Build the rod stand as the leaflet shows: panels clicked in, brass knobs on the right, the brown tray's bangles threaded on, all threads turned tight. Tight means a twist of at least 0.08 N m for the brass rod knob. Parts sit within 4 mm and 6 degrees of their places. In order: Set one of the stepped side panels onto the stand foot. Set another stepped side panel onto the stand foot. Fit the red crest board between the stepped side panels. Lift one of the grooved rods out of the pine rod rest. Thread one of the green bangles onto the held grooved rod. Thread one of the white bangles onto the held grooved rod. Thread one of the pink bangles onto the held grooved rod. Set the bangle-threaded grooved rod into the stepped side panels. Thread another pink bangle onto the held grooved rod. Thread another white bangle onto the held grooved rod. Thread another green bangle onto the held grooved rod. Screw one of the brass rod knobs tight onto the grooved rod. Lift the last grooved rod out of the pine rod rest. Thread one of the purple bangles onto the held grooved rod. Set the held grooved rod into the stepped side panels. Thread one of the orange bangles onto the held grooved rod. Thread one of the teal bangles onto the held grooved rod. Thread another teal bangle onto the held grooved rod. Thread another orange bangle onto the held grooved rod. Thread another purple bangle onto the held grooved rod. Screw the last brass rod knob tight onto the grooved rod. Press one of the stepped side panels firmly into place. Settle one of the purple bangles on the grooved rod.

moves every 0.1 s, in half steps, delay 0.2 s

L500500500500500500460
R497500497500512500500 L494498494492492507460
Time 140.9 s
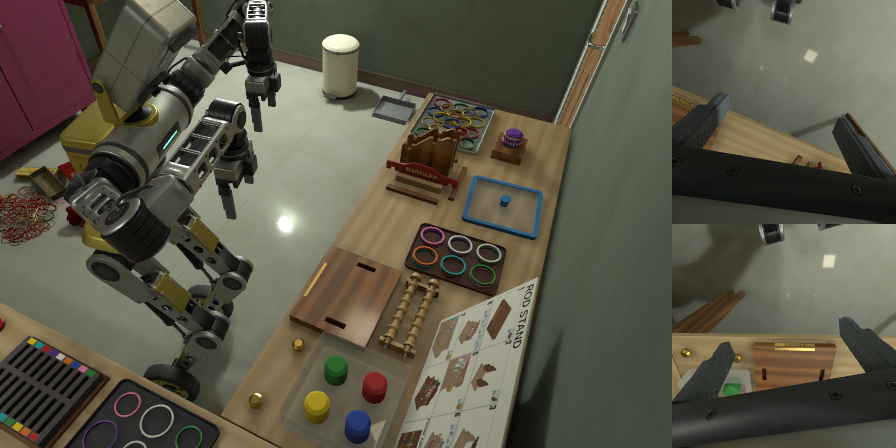C545 R455682448500600500519500598110e427639382 L462673515500600500519500598110e450630585

R491498492503532501500 L484496482480480517460
R485496486504558501500 L475490468468464531466
R479494481507580502500 L467480458457450543500
R474494479509594501500e450490470 L469468455454444553500
R474494477509602501500e444490470 L474458458456446558500
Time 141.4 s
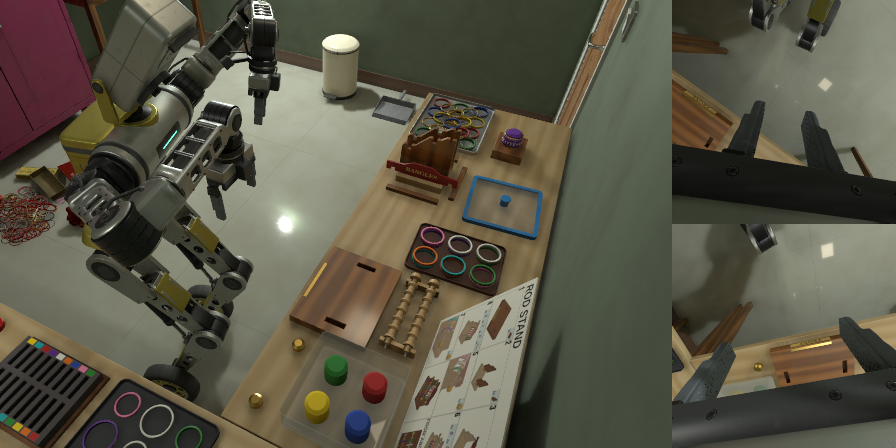C545 R452682445500600503550498587110e424639379 L458671510485597480496520598039e449633588

R475492474509604503500e444494470 L481452460460446564500
R476492472509606503500e445500472 L486446464463448567500
R480494471510606505500e445504474 L495440470465452568500
R483494468511606507500e446508475 L503436476466454572500
R488492464511604509500e448512477 L513434481470456577500
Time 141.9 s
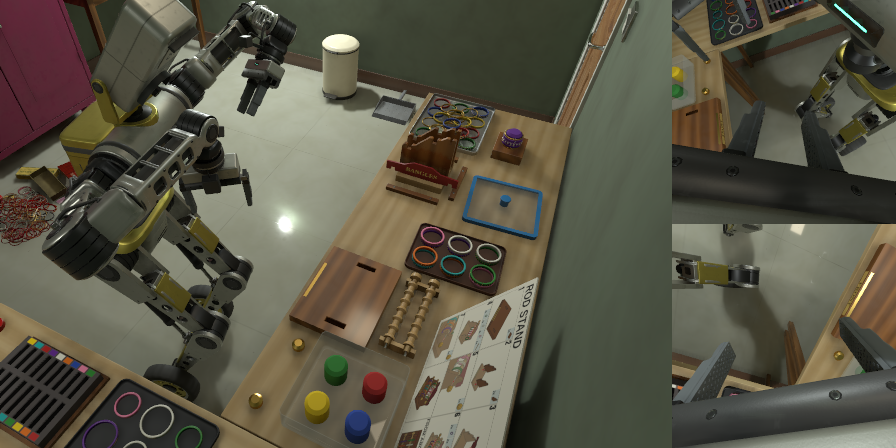C545 R445680438505599510600495506110e410637371 L452658499460561432433531568039e445644598

R492492463512604511500e451516478 L519436488473460578500
R497494459514604510500e453522479 L527438493475464579500
R502494455514604512500e454522481 L534440500476468581500
R504494454517604513500 L542444505478470583500
R506492454517604513500 L547450510479474585500
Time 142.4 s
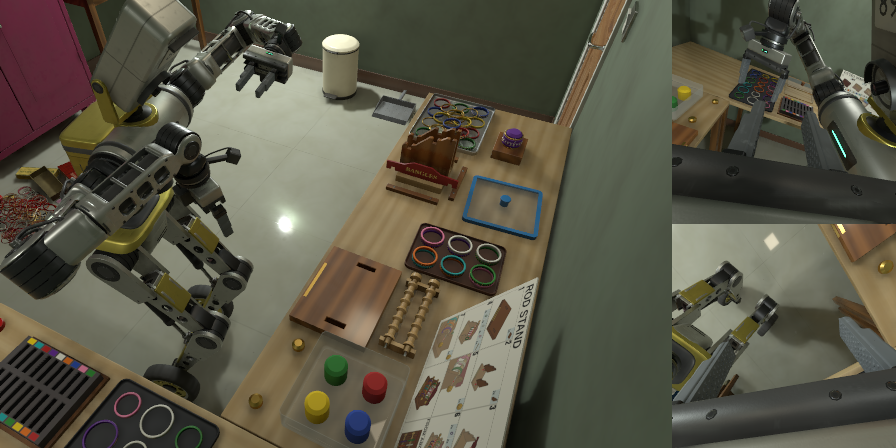C545 R443678428509598516558508419110e396641365 L457640495466510407407481532039e439653605

R509492449518604515500 L551458515480476586500
R511494444518604517500 L557466519480478586500
R513494441519602519500 L579482531478462570500
R515494436519602519500e473522494 L611504550485434545500
R518492433521600520500e478518497 L622522572495418529500
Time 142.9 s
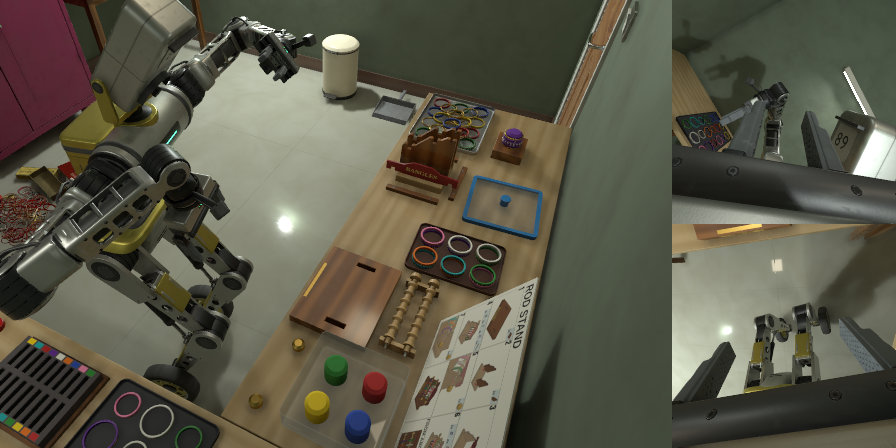C545 R445676413514596523462526411110e385650361 L472628499499474403443421522039e433659610

R520492431522596522500e484518497 L617530588497416524500
R522494426523596524500e489514497 L605536605499416523500
R525494422524598524500 L591542620502416525500
R525494422524598522500 L572544630502416527500
R524494425522592522500 L555544638502416527500
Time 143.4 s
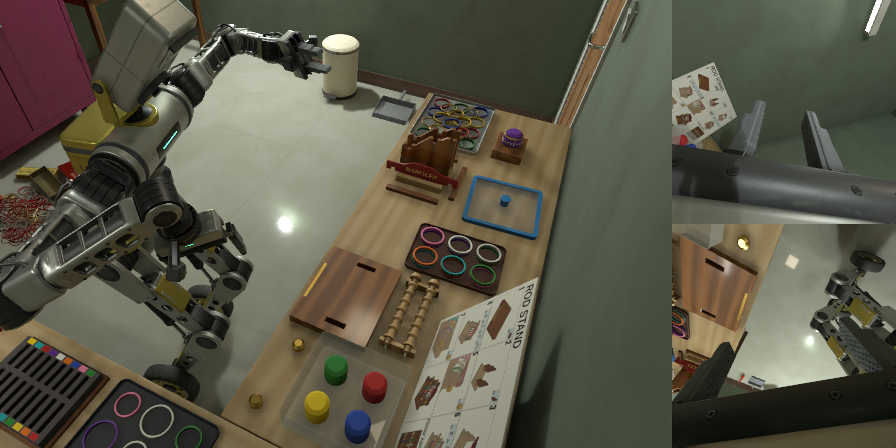C545 R451674394517594529403522487110e380655360 L503636523572479433464407490039e422667614

R520494437519578519500 L537542622488430533500
R516496453515560514500 L526538594458450545500
R511498469509540510500 L516536568438462549500
L508538556432464549500
L499542549430462550500
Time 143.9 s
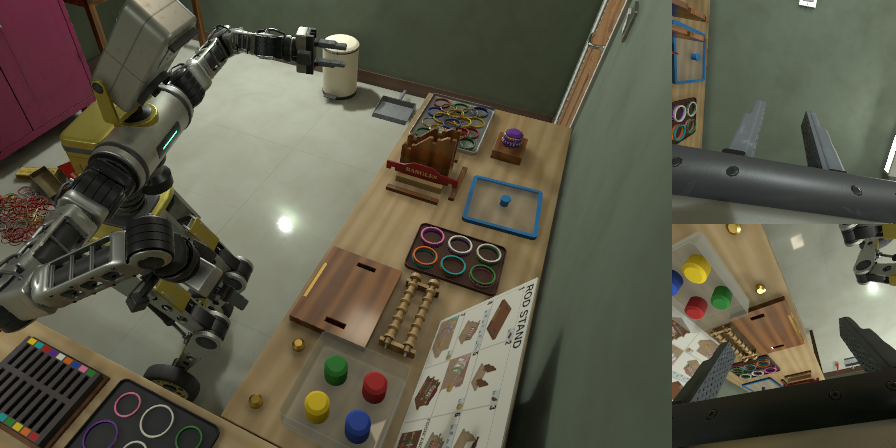C545 R456673378523592531416502555110e380657359 L514647552599503486502400493039e419669615

L488546542432460549500
L479546534434460551500
Re501500502 L471546526435458553500e515476493
L463542516445460549500e511476494
R499500498 L459534511455466544500
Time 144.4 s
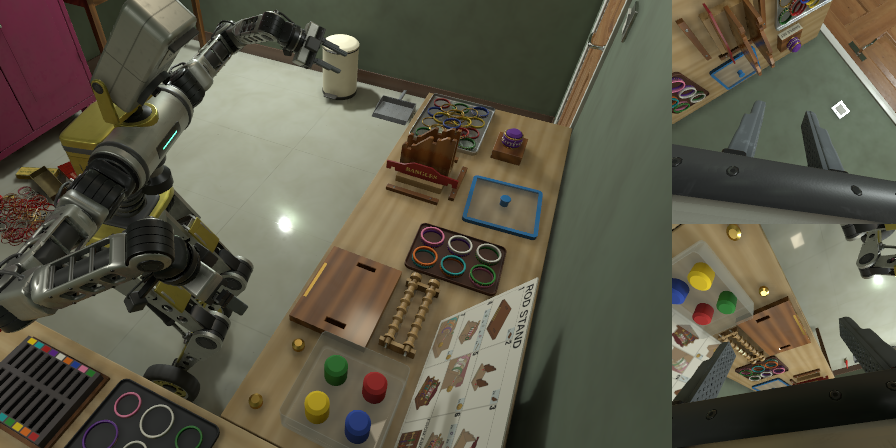C545 R457673376524592531421500561110e380656359 L512660566585552504537435566039e424665614

L461532508464472539500
L463528508466474538500
L462528506466474538500
L461526504466474538500
L470520504474480529500
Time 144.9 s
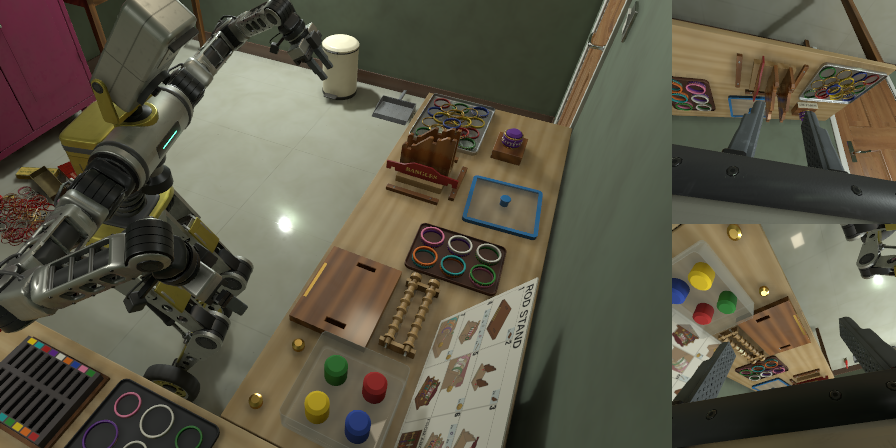C545 R456673376524592531420500561110e380656359 L501669569557582499529482594039e425661613

hold
hold
L500500500500500500500
hold
B504500495
B515500482
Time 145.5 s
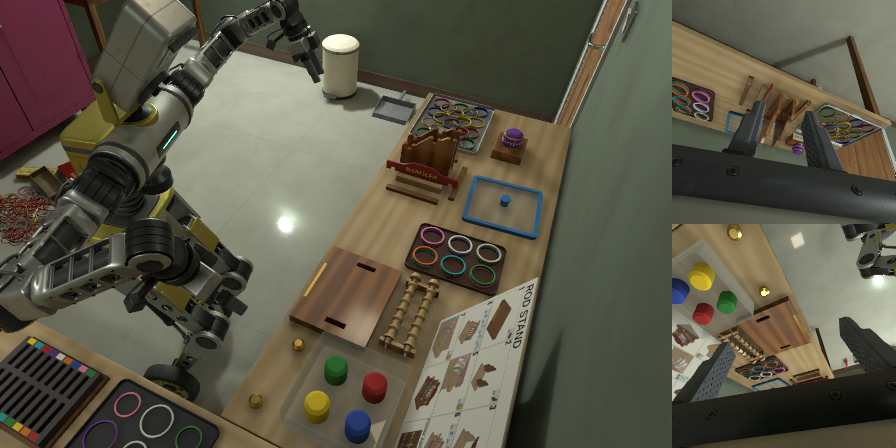C545 R456673376524592531420500561110e380656359 L496673569543590492519500598039e425662613

B529499464
R503504497 L507502495 B540498450
B546498443
R499500498500502500500 B545498445
B537498453
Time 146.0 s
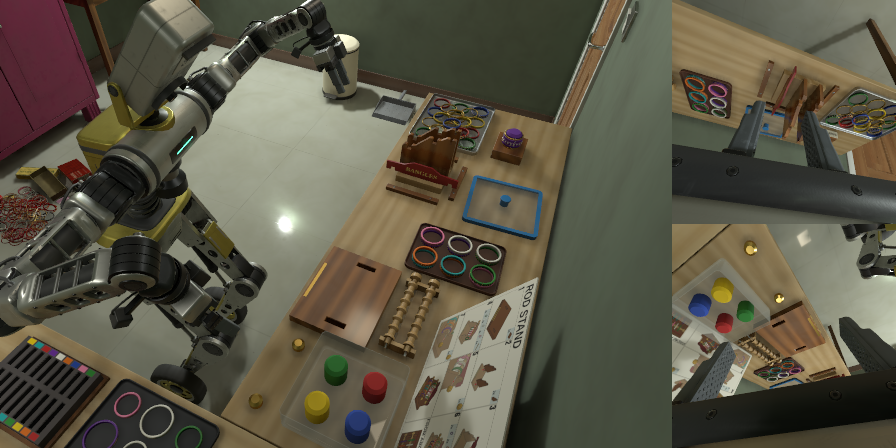C545 R455673364527592528428500570110e378657357 L518673551542590486531500595039e448662605

R498498501500500500500 B525499468
R497498502
R500498504 L496498505
hold
hold
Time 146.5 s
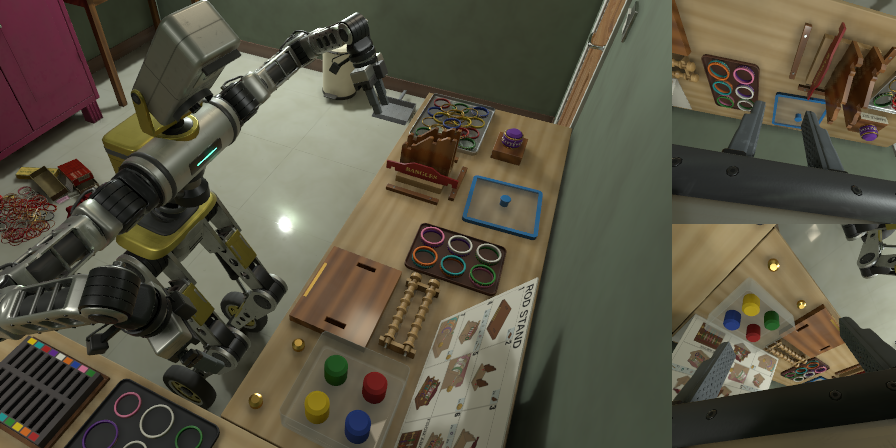C545 R454673352530592524438500578110e375657355 L539673530539590482542500591039e481661589

hold
hold
hold
E508498
E531494
E563487
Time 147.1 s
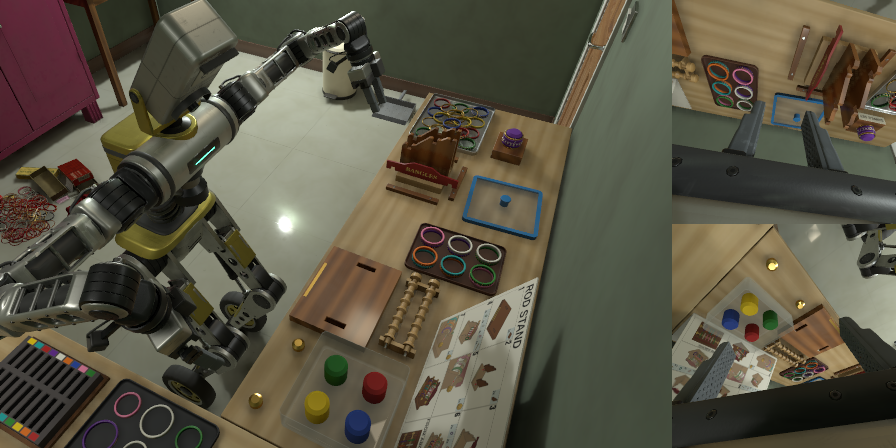C545 R453673353530592524438500578110e375656355 L538672531540590482542500591039e480662590

E596480
E619474
E628472
E622474
E600479
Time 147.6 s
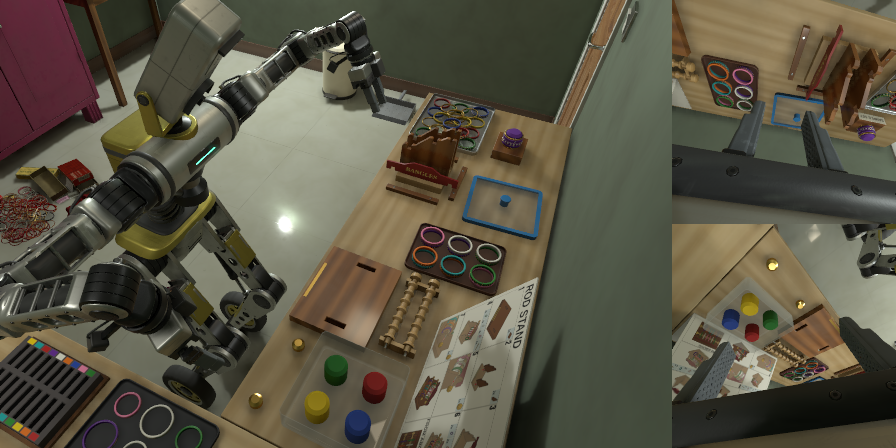C545 R453673353530592524438500578110e375656355 L538672531540590482542500591039e480662590

E566486
hold
hold
hold
hold
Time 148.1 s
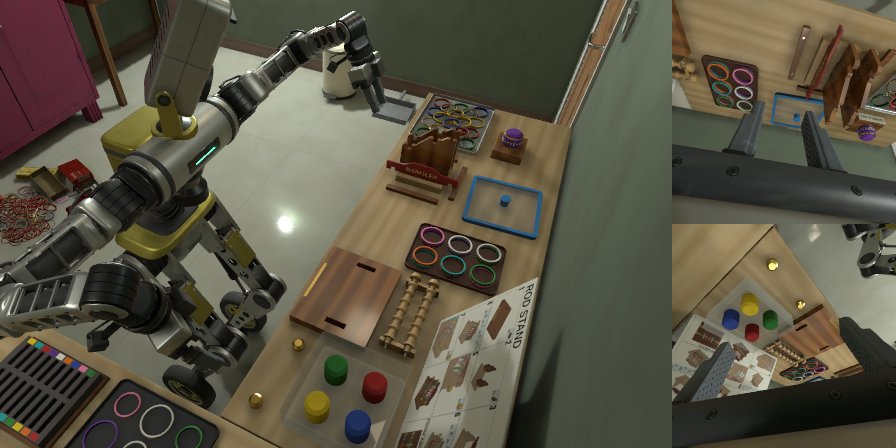C545 R453673353530592524438500578110e375656355 L538672531540590482542500591039e480662590

hold
hold
L499522521497500495500
L504542546495500490500
L533550566495500490500
L565548576495500490500
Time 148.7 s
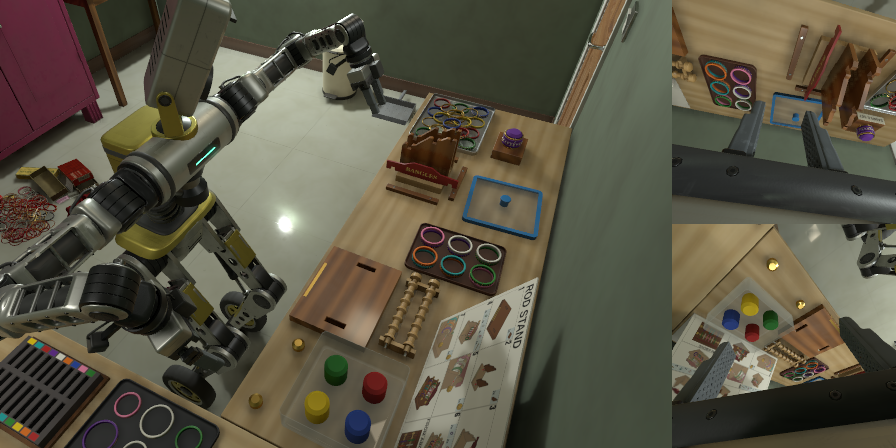C545 R453673352530592524438500578110e375656355 L538676534542589481542500591039e478664591

L587542579497500491500
L598532579499500491500
L603526576498500493500
L605526572498500493500
L593538562498500493500
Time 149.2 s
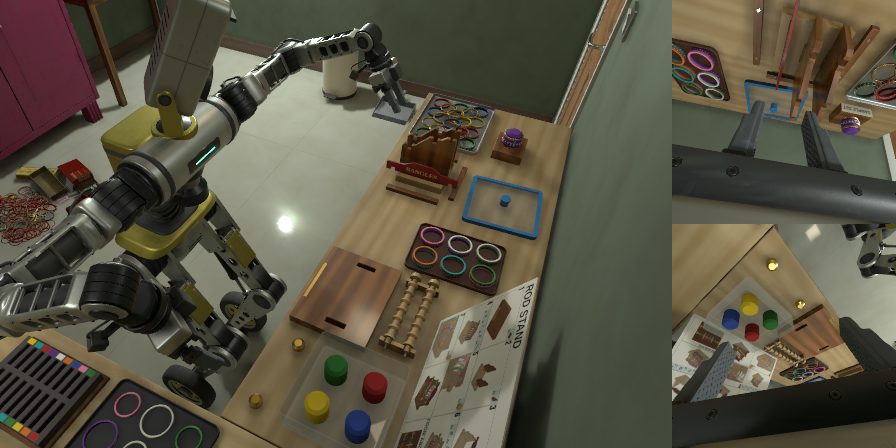C545 R453673353530592524438500578110e375656355 L559687555549584477542500591039e471671595

L576552550
L548562533
L523560514
L508538503499498497500
hold
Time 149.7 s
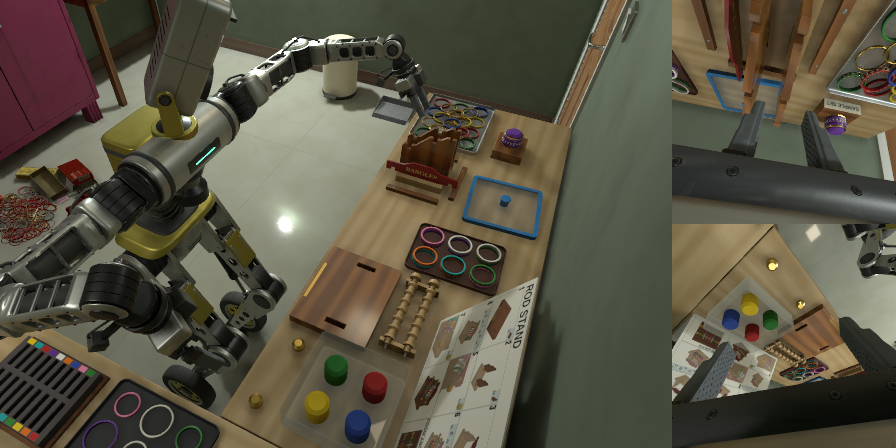C545 R453673353530592524438500578110e375656355 L578701568551582476543500590039e479667591

hold
hold
L520526490
L540556482
L550574476e547484465
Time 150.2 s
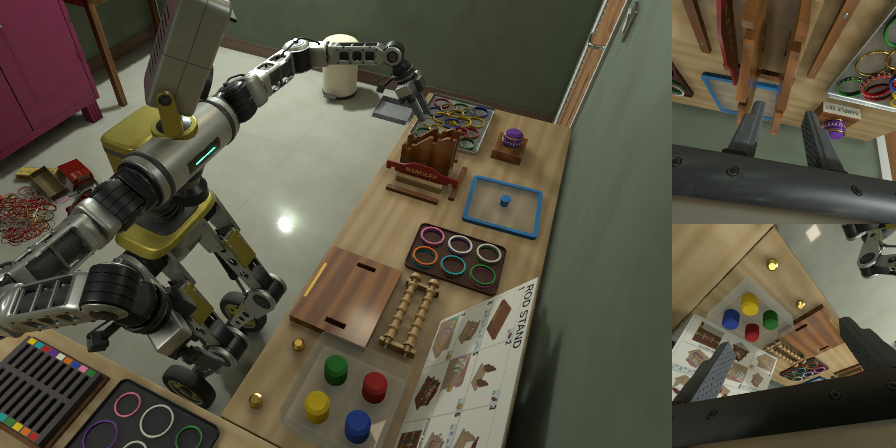C545 R453673353530592524438500578110e375656355 L579704568552582475542501591039e479667591

L550578476e554484459
L542562480e546496463
L529544489
L515522494
L503506497501500498460
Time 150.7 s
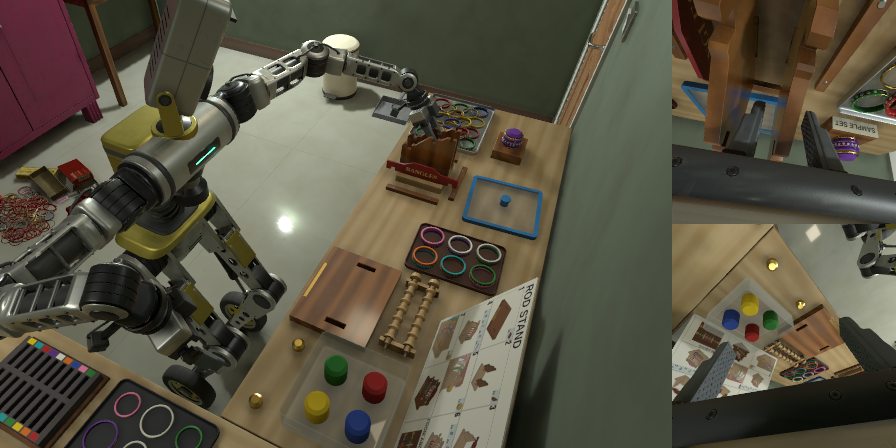C545 R453673353530592524438500578110e375656355 L591723562552582476542501591039e491665582

hold
hold
L500500500
L500494500
L500472500
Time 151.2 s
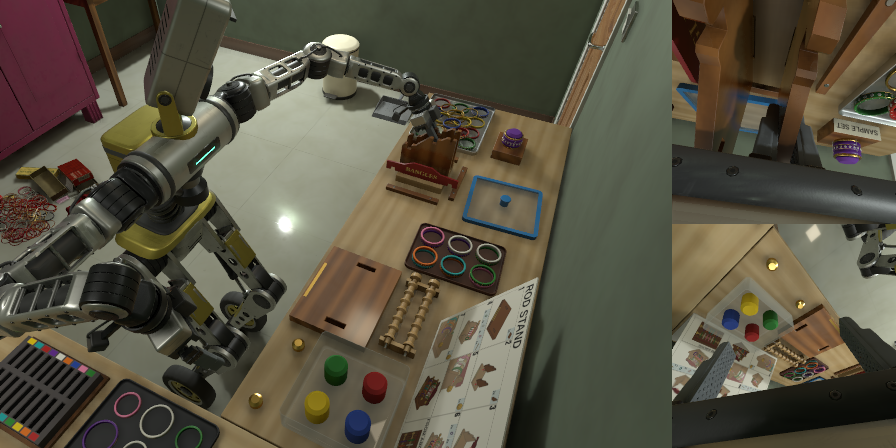C545 R453673353530592524438500578110e375656355 L592724562553582476542500591012e493665581

L502444501
L511416506
L522400511
L532408513
L539424515e545468447
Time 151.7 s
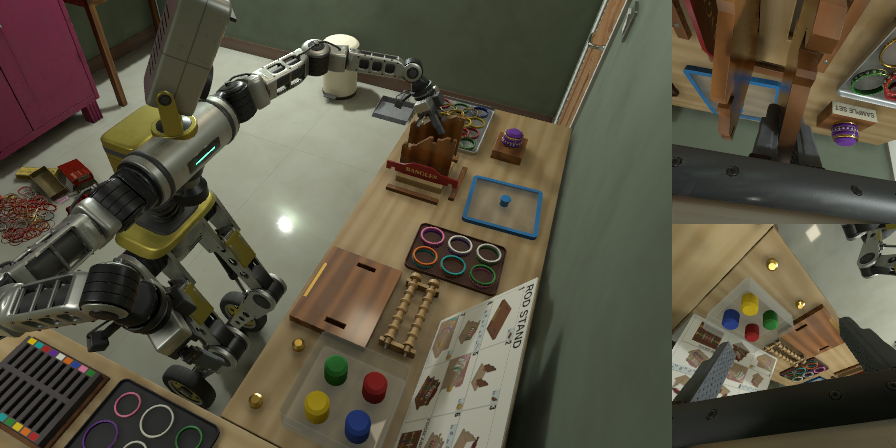C545 R453673353530592524438500578110e375656355 L594710563553582476542500591012e492663581

L541430511500500500500
L526426477
L506428437
L486446415
L467474407e474476529
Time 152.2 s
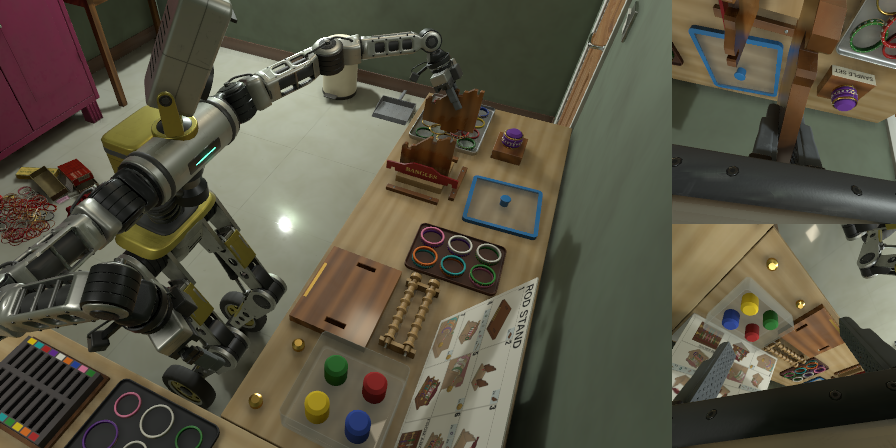C545 R454673353530592524438500578110e375657355 L602689561552582475542500591012e502655567

L457490400
L450494391
L447494386
L448494384e497482495
L446494383e502476486
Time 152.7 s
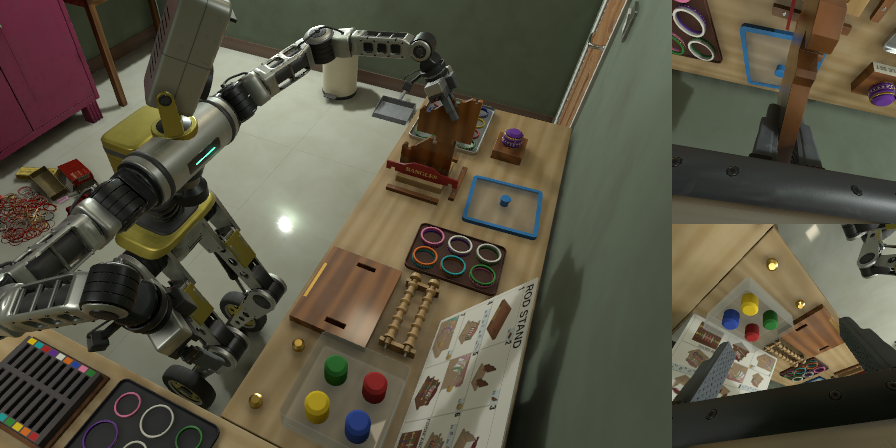C545 R453673353530592524438500578110e375656355 L592683533553582476542500591012e497649573

L445496385499502502500e508474477
L447496386e513472466
L448496384e516468457
L448494384e517466449
L447494386e518466441
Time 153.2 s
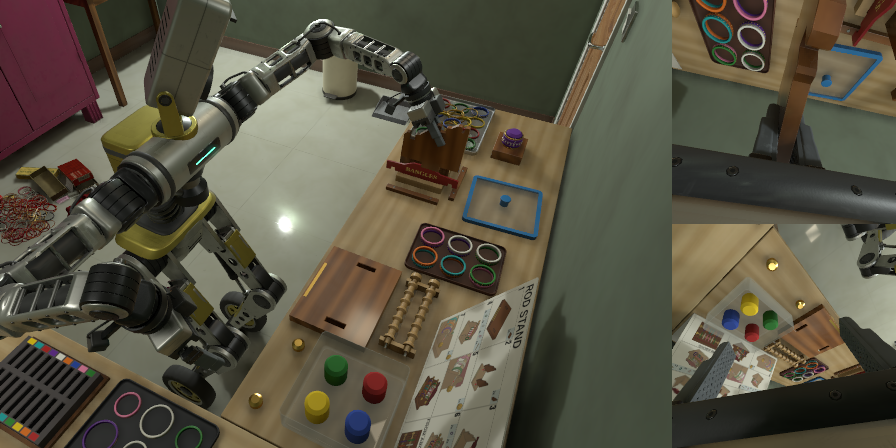C545 R453673353530592524438500578110e375657355 L577682501552582476542500591012e498643568

L445494385e518466434
L445494385e516466425
L447494386e512468418
L447496386e509472410
L447494386e504476406
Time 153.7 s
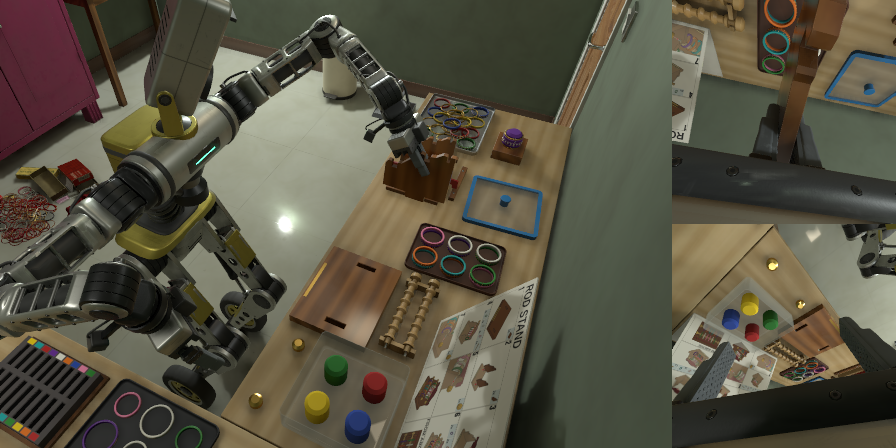C545 R453673353530592524438500578110e375656355 L562680469552582476542500591012e503633550

L447494386e498480403
L447494386e493484399
L447494386e488490397
L447494386e482498395
L447496386e476506393
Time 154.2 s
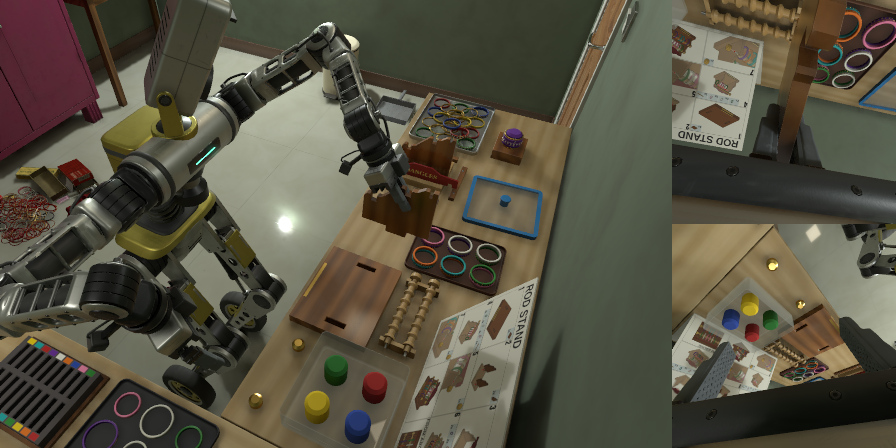C545 R453673353530592524438500578110e375656355 L548679437552582476542500591012e503627523

L445498387e468512393
L442504390e461518394
L435522403e461522409
L429548428
L429574466
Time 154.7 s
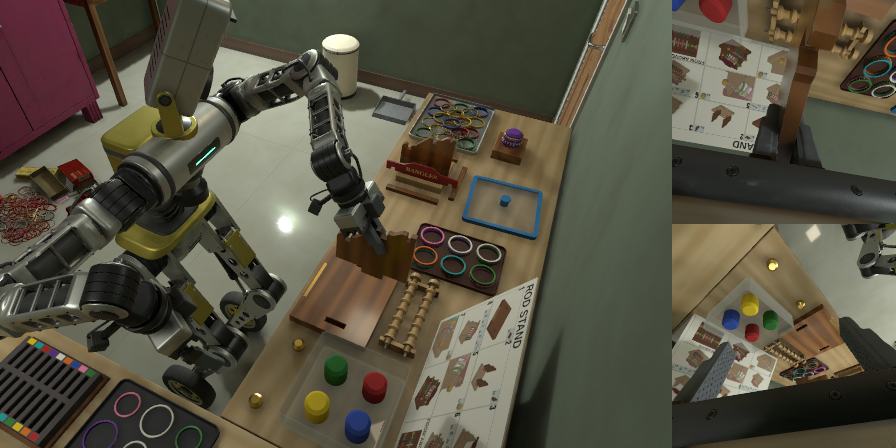C545 R453673353530592524438500578110e375656355 L532680406552582476542500591012e495629493

L436594508
L453600529e507506504
L468596525e506512496
L480586515e512530489
L489578507e520546490
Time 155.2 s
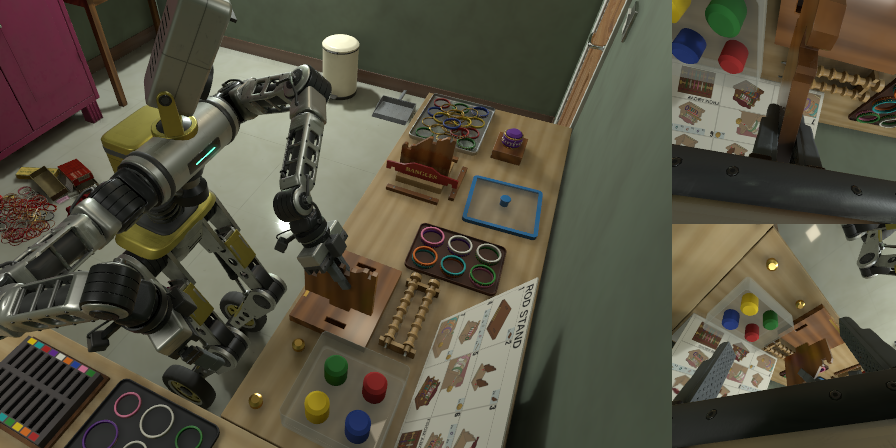C545 R453673353530592524438500578110e375657355 L516703403552582475542500591012e492633484

L497556503
L500524500
hold
hold
hold
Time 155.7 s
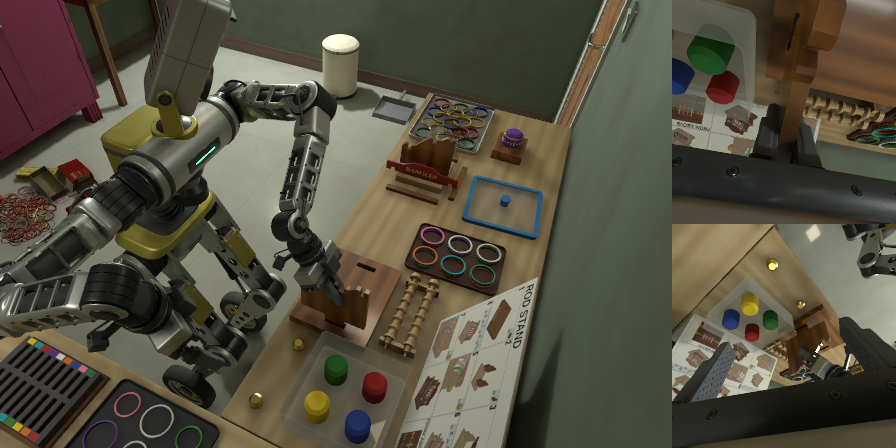C545 R453673353530592524438500578110e375656355 L514718404552582475542500591012e495642482

E491502
E468508
E436516
E405523
E385528
E381529
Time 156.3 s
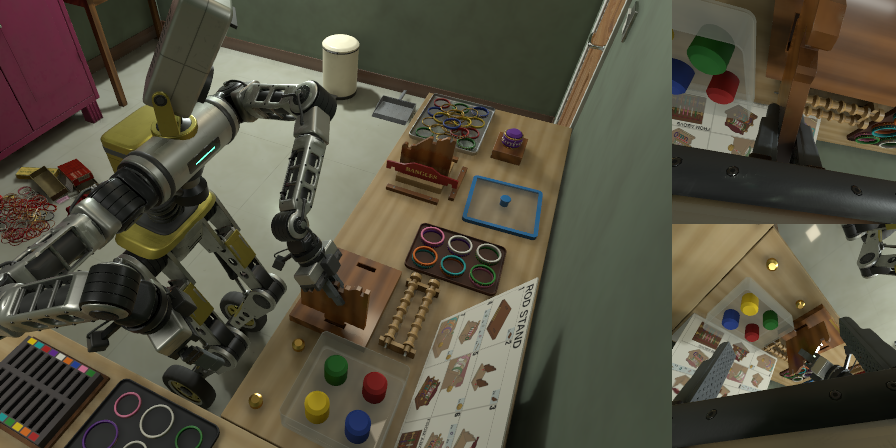C545 R453673353530592524438500578110e375656355 L514718404552582475543500591012e495642482

E394526
E423519
hold
L498500501
hold
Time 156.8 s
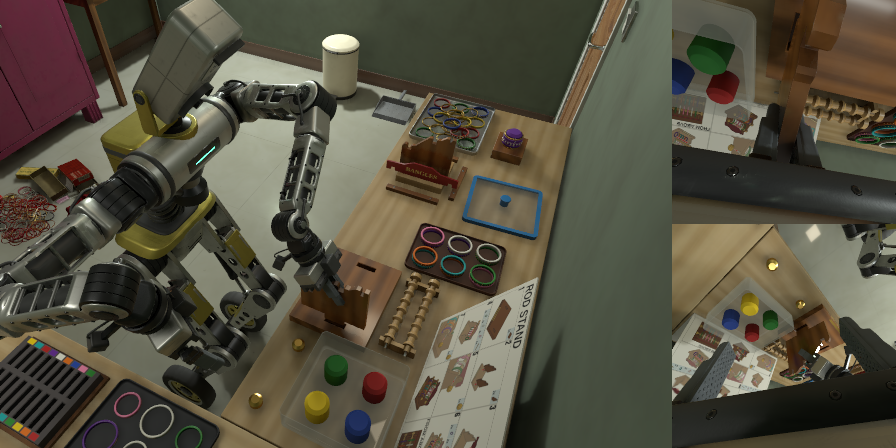C545 R453673353530592524438500578110e375656355 L514717404552582475543500591012e495641482

hold
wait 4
L500500496500502500500
L502502495
L501504497
L500506500
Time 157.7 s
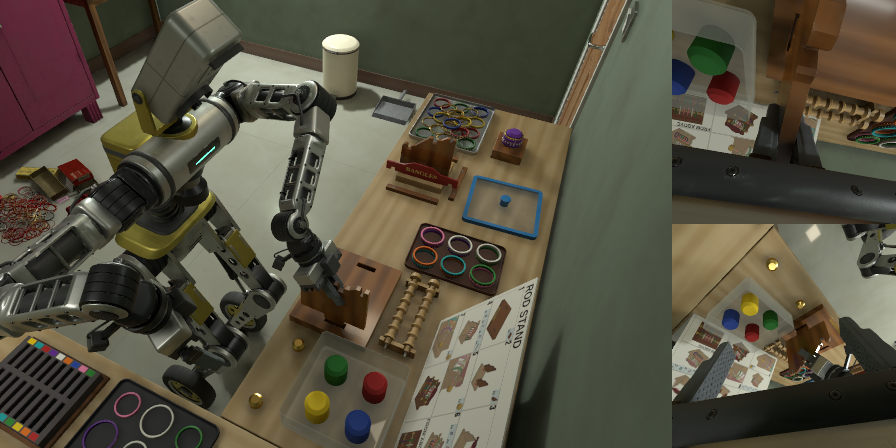C545 R453673353530592524438500578110e375656355 L514718404552582475543500590012e495642482

L500508500
L500510500e507516501
L500510500e510520502
L500510500e509518500
L498512501
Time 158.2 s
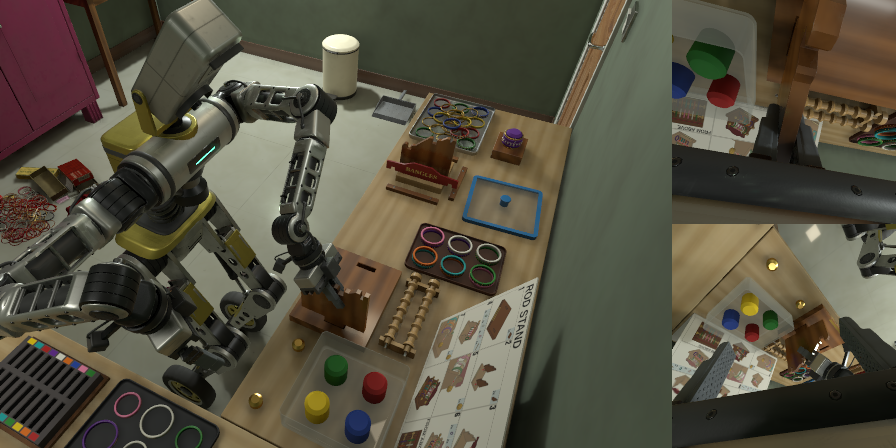C545 R453673353530592524438500578110e375657355 L514720403552582475543500590012e496644482

L500512500
L500510500
L498510501
L498510501
L498510501
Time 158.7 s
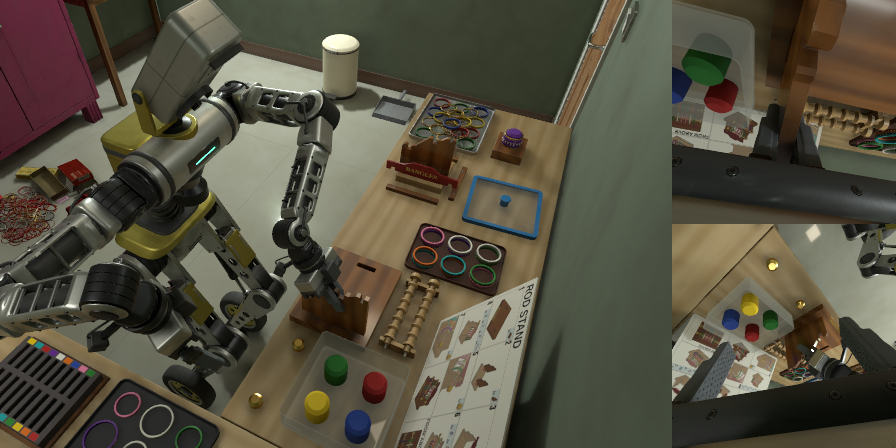C545 R453673353530592524438500578110e375656355 L514723403552582475543500590012e497647481

L500514500
L500520500
L500524500
L498528501
L500532500
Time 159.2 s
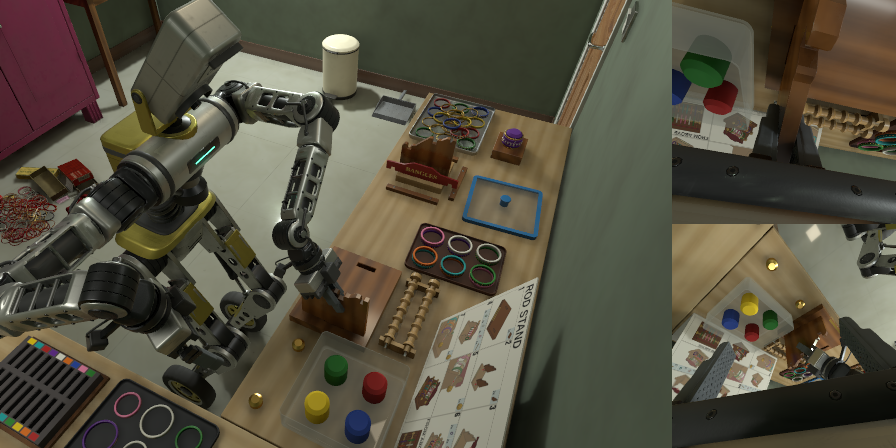C545 R453673353531592524438500578110e375656355 L514724403552582475543500590012e497648481

L500536500e505524497
L500538500e507530497
L500502500501500502500e498494501
hold
hold
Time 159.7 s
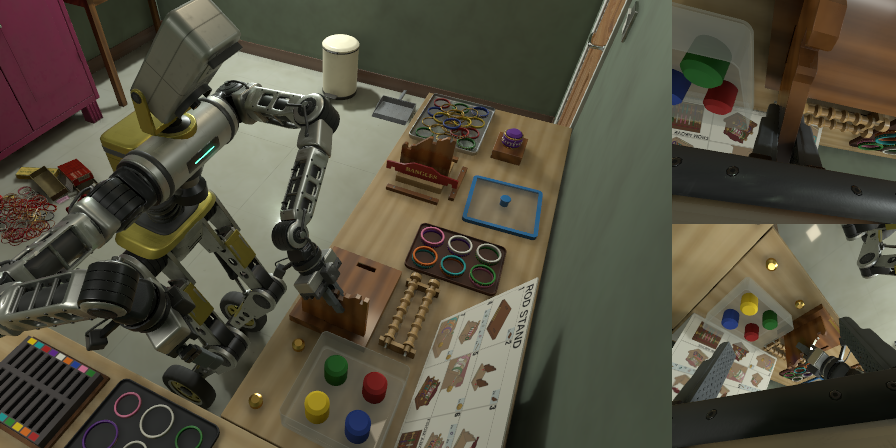C545 R453672353531592524438500578110e375656355 L514724403553581475543500590012e498650481

hold
hold
hold
L500500500500500500500
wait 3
L500500500500500500528
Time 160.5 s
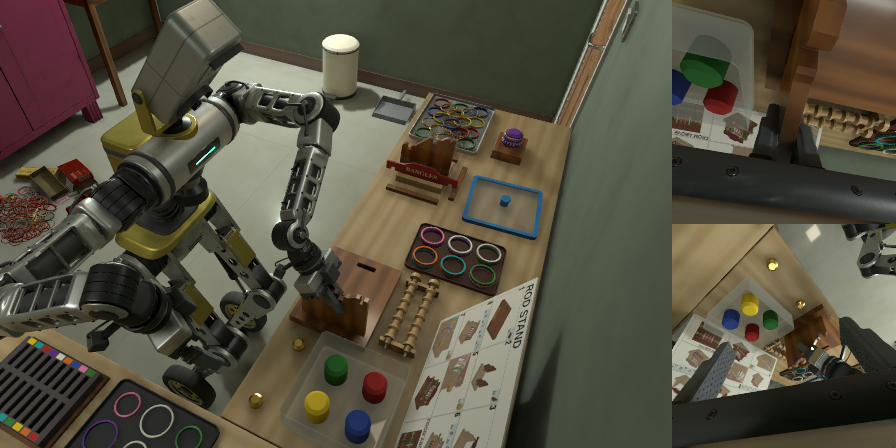C545 R453673353530592524438500578110e375656355 L514724403553581475543500590012e497648481

hold
hold
hold
L493490503501500502500
L477466511
L461442521
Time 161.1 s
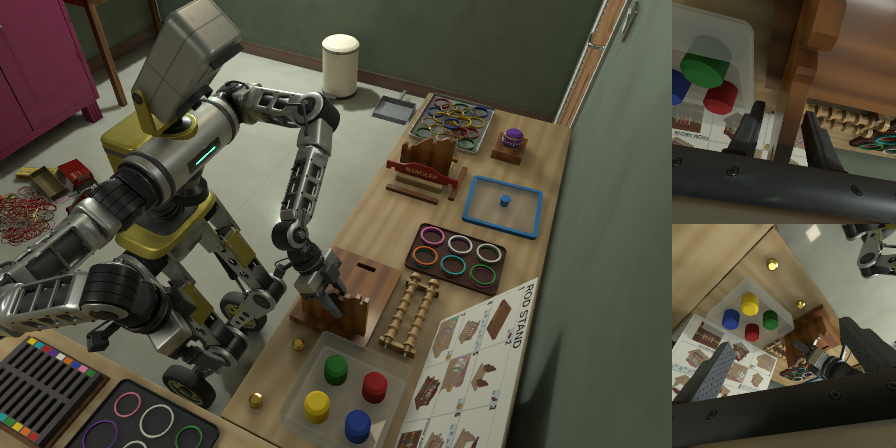C545 R453673353530592524438500578110e375656355 L514724403553581475543500590040e497648481

L451422528
L462422542501500502500e497440539
L495440569503500505500e514448566
L527460594503500507500e531462594
L549476607504498509500e537478611
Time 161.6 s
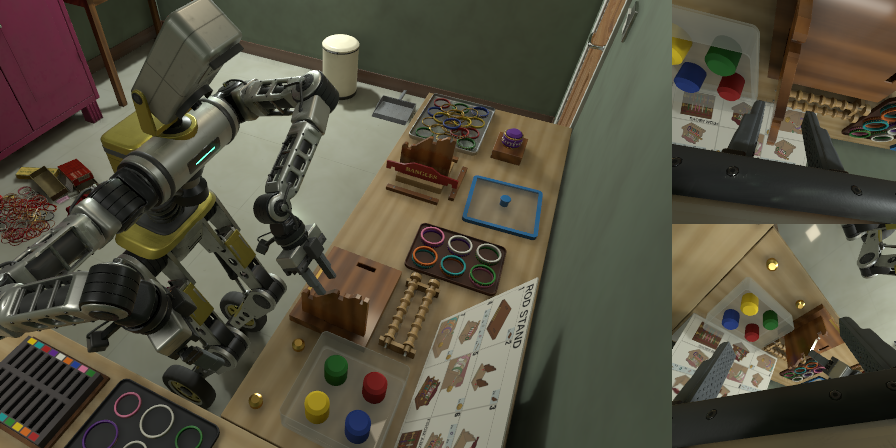C545 R453673353530592524438500578110e375656355 L504708410552582475543500590040e496636488

L558486612505498511500e536490618
L562490612505500511500e529500621
L562492612506500508500e518506622
L562492612506500508500e508512620
L561488610504500509500e500516617
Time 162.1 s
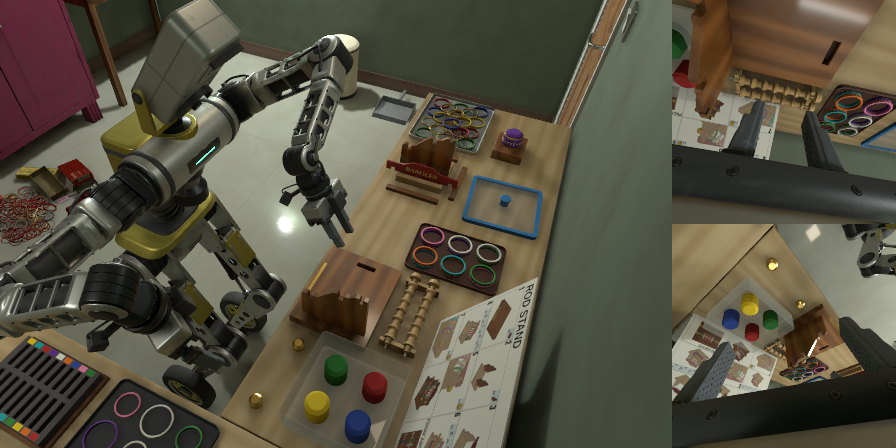C545 R453673353530592524438500578110e375656355 L516701438545587478543501590040e505630518

L562490612504498509500e492522613
L561490610506498508500e485528603
L561490610507498510500e480532594
L561488610507500510500e477532586
L561490610504500509500e473530575
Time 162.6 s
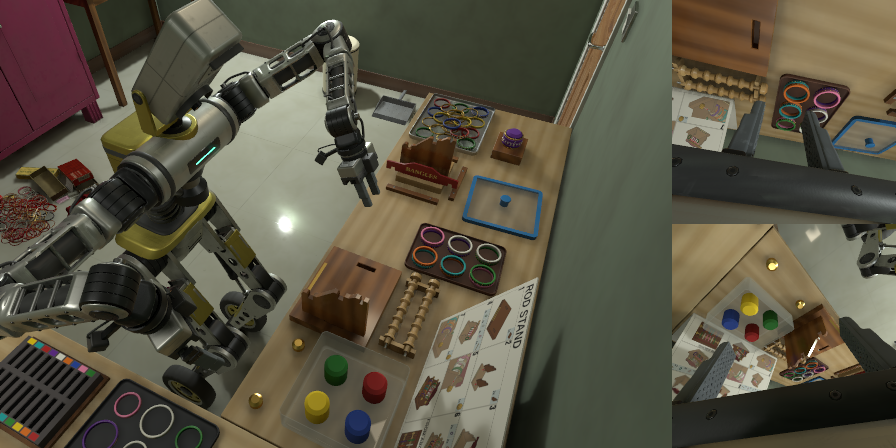C545 R453673353530592524438500578110e375657355 L532698466538590481543501590040e504636550

L559490609504498509500
L560488609506500508500
L561488610506500508500
L561490610506500508500e483518530
L561488610506500508500e489510519
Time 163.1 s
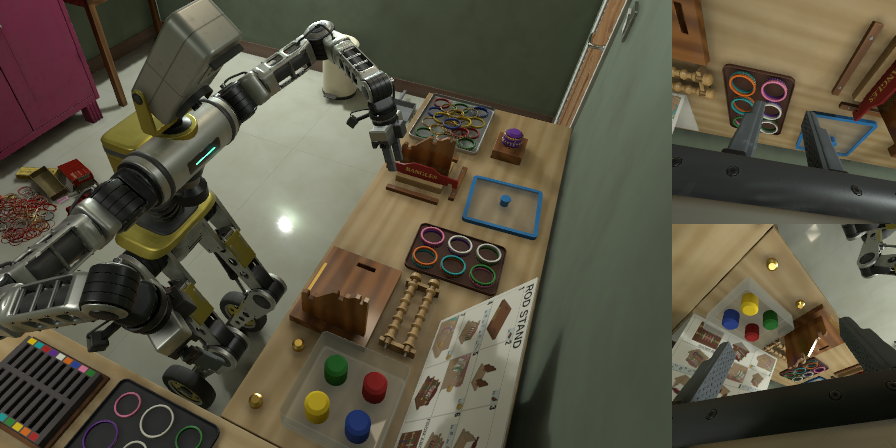C545 R453673353530592524438500578110e375657355 L548695497530594485542501591040e497645570

L560488609506498508500e494508510
L560490609506498508500e502506499
L561490610506500508500e509496487
L559496605505500506500
L554512594505500506500
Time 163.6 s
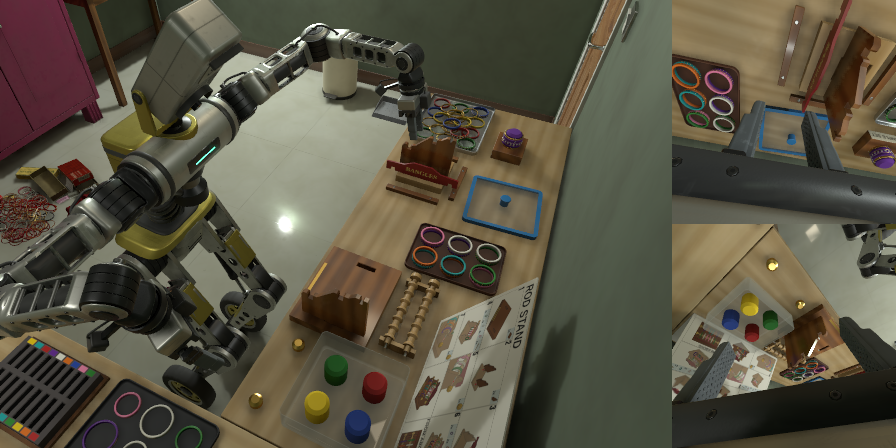C545 R453673353530592524438500578110e375656355 L565692527522597489542501591040e495649574

L542534575505500506500
L524552542
L511552515
L504530505
hold
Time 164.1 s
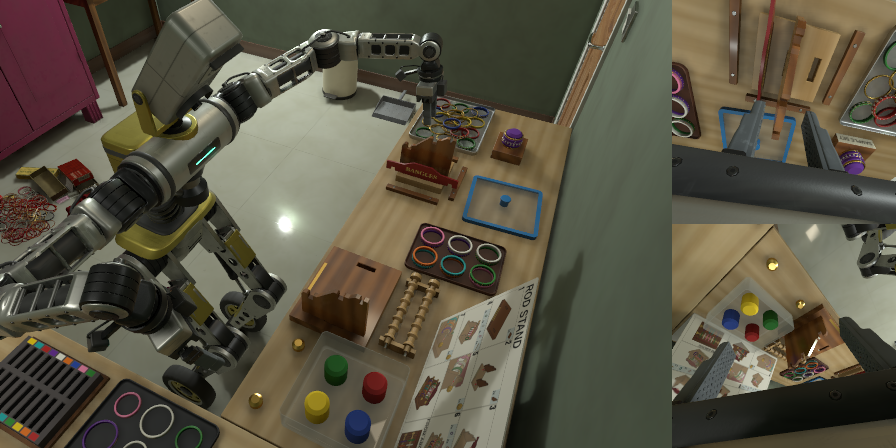C545 R453673353530592524438500578110e375656355 L579698553514599492542501591040e500651569

hold
hold
hold
E505499
E526494
E558486
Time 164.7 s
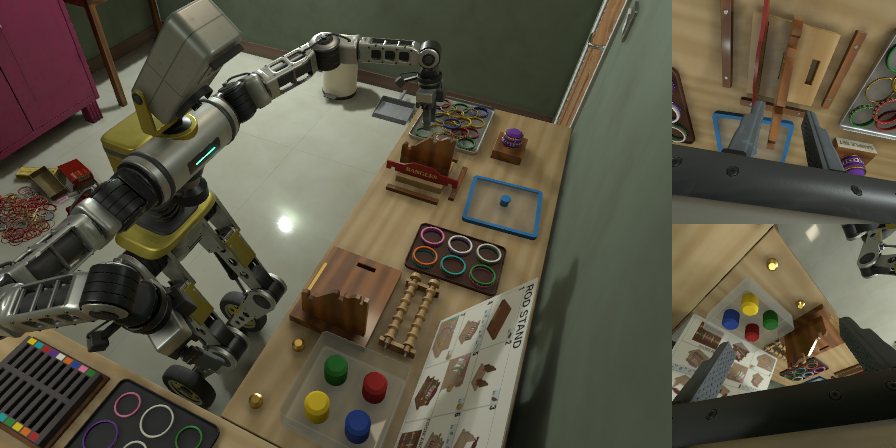C545 R453673353530592524438500578110e375656355 L579701554515599493542500591040e500653570

E591477
E614471
E620470
E609473
E581480
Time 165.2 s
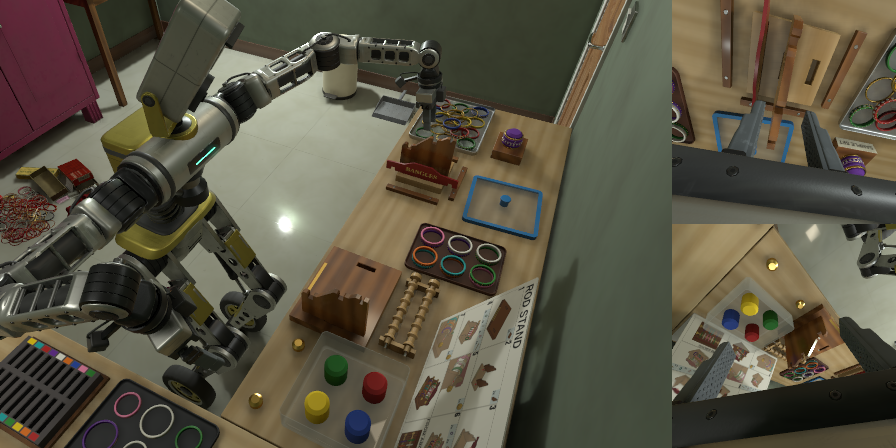C545 R453673353530592524438500578110e375656355 L579701554515599493542500591040e500653570

hold
hold
hold
hold
hold
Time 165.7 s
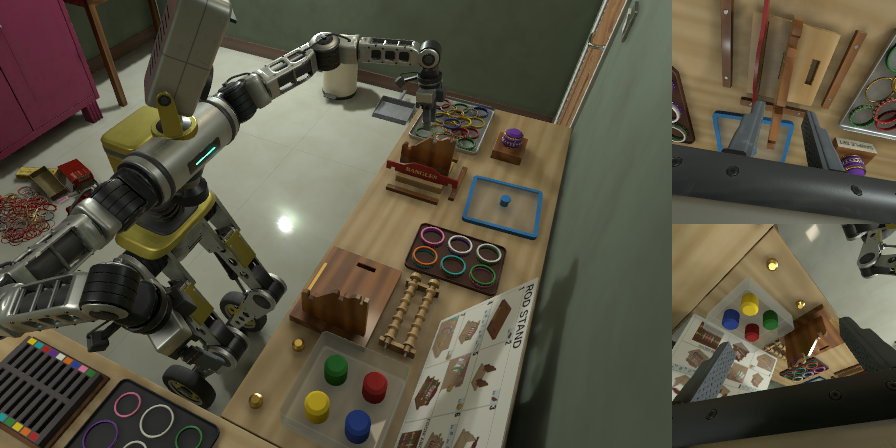C545 R453673353530592524438500578110e375656355 L579701553515599493542500591040e500653570

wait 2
L506536496
L511572493e511518493
L515592492e514524488
L515592492e518530485
L511574493
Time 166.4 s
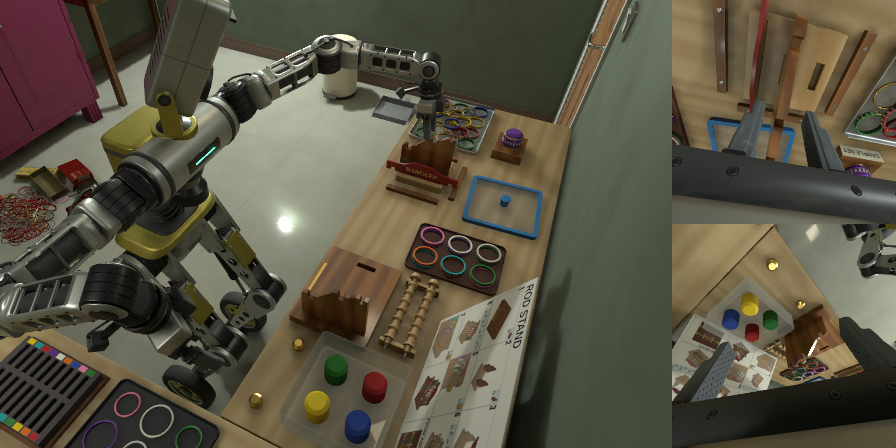C545 R453673353530592524438500578110e375656355 L581712553515599493542500591040e501655569

L508550496
L504524499
L502508501500500500460
L500500500
hold
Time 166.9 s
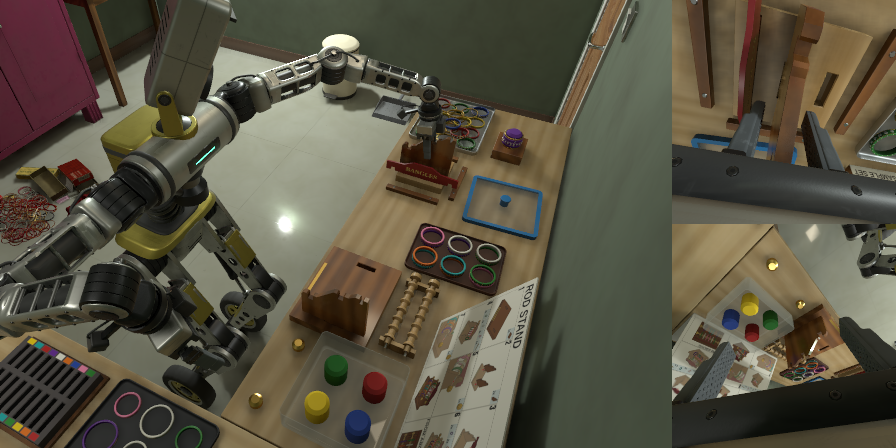C545 R453673353530592524438500578110e375656355 L583727551515599493542500591040e505661566

hold
hold
hold
hold
hold
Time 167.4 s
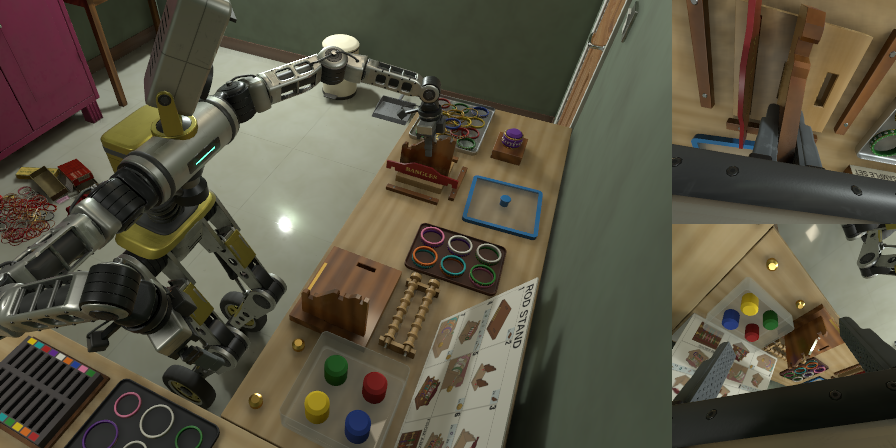C545 R453673353530592524438500578110e375656355 L583727551515599493542500591012e505661566

L500496500
L500474500
L501444498
L495418488
L488402473
L477398453e487454502
L468404435e485452500
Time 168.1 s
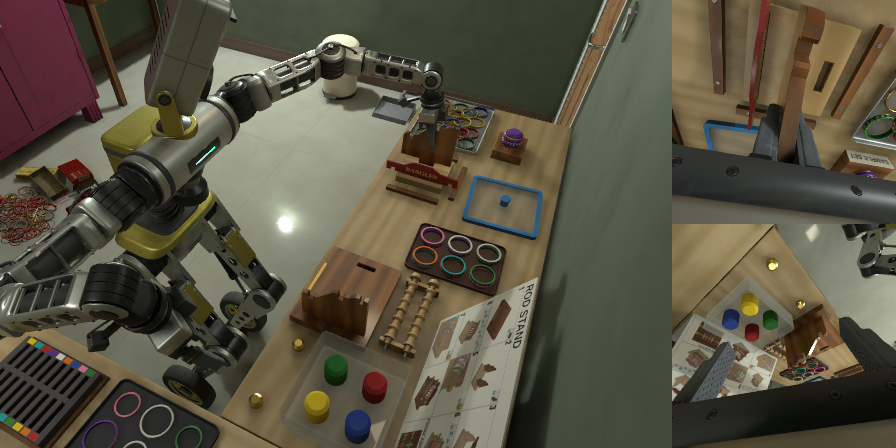C545 R453673353530592524438500578110e375656355 L583713550515599493542500591012e504657566

L461414420e489458496
L455426412e492464493
L451442402e496468486
L450456396e500472481
L446472392e504474476
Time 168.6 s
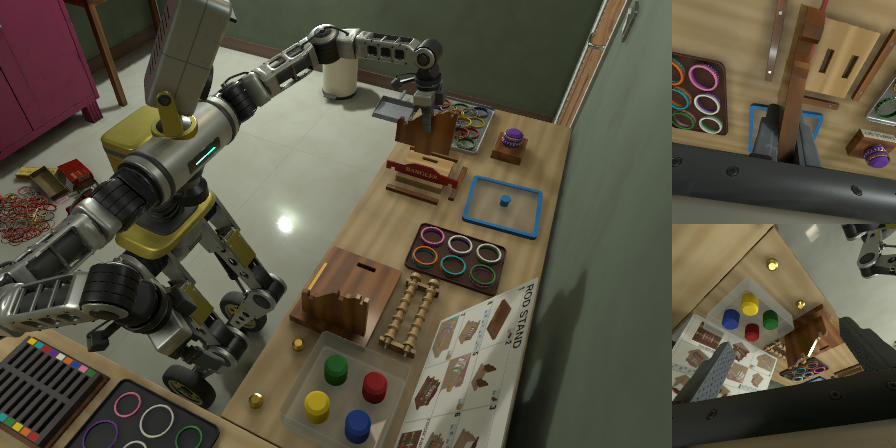C545 R453673353530592524438500578110e375656355 L572689529515599493542500591012e500646566

L445482390e508474467
L445488390e510476461
L443490389e510476455
L443494389e511476447
L446498388e511476440
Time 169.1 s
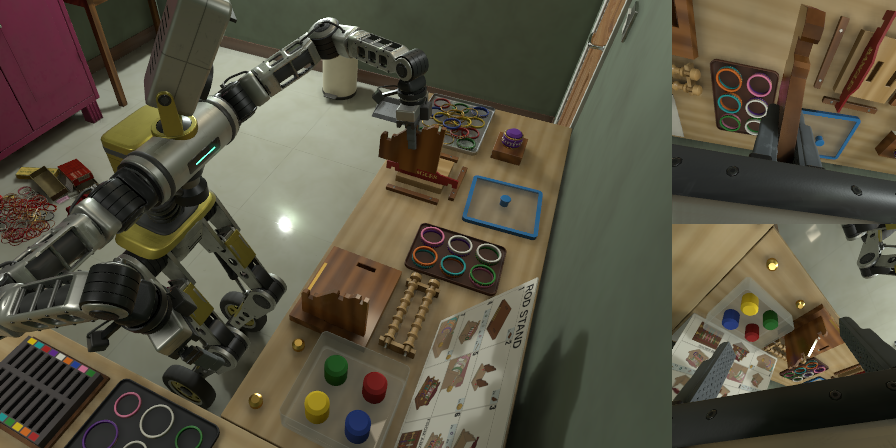C545 R453673353530592524438500578110e375656355 L557683499515599493542500591012e502638558

R500500500 L445508390e513478435
L444520392e512484430
L447538397e512496428
L451556404e512506428
L458574415e513514433
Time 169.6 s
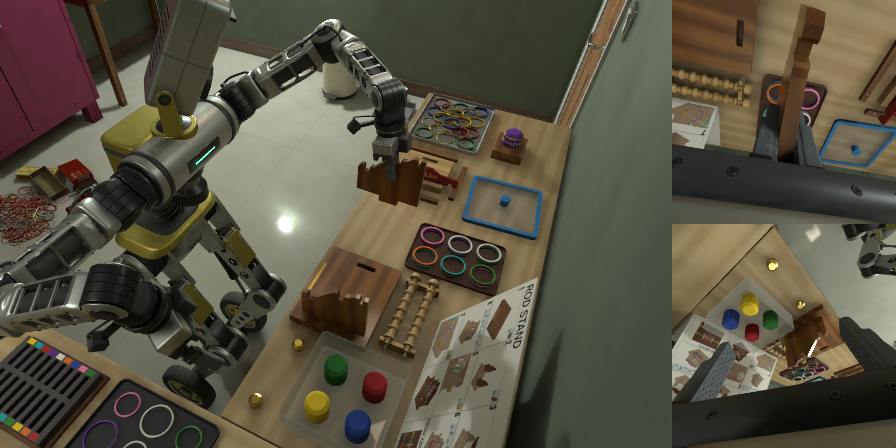C545 R453673353530592524438500578110e375656355 L542686469515599493542500591012e505632541

L464586428498502499500e514522437
L474588450e515530452
L483586469e514532464
L490580484e512530476
L496568494
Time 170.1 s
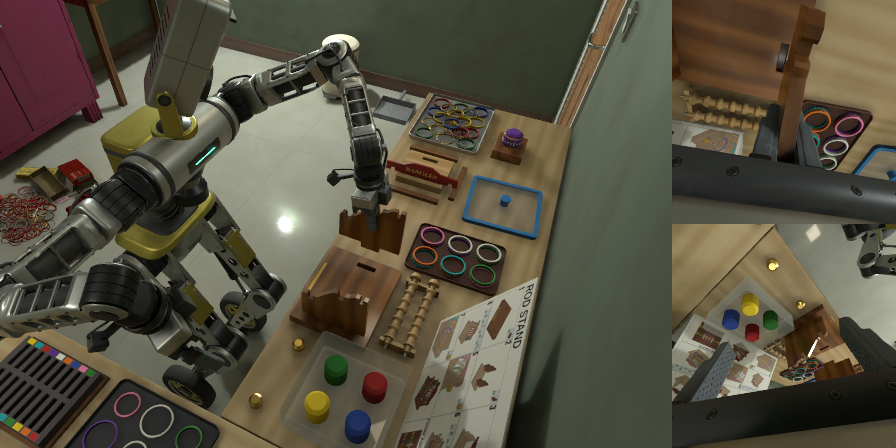C545 R453673352530592524438500578110e375656355 L532705450515599493543500590012e509637523

L500538500
hold
L500498500
hold
E498501
E482504
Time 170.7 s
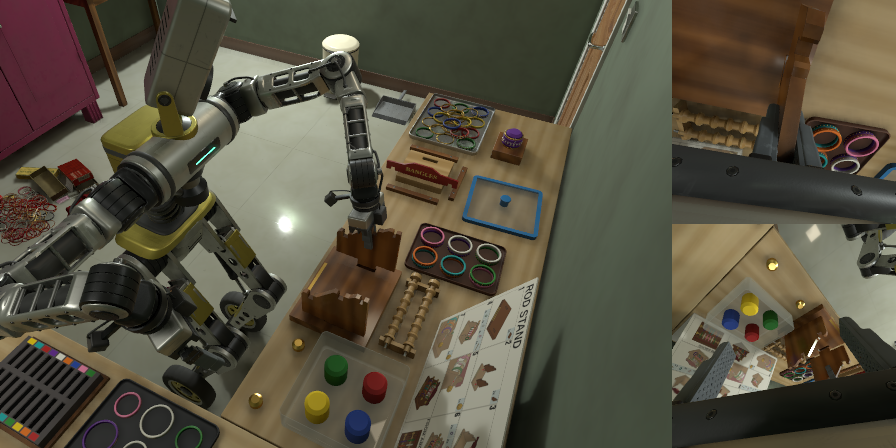C545 R453673353530592524438500578110e375656355 L531720448515599492543500590012e511642519

E453511
E420520
E393526
E380529
L500500500 E385528
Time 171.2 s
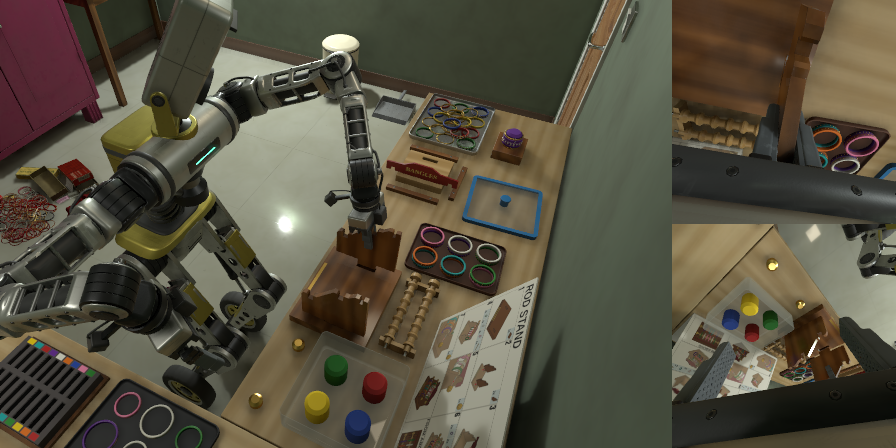C545 R453673353530592524438500578110e375657355 L531719448515599493543500590012e511642519

E406523
E441514
hold
hold
hold
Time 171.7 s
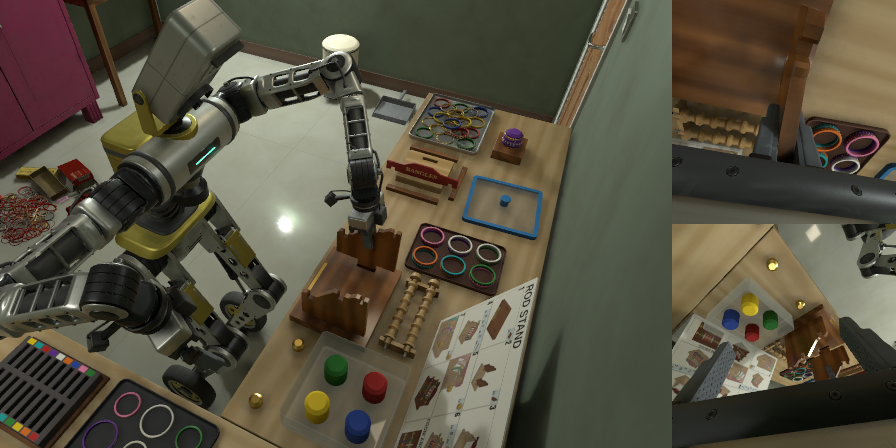C545 R453673353530592524438500578110e375657355 L531720448515599493543500590012e511642519

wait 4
L500502500
L500506500501500502500
L500508500
L500510500
L500510500
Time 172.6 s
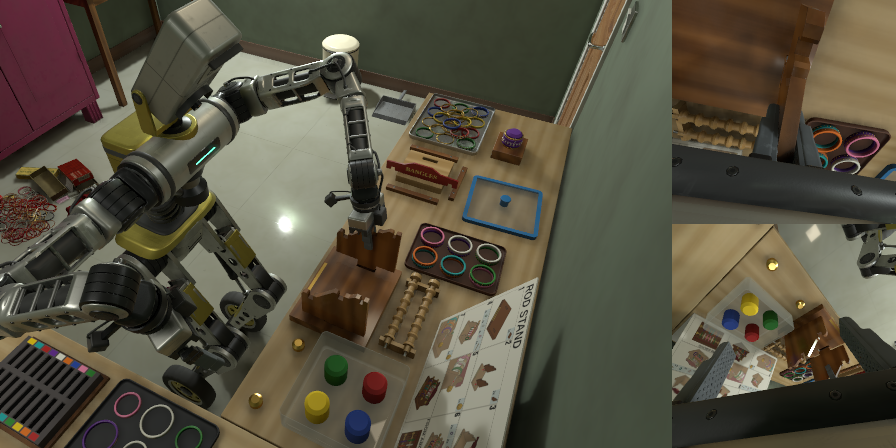C545 R453673353530592524438500578110e375656355 L531720448514599493543500590012e511643519

L498510501
L498510501
L500510500
L500512500
L500510500
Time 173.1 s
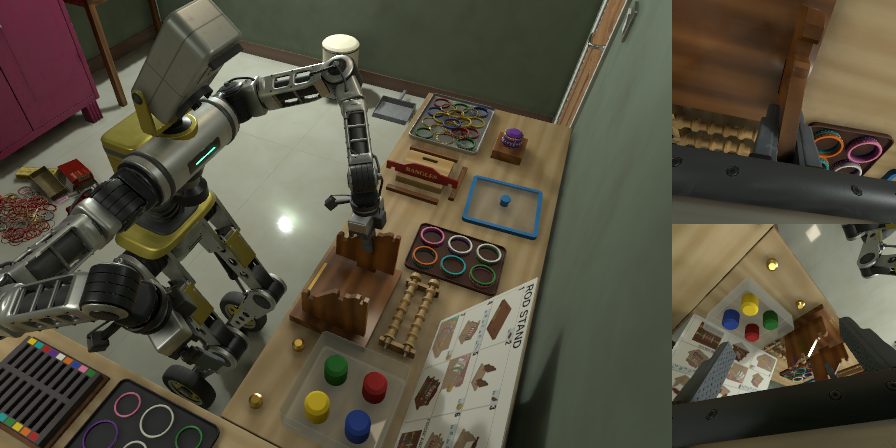C545 R453673353530592524438500578110e375656355 L531723448514599493543500590012e511644518

L500510500
L500510500
L500510500
L500512500
L500516500
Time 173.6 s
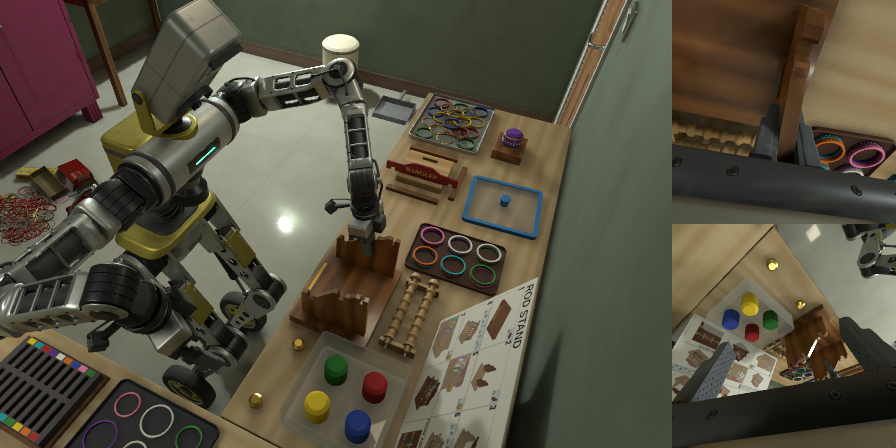C545 R453673353530592524438500578110e375656355 L531726448514599493543500590012e512646518

L500520500
L500526500
L500528500
L500534500
L500538500
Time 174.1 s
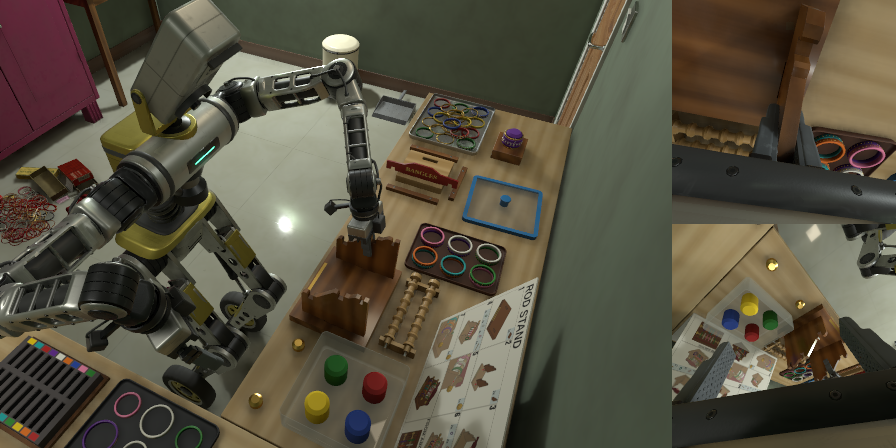C545 R453673353531592524438500578110e375656355 L531727448515599493543500590012e512646518

L502502499
hold
hold
hold
hold
hold
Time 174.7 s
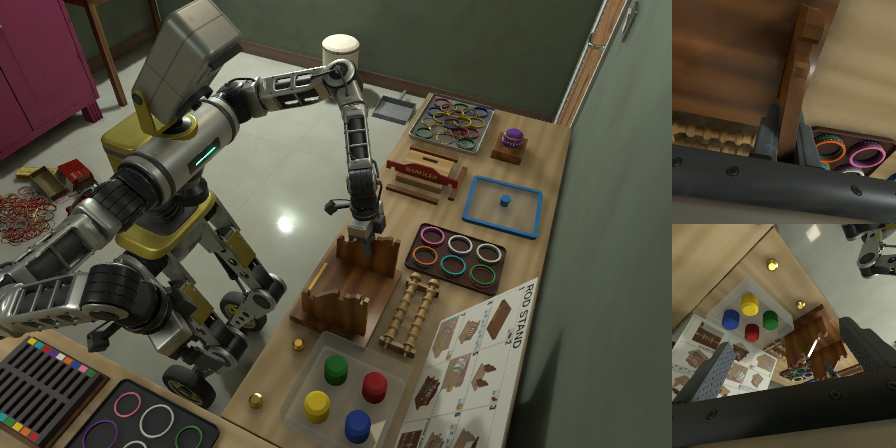C545 R453673353530592524438500578110e375657355 L531727448515599493543500590012e512647518

L500500500500500500500
hold
hold
hold
L500500500500500500528
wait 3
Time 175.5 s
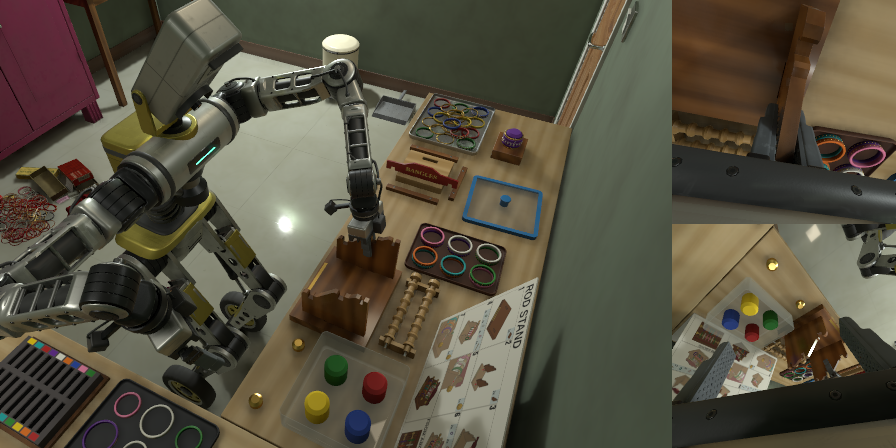C545 R453673353530592524438500578110e375656355 L531727448515599493543500590014e512646518

L500498500
L495470503
L489436505
L486410509501500502500
L489398514501500502495e482452527
L506406544e482458551
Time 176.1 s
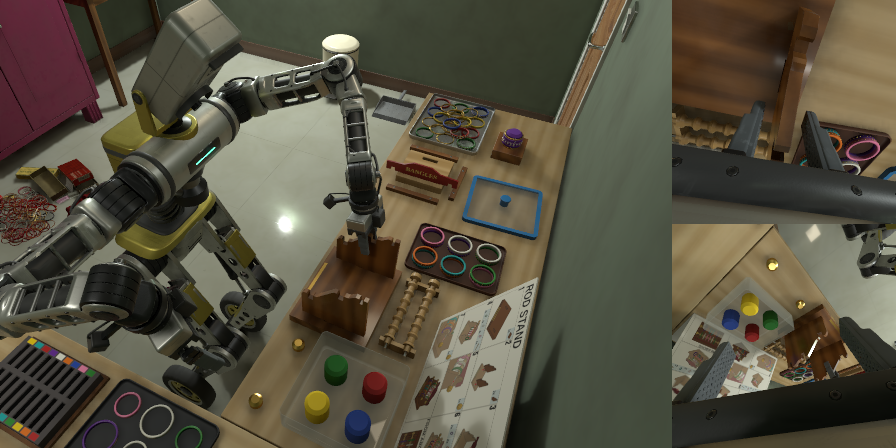C545 R453673353530592524438500578110e375656355 L530720448515599493543500590040e511643520

L525422575e486474576
L543444597e486490591
L551462609500500500500e486504596
L553478614499500498500e483514597
L554490616498500496500e480520592
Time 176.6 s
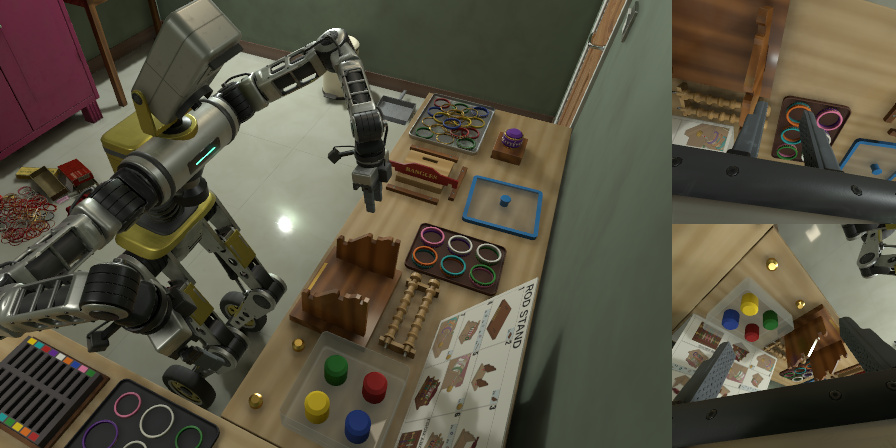C545 R453673353530592524438500578110e375657355 L534696463515599493543500590035e507635537

L555498618500498496500e476526587
L557504617499498494500e474532579
L556512615499500494500e471536574
L556516615498500492500e471538565
L556522615497498493500e472544560
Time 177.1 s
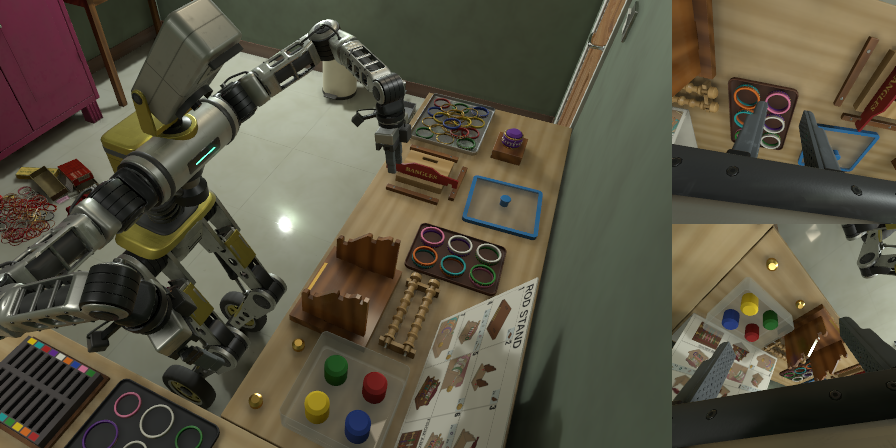C545 R453673353530592524438500578110e375657355 L549694496518598491542501591035e501641562

L555528613496498491500e471544554
L552542608497500488500
L552554602496500487500
L544566585496498487500
L532576567497498490500
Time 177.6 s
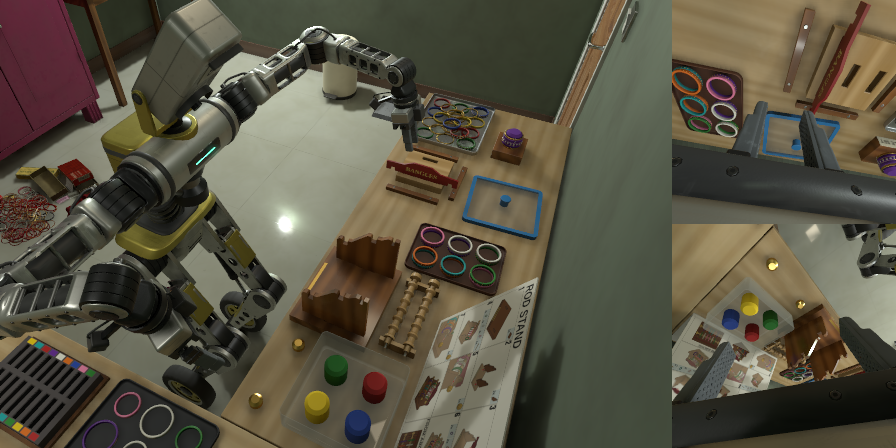C545 R453673353530592524438500578110e375657355 L564701527526596487542501591035e493653578

L519576540497498495500
L509568518498500496500
L503542505
L500514500
hold
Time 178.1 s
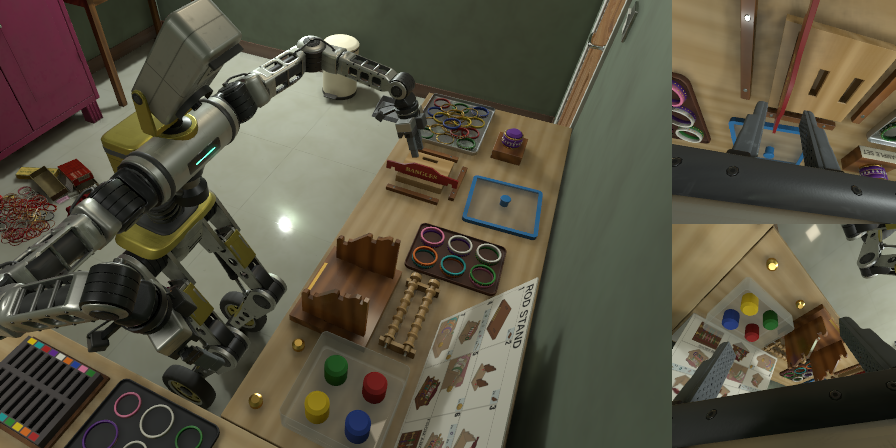C545 R453673353530592524438500578110e375657355 L572721543533593484542501591035e489662583

hold
E501500
L500500500 E516497
E544492
E577486
E604481
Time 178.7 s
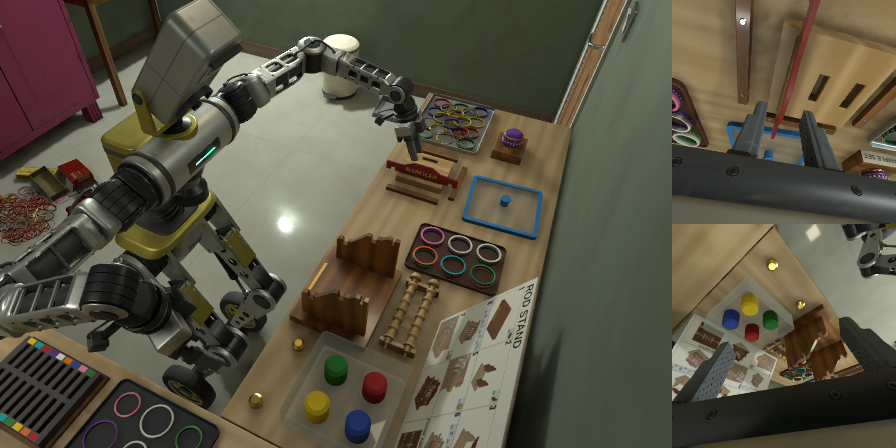C545 R453673353530592524438500578110e375657355 L572722543533593484542500591035e489662583

E617479
E612479
E589483
E555490
hold
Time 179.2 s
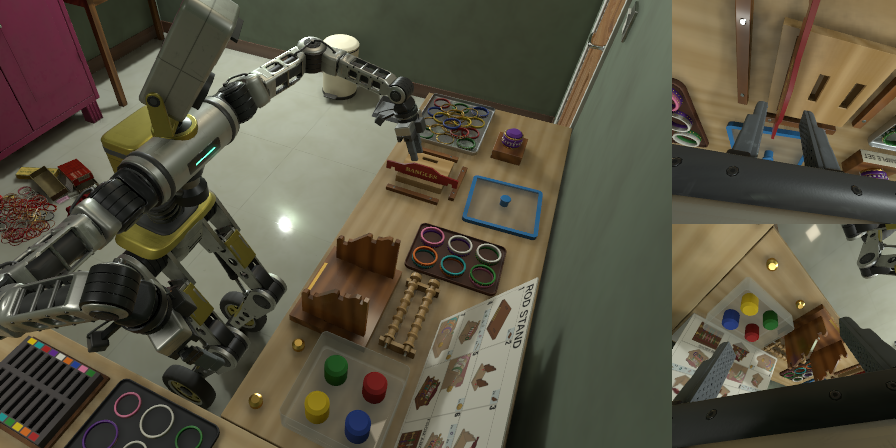C545 R453673353530592524438500578110e375657355 L572722543533593484542500591035e489662583

hold
hold
hold
hold
hold
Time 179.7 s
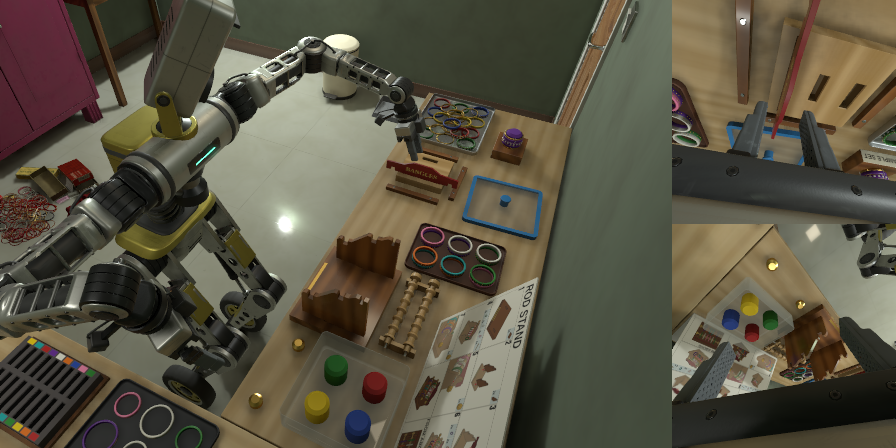C545 R453673353530592524438500578110e375657355 L572722543533593484542500591035e489662583

L511522499
L522544496
L525560493
L524562490
L519550491
L512534493
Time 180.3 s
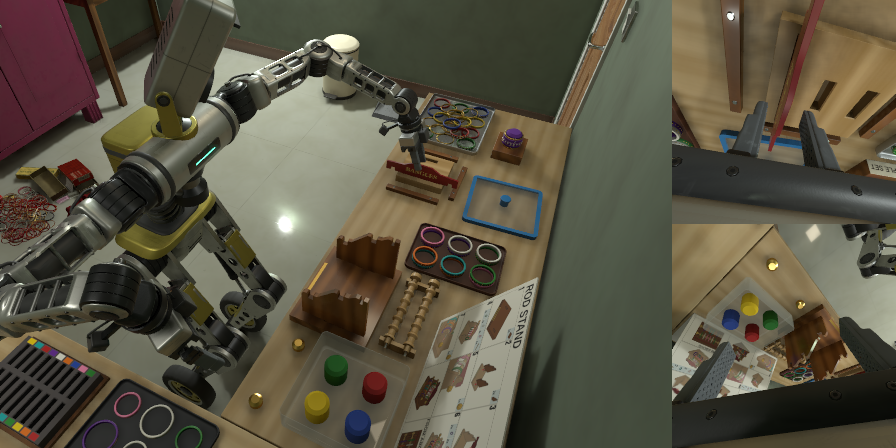C545 R453673353530592524438500578110e375657355 L576733541533593484542500591035e494663580

L505516495
L502504501500500500465
hold
hold
hold
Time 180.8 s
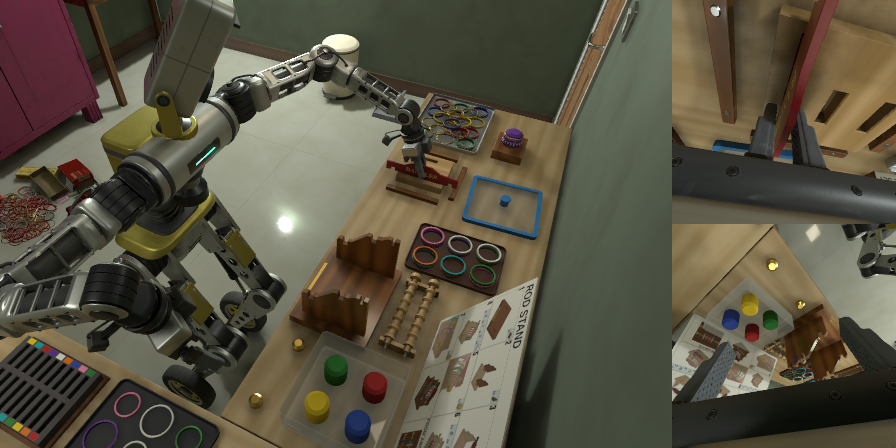C545 R453673353530592524438500578110e375657355 L579739540533593484542500591017e498665576

L500496500
L500472500
L497444495500502500500
L484426468502514501500
L469424439503528503500
L456432415503540505500
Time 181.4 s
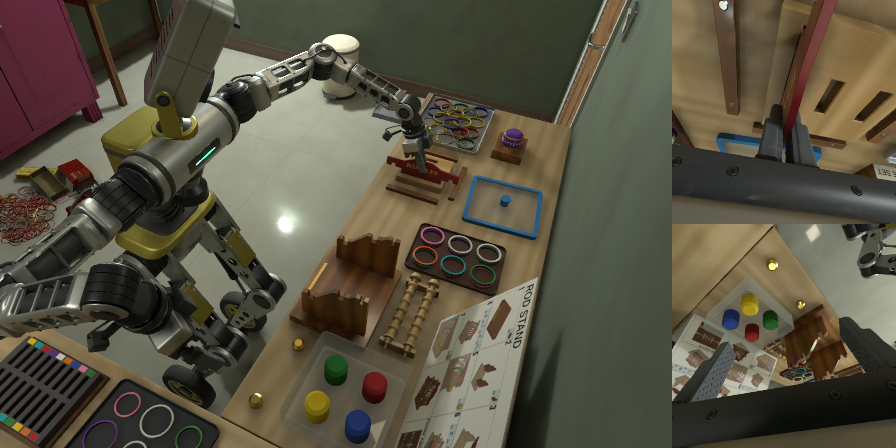C545 R453673353530592524438500578110e375657355 L578733540533593484543500590005e496663577

L446442397503546505500
L443446392503550503500
L443446392501552504500e521472469
L443448392499550504500
L445450395499548502500
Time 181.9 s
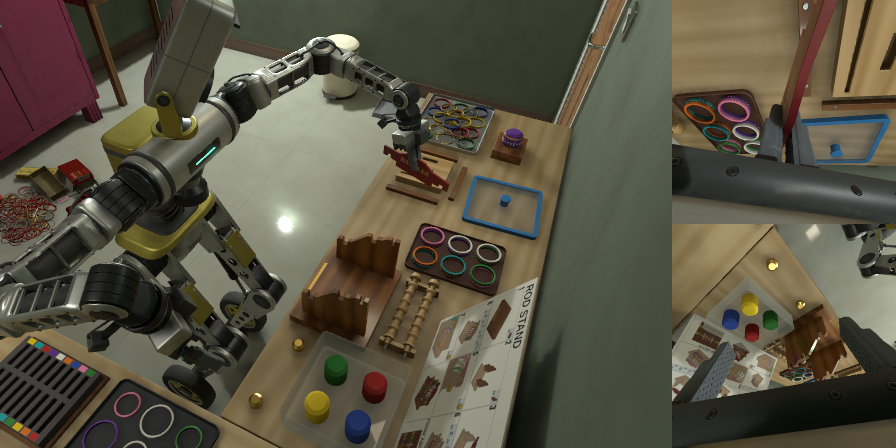C545 R453673353530592524438500578110e375657355 L566715517523594477573499568005e497658575

L444450397498550501500
L443448394496550501500e524472451
L443446392494550500500e524470444
L445446395494550498500e523474440
L451454409494542498500e518478445
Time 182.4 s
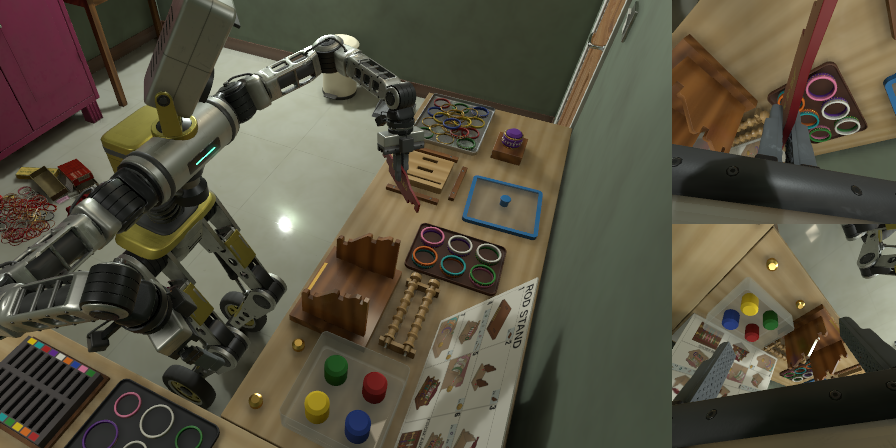C545 R453673353530592524438500578110e375656355 L552702490509595469595501531005e504651563

L461464426494534498500
L479480459496520501500
L493494488
hold
hold
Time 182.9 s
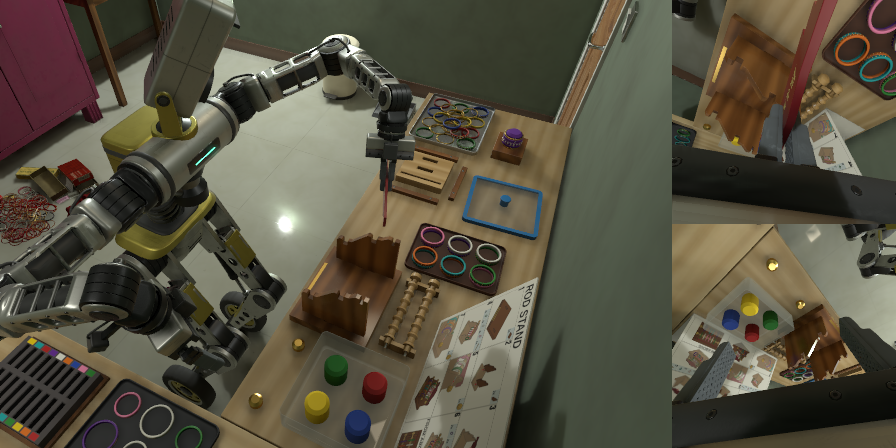C545 R453673352530592524438500578110e375657355 L539689465496593463600501491005e508646550

B500500499
B501500491
B504500476
L501500498 B507500459
R499502498 L501500496 B509499446
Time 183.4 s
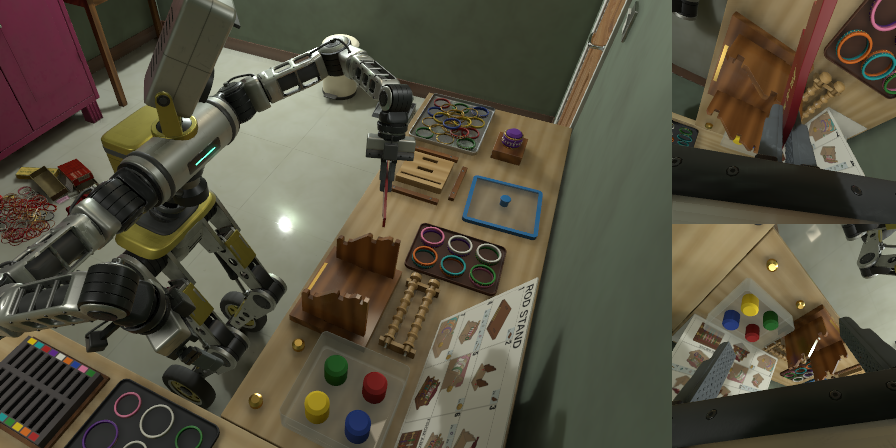C545 R453673352530592524438500579110e374657355 L539689465495593462600501491005e509646549

L498500498 B510499438
R496500499 L498500498 B510500435
B509500437
B509499444
B507499456
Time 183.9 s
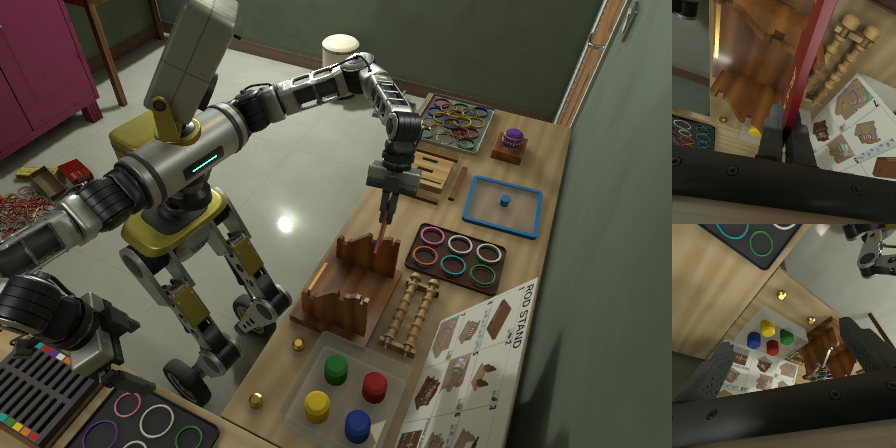C545 R428673343535592517456500590110e353657362 L536689434488593465595501470005e525646524

R502500500 B505500471
L500498504 B502500487
R504500502 L502498506
hold
L500500500
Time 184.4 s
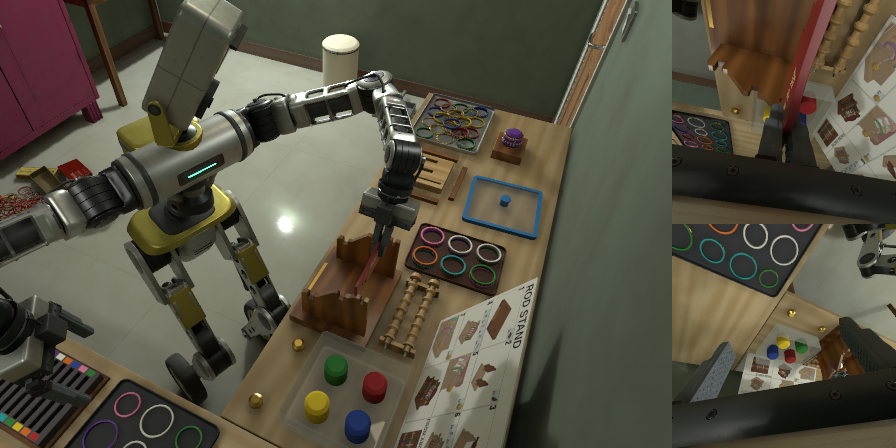C545 R411673340537592512470500595110e339657370 L531689414483593467590501457005e533646504

hold
hold
hold
E493503
E471512
E444523
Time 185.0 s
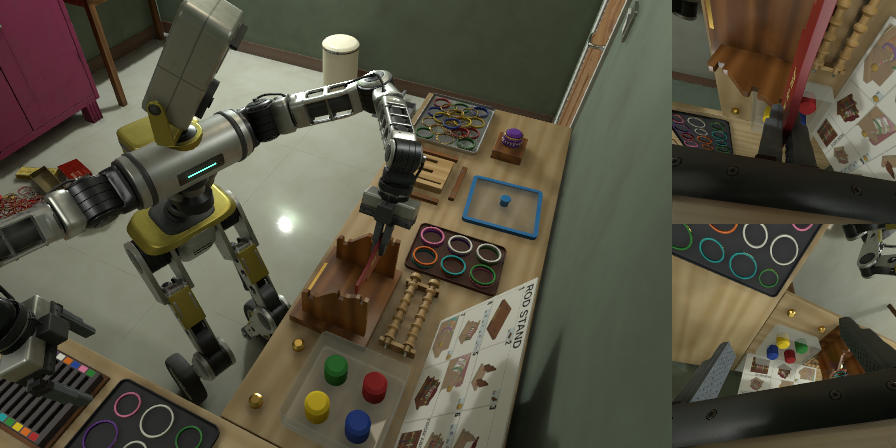C545 R412673340537592512469500595110e339657369 L531689415483593466590501457005e533646505

E426531
E429531
E452521
hold
hold
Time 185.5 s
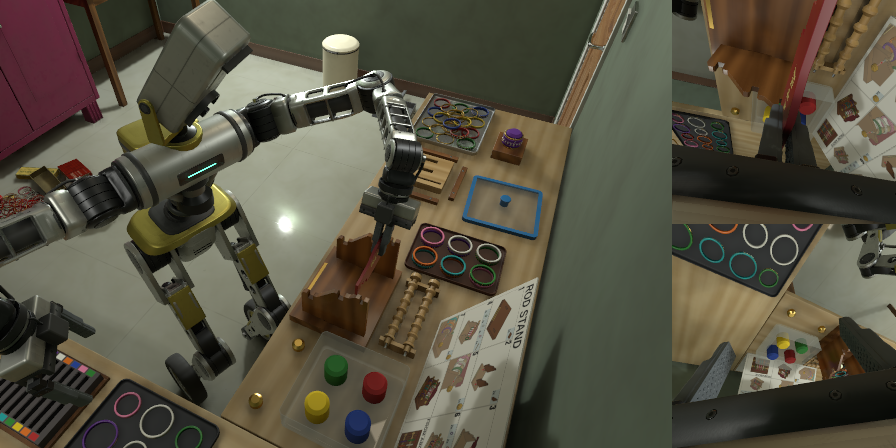C545 R412673340537592512469500595110e339657369 L531689415483593466590501457005e533646505

hold
hold
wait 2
L508492512
L515490522
L513520518
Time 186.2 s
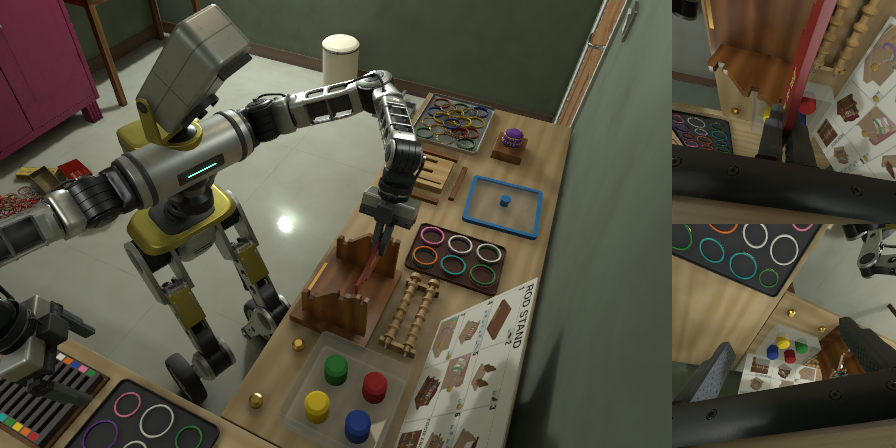C545 R412673340537592512469500595110e339657369 L531689415483593466590501457005e533646505

L506554508
L501564502
L498554501
L501532502
hold
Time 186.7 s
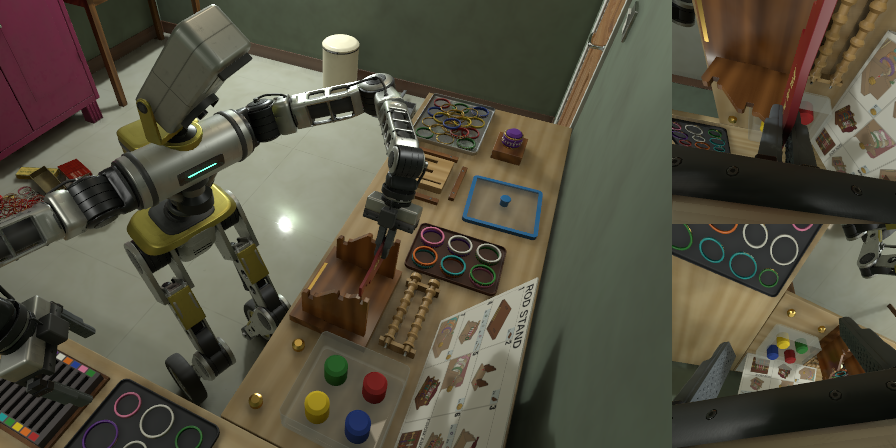C545 R412673340537592512469500595110e339657369 L533697418483593467590501457005e534650508

hold
hold
L499502498e498492496
L497506499502498499500
L497508499
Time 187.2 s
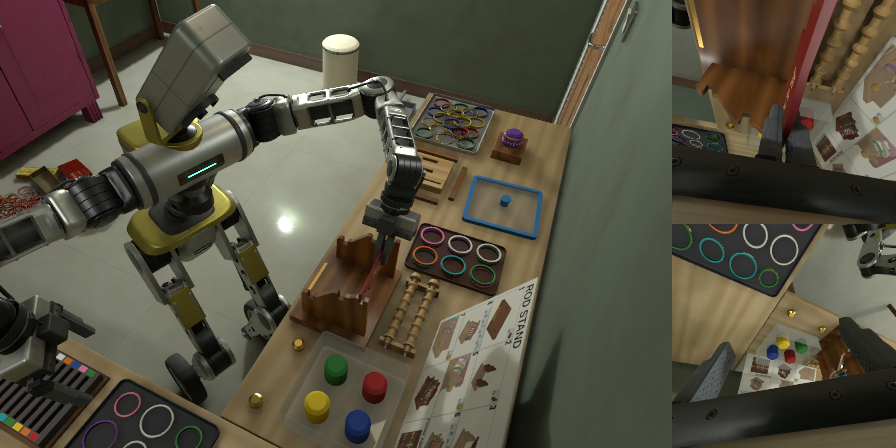C545 R412673340537592512469500595110e339657369 L534701419483593466590501457005e534652509

L497510499
L500510500
L500510500
L500512500
L500512500
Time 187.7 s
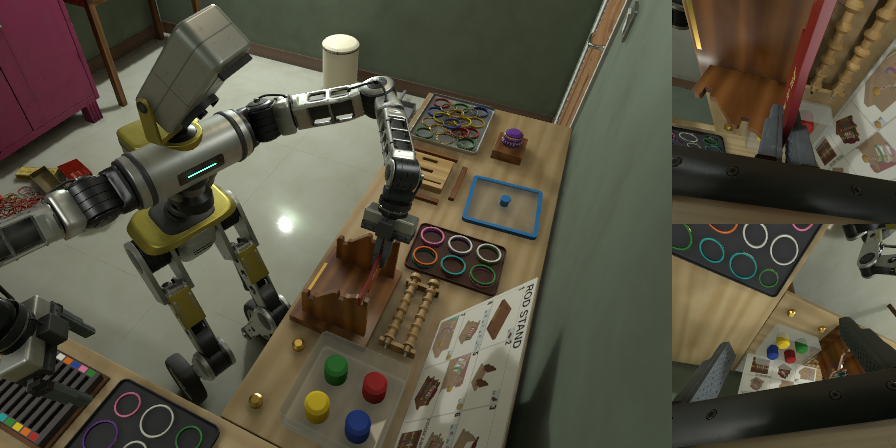C545 R412673340537592512469500595110e339657369 L533704418483593467591501457005e534652508

L500512500
L500510500
L500510500
L500510500
L500512500
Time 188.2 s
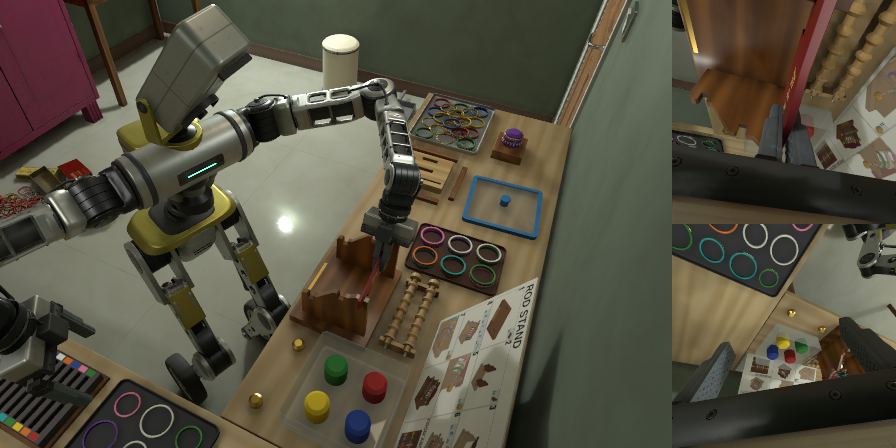C545 R412673340537592512469500595110e339657369 L533707418483593467591501457005e535653508

L500514500
L500512500
L500510500
L500510500500498500500
L500510500
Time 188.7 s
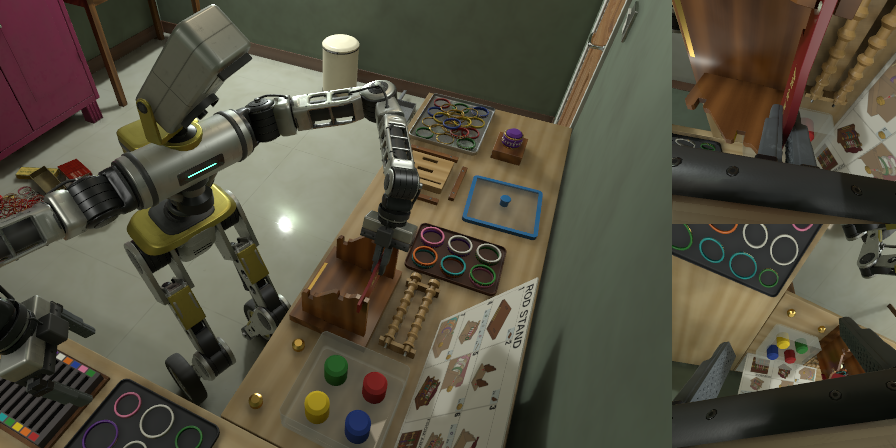C545 R412673340537592512469500595110e339657369 L533710418483593467590501457005e535654508

hold
hold
L500506500
L501504502501500502530
L501502502
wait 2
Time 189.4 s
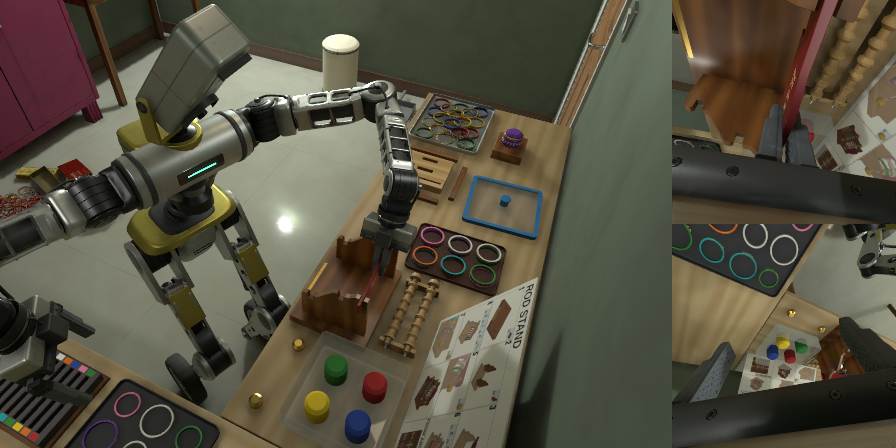C545 R411673340537592512469500595110e339657369 L533711419483593467590501457008e535655508

L500494500
L505468511
L515438522501500497500e493472519
L532422529506500495503
L553426532514500493500
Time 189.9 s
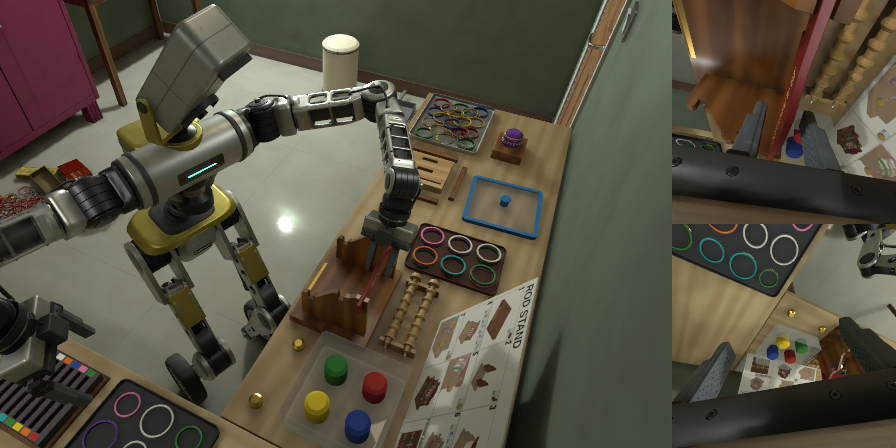C545 R412673340537592512469500595110e339657369 L534708420483593467591502458035e535654509

L581462535521500492500
L600506534524500491500
L604546533524500489500e502506462
L596572530521500488500
L580588524519500489500
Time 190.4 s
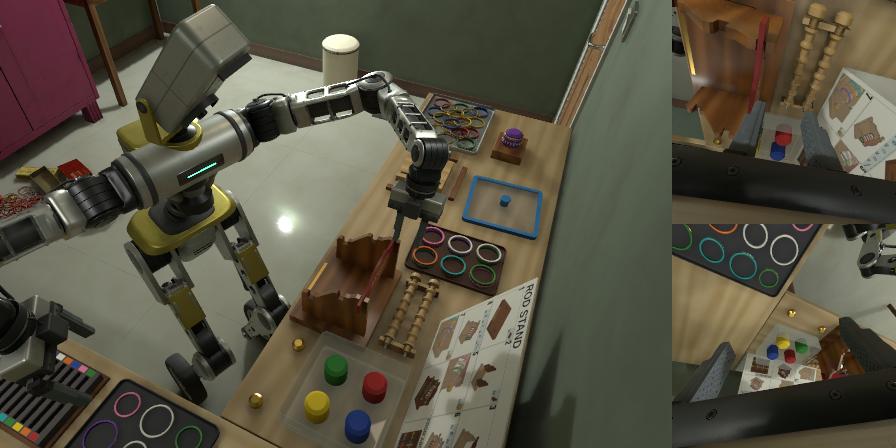C545 R412673340537592512469500595110e339657369 L551696429489598481591501458038e534649507

L565600520518500491500
L547602515514500493500
L529596510510500493500e502534477
L513584505
L505566502
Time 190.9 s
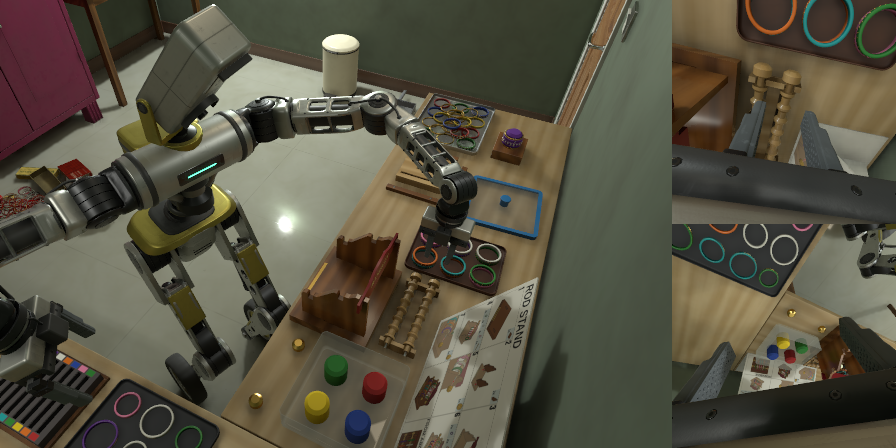C545 R412673340537592512469500595110e339657369 L571719435497600498591502458038e535657497

L503538501
L502512499
hold
L499500498502500499500
hold
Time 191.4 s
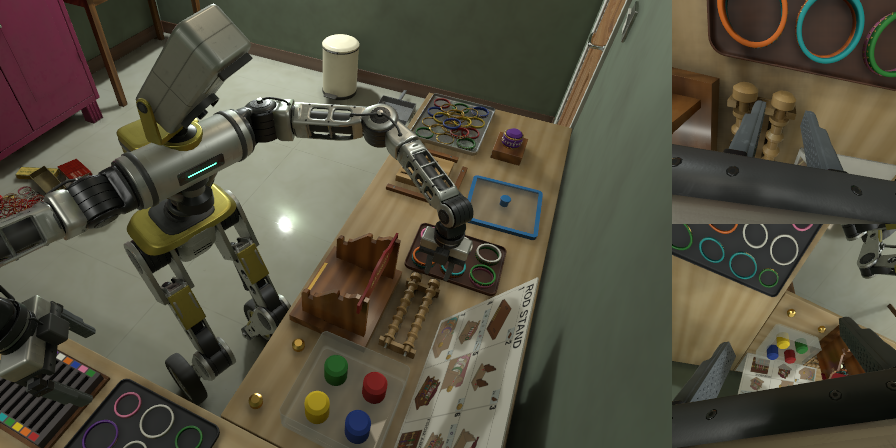C545 R412673340537592512469500595110e339657369 L574733436499600500591501458038e535663495

hold
R500530500500500500468 L498528501
R500558500 L496554502
R500570500 L498558501
R500564500 L500546500
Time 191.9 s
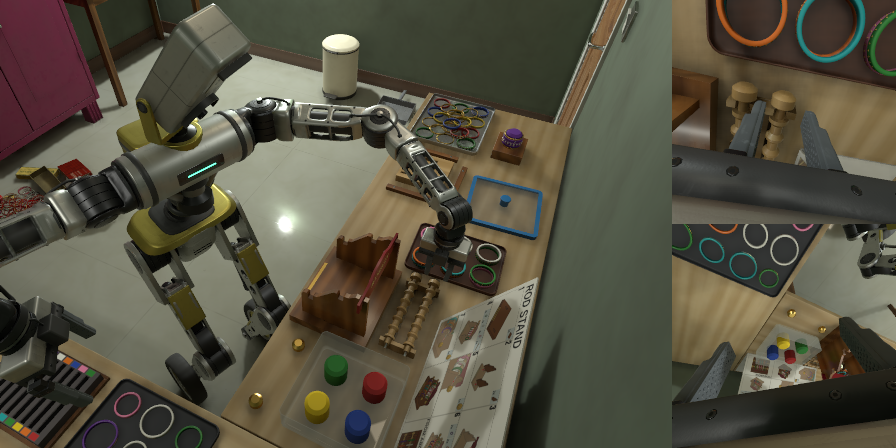C545 R412675340537592512470500595110e338658370 L573736436499600500591501458038e535664494

R500538500 L500528500
hold
R500500500
L500498500500500500462
hold
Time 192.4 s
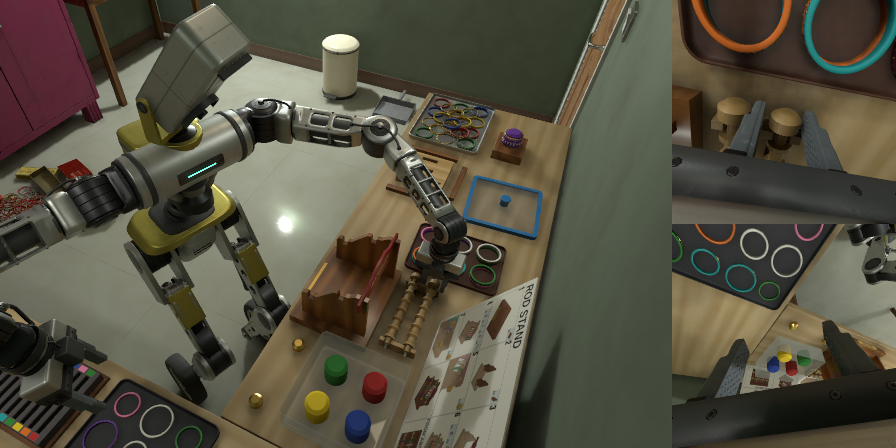C545 R412688340537592512469500595078e336663371 L573746436499600500591501458038e535670493

hold
hold
L500496500
Re500500500 L500476500e500482504
L500452500e501470506
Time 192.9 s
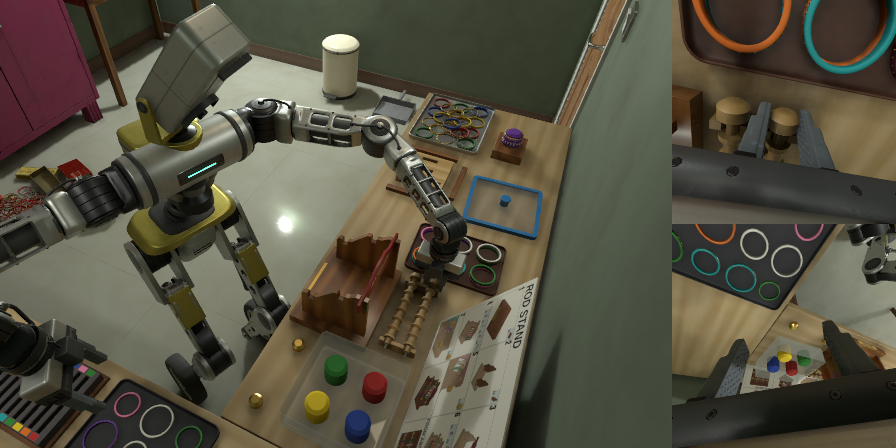C545 R412688340537592512469500595078e336663371 L573746436499600501591501458028e535669493

L500426500e500464513
L500410500e499460512
L500418500e496462511
L500440500e496474506
L500470500e498486501
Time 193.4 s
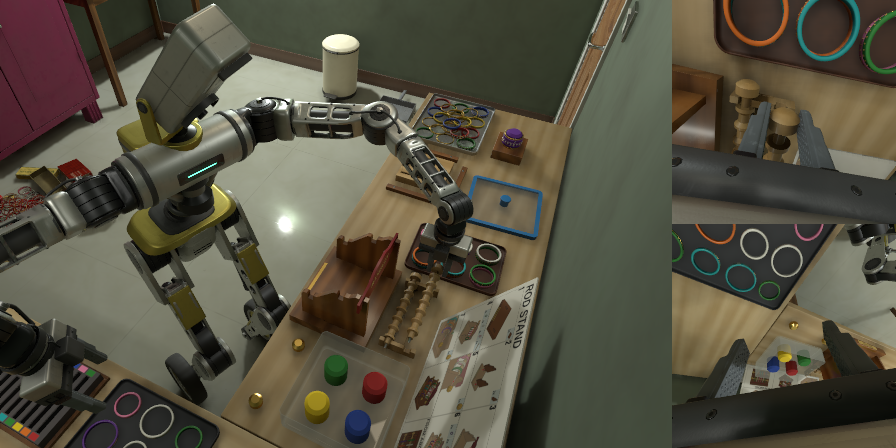C545 R412688340537592512469500595078e336663371 L573728436500600500591500458028e535661495

hold
L500500500
hold
B500500501
B499500505
B498500514
B496500525
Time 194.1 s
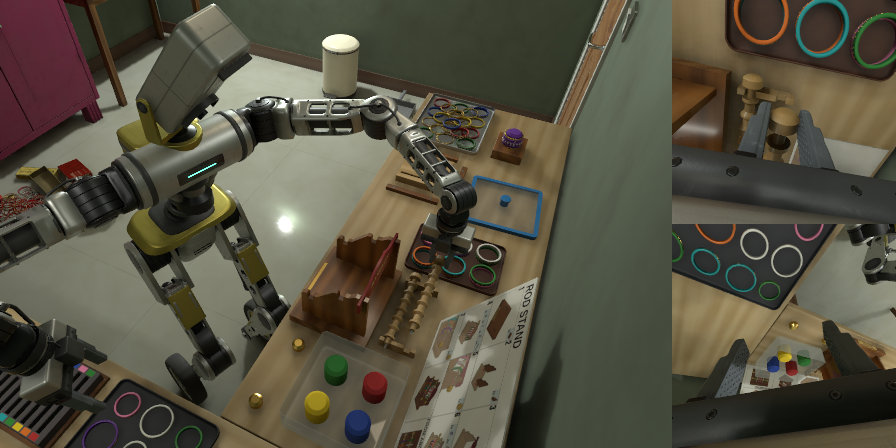C545 R412688340537592512469500595078e336663371 L573722436499600501591501458028e535658496

L501500502498500501500 B495500535
B493500543
R503500501 B492500551
L501498502 B491499559
R502500499500498500500 B490499566
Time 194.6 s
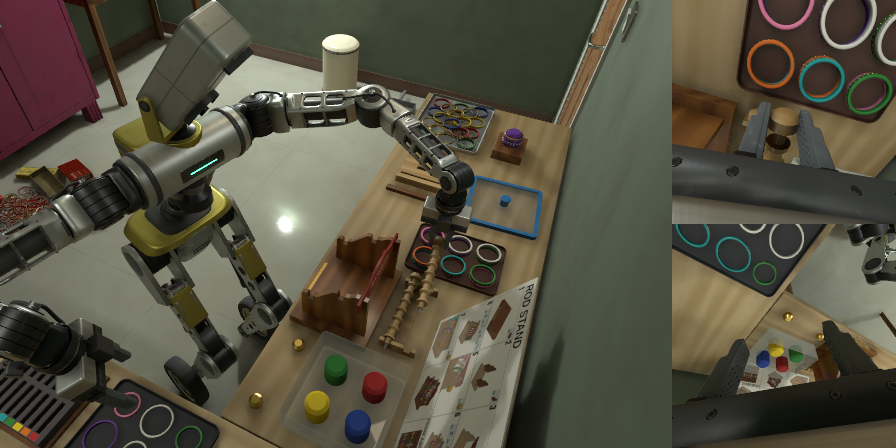C545 R425688342535592516459500591078e346663365 L575722455499600500595501468028e530658511

R500500500 B489499571
B489499574
B488499576
L500500500 B488499578
B488499579
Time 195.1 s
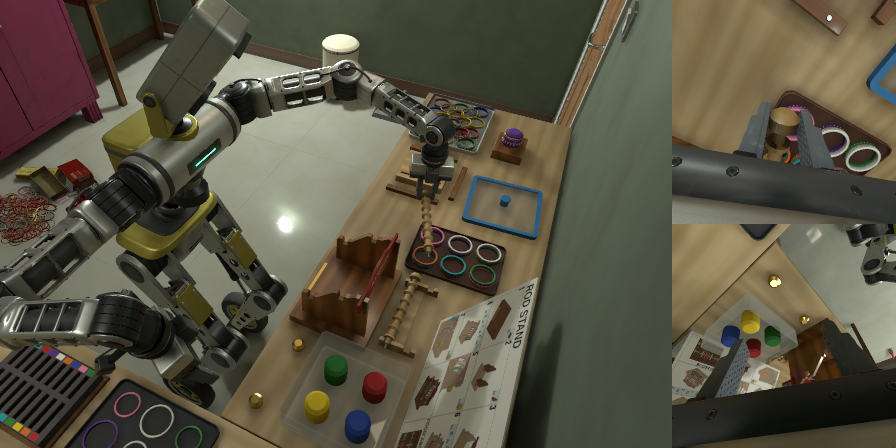C545 R455688353530592525437500577078e372663355 L571722501499600500600501493028e513658543

B488500577
B489500574
B490499570
B490499565
B491499558
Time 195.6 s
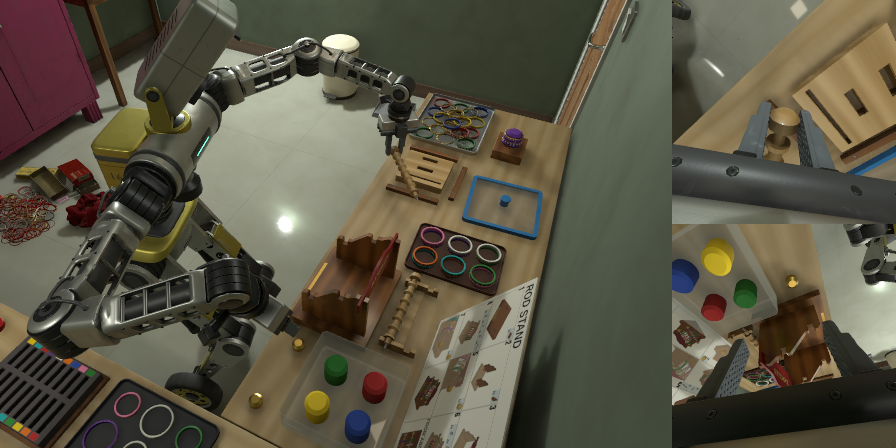C545 R484688375521592532417500555078e405663352 L551722550499600499597501523028e484658574

B492500551
L501500498 B493500543
B495500534
R499500497 B497500524
L501500498 B498500514
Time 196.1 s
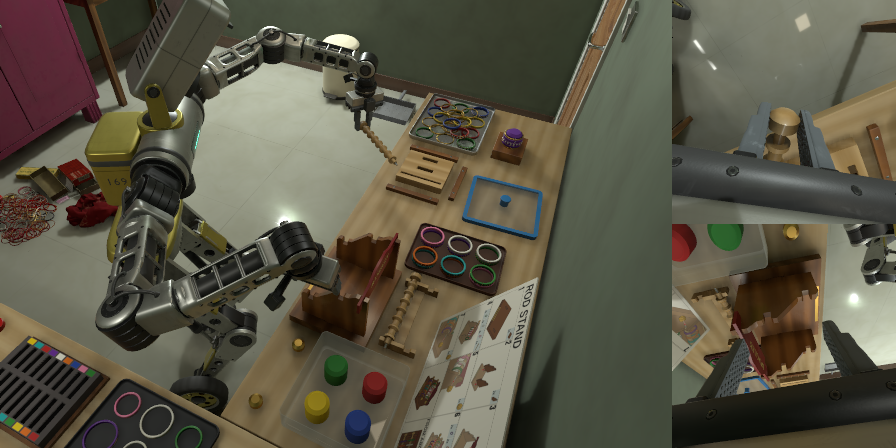C545 R500688395514592536407500536078e428663356 L529722581499600499590501543028e458658589

R499500497 L502500496 B500500507
B507500511
R500500500500502500500 B518500525
L503502504 B530501542
R504500505500500500500 L501502505 B538502555
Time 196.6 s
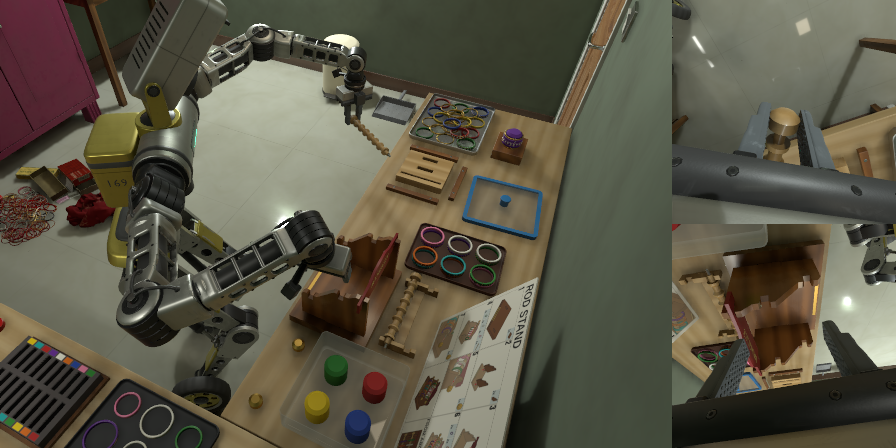C545 R505688401512592537405500531078e436663358 L522722588500600499587501548028e452658593

R504500505 B544503563
B547503567
L500502500 B547503568
B544502564
B539502556
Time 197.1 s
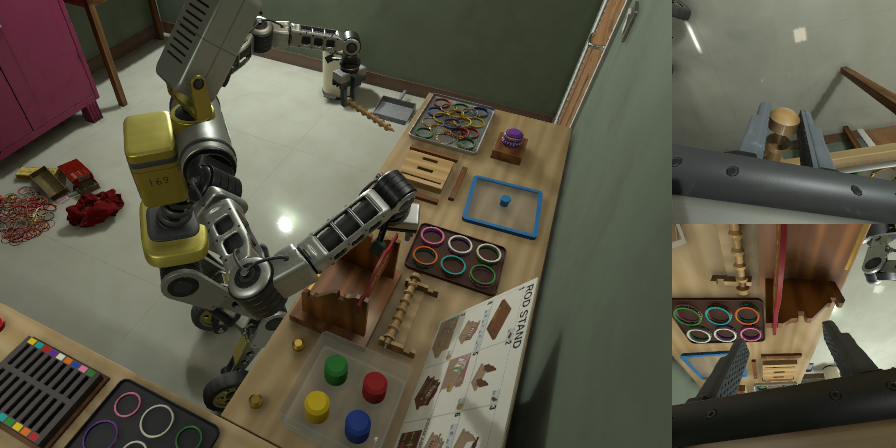C545 R541688432504592539401500510078e481663375 L518722618500600499575501566028e448658607

L499498499 B531502545
R499500498 B521501531
R497500497 B510500515
R498500494 L502496496
hold
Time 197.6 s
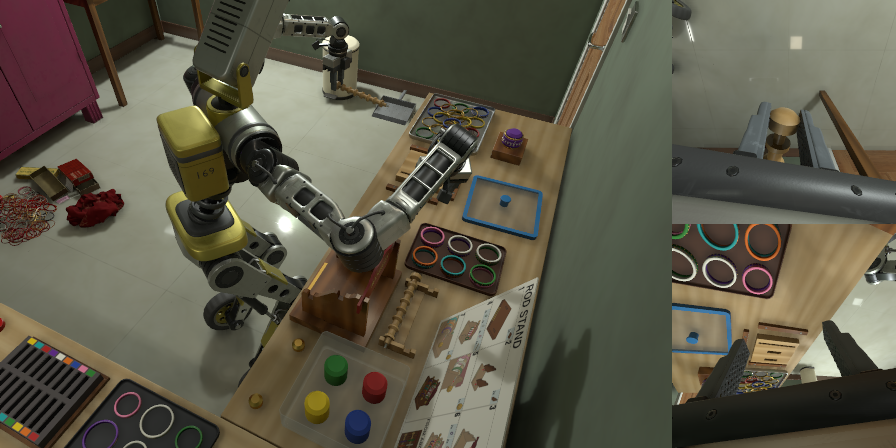C545 R567688466496592539400500491078e520663398 L509723644500600499561501579028e441658620

R499498498
hold
hold
hold
E488499
E462496
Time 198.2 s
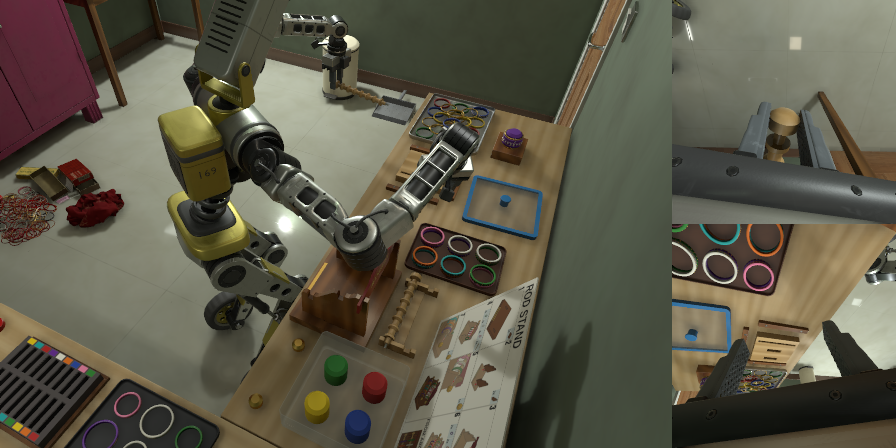C545 R568688466496592539400500490078e521663399 L508722644500600499561501579028e441658620

E429492
E401489
E387488
E391488
E414490
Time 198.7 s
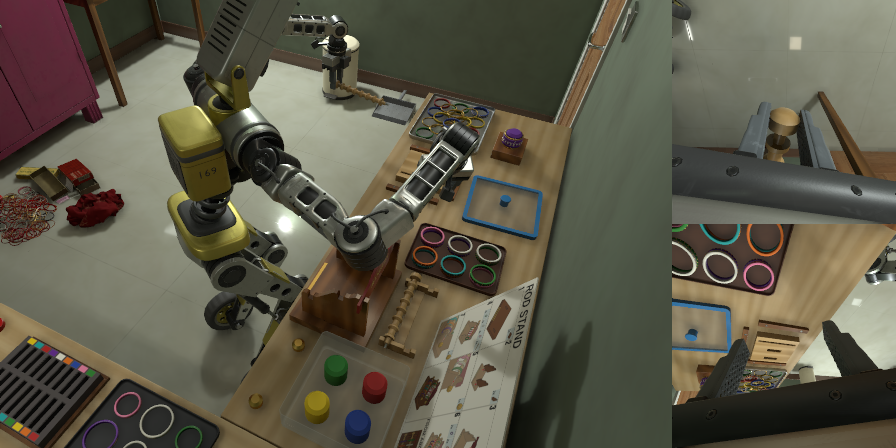C545 R568688466496592539400500490078e521663399 L508722645500600499561501580028e442658620

E448494
hold
hold
hold
hold
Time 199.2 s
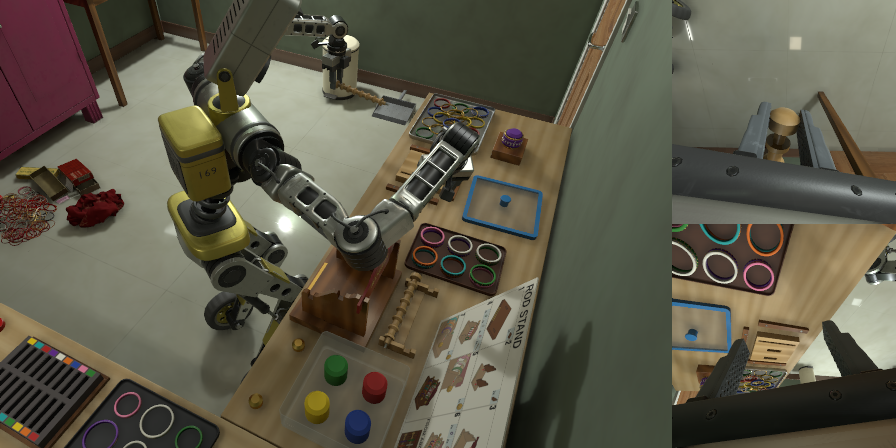C545 R568688466496592539400500490078e521663399 L508722645500600499561501580028e442658620

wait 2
R526528486480502497500 L517494469500506500500
R556560470459502492500 L536490434500514500500
R576580454441500490500 L552488409500520500500
R585584442429496488500 L559486397500522500500e542484477
R589580434420490483500 L560484391500522500500e550480471
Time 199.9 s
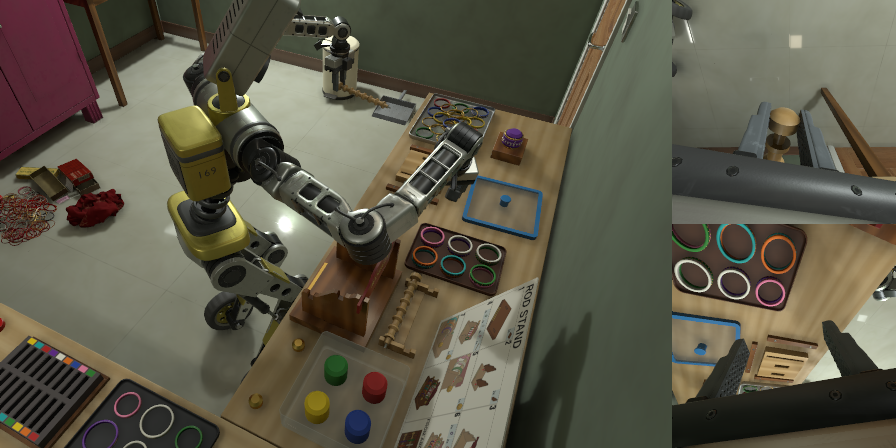C545 R574694463499597524400501491078e524660402 L512721638500600499565501576028e443657619

R590570431414484482500 L561482389498522500500e551486467
R585552442416480482500e555494589 L563482389499522498500e559490460
R577536458422476484500e548518585 L563484389500522500500e562492453
R563522476434476485500e539522573 L560486391500524500500e564494445
R548516489449480488500e526526555 L557492396500522500500
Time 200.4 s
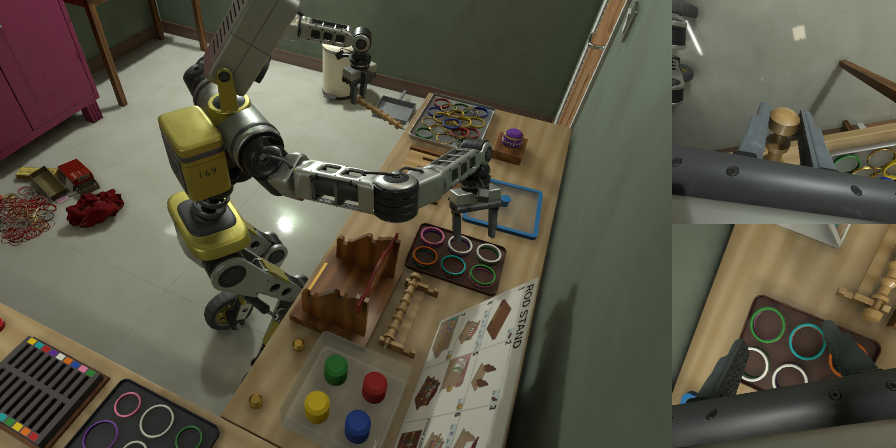C545 R595713448512591460402504480078e539654422 L527717611500600500578500563028e457653611

R528530496471488493500e515532532 L543508420499516498500
R509554498 L529522447499510498500
R502562500 L514518476
R500558502 L503506495500502500500
R500536500
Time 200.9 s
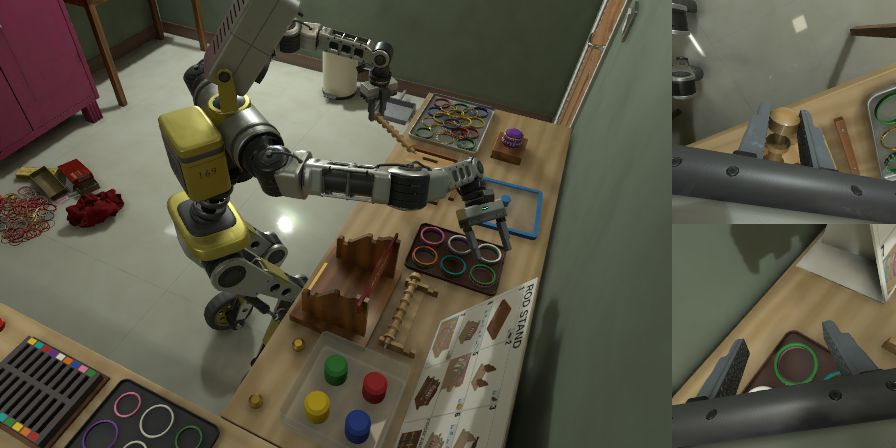C545 R608723443529562427407500463078e546661436 L542717584500600500589500547028e472654597

hold
hold
hold
hold
R498500500 L500500500
hold
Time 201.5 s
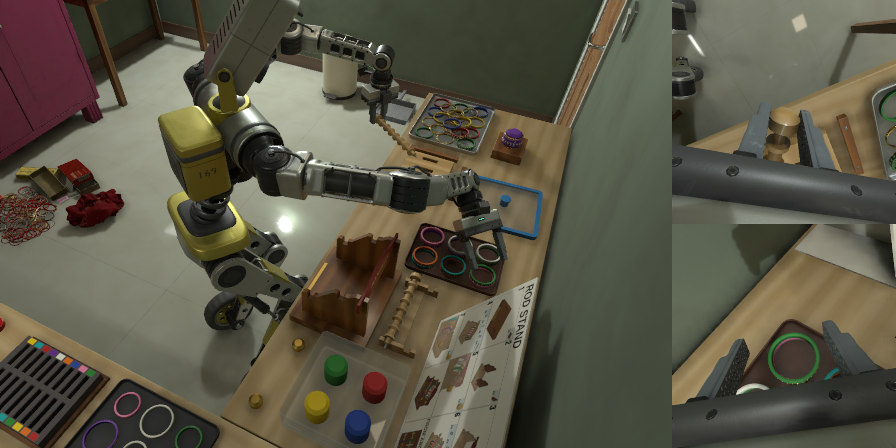C545 R608731443529562427407500463078e546665438 L543718583500600500589500546028e472655597

hold
hold
R496524499
R494546499e502532500
R496550499
R500542500
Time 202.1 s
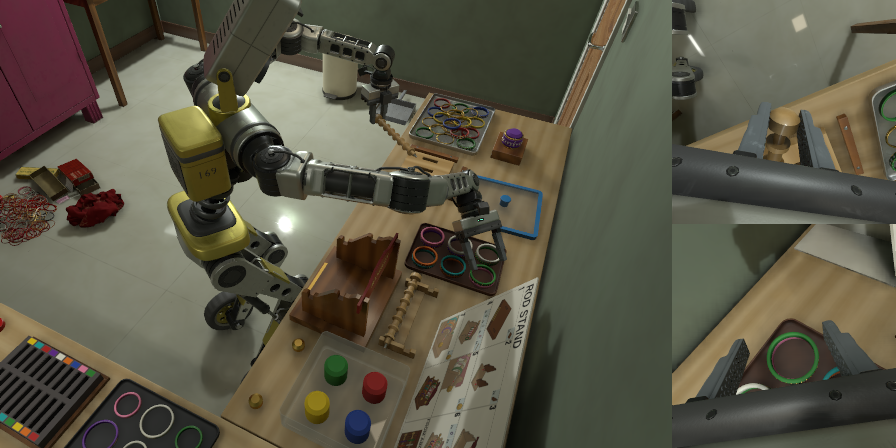C545 R608732443529562427407500463078e547666438 L543718583500600500589500546028e472655597

R500524502
R500508500500500500476
hold
hold
hold
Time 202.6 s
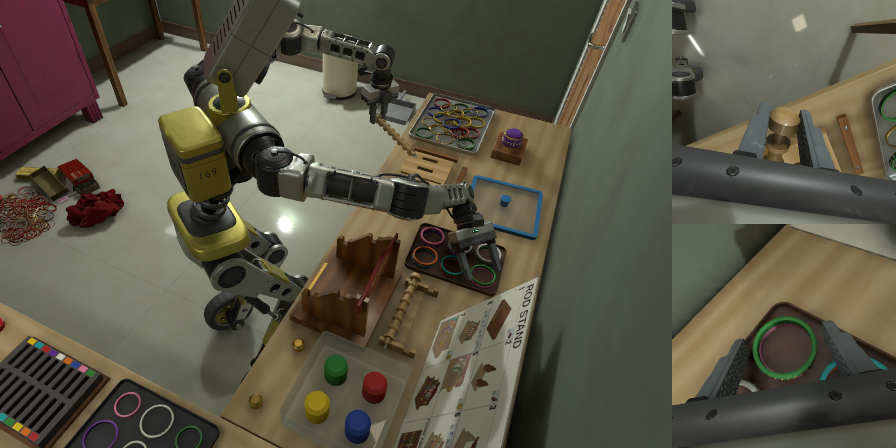C545 R607742443529562427407500463072e547672439 L543718583500600500589500546028e472655597

R500496500
R500474500
R498450501
R492434515507500504500
R486434534519500508500
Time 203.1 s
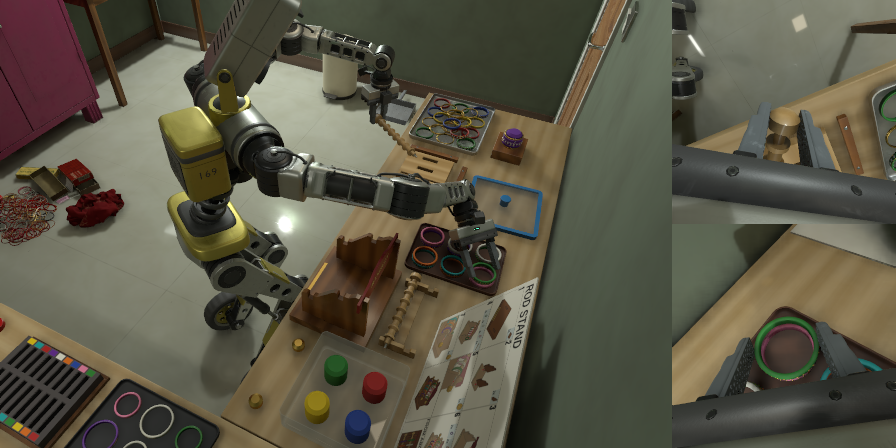C545 R607738443529562427407500463065e547671438 L543718583500600500589500546028e472655597

R475456562533498518500
R465482588546498525500
R458494601551498526500
R457496605555498527500
R458496603555498527500e500494500
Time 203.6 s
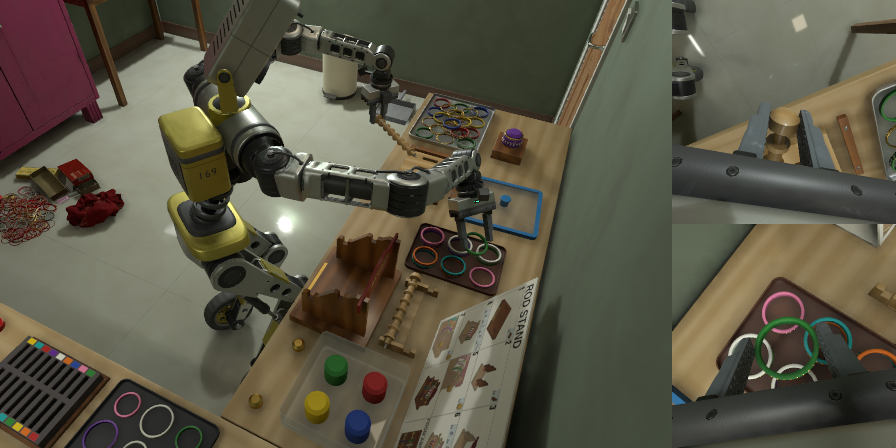C545 R601727459519584449408497461065e545664434 L543718583500600500589500546028e472655597

R460494600551498526500
R464492594550498524500
R462494592548498522500
R461490598552498522500
R457486605556498525500
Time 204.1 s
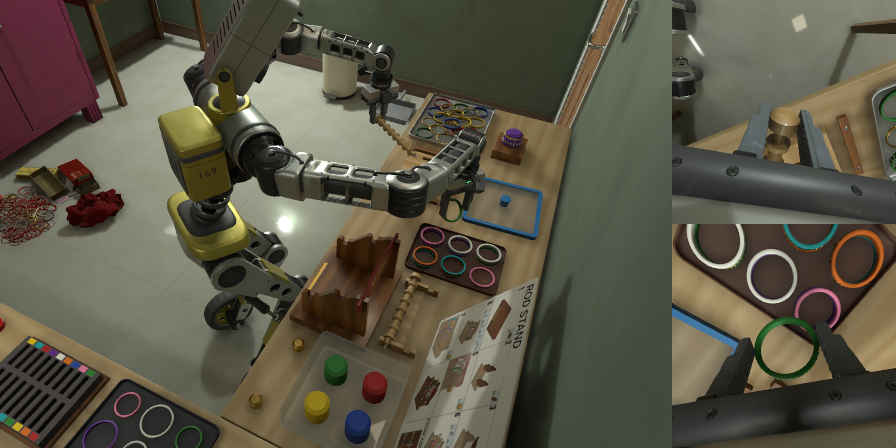C545 R591725484499600490410495458065e545663434 L543718583500600500589500546028e472655597

R457484607558498526500
R457484607556498523500
R457486605547498519500
R456490603536500514500
R453494596521500509500
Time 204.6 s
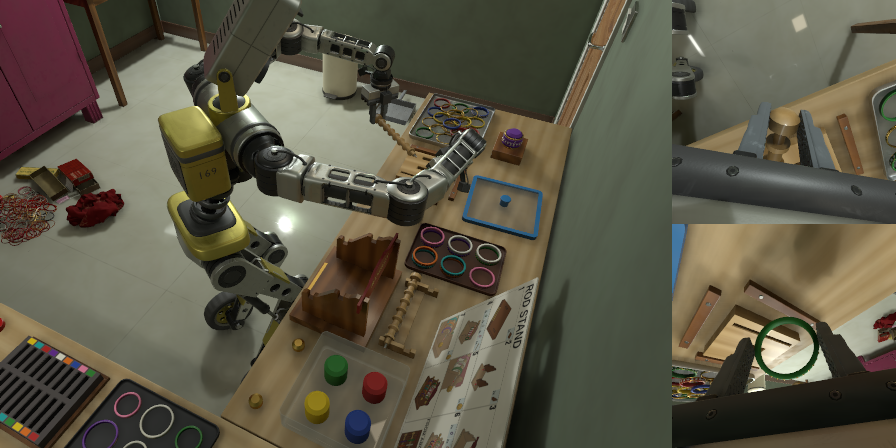C545 R579721512477589540411498454065e546670434 L543718583500600500589500546028e472655597

R452498592509500504500
R452498590e511496552
R453500588e509494558
R453500588e508494563
R453502588
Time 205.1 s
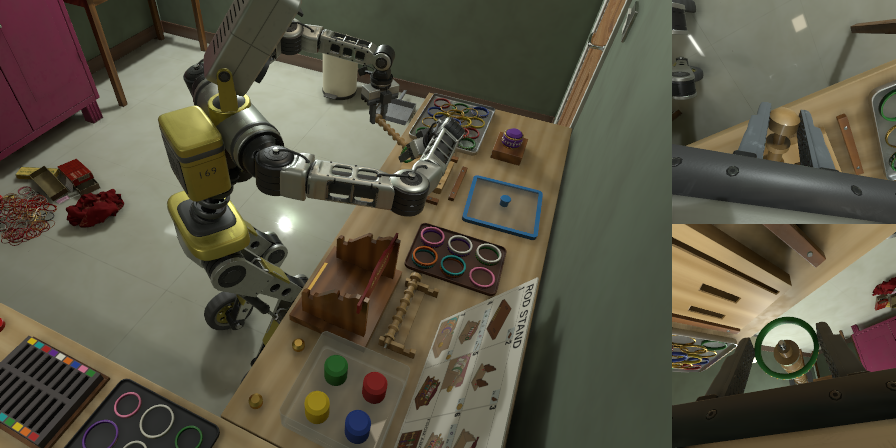C545 R565719541471578555412500453065e548673445 L543718583500600500589500546028e472655597

R455500588
R455498588
R457498578
R465498564
R482500535
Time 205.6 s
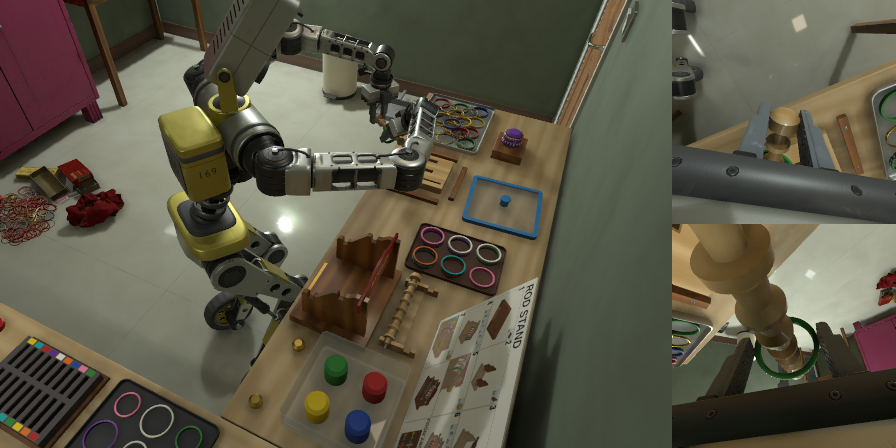C545 R552719565471578554412500453065e549672464 L543718583500600500589500546028e472655597

hold
R500500500
hold
R500502500
R502512499
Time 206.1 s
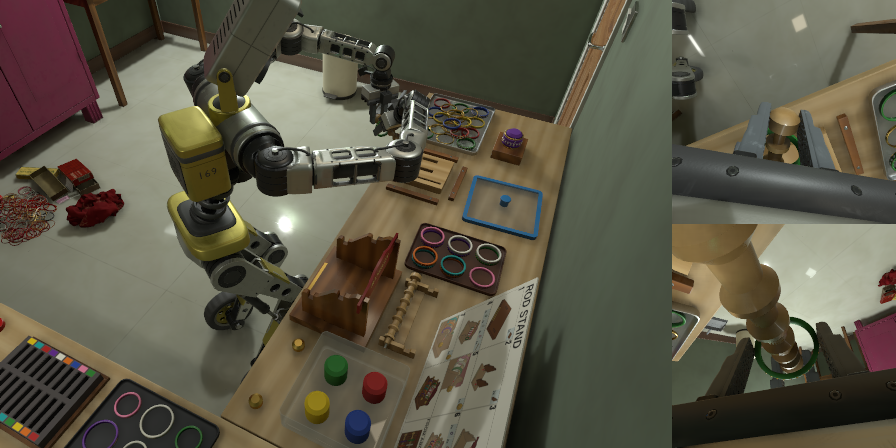C545 R548719572471578555412500453065e548671472 L543718583500600500589500546028e472655597

R502522499498500500512
R500516500
hold
R500500500
R500496498
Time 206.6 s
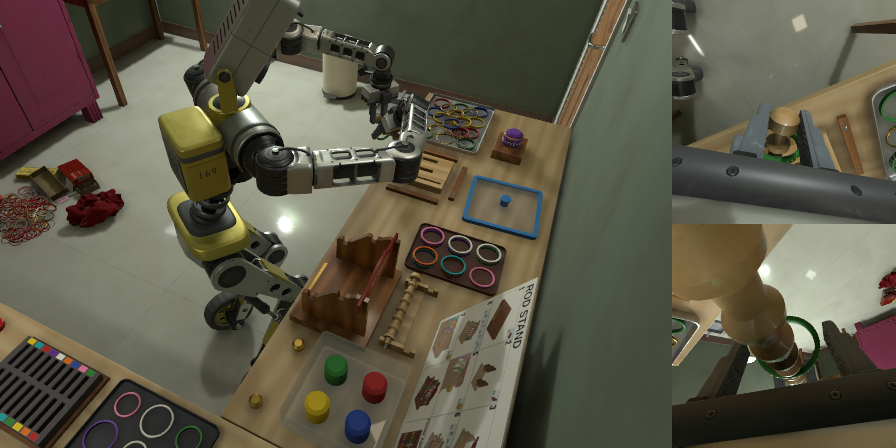C545 R549722572471579554412500453077e547673472 L543718583500600500589500546028e472655597

R504468493
R508434483
R508414467495500497500
R505414450485500492500
R496434419470502487500
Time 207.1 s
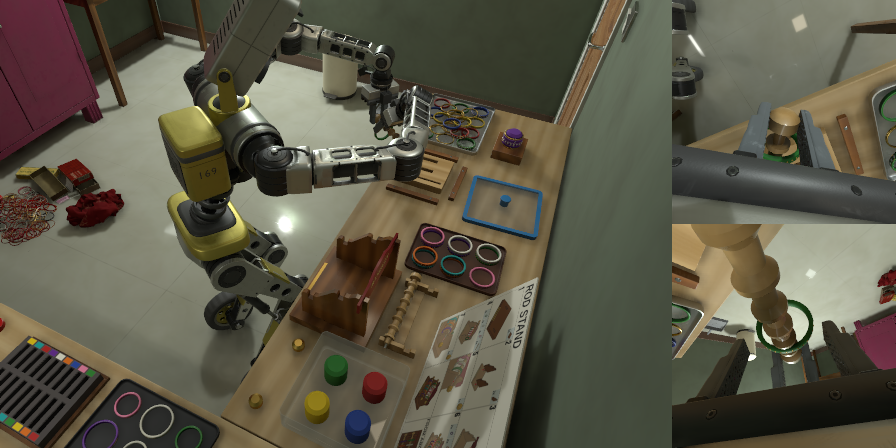C545 R549715570471579554412500453077e548669470 L543718583500600500589500546028e472655597

R489462389453502483500
R495480372443502479500
R507490364442502476500
R526500362446502477500
R542510364450502478500
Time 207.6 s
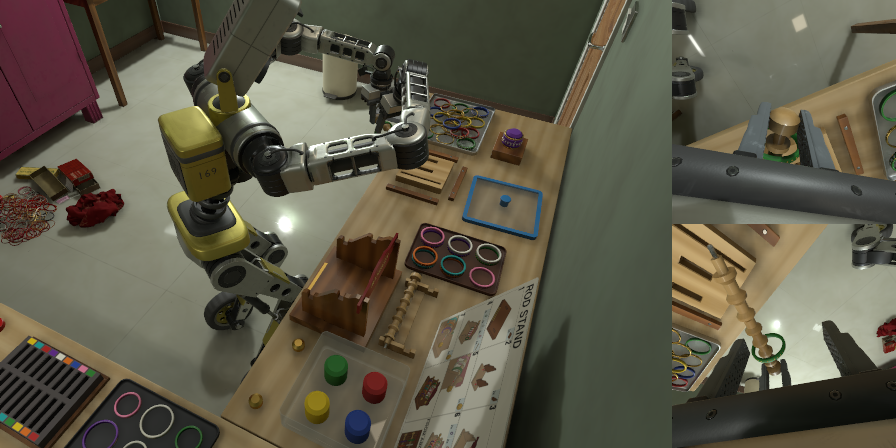C545 R549699542486597521411497455077e547652460 L543718583500600500589500546028e472655597

R555518369453502481500
R562522377455502481500e495490468
R570528383456502479500e497494479
R575532388456502479500
R582538394456502479500
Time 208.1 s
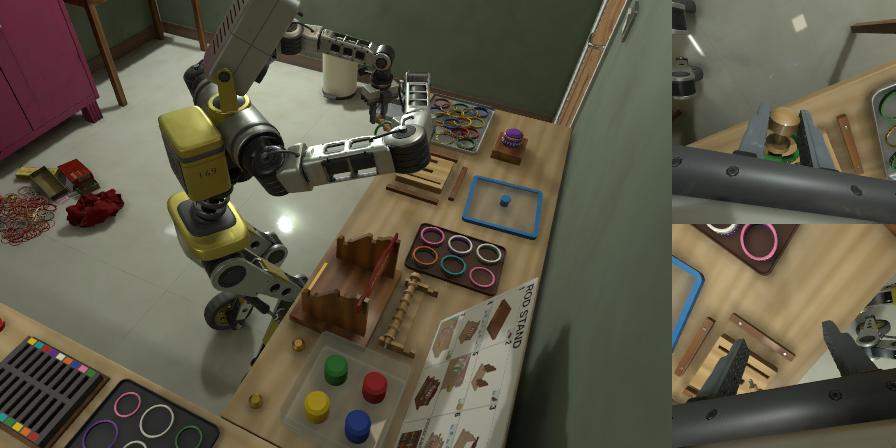C545 R561702509504598481409496459077e545646449 L543718583500600500589500546028e472655597

R589542402454502479500
R593544409454502477500
R593548417456500477500
R580558430463500481500
R561568449471500485500e510540535
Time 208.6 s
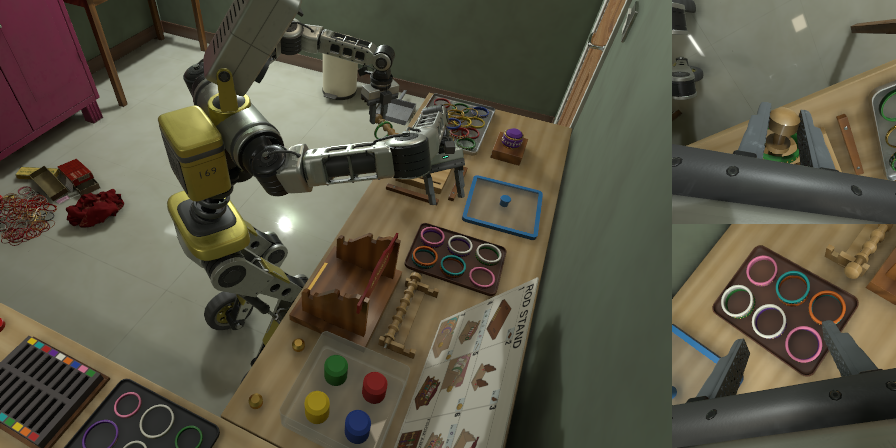C545 R586713479523577440407498463077e546650448 L543718583500600500589500546028e472655597

R538574470482498490500e509540533
R517568488
R505544497499498498500
hold
hold
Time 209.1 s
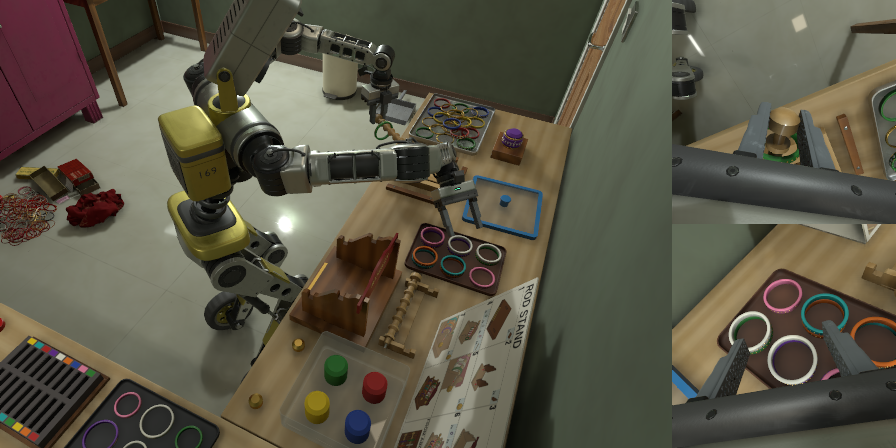C545 R597731469529562427407500463077e549660455 L543718583500600500589500546028e472655597

hold
R500524500
R498548500e504540507
R498552500e503544505
R499542498
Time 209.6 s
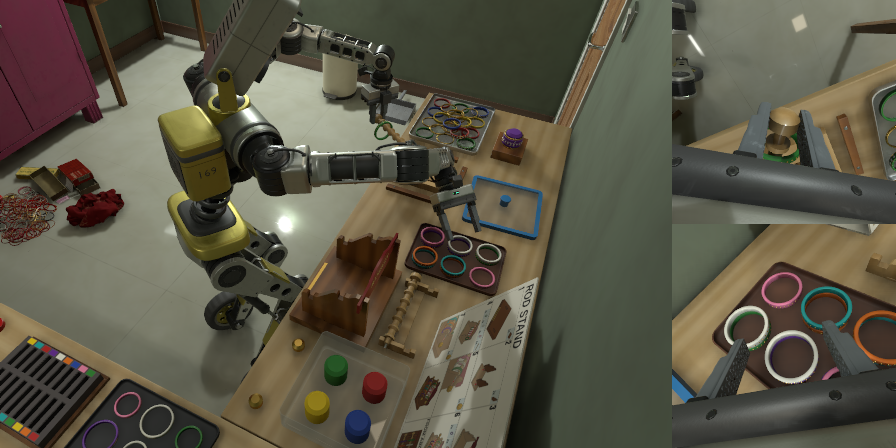C545 R597735469530562427407501463077e549662457 L543718583500600500589500546028e472655597

R500522500500500500500
R500506500500500500476
hold
hold
hold
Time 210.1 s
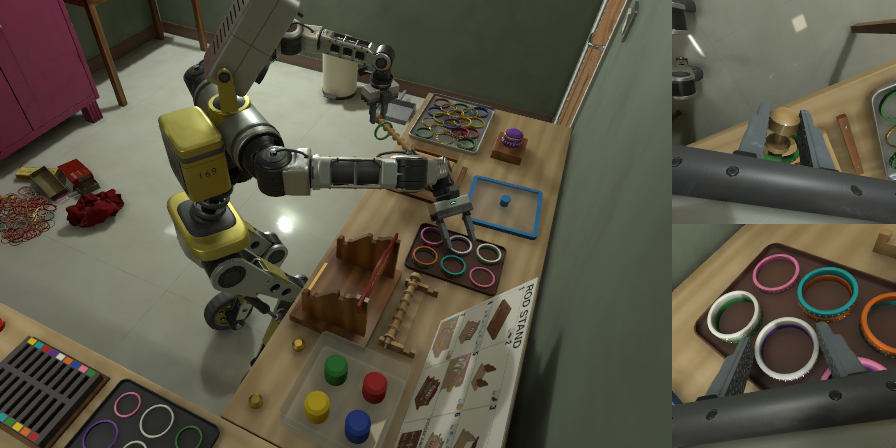C545 R597742469530562427407500463065e549669458 L543718583500600500589500546028e472655597

R500496500
R500474500
R500450502
R493436513509500506500
R488434526520500513500
R482456543535500518500
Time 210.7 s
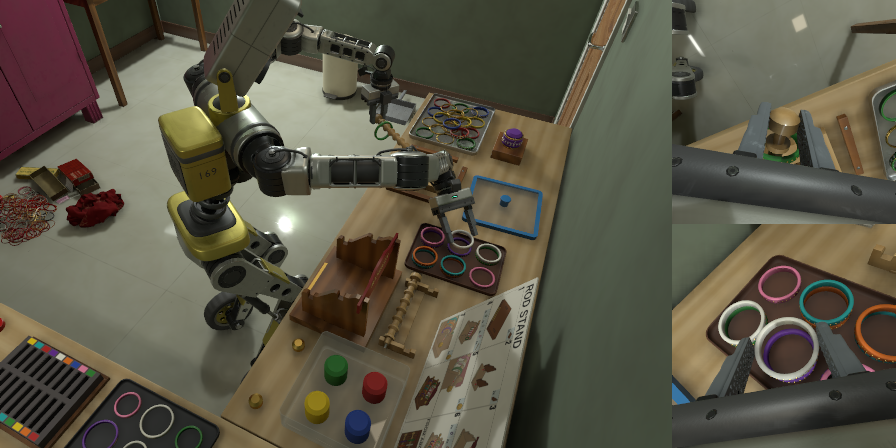C545 R597735470530563428407500463065e549666456 L543718583500600500589500546028e472655597

R476484558547500525500
R472496567555498529500
R472494569557498528500
R472494567554498525500
R472494565552498524500
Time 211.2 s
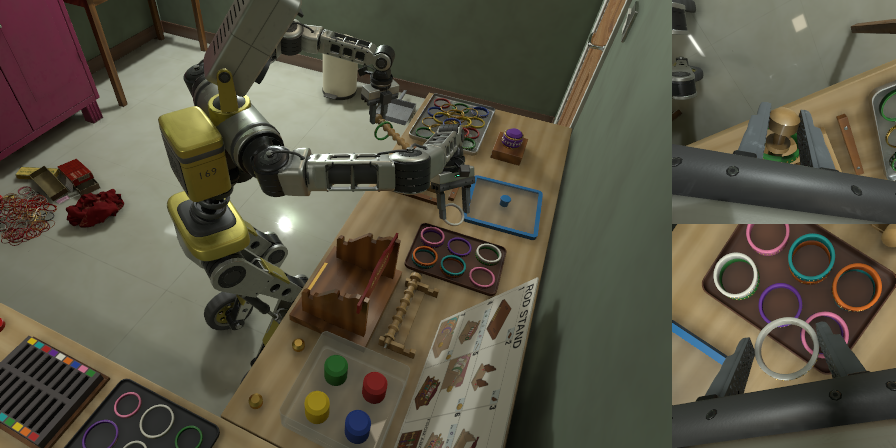C545 R591727484513591460408496461065e548659447 L543718583500600500589500546028e472655597

R473492564550498524500
R473490562550498524500e497508479
R472488565554498523500
R471486571558498524500
R471484573556498523500
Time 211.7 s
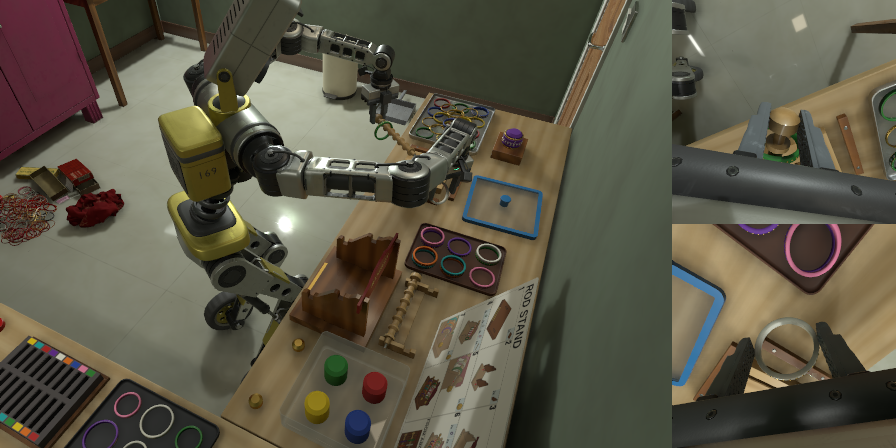C545 R583724503491599508410495456065e547662440 L543718583500600500589500546028e472655597

R468482575554498523500
R463484582543498518500
R457490587530498511500
R452494590515498506500
R452498590505500503500
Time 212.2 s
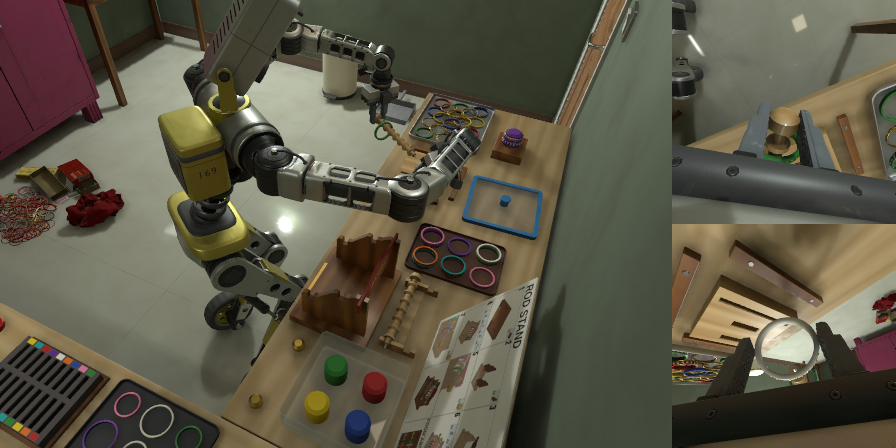C545 R574720524472581551412499453065e546669437 L543718583500600500589500546028e472655597

R452500592
R452500592
R452498590
R453500588
R457500578
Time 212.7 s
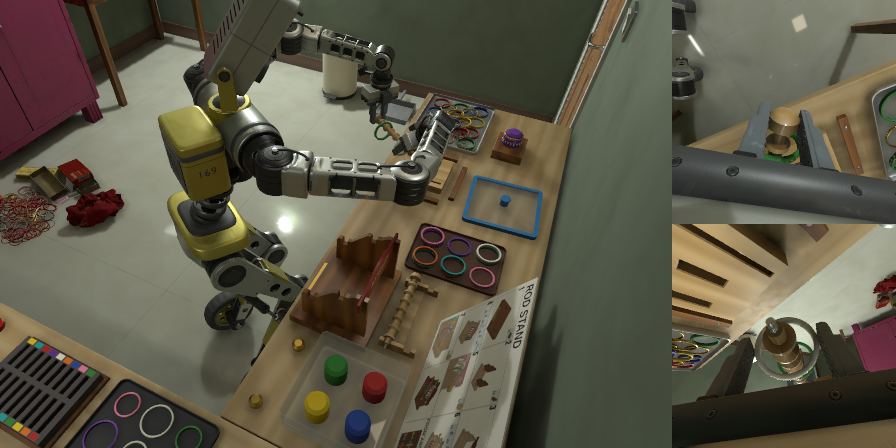C545 R562719547470578555412499453065e549671451 L543718583500600500589500546028e472655597

R464500566
R481498537
R493498511
R500500500
hold
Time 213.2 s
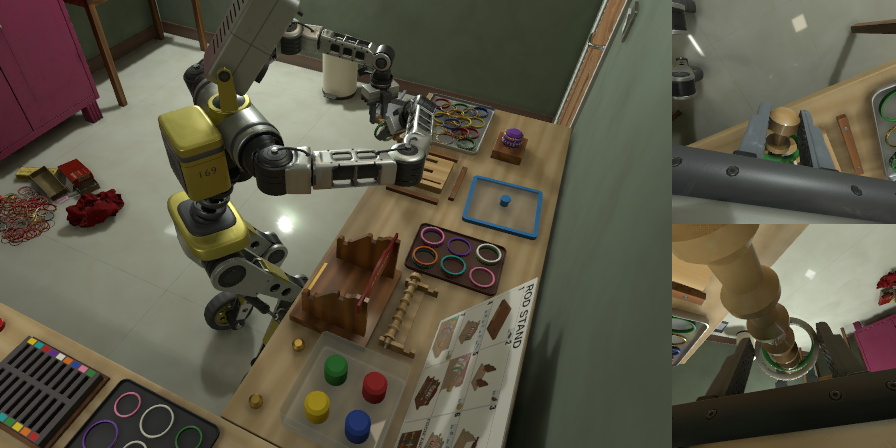C545 R552719566471579555412500453065e549670466 L543718583500600500589500546028e472655597

hold
hold
R502512499
R502524499498502500512
R500518500
hold
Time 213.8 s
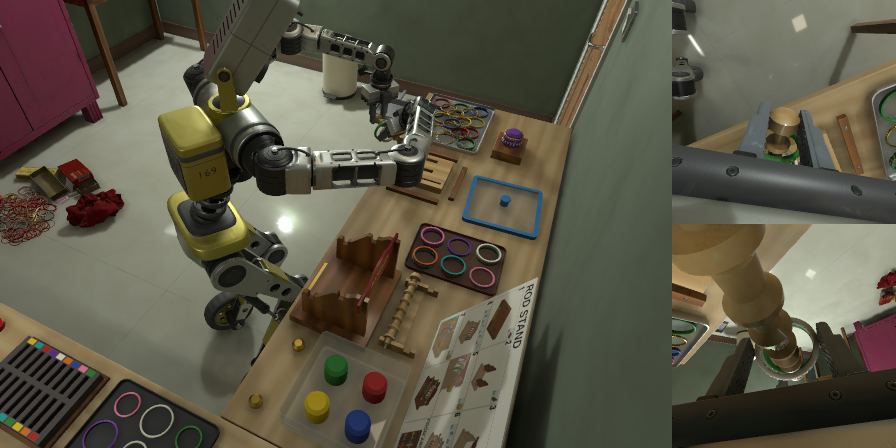C545 R552721566471579555412500453066e549671466 L543718583500600500589500546028e472655597

R500500500
R502494499
R506466493
R510432484
R521414472495500497500
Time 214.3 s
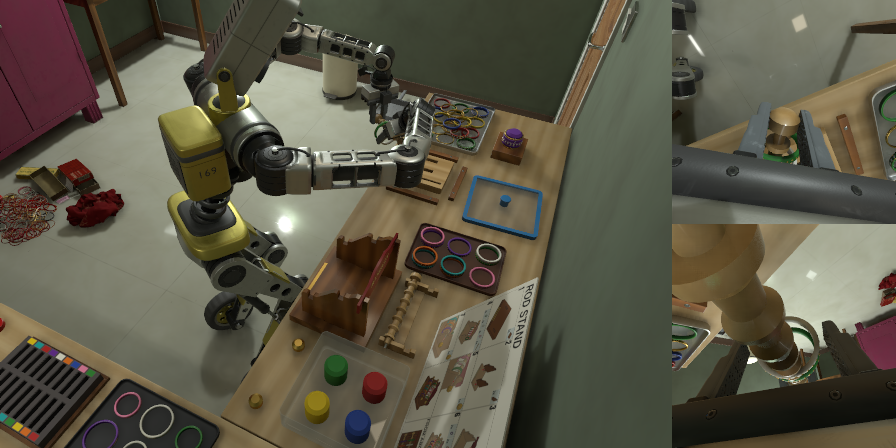C545 R552721565471579554411499454077e548671466 L543718583500600500589500546028e472655597

R536414461483500492500
R561436450466500486500
R583462435451500480500
R590480412442502476500
R587490393440504476500
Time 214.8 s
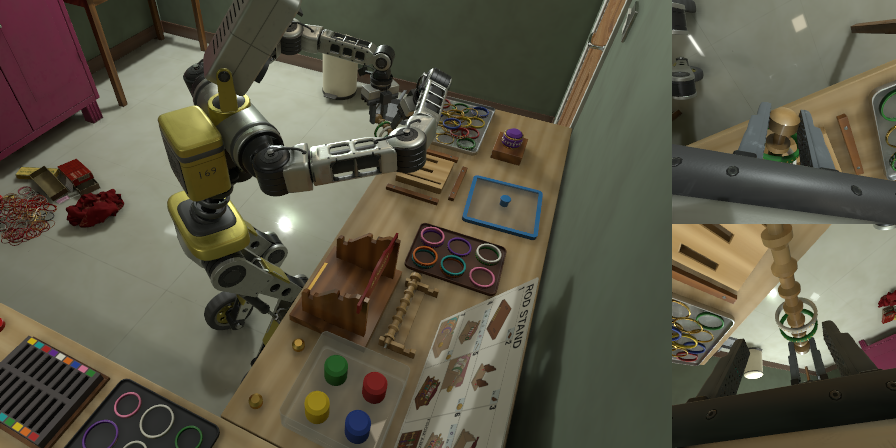C545 R563701555478589539411499454077e548659465 L543718583500600500589500546028e472655597

R574502378442504476500e488464506
R559512370448502478500
R546520365452502477500
R534528362452502477500
R520536363450502476500
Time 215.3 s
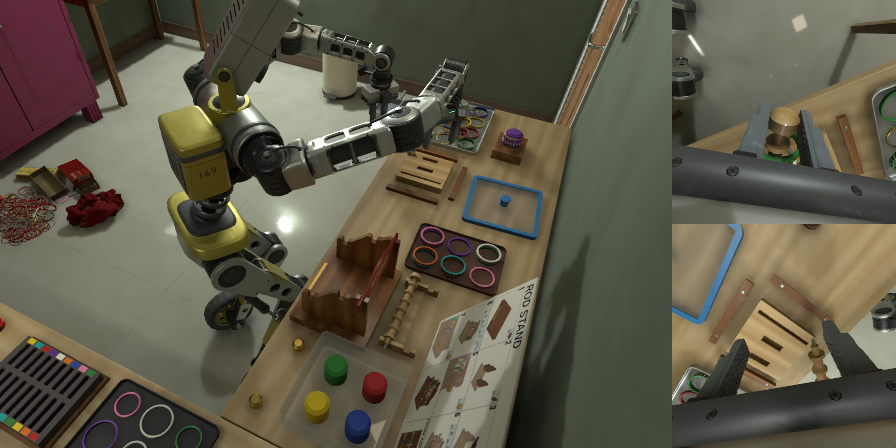C545 R583701523500599490409495458077e545648469 L543718583500600500589500546028e472655597

R506544368446502475500
R485554379443502472500
R469560394443502472500
R468568419452500477500
R472574442465500484500
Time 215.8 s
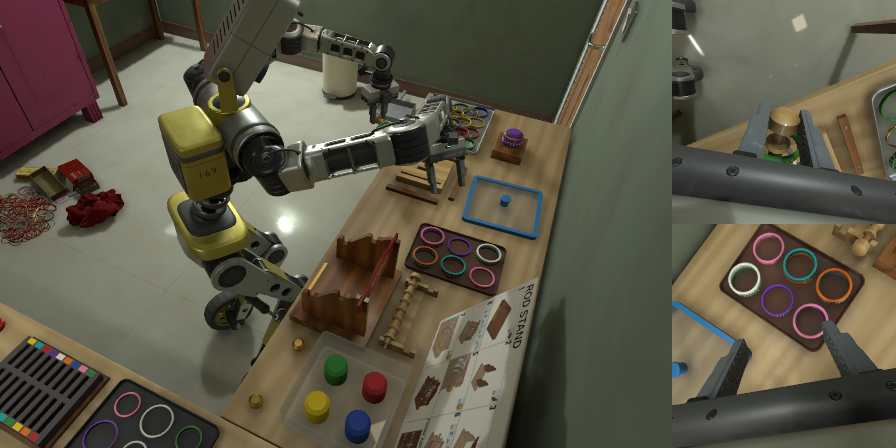C545 R584712488522580444408498462077e546647456 L543718583500600500589500546028e472655597

R481576469479502491500e508534527
R491568488491500496500
R497542495496500499500
hold
hold
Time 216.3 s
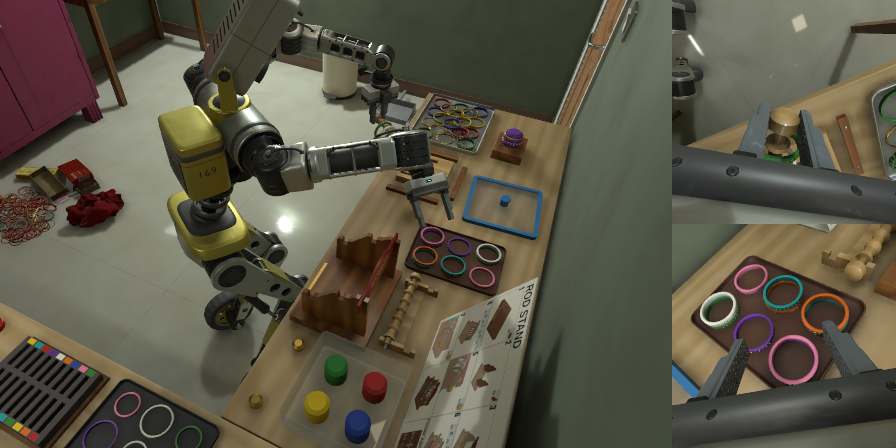C545 R579730477530562427407500463077e548655460 L543718583500600500589500546028e472654597

hold
R498524501
R498548501e504536507
R500552502e505548503
R500542500
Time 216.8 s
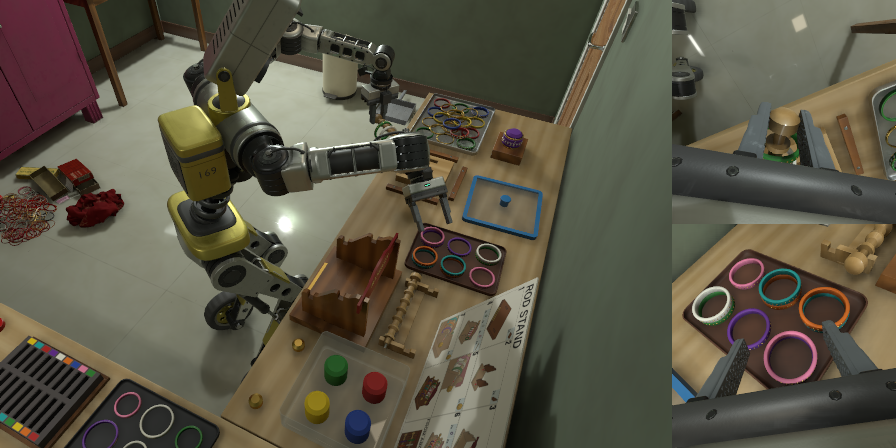C545 R579735477529561427407500463077e548657461 L543718583500600500589500546028e472655597

R498524500
R500506500500500500477
R500500500
hold
hold
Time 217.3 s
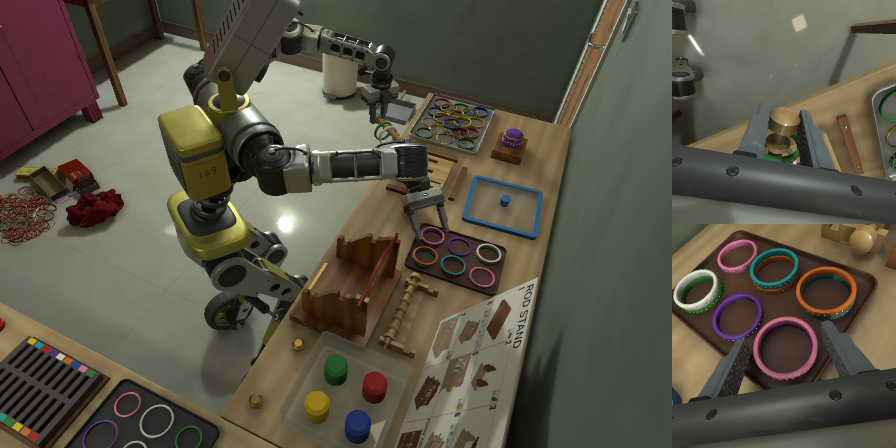C545 R579742477529561427407500463075e549665462 L543718583500600500589500546028e472654597

R500494500
R500472500
R500448502504500501500
R499434512511500505500
R499434522522500511500
R497458538537498519500
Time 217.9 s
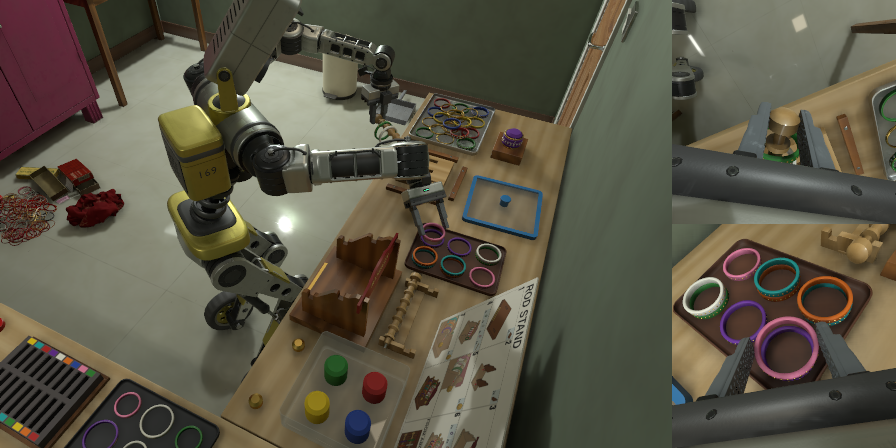C545 R579736478529562428407500463065e549661460 L543718583500600500589500546028e472654597

R496484552549498526500
R497496559557498530500
R496494561559498530500
R495494558555498527500
R496492554552498524500
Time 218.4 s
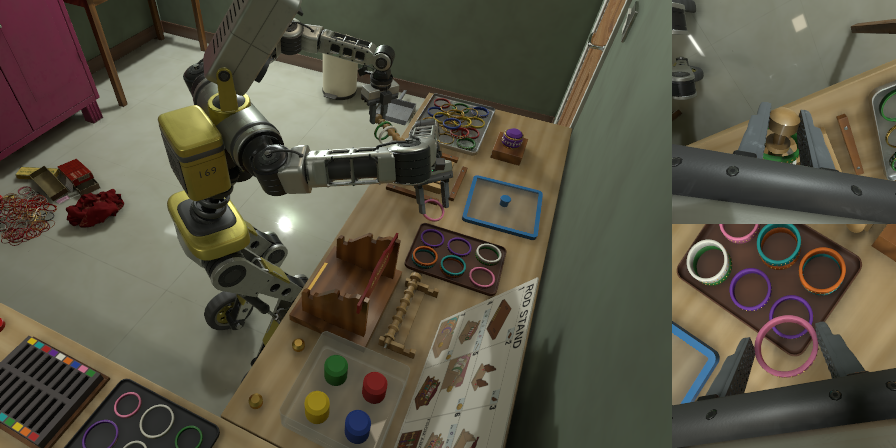C545 R578727489515589457408496461064e547655448 L543718583500600500589500546028e472654597

R496490554550498522500
R495488556552498522500
R494488560558498526500
R493484564560498524500
R493482566556498523500
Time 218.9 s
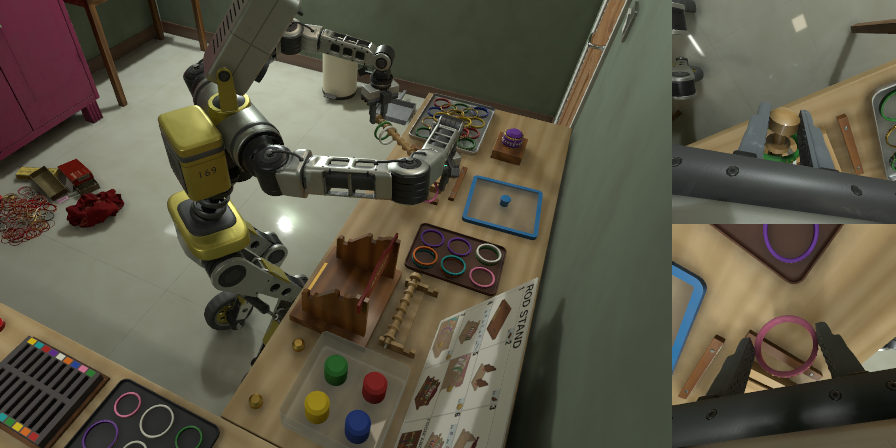C545 R576724505492599506410496457064e546660439 L543718583500600500589500546028e472654597

R488482569551498520500e500528498
R476486579538498515500e504518517
R463492590524500510500
R454496594511500505500
R452496593
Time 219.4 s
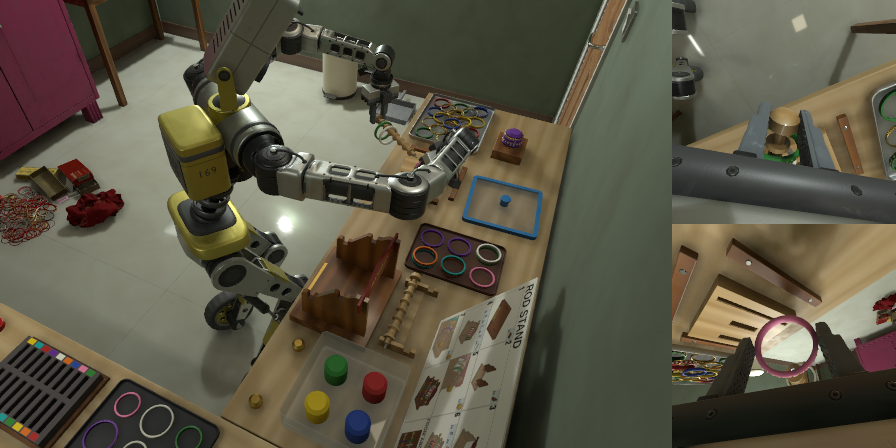C545 R573719524473582551412500453064e547668438 L543718583500600500589500546028e472655597

R452498593
R450500591
R456500582
R464500568
R479500538
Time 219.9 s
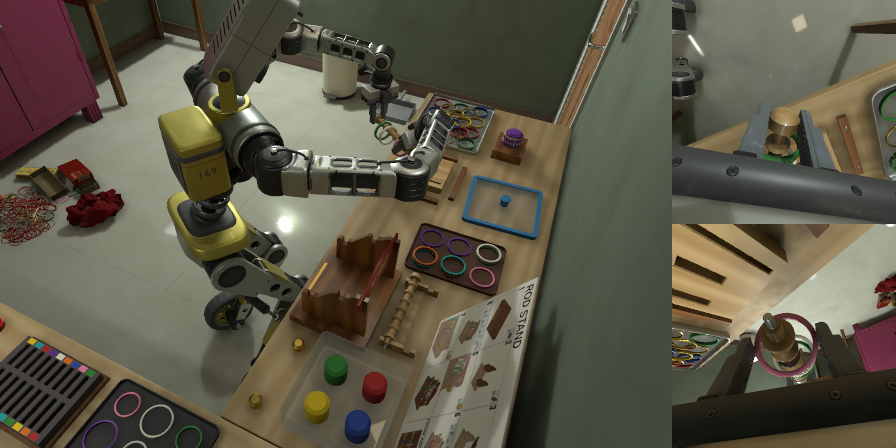C545 R560719550471578555412500453064e549668453 L543718583500600500589500546028e472655597

hold
hold
hold
R500500500
R502504499
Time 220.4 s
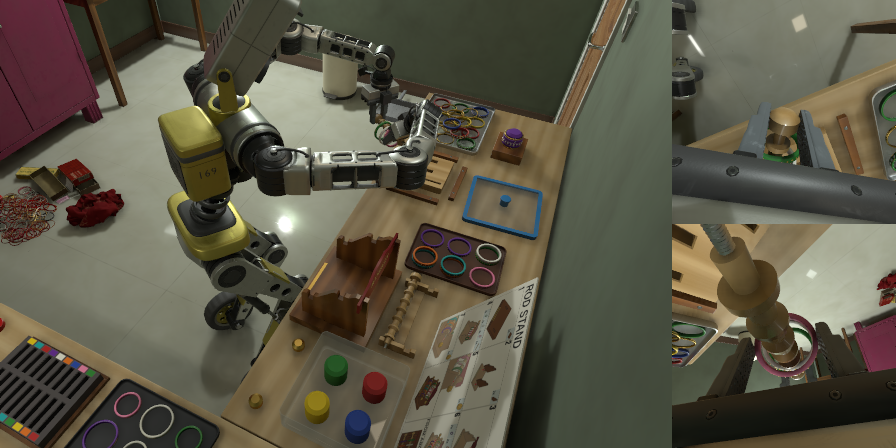C545 R555719560471578555411500453064e549668461 L543718583500600500589500546028e472655597

R506514493504498501500
R504516491504498501514
R503508495
hold
hold
R501482496
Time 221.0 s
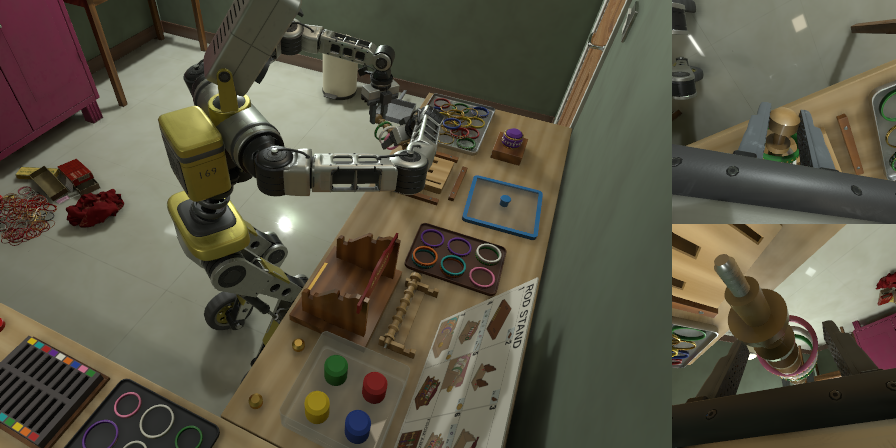C545 R556721558470577556412501453078e549670459 L543718583500600500589500546028e472655597

R505452489
R507424479498500500500
R508408467494500499500
R500408449483500494500
R487418425464502486500
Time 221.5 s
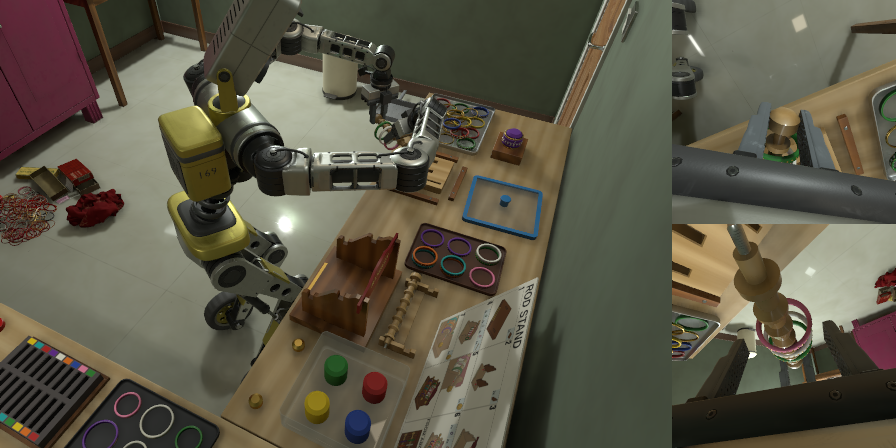C545 R557712556470578556412500453078e549665457 L543718583500600500589500546028e472655597

R484430402451502480500
R489440387447502480500e477422474
R506456378449502480500e476436470
R524476372451502480500
R538496371457502482500
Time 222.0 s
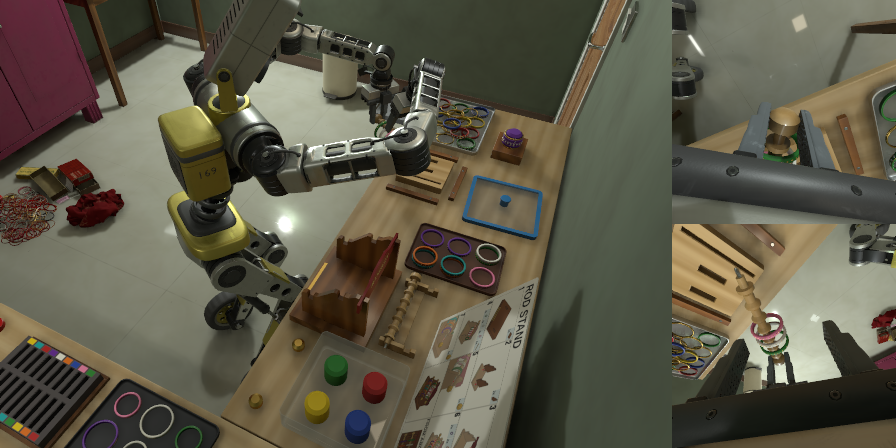C545 R555690533483595527411497455078e545646449 L543718583500600500589500546028e472655597

R550510374462502485500
R557518378466500486500
R559524380466500486500
R562530383466502486500
R566534386467502484500e492512465
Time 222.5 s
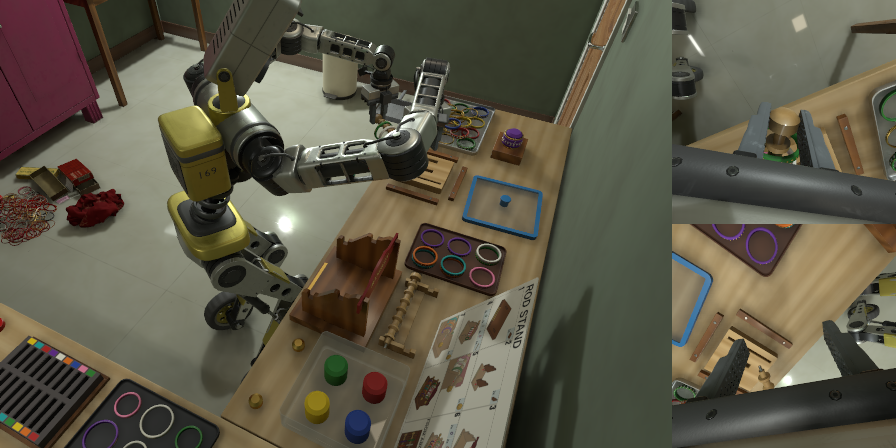C545 R565689499499600491409495458078e541642437 L543718583500600500589500546028e472655597

R569542391467500484500
R569548397465500484500
R574558404463502481500
R576564413461502481500
R576570419461500481500e515522522
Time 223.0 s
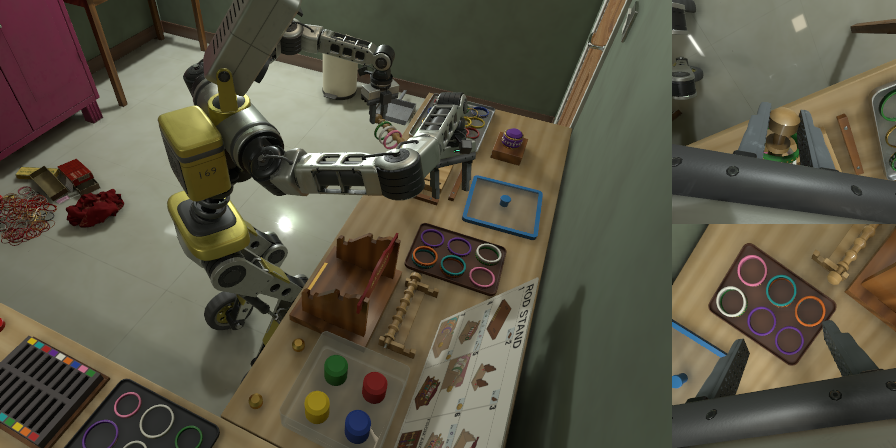C545 R583698469513591461408496461078e540646428 L543718583500600500589500546028e472655597

R579574426462498479500e520532529
R570576436465500482500e522550530
R553582451473500485500e521566525
R534582467482498490500
R518578484491498494500
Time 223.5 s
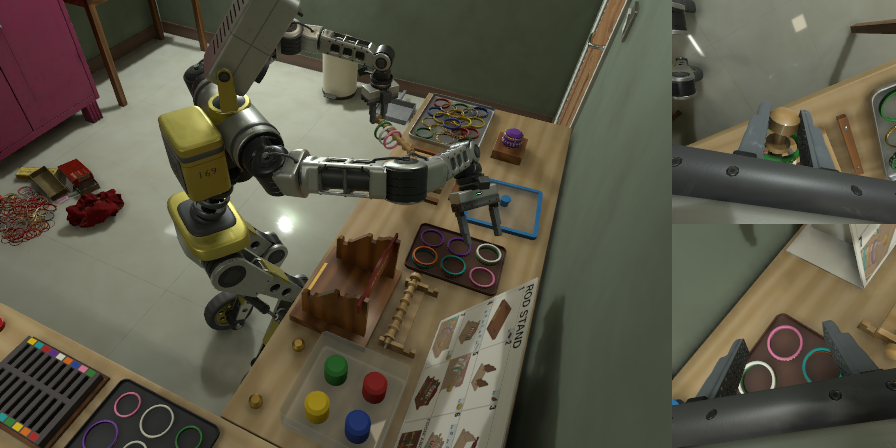C545 R603717448526569433407499463078e544655433 L543718583500600500589500546028e472655597

R507556496
R502528499e503520505
Re500510498
hold
hold
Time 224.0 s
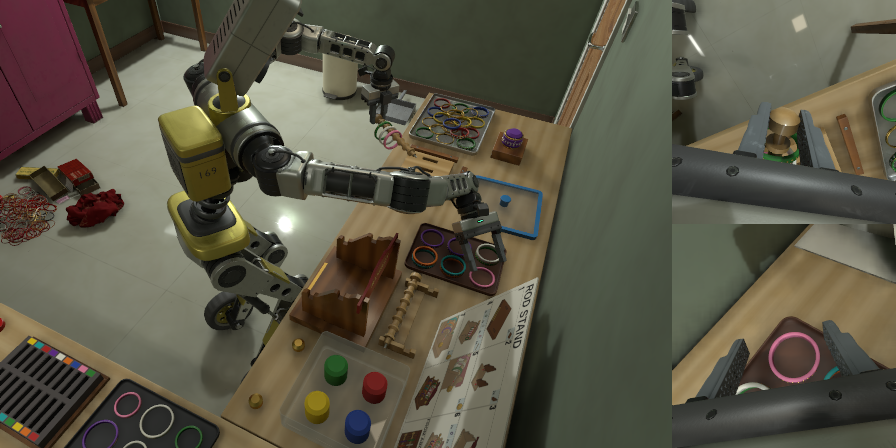C545 R608733443529562427407500463078e547666438 L543718583500600500589500546028e472655597

hold
hold
R496524499
R495548497
R499554498
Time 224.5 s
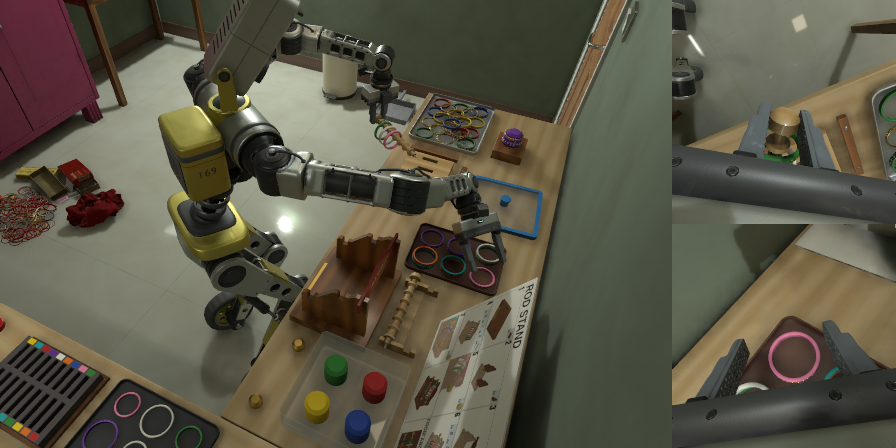C545 R608734443530562427407501463078e547667438 L543718583500600500589500546028e472655597

R500542500
R500524500500500500500
R500508500500500500476
hold
hold
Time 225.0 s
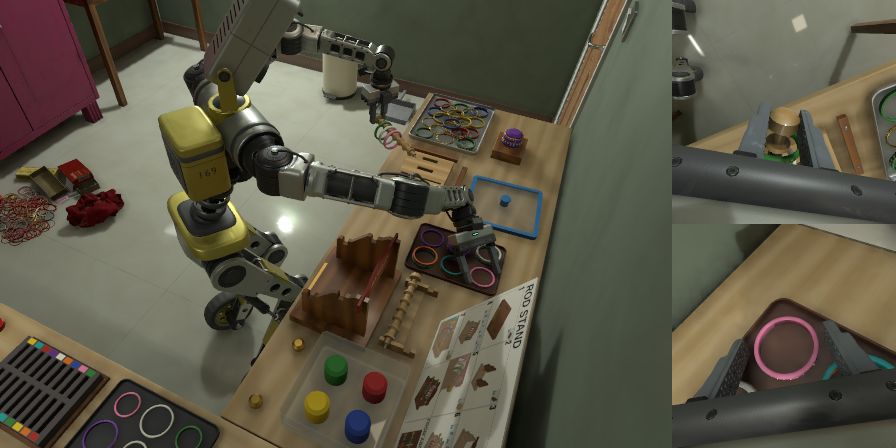C545 R608745443529562427407500463078e547672441 L543718583500600500589500546028e472655597

hold
R500496500
R500474500
R498450501
R492434517507500504500
R486432536518500510500
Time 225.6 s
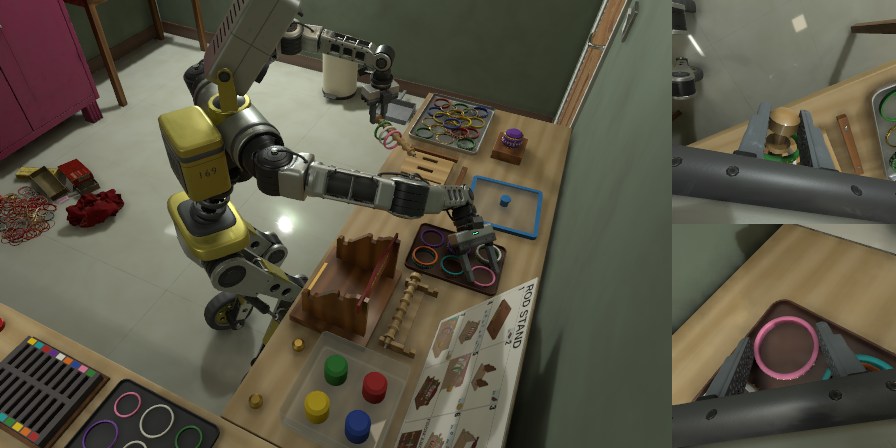C545 R608743443530562427407500463066e547671440 L543718583500600500589500546028e472655597

R473454564533500518500
R464480586546498525500
R458490601553498529500
R455492607557498530500e497488495
R455492605555498527500
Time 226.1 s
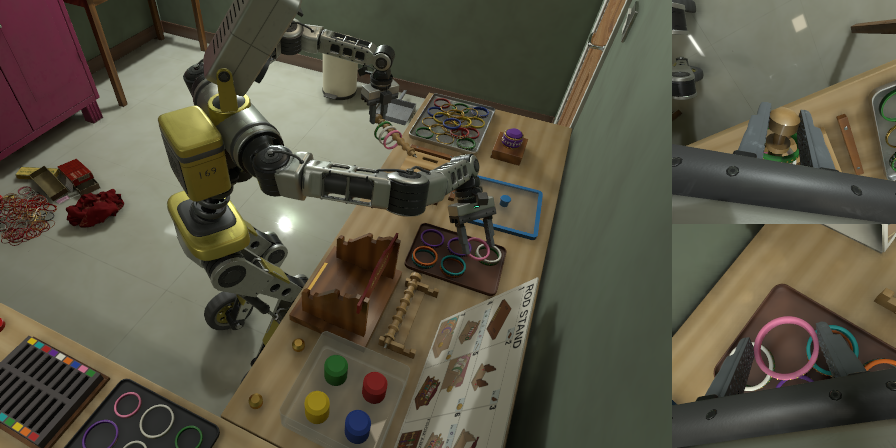C545 R602729456521580445408498461066e545664434 L543718583500600500589500546028e472655597

R460490600552498524500
R461490596550498524500
R462488594550498522500
R458486599554498523500
R457482607558498526500
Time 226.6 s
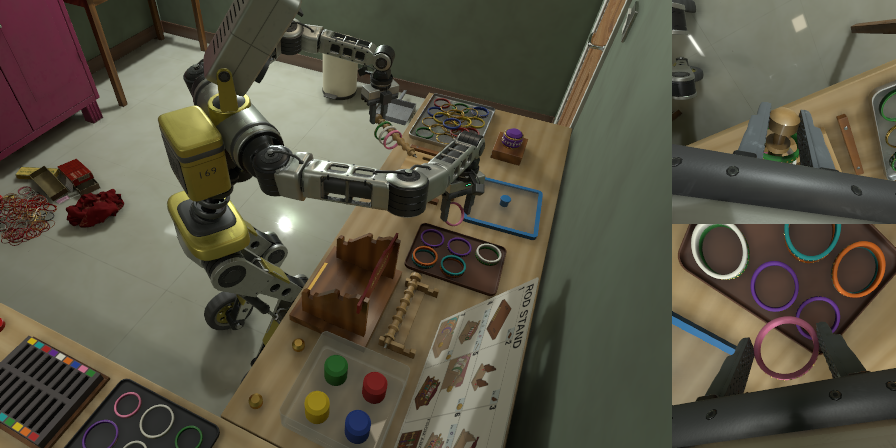C545 R590726484499600491410495457066e545663434 L543718583500600500589500546028e472655597

R456480609558498526500
R456480609556500523500
R455484605545500519500
R454488602534500514500
R453494598519500508500e510506537
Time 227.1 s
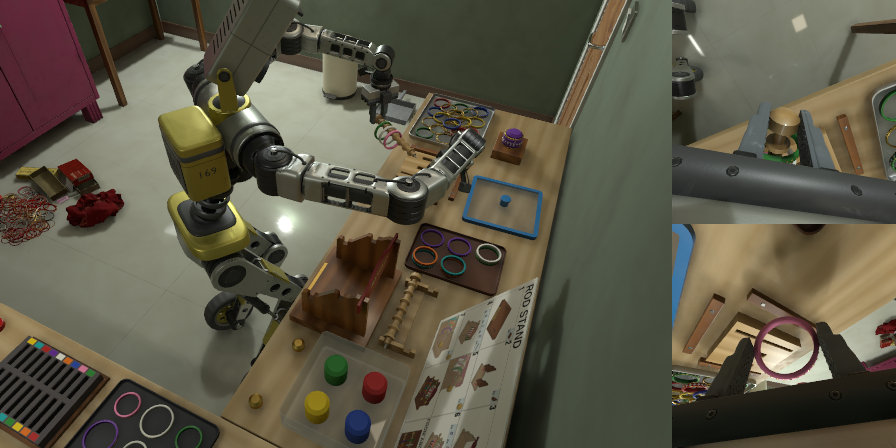C545 R578721513477588541411499454066e546669434 L543718583500600500589500546028e472655597

R452498593507500504500
R452500590
R453500588
R459500579
R466500566
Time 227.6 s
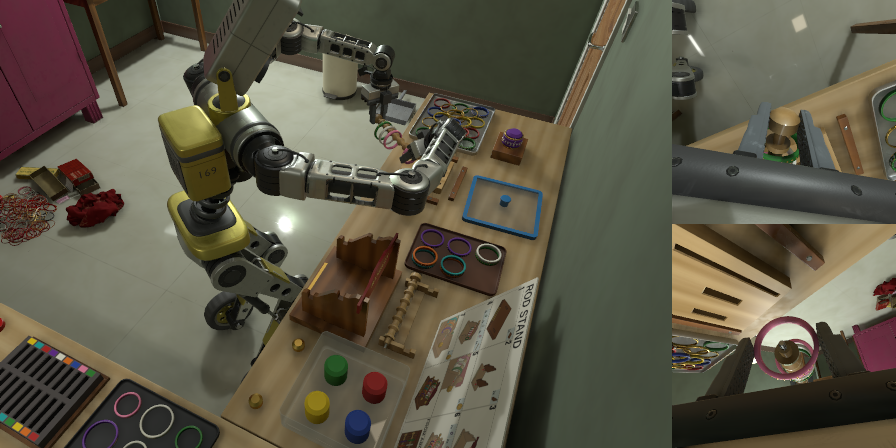C545 R567719537471579555411500454066e548671445 L543718583500600500589500546028e472655597

R481500537
hold
hold
R500500500
R500502500
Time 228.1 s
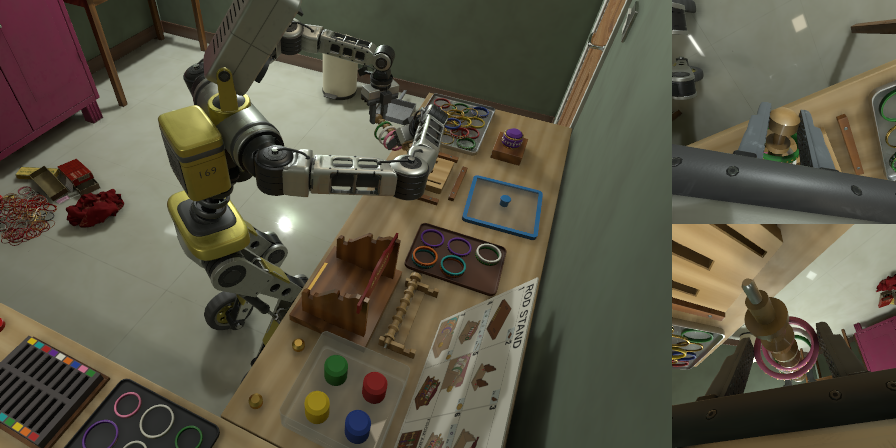C545 R558719553471579555411500454066e549671456 L543718583500600500589500546028e472655597

R500512502502500500500
R500522502502498500512
R500516502
hold
hold
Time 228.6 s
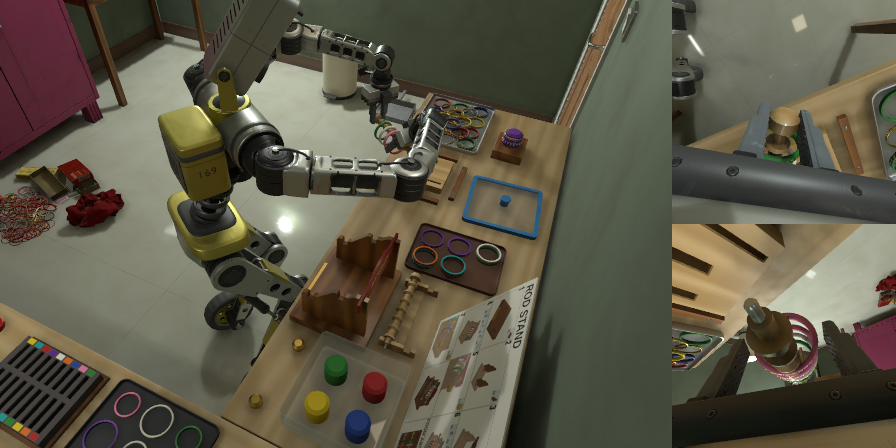C545 R558721554471578555412500453078e549672456 L543718583500600500589500546028e472655597

R500496498
R504468491
R508436483
R509416469495502497500
R507414454485502494500
R500434430468500488500
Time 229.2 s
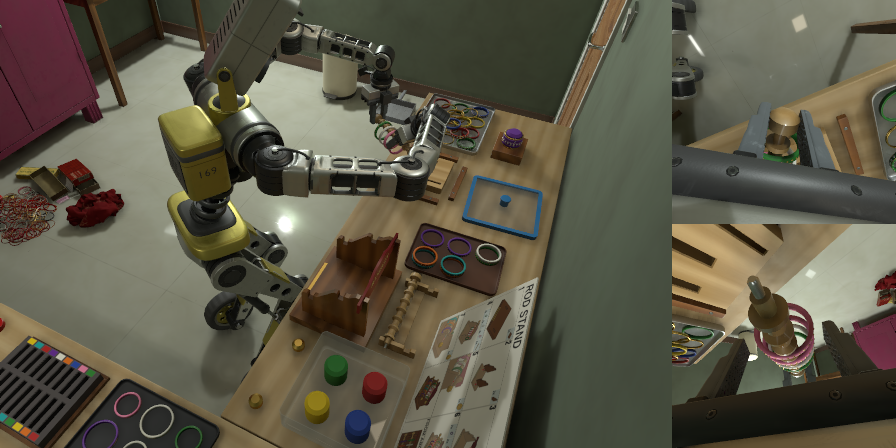C545 R559715552471578555412500453078e549670454 L543718583500600500589500546028e472655597

R495460406453500481500
R503478388444502477500
R518490377440502476500
R542502374442502476500e488462483
R560510374448502478500e490474481
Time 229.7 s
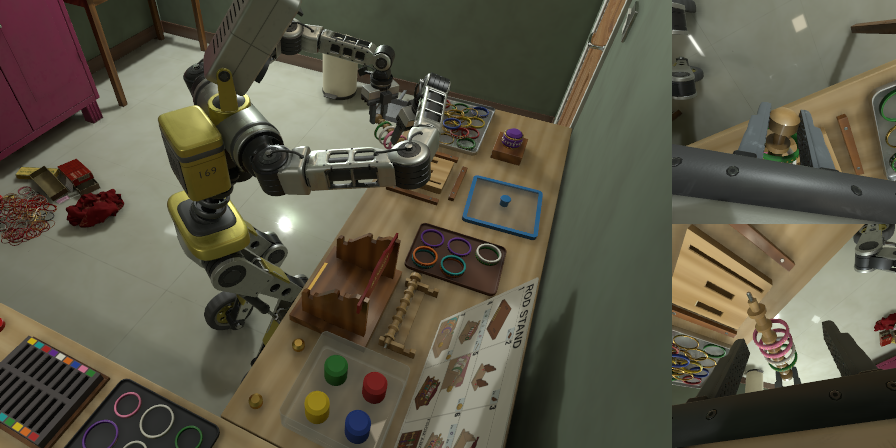C545 R559700534481593532411498454078e547654447 L543718583500600500589500546028e472655597

R573518381452502478500
R579524389455502481500
R584530394456502479500
R588534397456502479500
R592538404456502479500
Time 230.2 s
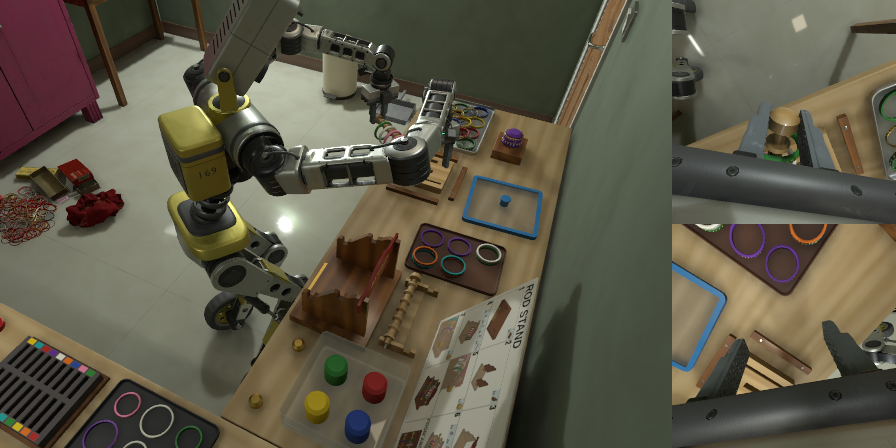C545 R576702498504598480409495459078e545649442 L543718583500600500589500546028e472655597

R596542414456500477500e508512528
R599544420456500477500
R598546424456500477500
R584558437463500481500
R566568454473498485500
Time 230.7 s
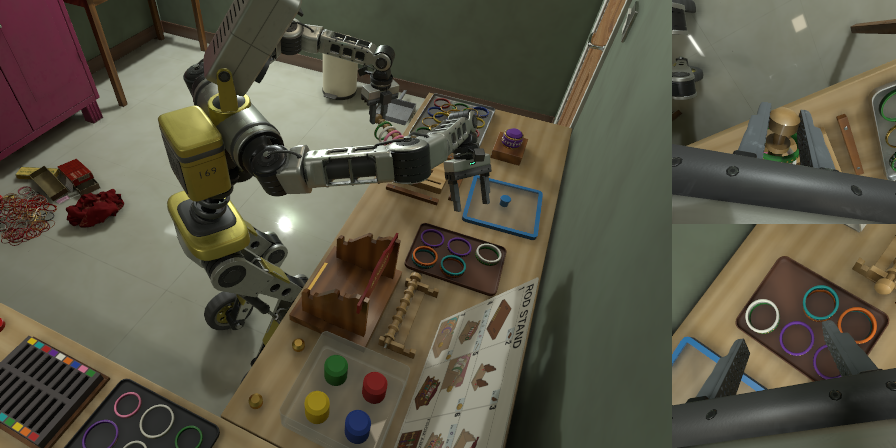C545 R601712472521579443407498463078e547653448 L543718583500600500589500546028e472655597

R539572474482498490500e507568532
R517568490
R505544497
hold
hold
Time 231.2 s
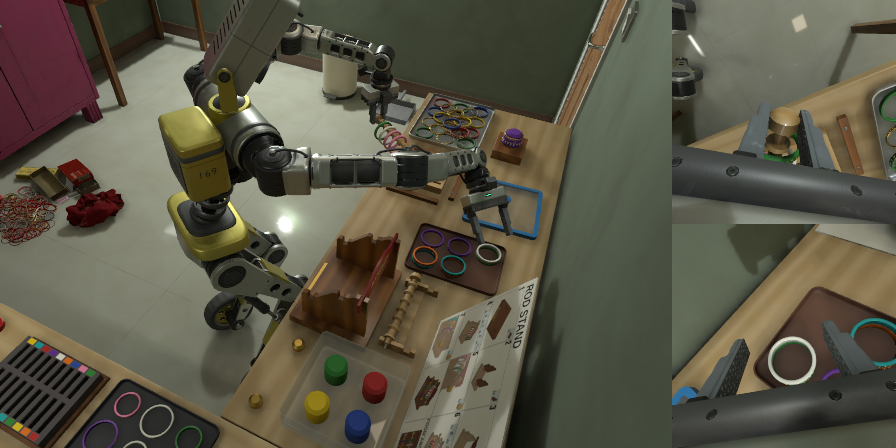C545 R616730462528562427407500463078e549668458 L543718583500600500589500546028e472655597

hold
R500526500
R498550501
R498554501498500500500
R500542502
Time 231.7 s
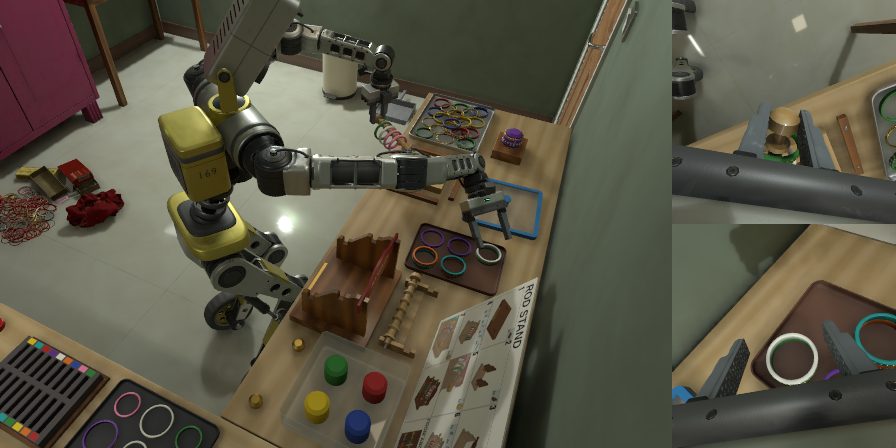C545 R616732462529562427407500463078e549670459 L543718583500600500589500546028e472655597

R500524502
R500508500500500500476
hold
hold
hold
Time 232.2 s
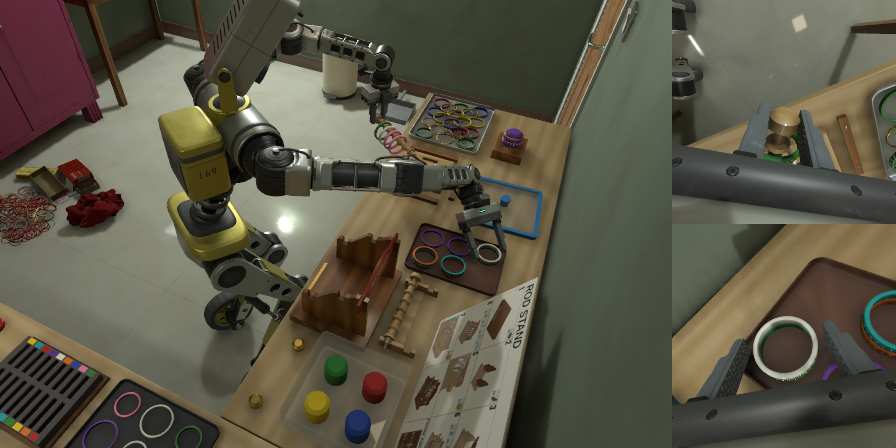C545 R616743462529561427407500463078e549677463 L543718583500600500589500546028e472655597

R500496500
R500472500
R498448501502500500500
R489434514511500505500
R479436530522500511500
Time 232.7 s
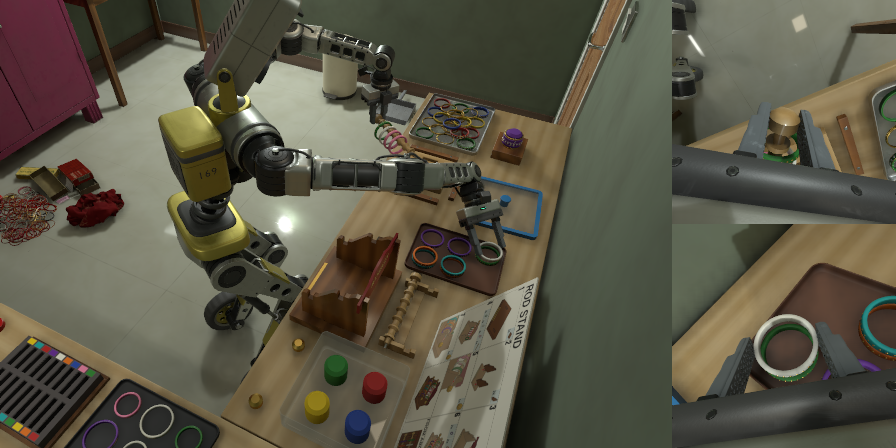C545 R616738462529561427407500463064e549675462 L543718583500600500589500546028e472655597

R463458551537498519500
R451484569547498525500
R445494580555498529500
R442494583559498530500
R445494580555498527500
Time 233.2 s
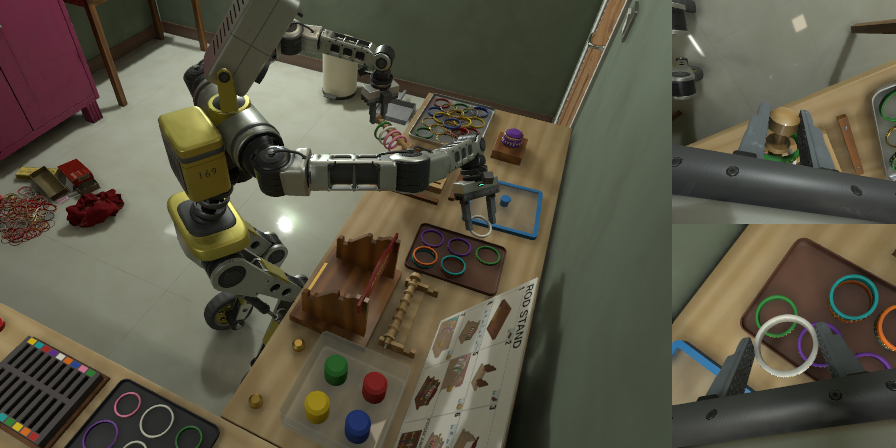C545 R606727475519585451408498461064e549664452 L543718583500600500589500546028e472655597

R450494575551498526500
R450492575551498526500e496504474
R447490576554498525500
R445488580556498525500
R444486583560498526500
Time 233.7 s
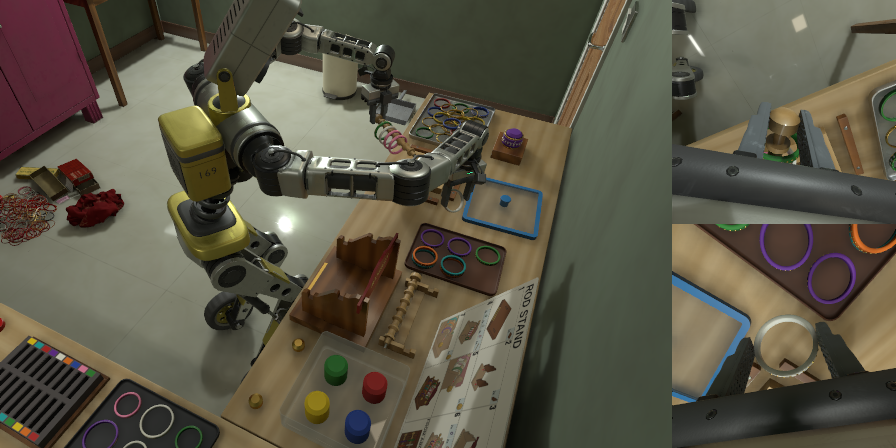C545 R593725494498600494410495457064e548663443 L543718583500600500589500546028e472655597

R443484587560498524500
R443484587554500523500
R444486590541500518500
R446492592526500512500
R447496595513500505500
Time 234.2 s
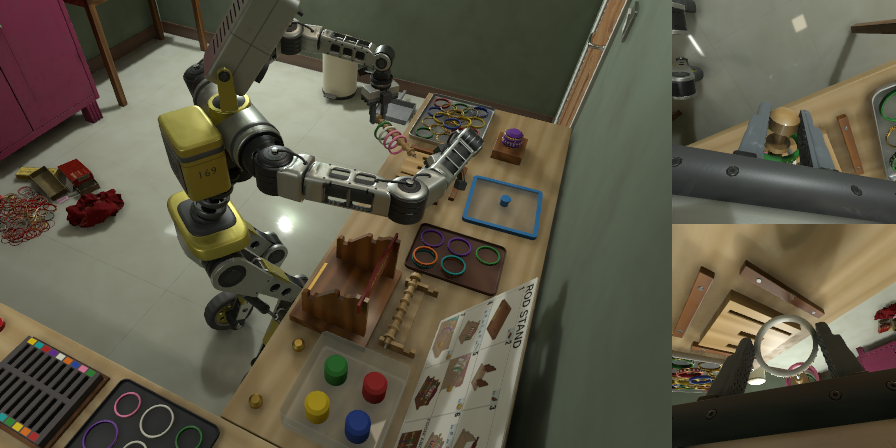C545 R576720520475584548411499454064e546670436 L543718583500600500589500546028e472655597

R450500591
R456500582
R465500570
R480500541
hold
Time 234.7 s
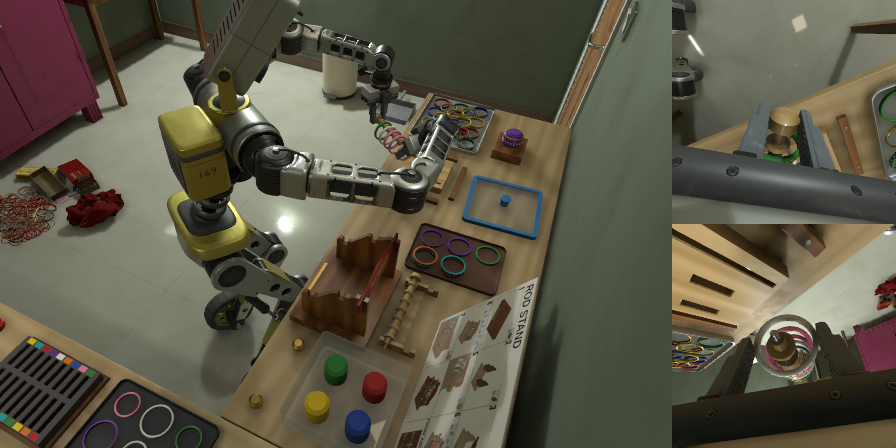C545 R563719544471579555411500453064e548673447 L543718583500600500589500546028e472654597

hold
hold
R500510500e500498500
R500518500500498500513e500504502
R502514500e500504502
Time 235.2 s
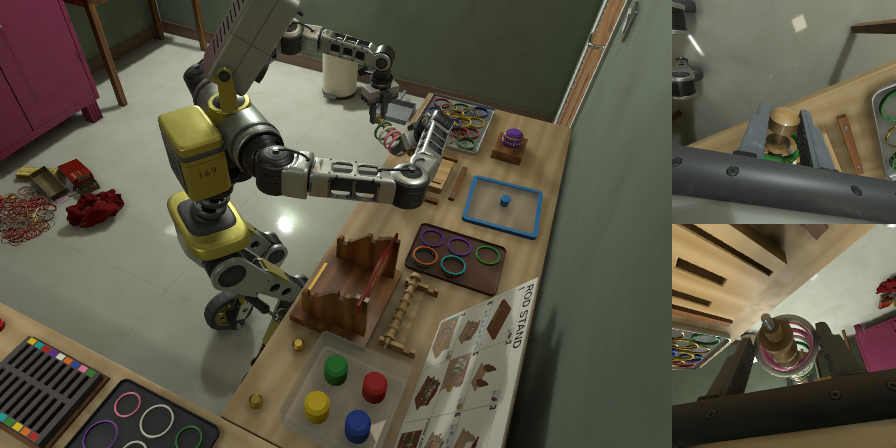C545 R561719547472579555411500454064e549673450 L543718583500600500589500546028e472654597

hold
hold
R500492498
R504466493
R510438484
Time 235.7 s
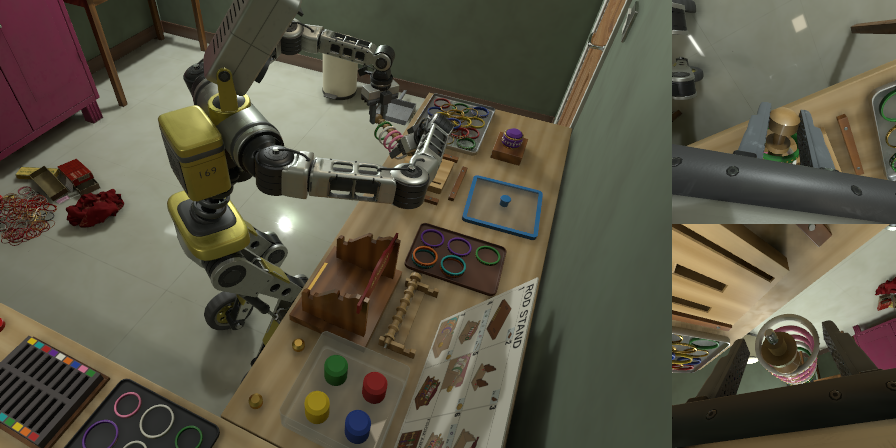C545 R561722547471579555412500453077e549673451 L543718583500600500589500546028e472655597

R517424469494500499500
R527428453485500494500
R543466428470502487500
R559510407453502481500
R570530393443502479500
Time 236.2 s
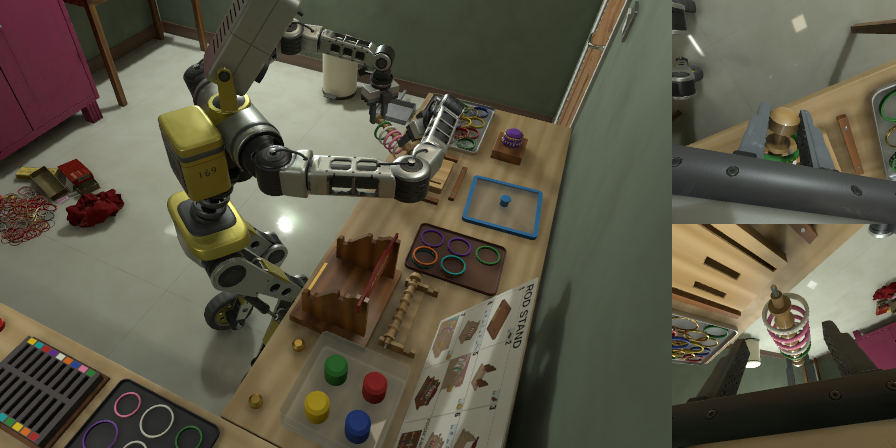C545 R567705538474584548412500453077e548665448 L543718583500600500589500546028e472655597

R573532388442502476500
R571530387442502474500
R569528391444502475500
R564526400448502478500
R561522405450502478500e498488516
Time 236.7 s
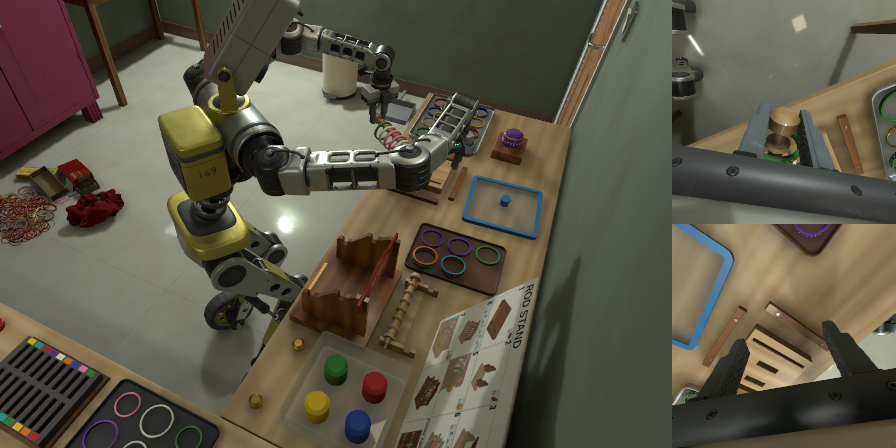C545 R584712512493600505410496456077e548658448 L543718583500600500589500546028e472655597

R567522398447502473500
R573522390443502470500
R573522388443502472500
R570522393445502473500
R557534413454500477500
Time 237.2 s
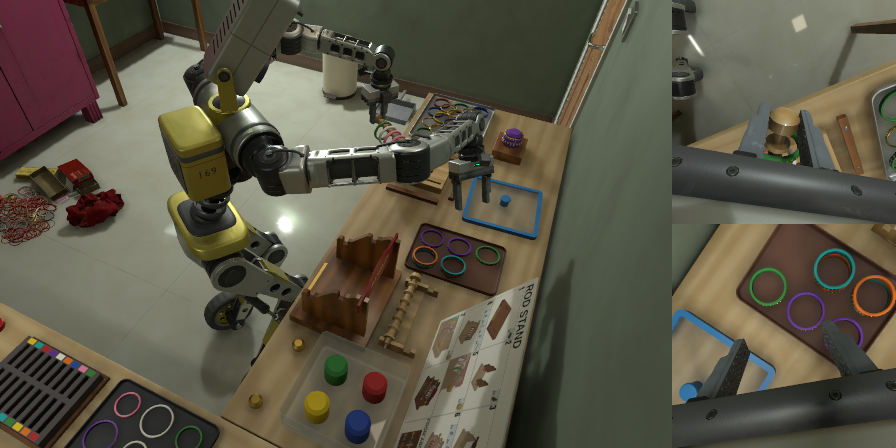C545 R602718483515589457408497461077e548657452 L543718583500600500589500546028e472655597

R544548436465498482500
R525562463480498487500e502554517 Le500498500
R510564484491500494500e502552517
R503542495e500532510
R500516500
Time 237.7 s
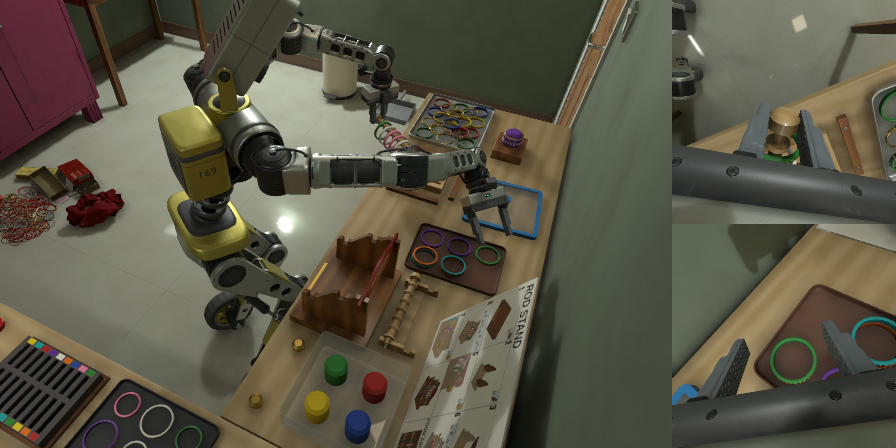C545 R616730462529562427407500463077e549667458 L543718583500600500589500546028e472654597

R500504502500498500500
hold
hold
hold
R498524501
R495548503
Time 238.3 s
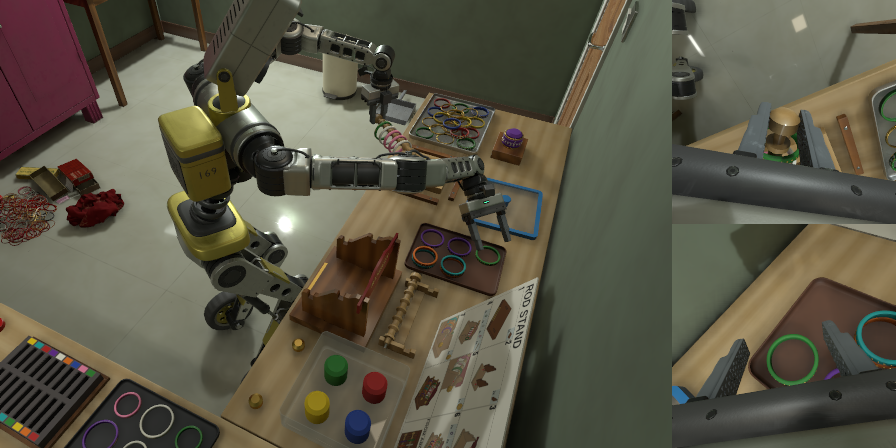C545 R616734462530562427407500463077e549671459 L543718583500600500589500546028e472654597

R497552503
R500542502
R500524500
R500508498500500500476
R500500500
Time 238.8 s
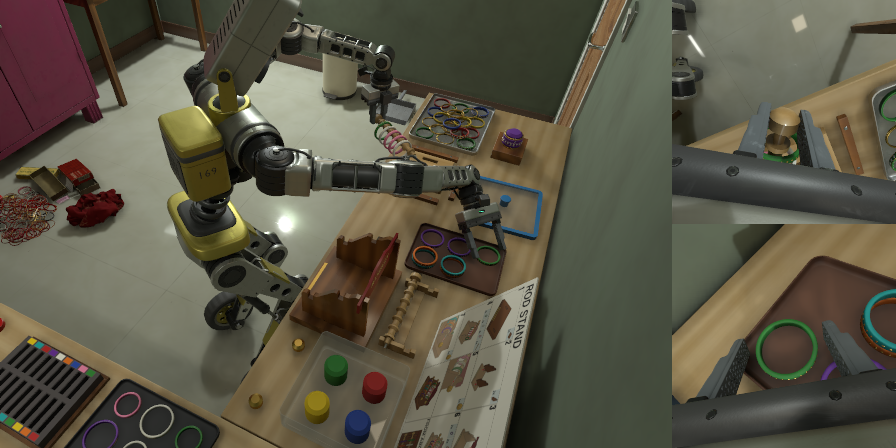C545 R615744462529562427407500463077e548678462 L543718583500600500589500546028e472654597

hold
hold
R500494500
R500474500
R498452501502500500500
R491436510509500504500
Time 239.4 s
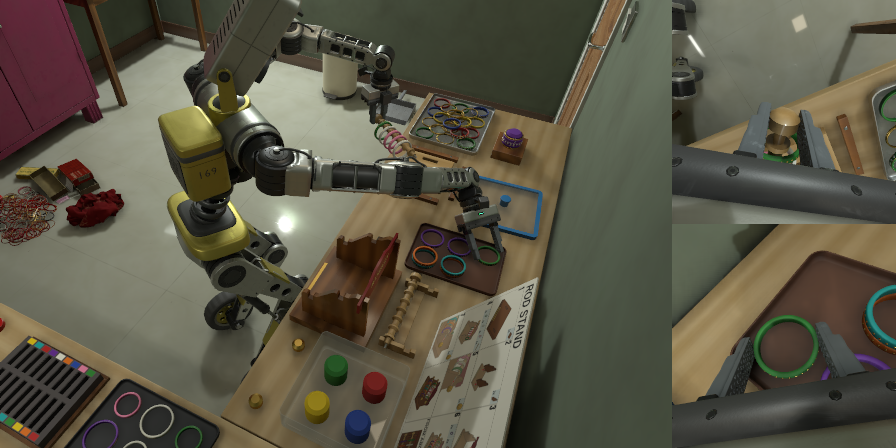C545 R615745462529562427407500463065e548678463 L543718583500600500589500546028e472654597

R482432525518500510500
R467454544531500517500
R457480562544500523500
R450490573551500526500
R445492578555498527500
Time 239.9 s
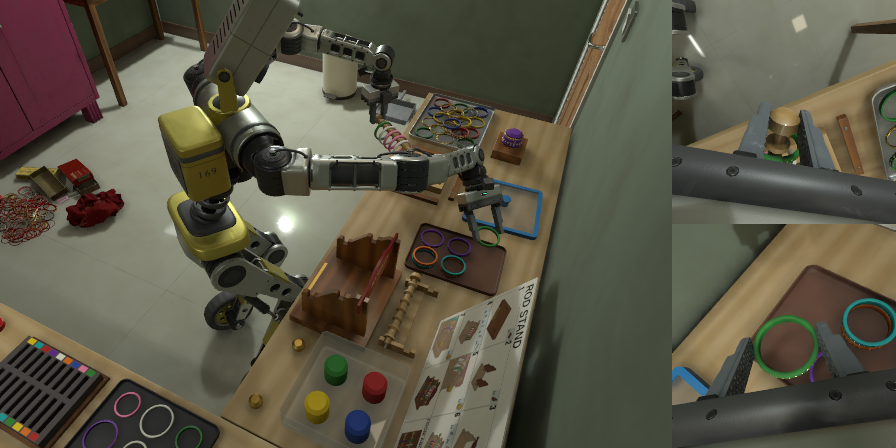C545 R611730468525573437408499462065e549666454 L543718583500600500589500546028e472654597

R445492578553498527500
R450490575551498526500
R453490571550498524500e496498474
R454490567546498521500e496504474
R453488571550498522500e496512474
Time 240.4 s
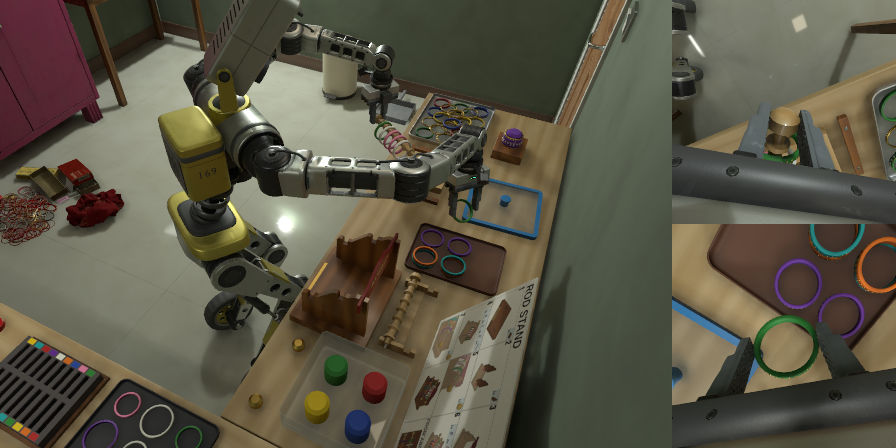C545 R597727488504598480409496459065e548664445 L543718583500600500589500546028e472654597

R447486578556498525500e493520470
R444482581558498526500
R447480580556498523500
R448482582548500522500
R448484584539500517500
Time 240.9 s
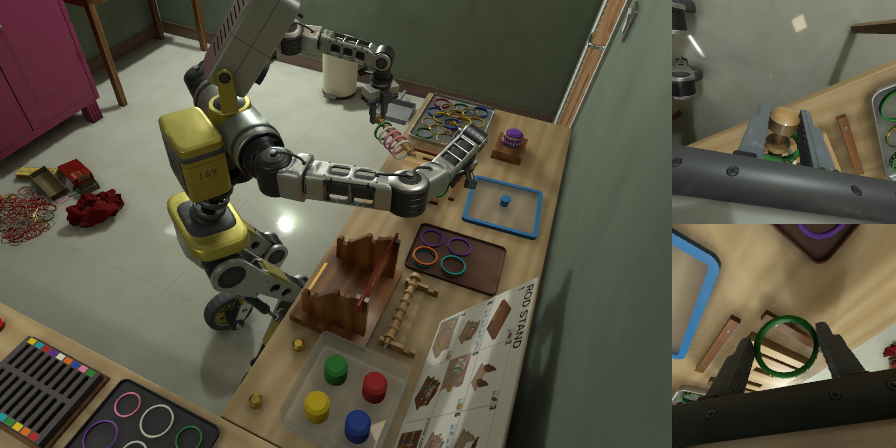C545 R583723509483594529411497455065e547668437 L543718583500600500589500546028e472655597

R449490587524498510500
R451496585511500505500
R457500578
R467500564
R481500537
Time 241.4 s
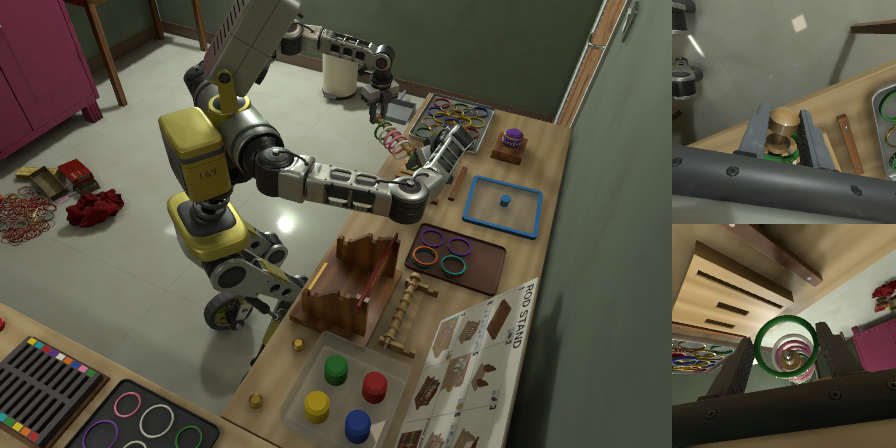C545 R570719530471579555412500453065e547673440 L543718583500600500589500546028e472655597

hold
hold
hold
R500512502
R501522502500498500513
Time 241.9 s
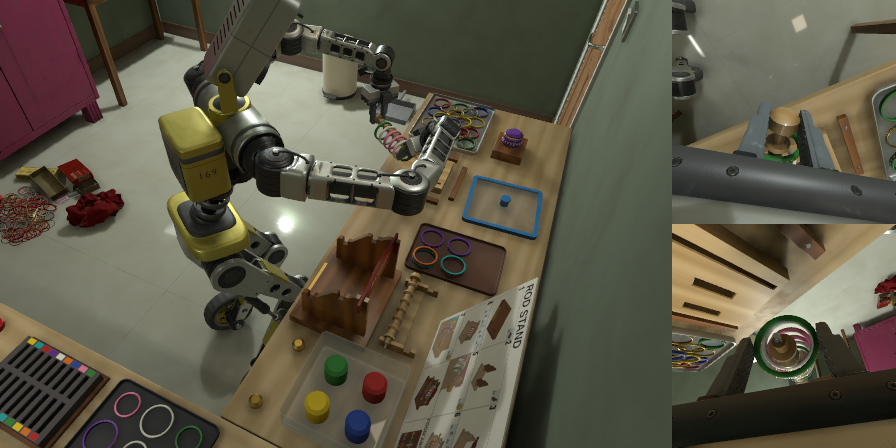C545 R564719541471578555411500454065e548673446 L543718583500600500589500546028e472655597

R502516500
hold
R500500500
R500494500
R504468493
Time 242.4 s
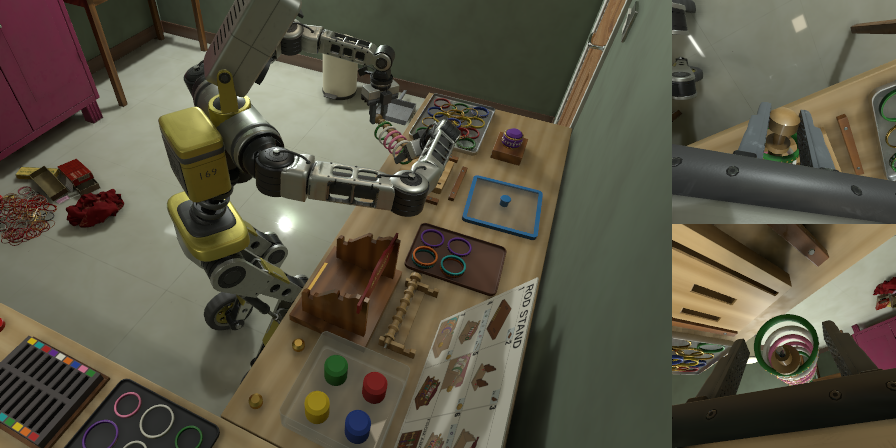C545 R564722541471578555412500453078e548675447 L543718583500600500589500546028e472655597

R508438483500500500474
R511418478501494496500
R513418478503482488500
R519446480508460475500
R521478480511438461500
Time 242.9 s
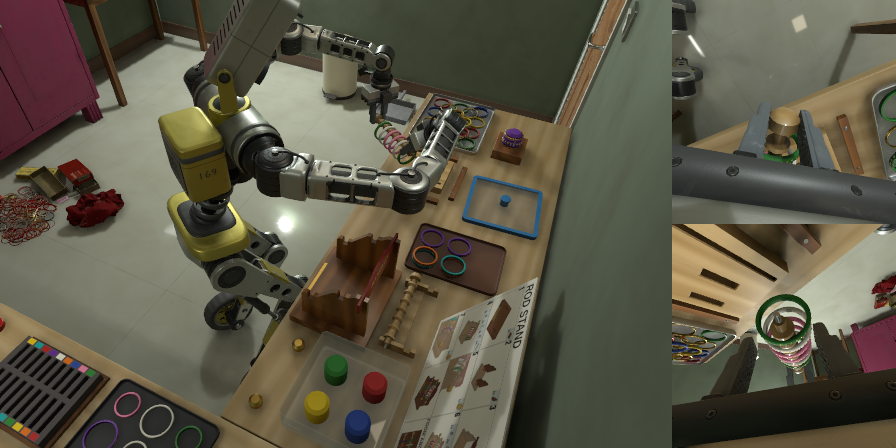C545 R566710538471578555413501452052e548670445 L543718583500600500589500546028e472655597

R523492481511424451500
R523494481512418447500e502488517
R521496478514416448500e503488513 L490494506498504500500
R520498478514414450500 L481488510498508500500
R516496477511412451500 L472482514500512500500
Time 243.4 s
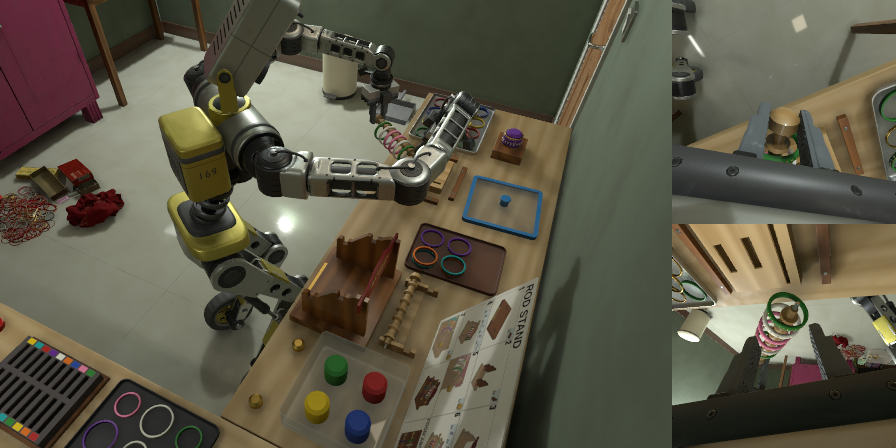C545 R572702533472584545460533414052e549666448 L543718583500600500589500546028e472654597

R510494476511410453500 L465480517500514500500
R502494474512410458500 L461476520500516500500
R496494472509408461500 L456472523498518500500
R491494469507408463500 L451470526498522500500
R487494468506406464500 L444468530500524500500
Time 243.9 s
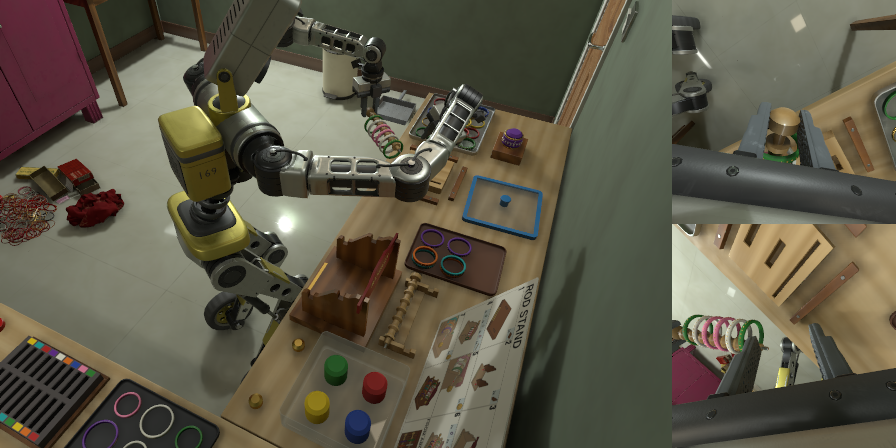C545 R575701526478591534552541425052e549665448 L535714587500600500594500535028e465651604

R483494467504406466500 L439464531500524500500e441478533
R479494468503406470500 L439462531500524500500
R470494468502404472500 L437464533500526502500
R466496468502402476500 L435464532498526501500
R461494466499402479500e495492478 L435462532498526501500
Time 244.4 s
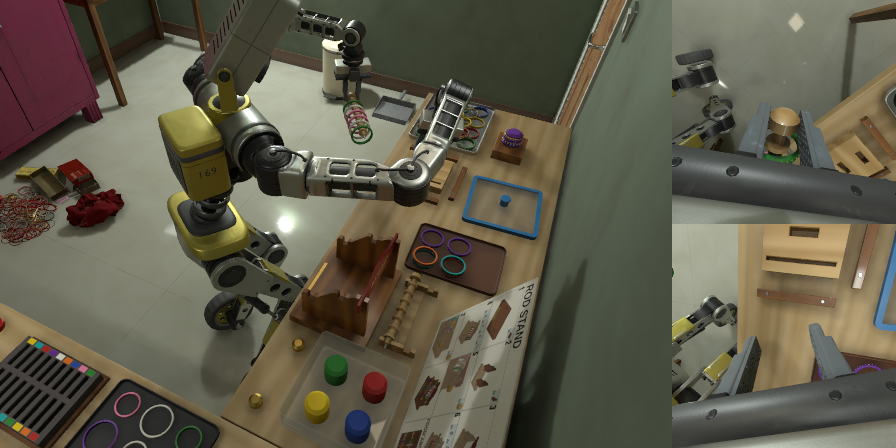C545 R571699517484596521599516500052e548664443 L519704595501600500599499513028e449646614

R454494467498402481500e493490476 L437462533500526500500
R448494467496402483500 L439464531500526500500
R446494467495402485500 L444466530500524502500
R448494469495406486500 L449470527500520502500
R451496470493414488500 L453474524500518500500e454496506
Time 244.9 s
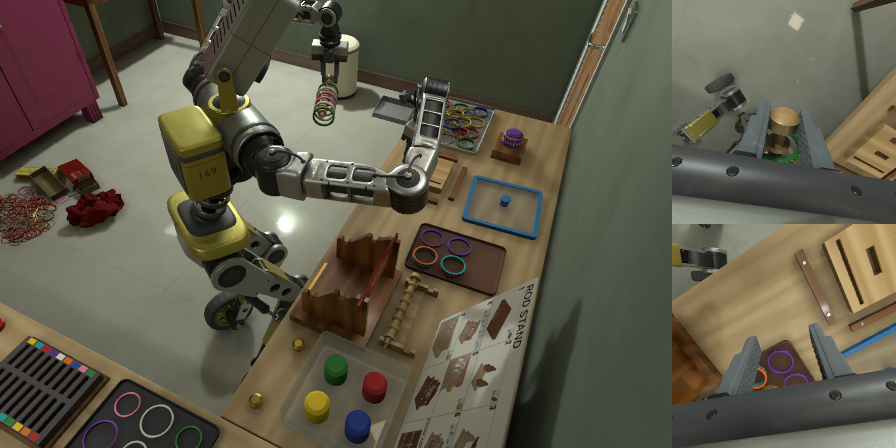C545 R559698508491599508559498581052e546663436 L501694604501600500599499487028e431645620

R462496477494432490500 L460476522500516500500
R475496486497452493500 L465478519500514502500
R488498491499474498500 L472482516500512502500
L477488511498510500500
L487494505
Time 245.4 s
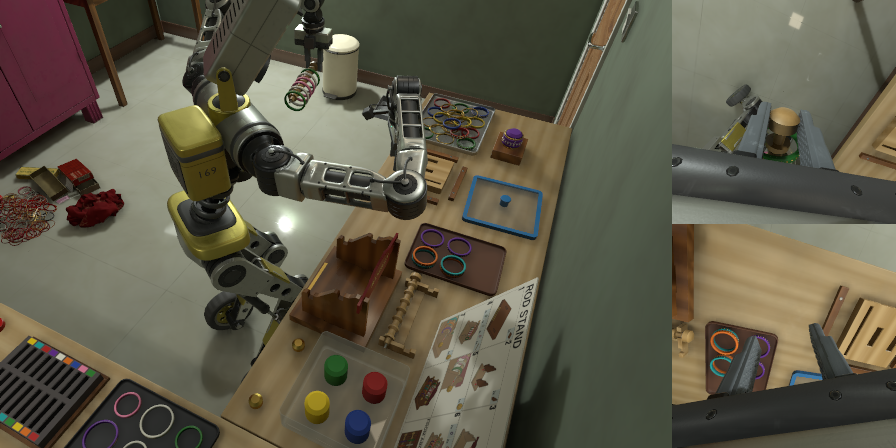C545 R548696501500600500491500600052e545663432 L489687611500600500595500470028e419645622

R500500502
L500498500500500502500
hold
hold
hold
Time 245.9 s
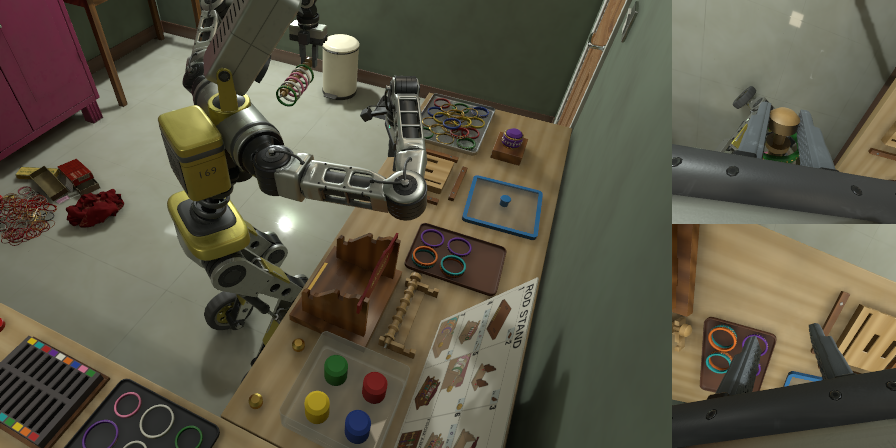C545 R548696501500600500487500599052e545663432 L486685613500600500594500466028e416646622

hold
B500500497
B500500490
B500500481
B501500473
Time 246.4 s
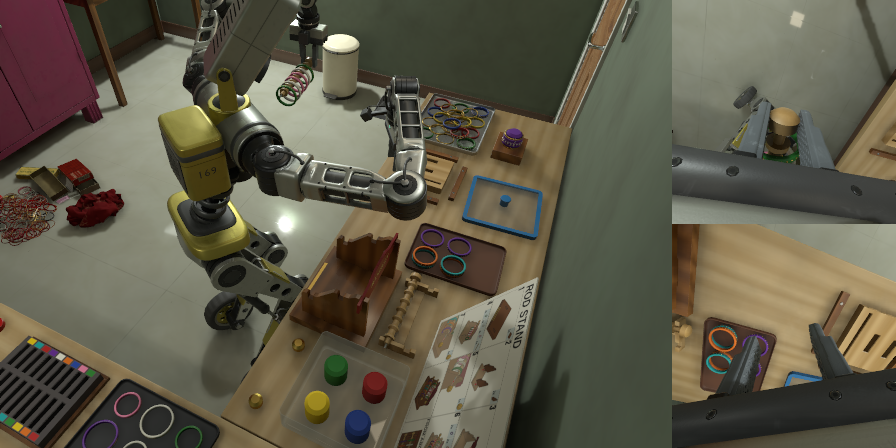C545 R547696500500600500487500599052e544663432 L486685612500600500594500465028e416646622

R500500498 L502500498 B502500465
B502500458
B502500451
R498500498 B503500444
L500498500500502500500 B503500438
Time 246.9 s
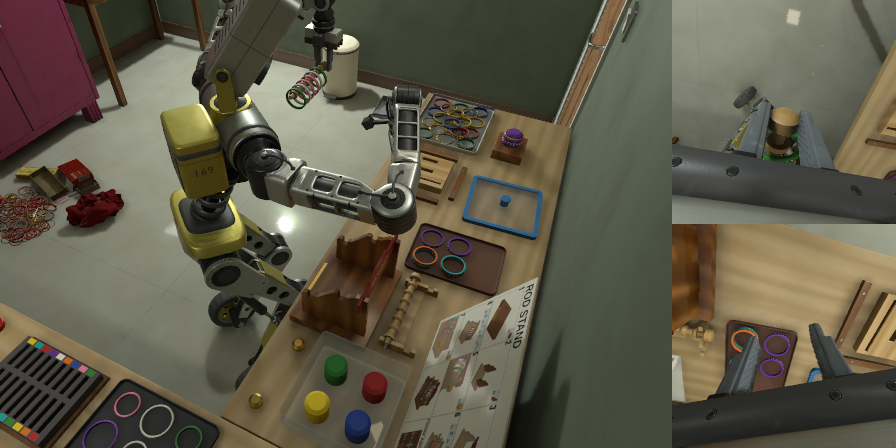C545 R548696488500600500499500600052e537663420 L500685606500600500589500455028e432646624

L502498498 B503500434
B503500430
B504500426
L500500500 B504499422
B504499420
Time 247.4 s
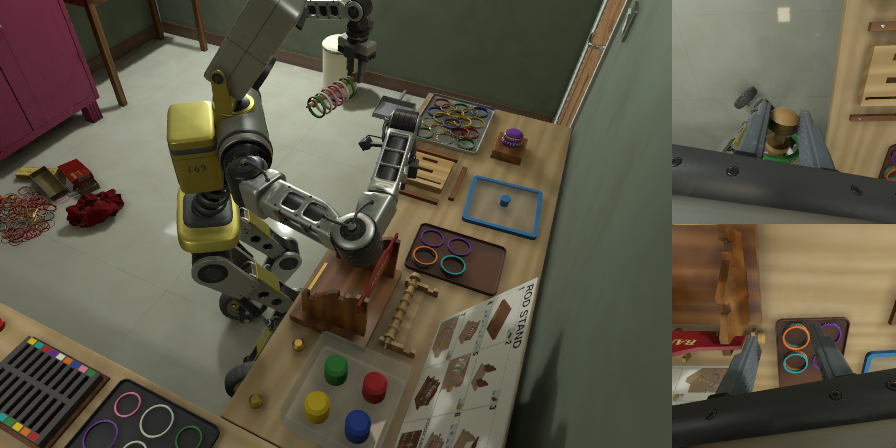C545 R543696461500600500523500597052e516663398 L526685587500600500575500434028e464646621

R500500498 B504500420
B504500420
B503500420
B503500421
B504500424
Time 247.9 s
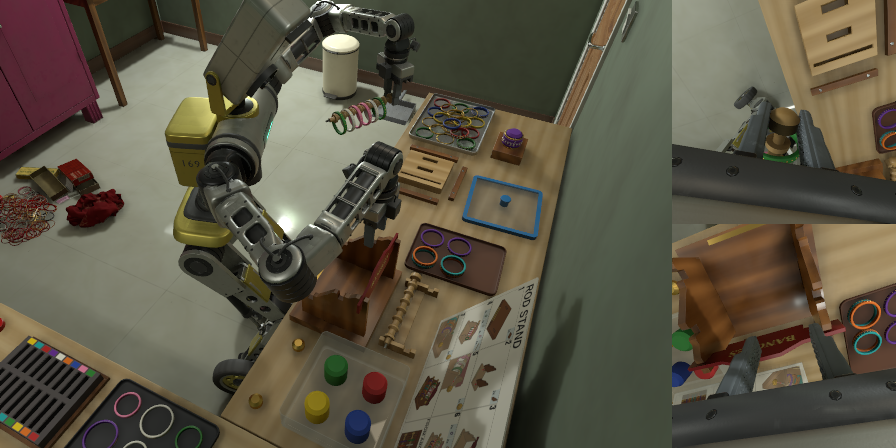C545 R529696431500600500551500586052e484663378 L551685556500600500552500414028e502646607

B504499428
B503499432
B503500436
B503500442
R501500501 B503500448
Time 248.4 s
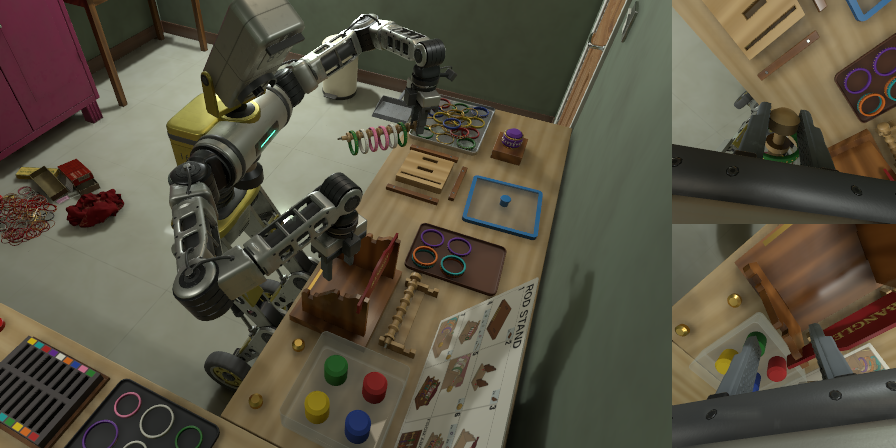C545 R508696407500600500574500568052e450663370 L565685521500600500525500403028e532646584

B502500455
L499500502 B501500462
B501500469
R502500501 B501500477
B501500486
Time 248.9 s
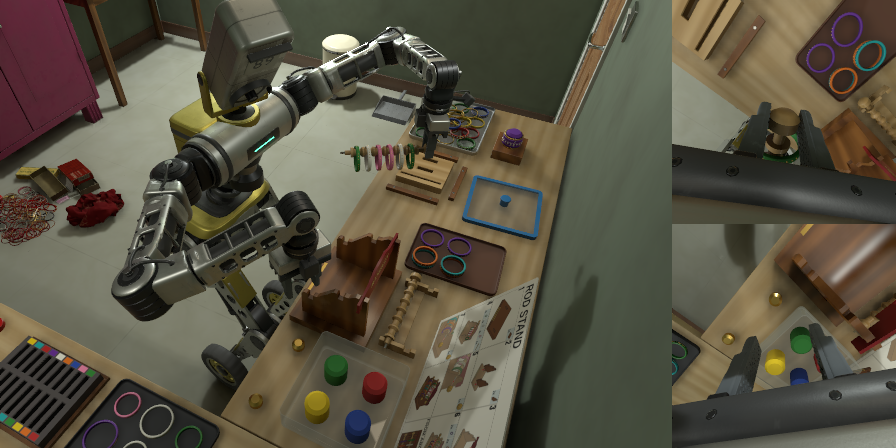C545 R492696396500600500585500553052e426663370 L568685498500600500507500400028e548646564

R502500501 L500498503
hold
hold
hold
L500500500500498500500
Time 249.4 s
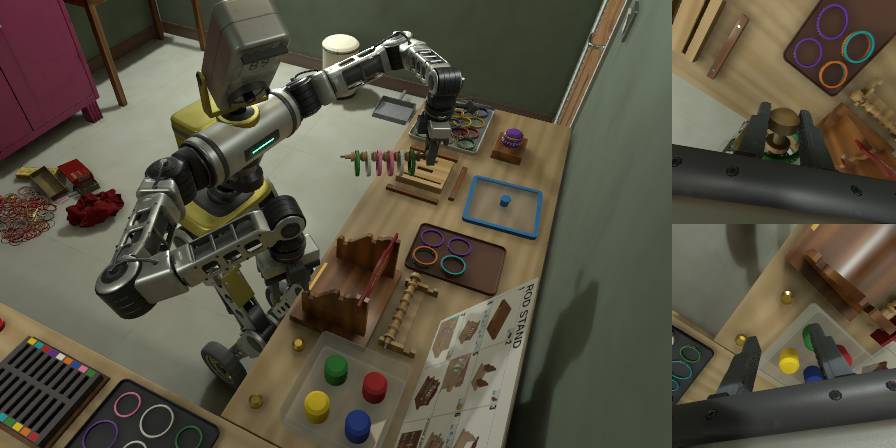C545 R486696393500600500588500548052e421663371 L568685491500600500501500400028e551646559

hold
hold
hold
hold
hold
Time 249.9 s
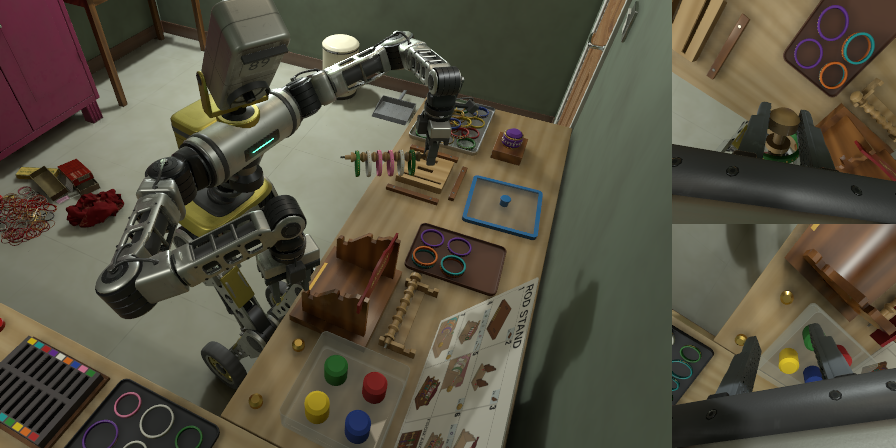C545 R486696393500600500588500548052e421663371 L568685491500600500502500400028e551646560

R501528498
R505562496
R508592496
R508608496
R506608495
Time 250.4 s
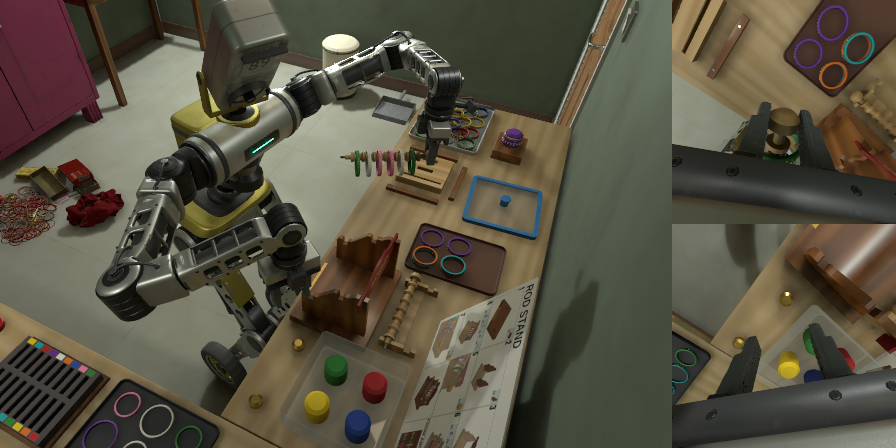C545 R487701393500600500588500548052e420666370 L568685491500600500502500400028e551646560

R505598496
R503584499
R500568500
R500538500
hold
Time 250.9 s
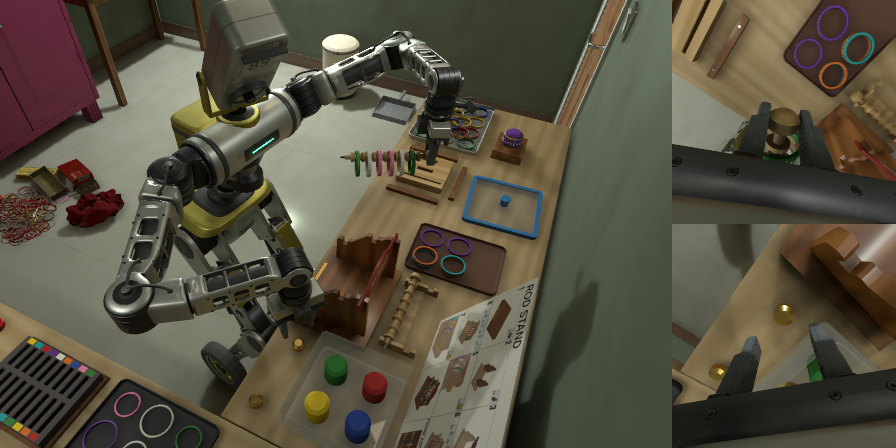C545 R488731392500600500588500548052e420676371 L568685491500600500502500400028e551646560

hold
hold
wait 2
R501498498
hold
hold
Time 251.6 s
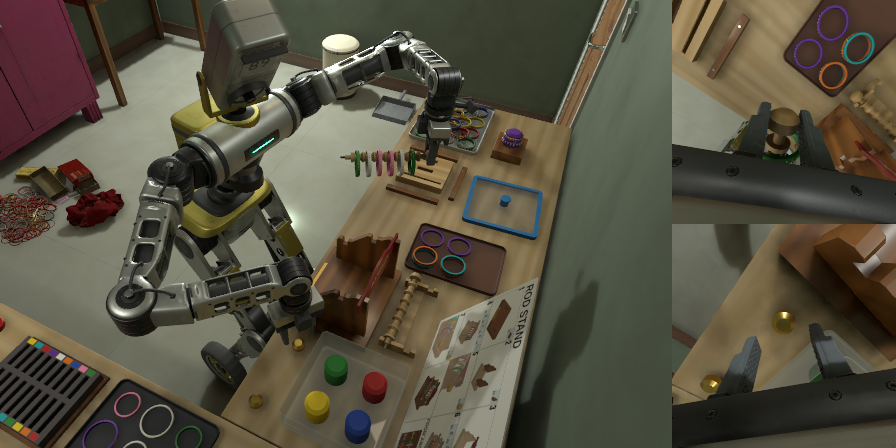C545 R488735392500600500588500548052e419678371 L568685491500600500502500400028e551646560

hold
R499528502
R499556502e503514502 L498500499
R499560502 L486500495500496500500
R500546500 L472500491500490500500
R498526499 L463500487499486502500
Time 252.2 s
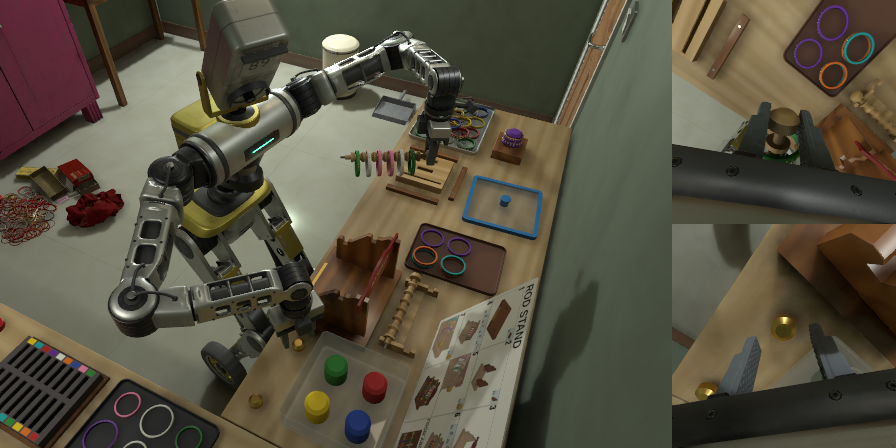C545 R488741392500600500588500548052e420680371 L568685491500600500502500400028e551646560

R500508500500500500460 L458502483501484503500
R500500500500500500460 L453502480501482503500
R500500500500500500460 L447502478499480502500
L443502478500478500500
L442502475500474500500e499478477
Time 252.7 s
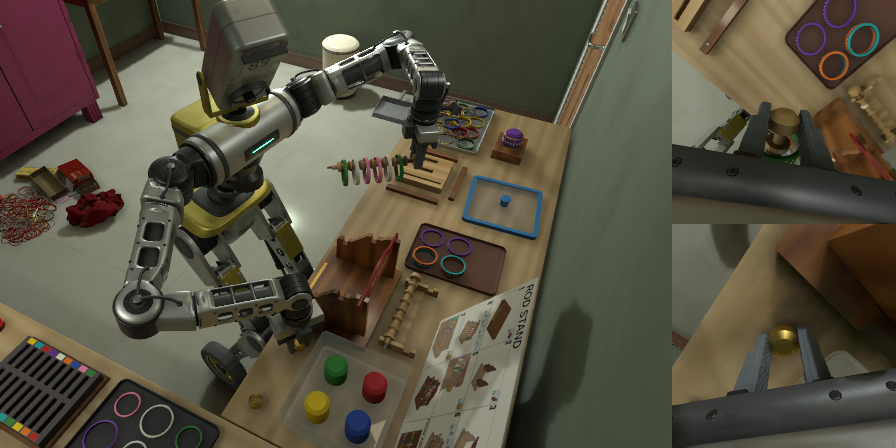C545 R489748392500600500588500548028e420682372 L558686487500600500516500401028e552644558

L440502471499472502500e498476474
R500496500 L441504469499472502500e499478470
R500474500 L447504468501472503500e499478466
R500448500 L455502469501470503500
R503422499505500496500 L463502470499470502500
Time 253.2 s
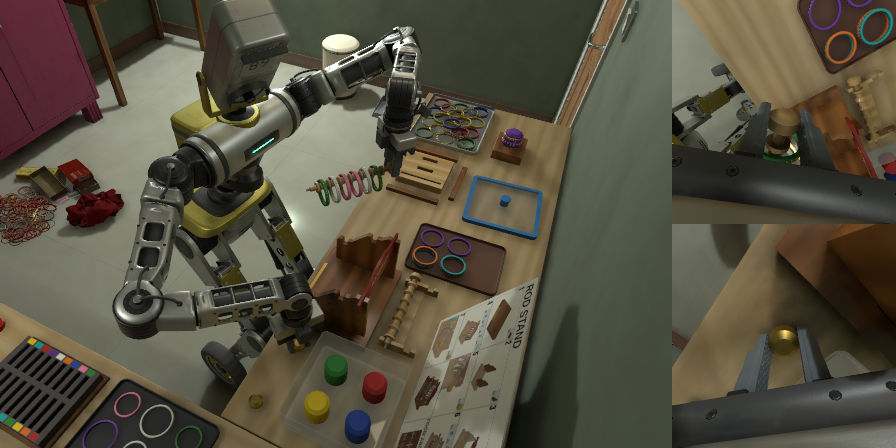C545 R488748392500600500588500548028e420682372 L542687480501600500540499408028e551639551

R507412500513502495500 L472504466497470501500
R513424502530502489500 L479502464499470502500
R520442502544500482500 L487502459499470502500
R525450503551502475500 L496504456499470502500
R528450502555502472500 L503504453499472502500
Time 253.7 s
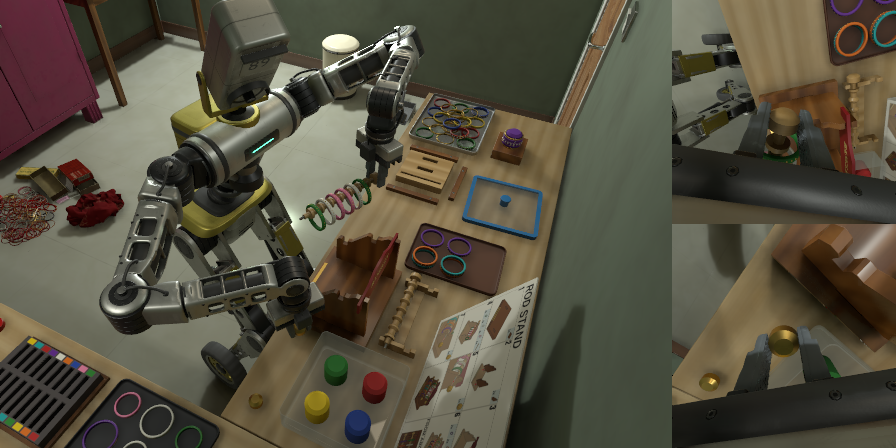C545 R490728392505599512588490547028e417676371 L532688470500600500565500424028e551634540

R526450501557502474500 L508504452500472500500e492488456
R524450500554502474500 L512510450500472500500e492490456
R523452499550502476500 L514522451497474501500
R521454498548500480500 L514536459497476501500
R523452499549500478500 L510548471500484500500
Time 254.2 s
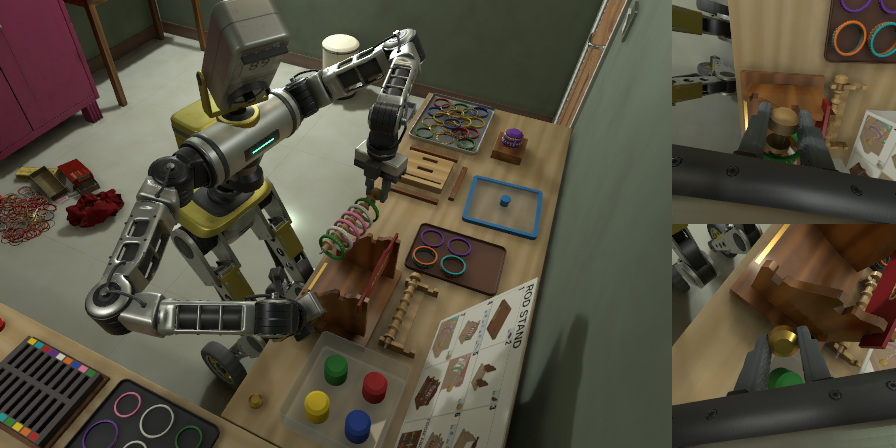C545 R497714392528576558581448529028e411678371 L533689457500600500583500445028e549631528

R523446499553502476500 L506552485500492500500
R519448496552502477500e518522502 L502550494
R518456495548500480500e519522504 L501546498
R518474498544500482500 L500538500
R519496501539500483500 L500528500
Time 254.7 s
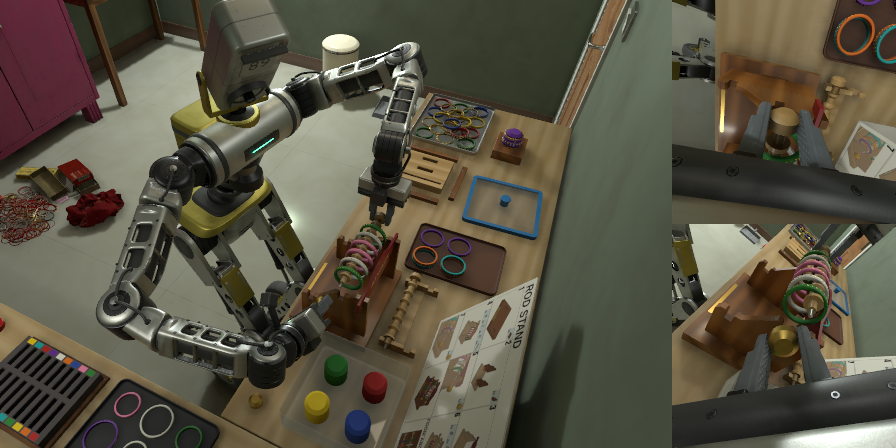C545 R503700391541533585567426497028e414684372 L536702450500600500590500456028e551636520

R514532505528500488500 L500516500
R510564510515500493500
R508576513507500497500
R506568512
R503540507 L500498500497498501500
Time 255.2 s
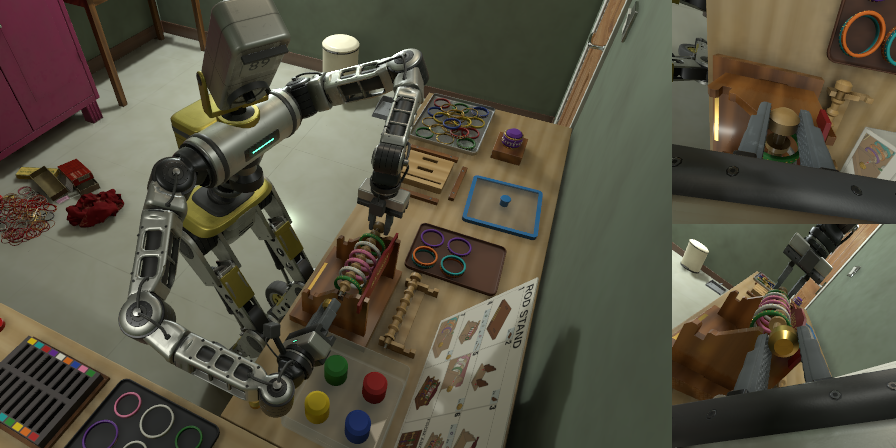C545 R507702391543501590557422474028e420694375 L536709450500600500590500456028e552640519

Le496490502
R499502502
hold
hold
hold
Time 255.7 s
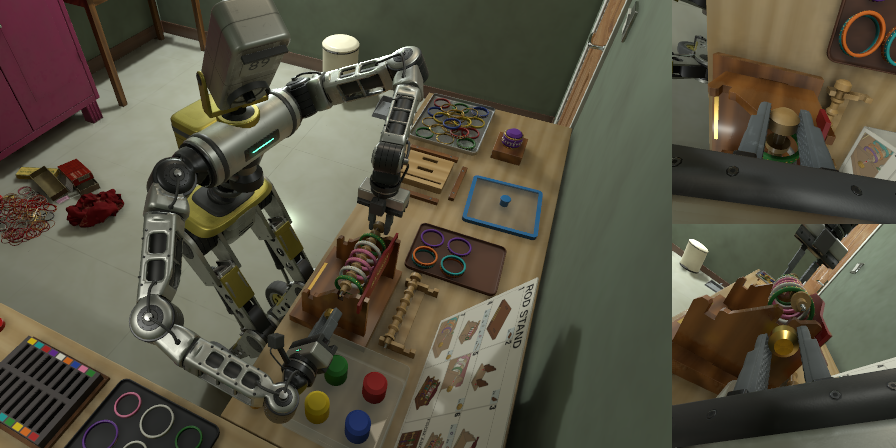C545 R508714393543500590556422473028e422699377 L536709450500600499590500457028e551638520

L496502502
L495506504
L496506502
L500506500
hold
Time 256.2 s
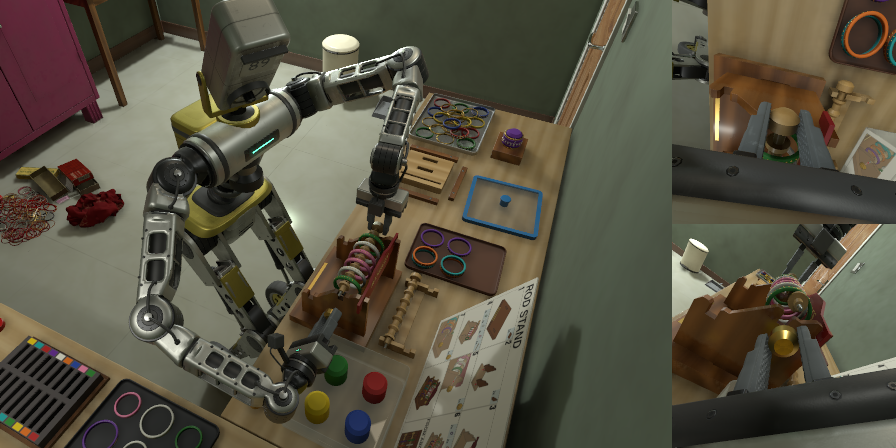C545 R508714393543500590556422473028e422699377 L535709451500600499590500457028e552638520

L500500500
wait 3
L500500500
L498502499498502499500
L498504499
L500504500
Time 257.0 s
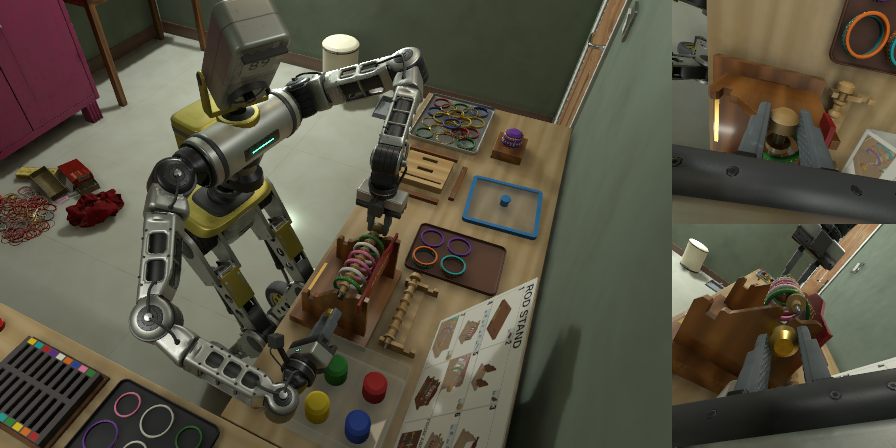C545 R508714393543500590556422473028e422699377 L535710451500600499590500457028e552639520

L500508500499500502500
L500510500
L500506500
hold
hold
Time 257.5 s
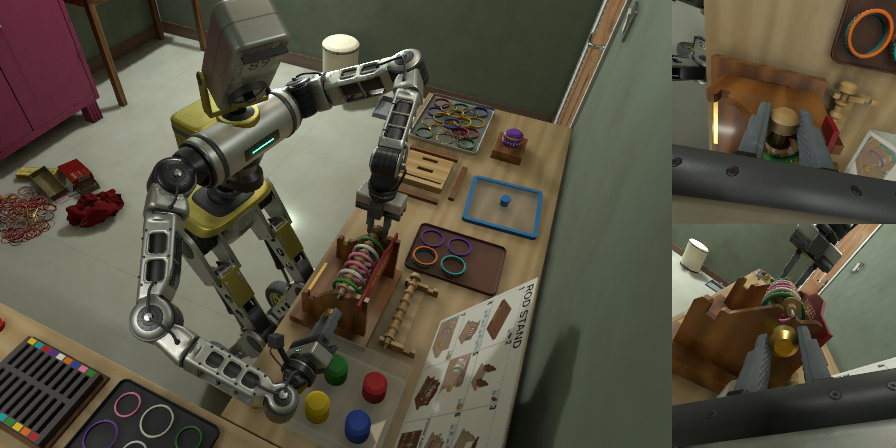C545 R508714393543500590556422473028e422699377 L535712451500600499590500456028e552640520

R504500508 L500504500
R507498515 L500508500
R508498517 L500508500
R508498517 L500508500
R505500511 L500508500
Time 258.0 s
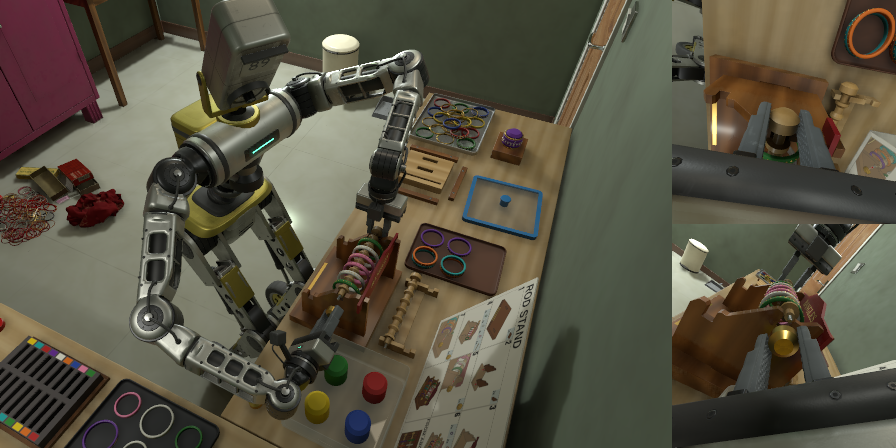C545 R509714396543500590556422473028e422699377 L535714451500600498590500456028e552640519

L500508500500500500500
L500508500
L500508500501500498500
hold
hold
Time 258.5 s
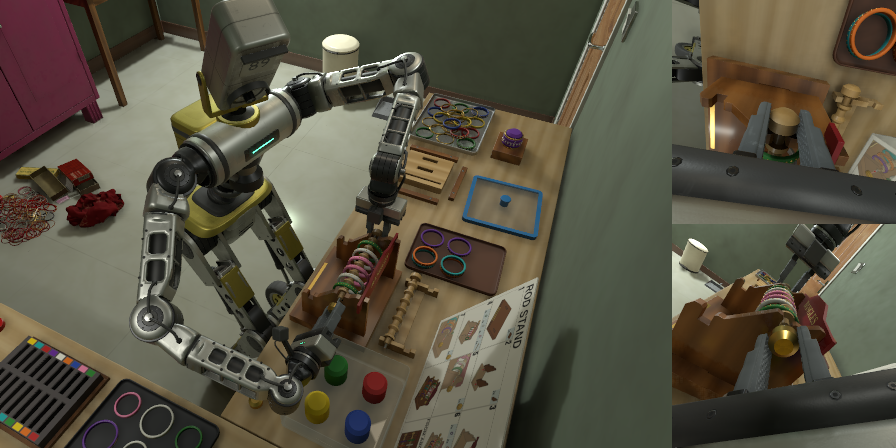C545 R510714397543500590556422473028e422699377 L535716451500600499590500456028e553641519

L500500500502500501500
hold
hold
hold
R499500504
R502500508
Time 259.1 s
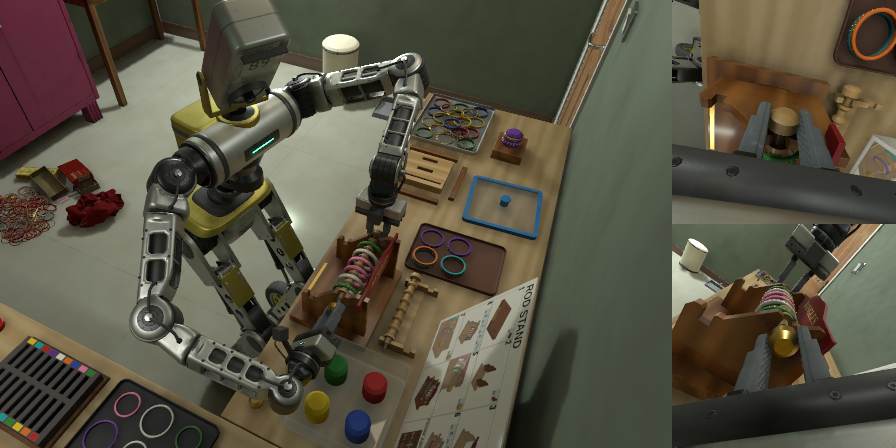C545 R510714397543500590556422473028e422699377 L535716451500600499590500456028e553642518

R502500508
R501500506
R501500506e498492496
R503500507e499494497
R504498508
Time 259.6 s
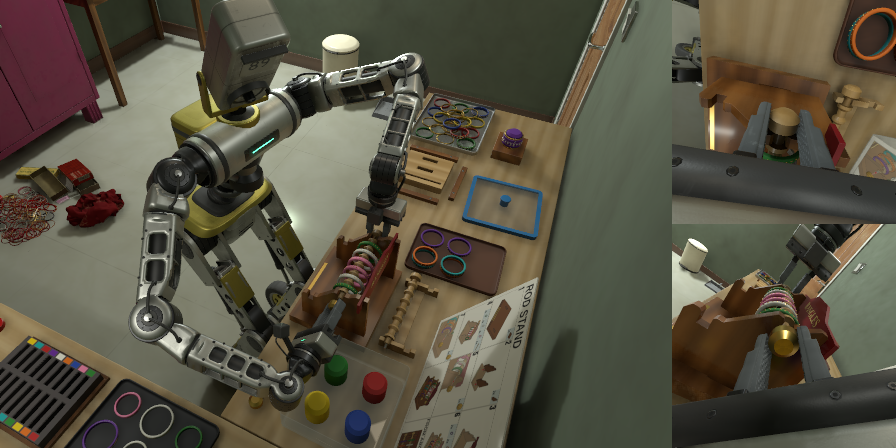C545 R510714399543500590556422473028e421699377 L535716451500600499590500456028e553642518

R504500508
R504500508
R503500507
hold
hold
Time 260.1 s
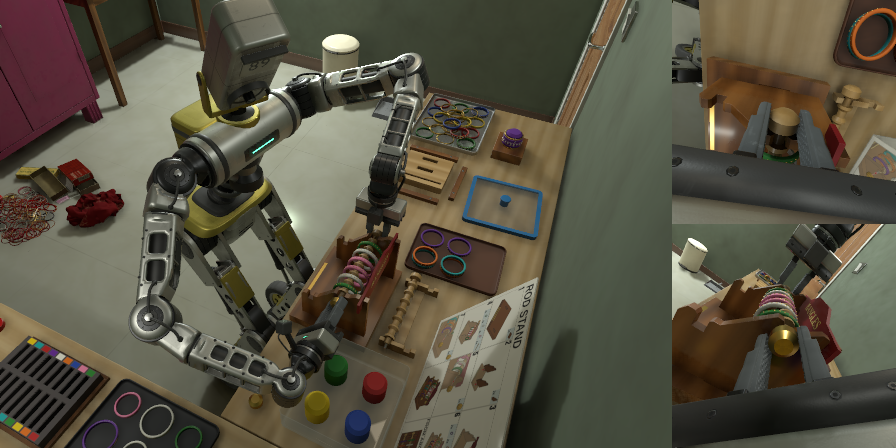C545 R511714401543500590556422473028e422699377 L535716451500600500590500456028e553642518

R502500501517500539500
R502500501537500577500
R503500499543500590500
R503500499543500590500e503478492
R502500501544502591500
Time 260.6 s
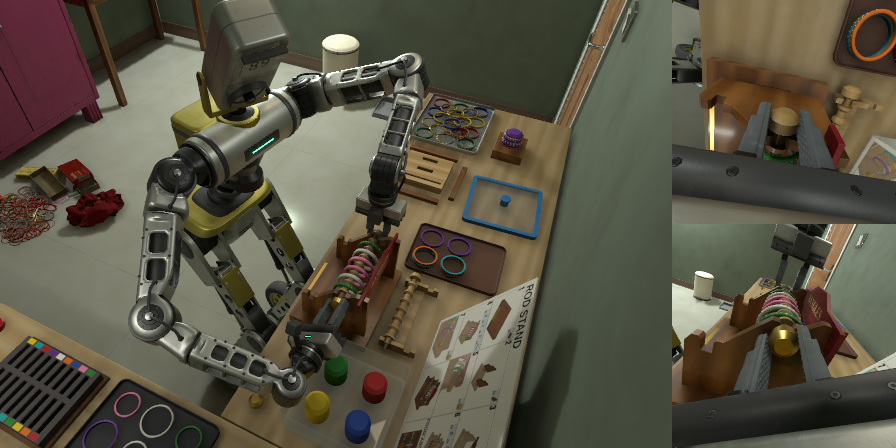C545 R511714401543500590580453462028e422698376 L535716451500600500590500456028e553642518

R502500501543502593500
R502500501541500592500
R502500501543500590500
R502500501543502590500e506476492
R503500499543500593500
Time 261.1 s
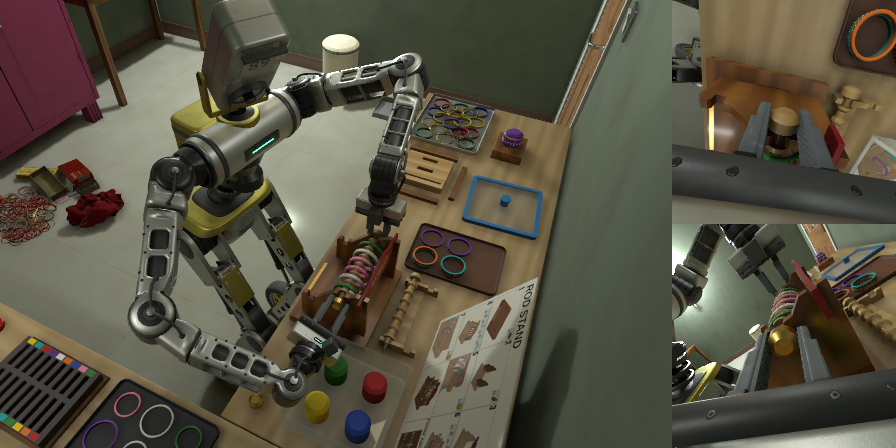C545 R511714401543500590580546462028e423693374 L535716451500600500590500457028e553642518

R503500499543500593500
R503500499541502592500
R503502499543502590500
R503502499539500585500
R503502499524500553500
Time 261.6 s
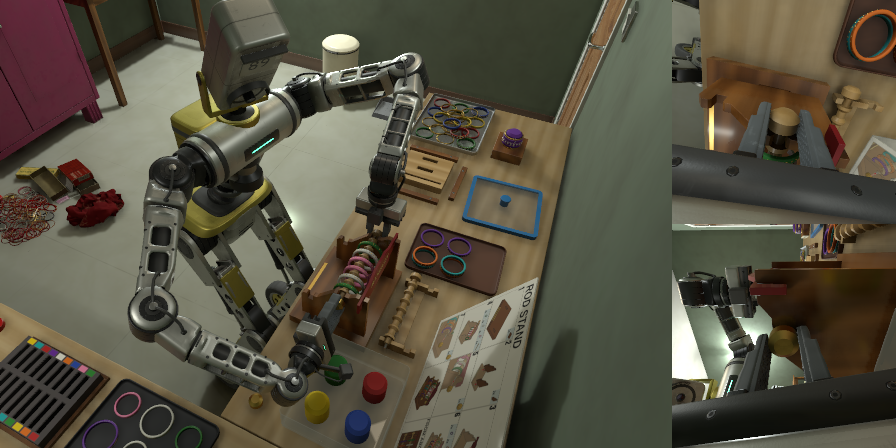C545 R511714401543499590512599495028e424688373 L535716451500600500590500457028e553642518

R503502499504502512510
R503502499481502465509e501498498
R501502498463500426500
R498500499456500409500
R498500499455500406500
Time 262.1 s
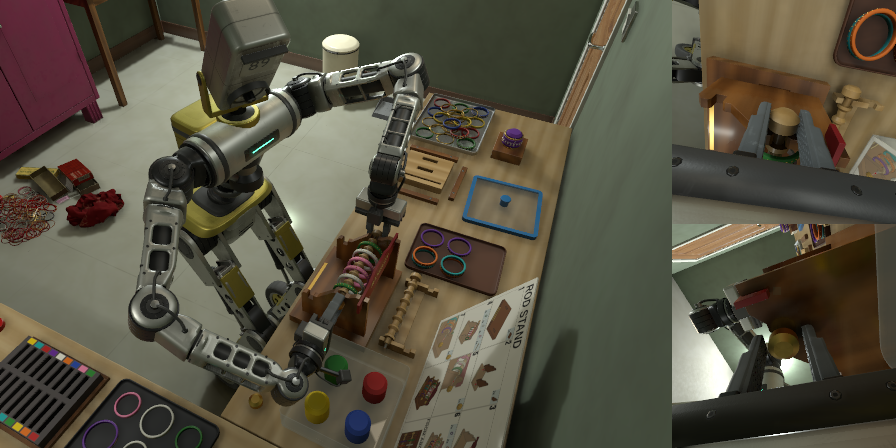C545 R512714401543500590499600500038e425686373 L535716451500600500590500456028e553642518

R500500500455500406500
R500502500456500409500
R500500500456500409500e497514505
R500500500457500407500
R500500500457500407500
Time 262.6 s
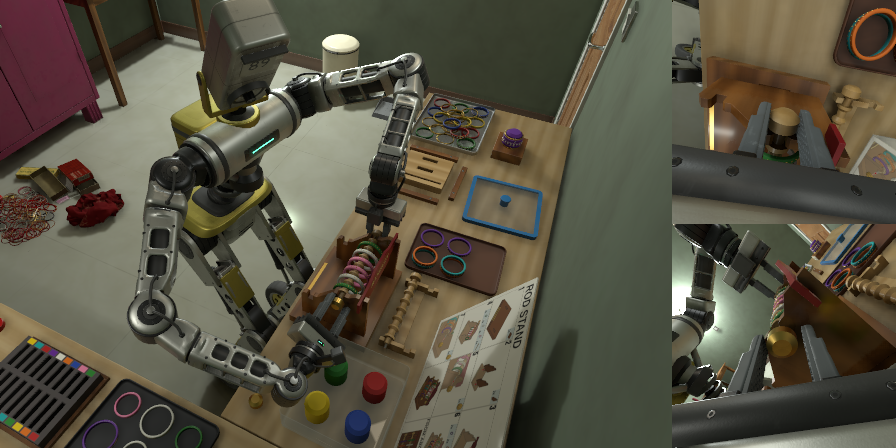C545 R511714401543500590569564467037e423691374 L535716451500600500590500456028e553642518

R500500500454500408500
R499500502454500408500e498512503
R499500502456500409500
R500500500457500407500 L500500500
R500500500460498414500
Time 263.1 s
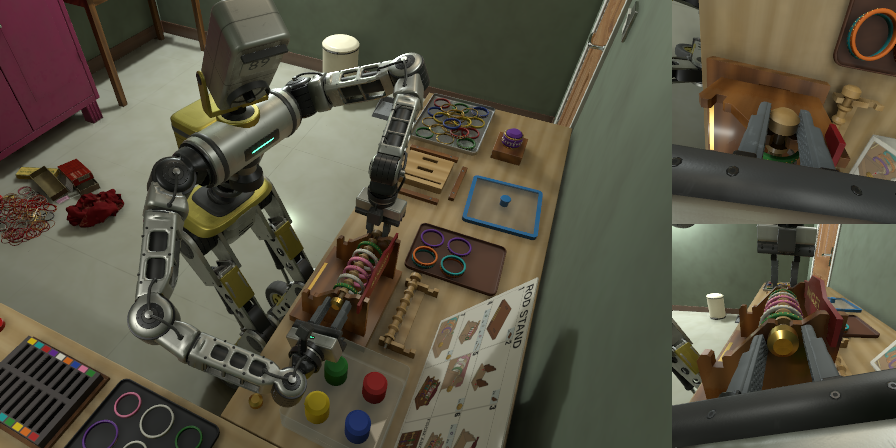C545 R511714401543500590583462460037e422696376 L535716451500600500590500456028e553642518

R500500500473500447500
R500500500494500488488
R500500500518500537500
R502500501536500575500e504480491
R502500501544500591500
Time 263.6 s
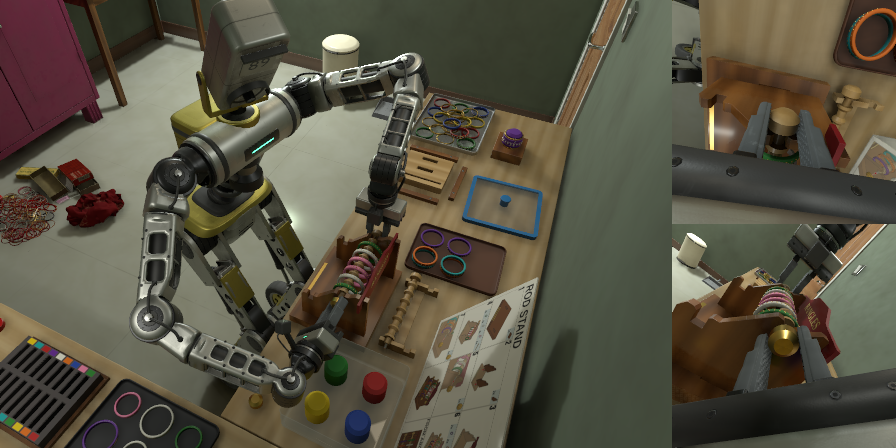C545 R511714401543500590557422473029e422700377 L535716451500600500590500456028e553642518

R500500500546500592495
R500500500544500591500
R500500500543500593500e503478492
R500500500543500593500
R502500501543502593500
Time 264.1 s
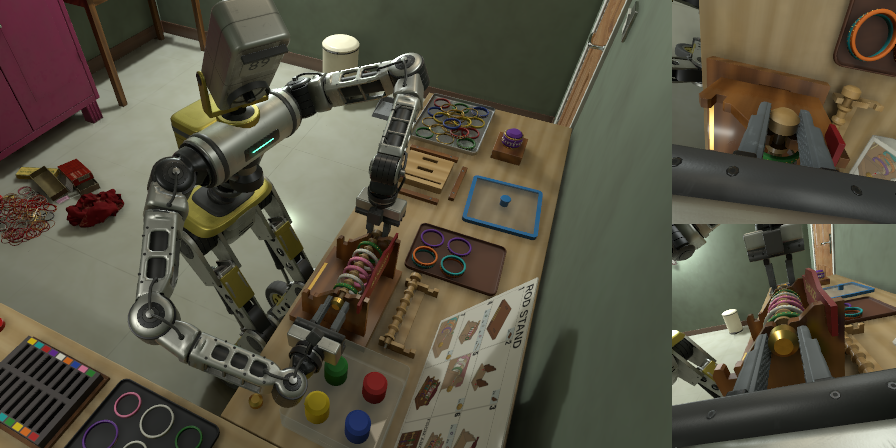C545 R511714401543500590590496457029e422695375 L535716451500600500590500457028e553642518

R502500501543502593500
R503500499545500594500e506480495
R503500499545500594500
R503500499543502593500
R503502499544502591500
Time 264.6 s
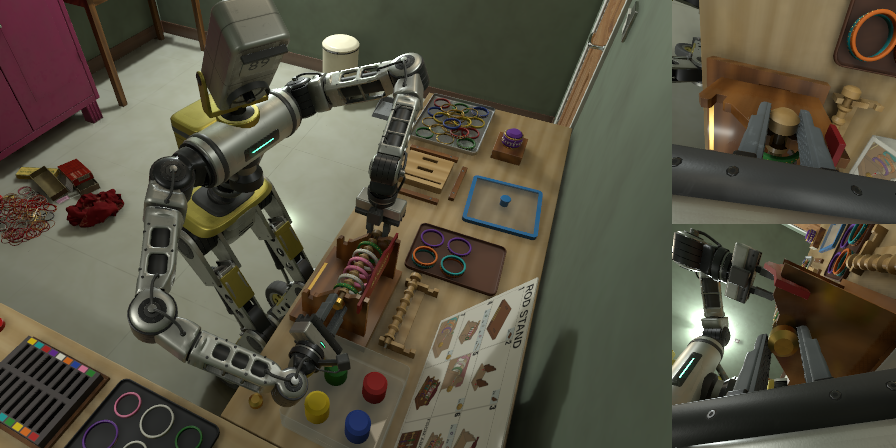C545 R511714401543500590545587479029e423690374 L535716451500600500590500457028e553642518

R503502499540502586500e508480496
R503502499524500553500
R503502499504500512510
R503502499482500463508
R500502500464500425500
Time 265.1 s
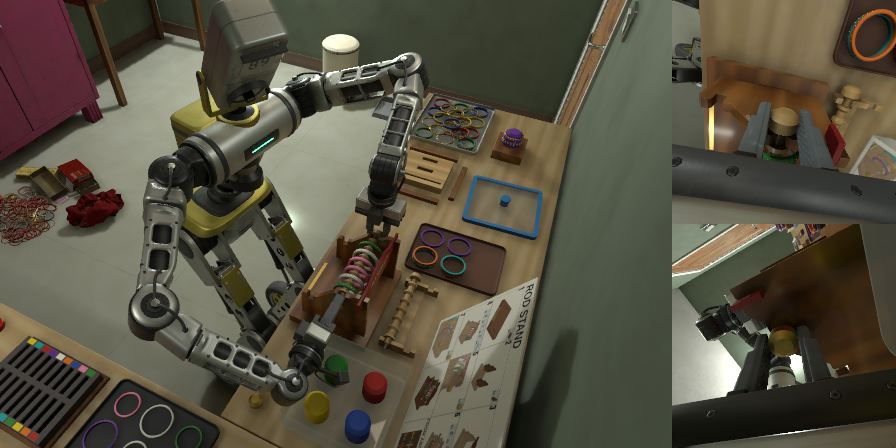C545 R511714401543500590481598510029e425685373 L535716451500600500590500457028e553641518

R498500499457500410500
R500500500456500409500
R500500500456500409500e496510502
R500500500455500406500
R500500500455500406500
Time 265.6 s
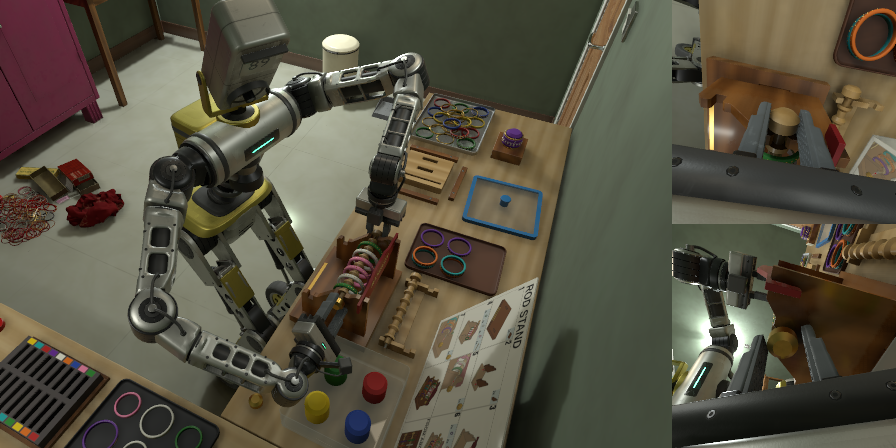C545 R511714401543500590542588480037e424690374 L535716451500600500590500456028e553642518

R499500502457500407500
R500500500457500407500
R500500500456500409500
R500500500456500409500e499512504
R500500500457500407500
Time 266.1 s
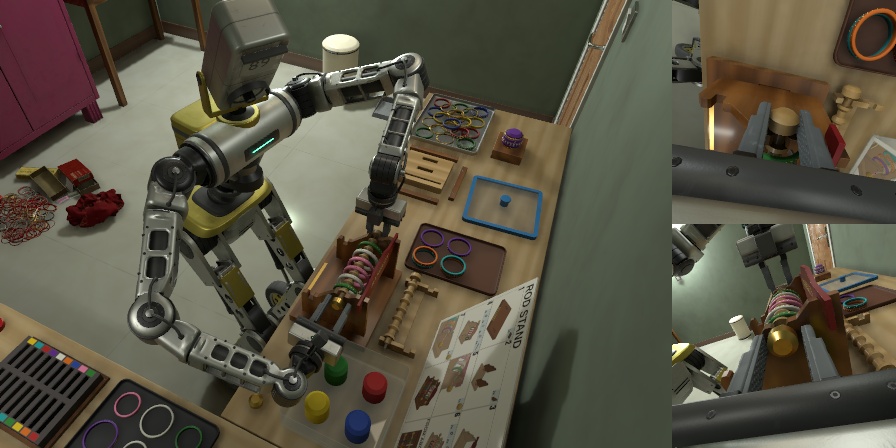C545 R511714401543500590590500457037e422694375 L535716451500600500590500456028e553642518

R500500500457500407500
R500500500457500415500
R500500500473500447500
R500500500495500489489
R500500500518500537500
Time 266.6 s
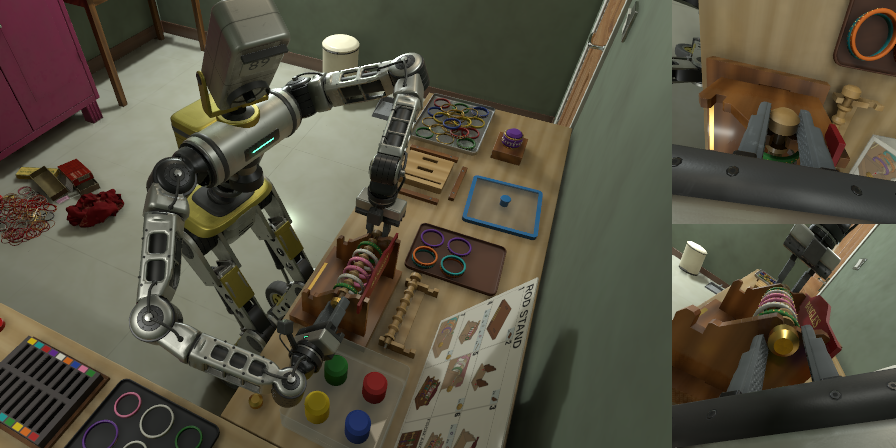C545 R511714401544500590555421474037e422699377 L535716451500600500590500456028e553642518

R499500502537500574500e500478490
R500500500543500590500
R502500501543500593495
R502500501546500592500
R500500500546500592500
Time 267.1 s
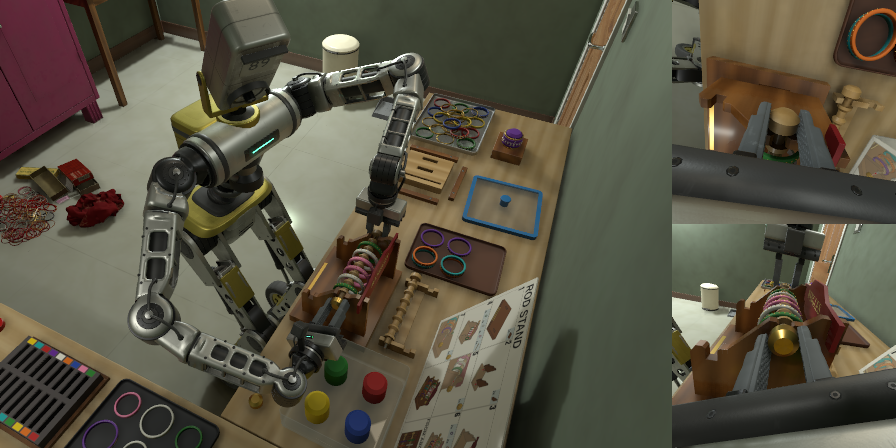C545 R511714401543500590585468459029e422696376 L535717451500600500590500457028e553642518

R500500500544500591500
R500500500543500593500e502480494
R503500499543500593500
R503500499543502593500
R503500499543502593500e505478493
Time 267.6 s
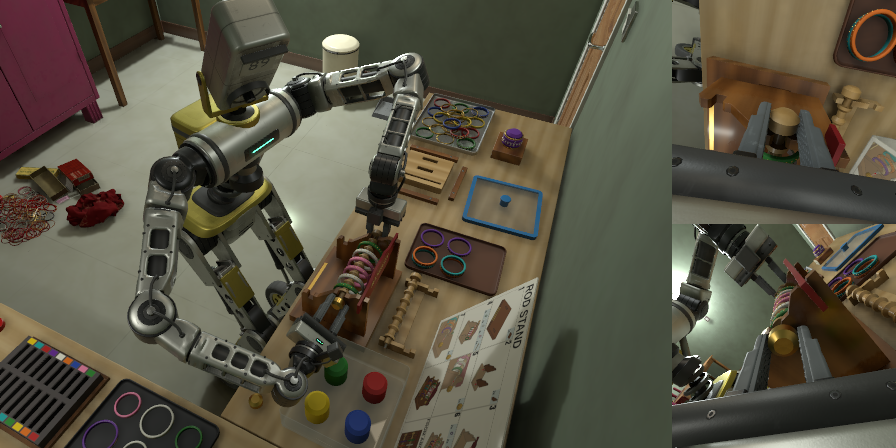C545 R511714401543500590572561466029e423692374 L535716451500600500590500457028e553642518

R503500499543502593500
R503500499543502593500
R503502499540500586500
R503502499526500554500
hold
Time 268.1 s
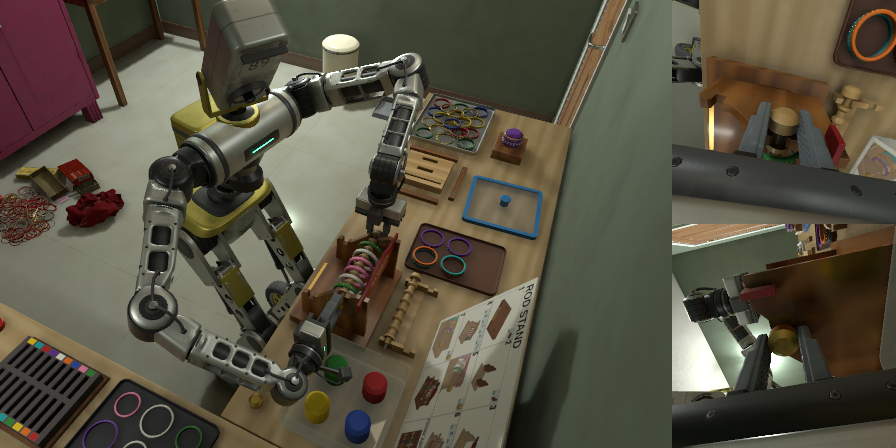C545 R511714401543500590495600502029e424687373 L535716451500600500590500457028e553642518

R503502499501502503500
hold
hold
R500500500500500500500
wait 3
R503502499479500459510
R503502499461500420508
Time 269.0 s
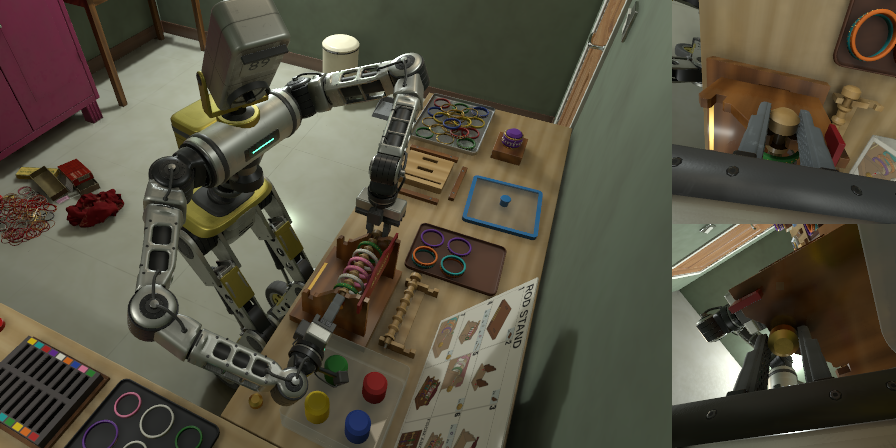C545 R511714401543500590479597510029e424686373 L535716451500600500590500457028e553642518

R503502499457502407500
R500502500457500407500
R500500500454500408500e498512503
R500500500454500408500
R500500500457500407500
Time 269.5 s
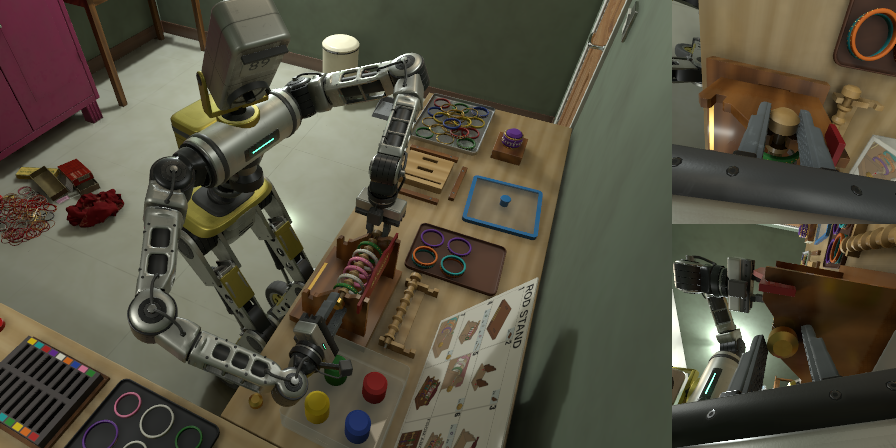C545 R511714401543500590534593484037e423690374 L535716451500600500590500456028e553642518

R500500500457500407500
R500500500456500409500
R500500500456500409500e498510503
R500500500457500407500
R500500500455500406500
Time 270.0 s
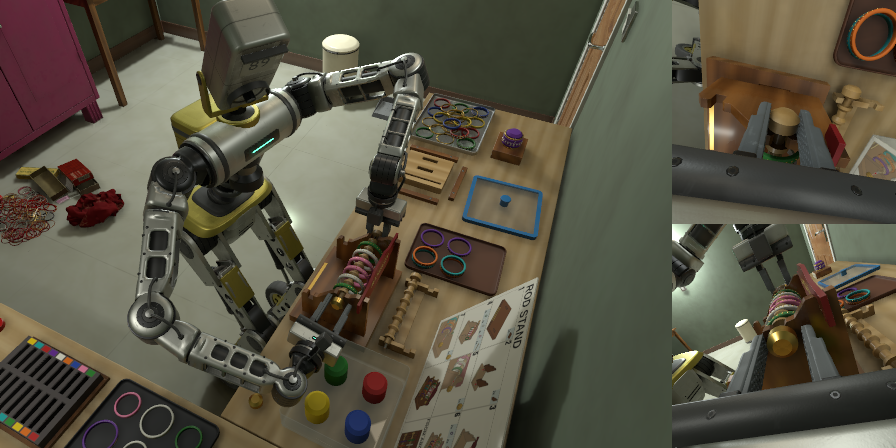C545 R511714401543500590588520457037e422695375 L535717451500600500590500456028e553642518

R499500502454500408500
R500500500458500416500
R500500500476498447500
R500500500495500489488
R500500500518500537500
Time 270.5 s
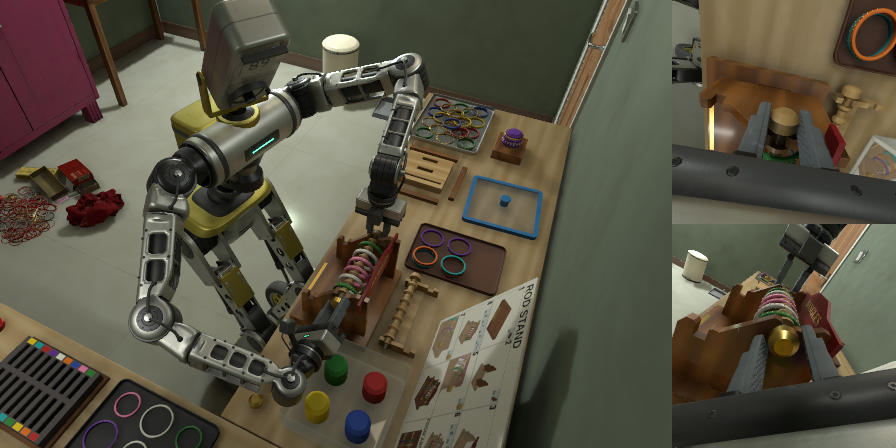C545 R511714401544500590559424472037e421700377 L535716451500600500590500456028e553642518

R500500500537500574500e501480491
R500500500543500590500
R500500500543500593500
R500500500543500593495
R500500500543500593500
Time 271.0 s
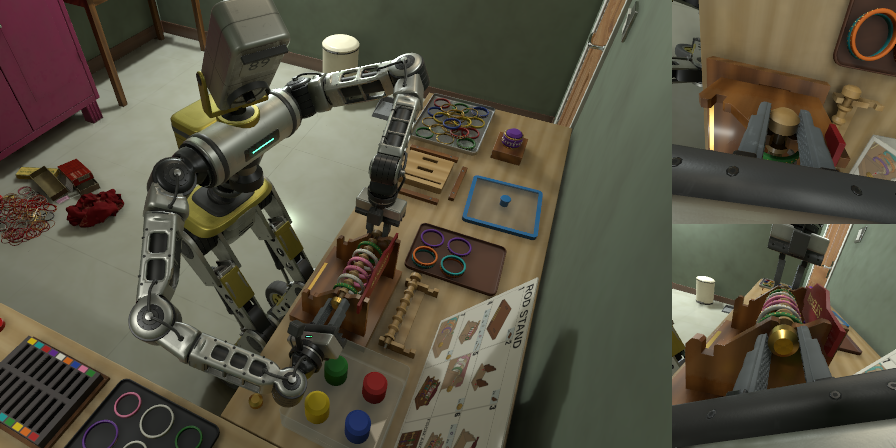C545 R511714401543500590582459461029e422697376 L535716451500600500590500456028e553642518

R500500500546500592500e503476492
R500500500546500592500
R503500499543500593500
R503500499543500593500
R503500499543502593500
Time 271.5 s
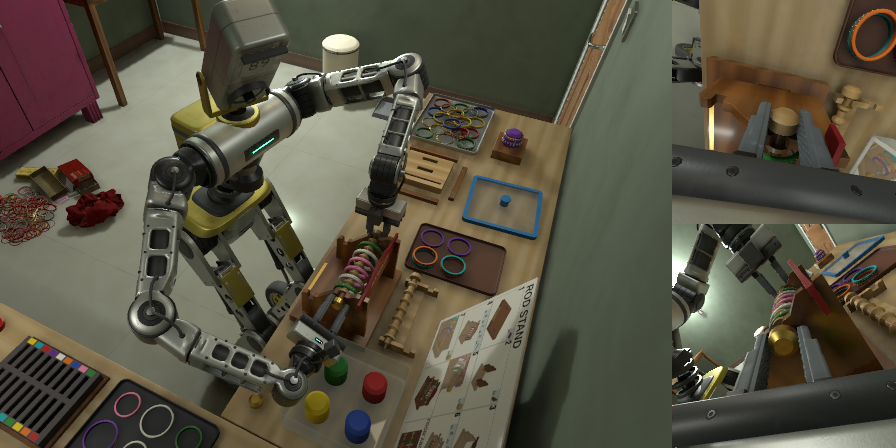C545 R511714401543499590577553464029e423692374 L535716451500600500590500457028e553642518

R503500499543502593500
R503500499543500593500 L500500500500502500500
R503502499540500586500e508478496
R503502499524502553500
R503502499505502513510
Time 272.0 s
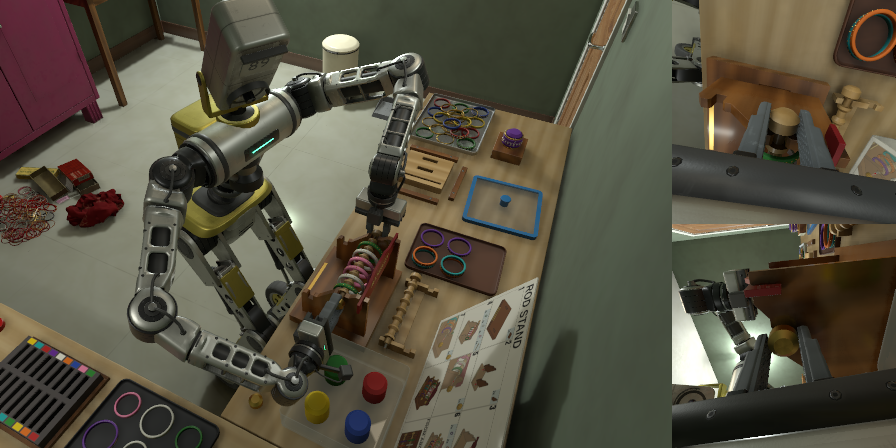C545 R511714401543500590512599494029e424688373 L535716451500600500590500457028e553642518

R503502499483502464508
R503502499464500425500
R500502500456500409500
R500500500454500408500
R500500500454500408500e495512504
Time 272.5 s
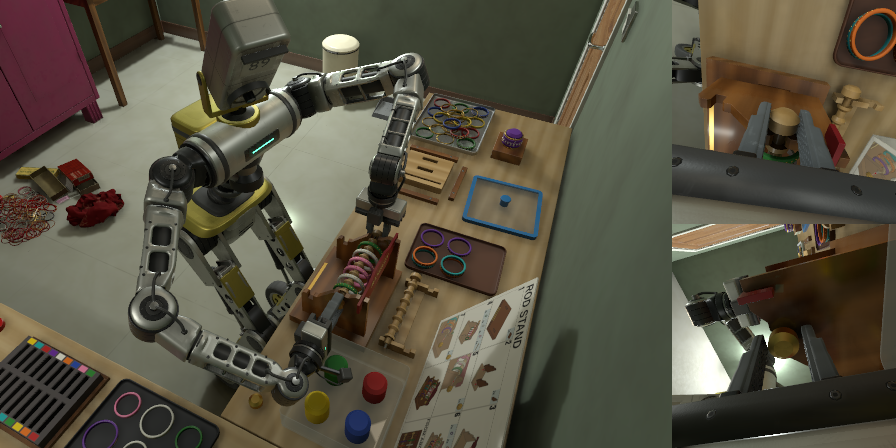C545 R512714401543500590508600496037e424688373 L535717451500600500590500456028e553642518

R500500500457500407500
R500500500457500407500
R500500500457500407500
R500500500457500407500e497514505
R500500500456500409500
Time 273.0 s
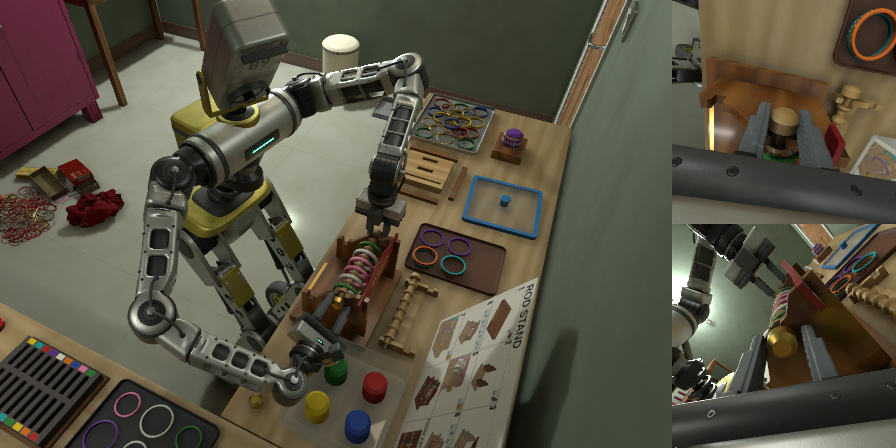C545 R512714401543500590579547462037e423693375 L535716451500600500590500456028e553642518

R500500500454500408500
R499500502455500406500
R500500500457500407500
R500500500458500416500e501514506
R500500500475500449500
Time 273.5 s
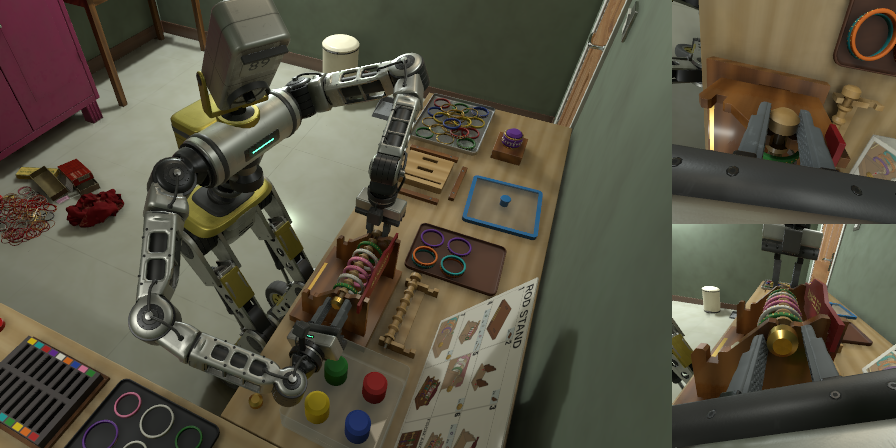C545 R511714401543500590579453462037e422698376 L535716451500600500590500456028e553642518

R500500500494500488489
R500500500518500537500
R500500500537500574500
R500500500543500590500
R500500500545500594495e502474489
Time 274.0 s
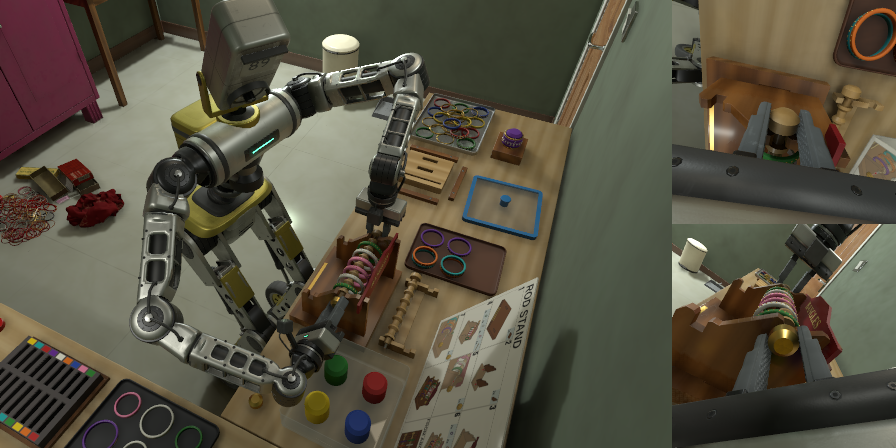C545 R511714401543500590562428470029e422699377 L535716451500600500590500456028e553642518

R500498500546500592500
R501498498544500591500
R503498499544500591500
R502500501543502593500
R503500499543502593500
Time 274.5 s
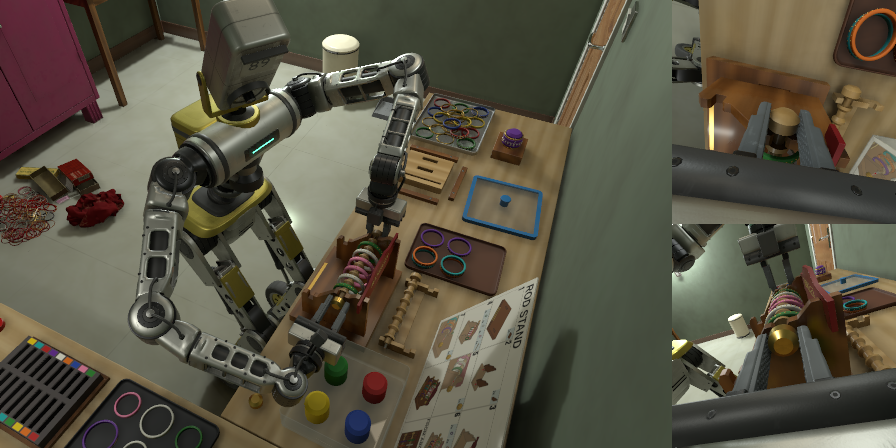C545 R511714401543500590590507457029e423694375 L535716451500600500590500456028e553642518

R503500499543502593500e505478493
R503500499543502593500
R503500499543502593500
R503500499543502593500
R504502498540502586500
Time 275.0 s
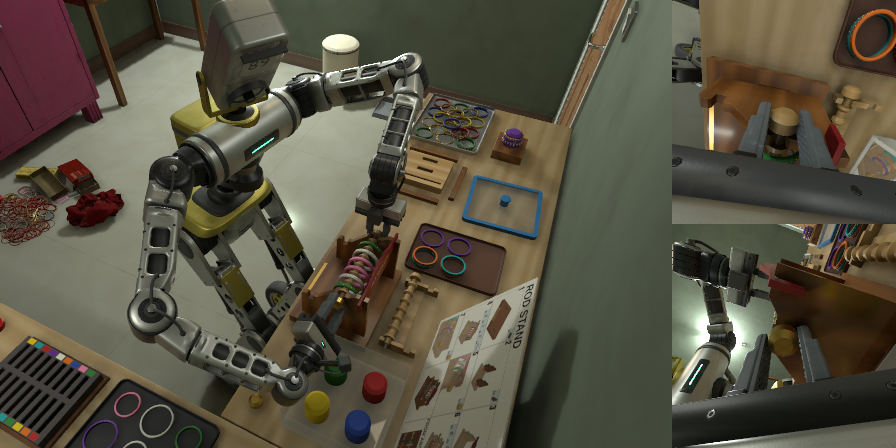C545 R511714401543500590538591482029e423689373 L535716451500600500590500457028e553642518

R504502498526502554500
hold
hold
hold
R500500500500500500500
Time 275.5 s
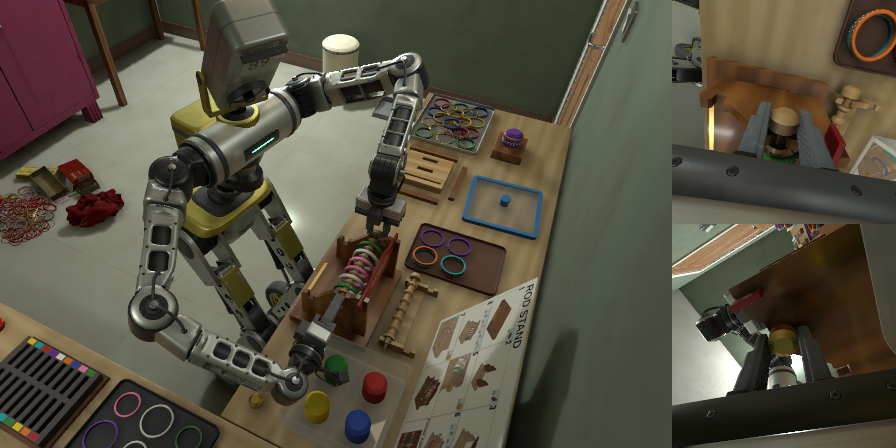C545 R511714401543500590480597510029e424687373 L535716451500600500590500457028e553642518

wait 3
R503502499481502460510
R504502498462502421508
R503502499454500408500
R500502500454500408500
R500500500457500407500e497514505
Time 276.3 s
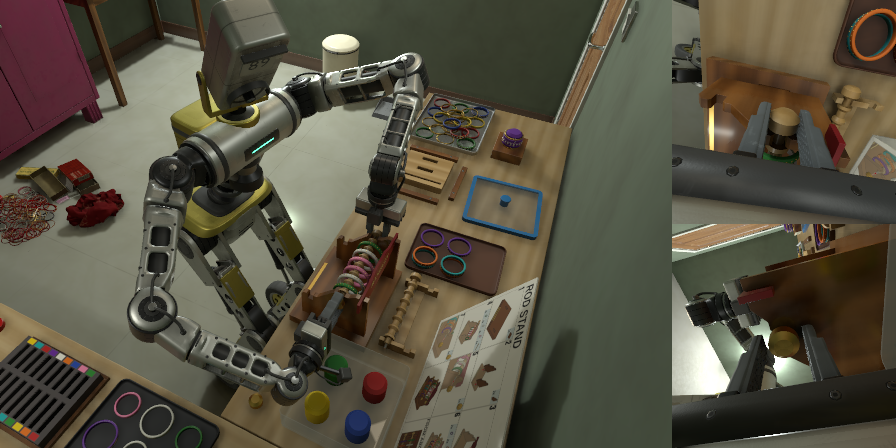C545 R511714401543500590500600501039e424689373 L535716451500600500590500456028e553642518

R500500500457500407500
R500500500454500408500
R499500502456500409500
R499500502457500407500
R500500500457498407500e501514506
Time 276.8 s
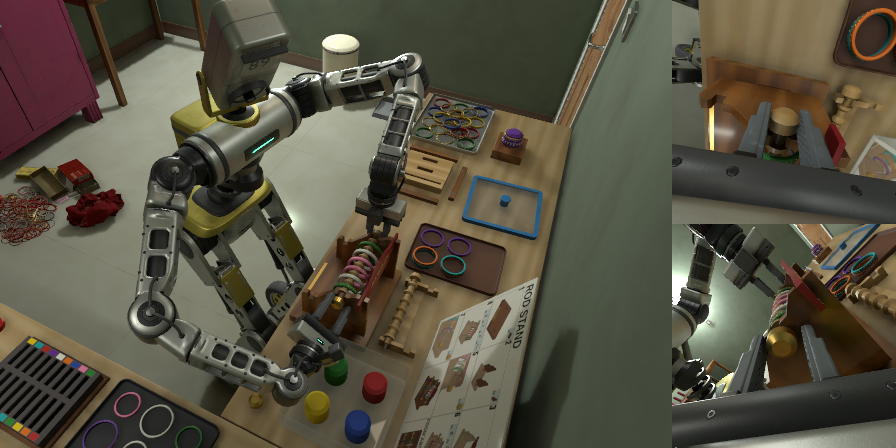C545 R512714401543500590579547462037e422694375 L535717451500600500590500456028e553642518

R500500500456498409500
R500500500454500408500
R500500500455500406500
R500500500460500414500
R500500500476500447500
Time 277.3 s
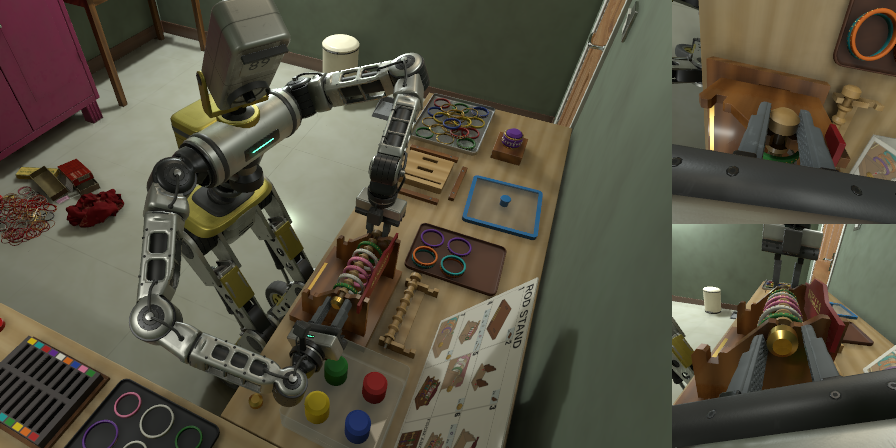C545 R511714401543500590580453462037e422699377 L535716451500600500590500456028e553642518

R500500500495500489489
R500500500518500537500e500486493
R500500500536500575495
R500500500543500590500
R500500500544500591500
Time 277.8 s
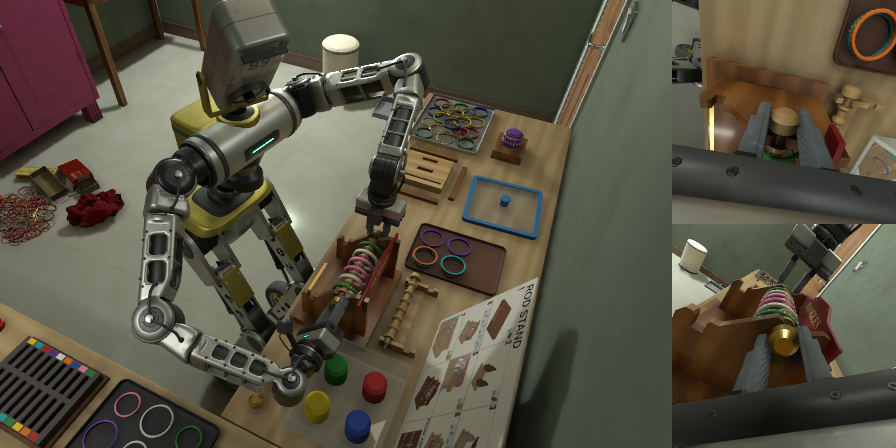C545 R512714401543500590562428470029e422700378 L535717451500600500590500456028e553642518

R500500500543500593500
R503498499543500593500e503476492
R502498501545500594500
R500498500543502593500
R503500499544502591500
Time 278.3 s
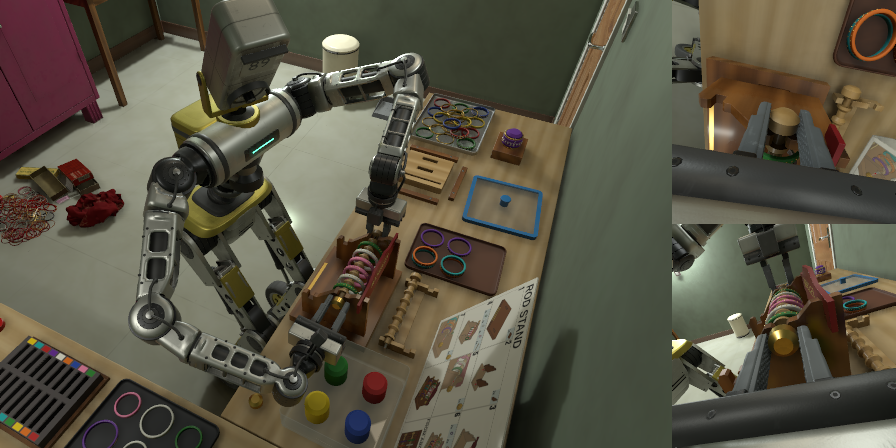C545 R511714401543500590589516458029e422695375 L535716451500600500590500457028e553642518

R503500499544502591500
R503500499543500593500e507476493
R503500499545500594500
R503500499543502593500
R504502498540502586500
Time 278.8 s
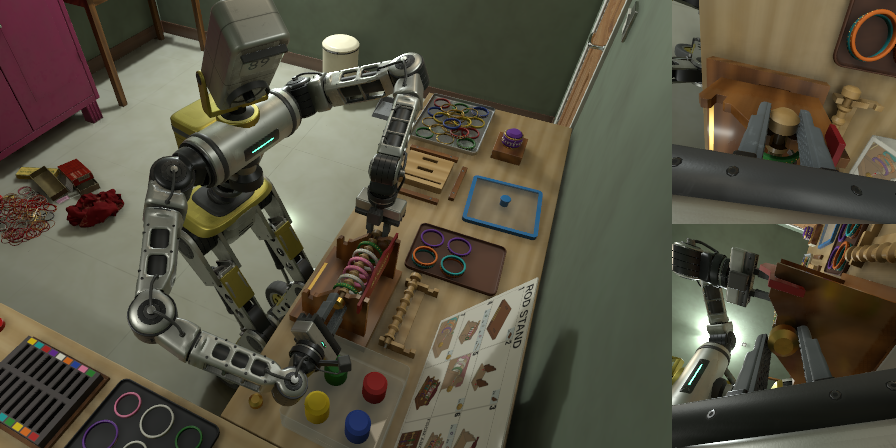C545 R511714401542500591538591482029e423690374 L535716451500600500590500457028e553642518

R504502498526502554500
R504502498504502512510
R504502498482502463508
R500502500464500425500e499508502
R499502502457500410500
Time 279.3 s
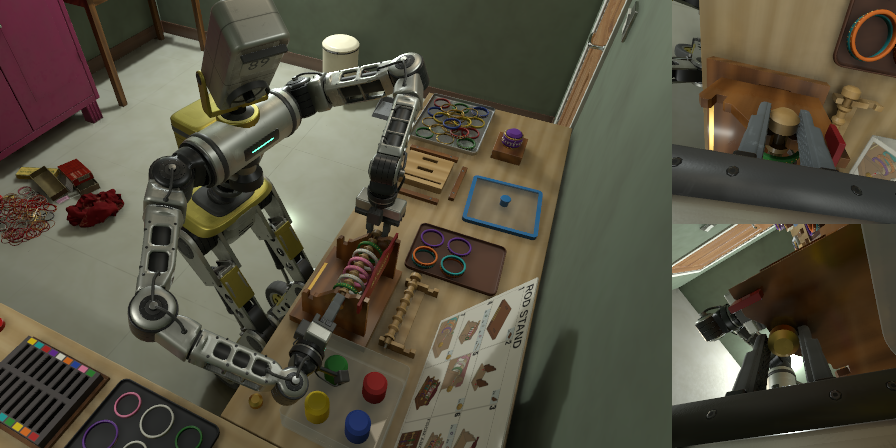C545 R511714401543500590480598510030e424687373 L535716451500600500590500457028e553642518

R500500500456500409500
R500500500454500408500
R500500500455500406500
R500500500457500407500
R500500500456500409500
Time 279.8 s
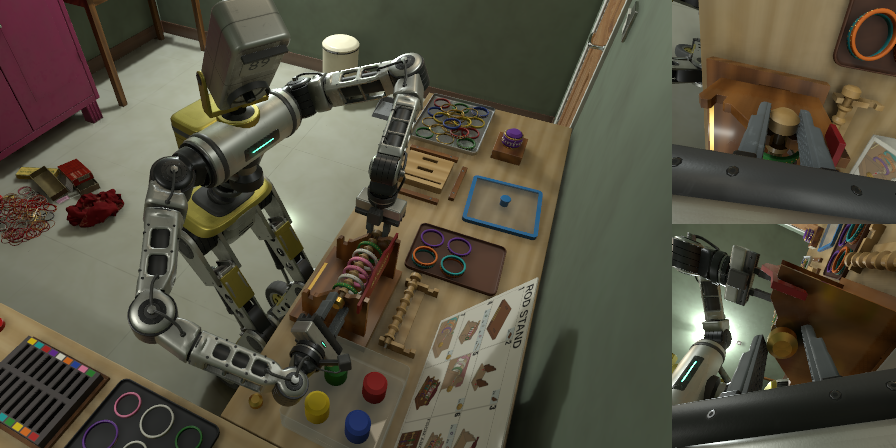C545 R512714401543500590550583476037e423691374 L535717451500600500590500456028e553642518

R500500500456500409500e497514505
R499500502457500407500
R500500500457500407500
R500500500456500409500
R500500500454500408500e500514507
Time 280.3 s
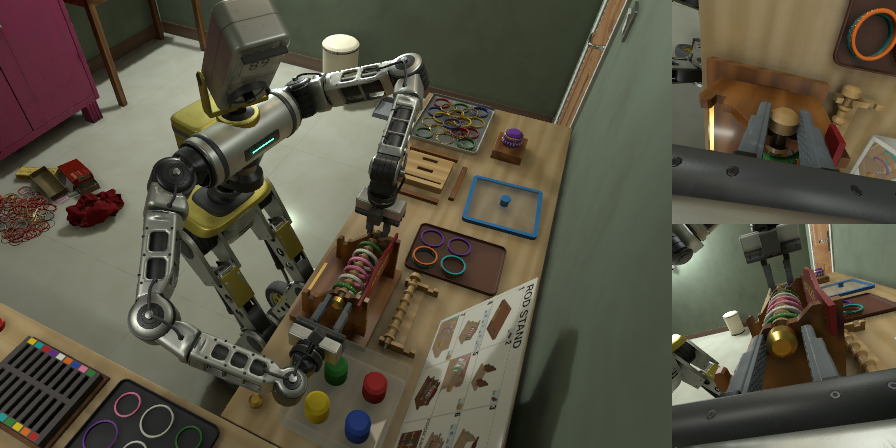C545 R512714401543500590590490457037e422697376 L535717451500600500590500456028e553642518

R500500500458500413500
R500500500476500447500
R500502500495498489489
R500500500518498537500
R500500500536500575500
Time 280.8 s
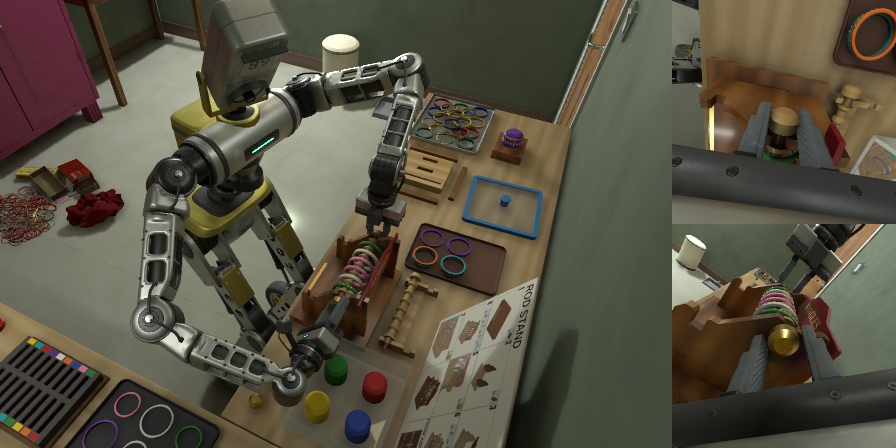C545 R512714401544500590555421473037e422701378 L535716451500600500590500456028e553642518

R500500500543500590500e498476489
R500498500543500593496
R502498501543500593500
R502498501544502591500
R500500500544502591500
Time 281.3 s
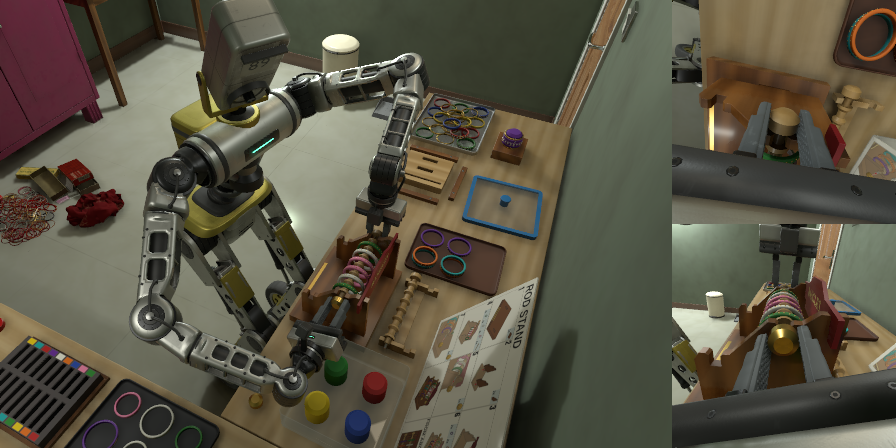C545 R512714401543500590588477458029e422697376 L535717451500600500590500456028e553642518

R502500501545500594500
R503500499545500594500e505476493
R503500499543502593500
R503500499543502593500
R503500499543500593500
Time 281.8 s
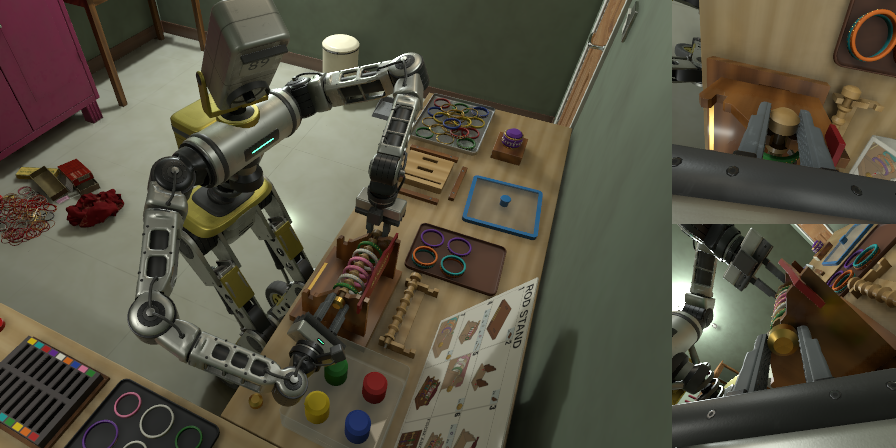C545 R511714402543500590566568469029e423692374 L535716451500600500590500457028e553642518

R504500498543500593500
R504502498540502586500e506480495
R504502498524502553500
hold
R504504498501502503500
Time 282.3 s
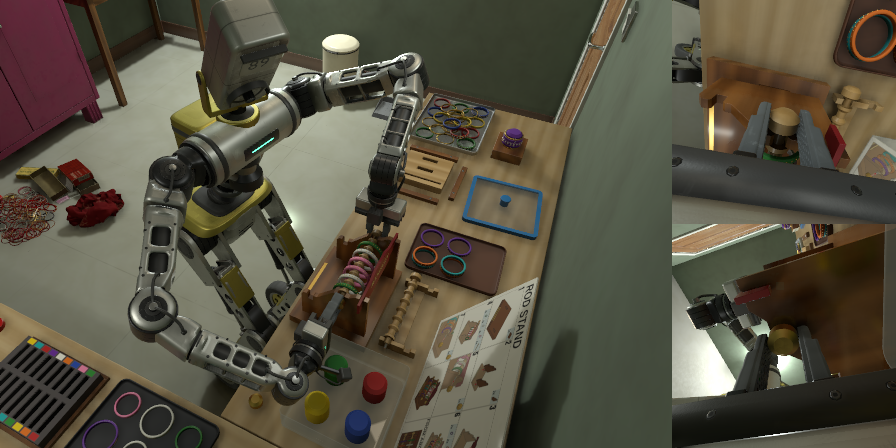C545 R511714402542500591488599506029e424687373 L535716451500600500590500457028e553642518

hold
hold
R500500500500500500500
hold
hold
hold
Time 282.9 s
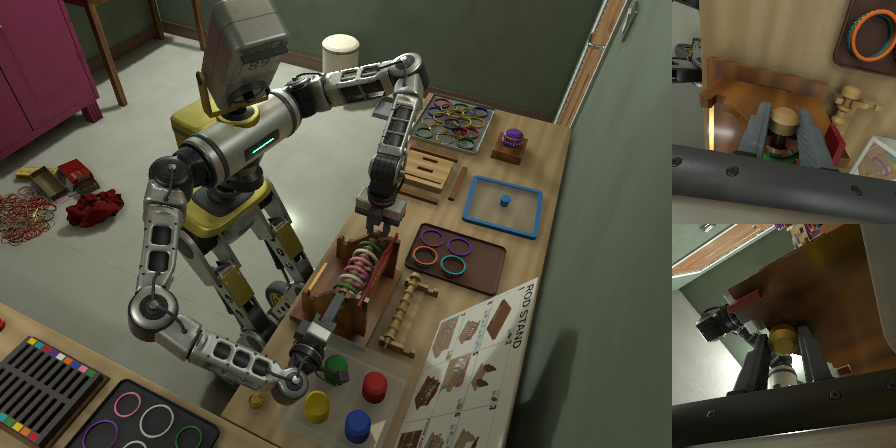C545 R511714402542500591479597510029e424687373 L535716451500600500590500457028e553642518

R503502499479502459510
R504502498462502421508
R504502498456502409500
R504502498455502406500
R504500498454500405500e499514504
R502502501455500406500
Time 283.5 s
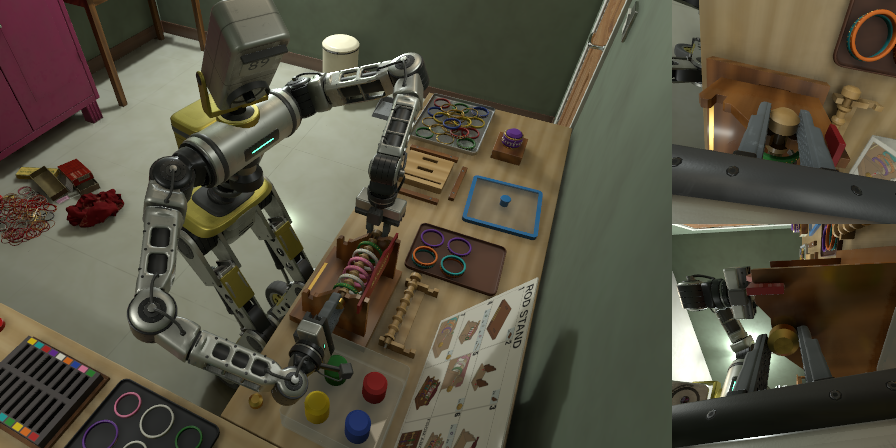C545 R511714402543500590525596488029e423690374 L535716451500600500590500457028e553642518

R499500502457500407500
R499502502456500409500
R500500500456500409500e497514505
R500500500457500407500
R500498500455500406500
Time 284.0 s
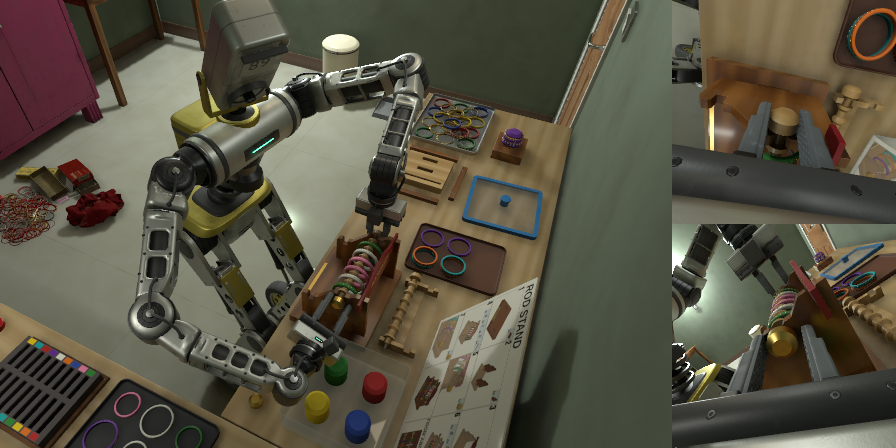C545 R512714401543500590586529459037e422695375 L535716451500600500590500456028e553642518

R500500500454500408500
R500500500456500409500e500514507
R500500500460500414500
R500500500476500447500
R500502500495500489489
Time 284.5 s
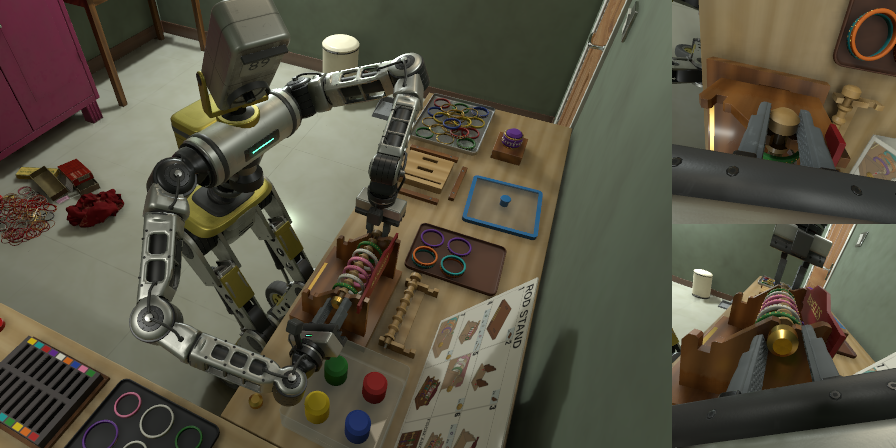C545 R512714401543500590575445464037e422700377 L535716451500600500590500456028e553642518

R500500500517500536500
R500500500536500575500
R500498500544500591500
R500498500544500591500e502476489
R500498500544500591496
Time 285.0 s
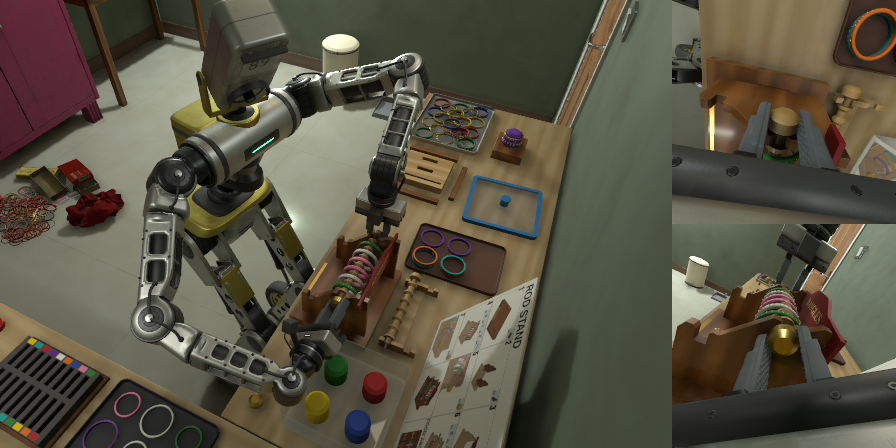C545 R512714401543500590573442465029e422700377 L535717451500600500590500456028e553642518

R500498500545500594500
R500500500545500594500
R500500500544500591500
R503500499544500591500e505480493
R503500499543500593500
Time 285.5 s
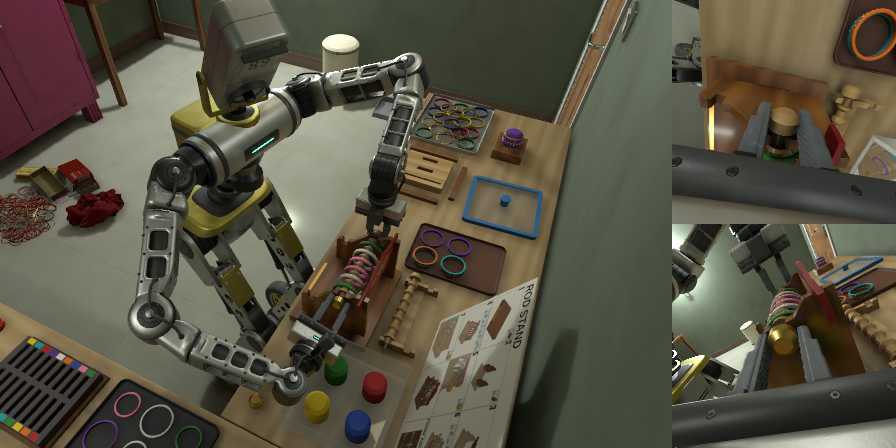C545 R511714402543500590584536460029e422694375 L535716451500600500590500457028e553642518

R503500499543502593500
R504500498543502593500
R504500498543502593500e506480495
R504502498540502586500
R504502498526502554500
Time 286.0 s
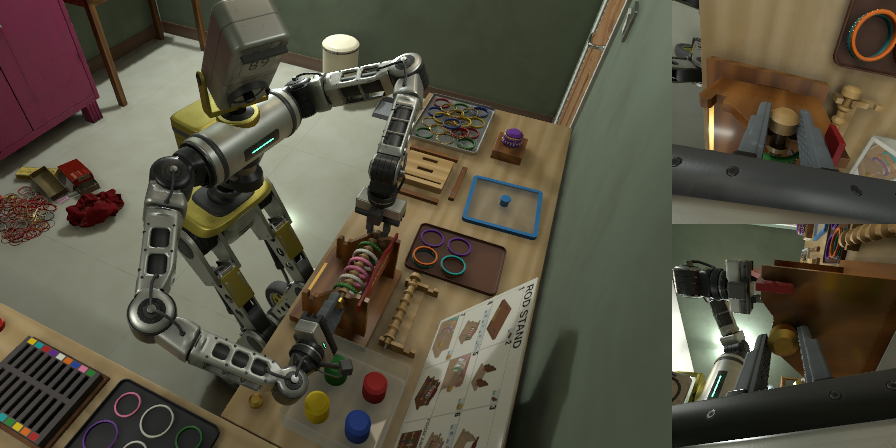C545 R511714402543500590529595486029e423690374 L535716451500600500590500457028e553642518

R504502498505502513510
R504504498482502463508
R504502498463500423500
R500500500456500409500e495514504
R500500500456500409500
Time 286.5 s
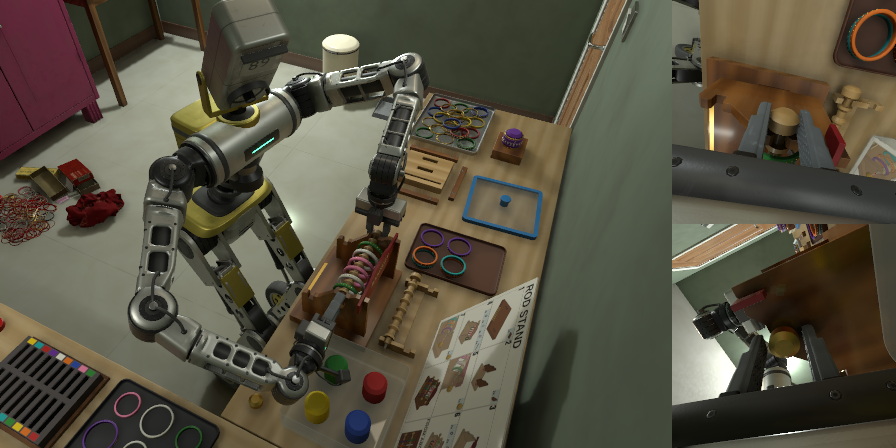C545 R512714401543500590492600504037e424688373 L535717451500600500590500456028e553642518

R499502502456500409500
R499502502457500407500
R500500500457500407500e497514505
R500500500455500406500
R500500500455500406500
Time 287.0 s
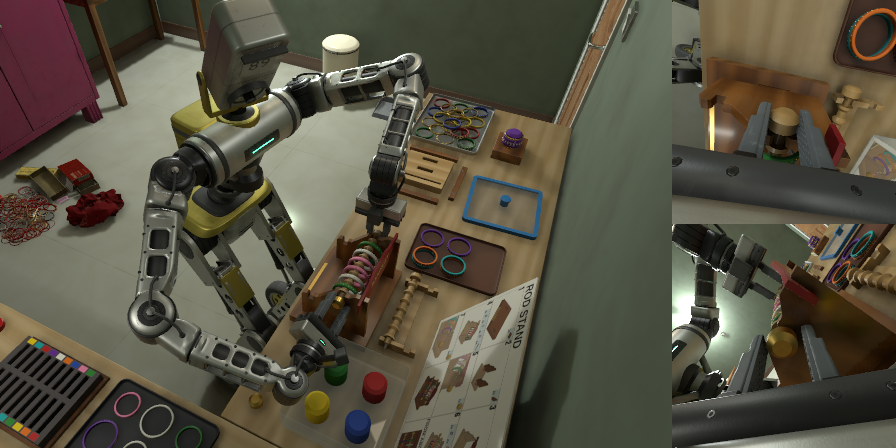C545 R512714402543500590570564467037e423693375 L535716451500600500590500456028e553642518

R500500500456500409500
R500500500456500409500
R500500500456500409500e498514506
R500500500456500409500
R500500500460500414500
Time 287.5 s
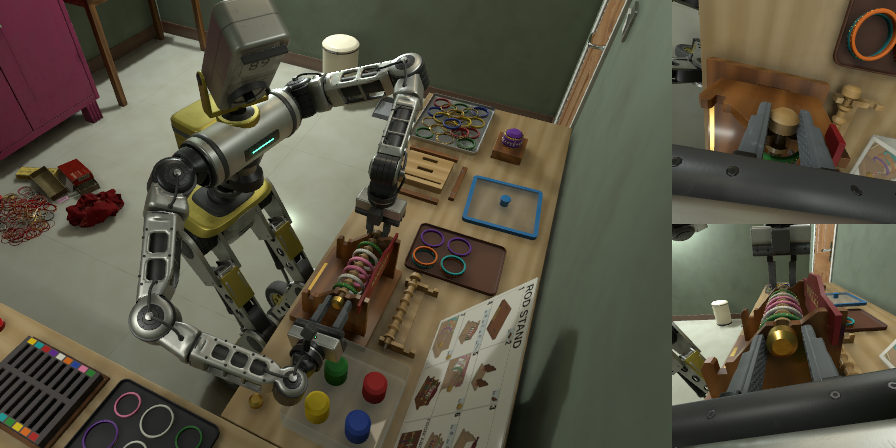C545 R512714401543500590588481457037e422698377 L535717451500600500590500456028e553642518

R500500500474500446500
R500500500494500488489
R499500502518498537500
R500500500536500575500e501480491
R500500500543500590500
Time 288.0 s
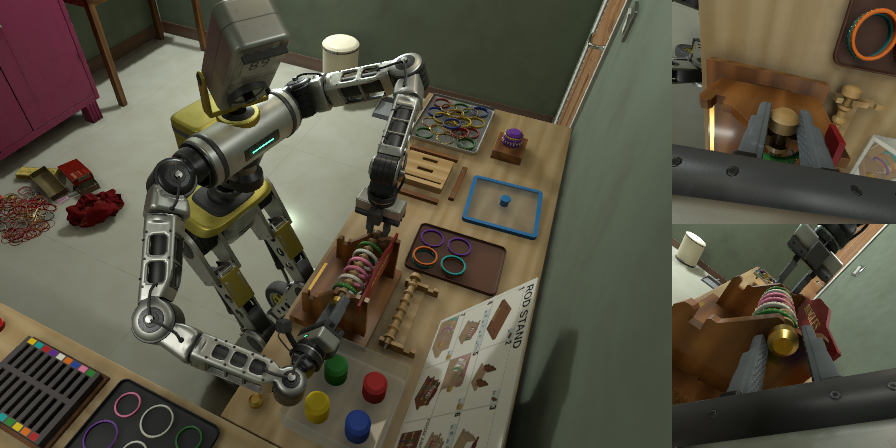C545 R512714401544500590554420474031e422701378 L535716451500600500590500456028e553642518

R500500500546500592500
R500498500546500592497
R500498500543500593500e502476489
R500498500543500593500
R502500501543500593500
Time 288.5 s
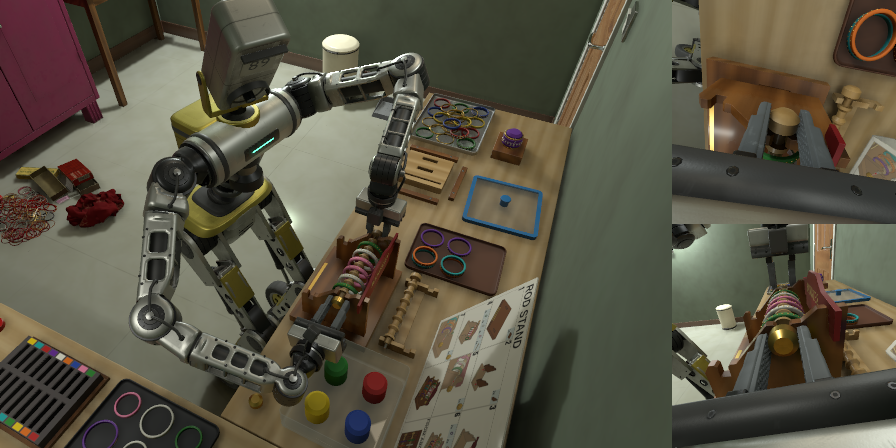C545 R512714402543500590589487457029e422697376 L535717451500600500590500456028e553642518

R502500501544500591500
R503500499543502593500
R503500499543502593500e505478493
R503500499543502593500
R503500499543502593500
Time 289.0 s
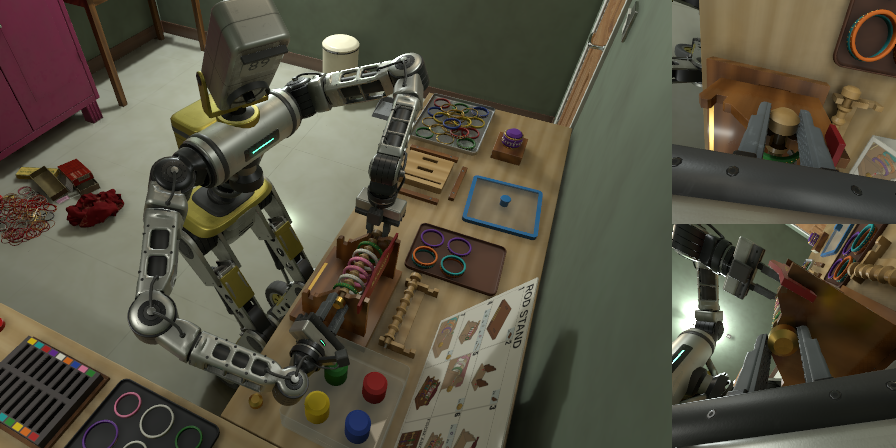C545 R511714402543500590560575472029e423692374 L535716451500600500590500457028e553642518

R504502498540502586500
R504502498526502554500
hold
R504502498501502503500
hold
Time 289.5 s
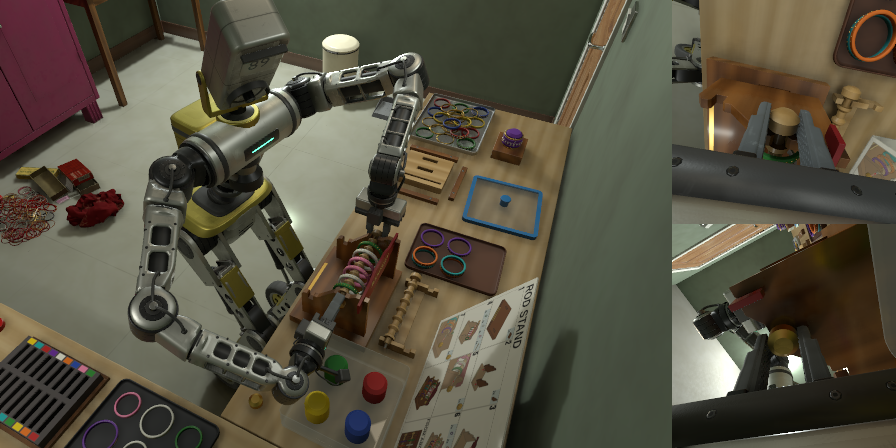C545 R511714402543500590483598508029e424688373 L535716451500600500590500457028e553642518

hold
R500500500500500500500
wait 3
R503502499479502459510
R504502498461502420508
R501502498457500407500
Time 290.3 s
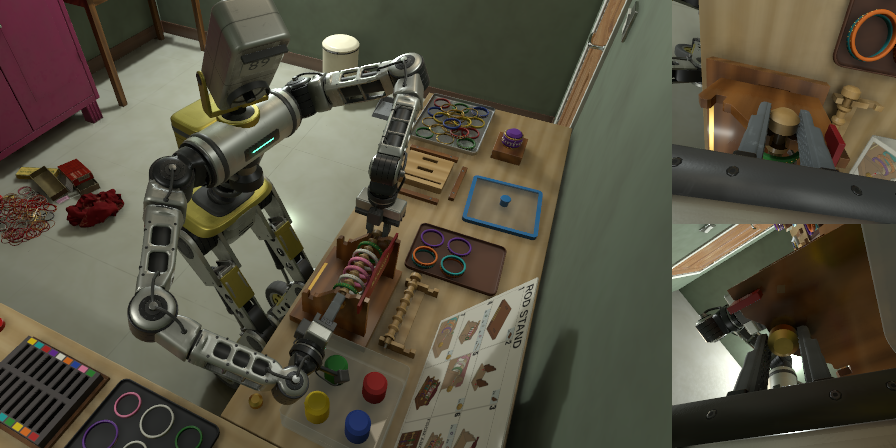C545 R511714402543500590483598508029e424687373 L535716451500600500590500457028e553642518

R500502500457498407500
R500502500454500408500e498514503
R500500500454500408500
R500498500457500407500
R499500502457500407500
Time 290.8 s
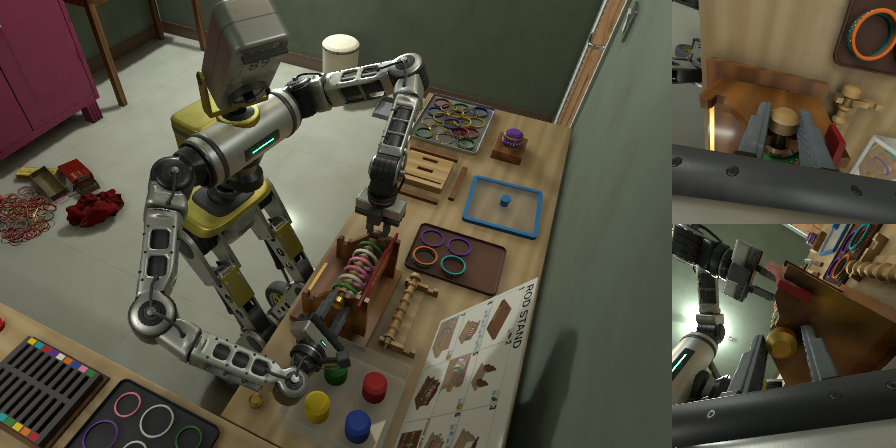C545 R512714401543500590564571469037e423693374 L535717451500600500590500456028e553642518

R499500502456500409500
R500500500456500409500e498512506
R500500500457500407500
R500500500457500407500
R500500500454500408500
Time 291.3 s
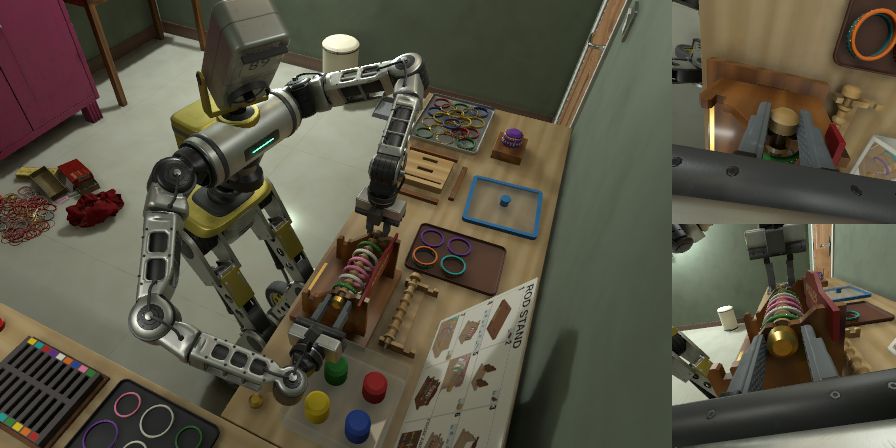C545 R512714401543500590588481457037e422697376 L535716451500600500590500456028e553642518

R500500500457500415500
R500500500476500447500
R500500500495500489488
R502500501518500537500e503486492
R500500500537500574500
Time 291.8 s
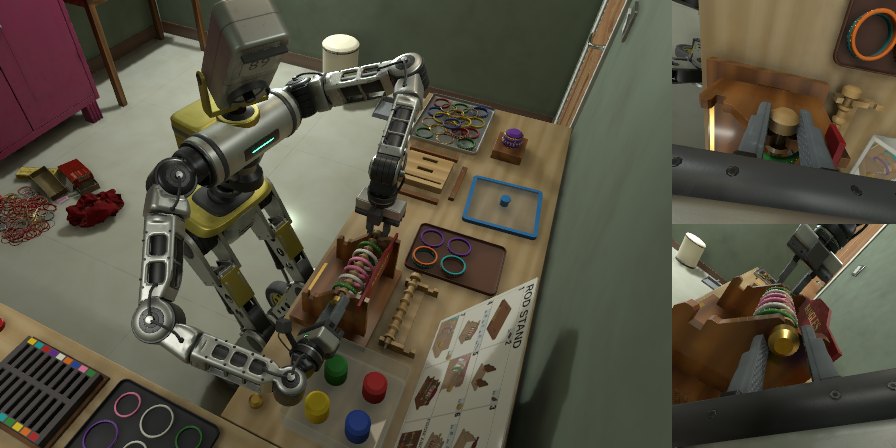C545 R512714401544500590553419474037e422703379 L535717451500600500590500456028e553642518

R500500500543500590500
R500500500543500593500
R500498500546500592495
R500498500546500592500e504478491
R500498500544500591500
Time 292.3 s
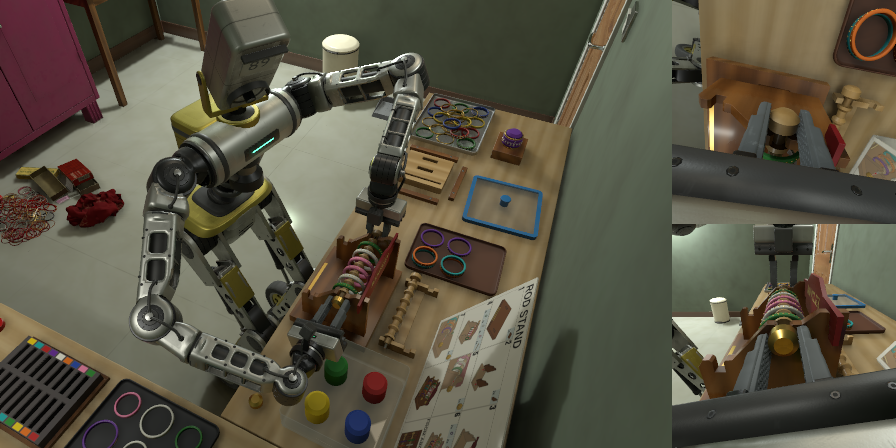C545 R512714402543500590589487457028e422698377 L535717451500600500590500456028e553642518

R502498501544500591500
R502500501545500594500
R503500499545500594500
R501500498545502594500
R500502500545502594500e503476492
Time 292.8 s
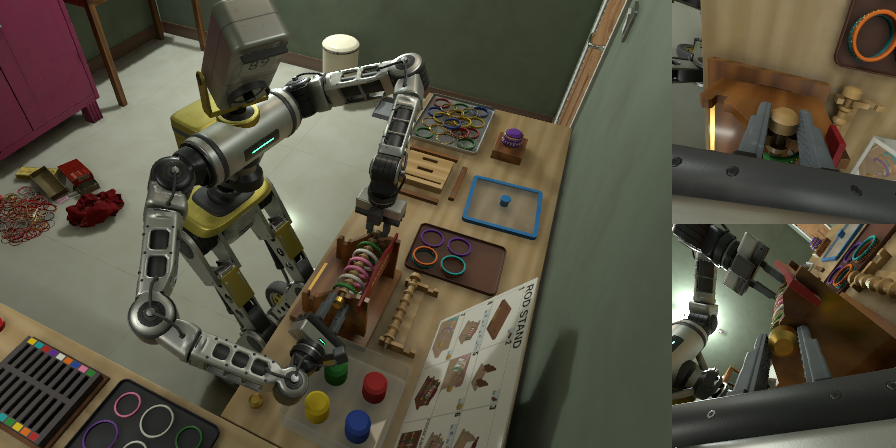C545 R512714402543500590560575472029e423693375 L535716451499600500590501457028e553642518

R500502500545500594500
R500502500541500589500
R500502500525500556500
hold
R500502500504500505500
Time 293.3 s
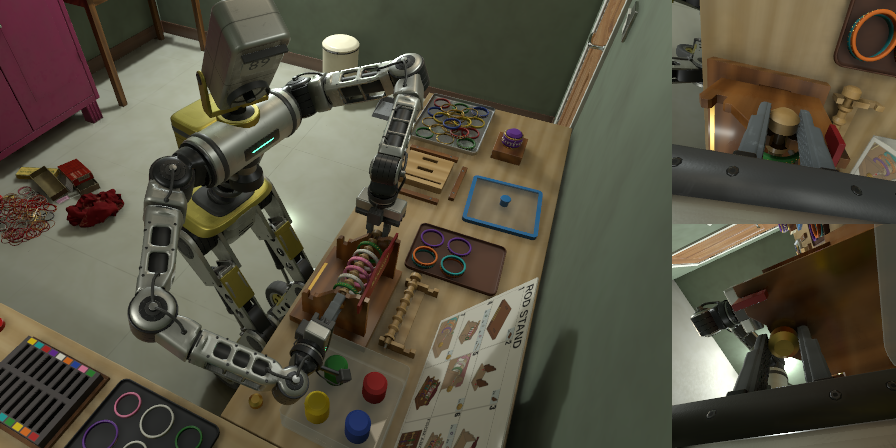C545 R512714402544500590484598508029e424688373 L535716451500600500590500457028e553642518

hold
R500502500501500503500
hold
hold
hold
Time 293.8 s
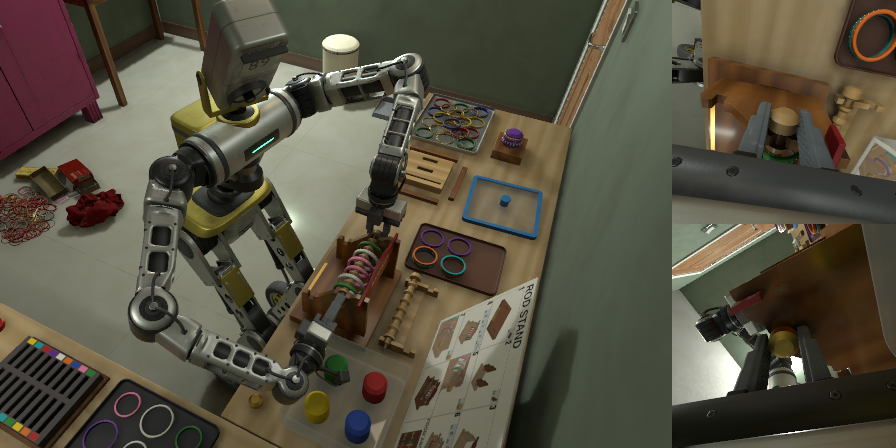C545 R512714402543500590480598510029e424688373 L535717451499600500590501457028e553642518

hold
R500502500499500502515 L500500500499500497516
hold
hold
hold
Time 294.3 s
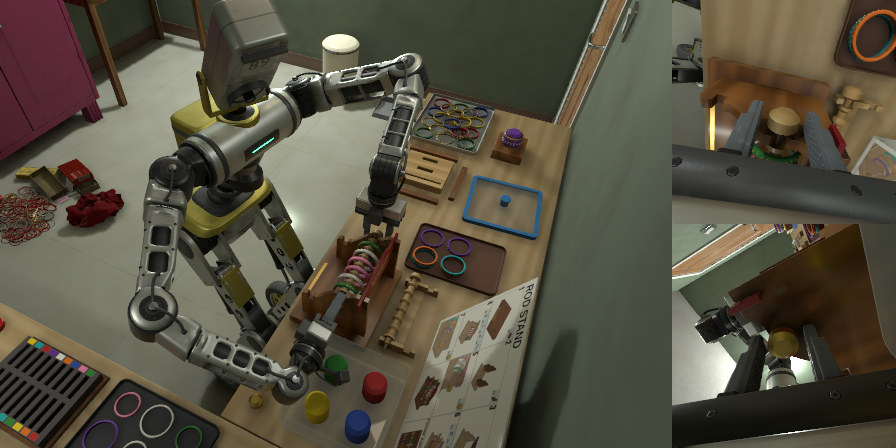C545 R512714402543500590480597509044e424688373 L535717451500600500590500457044e553642518

R494496488501500498500 L502484501
R481492460499500494500 L502452504
R476486450494500488500 L505420503
R482476466489500478500 L511402505e487462523
R491470484486498471500 L534408497500500500494e487468515
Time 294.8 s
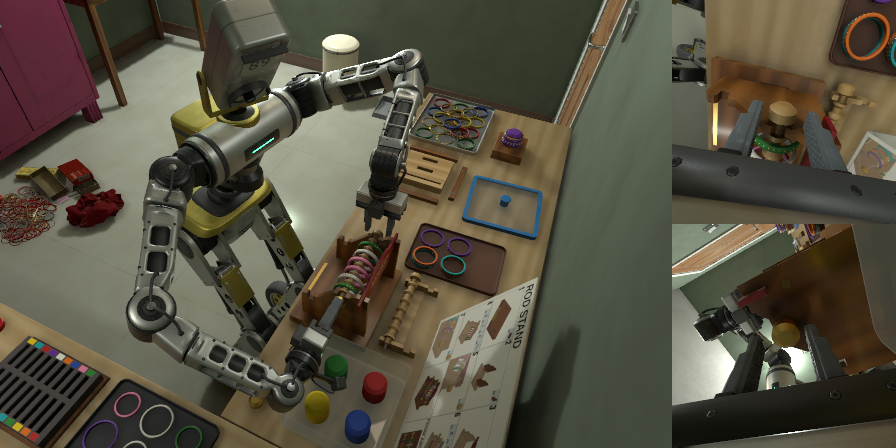C545 R509713396544500590482598509044e423688373 L535709451500600500590500457044e552640519

R498470492484500467500 L571432474e492490490
R500472493485500465500 L601464455501500503500e498510464
R497472493485500465500 L611492448502500504500e500526444
R496470495484500467500 L607520450504500505500e497540430
R496468492484500470500 L593552457506500509500e496556422
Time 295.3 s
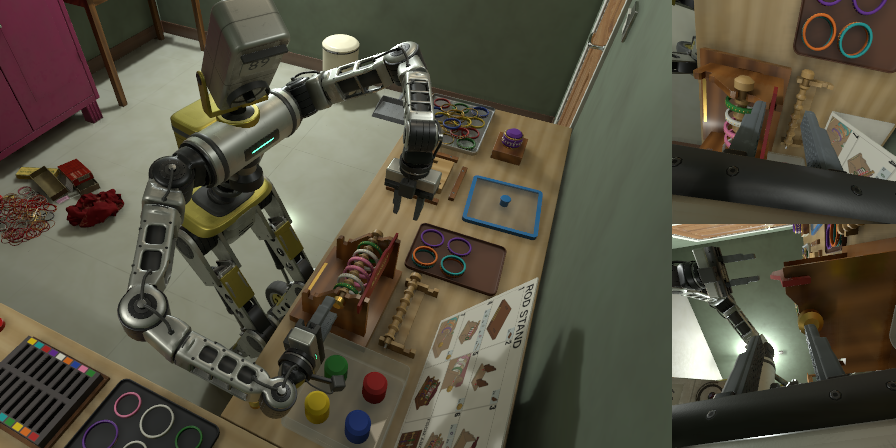C545 R507705392543500590512599495044e421686372 L553691445499600500590501457038e550635519

R496464481485502483500 L566582470507500515500e497570427
R494454459487510508500 L524608490509500518500e501572452
R491446443491518538500 L489618505509498518500e508568474
R487448430499522565500 L475614512507498515500e511558491
R481456426505528581500 L478602511506500509500
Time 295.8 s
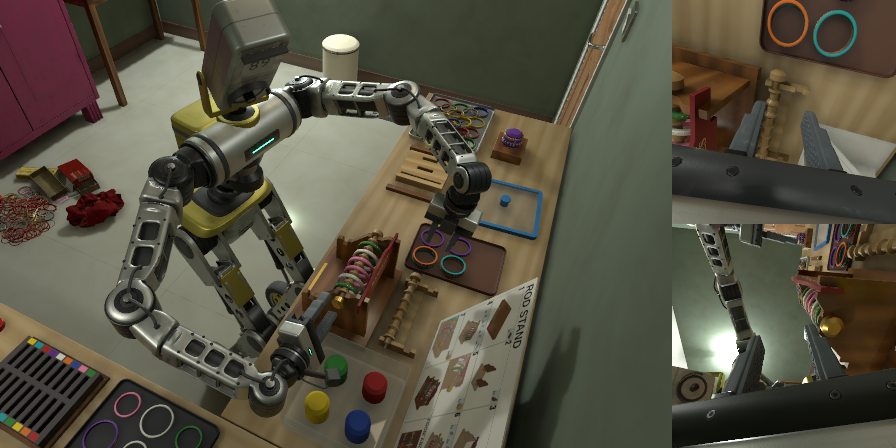C545 R506694385548508587520596480044e418681371 L569710438485599507589517457038e549651501

R469460428507534585500 L488586506504500505500
R459464433509538582500 L493562503
R447472439508542576500 L497530501
R439478448507546571500
R436484459507546561500
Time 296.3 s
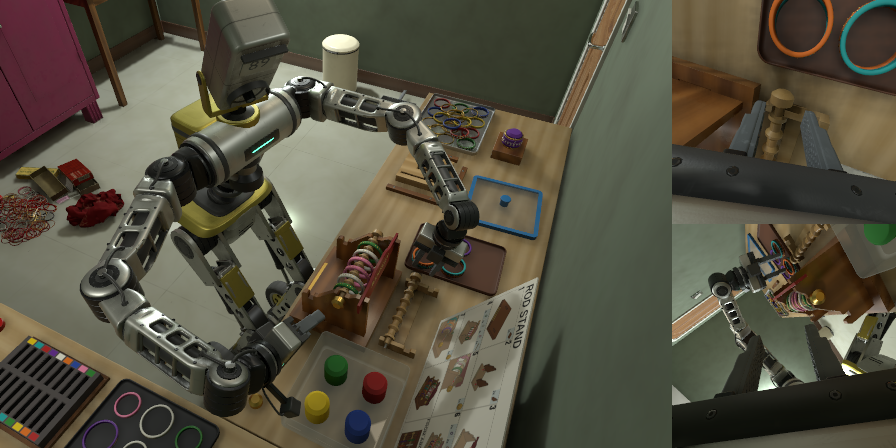C545 R498683366553543573445583491044e413666371 L565733440478597511588524459038e551664499

R437492469508548556500
R434500479506558558500
R432508490505566559500
R434514501506570555500
R440520510505572552500
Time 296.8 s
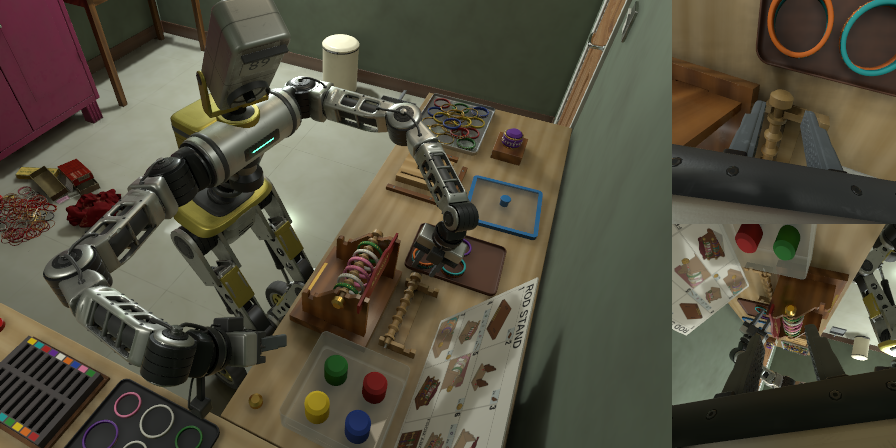C545 R479680357551570549414539534044e400660373 L565733440478597511588524459038e551665499

R444526518503572548500
R452526520502566540500
R463522518501554530500
R474516514502536521500
R488506506502516511500
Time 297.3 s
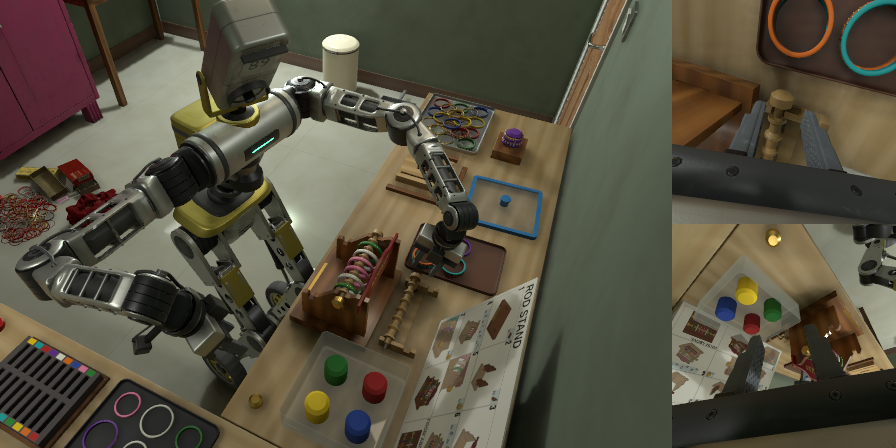C545 R464686360539590521445504583044e384663379 L565733440478597511588524459038e551665499

R498500503501504503500
R502500501
hold
hold
hold
R500502500
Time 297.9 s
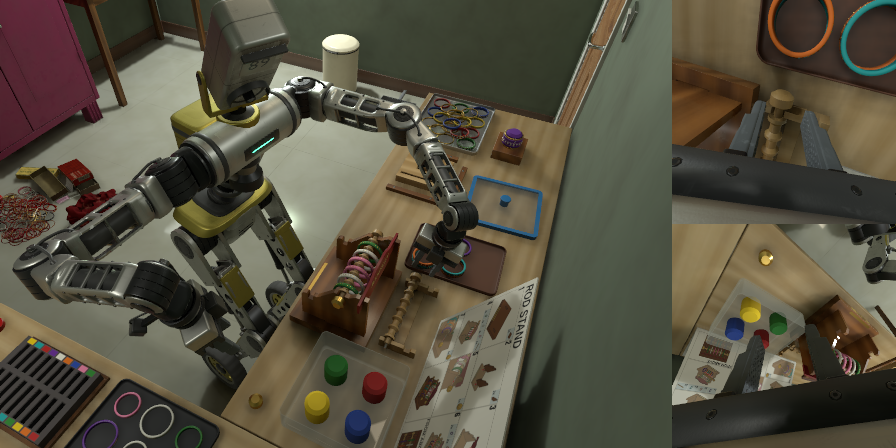C545 R462688361535592517455500589044e382664380 L565733440478597511588524459038e551665499

hold
hold
hold
L491528503
L484554506500498500500
L484556509
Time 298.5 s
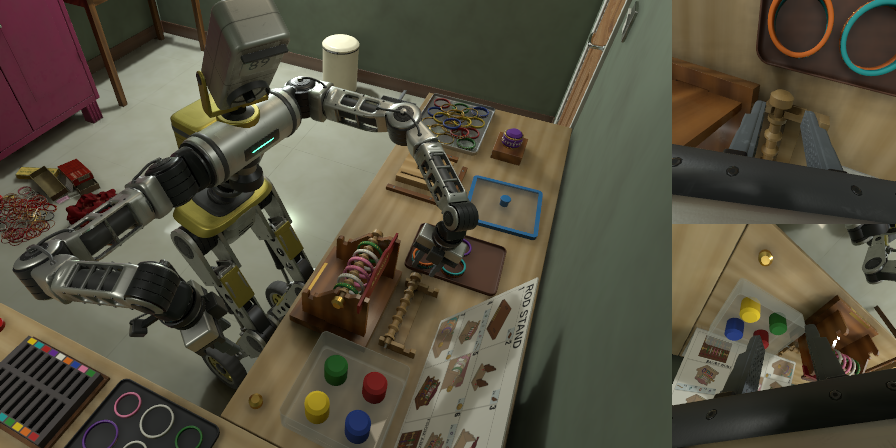C545 R462688361535592518455500589044e382664380 L565734440479597510588524459038e551665499

L489544505
L493526503
L497508501500500500462
hold
hold
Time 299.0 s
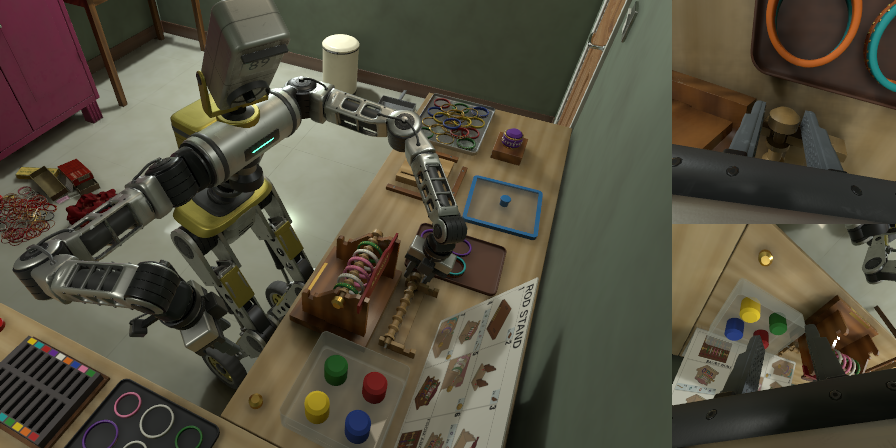C545 R462688361535592518455500589044e382664380 L562745441478597510588524460037e551670501

hold
L500496500
L500472500e503478502
R504502501499498502534 L501444498e502462508
R527514496495492514500e536478483 L501416498e502454508
R556528490490484525500e575456469 L504396498e499448509
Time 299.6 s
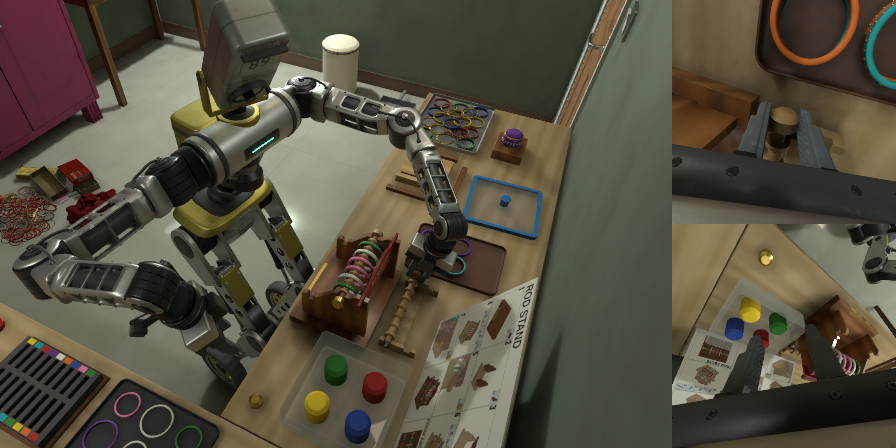C545 R462688361535592518455500589044e382664380 L562743441478597510588524460028e552669501

R580536487482476536500 L512382494e493444500
R590546489477472545500 L516378491e485448490
R597546489468470551500 L506376492500498500500e482444490
R600540489458468554500 L487378498499496497500e485440504
R602524490449466553500 L458388512499496494500e492434529
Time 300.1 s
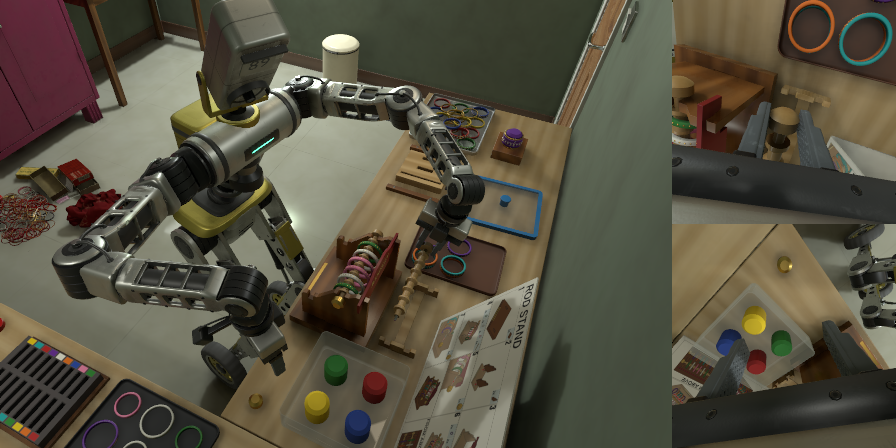C545 R480697359501600507438496579078e406653373 L564710439479597510588524460028e550654501

R602508493443466548500 L431404526499494494500e497434554
R599488500440468541500 L410424535497490493500e499440562
R596472508442470535500 L396446538497488491500e496446563
R586466513447472527500 L390476543496486488500e494454559
R569466516458478519500 L388504547496484488500e493462553
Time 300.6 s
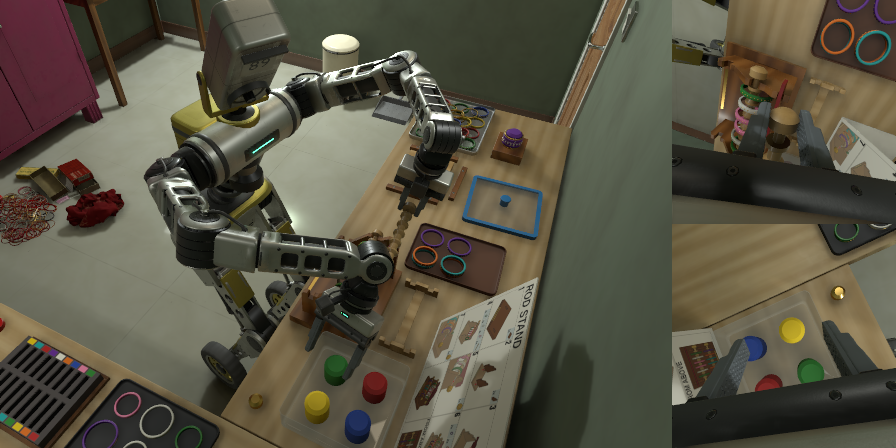C545 R508700357464581454419497559078e453645383 L547684445485599507592517466028e548637511

R541478511476488510500 L389530548495484489500e492472540
L396546545495484489500e489476526
L413552538495484489500
L434546530496488492500
L463528518498494496500
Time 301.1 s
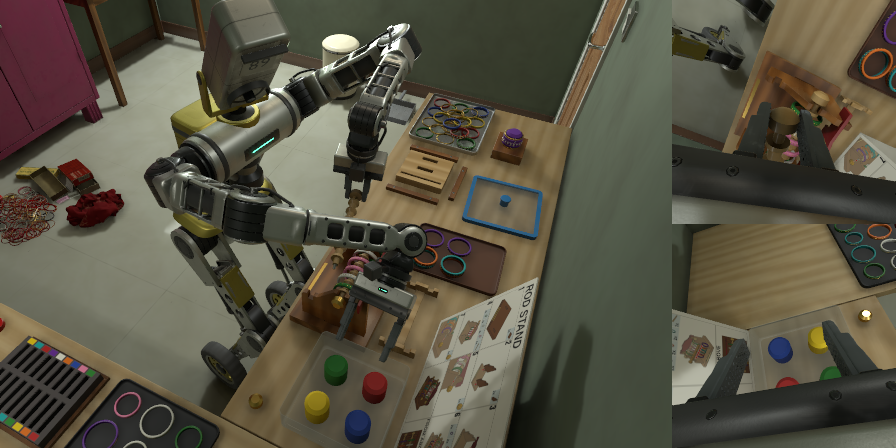C545 R520694360462561431412500548078e471645396 L518689457497600502598503479028e545626523

hold
hold
hold
hold
hold
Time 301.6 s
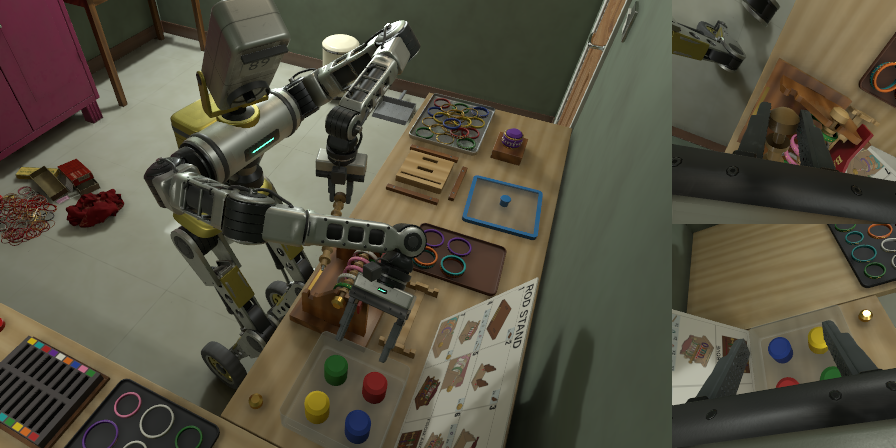C545 R520694360462562431412500548078e470645396 L511694461500600500599500483028e544624523

B499500505
B497500515
B495500526
R502500504 B492500536
R503500502500498500500 B490500545
B489499553
L500500503 B488499561
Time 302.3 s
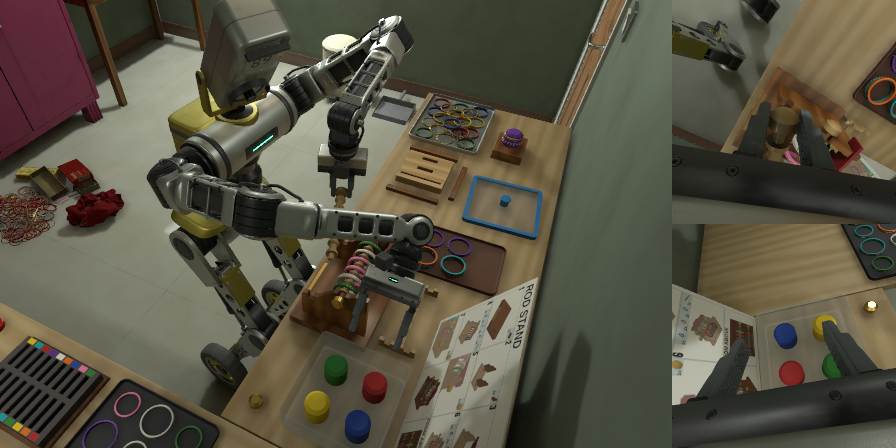C545 R529694367467562428409500541078e476645400 L512694467500600500600500491028e540624532

R500500500 L500500500500498500500 B486499567
B485499572
L498500501 B485499575
R500500500 B484499577
B484499577
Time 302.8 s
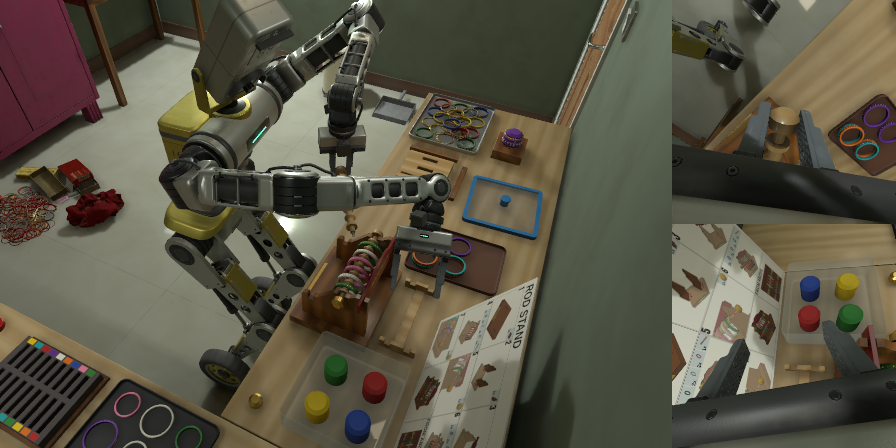C545 R549694392484562423402500520078e492645414 L512694486500600500599500513028e523624558

L500498500 B484499576
R500500500 B485499574
B486499570
B487499565
B488499558
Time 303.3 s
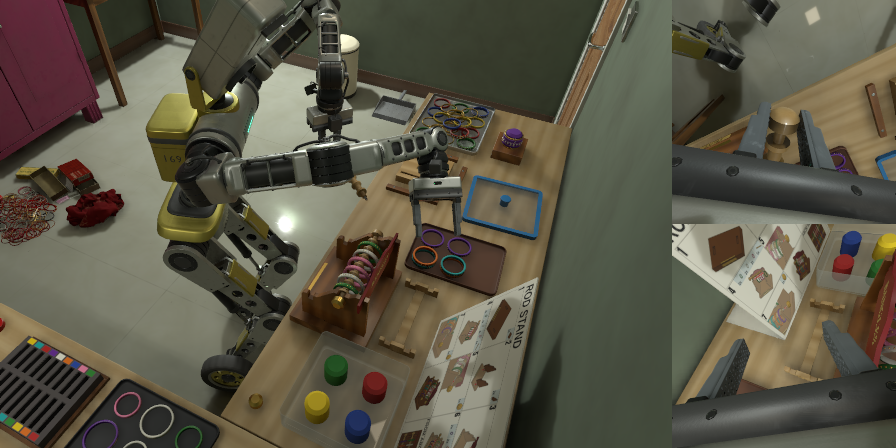C545 R567694432507562422400500491078e506645437 L504694511500600500591500541028e494624583

R499500498 B489499550
B491500542
B494500533
R500500498 B496500522
L502500498 B498500511
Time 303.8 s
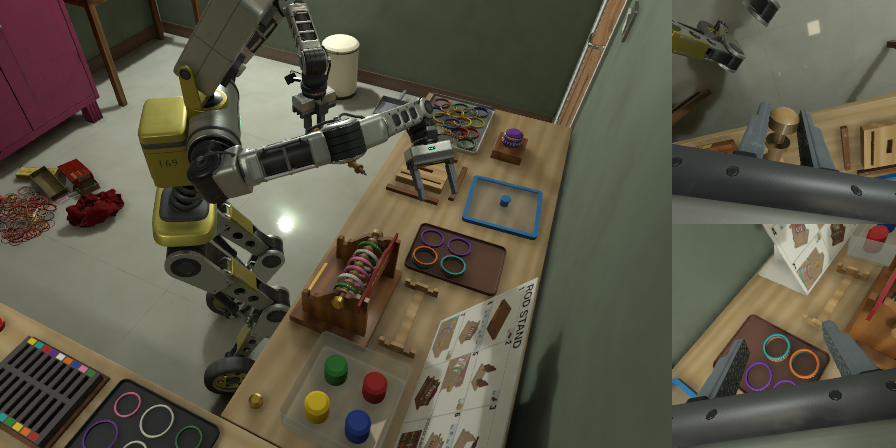C545 R573694465525562425405500469078e512645455 L493694528500600500580500561028e469624595

R500500496
hold
hold
R500500500
hold
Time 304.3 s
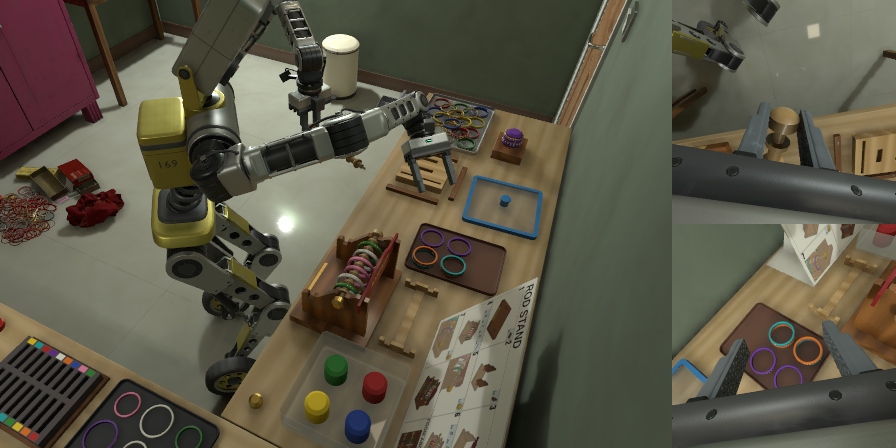C545 R573694473529562427407500463078e513645458 L490694532500600500576500565028e464624597

hold
R507528505 L500524500
R515558511 L500552500
R524588516 L502578500
R528602517500498500500 L500592500e529528491
R522606514 L498582500
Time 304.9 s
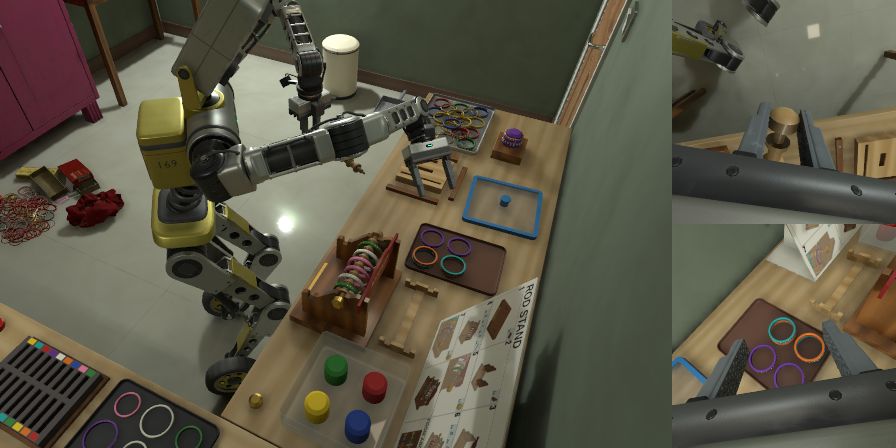C545 R574700474529562427407500463078e514649460 L490700532500600501576500565028e466627597

R513598509 L498558500
R507584505 L500530500
R502568502
R500538500 L500500500
hold
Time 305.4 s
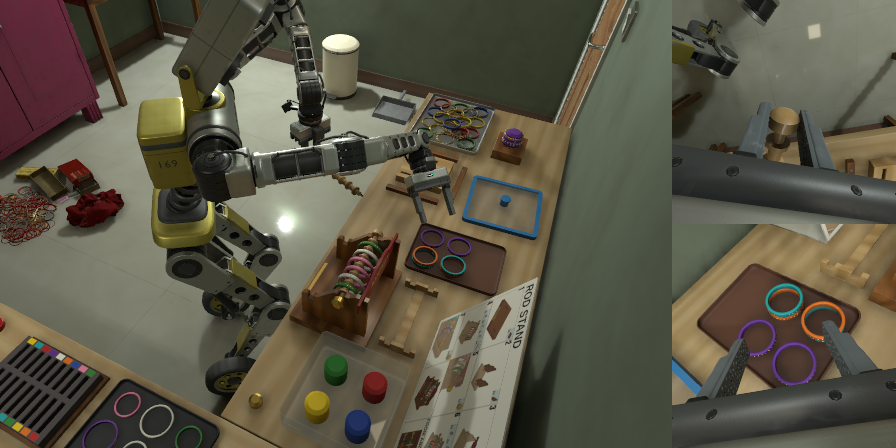C545 R579727477529562427407499463078e515668470 L490718532500600500576500565028e472633595

hold
hold
hold
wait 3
R498530498
R496560498
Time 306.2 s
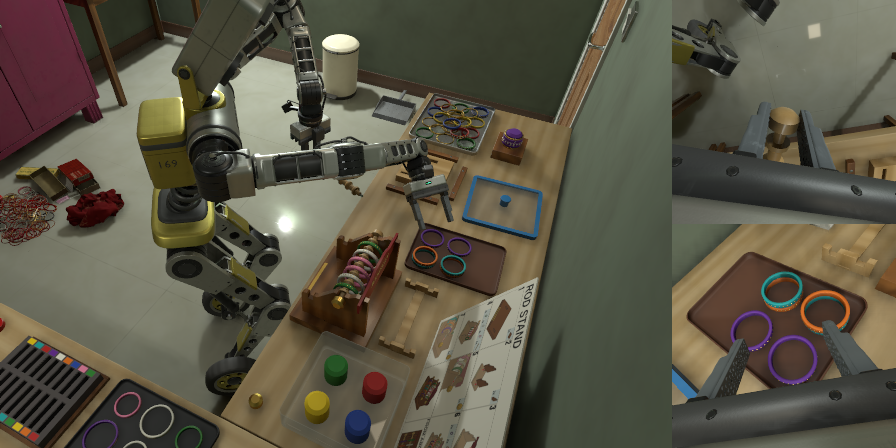C545 R579732477529562427407500462078e514672471 L490718532500600500576500565028e472633595

R498562500
R500546502500498498500
R500526500
R500510500500500500476
hold
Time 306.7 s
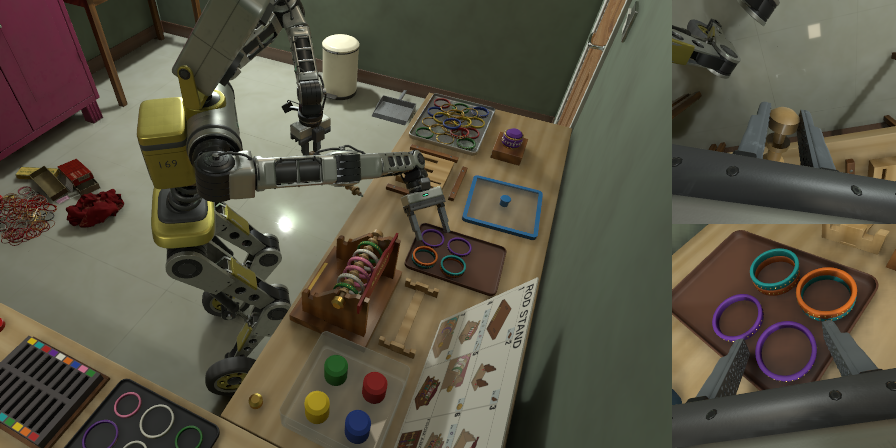C545 R579743477530562427407500462078e512680474 L490718532500600500576500565028e472633595

hold
hold
R500496500
R500472500e508482483
R498446500502500502500
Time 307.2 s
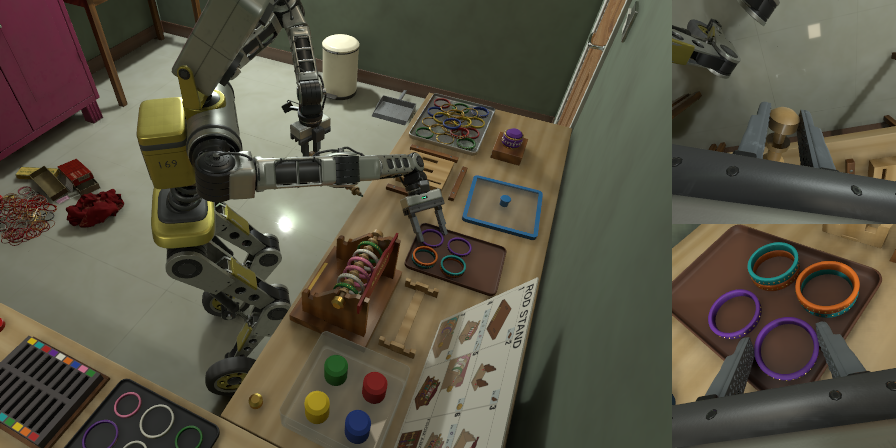C545 R579745477530562427407500462065e512681475 L490718532500600500576500565028e472633595

R490434499511498507500
R476436498520498516500
R459456496533498529500
R445480498546496540500
R438490500553494543500
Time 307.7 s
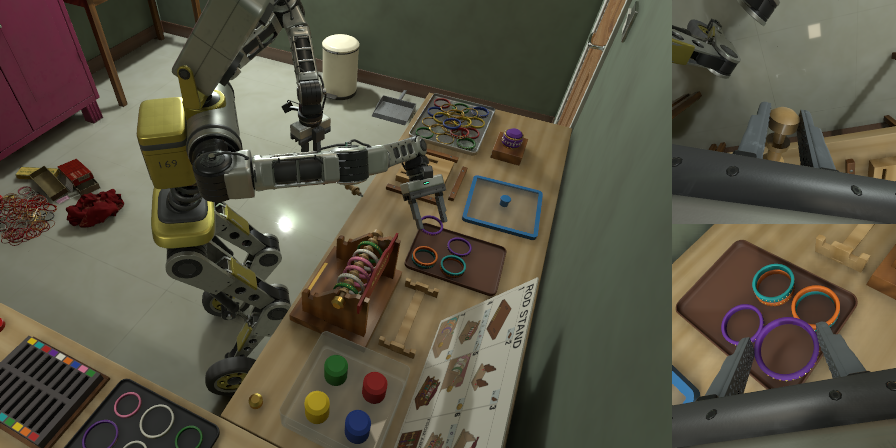C545 R576731477527569433408498461065e516669464 L490718532500600500576500565028e472633595

R436492502554494541500
R440490502552494537500
R446490501550494533500
R446488503549492531500
R442486504553492531500
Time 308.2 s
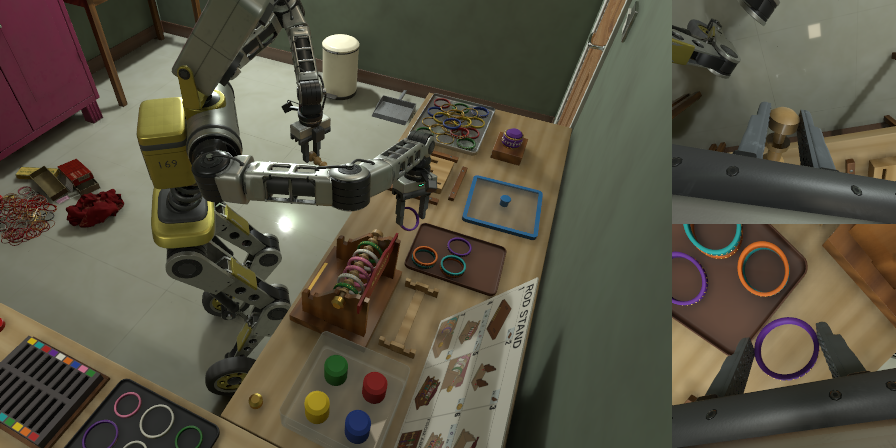C545 R559727477497597477414486450065e516662437 L490718532500600500576500565028e472633595

R438484502560492532500
R438482504561492530500
R437480510557492526500
R434482519551494523500
R430488541536496516500
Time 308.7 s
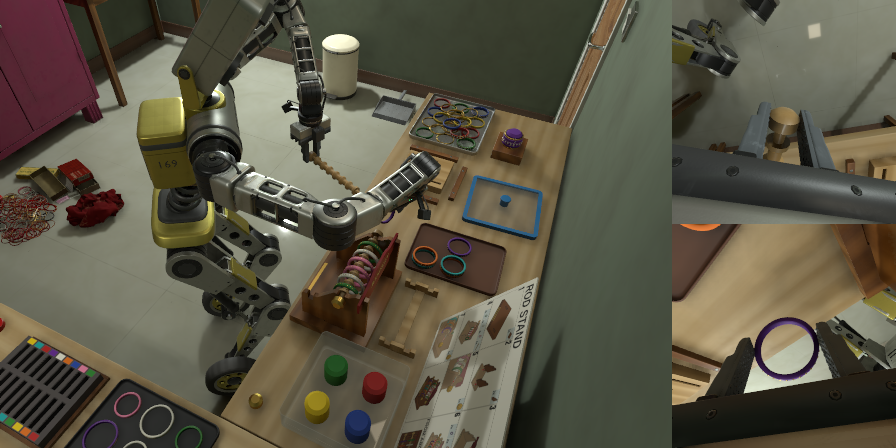C545 R543722478470591528422493438065e508668415 L490718532500600500576500565028e472633595

R426492564521498510500
R427496576509498505500e502500504
R430500580e512498517
R430500581e519498528
R430500582
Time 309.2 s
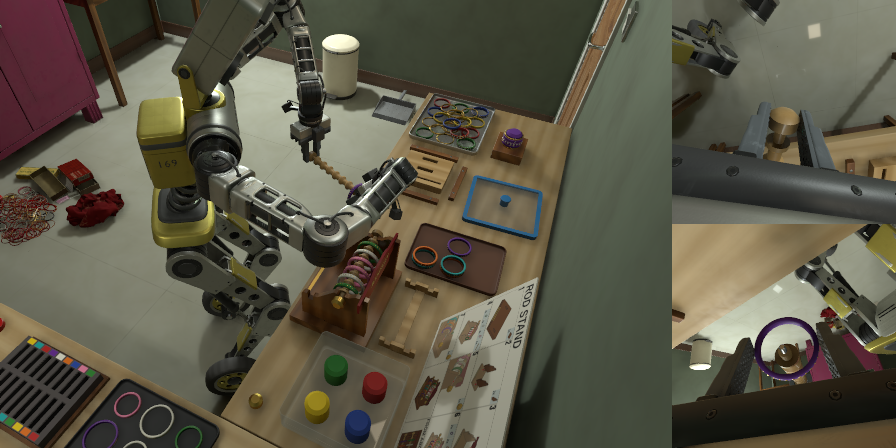C545 R523719493460579547425500434065e503673408 L490718532500600500576500565028e472633595

R430498580
R431500577
R439500571
R448498560
R469498535
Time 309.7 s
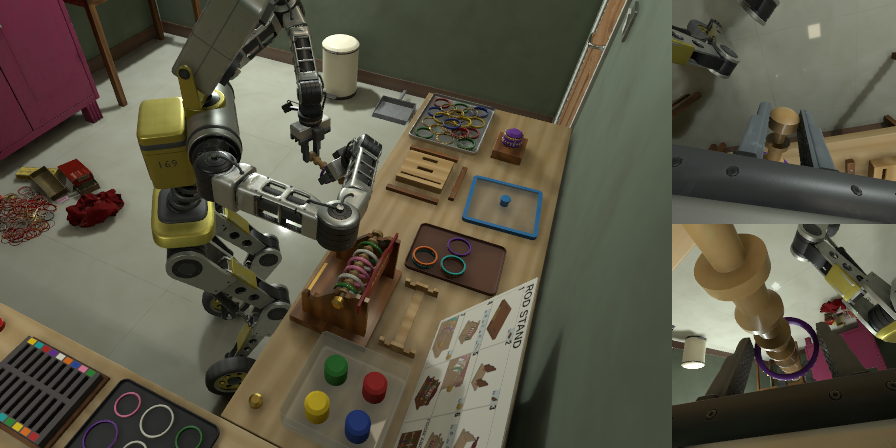C545 R505719513460579546425500434065e509672418 L490718532500600500576500565028e472633595

R491500511
hold
hold
R500512500
R500522500502500502512
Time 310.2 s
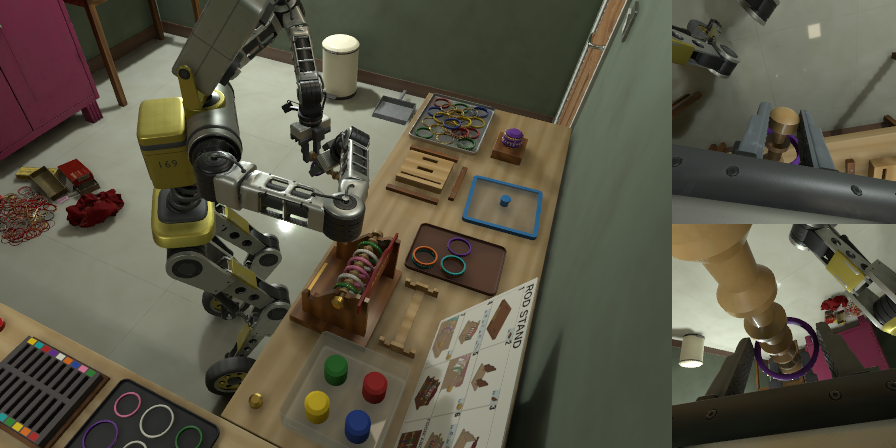C545 R498719522460579547425500434065e512672425 L490718532500600500576500565028e472633595

R500516500
R502506498
hold
R502494500
R505466493
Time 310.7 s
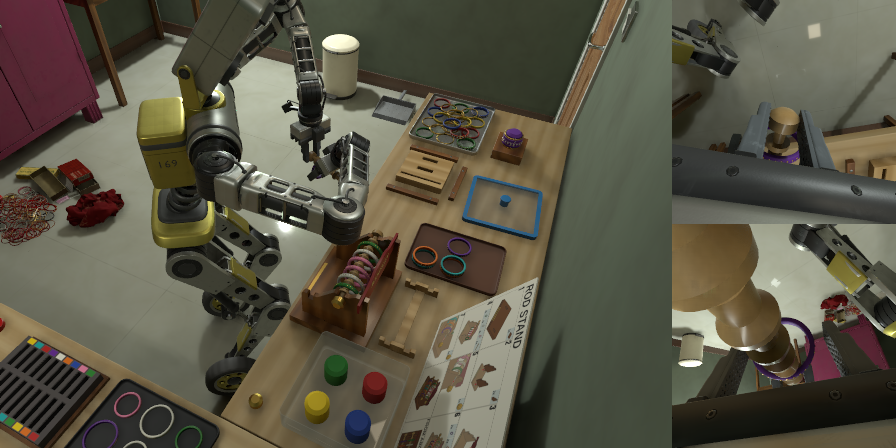C545 R498722522459578547425500434077e512674424 L490718532500600500576500565028e472633595

R513434487498500498500
R524416475492502497500
R535416466483502494500
R550436455467504487500
R566460441452506481500
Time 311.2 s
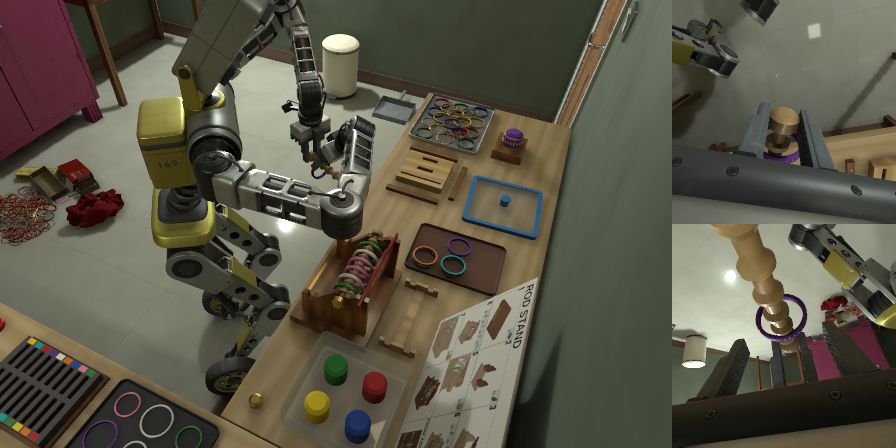C545 R502708517461581544424499435077e511668422 L490718532500600500576500565028e472633595

R583478427443506474500
R596490418439508472500e500440536
R606502411443508472500e499456530
R607512409449506471500e498470522
R608522411451506471500
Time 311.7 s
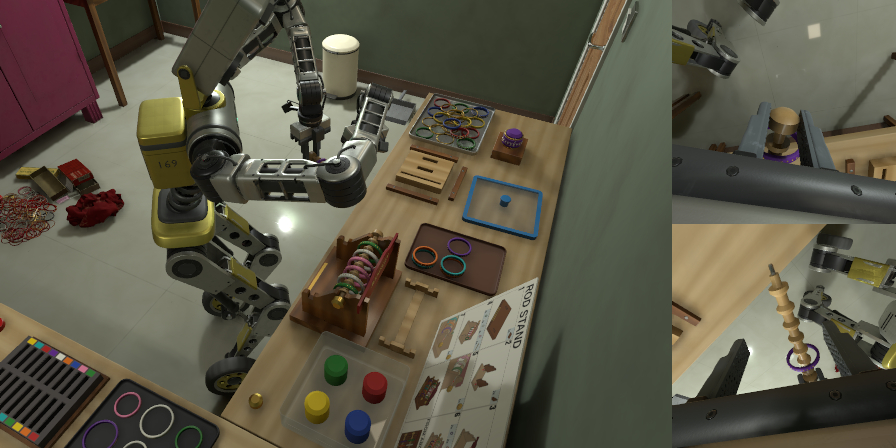C545 R521699501479598508419487442077e511651428 L490718532500600500576500565028e472633595

R608528413453506471500
R606538413453506469500
R602546413450506465500
R594554420448506461500
R585560431450504459500
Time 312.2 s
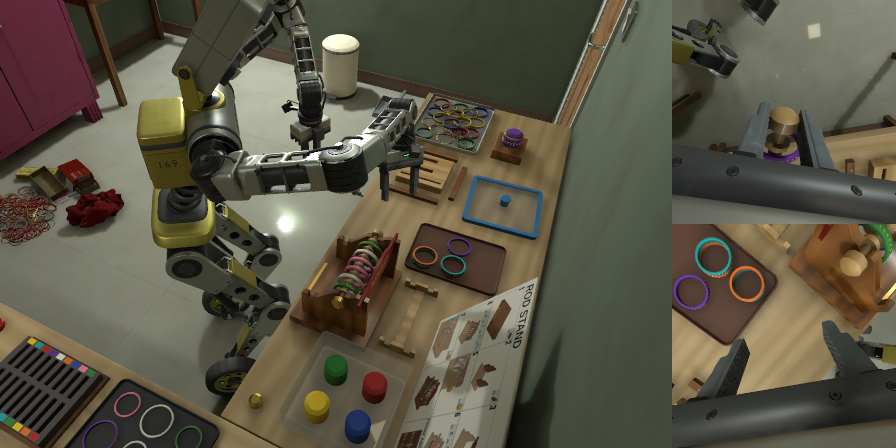C545 R553706474507591459411487456077e512647434 L490718532500600500576500565028e472633595

R567568447458502464500
R546574461467502473500
R528576477480500484500
R513572491491498493500
R504544498
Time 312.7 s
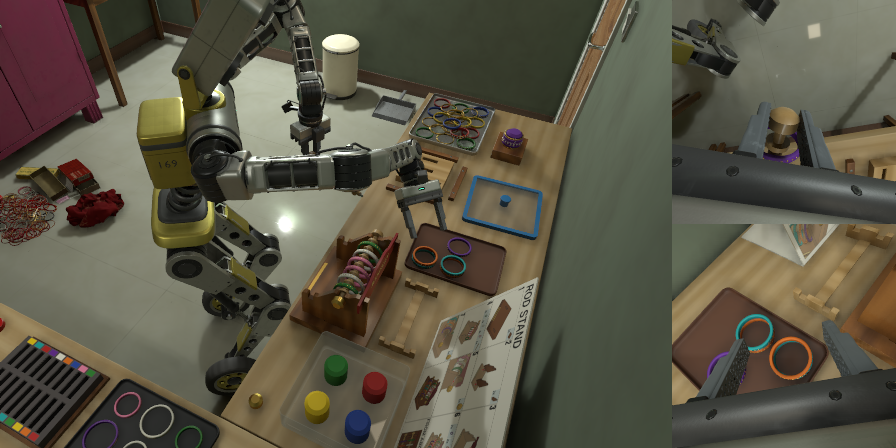C545 R571724459528564428407499463077e516657445 L490718532500600500576500565028e472633595

R500516502
R500502500
hold
hold
hold
R498524498500500498500
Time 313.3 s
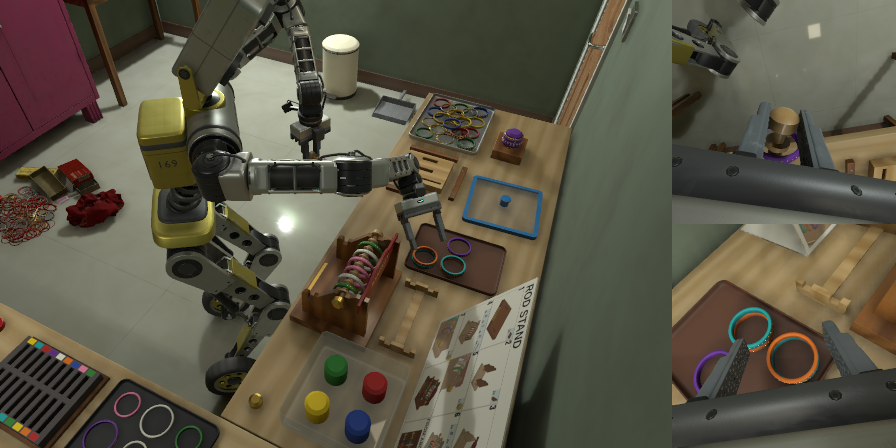C545 R572731459530562427407500462077e517664448 L490718532500600500576500565028e472633595

R496546498
R496552500
R500542500
R500524500
R500508500500500500476
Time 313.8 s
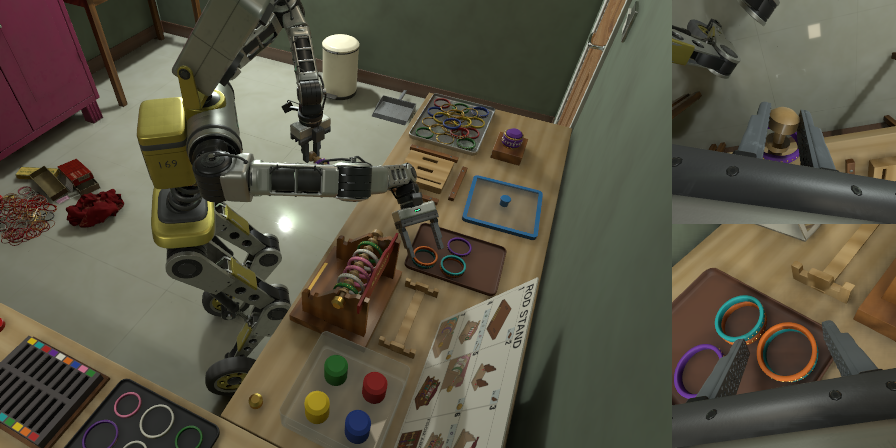C545 R571740458530561427407500462077e517668449 L490718532500600500576500565028e472633595

hold
hold
hold
R500496500
R500474500
R498450502502500502500
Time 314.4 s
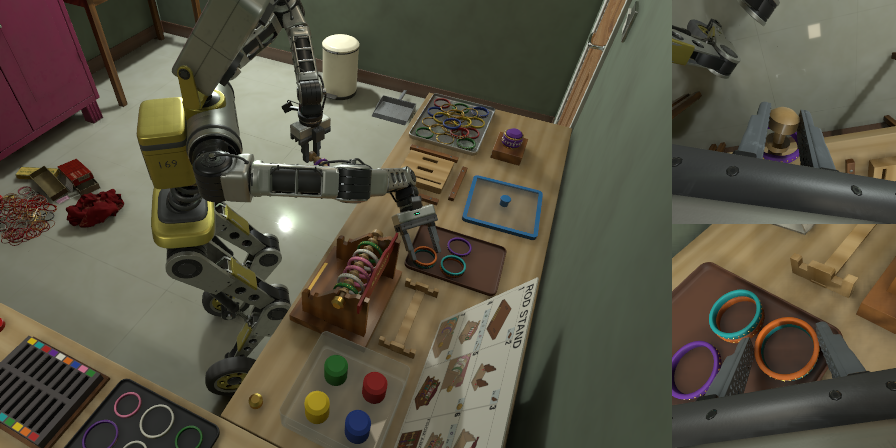C545 R571742458530561427407500462065e517671450 L490718532500600500576500565028e472633595

R490434505509500507500e498448476
R483434508518498514500
R471458515531498525500
R460484520542496536500
R454494525548494539500
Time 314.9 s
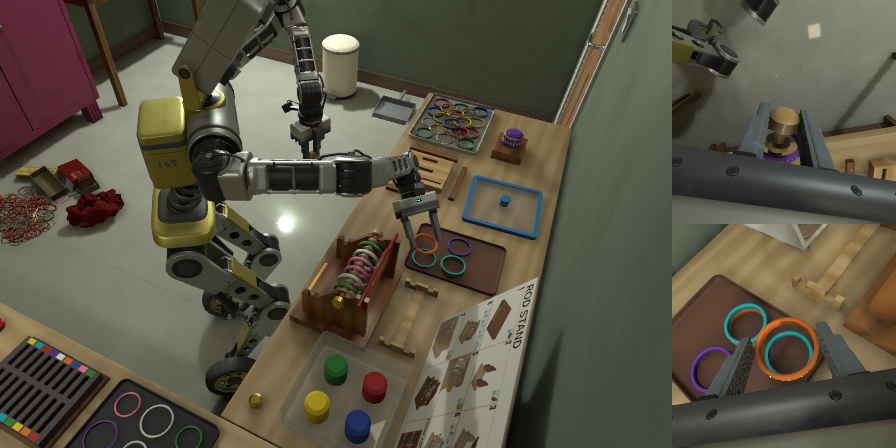C545 R570731459528566430408499462065e516660444 L490718532500600500576500565028e472633595

R452494527550494539500
R452496525550494535500
R454496525550494533500
R458494524547494531500
R458490524547492529500
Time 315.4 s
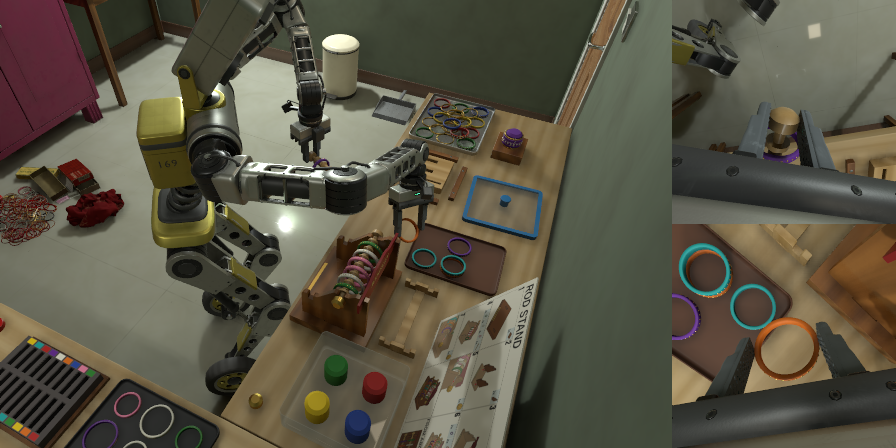C545 R557726466501595470413486452065e513658427 L490718532500600500576500565028e472633595

R454488527551492527500
R453486529557492528500
R453486529557492528500
R451484531555494525500
R442486544544496520500
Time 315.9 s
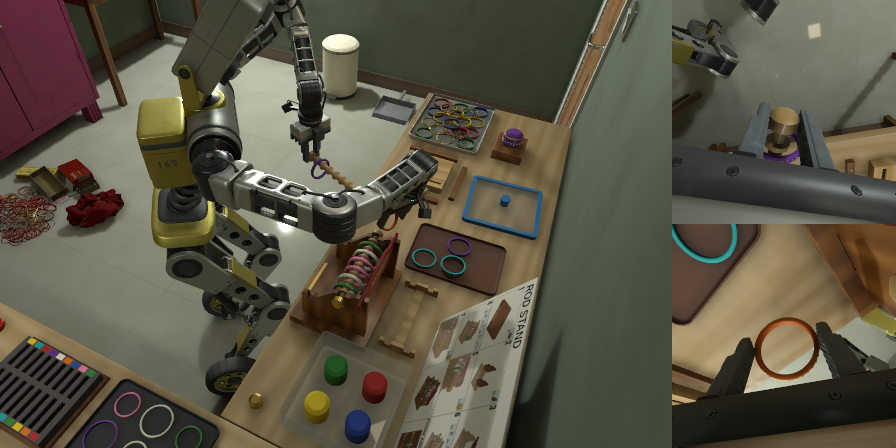C545 R544723473474595517421489439065e507664414 L490718532500600500576500565028e472633595

R438488559531496513500e490512485
R435492569517498508500
R433496575
R431498577
R431500577
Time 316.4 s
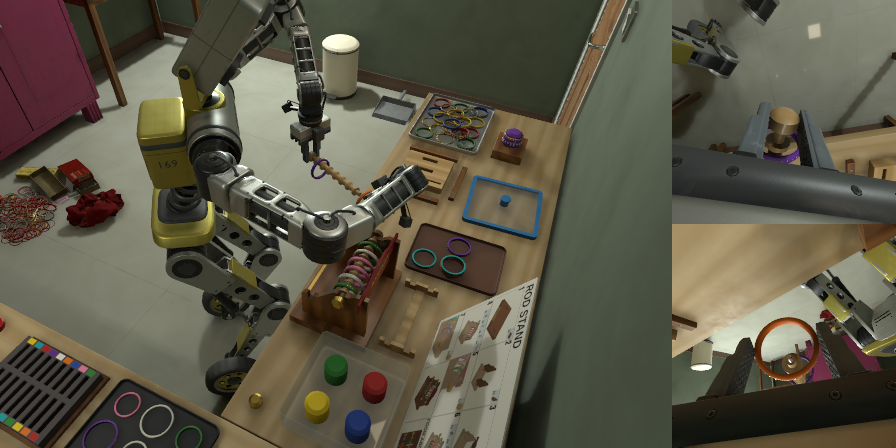C545 R528720487459578547425500434065e503670408 L490718532500600500576500565028e472633595

R433500575
R435498575
R441498568
R449498555
R471498531
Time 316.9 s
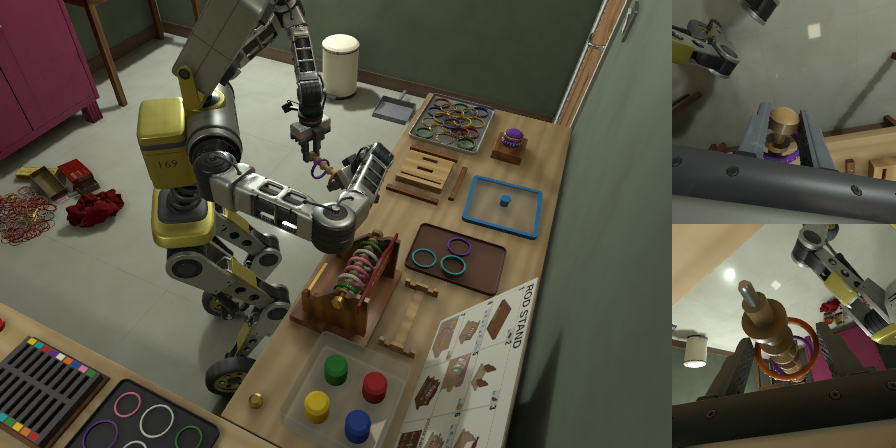C545 R510719509459578547425500434065e508669415 L490718532500600500576500565028e472633595

R493500511
hold
hold
R500512500
R500522500500500500513
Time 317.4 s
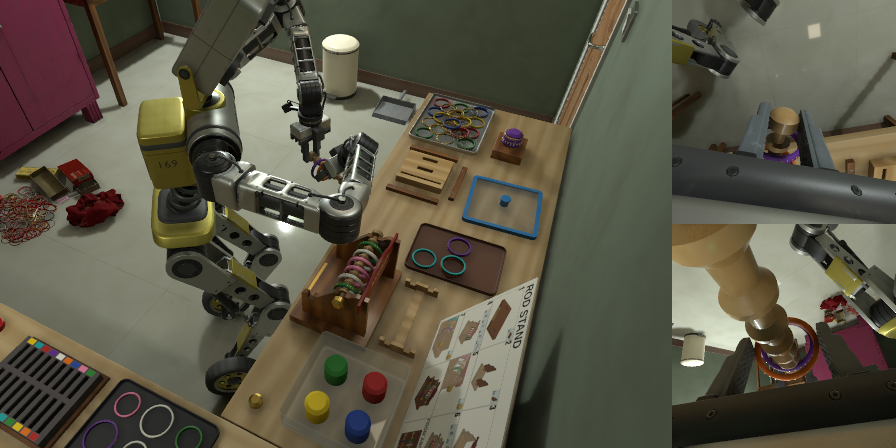C545 R503719516459578547425500434065e511669420 L490718532500600500576500565028e472633595

R500516500
hold
hold
R502496500
R506470495
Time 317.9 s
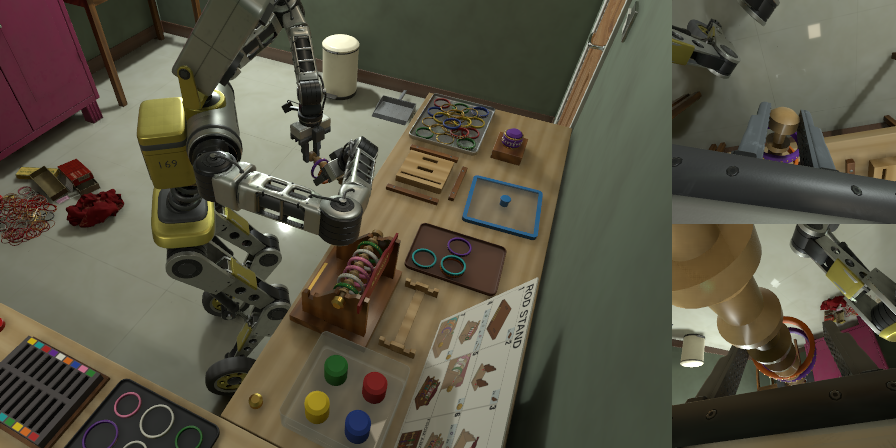C545 R503722517459578547425500434078e511670420 L490718532500600500576500565028e472633595

R511438487
R512416477
R512412465498500500500e483454472
R516426440492500497500e476456462
R526450417483502492500
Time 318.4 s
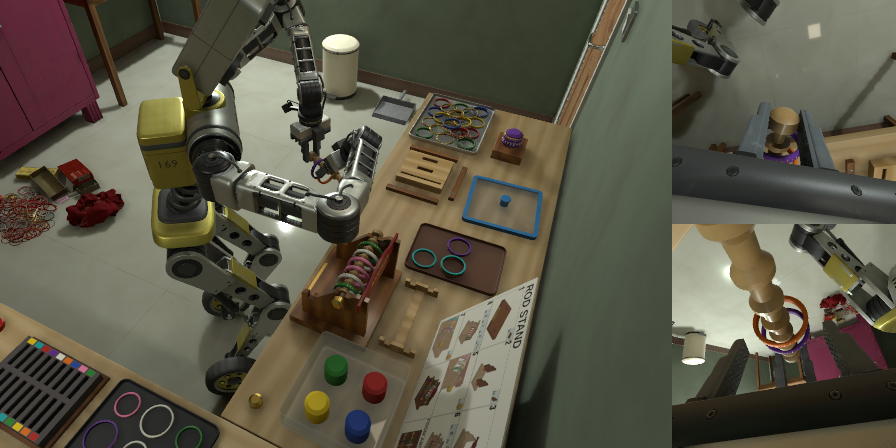C545 R505710514459578547424500435078e509666418 L490718532500600500576500565028e472633595

R551484410468504485500
R578514418456506482500
R589528429452506479500
R588534435449506477500
R592536436447506473500
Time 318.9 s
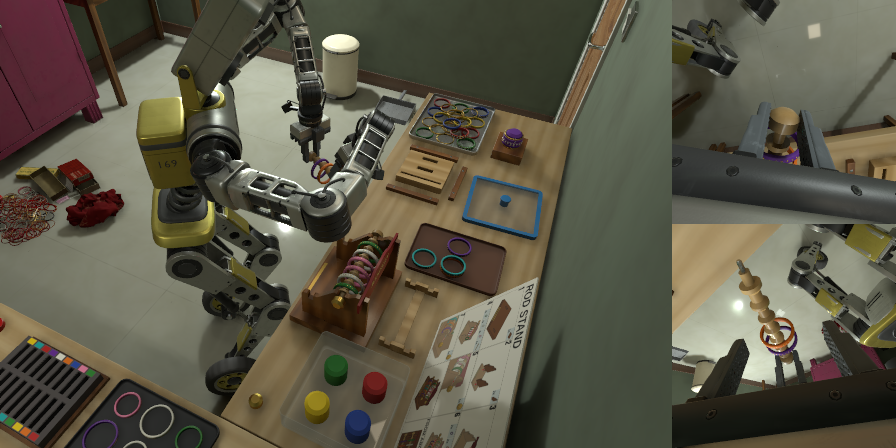C545 R514700495467588534423495437078e504656411 L490718532500600500576500565028e472633595

R598538438445508469500
R596538440444508465500
R593538442446508463500
R589536447446508461500e520490562
R586536453446506461500
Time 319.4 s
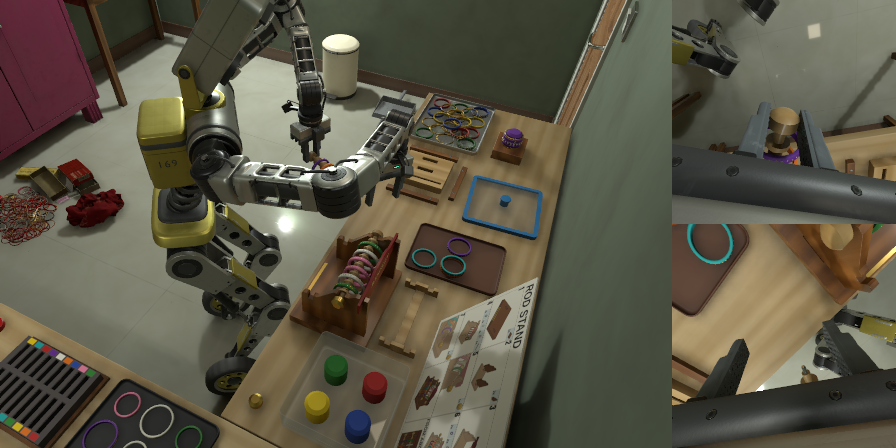C545 R542710476494598484415486449078e509651422 L490718532500600501576500565028e472633594

R584534455448506461500
R578536458450506461500
R565546465458504466500
R550556475467502475500
R531564485480502486500
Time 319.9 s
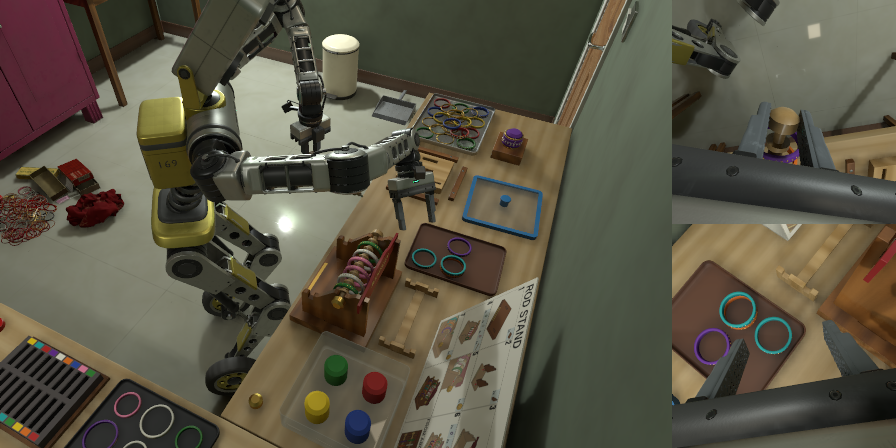C545 R564719462522576439408495461078e515653439 L490718532500600501576500565028e472633595

R514564495491500493500
R504542500
hold
hold
hold
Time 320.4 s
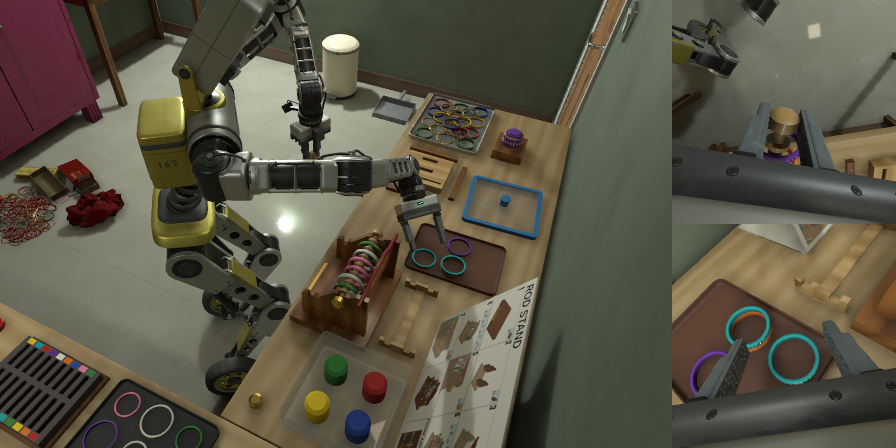C545 R572733458529562427407500463078e517664449 L490718532500600500576500565028e472633595

hold
hold
R496526498
R494548497
R496552496e500542502
R498542498e500542500
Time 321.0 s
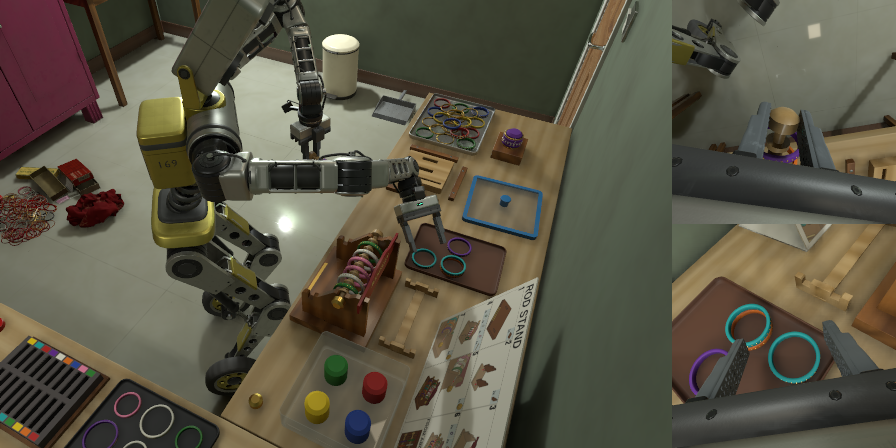C545 R571736459530562427407500462078e517666449 L490718532500600500576500565028e472633595

R500524500e498520500
R500506500500500498476
hold
R500500500
hold
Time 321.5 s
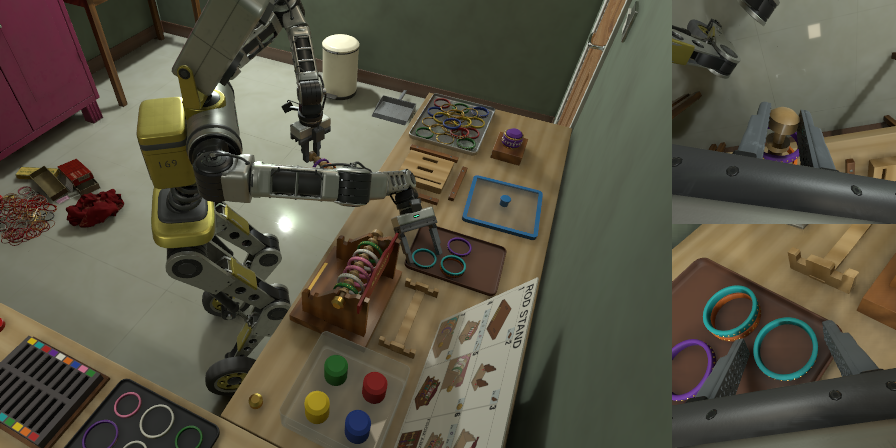C545 R571745458530561427407500463076e517673450 L490718532500600500576500565028e472633595

R500496500
R500474500
R498446500502500502500
R490432505509498509500
R481436510520498518500
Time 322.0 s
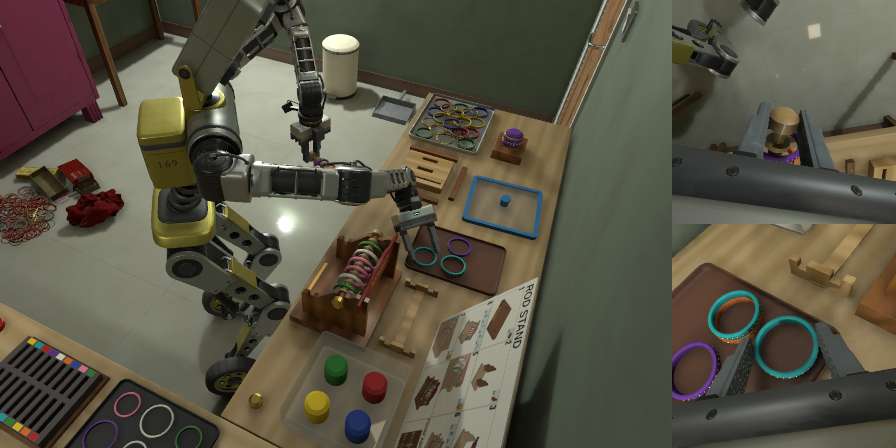C545 R571741458530562427407501462064e517671449 L490718532500600500576500565028e472633595

R468458517533498529500
R458482522544496536500
R452492525550494539500
R450494527554494541500
R453492529552494537500
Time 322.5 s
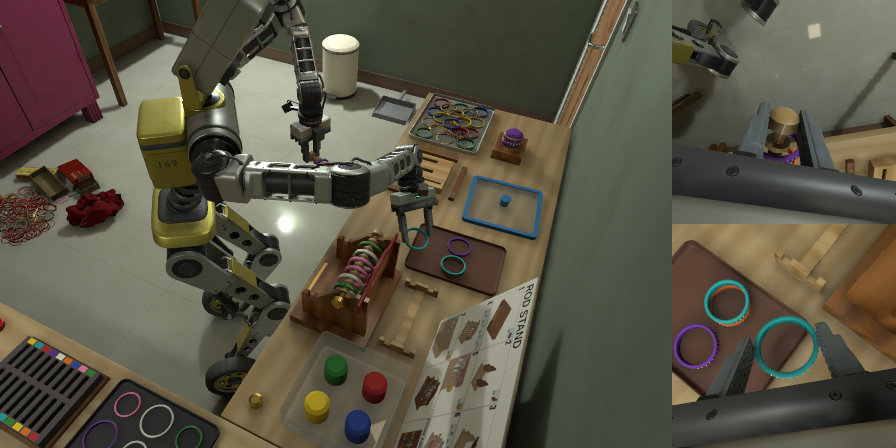C545 R564729462517582445409491459064e515661436 L490718532500600500576500565028e472633595

R456492527550494533500
R456490527549492531500
R454488527551492529500
R453486529555492529500
R451484529559492530500
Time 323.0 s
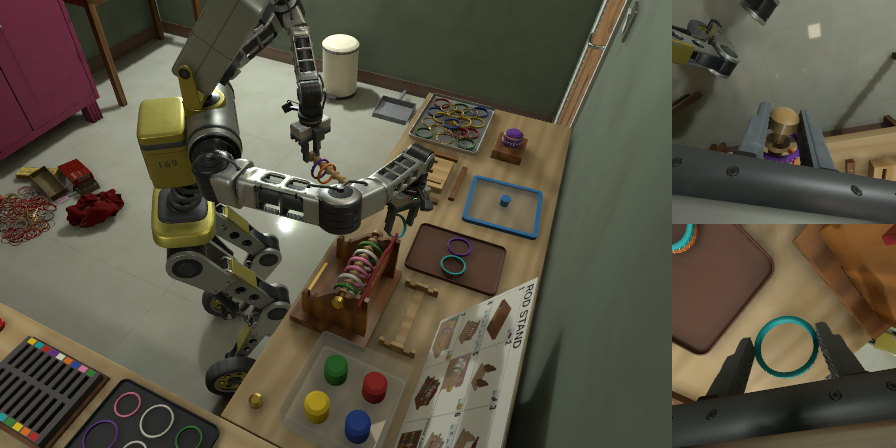C545 R550726470485599496418486445064e510663420 L490718532500600500576500565028e472633595

R451482533559494528500
R448480537553494523500
R441484552538496516500e486518479
R432490567523498512500e493508491
R429494576511498505500
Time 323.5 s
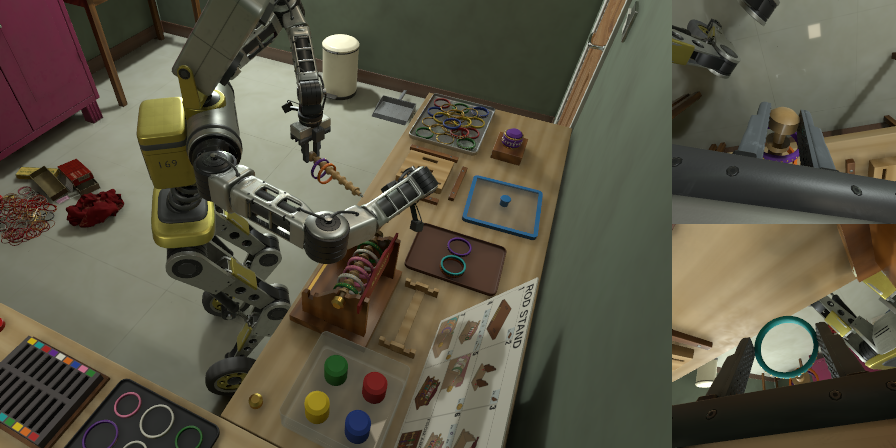C545 R536721480462582542424498435064e504670409 L490718532500600500576500565028e472633595

R429498578
R430498580
R432498579
R439498571
R448498558
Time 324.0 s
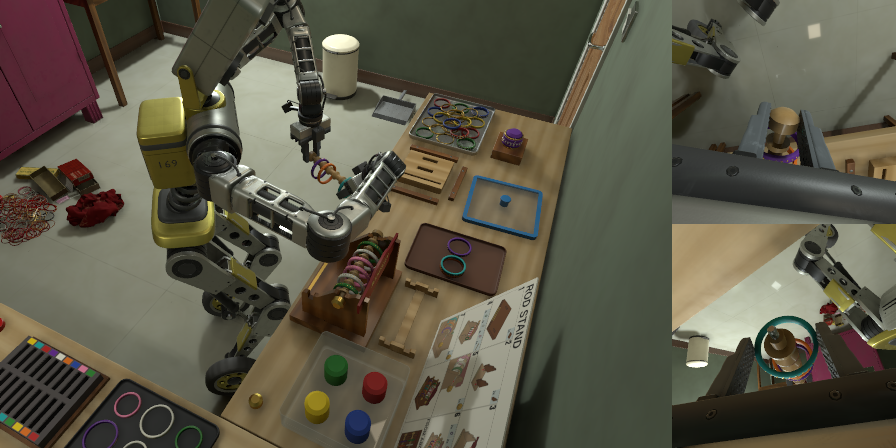C545 R516720501459578547425500434064e505672410 L490718532500600500576500565028e472633595

R469498533
hold
hold
hold
R500500500
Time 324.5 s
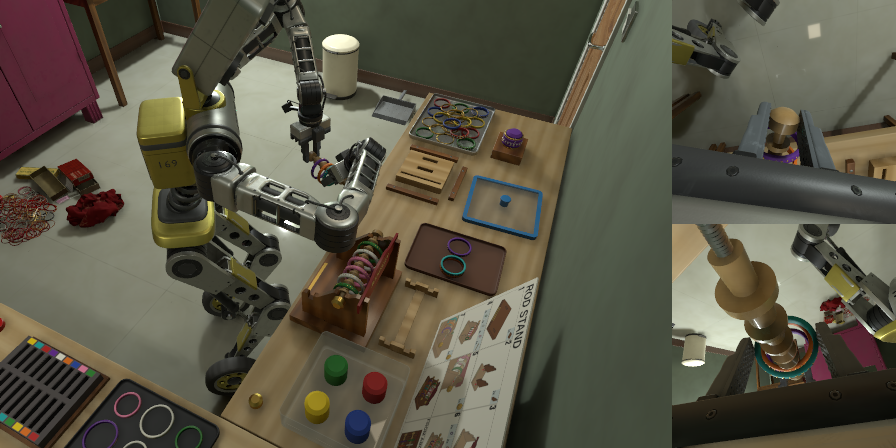C545 R507719511459578547425500434064e509671416 L490718532500600500576500565028e472633595

R500502500
R502512500
R502518502500500500513
R502514502
hold
hold
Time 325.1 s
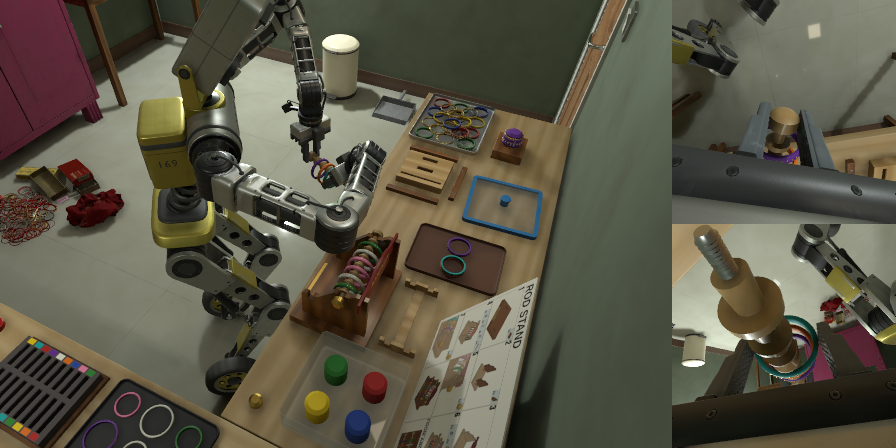C545 R507722511459578547425500434067e509672417 L490718532500600500576500565028e472633595

R500494498
R505466493
R513436487
R526418479496500498500
R543416471490500497500
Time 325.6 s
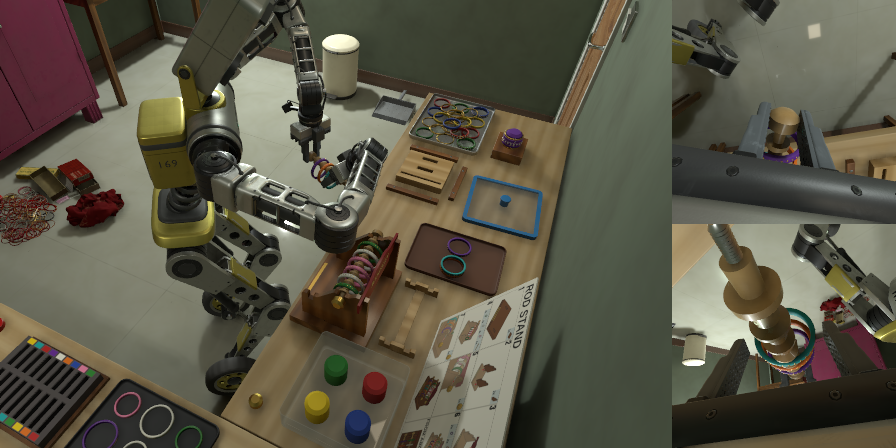C545 R508717510459578548425500434077e509671416 L490718532500600500576500565028e472633595

R574438460475502490500e508444523
R604464453462504484500
R617478448456506480500
R621486441454506481500
R620494436454506479500
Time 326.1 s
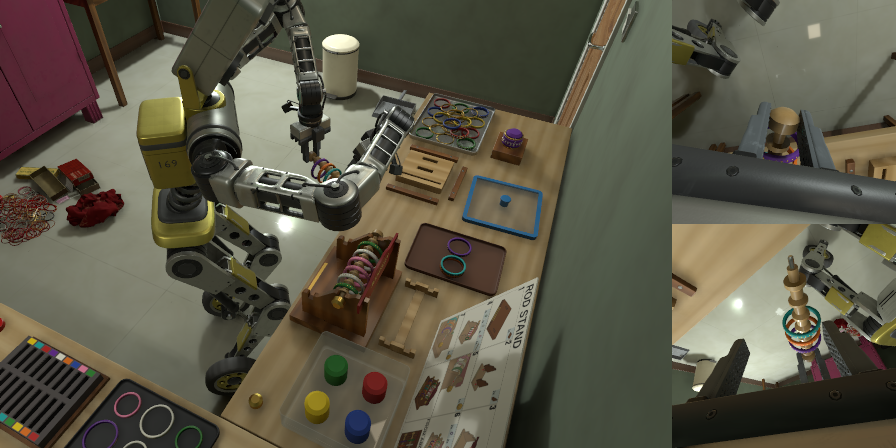C545 R528700500467590530423493437077e510659420 L490718532500600501576500565028e472633595

R618502432455506476500
R615508428457506476500
R613516422457506476500
R610522418457506474500
R608528417457506472500
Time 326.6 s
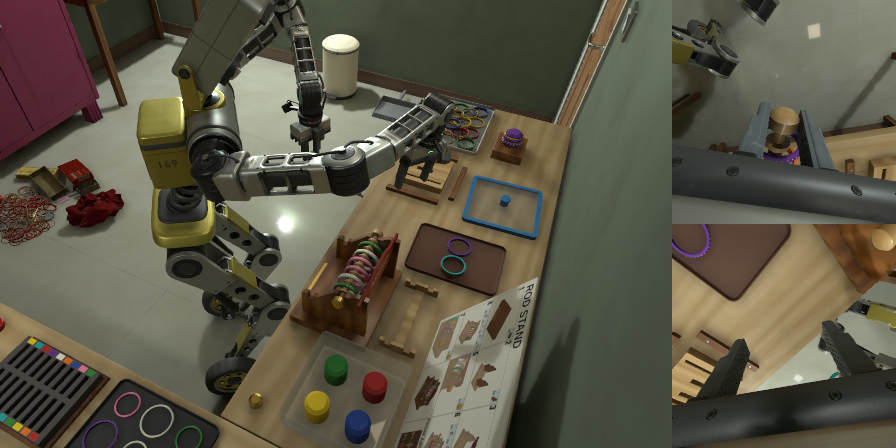C545 R560700482487599492417485446077e514651436 L490718532500600501576500565028e472633595

R600538415452506467500
R586548419448506461500
R561554431448504459500
R537562446450504459500
R520572460456502466500
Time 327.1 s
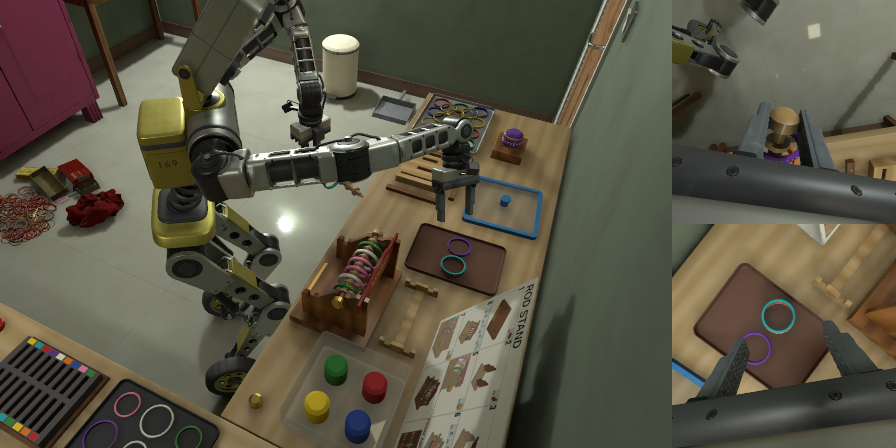C545 R586709459512586451410489459077e516656451 L490718532500600500576500565028e472633595

R511576473467502473500
R505574485480500484500
R501568494491500493500
R502540498
R500514500
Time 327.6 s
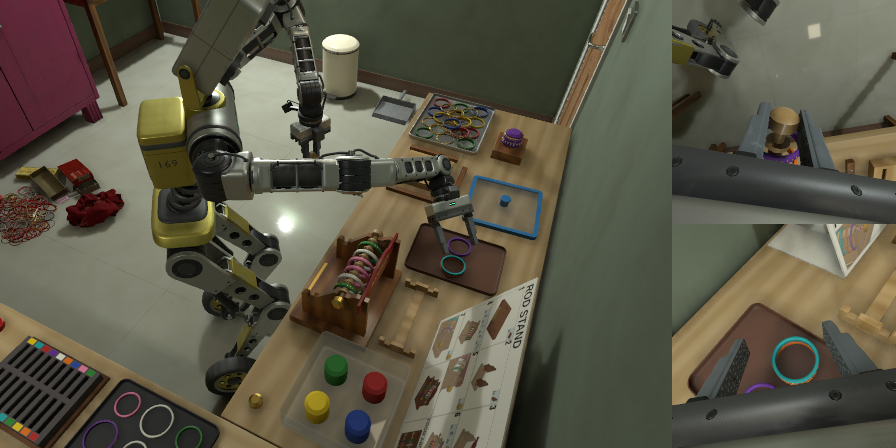C545 R590728451529562427407500462077e517667454 L490718532500600500576500565028e472633595

hold
hold
R496524498
R492546497
R494552499
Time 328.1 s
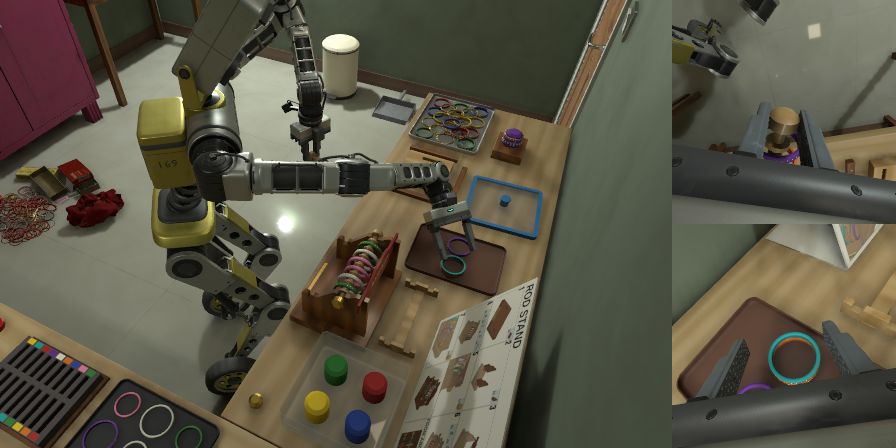C545 R590732451529562427407500463077e517671456 L490718532500600500576500565028e472633595

R498542500
R500524500
R500508500500500500476
R500500500
hold
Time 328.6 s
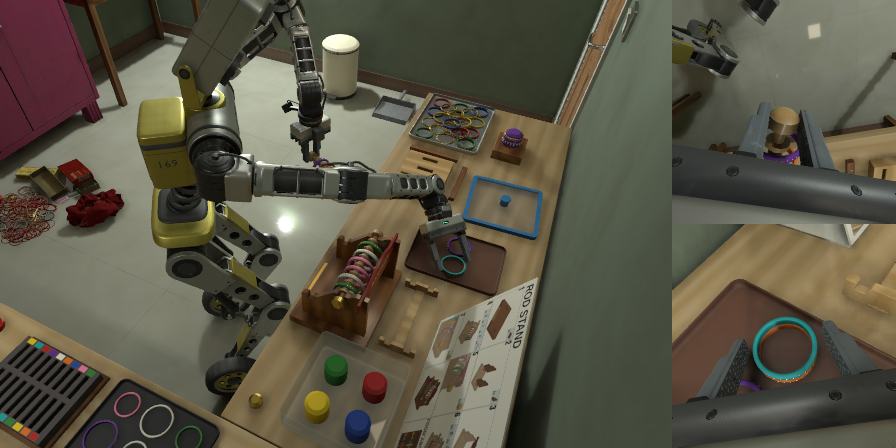C545 R589743450529562427407500463077e516678458 L490718532500600500576500565028e472633595

hold
R500496500
R500474500
R498450500
R488436505509498507500
R475436513518498514500
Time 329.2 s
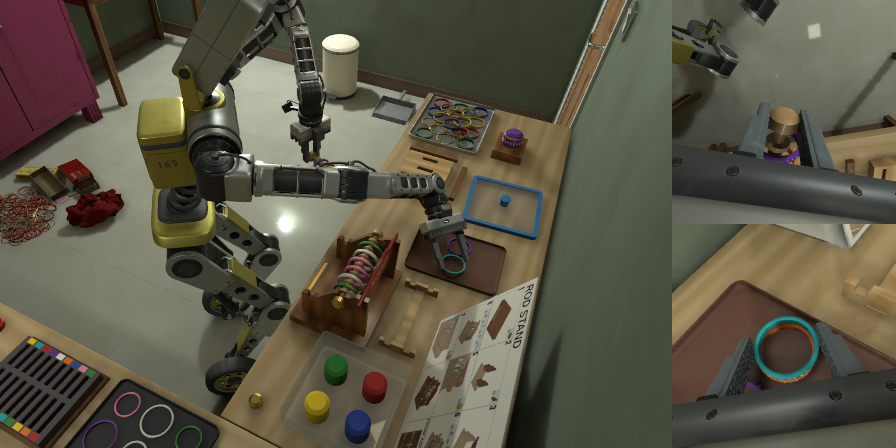C545 R589742451529562427407500463065e516677457 L490718532500600500576500565028e472633595

R456456521531498525500
R439482530542496536500
R431496533548496539500
R427496538550494539500
R429494537550494537500
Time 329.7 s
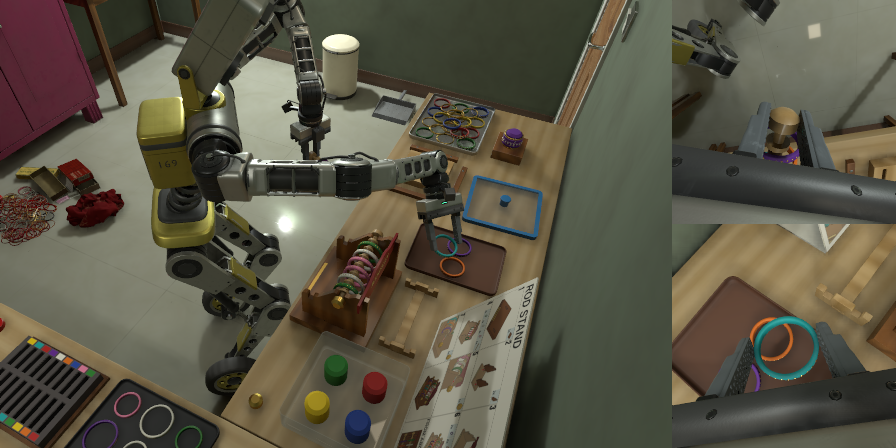C545 R580727455519580443409492459065e516662442 L490718532500600500576500565028e472633595

R433494535550494535500
R435496535547494531500
R437494535547492527500
R433490537551492529500
R429488537557492530500
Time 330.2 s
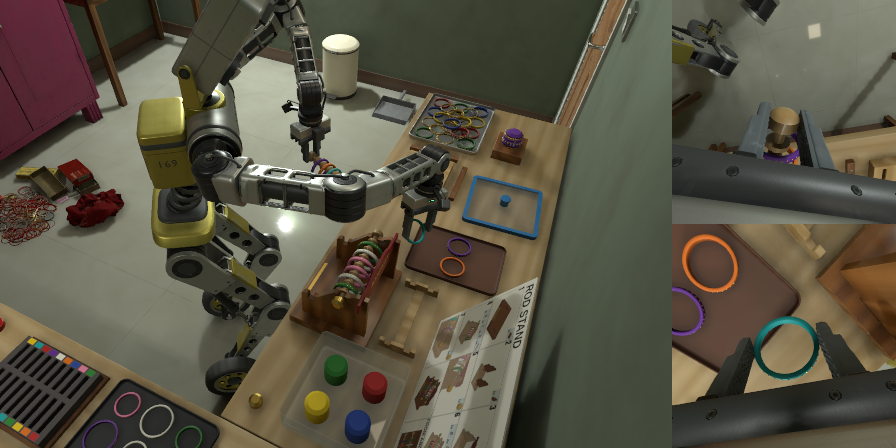C545 R561726465491599486416485448065e512661426 L490718532500600500576500565028e472633595

R428486540559492528500
R428486542557494526500
R427486550546496521500
R426488560536496516500
R428492568521498510500
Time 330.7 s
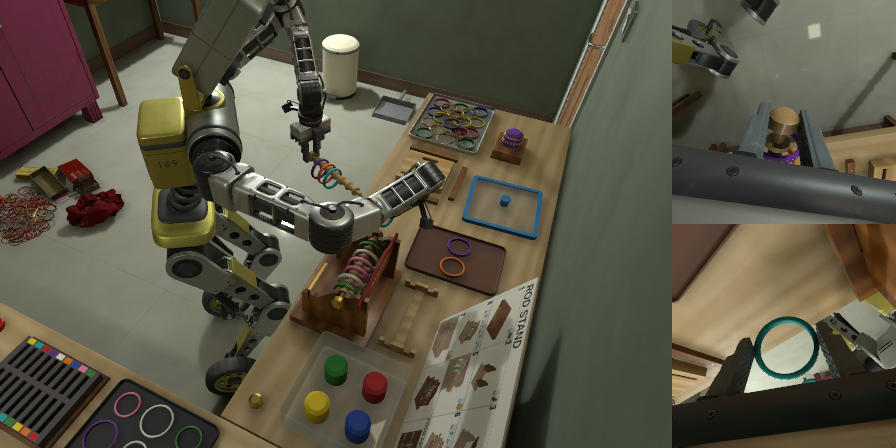C545 R542722476466588533423495436065e506668411 L490718532500600500576500565028e472633595

R431496573509500505500
R431498575
R435498575
R442498566
R451498555
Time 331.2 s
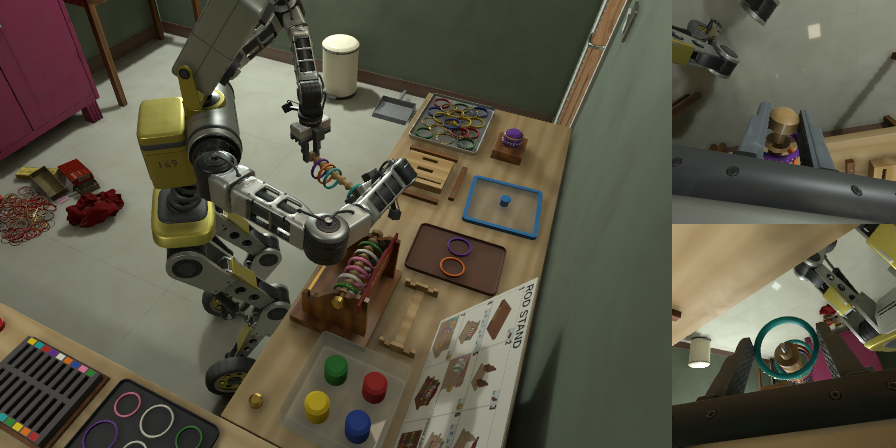C545 R522720494458578547425500434065e504672409 L490718532500600500576500565028e472633595

R471500531
R491500509
hold
hold
R500512502502498502500
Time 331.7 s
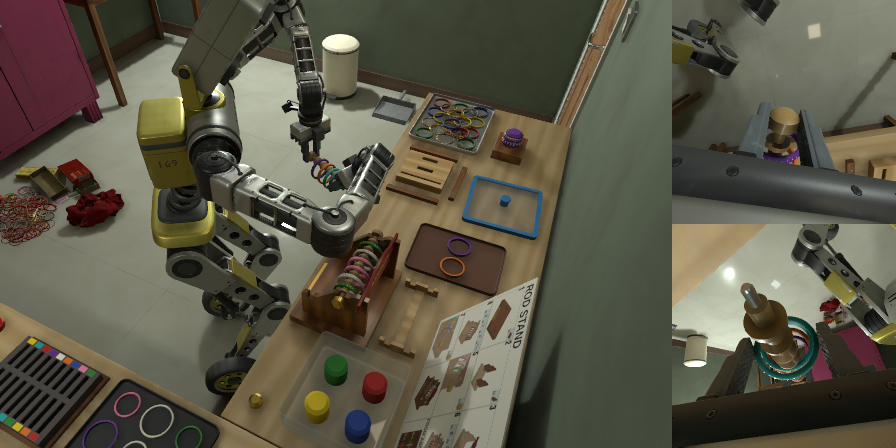C545 R512719506458578547425500434065e507672413 L490718532500600500576500565028e472633595

R500524502502498502513
R500518502
hold
hold
R502494498
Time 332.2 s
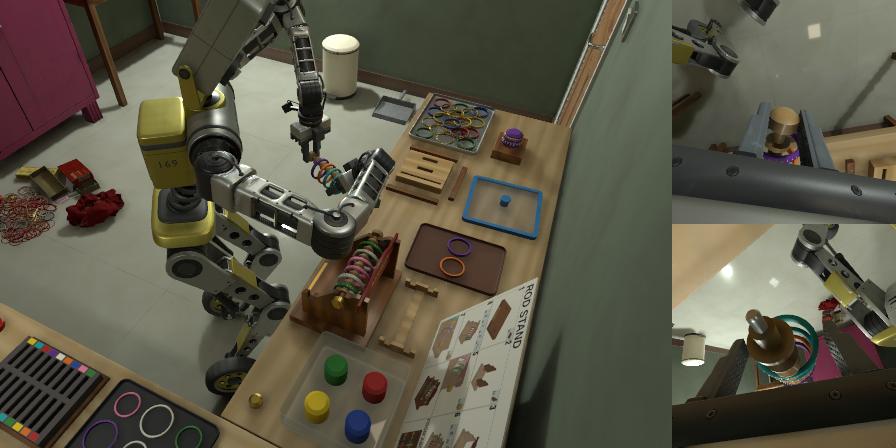C545 R512723506457577548425500434078e507674414 L490718532500600500576500565028e472633595

R507466493
R513434487
R524416477494502497500
R537416468483502492500e500444502
R554438456464504486500e508432523
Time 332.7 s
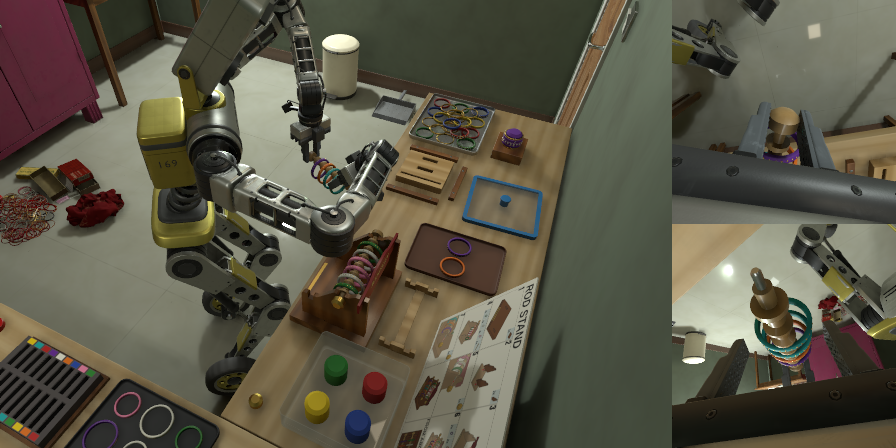C545 R514713504458577548425500434078e507671413 L490718532500600500576500565028e472633595

R571462449450506479500
R588480439441506476500
R603494427439508472500
R611506422443508470500
R614516420447506471500
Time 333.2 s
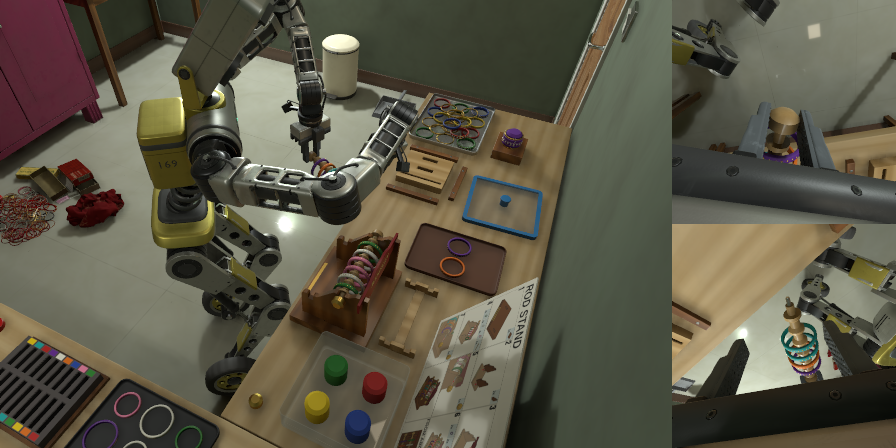C545 R533700490475596513421487440078e509654420 L490718532500600501576500565028e472633595

R615526422451506471500
R615532424455506470500
R613542424452506467500
R609550427450506463500
R602556431448506459500
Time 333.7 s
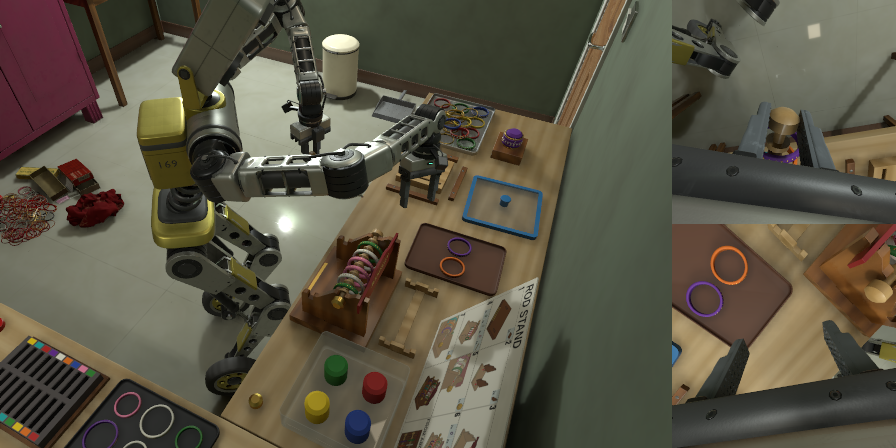C545 R564706469500595468413485454078e513650433 L490718532500600501576500565028e472633595

R590562439450504459500
R570570455458502464500
R551576469467500473500
R530578481480498482500
R513574493491498491500
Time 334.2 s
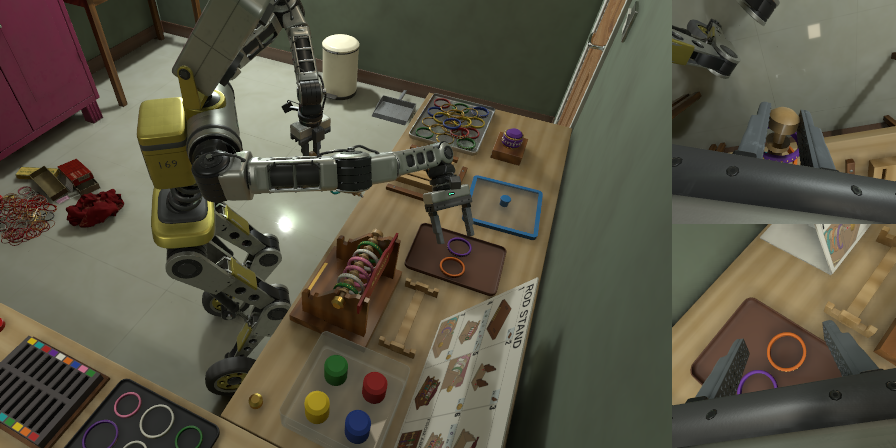C545 R587722453525568431407497463078e517662449 L490718532500600501576500565028e472633595

R504546498
R500518502
hold
hold
hold
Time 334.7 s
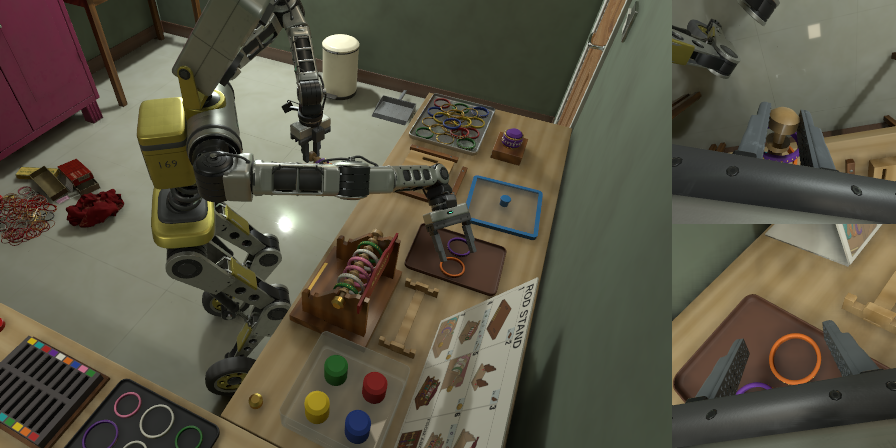C545 R590734451530562427407500463078e517673456 L490718532500600500576500565028e472633595

hold
L500500500496500496500
L500500498493500495500
hold
hold
hold
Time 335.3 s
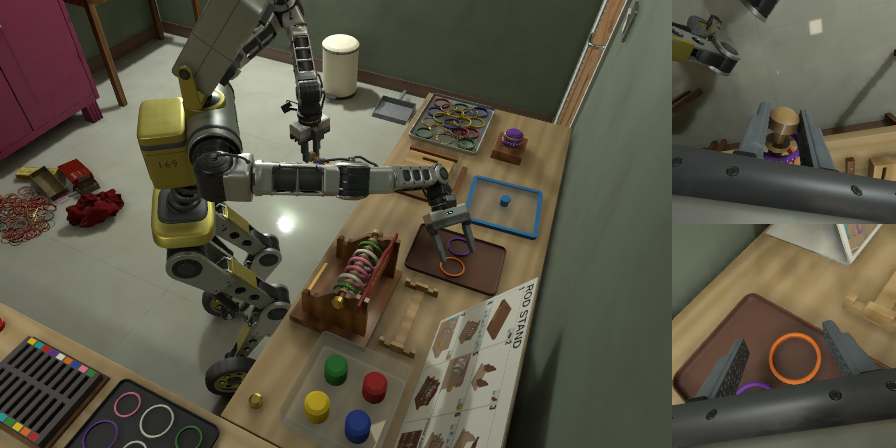C545 R590734451530562427407500462078e517673455 L490718532502600498576500565028e471633596

R496524498
R492546499498500500500
R494552499
R496542500
R498524500
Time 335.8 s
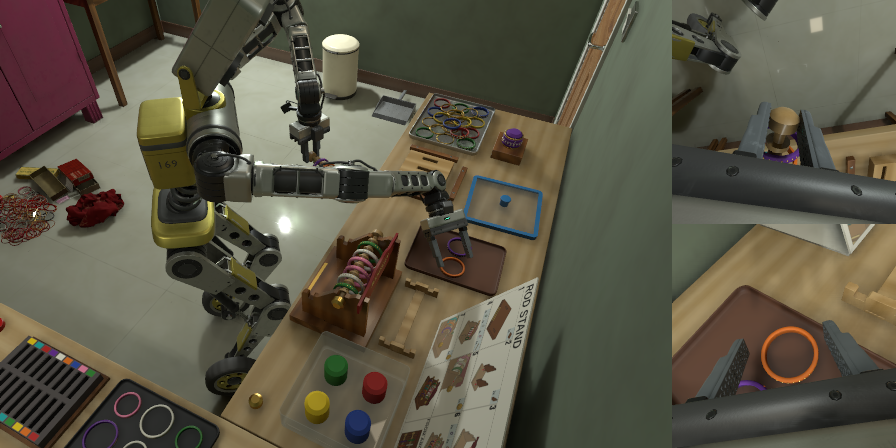C545 R589740451530561427407500462078e517677456 L490718531502600498576500565028e471633596

R500506502500500500476
hold
R500500500
hold
R500496500
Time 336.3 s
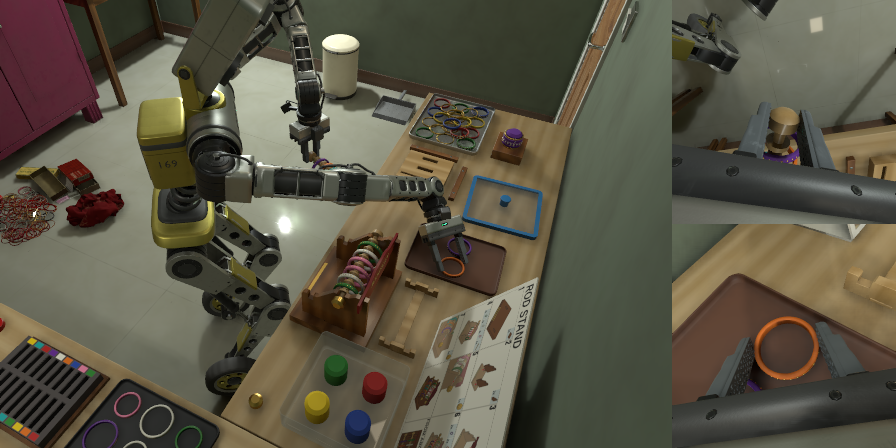C545 R589745451530561427407500462064e516681459 L490718531502600498576500565028e471633596

R500474500
R498448500502500502500
R488434505511500507500
R473432513520498516500
R452454521531498527500
R435480531542496536500
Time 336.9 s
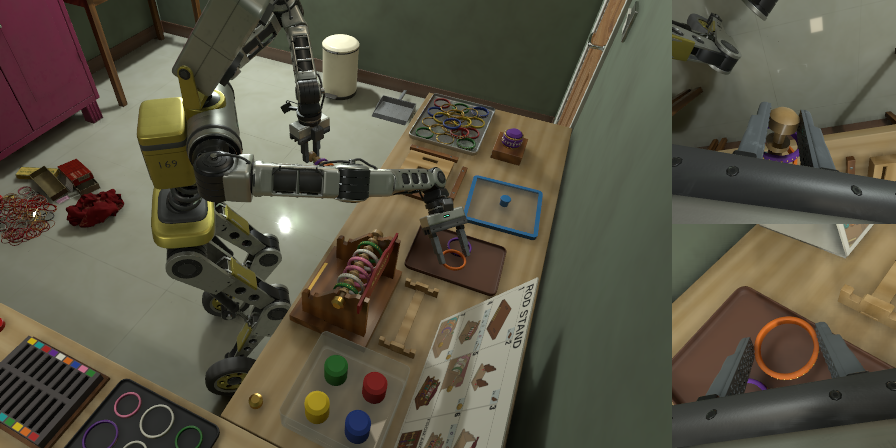C545 R588737451529563428407499462064e517672453 L490718531502600498576500565028e471633596

R427490536550494539500
R425490538552494541500
R427488538550494537500
R431488537550492533500
R435488535549492531500
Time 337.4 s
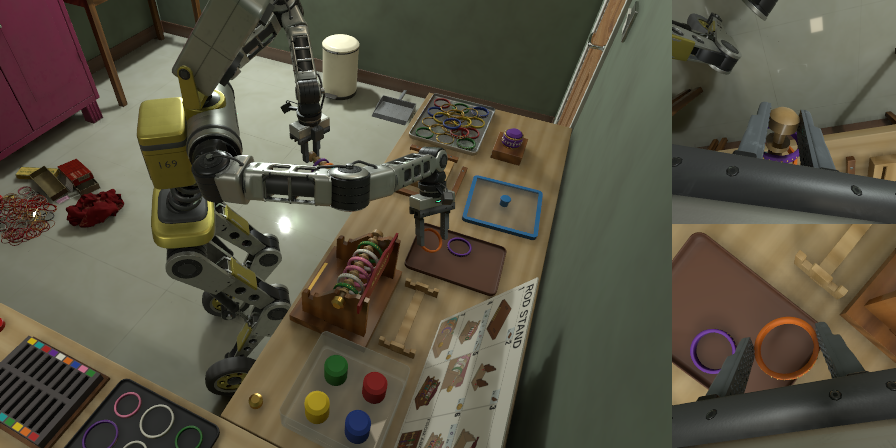C545 R573728459510590457411488456064e515662434 L490718531502600498576500565028e471633596

R433488535549492531500
R430484539553492531500
R426480542559492530500
R424480542559492528500
R424480546555494525500
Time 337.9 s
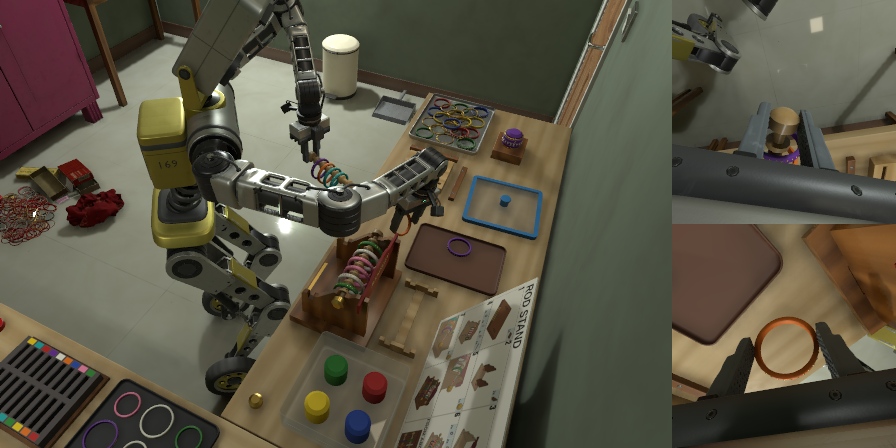C545 R552723470479598507420487441064e510664418 L490718532502600498576500565028e471633596

R425484556542496520500
R424490566527496513500e488512483
R427496574515498507500e500504500
R431500577e509500513
R437500571
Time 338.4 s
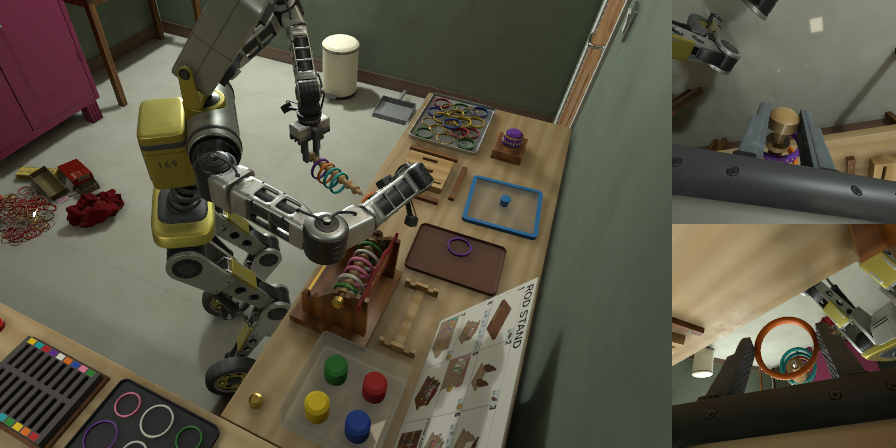C545 R531719484460580544425499434064e503670408 L490718531502600498576500565028e471633596

R448500558
R471500533
hold
hold
hold
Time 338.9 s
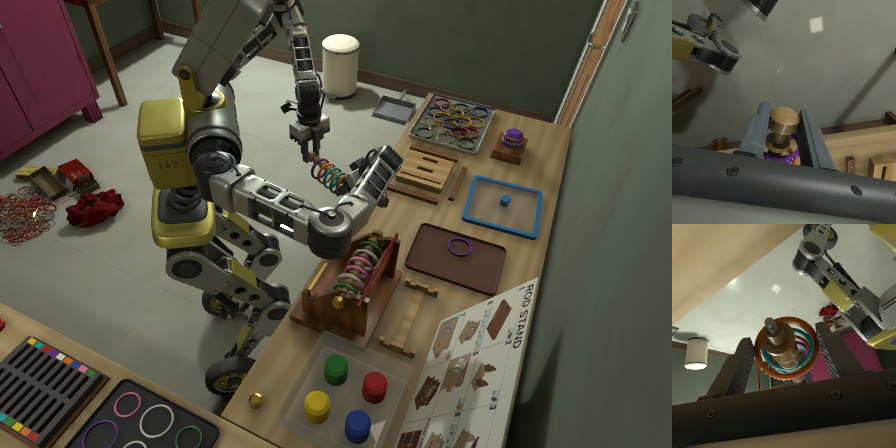C545 R516718501460579546425500434064e506670411 L490718532502600498576500565028e471634596

hold
R500512500498502498500
R500522498498502498513
R500516498498502498500
hold
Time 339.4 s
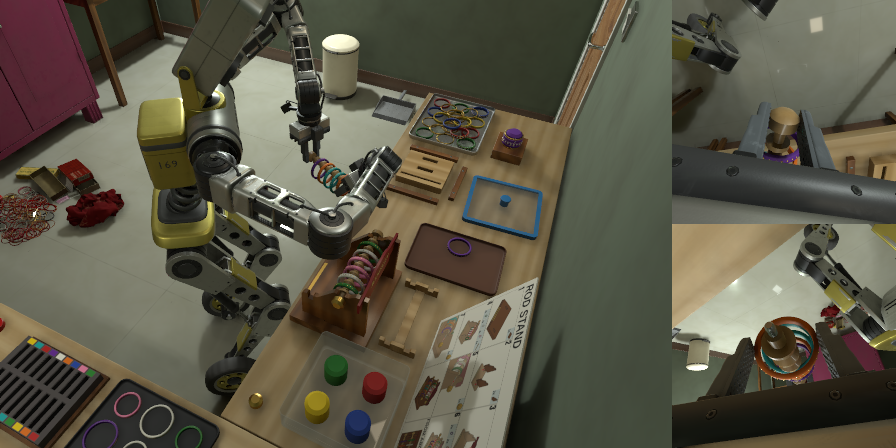C545 R517719501460579546425500434064e506671411 L490718531502600498576500565028e471634596

hold
R502494500
R507466493
R515434486
R530420475496500498500
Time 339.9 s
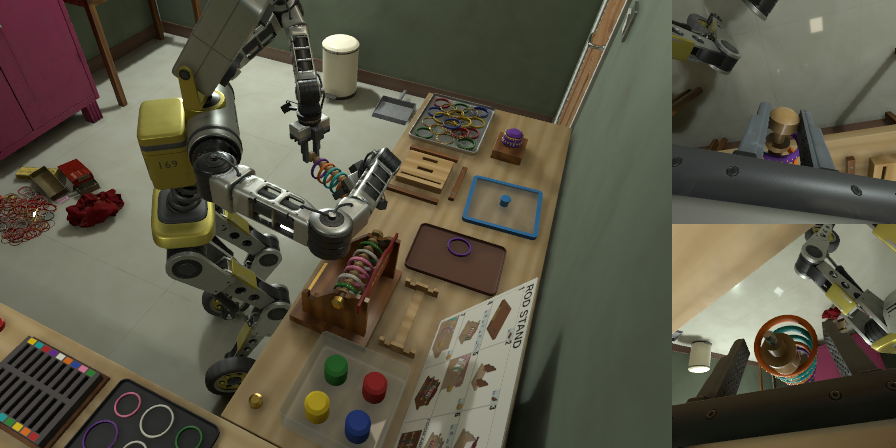C545 R517720500461580545424500435077e506671411 L490718531502600498576500565028e471634596

R551426465488502497500
R582462453478504496500
R607500445467506493500
R618520438463506492500
R618522436461508490500 L500498500
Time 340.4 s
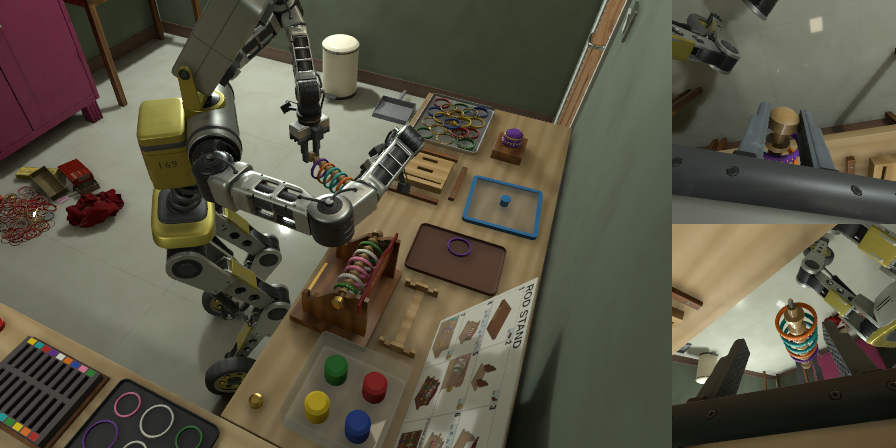C545 R532704491464586536422494437077e506663413 L490718531502600498576500565028e471634596

R618524432459508488500 L500492500
R617524428454510487500 L500486500
R608526419448512483500 L502482502
R596528414445512477500 L502480502
R570526418445510473500 L500480500
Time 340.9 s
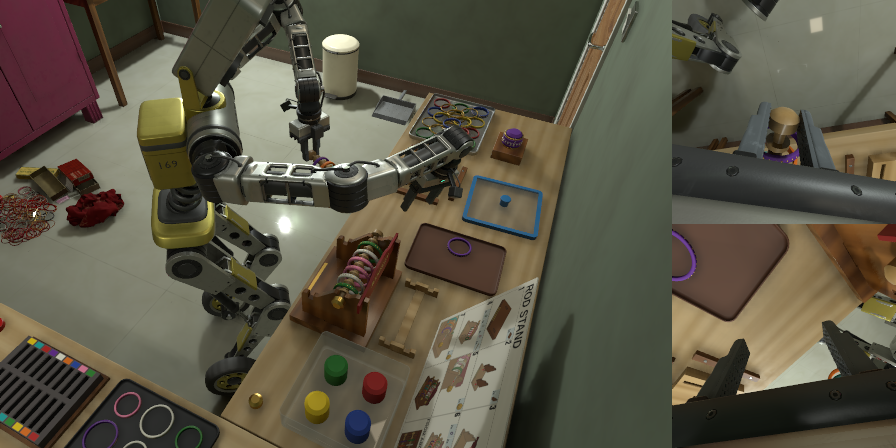C545 R564710472475597502416479449077e514659433 L490716531502600498576500565028e471633596

R543522427447510473500 L500484498
R515520434449510471500 L500490498
R492522442448510467500e491478455 L500496500
R469520449446510463500
R451518455446510463500
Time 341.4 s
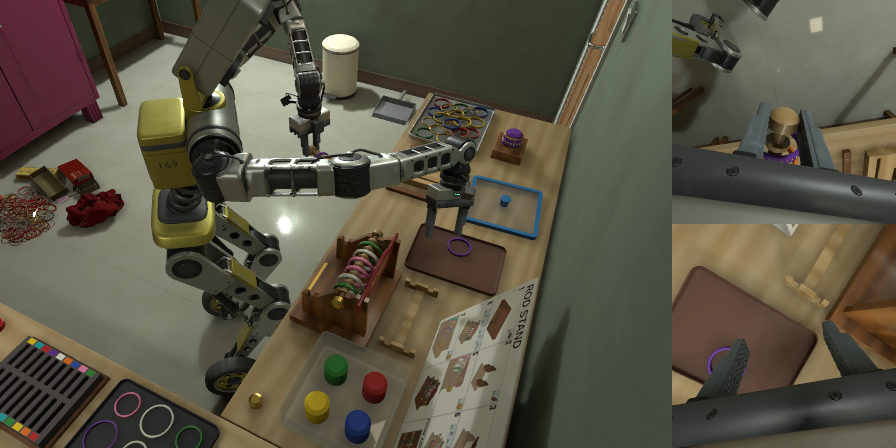C545 R577716451496590456407481470077e516659443 L490712532502600498576500565028e469632597

R448516465455508468500
R453512477467506475500
R469506489480504484500
hold
R498500500
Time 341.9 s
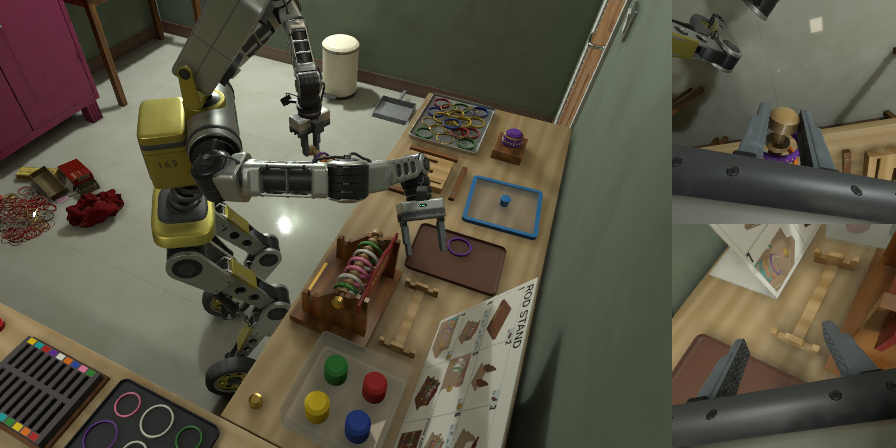C545 R565720442515563424402500481077e514655434 L490712532502600498576500565028e469631597

hold
hold
B502500507
B507500522
B512500540
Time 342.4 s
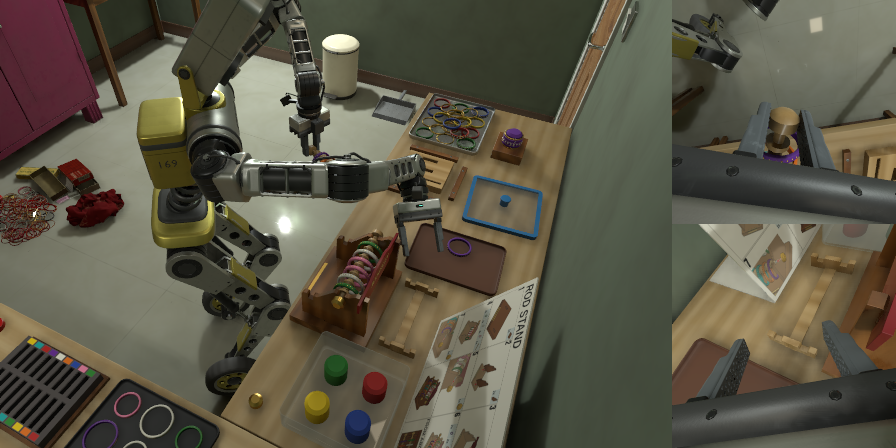C545 R564720442515562423402500481077e514655434 L490712532502600498576500565028e469631597

R502502504 B515501551
R500500504 L500500502 B516501553
B514501546
B509500531
R500500498 B503500512
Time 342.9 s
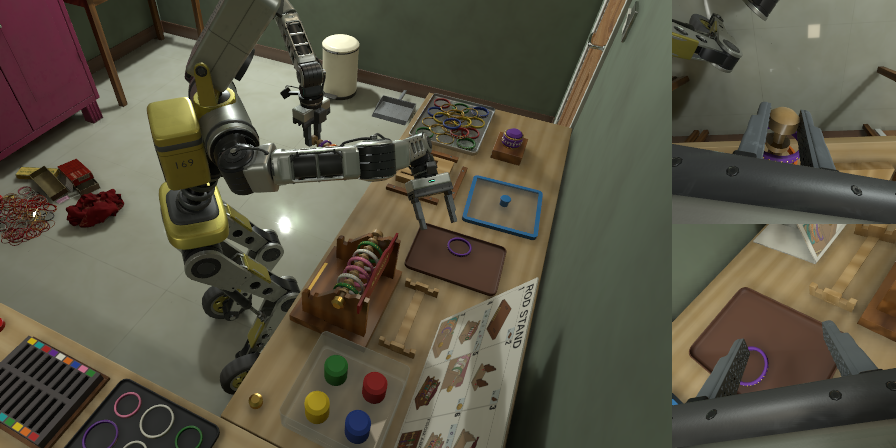C545 R579720469527562426406500465077e529655451 L491712546502600498564500577028e461631606

R499500494 L500498496
hold
R500500500
hold
hold
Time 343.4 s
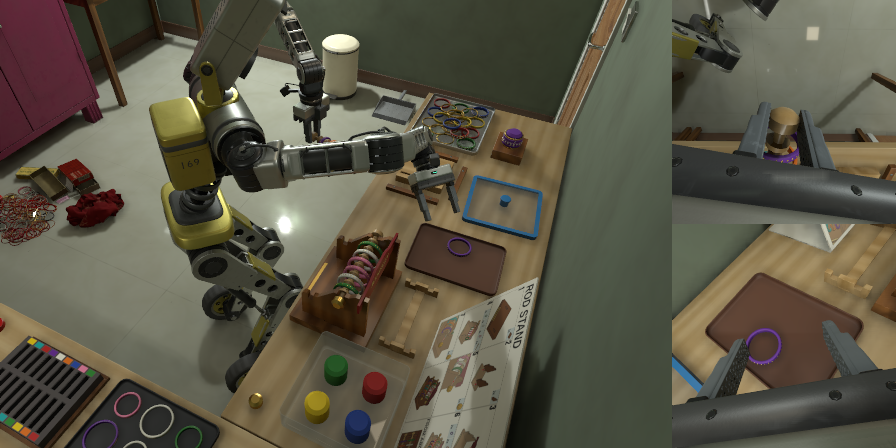C545 R581720475530562427408500462077e534655457 L491712548502600498561500579028e457631608

hold
hold
hold
E501500
E514502
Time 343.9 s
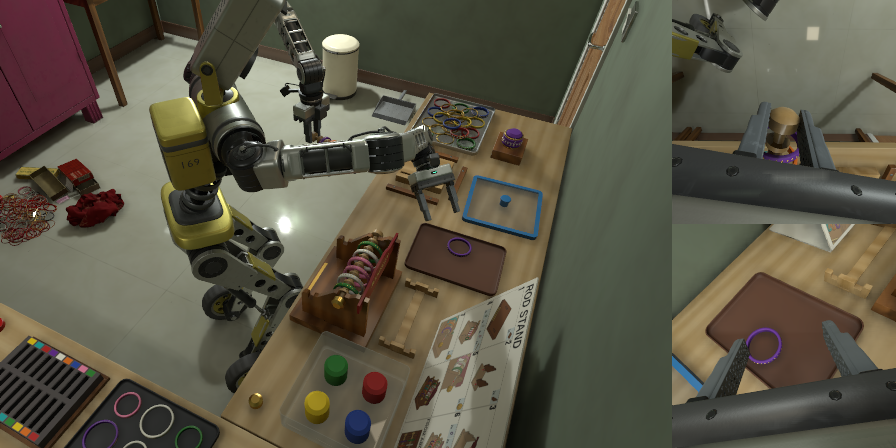C545 R581720475530562427408500462077e534655458 L491712548502600498561500579028e457631608

E534506
E549508
E545508
hold
hold
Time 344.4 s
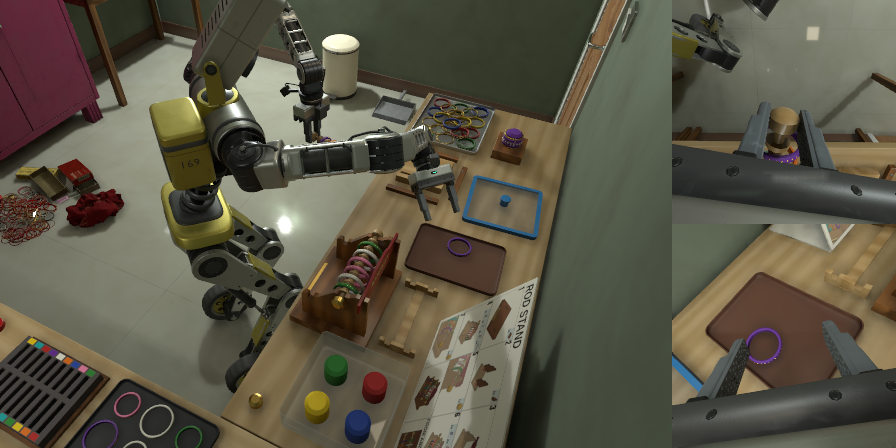C545 R581720475530562427408500462077e534655458 L491712548502600498561500579028e457631608

hold
hold
hold
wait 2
R519496494 L501500511
R540494486 L501500521500502500500
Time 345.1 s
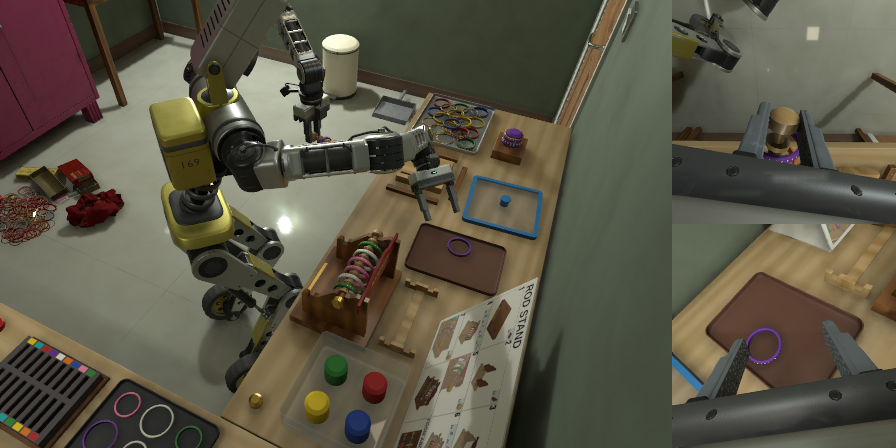C545 R581720475530562427408500462077e534655458 L491712548502600498561500579028e457631608

R562492478 L502500532500504500500
R571494475500502500500 L505500537500504500500
R552522481 L505502544500504500500
R528552490 L505502550502506501500
R511560497 L507502557502506501500
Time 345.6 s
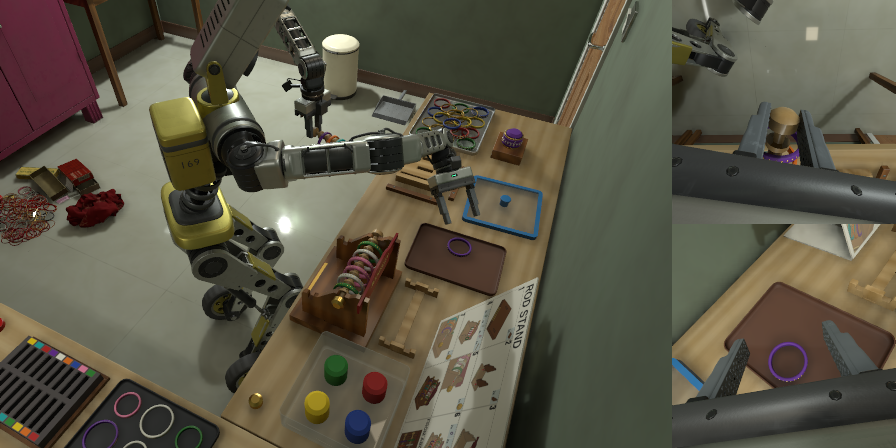C545 R595719470529562427407500463077e534658460 L492712556502600498563500577028e454633613

R504552501e502542507 L507500563500506500500e464512528
R500530500 L504500564500506500500e462510526
L506500561502506501500
R500500500 L505502556502506501500
L505504550500504500500
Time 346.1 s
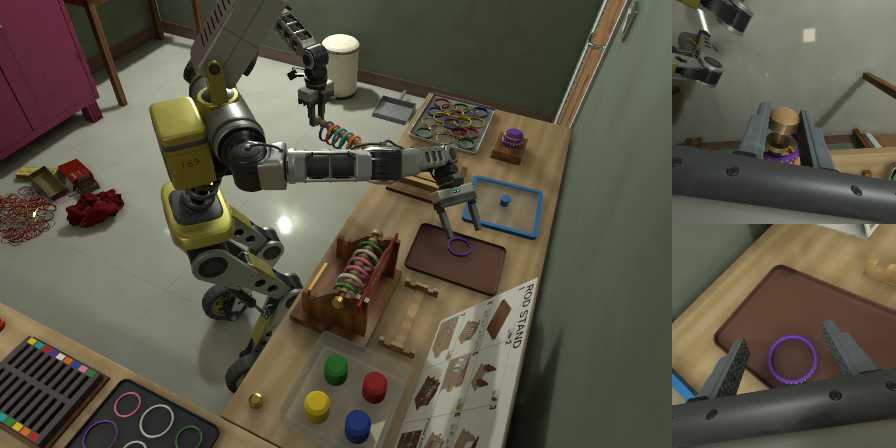C545 R597732469529562427407500463077e535668463 L493713573501600499568500573028e444637621

L504510541500504500500
L503518530
L503522518
L502520507
L501512503
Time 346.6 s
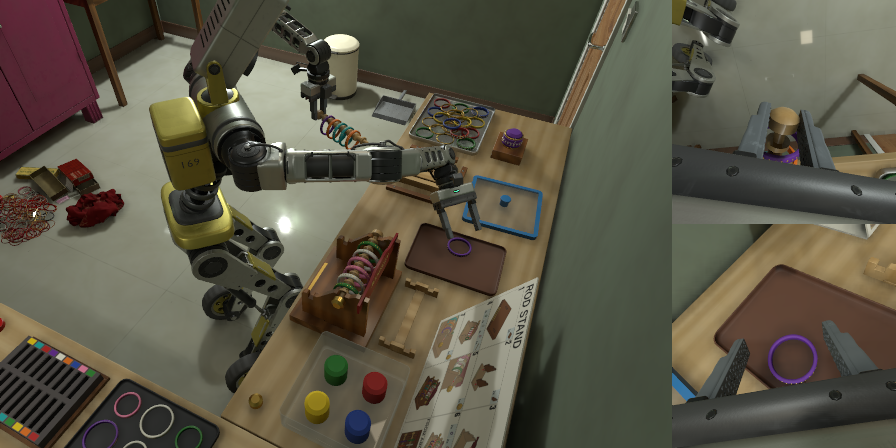C545 R597732469529562427407500463077e535667463 L494716584500600499571500571028e438641626

hold
hold
hold
R498532499
R498560499
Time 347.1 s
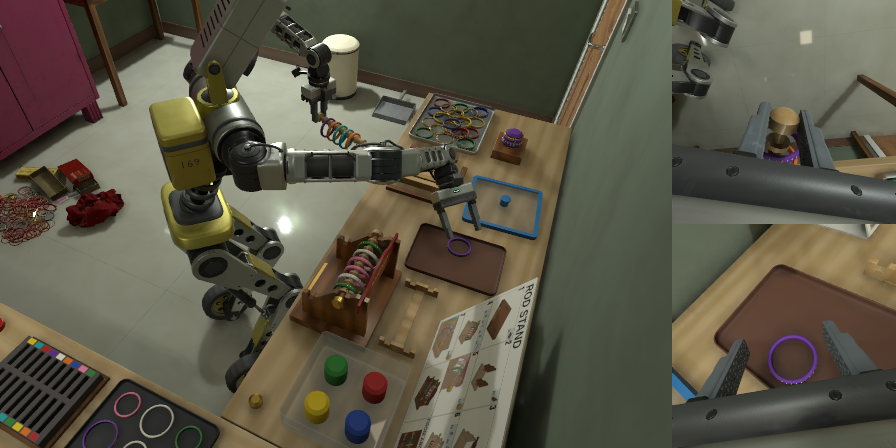C545 R597732469529562427407500463077e535667463 L495718585500600500570500571028e439643626

R498564499
R500548500
R500526500
R500508500500500500476
hold
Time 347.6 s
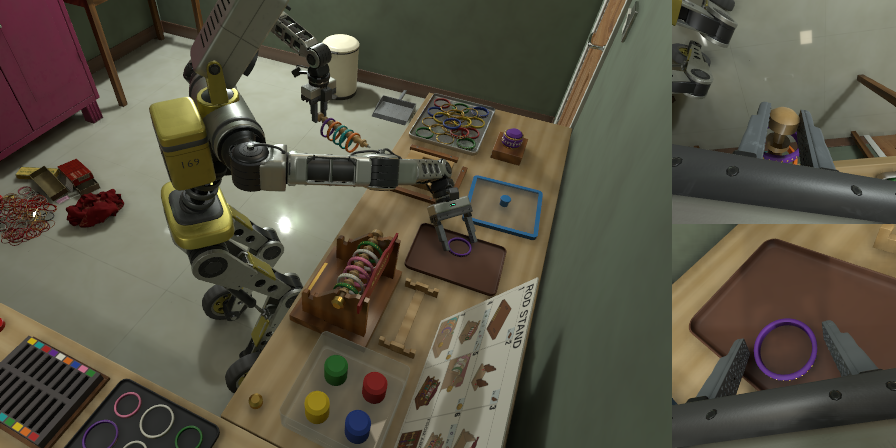C545 R597744469529562427407500463077e535675466 L495718585500600500571500571028e439643626

hold
hold
R500496500
R500474500
R499452502
R489436513506498506500
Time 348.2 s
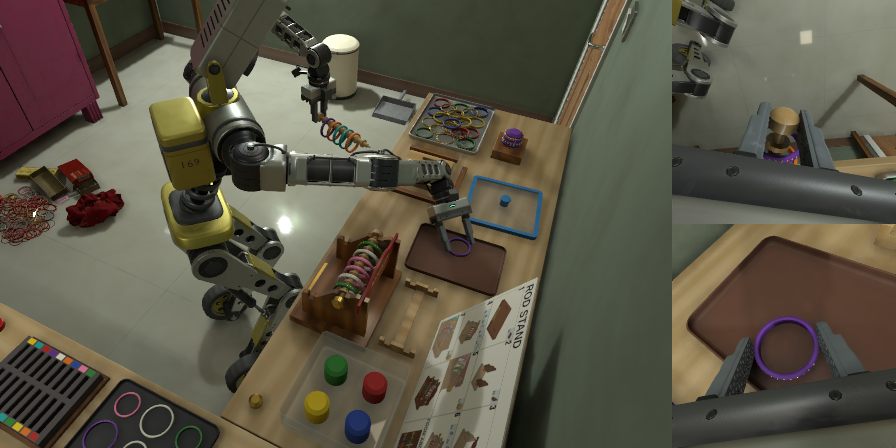C545 R597745469529562427407500463066e534676466 L495718585500600500570500571028e439643626

R477432526514498515500
R459452550527498526500
R441480571539496536500
R431490583543494541500
R428492586547492543500
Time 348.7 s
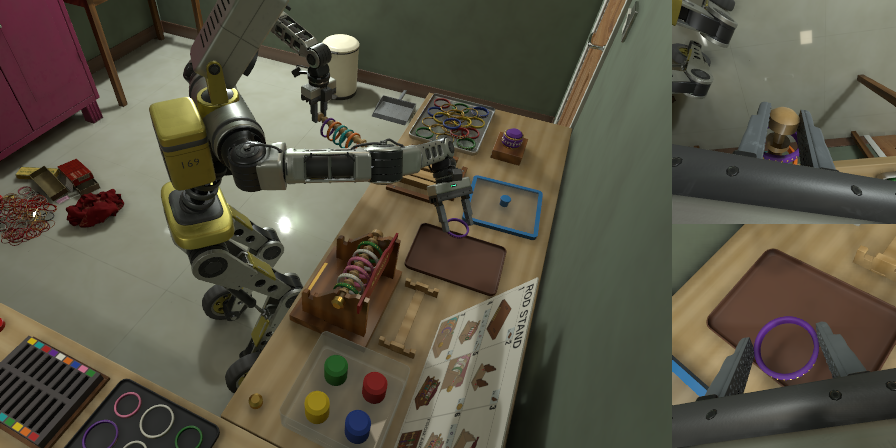C545 R592730476523573436408495461066e535664460 L495718585500600500570500571028e439643626

R430492587548492539500
R433492583548492534500
R437490578545492531500
R440490575545492529500
R436490580549492531500
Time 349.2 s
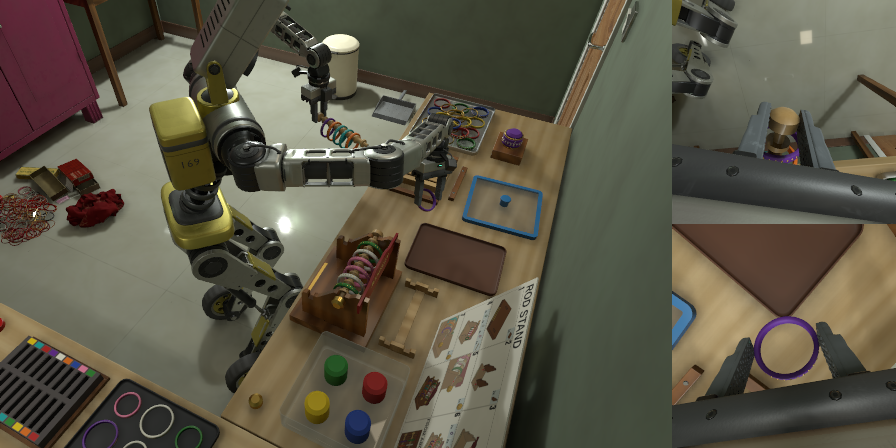C545 R575727497498595470415483450066e535663454 L495718585500600500570500571028e439643626

R429486589553490530500
R429482590556490529500e498526480
R429480590557492527500e497528482
R429482589550494522500 Le499494497
R429486582539494517500
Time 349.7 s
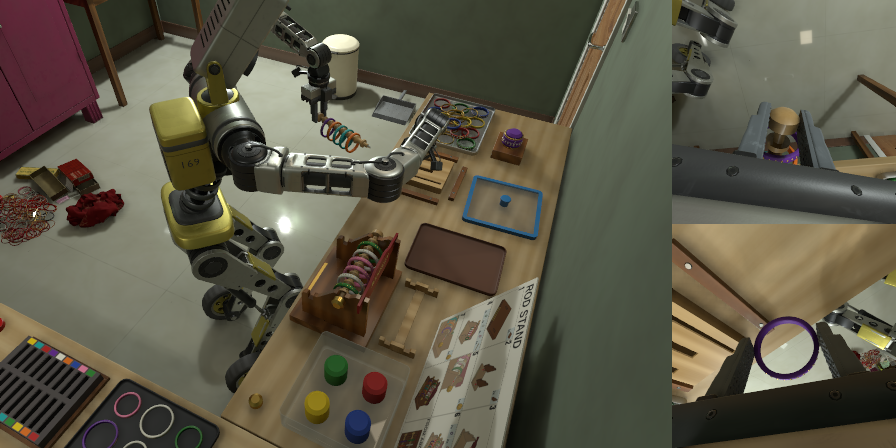C545 R555723522469593518426489434066e534668450 L495718585500600500570500571028e439643626

R429492578524496510500
R430498572511500506500
R437498564
R447500552
R469500530
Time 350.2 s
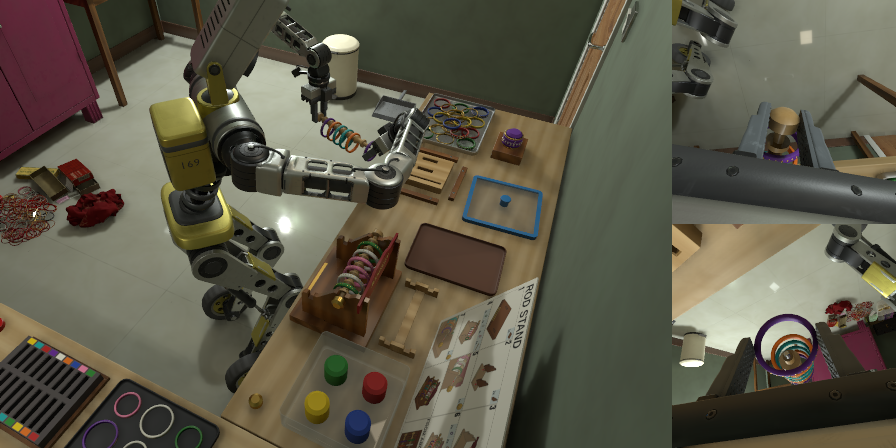C545 R535719544456579543430500429064e535674452 L495718585500600500570500571028e439642626

hold
hold
hold
R502512501502500501500
R503520499503502503513
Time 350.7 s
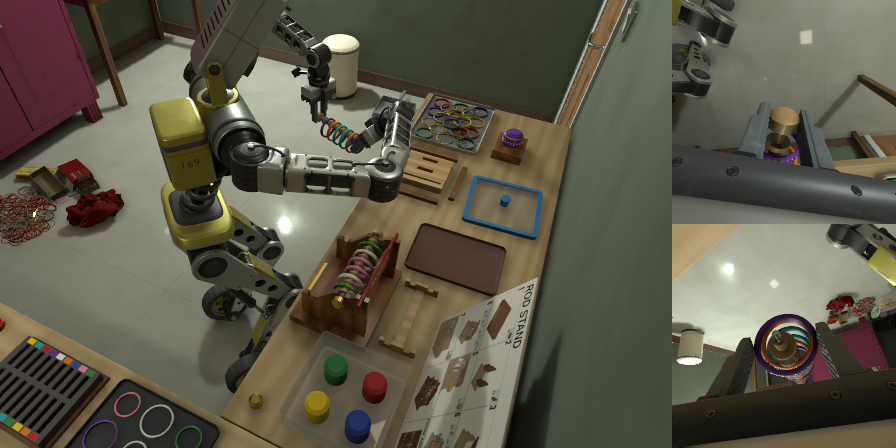C545 R528719551456579544430500429064e535674457 L495718585500600500571500571028e439642626

R503514499
hold
hold
R501496498
R506468494
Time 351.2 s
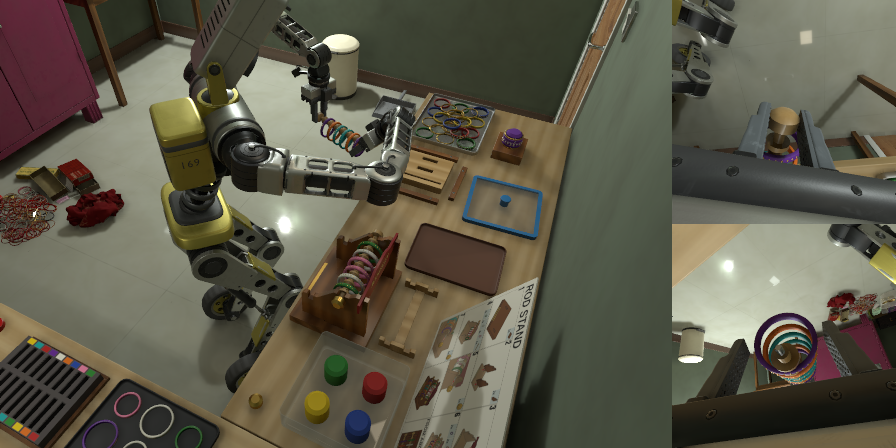C545 R528722551455577545429500430077e535676456 L495718585500600500570500571028e439642626

R514436488501498498474
R521420480502492494500
R530420472505484491500
R546446460511462478500
R563476449520438464500
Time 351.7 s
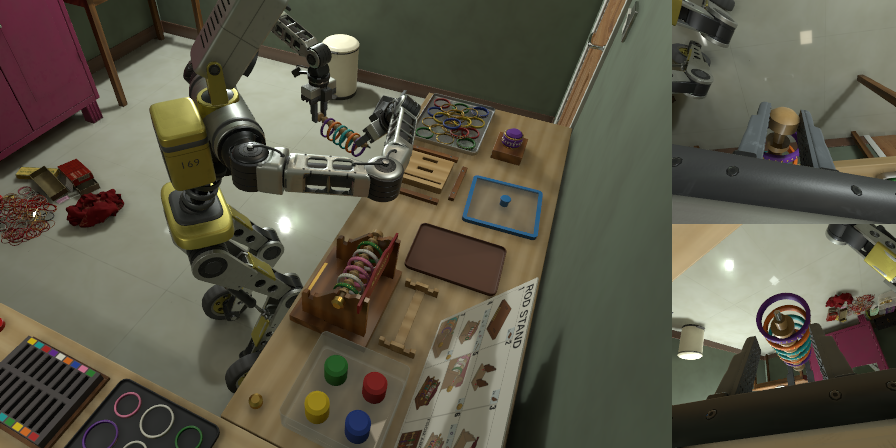C545 R530713549456578545430501429052e535671455 L495718585500600500570500571028e439642626

R573490444524424457500
R577494439526420454500 L500498500500502500500
R573496435526416454500 L503494509500506500500
R570496434525414455500 L507490517499510497500
R563496434524412457500 L511488525499512497500
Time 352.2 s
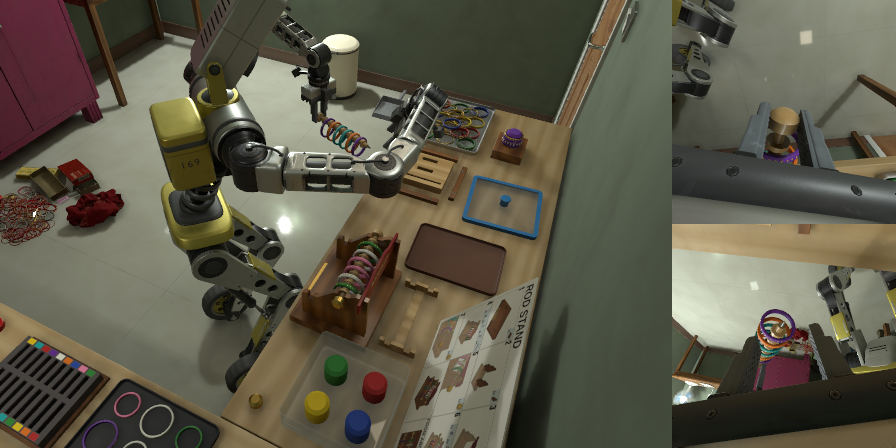C545 R548702534460585535486532406051e535667453 L495718585500600500571500571028e439642626

R558494431522410459500 L513484532500514500500
R551494428519408462500 L514482534500518500500
R543494426516408463500 L516480537500520500500
R537494426515408465500 L514478540500522500500
R532494426512406468500 L516476543501526498500
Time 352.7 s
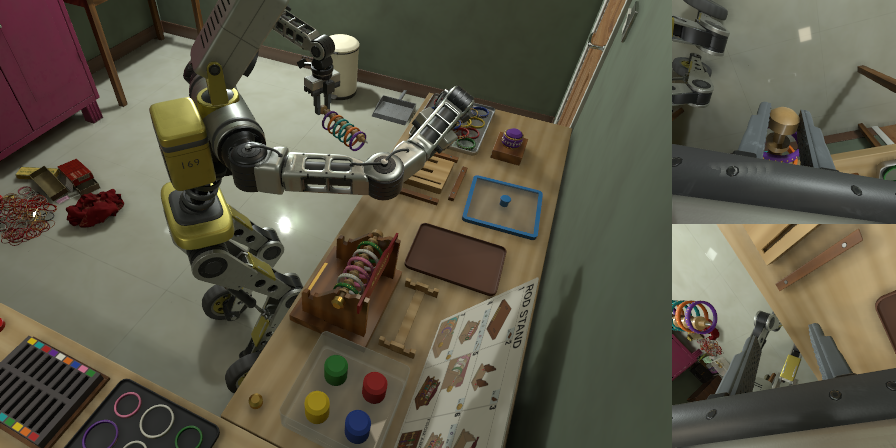C545 R565700515469592524571539441051e534666450 L498715592500600499580500560028e436643627

R526494426510404470500 L517474545501528498500
R519492428509404471500 L514472547500528500500
R510492430508404475500 L511472544500528500500
R505492432505402478500 L510472541500528500500e496492499
R499494432500402479500 L507472536500530500500
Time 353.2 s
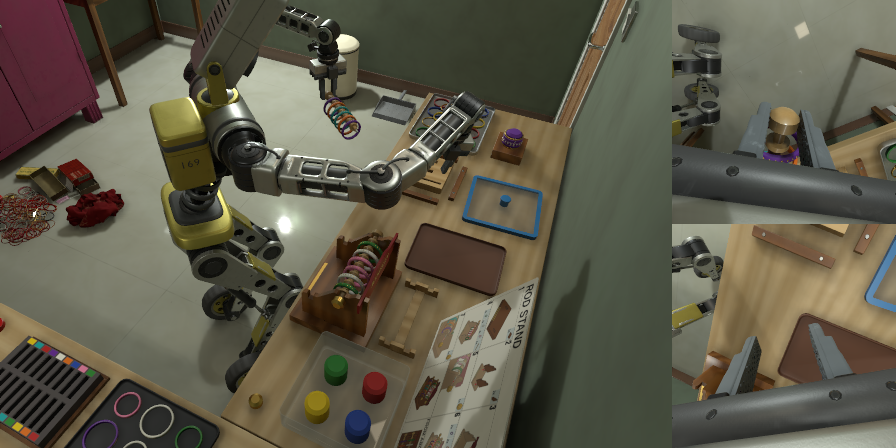C545 R574699495482597514595515526051e532664440 L502708604500600499592500539028e434644628

R494494435498402480500 L503470530500530500500
R492492439497406482500 L496472524500530500500
R493492445498416487500e477494455 L492472518500530500500
R493494458497432489500 L488472511501528498500
R495496471499450491500 L486470506498528499500
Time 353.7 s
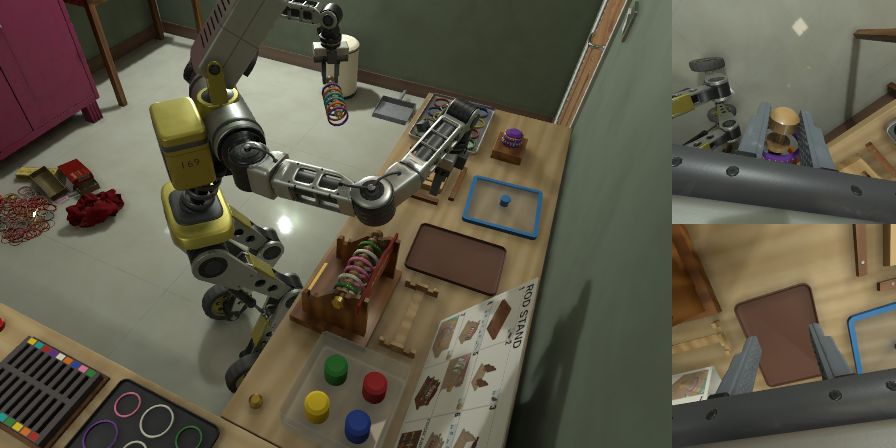C545 R573697476494600503538500593051e527664427 L503700613500600500599500511028e432643628

R497498484499474496500 L482472503499530502500
L483472501500528500500
L480474498500526500500
L478474495498526499500
L482478492498524499500
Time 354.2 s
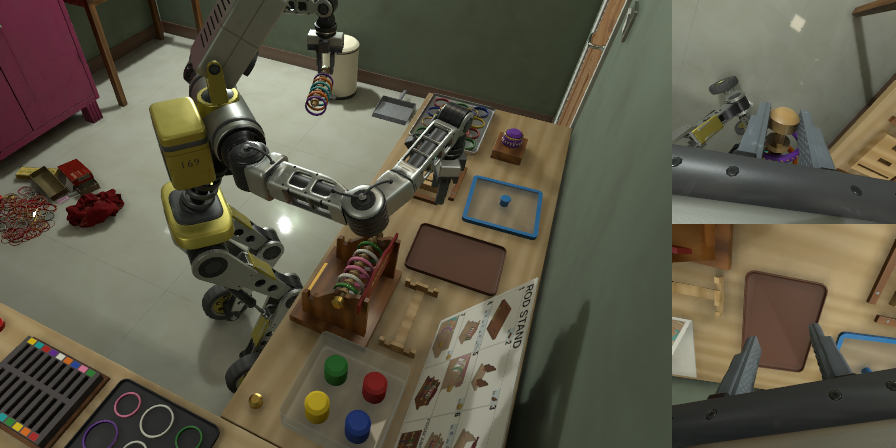C545 R572696469500600500500500600051e524663420 L499692615500600500599500483028e428642629

L483480493499522502500e488490498
L483482493499518502500
L485484493500516500500
L487486496500514500500
L491488495499510502500
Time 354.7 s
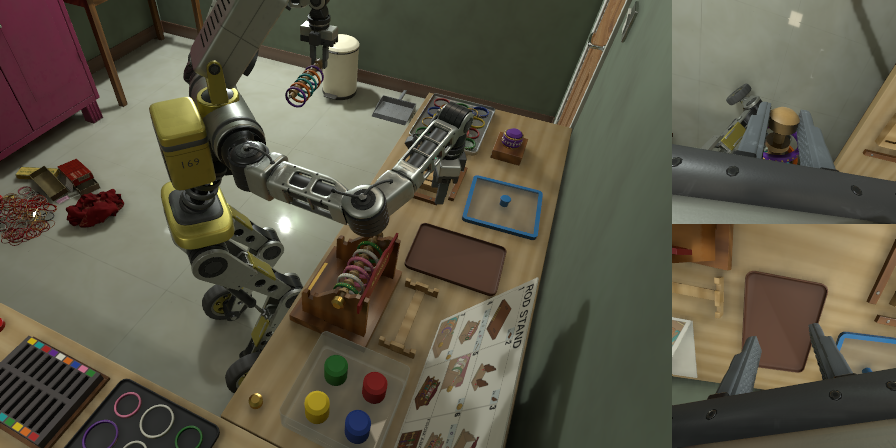C545 R572696469500600500500500600051e524663420 L494686613500600500592500462028e424641629

L495494496
hold
L500500500498500499500
hold
hold
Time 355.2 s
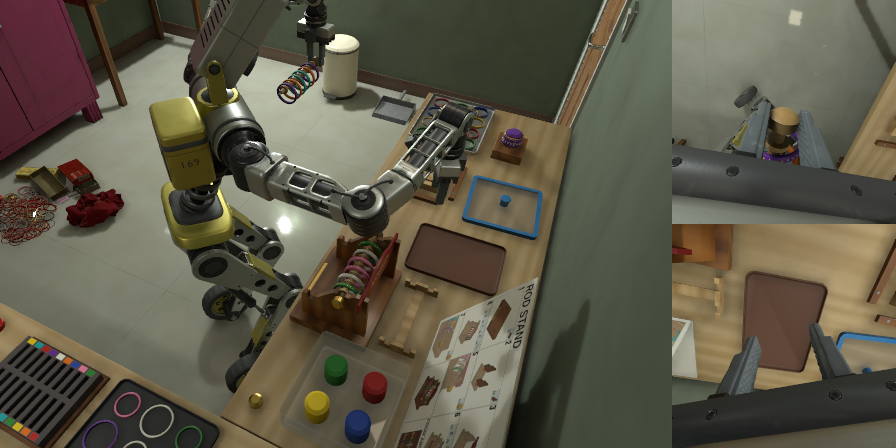C545 R572696469500600500500500600051e524663420 L492684612499600500589500455028e423641629

hold
B500500497
B500500490
B500500481
B500500472
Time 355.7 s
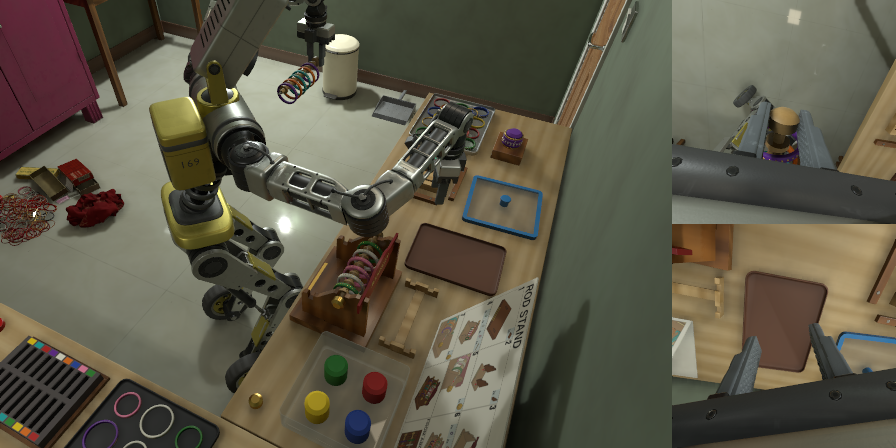C545 R572696469500600500500500600051e523663420 L492684612500600499589500455028e423641629

R499500498 B500500463
L501498498500502500500 B500500455
R500500498 B500500448
B500500442
R500500498 B500500436
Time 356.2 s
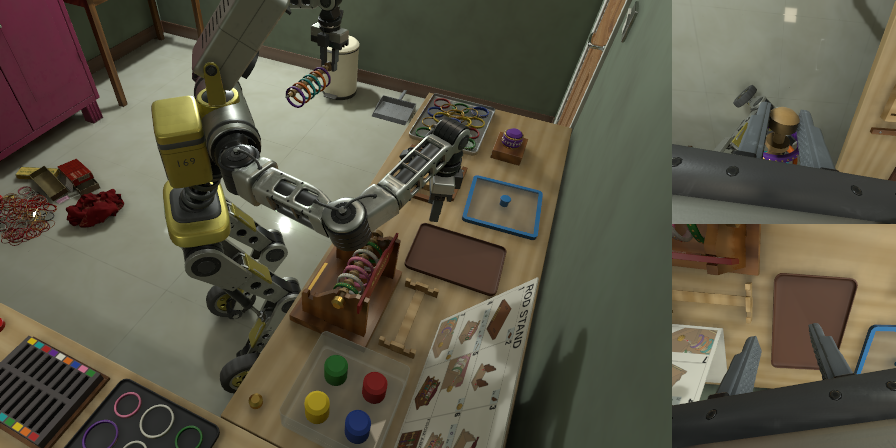C545 R567696454500600500511500599051e512663409 L502684605500600499584500446028e438641629

L500500498 B500500431
B500500427
B500500424
R498500500 B500500421
B500500420
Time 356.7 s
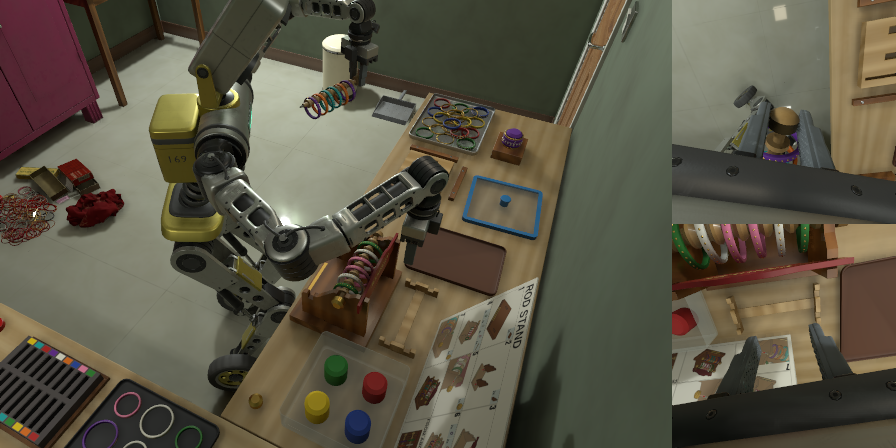C545 R551696421500600500534500594051e486663390 L524684583500600500568500426028e469641622

B500500420
B500500421
B500500423
B500500426
B500500430
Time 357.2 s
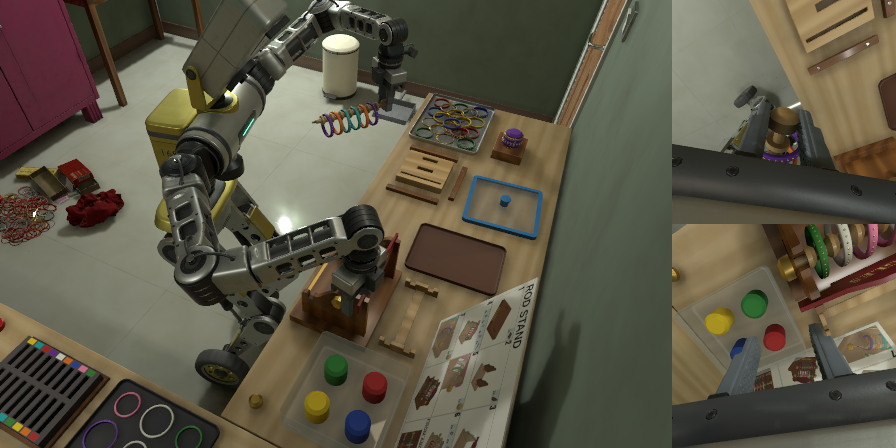C545 R516696384500600500563500577051e448663377 L545684546500600500539500408028e502641603

B500500435
B500500441
B500500448
R503500500 B500500455
L501500502 B500500462
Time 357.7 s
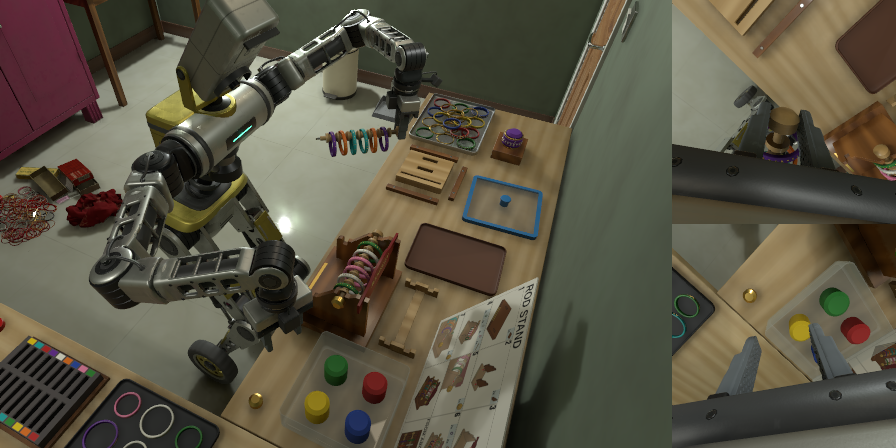C545 R481696365500600500581499558051e414663376 L551684514500600500514500401028e525641580

B500500471
B500500480
R501500501 B500500488
L500498503
hold
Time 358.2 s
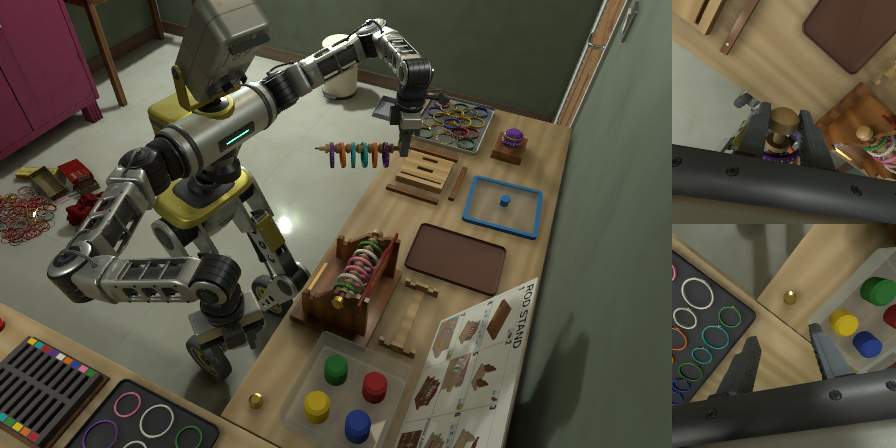C545 R463696359500600500588500547051e397663379 L552684497500600500501500400028e534641566

hold
hold
hold
hold
hold
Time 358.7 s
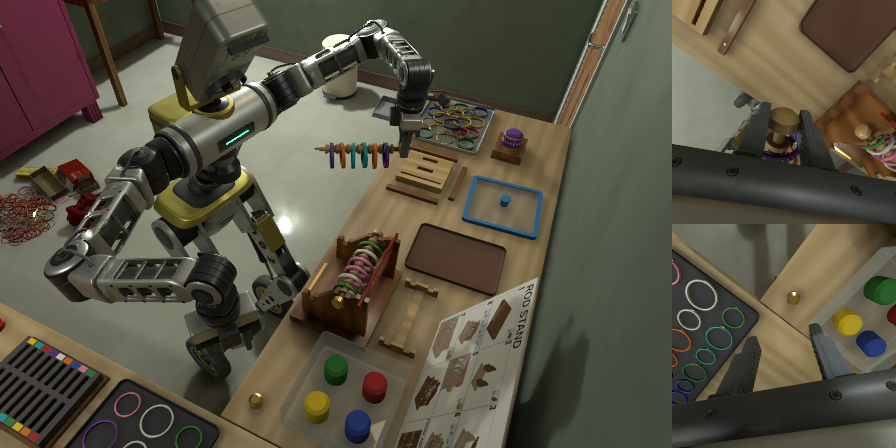C545 R462696359500600500589500546051e396663379 L552684496500600500500500400028e535641566

hold
hold
hold
R507530499
R514564497
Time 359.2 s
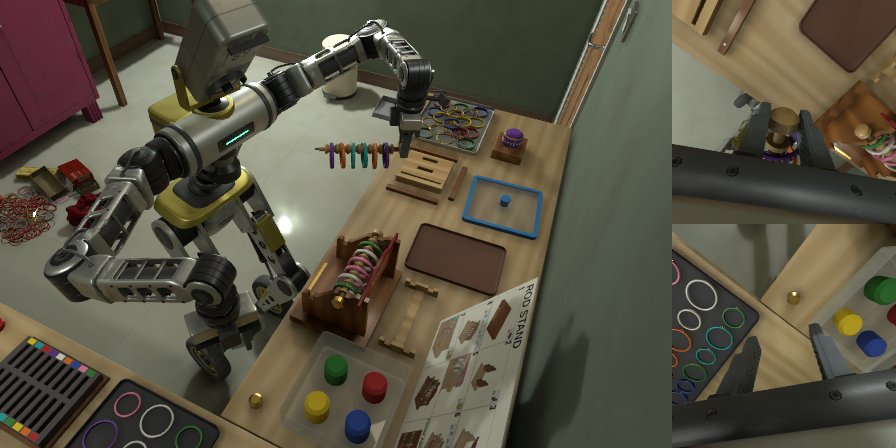C545 R462696359500600500589500546051e396663379 L552684496500600500500500400028e535641566

R520592497
R523608497
R520612497
R514604497
R507588499
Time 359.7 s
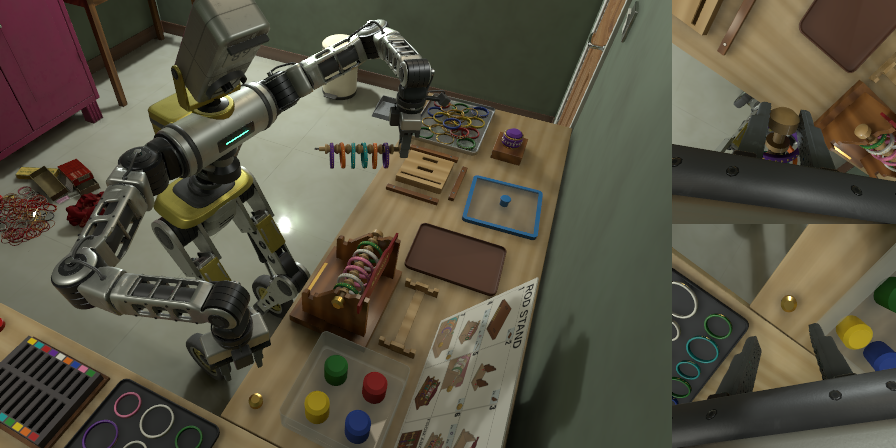C545 R466714358500600500589500546051e397670379 L552684496500600500500500400028e535641566

R503568500
R500538500
hold
hold
hold
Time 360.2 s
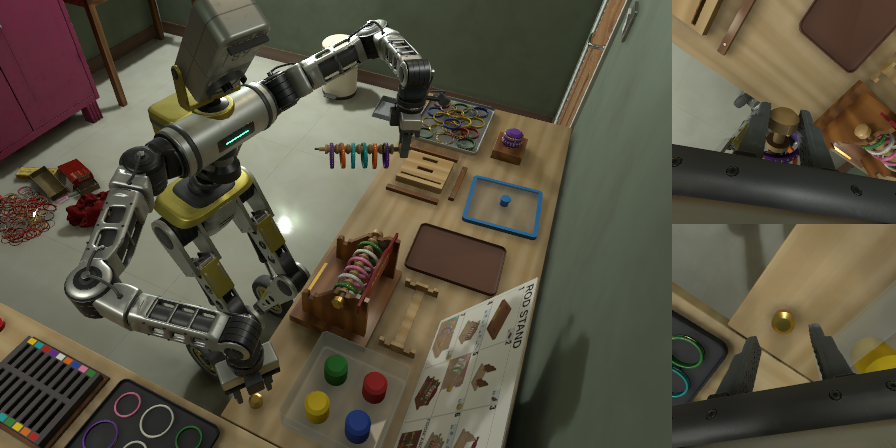C545 R468736358500600501589500546051e399677379 L552684496500600500500500400028e535641566

R500526500
R500554500
R500558500
R500546500
R501526501 L496502496500496500500
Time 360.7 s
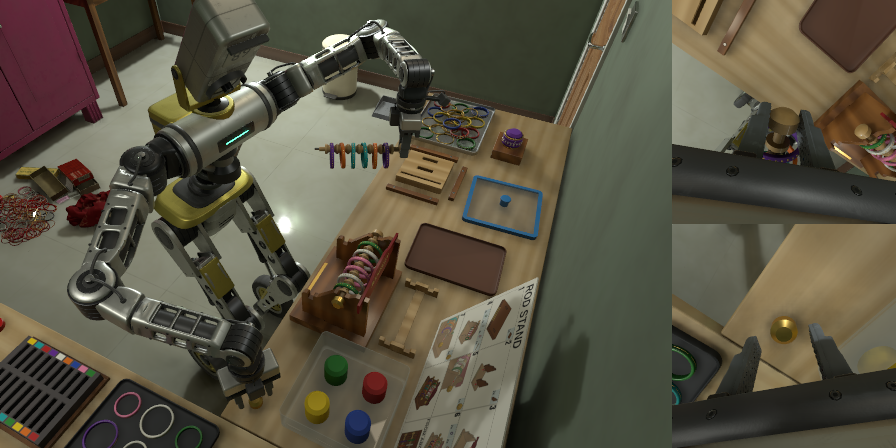C545 R468743358500600500589500546051e399679379 L552684496500600500500500400028e535641566

R500508500500500500460 L490504490500490500500
R500500500500500500460 L485506484499486501500
R499500501500500500460 L482508481500484503500
R500500500500500500490 L480508477500482503500
R499498499500500500490 L478510474499480501500
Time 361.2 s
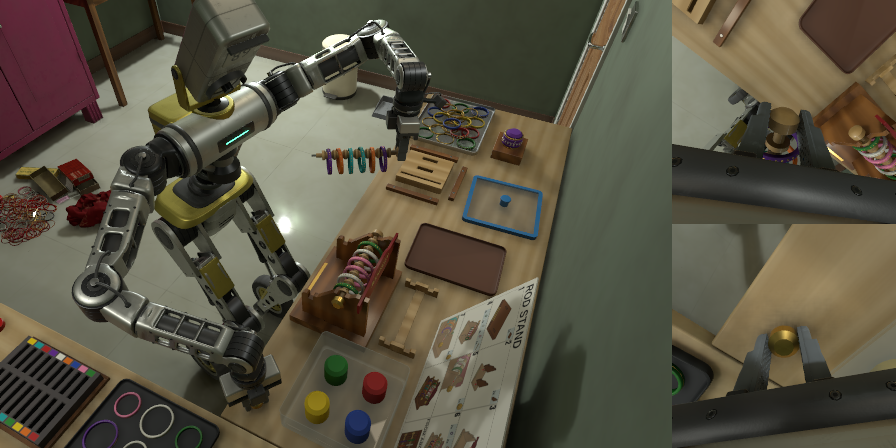C545 R468748358500600501589500546029e400681380 L549685494500600499508499400028e535641564

R499498499500500500490 L475510472499478501500
R500494500 L473512470499474501500
R500472500 L471514467499472501500e500486475
R501444499 L468514467499470501500
R504416499504500499500 L466512466499470501500
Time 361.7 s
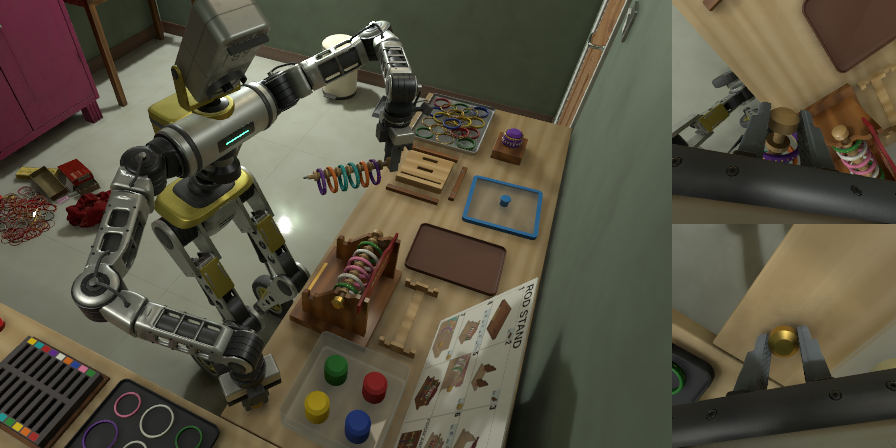C545 R468747358500600501589500546029e400681380 L543688486499600499530499405028e536639559

R510398496511500494500 L468514464499470501500
R521388487527500487500e521462496 L468514464499470501500
R533388482543500481500 L468514464500472503500
R541394488548500478500 L471514467500472503500
R542402498550500476500 L473512470499474501500
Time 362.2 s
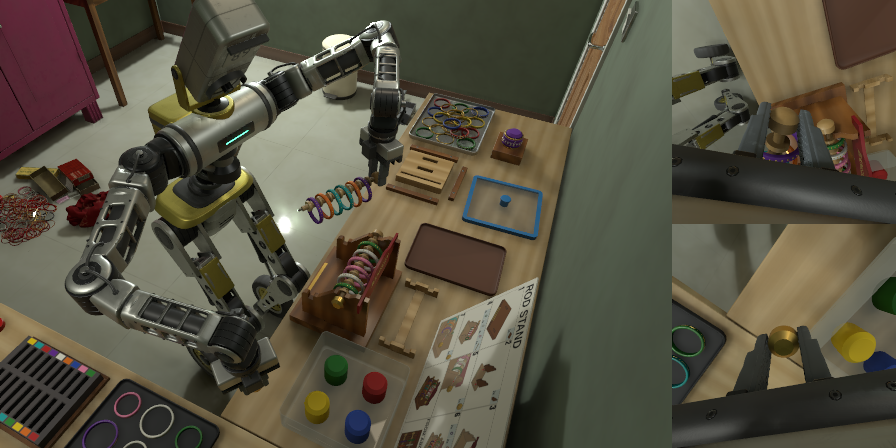C545 R471721356507599515588486545029e401673379 L534692476499600498556499417028e536636551

R545408517550502476500 L473512470497474503500e495486472
R549418541553502476500 L471514467497472503500
R549436558553502476500 L468514464499470501500
R545452571550500476500 L468518464499470501500
R536474582550500476500 L471526467499472501500
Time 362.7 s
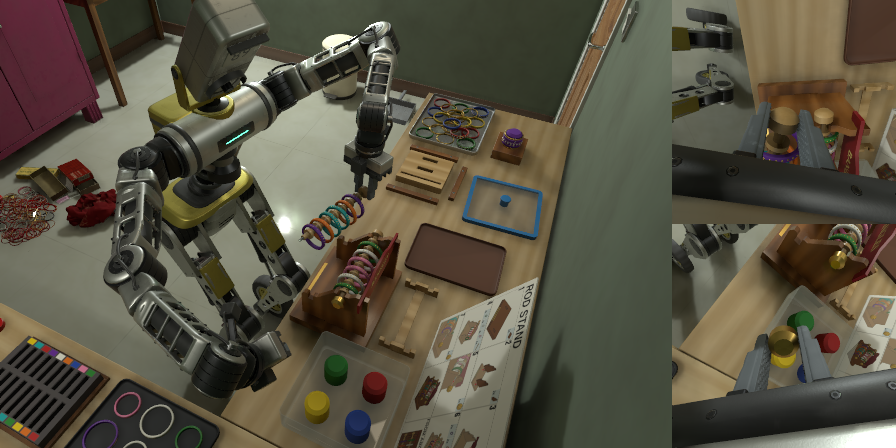C545 R484695361528575559581448528029e419667381 L526696467499600497576499436028e535633541

R528496594557500475500 L473540470499476501500
R512524598561502474500 L479550476499482501500
R498550598558502474500 L487554484499488501500e503514475
R491566585548500478500 L494554494499494501500e503514483
R492578566537500483500 L499548499
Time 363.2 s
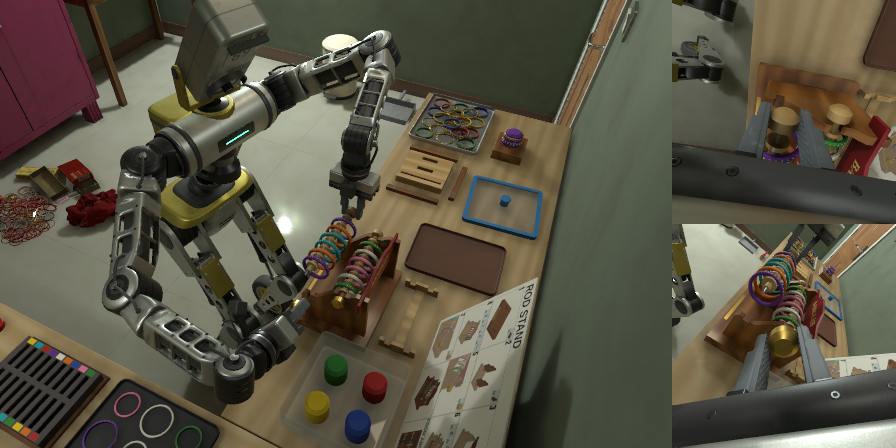C545 R491694386541528587565424494029e413683381 L519707459499600497589500455028e535634530

R497584548524500490500 L500542500
R501586533513500496500e504540518 L500534500
R504582521 L500522500
R504578513500500500500
R503556509 L500500500
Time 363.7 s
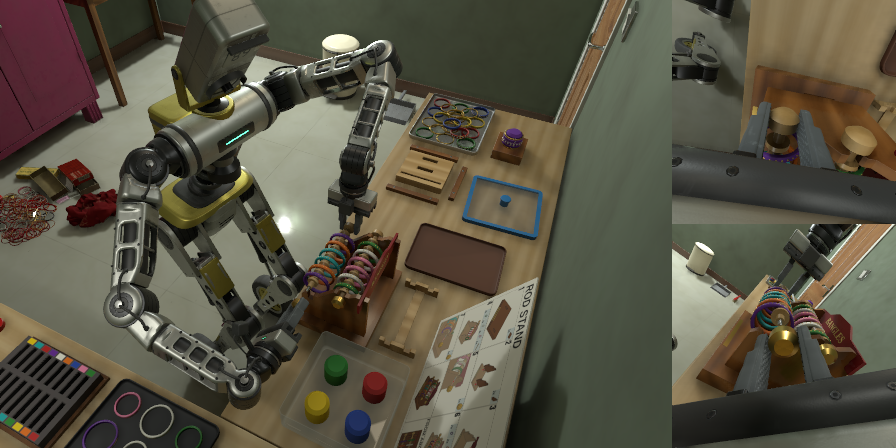C545 R490716400543500590556422473029e406702387 L518719459498600496590500456028e536638527

R500524506
hold
R500500500
hold
L500500500
L497504500501498499500
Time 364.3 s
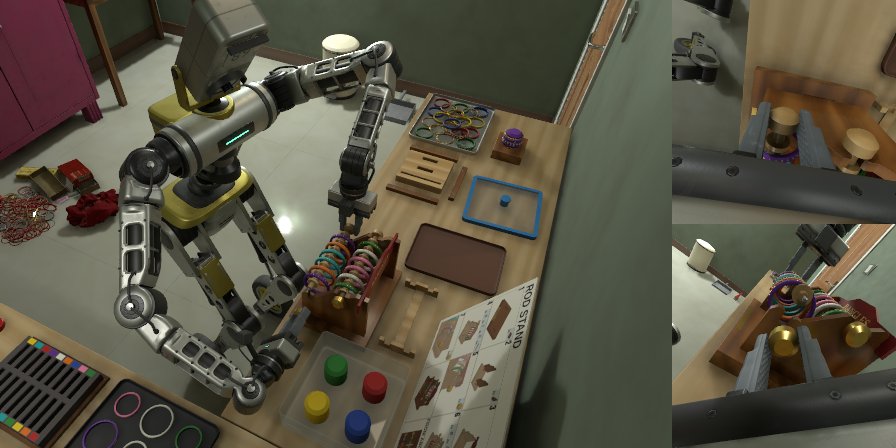C545 R491725402543500590556422473029e408706389 L518719459498600496590500456028e536639526

L497510500
L500512500501500499500
L500514500
L500514500
L500510500
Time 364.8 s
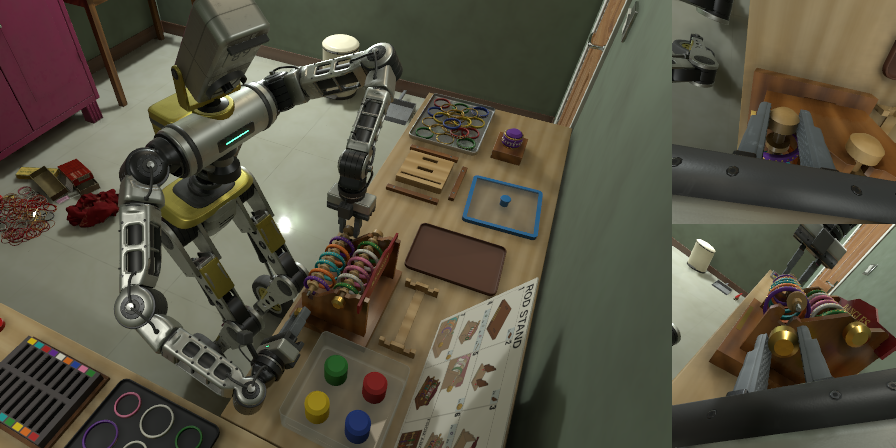C545 R491725402543500590556422474029e409706389 L518721459499600498590500457028e536639525

hold
hold
hold
R504498507 L500502500
R507498516 L500506500
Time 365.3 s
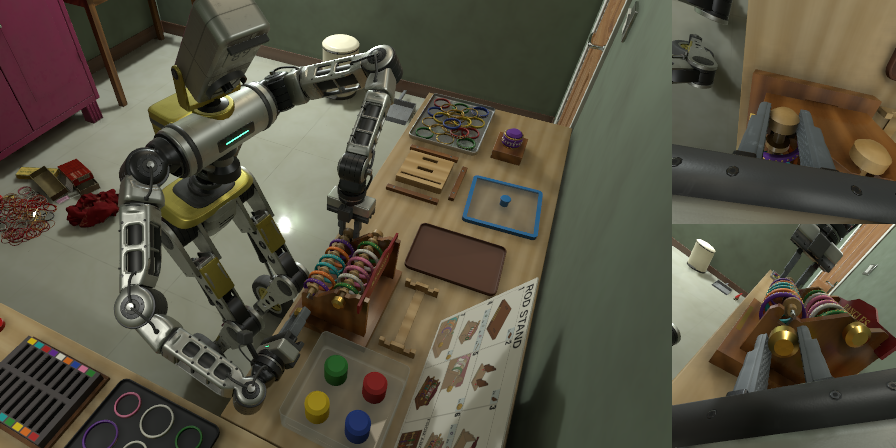C545 R491725402543500590556422474029e409706389 L518723459500600498590499457028e536640524

R508498520 L500508500
R508498517 L500508500
R504500510 L500508500
L500508500
L499508499
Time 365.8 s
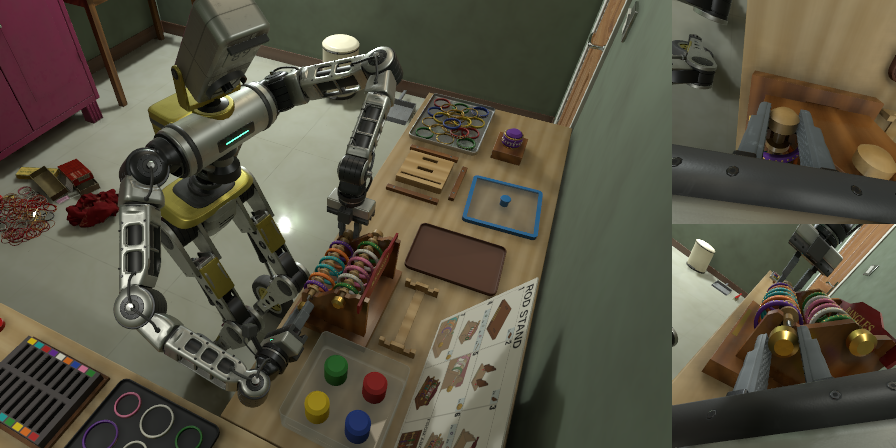C545 R493725406543500590556422474029e408707390 L518725459499600498590500457028e537641524

L499508499501500501500
hold
hold
L500500500
hold
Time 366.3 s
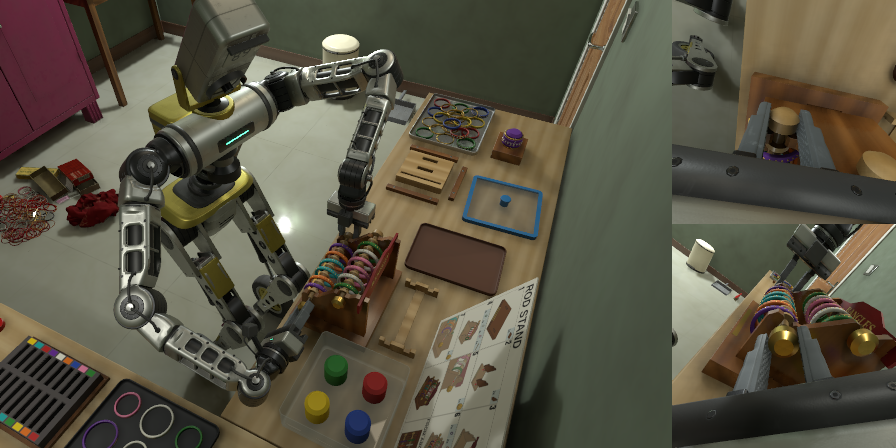C545 R493725406543500590556422474029e408707390 L518727459499600499590500457028e537642523

hold
R501500504
R503500509
hold
R503498506
R503498506
R504500507
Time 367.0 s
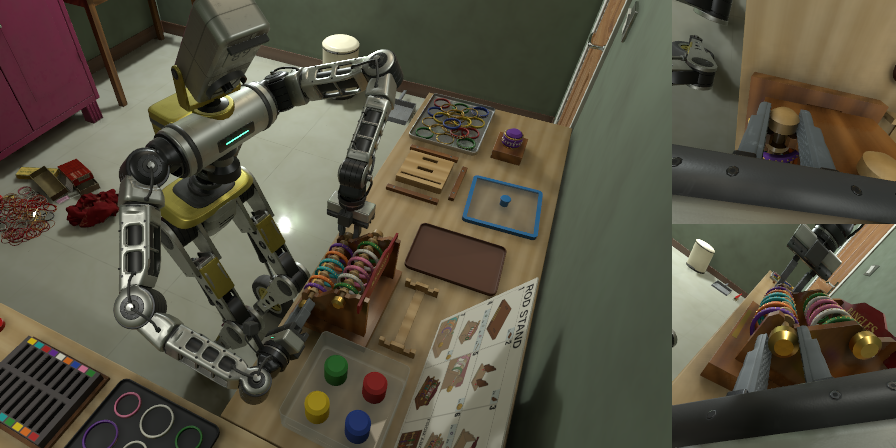C545 R493725407543500590556422474029e408707390 L518727459499600499590500457028e537642523

R504500507
R504500507
R503500509
R503500509
hold
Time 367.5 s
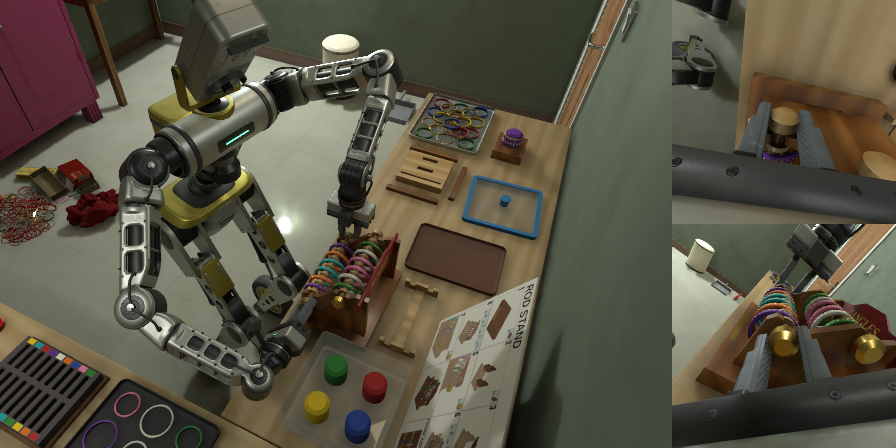C545 R494725409543500590556422474029e408708390 L518727459499600499590500457028e537642523

hold
R501500501521500544500
R501500501542500588500
R501500501550500602500e502478487
R501500501550500605500
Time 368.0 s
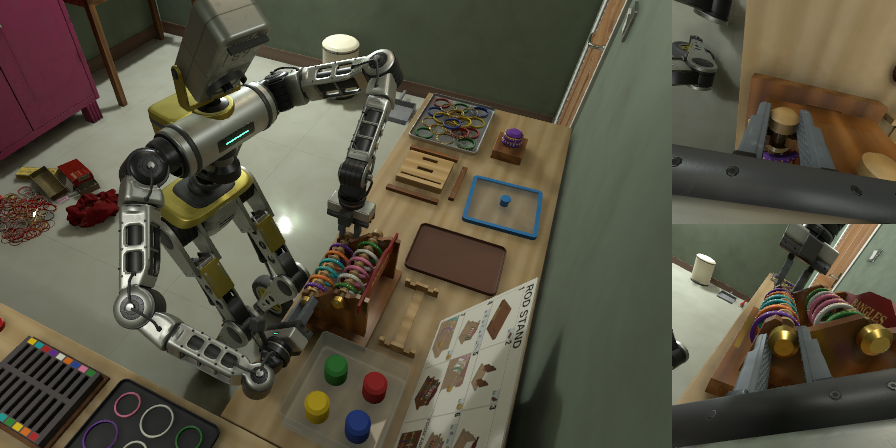C545 R494725409543500590572440466029e408708390 L518727459499600499590500457028e537642523

R501500501550500605500
R501500501549500604500
R501500501549500604500
R501500501550500605500
R501500501550500605500e506476489
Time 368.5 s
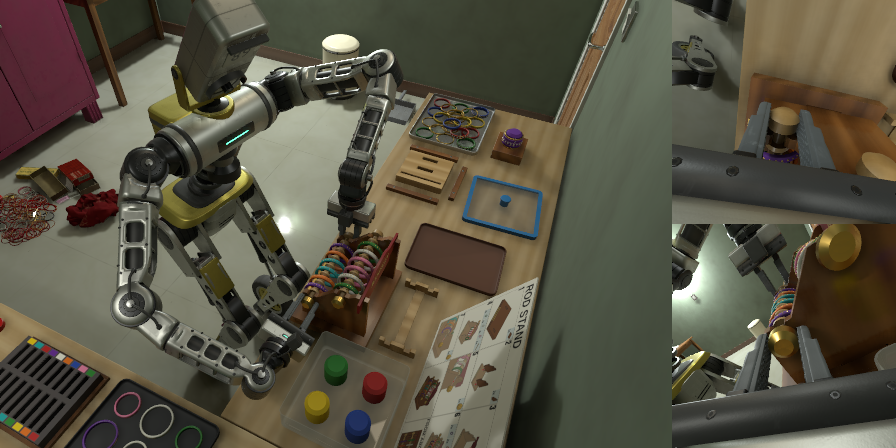C545 R494725409543500590581544462029e408702387 L518727459499600499590500457028e537642523

R503500500544500597500
R503500500528500560500
R503502500507502516510
R501502499483502466508
R499500496464500426500
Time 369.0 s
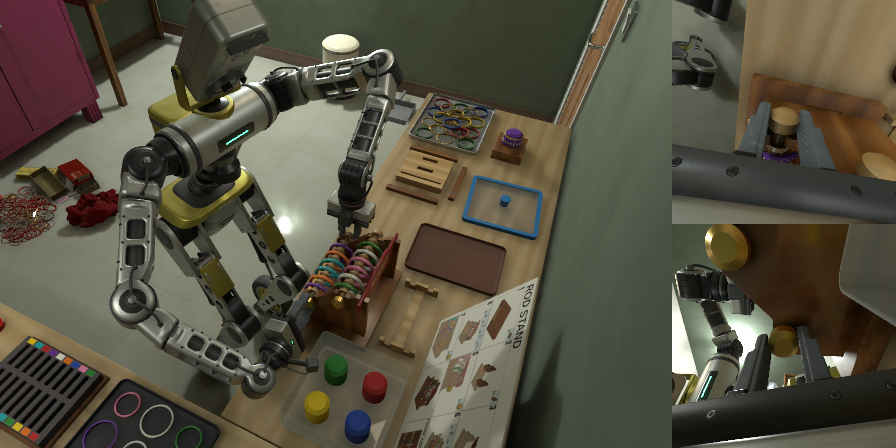C545 R494725409543500590526596488029e409698385 L518727459499600499590500457028e537642523

R497500497457500411500
R499500499457500411500
R500500500457500411500e500512506
R500500500457500411500
R500500500457500411500
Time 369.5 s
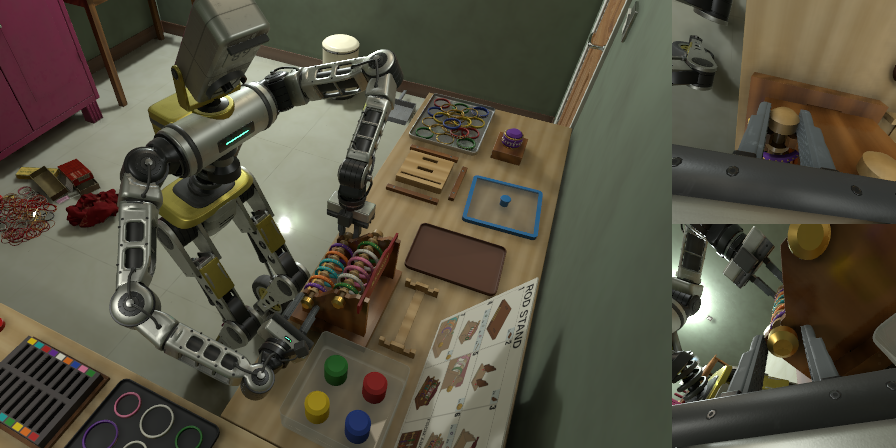C545 R494725409543500590579548462037e408701387 L518727459499600499590500457028e537642523

R500500500457500411500
R500500500458500409500
R500500500457500408500
R500500500455500409500e500512506
R500500500460500416500
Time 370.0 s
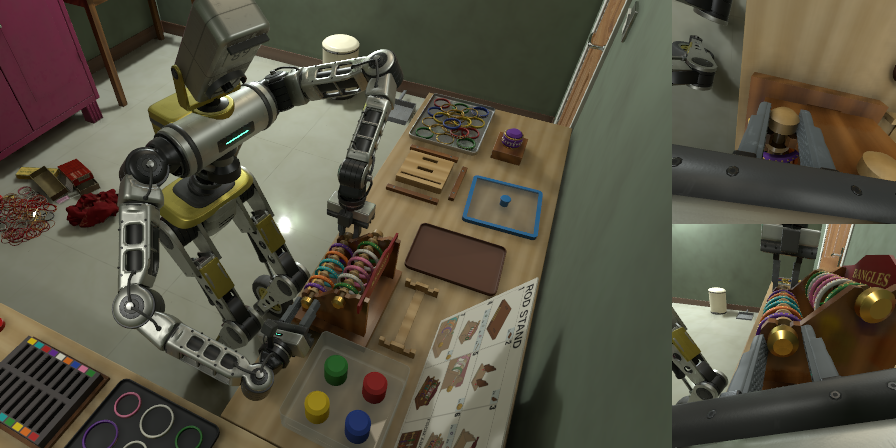C545 R494725409543499590581456461037e408706389 L518727459499600499590500457028e537642523

R500500500475500449500
R500500500494500489489
R500500500517500537500
R500500500536500574500
R500500500542500588500
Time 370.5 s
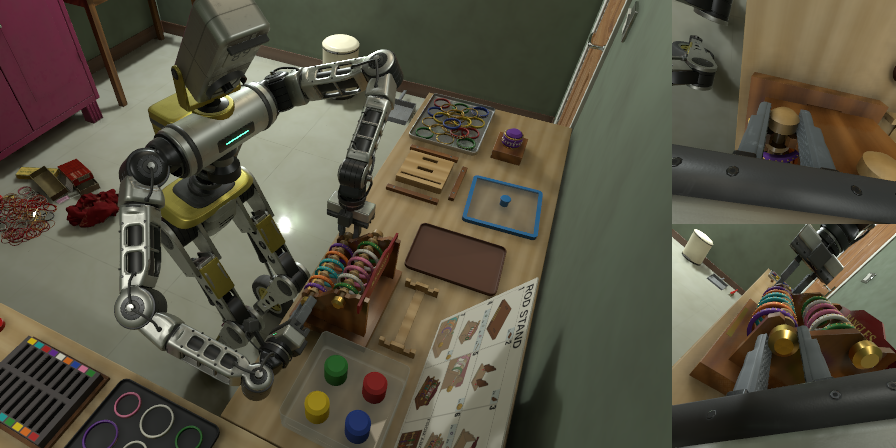C545 R494725409543500590550417476028e408708391 L518727459499600499590500457028e537642523

R500500500543500589496e502480487
R500500500543500589500
R500500500545500591500
R500500500545500591500
R500498500542500591500 L500500500499502499500
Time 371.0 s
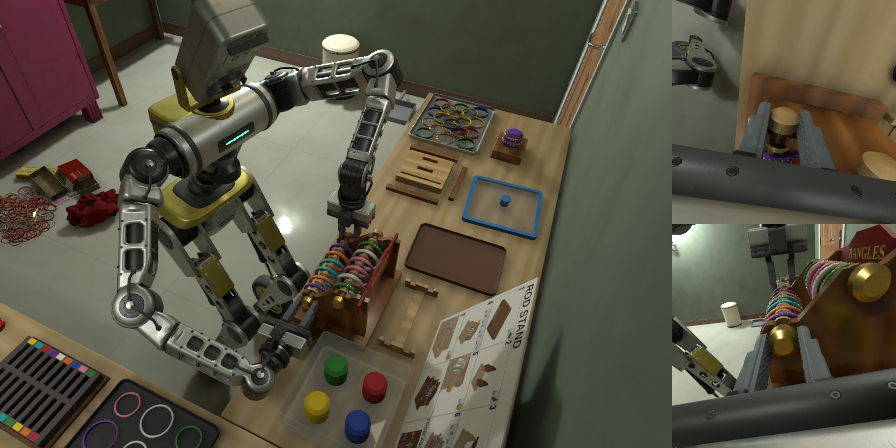C545 R494725409543500590590498457029e408704388 L518727459499600499590500457028e537642523

R500500500542500591500
R503500500543500589500e506480492
R503500500543500589500
R501500499540500584500
R501500499524500553500
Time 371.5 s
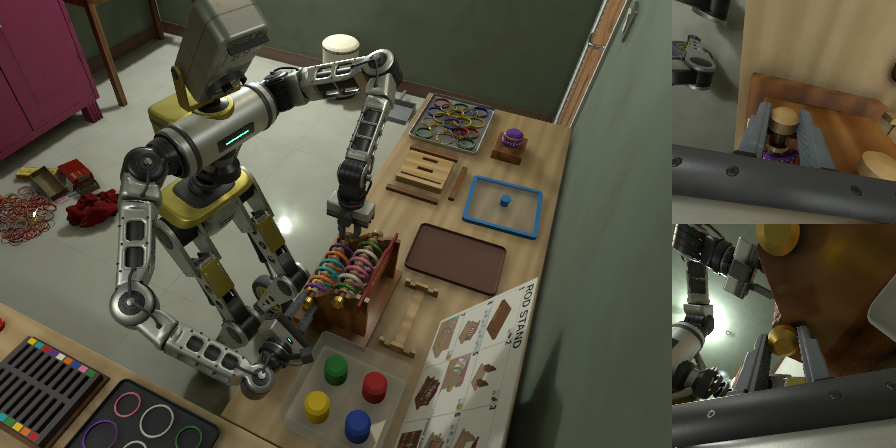C545 R494725409543500590553581475029e408700386 L518727459500600498590500457028e537642523

R501500499504500513510
R503500500482502464508
R501502499465502425500
R500502500458500412500
R500500500457500411500e500512506
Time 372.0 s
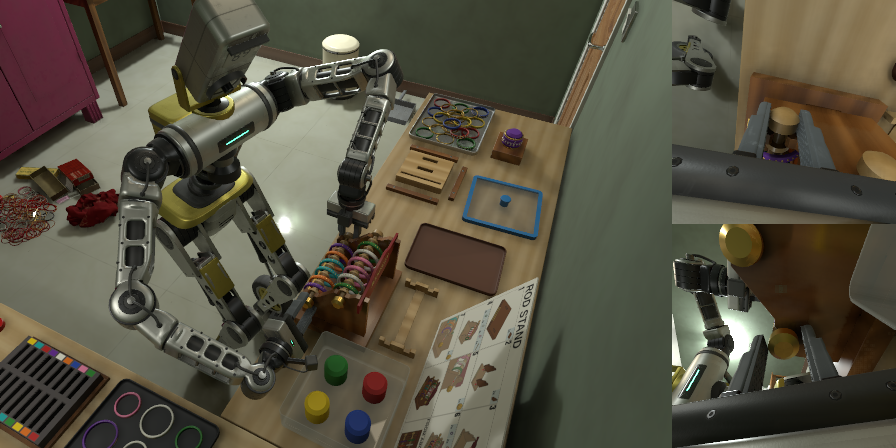C545 R494725409543500590543588479037e409698385 L518727459500600498590500456028e537642523

R499500501457500411500
R499500501457500411500
R499500501455500409500
R500500500455500409500
R500500500457500411500
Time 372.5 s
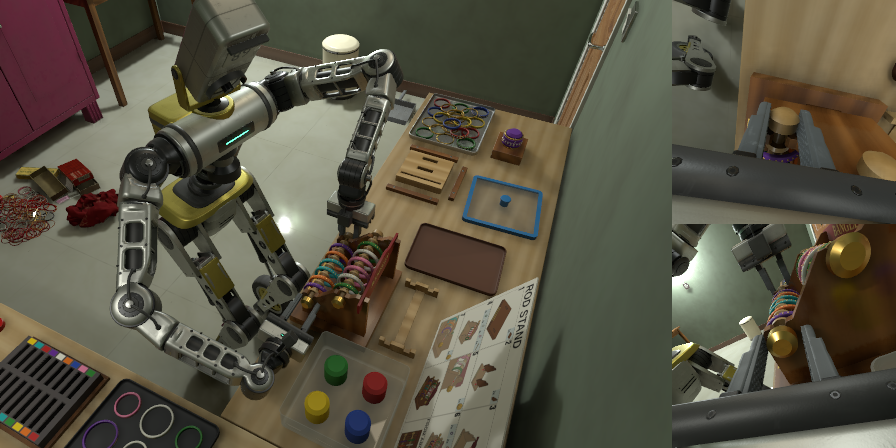C545 R494725409543500590589512457037e408703387 L518727459500600498590500456028e537642523

R500500500457498411500e504512507
R500500500457498411500
R501500499461500415500
R500502500476500447500
R500500503494500489489
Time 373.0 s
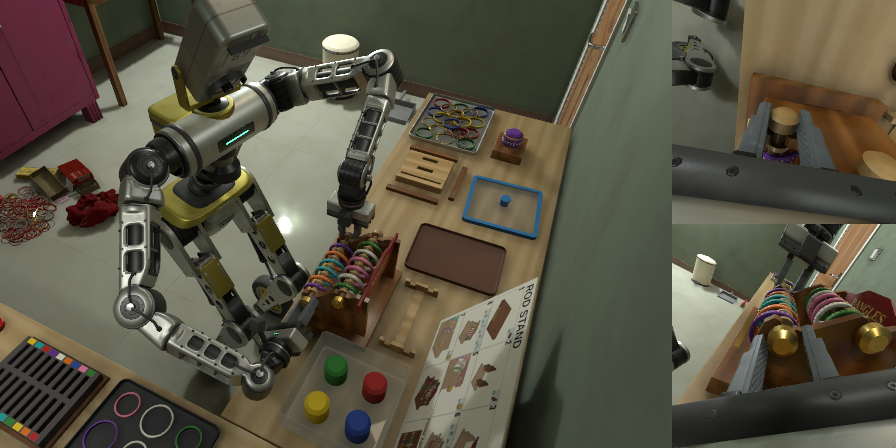C545 R494725409543500590561426471037e408707390 L518727459500600498590500456028e537642523

R500498503517500537500
R500500500535500572500
R501500499542500588500e502478487
R501500499542500591500
R499500499543500589500
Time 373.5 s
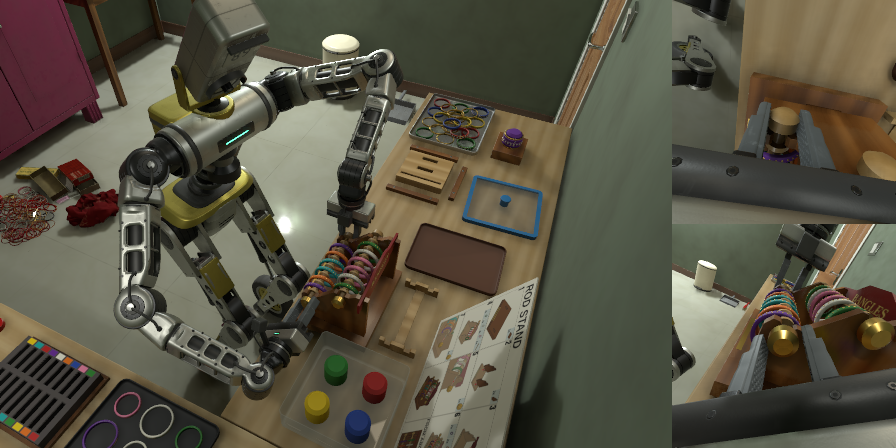C545 R494725409543500590575444464037e408707390 L518727459500600498590500456028e537642523

R499500499543502589500
R500498500542500591495
R501498499545500591500
R501500499545502591500e501480490
R501500499542500591500
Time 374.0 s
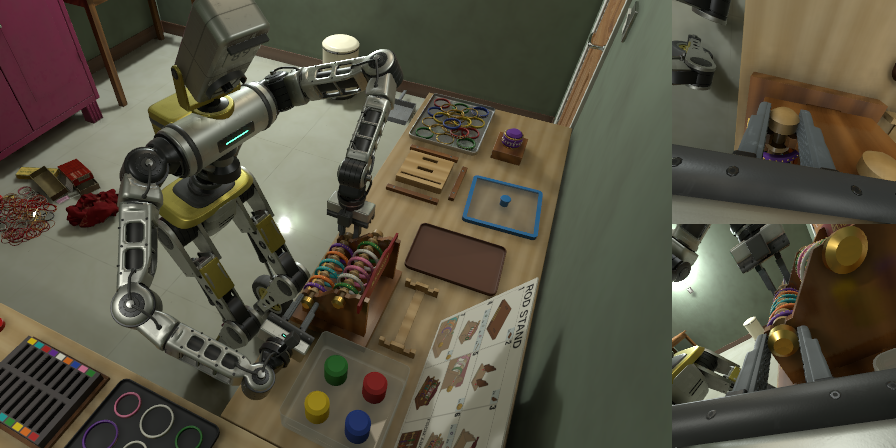C545 R494725409543500591584536460029e408703387 L518727459499600498590500457028e537642523

R501500499542500591500
R503500497540502584500
R503500497525502551500
R503500497507502518500
hold
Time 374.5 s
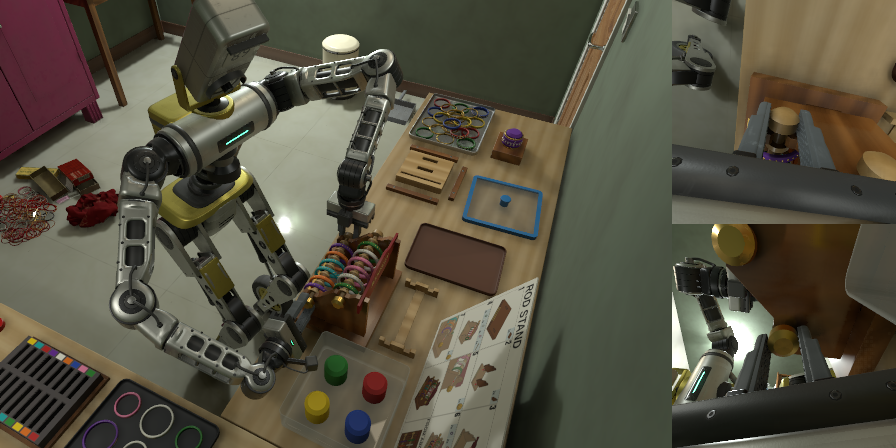C545 R494725409543499590527595488029e409698385 L518727459500600498590500457028e537642523

hold
R500500500500500500500
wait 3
R503500497481500460510
R504500496461502420508
R501502499455500409500
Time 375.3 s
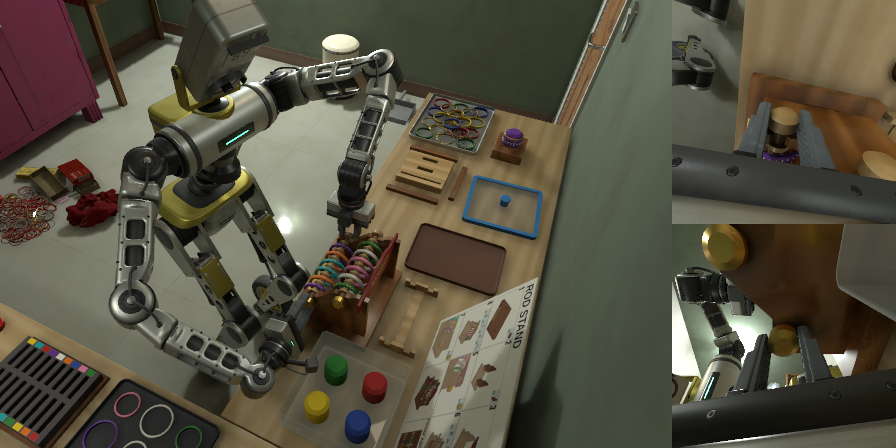C545 R494725409543500590527595487032e409698385 L518727459500600498590500457028e537642523

R500502500457500411500
R501500501458500409500
R499500501457500411500e501514504
R499500501457500411500
R500500500457500411500
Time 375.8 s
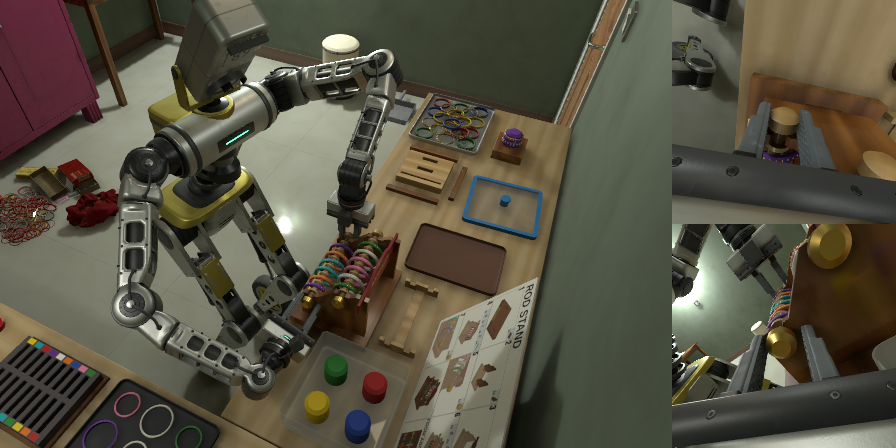C545 R495725409543500590586530459037e408703387 L518727459500600498590500456028e537642523

R500500500457500411500
R500500500455500409500
R500500500455500409500e501512507
R500500500460500416500
R500500500475498449500
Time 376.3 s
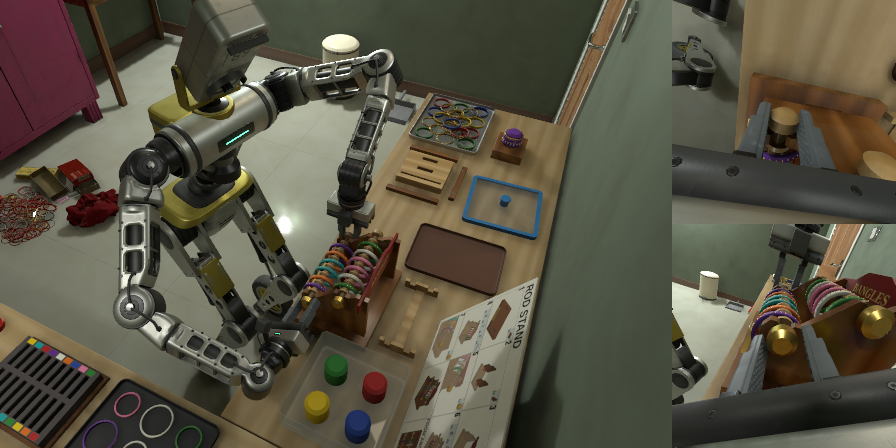C545 R494725409543500590577447463037e408707390 L518727459500600498590500456028e537642523

R500500500494498489489
R500500500518500536500
R500500500536500574500
R500498500542500588500
R501498501543500589500
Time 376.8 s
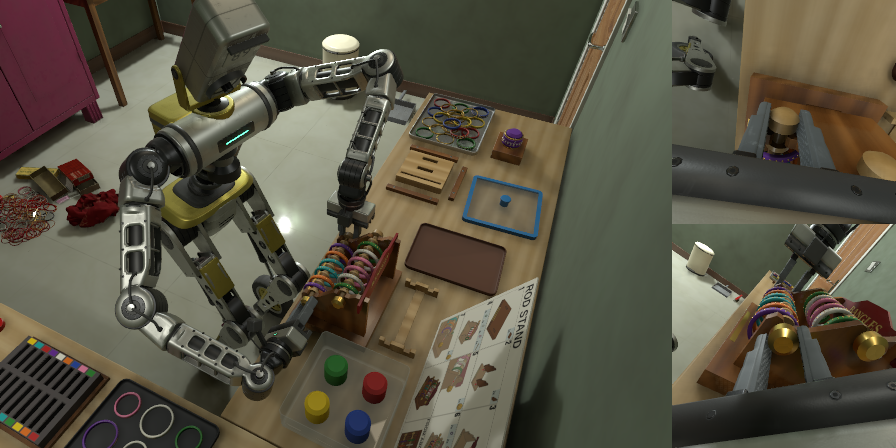C545 R494725409543500590564430469029e408708391 L518727459500600498590500456028e537642523

R501498501545500591496e500480489
R500498500543502589500
R500498500543502589500
R503500500543500589500
R503500500543500589500
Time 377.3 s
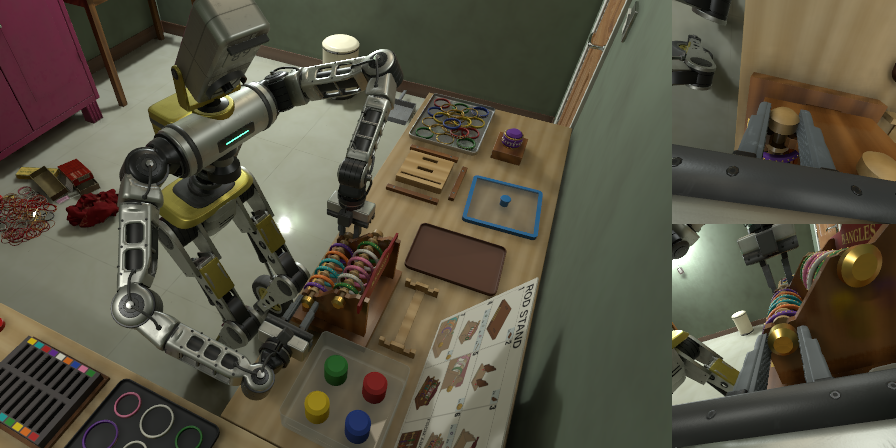C545 R494725409543500590589517458029e408704388 L518727459499600498590500457028e537642523

R504500499543502592500
R504500499543502592500e504478490
R504502499540502584500
R504502499524500553500
R504502499504500513510
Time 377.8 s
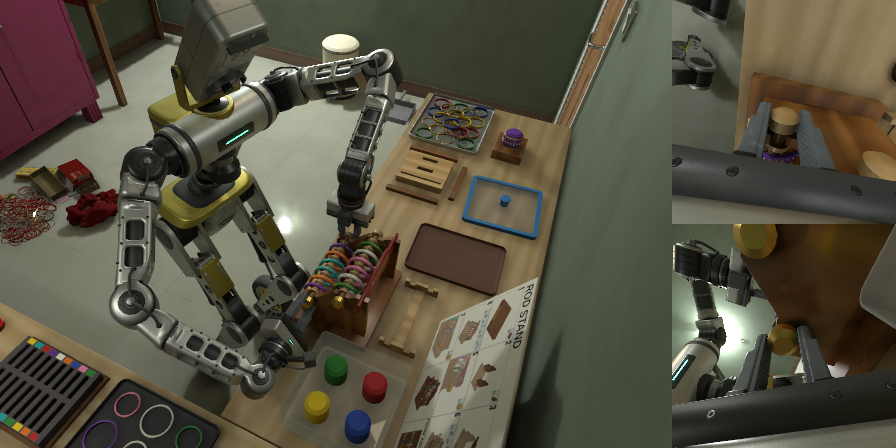C545 R494725409543500590546586479029e408699386 L518727459500600498590499457028e537642523

R504502499482502464508
R504502499464502426500
R504502499457502411500
R504500499456502406500
R500500500457500408500e497512506
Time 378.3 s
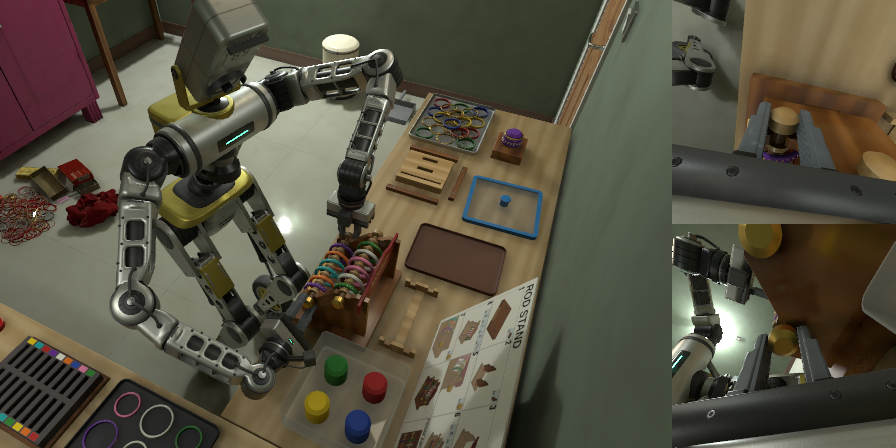C545 R494725409543500590556578473034e409700386 L518727459500600498590499457028e537642523

R499502501456500409500
R500502500457500411500
R500500500457500411500
R500500500457500411500
R499500501457500411500
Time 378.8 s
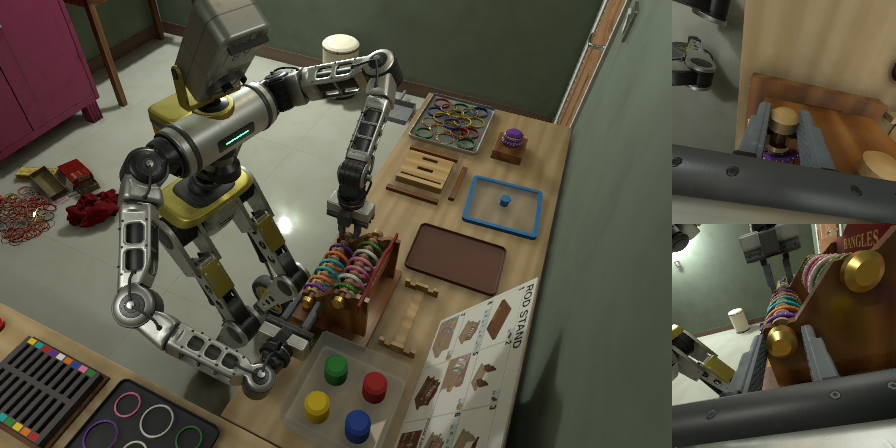C545 R495725409543500590590493457037e408704388 L518727459500600498590500456028e537642523

R500500500458500409500e500512508
R500500500460500416500
R500500500475500449500
R500500500494500489490
R500500500518500536500
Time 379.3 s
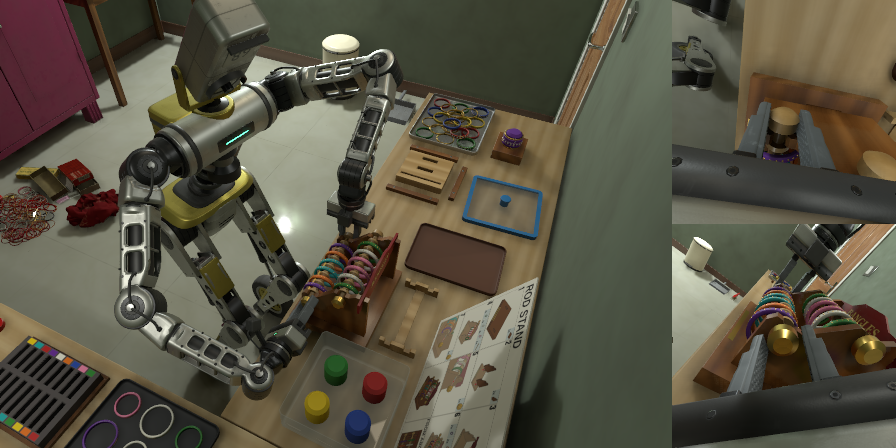C545 R494725409543500590551418475037e408708390 L518727459500600498590500456028e537642523

R500500500535500572500
R500500500542500588496
R500500500543500589500
R500500500543500589500
R501498499543500589500e503478489
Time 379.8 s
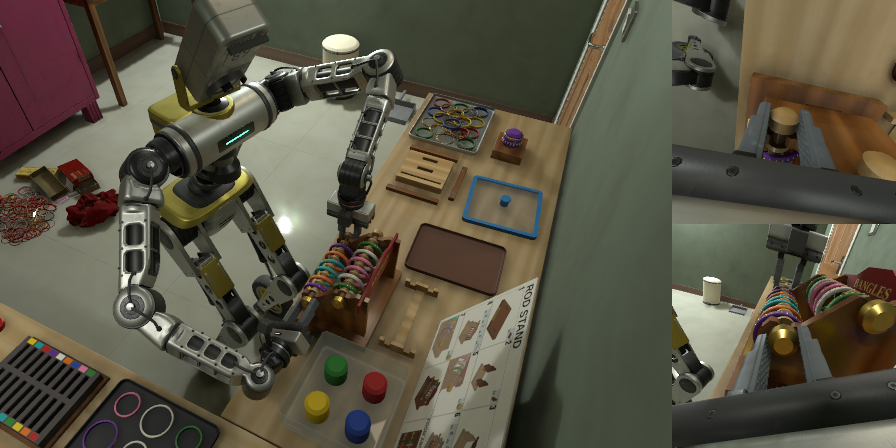C545 R494725409543500590583461460029e408707390 L518727459500600498590500456028e537642523

R501498499545500591500
R501498499545500591500
R501498499543500589500
R501498499542500591500
R503500497542500591500
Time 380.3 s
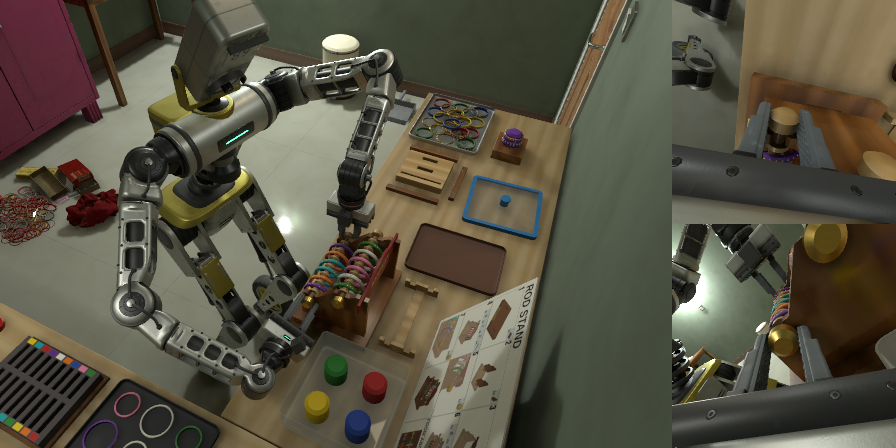C545 R494725409543500590581545462029e408702387 L518727459500600498590500457028e537642523

R504500499540502584500
R504500499525502551500e503486494
R504500499508502517500
hold
hold
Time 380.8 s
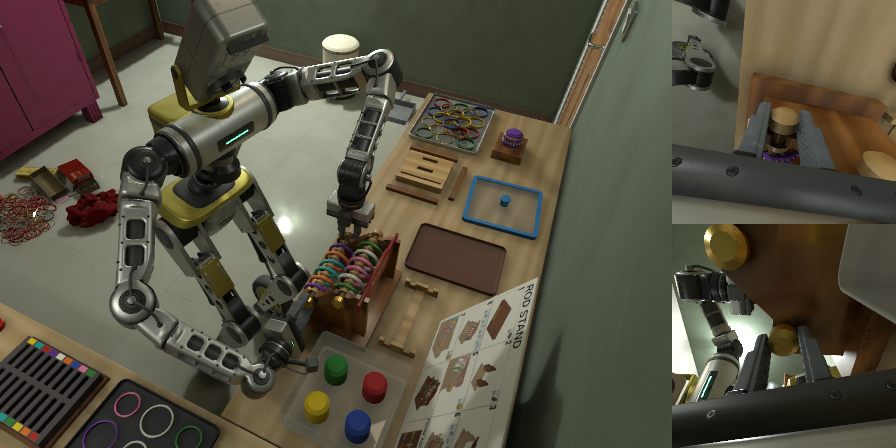C545 R494725409543500590525596489029e409698385 L518727459500600498590500457028e537642523

R500500500500500500500
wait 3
R504500499481502460510
R506500497462502422508
R501502499457500411500
R500502500455500409500
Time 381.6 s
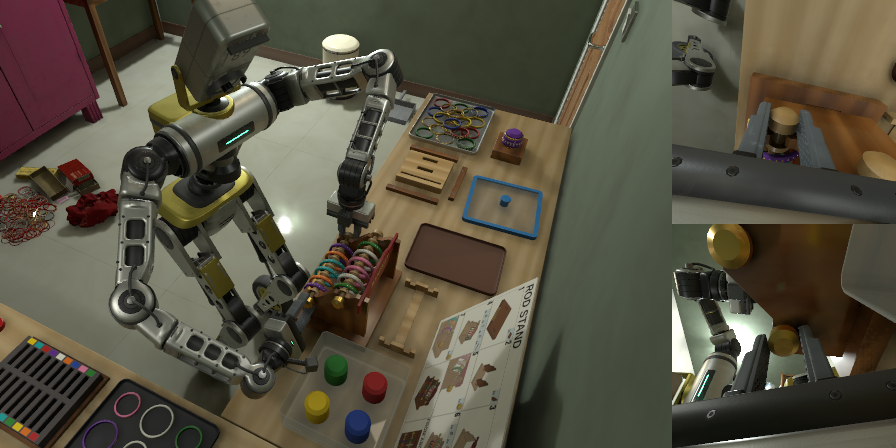C545 R494725409543500590535592483039e409698385 L518727459500600498590500456028e537642523

R499500501455500409500
R499500501457498411500e500512506
R500500500457498411500
R501500499457500411500
R500500500457500411500
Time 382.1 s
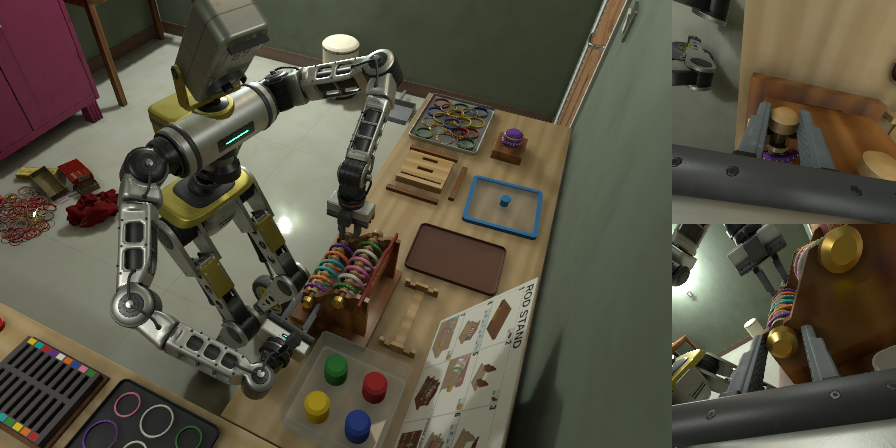C545 R494725409543500590588521458037e408703388 L518727459500600498590500456028e537642523

R500500503458500409500
R500500500458500409500e500512508
R500500500460500416500
R500500500475500449500
R500500500494500489489
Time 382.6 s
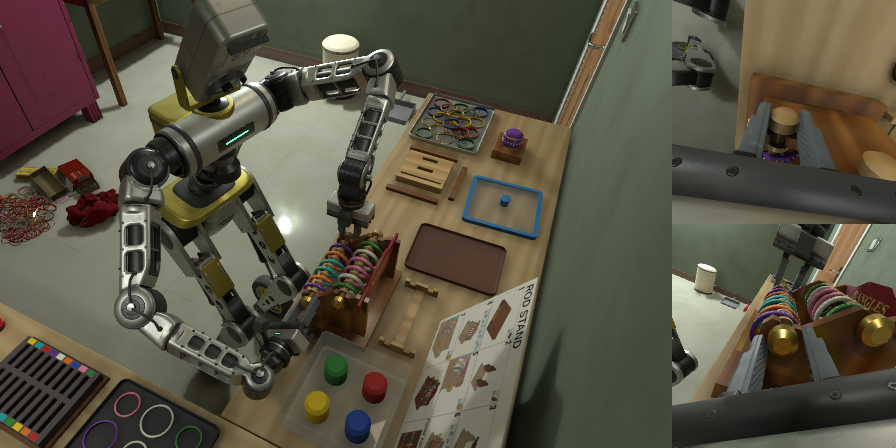C545 R495725409543500590572440465037e408708390 L518727459500600498590500456028e537642523

R500500500517500537500
R500500500535500572500
R500500500542500588500
R500498500543500589500
R500498500543500589497
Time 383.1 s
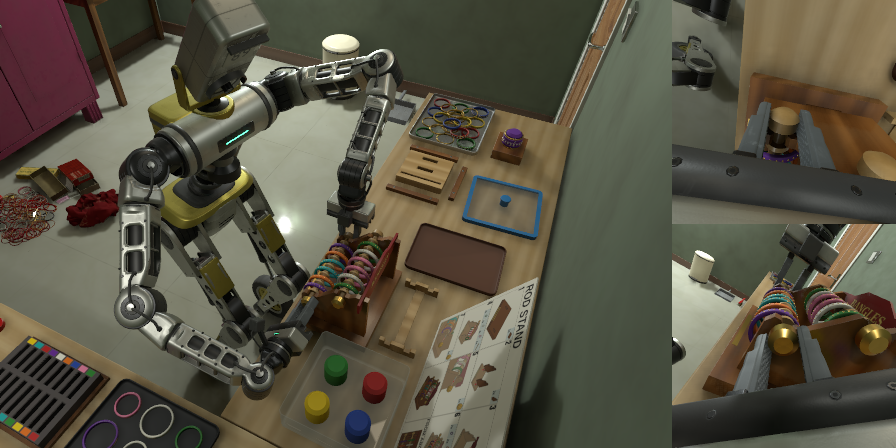C545 R495725409543500590570437466029e408707390 L518727459500600498590500456028e537642523

R501498501545500591500e503478489
R503498500545500591500
R503498500543500589500
R503500500543502589500
R504500499543502589500
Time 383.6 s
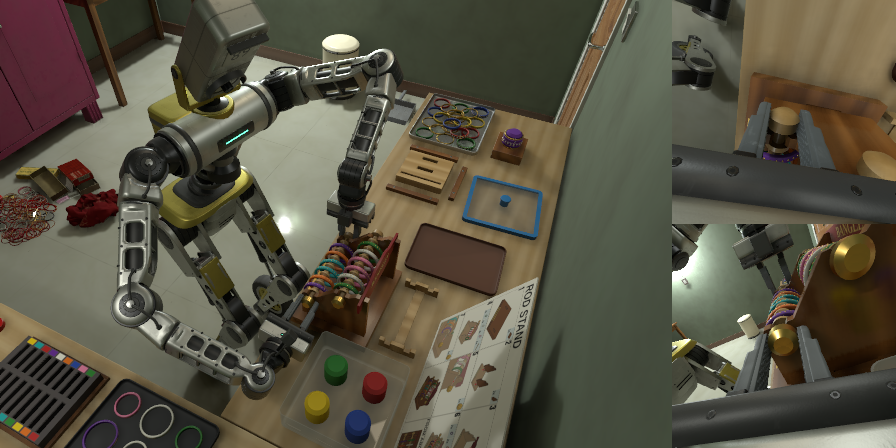C545 R494725409543500590587527459029e408703387 L518727459500600498590500457028e537642523

R504500499542500591500
R504500499539502585500
R504502499524502553500
R506502497506502511508
R506502497482502464500e503502500
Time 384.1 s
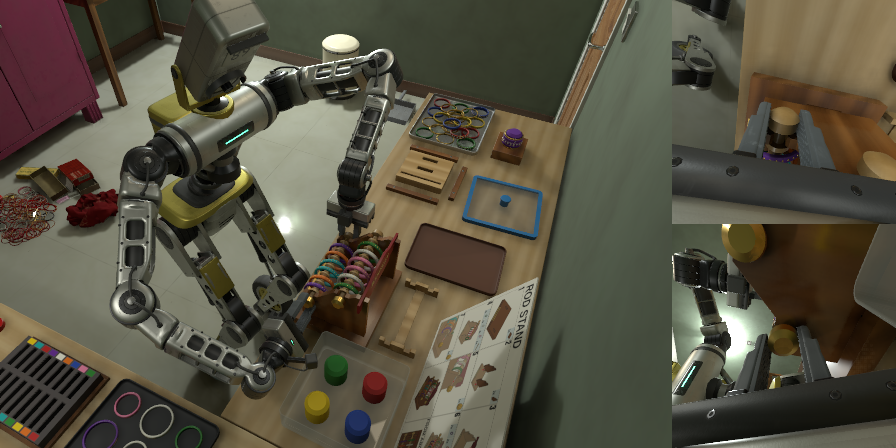C545 R494725409543500590532594485029e409699386 L518727459500600498590500457028e537642523

R501502501465500428500
R499500501458500412500
R499500501456500409500
R500500500456500409500
R500500500457500411500e500512506
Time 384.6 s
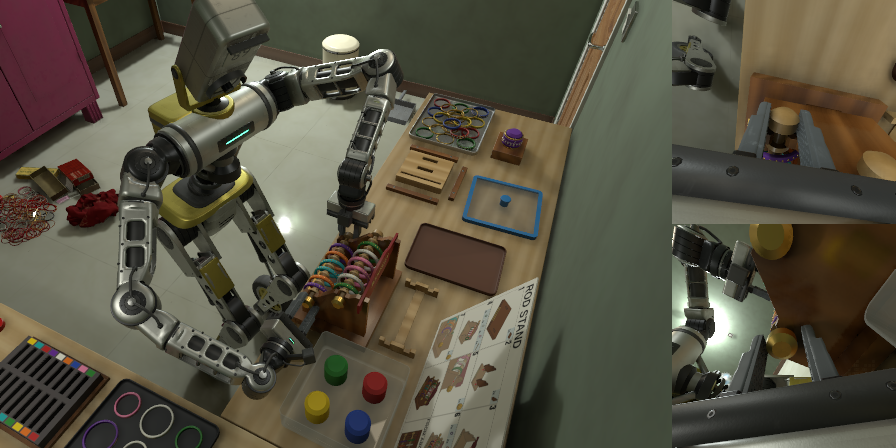C545 R495725409543500590563571470037e409701386 L518727459500600498590500456028e537642523

R500500500457500411500
R500500500457500411500
R500502500457500411500
R500500500457500411500
R500500500457498411500
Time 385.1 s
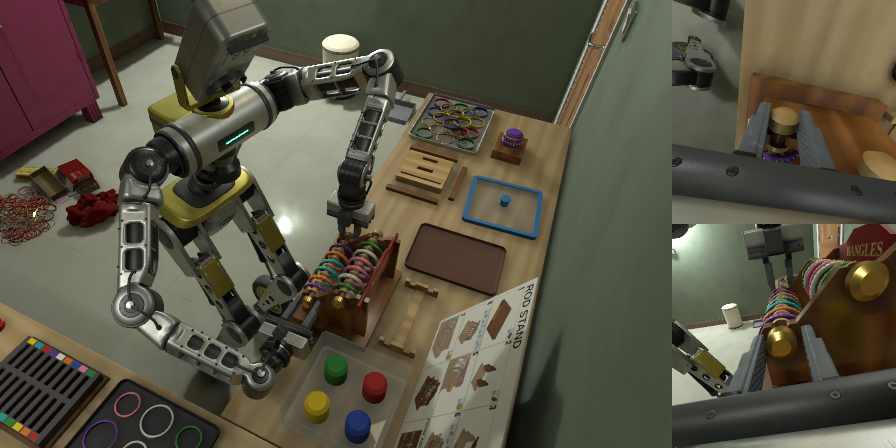C545 R495725409543500590589483457037e408705389 L518727459500600498590500456028e537642523

R500500500460498416500e503510506
R500500500476500447500
R500500500494500489490
R500500500518500536500
R500500500535500572496
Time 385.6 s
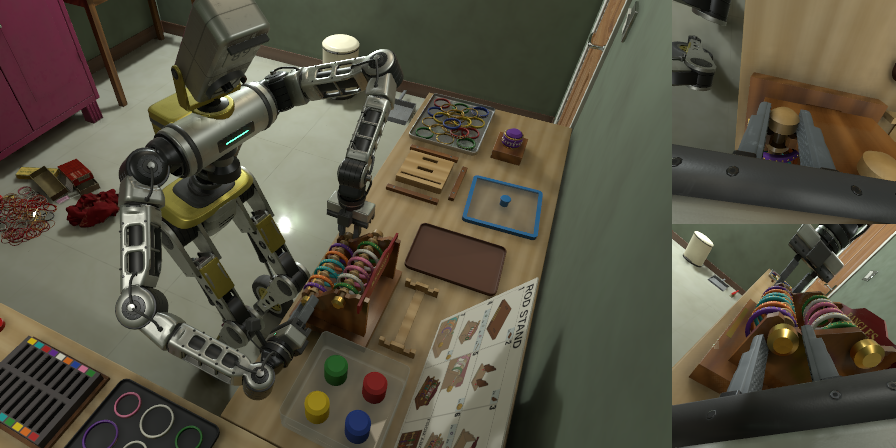C545 R495725409543500590549416476037e408709391 L518727459500600498590500456028e537642523

R500498500542500588500
R500498500543500589500
R500498500543500589500
R500498500543500589500e500478489
R503498500545502591500
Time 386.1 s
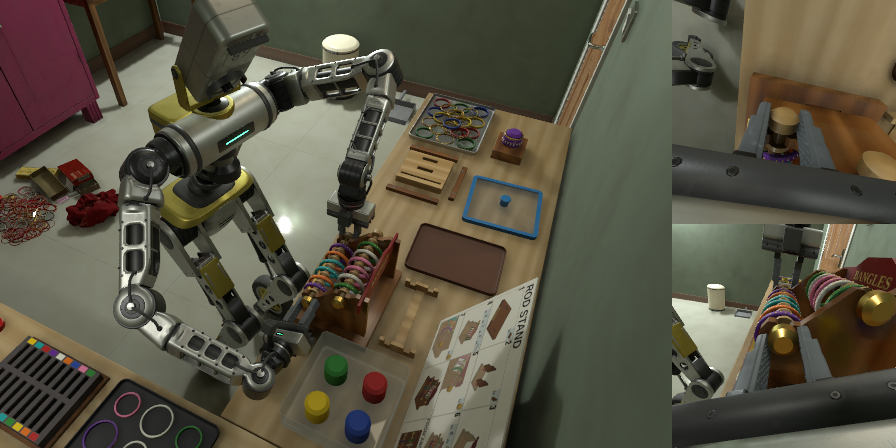C545 R495725409543500590586470459029e408706389 L518727459499600498590500456028e537642523

R503498500545502591500
R504498499543502589500
R504500499543502589500
R504500499543502589500
R504500499540502584500
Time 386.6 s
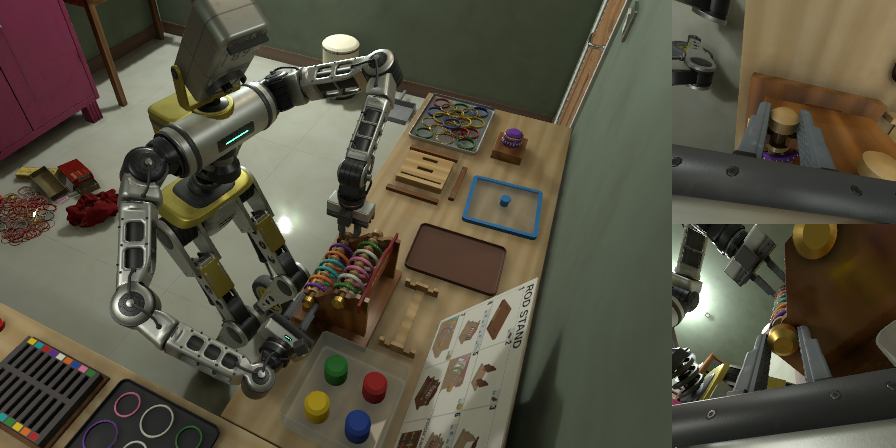C545 R494725409543500590576553464029e408701387 L518727459500600498590500457028e537642523

R504500499524502553500
R506502497507500518500
hold
R506502497500502500500
hold
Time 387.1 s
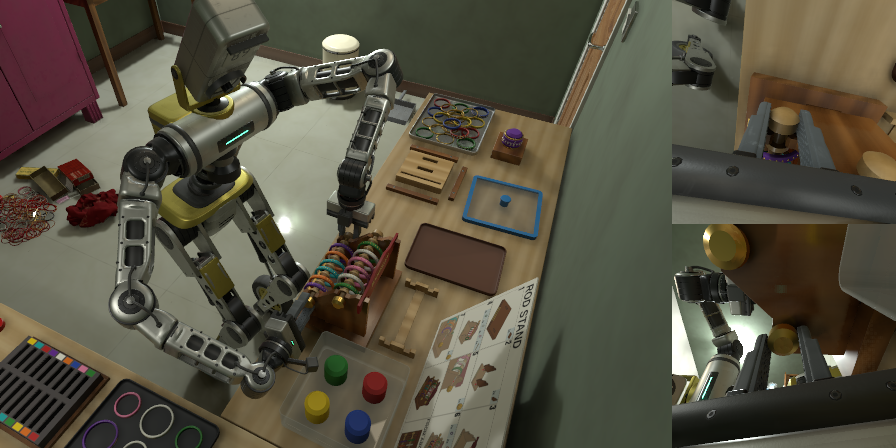C545 R494725410542500591524596489029e409699385 L518727459500600498590500457028e537642523

hold
R500500500500500500500
hold
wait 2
R504500499482502459510
R506500497464502420508
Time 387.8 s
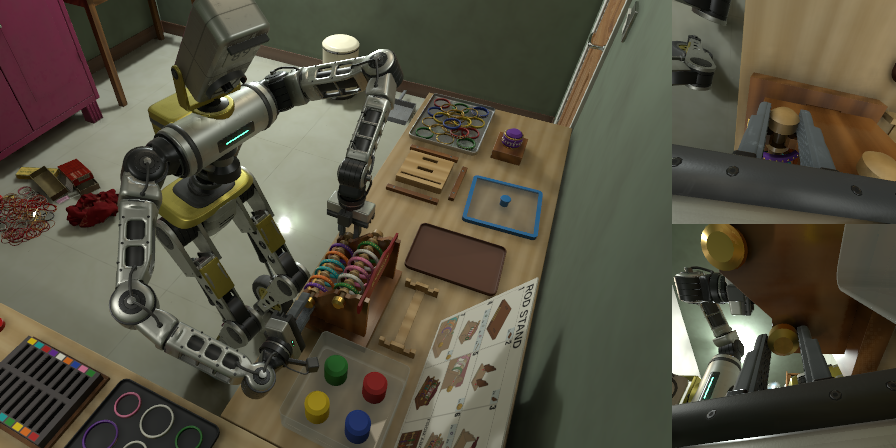C545 R494725410542500591523597489029e409698385 L518727459500600498590500457028e537642523

R504502499455502409500
R500502500455500409500
R499500501457500411500
R499500501457500411500e497512506
R500500500457500411500
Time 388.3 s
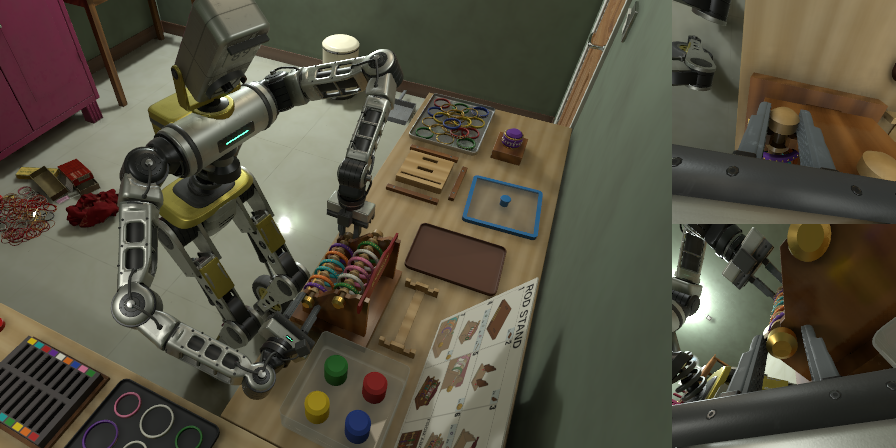C545 R495725409543500590579548462037e408703387 L518727459500600498590500456028e537642523

R500500500457500411500
R500502500457500411500
R500500500455500409500
R500500500455500409500
R499500501460498416500e503510506
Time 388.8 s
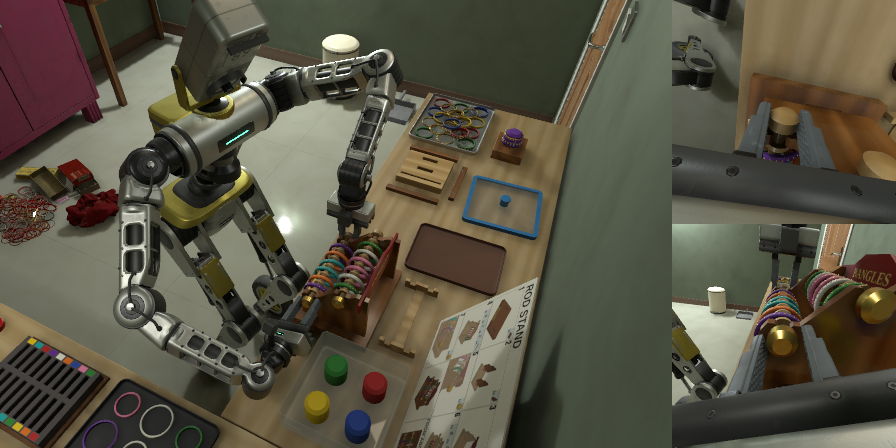C545 R495725409544500590581456461037e408707390 L518727459500600498590500456028e537642523

R500500500475498449500
R501500499494500489489
R500500500518500536500
R500500500536500574500
R500498500542500588500
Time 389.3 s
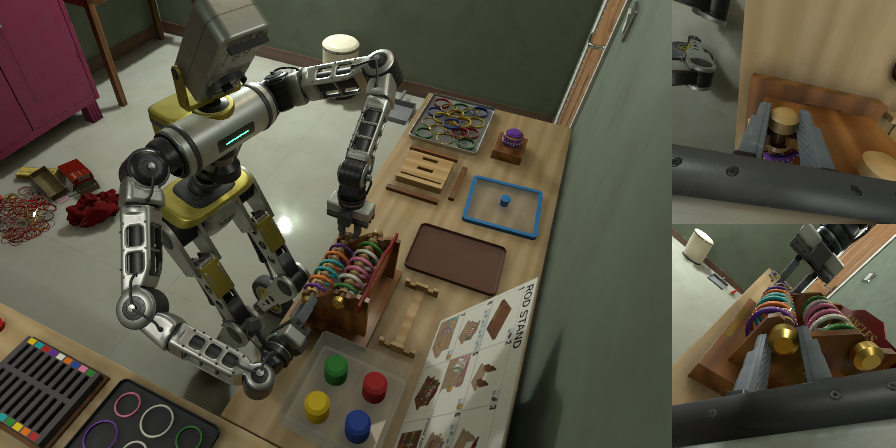C545 R495725409543500590553419475029e408709391 L518727459500600498590500456028e537642523

R500498500543500589496
R500498500543500589500
R500500500545502591500e500480489
R500500500545502591500
R503500500543500589500
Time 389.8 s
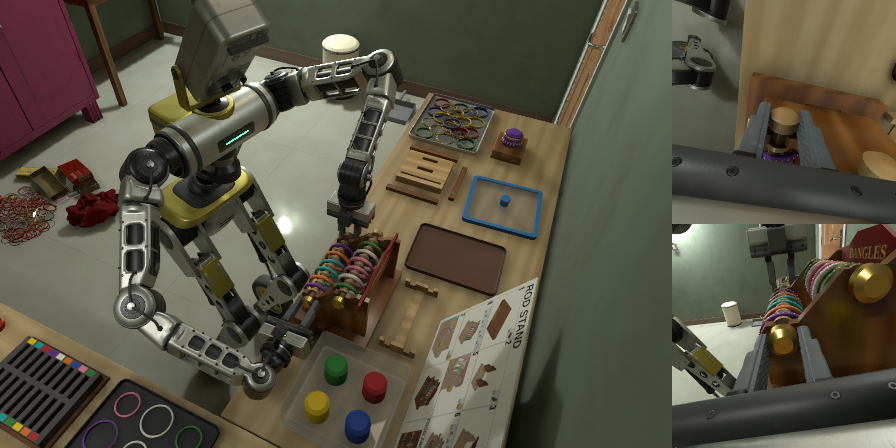C545 R495725409543500590590498457029e408706389 L518727459499600498590500457028e537642523

R503500500542500591500
R503500500542502591500
R504500499543502589500
R504500499540502584500
R504500499524502553500
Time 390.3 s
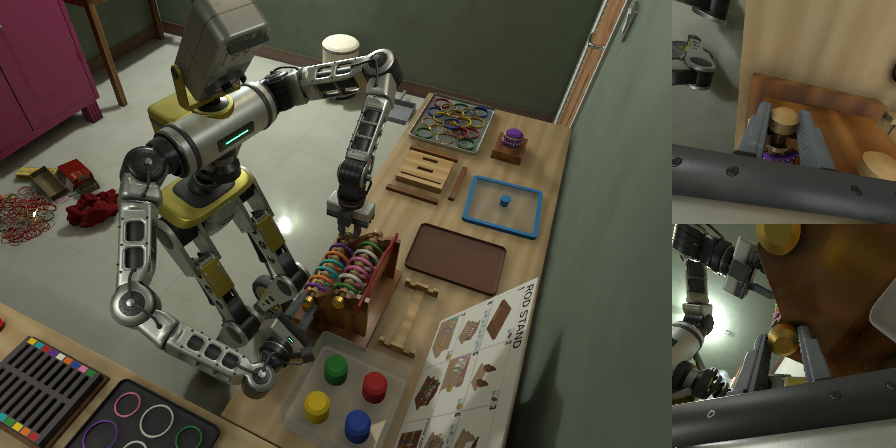C545 R494725410543500590553581475029e408701387 L518727459500600498590500457028e537642523

R504502499504502513510
R504502499482502464508e501500499
R504502499464500426500
R500500500458500412500
R500500500457500411500
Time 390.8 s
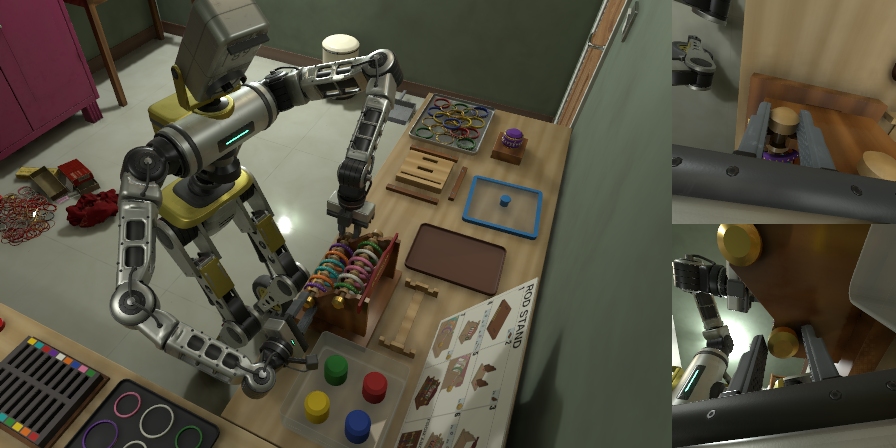C545 R495725409543500590543588479037e409699386 L518727459500600498590500456028e537642523

R500500500457500411500
R500500500455500409500
R499502501455500409500
R499500501457500411500e500512506
R500500500458500409500
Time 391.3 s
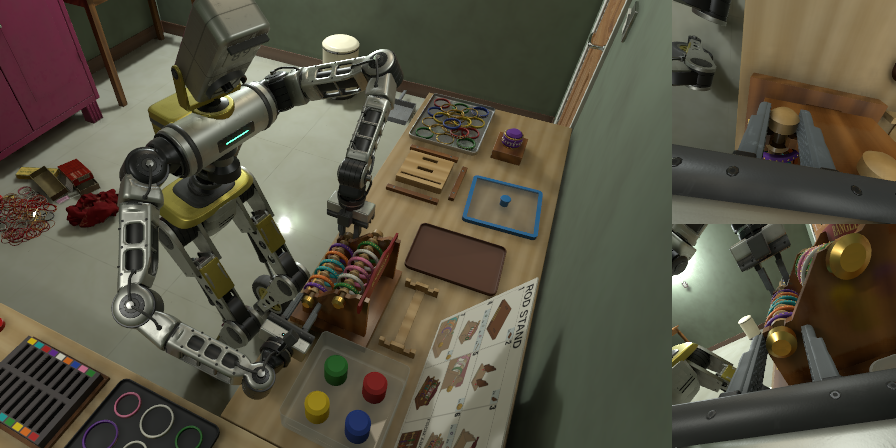C545 R495725409543500590589511457037e408704388 L518727459500600498590500456028e537642523

R500500500457500411500
R500500500457500411500
R500500500460498416500
R500500500475500449500
R500500500494500489489
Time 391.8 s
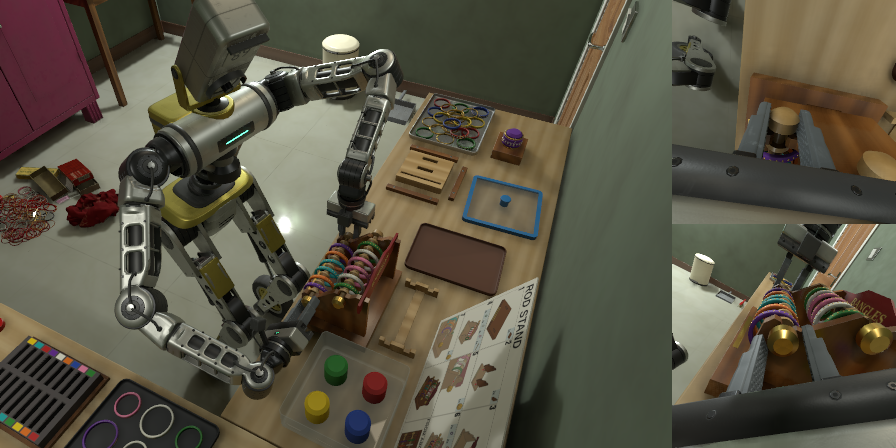C545 R495725409544500590566432468037e408709391 L518727459500600498590500456028e537642523

R500500500518500536500
R500500500535500572500e499482487
R500500500542500588500
R500500500545500591497
R500498500545500591500 L500500500500500500500
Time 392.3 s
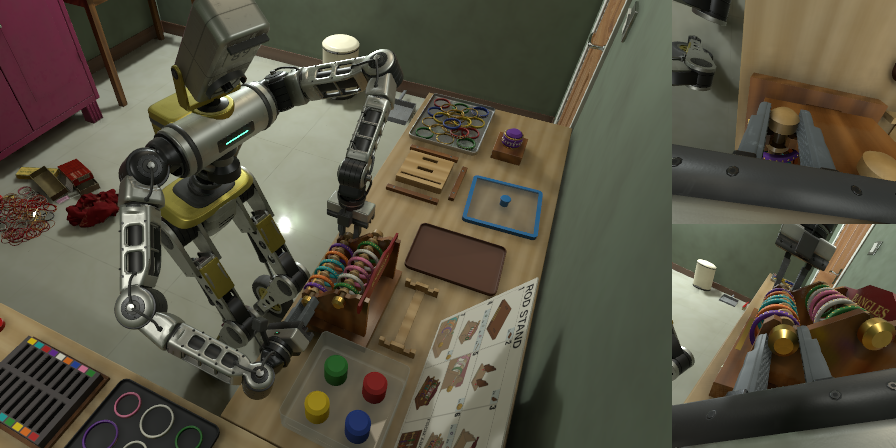C545 R495725409543500590570437467029e408708391 L518727459500600498590500456028e537642523

R501498499543500589500
R501498499543500589500
R503500500543500589500
R503500500543502589500e503478489
R503500500542502591500
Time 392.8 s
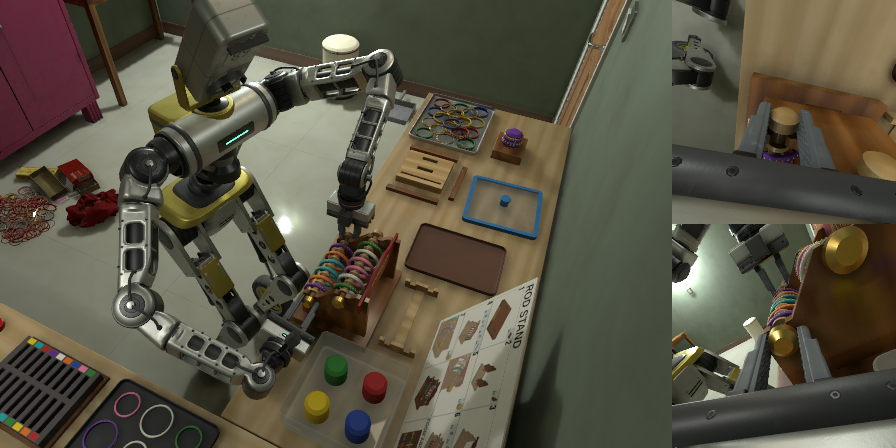C545 R495725409543500590584536460029e408704388 L518727459499600498590500457028e537642523

R501500499542500591500
R503500497540500584500
R504500499525502551500
R504500499507502518500
hold
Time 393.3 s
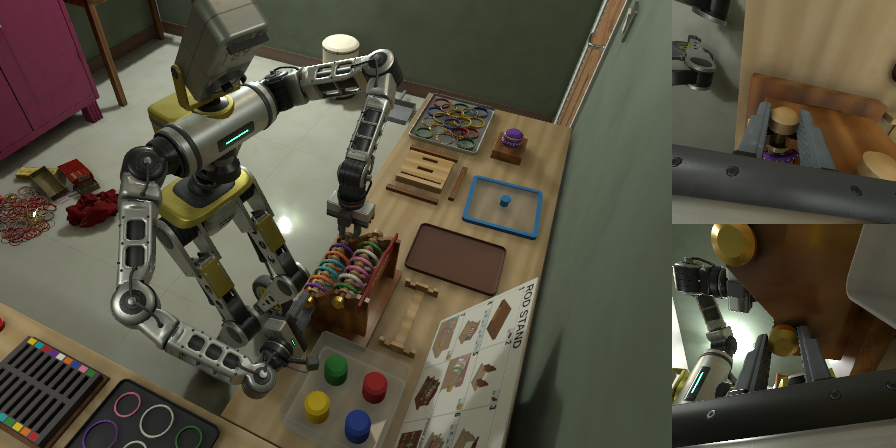C545 R494725410542500591528595487029e409699386 L518727459500600498590500457028e537642523

R503502497500502500500
hold
hold
R500500500500500500500
hold
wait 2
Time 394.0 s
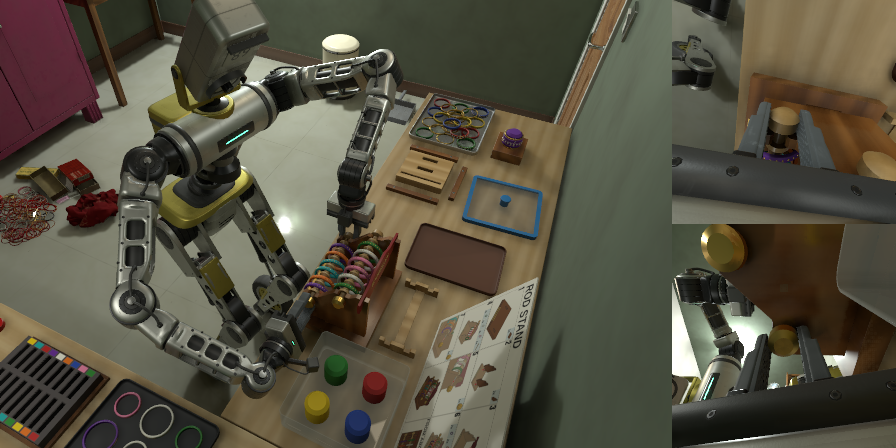C545 R494725410543500590523597489029e409699386 L518727459500600498590500457028e537642523

R501502499479502459508
R504502499461502420500
R503500500457500411500
R500500500457500411500
R500500500457500411500
R500500500457498411500e501512507
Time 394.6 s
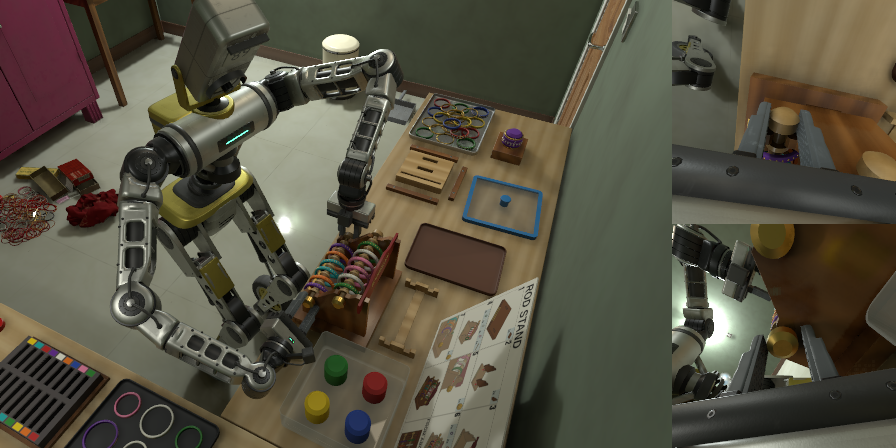C545 R495725409543500590563571469037e408702387 L518727459500600498590500456028e537642523

R500500500457498411500
R500500500457500408500
R500500500457500408500
R500500500457500411500
R500500500457500411500
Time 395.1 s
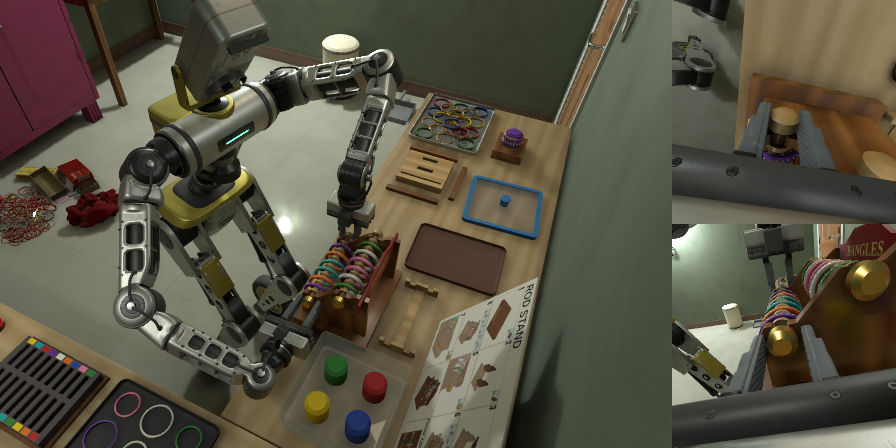C545 R495725409543500590589483457037e408706389 L518727459500600498590500456028e537642523

R500500500460500416500e501510507
R500500500475500449500
R500500500494500489490
R499500501518500536500
R499500501536500574500
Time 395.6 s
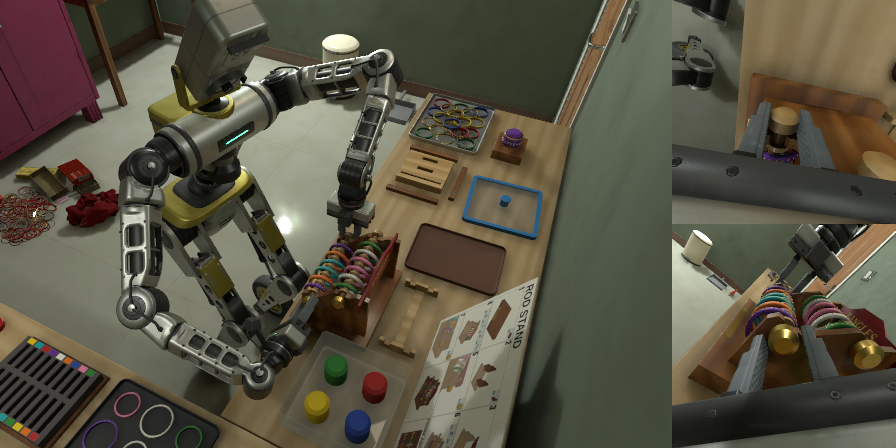C545 R495725409544500590549416476037e408710392 L518727459500600498590500456028e537642523

R500500500542500588500
R500500500543500589496
R500500500545500591500
R500498500545500591500e502478487
R501498499543500589500
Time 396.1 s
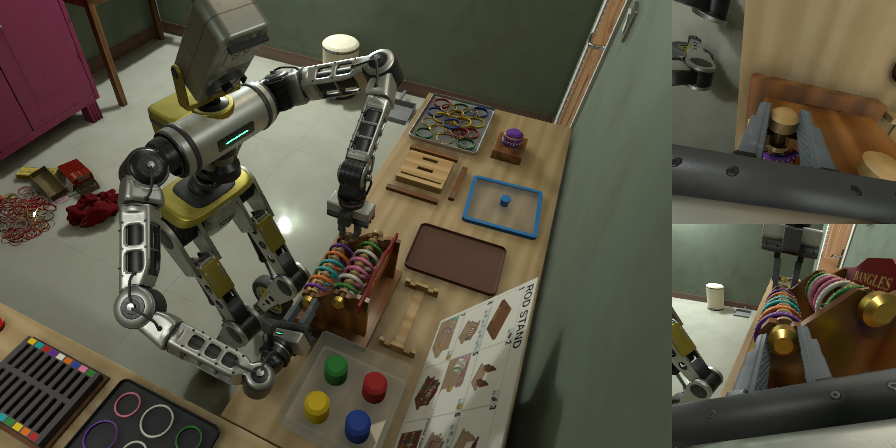C545 R495725409543500590586470459029e408707390 L518727459500600498590500456028e537642523

R503500500543500589500
R503500500543502589500
R503500500543502589500
R503500500543502589500
R504500499539502585500
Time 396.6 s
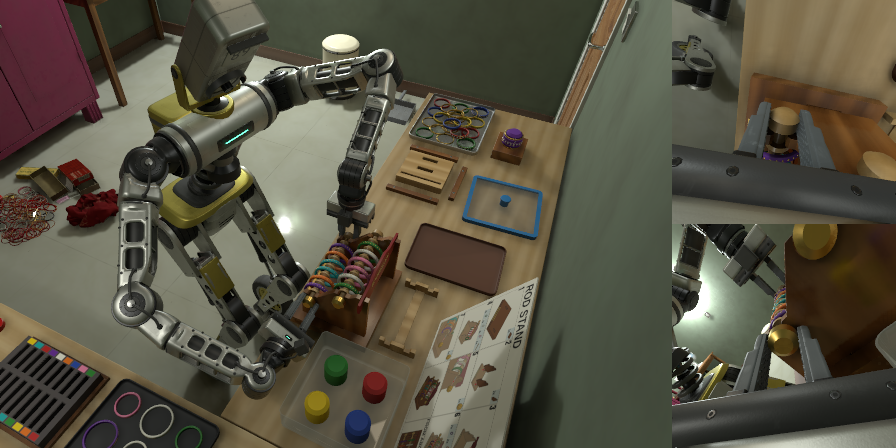C545 R494725410543500590577553464029e408702387 L518727459500600498590500457028e537642523

R504500499524500553500
R504502499506500511510
R504502499483502466508e500502500
R500500500465500428500
R499500501457500411500
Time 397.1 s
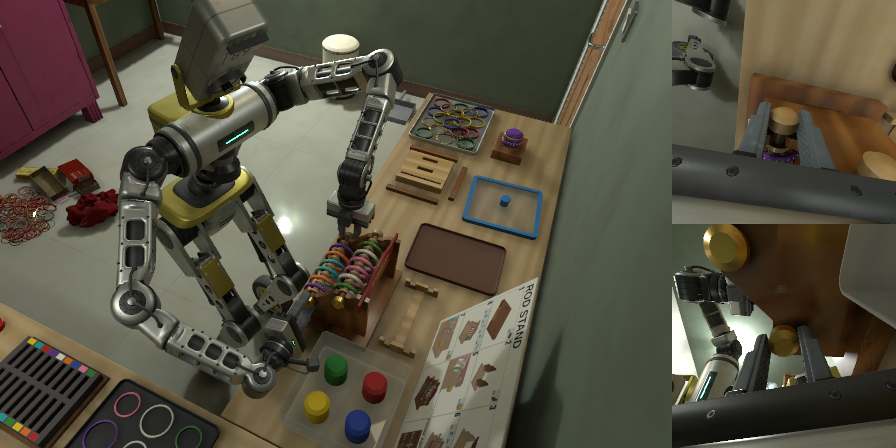C545 R495725409543500590526596488039e409700386 L518727459500600498590500457028e537642523

R500502500456500409500
R500500500457500411500
R500500500457500411500
R500500500458500409500e500512506
R500500500457500411500
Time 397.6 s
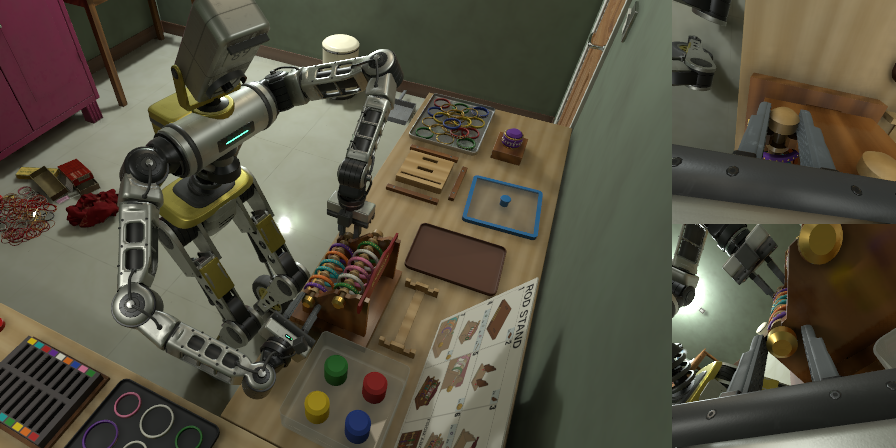C545 R495725409543500590583539460037e408704388 L518727459500600498590500456028e537642523

R500500500457500411500
R500500500455500409500
R500500500455500409500
R499500501460498416500
R500500500475498449500
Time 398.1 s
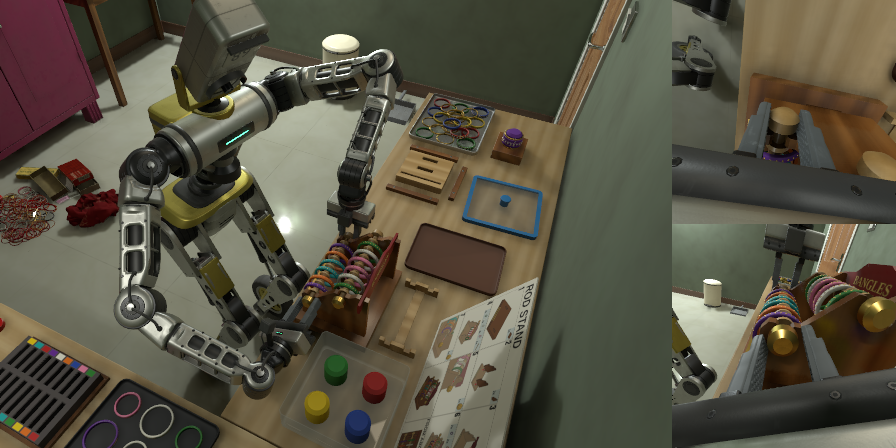C545 R495725409544500590576447463037e408708390 L518727459500600498590500456028e537642523

R501500499494500489489
R500500500518500536500
R500500500536500574500e499482490
R500500500542500588500
R500500500543500589500
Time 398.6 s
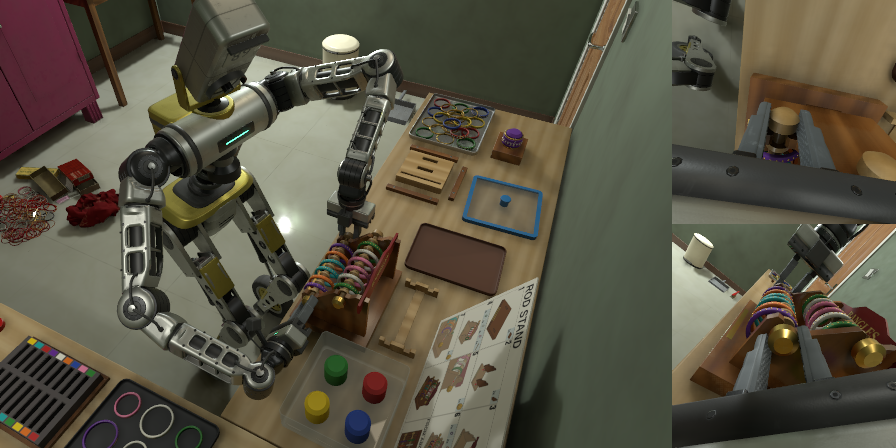C545 R495725409543500590553419475029e408710392 L518727459500600498590500456028e537642523

R501498501543502589495
R501498501545502591500
R501498501545502591500
R503500500543500589500e504480490
R503500500543500589500
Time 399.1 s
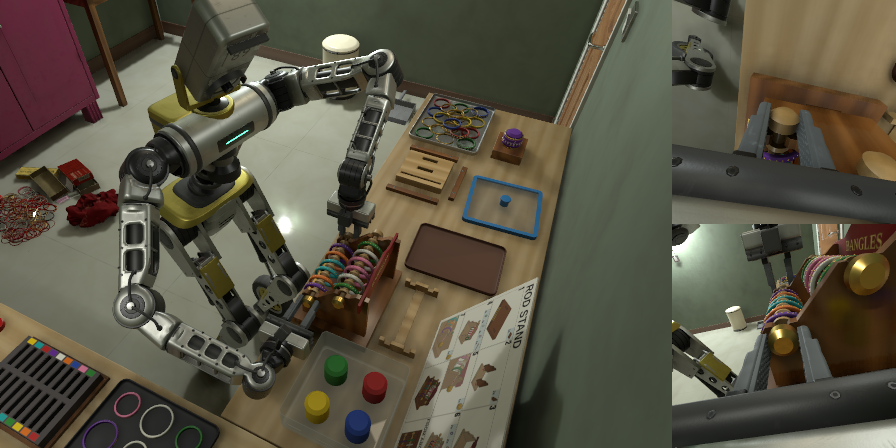C545 R495725410543500590590508457029e408705389 L518727459499600498590500457028e537642523

R503500500542502591500
R504500499542502591500
R504500499540502584500
R504500499525502551500
R504500499507502518500
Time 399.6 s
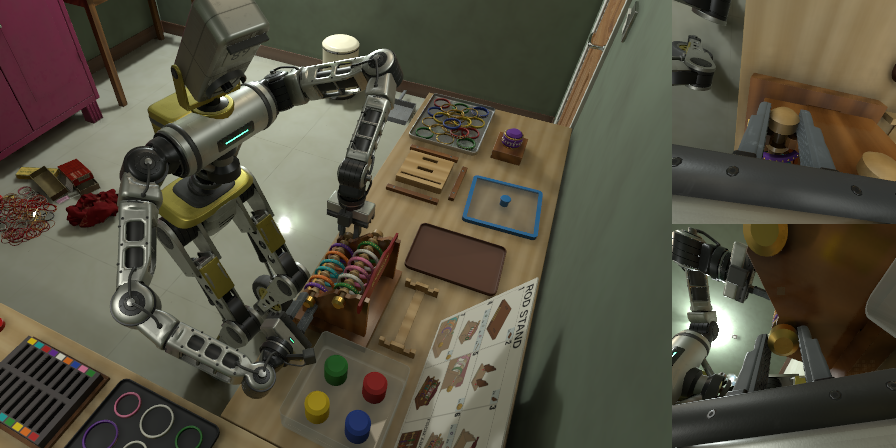C545 R494725410543500590546586478029e409701386 L518727459500600498590500457028e537642523

hold
hold
R500500500500500500500
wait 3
R504502499481502460510
R504502499462502422508
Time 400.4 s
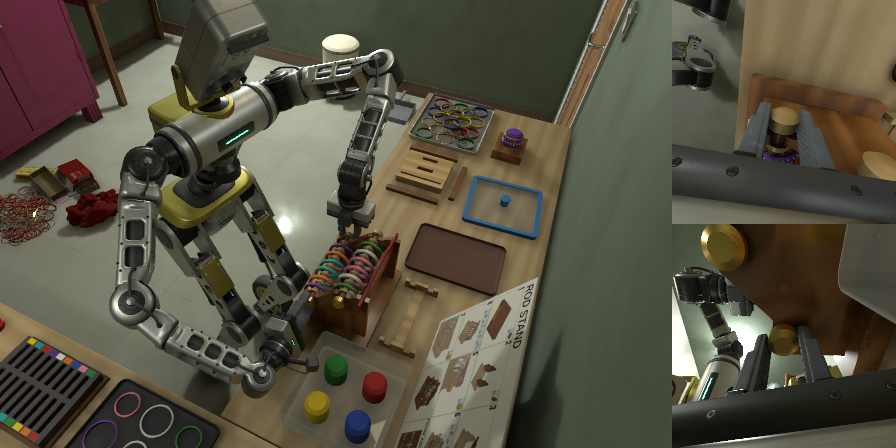C545 R494725410543500590524596489029e408699386 L518727459500600498590500457028e537642523

R503502500457500411500
R500500500457500411500
R500500500455500409500
R500500500455498409500e501512507
R500500500457498411500
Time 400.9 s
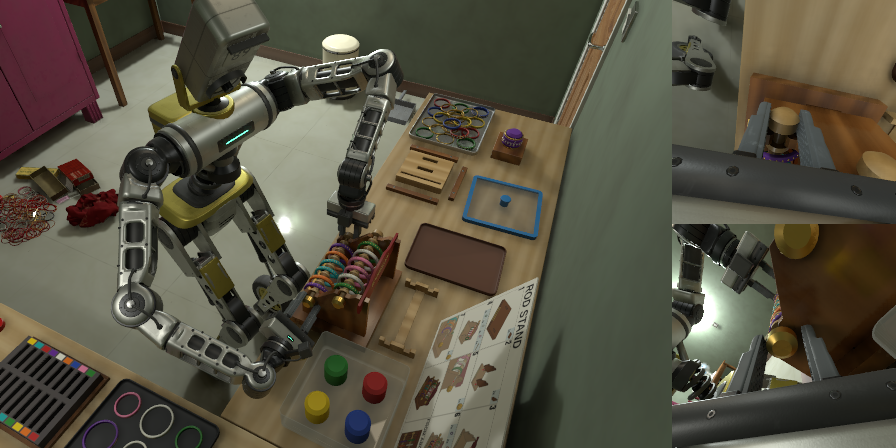C545 R495725409544500590574556464037e408703388 L518727459500600498590500456028e537642523

R500500500458500409500
R500502500457500411500
R500500500457500411500
R500500500457500411500
R500500500460500416500e501510507
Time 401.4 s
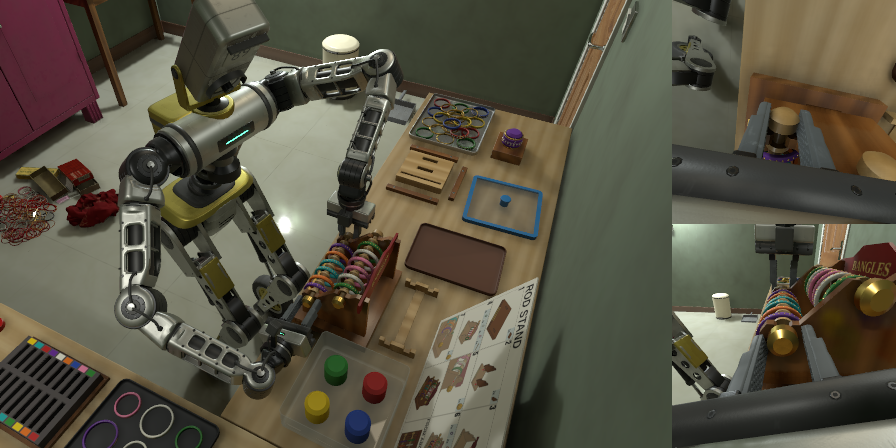C545 R495725409543500590584464459037e408708390 L518727459500600498590500456028e537642523

R500500500475500449500
R500500500494500489488
R500500500518500536500
R500500500535500572500
R500500500542500588500
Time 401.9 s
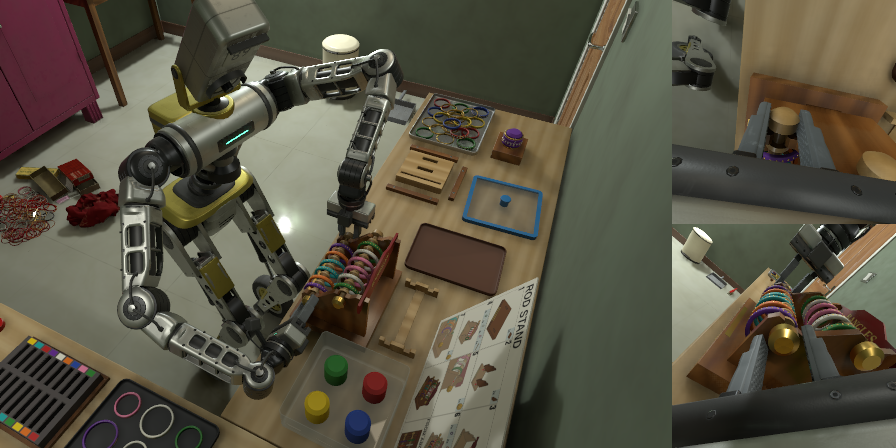C545 R495725409544500590549416476037e408710392 L518727459500600498590500456028e537642523

R500500500543500589494
R500498500543500589500
R500498500545500591500e500480489
R501498499545502591500
R501498499543502589500
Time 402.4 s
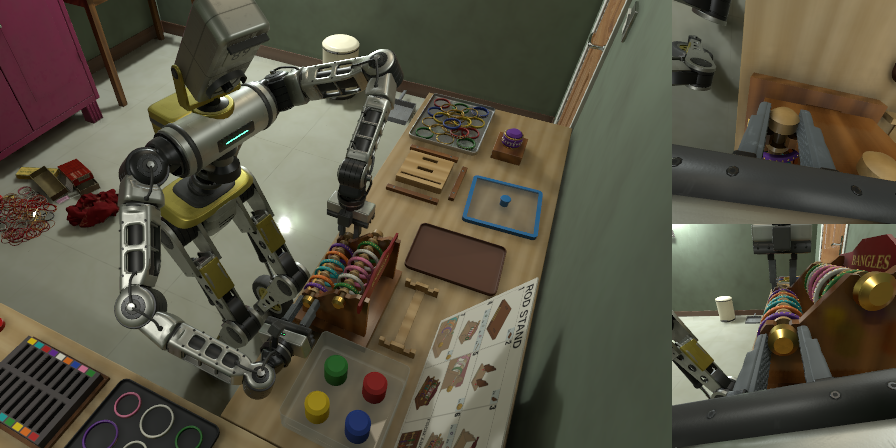C545 R495725410543501590590489457029e408707390 L518727459500600498590500457028e537642523

R501500499545502591500
R501502499545502591500
R501502499543500592500
R501502499540500587500e504480490
R501502499525502554500
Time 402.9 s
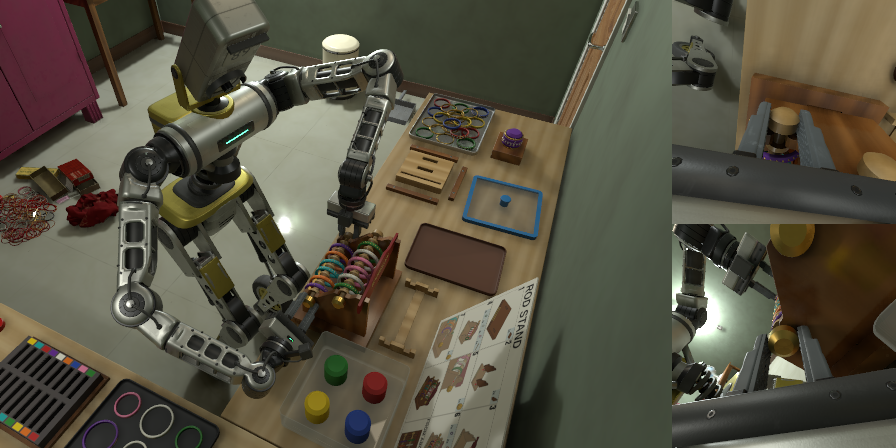C545 R495725410543499590561574471029e408702387 L518727459499600499590501457028e537642523

R501502499510500521500
hold
hold
R500500500500500500500
hold
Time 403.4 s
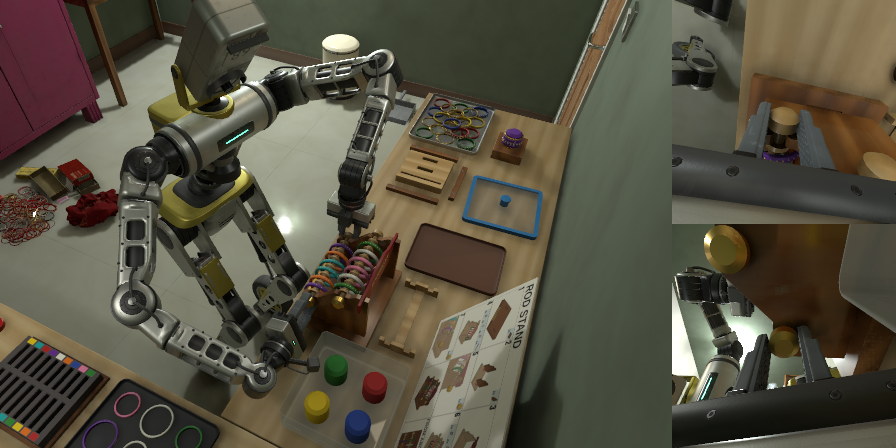C545 R495725410543500590525596489029e409700386 L518727459499600499590500457028e537642523

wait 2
R500502500482500464510
R500502500464502426508
R500502500458500412500
R500502500457500411500
R500500500457500411500
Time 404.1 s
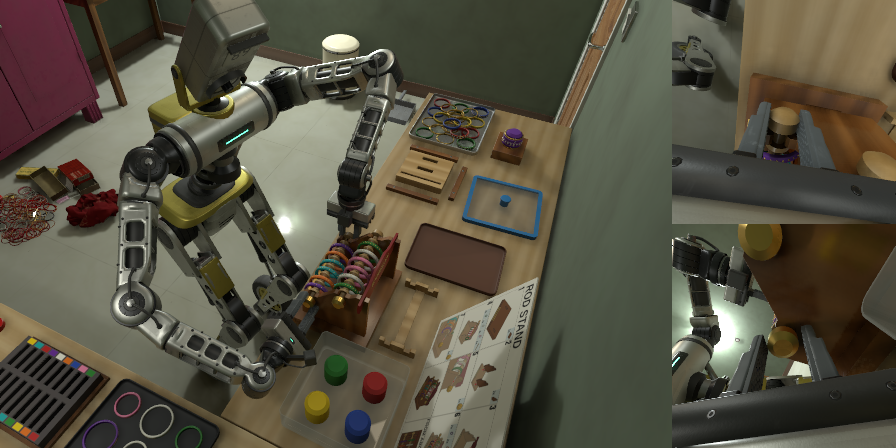C545 R495725409544500590550583476037e408701387 L518727459500600498590500456028e537642523

R501498501457500411500
R501500501457500411500e500510506
R500502500457500411500
R499500499457500411500
R500500500461500418500
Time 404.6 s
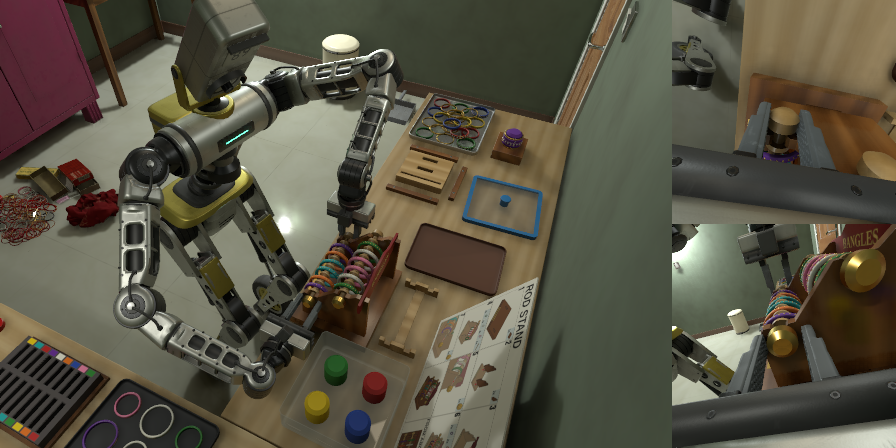C545 R495725410543500590590493457037e408706389 L518727459500600498590500456028e537642523

R501500501475500449500
R500500500494500489489
R500500500517500537500
R500500500535500572500
R500498500543500587500
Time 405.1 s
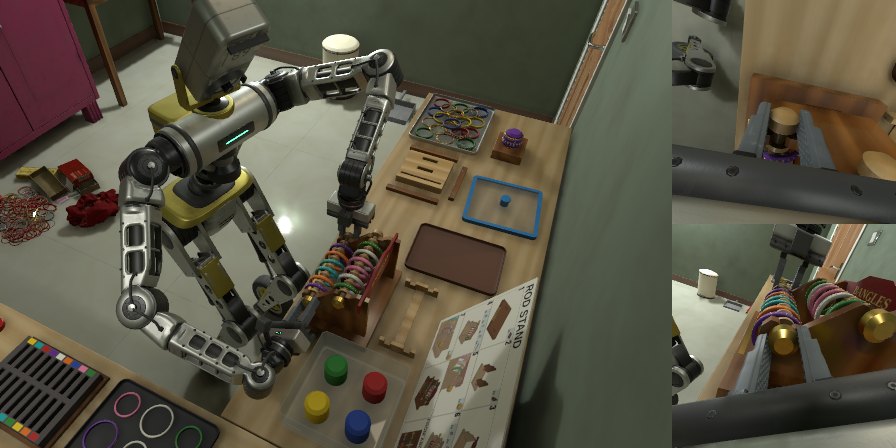C545 R495725410543500590575444464028e408709391 L518727459500600498590500456028e537642523

R500498500545500591495
R501498499545500591500e502478487
R501500499543500589500
R501500499542502591500
R501502499543502592500
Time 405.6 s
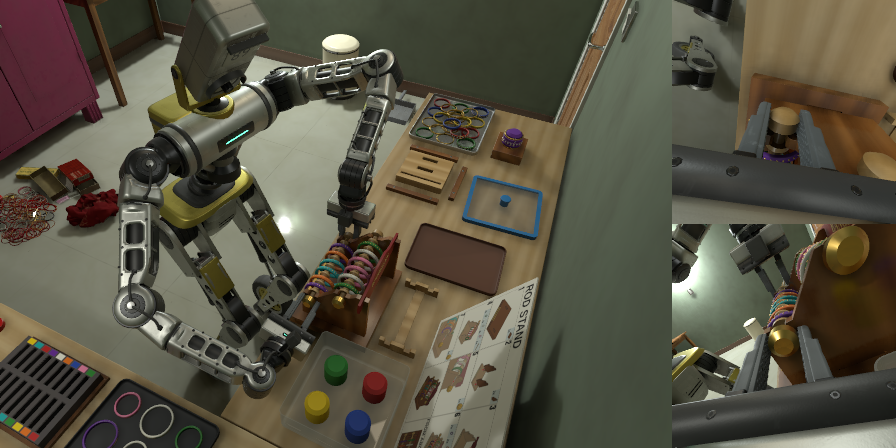C545 R495725410543499590584536460030e408705389 L518727459499600499590500457028e537642523

R501502499545500591500
R501502499540500584500
R501502499524502553500
R501502499506502514510
R501502499483500469507
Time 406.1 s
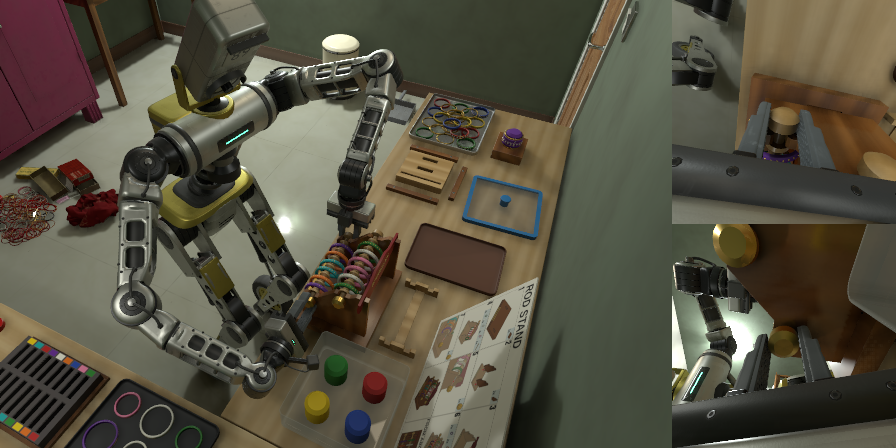C545 R495725410543499590533593485029e409701387 L518727459499600499590500457028e537642523

R501502499465500430500e501508504
R499500501458500412500
R499500501457500411500
R500500500457500411500
R500500500457500411500
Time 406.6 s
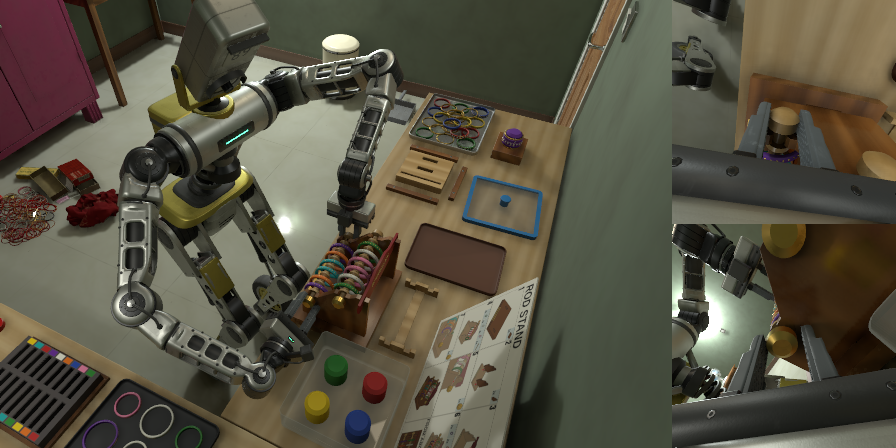C545 R495725409544500590569564467036e408702387 L518727459500600498590500456028e537642523

R500500500457500411500
R500500500457500411500e501510507
R500500500457500411500
R499500501460500419500
R500500500475500449500
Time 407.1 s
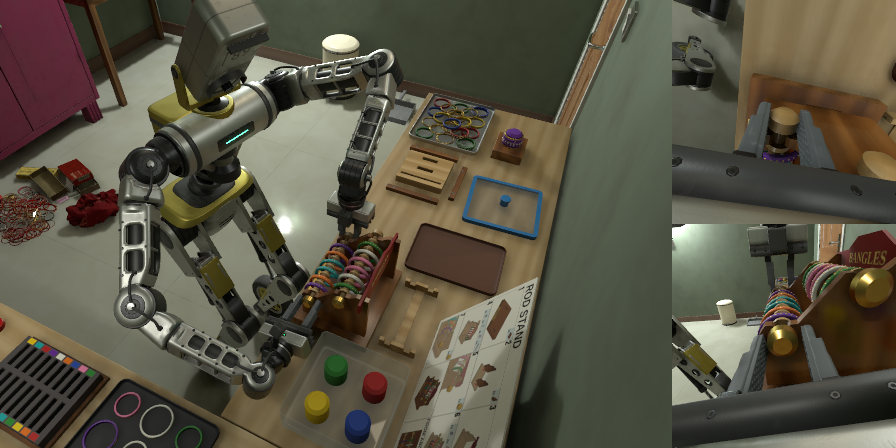C545 R495725409544500590589484457036e408707390 L518727459500600498590500456028e537642523

R500500500494498489490
R500500500518500536500
R500500500535500572500
R500500500542500588500
R500500500543500589500
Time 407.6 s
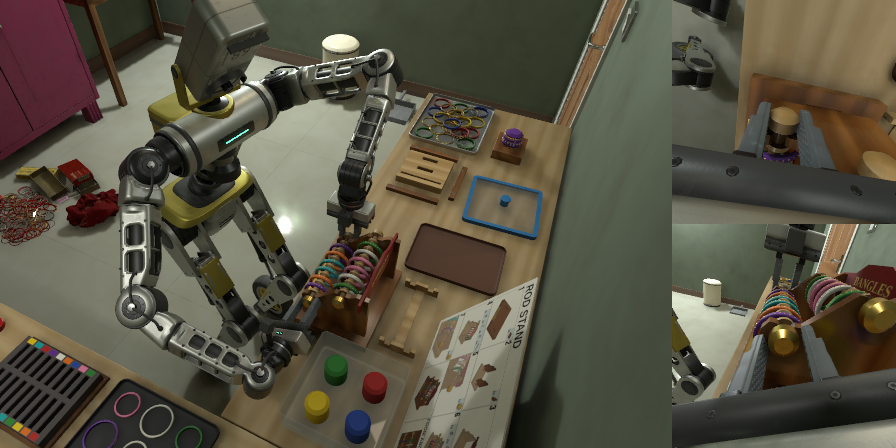C545 R495725410543500590584463460036e408708391 L518727459500600498590500456028e537642523

R500498500543500589500
R501498499543500589500e502478487
R501498499543502589505
R501500499543502589507
R501502499545502591506
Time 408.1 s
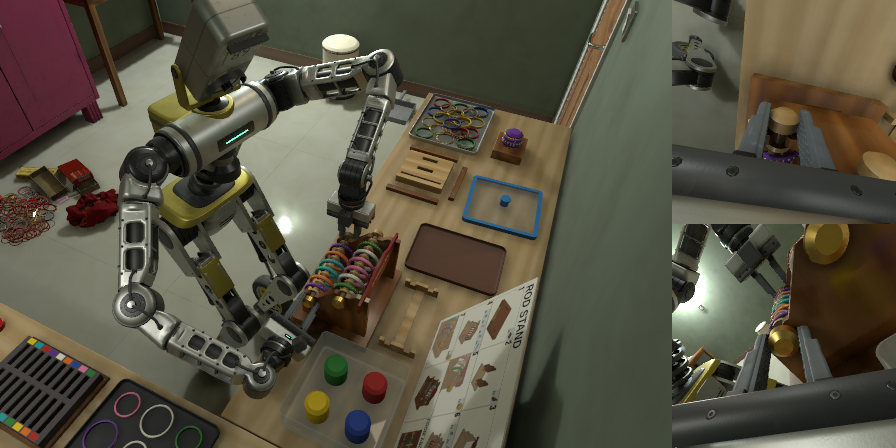C545 R495725410543500590577553464029e408704388 L518727459499600499590500457028e537642523

R501502499540500587500
R501502499525500554500
R501502499506500514510
R500502500483500466507
R500500500465500428500
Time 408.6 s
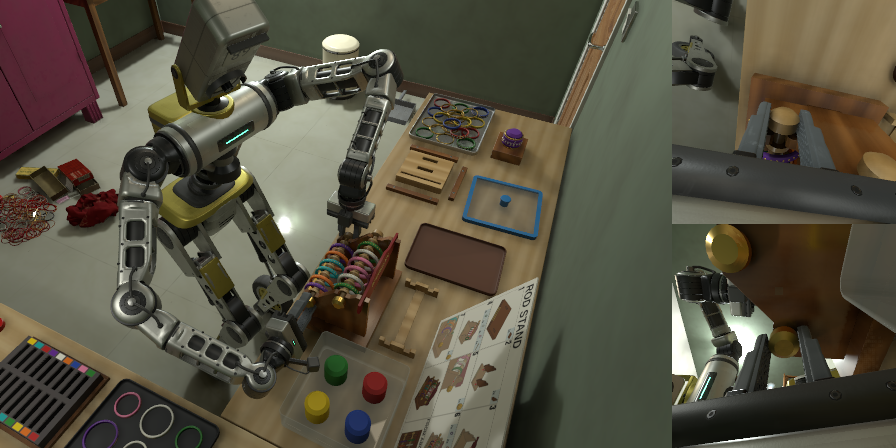C545 R495725410543499590526596488029e409700386 L518727459499600499590500457028e537642523

R499500501457500413500e496510504
R499500501457500411500
R500502500457500411500
R500500500457500411500
R500500500457500411500
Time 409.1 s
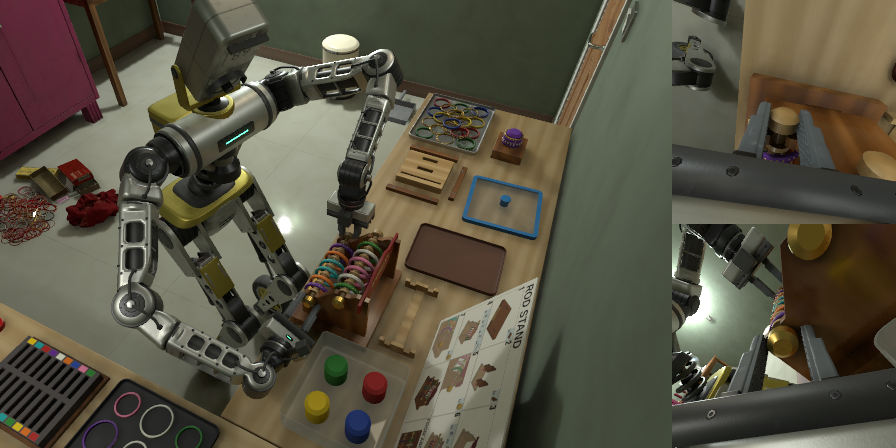C545 R495725410543500590579548462036e408703388 L518727459500600498590500456028e537642523

R501500501458500412500
R500500500458500412500e501512507
R500500500460500416500
R500500500475500449500
R500500500494500489489
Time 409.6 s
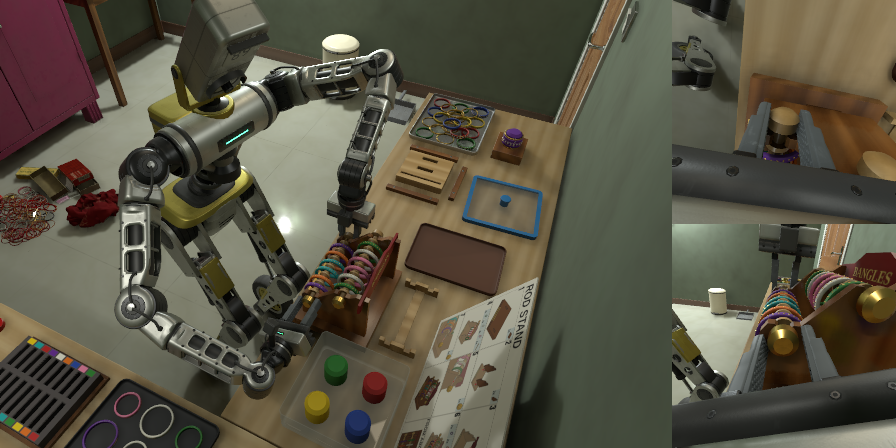C545 R495725409543500590585466459036e408708390 L518727459500600498590500456028e537642523

R500500500518500536500
R500500500535500572500
R500500500542500588500
R501498499545500591495
R501500499545500591500
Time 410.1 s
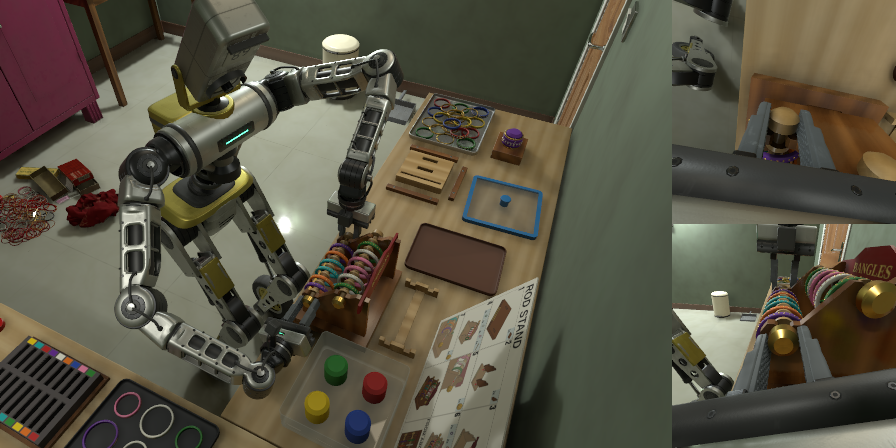C545 R495725410543500590588480458030e408708390 L518727459499600499590501457028e537642523

R501500499543502589500e499478487
R501500499543502592500
R501500499543502592500
R501500499543502589500
R501500499540502584500
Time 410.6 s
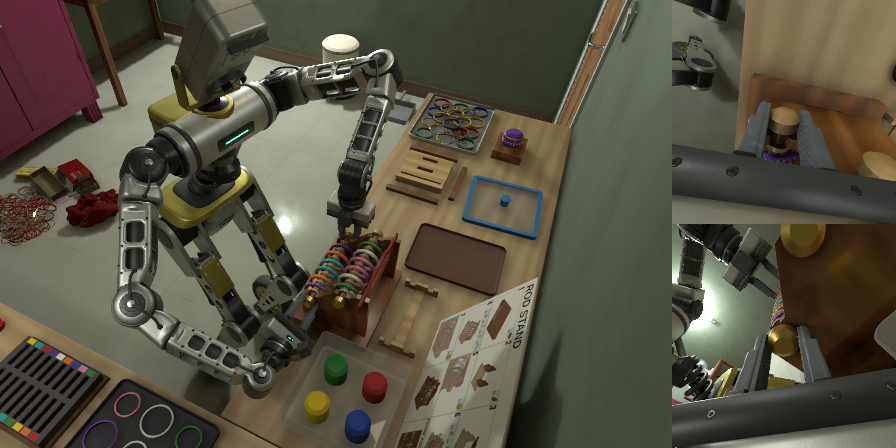C545 R495725410543500590572561466028e408703388 L518727459499600499590500457029e537642523

R501502499525500554500
R501502499508500520500
hold
hold
hold
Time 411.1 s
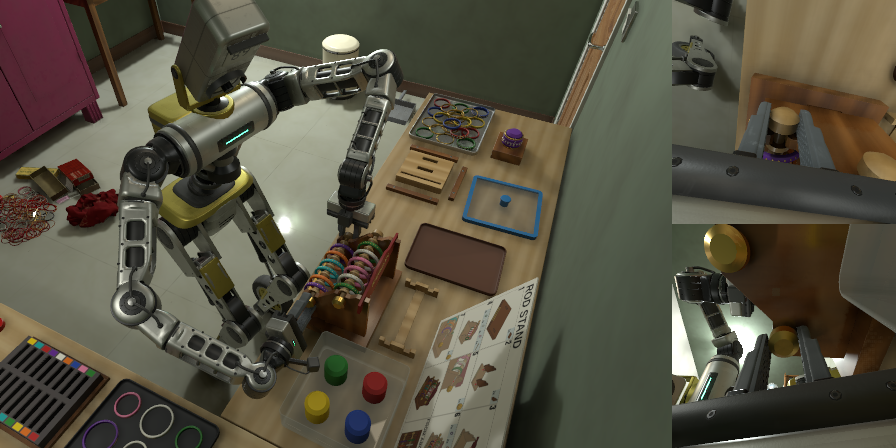C545 R495725410543500590525596488029e409700386 L518727459499600499590500457028e537642523

hold
hold
R500502500481500463510
R500502500462500425508
R500502500457500411500
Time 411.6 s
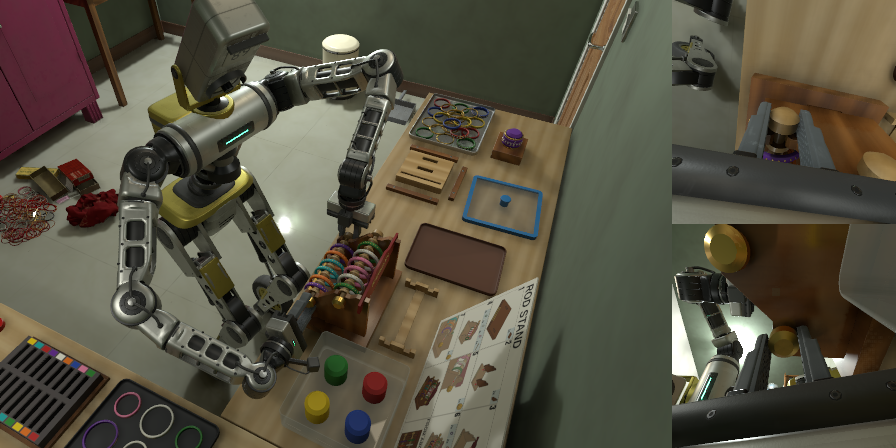C545 R495725410543500590529595487028e409700386 L518727459499600499590500457028e537642523

R500500500457500408500e499512507
R500500500457500408500
R501500501454500408500
R500500503455500409500
R500498500457500408500
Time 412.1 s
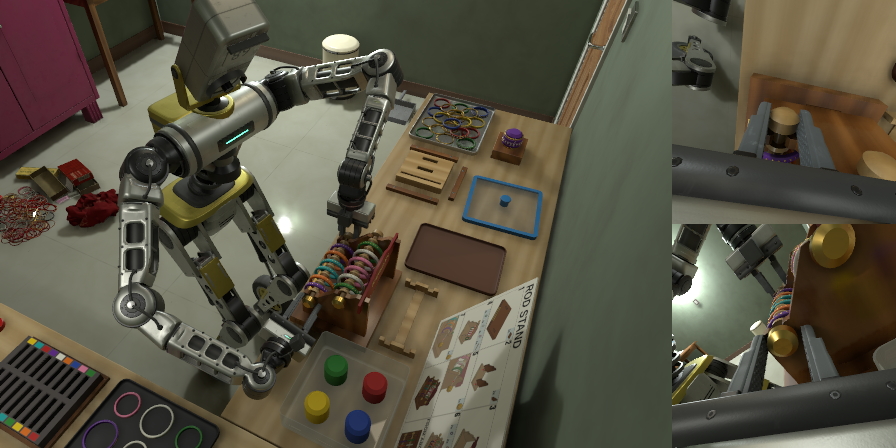C545 R495725409543500590586529459036e408704388 L518727459500600498590500456028e537642523

R500500500457500408500
R500500500458500415500e500510506
R500500500474500447500
R499500499494500489490
R500500500519500537500
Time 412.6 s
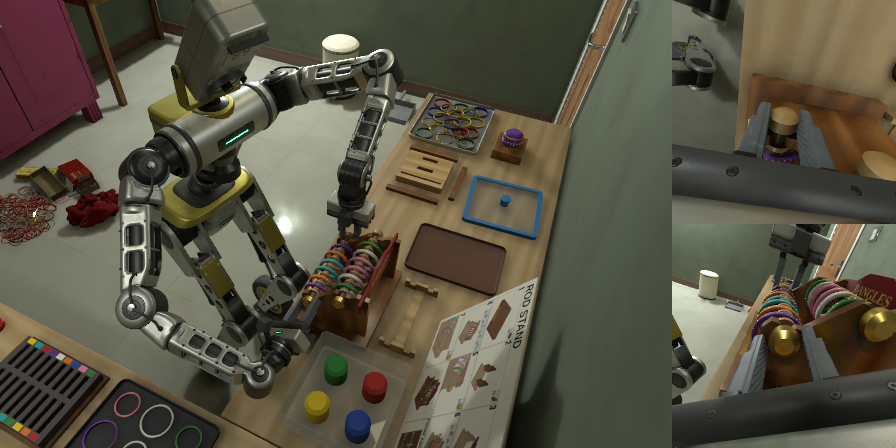C545 R495725410543500590573442465036e408709391 L518727459500600498590500456028e537642523

R500500500536500574500
R500500500543500589495
R500500500544500594500
R500500500544500594500
R500500500544500594500
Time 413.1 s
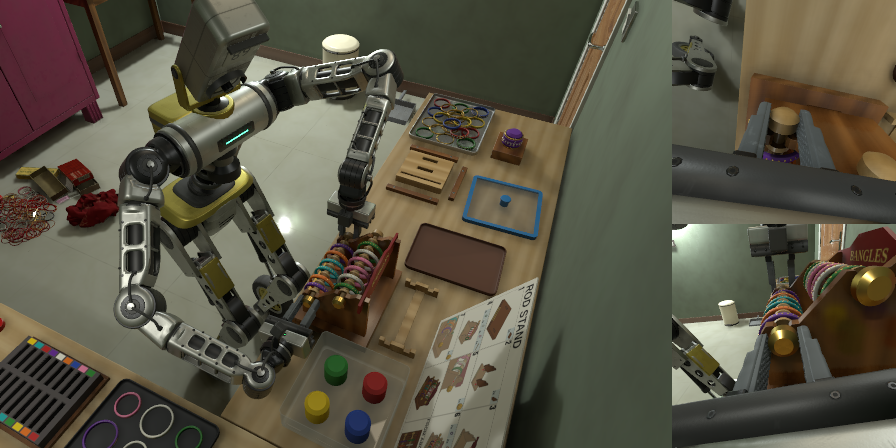C545 R495725410543500590590496457030e408707390 L518727459499600499590501457028e537642523

R500500500544502594500e500480489
R501502499544502594500
R501500499544502594500
R501502499540502587500
R501502499525502554500
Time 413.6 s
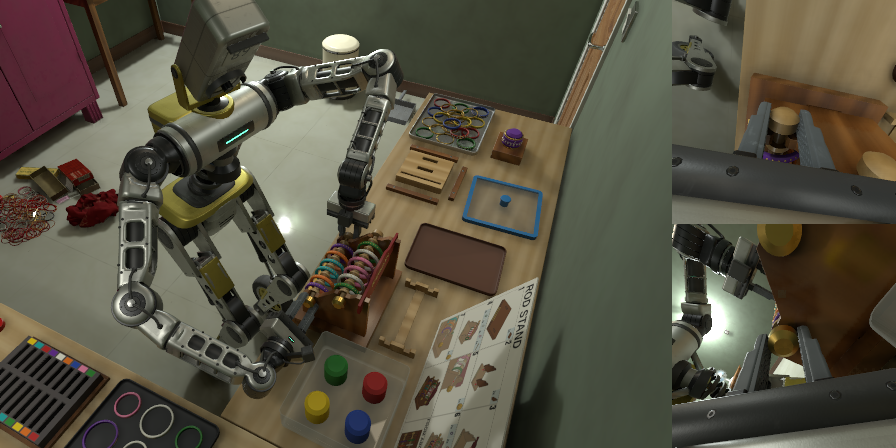C545 R495725410543500590554580475030e409702387 L518727459499600499590500457028e537642523

R500502500507500513510
R501502499482500464508
R500500500464500426500e496508504
R499500501457500411500
R500500500455500409500
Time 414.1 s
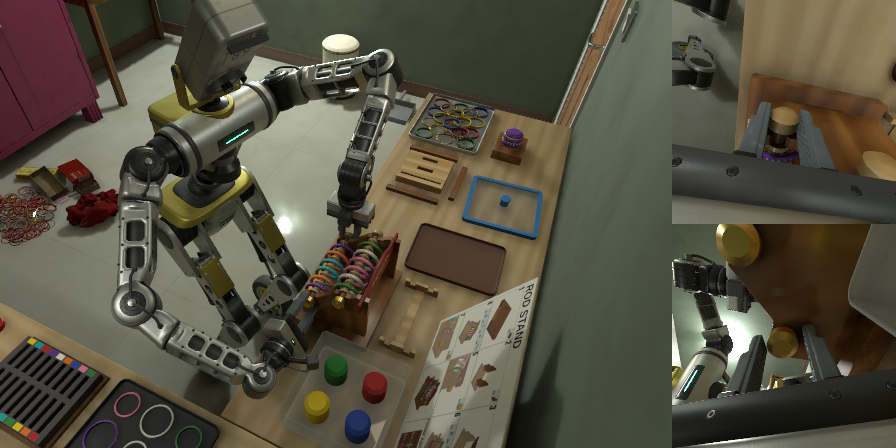C545 R495725409543500590543588479039e409701387 L518727459500600498590500457028e537642523

R500500500455500409500
R500500500457500408500
R501500501457500408500
R500500500454500408500e500512506
R500500500454500408500
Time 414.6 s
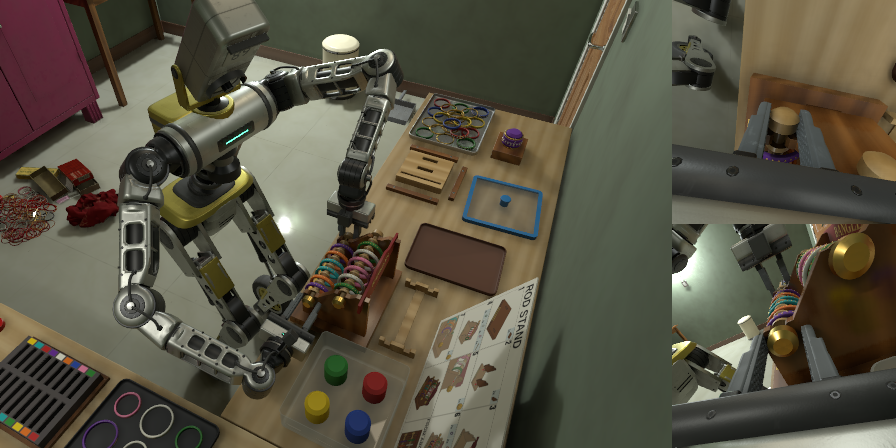C545 R495725409543500590588519457037e408706389 L518727459500600498590500456028e537642523

R500500500458500415500
R500500500475500449500
R500500500494500489489
R500500500518500536500
R500500500536500574500
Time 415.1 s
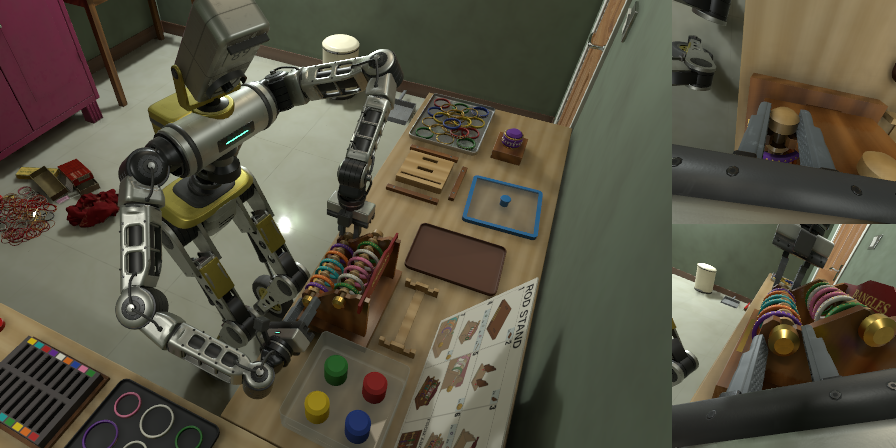C545 R495725409544500590572440465037e408709391 L518727459500600498590500456028e537642523

R500500500545500591500
R500500500546500592500e502478487
R500500500544500594496
R501500499544500594505
R501500499543502592500
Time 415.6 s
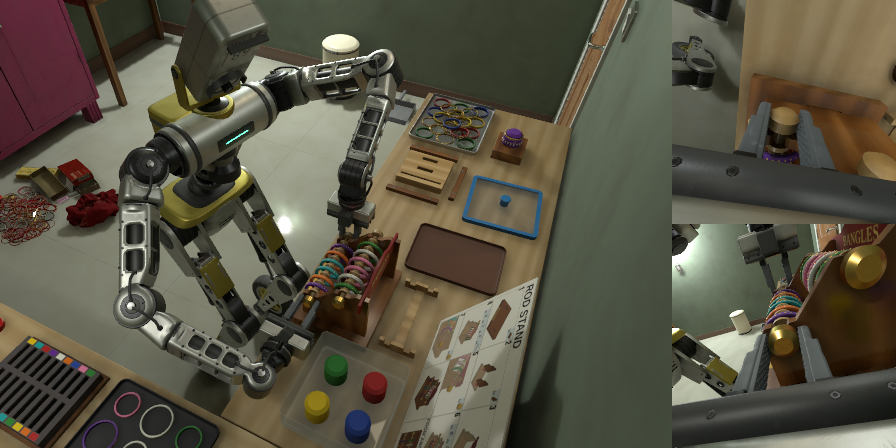C545 R495725410543500590589515458029e408706389 L518727459499600499590500457028e537642523

R501500499544502594500
R501500499544502594500
R501502499540502587500
R501502499526502555500
R501502499506500514510
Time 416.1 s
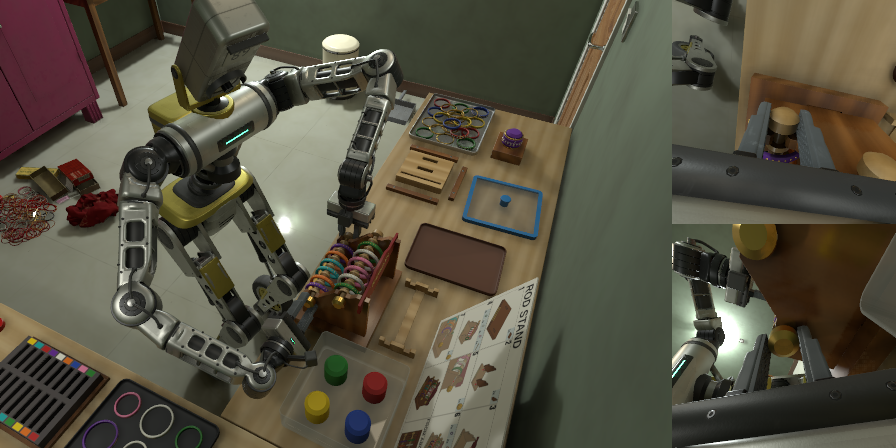C545 R495725410543500590539590482030e409702387 L518727459499600499590500457028e537642523

R500502500482500464508
R500502500464500426500e496506504
R499500501457500411500
R500500500454500408500
R500500500454500408500
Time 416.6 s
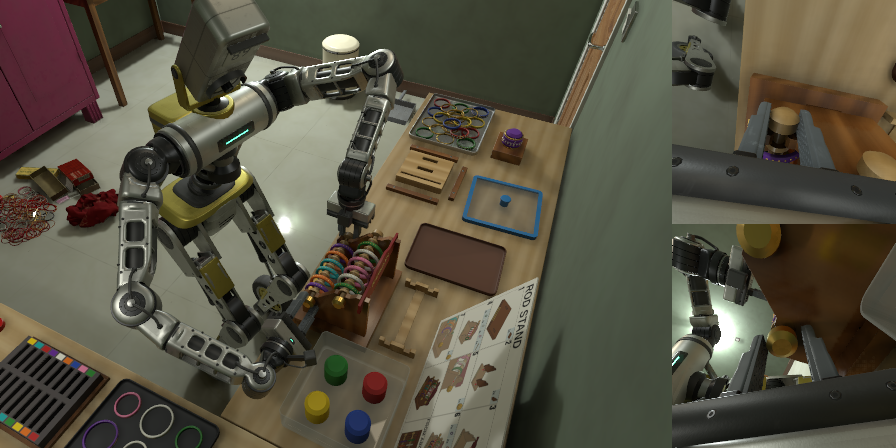C545 R495725410543500590557577473037e408702387 L518727459500600498590500456028e537642523

R500500500457500408500
R501500501457500408500
R500500500455500409500
R500500500455500409500e501512507
R500500500458498415500
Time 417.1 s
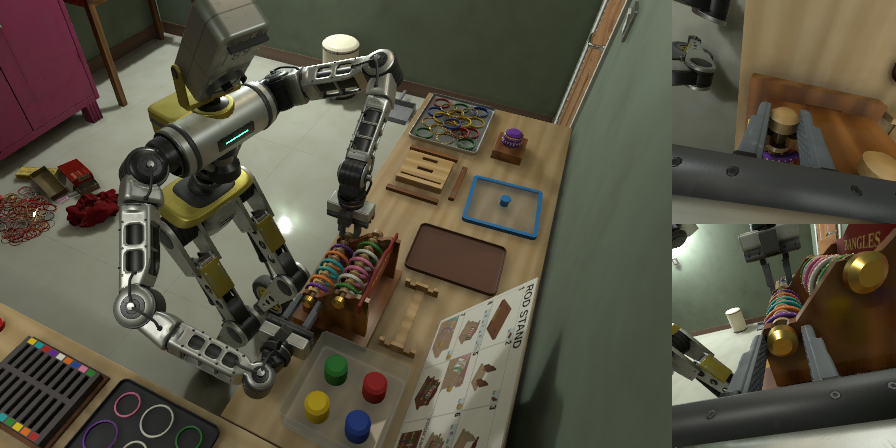C545 R495725410544500590590490457037e408707390 L518727459500600498590500456028e537642523

R500500500475500446500
R500500500494500489488
R500500500517500537500
R500500500536500574500
R500500500545500591500
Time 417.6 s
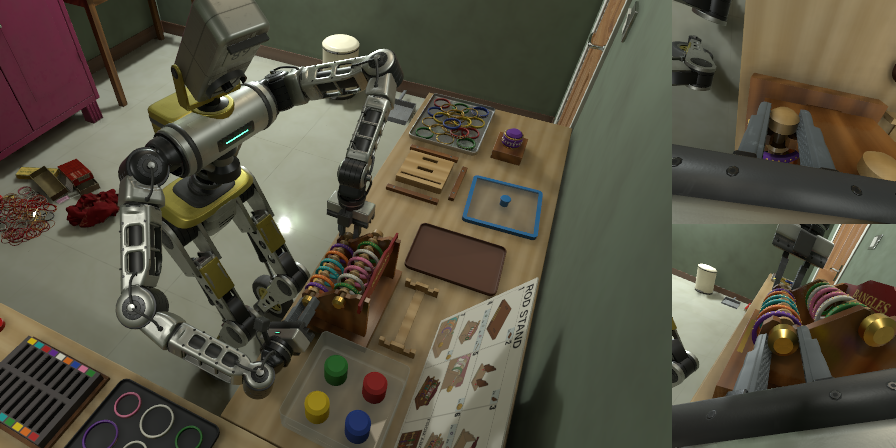C545 R495725410543500590575444464029e408709391 L518727459499600498590500457028e537642523

R500500500544500594500
R500500500544500594494e499478487
R500500500544502594500
R501500499546502592500
R501500499546502592500
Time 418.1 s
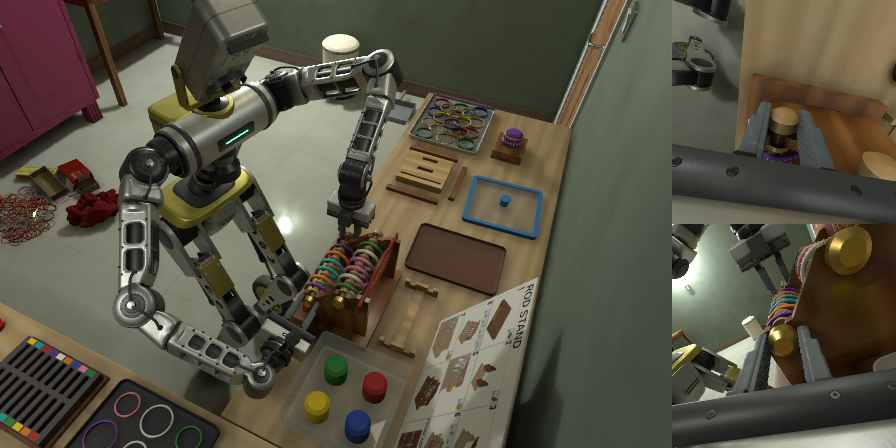C545 R495725410543500590585534460029e408705389 L518727459499600499590500457028e537642523

R501502499544500594500
R501500499542500588500
R501502499525502557500
hold
R500502500501500504500
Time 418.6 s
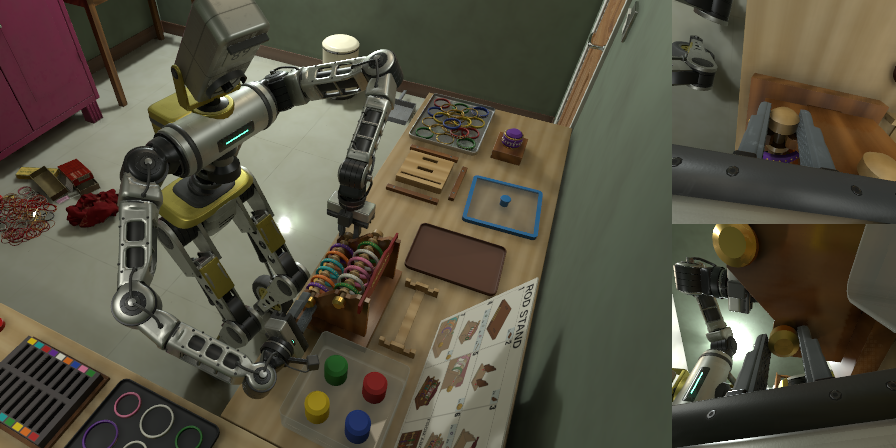C545 R495725410543499590528595487029e409701387 L518727459499600499590500457028e537642523

hold
hold
R501502499500500500515 L500500500500500500516
hold
hold
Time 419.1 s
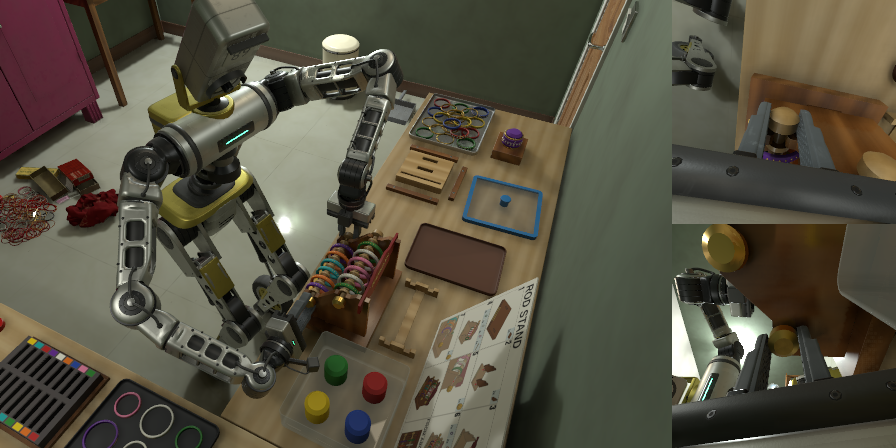C545 R495725410543500590524596489030e408700386 L518727459499600499590500457028e537642523

hold
R493496487499500499500 L501486501
R481492460497500497500 L501462501
R476482453494500489500 L501438504
R483470466490500479500 L504424507
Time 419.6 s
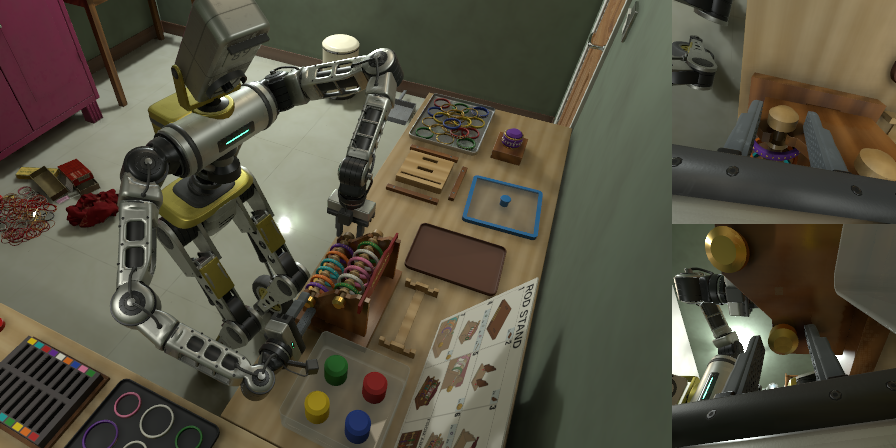C545 R494725407543500590524596488043e409700386 L518725459499600499590500457044e537642523

R490464482486500472500e492482491 L506424509e488464525
R496462490485500470500 L503432509
R496462493486500469500 L501454507
R496462493486500469500 L503480503
R496464493486500472500
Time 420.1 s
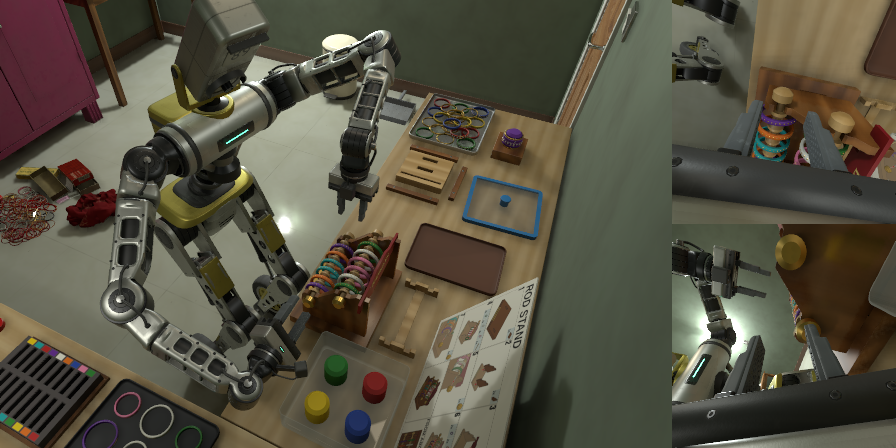C545 R490716400543500590545586478043e406696384 L519706461499600498590500457044e535633530

R497466494487500473500
R497476494492500480500
R500490497
R500498500499500499500
hold
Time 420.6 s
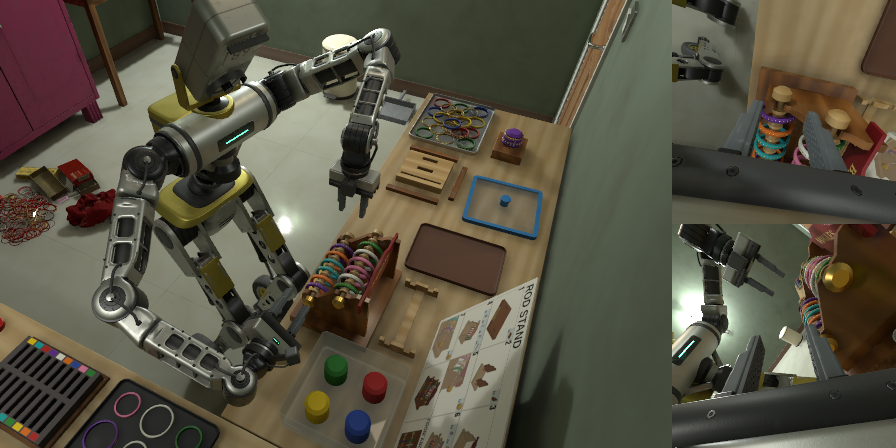C545 R489708398544500590564571469043e404694383 L519705461499600499590500457044e534633531

R500500500
R506496500493498496475 L508498514
R514490500479494487500 L525490537
R524480502463490477500 L542482563
R532474505449486468500 L553478582e502504593
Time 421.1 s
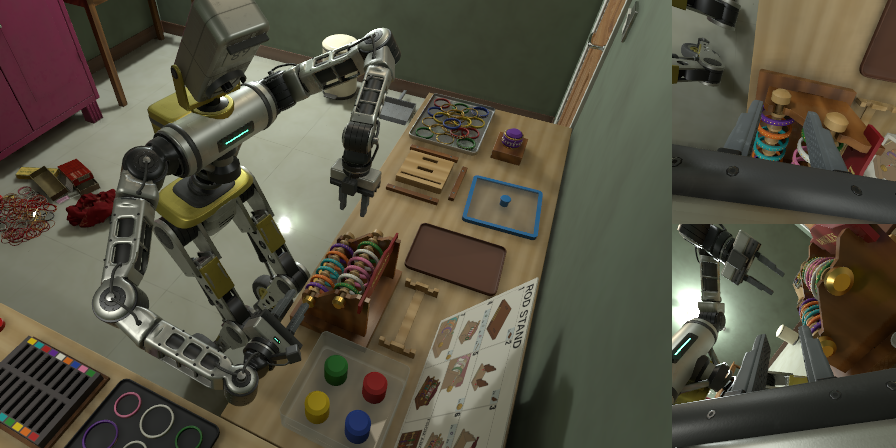C545 R490707398543503590566567467019e404694383 L520704464499600499590500457044e535633532

R540472509438482463500 L560476592e496508602
R541470513434478461500 L561476594e493518602
R542472523434474461500 L561476594e489526595
R542476534435470463500 L563476592e484530589
R541480544438466466500 L563476592501500499500e481534580
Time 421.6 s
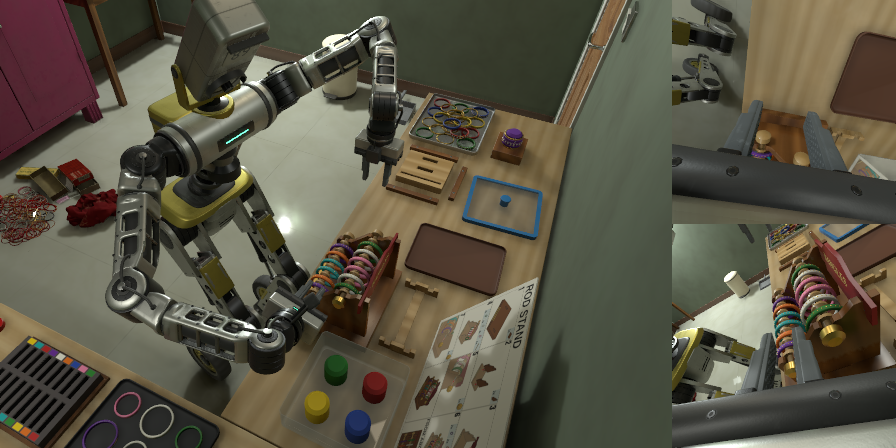C545 R500700401534539586588519456018e414685382 L536698487499600498590500457044e535636557

R538484555441462468500 L563476595e480538573
R533490565445460473500 L564476594e478534563
R529496570451460478500 L564474594
R523502575451454481500 L557476587
R515506581449446483500 L547482571
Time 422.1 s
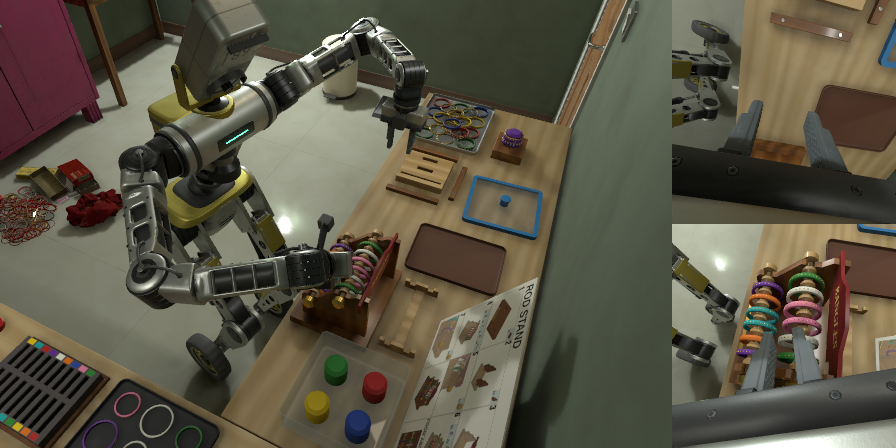C545 R510696416524573564596474493018e426675383 L553691513499600498590500457044e530646579

R505512582448440487500e559462532 L534488548
R495520581449438491500e561458536 L515494521
R485526576452436494500e558468539 L504498504e499496499
R475532572455436500500 Le500492497
R475540563459442501500
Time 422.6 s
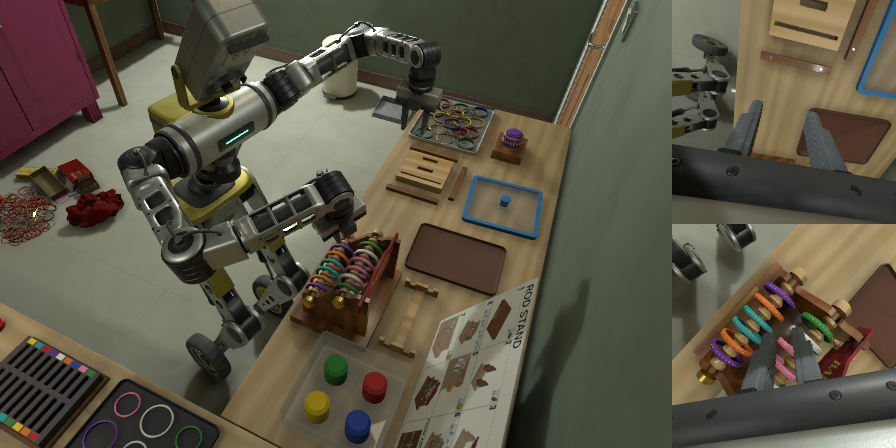C545 R513698436510593534581472551018e442665391 L562688526499600498590500457044e526652587

R480554551466452503500
R487562535477466503500
R493564518487482501500
R499550507
R500522503500498500500
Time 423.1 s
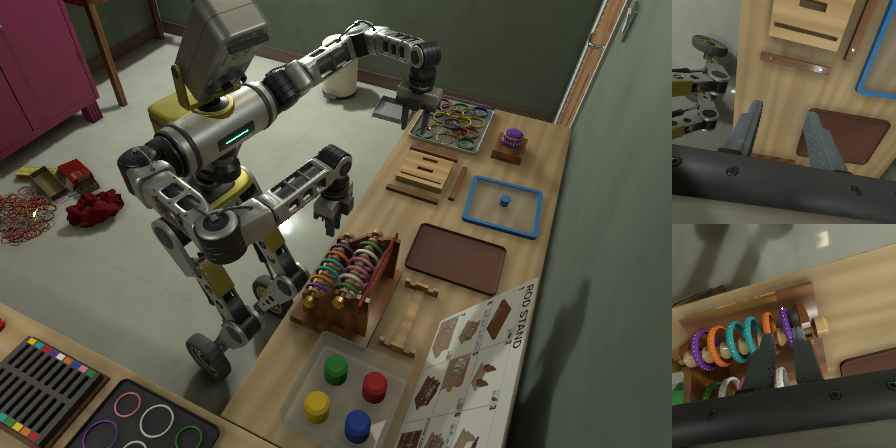C545 R507713452500600501544499590018e455663401 L562688526499600499590500457044e526651587

hold
hold
R499508501
R497518503
R496524501
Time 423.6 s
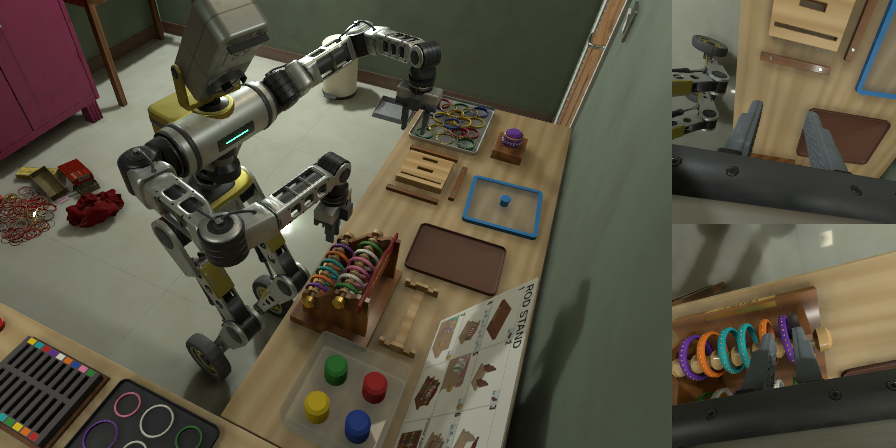C545 R507718452500600500542500591018e456666402 L562688526500600499590500457044e526651587

R497524500
R500526500
R500526500
R500528500
R500538500
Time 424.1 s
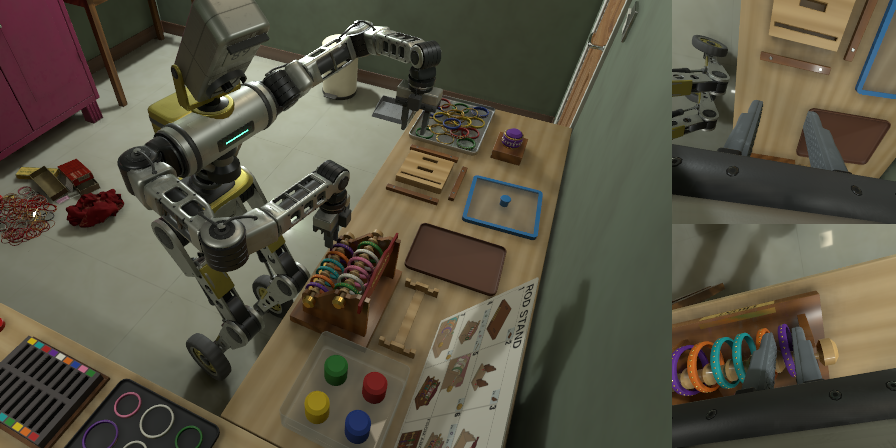C545 R506724453500600500543500591018e455669401 L562688526500600499590500457044e526651587

R501548499
R501558499
R500558497
R506504497501500501500
hold
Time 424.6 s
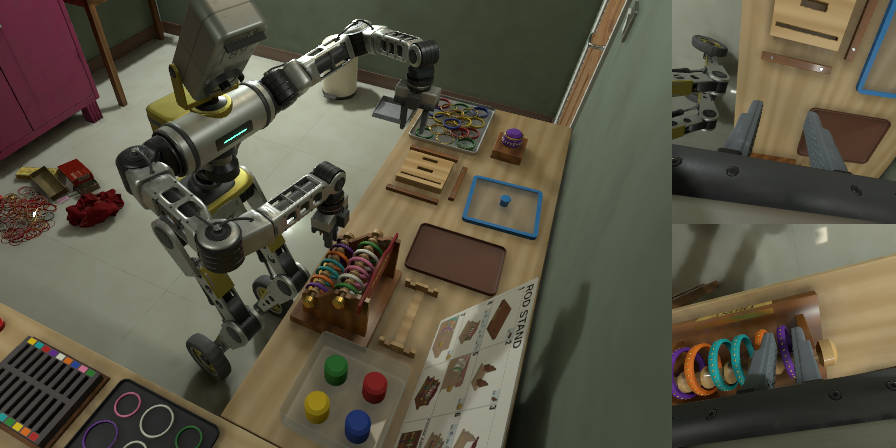C545 R506724453504600502542497591018e455670401 L561687526500600498590499457044e526651587

R507502499
hold
hold
hold
R501504499
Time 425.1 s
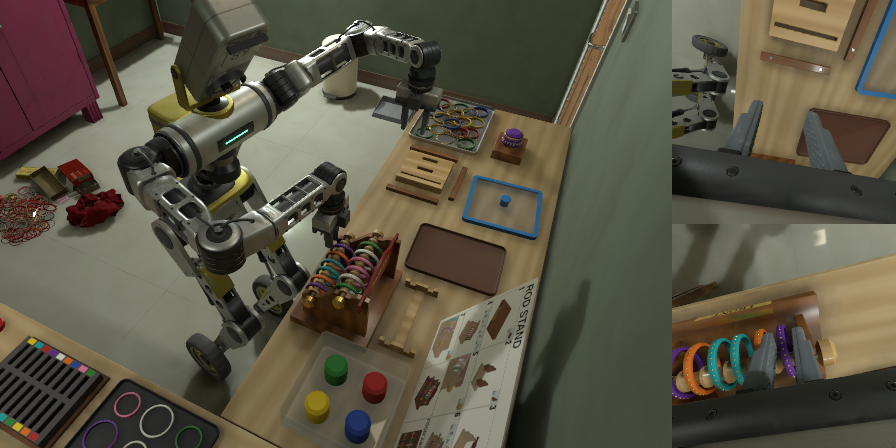C545 R507724453503600502542497591018e454670400 L562688526500600499590500457044e526651587

R501502499
R499502499
R494502500496502501500 L500502500
R490502501494502506500
R494504503
R499508501
R500512500
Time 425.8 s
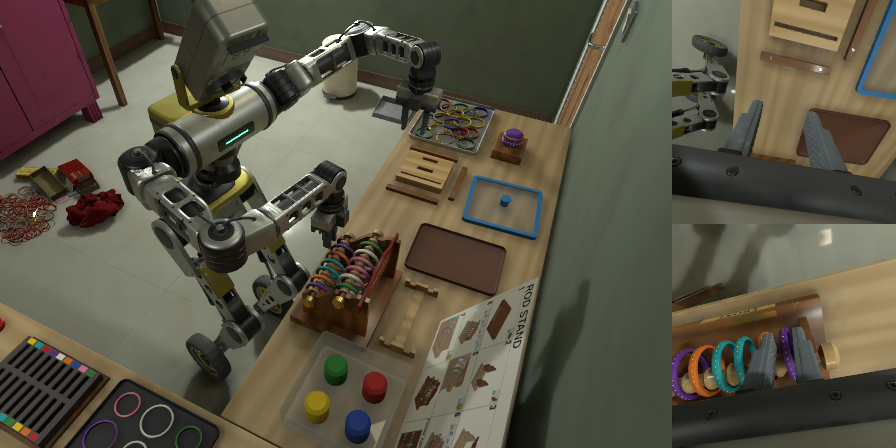C545 R505724453501600500543500590018e455669401 L562688526500600499590500457044e526651587

R500512500
R500512500
R500512500
R500512500
R500510500
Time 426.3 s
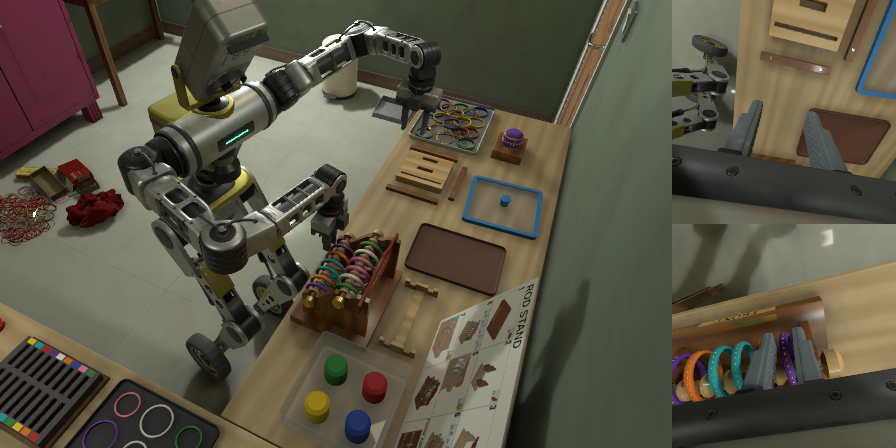C545 R505727453500600500543500590018e455671401 L562688526500600499590500457044e526651587

R500510500
R500512500
R500512500
R500512500
R500510500
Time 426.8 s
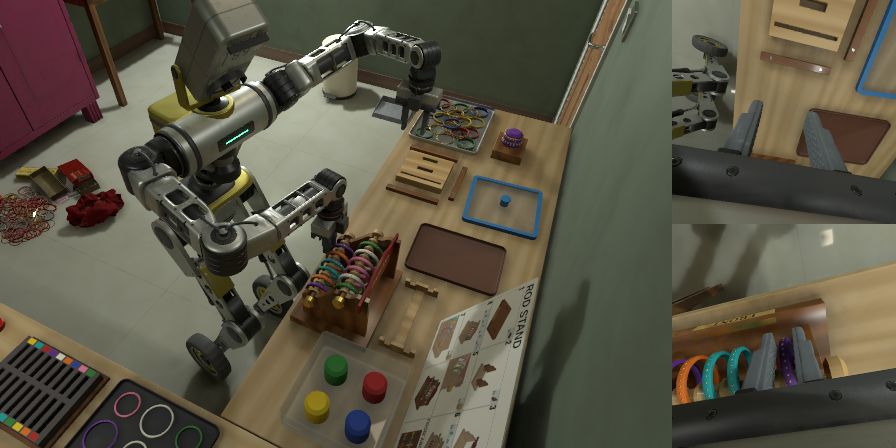C545 R505730453500600500543500590018e455672401 L562688526500600499590500457044e526651587

hold
hold
R500500500500500500490
hold
hold
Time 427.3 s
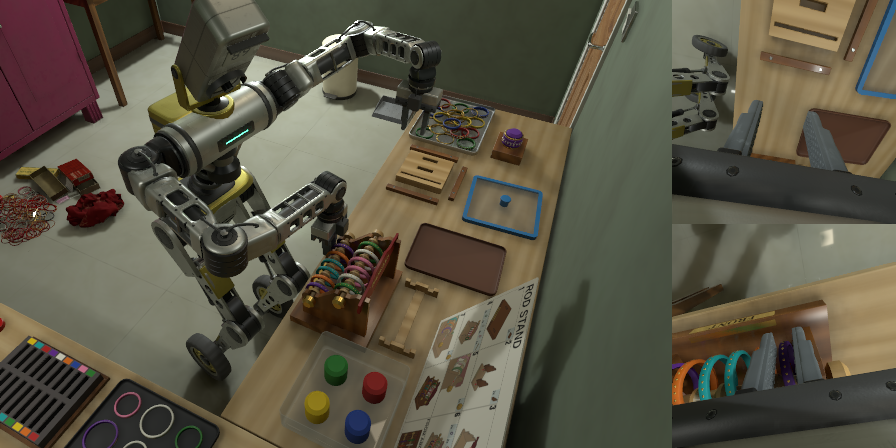C545 R505732453500600500543500590018e455673401 L562688526500600499590500457044e526651587

hold
R500500500500500500510
hold
hold
hold
hold
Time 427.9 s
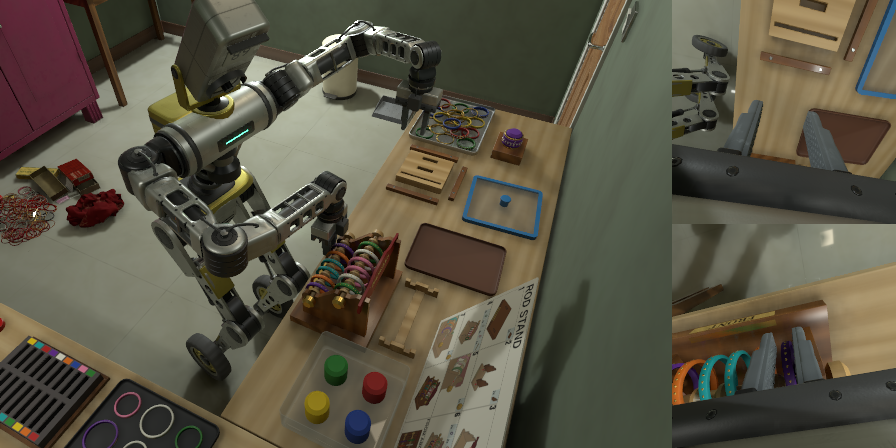C545 R505732453500600500543500590019e455673401 L562688526500600499590500457044e526651587

hold
R490490504
R480476508
R479454510
R479436507
R473418496
R466412477
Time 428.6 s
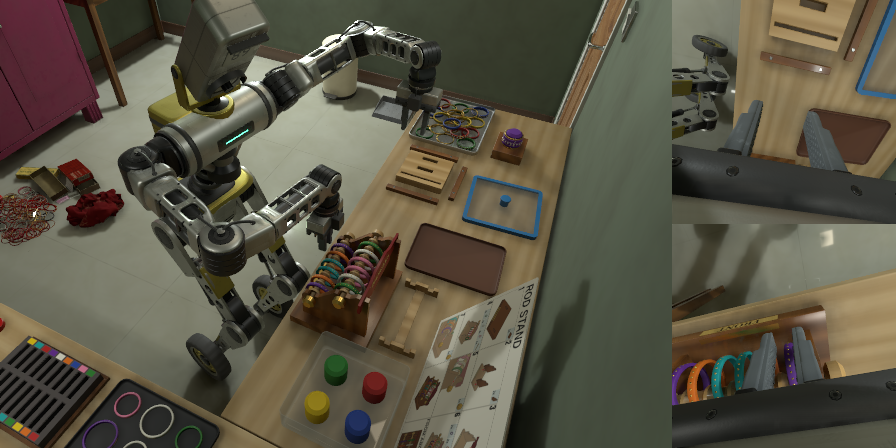C545 R502727455500600500543500590019e454670400 L562688526500600499590500457044e526651587

R457432442
R447458409
R441472392
R442474389499500501500
R443476391
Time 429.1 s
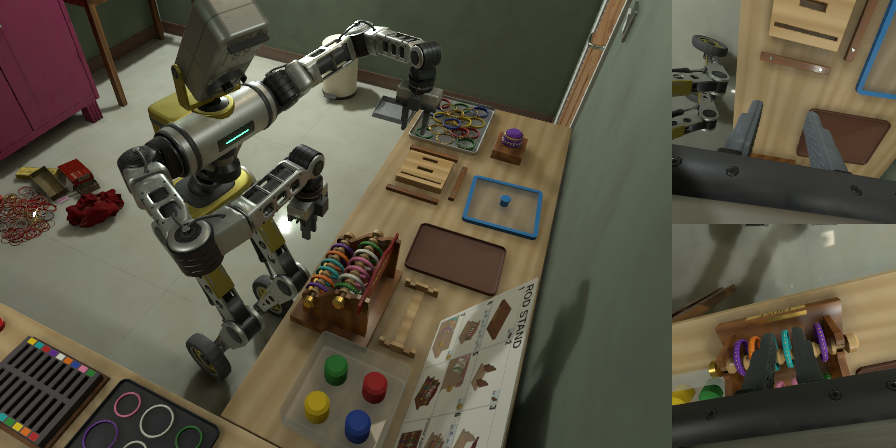C545 R491707443501600500543500590019e442662391 L562688526499600499590500457044e526651587

R444476389
R444476389
R443476393e405496486
R451478408e421492494
R461484426
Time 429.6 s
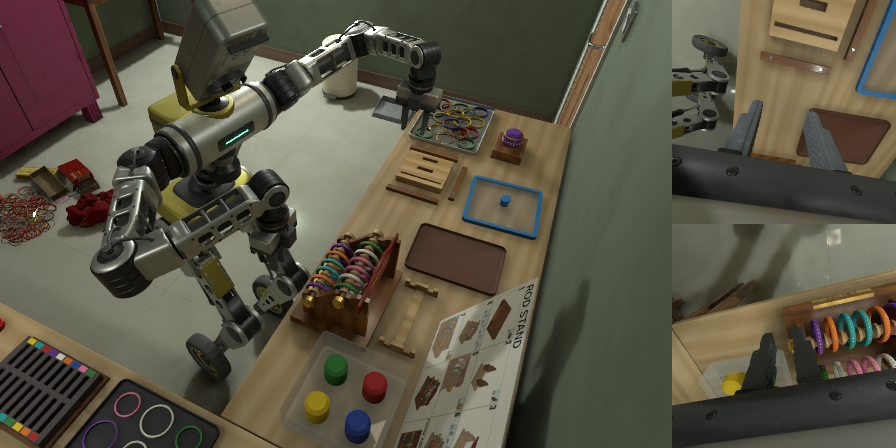C545 R477701415501600499543500590019e413662380 L562688526499600499590500457044e526651587

R479492459
R494498486
hold
hold
hold
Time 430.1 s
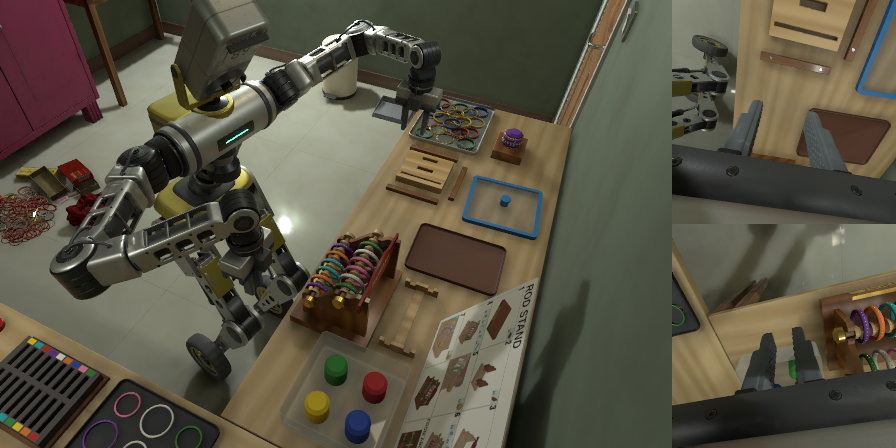C545 R467697396500600499543500590019e400661379 L562688526500600499590500457044e526651587

hold
R500500500500500500540
R500500500500500500540
R500500500500500500535
hold
hold
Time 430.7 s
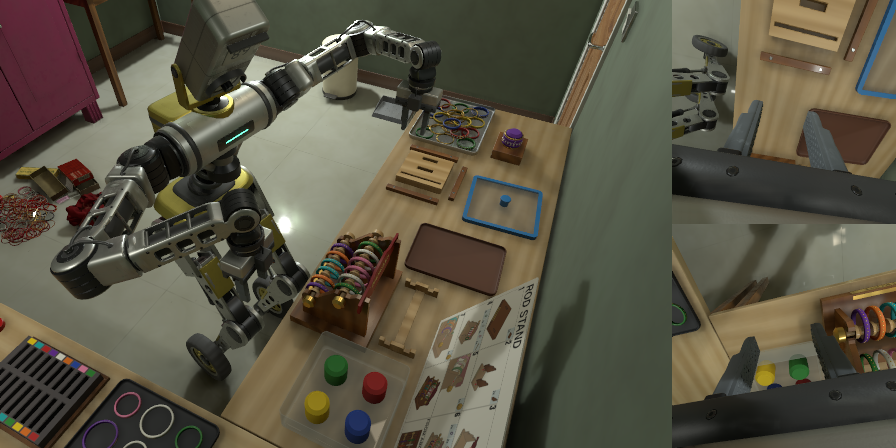C545 R467697396500600499543501590059e400661379 L562688526500600499590500457044e526651587

hold
hold
hold
hold
hold
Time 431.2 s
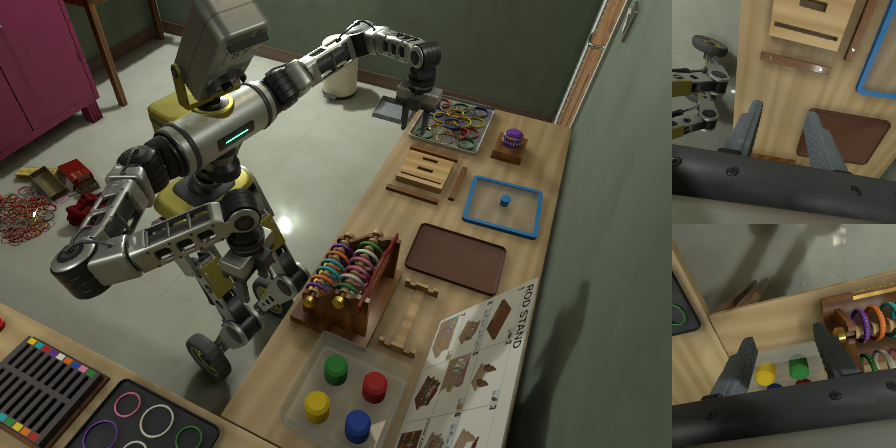C545 R467697396500600499543501590059e400661379 L562688526500600499590500457044e526651587

hold
hold
hold
hold
hold
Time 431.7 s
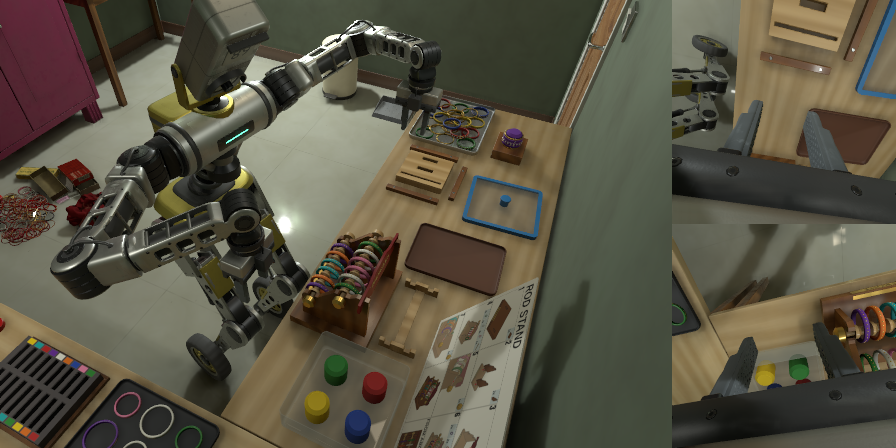C545 R467697396500600499543501590059e400661379 L562688526500600499590500457044e526651587

done
